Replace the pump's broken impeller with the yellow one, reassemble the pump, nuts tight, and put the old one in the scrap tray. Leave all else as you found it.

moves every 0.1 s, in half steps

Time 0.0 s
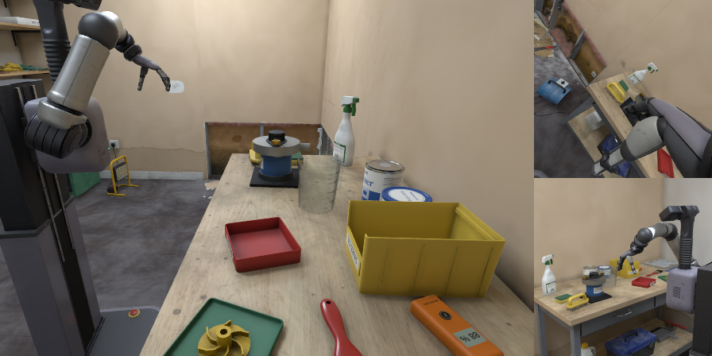C521 R398529548500600500599500513081t513490603i518589604m503590605r489590602e394488471

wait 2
Ri501500500r500491501
Rm501500500r500464495
Ri502500500m502500500r502446473
Rr502455456
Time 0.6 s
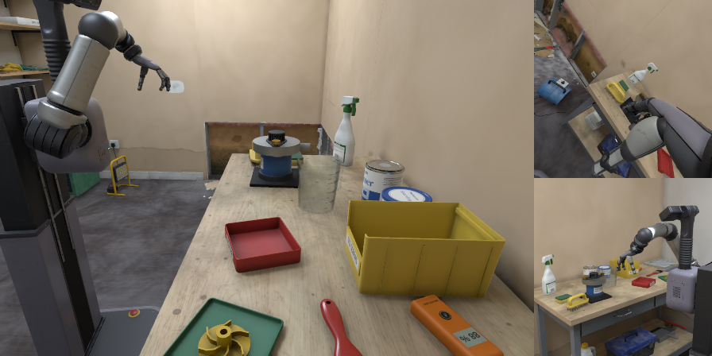C521 R398529548500600500599500513081t513490603i519589604m504590605r489556597e394488471

Rr502478459
Rr501496477
hold
Rr500500497
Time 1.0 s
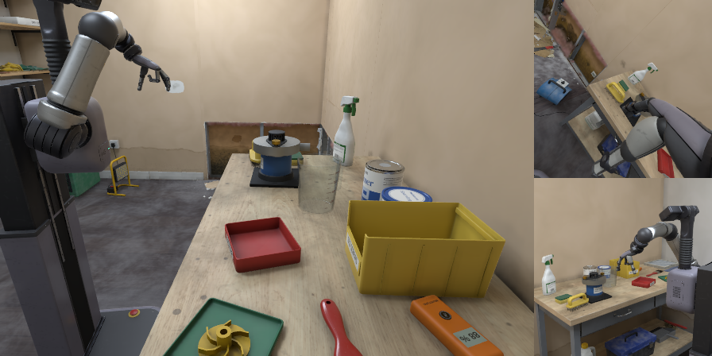C521 R398529548500600500599500513081t513489603i520589604m505590605r492534557e394488471

hold
R500502500e503490500
Re504480502
Re507470502
Re508464503
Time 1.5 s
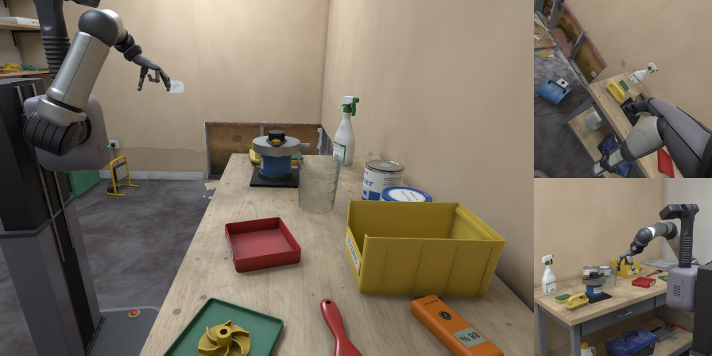C521 R398529548500600500599500513081t513489603i520589604m505590605r491534555e395486472

R500500500e508460503
Re508462503
R500498500e507466504
Re506476503
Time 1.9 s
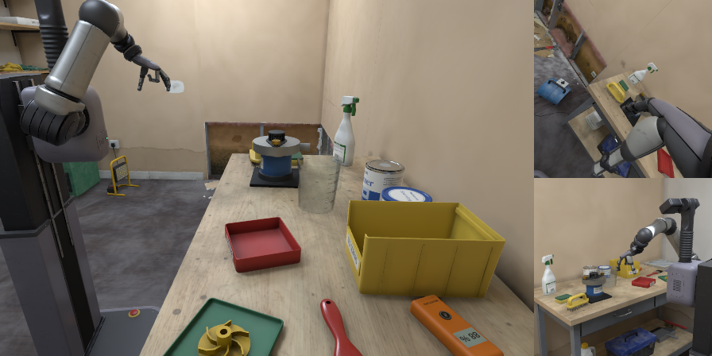C521 R398529548500600500599500513081t513489603i520589604m505590605r491534555e396480472

hold
hold
hold
hold
R504498499
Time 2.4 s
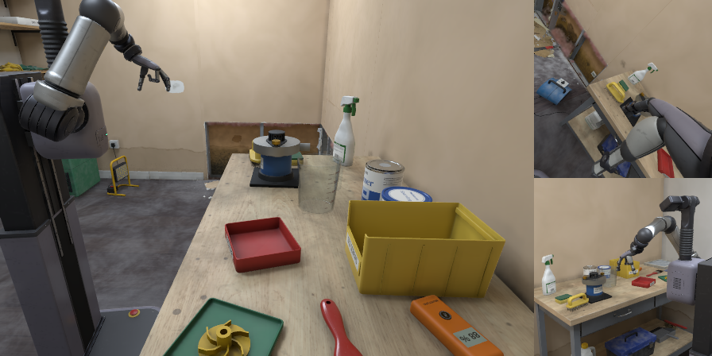C521 R398529548500600500599500513081t513489603i520589604m505590605r491534555e396478472

R530492491501508499500
R586484469503524497500
R662476433507546496500
R730478382507568496500
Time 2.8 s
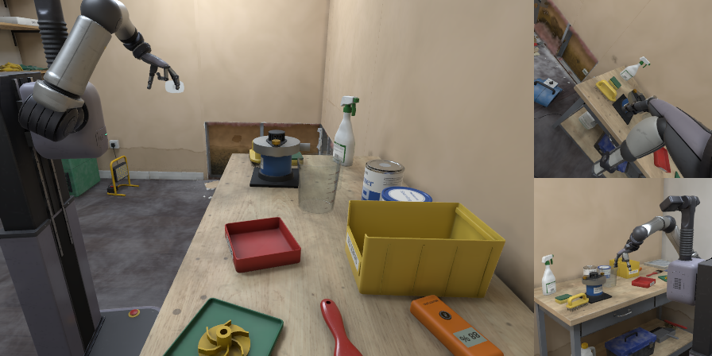C521 R412527543502600502600498499081t513489603i520589604m505590605r491534555e399478469

R769494331504582499500
R768516294501588501500
R730536283496582504500
R668542311494566505500
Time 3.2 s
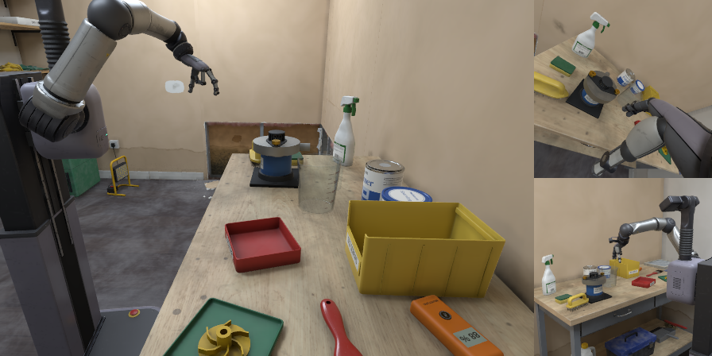C521 R452529514501600502590500456081t513489603i520589604m505590605r491534555e411482451

R600534370493544504500
R547520431
R516508474497510500500
R503502494
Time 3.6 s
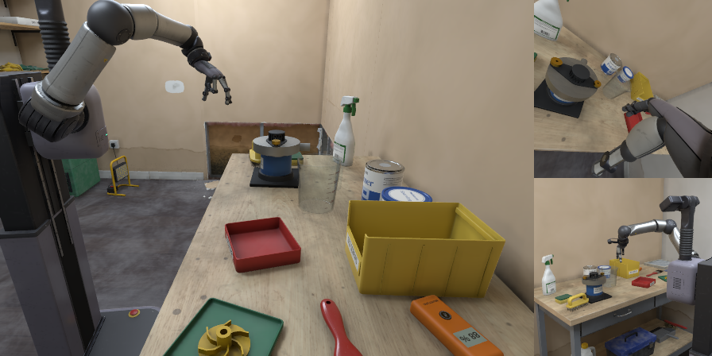C521 R461532501500600500583500444081t513489603i520589604m505590605r491534555e415485443

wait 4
R497498503
R497498503
R497498503
hold
hold
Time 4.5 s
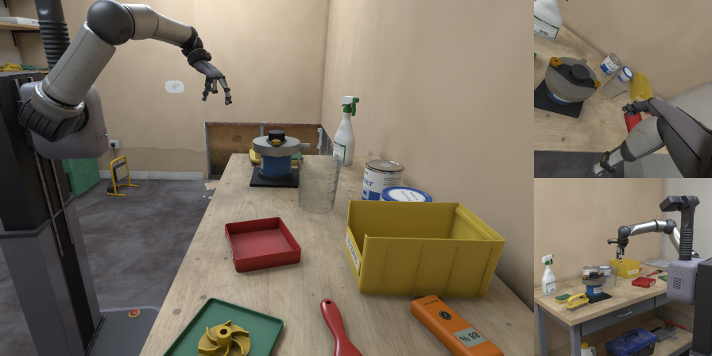C521 R461532501500600500582500443081t513489603i520589604m505590605r491534555e415485444

B502501500
B509506498
B519514495
B530523492
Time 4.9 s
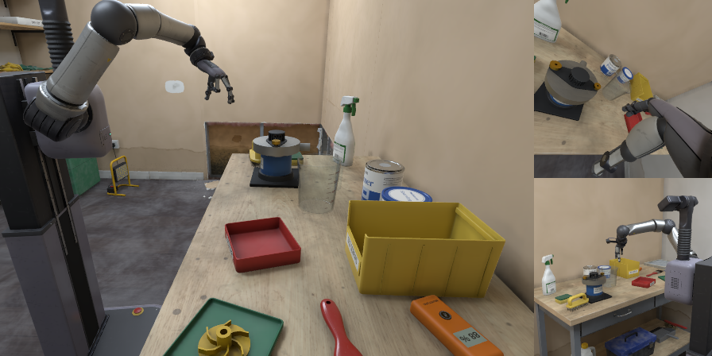C521 R465532503500600500582500443081t513489603i520589604m505590605r491534555e417485446

B540529490
B547534489
B552538487
B555540487
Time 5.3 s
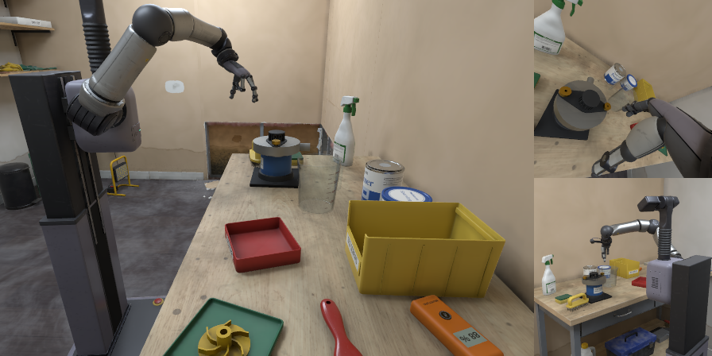C521 R484532517500600500580500440081t513489603i520589604m505590605r491534555e432485459

B555539486
B552537487
B547534488
B540529491
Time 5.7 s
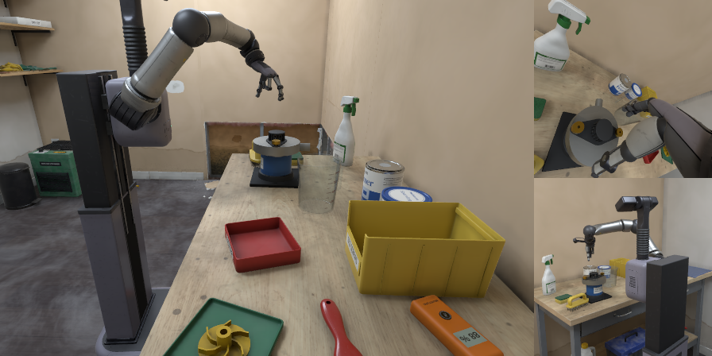C521 R504533529500600500578500437081t513489603i520589604m505590605r491534555e451485474

B530522493
B520515495
hold
hold
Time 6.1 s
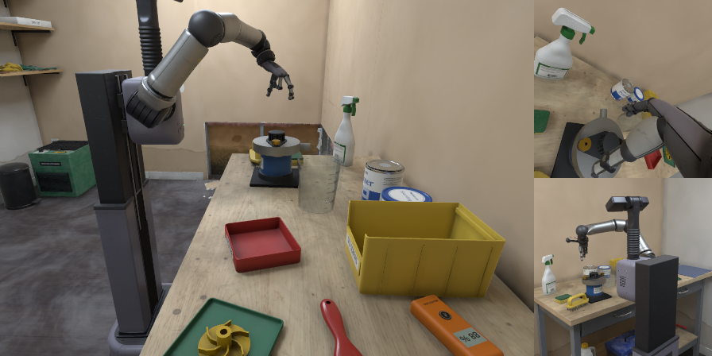C521 R511533534500600500577500436081t513489603i520589604m505590605r491534555e459484480

hold
hold
hold
hold
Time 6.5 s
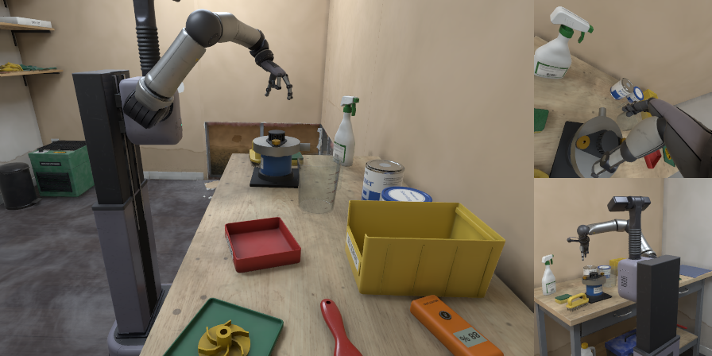C521 R511532533500600500577500436081t513489603i520589604m505590605r491534555e459485480

hold
hold
hold
hold
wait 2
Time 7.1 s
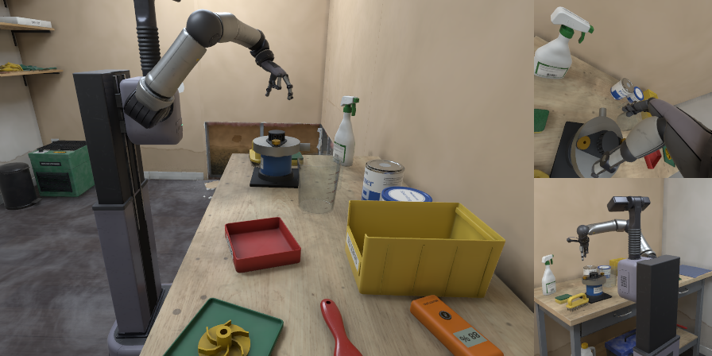C521 R511532533500600500577500436081t513489603i520589604m505590605r491534555e459485480

hold
R491504503500522500500t500502501i500496501m500498500
R483510502500548500500t500510501i500486501m500489500
R472518505500582500500t500511501i500486501m500488500e489488573
R464522506500606500500t500513501i500488500m500488500e480484596
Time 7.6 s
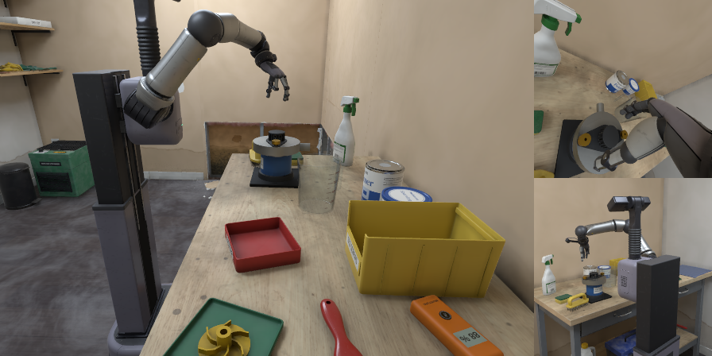C521 R509534533500600501563501423069t513497605i520577606m505581605r491534555e459484484

R460524507497622500500t500511500i500490500m500488500e474486610
R457524507499630499500t500512500i500489500m500488500e483500601
R459526506499634499500t500512500i500489500m500488500e499516581
R463528505499636499500t500510500i500495500m500495500e520530550
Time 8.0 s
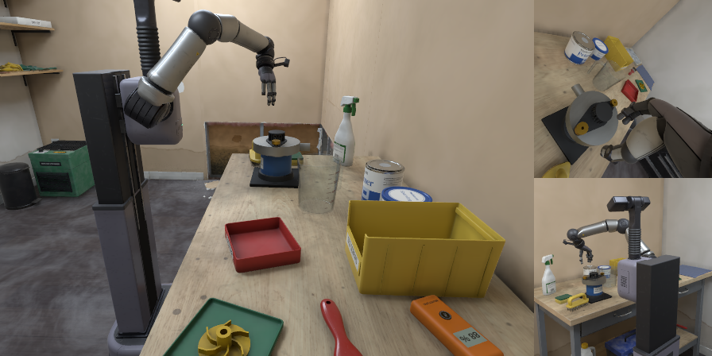C521 R503538534500600500501500400043t513511605i520565606m505567605r491534555e456483500

R472528502500636500500t500503500i500496500m500495500
R482530501500636500500t500503500m500496500
R493530498499636501500t500503499i500496499m500497499e547544486
R502532496499634501500t501516497i499491498m500492498r500500498e555550456
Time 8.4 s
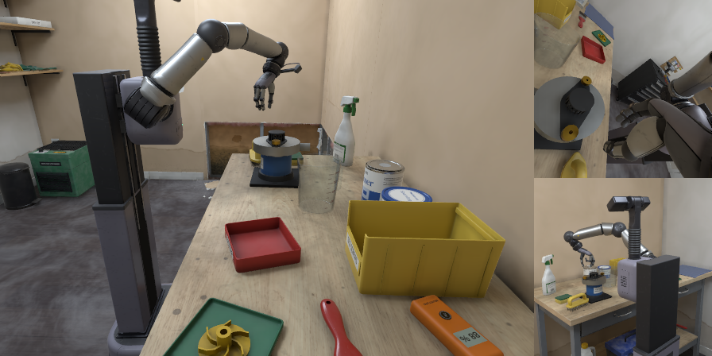C521 R499543534501600501434501425033t513516605i520561605m505562605r491534555e461489503

R512532492499634501500t500504499i500498499m500498499r501500500e564560425
R522534488500636500500t500498501i500503501m500501501r500500501e564566401
R530534485500636500500t499493501m500503501r500500501e558572387
R536534485500638500500e546572380
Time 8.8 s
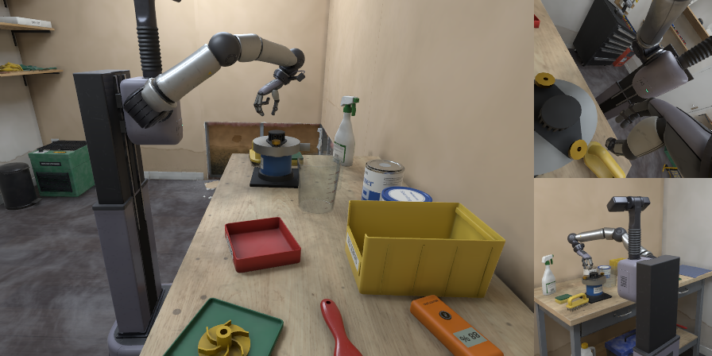C521 R502548533501600500401501487029t513519604i520560605m505561605r492534556e471498490

R536534485499634501500e532570379
R534532487500628503500e518566382
R530526488501610501500e507558397
R523520492501588501500e500548418
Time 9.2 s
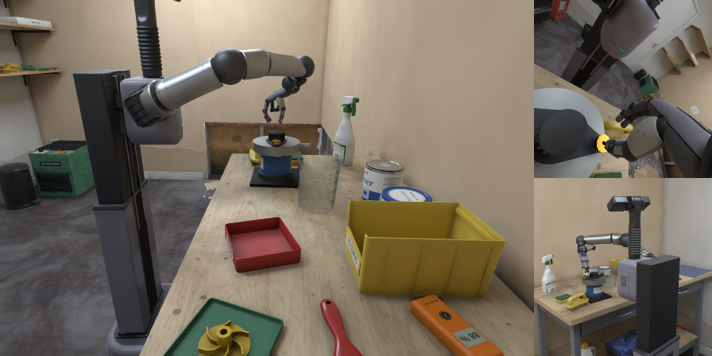C521 R508554531500600500415500553031t512518604i520561606m505561605r492534555e475509472

R514512495500556500500e497532448
R506506500500530500500
hold
hold
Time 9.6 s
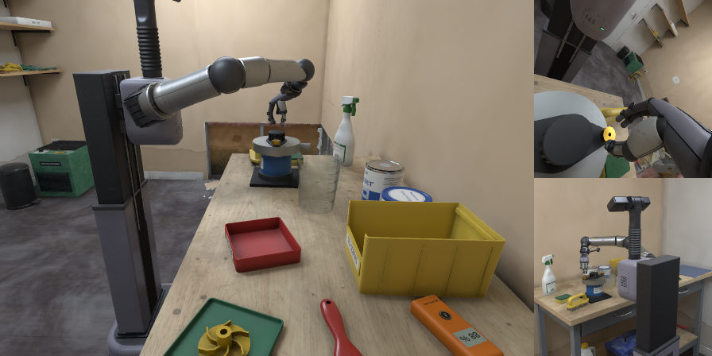C521 R510555530500600500431500572031t512518604i520561606m505561605r492534555e475513465

hold
R499498501
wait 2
R498512510
R501528516
R501542516
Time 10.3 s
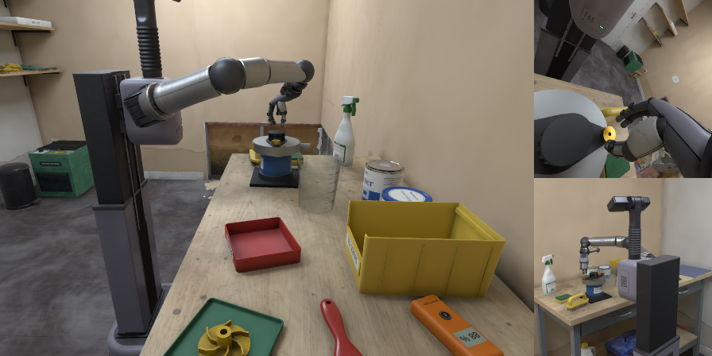C521 R510557531500600500431500572031t512518604i520561606m505561605r492534555e475513466

R500544511t500504500i500494499m500496500
R500536506
R497524503t500504500i500494499m500495500
R499512501500494500500t500504500i500501500m500495500
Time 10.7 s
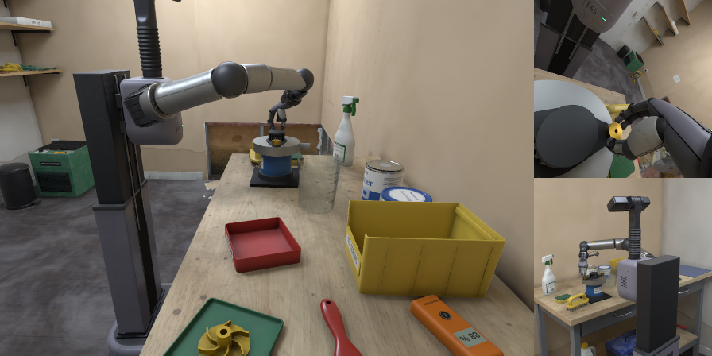C521 R510563532500600500431500572024t513521604i520557605m505557605r492534555e476516466

R499508501500486500500t500499500i500501500m501500500
R499504501500468500500t501507499i500497500m500497499r500500499
R499502501500446500500t501515496i499492498m500494497r500500497
R499500501499412499500t501514496
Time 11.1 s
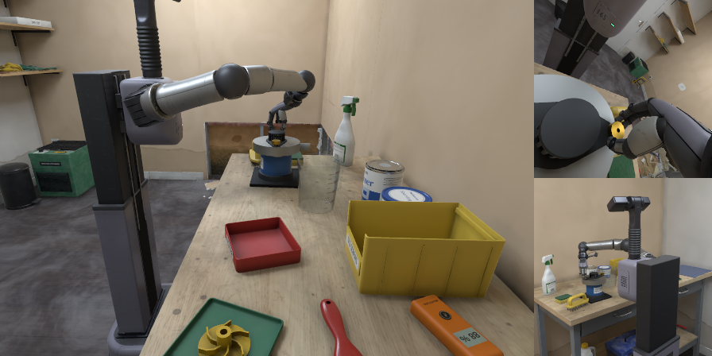C521 R510564532500600500422500562022t513522604i520557605m505557605r492534554e477517469

R499500501499382499500t501515496i499492498m500493498
R499500501499362499500t501512496i499494498m500494498r500500498
R497500503499352501500t501514496i499492498m500493498r500500498e501488615
R497500503499348501500t501516495i499491498m500492497r500500498e484454614
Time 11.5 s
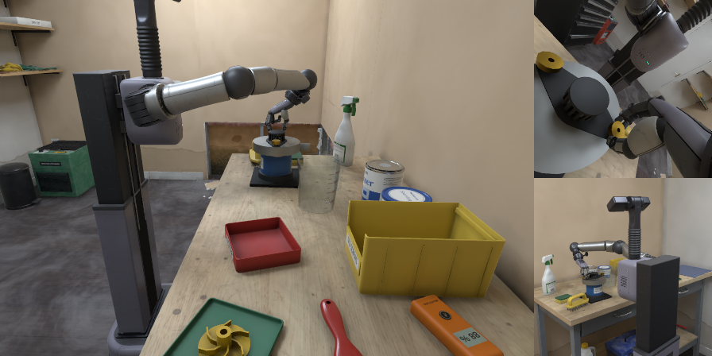C521 R510564532501600500400501501021t513523604i520557605m505556605r492534552e480518485

R499498501499346501500t501518494i499490497m500491496r500500498e472436598
R499498501499344501500m500491497r500500498e465428574
R499498501497344500500r500501498e456420552
R499498501497344500500t501515495i499492498m500493498r500501498e450412531
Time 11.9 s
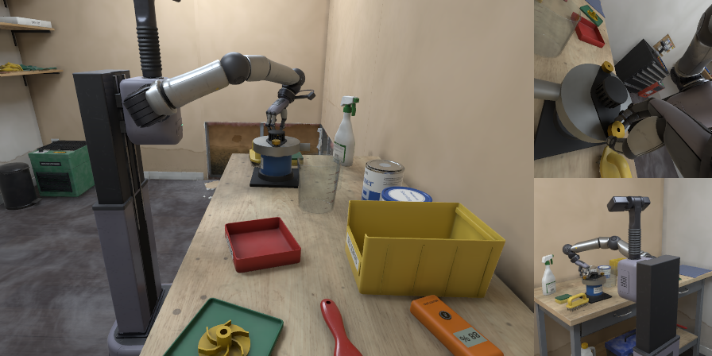C521 R510564532500600500432501427020t513523604i520556605m505556604r492534549e475508498

R500498500499344501500t501516495i498491498m500492497e447410508
R499498499499342501500t501517495m499491497r500501499
R499498499499342501500i498490497r500501499
R500500500500342500500
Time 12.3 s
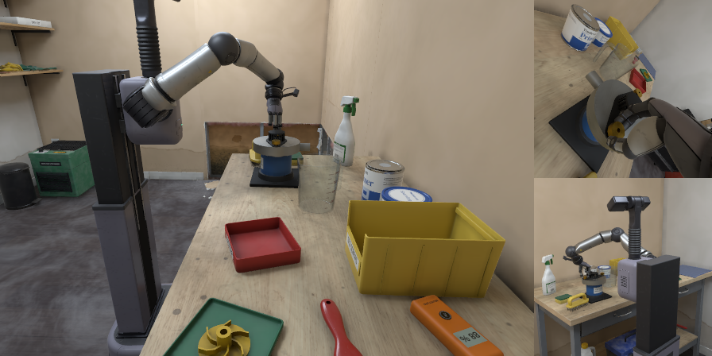C521 R510564532500600500509500400020t513523604i520556605m504556605r492535548e468495497

R500500500500342500500
R499500501501342501500
R499498501500342500500t501519494i499492498m501493497
R499498501500342500500
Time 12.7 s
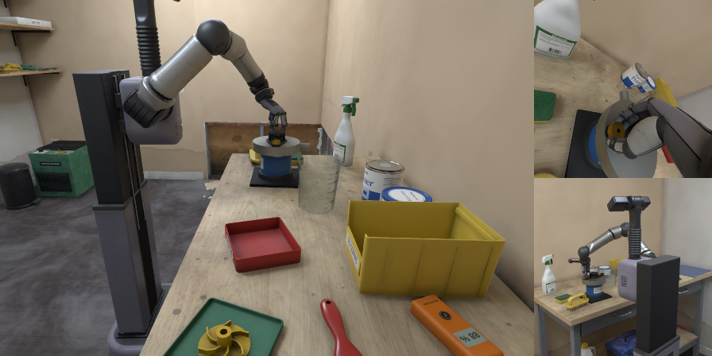C521 R510564532500600500580500441020t513523604i520556605m504555604r492536547e464489482

R499500501500344500500
R499500501500344500500
R499500501500346500500t500516495i499493498m500494498r500501499
R499498501500366497500t500517494i499492497m500493497
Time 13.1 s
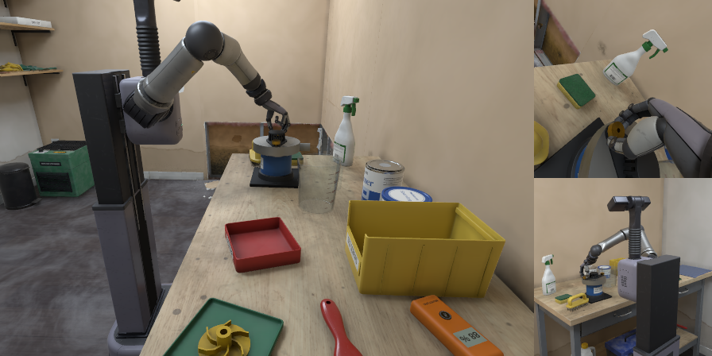C521 R510564532499600500598501520020t513523604i520556605m505556604r492536547e461494461

R499498501500394497500t500518494i499491497m500492497
R499498501502432496500t501518494
Rt501515495i499492498m500493498
Rt500511497i499494499m500494499
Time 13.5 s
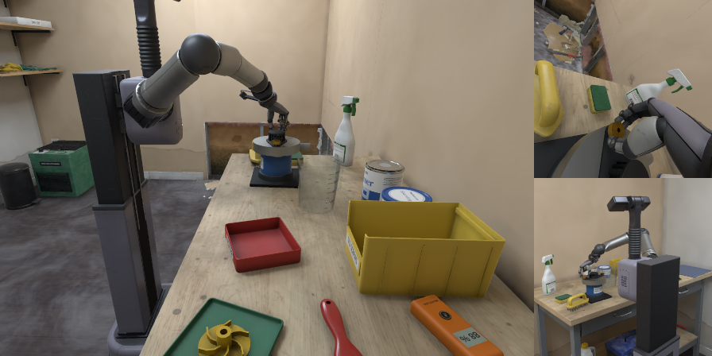C521 R510564532500600500578500562020t512523604i520556605m505556605r492537546e461500451

R500500503500494500500
Rm500494498
R500500503
hold
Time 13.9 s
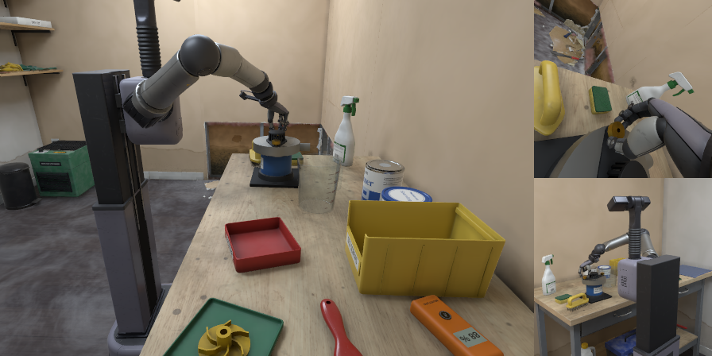C521 R510564532500600500577499564021t512523604i520556605m505556605r492537546e461501451

R499500501500502500500t500510498i499495499m500496499
R499500501500508500500t500504499i500498499m500498499
R499500501500516500500t500499500i500501500m500501500
R499500501499542501500t500498500i500502500m500502500
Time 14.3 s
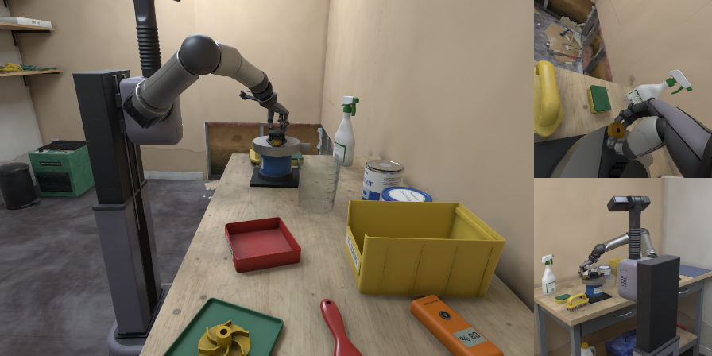C521 R510564532500600500580499561023t512521604i520557605m505557605r492537546e461500451

R497500503499574501500t500497500i500503500m500503500
R498500504499608501500
R498498504499634499500
R501496504500650497500
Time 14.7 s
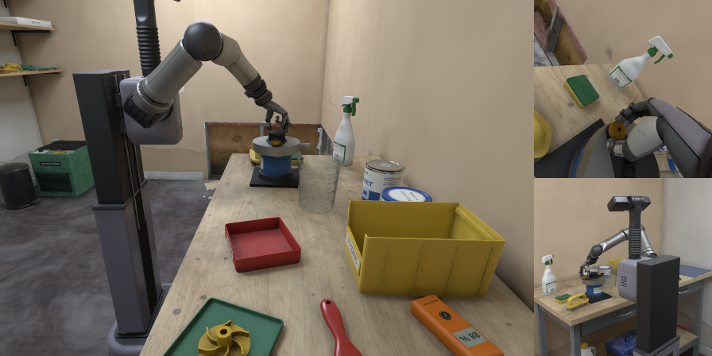C521 R510564532498600500600502509028t512519604i520560605m505560605r492537546e461493461

R501496504499658496500r500499501
R501498504500662497500r500498505
R498498504499662499500r500497505
R497498503499660499500r500498505
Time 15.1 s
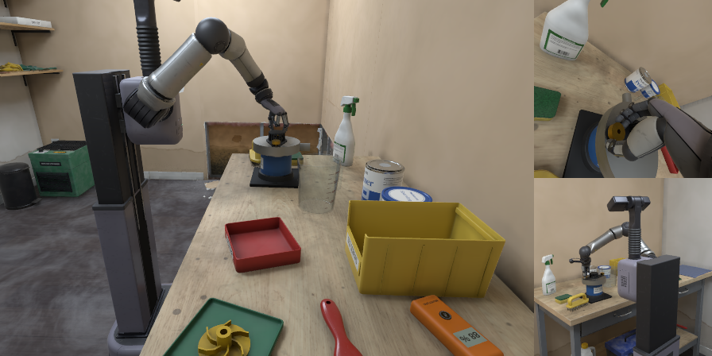C521 R510564532499600501572501430028t512519604i520560605m505560605r492534551e464489483

R497498503499660499500r500500503
R497500503499660499500r500500502
R499500501499660499500r500500502
R497500500499660501500m500502500r500500502
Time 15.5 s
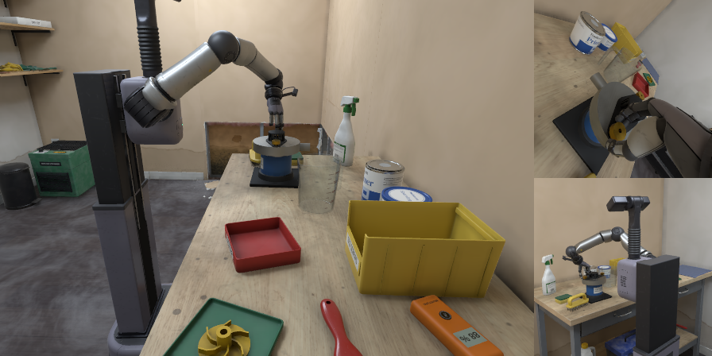C521 R511564533500600500494500400029t512519604i520560605m506560605r492534554e468495498

R494500497500660500500m499501500
R496498498500660500500
R499498499500660500500t501499500
R500498500500660500500e529542461
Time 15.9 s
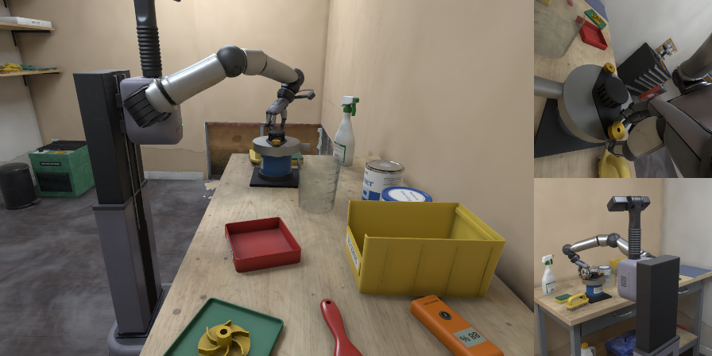C521 R510564532501600500420501440029t512519604i520560605m505561605r492534555e473505501

R500498500500660500500r500500501e532544420
R499498499499660501500e530548383
R497498497500660503500e521548353
R497498497500660503500e505546339
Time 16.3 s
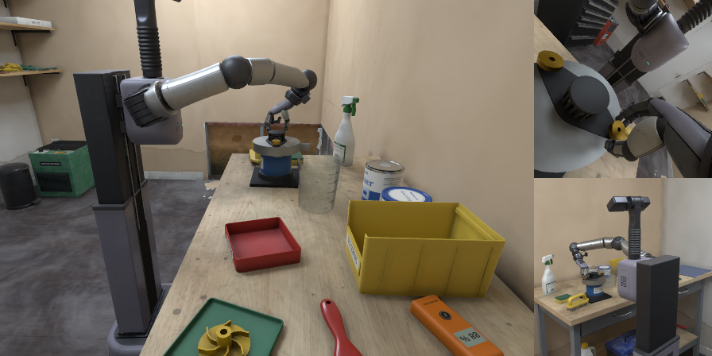C521 R511564532501600500402501520030t513518604i520560605m505561605r492534555e478512487

R499496499500662500500e485530338
R497494500500662500500
R496494501500662500500
R494494503503662500500
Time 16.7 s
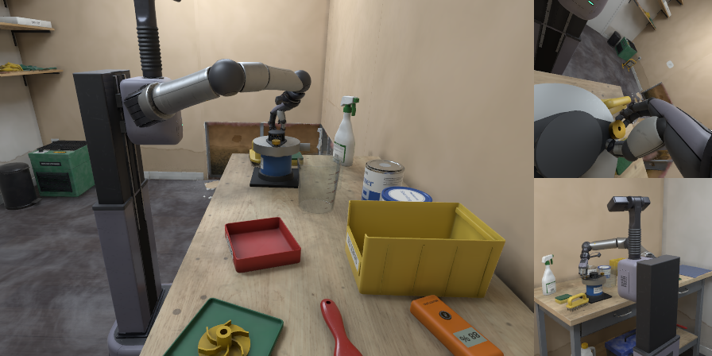C521 R511564531501600498452502588030t513518604i520560605m505561605r492534556e474514463

R494496503503658500500t500503500i499497500m500497500
R494496503504636499500t500504500i499496500m500495500
R496496504504606499500i500496500
R498496504503550500500t500504500i500501500m501500500
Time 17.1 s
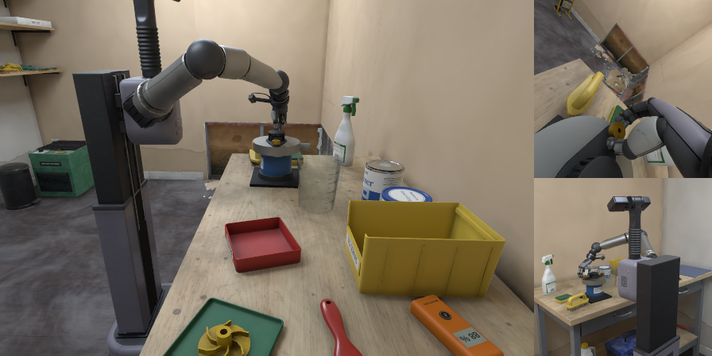C521 R510564532501600499521501598024t513521604i520558605m505558606r492534556e464503453

R501498501503496500500
R501500501501436501500t500504499i499498499m500497499
R501500501500392500500t501510498i499494499m500494498r500500498
R500500503500364500500m499493498
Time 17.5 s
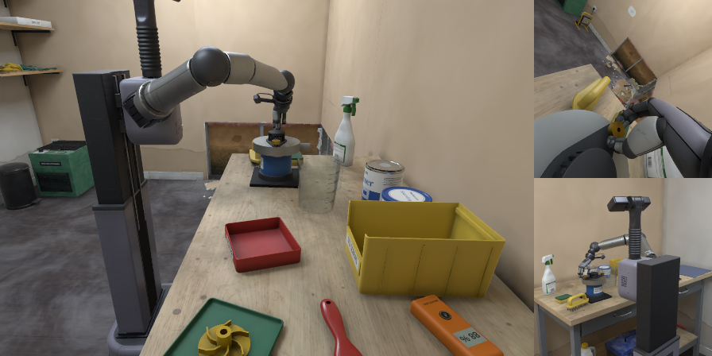C521 R510564532501600499490501600022t514523604i520558605m505557605r492534555e466507453

R500498503501352501500t500508498i500494499r500500497
R498498504501348501500t499510497i500493498m500494498
R497498503501346501500t499511496i499492498m500494498r500500498
R497498503501346501500t499513496m500493498r500500498
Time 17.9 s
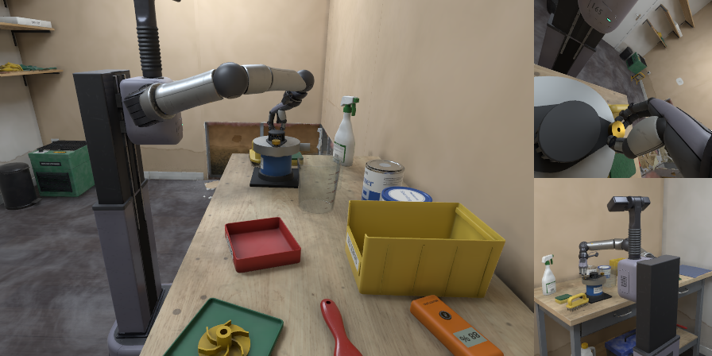C521 R510564532501600500421501562021t514523604i520557605m505557605r492534552e476516467

R497498503501344501500r500500498
R497498503499346501500r500500498
R497498503499346501500r500500498e495472626
R497498503497346500500e477442613
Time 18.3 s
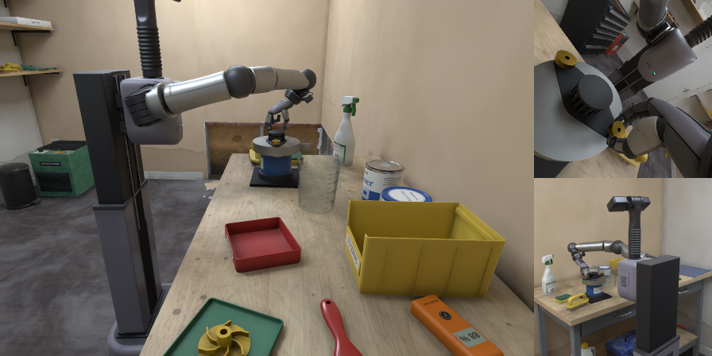C521 R510564532500600501401500484020t513523604i520557605m505556605r492534550e480518487

R499496501497346500500r500501498e469432590
R499496501499346499500e463426563
R499498501497346500500e456420541
R499498501499346499500e450412523
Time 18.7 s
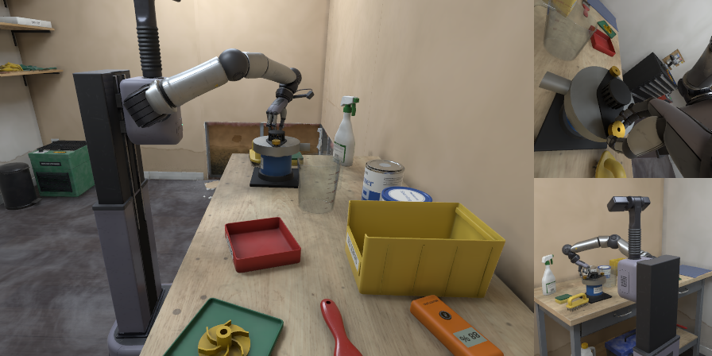C521 R510564532500600501445501417020t514524604i520557605m505557605r492535548e475507499

R499498499497346500500t498512496i499492498r500501499e446410501
R499498499499344499500
R499498499499344499500
R499498499500344500500
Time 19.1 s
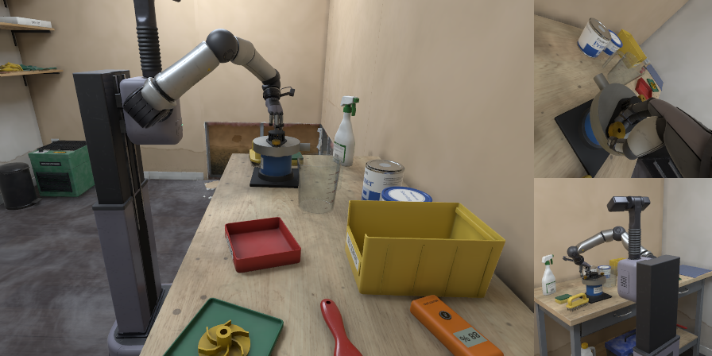C521 R510564532500600500524500403021t512523604i520557605m505557605r492536547e468495497

R497498500500346500500
R497498500499346501500
R497498500500346500500
R497498500500346500500t501514497i499494499
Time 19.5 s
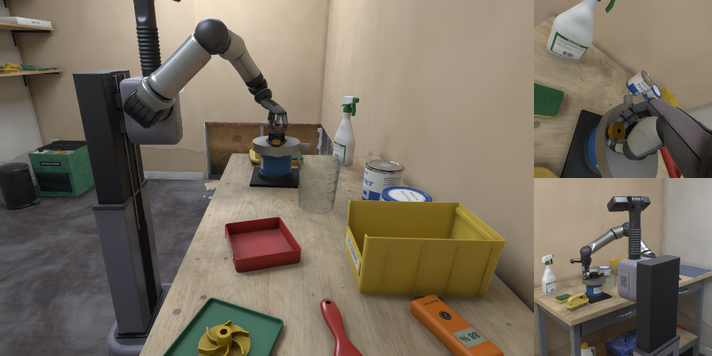C521 R510563532500600500588500452021t511523604i520556605m505556605r492536547e464489481

R497498500500346500500
R497498500500346500500
R497500500500350500500
R500498500500370497500
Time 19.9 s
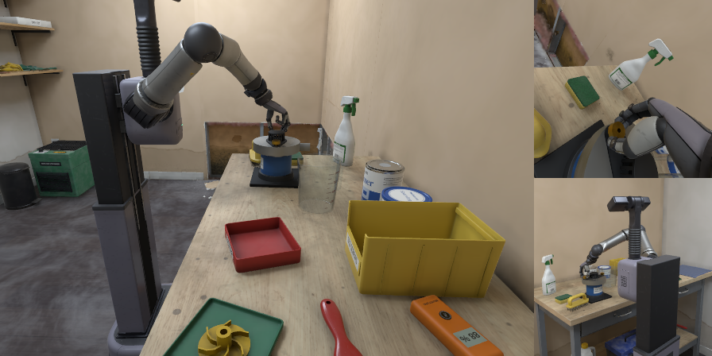C521 R510563532499600500595501531021t512523604i519557605m505556605r492536547e461494460

R500498500502396496500
R500498500502434496500
R501498501501464499500
hold
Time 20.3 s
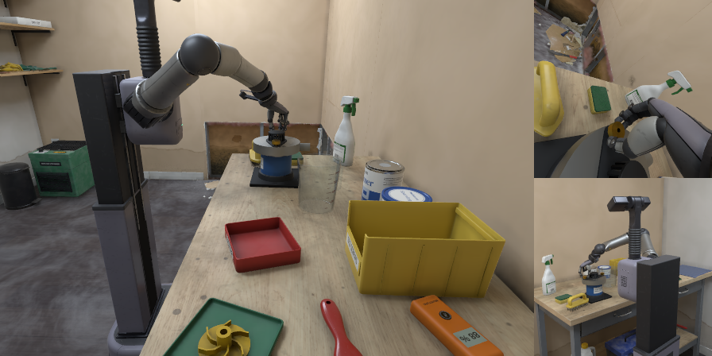C521 R510563532500600500578499563021t512523604i520557605m505556605r492536547e461500451

hold
hold
hold
R499500501500508500500t500511497i499494498m501495498
R499500501500518500500t500504499i500498499m500498499
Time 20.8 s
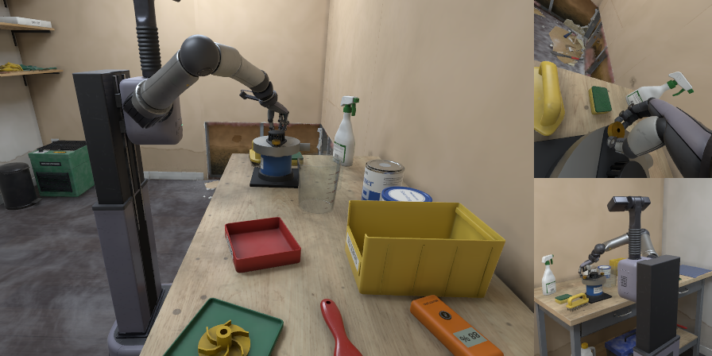C521 R510563532500600501577500564021t512523604i519557605m505556605r492536547e461501451

R499500501497546500500t500499500i500501500m500501500
R499500501499578501500t500498500i500502500m499502500
R500500503499612501500t500497500i500503500m500503500
R500500503499638499500
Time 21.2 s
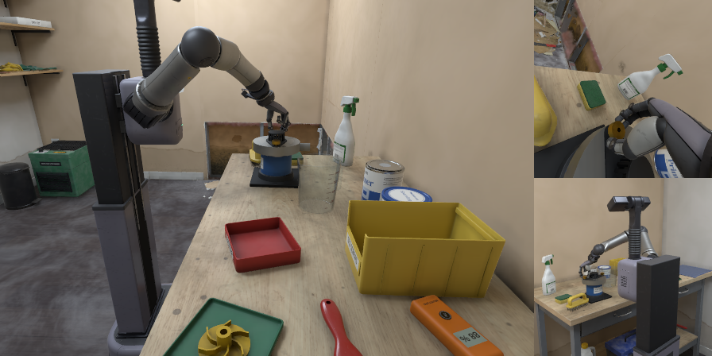C521 R510564532499600500594501535026t512521604i520559605m505559605r492536547e461495457

R500498503500654497500i500502500
R501496504499660496500t500498500i500501500r500499503
R498496504499662496500r500498505
R498498504499662499500r500498505
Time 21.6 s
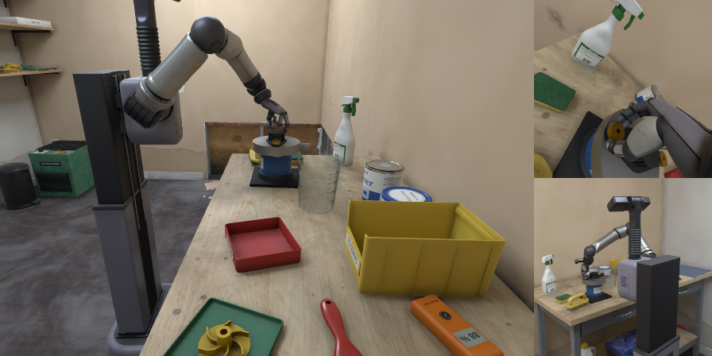C521 R510563532499600500589501454029t512518604i520561605m505560605r492535550e463488478

R497498503499662499500r500499504
R497500503499662499500t501500500
R497498503499662499500r500500502
R497498503499662499500r500500502
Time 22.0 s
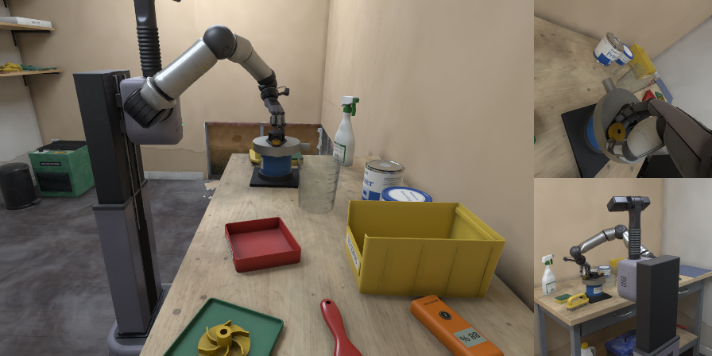C521 R511563532500600500522500402029t512518604i520561605m505559605r492534553e467493496

R497500500500662500500m500502500
R497500497500660500500
R499498499500660500500
R500498500500660500500
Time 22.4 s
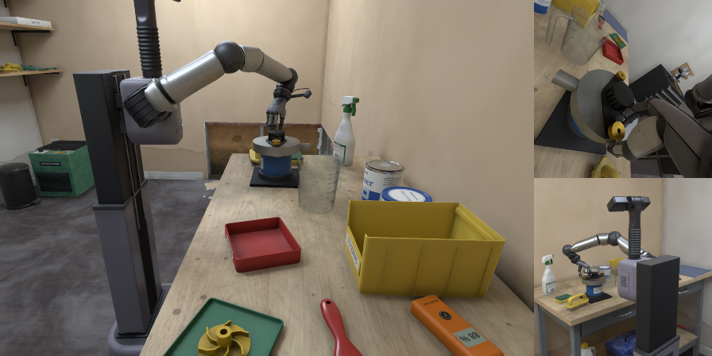C521 R510563532500600501440501420030t513518604i520561605m505561605r492534555e472503502

R500498500500662500500e530540453
R499498499500662500500e532540412
R499498499499662501500e528544375
R497498497500662503500e519548348
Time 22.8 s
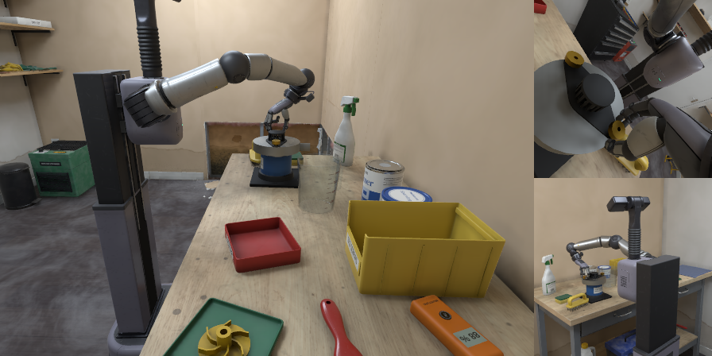C521 R511564532501600500400501494030t513518604i520561605m505561605r492534555e477510491

R497498497500662503500e503554332
R497496500501664501500e482540333
R497494500500664500500
R496492501501664499500
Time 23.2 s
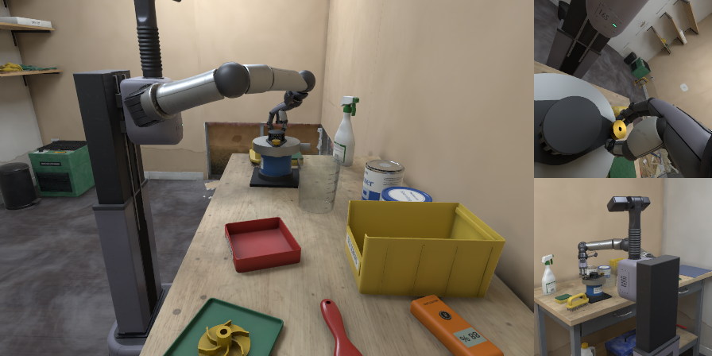C521 R511564532501600499431501572030t513518604i520561605m505561605r492534555e476516466

R494494503501662499500
R494496503503658500500t500504500m500496500
R496496504506634500500t500505500m500495500
R496496504506602500500
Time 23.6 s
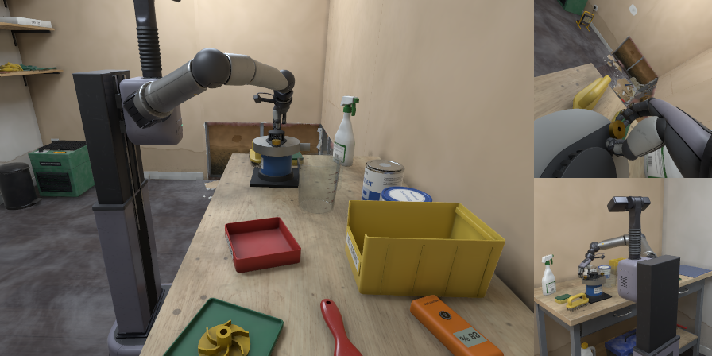C521 R510564531500600498508502600026t513521604i520561605m505559605r492534555e465506452

R498496504506546500500t500504500m500501500
R500498503501490501500t500502499i500499500m500498499
R500500503500432500500t501508498i500496499m500495498r500500499
R501500501499388501500t501513497i499494499m500492498r500500497
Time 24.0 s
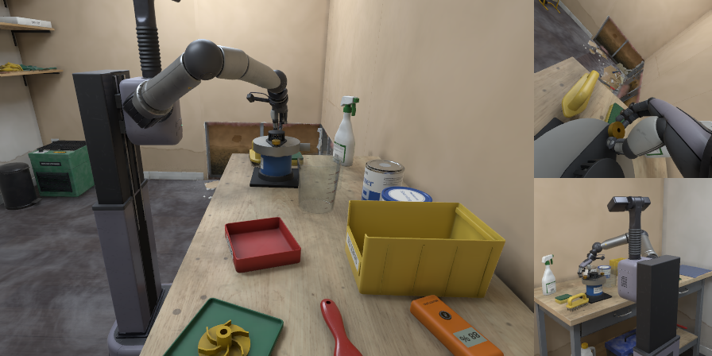C521 R510563532500600500518500598024t513522604i520560605m505558605r492534555e464504452

R500498503500362500500t500508499i500497500m500495499
R500498503501348501500t499506499m500496499
R498498504503344500500t498506498i500497499m500495498r500500498
R498498504501344501500t499509497i499496499m500494498r500500498
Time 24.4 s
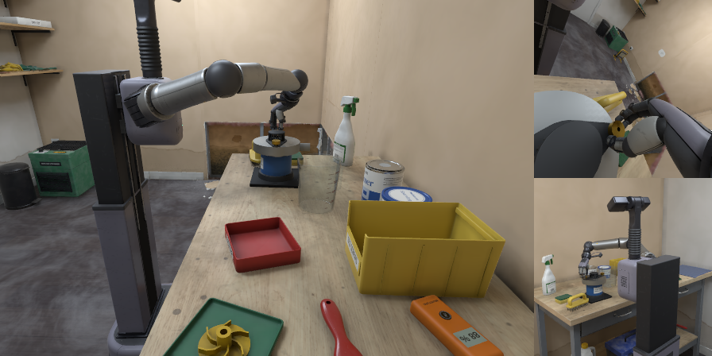C521 R511563532501600499446501584022t514523604i520559605m505558605r492534552e474515462

R497498503501344501500t499510497i499495499r500500498
R497498503501344501500t499511497m500494498r500500498
R496498501500348503500t499512497i500494499m500493498r500500498
R494498503499352501500t499513496r500501498e498472620
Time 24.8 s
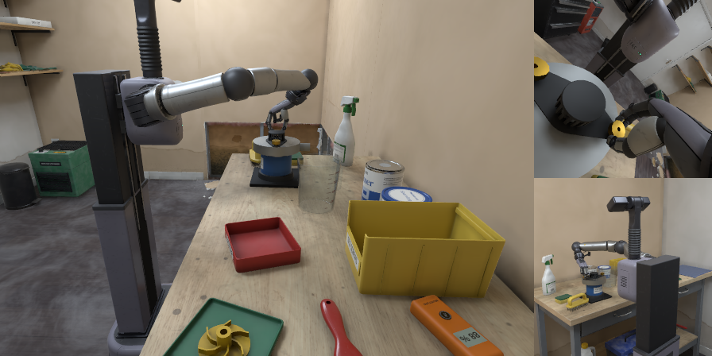C521 R511563532501600501401501516022t513524604i520559605m505557605r492534549e480519482

R496498501499354501500t499514496i499493498m500491497e478440611
R497496500499350499500r500501499e470426591
R497496500500348500500e463426568
R497498500499346501500e456422547
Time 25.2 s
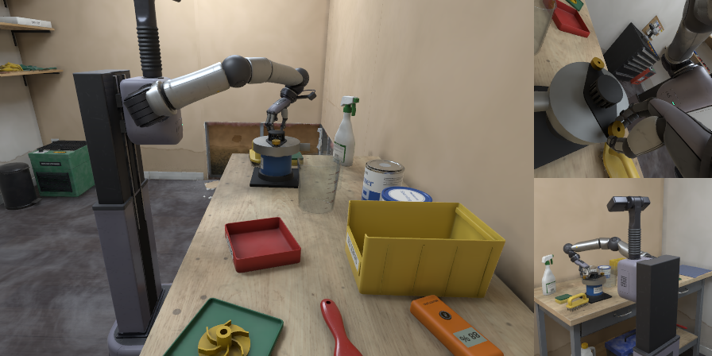C521 R510563532501600501419501441021t513524604i519558605m506557605r492535548e477510497

R499498499499346501500i500494499m499492498r500501499
R499498499499344501500e459424495
R499498499499344501500
R499498499499344501500
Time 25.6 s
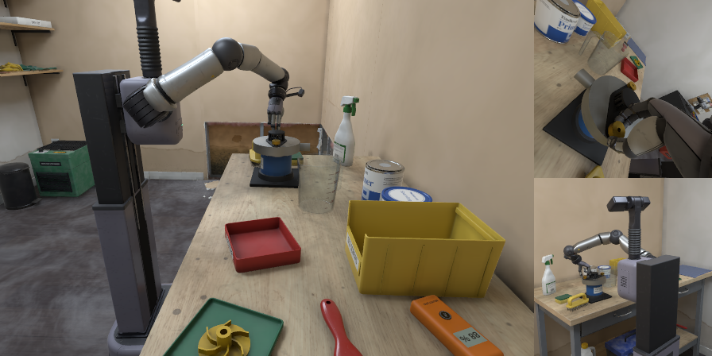C521 R510563532500600500489500401021t512524604i520558605m505557605r492536547e470499498

R499498499500344500500
R499498499500344500500
R500498500500346500500
R500498500500346500500
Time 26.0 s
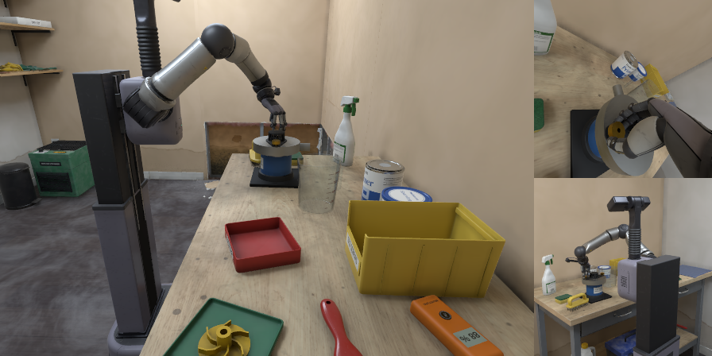C521 R510563532500600500566500425021t512523604i520557605m505556605r492536547e466491485

R500498500500346500500
R499498501500344500500
R499498501500344500500
R500498500501346501500
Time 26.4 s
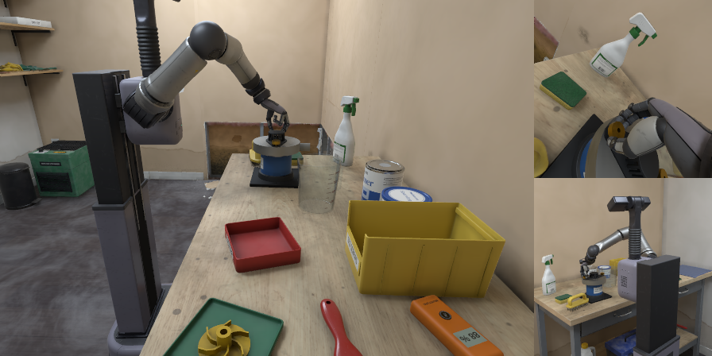C521 R510563532499600499600501498021t512523604i520557605m505556605r492536547e463493465

R500498500501366499500
R500498500503392497500
R501498501503430497500
R500498503501462499500
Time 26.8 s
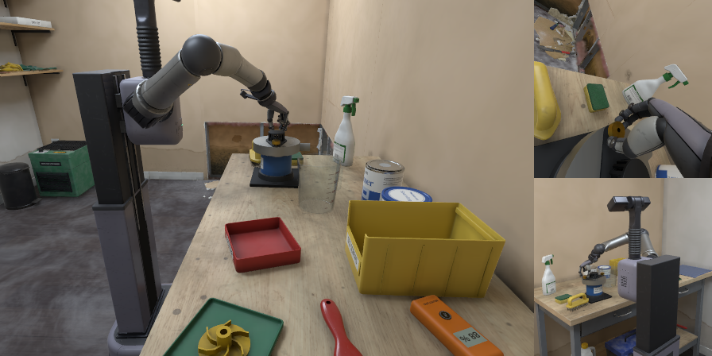C521 R510563532500600500581500558021t512523604i520557605m505556605r492536547e461501451

R500498503
hold
hold
hold
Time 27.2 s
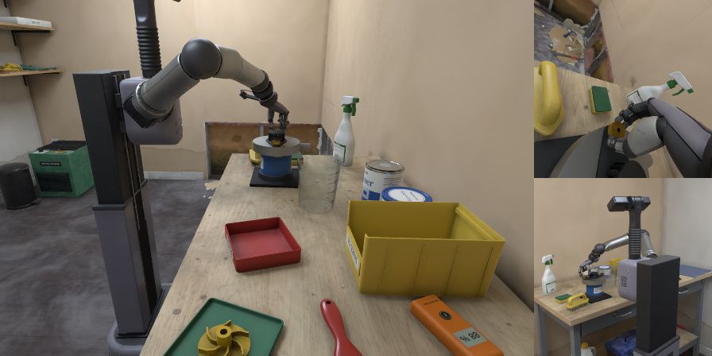C521 R510563532500600500577500564021t512523604i520557605m505556605r492536547e461502450

R500498503500506500500t500513497i499495499m500494498
R500498503500518500500t500505499i500498500m500497499
R500500503499546499500t500499500i500501500m500501500
R497500503499578501500t500498500i500502500m500502500
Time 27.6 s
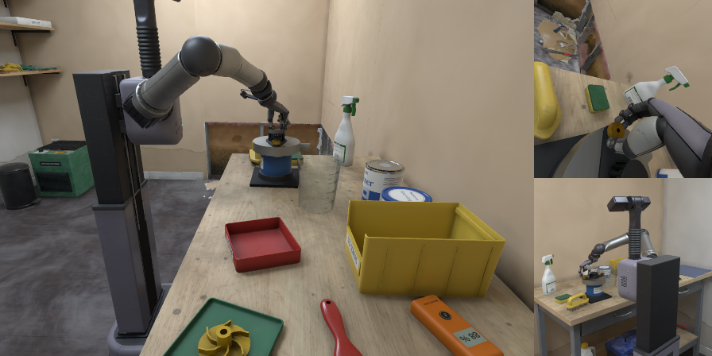C521 R510563532500600500585500553024t512521605i520558605m505557606r492536547e461501451

R497500503499614501500t500498500i500504500m500503500
R498498504500640500500i500503500
R501498504500656497500
R501498504499662496500t500498500i500499500m500501500r500499502
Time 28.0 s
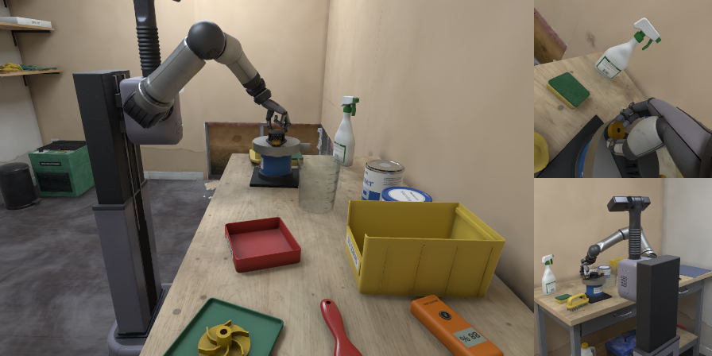C521 R510563532499600500599502484028t512520605i520561605m505560606r492536547e462492466

R500498503499664496500r500499504
R499498501497664497500r500499504
R499498501499664499500t501499500r500499503
R497498503499662499500r500499503
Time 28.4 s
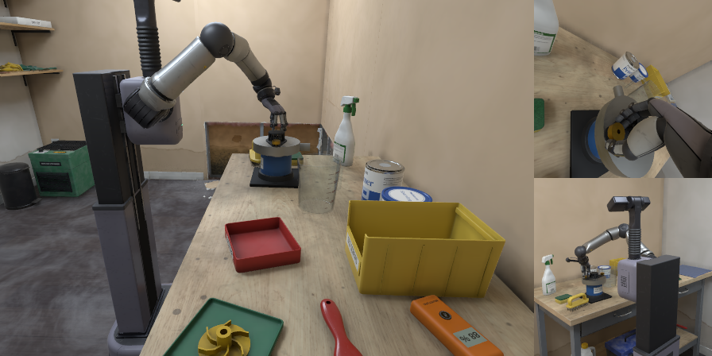C521 R510563532500600501550501414029t512518605i520560605m505560606r492534551e466491487

R497498503499662499500
R497498503499662499500r500500502
R497500500500662500500m500502500
R499498499500662500500r500500501
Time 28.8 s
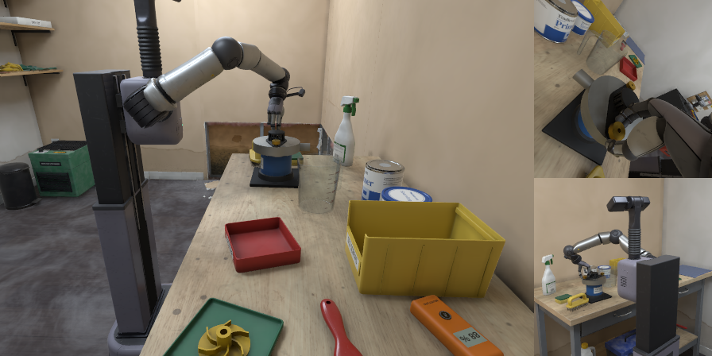C521 R510563532501600500466501406029t513518605i520560605m505560605r492534553e471499499

R500498500500662500500r500500501
R500498500500664500500r500500501
R500500500500664500500r500500501e525536451
R499500499500664500500e528536410
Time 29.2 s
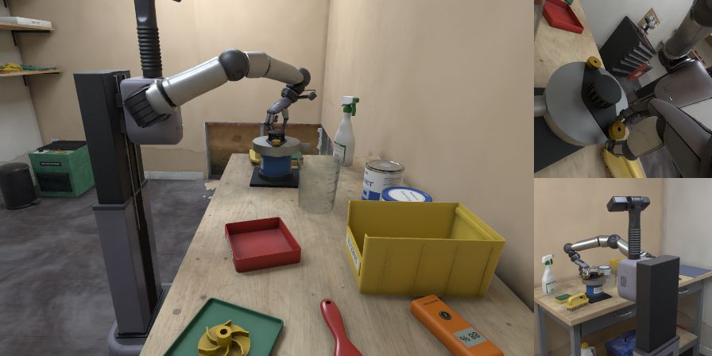C521 R511563532501600500406501466030t513518605i520560605m505561605r492534555e475507498

R496498498500664503500r500500501e523540373
R496498498500664503500e514548343
R497496497500664503500e499552330
R499494499500664500500e478534334
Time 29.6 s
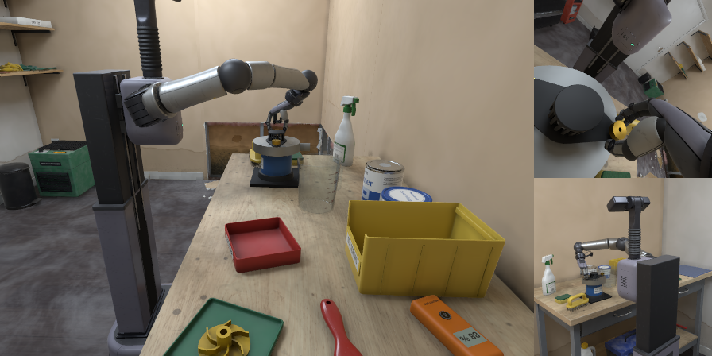C521 R510564532500600499413501550030t513518605i520560605m505561605r492534555e478514477

R497492500501664499500
R497492503501664499500
R496494504503664500500i499500500
R496496504503660500500t500505500m500496500e420414433
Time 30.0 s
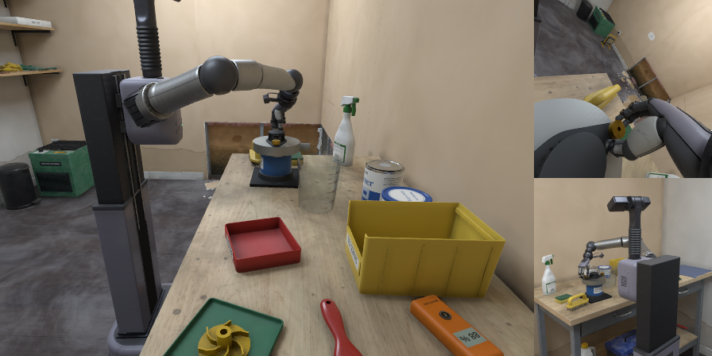C521 R511563531501600498483502599030t513518605i520560605m505561605r492534555e471512456

R496498504506638500500m500495500
R496496504506604500500t500505500m500495500
R497496503504546499500t500505500
R497498503503490500500t500503499i500499500m500498499
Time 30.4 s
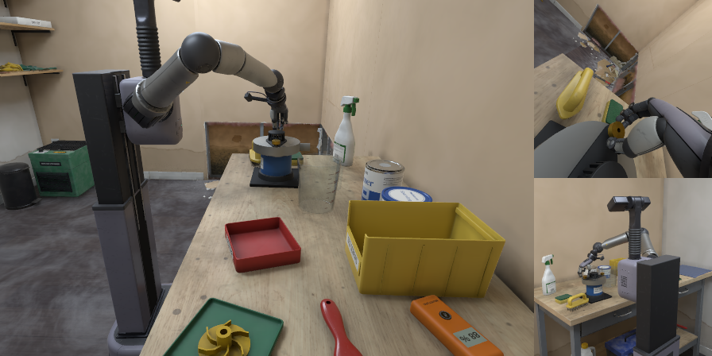C521 R510563532500600500534500594024t512522605i519560605m505558606r492534555e461499453

R500500503500430500500t502508498i500496499m500496498r500500499
R501500501499388501500t502513496i500494499m500493497r500500497
R501498501499360501500t502514496i500494499
R500498503501348501500m500493497
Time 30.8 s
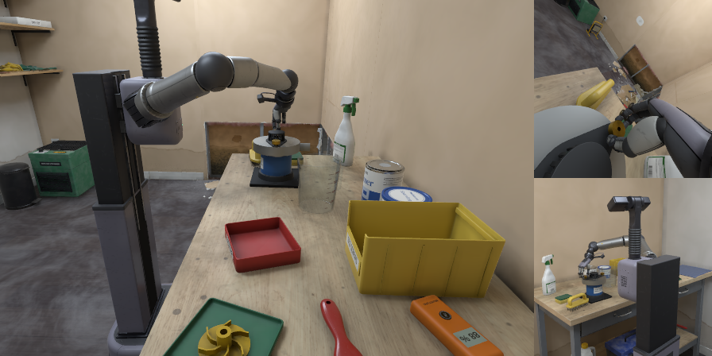C521 R511563531500600498479502598021t514524604i520559605m505557605r492534553e468510454

R498496504504342502500t499513496i499493498m500492497r500500498
R497498503504342502500r500500498
R497498503501342501500r500500498
R497498503500342500500i499494499r500500498
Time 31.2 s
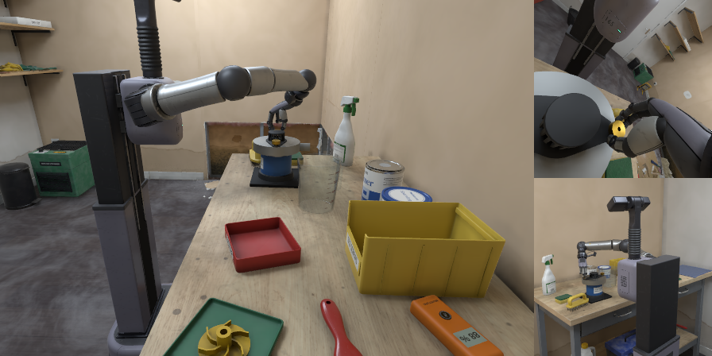C521 R511563532501600500413501550020t514524604i520558605m505557605r492534551e478518470

R497496503499344501500t499511497i499495499m500493498r500500498
R496496501499346501500t499513496i499494499r500500498e498472626
R496496501499348501500r500501498e480440618
R496496501499346501500e467426597
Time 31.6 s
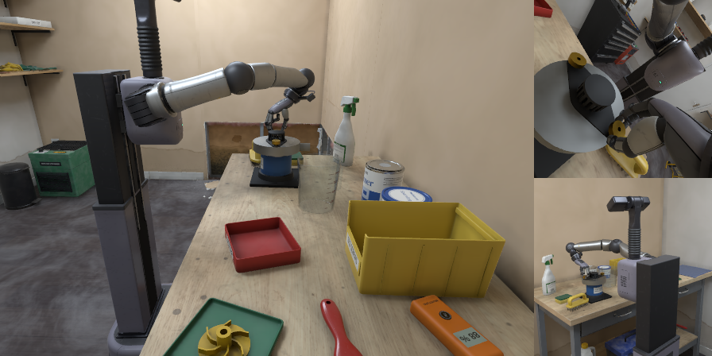C521 R511563532501600500405501469021t514524604i520558605m505557605r492535548e479516490

R496496501499346501500t498508497i500497499m500494498e464430570
R497496500499344501500t498508498r500501499e456422547
R499496499499344501500t498510497i499496499e454420521
R499498499499344501500t499509498
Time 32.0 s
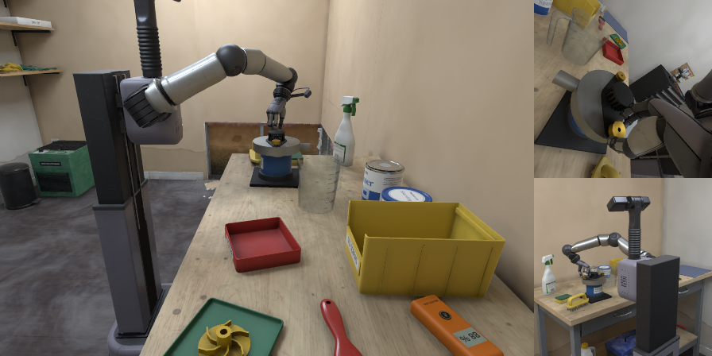C521 R510563532501600500458501409021t512524604i520558605m505557605r492536547e473504500

R499498499499344501500
R499498499499342501500t500511497
R499498499500342500500t500513496i500496499m501493497
R497498500500342500500t501515495i500495499
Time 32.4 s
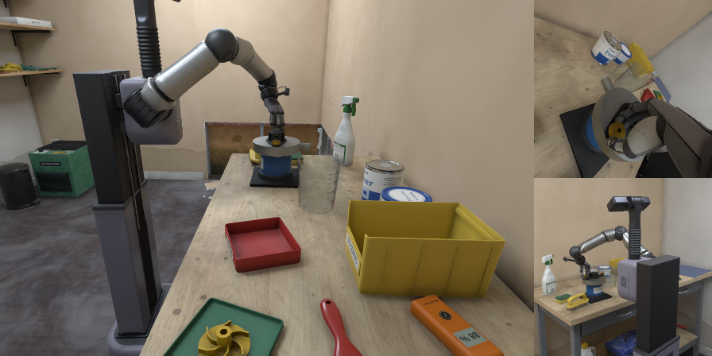C521 R510563532500600500540500408021t512523604i519557605m505556605r492536547e468494493

R499498499500344500500
R500496500500344500500t501515496
R500496500500344500500i499496499
R500496500500342500500
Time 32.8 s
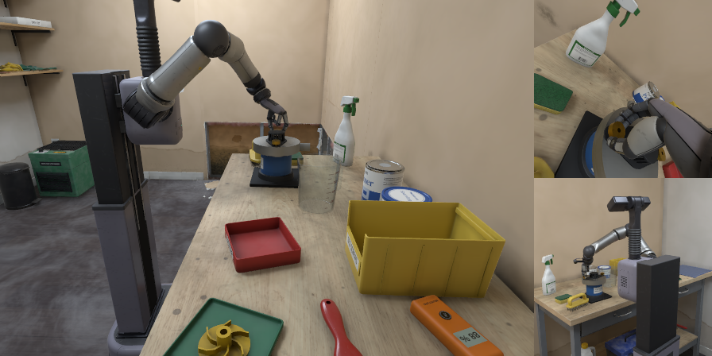C521 R510563532500600500595500469021t512523604i520557605m506556605r492536547e464491475

R499498501500342500500
R500498500500346500500
R500496500501368499500
R501496501501394499500t501512496i500496499m500494498
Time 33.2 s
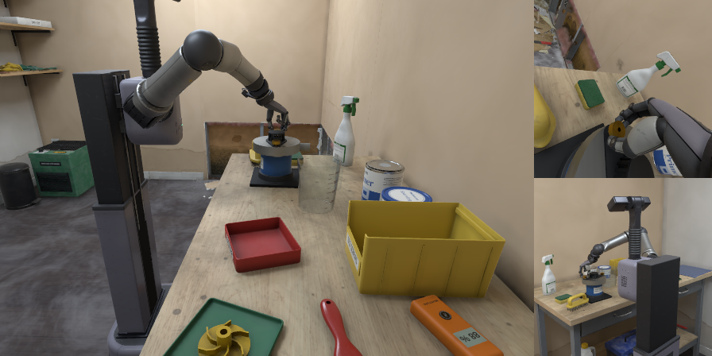C521 R510563532499600499589501545021t513524604i520558605m506557605r492536547e462498455

R501496501503432497500t500509498i500497500m500495499
hold
Rt500510497
Rt500512497i499496499m499494498
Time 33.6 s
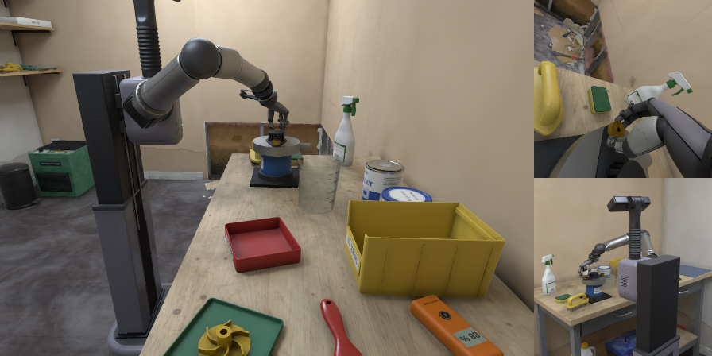C521 R510563532500600500577500564021t513523604i520558605m506557605r492536547e461502450

Rt500514496i499495499m499493498
Rm500493497
R500498503t500512497i499496499m500494498
R500498503500506500500t500504499i500499499m500498499
R500498503500516500500t500499500i500501500m500501500
R498498504499544501500t500498500i500502500m500503500
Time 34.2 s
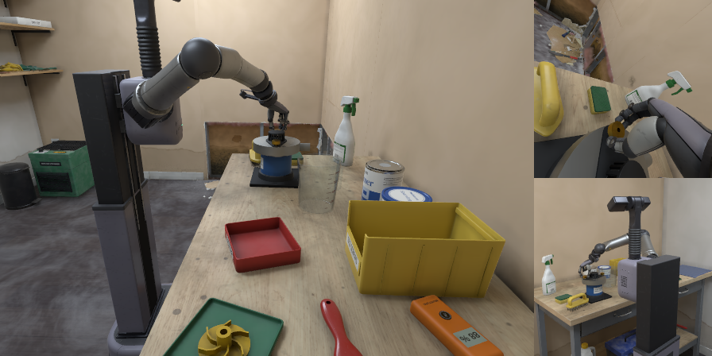C521 R510563532500600501578499562023t513522605i520558605m505557605r492536547e461502450

R498500504499576501500t500497500i500503500m500503500
R497500503499610501500i500503500m500503500
R498500504499636499500i500501500
R500498503499654499500t500499500i500499500r500499503
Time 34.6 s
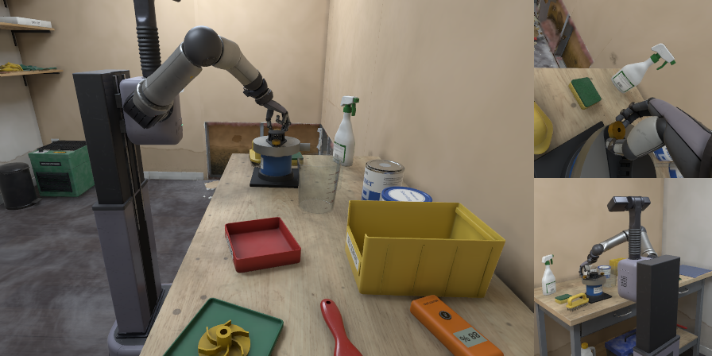C521 R510563532499600500598501518028t513520605i520561605m505560605r492536547e462494460

R500498503499662496500t500499500i500499500r500498505
R500498503499664496500r500498506
R500498503499664496500r500499505
R499498501499664499500
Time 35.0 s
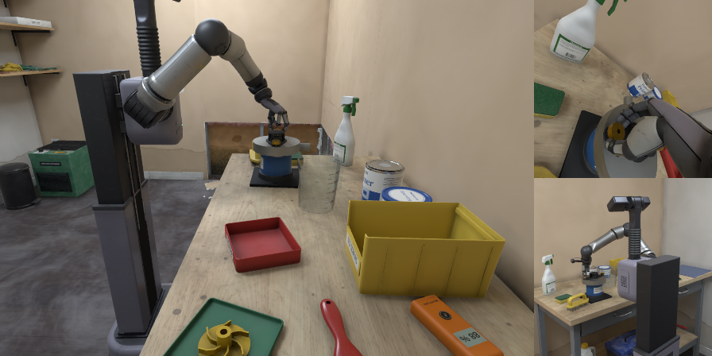C521 R510563532500600500577500437029t513519605i520560605m505561605r492534553e465490482

R497498503499664499500r500500502
R497498503500664500500
R497498503500664500500
R497500500500664500500m500501500
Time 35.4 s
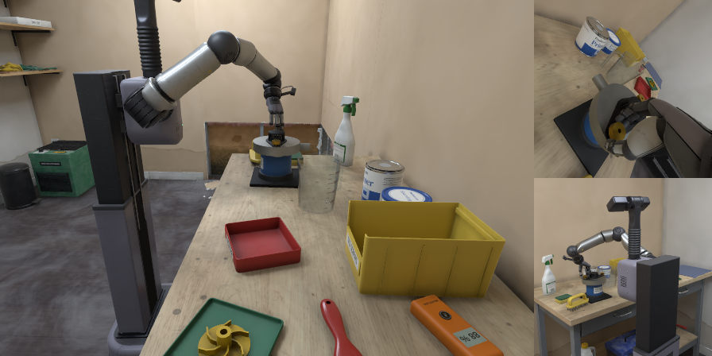C521 R510563532500600500500500400029t513519605i520560605m505560605r492534555e469497497

R499498499500662500500m500501500
R500498500500662500500
R500498500499662501500
R500498500499664501500
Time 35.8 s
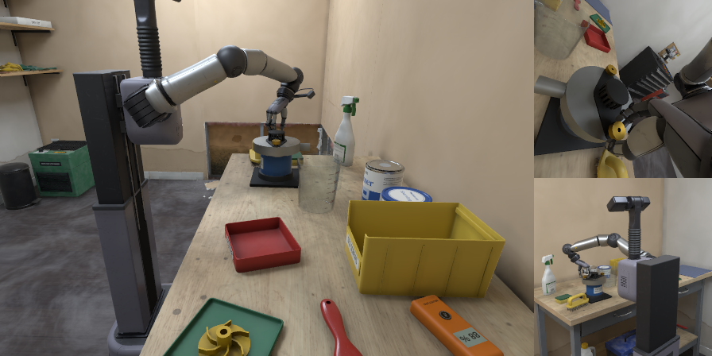C521 R510563532501600501423501436029t513519605i520560605m505561605r492534555e474506500

R499498499499664501500e525534416
R497498500499664501500e523536376
R496498498499664501500r500500501e516546342
R497496497500664500500e501550329
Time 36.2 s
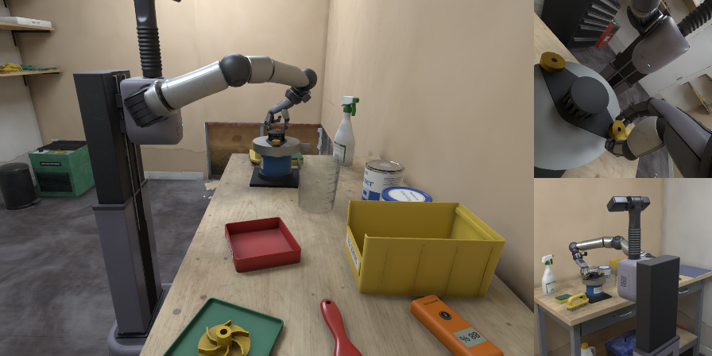C521 R510563532501600500402501518029t513519605i520560605m505561605r492534555e478511485

R499494499500666500500e479538330
R497492500501666499500
R496492501503666500500
R496494504501664499500
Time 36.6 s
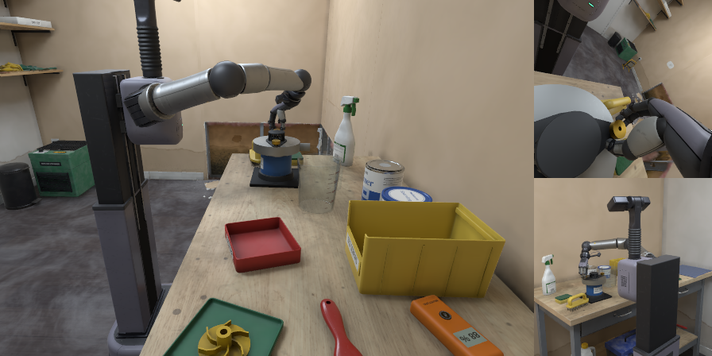C521 R511563531501600498452502588029t513519605i520561605m505561605r492534556e473514460

R496496504504660499500t500503500i500501500m500497500e418410434
R496498504504638499500t500505500m500495500
R496496504504608499500t500505500
R496496504503552500500t500505500
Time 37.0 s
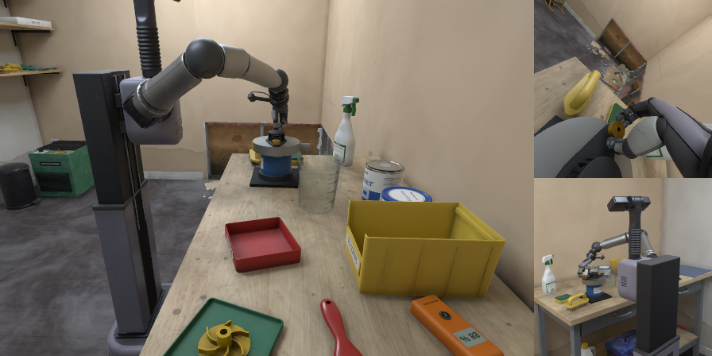C521 R510563532500600499527501596025t512522605i520561605m505558606r492534556e462500453

R499498501503496500500t500503499i500499500m500499499
R500500503501436501500t501508497i499496499m500496498r500500498
R501500501500392500500t502514496i499493499m500493497
R501498501500362500500t502515496i499493499r500500497
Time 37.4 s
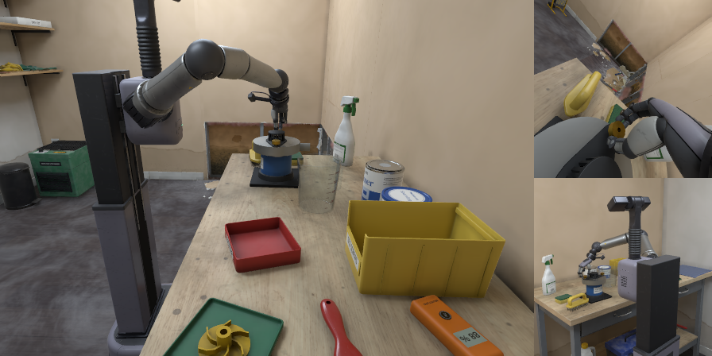C521 R510563531500600499511501599022t513524604i520559605m505557605r492534554e465505452

R500498503501348501500m500492497
R498498504501342501500t499513496r500500498
R497498503503342503500r500500498
R497498503501342501500r500500498
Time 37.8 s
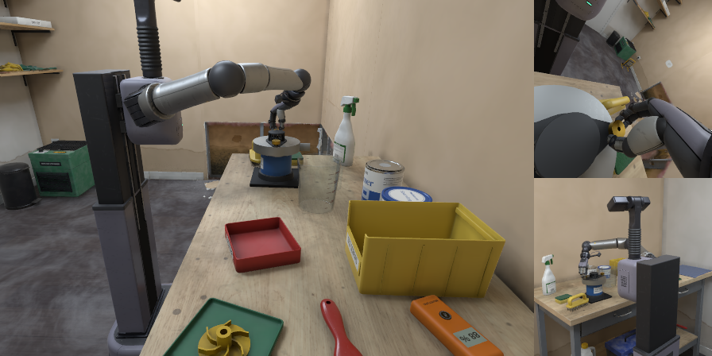C521 R511563532501600499435501576021t514525604i520559605m505557605r492534552e476516465

R497498503501342501500
R497496503500344500500t499511497m500492498r500500498
R496498504499346501500t499513497r500500498e502482627
R494498503499346501500t499513496e481446620
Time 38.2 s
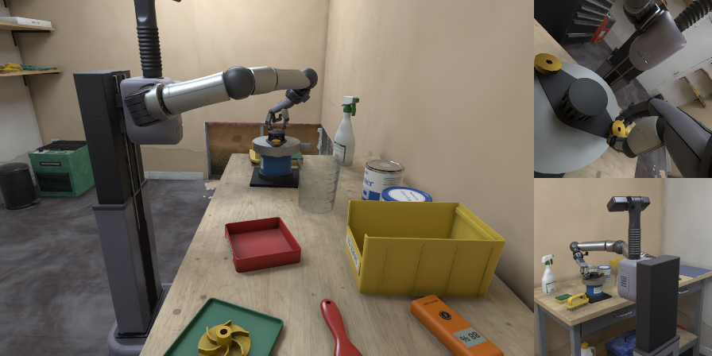C521 R511563532501600500400501503021t514524604i520558605m505557605r492534550e480518485

R496496501499346501500r500501498e469430601
R497496500499344501500e465432571
R497496500499344501500e459426550
R497498500499344501500e452418528
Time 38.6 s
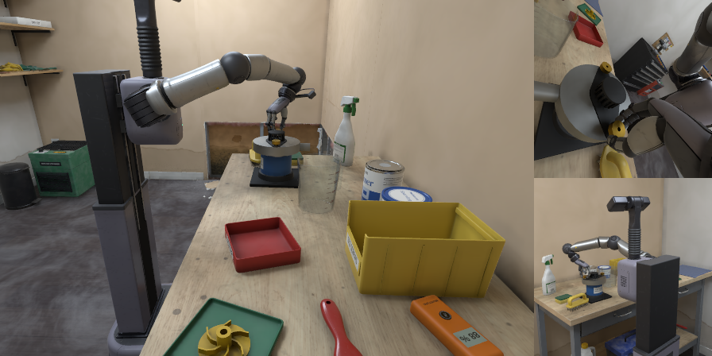C521 R510563532501600501430501428021t513524604i520558605m505557605r492535548e475508498

R497498497499344501500t498509497i500497499m500494498r500501499
R497498497499342501500t499508498
R499498499499342501500t499510497i500496499
R499498499500342500500t500512496m500493497r500501500
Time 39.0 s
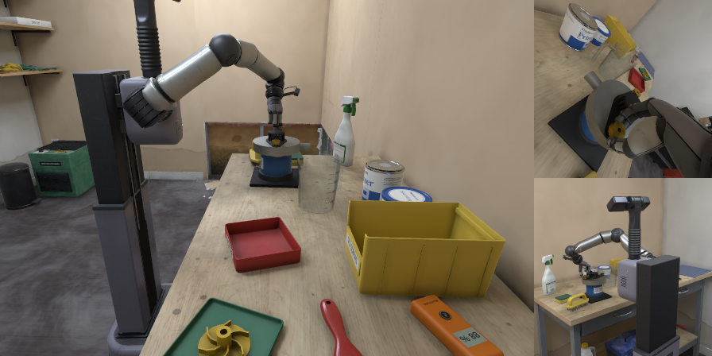C521 R510563532500600500507500400021t512523604i520558605m505557605r492536547e469496496

R499498499500342500500t501514496i499496499m500492497
R499498499500342500500
R499498499500342500500t501515496m500493498
R500498500500344500500
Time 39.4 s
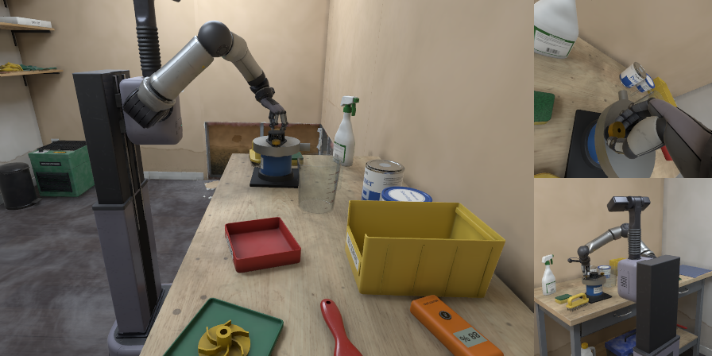C521 R510563532500600500579500439021t512523604i520557604m505556605r492536547e465490481

R500498500500344500500
R500498500500344500500
R500498500503344500500
R500498500501364499500
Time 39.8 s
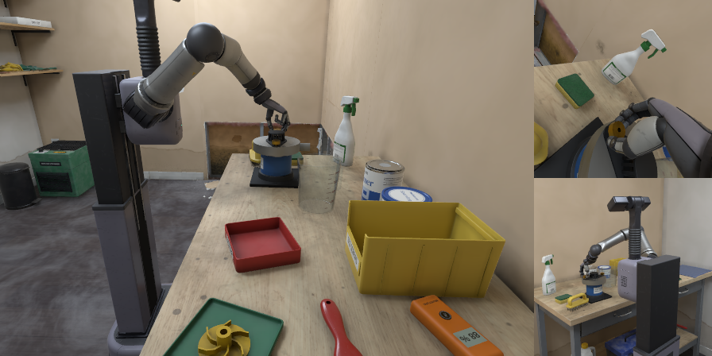C521 R510563532499600499598501518021t512524604i520558604m505557605r492536547e462495460

R501498501503390497500t500512497m500494498
R501498501502428496500t500509498i500498500m500495498
hold
Rt500510497
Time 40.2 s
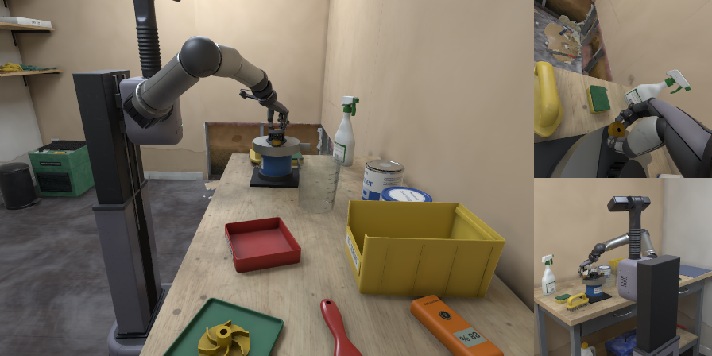C521 R510563532501600500578499562022t513523604i520558605m505557605r492536547e461502450

R500498503
hold
Rt500511497i499497499m500494498
Rt500510497m500495498
R500498503500506500500t500504499i500499500m500498499
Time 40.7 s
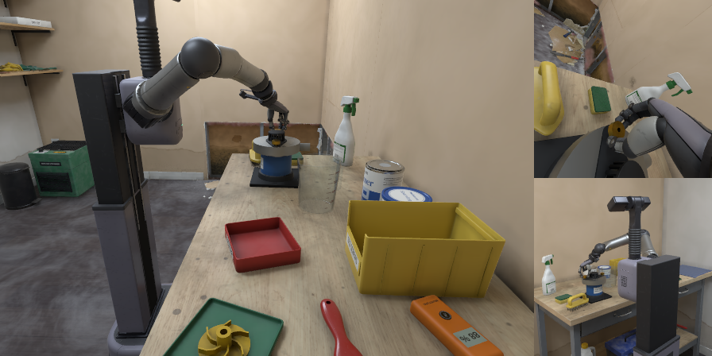C521 R510563532501600500577499564021t513523604i520558605m505557605r492536547e461502450

R500498503500514500500t500499500i500501500m500501500
R500498503499542501500t500498500i500502500m500502500
R500500503499572501500t500498500i500503500m500503500
R498500504499608501500m500502500
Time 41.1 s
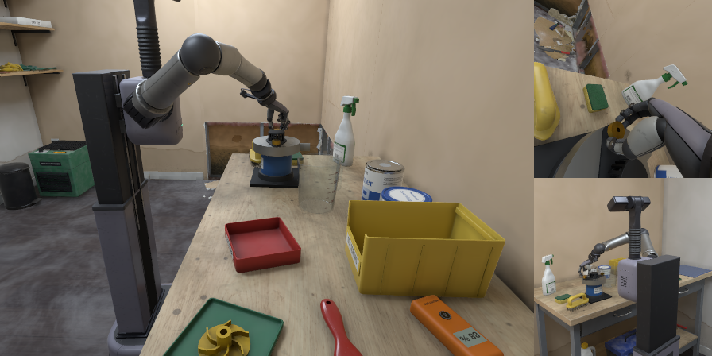C521 R510563532500600500586500550026t513521604i520560605m505559605r492536547e461499453

R498500504500634500500i500501500
R500498503500652497500t500498500i500499500r500499502
R501496501500660497500r500499504
R500498503499664496500r500499504
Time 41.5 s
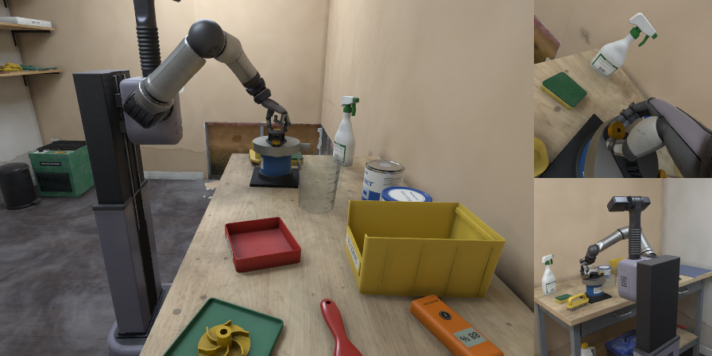C521 R510563532499600500598501478028t513519604i520560605m505560605r492536549e463490471

R498498504499664499500r500499504
R498498504499664499500r500499503
R497498503499664499500
R497498503499664499500r500499502
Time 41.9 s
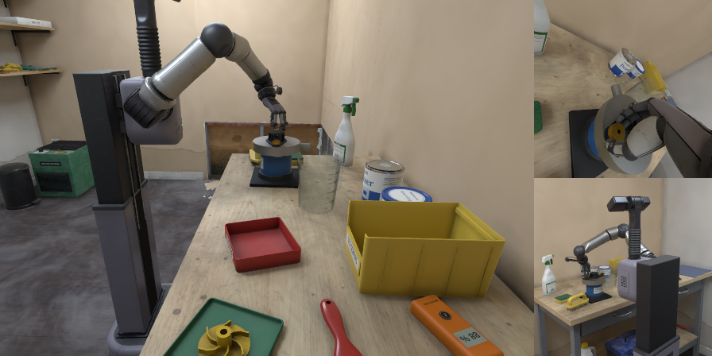C521 R510563532500600501545501411029t513518604i520560605m505560605r492534553e466492491

R497500503499662499500
R499500501499662501500i500501500
R497498500500662500500m501501500r500500501
R499498499500662500500
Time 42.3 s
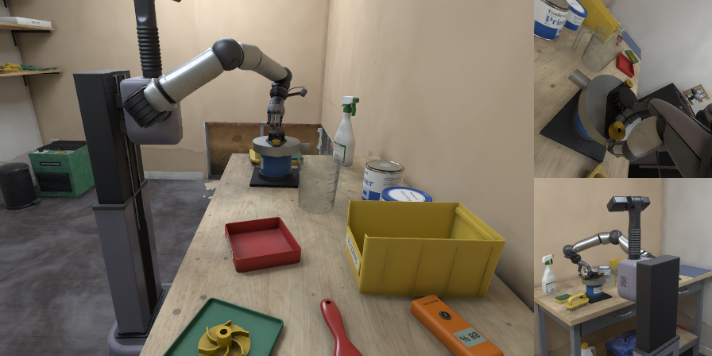C521 R510563532500600501460501408029t513518604i520560605m505560605r492534554e471501500

R499498499500662500500
R500498500499662501500e527542458
R499498499499664501500e528540416
R499498499499664501500e528544378
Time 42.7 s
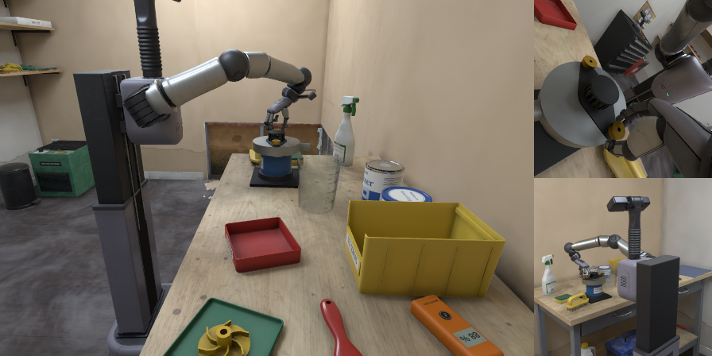C521 R510563532501600500404501472029t513518604i520561605m506560605r492534555e476508496

R497498497499664501500e516544348
R497496497500664500500e502546333
R497494500500666500500e481534334
R497492500501666499500
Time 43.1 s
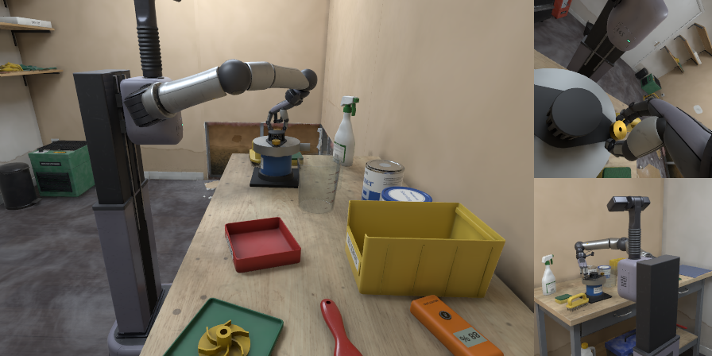C521 R511563532501600499417501556029t513518604i520561605m506560605r492534555e478515472

R497494503503666500500
R496494504503664500500
R496496504503662500500t500502500i500501500m499498500
R494496503504642499500t500505500m499495500
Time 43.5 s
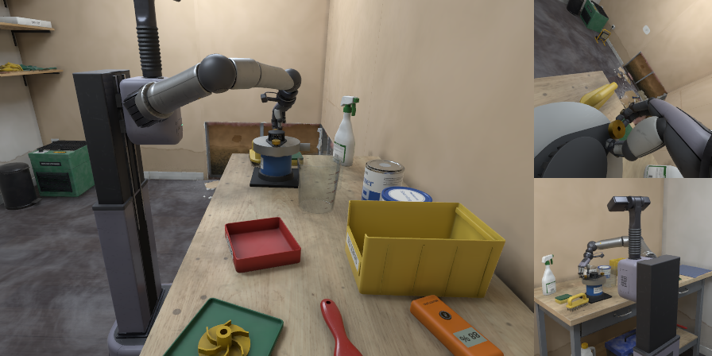C521 R511563531500600498491502600029t513519604i520561605m506560605r492534555e468509454

R494496503504612499500
R496496504504556499500t500504500i500501500m500495500
R497498503503500500500t501500500m500499500
R500500503500440500500t501506498i500498500m500497498
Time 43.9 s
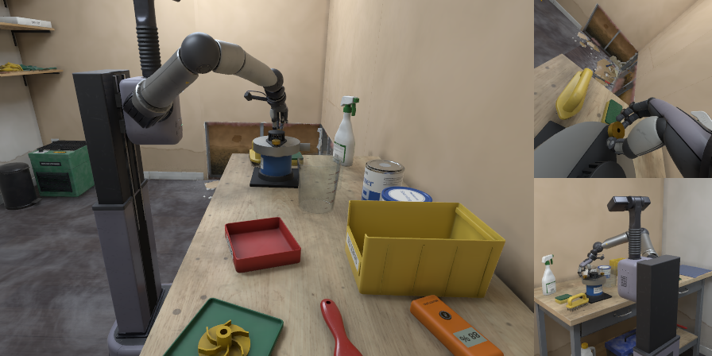C521 R510562532500600500533500594026t512521605i520562605m505557606r492534555e461500452

R501500501499394501500t501513496i499494499m500494497r500500498
R501498501500364500500t501514496m500493497
R500498503501350501500t499510498i500497500m500494498r500500497
R497498506501344501500t499510498i500496500m500493498
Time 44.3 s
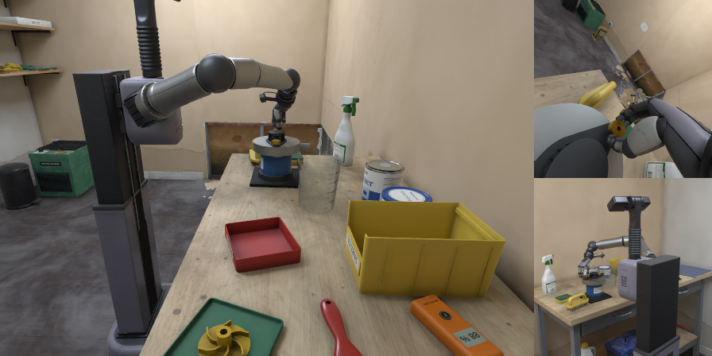C521 R511563531500600498473502596021t514525604i519560605m505557605r492534553e471512456

R496498504503342503500t499511497i500495499r500500498
R496498504501342501500m500492498r500500498
R497498503501342501500t499514496i499494499m500491497r500500498
R496498501501348501500r500500498
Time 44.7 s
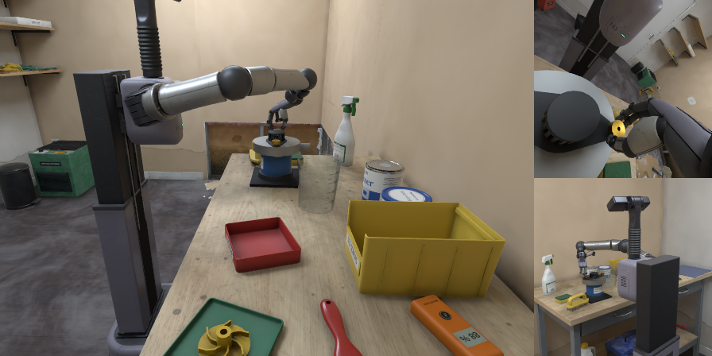C521 R511563532501600500410501544021t514524604i520559605m505557605r492534550e479518475

R496498501499354501500e505486622
R496498501499356501500t498513496r500501498e484448617
R496496501497352500500e470428605
R497496500499348501500
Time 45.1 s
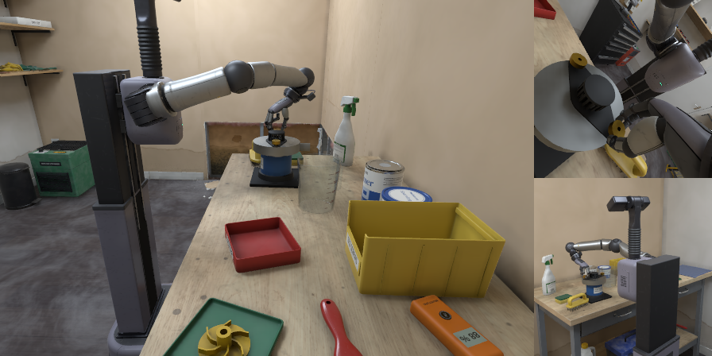C521 R511563532501600500405501467021t514524604i519559605m505557605r492535548e478513493

R497496500499346501500e460430554
R499498499499344501500t498509497i500497499m501494498r500501499e454420533
R497498497500344500500t498509498
R497498497499344501500
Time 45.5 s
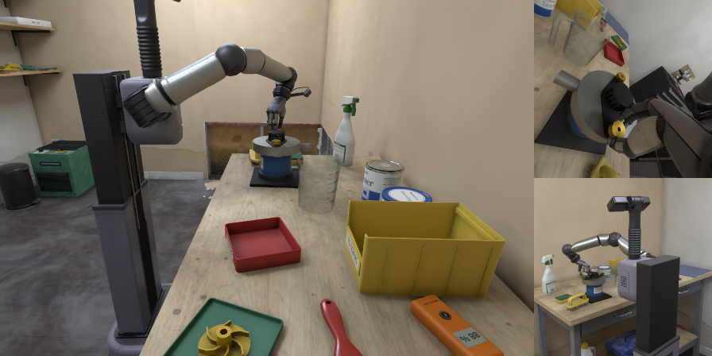C521 R510562532501600500460501408021t512524604i519559605m505557605r492536547e472502500

R499498499499344501500m500492498e462432454
R499498499499342501500t500512497i500496500
R499498499500342500500t501514495i500496499m499491497
R500498500500342500500t502516495
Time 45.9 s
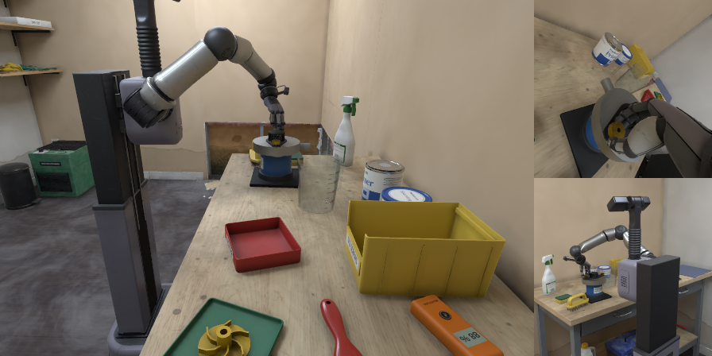C521 R510562532500600500542500409021t511523604i520558605m505556605r492536547e467492491

R500498500500342500500m500492497
R500498500500344500500
R500496500500344500500
R500494500500344500500
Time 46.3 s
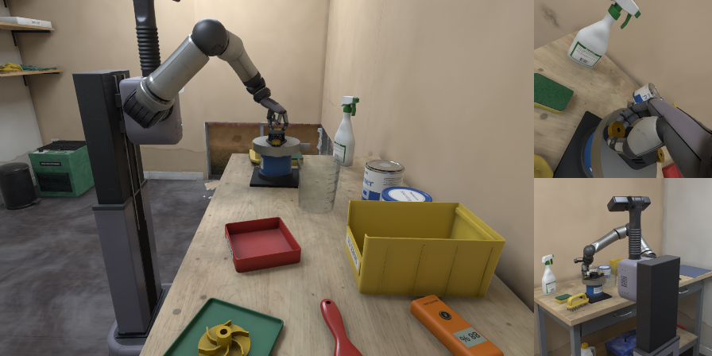C521 R510562532499600499596500471021t512523604i520558604m505556605r492536547e463490473

R501492501503342500500
R501490501501356499500
R501492501503382497500
R500494503502418496500
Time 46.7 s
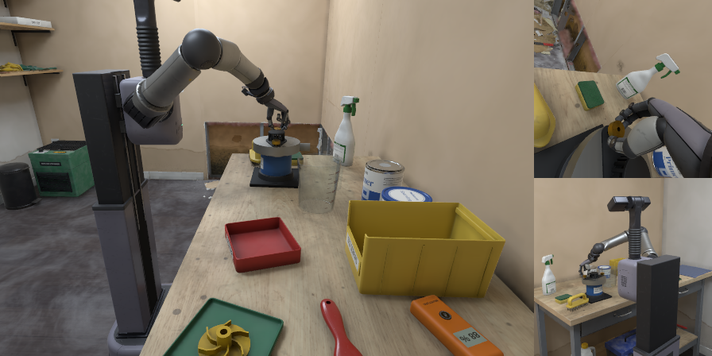C521 R510561532499600500588501547021t512524604i520558605m505557605r492536547e461498454

R500496503500452497500
hold
R499498501500492500500t501509498i499497500m500493498
hold
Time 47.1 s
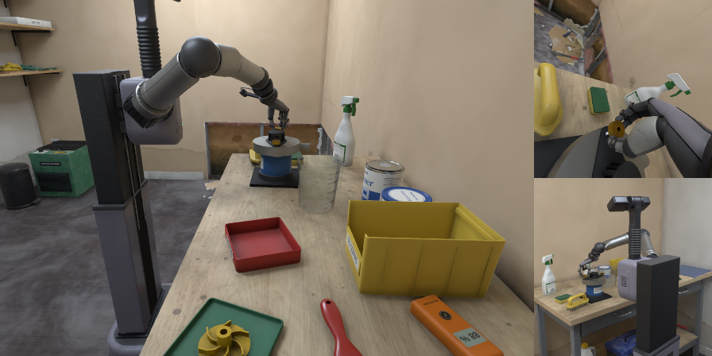C521 R510561532500600500577500564021t512524604i520559605m505557606r492536547e461502450

hold
hold
R501478504500502500500
R510460510500506500500
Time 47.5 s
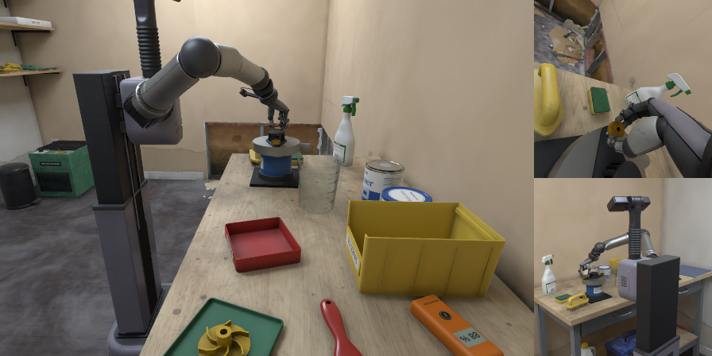C521 R510561532500600500577500564022t513523604i520559605m505557606r492536547e461502450

R537462528500522500500
R568484546500540500500
R596516564500554500500
R607544572499560499500
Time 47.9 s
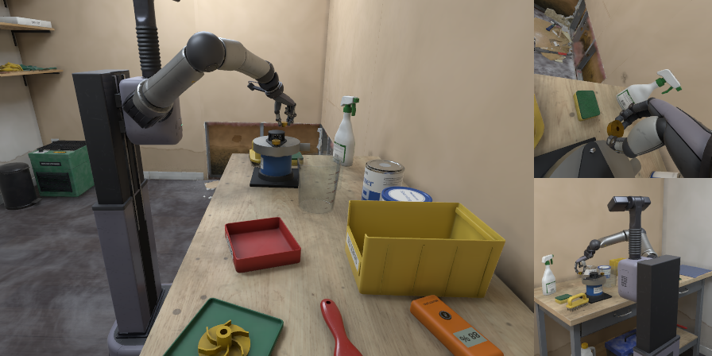C521 R518557537500600500586500551021t513524604i520559605m505556606r492536547e464498459

R607568572499562499500t500512497i500496499
R603582568499560499500t500513496i500495499m500493497
R596594564500558497500t500515496m500492497
R592602562500554497500
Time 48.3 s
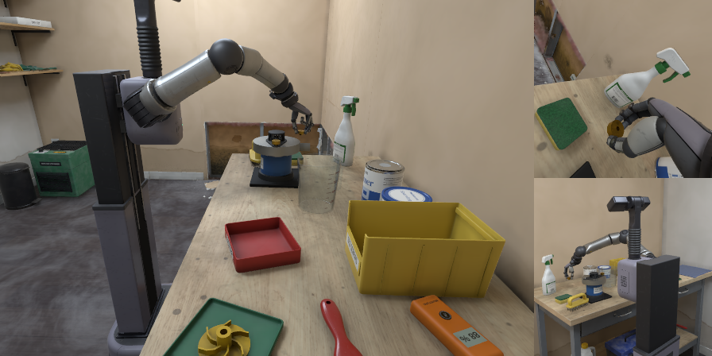C521 R535568547499600500598501521021t513524604i520559605m506556605r492536547e474503481

R587610558500552497500m499492497
R583612556500550497500
R567612544500540497500
R546606534500530497500
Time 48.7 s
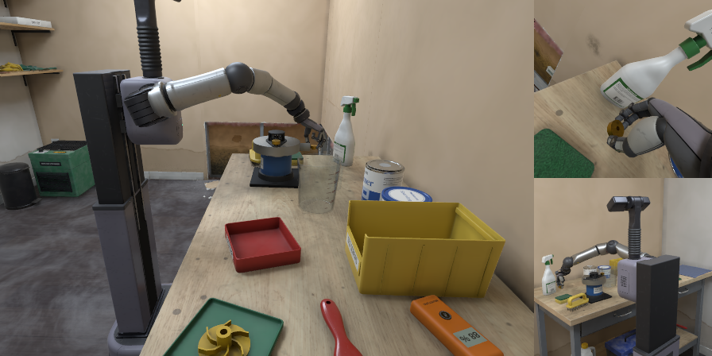C521 R548586556499600500600501494020t513525604i520559605m505556605r492536547e479519501

R525588518
R511566509t501510497m500494498
R503542503501504499500t500503499i500498499m500498499
R499524501t500499500i500501500m500501500
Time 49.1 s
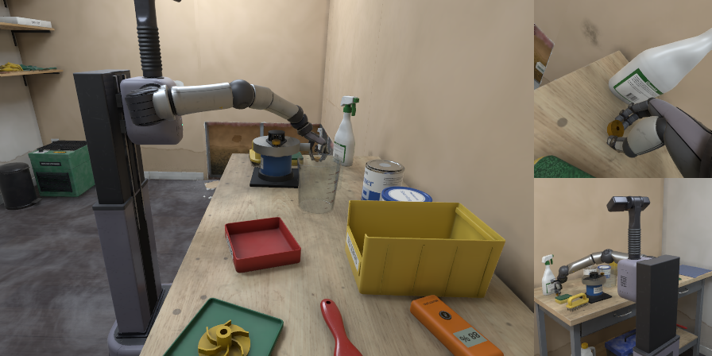C521 R552598558500600500599500487021t513524604i520559605m505556605r492536547e479530508

Rt500498500i500503500m500502500
R499504499500500500500t500497500i500504500m500503500
R499500499t500496500i500505500m500504500
Rt500493500m500506500r500499504
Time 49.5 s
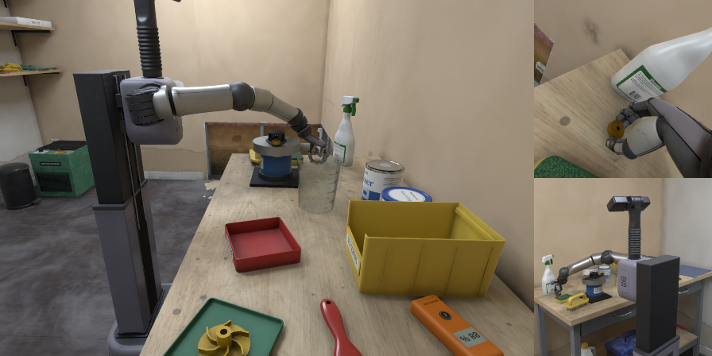C521 R552599558500600500599500486028t512521604i520563605m505560606r492536547e479531509

Ri500501500m500504500r500498505
Rt500496500r500498506
Rr500499505
hold
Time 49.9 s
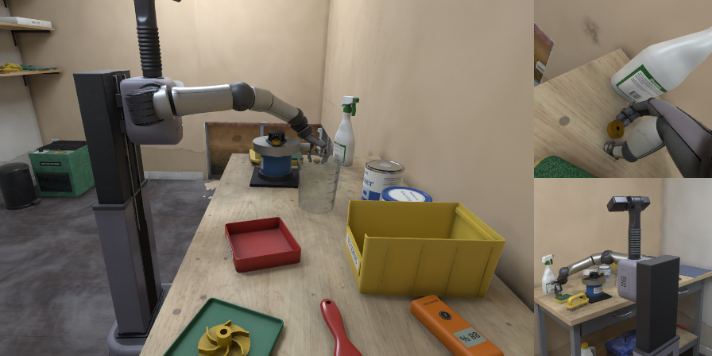C521 R552599558500600500599500486036t512515604i520564605m505563606r492533553e479531509

hold
R497498500
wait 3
R499476499
R496452496500506500500
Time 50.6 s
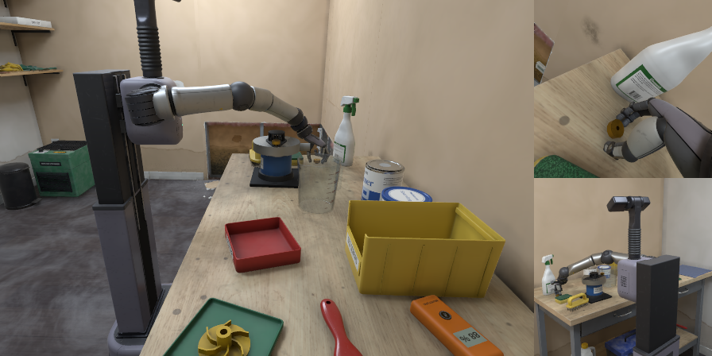C521 R552599558500600500599500486036t512515604i520564605m505563606r492534555e479531508

R488420484500522500500
R475400471500542500500t500502500i500497500m500498500
R460388452500568500500t501505499i499498500m500497499
R451386436500590500500t500502500i500498500m500498500
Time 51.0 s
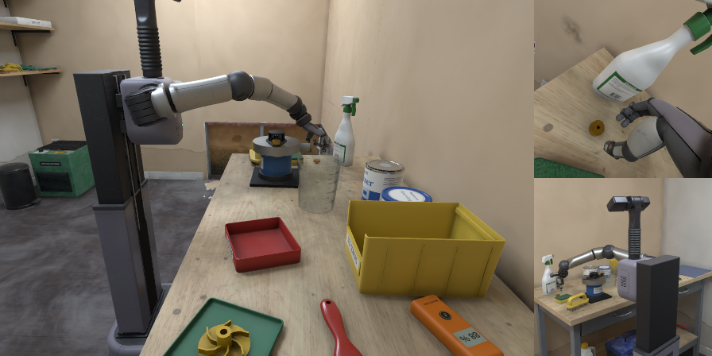C521 R549586554500600500595500469033t513517604i520562605m505562605r492534555e478521506

R444388426500604500500t500505499i499498500m500497499
R440388422499612501500t500499500i500501500m501500500
R437390419499616501500i500499500
R436394417499618501500
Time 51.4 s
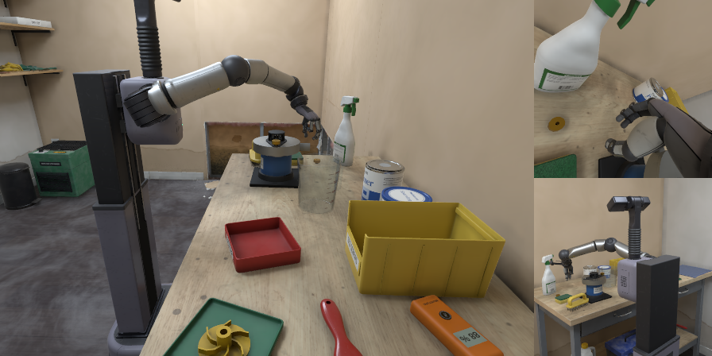C521 R541569543500600501564501423030t513518604i520562605m505561605r492534555e475511505

R433404415499624501500i500499500
R431416409499628501500e489470488
R428432406499632501500e486466485
R426448404499632501500e488462473
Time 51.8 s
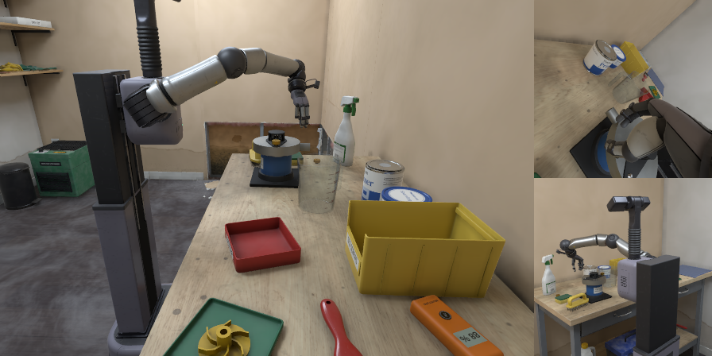C521 R531555529501600501502501400031t513518604i520561605m506561605r492534555e473505503

R426466404499634501500e490464457
R428482403499634501500e491464437
R428496403499634501500e490466416
R428506403499632501500e489470392
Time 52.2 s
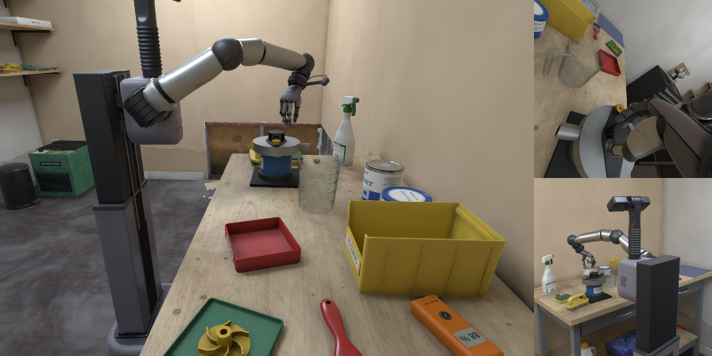C521 R520551514501600500437501423031t513518604i520561605m506561605r492534555e471499495

R429512407500626503500e482474382
R435514416500616503500
R449518438500588503500
R466524461500560503500
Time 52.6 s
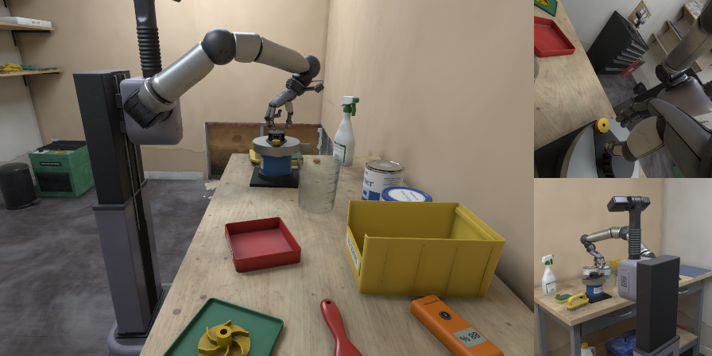C521 R510553500501600500403500475031t513518604i520561605m506561605r492534555e468495478

R482520481
R492512494500514500500
hold
hold
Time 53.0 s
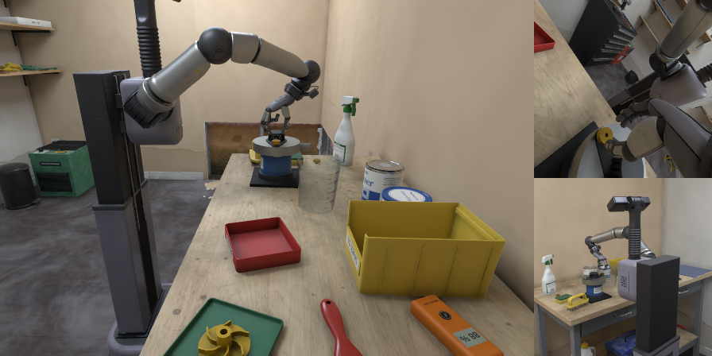C521 R508556498500600500401500488031t513517604i520561605m506561605r492534555e467495473

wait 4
R500500503
hold
hold
hold
R497498503
hold
hold
R499512501
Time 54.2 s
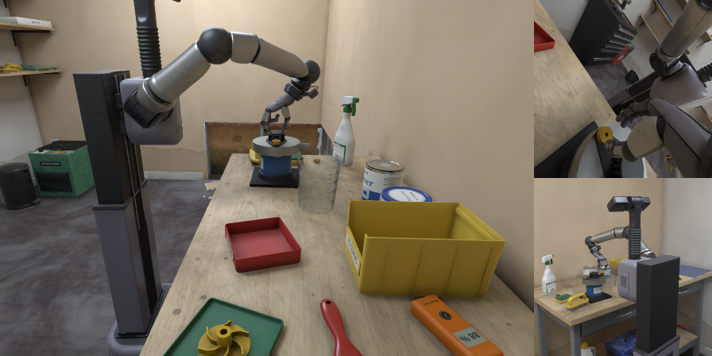C521 R508556498500600500401500488031t513517604i520561605m506561605r492534555e467495474

R500528503
R500538503
R499538501t500503500i500497500m500496500
R499530501t500504500i500496500
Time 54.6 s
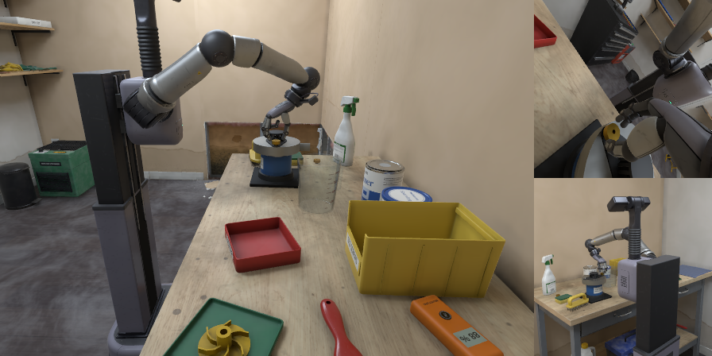C521 R508562498500600500401500488028t513519604i520559605m506559605r492534555e468497473

R499520501i500496500m500495500
R499510501500494500500t500503500i500496500m500495500
R499506501500486500500t500503500i500501500m499500500
R500504503500468500500i500498499m499498499
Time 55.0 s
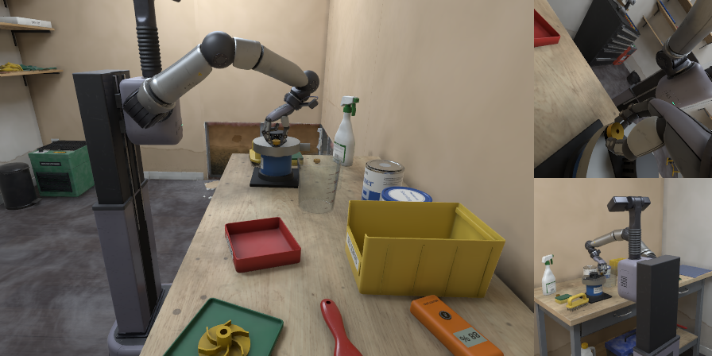C521 R508563498500600500401500485024t513521604i520557605m505557605r492534555e469497474

R500504503500448500500t501511498i499495499m499495498r500500498
R498502504500412500500t501518494i499490497m500491496
R497500503500382500500t501519494m500490497r500500497
R497498503499358499500t501519494i499489498m500490497
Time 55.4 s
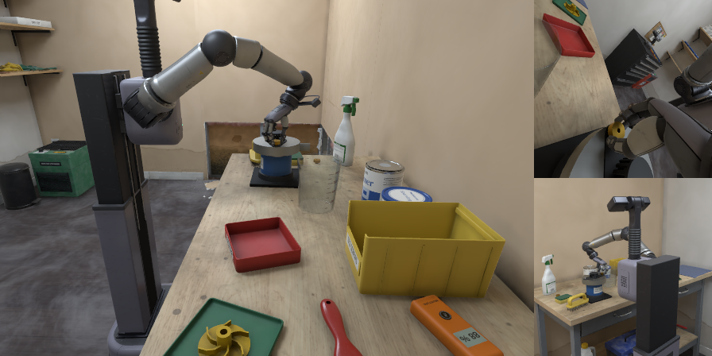C521 R508564498500600500419500442020t514523604i520556605m505556604r492534553e469496476

R497498503499348499500r500500498e469458499
R499498501500344500500r500500498
R499498501499342501500i498491497r500500498
R499500501499342501500
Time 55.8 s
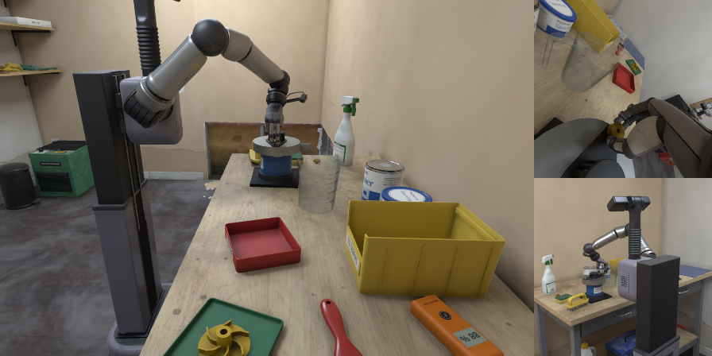C521 R508564498500600500488500401020t514523604i520555605m505555605r492534550e464490474

R499500501500342500500r500500498
R499500501500342500500
R497500503500342500500t500520493r500501498
R497500503500342500500
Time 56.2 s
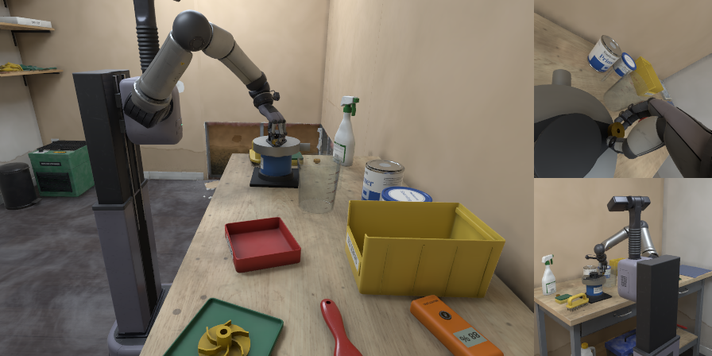C521 R508564498500600501567500425020t514523604i520555605m505555605r492534548e455487461

R497500503500342500500
R496500501500342500500
R497500500499346499500t499519494i499490497r500501499
R499498501500366497500
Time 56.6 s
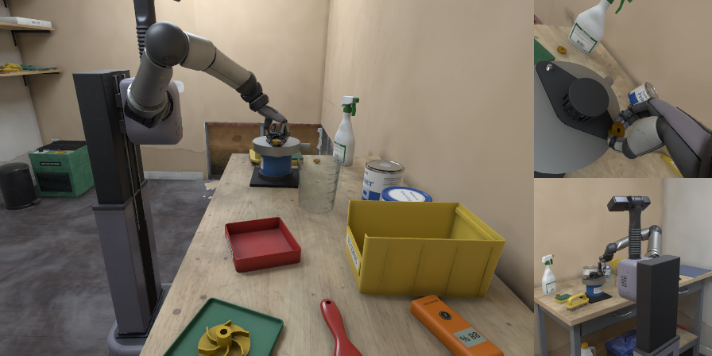C521 R508564498499600500600501500020t513523604i520556605m504556605r492535547e445495440

R499500501500396497500
R499498501500434497500
hold
hold
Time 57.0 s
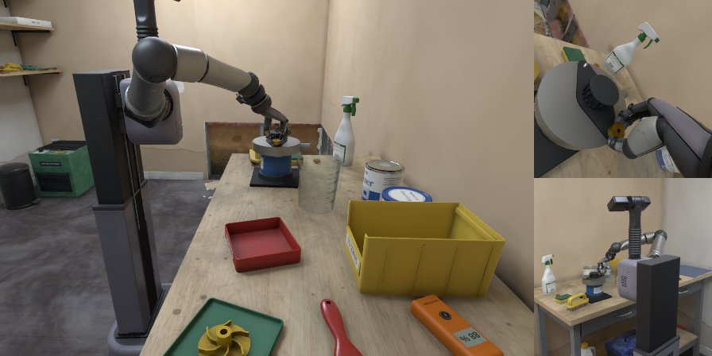C521 R508563498501600500593499536020t512523604i520556605m504556605r492536547e440503432

hold
hold
hold
R499500501500508500500t500514496i499492498m500492498r500501500
R499500501500518500500t500505499i499497499m500497499r500501500
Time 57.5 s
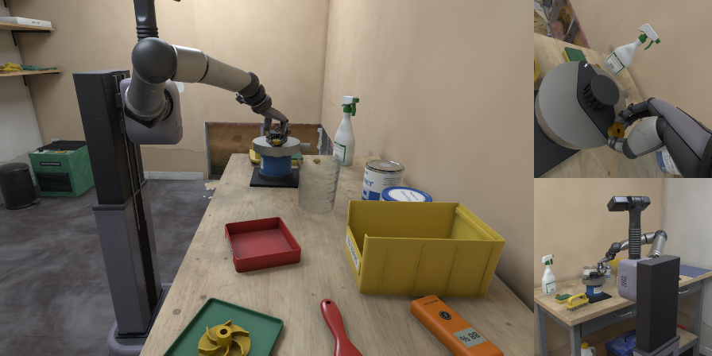C521 R508563498501600500593499536020t512523604i520556605m504556605r492536547e440503431

R499500501499544501500t500499500i500501500m500501500r500499500
R499500501499574501500t500498500i500502500m500502500r500499500
R499500501499606501500t500497500i500503500m500503500
R500500503500630500500
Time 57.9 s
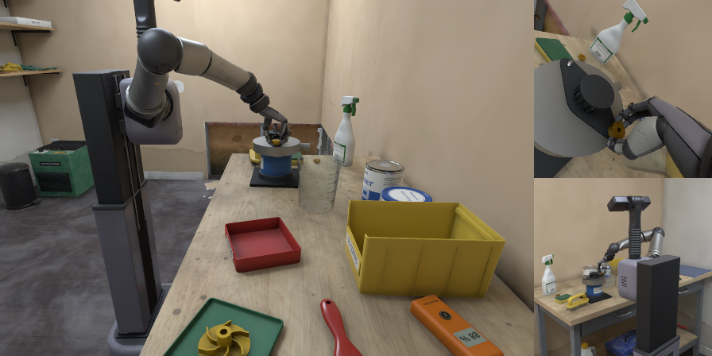C521 R508564498499600500600501505025t512521604i521559605m505559606r492535547e443497437

R500498503500644497500t500498500
R501496504500650497500i500501500
R501498504497652497500
R501498504499652499500t501499500r500499504
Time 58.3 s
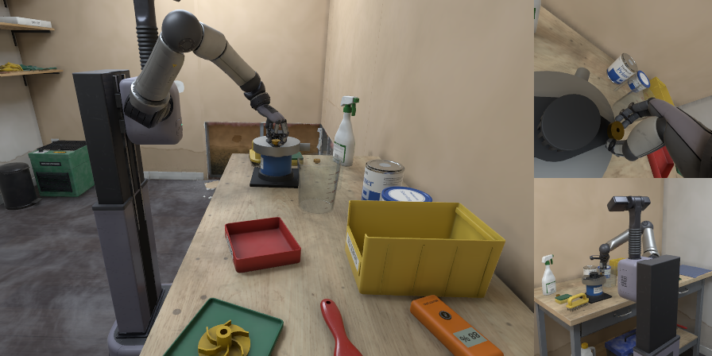C521 R508564498499600501575501433028t512519604i521560605m505560605r492535547e452487456

R498498504499652499500
R498498504499652499500r500499505
R498498504499652499500
R498500504499652499500i499500500m501500500r500500503
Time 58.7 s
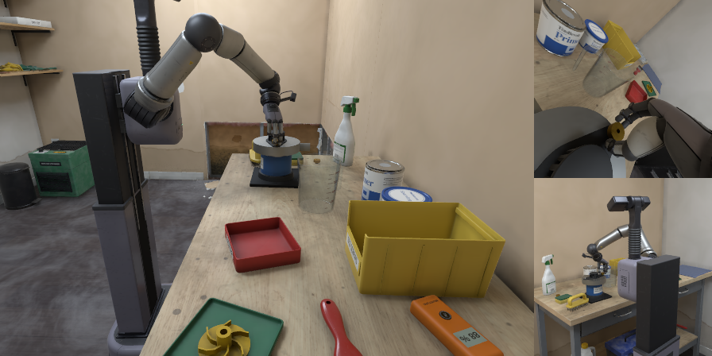C521 R508564498500600501502501400029t513519604i521560605m505560605r492534552e461488472

R500500503500650500500r500500503
R499498501500650500500
R499498501500650500500r500500502
R499498501499652501500
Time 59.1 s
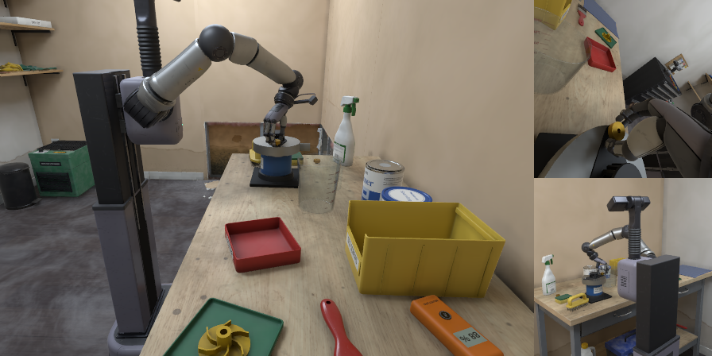C521 R508564498501600500429501430029t513519604i520560605m505560605r492534555e467494476

R499498501499652501500
R499498501500652500500e506534437
R499498501500652500500e496542399
R497500500500652500500e483554371
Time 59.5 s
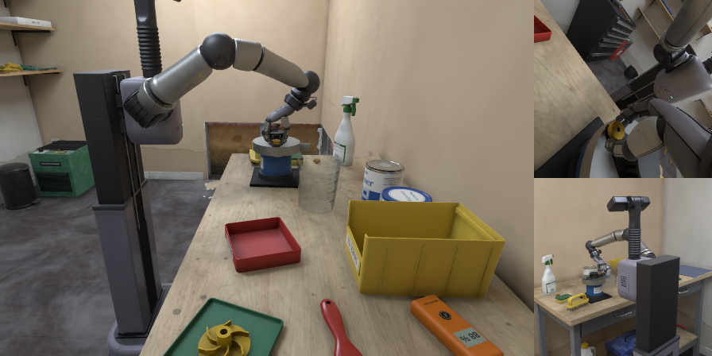C521 R509564498501600500400501504029t513519604i520560605m505560605r492534555e469499469

R497498497501652501500e466560356
R496498498501652501500e446562353
R497496500501652501500e430550365
R497494503501650501500t500503500i500496500m500495500
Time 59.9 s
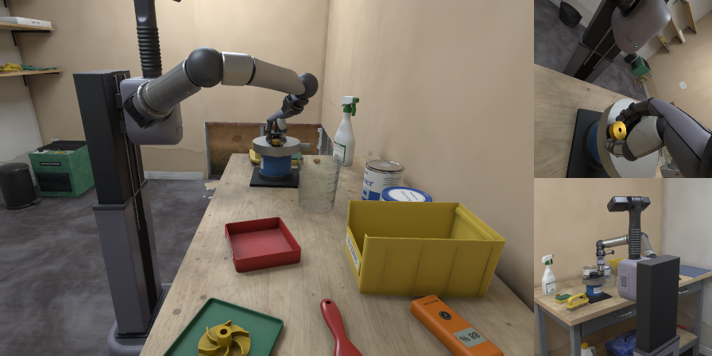C521 R508564498501600499434501575029t513519604i520560605m505560605r492534555e463508447

R497494503501628501500t500504500i500495500
R496494504501596501500m500499499
R498496504501542501500t500503500i500501500m500500499
R500498503500488500500t500502500i500499500m500497499
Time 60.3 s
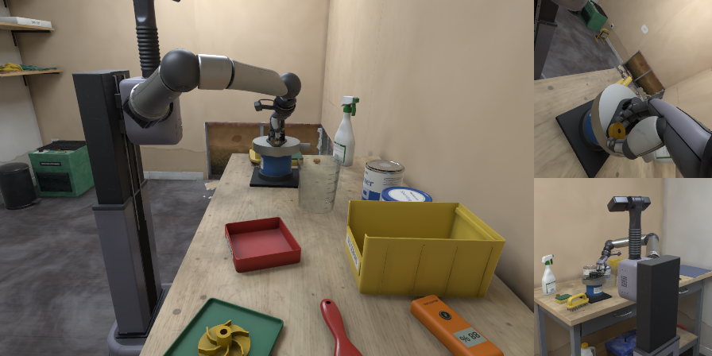C521 R508564498500600500486500599024t512521604i520557606m506558605r492534555e453509437

R501500501500430500500t501507499i500496499m499494499r500500499
R501500504500386500500t501510498i499493499m499492498r500500497
R500500503500358500500
R500500503501346501500t500510497i499493498m500493498
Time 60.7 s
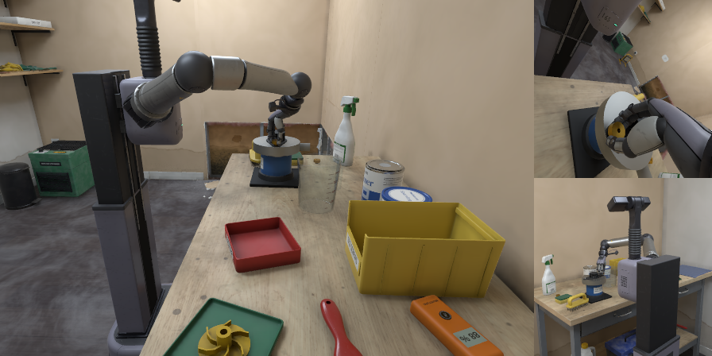C521 R508564498501600499443501582021t514523604i520556606m505557605r492534553e461510444

R500500503501344501500t500511497m500493498r500500498
R500498503500342503500t500513496i499492497m500492497r500500498
R498498504499342501500t500514496i499492498m500491497r500500498
R498498504499342501500t499514496r500500498e526478577
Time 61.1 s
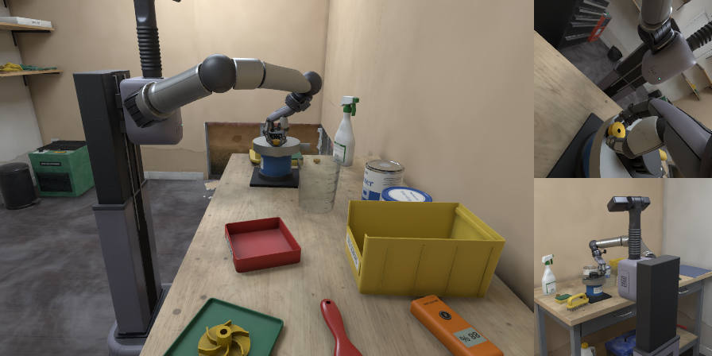C521 R508564498501600500401501512020t514523604i520556605m504556605r492534551e471511458

R498498504500342500500r500500498e503444576
R498498504500342500500r500500498e481412581
R498498504499342501500e461396575
R497498503499344501500e452408548
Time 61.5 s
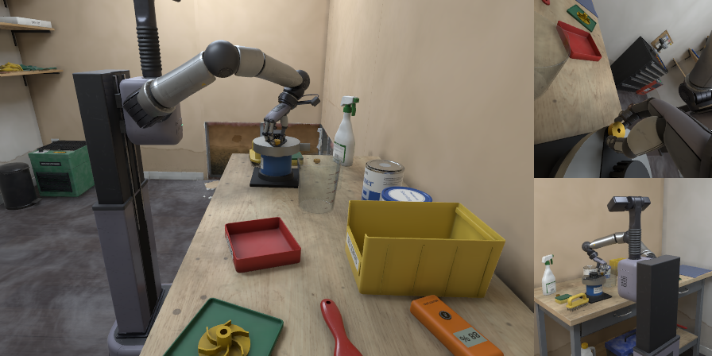C521 R508564498501600500425501434020t514523604i520556605m504556605r492534549e470501470

R499498501499344501500m501492498r500501499
R497498500499342501500
R497498500500342500500
R496498501500342500500
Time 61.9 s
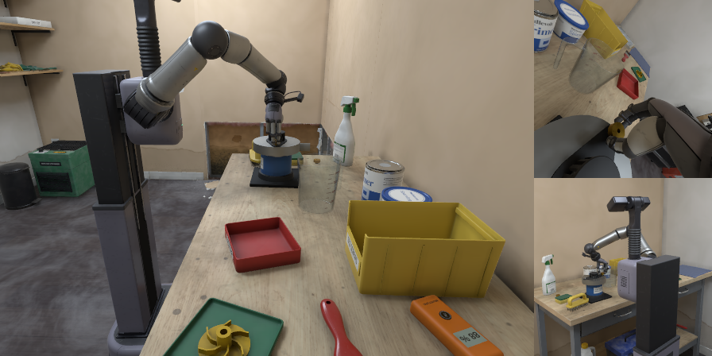C521 R508563498500600500500500400020t513523604i520555605m506556606r492535548e463491469

R497498503500342500500r500501499
R497500503500342500500
R497500503500342500500e437534369
R496500501500342500500
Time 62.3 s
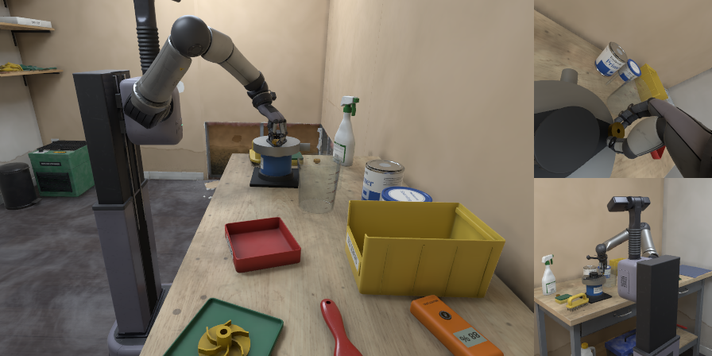C521 R508563498500600500574501433020t513522604i520555605m506556606r492536547e454491453

R496500501500342500500
R496500501500346500500
R497498500500368497500
R497498500500396497500
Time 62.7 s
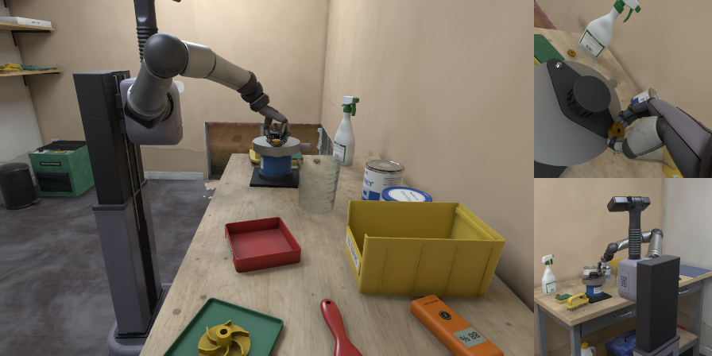C521 R508563498499600500600501509020t513523604i520556605m506556606r492536547e444502434

R499498501500436497500
hold
hold
hold
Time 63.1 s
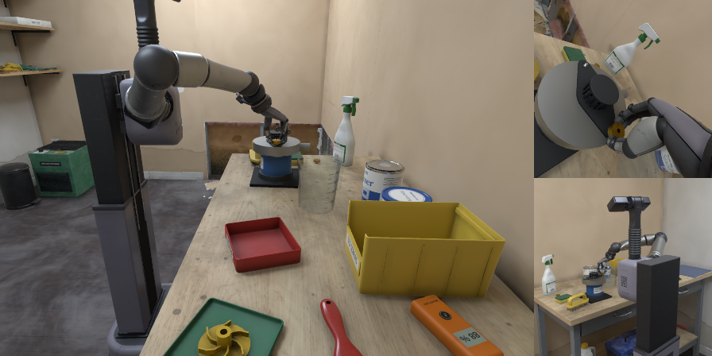C521 R508563498501600499593499536021t513523604i520556605m506556606r492536547e441507430

R499500501501500501500
hold
hold
R499500501500506500500t499511497i499494499m500494498
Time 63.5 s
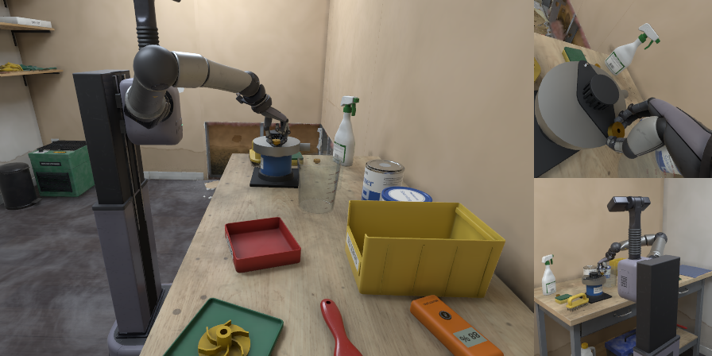C521 R508563498500600500593500536021t513523604i520556605m506556606r492536547e441507430

R499500501500518500500t500504499i500498499m500498499
R499500501500544500500t500499500i500501500m500501500
R499500501499574501500t500498500i500502500m500502500
R499500501499606501500t500497500i500503500m500503500e542440565
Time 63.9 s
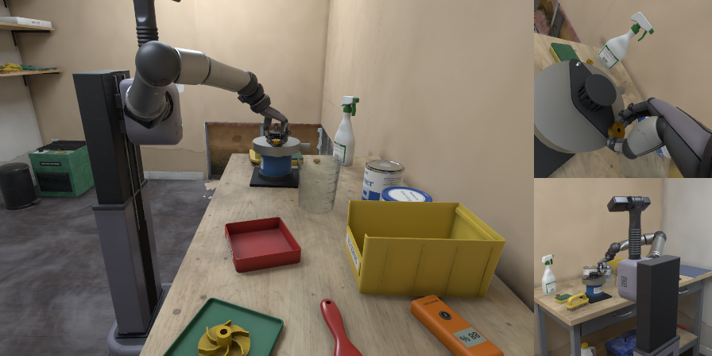C521 R508563498500600500598500519024t513521604i521558605m506558606r492536547e443504433

R500498503500630500500t500496500i500503500m500503500
R500498503500644497500t500497500
R501496504499650496500t500499500
R501498504497652497500i499500500r500499503
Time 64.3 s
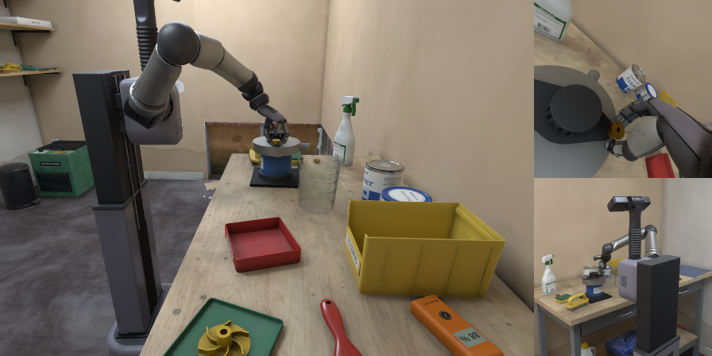C521 R508564498499600500587501450030t513518604i521561605m506561606r492536547e452493448

R500498506499654499500m500500499r500499504
R498498504499654499500r500499505
R498498504499652499500r500499505
R500498503499652499500m500499500r500499504
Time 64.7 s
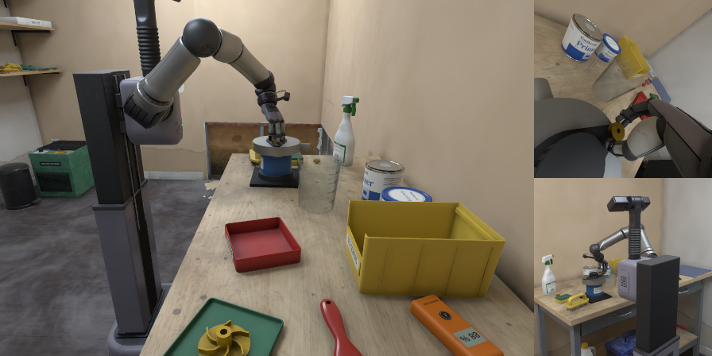C521 R508563498500600501522501402029t513519604i520560605m506561605r492535552e461491465

R500498503499652499500r500499503
R499498501499652499500
R499498501500652500500r500500501
R499498501500652500500
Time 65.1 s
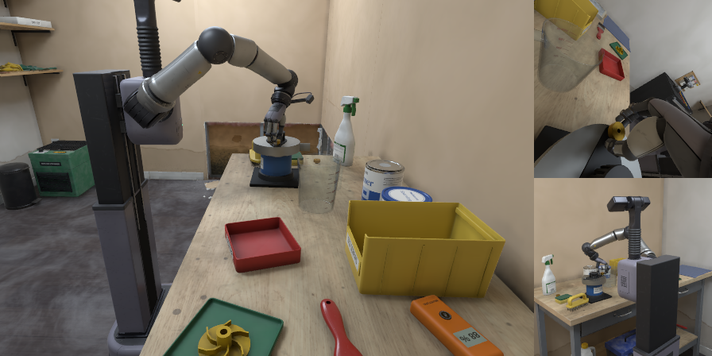C521 R508563498501600500444500417029t513519604i520560605m506560605r492534555e468495473

R499498501500652500500
R499498501500652500500
R499498501500652500500e500522448
R499500501500652500500e491532415
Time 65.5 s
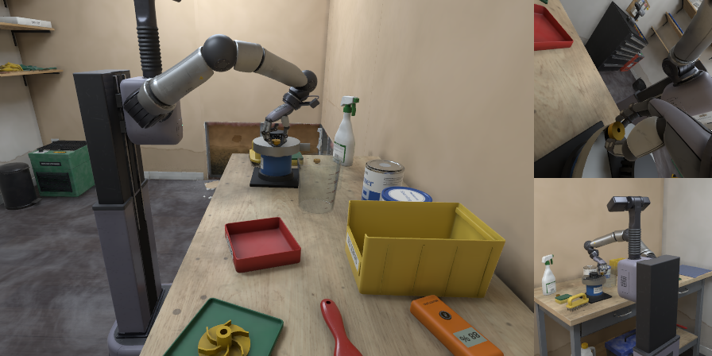C521 R509563498501600500401501485029t513519604i520560605m506560605r492534555e470500470

R497500500500652503500e479548385
R497498500500652503500e463558365
R496498498501654501500e446564358
R497496500500654500500e427550368
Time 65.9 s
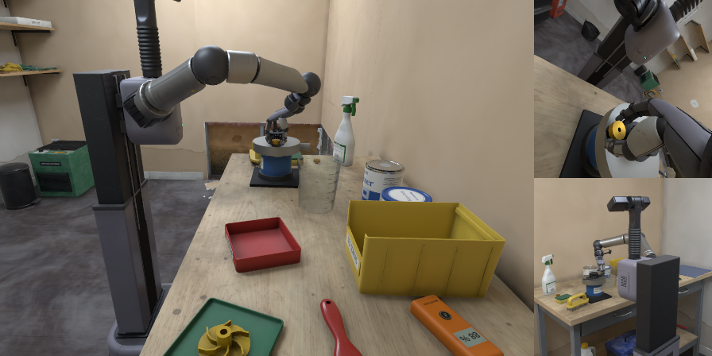C521 R509564498501600499421501561029t513519604i520560605m506560605r492534555e465507451

R496494501501650501500t500504500i500495500m500495500
R497494503501628501500m500494500
R496494504503596500500t500504500i500494500m500499500
R498498504503542500500t500504500i500500499
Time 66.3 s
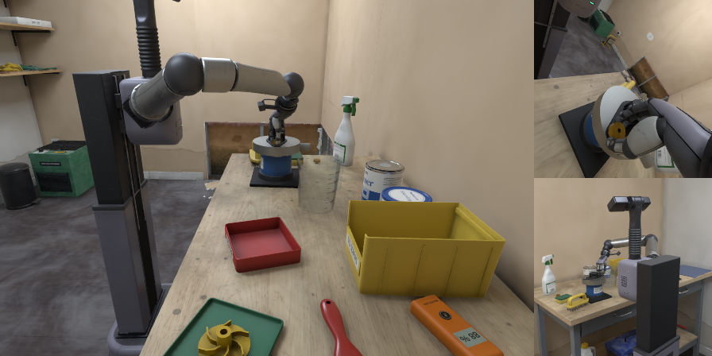C521 R508563498500600499481501598024t512521604i520557606m506558606r492534555e454510437

R500498503500488500500i500497499m499496498
R501500501500428500500t502509498i499495499m499493498r500500498
R503500503499386501500t502510497i499493498m499492497
R500498503500358500500t501510497i499493498m500492498r500500497
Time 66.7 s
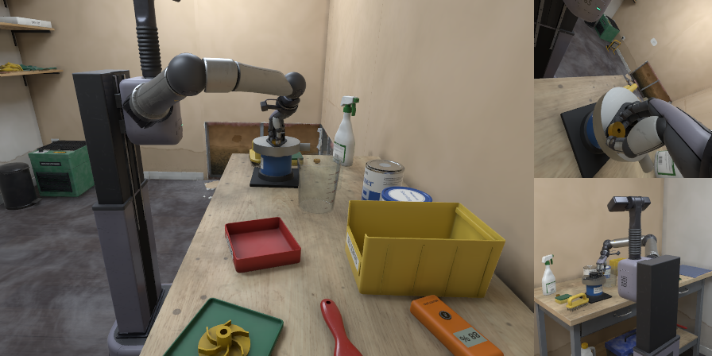C521 R508563498501600499461501592021t514523604i520557605m505557605r492534554e458511440

R500498503501346501500t499510497i499492498
R500498503501342501500t499512497m500492498r500500498
R500498503500342503500t499513496i499492498r500500498
R498498504499342501500t499514496i499491498r500500498
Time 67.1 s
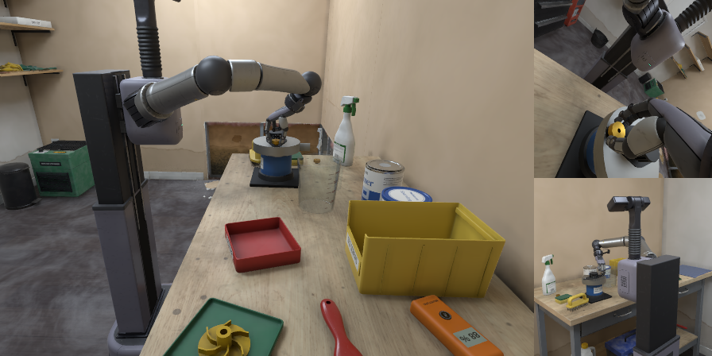C521 R508563498501600500406501534021t514523604i520556605m505556606r492534551e470512454

R498498504499342501500t500515496m500491497r500500498e525472581
R498498504500342500500r500500498e503436582
R498498504500342500500r500500498e481404584
R497498503499342501500r500501498e463398571
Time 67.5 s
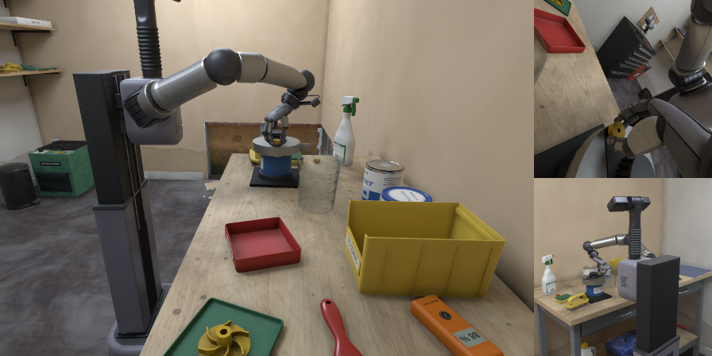C521 R508563498501600500412501452020t514523604i521556606m505556606r492534549e472505467

R497498503499342501500
R497498500499342501500
R497498500499342501500
R497498500500342500500t499515495m500492497r499501499
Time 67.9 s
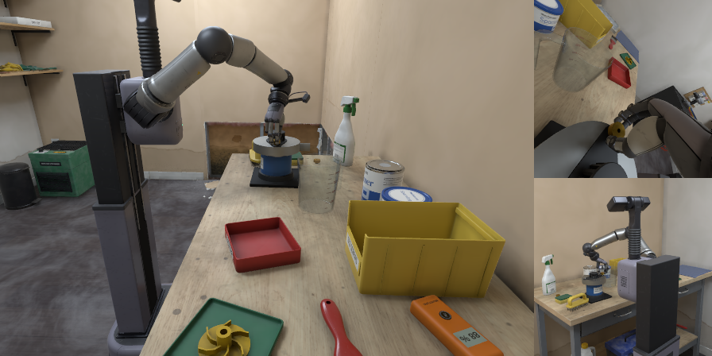C521 R508563498500600500478500403020t514523604i521555605m505556606r492535548e466494470

R497498503500342500500
R497498503500342500500
R497498503500340500500
R496498501500340500500
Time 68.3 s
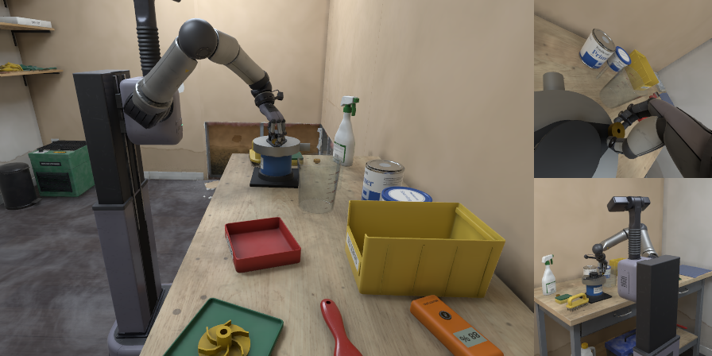C521 R508563498500600501558501419020t513522604i521555605m505555605r491536547e457492457

R496498501500342500500
R496498501499342499500
R496498501499346499500
R497498500500368497500
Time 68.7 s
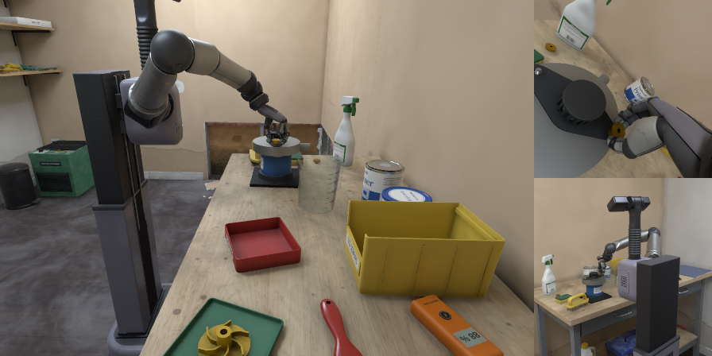C521 R508563498499600500600501490020t513523604i521555606m505556605r491536547e446500437

R499498501500396497500
R500498500500436497500
hold
R500498500500488500500t498515495i498491497
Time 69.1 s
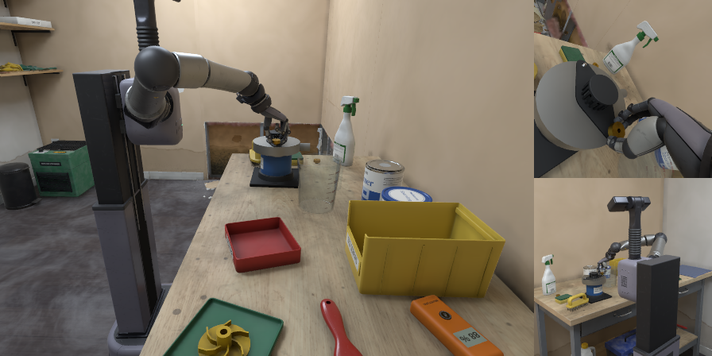C521 R508563498501600500594499535020t513523604i521556606m505556606r491536547e442508430

hold
hold
hold
R500498500501508501500t499511497i499494498m501494498
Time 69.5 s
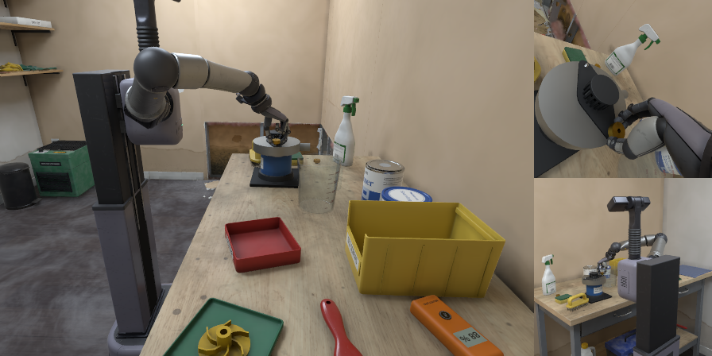C521 R508563498501600500593500537020t512523604i520555605m505556606r491536547e441508430

R499498501501518501500t500504499i500498499m500498499
R499498501500546500500t500499500i500501500m500501500
R499500501499574501500t500498500i500502500m499502500
R499500501499606501500t500497500i500503500m500503500
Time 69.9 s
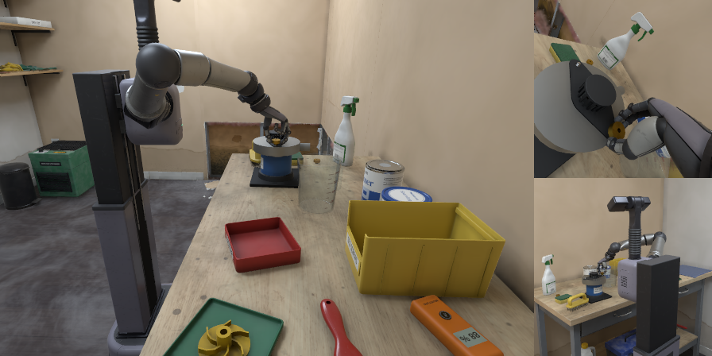C521 R508563498500600500598500519024t512521604i521557605m505558606r491536547e443505432

R500498503500630500500t500497500
R500498503500646497500t500498500i499501500
R501496504499652496500m500501500
R501498504497654497500i500501500
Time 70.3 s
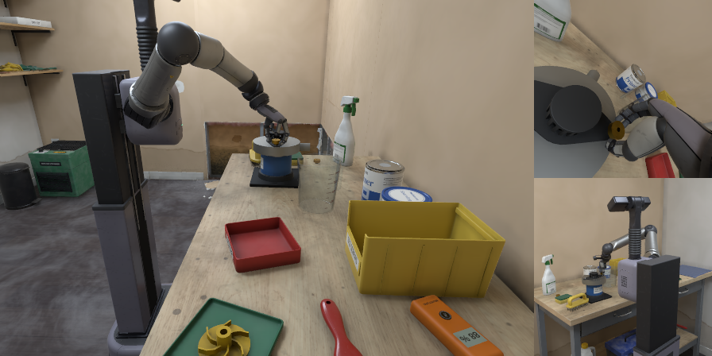C521 R508563498499600500586501449028t512519604i520560605m505560606r491536547e452493448

R501498504499654499500i500501500r500499504
R498498504499654499500
R498498504499654499500r500499504
R497498503499652499500r501499504
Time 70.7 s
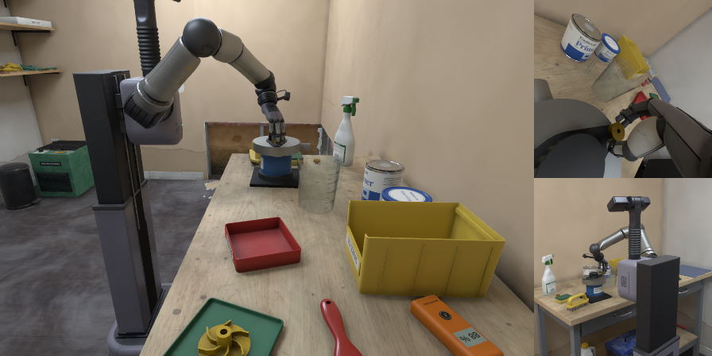C521 R508563498500600501521501402029t512519604i520560605m505561606r491535550e461491466

R499498501499652499500r501499504
R499498501500652500500r500499504
R499500501500654500500
R499500501500654500500
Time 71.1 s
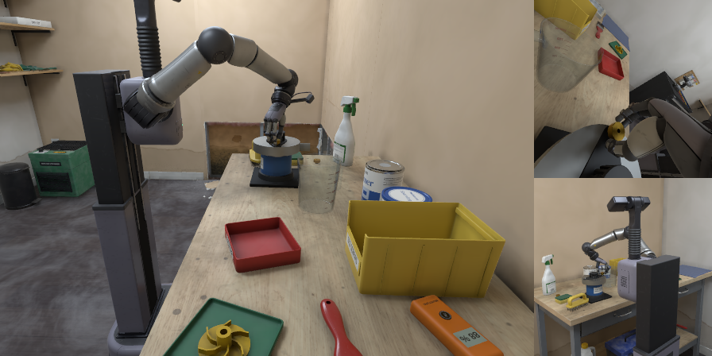C521 R508563498500600500443501418029t512519604i520560605m505561606r491533555e467495473

R499498501499654501500
R499498501499652501500
R499498501500652500500e500524445
R499498501500652500500e490534411
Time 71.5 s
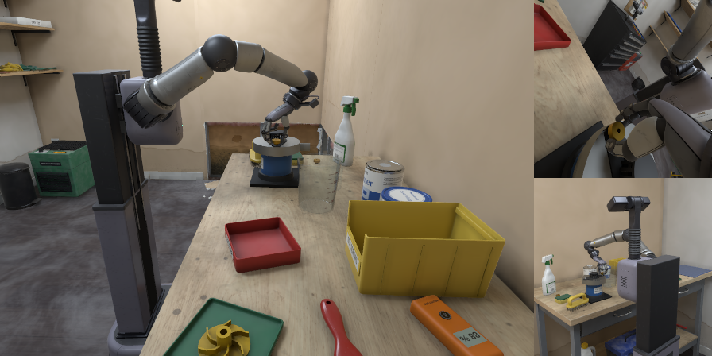C521 R508563498501600500401501486029t512519604i520560605m505561606r491533555e470500470

R497498500500654500500e477546379
R497498500501654501500e462558363
R497498500501654501500e443558361
R497496500501654501500e427552368
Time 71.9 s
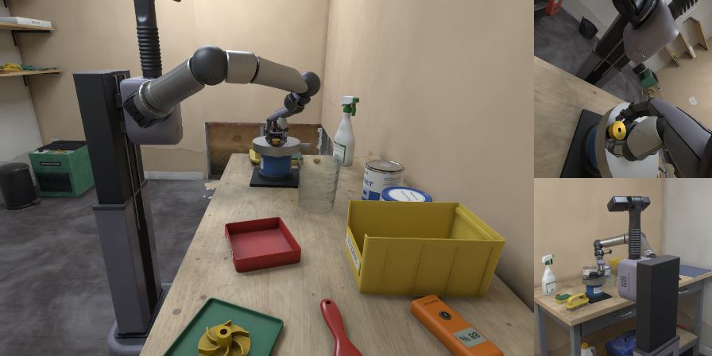C521 R509564498501600499423501563029t512519604i520560605m505561606r491533555e465507451

R496494501501650501500t501503500i500496500m500495499
R496494504501630501500t501504500i500495500m500494499
R496496504503598500500i500495500
R498496504503542500500t500503501i499500500m501500500
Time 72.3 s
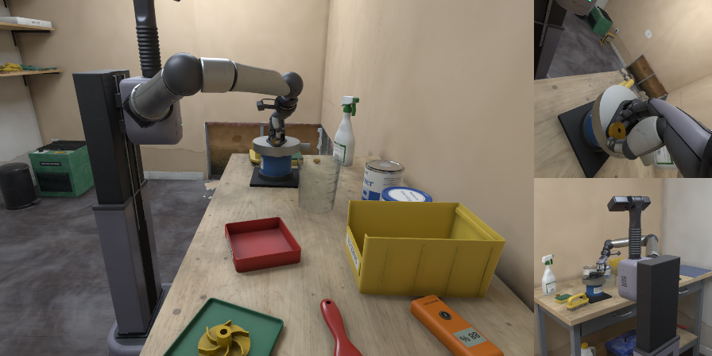C521 R508563498500600499484501599024t513521604i520557606m505558605r491533555e453511436

R500498503500486500500t500502500i499498500m500499500
R501500501500428500500t501508498i499496499m500496498r500501499
R503500503499386501500t501513496i499492498m499492497r501500497
R501500504500358500500t501514496i499491498m500491497
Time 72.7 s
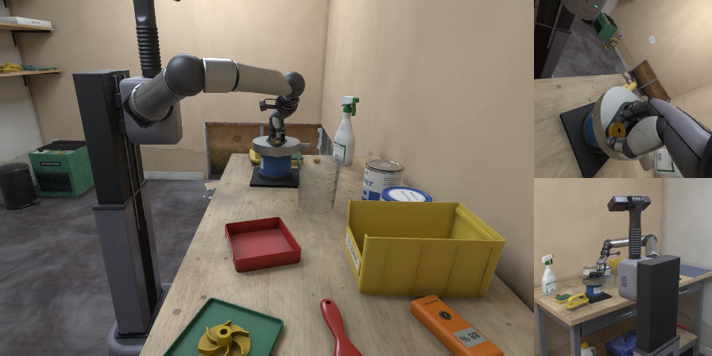C521 R508563498501600499464501593021t513523604i520557606m505557605r491534554e457511439

R500498503501346501500t500514496i499490497m500491497r500500498
R498498504501342501500r500500498
R498498504500340503500r500500498
R498498504499340501500i499492498r500500498
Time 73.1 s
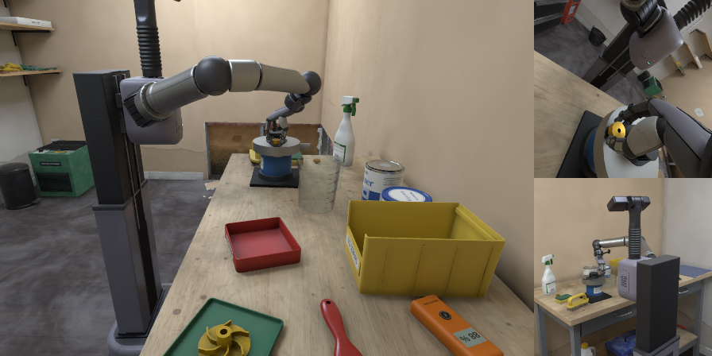C521 R508563498501600500407501536020t514523604i520556605m505556605r492534551e469512454

R498498504499340501500e527474584
R498498504500342500500m500493498r500500498e505438584
R498498504500342500500e480406587
R497498503499342501500e464398573
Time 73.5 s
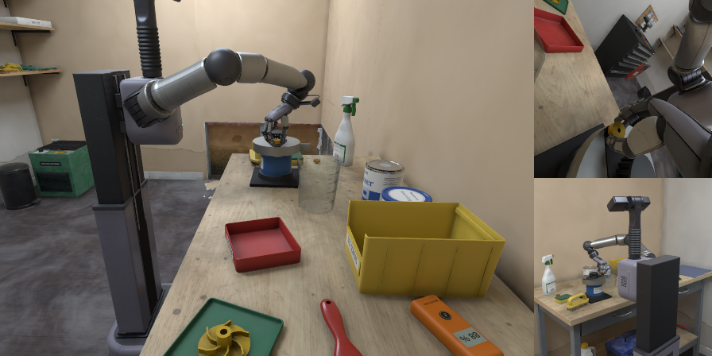C521 R508563498501600500411501454020t514523604i520556605m505556605r492534549e472505467

R497498503499340501500t499514496r500501498e452402554
R499498501499340501500
R497498500499340501500
R497498500499340501500e446456452
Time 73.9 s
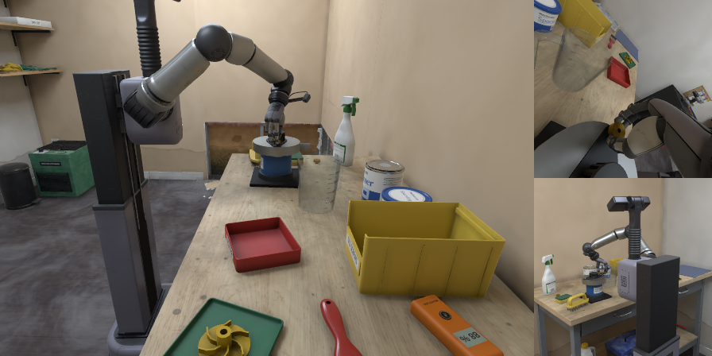C521 R508563498500600500476500403020t513523604i520556605m505557605r492535547e465492472

R496498501500340500500t499514496r500501499
R496498501500340500500
R496498501500340500500e440512381
R497498500500340500500
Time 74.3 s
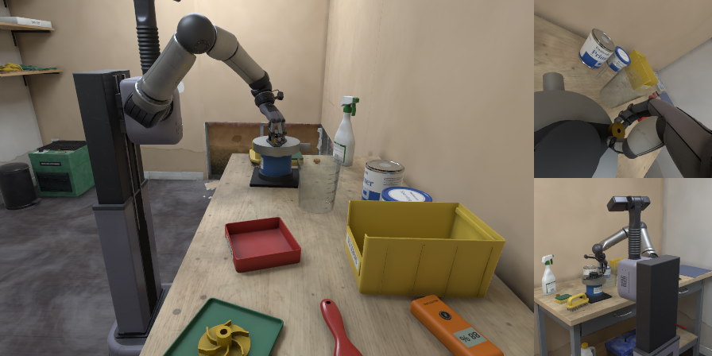C521 R508563498500600500558500419020t513523604i520556605m505556605r492536547e456489459

R497498500500342500500
R497498500500342500500
R497498500500346500500
R497498500500366497500
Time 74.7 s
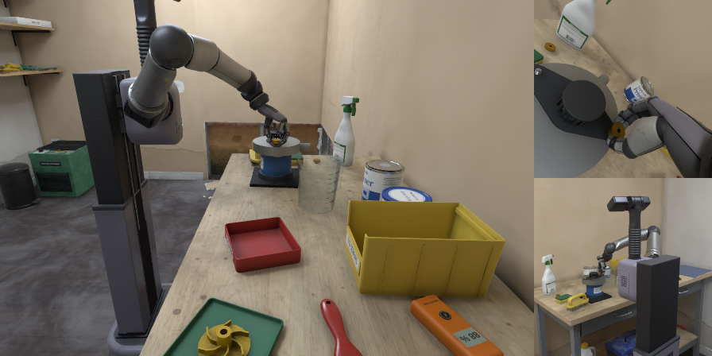C521 R508563498499600500599501490020t513523604i520556605m505556605r492536547e446498439

R497498500502396496500
R499498501502434496500
hold
hold
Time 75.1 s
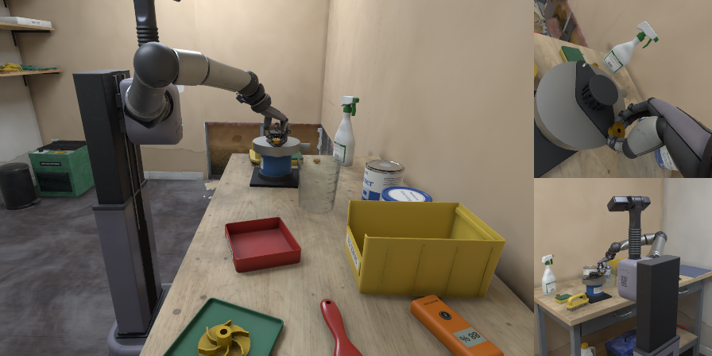C521 R508563498501600499593499535020t513523604i520556605m505557605r492536547e441506430

hold
R500498500501500501500
hold
hold
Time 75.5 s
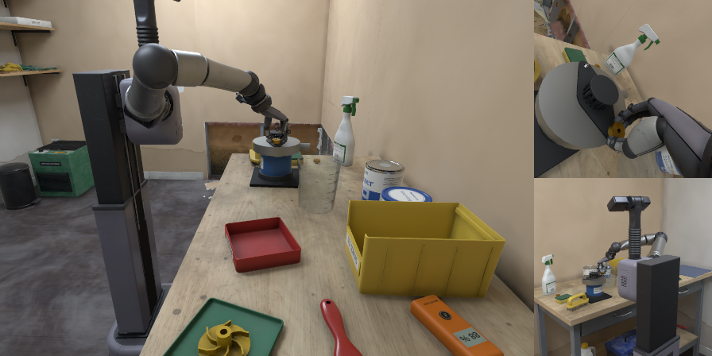C521 R508563498501600500593499537020t513523604i520556605m505556605r492536547e441506430

hold
R499498501500508500500t499511497i499494498m500494498
R499498501500518500500t500504499i500498499m500498499
R499500501499546501500t500499500i500501500m500501500e514478520
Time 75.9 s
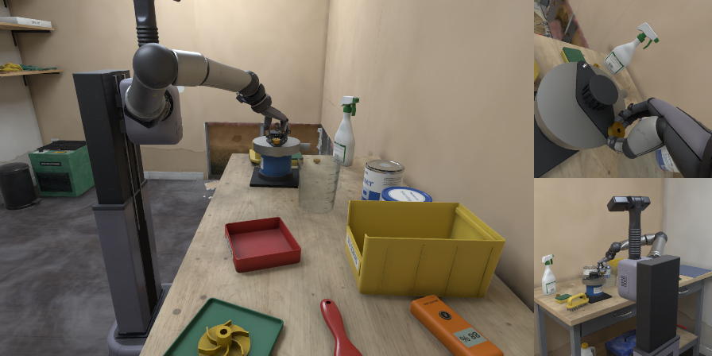C521 R508563498500600500594500534021t513523604i521556605m505557605r492536547e441506430

R499500501499574501500t500498500i500502500m500502500
R500500503499608501500t500497500i500503500m500503500
R500498503499630499500t500497500
R501498504500646497500
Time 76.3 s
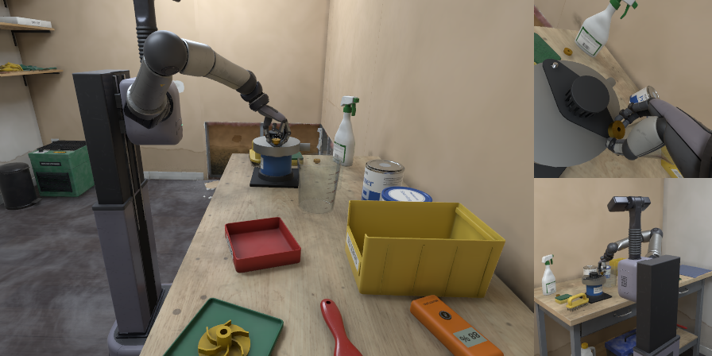C521 R508563498498600500599501487027t513520604i521560605m505560606r492536547e446498439

R501498504499652496500i499501500r500499502
R501498504500654497500r500499504
R500498503499656499500r500498505
R498498504499656499500r500499505
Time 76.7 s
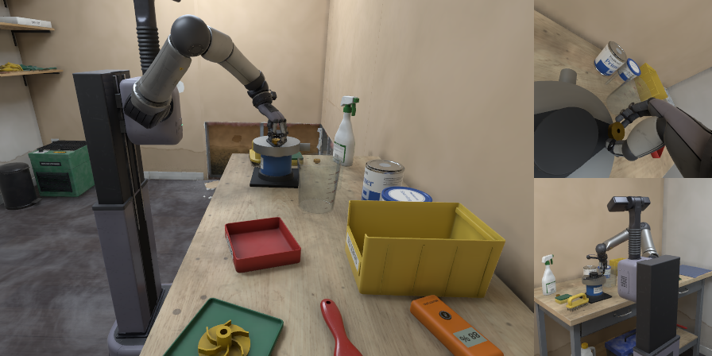C521 R508563498499600501558501419029t513519604i520560605m505561606r492534550e456490458

R498498504499654499500r500500505
R498498504499654499500r500500503
R498498504499654499500r500500502
R499498501499654501500r500500501
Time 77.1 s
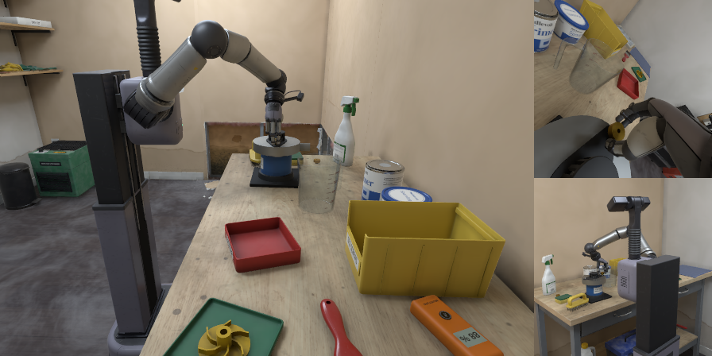C521 R508563498500600500479501402029t513519604i520560605m505561606r492534554e464492471

R499498501499654501500
R499498501500654500500
R499498501500654500500
R499498501500654500500
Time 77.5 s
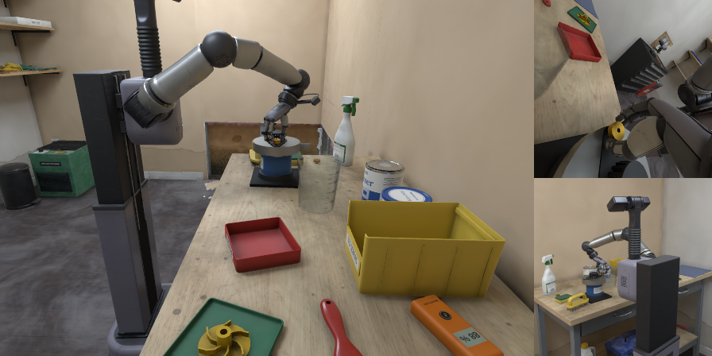C521 R508563498501600500413501450029t513519604i520560605m505561606r492534555e469498474

R499498501500654500500e499526438
R499498501500654500500e489536403
R497500500499654501500e475550375
R497498500500654503500e460560359
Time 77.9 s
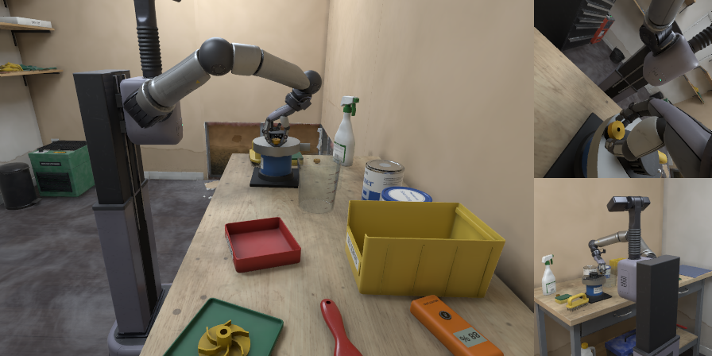C521 R509563498501600500404501529029t513519604i520560605m505561606r492534555e468502461

R496498498501654501500e442562357
R497496500501656501500
R496496501501652501500t500504500i500496500m500495500e411522391
R497494503501630501500i500495500m500494500
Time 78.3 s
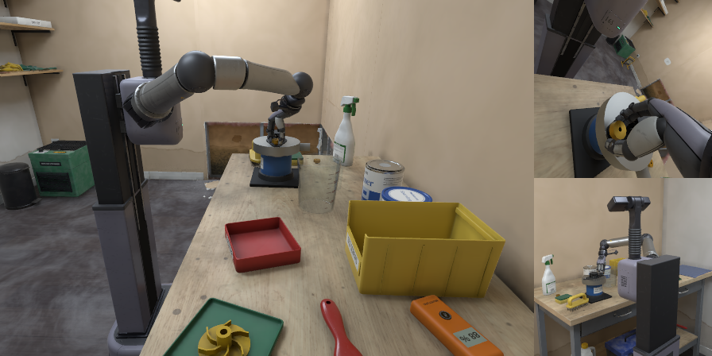C521 R508563497501600499457501590028t513519604i520560605m505560606r492534555e458509441

R497494506503598500500t500504500i500495500m500499499
R498496504503542500500t500504500i499500500
R500498503501488499500i499498499m500496498
R501500501500428500500t501509498i499495499m500493499r500500498
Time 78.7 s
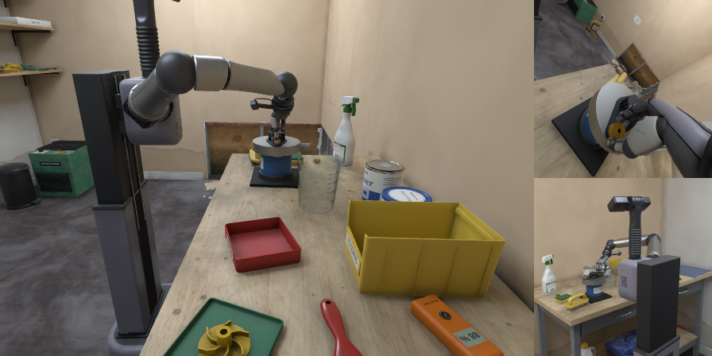C521 R508563498500600500492500600024t512522605i520558606m505559605r492534555e452510435

R503500503499384501500t502514496i499491498m500490498
R501498504499356501500t501514496r500500497
R500498503501344501500t500515495i499490497m500491497
R500498503501340501500r500500498
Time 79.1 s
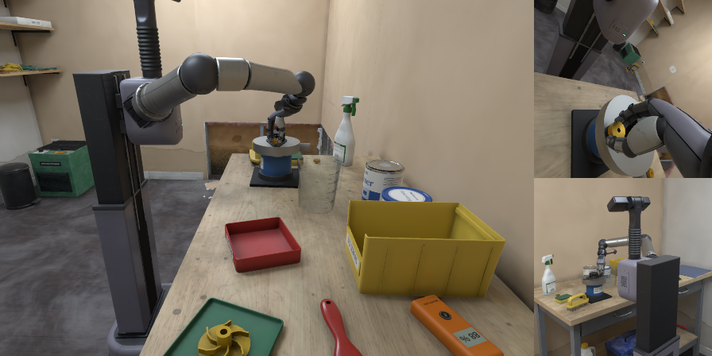C521 R508563498501600499432501573021t514523604i520557605m505556605r492534552e464511446

R498498504501340501500r500500498
R498498504500340500500t499514496i499491498r500500498
R498498504499340501500e530480582
R498498504499340501500r500500498e509446582
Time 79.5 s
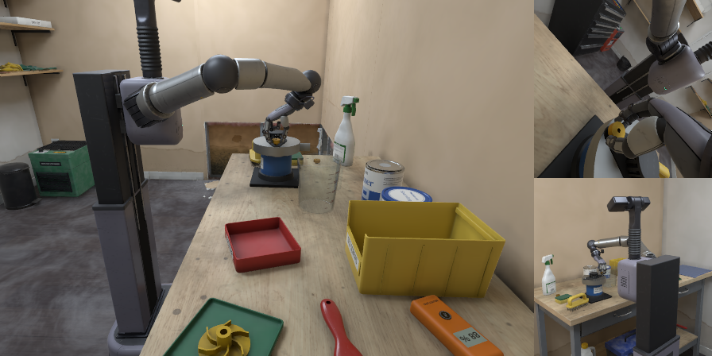C521 R508563498501600500400501496021t514523604i520556605m505556605r492534550e472511460

R498498504499340501500e483412584
R497498503499340501500t498513496i499493498m500493498r500501498e464394578
R499498501499340501500t498515496i499492498m500492498
R497498500499340501500e452430510
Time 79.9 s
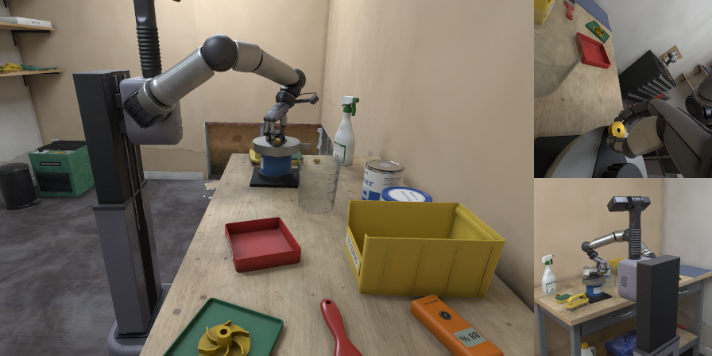C521 R508563498501600500437500422021t514523604i520557605m505556605r492535548e469498472

R497498500499340501500m500491497r500501499
R497498500500340500500
R497498500500340500500
R497498503500340500500
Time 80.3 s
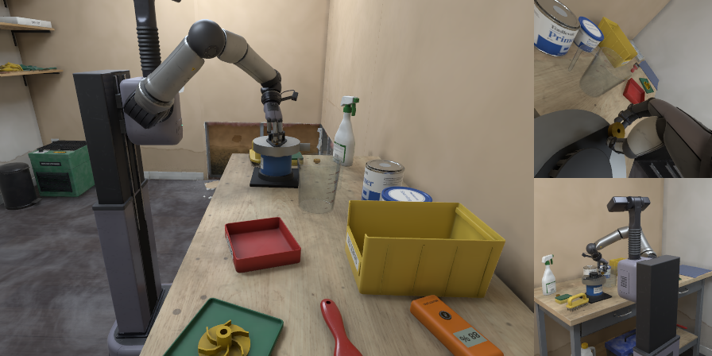C521 R508563498500600500518500402021t513522605i520556605m506556605r492536547e461491466

R497498503500340500500
R497500503499340501500
R496500501500340500500e433558359
R496500501499340499500
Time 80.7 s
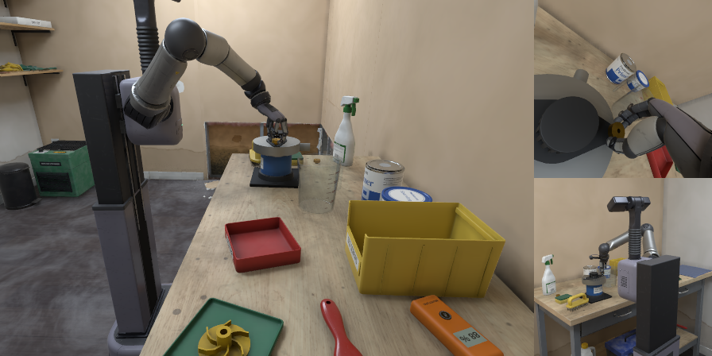C521 R508563498499600500586501449021t513522605i520556605m506556605r492536547e452493448

R497498500499344499500
R497498500500366497500
R499498501500394497500
R499498501501434499500
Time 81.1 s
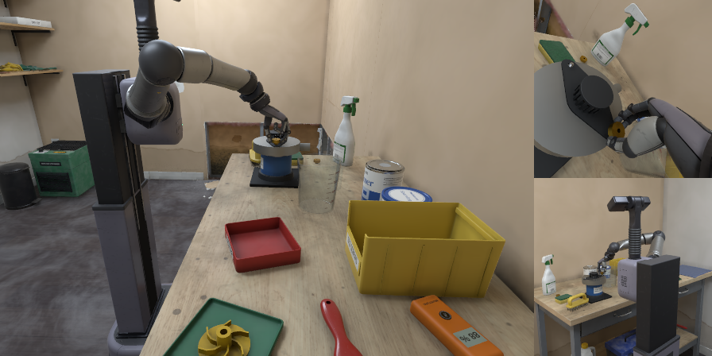C521 R508563498500600500597500522021t513523605i521556605m506556606r492536547e443505432

hold
Rt500513496i499494498m499493497
R499500501500496500500t500511497i499495499m499494498
hold
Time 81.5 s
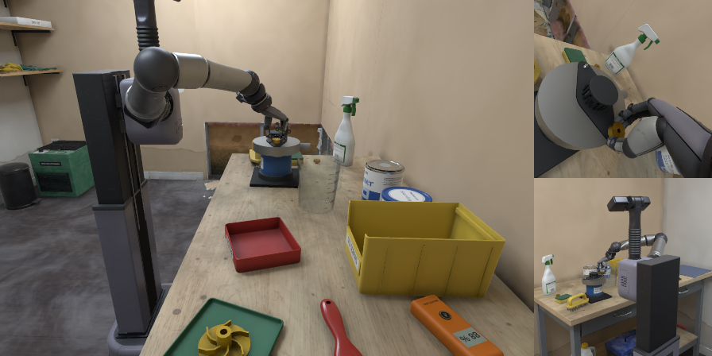C521 R508563498500600500593500537021t513523605i521556605m505556605r492536547e441508430

hold
R500498500500508500500t500508498i499496499m500495498
R499498501500518500500t500503499i500498499m500498499
R499500501499546501500t500499500i500501500m500501500
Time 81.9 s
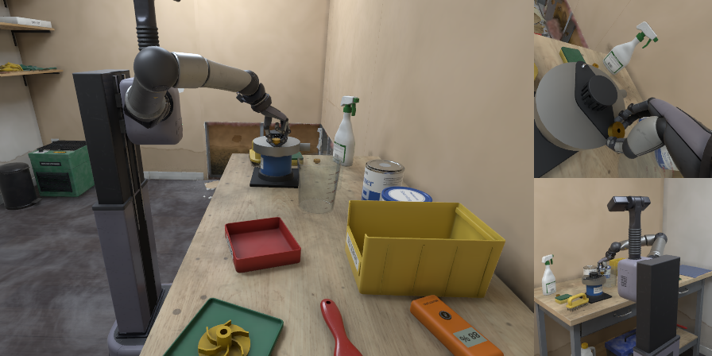C521 R508563498500600500595500532022t513522604i521557605m505557605r492536547e441508430

R499500501499576501500t500498500i500502500m500502500e527458540
R499500501499608501500t500497500i500503500m500503500
R500498503499632499500t500497500i500503500
R501498504500648497500m500502500
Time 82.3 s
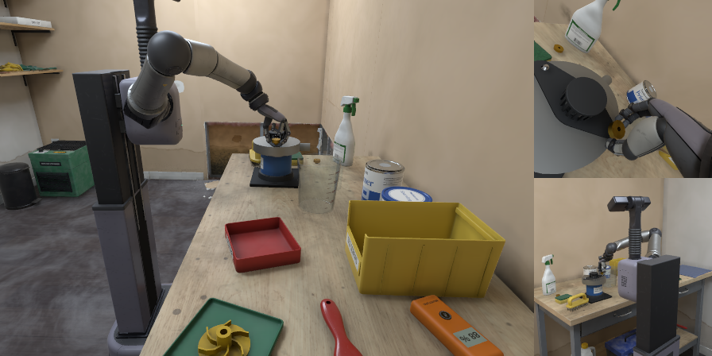C521 R508563498498600500597501477029t513519604i521560606m505560606r492536547e447500438

R501496504499654496500m500501500
R501498504499656496500r500499504
R500498503497656497500i499500500r500498505
R498498504499656499500r500498506
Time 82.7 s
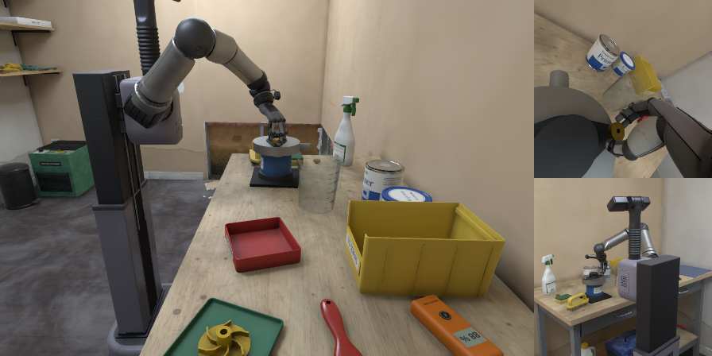C521 R508563498500600500548500412030t513518604i520561606m505561606r492534551e457491457

R498498504499656499500i499499500r500499505
R498498504499656499500
R498498504499656499500e539520568
R500498503500656500500
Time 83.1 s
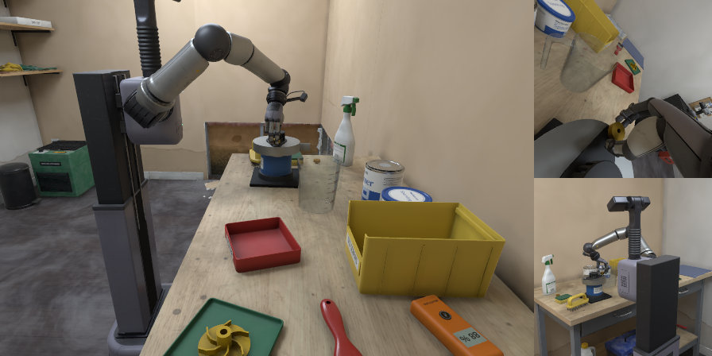C521 R508563498500600500467500406029t513518604i520560606m505561606r492534555e465493471

R500498503500656500500
R499498501500656500500
R499498501500656500500
R499498499500656500500
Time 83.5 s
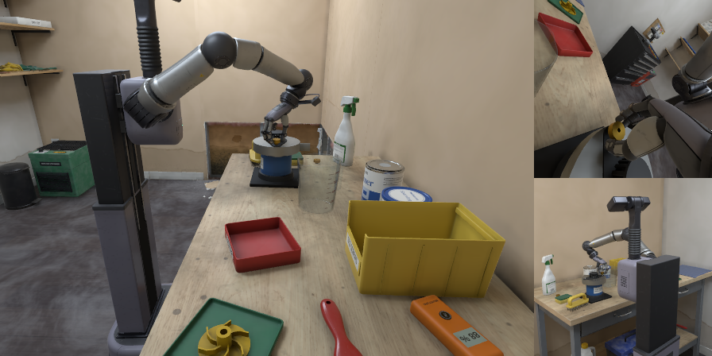C521 R508563498501600500408501462029t513518604i520560606m505561606r492534555e469498473

R499498501500656500500e496526432
R499498501500656500500e486538398
R497498500501656501500e473550372
R497498500500656503500e456560357
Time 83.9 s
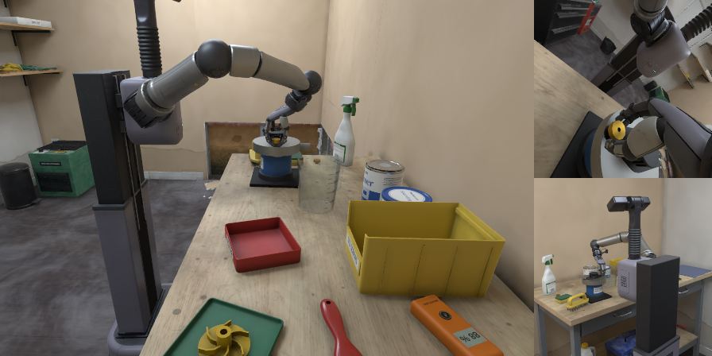C521 R509563498501600500410501543029t513518604i520560606m505561606r492534555e468503461

R496496498501656501500e438554361
R496496501501656501500
R496494501501652501500t500504500i500495500m500495500
R496494504501632501500t500505500i500494500m500494500
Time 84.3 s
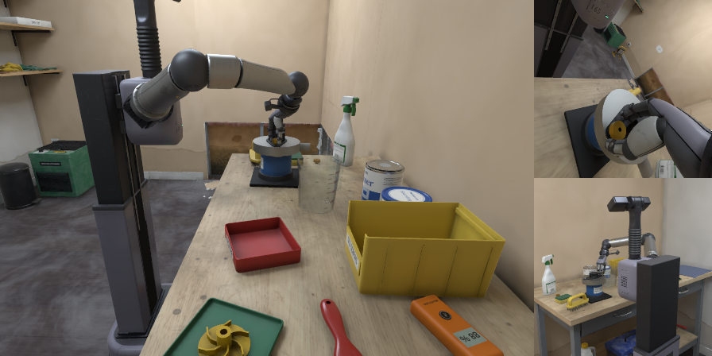C521 R508563497500600499470501595027t513520605i520559606m505559606r492534555e457508441

R497496506503600500500t500505500i500499500
R500498503503544500500t500505500m500500499
R501500501500486500500t501503499i500496499m500496498
R501500501500426500500t502509497i500492498m500494497r500500499
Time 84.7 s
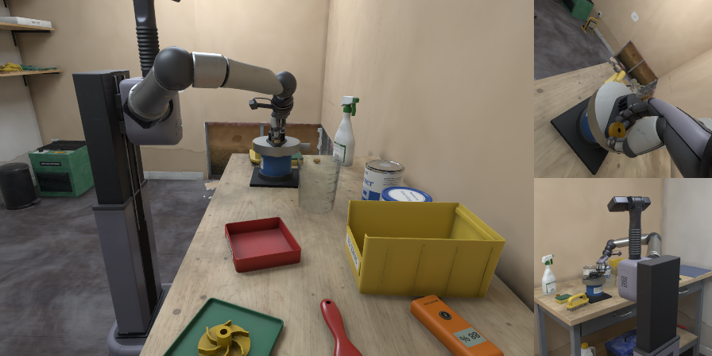C521 R508563497500600500493500600023t513523605i520557606m505558606r492534555e450508435

R501500504500382500500t502510497i499491498m500492498r500500497
R500498503500356500500t500510497
R500498503501344501500
R500498503501340501500t500512497i499492498m500493498r500500498
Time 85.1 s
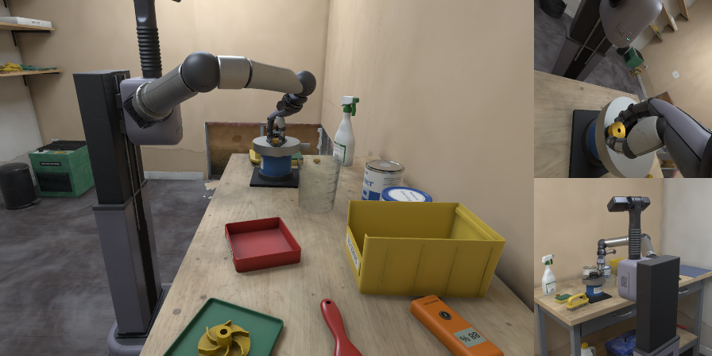C521 R508563498501600499428501569021t513523604i520556606m505557606r492534552e462510446

R498498504501338501500t500513496i499491498m500492497r500500498
R498498504499338501500t500514496r500500498
R498498504499338501500r500500498
R498498504499338501500r500500498e513456581
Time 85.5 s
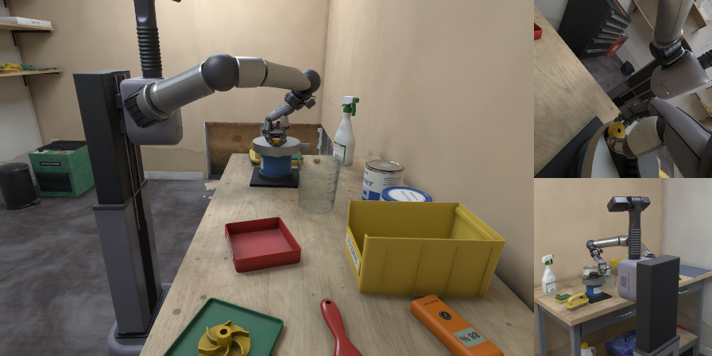C521 R508563498501600500401501489020t513523604i520556606m505557605r492534550e472510460

R498498504499338501500r500501498e489420582
R498498504499338501500e465392582
R497498503499338501500e452400557
R497498500499338501500
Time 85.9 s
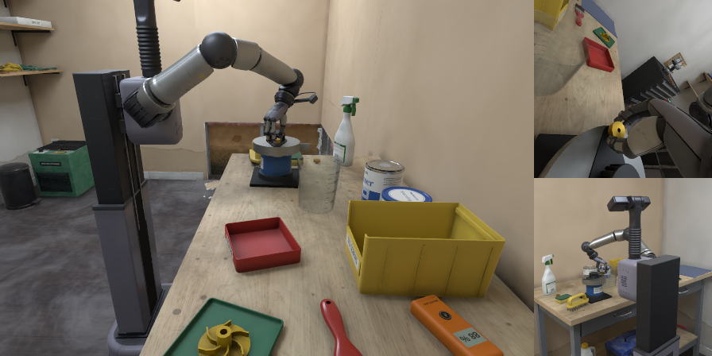C521 R508563498501600500444500417020t513523604i520556606m505557605r492535548e469498472

R497498500499338501500i498491497r500501499
R497498500500338500500
R497498500500338500500
R496498501500338500500
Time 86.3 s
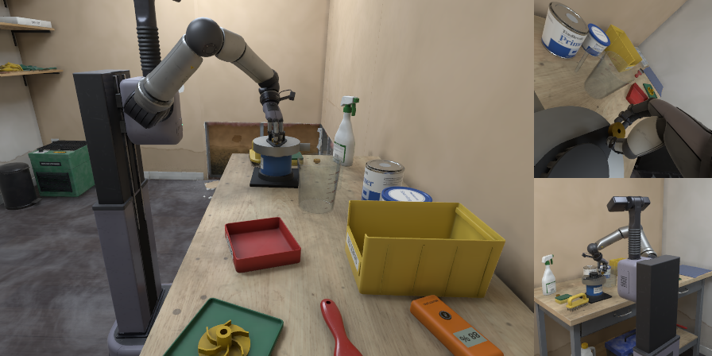C521 R508563498500600500527500404021t513522604i520555605m505556605r492535547e461490467

R496498501500338500500
R496498501500338500500e436534368
R496498501500338500500
R496498501500338500500
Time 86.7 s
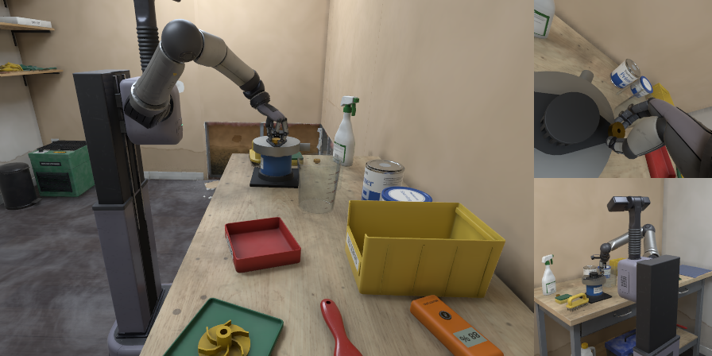C521 R508563498499600500591501458021t513522604i520555605m505556605r492536547e452493448

R496498501499342499500
R497498500500364497500
R497498500500394497500
R499498501501434499500
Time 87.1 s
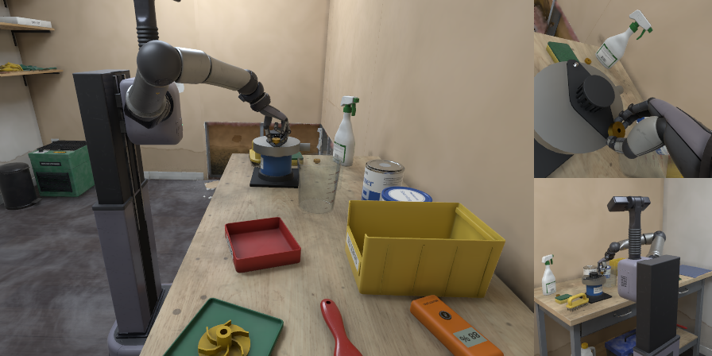C521 R508563498500600499596500527021t513523604i520556605m505556605r492536547e443505432

R499498501501466499500
hold
hold
hold
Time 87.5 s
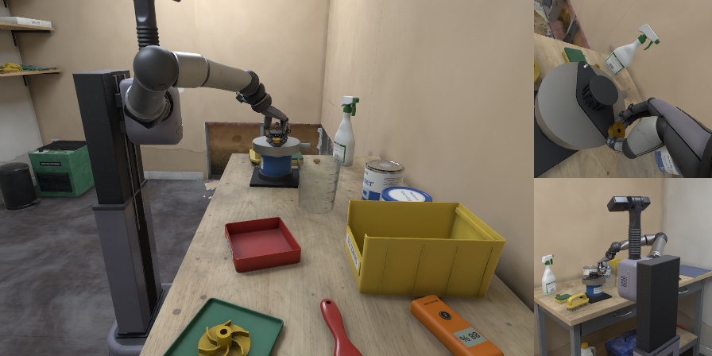C521 R508563498501600500593500537021t513523604i520556605m505556605r492536547e441507430

hold
R499498501500508500500t499511497i499493498m500495498r500501500
R499498501500518500500t500504499i500498499m500498499r500501500
R499498501500546500500t500499500i500501500m500501500r500499500
R499498501500574500500t500498500i500502500m500502500r500499500e526460539
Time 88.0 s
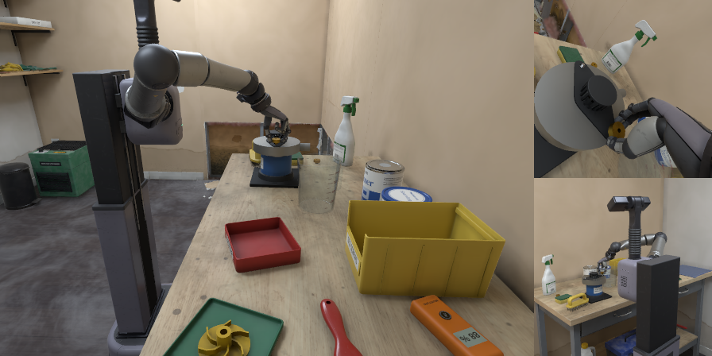C521 R508563498500600500596500529022t513522604i520557605m505558605r492536547e442506431

R499498501500608500500t500497500i500503500m500503500
R500498503500632500500
R500498503500646500500i499501500
R501498504499654499500
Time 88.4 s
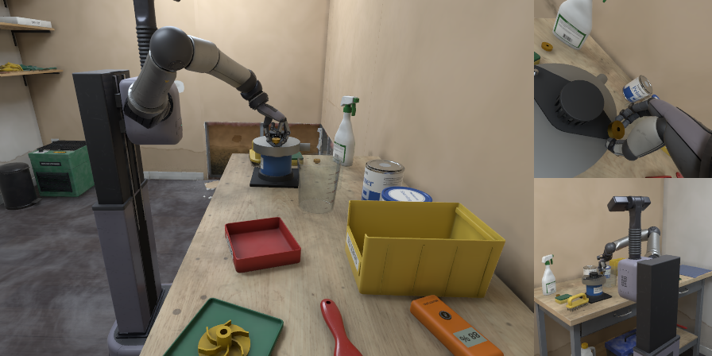C521 R508563498499600500595501467028t513520604i520560605m505560605r492535547e449496443

R501498504499654499500r500500502
R501498504497656497500t500499500r500499504
R498498504497656497500r500499506
R498498504497656497500
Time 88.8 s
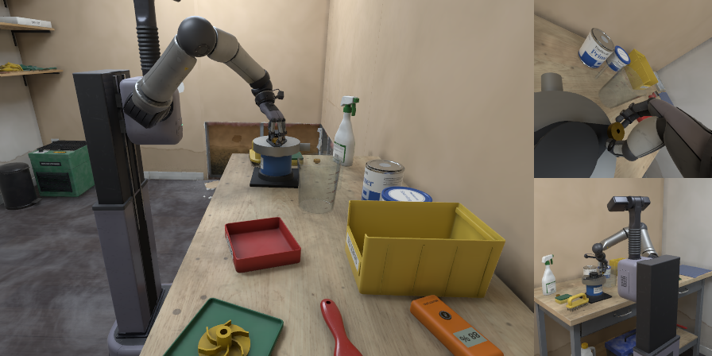C521 R508562498499600500539501408029t513519604i519560605m505561605r492534551e459490462

R498498504499654499500r500500503
R500498503499654499500r500500502
R499500501500654500500r500500502
R499500501500654500500
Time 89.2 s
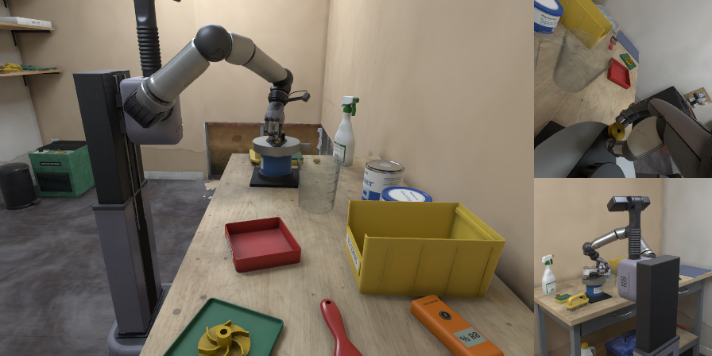C521 R508562498500600500458500409029t513519604i519560605m505561605r492534554e466494472

R499500501500654500500
R499498501500654500500
R499498501500654500500
R499498501500654500500e496526438
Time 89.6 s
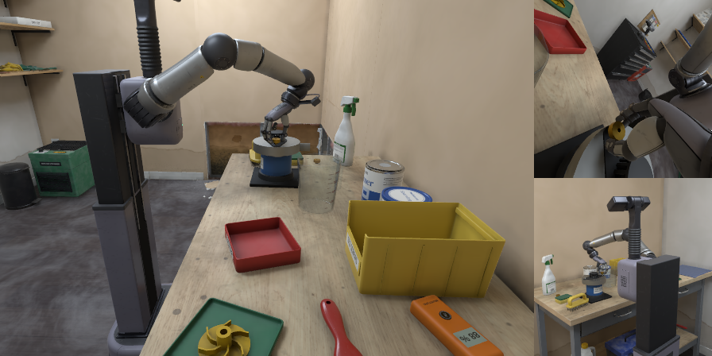C521 R508563498501600500405501469029t513519604i519560605m505561605r492534555e470499471

R499498501500654500500e486538403
R497498500500656503500e474554373
R496496498500656503500e457562359
R496496498501656501500e440562358
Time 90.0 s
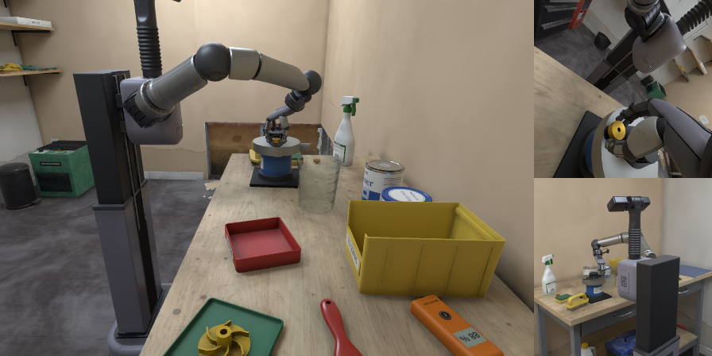C521 R509563498501600500413501550029t513519604i519560605m505561605r492534555e467506455

R497496500500656500500
R497496503501652501500t500503500i501496500m500496500e413522393
R496494504503630500500t500504500i501495500m500495500
R497496506503598500500i500494500m500497500
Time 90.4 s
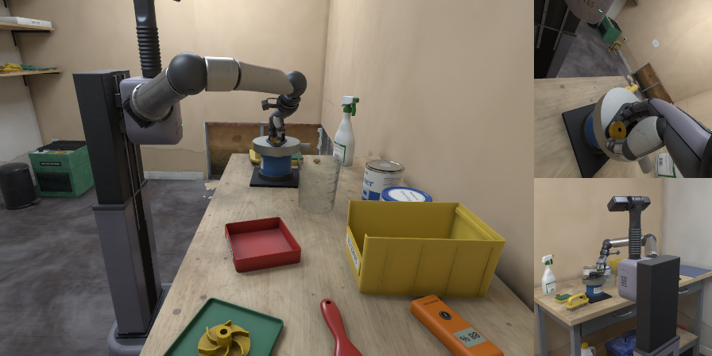C521 R508563498500600499476501597025t513521604i520558606m505559606r492534555e455510437

R498496504503542500500t500503501i500501500m500501500
R500498503501488501500t501502500i499498499m500497499
R501498501500428500500t501507498i499496498m500495498r500500499
R503500503499384501500t501506498i499495499r500500497
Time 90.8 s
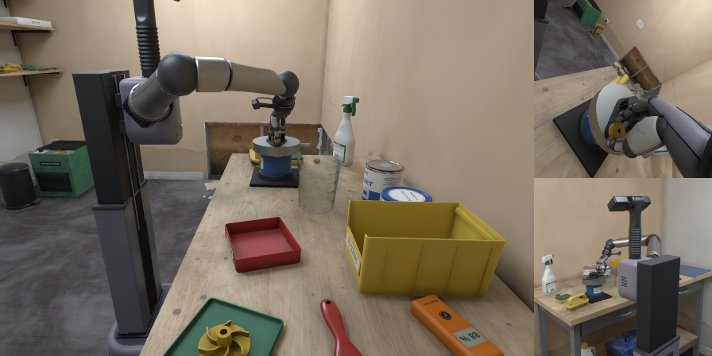C521 R508562498500600500484500599023t513522605i520557605m505558605r492534555e453510436

R501498504500356500500t500507498i499494499
R500498503501344501500t500508498m500495499
R500498503501340501500t499509497i499493498m500494498r500500498
R500498503501340501500t499511497i499492498r500500498
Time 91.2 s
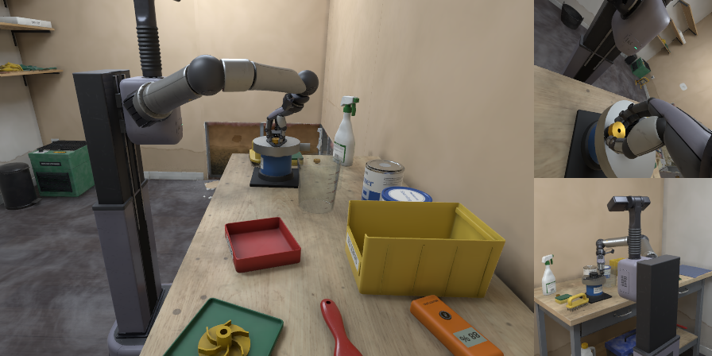C521 R508562498501600500419501559021t514523604i520556605m505557605r492534552e466512449

R498498504499340501500t499512497m500493498r500500498
R498498504499340501500t500513497i499492498r500500498e530474587
R498498504499338501500t500513496m500493498r500500498e507438589
R497498506499338501500r500500498e482406591
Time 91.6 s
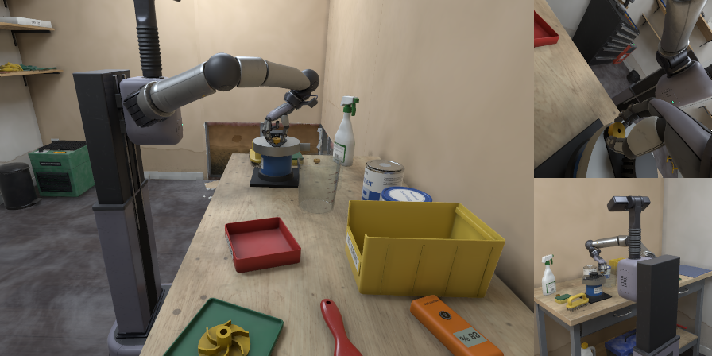C521 R508563498501600500403501477021t513523604i520556605m505556605r492534549e472509463

R498498504499338501500r500501498e464396578
R497498503499340501500e450400555
R497498500499340501500
R497498500499340501500
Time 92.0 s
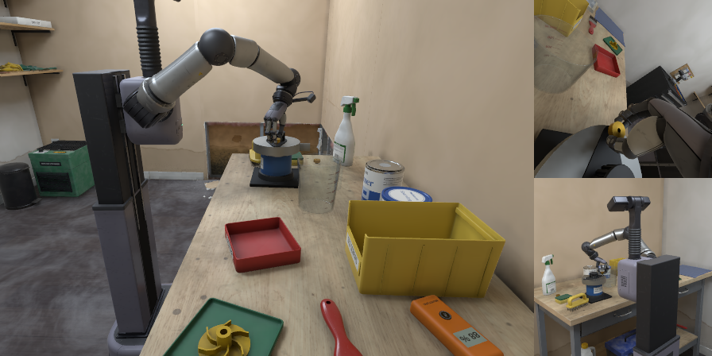C521 R508562498500600500454500411020t514523604i520556605m505556605r492535548e467494473

R497498500500338500500t498513497r500501499
R497498500500338500500
R496498501500338500500
R496498501500338500500
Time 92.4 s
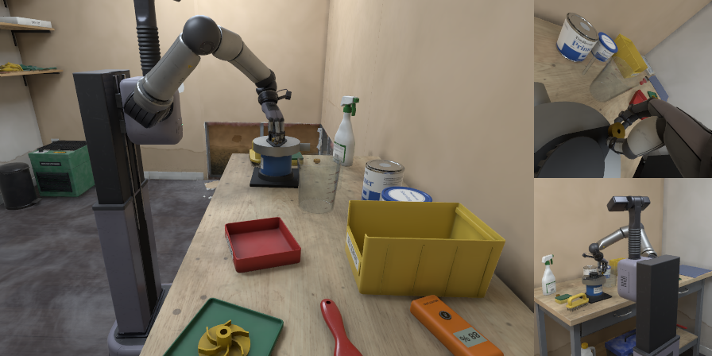C521 R508562498500600500538500407021t513522604i520555605m505555605r492536547e459489463

R496496501500340500500
R496494501500340500500e429556361
R496492501500340500500
R496492501500342500500
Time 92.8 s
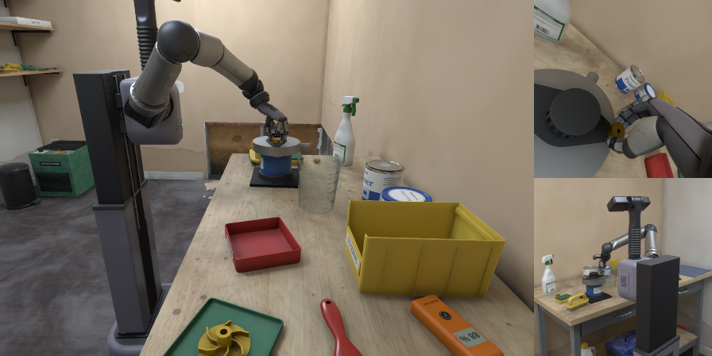C521 R508562498499600500595501468021t513523604i520556605m505556605r492536547e448495443

R497492500500364497500
R497494500502394496500
R501496501502434496500
hold
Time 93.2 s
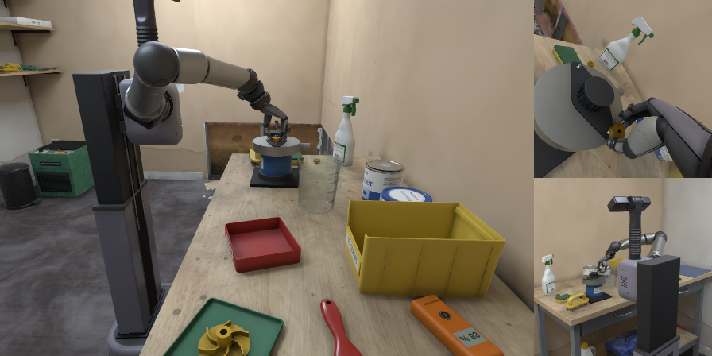C521 R508561498500600500595500531021t511523604i520555605m505556605r492536547e441506431

hold
hold
R499498501
hold
R499494501
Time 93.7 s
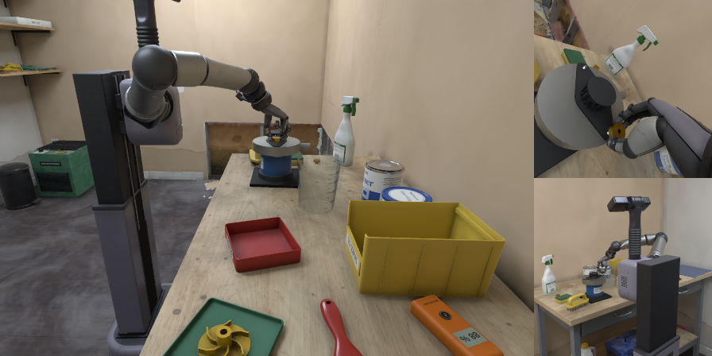C521 R508561498501600500593499537021t511523604i520555605m505556605r492536547e441507430

R499476499
R502456490500504500500t501514495
R510446458500512500500
R516450421499524501500
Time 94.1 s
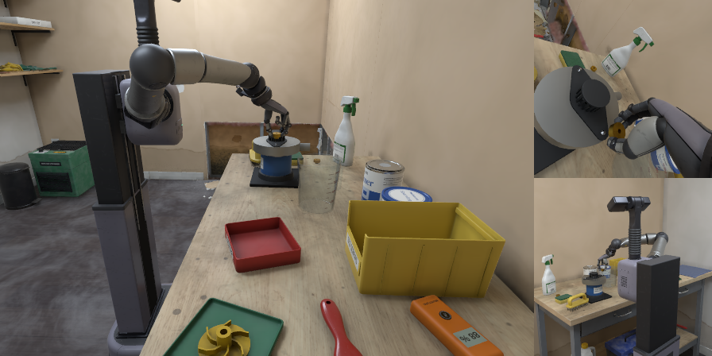C521 R508556496501600500594499535020t511523604i520555605m505556605r492536547e439506429

R525466386499534501500
R528482366500538500500
R530492357500542500500e460564461
R530498354500542500500e468568467
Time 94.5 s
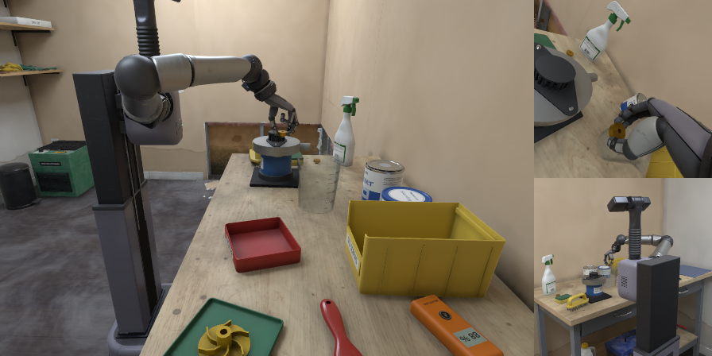C521 R513552477500600500599499517020t511523604i520555605m505556605r492536547e432513424

R530500354499544501500
R531500352499544501500
R531502352499544501500
R530510357499542499500t502514496
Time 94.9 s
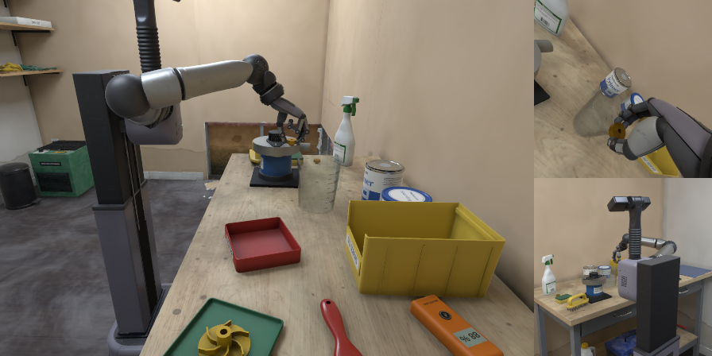C521 R518552454500600500600500493020t511523604i520555605m505556605r492536547e429521420

R525542380499538499500
R518578409499534499500
R512614445499526501500
R506634472499520501500
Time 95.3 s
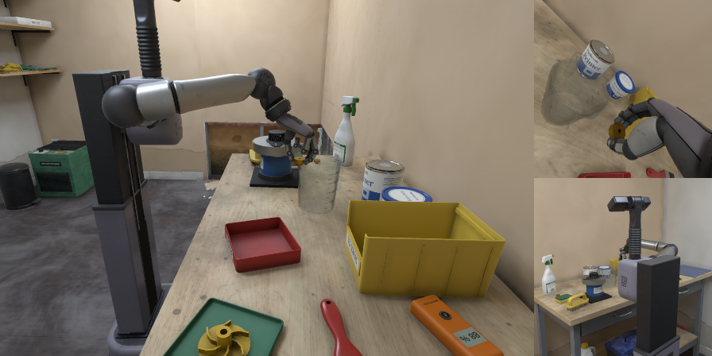C521 R521562437500600500597500474020t512523604i520555605m505556605r492536547e427526419

R503642492499516499500
R500644500499512499500
R497636503499510499500
R497624503500506500500
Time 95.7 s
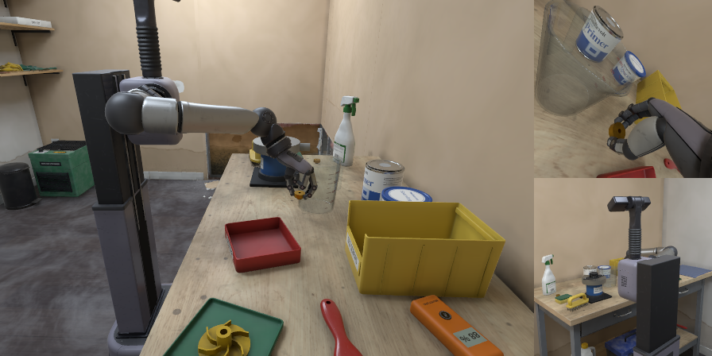C521 R522584436500600500594500467020t512523604i520555605m505556605r492536547e429529419

R498598504
R498572504t502511497i499495498m500495498
R498542504t500504499i500498499m500498499
R499522501t500499500i500501500m500501500
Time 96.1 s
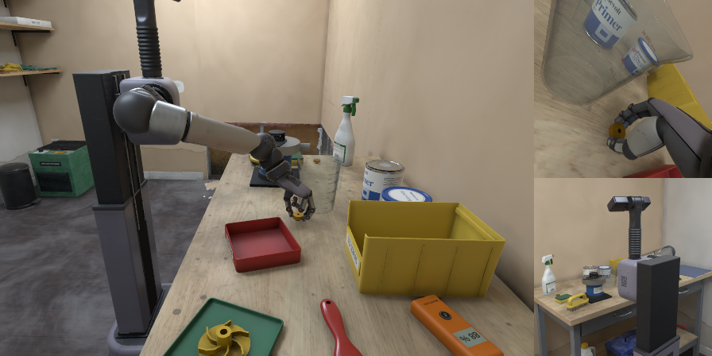C521 R522598436500600500594500466021t512523604i520556605m505557605r492536547e432529420

Rt499498500i500502500m500502500
Rt500497500i500503500m500503500
R499500501t500496500i500504500m500504500
Rt500495500i500506500m500505500r500499504
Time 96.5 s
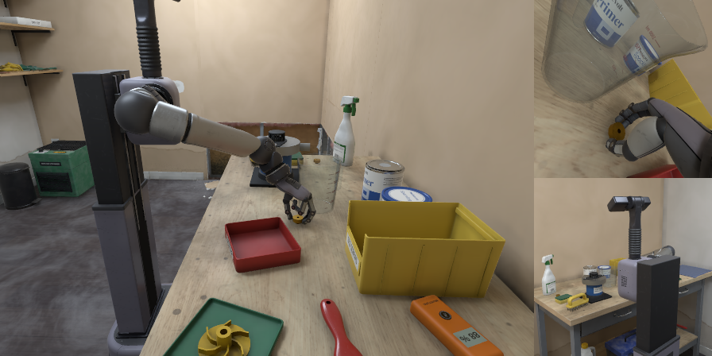C521 R522599436500600500594500466027t512519604i520559605m505560605r492536547e433529420

hold
Rr500500505
R500494503t501499501r500499505
R500474503
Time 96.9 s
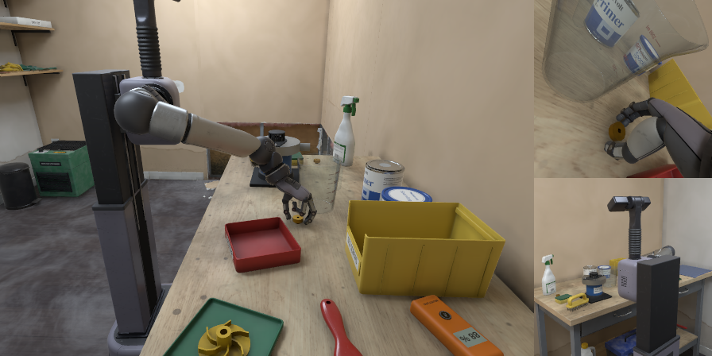C521 R521599436500600500594500466035t512516604i520564605m505564606r492535552e432529420

R500448503r500499503
R500414503r500499502
R499388501500498500500t500496500i500504500m501504500
R499366501500496500500t500487500i500512500m501512500
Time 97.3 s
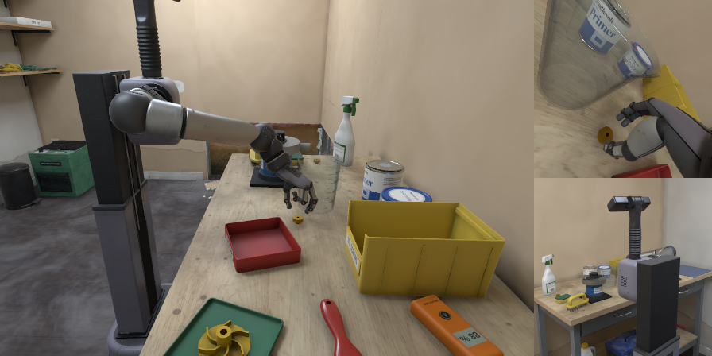C521 R522589436500600500594500466037t513515605i520564605m505564606r492534555e430529419

R497354503500492500500t500484500i500515501m500515500
R498348504500492500500i500512500
R497350511500490500500
R493364539500486500500
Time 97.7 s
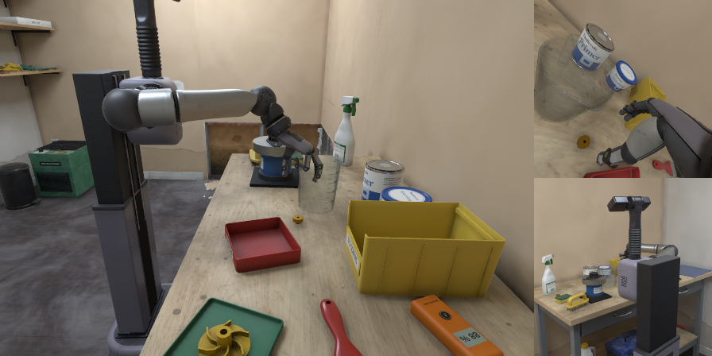C521 R522566436500600500595500469066t513500605i520579605m505579606r492533555e427526419

R488386572499482501500
R483424610499476501500e517464512
R479458632499474501500e524468513
R477484648500472500500
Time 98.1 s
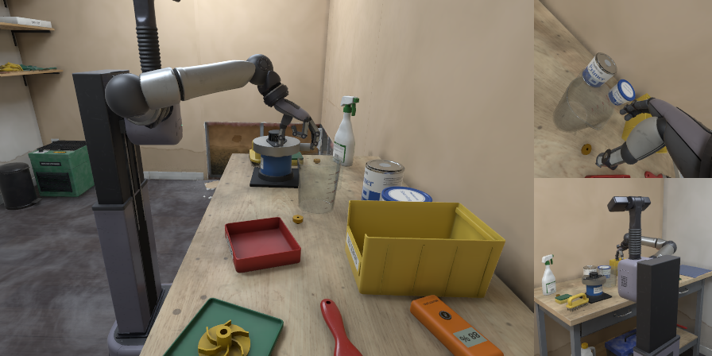C521 R519552449500600500598500480068t513499605i520580605m505579606r492533555e430520421

R477494651500474500500
R476498652501472499500
R474500653500472500500
R474500653501472501500
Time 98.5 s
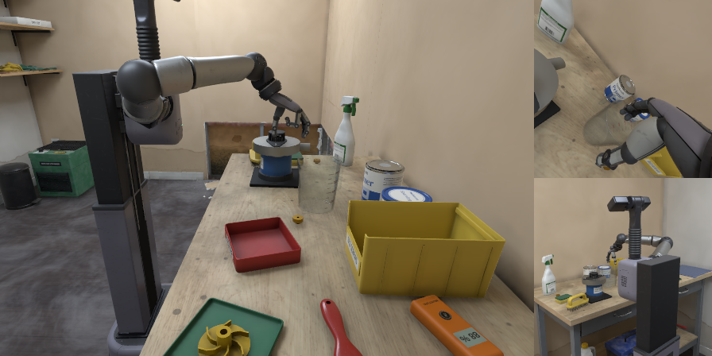C521 R516551472501600499600499495068t513499605i520580605m505579606r492533555e435513425

R474500653501472501500
R476500655501474501500
R476500652500474500500
R476502646500474500500
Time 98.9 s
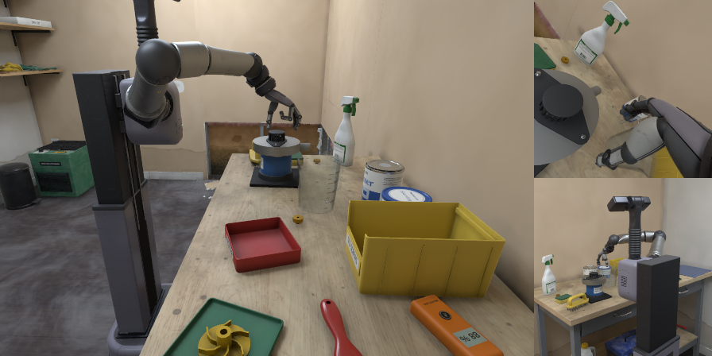C521 R512551496500600499600500509068t513499605i520580605m505579606r492533555e443503434

R478504634501476499500
R483516601503482500500e537466556
R488526563503488500500
R493524531
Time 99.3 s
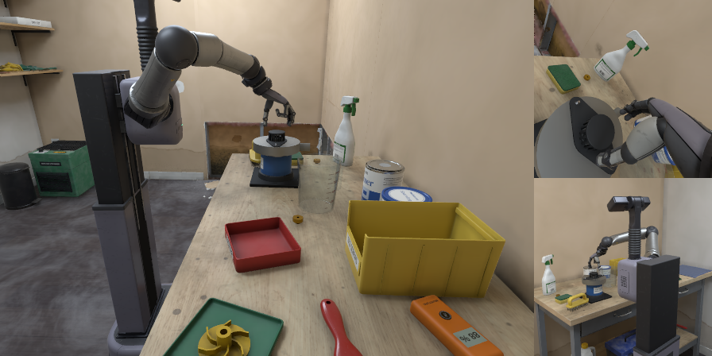C521 R509553514500600500598500520068t513499605i520580605m505579606r492533555e450496443

hold
hold
R498500504
hold
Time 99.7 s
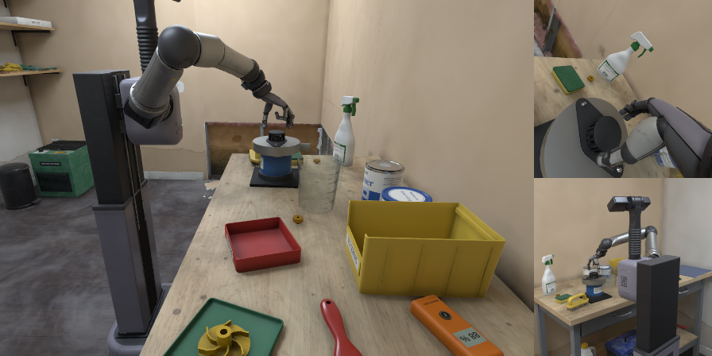C521 R509555515500600500598500521068t513499605i520580605m505579606r492533555e451496444

hold
hold
hold
R500514503
R501528504t500503500i500497500m500498500
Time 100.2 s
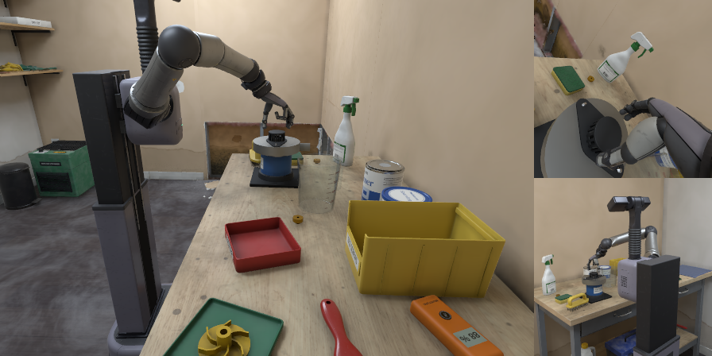C521 R509555515500600500598500521068t513499605i520580605m505579606r492533555e451496444

R501540504
R501540504t500502500i500497500m500497500
R500530503t500503500i500495500m500495500
R497520503t500503500i500494500
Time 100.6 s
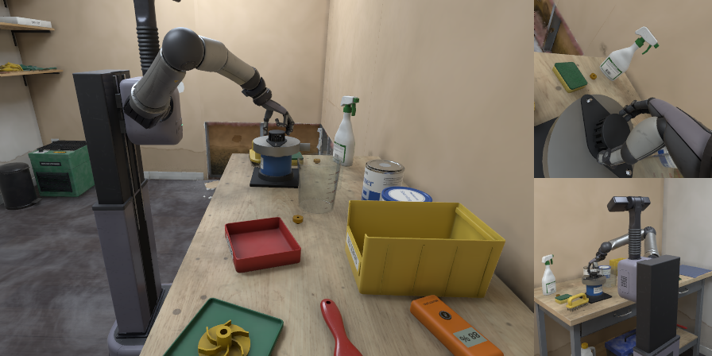C521 R509561515500600500598500521062t513502605i520576605m505576606r492533555e453498445

Rt500503500m500495500
Rt500503500i500495500m500495500
Rt500503500i500495500m500495500
Rt500503500i500495500m500495500
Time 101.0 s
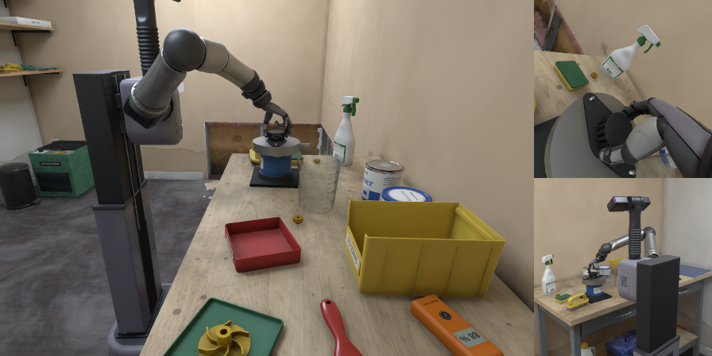C521 R509563515500600500598500521053t513505605i520570605m505570606r492533555e453498445

Rt500502500i500498500m500498499
Rt500509500i499496500m500496499r500501498
Rt500516499i499493499m500493498r500500497
Rt501518499i499492500m500492499
R499496501t501518498i499490499m500490498r500500498
R499484501r500500498
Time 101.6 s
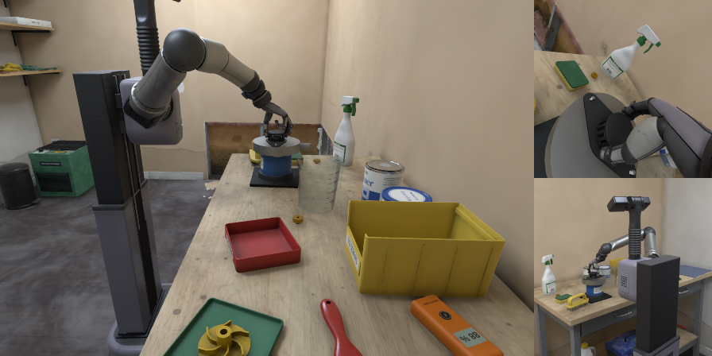C521 R509563515500600500598500521050t513507605i520569605m505570605r492534553e453498445

R499468501r500500498
R499446499r500500498
R499432490500504500500
R493426457499516501500r500500498
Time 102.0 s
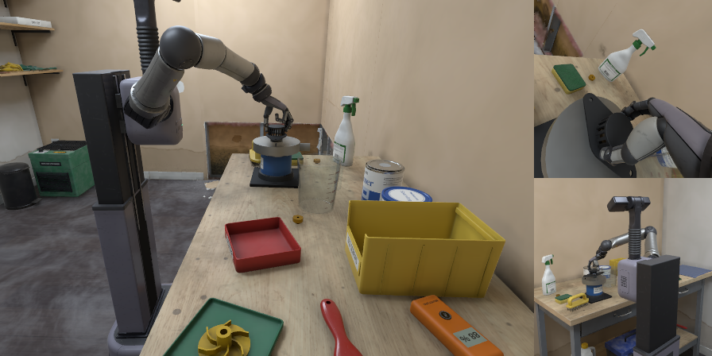C521 R509556515500600500598500521050t513506605i520569605m505569605r492534550e451496444

R491430421499528501500
R485444385500538500500
R481464366500544500500r500501498
R481498364500546500500
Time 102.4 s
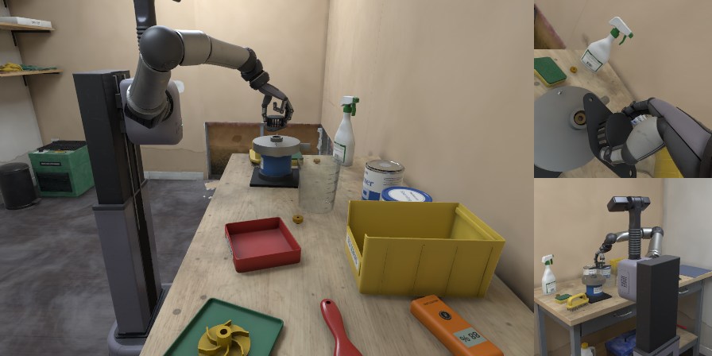C521 R508547500500600501600500504050t513506605i520569605m505569605r492534549e441498436

R483534368499546501500e447572429
R485564376499544501500e458594432
R486582384497540500500r499501499e462602439
R486590389497538500500e461606447
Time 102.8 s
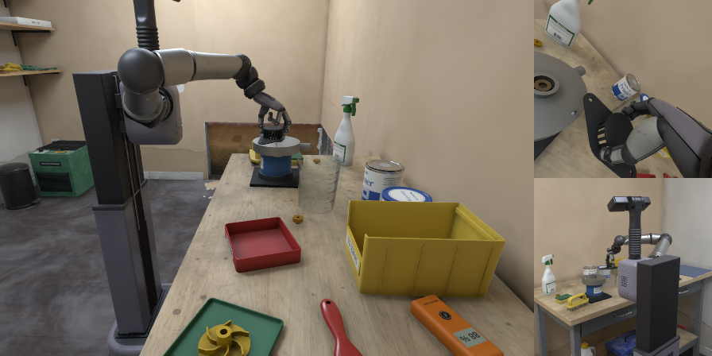C521 R505554480500600501598500480050t513506605i520569605m505569605r492535547e434511425

R487590396499536499500
R487586405500534500500
R487582410499532501500
R488578415499530501500
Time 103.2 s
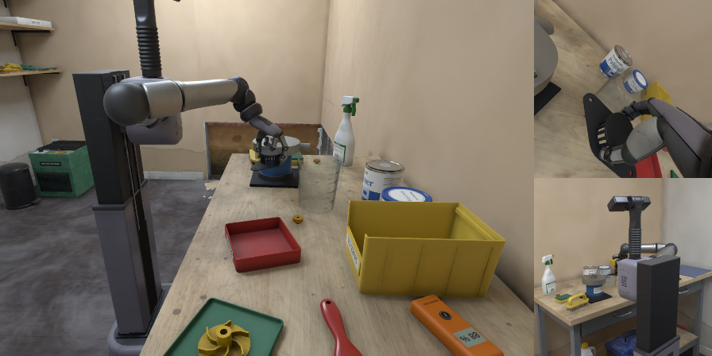C521 R504568464500600501593500462050t513506605i520569605m505569605r491536547e427526419

R488574418499530501500
R489566425499526499500
R491560432499524499500
R492556439499522499500
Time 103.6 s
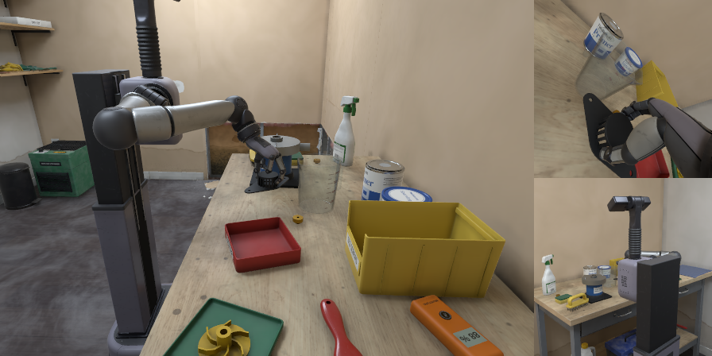C521 R502579451500600500586500449050t513506605i520569605m505569605r491536547e421538417

R492556442499522501500
R494566450499518501500
R495574460500514500500
R496572476
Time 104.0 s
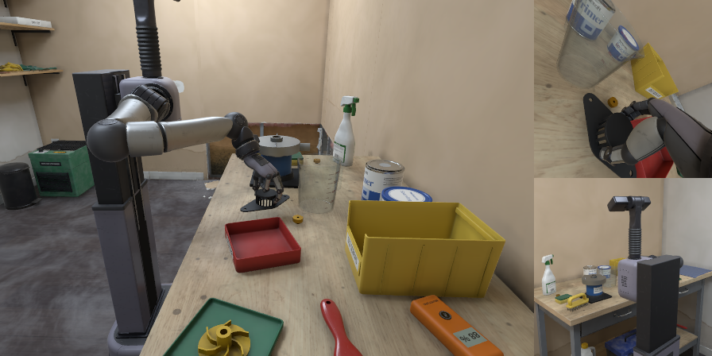C521 R501589443500600500580500440050t513506605i520569605m505569605r491536547e417544417

R498560489t500513499i499493499m500493499
R499538496t500505500i500498500m500498500
R500522500t500499500i500501500m500501500
Rt500498500i500502500m500502500
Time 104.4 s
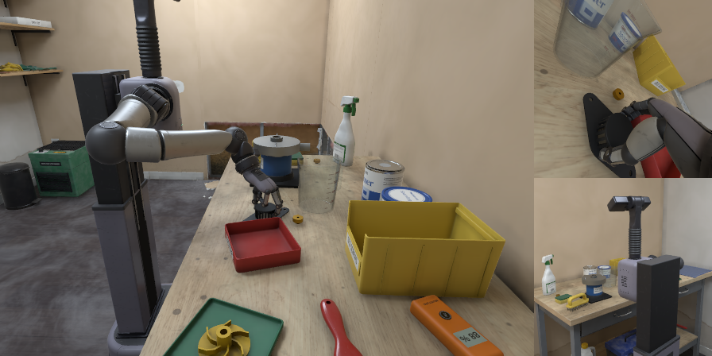C521 R501597441500600500579500439052t513505604i520569605m505570605r491536547e416545417

Rt500497500i500503500m500503500
Rt500496500i500504500m500504500
Rt500493500i500509500m500508500r500499504
Rt500496500r501498506
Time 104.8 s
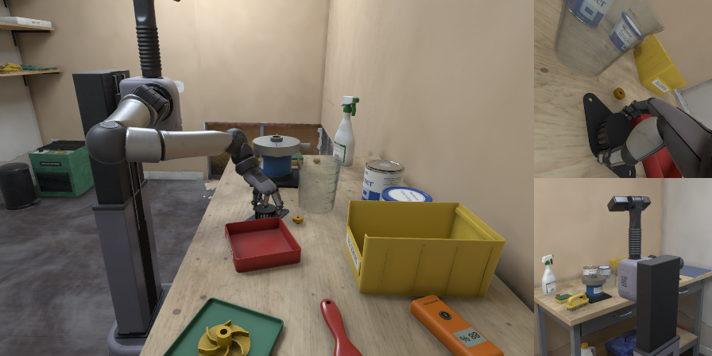C521 R501597441500600500579500439061t513500605i520574605m505575605r491535547e416545417

Rr501498507
R500496503
R500476503t500501500r500500503
R501450507
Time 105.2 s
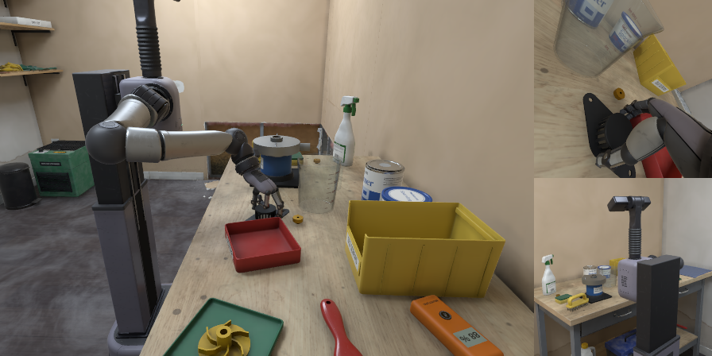C521 R501596441500600500579500439068t513498604i520580605m505579605r492533554e416545417

R502418520500494500500
R503394535500488500500t500504500i500495500m500496500r500500501
R505380558499480501500t500505500i500494500m500495500
R508376572499476501500t500505500
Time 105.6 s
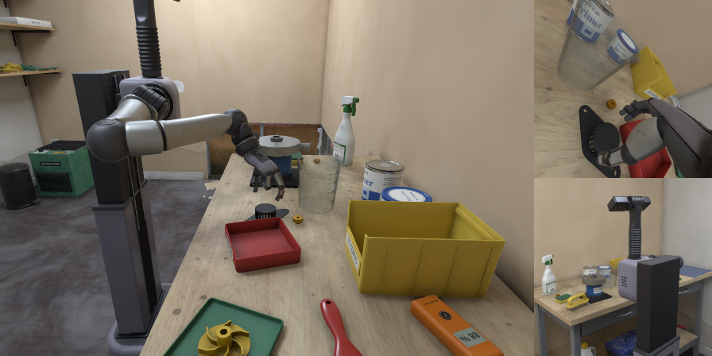C521 R501582445500600500582500443062t513502605i520576605m505576605r492534555e418543417

R509376585499472501500t500505500i500496500m500495500
R509380594500468500500t500503500m500498500
R510394606500464500500t500509500i500495500m500496500r500500499
R512410618500460500500t500502500i500498500m500499500r499500500
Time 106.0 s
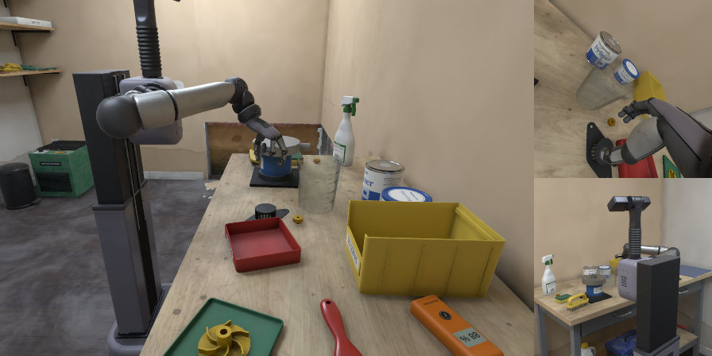C521 R503564458500600500590500457053t513507605i520572605m505572605r492534555e425529418

R515436632500456500500i499500500r500500501
R516458642501452501500i500501500r500500501
R517480649501450501500i500501500
R517492652501450501500t500499500
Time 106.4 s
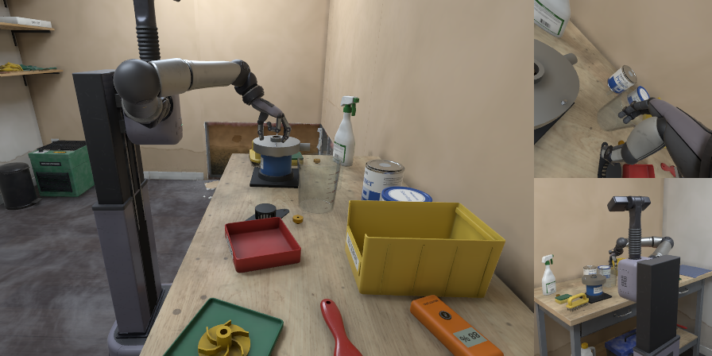C521 R505555479500600499598500480051t513508605i520571605m505572605r492534556e434512425

R517498655501450499500
R515500653501450499500
R516502645501454499500
R513506631501458501500
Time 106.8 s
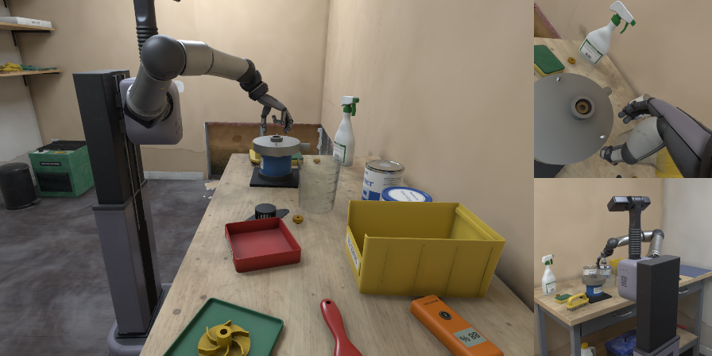C521 R508555502500600499600500506051t513507605i520571605m505572605r492534556e446501436

R510516598501468501500
R505526564
R502524531501490499500
R501514513501496499500
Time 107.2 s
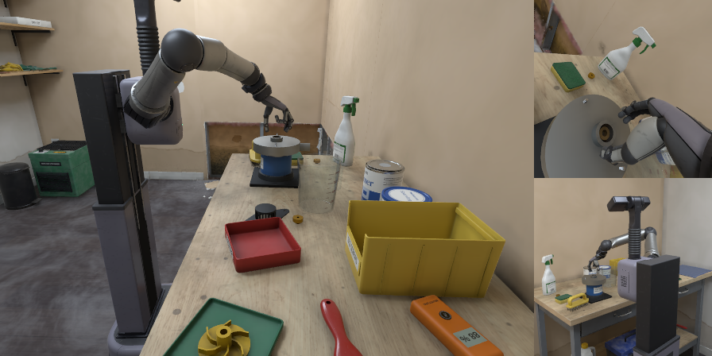C521 R509558515499600499598501520051t513507605i520571605m505572605r492534556e453498444

hold
hold
hold
R499512501
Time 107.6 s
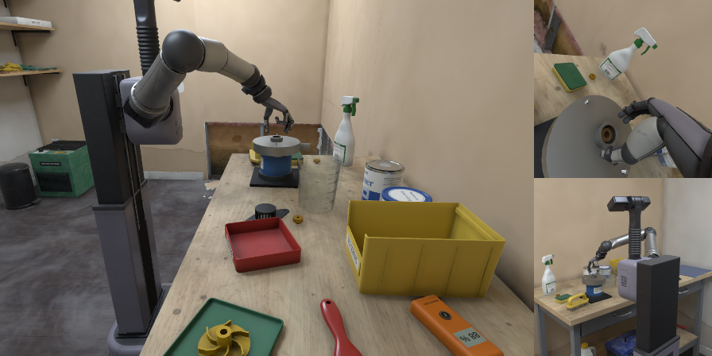C521 R509559515500600500598500521051t513507605i520571605m505572605r492534556e453498444

R499524501
R499534501t500505500i500497500m500498500r500500499
R500532503t500503500i500496500m501497500
R500526503t500505500i500495500m501495500
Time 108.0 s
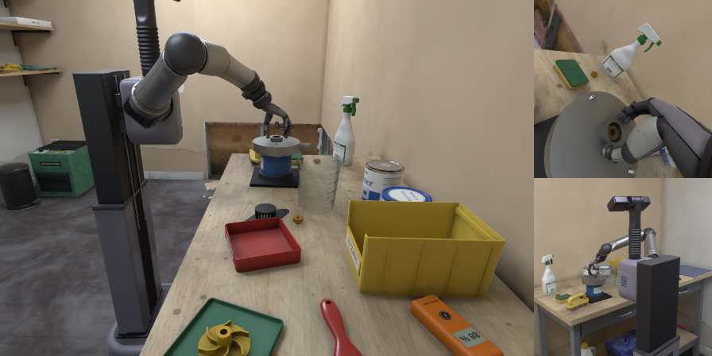C521 R509564515500600500598500521046t513510605i520568605m505570605r492534555e454500444

R500516503t500504500i500495500m500495500
Rt500504500i500495500m500495500r500500501
Rt500504500i500495500m500495500
Rt500499500i500495500m500495500
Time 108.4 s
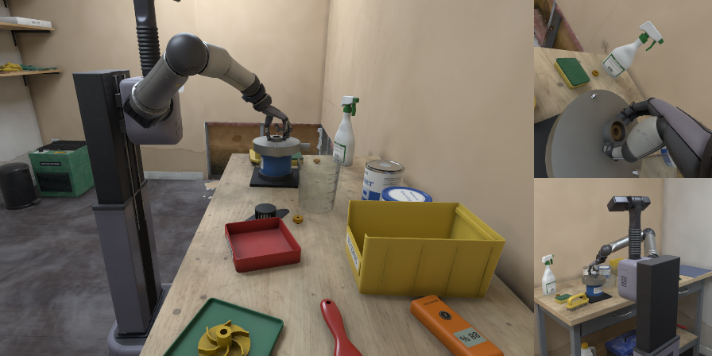C521 R509565515500600500598500521038t513513605i520563605m505564605r492534556e455500444

Ri500501500m500495500
R499500501t500504500i500499500m500499500r500500499
Rt501512498i499497499m500498499r500500498
Rt501514498i499494499m500497498r500500497
Rt500508499i500497500m500498499
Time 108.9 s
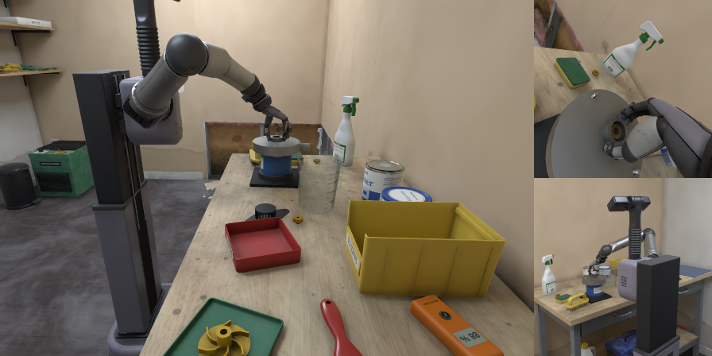C521 R509565515500600500598500521036t513514604i520563605m505563605r492534553e455500444

R500496503t500508499i500495500m500496499r500500498
R500484503t500510498i500494499m500495499r500500498
R500468503i499494499r500500498
R500448503t501512499i499493499m500493499r500500498
R504438504500502500500t501512498r500500498
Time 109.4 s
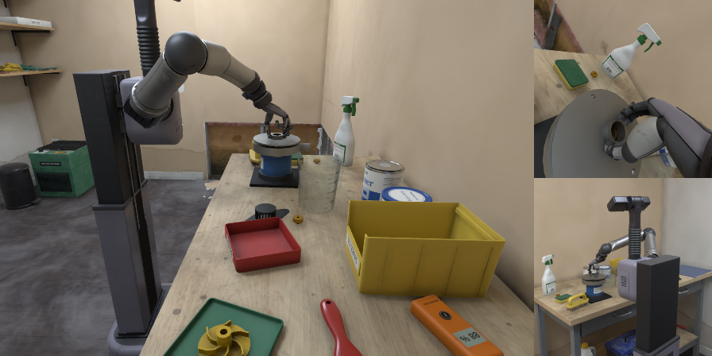C521 R510562515500600500598500521036t513514604i520563605m505563605r492534551e454499444

R536442512500510500500t501514498i499492499r500500498
R573454522500522500500t501516497m500493498r500501498
R612472532500534500500t501517496i499491498m500492497r500501498e558490582
R636486539500540500500
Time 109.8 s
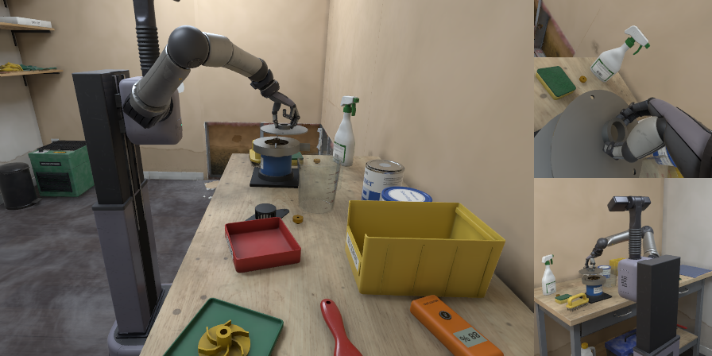C521 R518554517500600500599500512035t513514605i520562606m505562605r492534549e457496450

R646494541499544499500t501517497r500501499
R649498541500544497500m500493498r500501499
R649502541500546497500
R645512540500546497500
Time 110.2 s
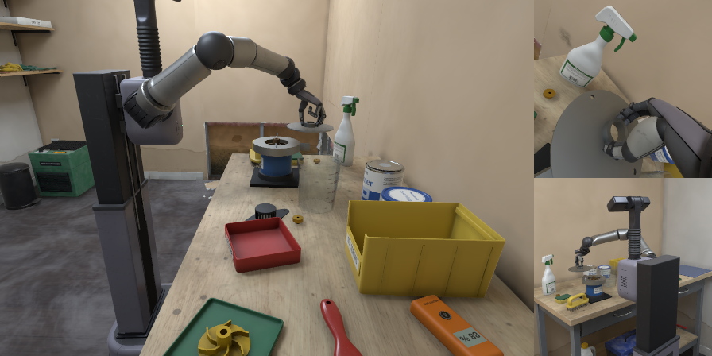C521 R541554523499600500599501488035t513514605i520562605m505562605r492536547e469499469

R626540535500542497500
R600574530500538497500
R563604517499530499500
R532622511500522497500
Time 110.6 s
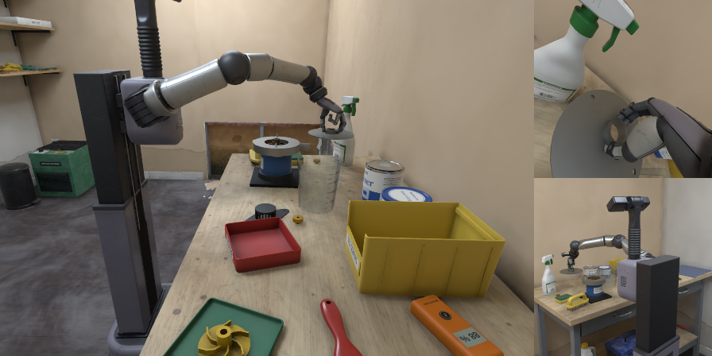C521 R559563528499600500595501468035t513514605i520562605m505562605r492536547e477510488

R511632503500516497500
R501634501500512497500
R499630499499510499500
R499620501
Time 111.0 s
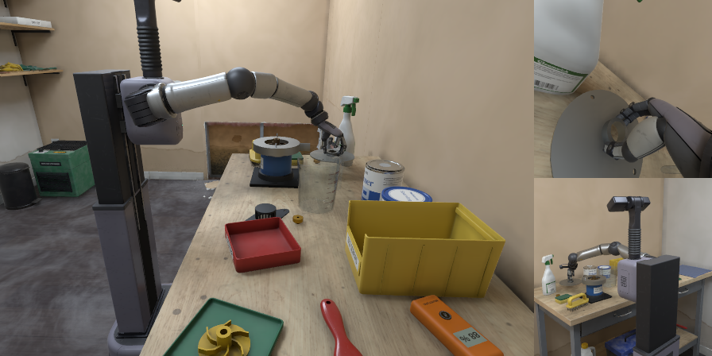C521 R561584528500600500592500460035t513514605i520562605m505562605r492536547e481521492

R497598500500504500500
R497572503t502513498i499494499m500495499
R497544500t500504500i500498500m500498500
R497522500t500499500i500501500m500501500
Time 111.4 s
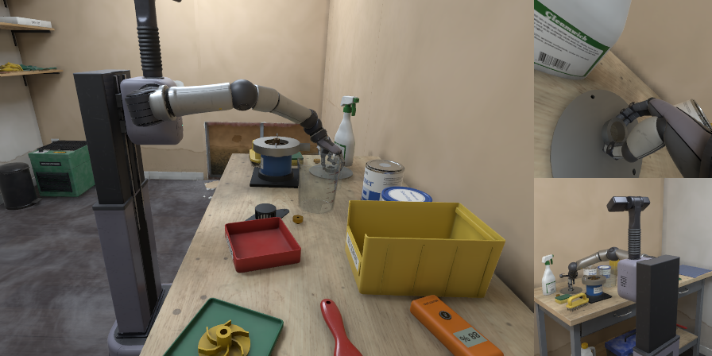C521 R561598528500600500591500459036t513514605i520562605m505562605r492536547e482529494

R497508500t500498500i500502500m500502500
Rt500497500i500503500m500504500
Rt500496500i500504500m500504500
Rt500494500i500508500m500507500r500499504
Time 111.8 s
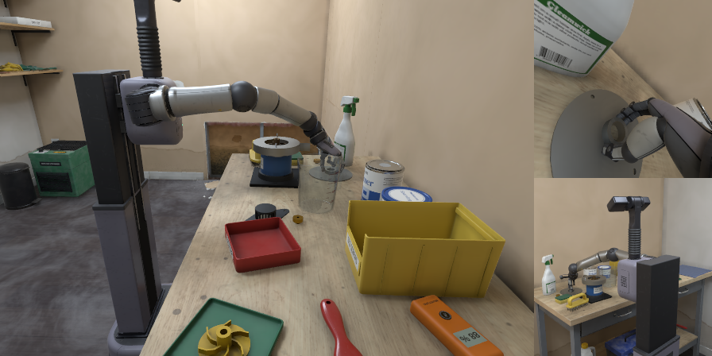C521 R561599528500600500591500459042t513511605i521565606m505565605r492536547e482529494

Rt500496500i499506500m500508500r500498505
Rm500508500r500498506
Rr500499505
hold
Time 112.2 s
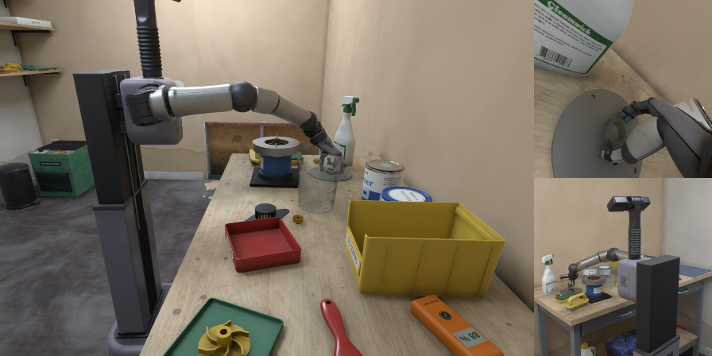C521 R561599528500600500591500459053t513507605i520571606m505573605r492533553e482529494

R497486500
R497464500m500501500
R487430498500496500500t500508500i500492500m500492500
R473400495500492500500t500511500i500490500m500488500
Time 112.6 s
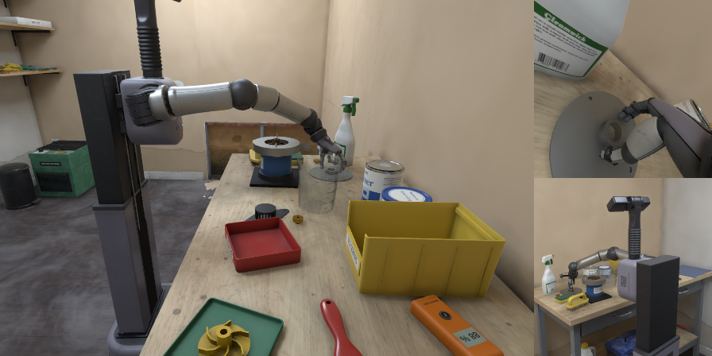C521 R560595528500600500591500459051t513508605i520570606m505573605r492534555e482527493

R452378490500484500500i500496500m500488500
R435368487500476500500t500503500i500496500m500495500
R421368481500472500500i500497500
R413370480500468500500t500505499i500494499m500497499r500500499
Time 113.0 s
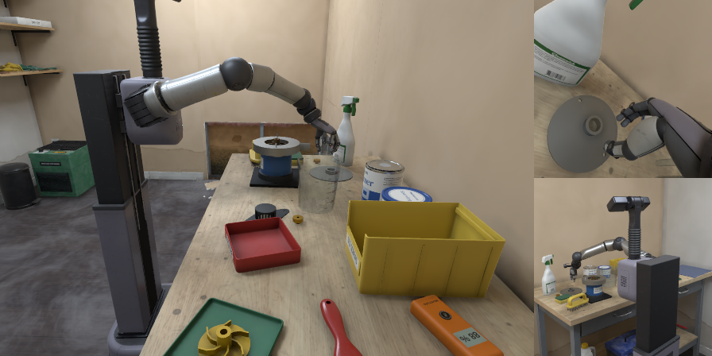C521 R553576526500600500595500469034t513516605i520562606m505563605r492534555e477511482

R402380477499464501500t500503499i500498499m500498499r500500501
R388398474499460501500t500501500m500499500
R371424471499456501500i500502500r500500501
R358454466500452500500
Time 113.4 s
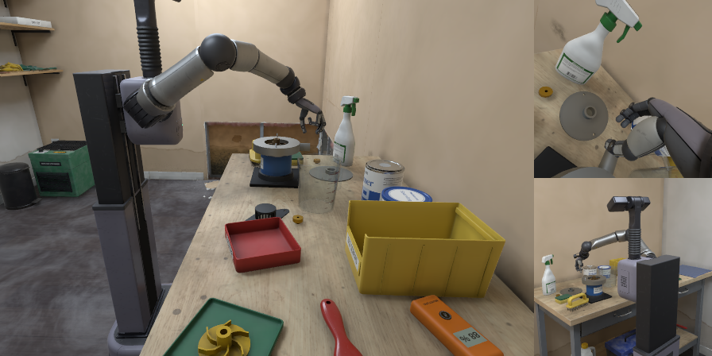C521 R537559522501600500599499488030t513518605i520560605m505561605r492533556e467498466

R355478466501450501500
R359492468500450503500
R382506474500458503500
R416522483499470501500
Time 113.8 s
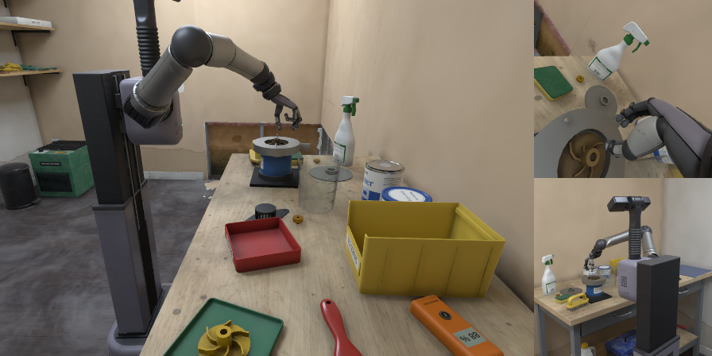C521 R515557516501600500599499514032t513517605i520561605m505562605r492533556e455496449

R451528491
hold
R493512501
hold
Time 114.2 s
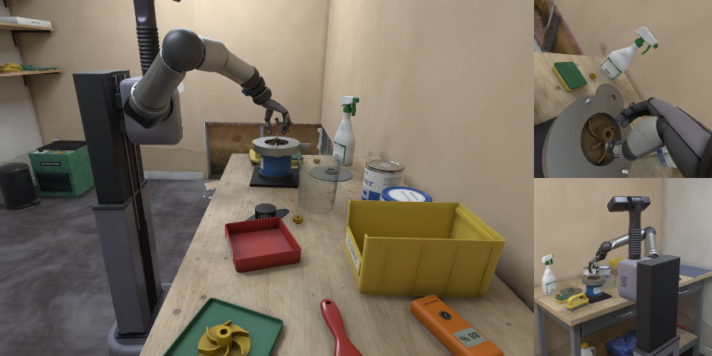C521 R509560515500600500598500521032t513517605i520561605m505562605r492533556e453498444

hold
hold
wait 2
R499512501
R497524500t500503500i500498501m500497500
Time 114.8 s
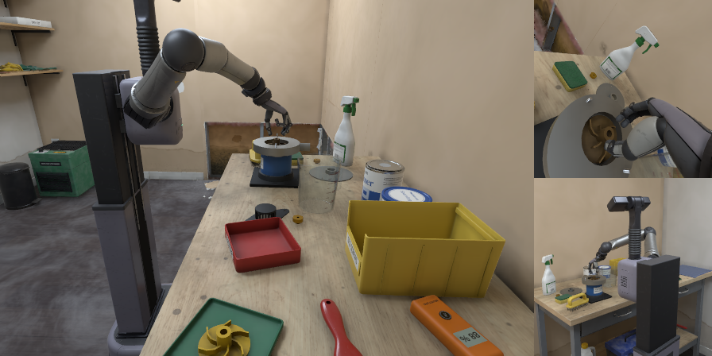C521 R509561515500600500598500521031t513517605i520561605m505562605r492533556e453498444

R497534500t500505499i500499500m500498499r500500499
R499536501t500504500i500498500m500497500r500501500
R500528503t500505500i500494500m500495500
R498518504i500496500
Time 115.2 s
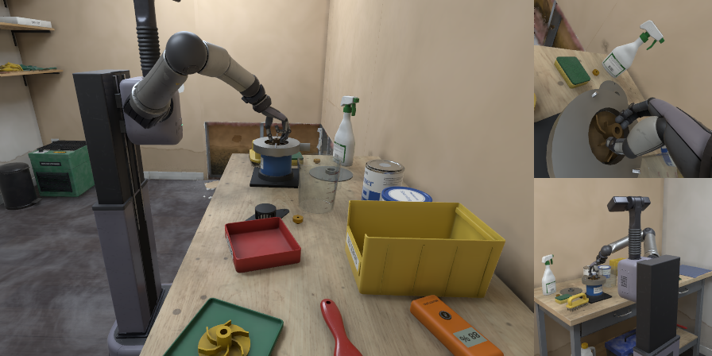C521 R509566515500600500598500521022t513522605i520557605m505557605r492534556e454499445

Rt500504500i500495500m500495500
Rt500504500i500495500m500495500r500499500
R499500501t500505500i500495500m500495500
Rt500502500i500499500m500499500
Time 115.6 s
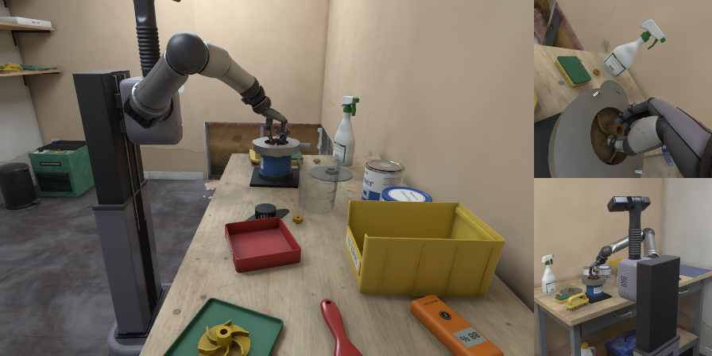C521 R509567515500600500598500521016t513524605i520553606m505553606r492533556e455500445

Rt501508498i500498499m500498499r500500499
Rt501514495i499495498m500496497r500500497
R499498501t501515495i499494498m500494497
R500484503t501515495i499492498m499492497
R500470503r500500498
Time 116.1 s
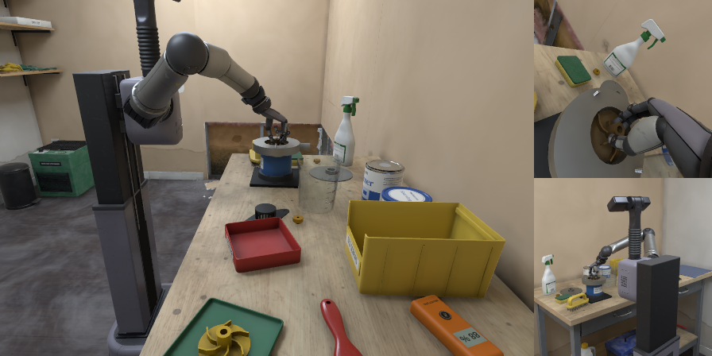C521 R509567515500600500598500521015t513527604i520554605m505554605r492534553e455500445

R500456503r500500498
R496448501r500500498
R486442497500504500500
R469440491500508500500i498492497r500500498
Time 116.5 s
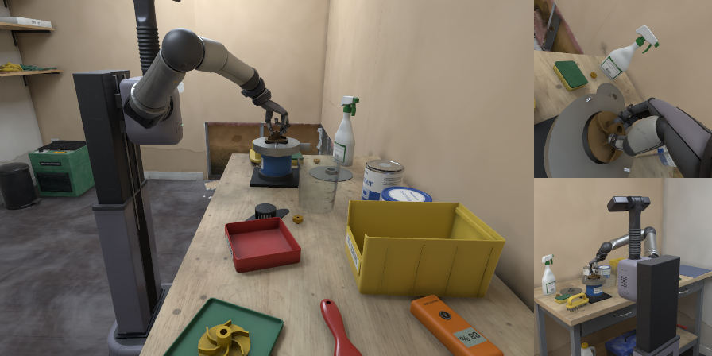C521 R509560515500600500598500521014t513526604i520553606m505553605r492534551e452498444

R436452473500520500500
R408470452500530500500
R406486421500538500500r500501498
R424498393500542500500e425558414
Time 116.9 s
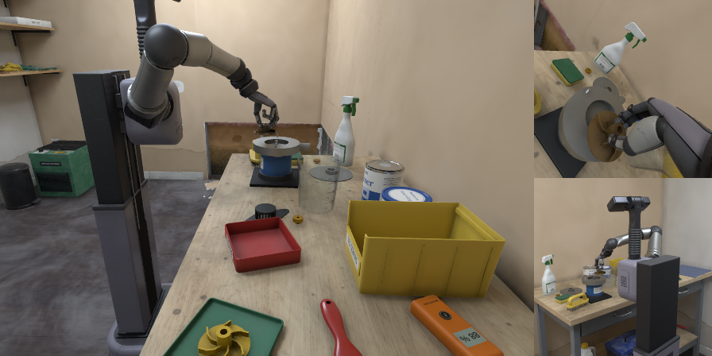C521 R498554508500600500600500508014t513526604i520553605m505553605r492534549e443496438

R453510371500544500500e431594409
R479528364499544501500e439616412
R502556371499540501500i499492498r500501499e448614431
R519582386499536501500e462604451
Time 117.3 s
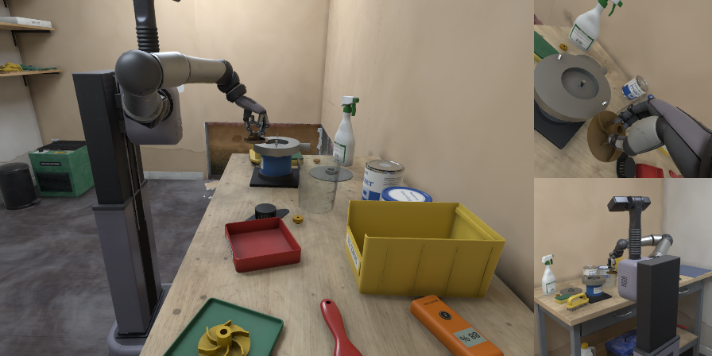C521 R492557488501600500599500485014t513526604i520553605m505553605r492535548e433512424

R533602403499532501500e476590465
R541614412499530501500e487576477
R543620418499528501500e491558484
R542622422499528501500e497538491
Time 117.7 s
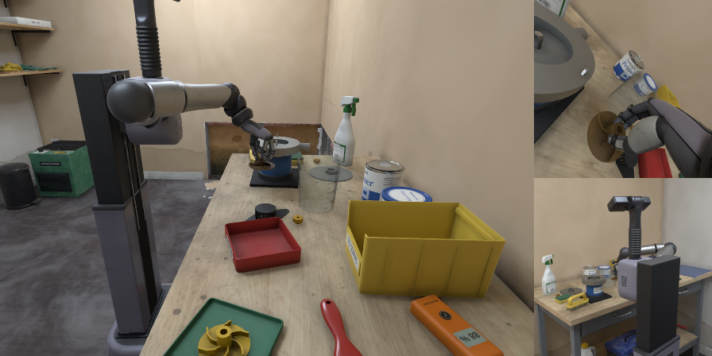C521 R498573473500600501595500469014t513526604i520553605m505553605r492535547e430524420

R533618436499522499500e508526500
R525610454499516499500
R514590474
R506568489t500511497i499494498m500495498r500501500
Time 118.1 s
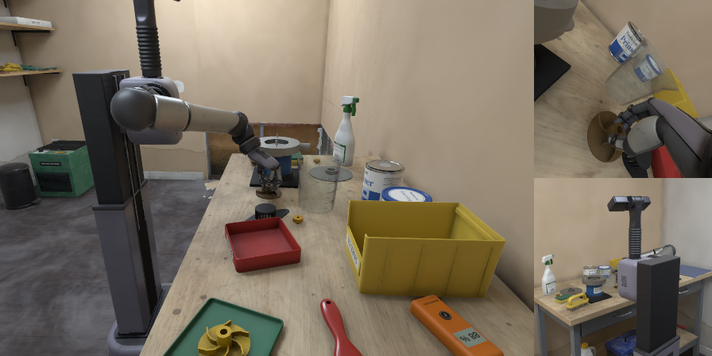C521 R503591464500600500591500459014t513526604i520553605m505553605r492535547e431527420

R503542497t500504499i500498499m500498499r500501500
R501522501t500499500i500501500m500501500r500499500
Rt500498500i500502500m500502500r500499500
Rt500497500i500503500m500503500
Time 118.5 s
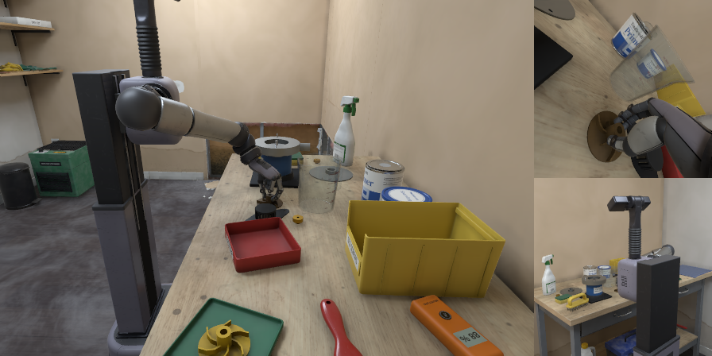C521 R503596464500600500591500459018t513524605i520555605m505554605r492535547e433527420

R499500501t500496500i500504500m500504500
Rt500494500i500506500m500506500r500499504
hold
Rm501503500r500499505
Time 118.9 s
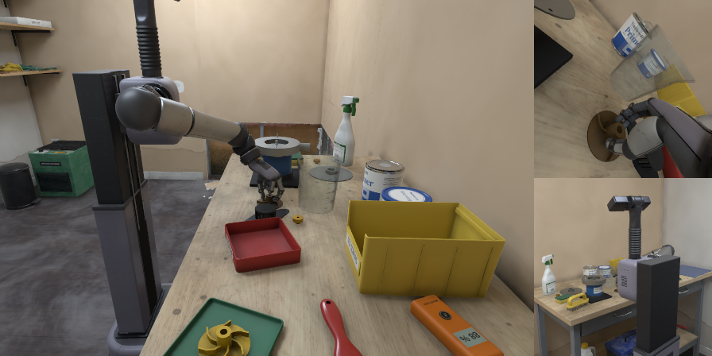C521 R503597464500600500591500459028t512519605i520560605m505560605r492534550e433527420

R500496503i500501500r500499505
R499476501r500500504
R497452494500502500500r500500503
R495430469500506500500
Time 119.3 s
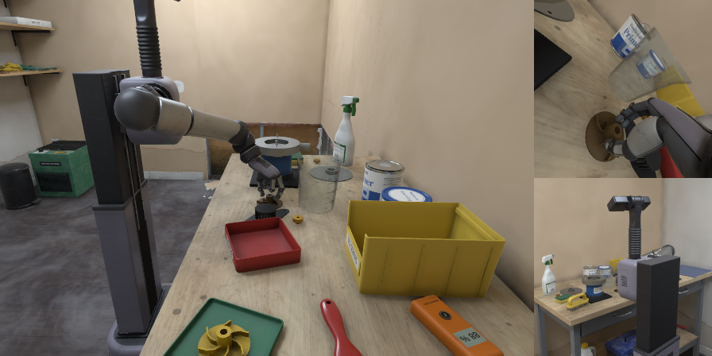C521 R503594463500600500591500459031t512518605i520561605m505561605r492534555e432527420

R491420437500512500500
R486426403500516500500
R481442378500520500500
R479464364499522501500
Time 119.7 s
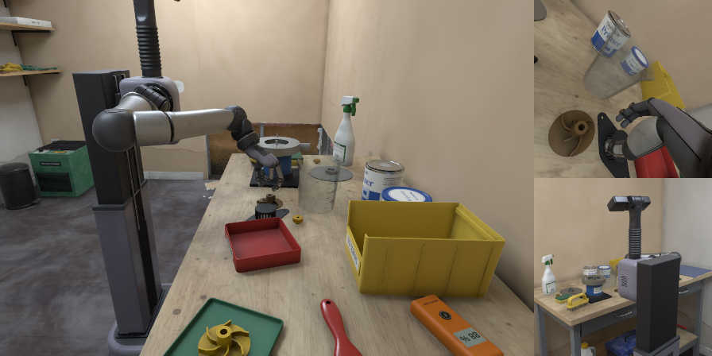C521 R502583451501600500588500452031t512518605i520561605m506561605r492534555e419540417

R476480355499522501500
R476490352499524501500
R476496349499524501500
R476498349499524501500
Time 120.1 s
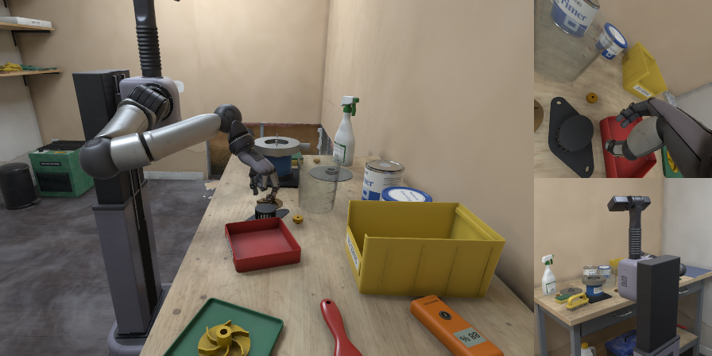C521 R498580428500600501581500442031t512518605i520561605m506561605r492534555e409555419

R476500349499524501500e473534512
R477500351499524499500e481526509
R477502351499524499500e491516505
R477502351499524499500e499504501
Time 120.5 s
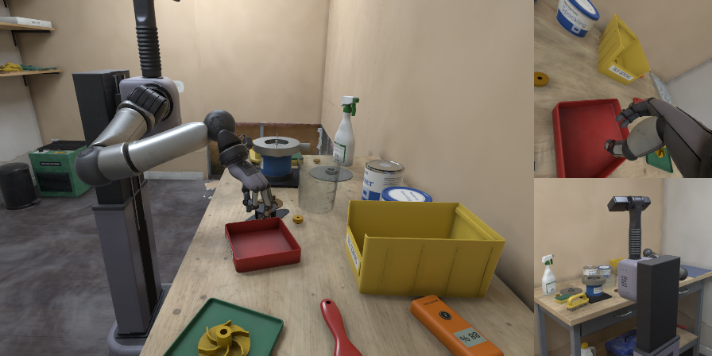C521 R495580405500600501573500432031t512518605i520561605m506561605r492534555e405560421

R477504351499526501500e506494497
R479506352499524501500
R479508352499524501500
R479510352497524500500
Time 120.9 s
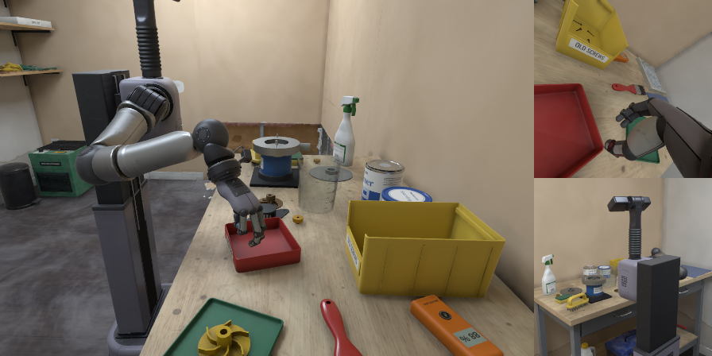C521 R491581381500600501564501423031t512518605i520561605m506561605r492534555e407558420

R479510352497524500500e530450485
R479512352497524500500e542434483
R480512357499524499500
R482512374499522499500
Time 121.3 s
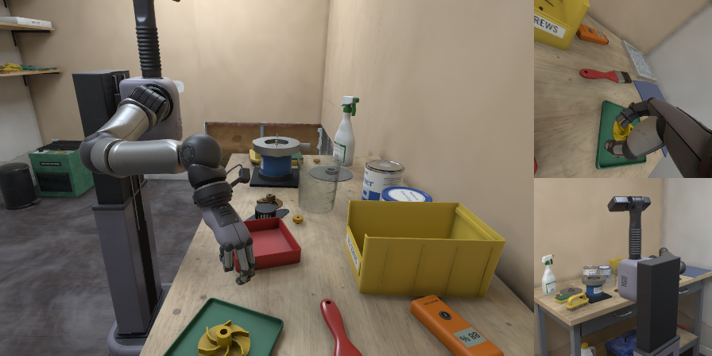C521 R488584358499600501554501416031t512518605i520561605m506561605r492534555e412549418

R485510393499518499500
R484506410497516500500
R488508432496512498500
R493514452494510500500
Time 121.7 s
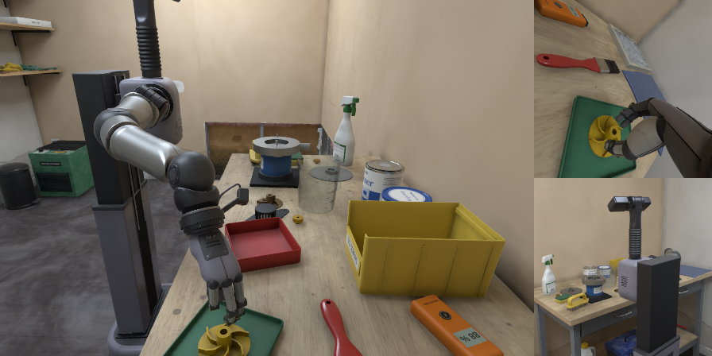C521 R486587343499600502546502411031t512518605i520561605m506561605r492534555e424536417

R498514474
hold
hold
hold
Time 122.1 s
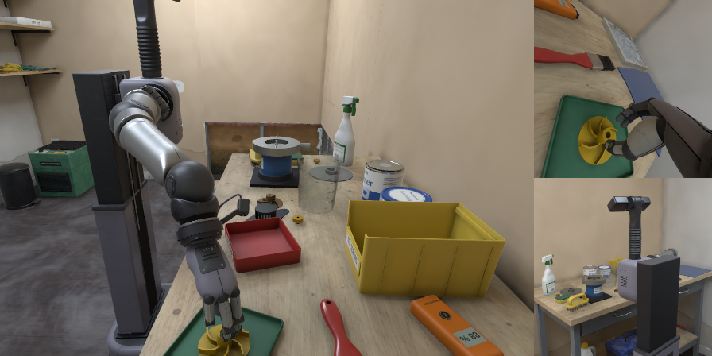C521 R486589339499600500544500410031t512518605i520561605m506561605r492534555e430533419

hold
hold
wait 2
R498498507
hold
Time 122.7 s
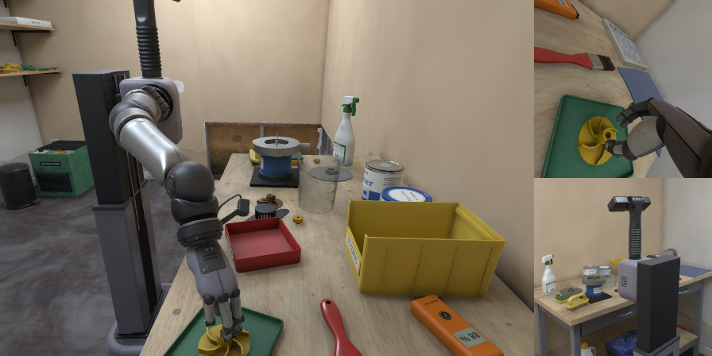C521 R486589339500600500544500410031t512518605i520561605m506561605r492534555e430533419

hold
hold
hold
R497512506
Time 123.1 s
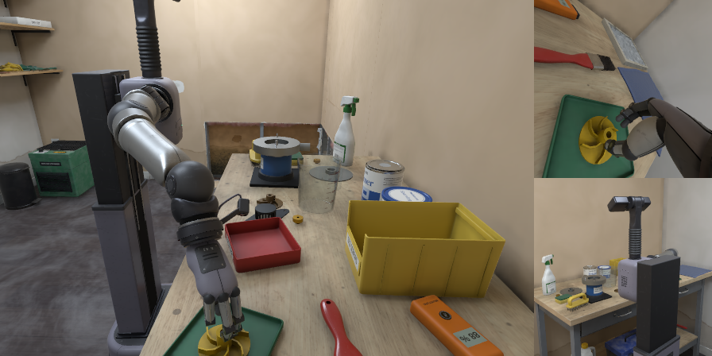C521 R486589339500600500544500410031t512518605i520561605m506561605r492534555e429534419

R494526505t500501500i500499500
R493536507t500506499i500497499m500498499
R494536505t500504500i500496500m500497500
R497526506t500505500i500495500m500495500
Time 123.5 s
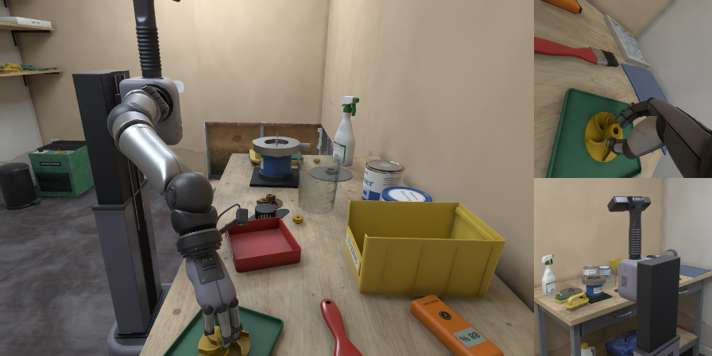C521 R485594339500600500544500410024t513522604i520558605m505559605r492534555e429535418

R498516504t500503500
Rt500504500i500495500m500495500
Rt500504500i500495500m500495500
Ri500495500m500495500
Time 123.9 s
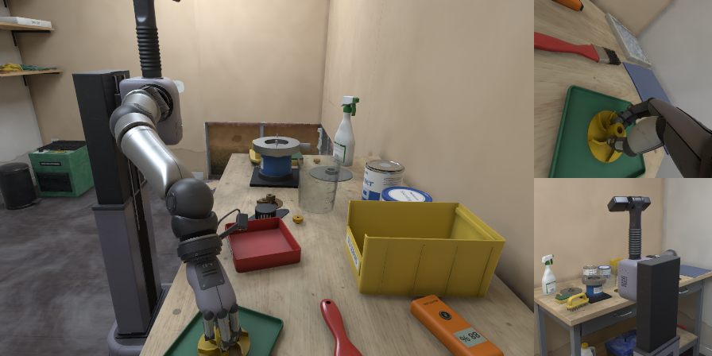C521 R485596339500600500544500410017t513524605i520554606m506554605r492534555e430535419

Rt500501500i500499500m500499500
Rt501507498i499498499m500498499r500500499
Rt501513496i499496498m499496498r500500497
R500494506t502515495i499494498m499494497
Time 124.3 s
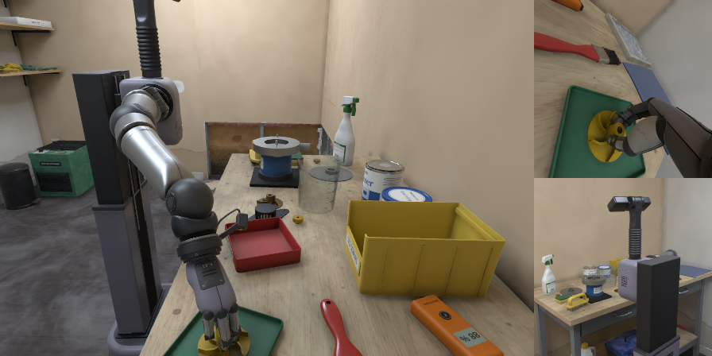C521 R485596339500600500544500410015t513526604i520554605m505553605r492534554e430535419

R501476507i499493498
R500454514501498499500t501514496i499492498m500493497r500500498
R502446531501494499500t501513496r500500498
R504446551501488499500r500500498e423550488
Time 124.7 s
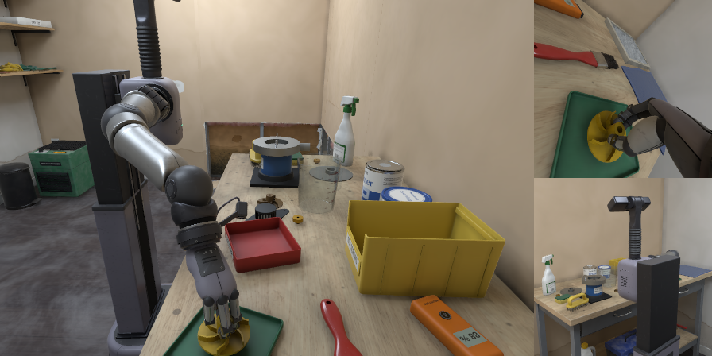C521 R485590342500600501545501411014t513526604i520553605m505553605r492534551e426535418

R509448565500486500500e427568495
R512446585497482500500r500500498e431572499
R512446606497478500500e435574507
R513448628497474500500e437564509
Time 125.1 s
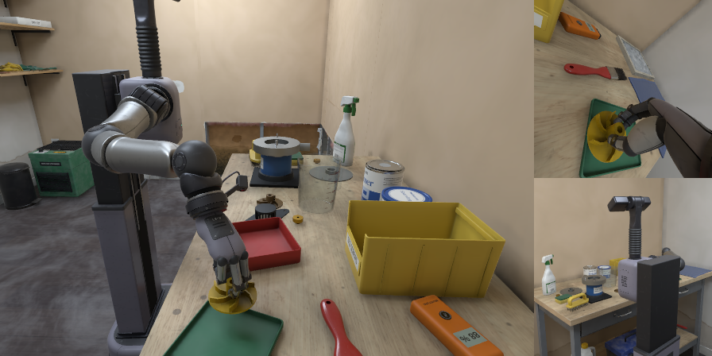C521 R488583355500600501554501416014t513526604i520553605m505553605r492534549e414546417

R514448640497470500500r500501498e450556511
R517450646497470500500e460540510
R518452648500468500500
R520456649501468501500
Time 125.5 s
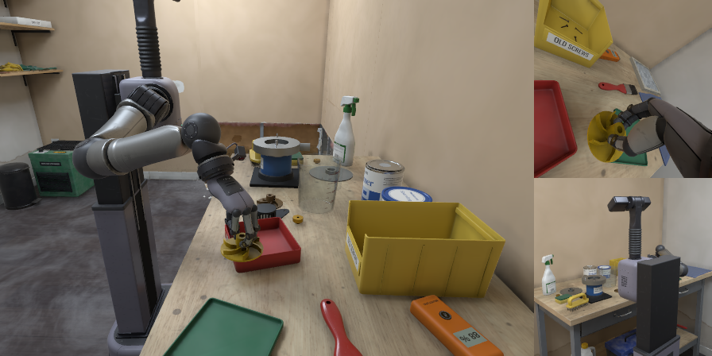C521 R490575377501600499567499426014t513526604i520553605m505553605r492535547e407554419

R523456649501466501500r500501499
R522458652501466501500
R522458652501466501500
R522458652501468501500
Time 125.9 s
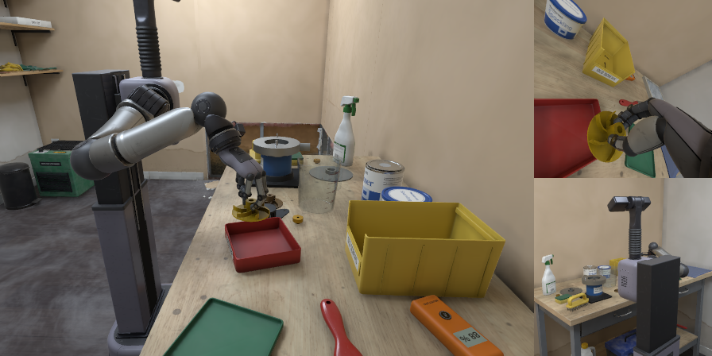C521 R493569400500600499579499438014t513526604i520553605m505553605r492536547e405555419

R521458651501468501500
R521458651501468501500
R521458651501466501500
R521458651501466501500
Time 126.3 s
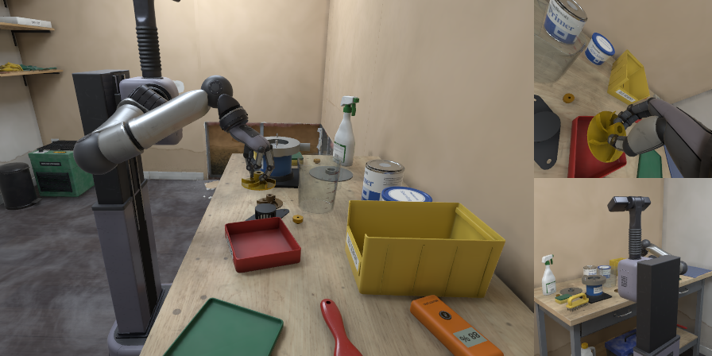C521 R496562423500600499588500452014t513526604i520553605m505553605r492536547e408551418

R521456648501468501500
R520458649501468501500
R520458649500468500500
R520462649501468499500
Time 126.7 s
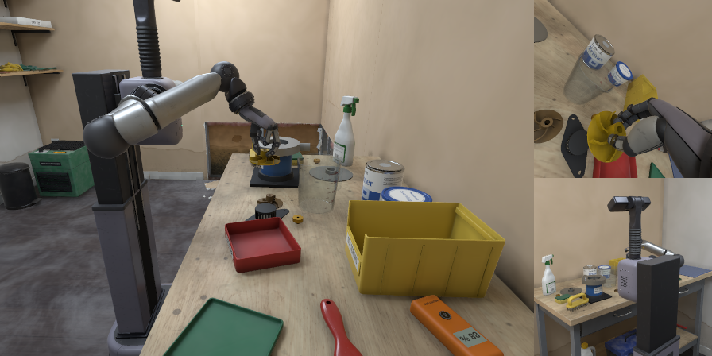C521 R500556445500600499595500468014t513526604i520553605m505553605r492536547e416541417

R521466651501468499500
R521472651503468500500
R520478652501468501500
R520484652501468501500
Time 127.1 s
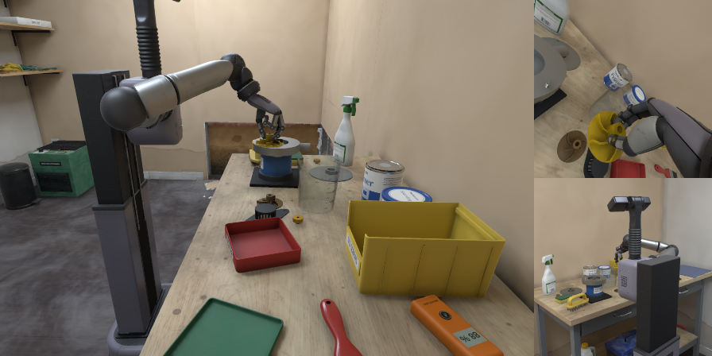C521 R503551468500600500599500485014t513526604i520553605m505553605r492536547e426527419

R520490655500466500500
R520494655501466499500e578402559
R520496655501466499500e577404570
R521498653501468499500e580414579
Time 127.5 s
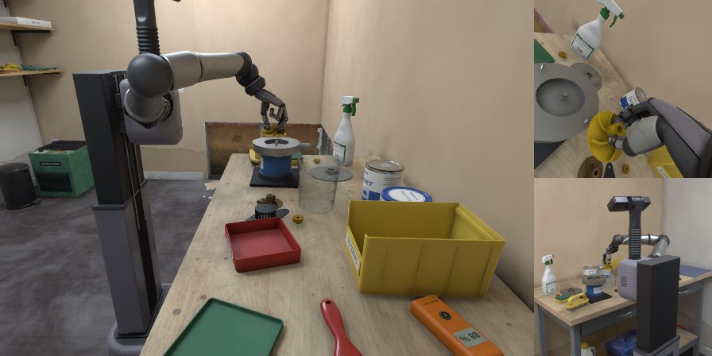C521 R506550492500600499600500503014t513526604i520553605m505553605r492536547e439511427

R521500653500468500500t500513496i498492497m500494498r500501500
R517516635501470501500
R514538608503474500500
R509552571501482499500
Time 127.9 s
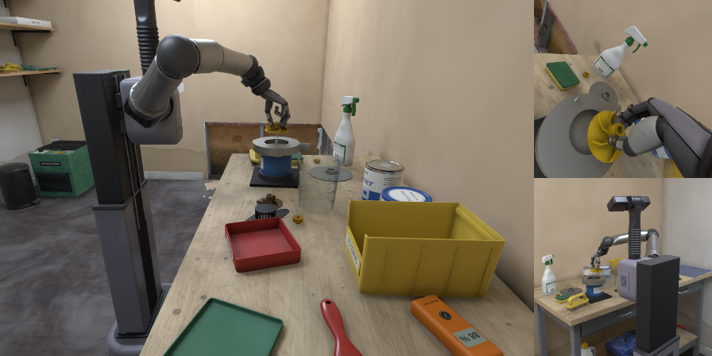C521 R509554512499600500598501518014t512526604i520553605m505553605r492537546e451501439

R505556537501490499500
R501544516
hold
hold
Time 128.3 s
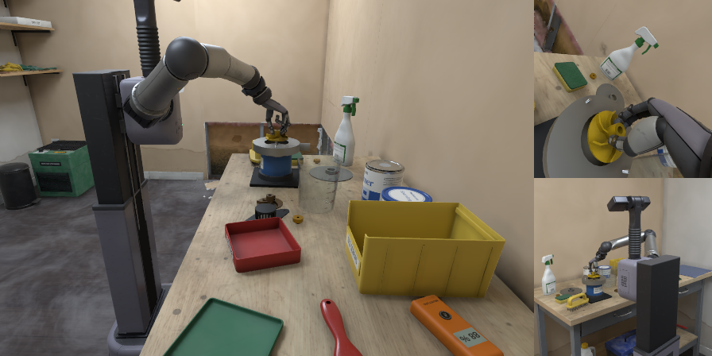C521 R509560515500600500598500521014t512526604i520553605m505553605r492537546e455502442

hold
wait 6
R500500500
hold
hold
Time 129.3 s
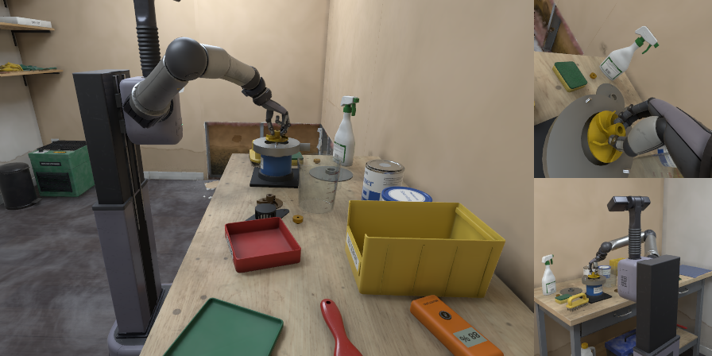C521 R509561515500600500598500521014t512526604i520553605m505553605r492537546e455503442

R499498501
Rt503513496i499492498m500493497
hold
hold
R497500503499500499500
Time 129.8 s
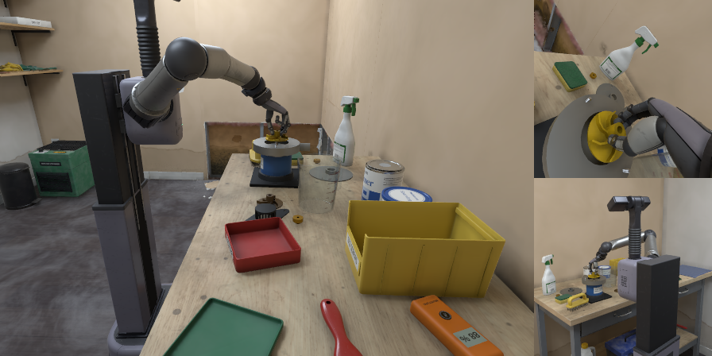C521 R509560515500600500598500521014t513526604i520553605m505553605r492537546e455503442

R496502504497500497500
R496504504
R496506504
hold
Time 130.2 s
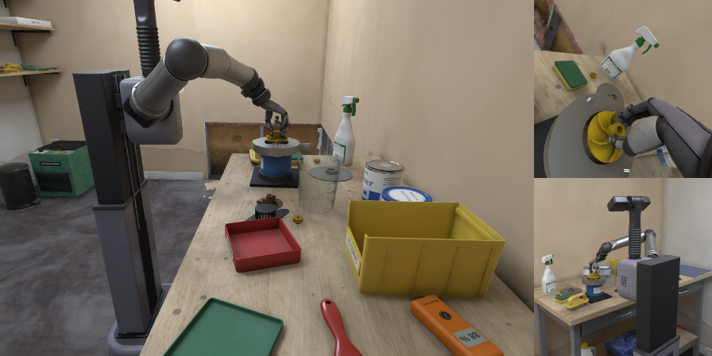C521 R509561515501600499598499521014t513526604i520553605m505553605r492537546e455502442

R500506503
R500506503
R500508503
R499508501
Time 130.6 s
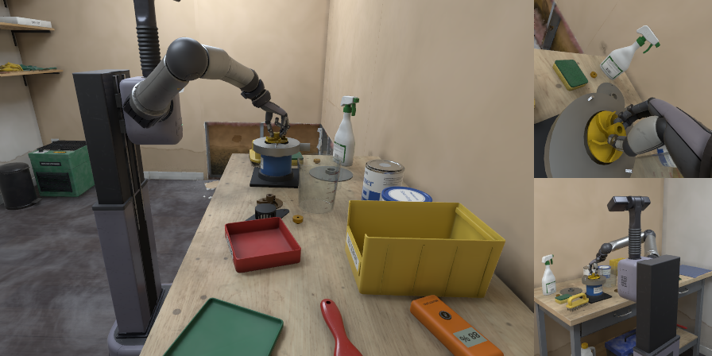C521 R509562515501600499598499521014t513526604i520553605m505553605r492537546e455503442

hold
hold
hold
hold
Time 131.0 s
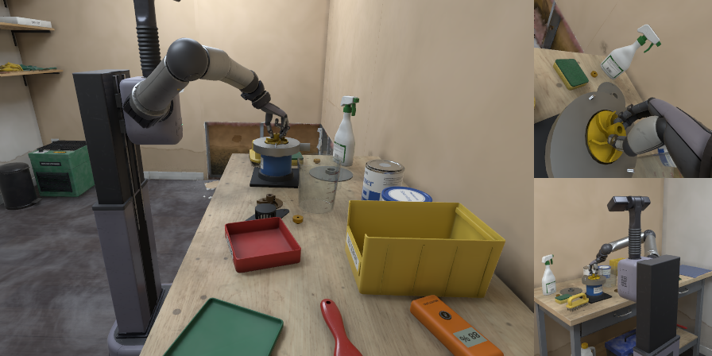C521 R509563515501600499598499521014t513526604i520553605m505553605r492537546e455503442

R498506504
R498514504
R498520504t500514496
R499522501t500510497i499494498m500495498
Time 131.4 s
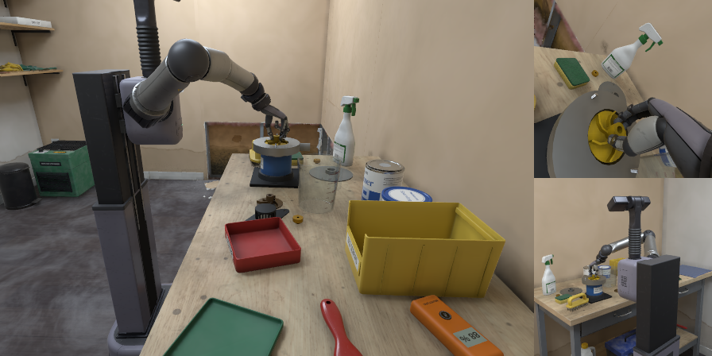C521 R509565515501600499598499521014t512526604i520553605m505553605r492537546e456503443

R499518501t500503499i500498499m500498499
R499512501t501499500i500501500m500501500
Rt501498500i500503500m500502500
Rt501497500i500504500m500503500
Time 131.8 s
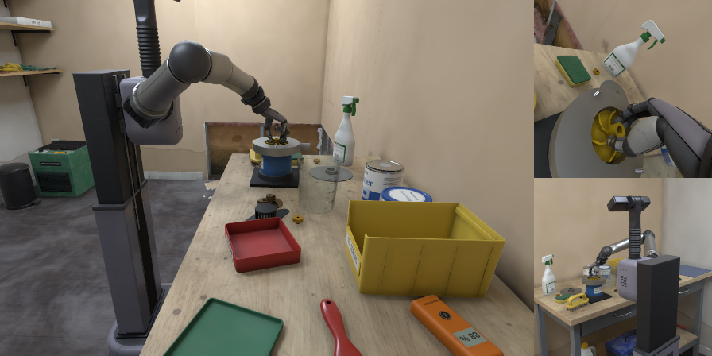C521 R509567515501600499598499521019t513524604i520555605m506555605r492537546e456504443

Rt500496500i500504500m500504500
Rt500494500i500505500m500506500r500499504
Ri500504500
Rr500499504
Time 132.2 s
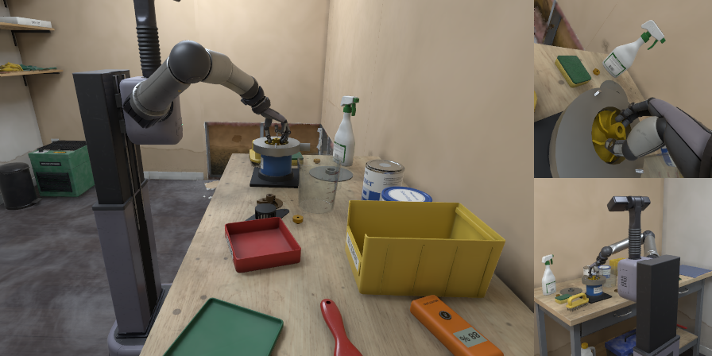C521 R509567515501600499598499521029t513518604i520560605m506561605r492536550e457504443

R500496503r500499504
R500478503r500499504
R503454503t500496500i500504500m500504500r500499504
R521428508500508500500t500489500i500511500m500511500r500499503
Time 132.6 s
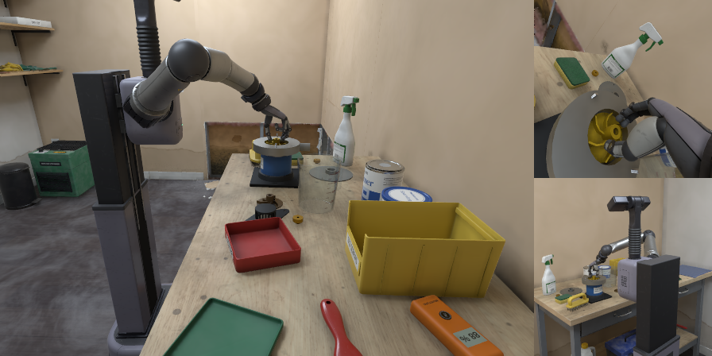C521 R509564515501600499598499521034t513516604i520563605m506563605r492534554e456503443

R545416513501516501500t500490500
R580428524501528501500
R608450533501536501500
R626478538501544501500
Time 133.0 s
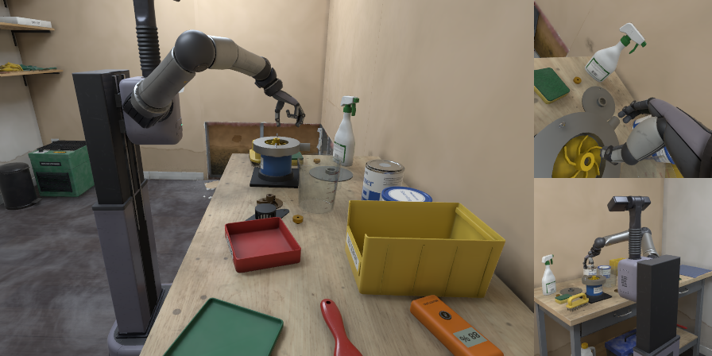C521 R521553518500600500600500507052t513507604i520572605m506572605r492534556e458498450

R633502539500546500500
R628534536501546499500
R618562532500542497500
R601592528500538497500
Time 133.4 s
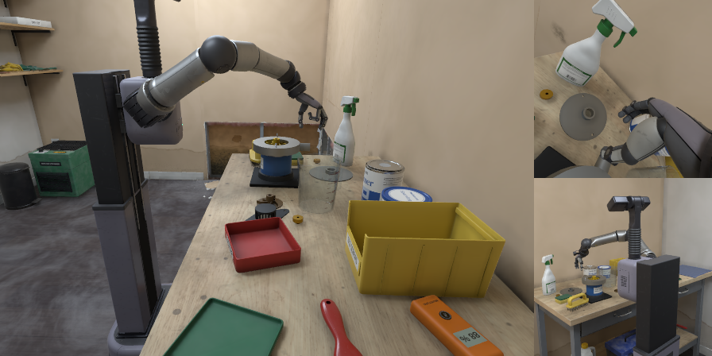C521 R541558523499600500598501483052t513507604i520572605m506572605r492534556e469500467

R587610522499532499500
R577622521499530499500
R570626519499528499500
R565620519500526497500
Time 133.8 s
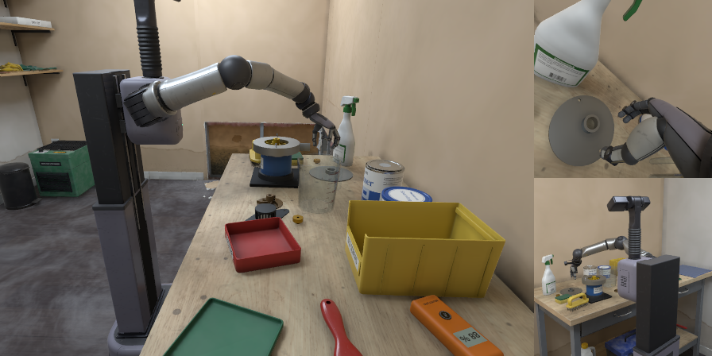C521 R554577527499600500594501467052t513507604i520572605m506572605r492534556e478512481

R556612516500522497500
R539592512500516497500
R522570506
R508542503
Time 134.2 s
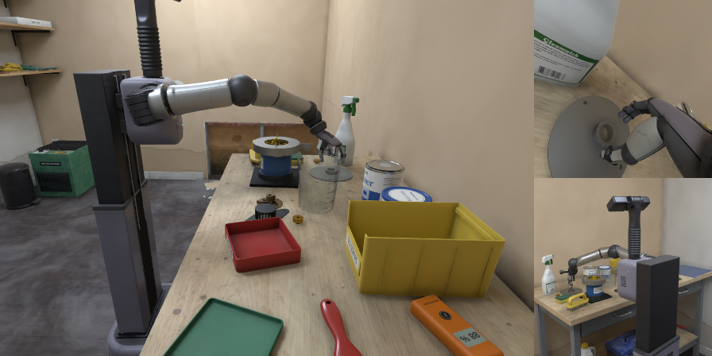C521 R560591528500600500591500459052t513507604i520572605m506572605r492534556e481525491

hold
hold
hold
hold
R500510500
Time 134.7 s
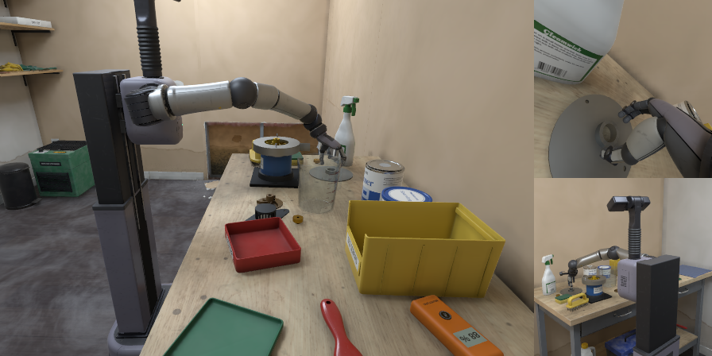C521 R560593528500600500591500459052t513507604i520572605m506572605r492534556e482527492

R503522500t500502500i500497500m500497500
R503530500t500506500m500498500
R501532501t500504500i500497500m500497500
R500524500t500505500i500495500m500495500
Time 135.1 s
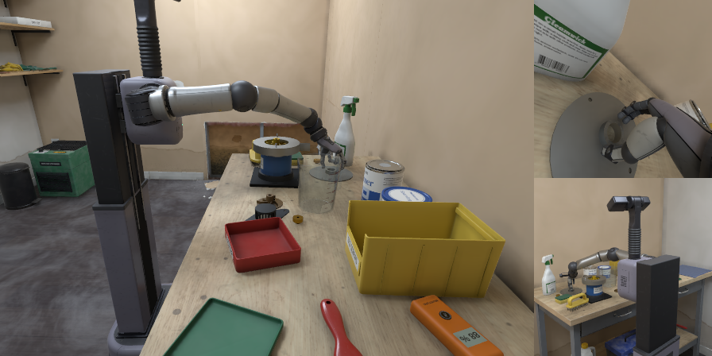C521 R561597528500600500591500459046t513511604i520569605m506570605r492534556e482529493

R499516499t500504500i500495500
Rt500504500i500495500m500495500
Rt499500500i500495500m500495500
Rt500499500i500495500m500495500
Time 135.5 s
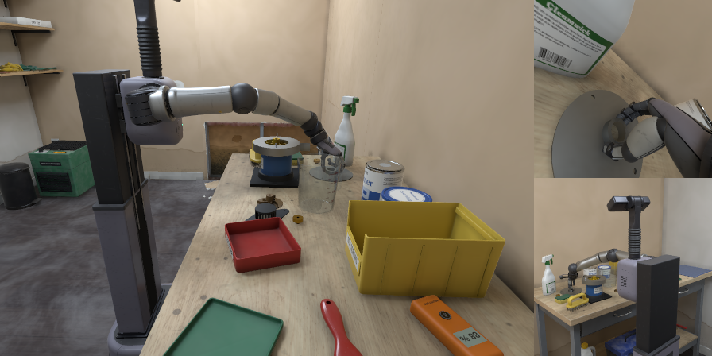C521 R561599528500600500591500459038t513512605i520563605m506563605r492534556e482531494

Rt500501500i500499500m499500500
Rt501508499i499498499m500499499r500500499
Rt501515498i499497499m500497499r500500497
Rt501518497i499494499m500493498
R499498501t501515497i499493499
R499494501t501515497i499491499m500491498r500500498
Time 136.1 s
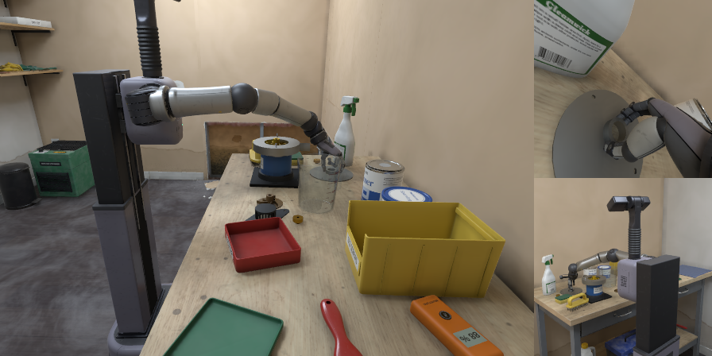C521 R561599528500600500591500459035t513515604i520563605m505564605r492534553e482531494

R499476501r500500498
R499450501r500500498
R497414500500498500500r500500498
R496386501500496500500
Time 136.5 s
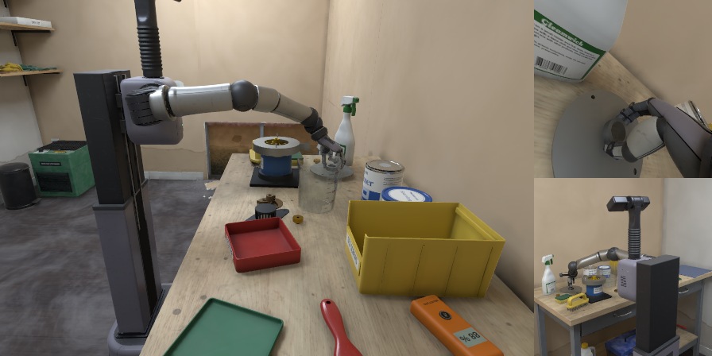C521 R561594528500600500591500459035t513515604i520562605m505563605r492534551e482528493

R496368501500492500500t501516497r500500498
R496360501500490500500
R496358501500488500500
R492360500500486500500r500501499
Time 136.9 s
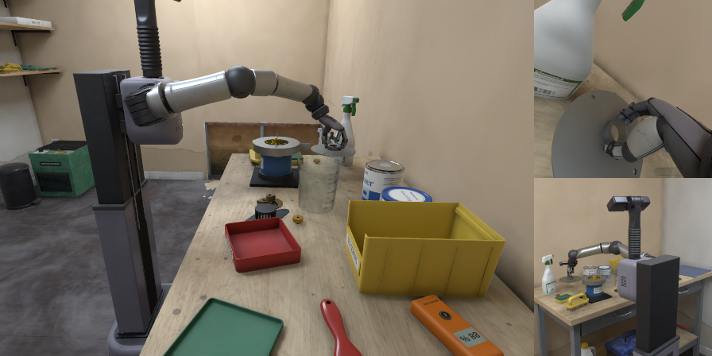C521 R561573528500600500593500463035t513515604i520562605m505563605r492534549e480517490

R463376493500480500500
R430400484500472500500
R393434474500466500500
R371464468500462500500r500501499e446442367
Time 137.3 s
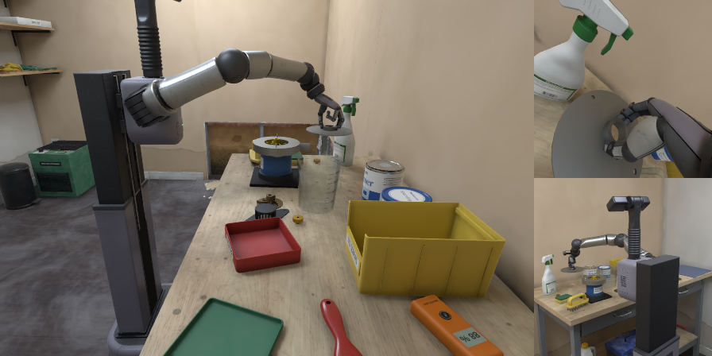C521 R554557526500600500597500475035t513515604i520562605m505563605r492535548e475506479

R357484465500460500500
R352494466500458500500
R351498467501458501500
R351500467500458503500
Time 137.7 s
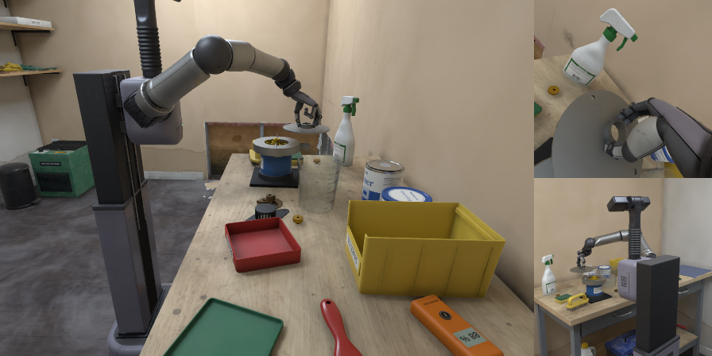C521 R532555520501600500600499497035t513515604i520562605m505563605r492536547e465500459

R361506469500462503500
R375512472499466501500
R410524480499474501500
R444532490
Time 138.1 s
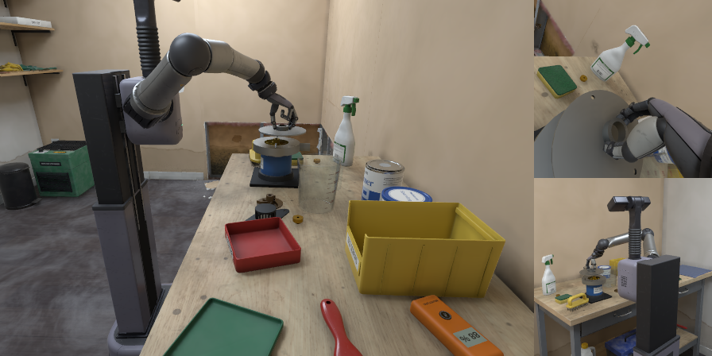C521 R512556515501600500599499516035t513515604i520562605m505563605r492536547e455501445

R473528498
hold
hold
R499500501
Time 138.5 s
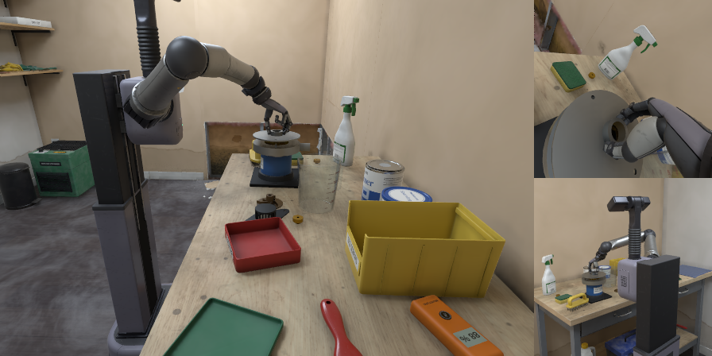C521 R509560515500600500598500519035t513515604i520562605m505563605r492536547e455502443

hold
hold
hold
R500500503501500499500
R500504503
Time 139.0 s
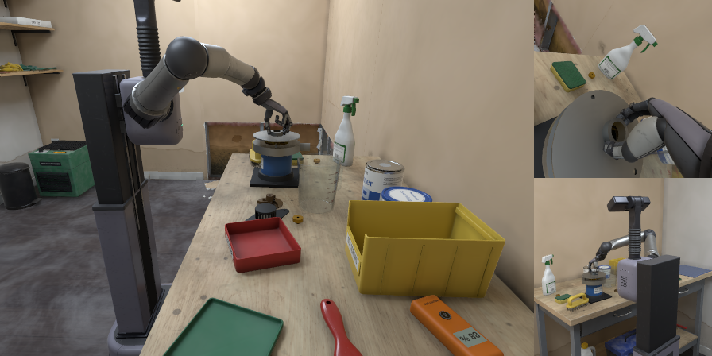C521 R509560515500600500598500519035t513515604i520562605m505563605r492536547e455502443

R500506503503500500500
R497506503
R497504503
R497504503
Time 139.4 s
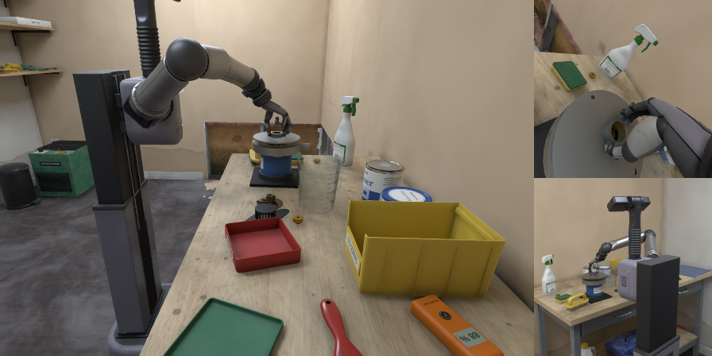C521 R509562515500600501598500519035t513515604i520562605m505563605r492536547e455503442

R500506503
R500508503
hold
hold
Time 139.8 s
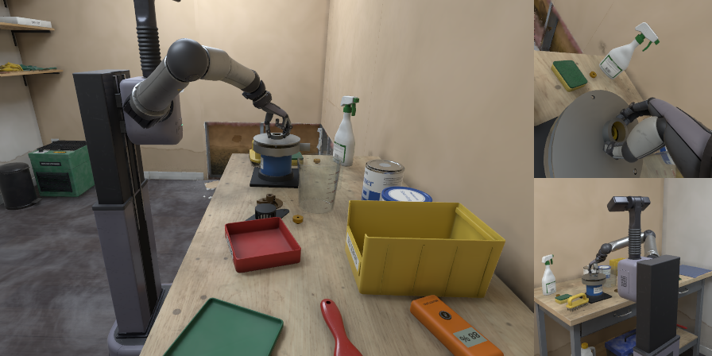C521 R509563515500600501598500519035t513515604i520562605m505563605r492536547e455503442

hold
hold
R497504503
R497512503t501512498i500494499m500494499
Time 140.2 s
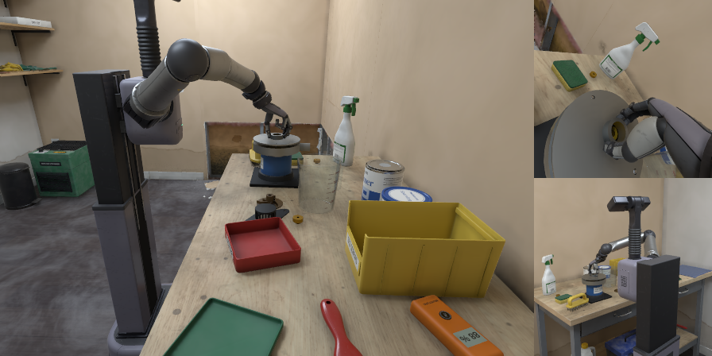C521 R509563515500600501598500519035t513515604i520562605m505563605r492536547e455503442

R497514503t500504500i500498500m500498500
R499512501t500499500i500501500m500501500
Rt500498500i499502500m500502500
Rt500497500i499504500m500503500
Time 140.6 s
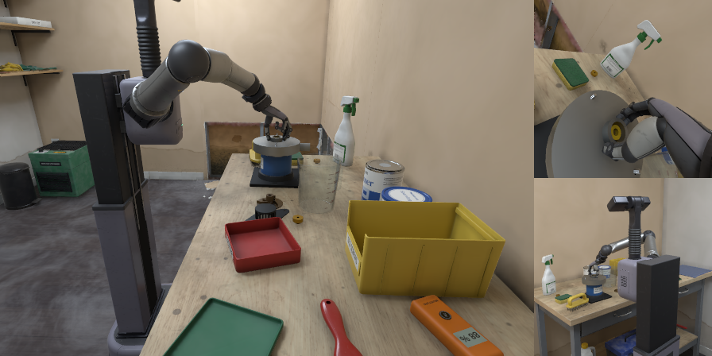C521 R509565515500600501598500519039t513512605i520564606m505565605r492536547e456504442

Rt500496500i500505500m500504500
Rt500494500i500507500m500506500r500499504
Rr500498505
Rt500497500m500504500r500498506
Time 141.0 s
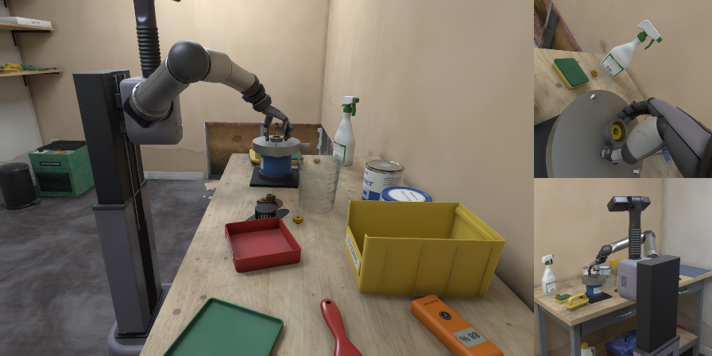C521 R509565515500600501598500519051t513507605i520571606m505570605r492534551e456504442

R500496503t500499500m500503500r500499505
R499476501
R493454496500502500500t500496500i500504500m500505500
R475434477499510499500t500492500i500508500m500508500
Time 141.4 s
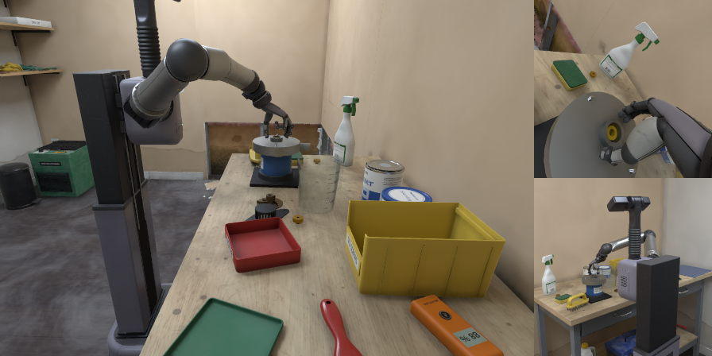C521 R509562514500600501598500518056t513505605i520573606m505574605r492534555e455503442

R453430451499520499500e443496457
R433440423499530499500e427510440
R421460401499538501500e417530427
R426488383499544501500
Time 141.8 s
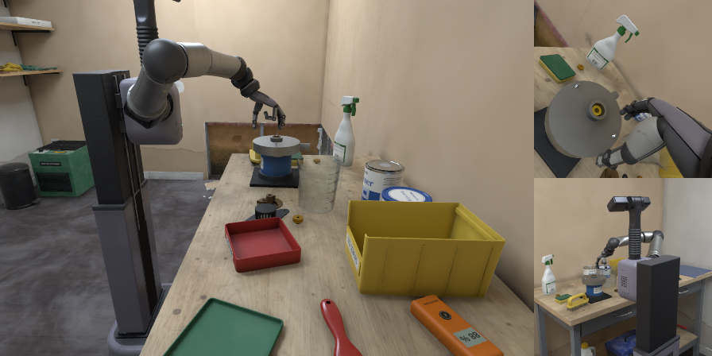C521 R500553502501600501600499503068t512499605i520579606m505580605r492534555e445504434

R440514375499546501500
R464540372499546501500
R487558372499542501500
R505572374499540501500
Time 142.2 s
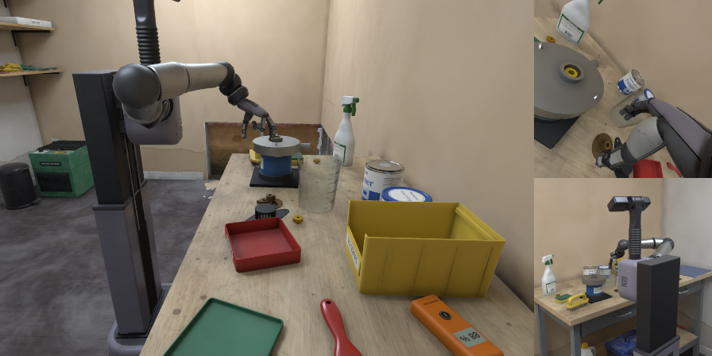C521 R494558482501600501598499479068t512499605i520579606m505580605r492534555e433516423

R515580376499540501500
R516582377499540501500
R518582379499540501500
R518582379499538501500
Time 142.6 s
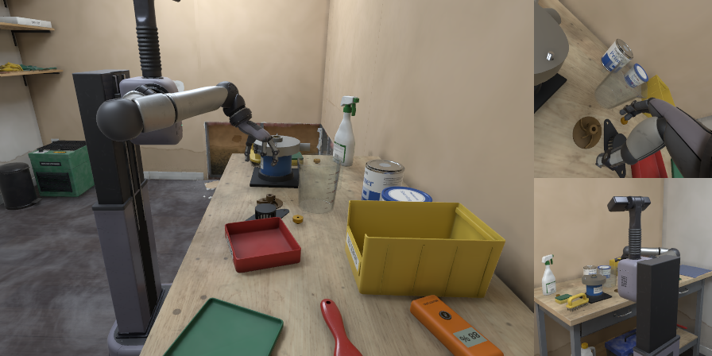C521 R497571463500600501591500459068t512499605i520579606m505580605r492534555e424532418

R518582379497538500500
R518580384497536500500
R516576394497532500500
R511568424500524500500
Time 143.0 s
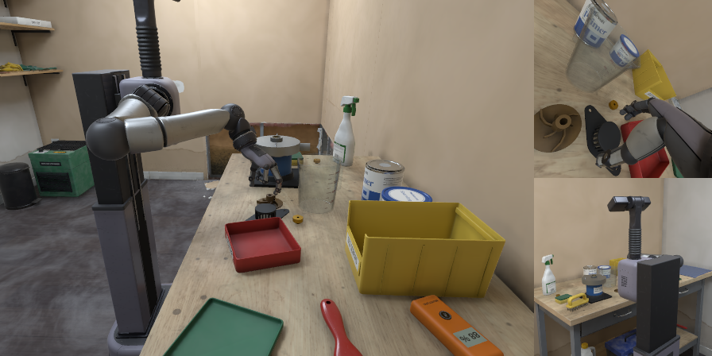C521 R500583445500600500582500443068t512499605i520579606m505580605r492534555e417542417

R506556453
R503536480500508500500
R502518493
hold
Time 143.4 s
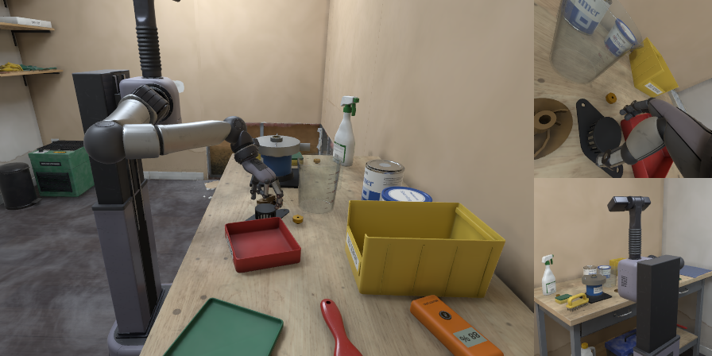C521 R500589441500600500579500439068t512499605i520579606m505580605r492534555e416544417

hold
hold
R500514503
R501528501t500503500i500498500m500497500
R501538501t500504501i500499500m500498500
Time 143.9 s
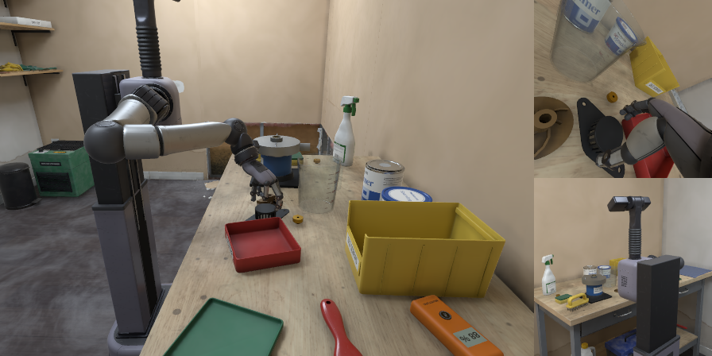C521 R500591441500600501579500439068t512499605i520579606m505579605r492534555e416544417

R500538500t500502500i500498500m500497500
R499530501t500503500i500496500m500495500
R499520501
Rt500503500i500496500m500495500
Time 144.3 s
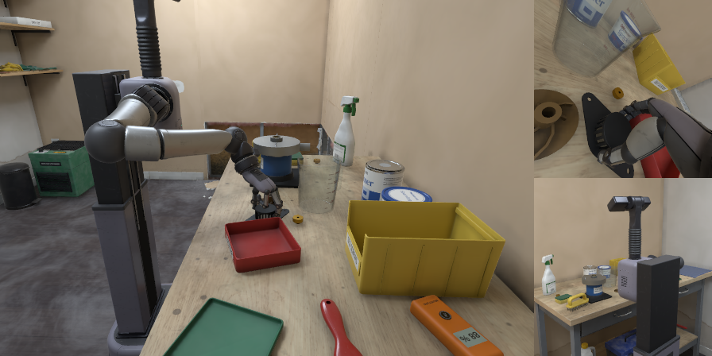C521 R500596440500600500579500439059t513503605i520575606m505574605r492534555e416544417

Rt500503500i500496500m500495500
Rt500503500i500496500m500495500
Ri500496500m500495500
Rt500498500i500496500m500500499
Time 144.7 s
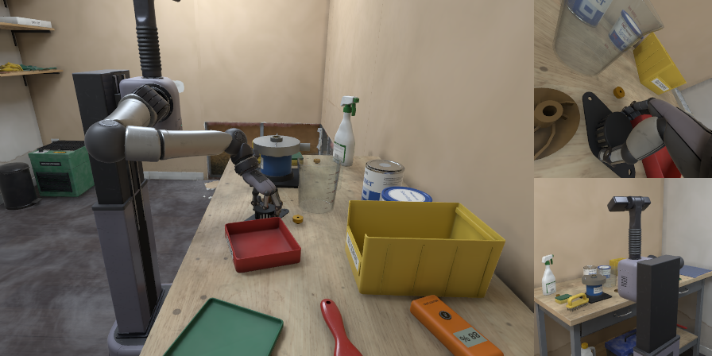C521 R500597440500600500579500439053t513504605i520571606m505570606r492534555e416544417

Ri500496500m500501500
Rt500503500i500499500m500498500
Rt501512500i500497500m500494500r500500499
Rt501519499i499495500m500491499r500500497
Rt501518499i499493499m500491498
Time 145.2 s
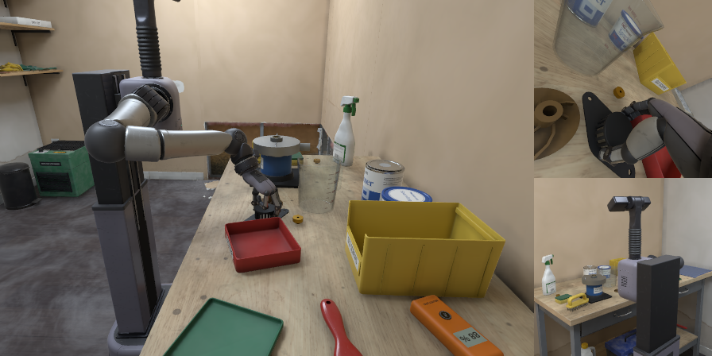C521 R500597440500600500579500439051t513506605i520570606m505569606r492534553e416544417

Rt500518498i499491499m500490498
Rr500500498
Rr500500498
R501496501r500500498
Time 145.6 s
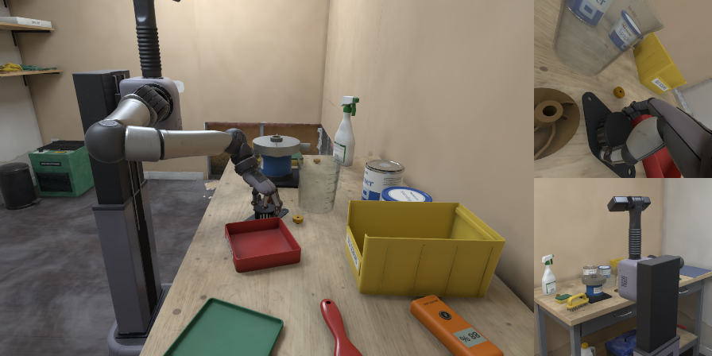C521 R500597440500600500579500439050t513506605i520569605m505569605r492534551e416544417

R500482503
R501464504499498499500t501517499r500500498
R501452510
R502444514499496499500
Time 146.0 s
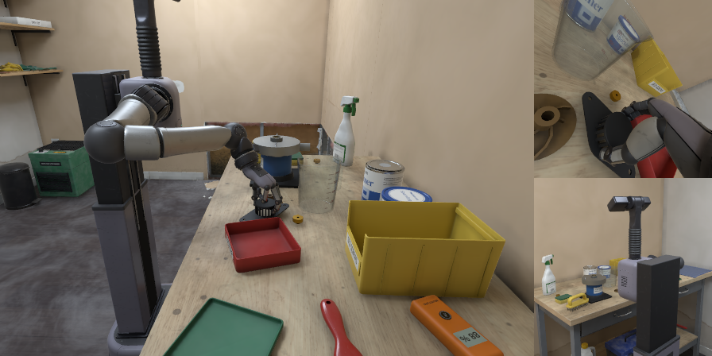C521 R501592441501600500579500439051t513506605i520569605m505569605r492534549e416544417

R502442526500492500500r500501499
R503438538500486500500
R506436553500482500500
R507434562499480501500
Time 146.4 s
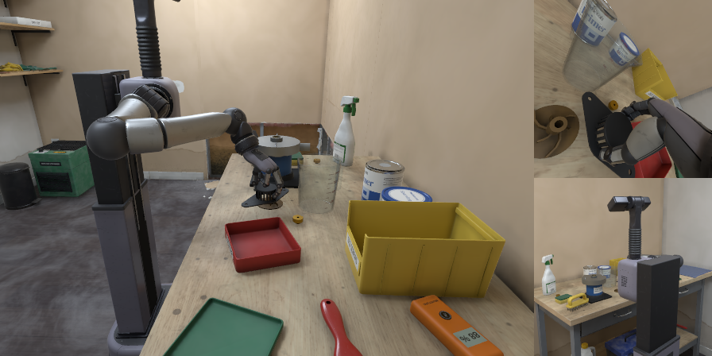C521 R501583447501600500583500445051t513506605i520569605m505569605r492535548e417542417

R509428574499476501500r500501499
R509422582500472500500
R510418589500470500500
R509416594500468500500
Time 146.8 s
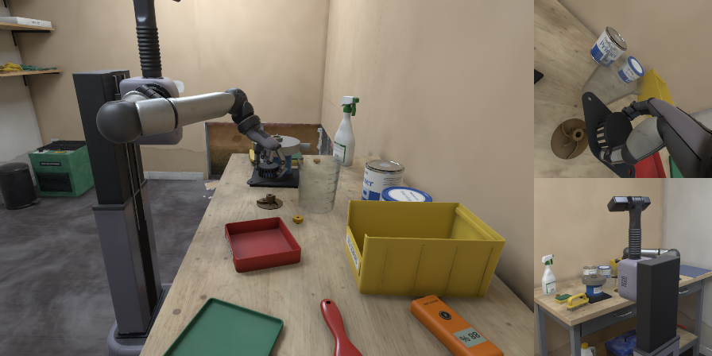C521 R503571459500600500590500457051t513506605i520569605m505569605r492536547e424533417

R511416602500466500500
R512418609500464500500
R514428614500462500500
R512442612501462501500
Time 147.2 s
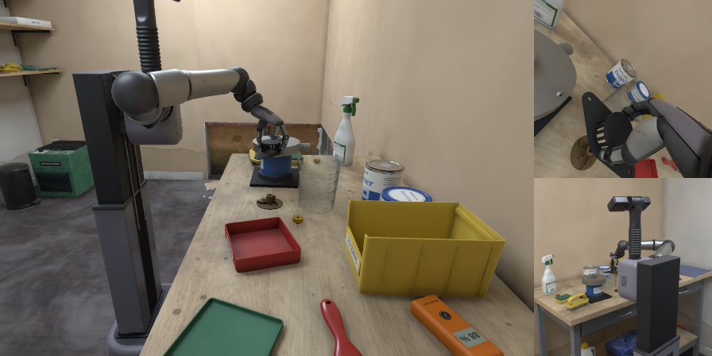C521 R505559475500600499597499476051t513506605i520569605m505569605r492536547e432519422

R512456618501460501500
R513468625501458501500
R515480632500456500500e565440560
R516488639500456500500e570448566
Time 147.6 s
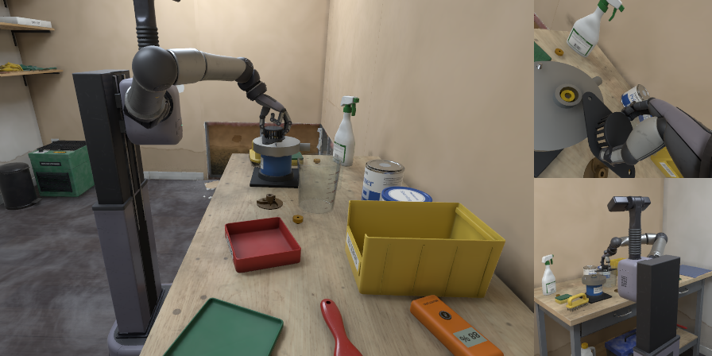C521 R507554494500600499600500498051t513506605i520569605m505569605r492536547e441507430

R514498638501456499500
R513506631501458499500
R510520598501468499500
R505532564501480499500
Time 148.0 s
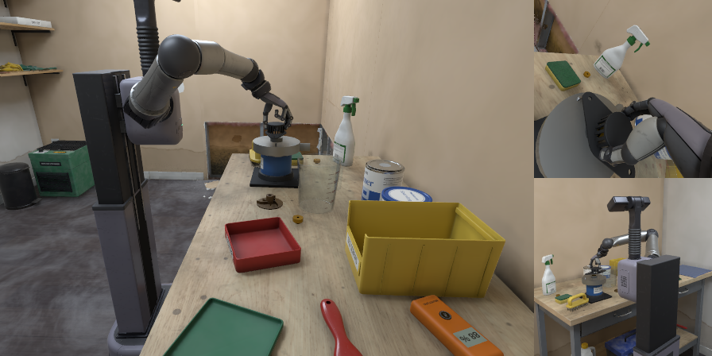C521 R509556513500600499598500518051t513506605i520569605m505569605r492536547e451501440

R502530531
hold
R498508504500498500500
Rt502518499r499501500
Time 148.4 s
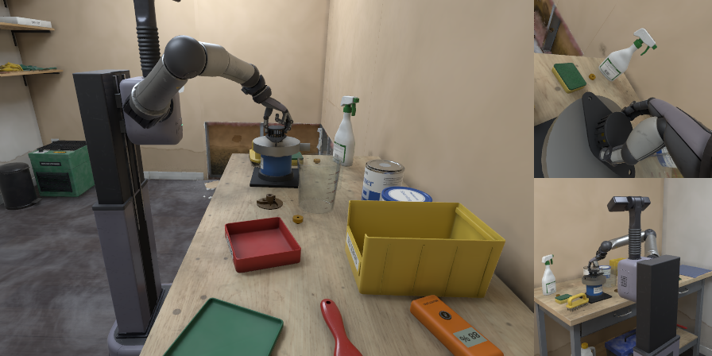C521 R509559515500600500598500521051t513506605i520569605m505569605r492536547e454502442

hold
hold
hold
R501500501501502501500
R504502502500502503500
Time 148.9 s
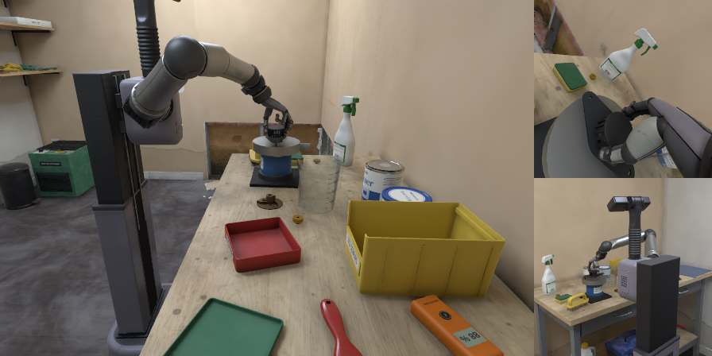C521 R509559515500600500598500521050t514506605i520569605m505569605r491536547e454502442

R504504502
R501504501499502501500
R501504501
R499504501
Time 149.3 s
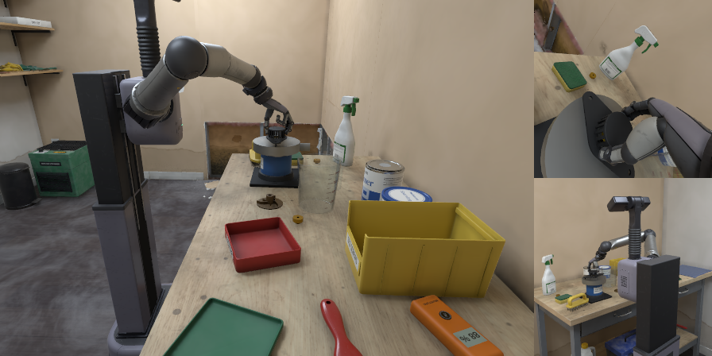C521 R510560515499600500598501520050t514506605i520569605m505569605r491536547e455502443

R499506501
R497508503
hold
R500504503
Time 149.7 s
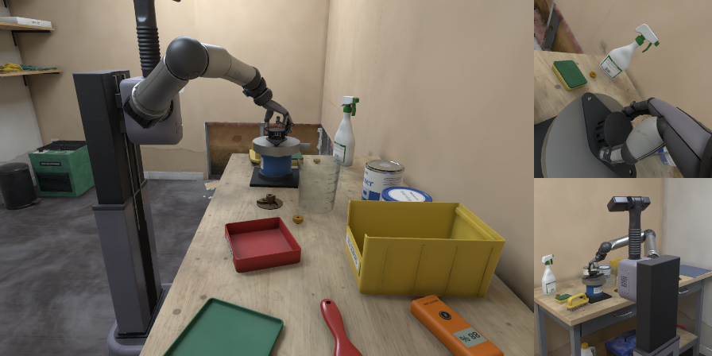C521 R510561515499600500598501520050t513506605i520569605m505569605r491536547e455502443

Rt500518498
hold
hold
R497502503
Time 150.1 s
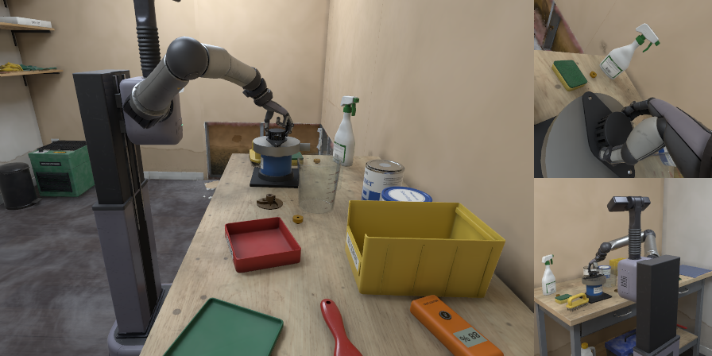C521 R510561515499600500598501520050t513506605i520569605m505569605r491536547e455502443

R497504503t500513499i499494499m500493498
R497508503t500504500i500498500m500498500
Rt500499500i500501500m500501500
R500504503t500498500i500502500m500502500
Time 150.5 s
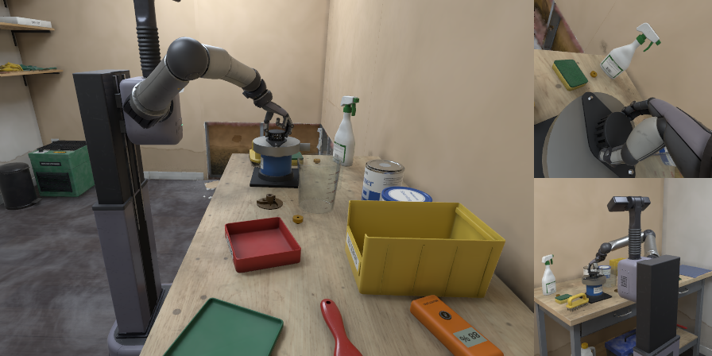C521 R510562515499600500598501520053t513504604i520570605m505569606r491536547e455503443

R500502503t500497500i500504500m500503500
Rt500496500i500505500m500504500
Rt500494500i500508500m500509500r500499503
Rt500497500r501498505
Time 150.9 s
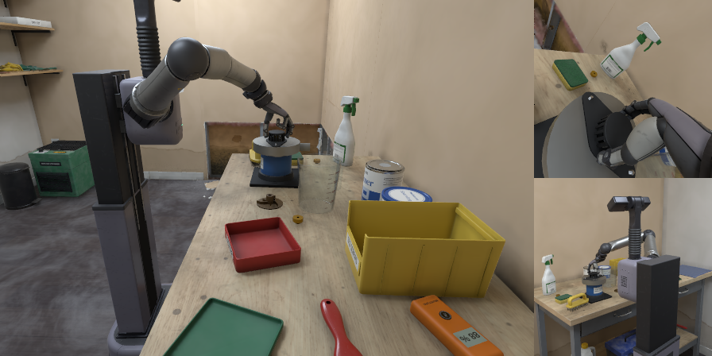C521 R510563515499600500598501520062t513500605i520575605m505574606r491536548e455503443

Rr501498506
R499496501r501499505
R499476501
R499452501t500504500i500496500m500496500r500500502
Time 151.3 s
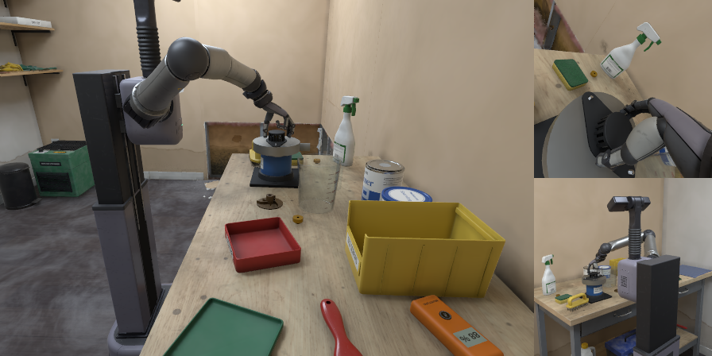C521 R510562515499600500598501520068t513499604i520579605m505580605r492534554e455502443

R500422494500502497500t500512500i500488500m500488500
R502406482500506497500t500512500i500488500
R506424445501512499500t500512500i500489500m500488500
R513452406500518500500t500504500i500495500m500495500
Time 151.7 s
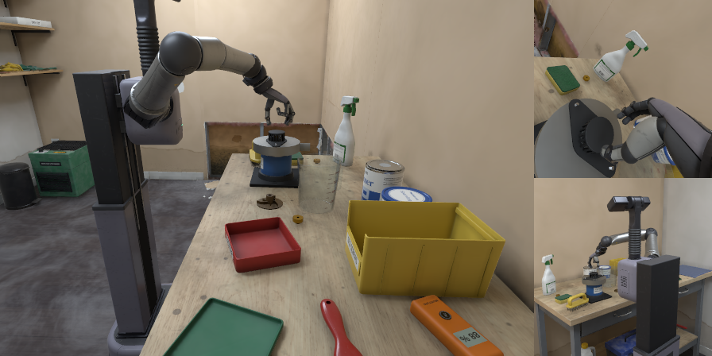C521 R510550512500600500598500518045t513510605i520567605m505568605r492534555e451500441

R516480375500522500500t500503500i500497500m500496500
R520494361500524500500t500499500m500499500
R520498358500524500500t500504499i500497499m500497499
R520500358500526500500t500502500i500499500m500499500
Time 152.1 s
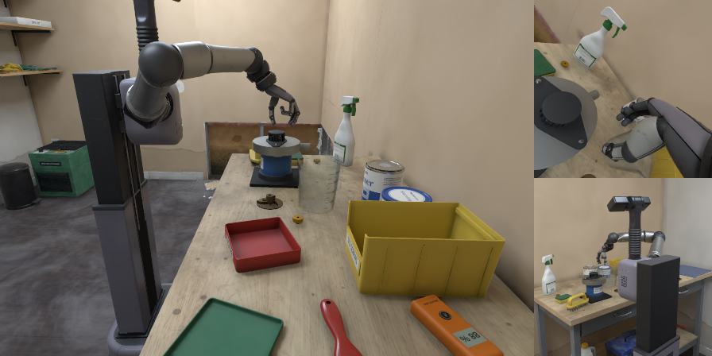C521 R513548492500600501600500506039t513513605i520564605m505564605r492534555e442506431

R520498358499526499500t500506500i500497500m500497500
R518500356497526500500t499500500i500501500m500500501
R518500356499524501500i500501500m500501500
R520500358499524501500t500499500
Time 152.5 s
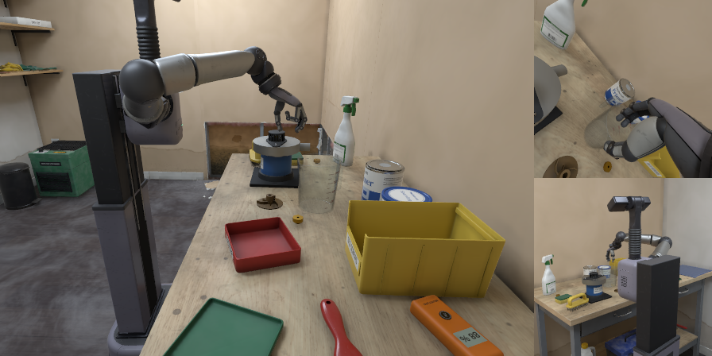C521 R517548469500600500600500492035t513515604i520563605m505563606r492534555e435515424

R520508358500526500500
R520518361499526499500
R518546373499526499500
R515572390499524501500
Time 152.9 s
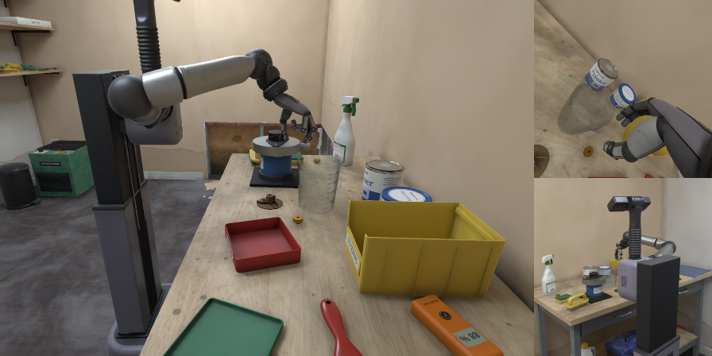C521 R520550447500600501598500479036t513515604i520564605m505564605r492534555e430522420

R511602418499520501500
R507622446499516501500
R504638472499512499500
R502642490499510499500
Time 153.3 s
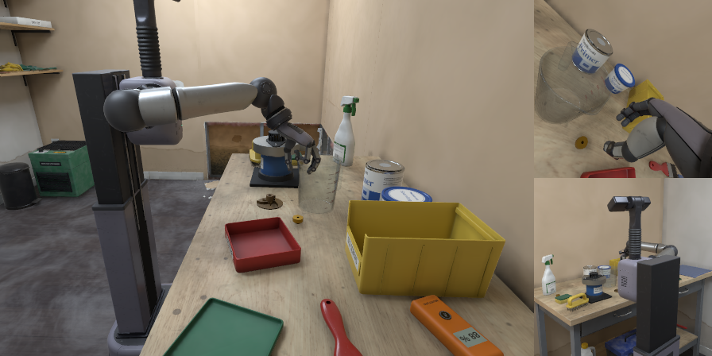C521 R521567436500600500595500469036t513515604i520564605m505564605r492534555e428528419

R499636499
R497624503500506500500
R498600504
R498574504
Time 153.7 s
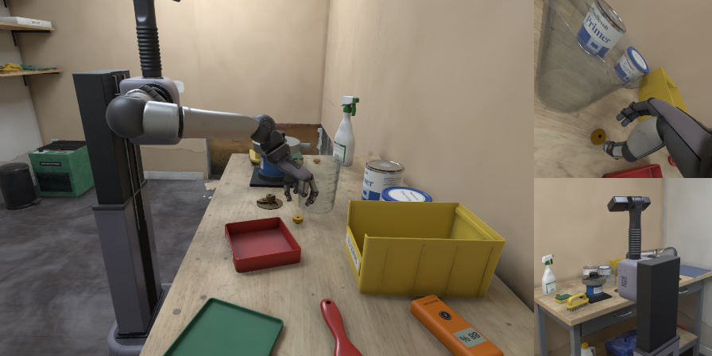C521 R521588435500600500594500466036t513515604i520564605m505564605r492534555e429531419

R499544501
hold
R499506501
hold
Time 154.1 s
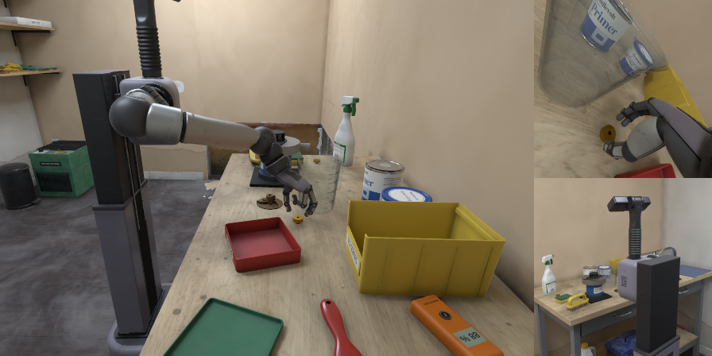C521 R521593435500600500594500465036t513515604i520564605m505564605r492534555e430531419

hold
R500510503
R499520501t500502500i500497500m500497500
R499528501t500505500i500498500m500498500
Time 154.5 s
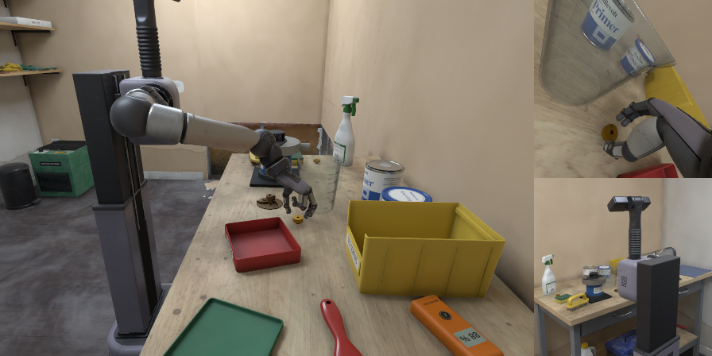C521 R521595435500600500594500465034t513516604i520563605m505563605r492534555e430531419

R499528501t500503500i500497500m500497500
R500522503t500505500i500495500m500495500
R500516503t500504500m500495500
Ri500495500m500495500
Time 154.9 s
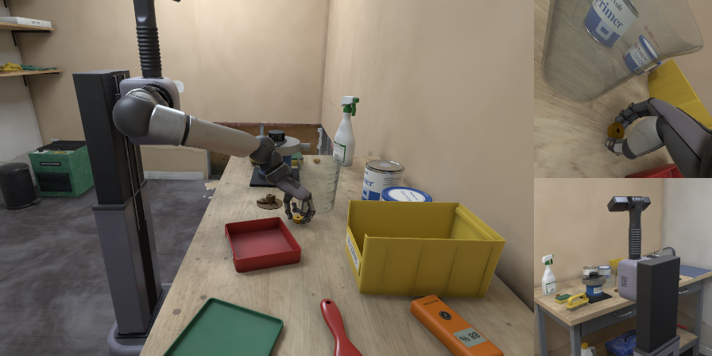C521 R521599436500600500594500465024t513521604i520558605m505558605r492534555e432531419

Rt500504500i500495500m500495500
R499500501t500502500i500499500m500499500
Rt500508498i499497499m500497498r500500499
Rt501515495i499495498m500495497r500500497
Rt501516495i499494498m500494497
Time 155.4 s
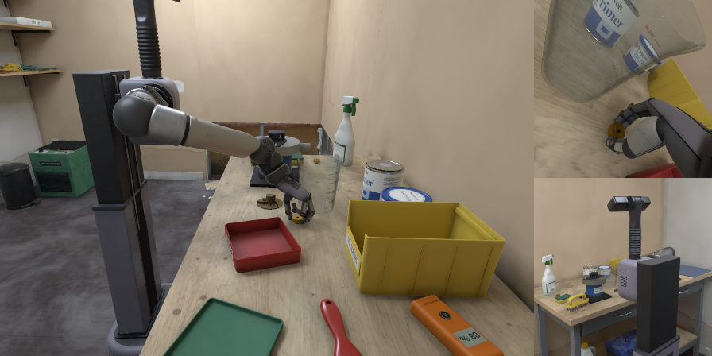C521 R521599436500600500594500465021t513522604i520556605m505557605r492534554e432531419

R500496503i499493498m500492498
R497474503i499492498r500500498
R496448504r500500498
R483412508500494500500r500500498
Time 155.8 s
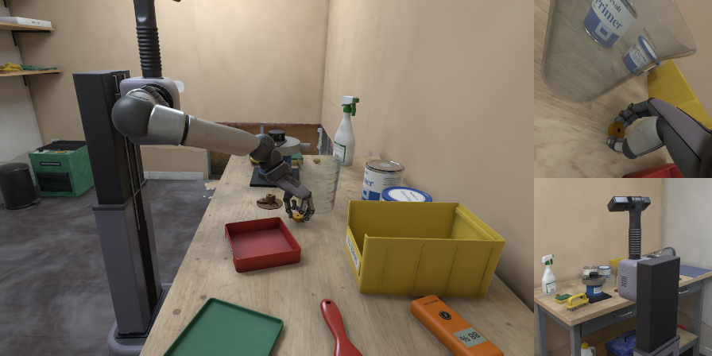C521 R521597436500600500594500465021t513523604i520556605m505556605r492534551e431531419

R468388513500490500500
R453370520500482500500r500500498
R441364525500478500500
R435362533500474500500
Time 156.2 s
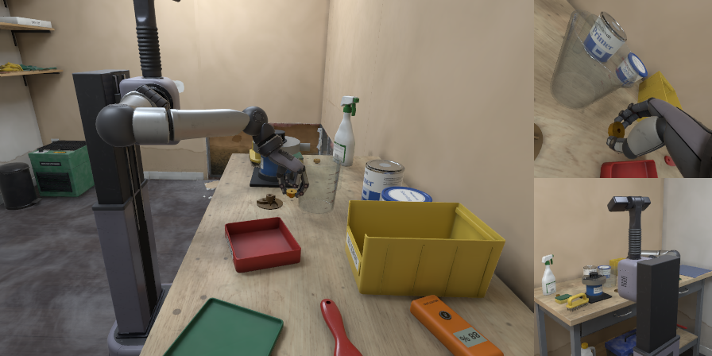C521 R515578438500600500596500472020t513523604i520556605m505556605r492534549e422536417

R434366543500472500500r500501498
R436384569500466500500
R439408596499460501500
R450440622499456501500
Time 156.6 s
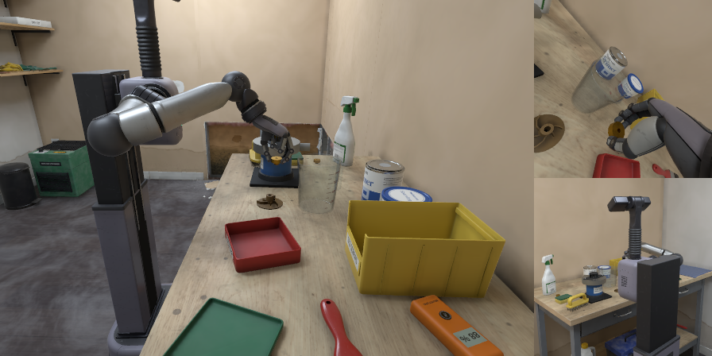C521 R506560446501600500599499488020t513523604i520556605m505556605r492535547e418540417

R462468640499452501500
R480486651500452500500
R495496655500452500500
R514500657501452501500e573404525
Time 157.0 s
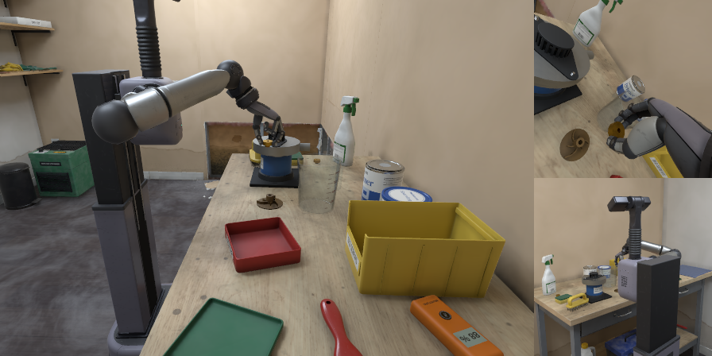C521 R501556468501600499599499514020t513523604i520556605m505556605r492535547e423532417

R528502655501452501500e585396538
R537506647501454501500e593404549
R540510633503460500500
R531522597501470499500
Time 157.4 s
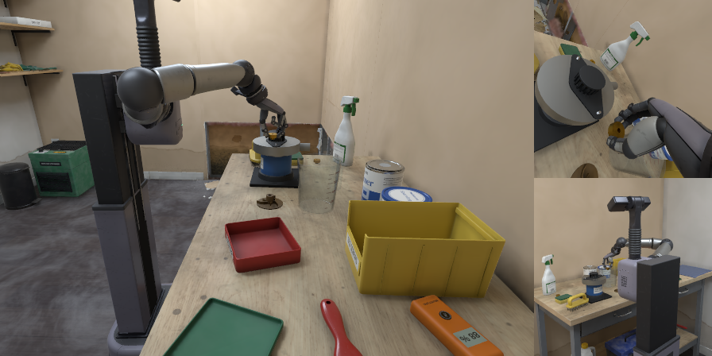C521 R506556490500600499593500537020t513523604i520556605m505556605r492535547e436516424

R519532561
R509530530
hold
hold
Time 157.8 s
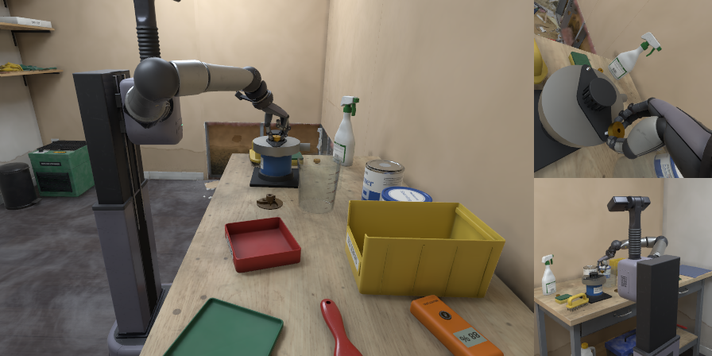C521 R508561498500600500590500544020t513523604i520556605m505556605r492535547e442513427

hold
hold
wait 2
R499502501
R499506501
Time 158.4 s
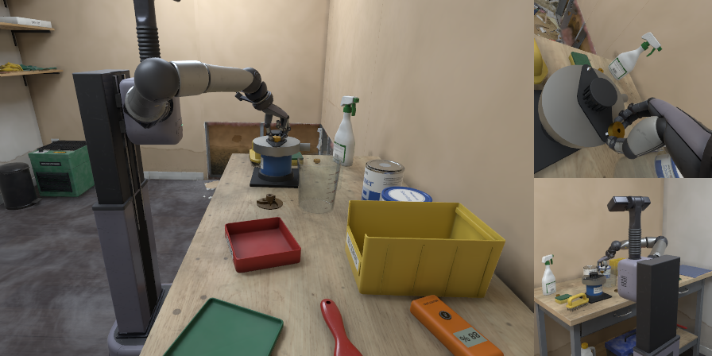C521 R508561498501600500590499544020t513523604i520556605m505556605r492535547e442513427

R499510501
R499510501
hold
R500502503500502500500
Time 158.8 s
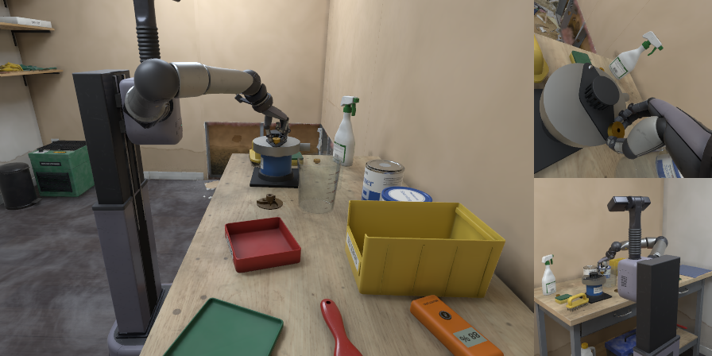C521 R508562498501600500590499544020t513523604i521556605m505556605r492535547e442514427

R500502503501522501500
R500502503500548503500
R498502504499588501500
R500502503499624501500
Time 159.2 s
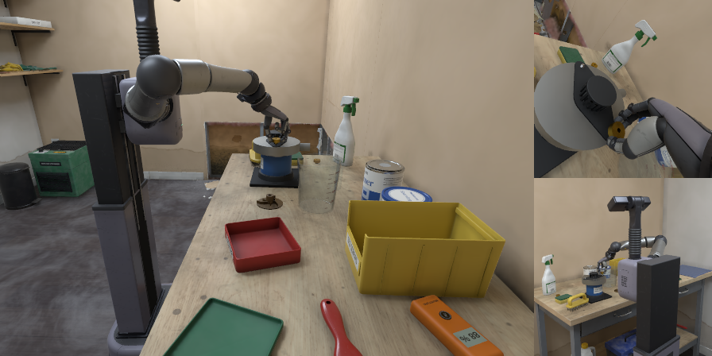C521 R508562498499600500597501526020t513523604i521556605m505556605r492535547e444511429

R500502503500648500500e568424593
R500500503499660499500t503514496r499501500
R500500503497664497500
R500500503497666497500
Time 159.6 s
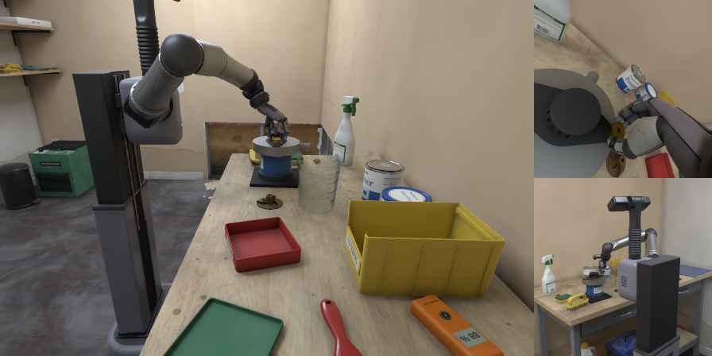C521 R508562498499600501586502449020t513523604i521556605m505556605r491536547e454499444

R500502503497666497500
R500502503497666500500e559484621
R500502503497666500500e545484617
R500500503497666500500e535488607
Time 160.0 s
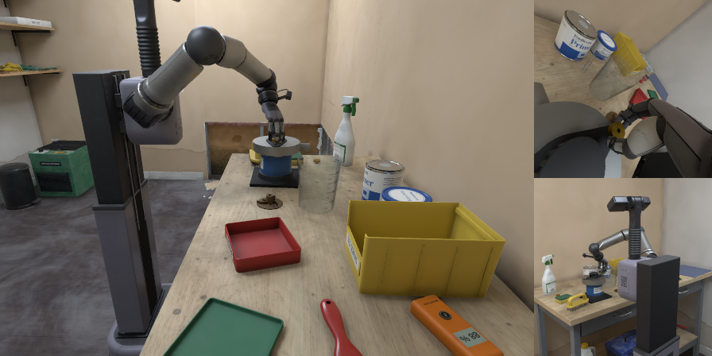C521 R508563498500600501515501401020t513522604i520555605m505555605r491536547e464495463

R500500503497666500500e527494593
R500500503499666499500
R501500501500666500500
R501500501500666500500
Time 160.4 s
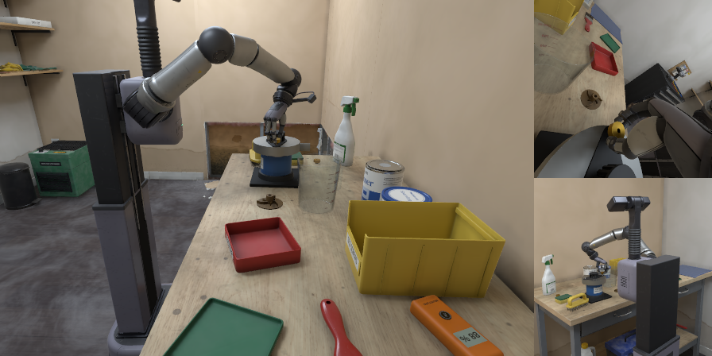C521 R508563498500600500433500426020t513522604i521556605m505555605r491536547e468495474

R501500501500666500500
R501500501500666500500e506536437
R501498501500666500500e493548397
R500496500501668501500e479560364
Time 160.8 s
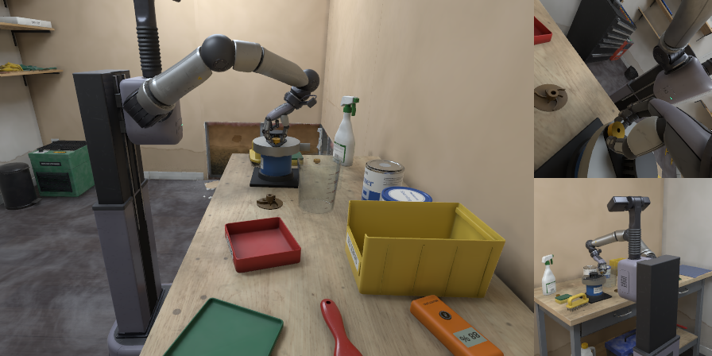C521 R508563498501600500400501504020t514523604i521556605m505556605r491536547e469500467

R500496500501668501500e459568349
R500494500501664501500e441558355
R499494501501640501500e437546381
R499494501503610500500
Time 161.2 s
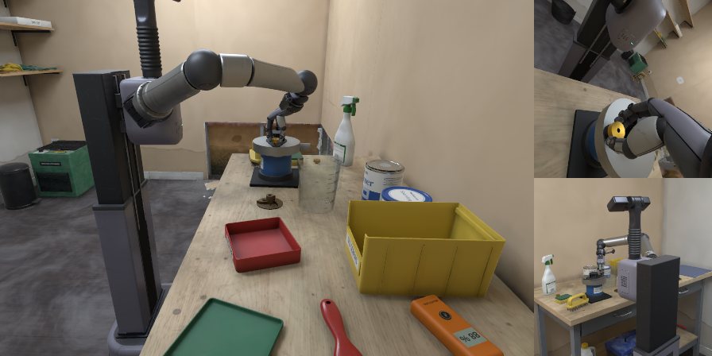C521 R508562498500600499437501578021t513523604i521556605m505556605r491536547e462509446

R499494501503570500500
R500494503503538500500
hold
hold
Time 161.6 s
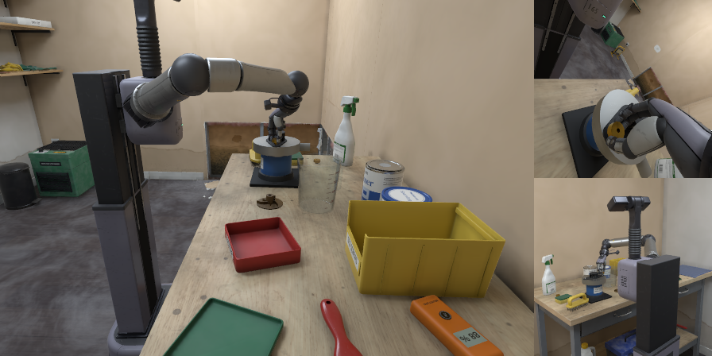C521 R508562498500600500463500593021t514523604i521556605m505556605r491536547e457511439

hold
hold
R499498501500494500500t500507498i499496499m500496498
R499500501500482500500t499500500i500499500m500499500
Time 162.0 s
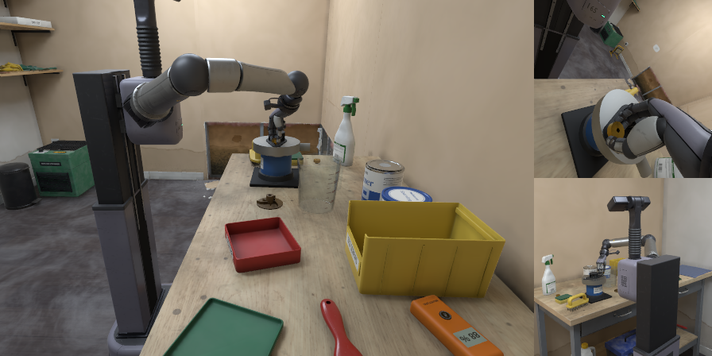C521 R508562498500600500463500593021t514522604i521556605m505556605r491536547e457511439

R499502501500454500500t500498500i500501500m500502500
R499502501499424499500t500497500i500503500m500503500
R499502501499392499500
R500500503500368500500
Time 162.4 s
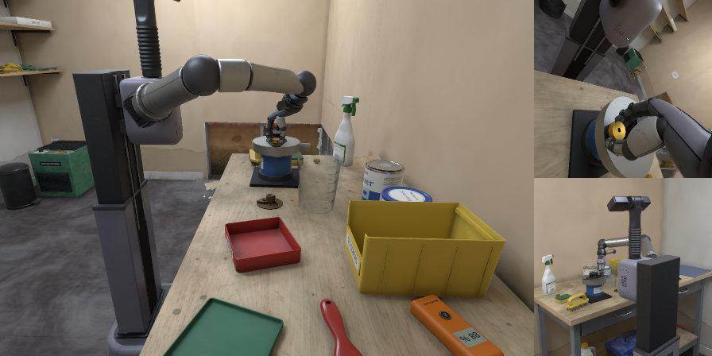C521 R509563498501600500429501571027t513520604i521559605m505559605r491536547e463512445

R500498506499354501500m500501500
R500498506499348501500
R498498504499346501500
R497498503500344500500e519464578
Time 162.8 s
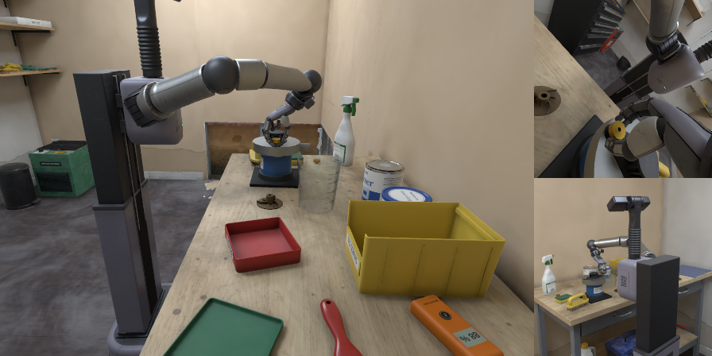C521 R509563498501600500400501497028t513519604i521560605m505560605r491536547e472512459

R497498503500344500500e498434576
R497496506499344501500e477406577
R496496504499346501500e458394572
R496496501499346501500e449404548
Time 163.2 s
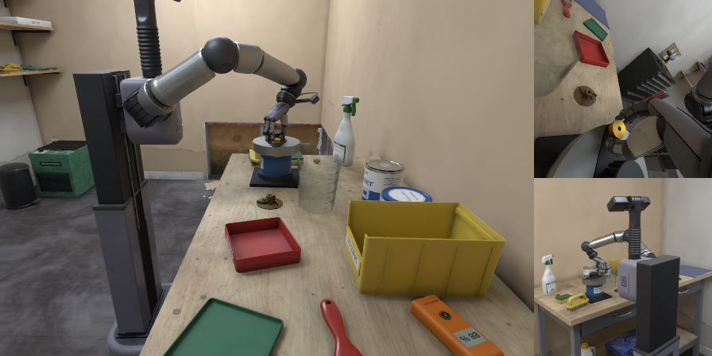C521 R509563499501600500435501424028t513519604i521560605m505560605r491536547e470500470

R497498497499344501500
R497498497499344501500
R497498500499344501500r500500501
R497498503499344501500r500499504
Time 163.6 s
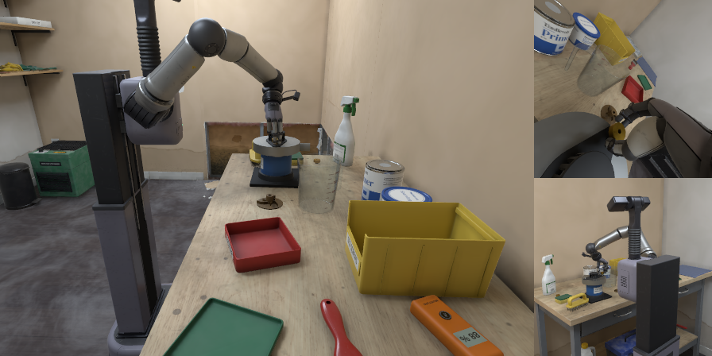C521 R509563498500600500512500401028t513519604i521560605m505560605r491536548e462490469

R497498503499344501500t499499500
R497498503500344500500i499500500r500499504
R496498501500344500500r501499504e437536369
R496498501500344500500
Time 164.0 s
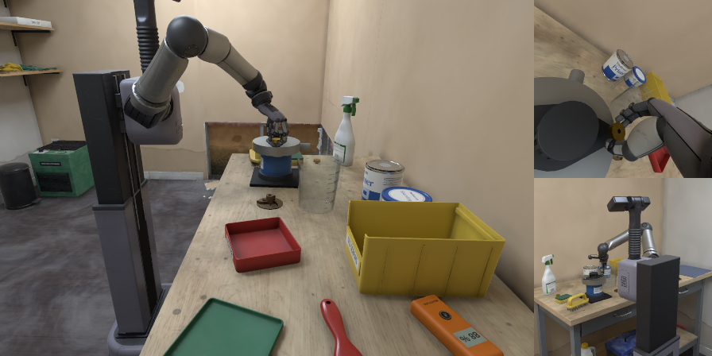C521 R508563498499600501582501443029t513519604i520560605m505560605r491535553e453491453

R496498501499344499500r500499503
R497498503500348497500t500503500i500496500m500495500
R500498503500370497500t500504500i500495500
R500498503500402497500m500494500r500500501
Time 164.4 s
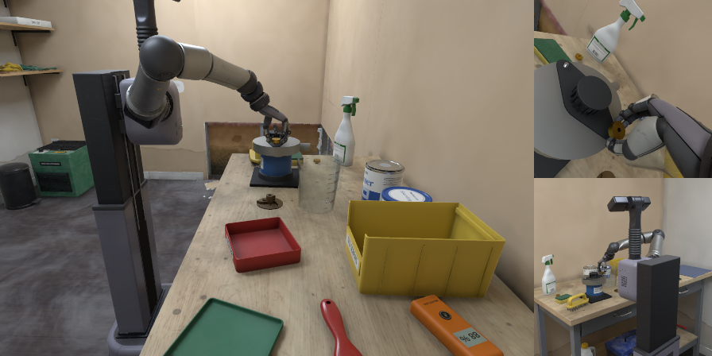C521 R508563498499600500599501517024t513521604i520558606m505558606r491534555e444502434

R500498503500458497500t500503501i500501500m500500499
R498498504499512499500t500503500i500498500m500498499
R498498504500570500500t501509498i499494499m500495498r500500498
R498500504499614501500t501511497i499492498m500493498e545436573
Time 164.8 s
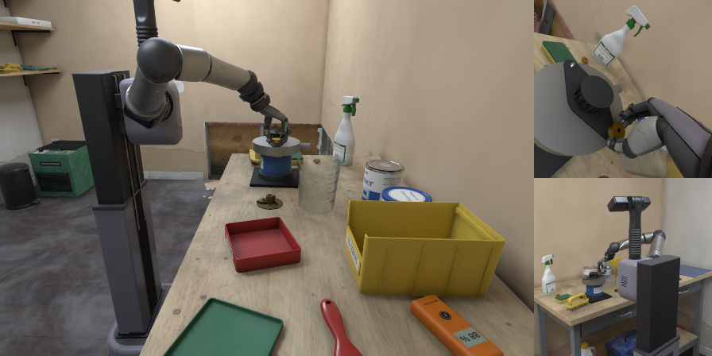C521 R508563498499600500599501511022t512522604i520557606m505557605r491534555e443503433

R500500503500640500500t502511497
R500498503499654499500t502512496m500492497r500500498
R500498503497658497500t503514496i499492498r500500498
R500498503497660497500t503515495m499492497r500500498
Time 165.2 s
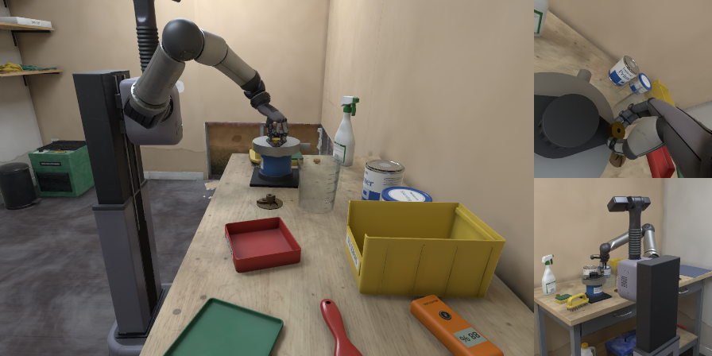C521 R508563498499600501577502436021t512522604i520556605m506556605r491534552e452492449

R500498503496658498500r500500498
R500498503499658499500r500500498
R500498503497658500500
R500498503497658500500r500501498
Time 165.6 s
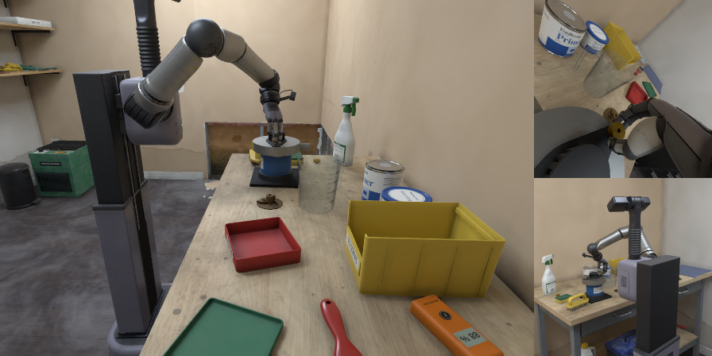C521 R508563498500600501503501400021t512522604i520556605m505555605r491534550e461491467

R500498503499656501500
R500498503500656500500
R500498503500656500500m500493498r500501498
R501498501500658500500
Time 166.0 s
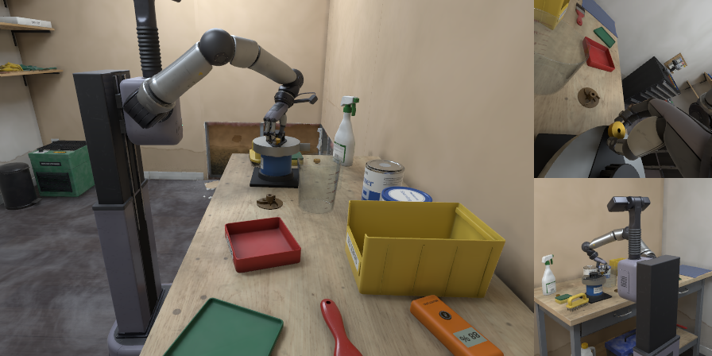C521 R508563498500600500428501431021t512522604i520556605m505556605r491535548e468496474

R501498501499658501500
R501498501500658500500
R500498500500658500500e494530421
R500498500500658500500e484546384
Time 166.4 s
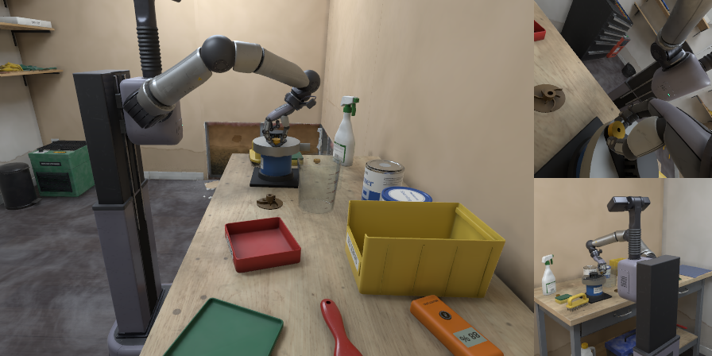C521 R508563498501600500400501508021t513523604i520557605m505556605r491536547e469500469

R500498500500658500500e469566356
R499498499501658501500t502512497m500494498e452572350
R499498499501658501500t502514496m500493497
R497496500501654501500i499491497e417528383
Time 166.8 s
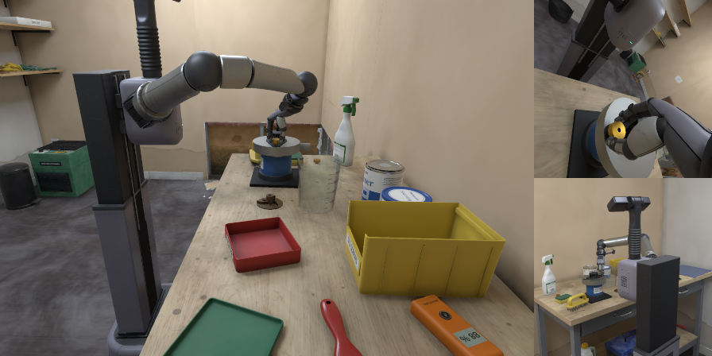C521 R508563498500600499439500580021t512523604i520557605m505556605r491536547e464509447

R499496501500634500500
R499498501501604499500
R499498501501566499500
hold
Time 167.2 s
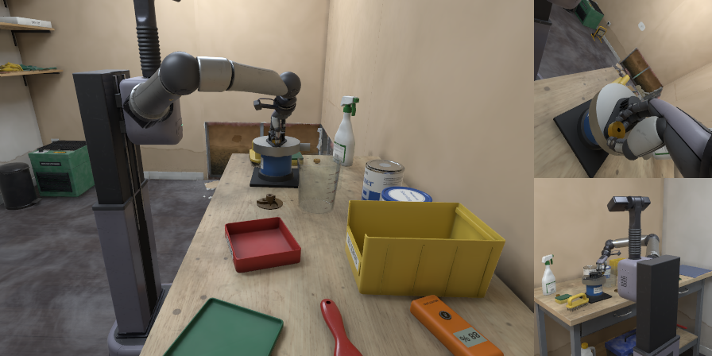C521 R508563498500600500490500599021t512523604i520556605m505556605r491536547e453510436

hold
Rt503510498i499494499m500495499r500501499
hold
hold
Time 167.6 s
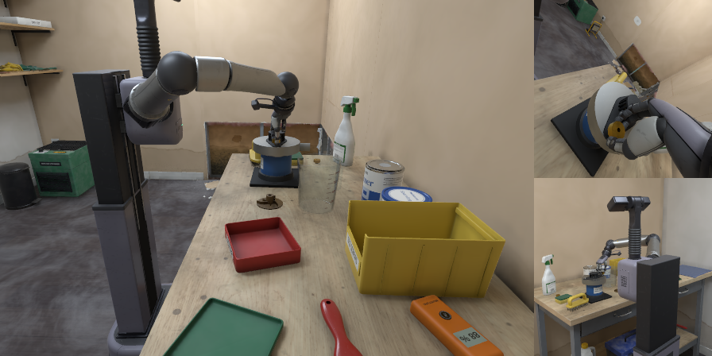C521 R508563498500600500493500600022t513522604i520557605m505556606r491537546e452510435

hold
R499498501500492500500t501507499i499495499m500496499
R499498501500482500500t500502500i500498500m500499500
R499498501500456500500t500499500i500501500m500501500
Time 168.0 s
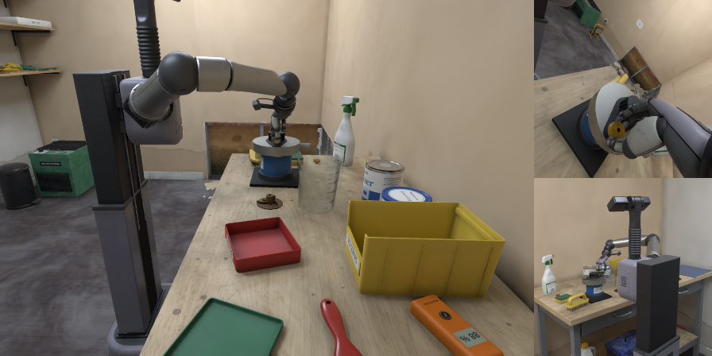C521 R508563498500600500488500599023t513522604i520557606m505557606r491537546e452510435

R499498501500428500500t500498500i500502500m500502500
R500500503500396500500t500497500i500503500m500503500
R500500503500372500500
R500500506500356500500t500499500
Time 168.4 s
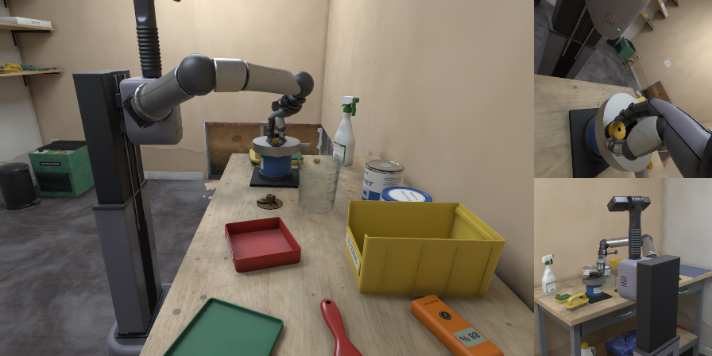C521 R509563497500600500439500579028t513519604i520560606m505560606r491537546e461511443

R498498504500350500500
R498498504500348500500m500501500r500499501
R498496504500348500500
R498498504499348501500r500499504e530482582
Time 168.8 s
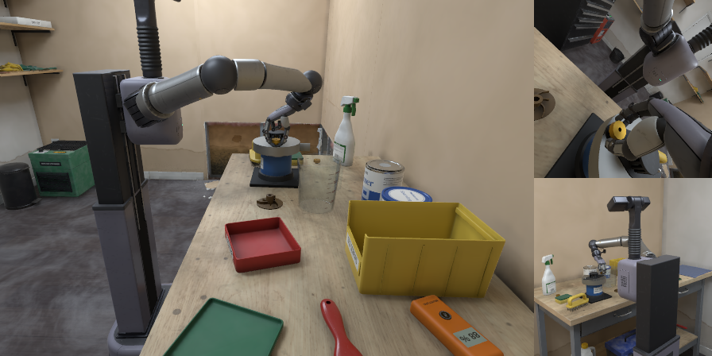C521 R509563498501600500400501510029t513519604i520561606m505561606r491536547e471512457

R497496506499348501500t500499500m500500499r500498505e512452580
R497496506499348501500r500498505e489422579
R496496504499348501500r500499504e470402576
R496496501499348501500r500500503e460408554
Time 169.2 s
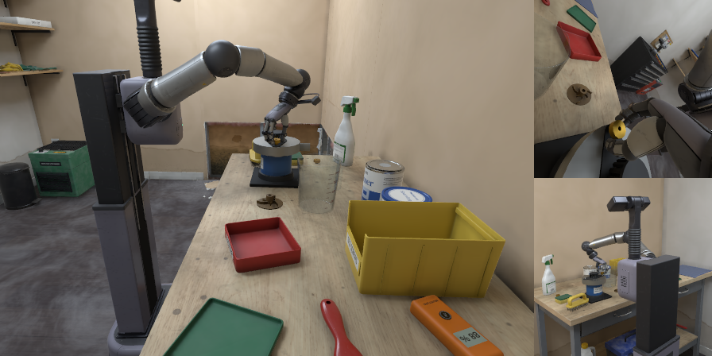C521 R509563499501600500425501434030t513519604i520561606m505561605r491534553e471503469

R496498498499348501500i500499499
R496498498499348501500
R497498500499348501500
R497498500499348501500r500500501
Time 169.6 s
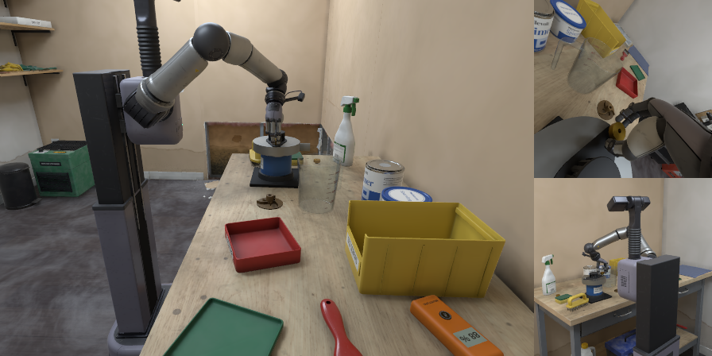C521 R509563498500600500496500400029t513518604i520560605m505561605r491534554e465493470

R497498503500348500500
R497498503500348500500
R497498503500348500500
R497498503500348500500
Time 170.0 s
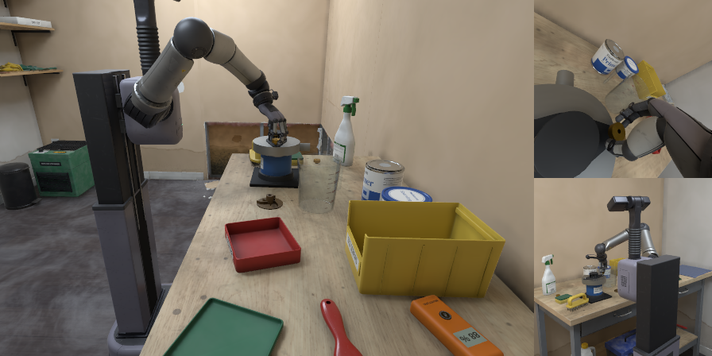C521 R508563498500600501570501429029t513518604i520560605m505561605r491534555e457491456

R497498503500348500500e433558371
R497498503499348499500
R497498500499352499500t500504500i500497500m500496500
R500498500500372497500i500496500m500495500
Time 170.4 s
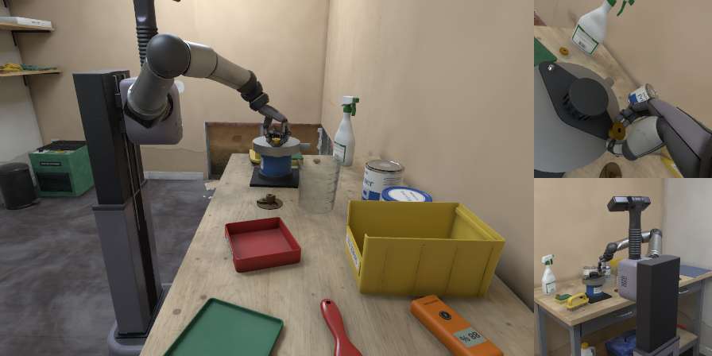C521 R508563498499600500600501502026t513520604i520559605m505559605r491534555e446501437

R500498500500404497500t500504500
R500498503500458497500t500504500i500501500
R498498504499512499500i499499500
R498498504500570500500t500510497i499496499m500496498r500500499e526462539
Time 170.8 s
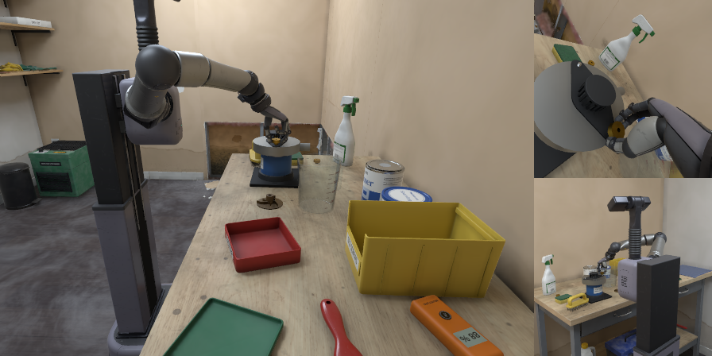C521 R508563498500600500597500524023t513522605i520558605m505557605r491534555e442507431

R498500504499614501500t501514496i499493499m500494498r500500497
R501500504500642500500t501510497i499495499m500494498
R501498504499652499500t502511498i499494499m500493498
R503498503497656497500t502512497i499493499m500492498r500500498
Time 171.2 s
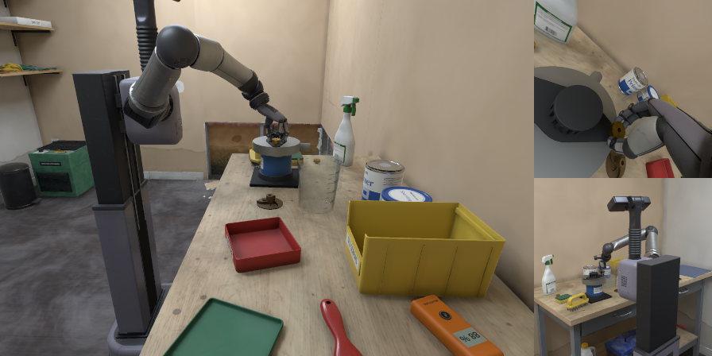C521 R508563498499600501589502454021t512523604i520557605m505556605r491534552e450496443

R501498501497658497500t502515496i499492498m500492497r500500498
R500498503497658497500t503517495m500492497r500500498
R500498503499658499500r500500498
R500498503499658499500r500501498
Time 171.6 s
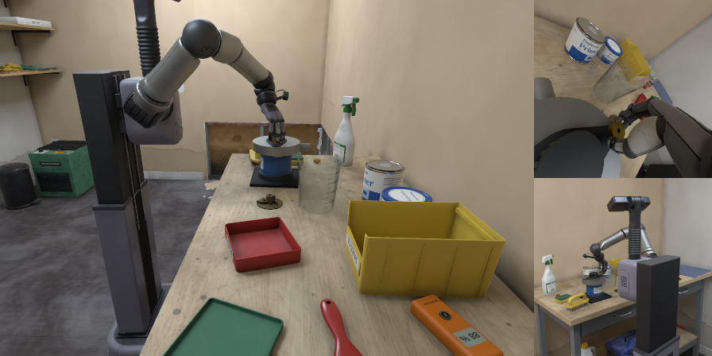C521 R508563498500600501525501403020t512522604i520556605m505555605r491534550e460491462

R500500503499658501500r500501498
R500500503499658501500e539522568
R500498503500656500500
R501498501500656500500r500501499
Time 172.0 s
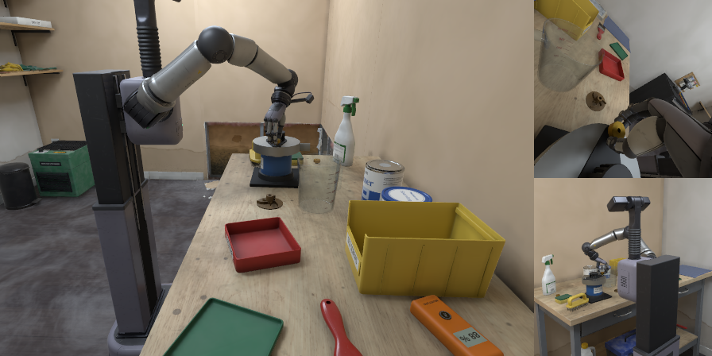C521 R508563498500600500444500417020t512523604i520556605m505556605r491535548e467494473

R501498501500656500500
R501498501500656500500
R500498500499656501500e507528452
R500498500500656500500e497538415
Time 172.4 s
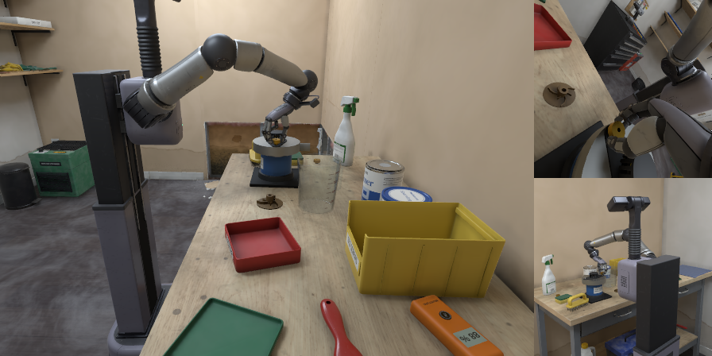C521 R509563498501600500401501486020t513523604i520557605m505556605r491536547e470499472

R500500500500658500500e486554381
R500500500500658500500e470568358
R497498500500658503500e452568356
R497498500501658501500
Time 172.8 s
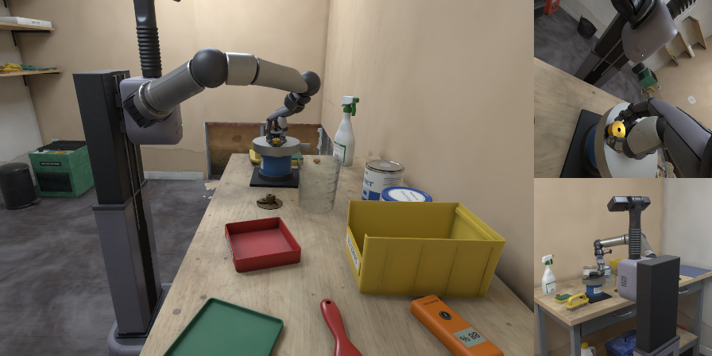C521 R509563498501600500423501564020t513523604i520557605m505556605r491536547e466508453

R497498500501654501500
R499498501500632500500
R497498503503604500500
R497498503503564500500
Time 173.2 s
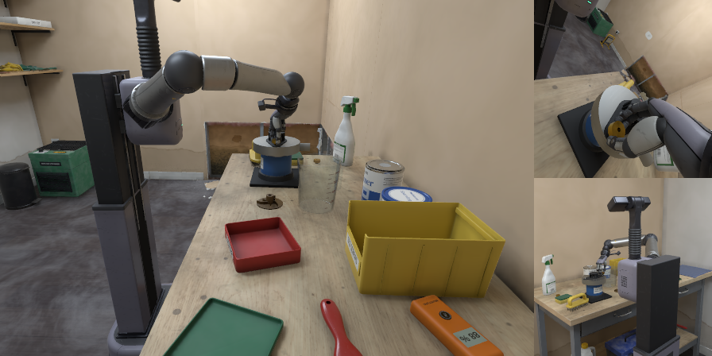C521 R508563498500600500482500598020t513523604i520557605m505556605r491536547e455509438

R497498503501534499500
hold
R498498504
hold
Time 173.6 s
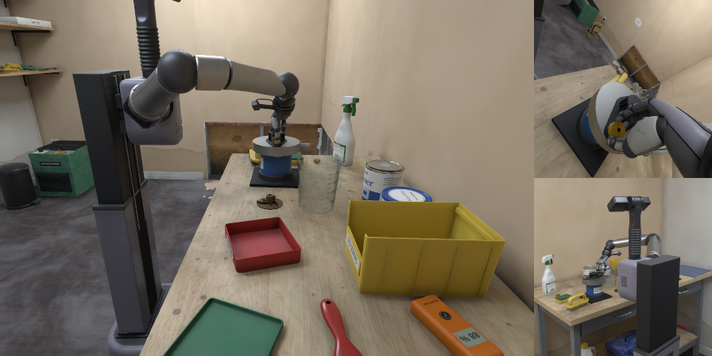C521 R508563498500600500492500600020t513523604i520557605m505556605r491536547e452509436

hold
R498498504500492500500t502512497i499494499m500494498
R498498504500480500500t501504499i500498499m500498499
R500498503500452500500t500499500i500501500m500501500
R499498501500420500500t500498500i500502500m500502500
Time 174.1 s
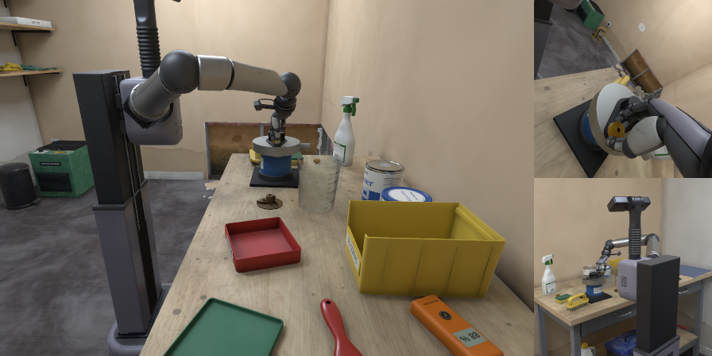C521 R509563498500600500483500599022t514522605i521557605m505556605r491536547e453509437

R499498501500386500500t499497500i500504500m500504500
R500500503500360500500i500503500
R500500503500344500500
R500500506500338500500i500499500r500499502
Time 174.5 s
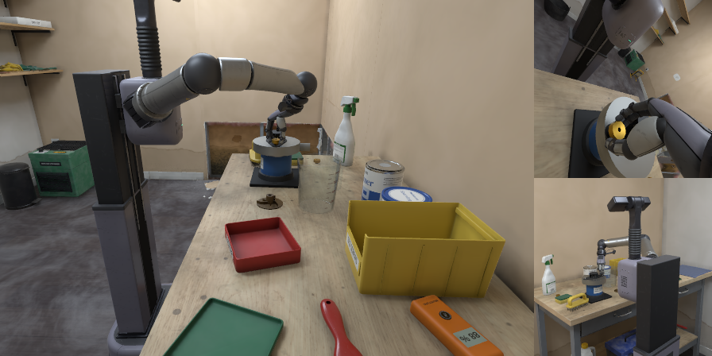C521 R509563498501600500426501567029t513519605i521561605m505560605r491536547e465511448

R498498504500336500500t500499500i500499500r500499503
R497496506499336501500r500499504
R497496506499334501500r500499504e519458587
R497498506499334501500r500499504e495424588
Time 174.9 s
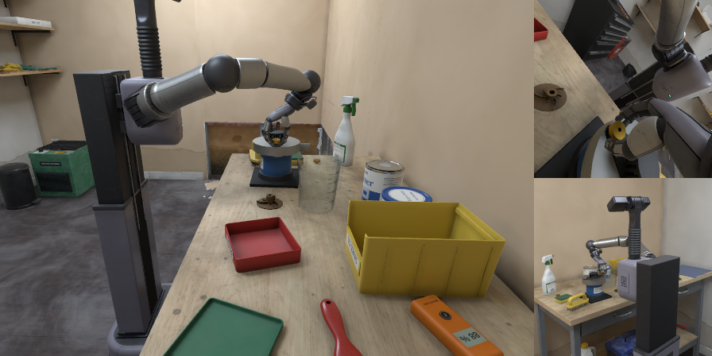C521 R509563498501600500401501485029t513519605i520560605m505560605r491535551e473510462

R496496504499334501500r500499503e469394587
R496496501499336501500e457402560
R496496498499336501500i499500500
R497498497499336501500
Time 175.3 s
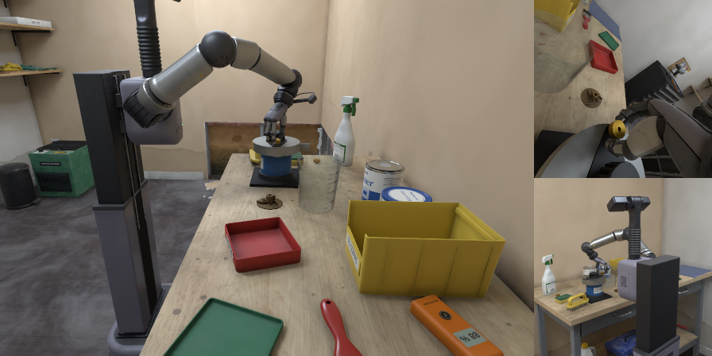C521 R509563499501600500449501414029t513519605i520561605m505561605r491534554e468496472

R499498499499334501500
R497498500499334501500r500500501
R497498503500334500500
R497498503500336500500
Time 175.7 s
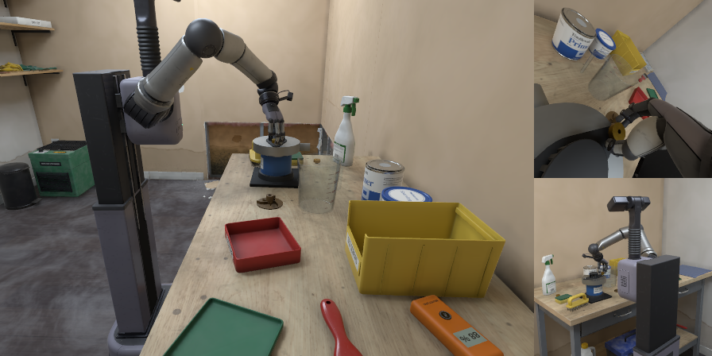C521 R509563498500600500534500406029t513519605i520561605m505561605r491534555e460491463

R496498504500336500500
R497498503499336499500e429554361
R497498503499334499500
R497498500500338497500t500504500i500496500m500496500
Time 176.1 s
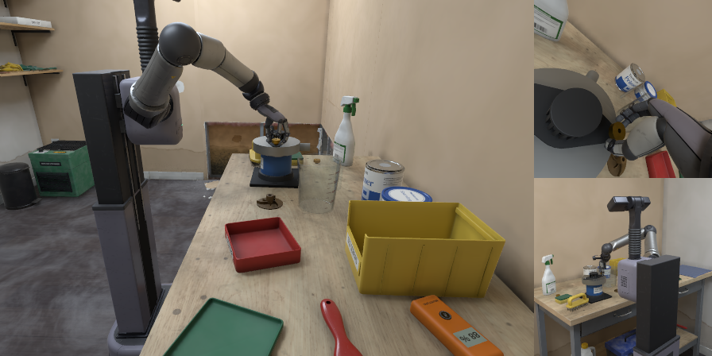C521 R508563498499600500594501467029t513519605i520561605m505561605r491534555e450497443

R499496501500362497500t500505500i500495500m500495500
R499496501500396497500i500495500m500495500
R500498503500454497500t500505500i501500500
R500498503499510499500t500504499i500498499m500498499
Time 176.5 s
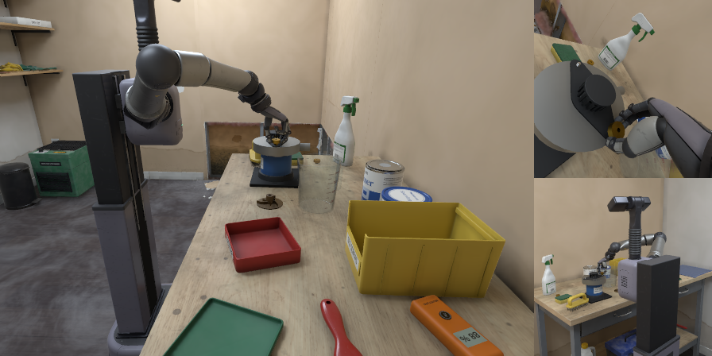C521 R508563498500600500596500528023t513522605i520558606m505557606r491534555e442507431

R498500504500568500500t500511497i499495498m500496498r500500498
R498500504500612500500t501515495i499492498m500494497e546436572
R501498504499640499500t501511497i499494499m500494498r500500497
R501498504499652499500
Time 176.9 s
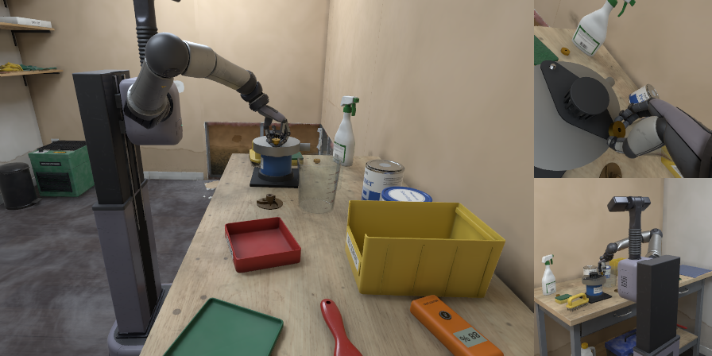C521 R508563498499600500599501483021t512524604i520557605m505557605r491534553e447499439

R503498503497656497500t502512497i499493499m500493498r500500498
R501498501497656497500t503514496i499493498r500500498
R500498503499658499500t503516495i499493498m500492497r500500498
R500498503499658499500m500493497r500500498
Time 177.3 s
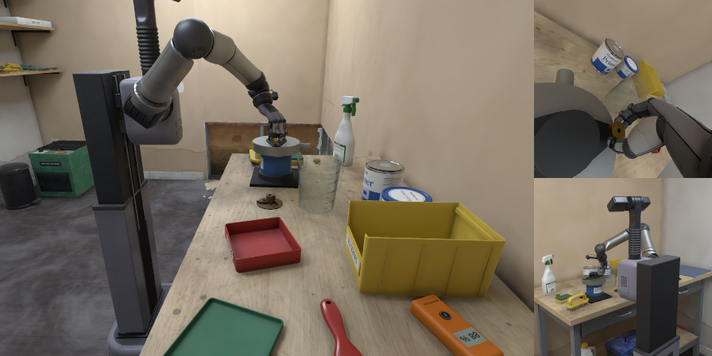C521 R508563498500600500554501416021t512523604i520556605m505556605r491534551e458491458

R500498503499658499500r500501498
R500498503497656500500r500501498
R500498503499656501500e538520566
R501498501500656500500
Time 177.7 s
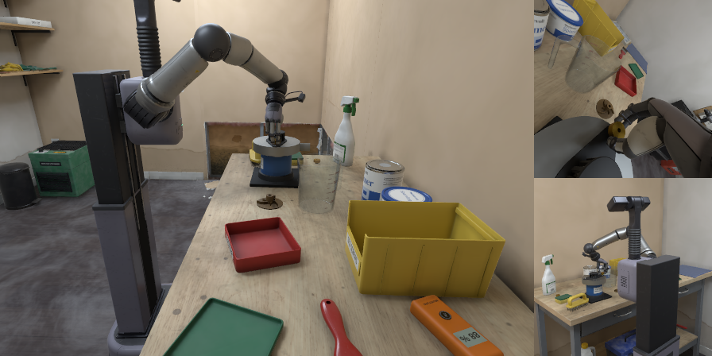C521 R508563498500600500473500404020t512523604i520556605m505556605r491535548e466494471

R501498501500656500500t504516495r500501499
R501498501500656500500
R500498500500656500500
R500498500500656500500e506526453
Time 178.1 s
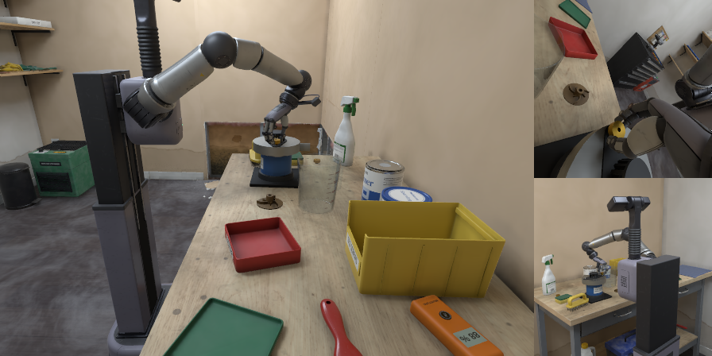C521 R508563498500600500410500455020t513524604i520557605m505556605r491536548e470498474

R500498500500658500500e495532419
R499498499500658500500e484544386
R499498499500658500500e471556365
R497498500499656501500e452562356
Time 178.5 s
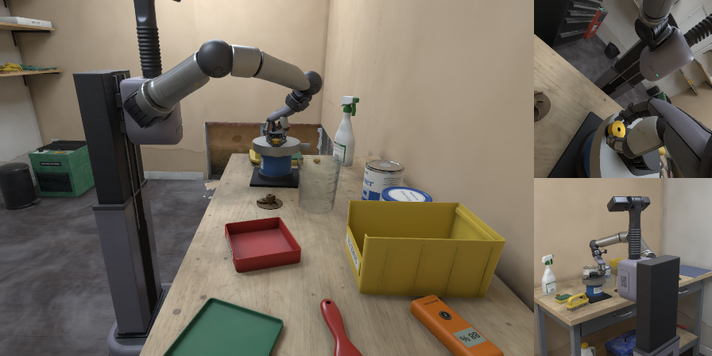C521 R509564498501600500407501537020t514524604i520557605m505556605r491536547e468504459

R497498500501658501500e433550362
R497498500501654501500
R496496501503632500500
R497498503503602500500
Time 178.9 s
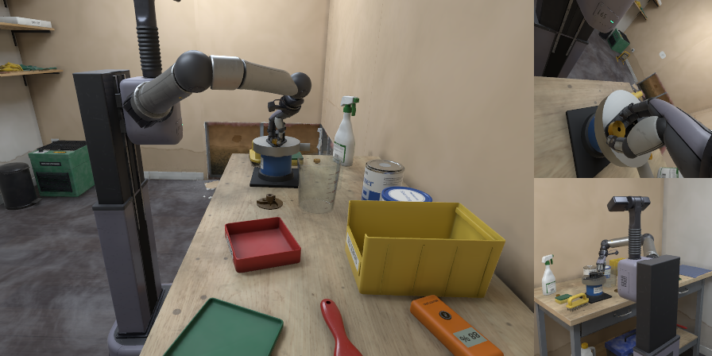C521 R509564498500600499463500593020t514524604i520557605m505556605r491536547e457509440

R497498503501564499500
hold
hold
hold
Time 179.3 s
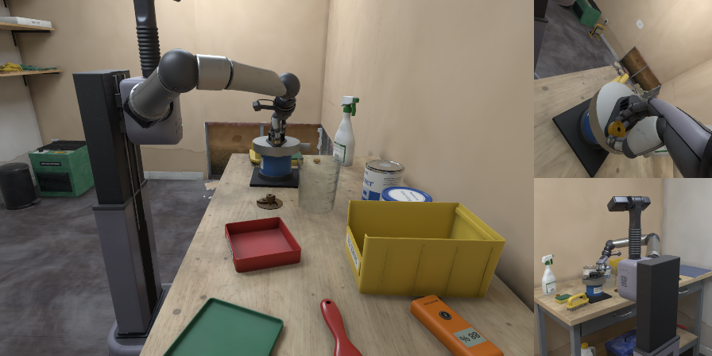C521 R509564498500600500490500600020t514524604i520557605m505556605r491536547e452509436

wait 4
R496496504t501515496i498491498r500501499
hold
hold
R497498503
hold
hold
R497498503500494500500t501508498i499496499m500497499
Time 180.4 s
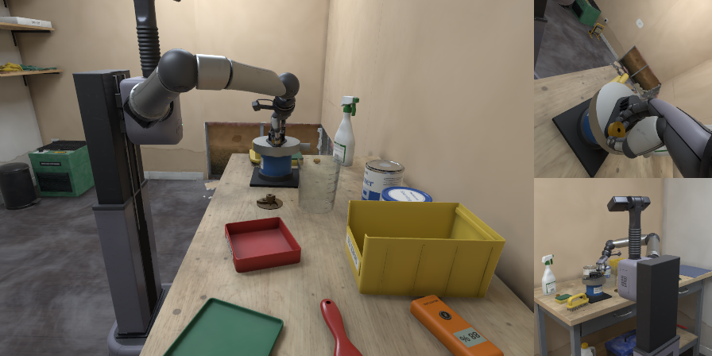C521 R508563498500600500490500600021t513523604i520556605m505556605r491537547e452509436

R497498503500482500500t500499500i500499500m500499500
R497498503500452500500t500498500i500502500m500502500
R499498501500420500500t500497500i500503500m500503500
R499498501500386500500i500503500m500503500
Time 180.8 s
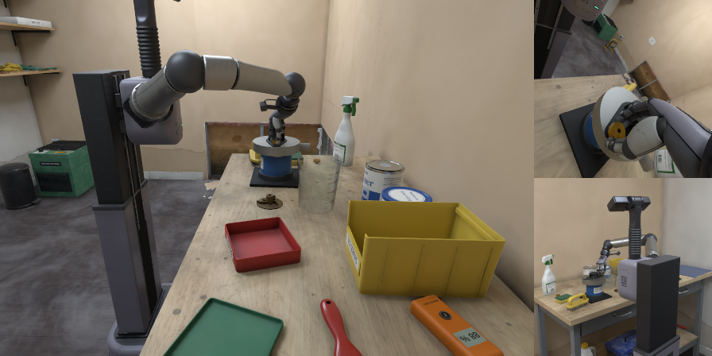C521 R508563498500600500465500594026t513520605i520559605m505559605r491537547e455509439

R500498503500360500500m500502500
R500498506500346500500t500499500
R500498506500338500500
R498498504499336501500t500499500r500499502
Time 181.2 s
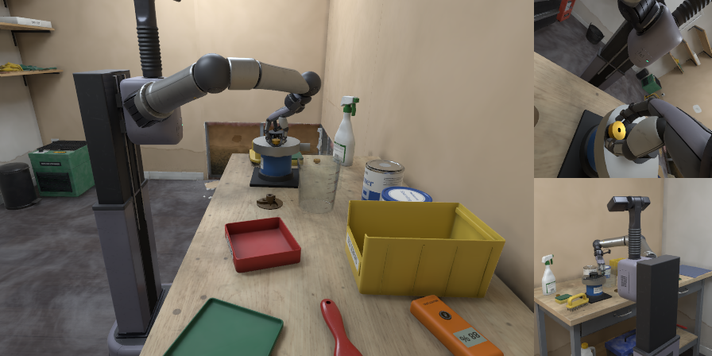C521 R509563498501600500408501539028t513519604i520560605m505560605r491537547e468511452

R498498504499336501500r500498505
R497498506499336501500r500498506e520466583
R497498506499336501500r500498506e496430583
R496496504499334501500r500499504e472402581
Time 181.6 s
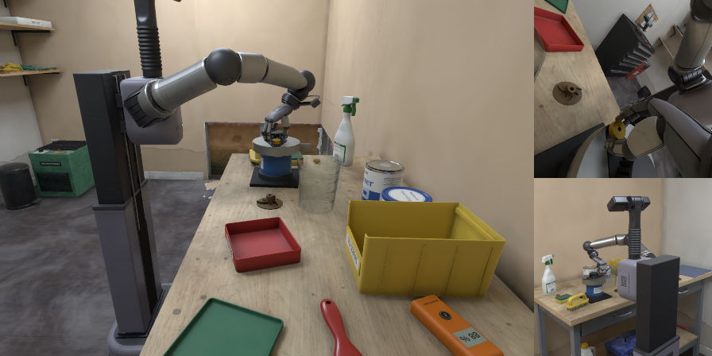C521 R509564498501600500412501453029t513519604i520560605m505560605r491534553e472507465

R496496501499334501500e456398564
R496496498499336501500
R497496497499336501500r500500501
R497498500499336501500
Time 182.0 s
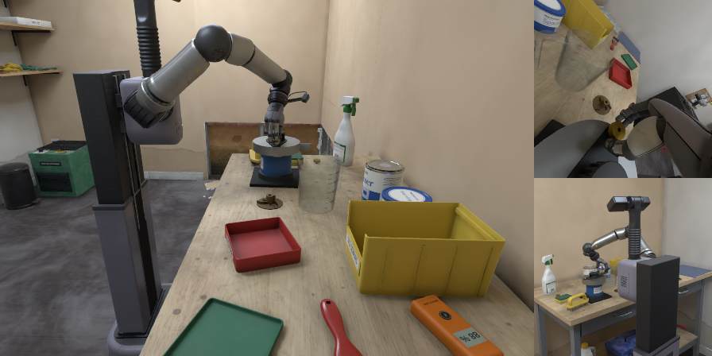C521 R508563498501600500480501402029t513519604i520560605m505560605r491534555e466494472

R497498500499334501500
R497498503499334501500
R497498503500334500500
R496498504500336500500
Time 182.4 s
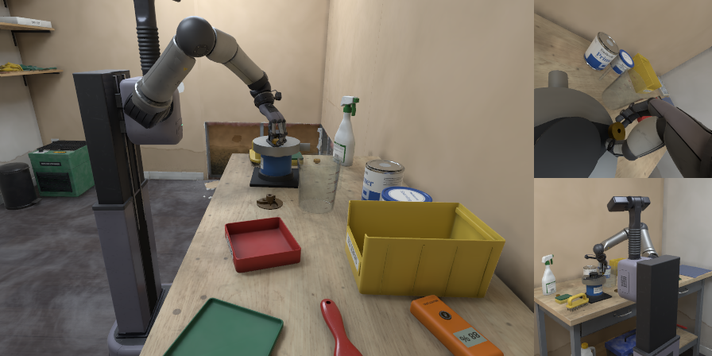C521 R508563498499600501563501423029t513518604i520560605m505560605r491534555e457490459

R497498503500336500500
R497498503499336499500
R497498503500340497500t500504500i500495500m500496500e430590373
R499498501500362497500t500505500m500495500
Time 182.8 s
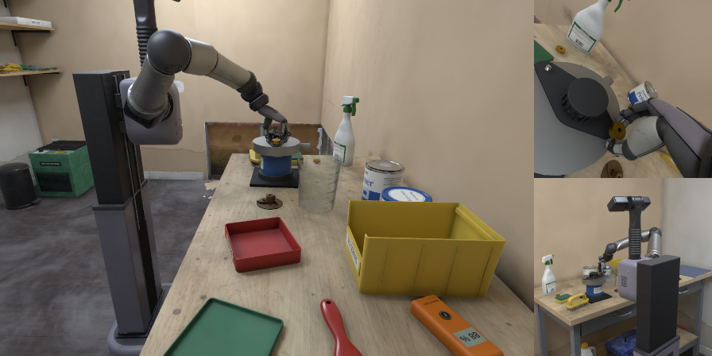C521 R508564498498600500600502498026t513520604i520559606m505559605r491534555e447499438

R499496501500396497500i500494500
R500496503500452497500t499504500i500500499m500501500
R498498504499510499500t500503499i500497499m500499499
R498498504499570499500t500510497i499494498m500495498r500500498
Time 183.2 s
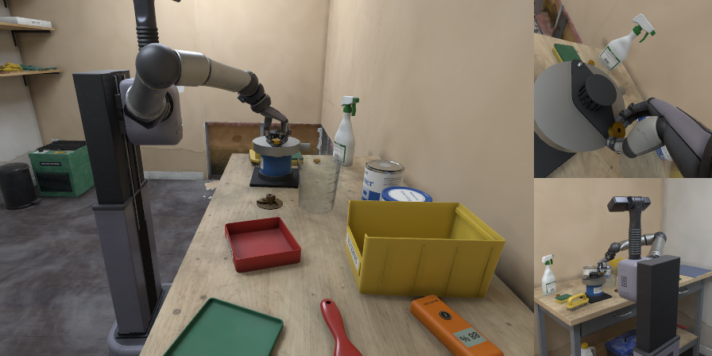C521 R508563498499600500597501523023t513522605i520557605m505558605r491534555e442506431

R498500504500612500500t501515495i499491498m500491497
R500498503499640499500t502516495i498490498m500490497r500500497
R500498503499652499500
R500498503497656497500r500500498e571446628
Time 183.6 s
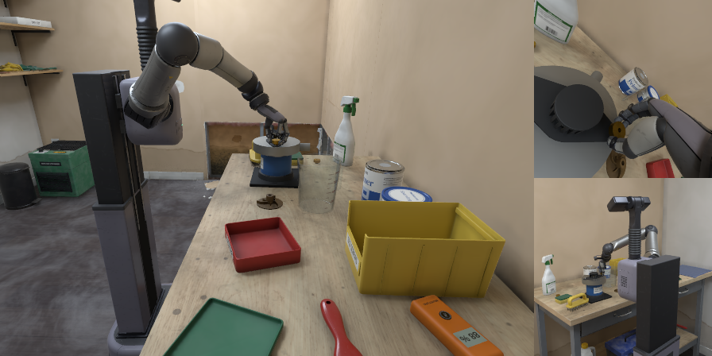C521 R508563498499600500589501454020t512523604i520556605m505557605r491534552e450495444

R500498503497658497500r500500498
R499498501499658499500r500500498
R499498501499658499500
R499498501499656499500t503516495r500501498
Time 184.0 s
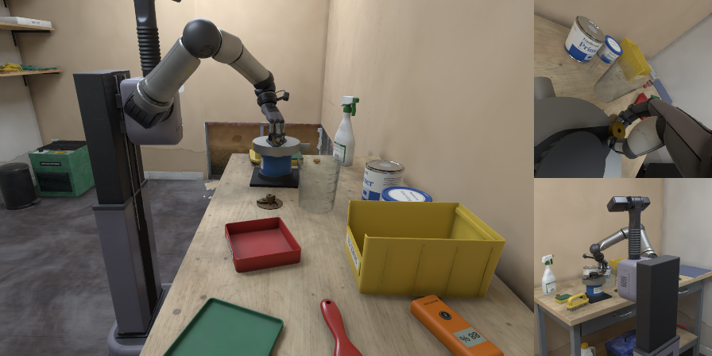C521 R508564498500600501524501403020t512523604i520556605m505556605r491534550e460491463

R497498503499656499500
R497498503499656499500
R499498501500656500500m499493497r500501498
R499498501500656500500
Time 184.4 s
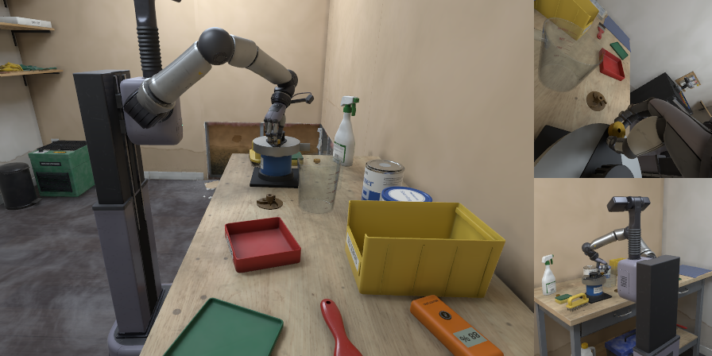C521 R508564498500600501444501417020t513523604i520556606m505556605r491535548e467495472

R499498501499656501500
R497498503499656501500
R499498501500656500500
R497498503500656500500t502513496i499493498m501494498r500501499e494524429
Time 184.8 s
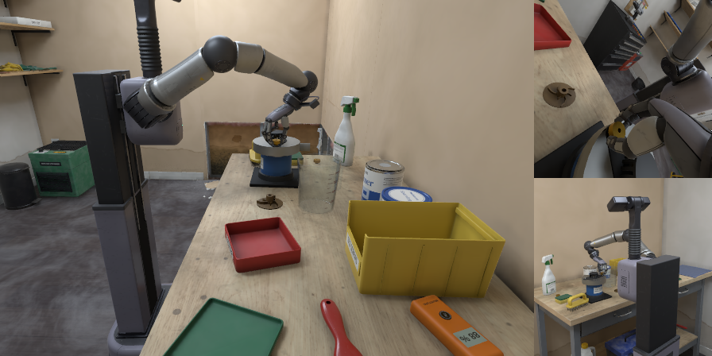C521 R508564498501600500401501486020t513523604i520556606m504556605r491535547e470500471

R497498503500656500500t501511497i499494498m501496498e482540393
R497498503501656501500e469558365
R499498501501656501500e452564356
R499498501501658501500m500495499e433556362
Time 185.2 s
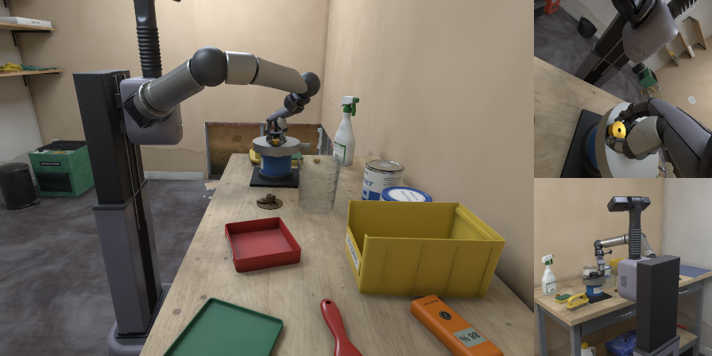C521 R508564498501600500423501564021t513523604i520556605m505557605r491536546e466507453

R497496503501654501500
R497496503501632501500t501513497e422518409
R497496503501604501500t502514496i499492498m499493498
R498496504501564501500t502513497i499493499
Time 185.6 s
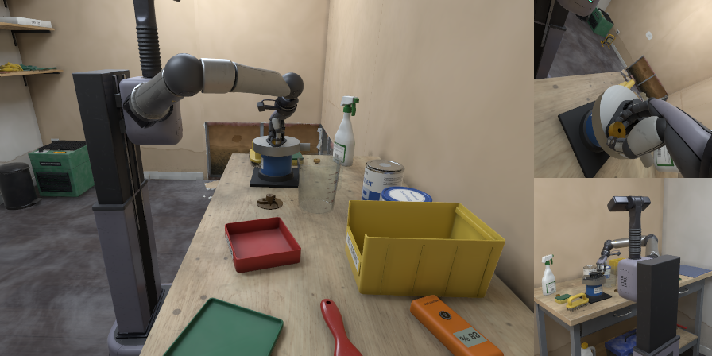C521 R508564498500600500482500598021t512523604i520556605m505557605r491536546e455511437

R498498504501534501500
Rm500494498
hold
R500498503
hold
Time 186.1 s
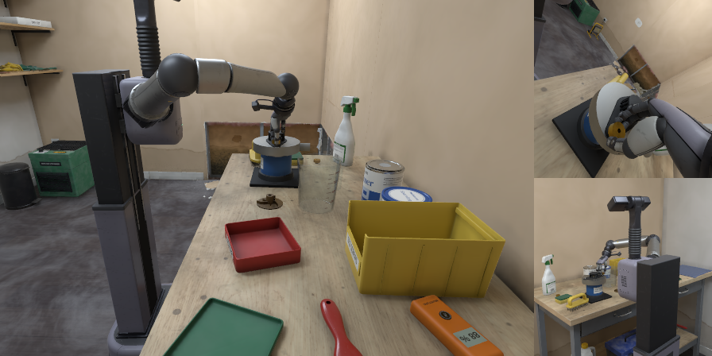C521 R508564498500600500491500600021t513523604i520556606m505556605r491536546e452511435

Rt502510497i499495498m500496498
R500498503500492500500t500503499i500498499m500499499
R499498501500480500500t500499500i500501500m500501500
R499498501499452499500t500498500i500502500m500502500
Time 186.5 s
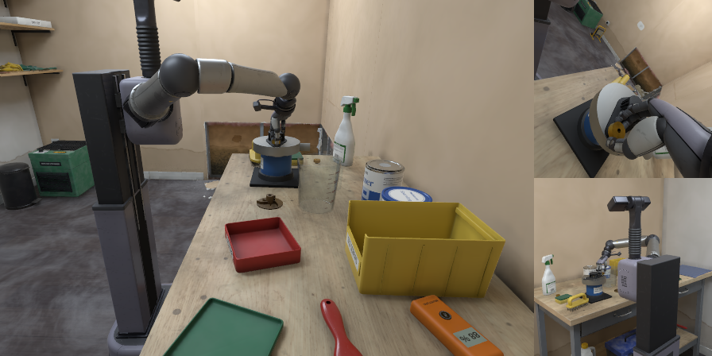C521 R508564498500600500486500599023t513521604i520557606m505557605r491536546e453511435

R499498501499422499500t500497500i500503500m500504500
R500500503499386499500t500497500i500503500
R498498504500360500500m500503500
R500498506501344501500i500502500m500501500r500499502
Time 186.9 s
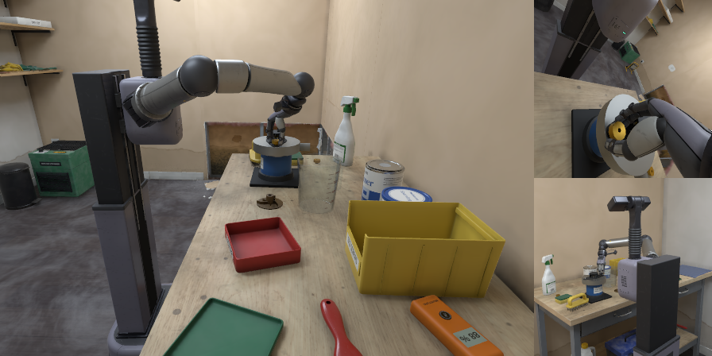C521 R508564498501600499433501574029t513518604i520560606m505561605r491536546e462512443

R500498506501338501500r500499504
R498498504501336501500r500499504
R498498504499336501500r500499505e540490589
R496498504499334501500i500499500m501499500r500499504e519456587
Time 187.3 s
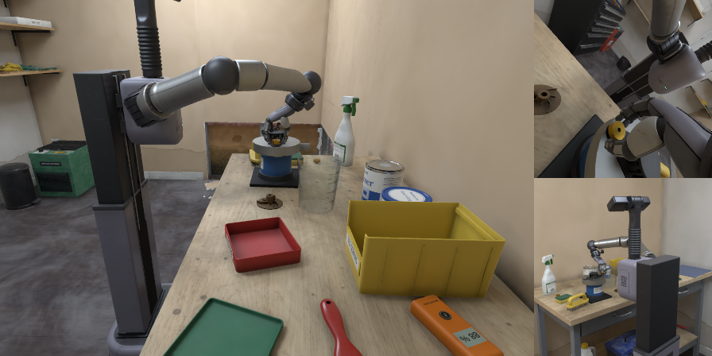C521 R509564498501600500400501496030t513518604i520561606m505561605r491535552e472512458

R497498506499334501500r500499504e495422588
R496496504499334501500r500499503e471394585
R496496501499336501500e459402558
R496496498499336501500
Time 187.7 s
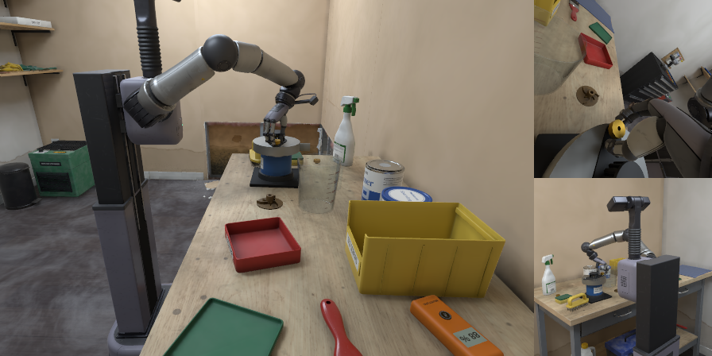C521 R508564499501600500440501420030t513518604i520561606m506560605r491534555e470499471

R497498497499336501500
R499498499499334501500
R497498500500334500500
R497496503500334500500
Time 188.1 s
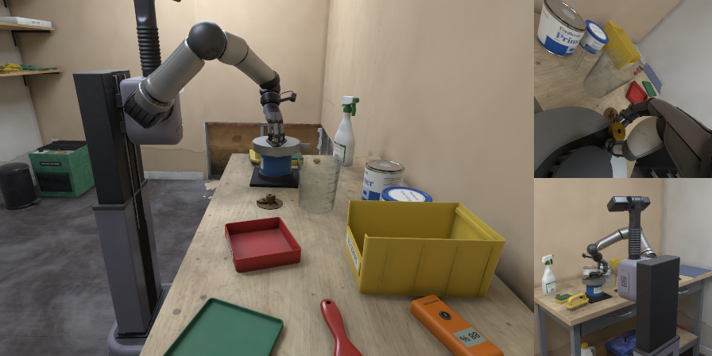C521 R508564498500600501524501403029t513518604i520560606m506560605r491534555e463492466

R496496504500336500500
R497498503500336500500
R497500503499336499500
R497500503499334499500
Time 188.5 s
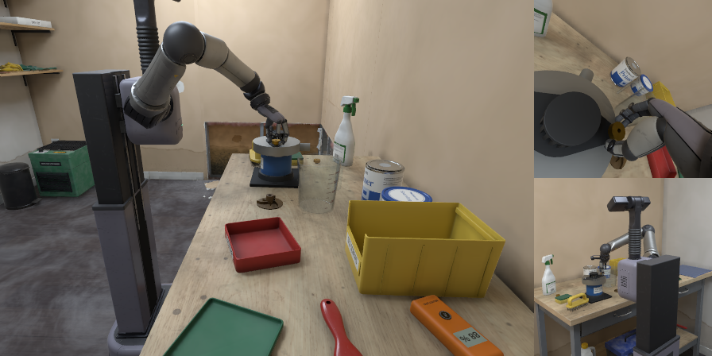C521 R508564498499600501590501456029t513518604i520560606m506560605r491534555e453494448

R497498503499338499500t500504500i500495500m500496500
R499496501500362497500t500505500i500494500m500495500
R499496501500396497500i500494500
R500498503500454497500t500504500i499499499m500501500
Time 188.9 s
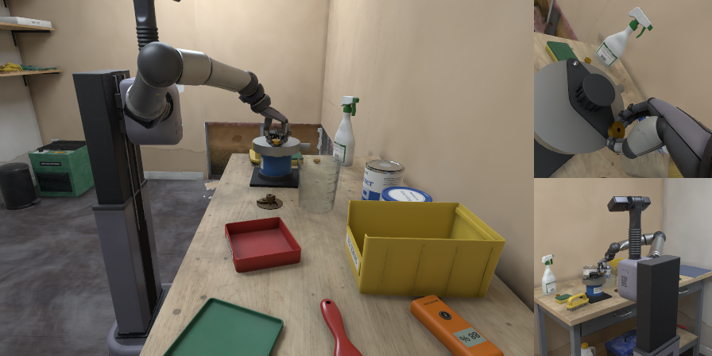C521 R508564498499600500597501526023t513521605i521557606m506557606r491534555e443505432

R498498504499510499500t500503499i499496499m500498499
R497498506500570500500t500509498i499493498m500495498r500500499
R498498504500614500500t501515495i499489497m499491497r500500497
R500498503499640499500t502516495m499490497
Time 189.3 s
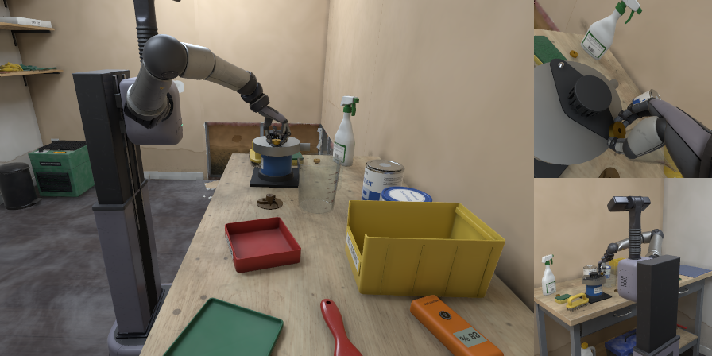C521 R508564498498600501600502493020t511523604i521556605m505557605r491534554e445502435

R500498503497654497500i498490497e570430621
R500498503497658497500t503515496r500500498
R499498501497660497500r500500498
R499498501499658499500t503516495r500500498
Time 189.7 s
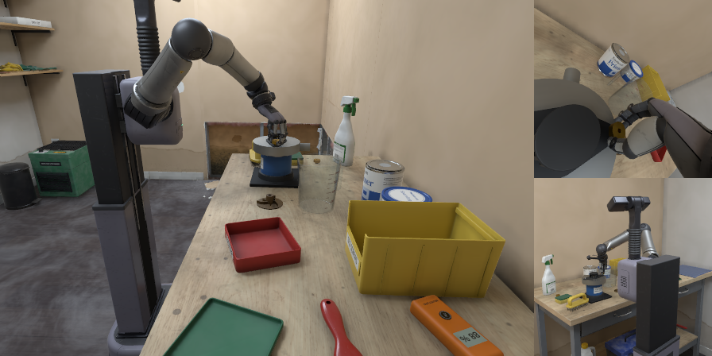C521 R508564498499600501561501421020t512523604i520555605m505556605r491534551e456492454

R497498503499658499500
R498498504499658499500m500493497r500501498
R497498503497658500500
R498498504497658500500
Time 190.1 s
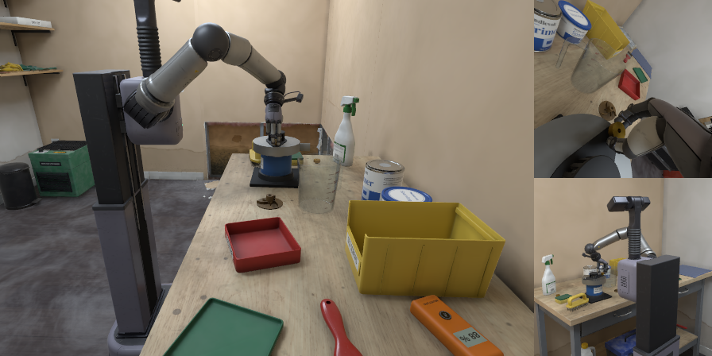C521 R508564498500600501481501402020t512523604i520555605m505556605r491535549e464493469

R499498501499658501500r500501498
R499498501500656500500
R499498501500656500500
R499498501500656500500
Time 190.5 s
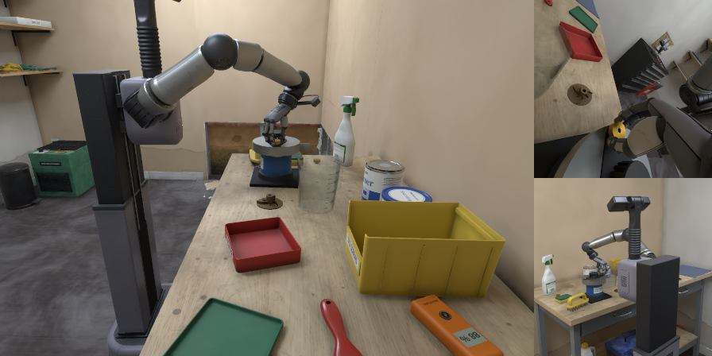C521 R508564498500600501414501449020t512523604i520555605m505556605r491535547e470498473

R499498501499658501500
R497498503499658501500e491530421
R497498503499658501500e479548385
R497498503500658500500e465566357
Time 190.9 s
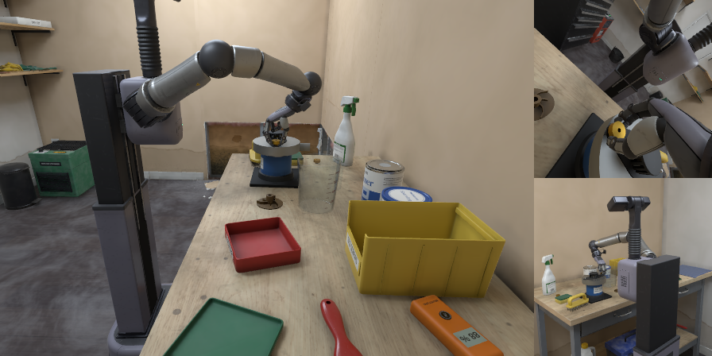C521 R508564498501600500405501531020t513523604i520556605m505556605r491535547e469503463

R499498501501658501500t502511497i499493498m500495498r500501499e446560358
R499496501501660501500
R499496501501656501500t502513496i499492498m500494498
R497496503501634501500t502514496i498491498m500493498
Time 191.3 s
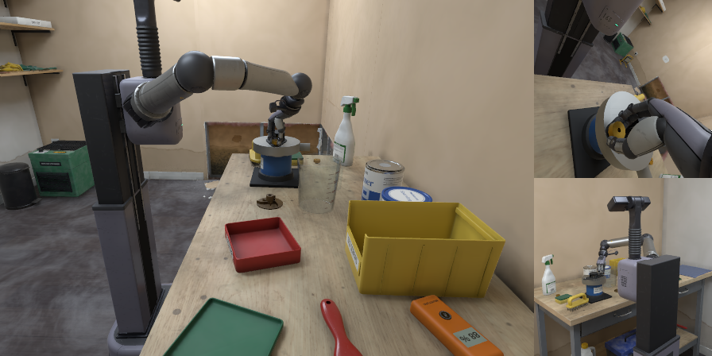C521 R508564498500600499459501591020t513523604i521556605m505556605r491536546e460510443

R497496503501604501500t502516495i498490497m500492497
R497498503501564501500
hold
R498498504500514500500
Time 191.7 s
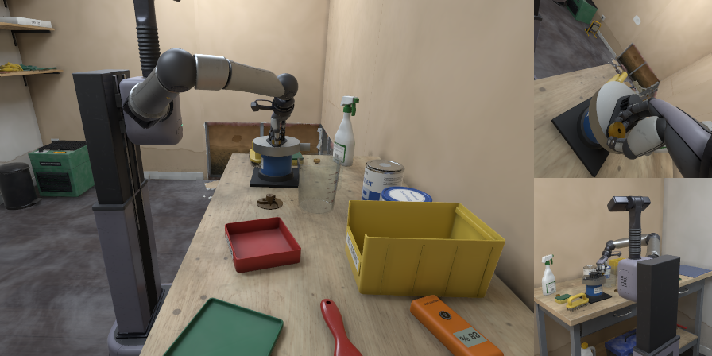C521 R508564498500600500495500600020t512523604i520555605m505556605r491536546e451508436

hold
hold
hold
R499496501500492500500t502512497i499493498m500494498
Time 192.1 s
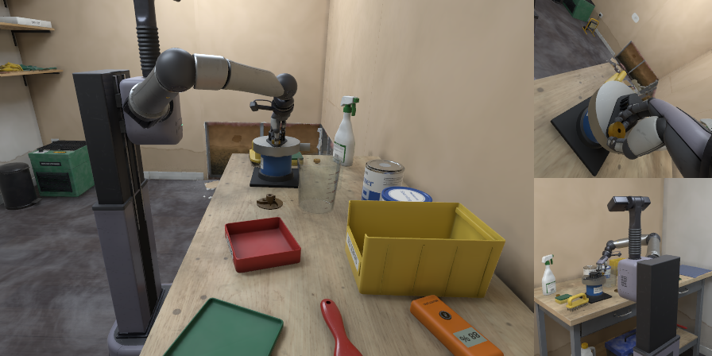C521 R508564498500600500496500600020t512523604i520555605m505556605r491536546e451508435

R499496501500480500500t501504499i500498499m500498499
R499498501500452500500t500499500i500501500m500501500
R500498503499420499500t500498500i500502500m500502500
R500498503499386499500t499497500i500503500m500503500
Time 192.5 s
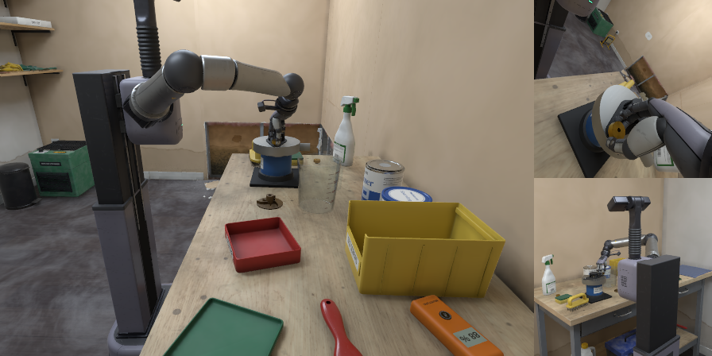C521 R508564498500600500470500595024t513521604i521558605m505558605r491536546e455509438

R498498504500360500500
R498500504500344500500m500502500
R498500504501338501500i500501500m500501500r500499501
R498498504500336503500t500499500i499501500r500499504
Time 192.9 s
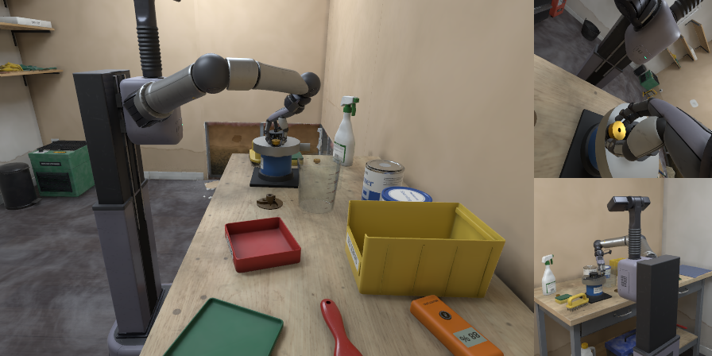C521 R509564498501600500410501543028t512519604i521560605m505560605r491536547e467511451

R498498504500336503500r500499505
R497496506499336501500r500500505e526476583
R497498506500336500500r500499505e502440581
R496496504500336500500e478408581
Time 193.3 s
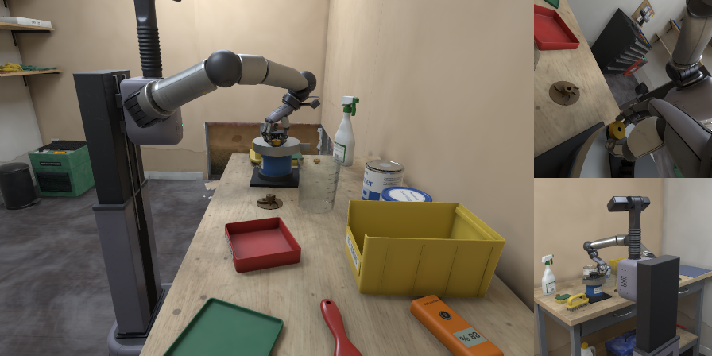C521 R509564498501600501409501458029t512519604i520560605m505560605r491535553e473508464

R496496501499334501500r500499503e458396570
R496496498499334501500e451408538
R496496498499334501500
R496498498499336501500
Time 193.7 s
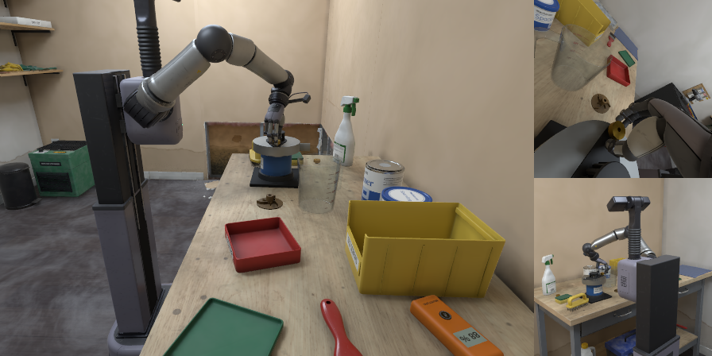C521 R508564498500600501475501403029t512519604i520561605m505560605r491534555e466494472

R497498500499336501500
R499498501500336500500
R497498503500336500500
R496498504500334500500e436524371
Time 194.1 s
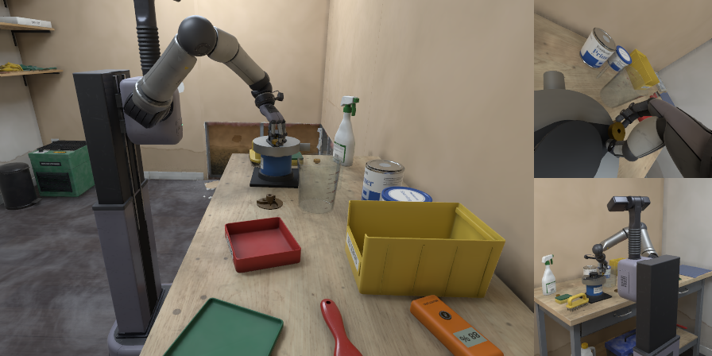C521 R508564498499600501559501419029t512519604i520561605m505560605r491534555e458490461

R496498504499340499500t501503500i500496500m500496500
R497498503500362497500t501504500i500495500m500495500
R499498501500396497500i500495500
R499498501499452499500t500503500i500500499m501500500
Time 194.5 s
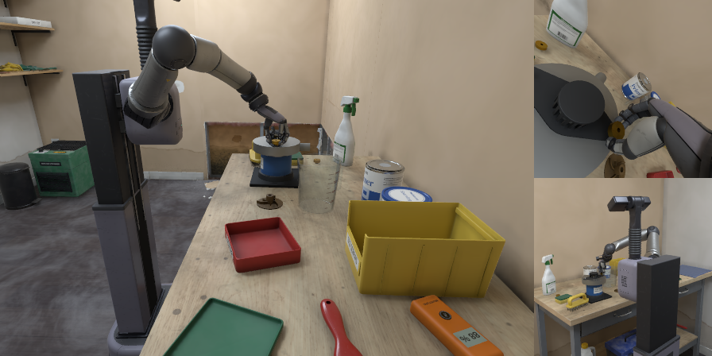C521 R508564498500600501597500477023t513521604i520558606m505557605r491534555e449497442

R498498504499508499500t500502500i500498500m500499500
R500498506500566500500t500508498i499494498m500496498r500500499
R500498506500610500500t500514496i499490498m500492497r500500497
R500498503500636500500t501515495m500491496
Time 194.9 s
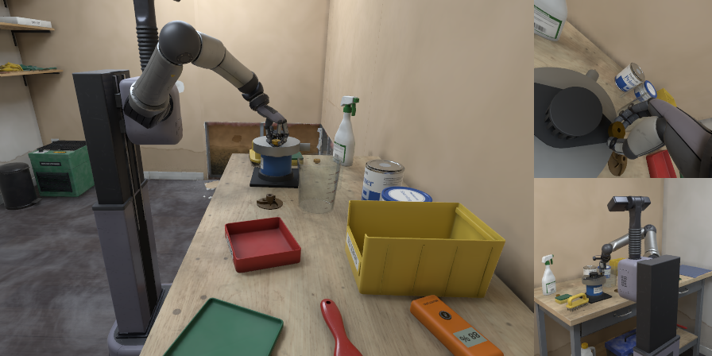C521 R508564498499600501585501448021t512523604i520556605m505556605r491534553e451494446

R500498503497646500500t503515496i499491498m500491497
R500498503497650500500r500500498
R500498503497650500500r500500498
R498498504499650499500t503516495r500500498
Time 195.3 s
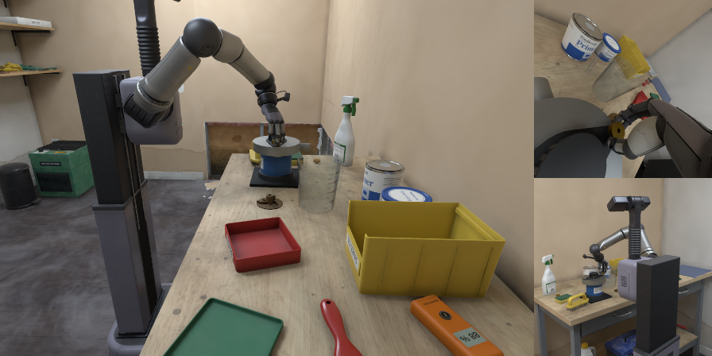C521 R508564498499600501522501402020t512522604i520555605m505555605r492534551e460491464

R498498504499650499500
R498498504499650499500t504516495r500500498
R500498503499650501500
R500498503499650501500
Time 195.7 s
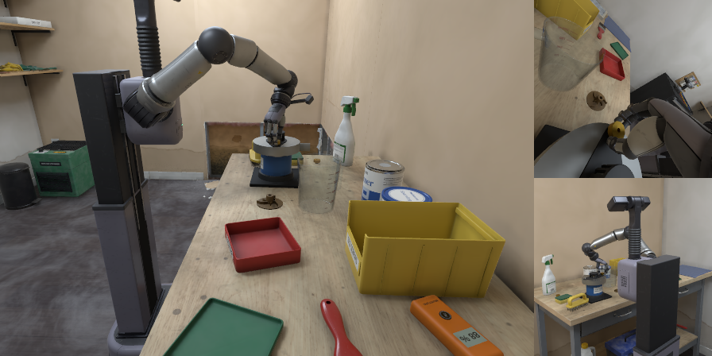C521 R508564498500600500444500417020t513523604i520556605m505556605r492534549e467495473

R500498503500650500500r500501498
R500498500500650500500
R500498500500652500500
R500498500500652500500e495526433
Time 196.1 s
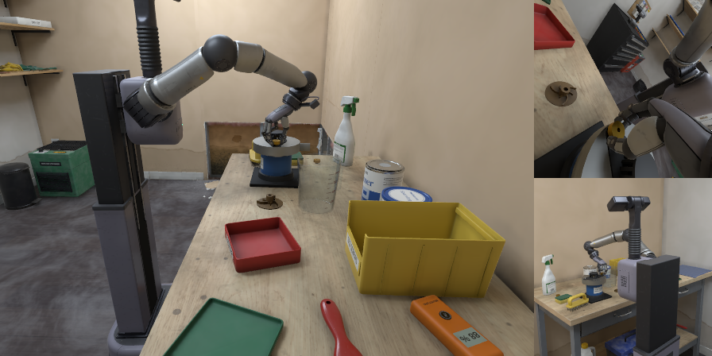C521 R508564498500600500401501483020t513523604i521556605m505556605r492535547e470500471

R499498501499652501500e484538402
R497498500500650500500e471552373
R497498500501650501500e456562360
R497498500501652501500e439550365
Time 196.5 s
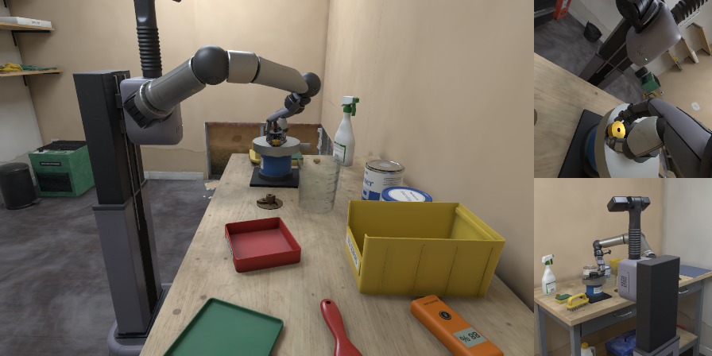C521 R509564498501600500419501559020t513523604i521556605m505556605r492535547e467506455

R497496500501648501500
R496496501501628501500
R497496503500600500500
R497498503500562500500
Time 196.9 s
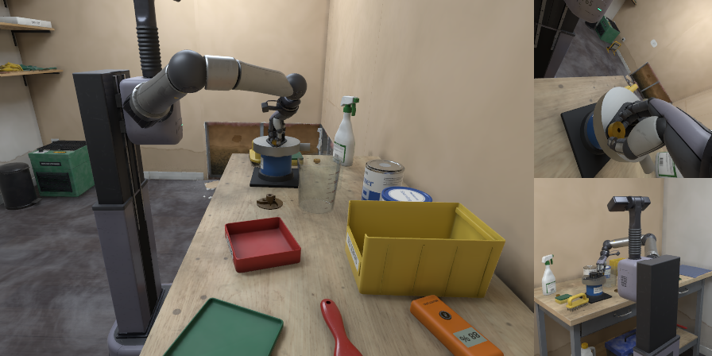C521 R508564498500600500473500596020t511523604i521556605m506556605r492535547e456509439

R497498503500532500500
hold
Rt507516496m499491497r500501499
hold
hold
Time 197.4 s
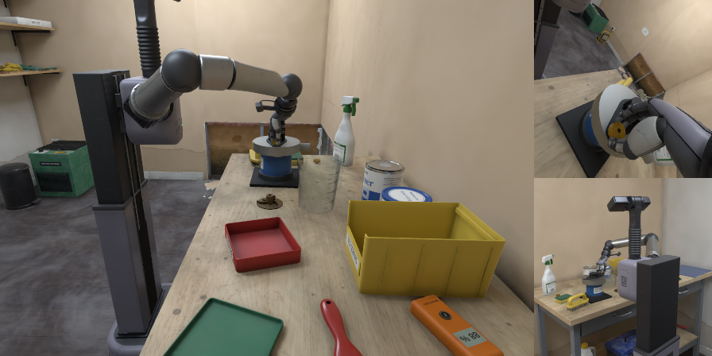C521 R508564498500600500482500598020t510523604i521555605m505556605r491536547e454509437

R499498501500520500500t508517495i498491497
R499498501500540500500
R499498501500558500500
R500498503500560500500
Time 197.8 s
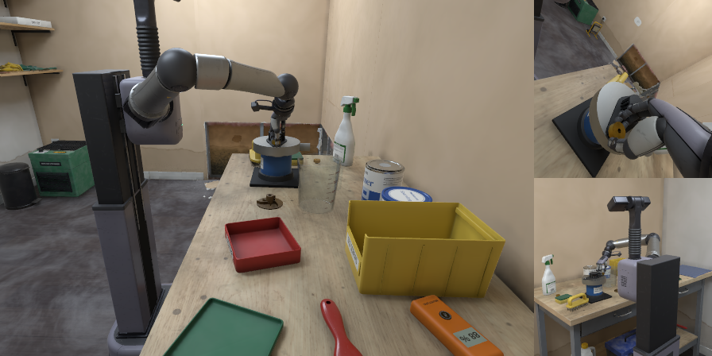C521 R508564498500600500497500600020t511523604i521555605m505556606r491536546e451508435

R500498503500546500500
hold
Rt509518494m500490496
hold
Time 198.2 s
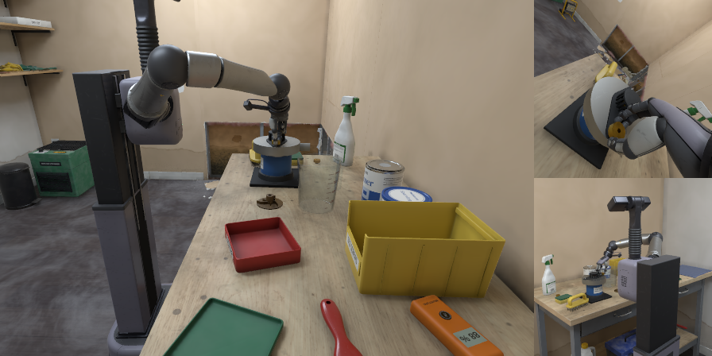C521 R508564498500600500516500599020t511523604i521555605m505556605r491536546e447507434

hold
hold
R497498503499520499500
R497498503499540499500
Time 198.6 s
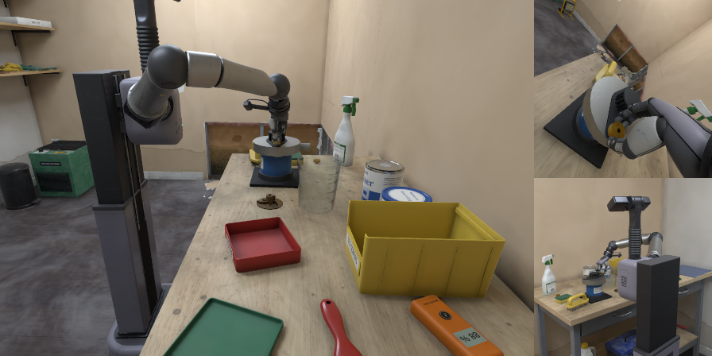C521 R508564498500600500518500598021t512523604i521556605m506556605r491536546e447506434

R497498503500558500500
R497498503500560500500
R497498503500546500500
hold
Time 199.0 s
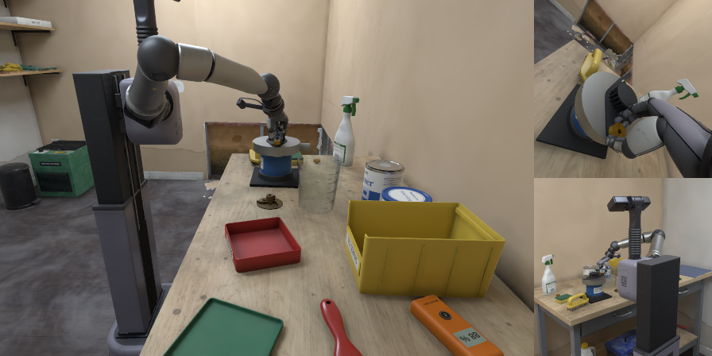C521 R508564498500600500545500589020t515523604i520554605m506557605r491536546e442502434

hold
hold
hold
R500498500500502500500
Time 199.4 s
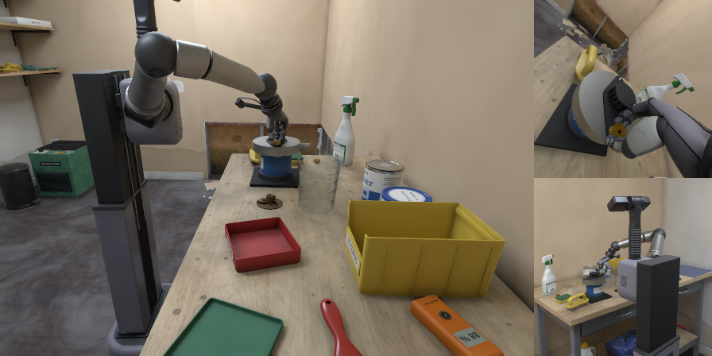C521 R508564498500600500549500587020t515523604i520554605m506557605r491536546e441500434

hold
hold
Rt503513496i499495499m499492497
Rt501504499i499498500m500497499
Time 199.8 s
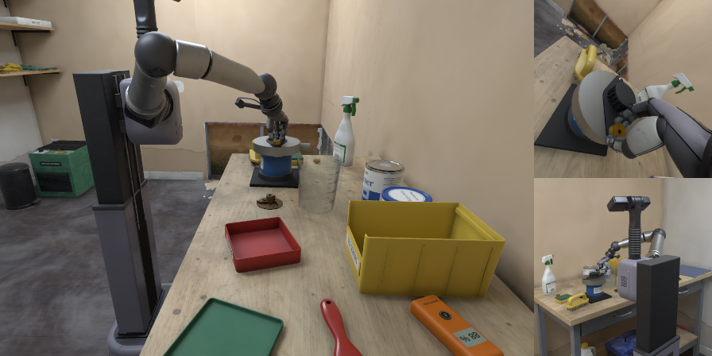C521 R508564498500600500550500587021t515523604i520555605m506557606r491536546e441500434

Rt500499500i500501500m500501500
Rt500498500i500502500m500502500
Rt500497500i500503500m500503500
Rt500496500i500503500m500503500
hold
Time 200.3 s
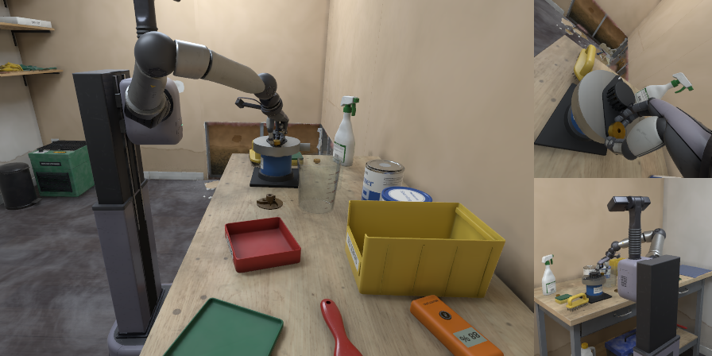C521 R508564498500600500550500587027t515520604i520558605m506560606r491536546e441500434

Rt500498500r500499501
R500494503t499499500i500501500r500499504
R500476503t498500500i500501500r500497505
R500454503500494500500t498497500i499504500m499502499r500498506
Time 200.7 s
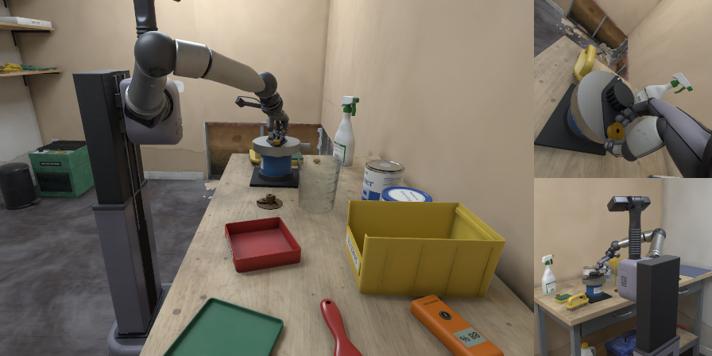C521 R508562498500600500550500587030t514518604i520560605m506562606r492534550e441500434

R504436507500466500500r500499505
R507432513500434500500r500500504
R512448519500402500500i500501500m500501500
R515470524500380500500e594540541
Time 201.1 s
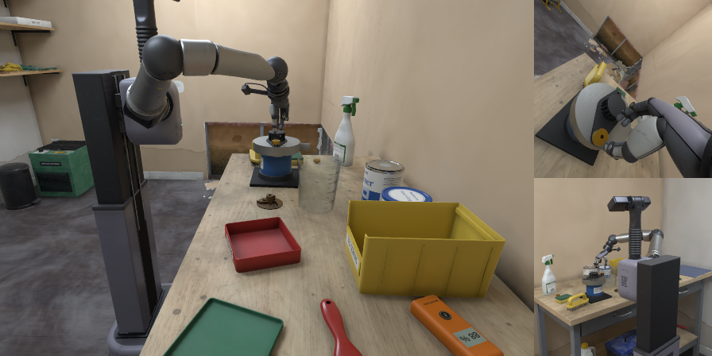C521 R509553499500600499518501598036t513515604i520563605m505564605r492533555e445502435

R518486527500368500500e607542561
R518494530501362501500e614550577
R516496529501362501500e609542595
R516496529501362501500
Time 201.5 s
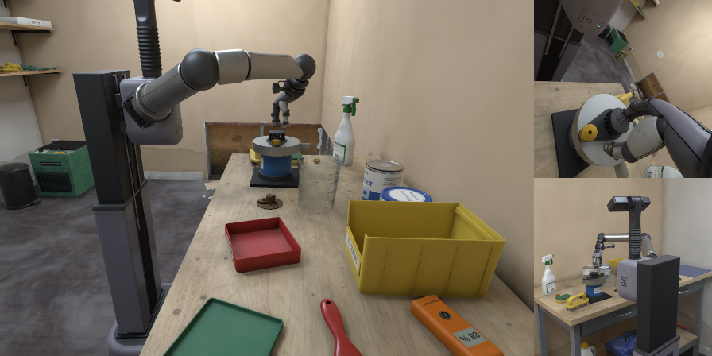C521 R512552503500600499448501585036t513515604i520563605m505564605r492533555e462508446

R515496527501362501500
R515496527501364501500
R512496524501376501500e550502620
R509498524501390501500e525468622
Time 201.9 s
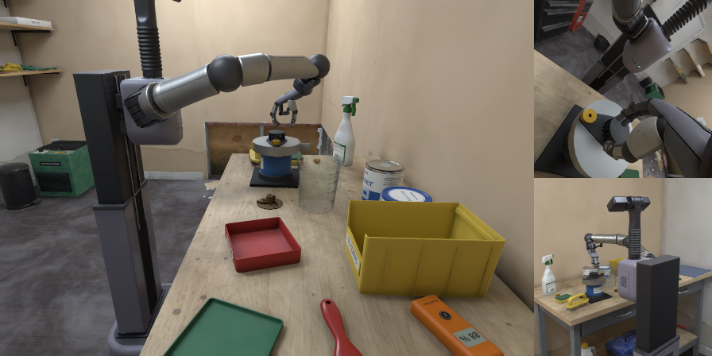C521 R515552507500600500405500531036t513515604i520563605m505564605r492533555e474511465

R508498520500402500500e500434634
R508496520500406500500e481420652
R511492517500404497500e472432651
R514488517500398497500e472456625
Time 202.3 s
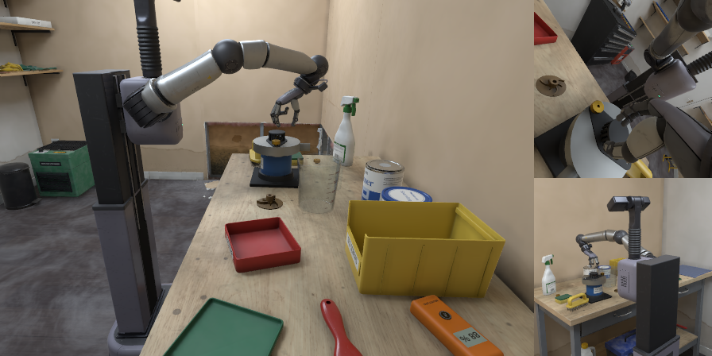C521 R517552510500600500402500480036t513515604i520563605m505564605r492533555e473502486

R514490517500386497500e479474580
R516494520500376500500e480480552
R519498529499368501500
R527502540499364501500
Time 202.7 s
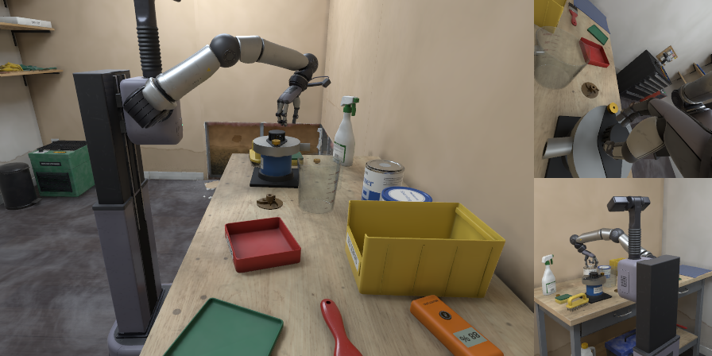C521 R520551513500600500435500424036t513515604i520563605m505564605r492533555e470498497

R537506556500362500500
R546512572500362500500
R560518589500364500500
R569524605499368499500
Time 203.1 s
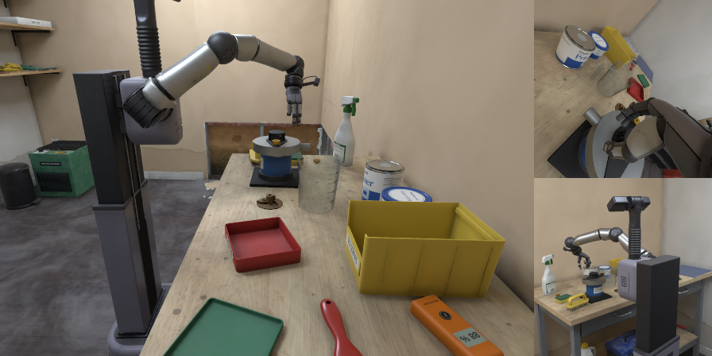C521 R527553524500600500502500400036t513515604i520563605m505564605r492533555e467496502

R577528617500378500500e506534553
R581532621500386500500
R583534623501392499500
R580544620501396499500
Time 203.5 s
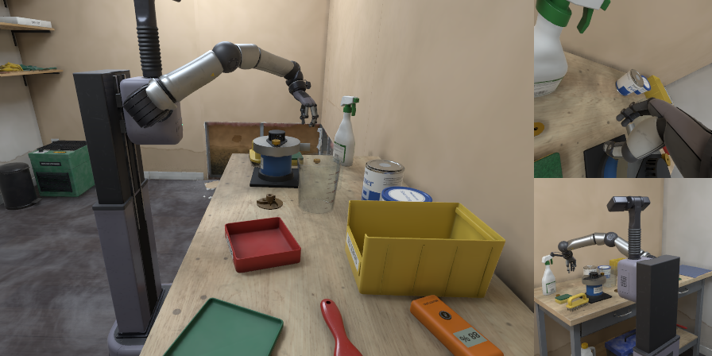C521 R540558543499600500560500420036t513515604i520563605m505564605r492533555e469502511

R576562610501400499500
R565584592501408499500
R549610567501420499500
R534626542501436499500
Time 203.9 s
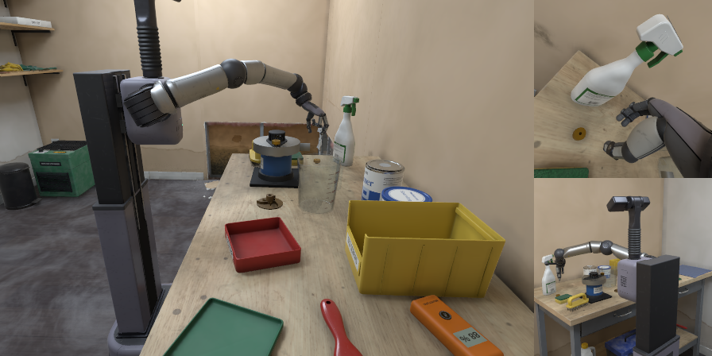C521 R550571557500600499591500458036t513515604i520563605m505564605r492533555e472514516

R521630522501450499500
R511622509503464500500
R504598504503476500500
R501572501
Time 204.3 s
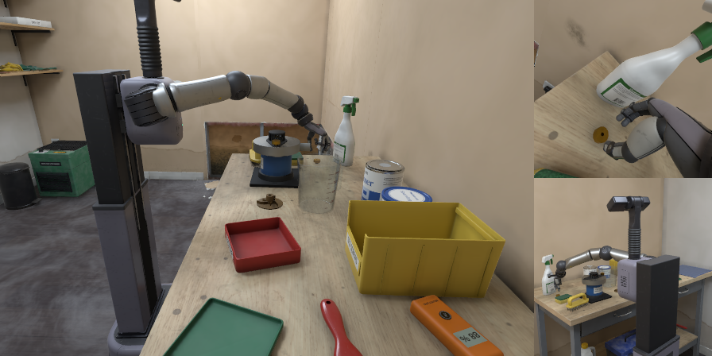C521 R552589559500600500597500477036t513515604i520563605m505564605r492533555e476523514

R500540500
hold
R497506500
hold
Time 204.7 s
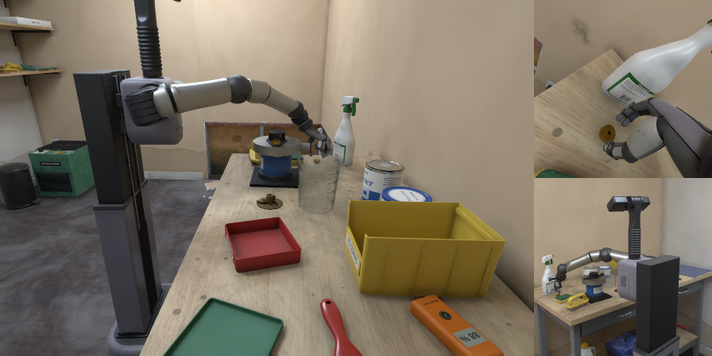C521 R552593559500600500598500478036t513515604i520563605m505564605r492533555e476526514

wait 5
R499496499
hold
hold
R499498499
hold
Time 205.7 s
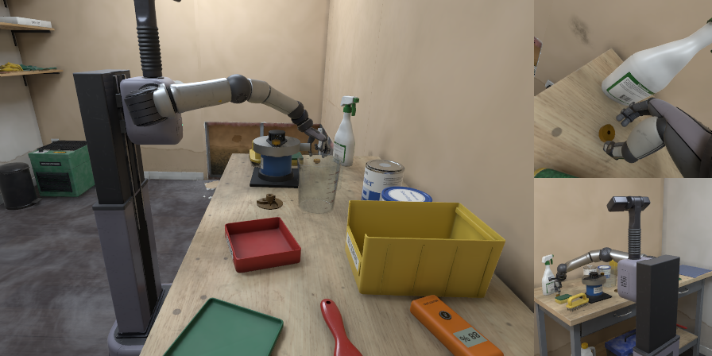C521 R552593558500600500597500478036t513515604i520563605m505564605r492533555e476526514

hold
hold
R497510503
R498522504t500502500i500498500m500497500
R498530504t500505500m500498500
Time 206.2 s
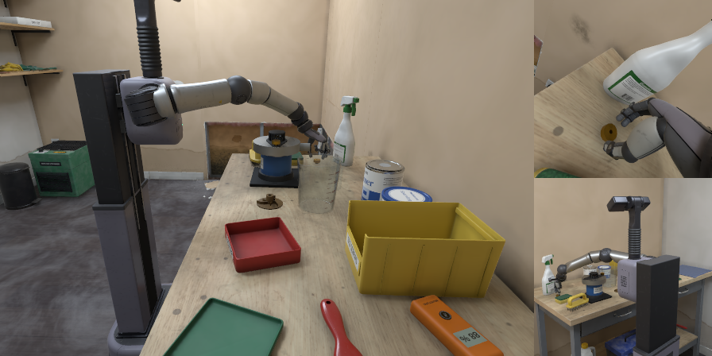C521 R552595559500600500597500478034t513516604i520562605m505563605r492533555e476527514

R500528503t500503500i500497500m500497500
R499522501t499504500i500495500m500495500
R497514500t499504500i500495500
Ri500495500m500495500
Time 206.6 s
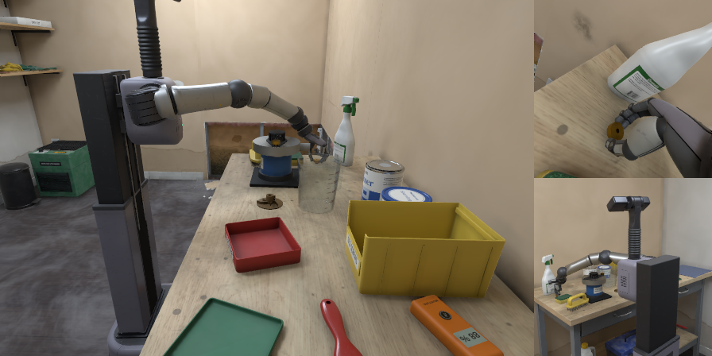C521 R552599559500600500598500478025t512520604i520558605m505558605r492533555e476530515

Rt500503500i500495500m500495500
Rt500499500i500499500m500500501
Rt501505499i500497499m500499499
Rt501512497i499495498m500497498r500500498
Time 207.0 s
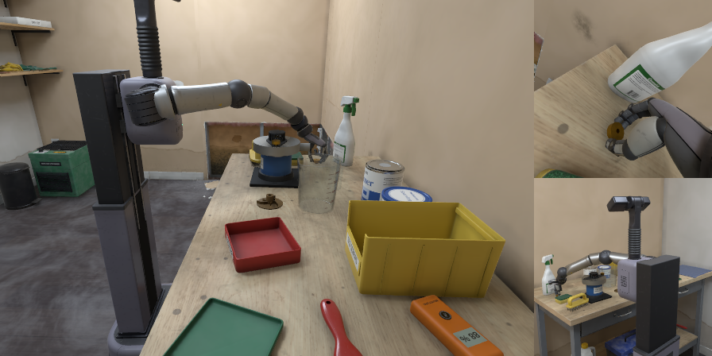C521 R552599559500600500597500478023t512520604i520556605m505556605r492533555e476530515

Rt502517496i499493498m500493497
R499496501t502515496m500494498r500500497
R497478500499498499500t502515496i499492498m500493498
R493454498499496499500r500500498
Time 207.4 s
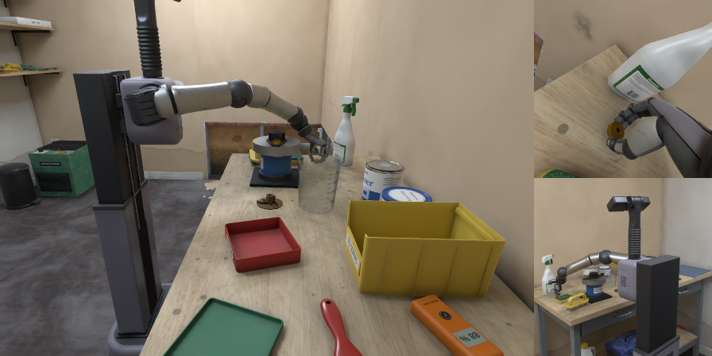C521 R552598559500600500598500478021t513522604i520556605m506556605r492533552e476530515

R479424487500486500500r500500498
R460402475500474500500r500500498
R439392461500460500500
R424390451500448500500m499494498r500501498
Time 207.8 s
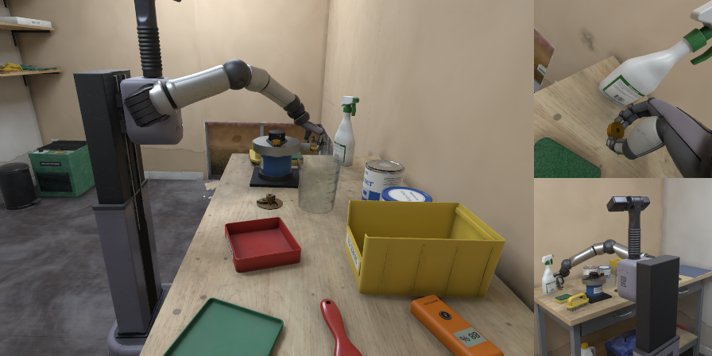C521 R547584555500600500600500492021t513522604i520556605m506555605r492533550e476514507

R412390448500442500500
R408392446501438501500e453390371
R405392446501438501500r500501498
R405396443500436500500
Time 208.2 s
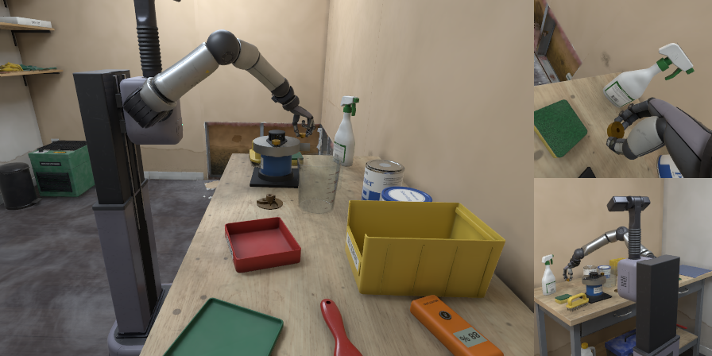C521 R533568546500600500597500524021t513522604i520556605m505555605r492535548e470496487

R400408440500434500500
R396424436499430501500
R396454436499430501500
R403482441499434501500
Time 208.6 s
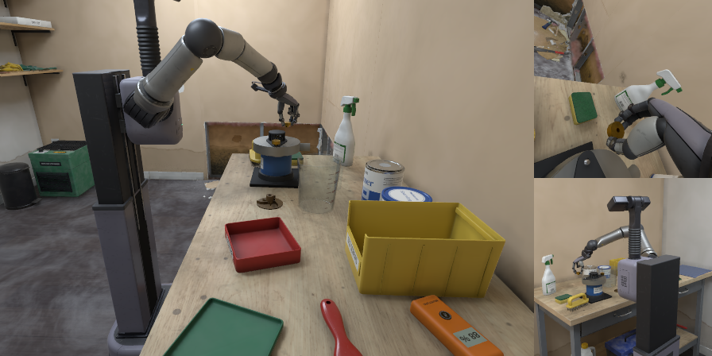C521 R517557536500600500582500557021t513522604i520556605m505555605r492535547e461491465

R428512455500450500500
R456528473
R479528489501486501500
R493518498499494501500
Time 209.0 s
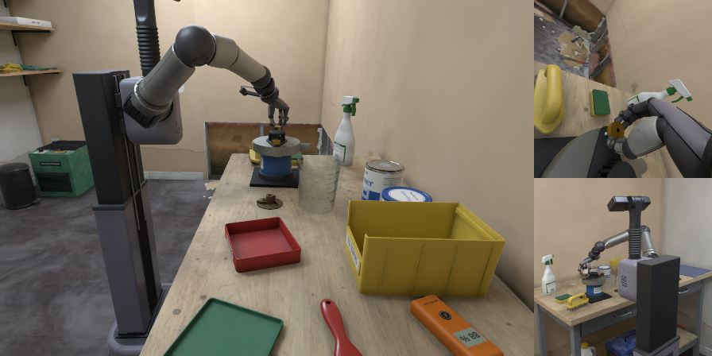C521 R510560532501600500571499570021t513522604i520556605m505555605r492535547e458495453

hold
R499502501
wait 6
R500500503
hold
hold
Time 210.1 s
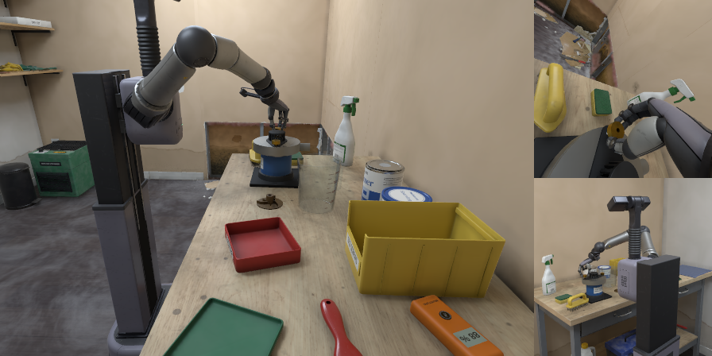C521 R510561532500600500571500571021t513522604i520556605m505555605r492535547e459496453

R500502503
R500506503
R500508503
R500508503
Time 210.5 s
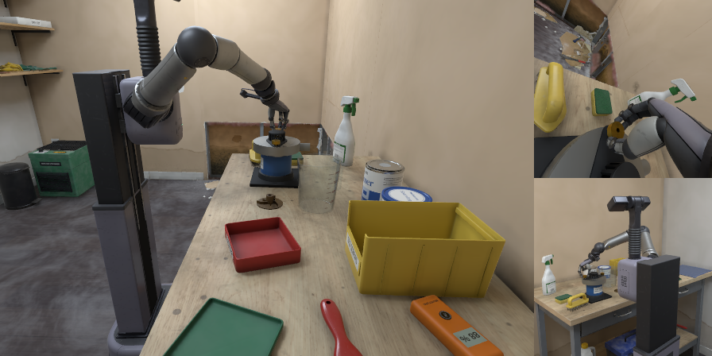C521 R510562532500600500571500571021t513522604i520556605m505555605r492535547e459496453

R499506501
R500502503500504500500t500515496m500495498r500501500
R497502503500522500500
R497502503500546500500
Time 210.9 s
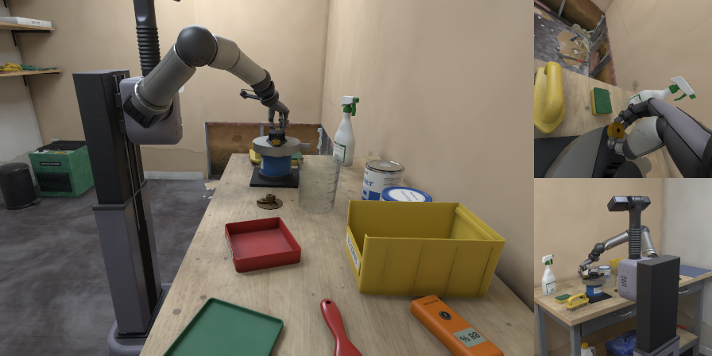C521 R510562532500600500574500567021t511522604i520556605m505556605r492536547e459496453

R497502503500578500500
R497502503499606501500
R498502504500630500500t504514496e478428625
R500502503499646499500
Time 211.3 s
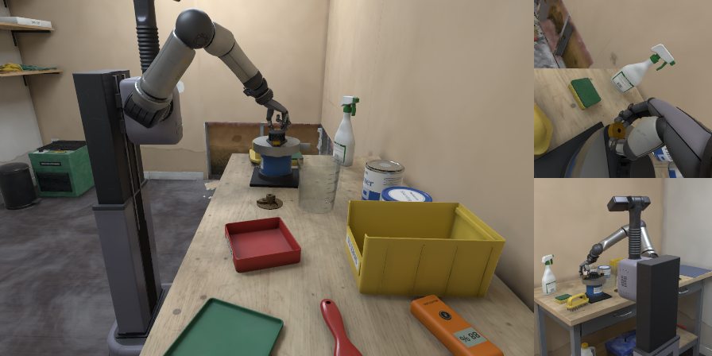C521 R510562532499600500598501519021t510523604i520556605m505556605r492536547e456486465

R500502503500656497500
R500502503499662499500
R500502503499664499500
R500502503499664499500e523526632
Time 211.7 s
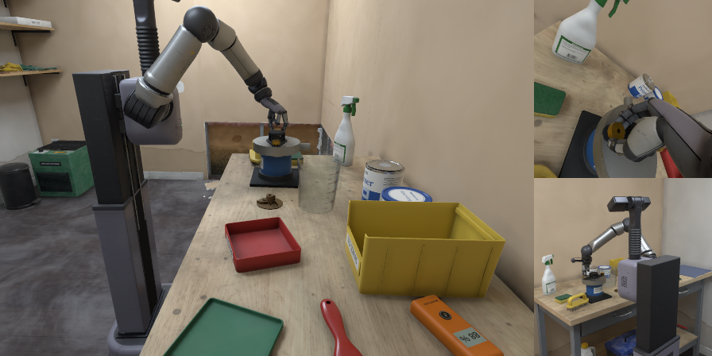C521 R510562532500600501578501438021t510522604i520555605m505556605r492536547e456482487

R500502503497664500500
R498502504497662500500t505515496
R498502504499662501500
R500502506500662500500e557582546
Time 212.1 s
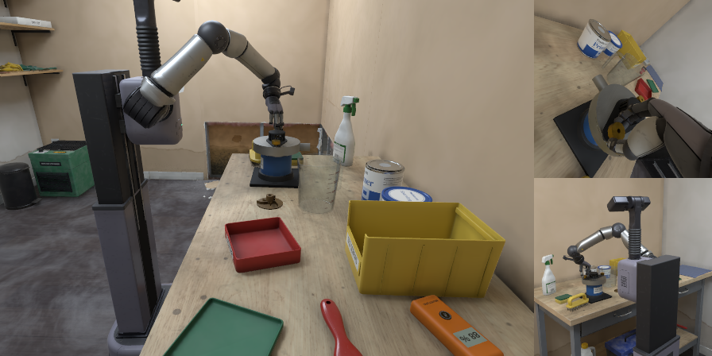C521 R510563532500600500503500400021t511522604i520555605m505556605r492536547e461489503

R501502504500662500500
R501502504500662500500e564586495
R500502503500662503500e562580469
R501502501500664503500t505514496i498491497m500493498e557572441
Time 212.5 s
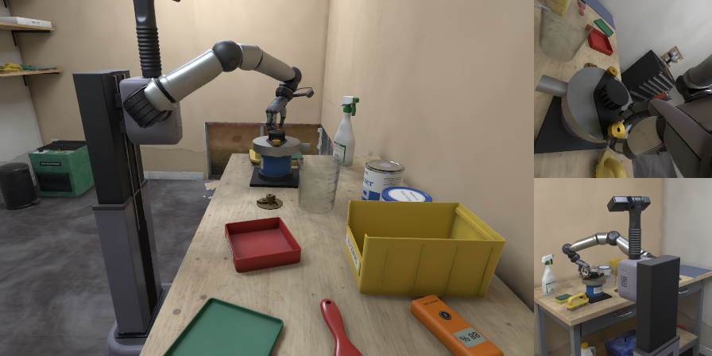C521 R510563532501600500426501432021t512523604i520557605m505556605r492536547e470501505

R500502500500664503500e551564411
R501502499500664503500e543560380
R501502499501664501500e531554352
R500500497501664501500e516556334
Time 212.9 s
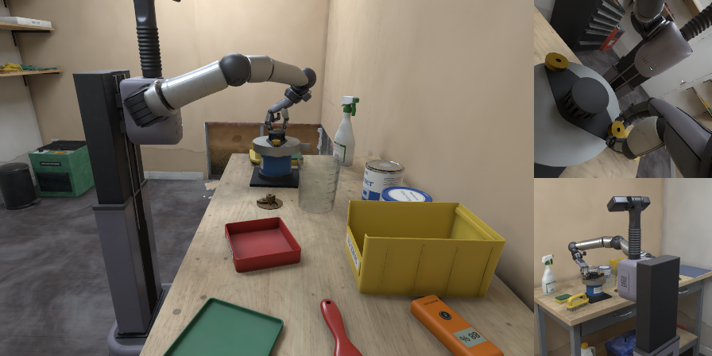C521 R510563532501600499401501512021t514523604i519557605m505555605r492536547e477510489

R500498497501666501500t501514496m500495499e495546329
R499496499501666501500
R499494499503666500500
R499494499503664500500
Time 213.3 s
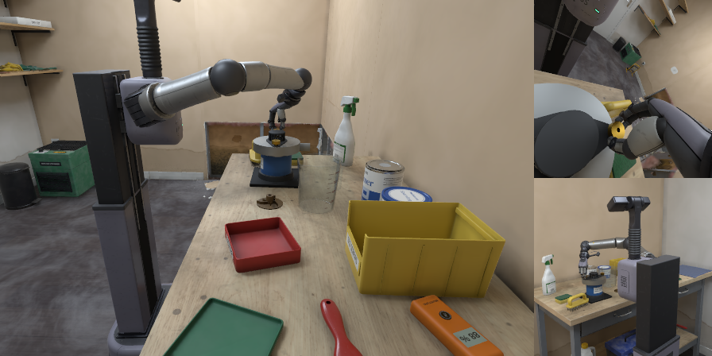C521 R510563532501600498446502584021t512523604i519556605m505556605r492536547e475514465

R497494500504648502500
R497494500506622500500e441452435
R499494501506584500500
hold
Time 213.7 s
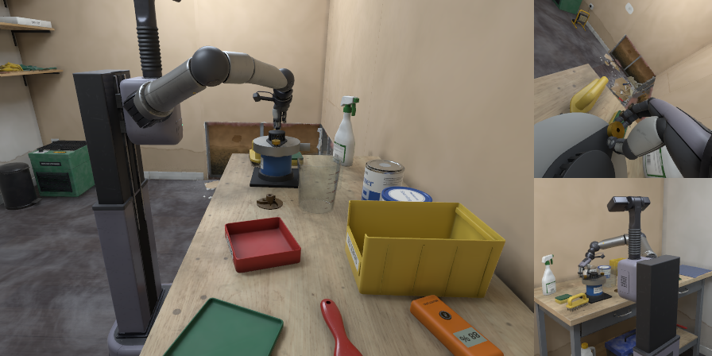C521 R510562532500600499506501600021t512523604i519557605m505556605r492536547e466507453

hold
hold
hold
hold
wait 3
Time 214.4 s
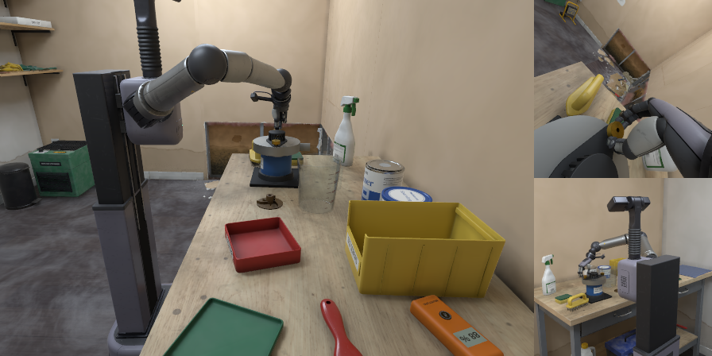C521 R510562532500600500511500599021t513523604i519557605m505556605r492536547e465506452

R497496503
hold
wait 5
R497498503500494500500t500507498i500495499m500497499
R497502503500484500500t500501500i500500501m500499500
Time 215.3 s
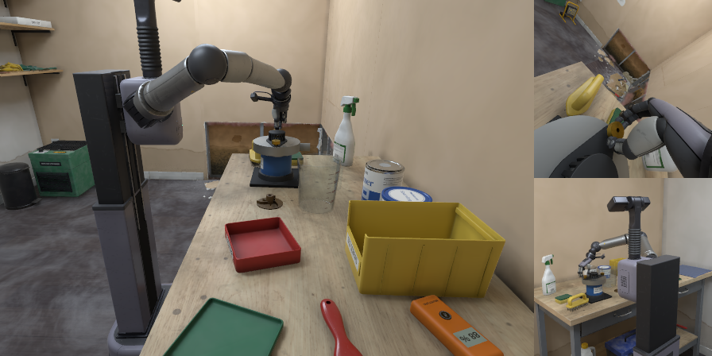C521 R510562532500600500510500599021t513522604i519557605m505556605r492536547e465506452

R497502503500456500500t500499500i500502500m500502500
R499502501499426499500t500498500i500503500m500503500
R499502501497392500500t500498500
R500500503500368500500
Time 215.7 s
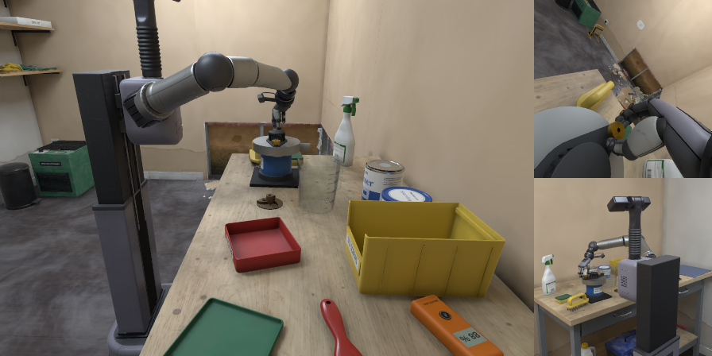C521 R510563532500600499479501598026t513520604i520559605m505559606r492536547e469511455

R500500503501354501500i500499500m500501500
R498498504501348501500
R497498503501346501500
R496498504500346500500
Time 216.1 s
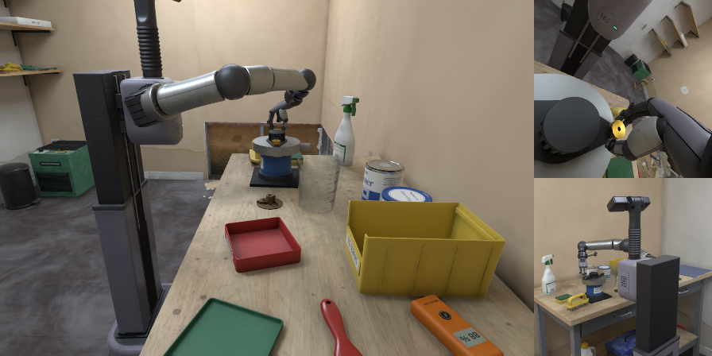C521 R511563532501600500416501554028t513519604i520560605m505560606r492536547e478517472

R497498503499348501500
R496498504499352501500i499498499e495470623
R497498503499354501500e475438614
R497496500499352501500e466426592
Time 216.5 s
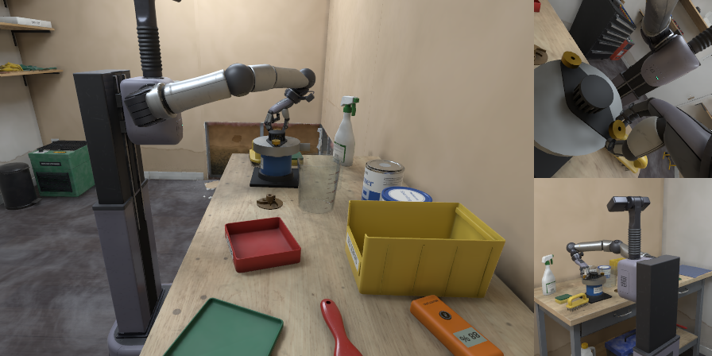C521 R510563532500600500403500477028t513519604i519559605m505560606r492536547e479515491

R497494500500350500500e464430564
R497496500500346500500e459426541
R500498500499346501500e454422518
R499498499499344501500
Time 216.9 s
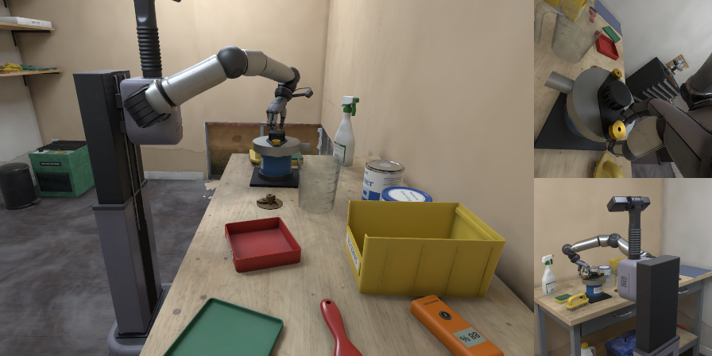C521 R510563532501600501450501413028t513519604i519560605m505560606r492536547e473504500

R497498500499344501500i500497500
R497498500499344501500
R497498500500344500500i500499500e468444428
R497498500500346500500
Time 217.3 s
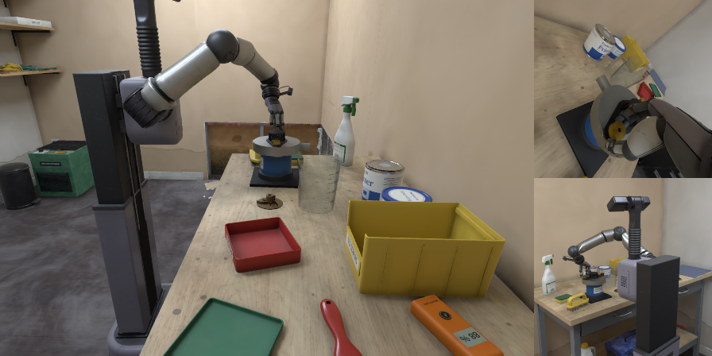C521 R510563532500600500530500405027t513519604i519558605m505559606r492536547e468494493

R499500501500346500500
R496498501500346500500i501501500m500502500r500500501
R496498501500344500500
R494498500500344500500m500501500
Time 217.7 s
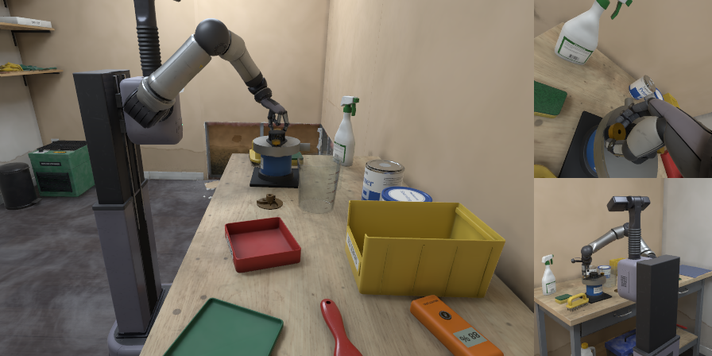C521 R510563532500600500591500458028t513519604i519558605m505561606r491536548e464490476

R497500500500344500500i500501500r500499501
R497500500500348500500t500502500i500499500m500497499r500498508
R499498501500366497500t500504500i500497500m500494499
R499496501502394496500t500504500r500499506
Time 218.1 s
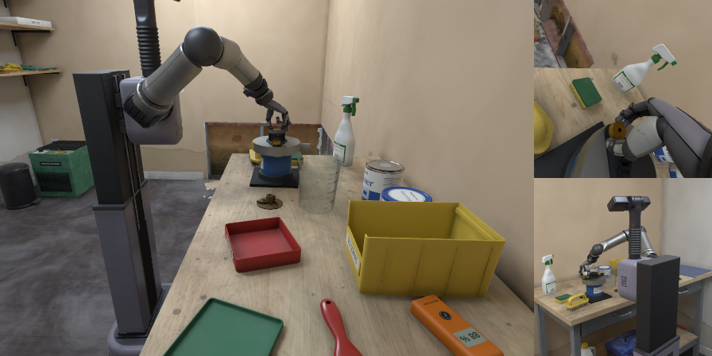C521 R510563532499600500593501537025t513520604i520558605m505559605r492534554e461497456

R501496501502446496500t500504500i500499500m500498500
R500498503501500499500i500499500
R498498504500560500500t500510498i499496499m500497499r500500498
R498500504499606501500t501516495i499492498m500494497
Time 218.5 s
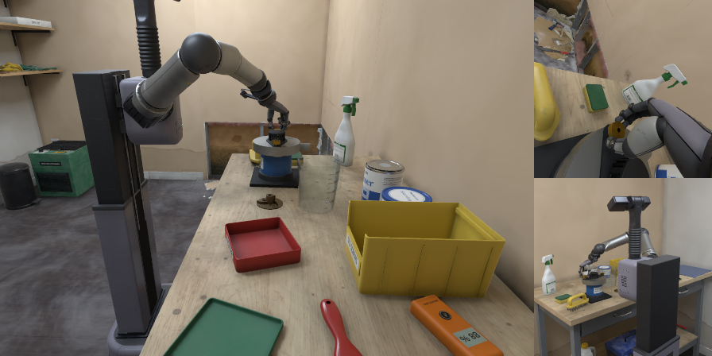C521 R510563532500600500586500550023t513522605i520558605m505557605r492534555e461499453

R498500504499636501500m500493497r500500497
R500498503499650499500t503516495i499491498m500491497
R500498503499656496500r500500498
R500498503497658497500r500500498
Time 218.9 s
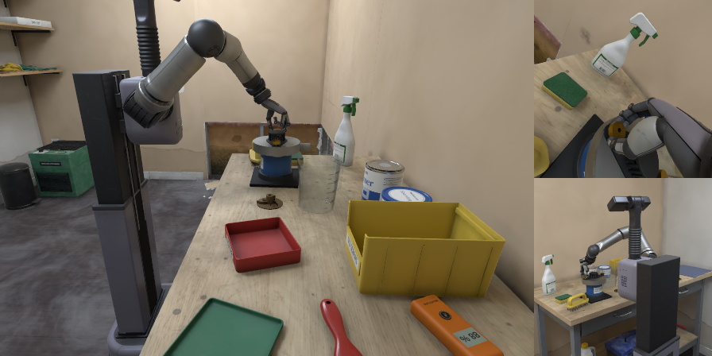C521 R510563532498600501598502479021t512523604i520557605m506556605r492534552e463490471

R500498503497658497500m499492498r500500498
R500498503499658499500
R500498503497658500500t504517495r500500498
R500498503497658500500
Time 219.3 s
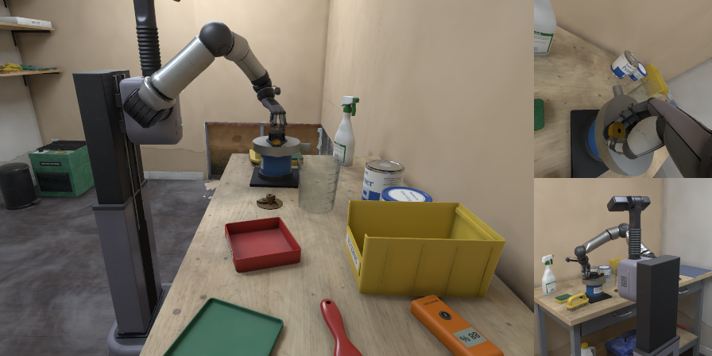C521 R510563532500600501549501413021t512522604i520556605m505556605r492534550e466491490

R500498503497656500500
R500498503499656501500m500493497r500501498
R500498503500656500500
R500498503500658500500
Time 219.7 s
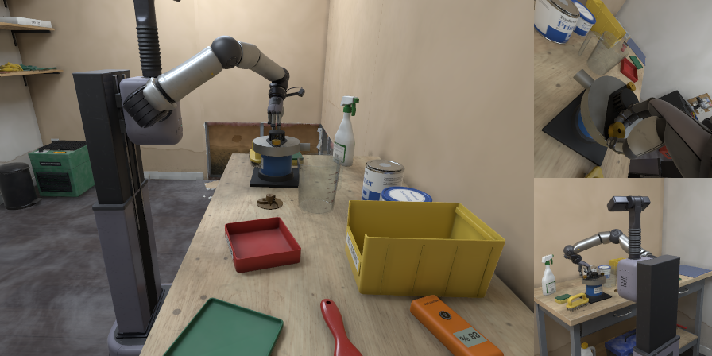C521 R510563532500600500468500405021t512523604i520556605m505556605r492535548e471500500

R500498503500658500500
R499498501499658501500t504516495r500501499
R500498500501656501500e527536444
R500500500500656503500e524534409
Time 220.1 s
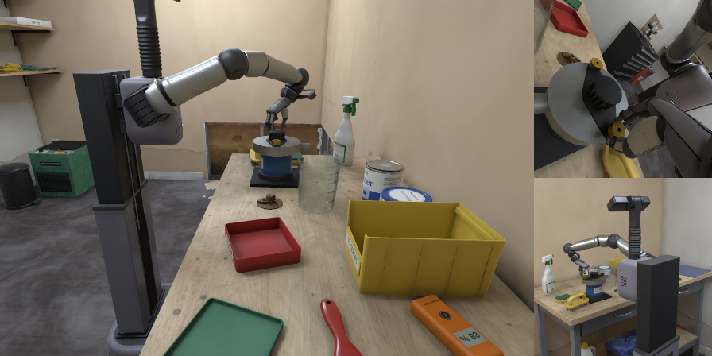C521 R510563532501600500408501460021t514523604i520557605m505556605r492536547e475507498

R500500500501656501500e521536373
R499498499501658501500e511536349
R499498499501658501500e499542336
R497498500501658501500e481534337
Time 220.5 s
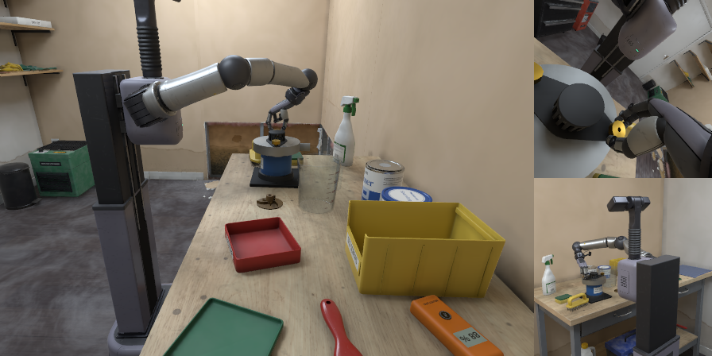C521 R510563532501600499409501541020t514523604i520557605m505556605r492536547e478512478

R497498500501658501500
R497498500503658500500t501515496
R499498501503658500500
R497498503504656499500
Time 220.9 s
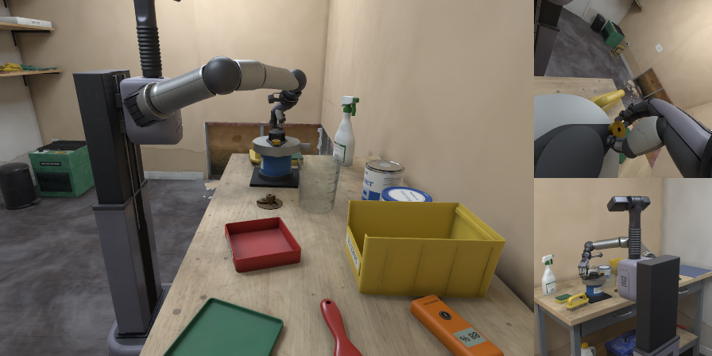C521 R510563532500600498470502595021t514523604i520557605m505556605r492536547e471511457

R497498503504636499500
R497498503504610499500
R497498503503572500500t500516495
hold
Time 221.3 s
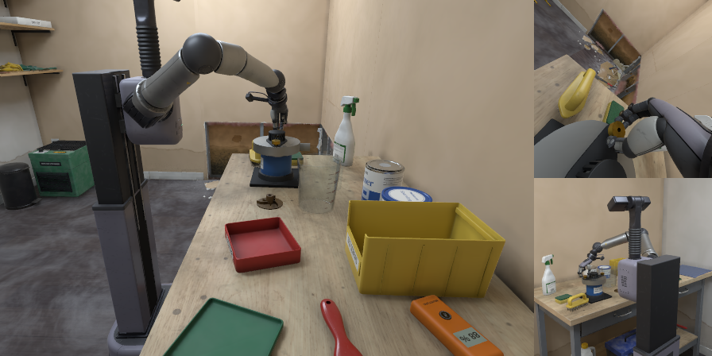C521 R510563532500600500534500594021t513523604i520557605m505556605r492536547e461498453

R499498501
hold
hold
hold
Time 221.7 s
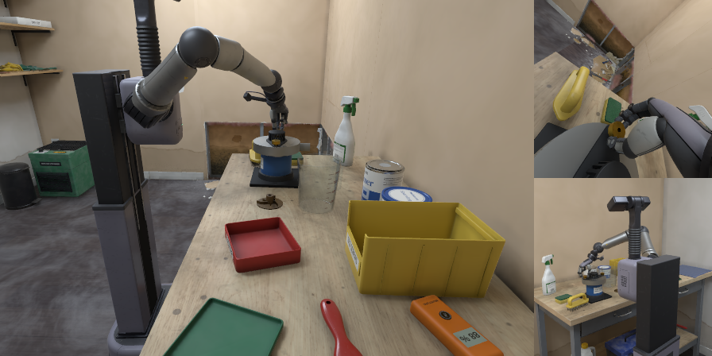C521 R510563532500600500540500592021t512523604i520557605m505556605r492536547e460496454

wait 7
Rt503516495m500493498
hold
hold
hold
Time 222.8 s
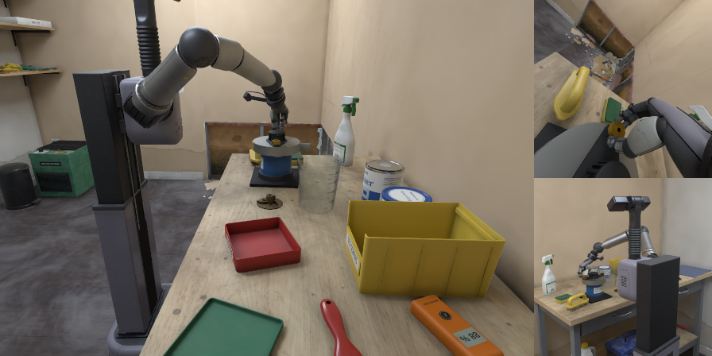C521 R510563532500600500540500592021t513523604i520557605m505556605r492536547e460496454

R499498501500494500500t501508498i499495499m500496499
R499498501500482500500t499500500i500499500m500501500
R498498504500452500500t500498500i500502500m500502500
R500500503500422500500t500498500i500503500m500503500
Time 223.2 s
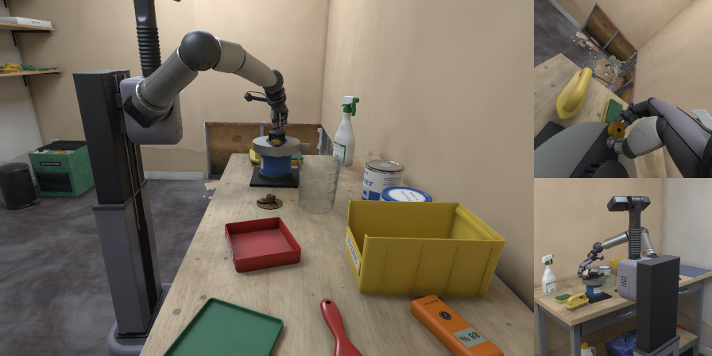C521 R510563532500600500532500595024t513521605i520558605m505557605r492536547e461499453

R500500503500388500500t500498500i500503500m500503500
R501500501500362500500i500502500
R500498503501346501500
R498498504501338501500t500499500r500499504
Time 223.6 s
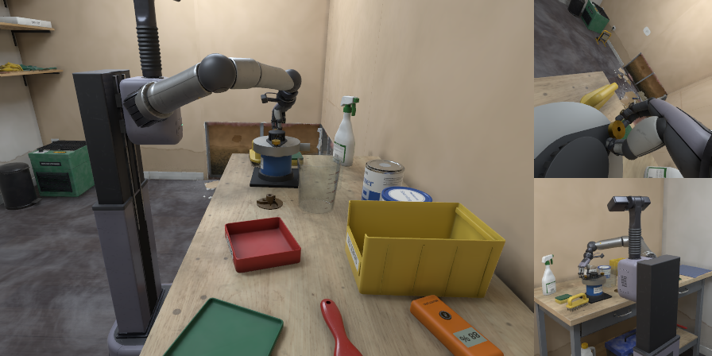C521 R511563532500600499468502595028t513520605i520560605m505560605r492536547e471512457

R496498504501336501500
R497498503501336501500r500499504
R497498503501336501500r500499504
R497498503500336503500r500499504e514504638
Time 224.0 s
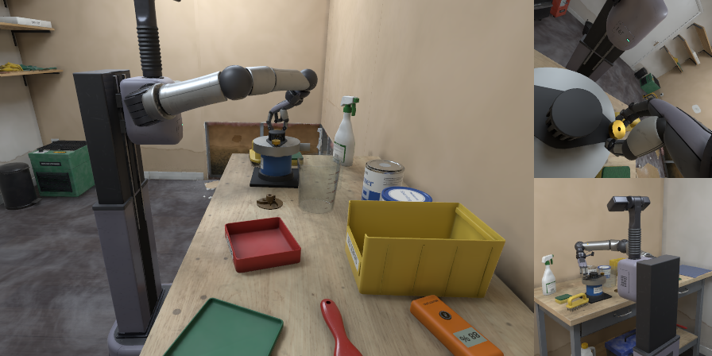C521 R511563532501600500407501537029t513519605i520561605m505560605r492535551e479518477

R496498504499342501500e493468630
R496496504497348500500r500500502e475440617
R496494501499350499500e468430588
R497494500499346499500e461426564
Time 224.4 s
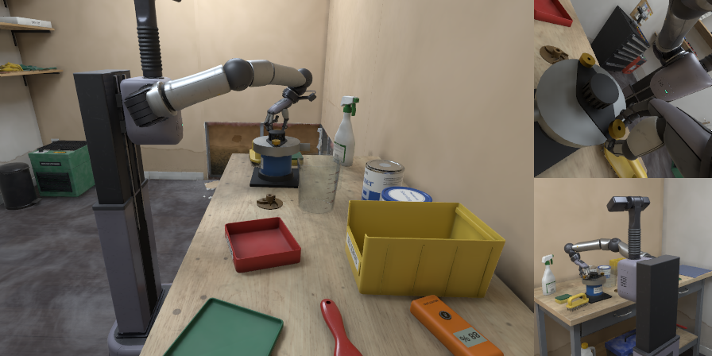C521 R510563533500600501410501456029t513519605i520561605m505560605r492534555e478512495

R499496499497342500500e455420543
R499498499497338500500
R499498499499338501500e457422486
R497498497499336501500
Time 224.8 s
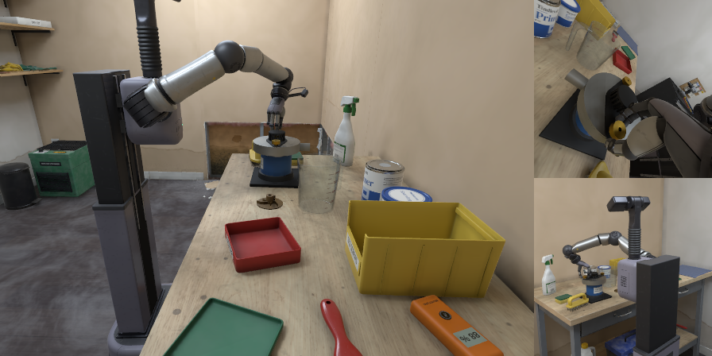C521 R510563532501600500474500403029t513519605i520561605m505560605r492534555e471500499

R497498500499336501500
R496498498499336501500
R500498497500336500500m501503500
R499498499501336501500
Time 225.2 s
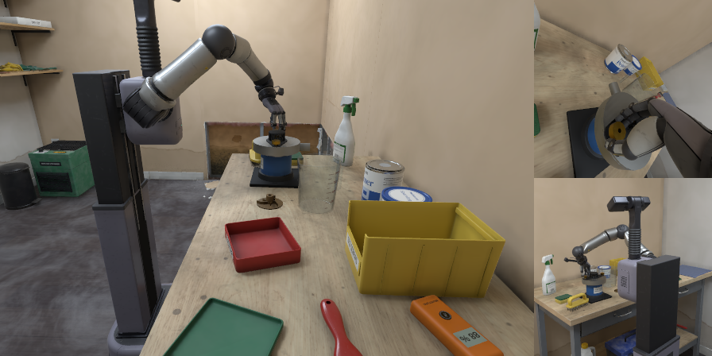C521 R510563532500600500558500418029t513519605i520561605m505560605r492534555e466492488

R496498501500336500500
R494498503500336500500
R496498501500336500500t499499500
R497498500500338500500t499502500i500498500m500498500r500500501
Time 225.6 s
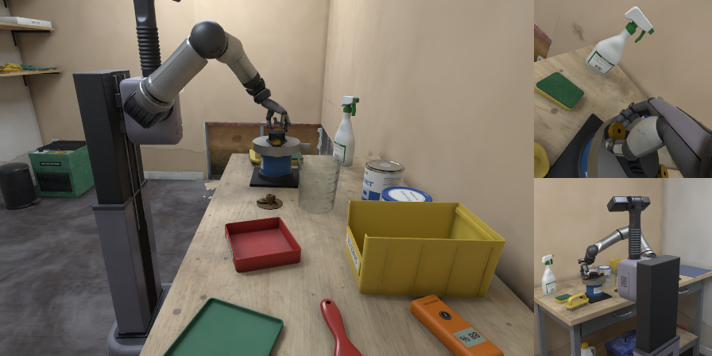C521 R510563532499600500600501493030t513519605i520561605m505561605r492534555e463492467

R500498500501356499500t499505500i500495500m500495500
R500498500502384496500t500505500i500495500
R501498501502436496500t500505500i500495500m500495500
R500498503500492497500t500502499i500498499m500499499
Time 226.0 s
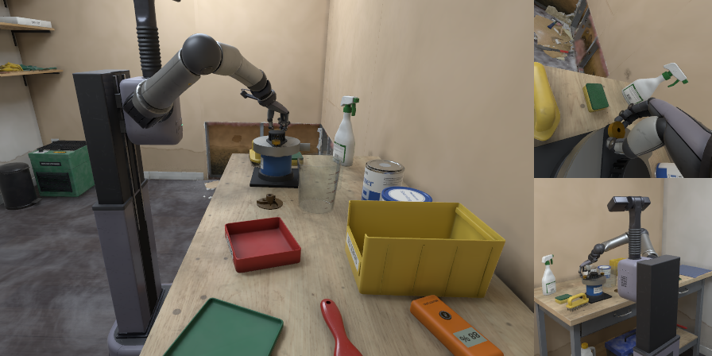C521 R510563532500600500583500556023t513521605i520558606m505557605r492534556e461501452

R498498504500554500500t501509498i499495499m500497499r500500498
R497500506499602501500t501516496i499493498m500495498
R498498504500634500500t502518495i499492498m500493498r500500497
R498498504500650497500i499491497m500492497
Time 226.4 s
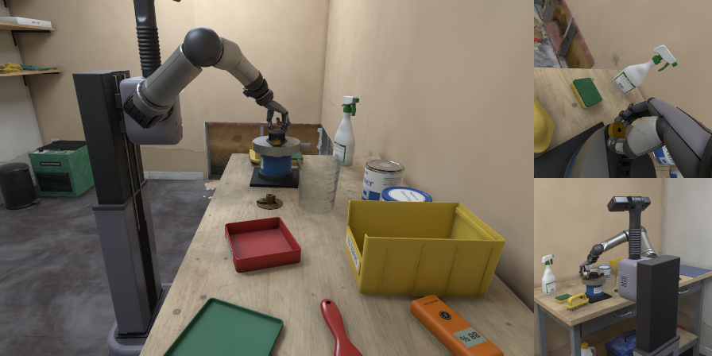C521 R510563532498600500598502521021t511523604i520557605m506557605r492534554e462495460

R500498503499656496500t504517495i499490498m499491497r500500498
R500498503497658497500r500500498
R500498503497658497500i498491498r500500498
R500498503499658499500
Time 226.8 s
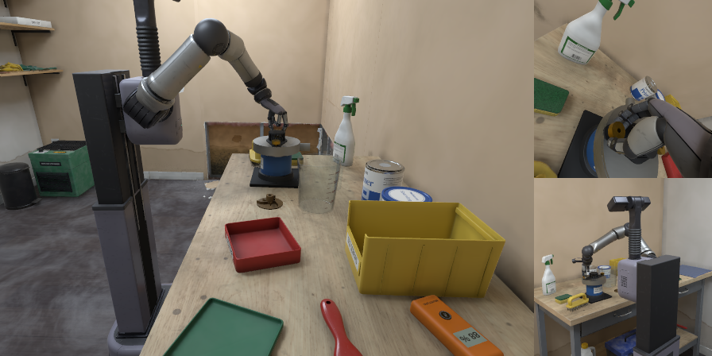C521 R510563532499600501582501442021t511523605i520556606m505556605r492534551e464490480

R500498503499658499500t505518494m500493497r500500498
R500498503497658500500
R500498503497658500500
R500498503499658501500r500501498
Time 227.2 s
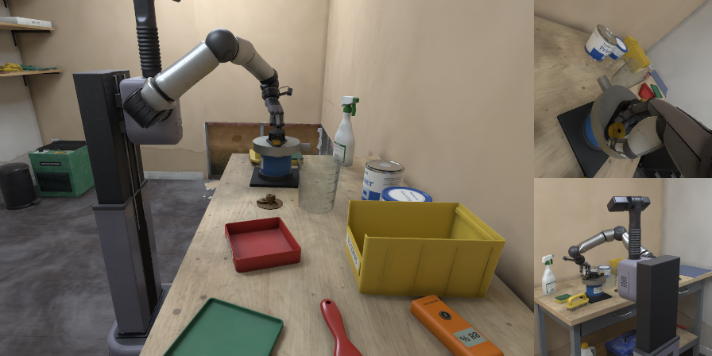C521 R510563532500600500512500401021t511523604i520556606m505556605r492534550e468496496

R500500503500658500500
R501498501500656500500
R501498501500656500500
R500498500499656501500t505517495i499490497r500501499
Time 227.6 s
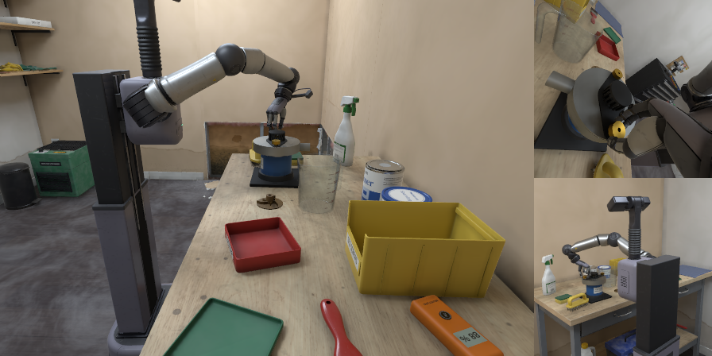C521 R510563532501600500434501425021t512523604i520557606m505557605r492535548e473505501

R500498500500658500500e526532448
R500498500500658503500e525534410
R500498500501658501500e522534378
R499498499501658501500e513540350
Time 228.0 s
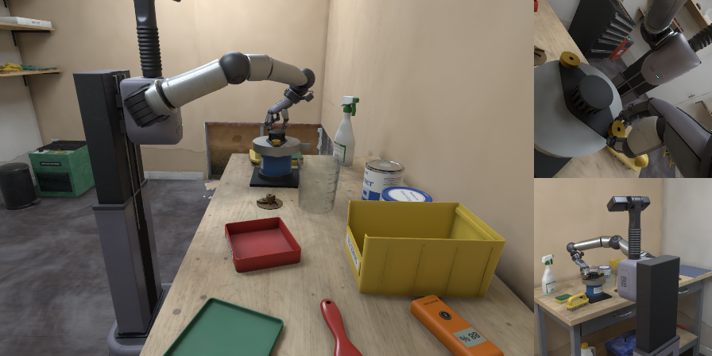C521 R510563532501600500400501498021t513523604i520557606m505556605r492536547e477510490

R499498499501658501500e499542339
R499498499501658501500e481536337
R499496499501660501500
R497496500503660500500
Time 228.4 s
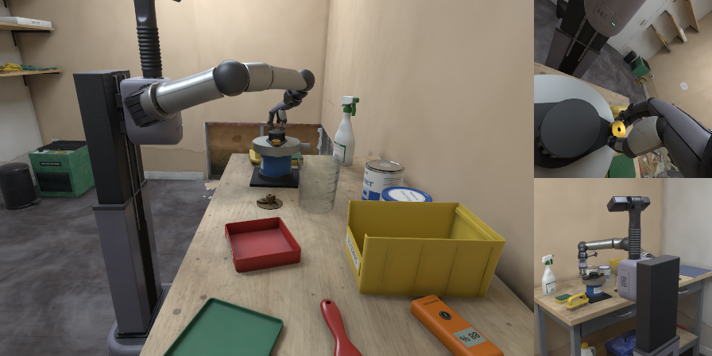C521 R511564532501600498432502573021t513523604i520557606m505556605r492536547e476515467

R497496500503660500500t502517495m500493498
R496498501504658499500
R496498501506638500500
R496498501506612500500
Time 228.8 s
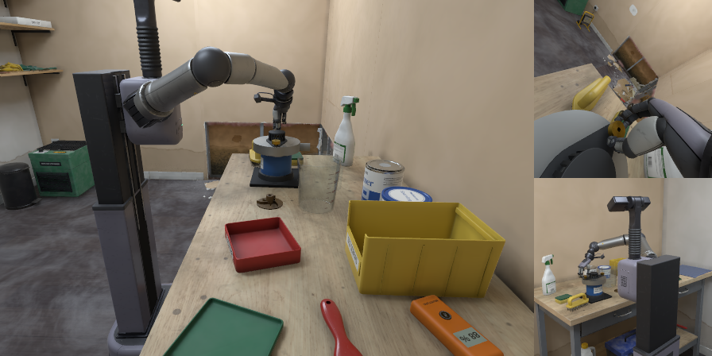C521 R510563532500600498508502600021t513523604i520557605m505556605r492536547e465505453

R497498503506574500500
R497498503503542500500
Rt503516495m500493498
Rt503515496i499491498m500494499
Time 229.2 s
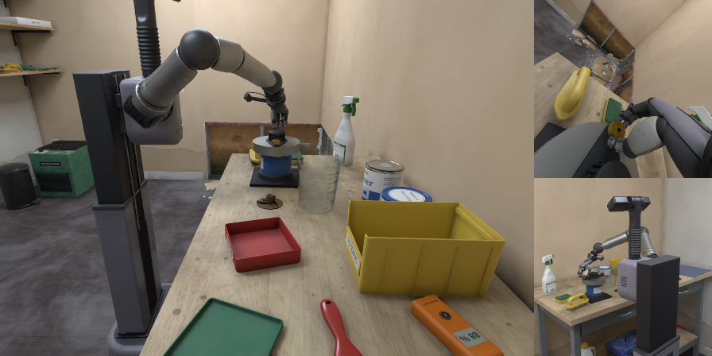C521 R510563532500600500540500592021t512523604i520557605m505556605r492536547e460497453

Rt503512497i499492498m500495499
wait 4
R496498504
hold
hold
Rt503515496m500494498
Rt503516495i498491497m500493497
Rt504518494i498490497
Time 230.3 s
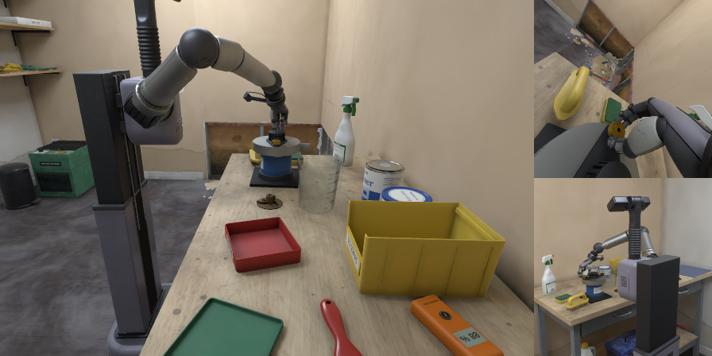C521 R510563532500600500540500592021t512523604i520556605m505556605r492536547e460497454

hold
hold
Rt504518495
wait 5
R497498503500492500500t503514496i499493498m500495498
R497498503500482500500t501505499i500498499m500498499
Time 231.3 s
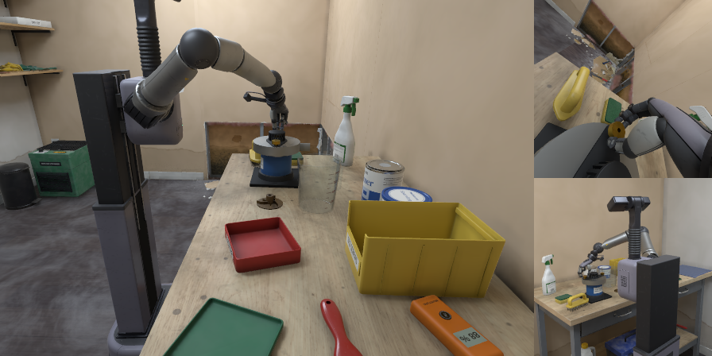C521 R510563532500600500539500592021t512523604i520556605m506556605r492536547e460497454

R497498503500452500500t500499500i500501500m500501500
R497498503499422499500t500498500i500502500m500502500
R500498503499386499500t500497500i500503500m500503500
R501498501500362500500t500497500i500503500m500503500
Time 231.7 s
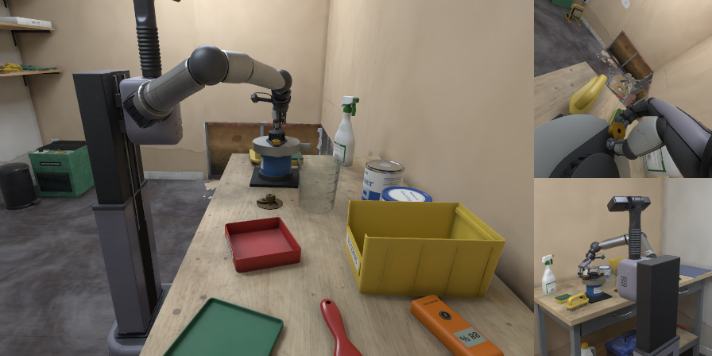C521 R510563532500600499498501600027t512520605i520559605m506559605r492536547e465506452

R500498503501346501500
R498498504501338501500r500499503
R497498506501336501500r500499504
R497498503501336501500t501500500r500499504
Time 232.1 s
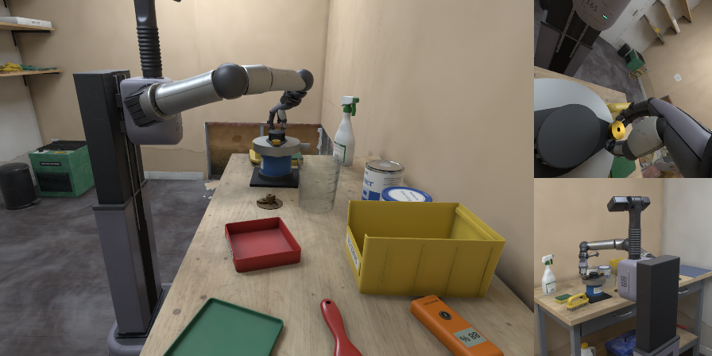C521 R511563532501600499424501564030t512518605i520560605m506560605r492535550e476516466

R497498503501336501500r500499505
R497498503500336503500r500499504e514504638
R496498504499340501500r500499504e493466630
R496498504497346500500e475438617
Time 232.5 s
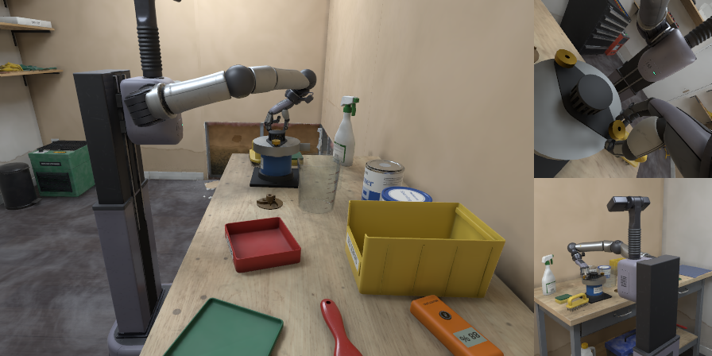C521 R510564533500600501401500483030t513518605i520560605m506560605r492534555e480518487

R496496501499346499500e468430588
R497494500499344499500e461426561
R499496499497340500500e455420540
R499496499497338500500
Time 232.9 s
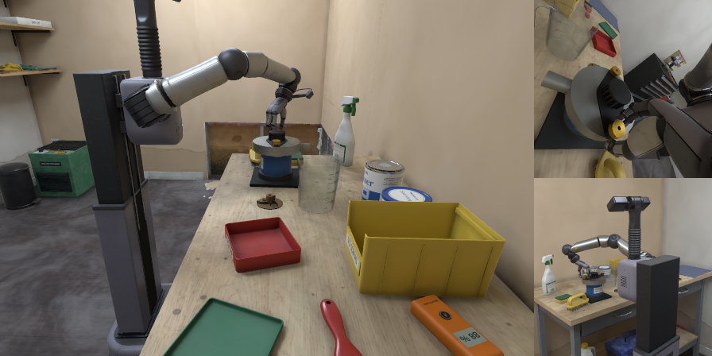C521 R510563533501600501446501416030t513518605i520561605m506560605r492534555e475507499

R497498497499336501500e458422485
R496498498499336501500
R499498499499336501500
R499498499500336500500
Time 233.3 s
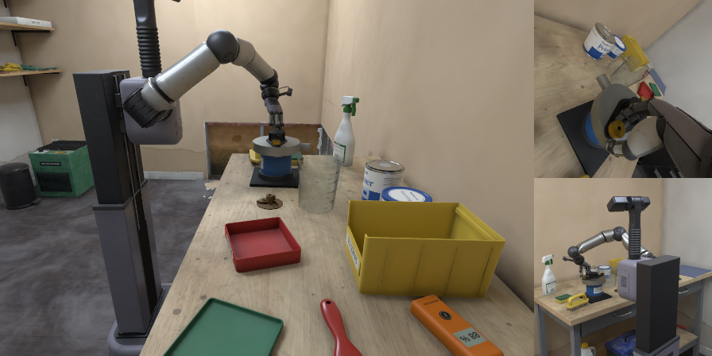C521 R510563533500600500530500405030t513518605i520561605m505559605r492534556e468495495

R501500499500336500500
R500500500501336501500
R496498501500336500500
R493496501500336500500
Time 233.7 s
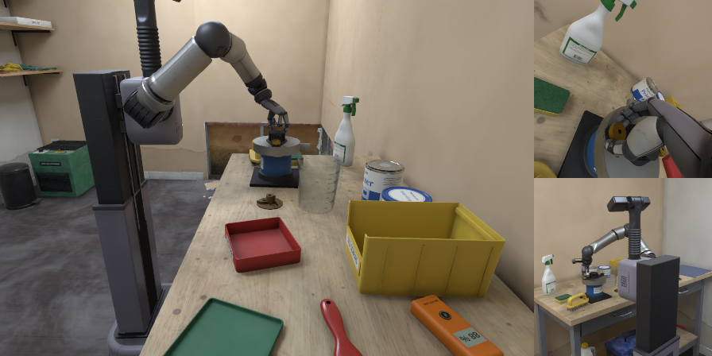C521 R510564532499600500593501463030t513518605i520561605m505560605r492534556e465491477

R493496501500336500500
R496498501501338499500t500503500i500497500m500497500
R499498501500358497500t500506500i500495500m500495500
R501498501502388496500i500495500m500495500
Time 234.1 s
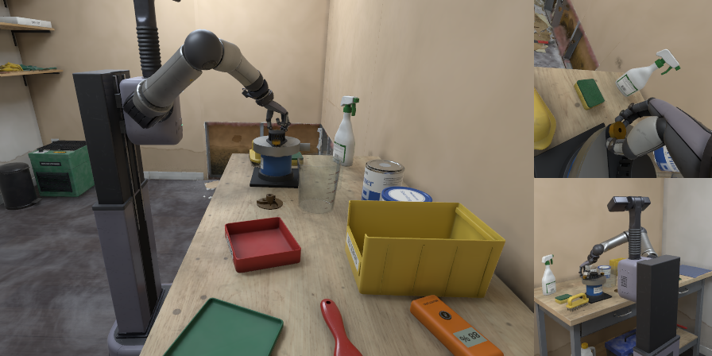C521 R510563532499600500590501543024t513521605i520558605m505559606r492534556e462498456

R501498501502442496500t500505500i500497500m500501500
R500498503501498499500t500502499m500498499
R497500503500560500500t500509497i500496499m500495498r500500499
R498500504499606501500t500513496i499494498m500493498r500500497
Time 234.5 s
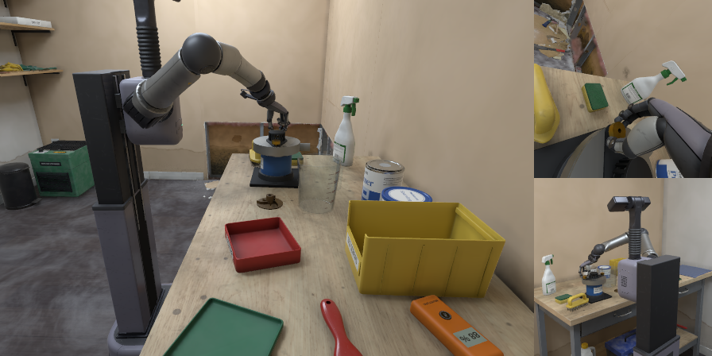C521 R510563532499600500590501544022t513523604i520557605m506558605r492534555e461500453

R500500503497636500500
R500498503499650499500t501512497m499492498
R500498500500654497500t502514496i499494498m499491497r500500498
R499498501499656496500r500500498
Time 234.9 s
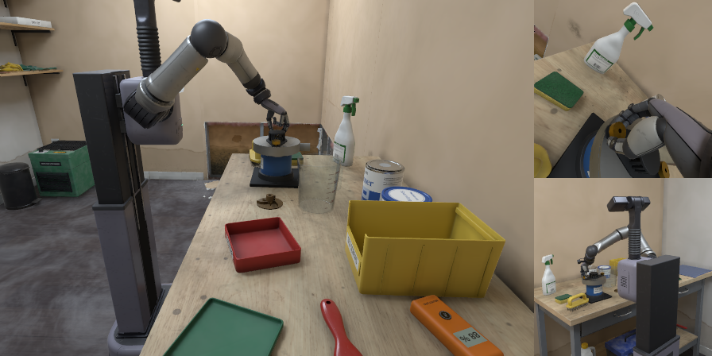C521 R510563532499600500595501468021t512523604i520556605m505557605r492534552e463491471

R499498501497656497500m500492497r500500498
R499498501499656499500t502516495i499493498m500492497r500500498
R499498501499656499500t502517495r500500498
R499498501499656499500r500500498
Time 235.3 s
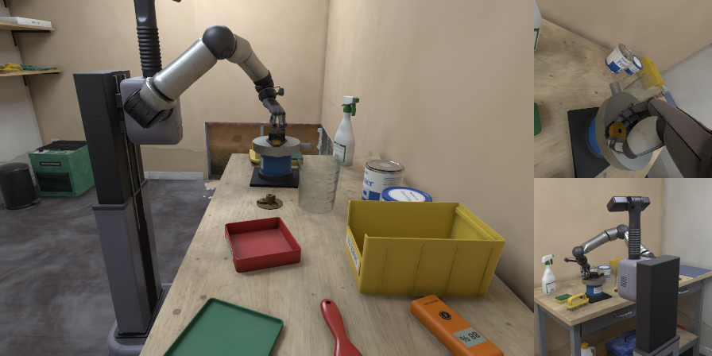C521 R510564532500600501540501408021t512523604i520556605m505557605r492534550e467492490

R497498503499654499500m500491497r500501498
R496498501499654499500
R494498500500654500500
R496498501500656500500
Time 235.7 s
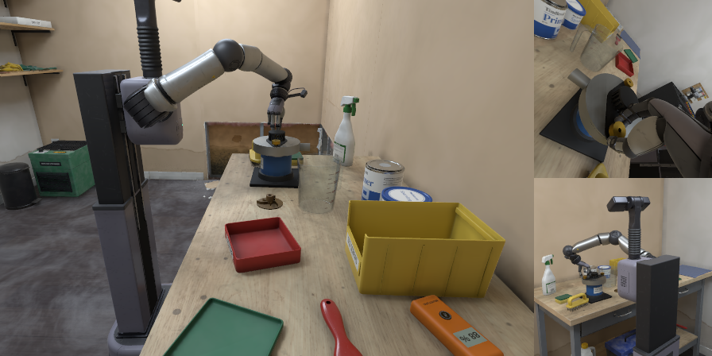C521 R510564532500600500459500409021t513524604i520556605m506558605r492535548e471501500

R499498501500656500500t502515495i499492498r500501499
R497498503500654500500
R497498503500654500500e524534444
R497498503500654500500e525532407
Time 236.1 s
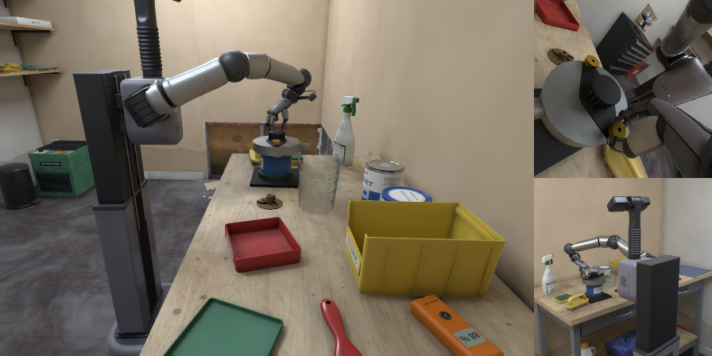C521 R510564532501600500405501469020t513524604i521556605m506557605r492536547e475508498

R496498501499656501500e522536375
R496498501499656501500e511540352
R496498501499658501500e498544340
R497498503500658500500e481534342
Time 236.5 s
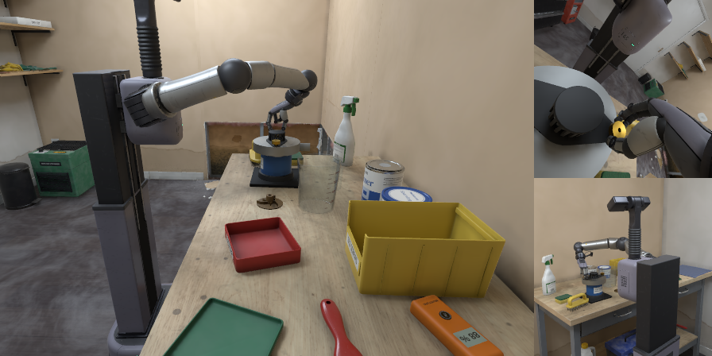C521 R510564532501600499413501549020t513523604i521556605m506556605r492536547e478514478

R499496501501658501500
R497496503503656500500
R497498503503656500500
R498498504503654500500
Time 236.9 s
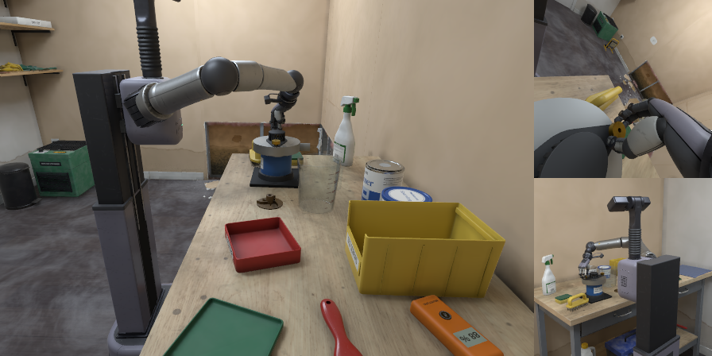C521 R510564532501600499479502598020t513523604i521556605m506557605r492536547e471513457

R498498504503636500500
R498496504503608500500
R498496504503570500500
R500498503503538500500
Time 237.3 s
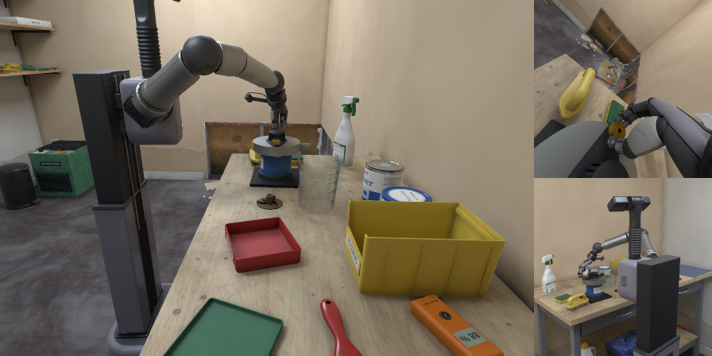C521 R510564532500600499534500594020t513523604i521555605m506557605r492536547e462500453

hold
hold
R499498501500502500500t503517495r500501500
hold
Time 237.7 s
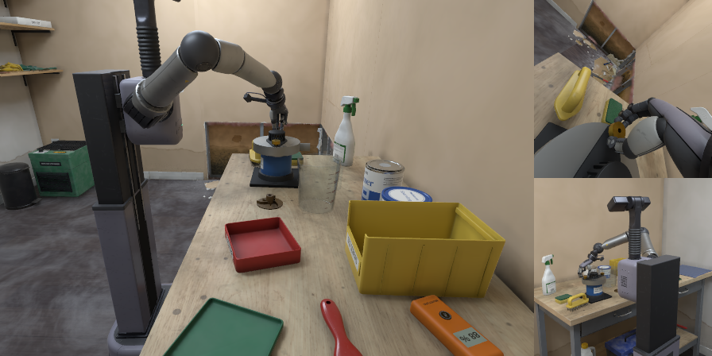C521 R510564532500600500538500592020t513523604i521555605m506557605r492536547e461498453

hold
hold
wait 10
R500498503500494500500t502513497i498494499m500493498
R500498503500482500500t501505499i499498500m500497499
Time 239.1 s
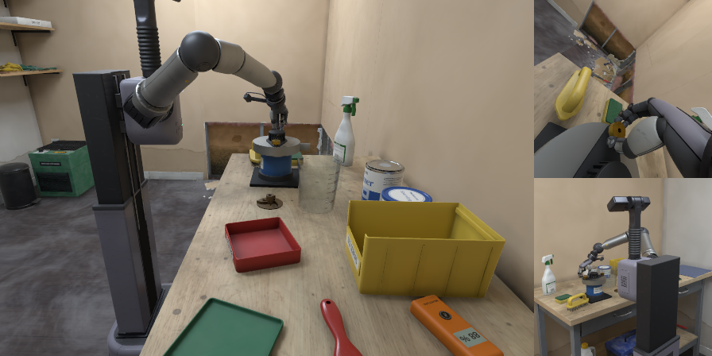C521 R510564532500600500537500593021t513523604i520556605m506557605r492537547e461499453

R498498504500452500500t500499500i500501500m500501500
R500498503499422499500t500498500i501502500m500502500
R500500503500388500500t500497500i501503500m500503500
R501500501500362500500
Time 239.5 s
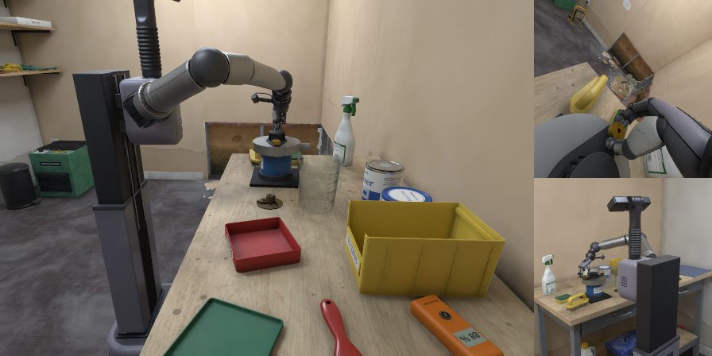C521 R510564532500600499497501600026t514520604i521558605m506559605r492537547e466507452

R500500503501346501500
R498498504501338501500t499499500i499501500r500499503
R497498506501336501500r500499504
R497498503501336501500r500499504
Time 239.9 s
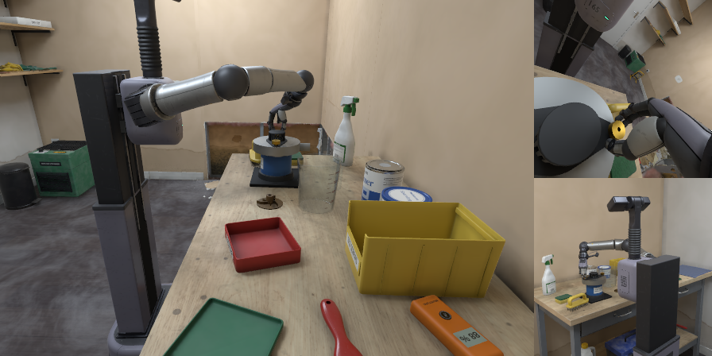C521 R511564532501600499422501563029t513519604i520560605m506560605r492536550e477517466

R497498503501336501500r500499504
R497498503500338500500r500499504e513498633
R496498504499342501500r500499503e492462629
R497496503497346500500r500499502e473434614
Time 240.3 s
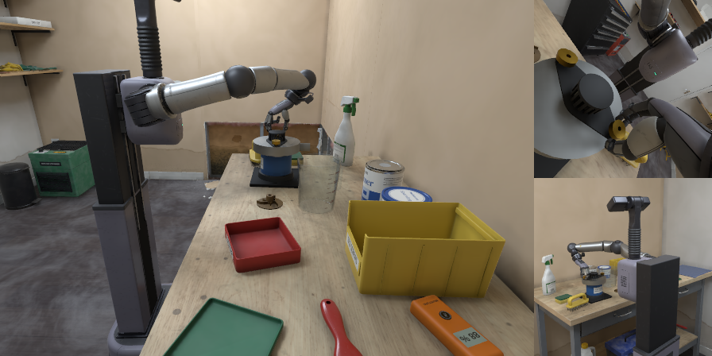C521 R510564533500600501402500482029t513519604i520560605m506560605r492534554e480518487

R496494501497346500500
R497494500499344499500e461426561
R499496499499340501500e455420537
R499496499499338501500e446406521
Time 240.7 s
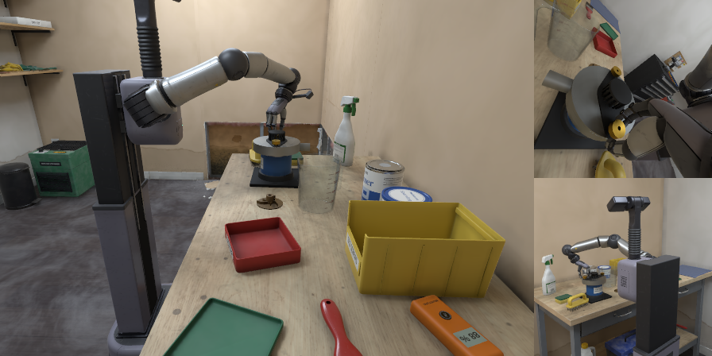C521 R510564533501600501447501415029t513519604i520560605m506560605r492534555e475507499

R499498499499338501500e445408497
R496498498499338501500
R496498498499338501500
R497498497500336500500
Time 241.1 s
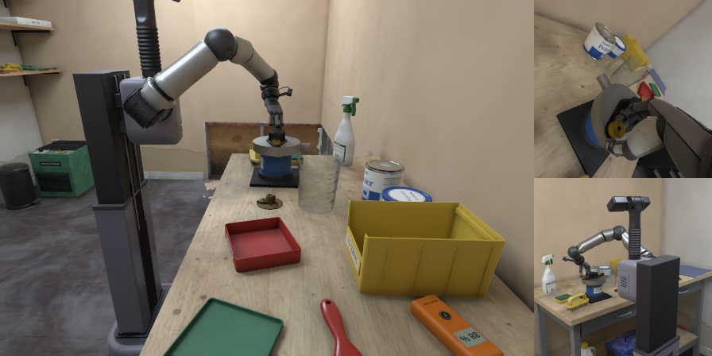C521 R510563533500600500531500405028t513519604i520561606m505559605r492534555e467494496

R501500499500336500500
R501500499501336501500m500501500
R497498503500336500500
R494498503500336500500
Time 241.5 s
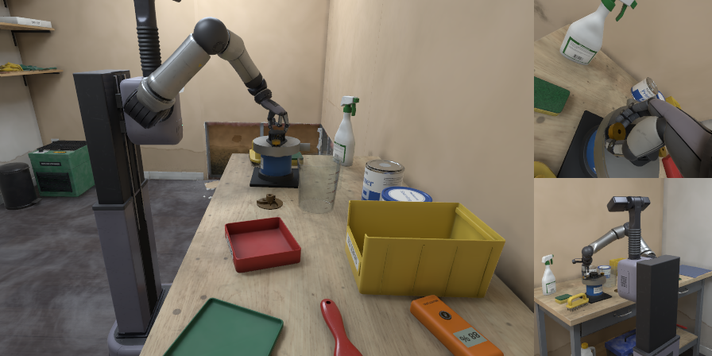C521 R510564532499600500593501463029t513518604i520560605m505560605r492534555e463489479

R494498503501338499500
R496498501501342499500t500502500i500498500m500498500r500500501
R497498500501362499500t500505500i500495500m500495500
R500498500500388497500i500495500m500495500
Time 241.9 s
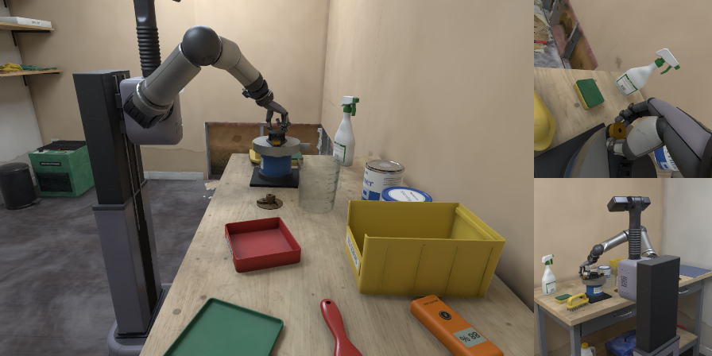C521 R510564532499600500591501542024t513521604i520558606m505558606r492534556e461495457

R501498501500438497500t500505500i500497500m500499500
R500498503500494497500t500501499m500498499
R497498503500554500500t500508498i499495499m500496498r500500499
R498498504500602500500t501515496i499492498m500493497r500500497
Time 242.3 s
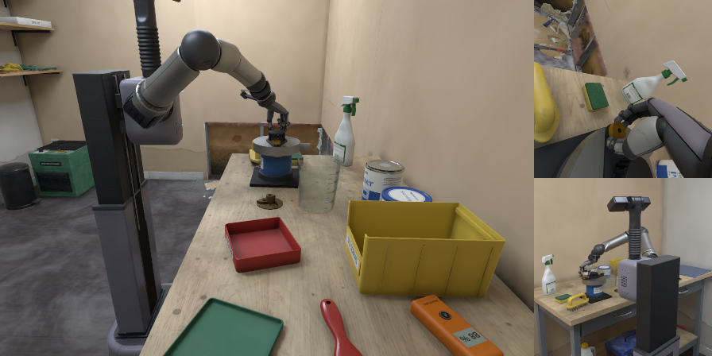C521 R510564532499600500589501545022t512522604i520557606m505557605r492534555e461498454

R498498504500634500500t502517495i498491497m500491497
R500498503499650499500t503517495i498490497
R500498503497656497500m500491497r500500498
R500498503497658497500r500500498
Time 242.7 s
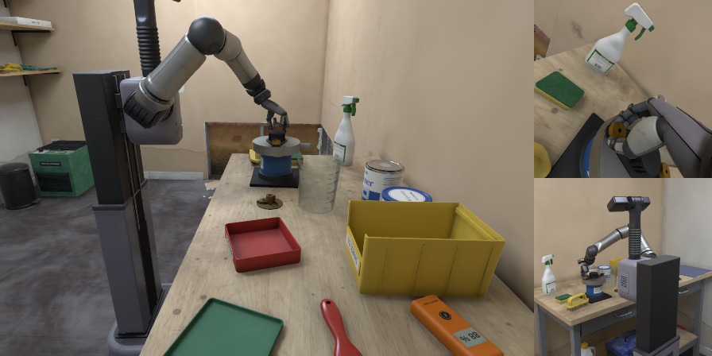C521 R510564532499600500595501470021t512523604i520556605m505556605r492534552e462489472

R497498503497658497500r500500498
R497498503497658497500
R497498503499658499500r500500498
R497498503499656499500
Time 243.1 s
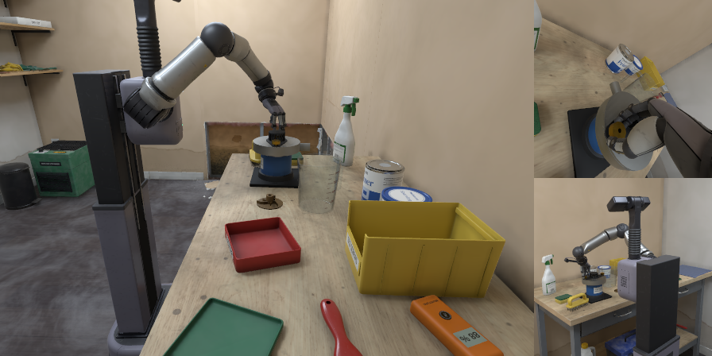C521 R510564532500600500540501408021t512523604i520556605m505556605r492534550e465491491

R497498503499656499500
R497498503499656499500r500501498
R496500501500656500500
R499498501501656499500
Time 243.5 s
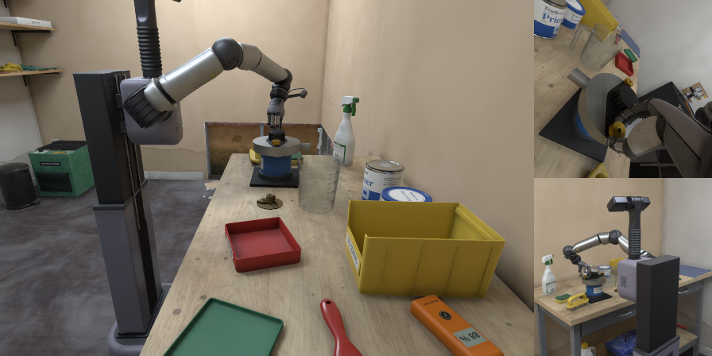C521 R510564532500600500458500409021t513523604i520556606m506557605r492535548e470500501

R499498501500656500500
R499498501500656500500r500501499
R497498503500656500500e532542434
R497498503500656500500e533544395
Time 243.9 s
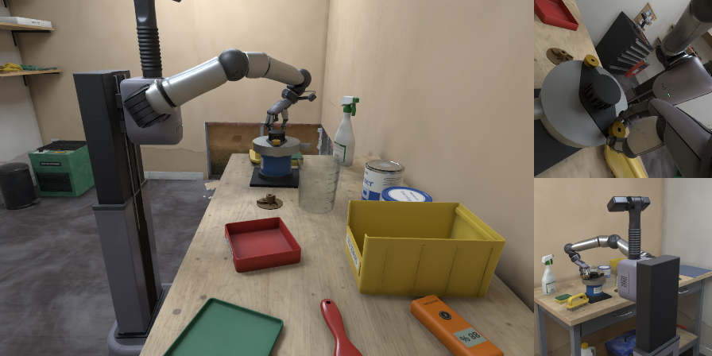C521 R510564532501600500405501470021t514523604i520556606m505556605r492536547e475507499

R499498501500658500500e527548362
R499498501500658503500e513548345
R499498501500658503500e496546339
R499498501501658501500e478532342
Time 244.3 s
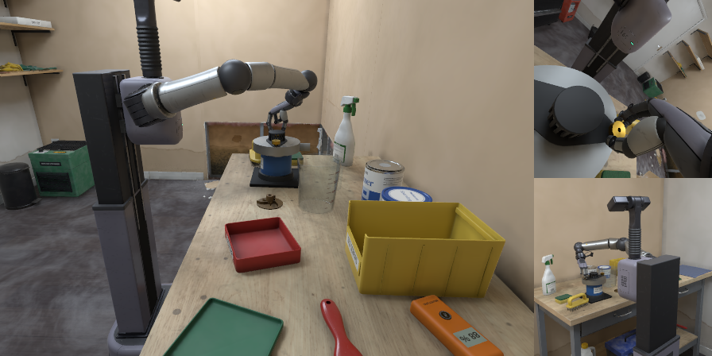C521 R510564532500600500414501551020t514523604i520556605m505556605r492536547e478514477

R497496503500658500500
R497496503500658500500
R497498503501658501500
R497498503503658500500
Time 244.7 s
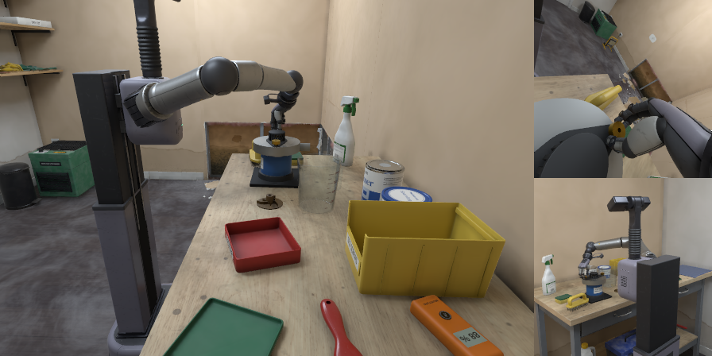C521 R510564532500600498481502598020t514523604i520556605m505556605r492536547e471513457

R497498503504640499500
R496496504504614499500t500517495m499493498e436398502
R497496503506576500500
Re470444520
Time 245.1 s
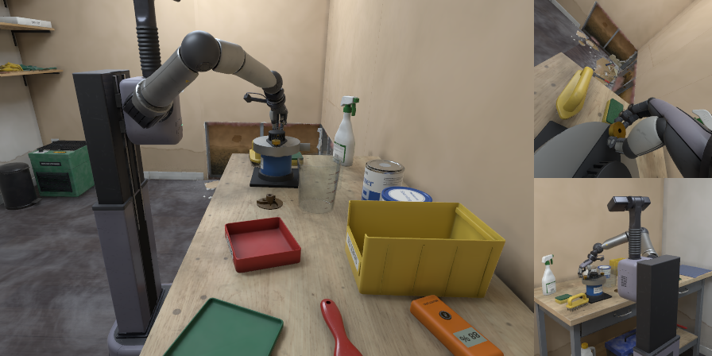C521 R510564532500600500539500592020t512523604i520556605m504556605r492536547e461498453

hold
R500498503500506500500
hold
hold
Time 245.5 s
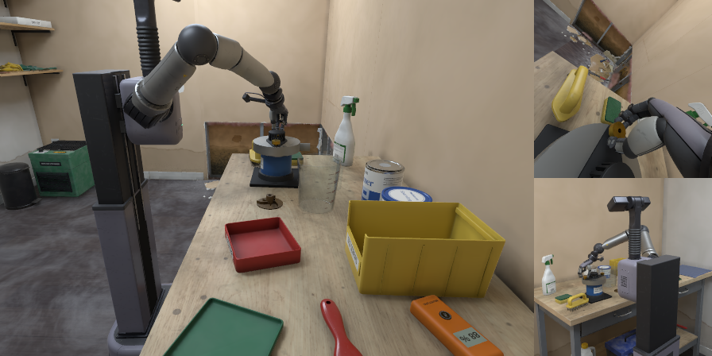C521 R510564532500600501543500590020t512523604i520556605m504556605r492536547e459495455

hold
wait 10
R500498503500492500500t502513496i499493498m500494498
R500498503500482500500t501504499i500498499m500498499
R500498503500454500500t500499500i500501500m500501500
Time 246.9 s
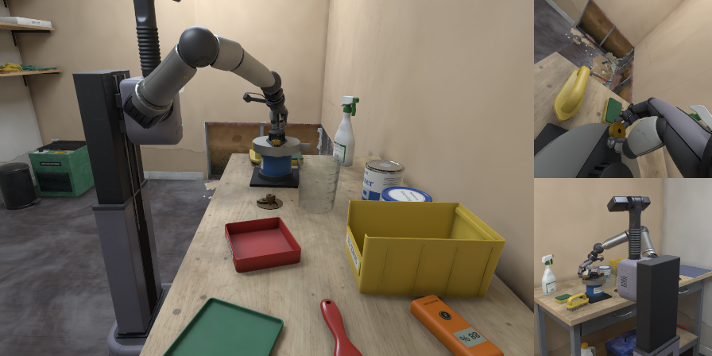C521 R510564532500600500538500592022t513522604i520556605m504556605r492536547e460496454

R500498503500422500500t500498500i500502500m500502500
R500498503499388501500t499497500i500504500m500504500
R501500501500364500500
R500500503500348500500
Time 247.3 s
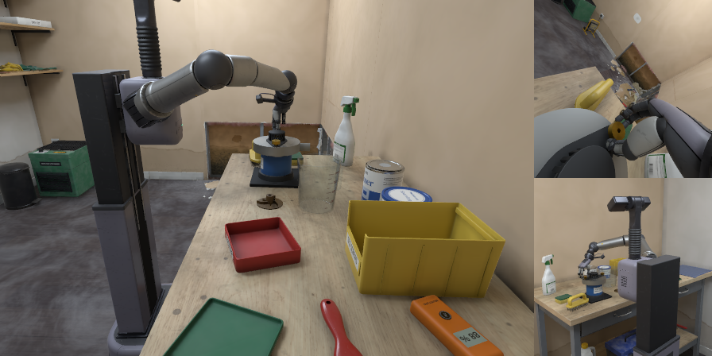C521 R510564532500600499482501598028t512519604i520560605m504560605r492536547e468509454

R500500503503340500500r500499502
R497498503501338501500m501500500r500499504
R497498503501338501500r500499504
R496498504501338501500r500499505
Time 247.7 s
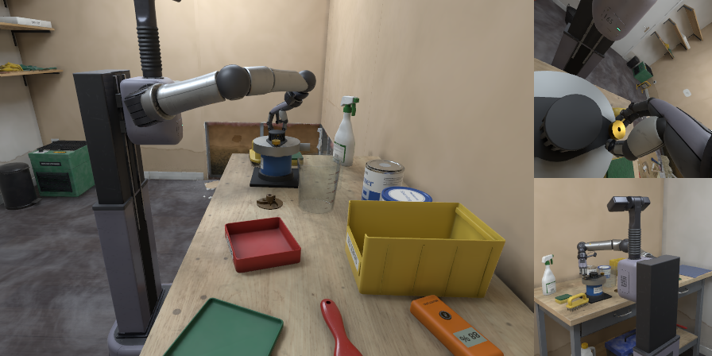C521 R511564532501600500414501551029t512519604i520560605m505560605r492535551e478517470

R496498504501338501500t501500500r500499505
R496498504499342501500e500480629
R497496503497346500500e482448618
R497494500496348498500e470430597
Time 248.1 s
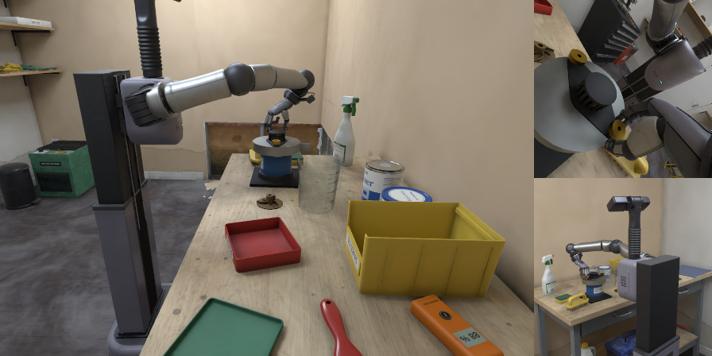C521 R510564533500600501405500469029t513518604i520560605m505560605r492534555e480517490

R497494500499344499500e464426570
R497496500497342500500e458422548
R497498500499340501500e451414527
R497498500499340501500e447410506
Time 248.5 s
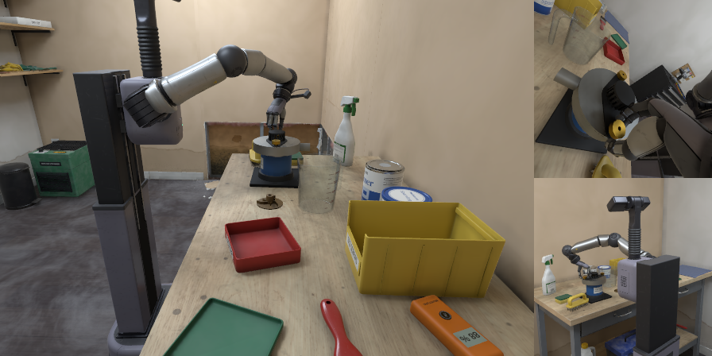C521 R510564533501600501459501409030t513518604i520561605m505560605r492534555e474505499

R496498498499338501500
R497498497499338501500
R497498497499338501500
R502498496500338500500m501502500e467452404
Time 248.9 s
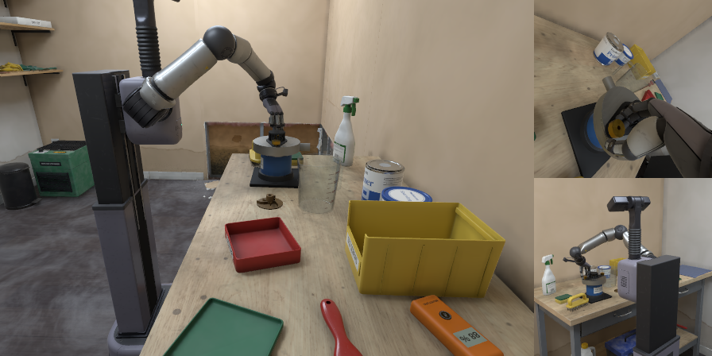C521 R510564532500600499543499410029t513518604i520561605m505559605r492534555e467493494

R503500497501338501500i500498500m501503500
R499498501501338501500i500499500
R494498503500338500500m500501500
R494498503500338500500m500499500
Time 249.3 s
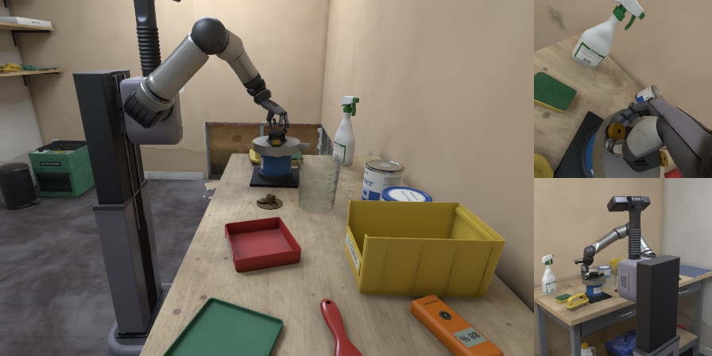C521 R510564532499600500597501475030t513518604i520560605m505561605r492534555e463489476

R496500501501340499500t500502500i500497500m500497500
R497500500501360499500t500505500i500495500m500495500
R500498500501388499500i500495500m500495500
R500496503500444497500t500504500i500497500m500500499
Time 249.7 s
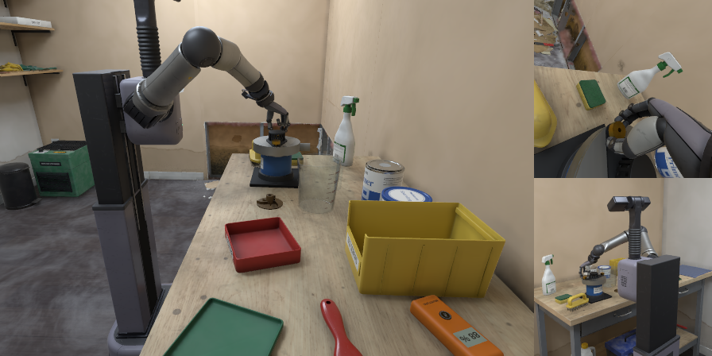C521 R510564532499600500589501545023t513522605i520557606m505558606r492534555e461496456

R498498504500500497500t500501499m500498499
R498498504499562499500t500508498i499495499m500495499r500500499
R498500504500608500500t500515496i499492498m500492498r500500497
R500498503500640500500t501517495i499491497m499491497
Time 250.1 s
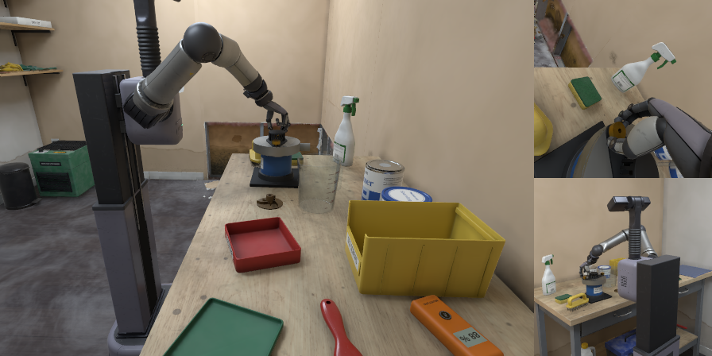C521 R510564532499600500598501518021t512523604i520556606m506557605r492534553e461494460

R500498503499654499500t502517495i499491497m499490496
R499498501499660499500r500500498
R499498501497662497500m500491497r500500498
R499498501497662497500t503517495r500500498
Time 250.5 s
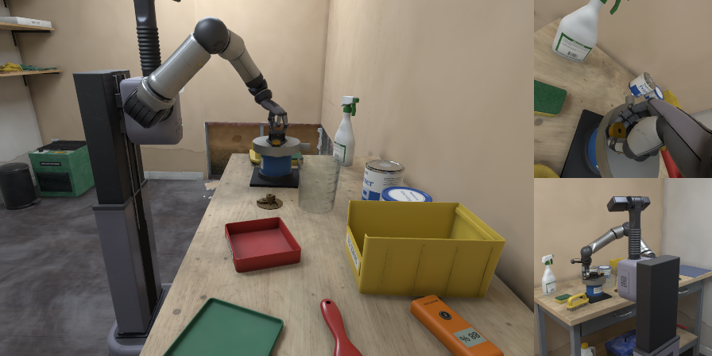C521 R510564532499600500578501437020t512523604i521555605m505556605r492534551e463489481

R497498503497660497500
R497498503499660499500r500500498
R497498503499660499500
R497498503500660500500
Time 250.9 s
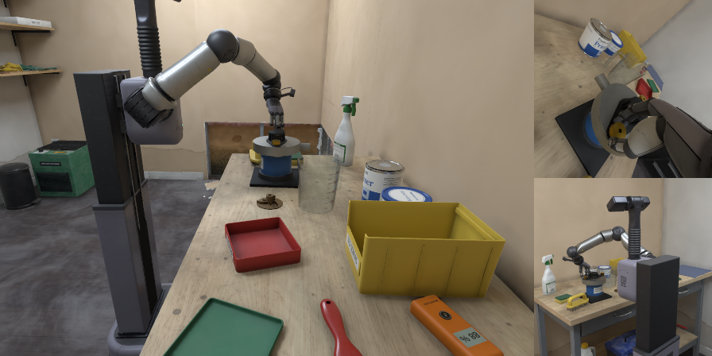C521 R511564533500600500503500400020t510524604i521556605m507558606r492534549e468495497

R494500500500660500500t506516495i498492498r500501499
R497498500501660499500
R497498500500660500500
R499498501500660500500
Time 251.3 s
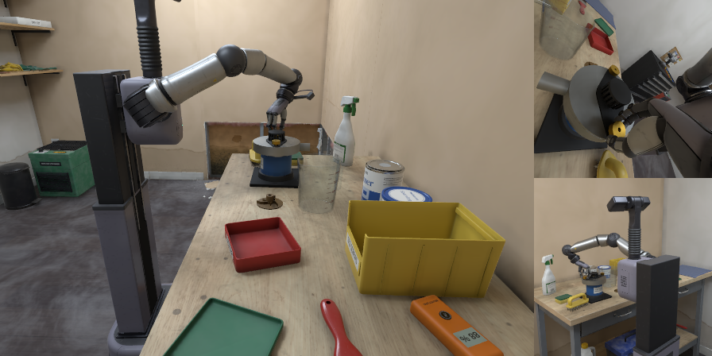C521 R510564532500600500426500432020t514524604i521556606m505557605r492535548e473504502

R499498501500660500500t501515495i498490497r500501499e532542434
R497498500499660501500e531546396
R497498500499662501500e525546363
R497498500499662501500e512546343
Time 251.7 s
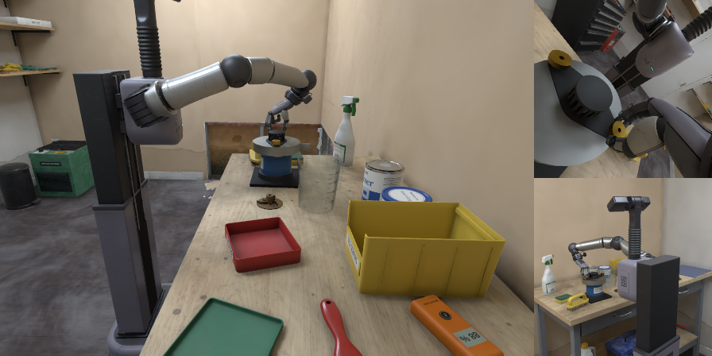C521 R510564532501600500401501511020t514523604i521556605m505556605r492536547e478511489

R497498503499662501500e493536339
R497496503500662500500
R497496503501660501500e455492359
R497496503501640501500
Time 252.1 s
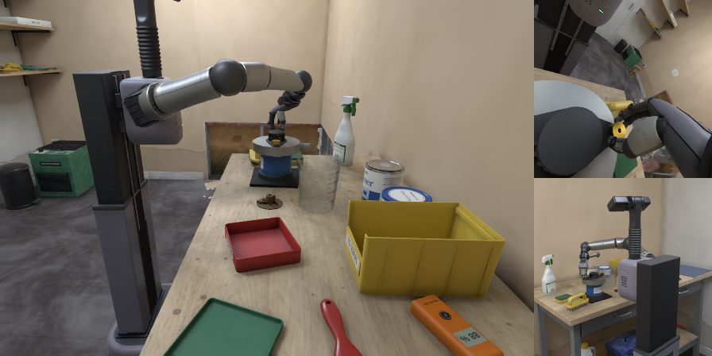C521 R510564532501600499443501582020t512523604i520555605m505556605r492536547e475514465

R498498504504614502500
R498496504503574500500
R500498506503542500500t505517495i498492498r499501499
hold
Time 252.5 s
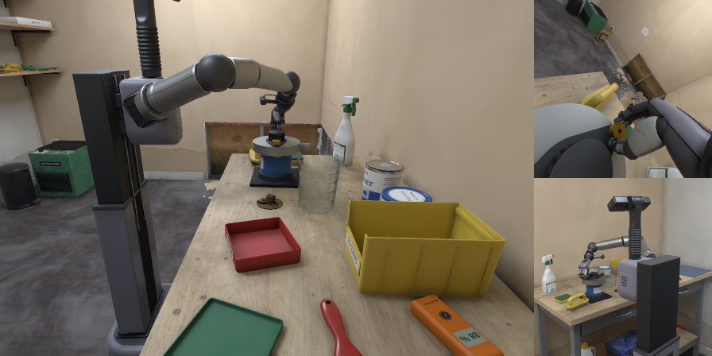C521 R510564532500600500481500598020t510523604i520554605m505557605r491536547e469510455

R501498504
Rt507517495
hold
Rt508518495
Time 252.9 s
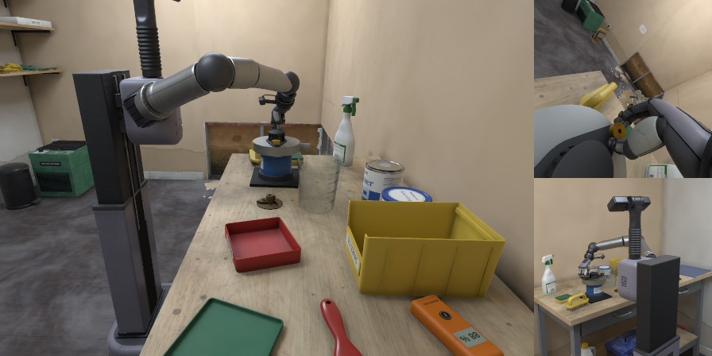C521 R510564532500600501483499598020t510523604i520554605m505557605r491537546e469510454

R500498503500516500500
R500498503500534500500t508519494i498492497
R500498503499552499500
R500498503499560499500
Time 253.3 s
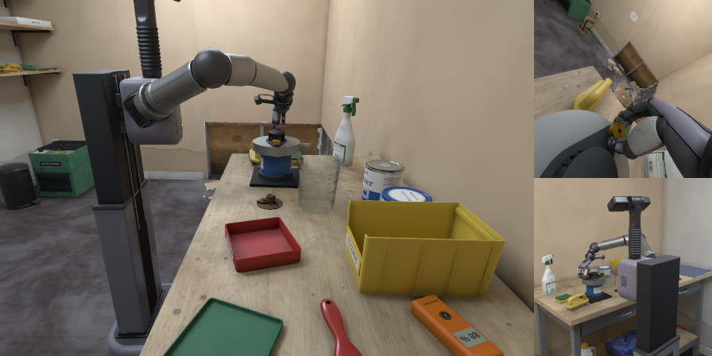C521 R510564532500600500500500600020t511523604i520555605m505556605r491537546e467508453

R500498503500548500500
R500498503500530500500
hold
hold
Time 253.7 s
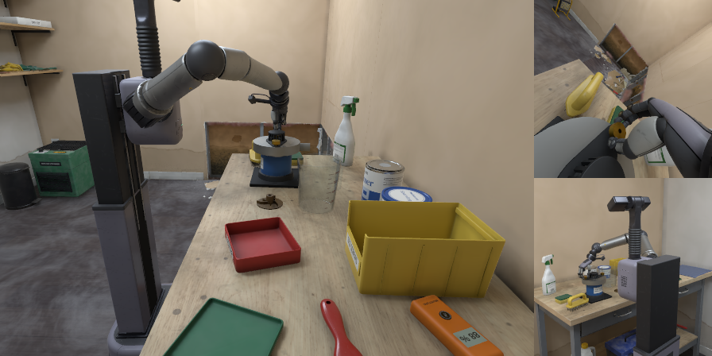C521 R510564532500600500516500599020t511523604i520555605m505557605r491537546e464503452

hold
R500498503500502500500t509519494
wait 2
R500498503500520500500
R500498503500540500500
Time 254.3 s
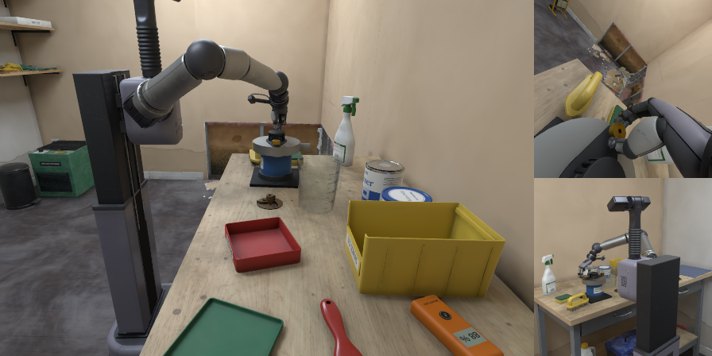C521 R510564532500600500520500598020t511523604i520555605m505557605r491537546e463503452

R500498503500556500500t510519494i498491498
R500498503500560500500
R501498501499546499500e466434540
Rt501516495m499489496
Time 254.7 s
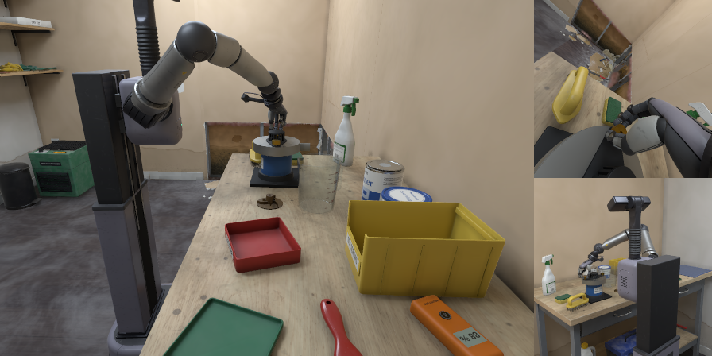C521 R509564533500600500546500589011t522530603i520551605m505557605r491537546e459493456

R506498497500514500500t497513496
Rt493509497i499496498m500491497
hold
hold
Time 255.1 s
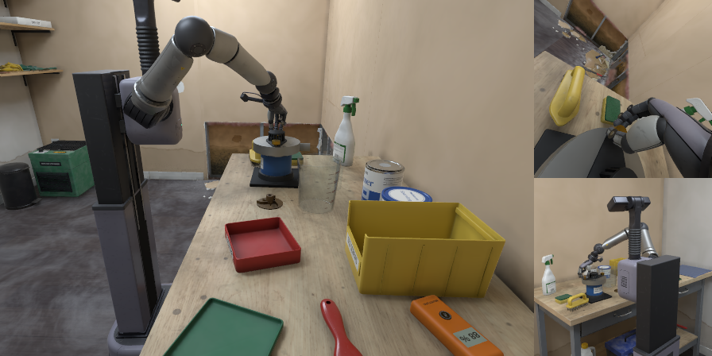C521 R509564533500600500550500587010t521531603i519550604m506556605r491537546e457491458

hold
Rt493503499i500500499m499495498r501499502
Rt492492501i500508501m500502499r501499504
Rt491485502i500512502m500507500r501498507
Rt491484502i500512502m500507500r500500506
Rt491487500i500508500m500506500r500499505
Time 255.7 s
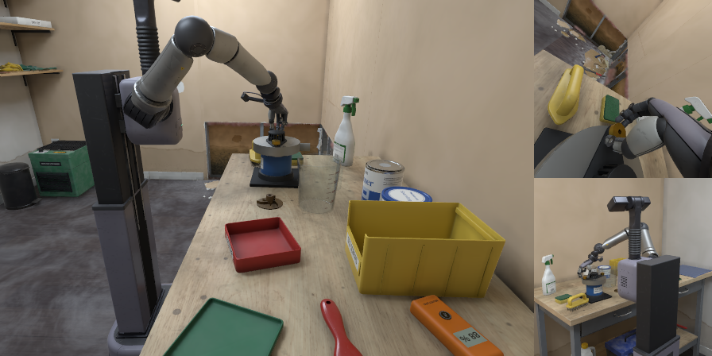C521 R510564532500600500550500586030t515519604i520561606m506562605r492535552e457490458

Rt496494500i500503500m500502500r500499503
Rt499499500
R497496503t501501500
R499480501
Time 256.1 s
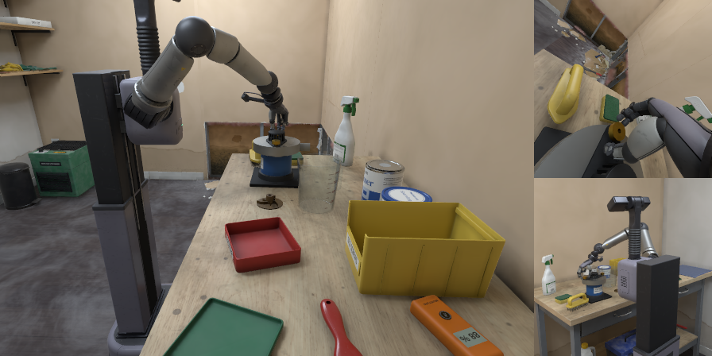C521 R510564532500600500550500587037t511514604i520564606m505564605r492534555e457491458

R499460501t501501500i500499500
R499434501500494500500t501506499i500496499m500497499
R500420500500484500500t501503500i500497500m500497500
R505426485499450499500t501506499i500496499m500497499
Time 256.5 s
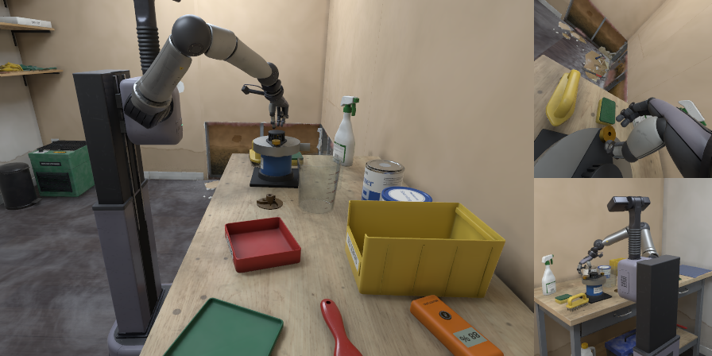C521 R510556532500600500548500588031t513518604i520561605m505562605r492534555e455490456

R511444465500416500500t500500501i501500500m500499500
R517468445500386500500
R522484433501370501500e568600493
R523494429501364501500i500501500e569586523
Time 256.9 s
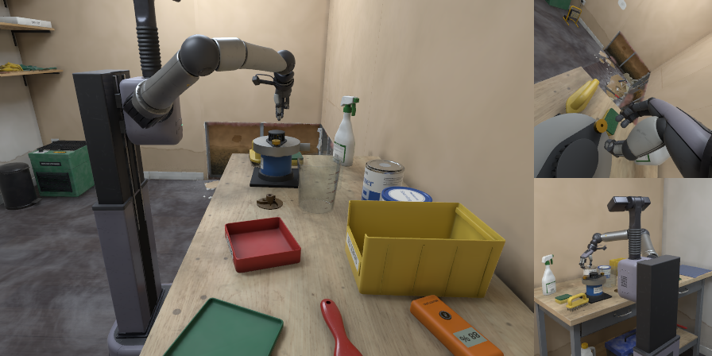C521 R512549525500600499500501600030t513518605i520561605m505561605r492534555e462503451

R522498430501362501500e568566551
R520500431500362500500e563548573
R519500433500366500500
R514500442500386500500
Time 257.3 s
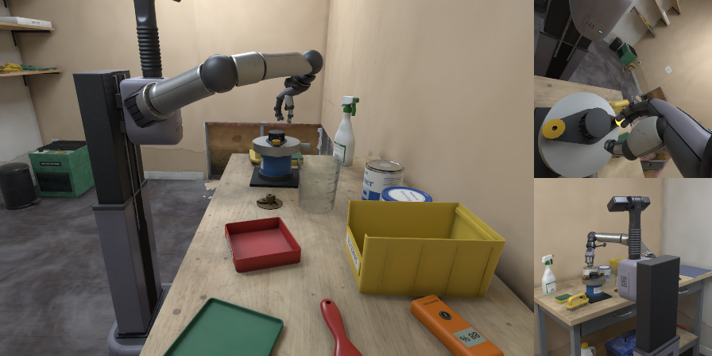C521 R516549514501600500433500574031t513518605i520561605m505561605r492534555e472512459

R510498455499410501500
R507498466499430501500e518496554
R505500473497440500500e505468558
R505500476499444501500e492440573
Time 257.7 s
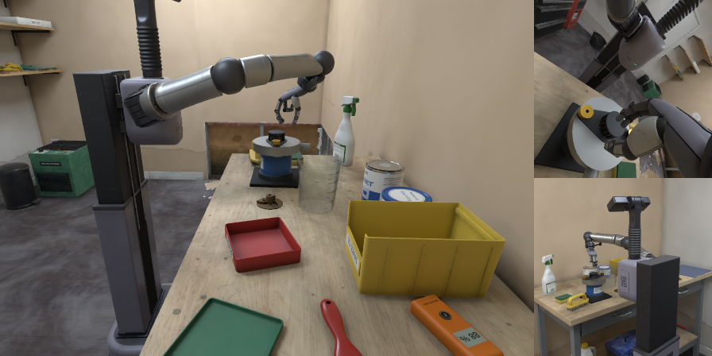C521 R518549507500600501408499538031t513518605i520561605m505561605r492534555e476512469

R504502475499444499500e483426584
R502502470500442497500e481432579
R500502467500440494500e481446565
R500504465500440497500e484464553
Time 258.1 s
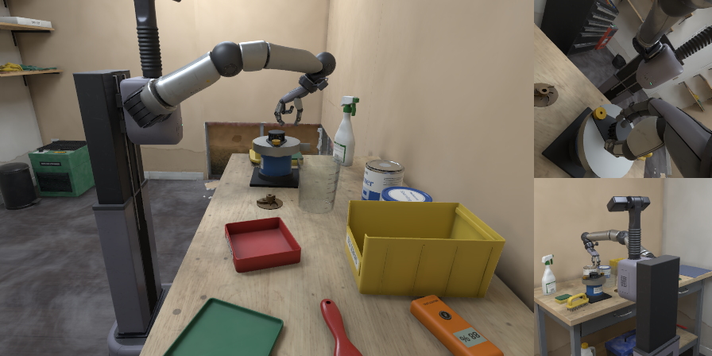C521 R519550503500600500400500508031t513518605i520561605m505561605r492534555e473502480

R501508460500426500500e486474546
R500518450499404501500
R493530443499384501500
R485540437499370501500
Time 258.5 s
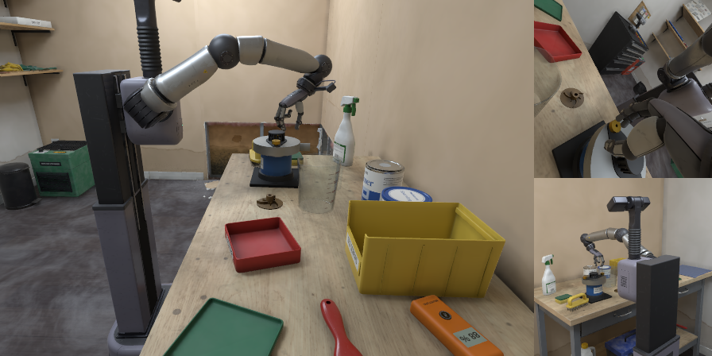C521 R519553496500600500407500463031t513518605i520561605m505561605r492534555e471498485

R478550436500364500500
R471558437500362500500
R466564438500362500500e440444436
R462568439500362500500
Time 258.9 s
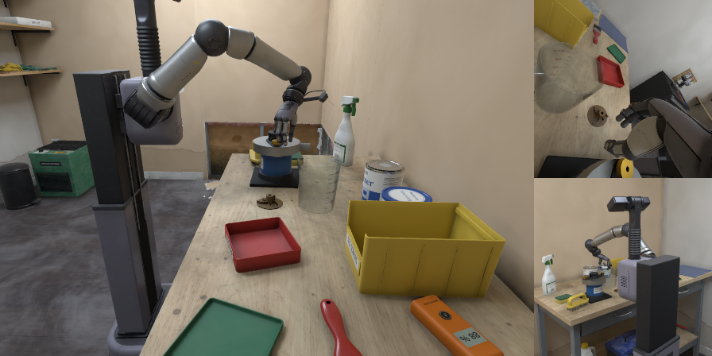C521 R516562485500600500455500411031t513518605i520561605m505561605r492534555e463489477

R461570438499362501500
R459572439499362501500
R459574439499362501500
R461574441500362500500
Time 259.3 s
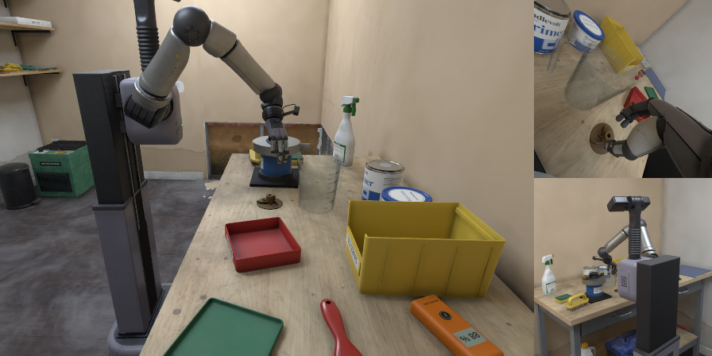C521 R510573475500600499527499404031t513518605i520561605m505561605r492534555e453484464

R461572444501366501500
R460570449501372501500e427520396
R466566461500394500500e443526416
R475560477500426500500
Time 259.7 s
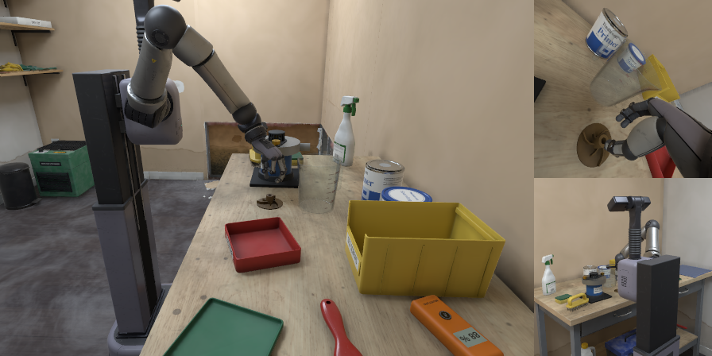C521 R505584465500600500582500443031t513518605i520561605m505561605r492534555e442487447

R486546491500458500500
R494528497
hold
hold
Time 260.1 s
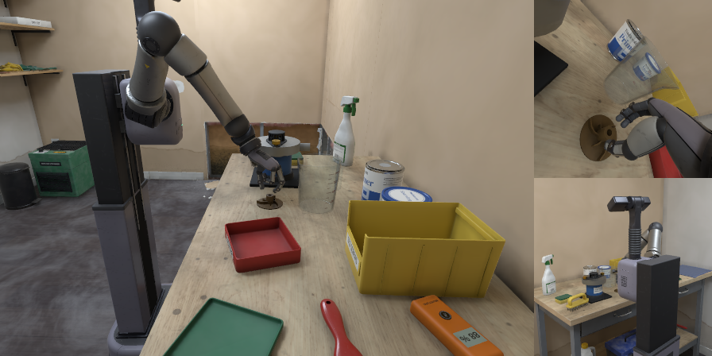C521 R503590464500600500591500459031t513518605i520561605m505561605r492534555e441490443

hold
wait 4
R501498501
R503498500
hold
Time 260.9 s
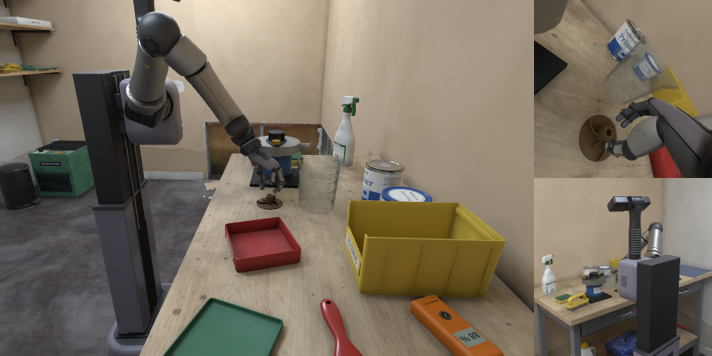C521 R503590464500600500591500458031t513518605i520561605m505561605r492534555e441490443

hold
hold
R501512501
R503526503t500502499i500497500m500498500
R503536503t500506499i499498500m500499500
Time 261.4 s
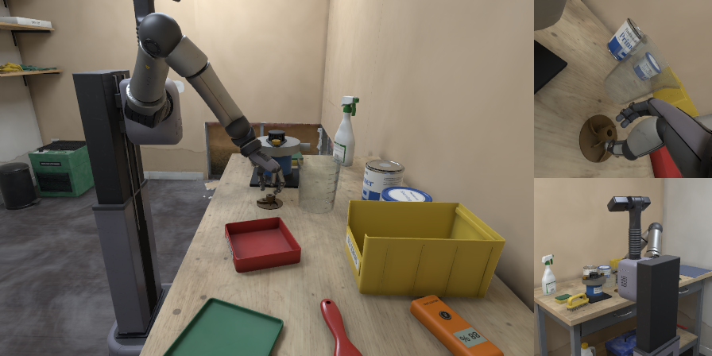C521 R503591464500600500591500458030t513518605i520561605m505561605r492534555e442491442

R501536501t500504500i500498501m500498501
R501526501t500504500i500496500m500496500
R499516501t500503500i500495500
Rt500504500i500494500m500495500
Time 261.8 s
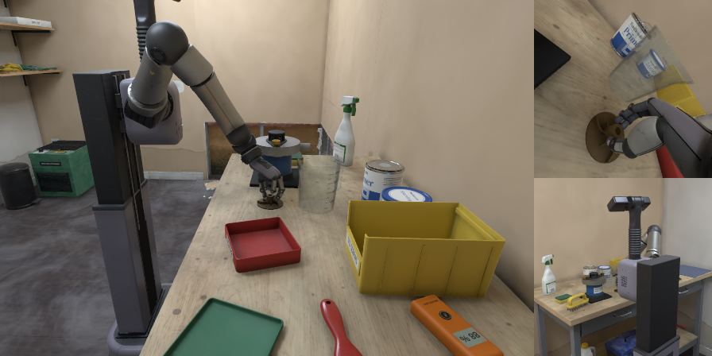C521 R504596463500600500591500458021t513523604i520557605m505557605r492534555e445495441

Ri500495500m500495500
R500500503t500503500i500495500
Rt500498500i500499500
Rt500506498i499497499
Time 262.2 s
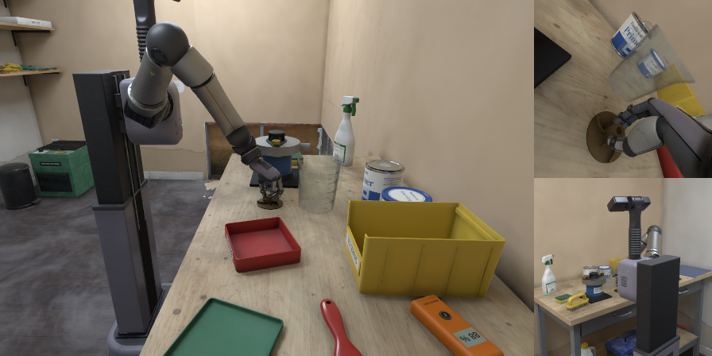C521 R504597464500600500591500458017t513523605i520553606m505553605r492534555e446495441

Rt501512496i499495498m500497498r500500498
R499496501t502516495i499493497m500495497
R499480501i499493498r500500497
R499458496
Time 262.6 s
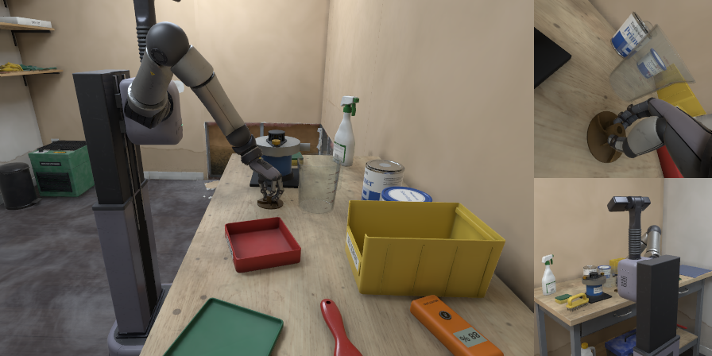C521 R504596464500600500591500458015t513526604i520553605m506553604r492534553e445495441

R496432479t501513496r500500498e446452513
R496420455500502500500r500500498
R492428422500504500500
R490446394m499494498r500500498e438448528
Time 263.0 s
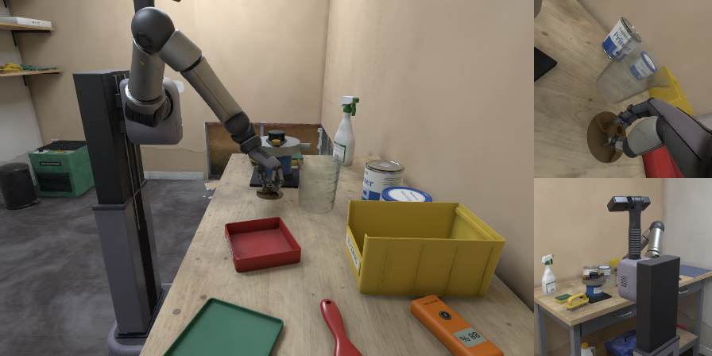C521 R503586458500600500591500458015t513526604i520553605m506553604r492534551e436487443

R488468377500506500500e465456539
R487482367r500500498e487464542
R487492364499506499500e499480525
R486494362499506499500e503496506
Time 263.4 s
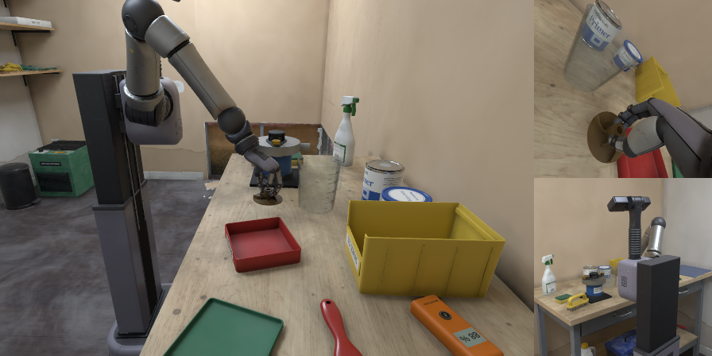C521 R502582438500600501590500456014t512526604i520553605m505553605r492534549e432481448

R486498362499506501500r500501499e506508492
R486498362499506501500e512514486
R487498372
R489500386499504499500
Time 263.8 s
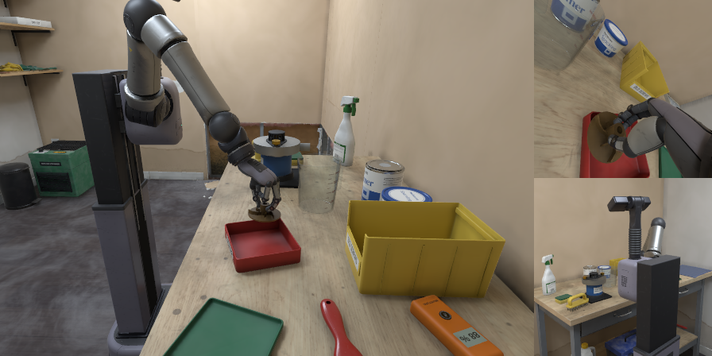C521 R500582416500600501588500453014t512526604i520553605m505553605r492535548e433483447

R491508415r499501499
R495516445
R495516472499502501500
hold
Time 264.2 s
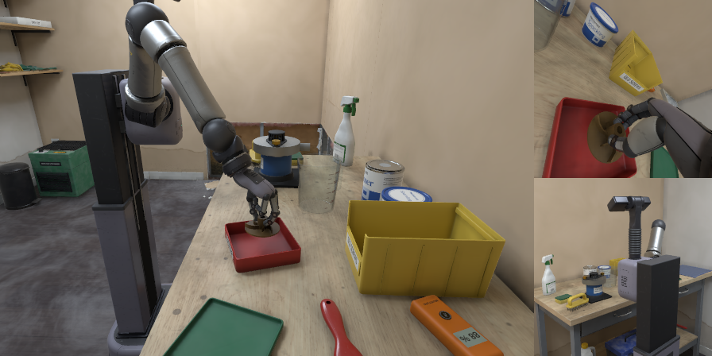C521 R499584405500600500588500452014t512526604i520553605m505553605r491536547e435486444

hold
hold
hold
R500512503
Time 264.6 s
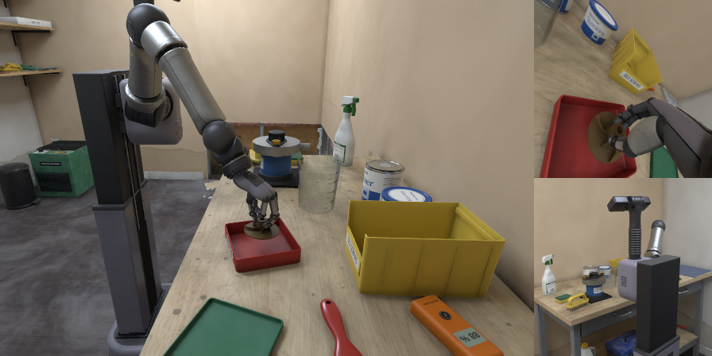C521 R498584405500600500587500451014t512526604i520553605m505553605r491536547e435486443

R500526503
R500542503
R501548501
R501546501
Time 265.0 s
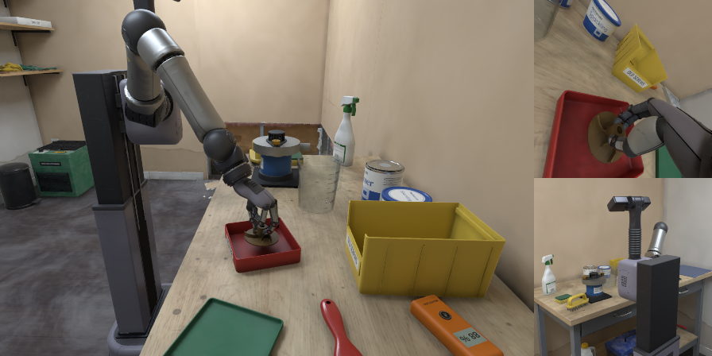C521 R498590405499600500587500451014t512526604i520553605m505553605r491536547e434490438

R500538503t501510498i499494498m500496499
R500526503t500503499i500498499m500499499
R500516503t500499500i500501500m500501500
R499508501t500498500i500502500m500502500
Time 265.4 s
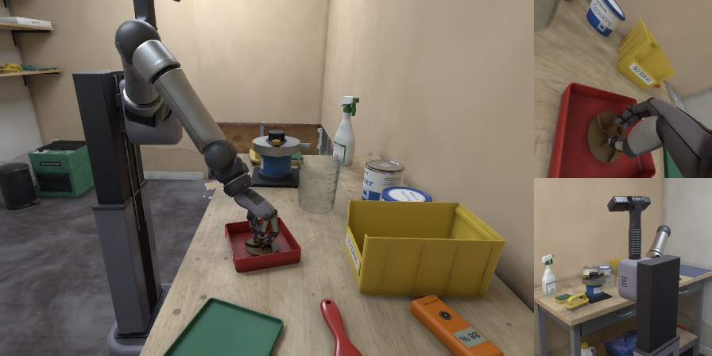C521 R499595405500600500587500451016t512524604i520553605m505554605r491536547e432495434

Rt500497500i500504500m500503500
Rt500496500i500505500m500504500
Rt500494500i500507500m500505500r500499504
Rt500496500i500505500m500505500r501498505
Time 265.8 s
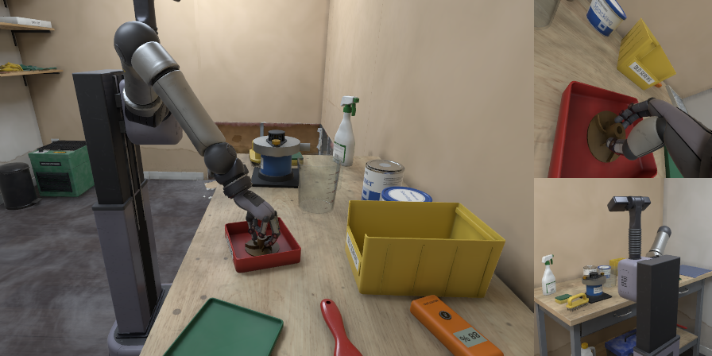C521 R498596405500600500587500451025t512520604i520559605m505558605r491535548e432496433

Rr501498506
R500496503r500499505
R500480503
R498462504
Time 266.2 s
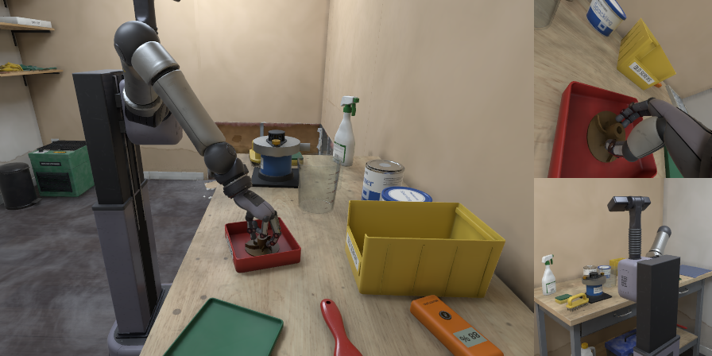C521 R498595405500600500587500451031t512518604i520562605m505561605r491533554e432495433

R496434507
R490412512t501495500i500504500m500504500
R481396521t501487500i500512500m500513500
R474388528t500486500i500513500m500514500
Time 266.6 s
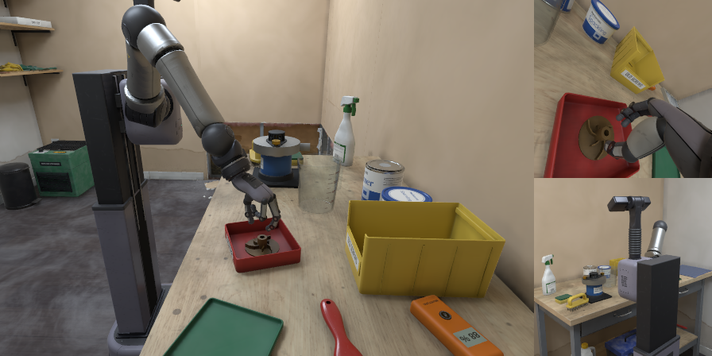C521 R497584406500600500587500452039t513514604i520565606m505565605r491534555e434485444

R469392532t500489500
R469400532
R474418528500500500500
R480436519
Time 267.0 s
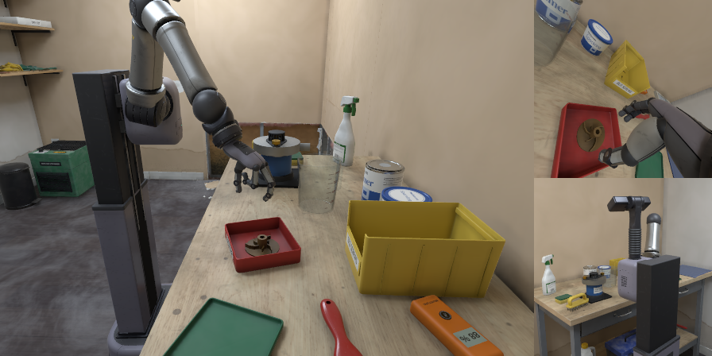C521 R493568410500600500587500451059t513503604i520575605m505576605r491534555e433475460

R487460512
hold
hold
hold
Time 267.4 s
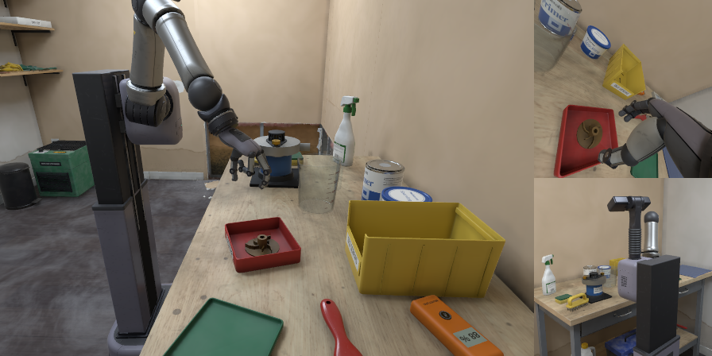C521 R491563411500600500587500451060t513503604i520575605m505576605r491534555e432473465

R500498503
hold
hold
hold
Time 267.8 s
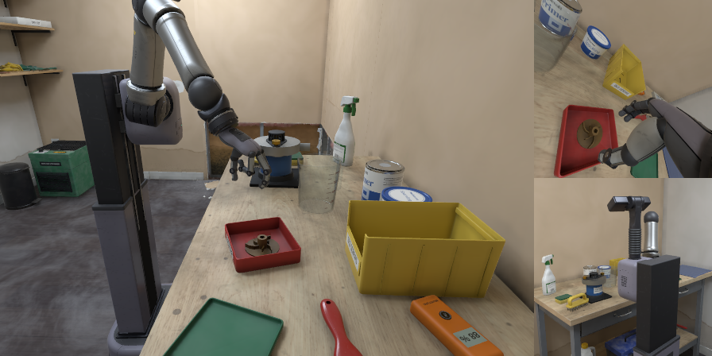C521 R491563412500600500587500451060t513503604i520575605m505576605r491534555e432473465

hold
hold
hold
hold
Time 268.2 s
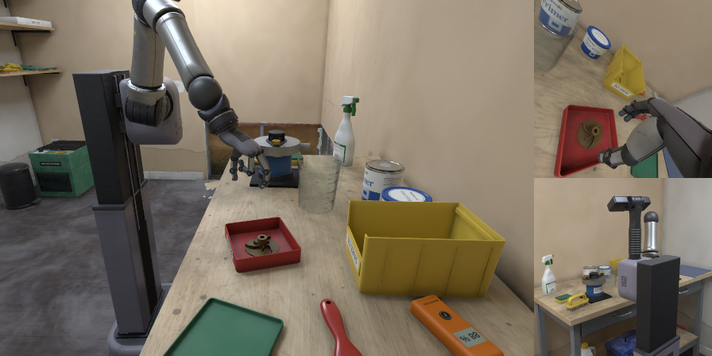C521 R491563412500600500587500451060t513503604i520575605m505576605r491534555e432473465

done
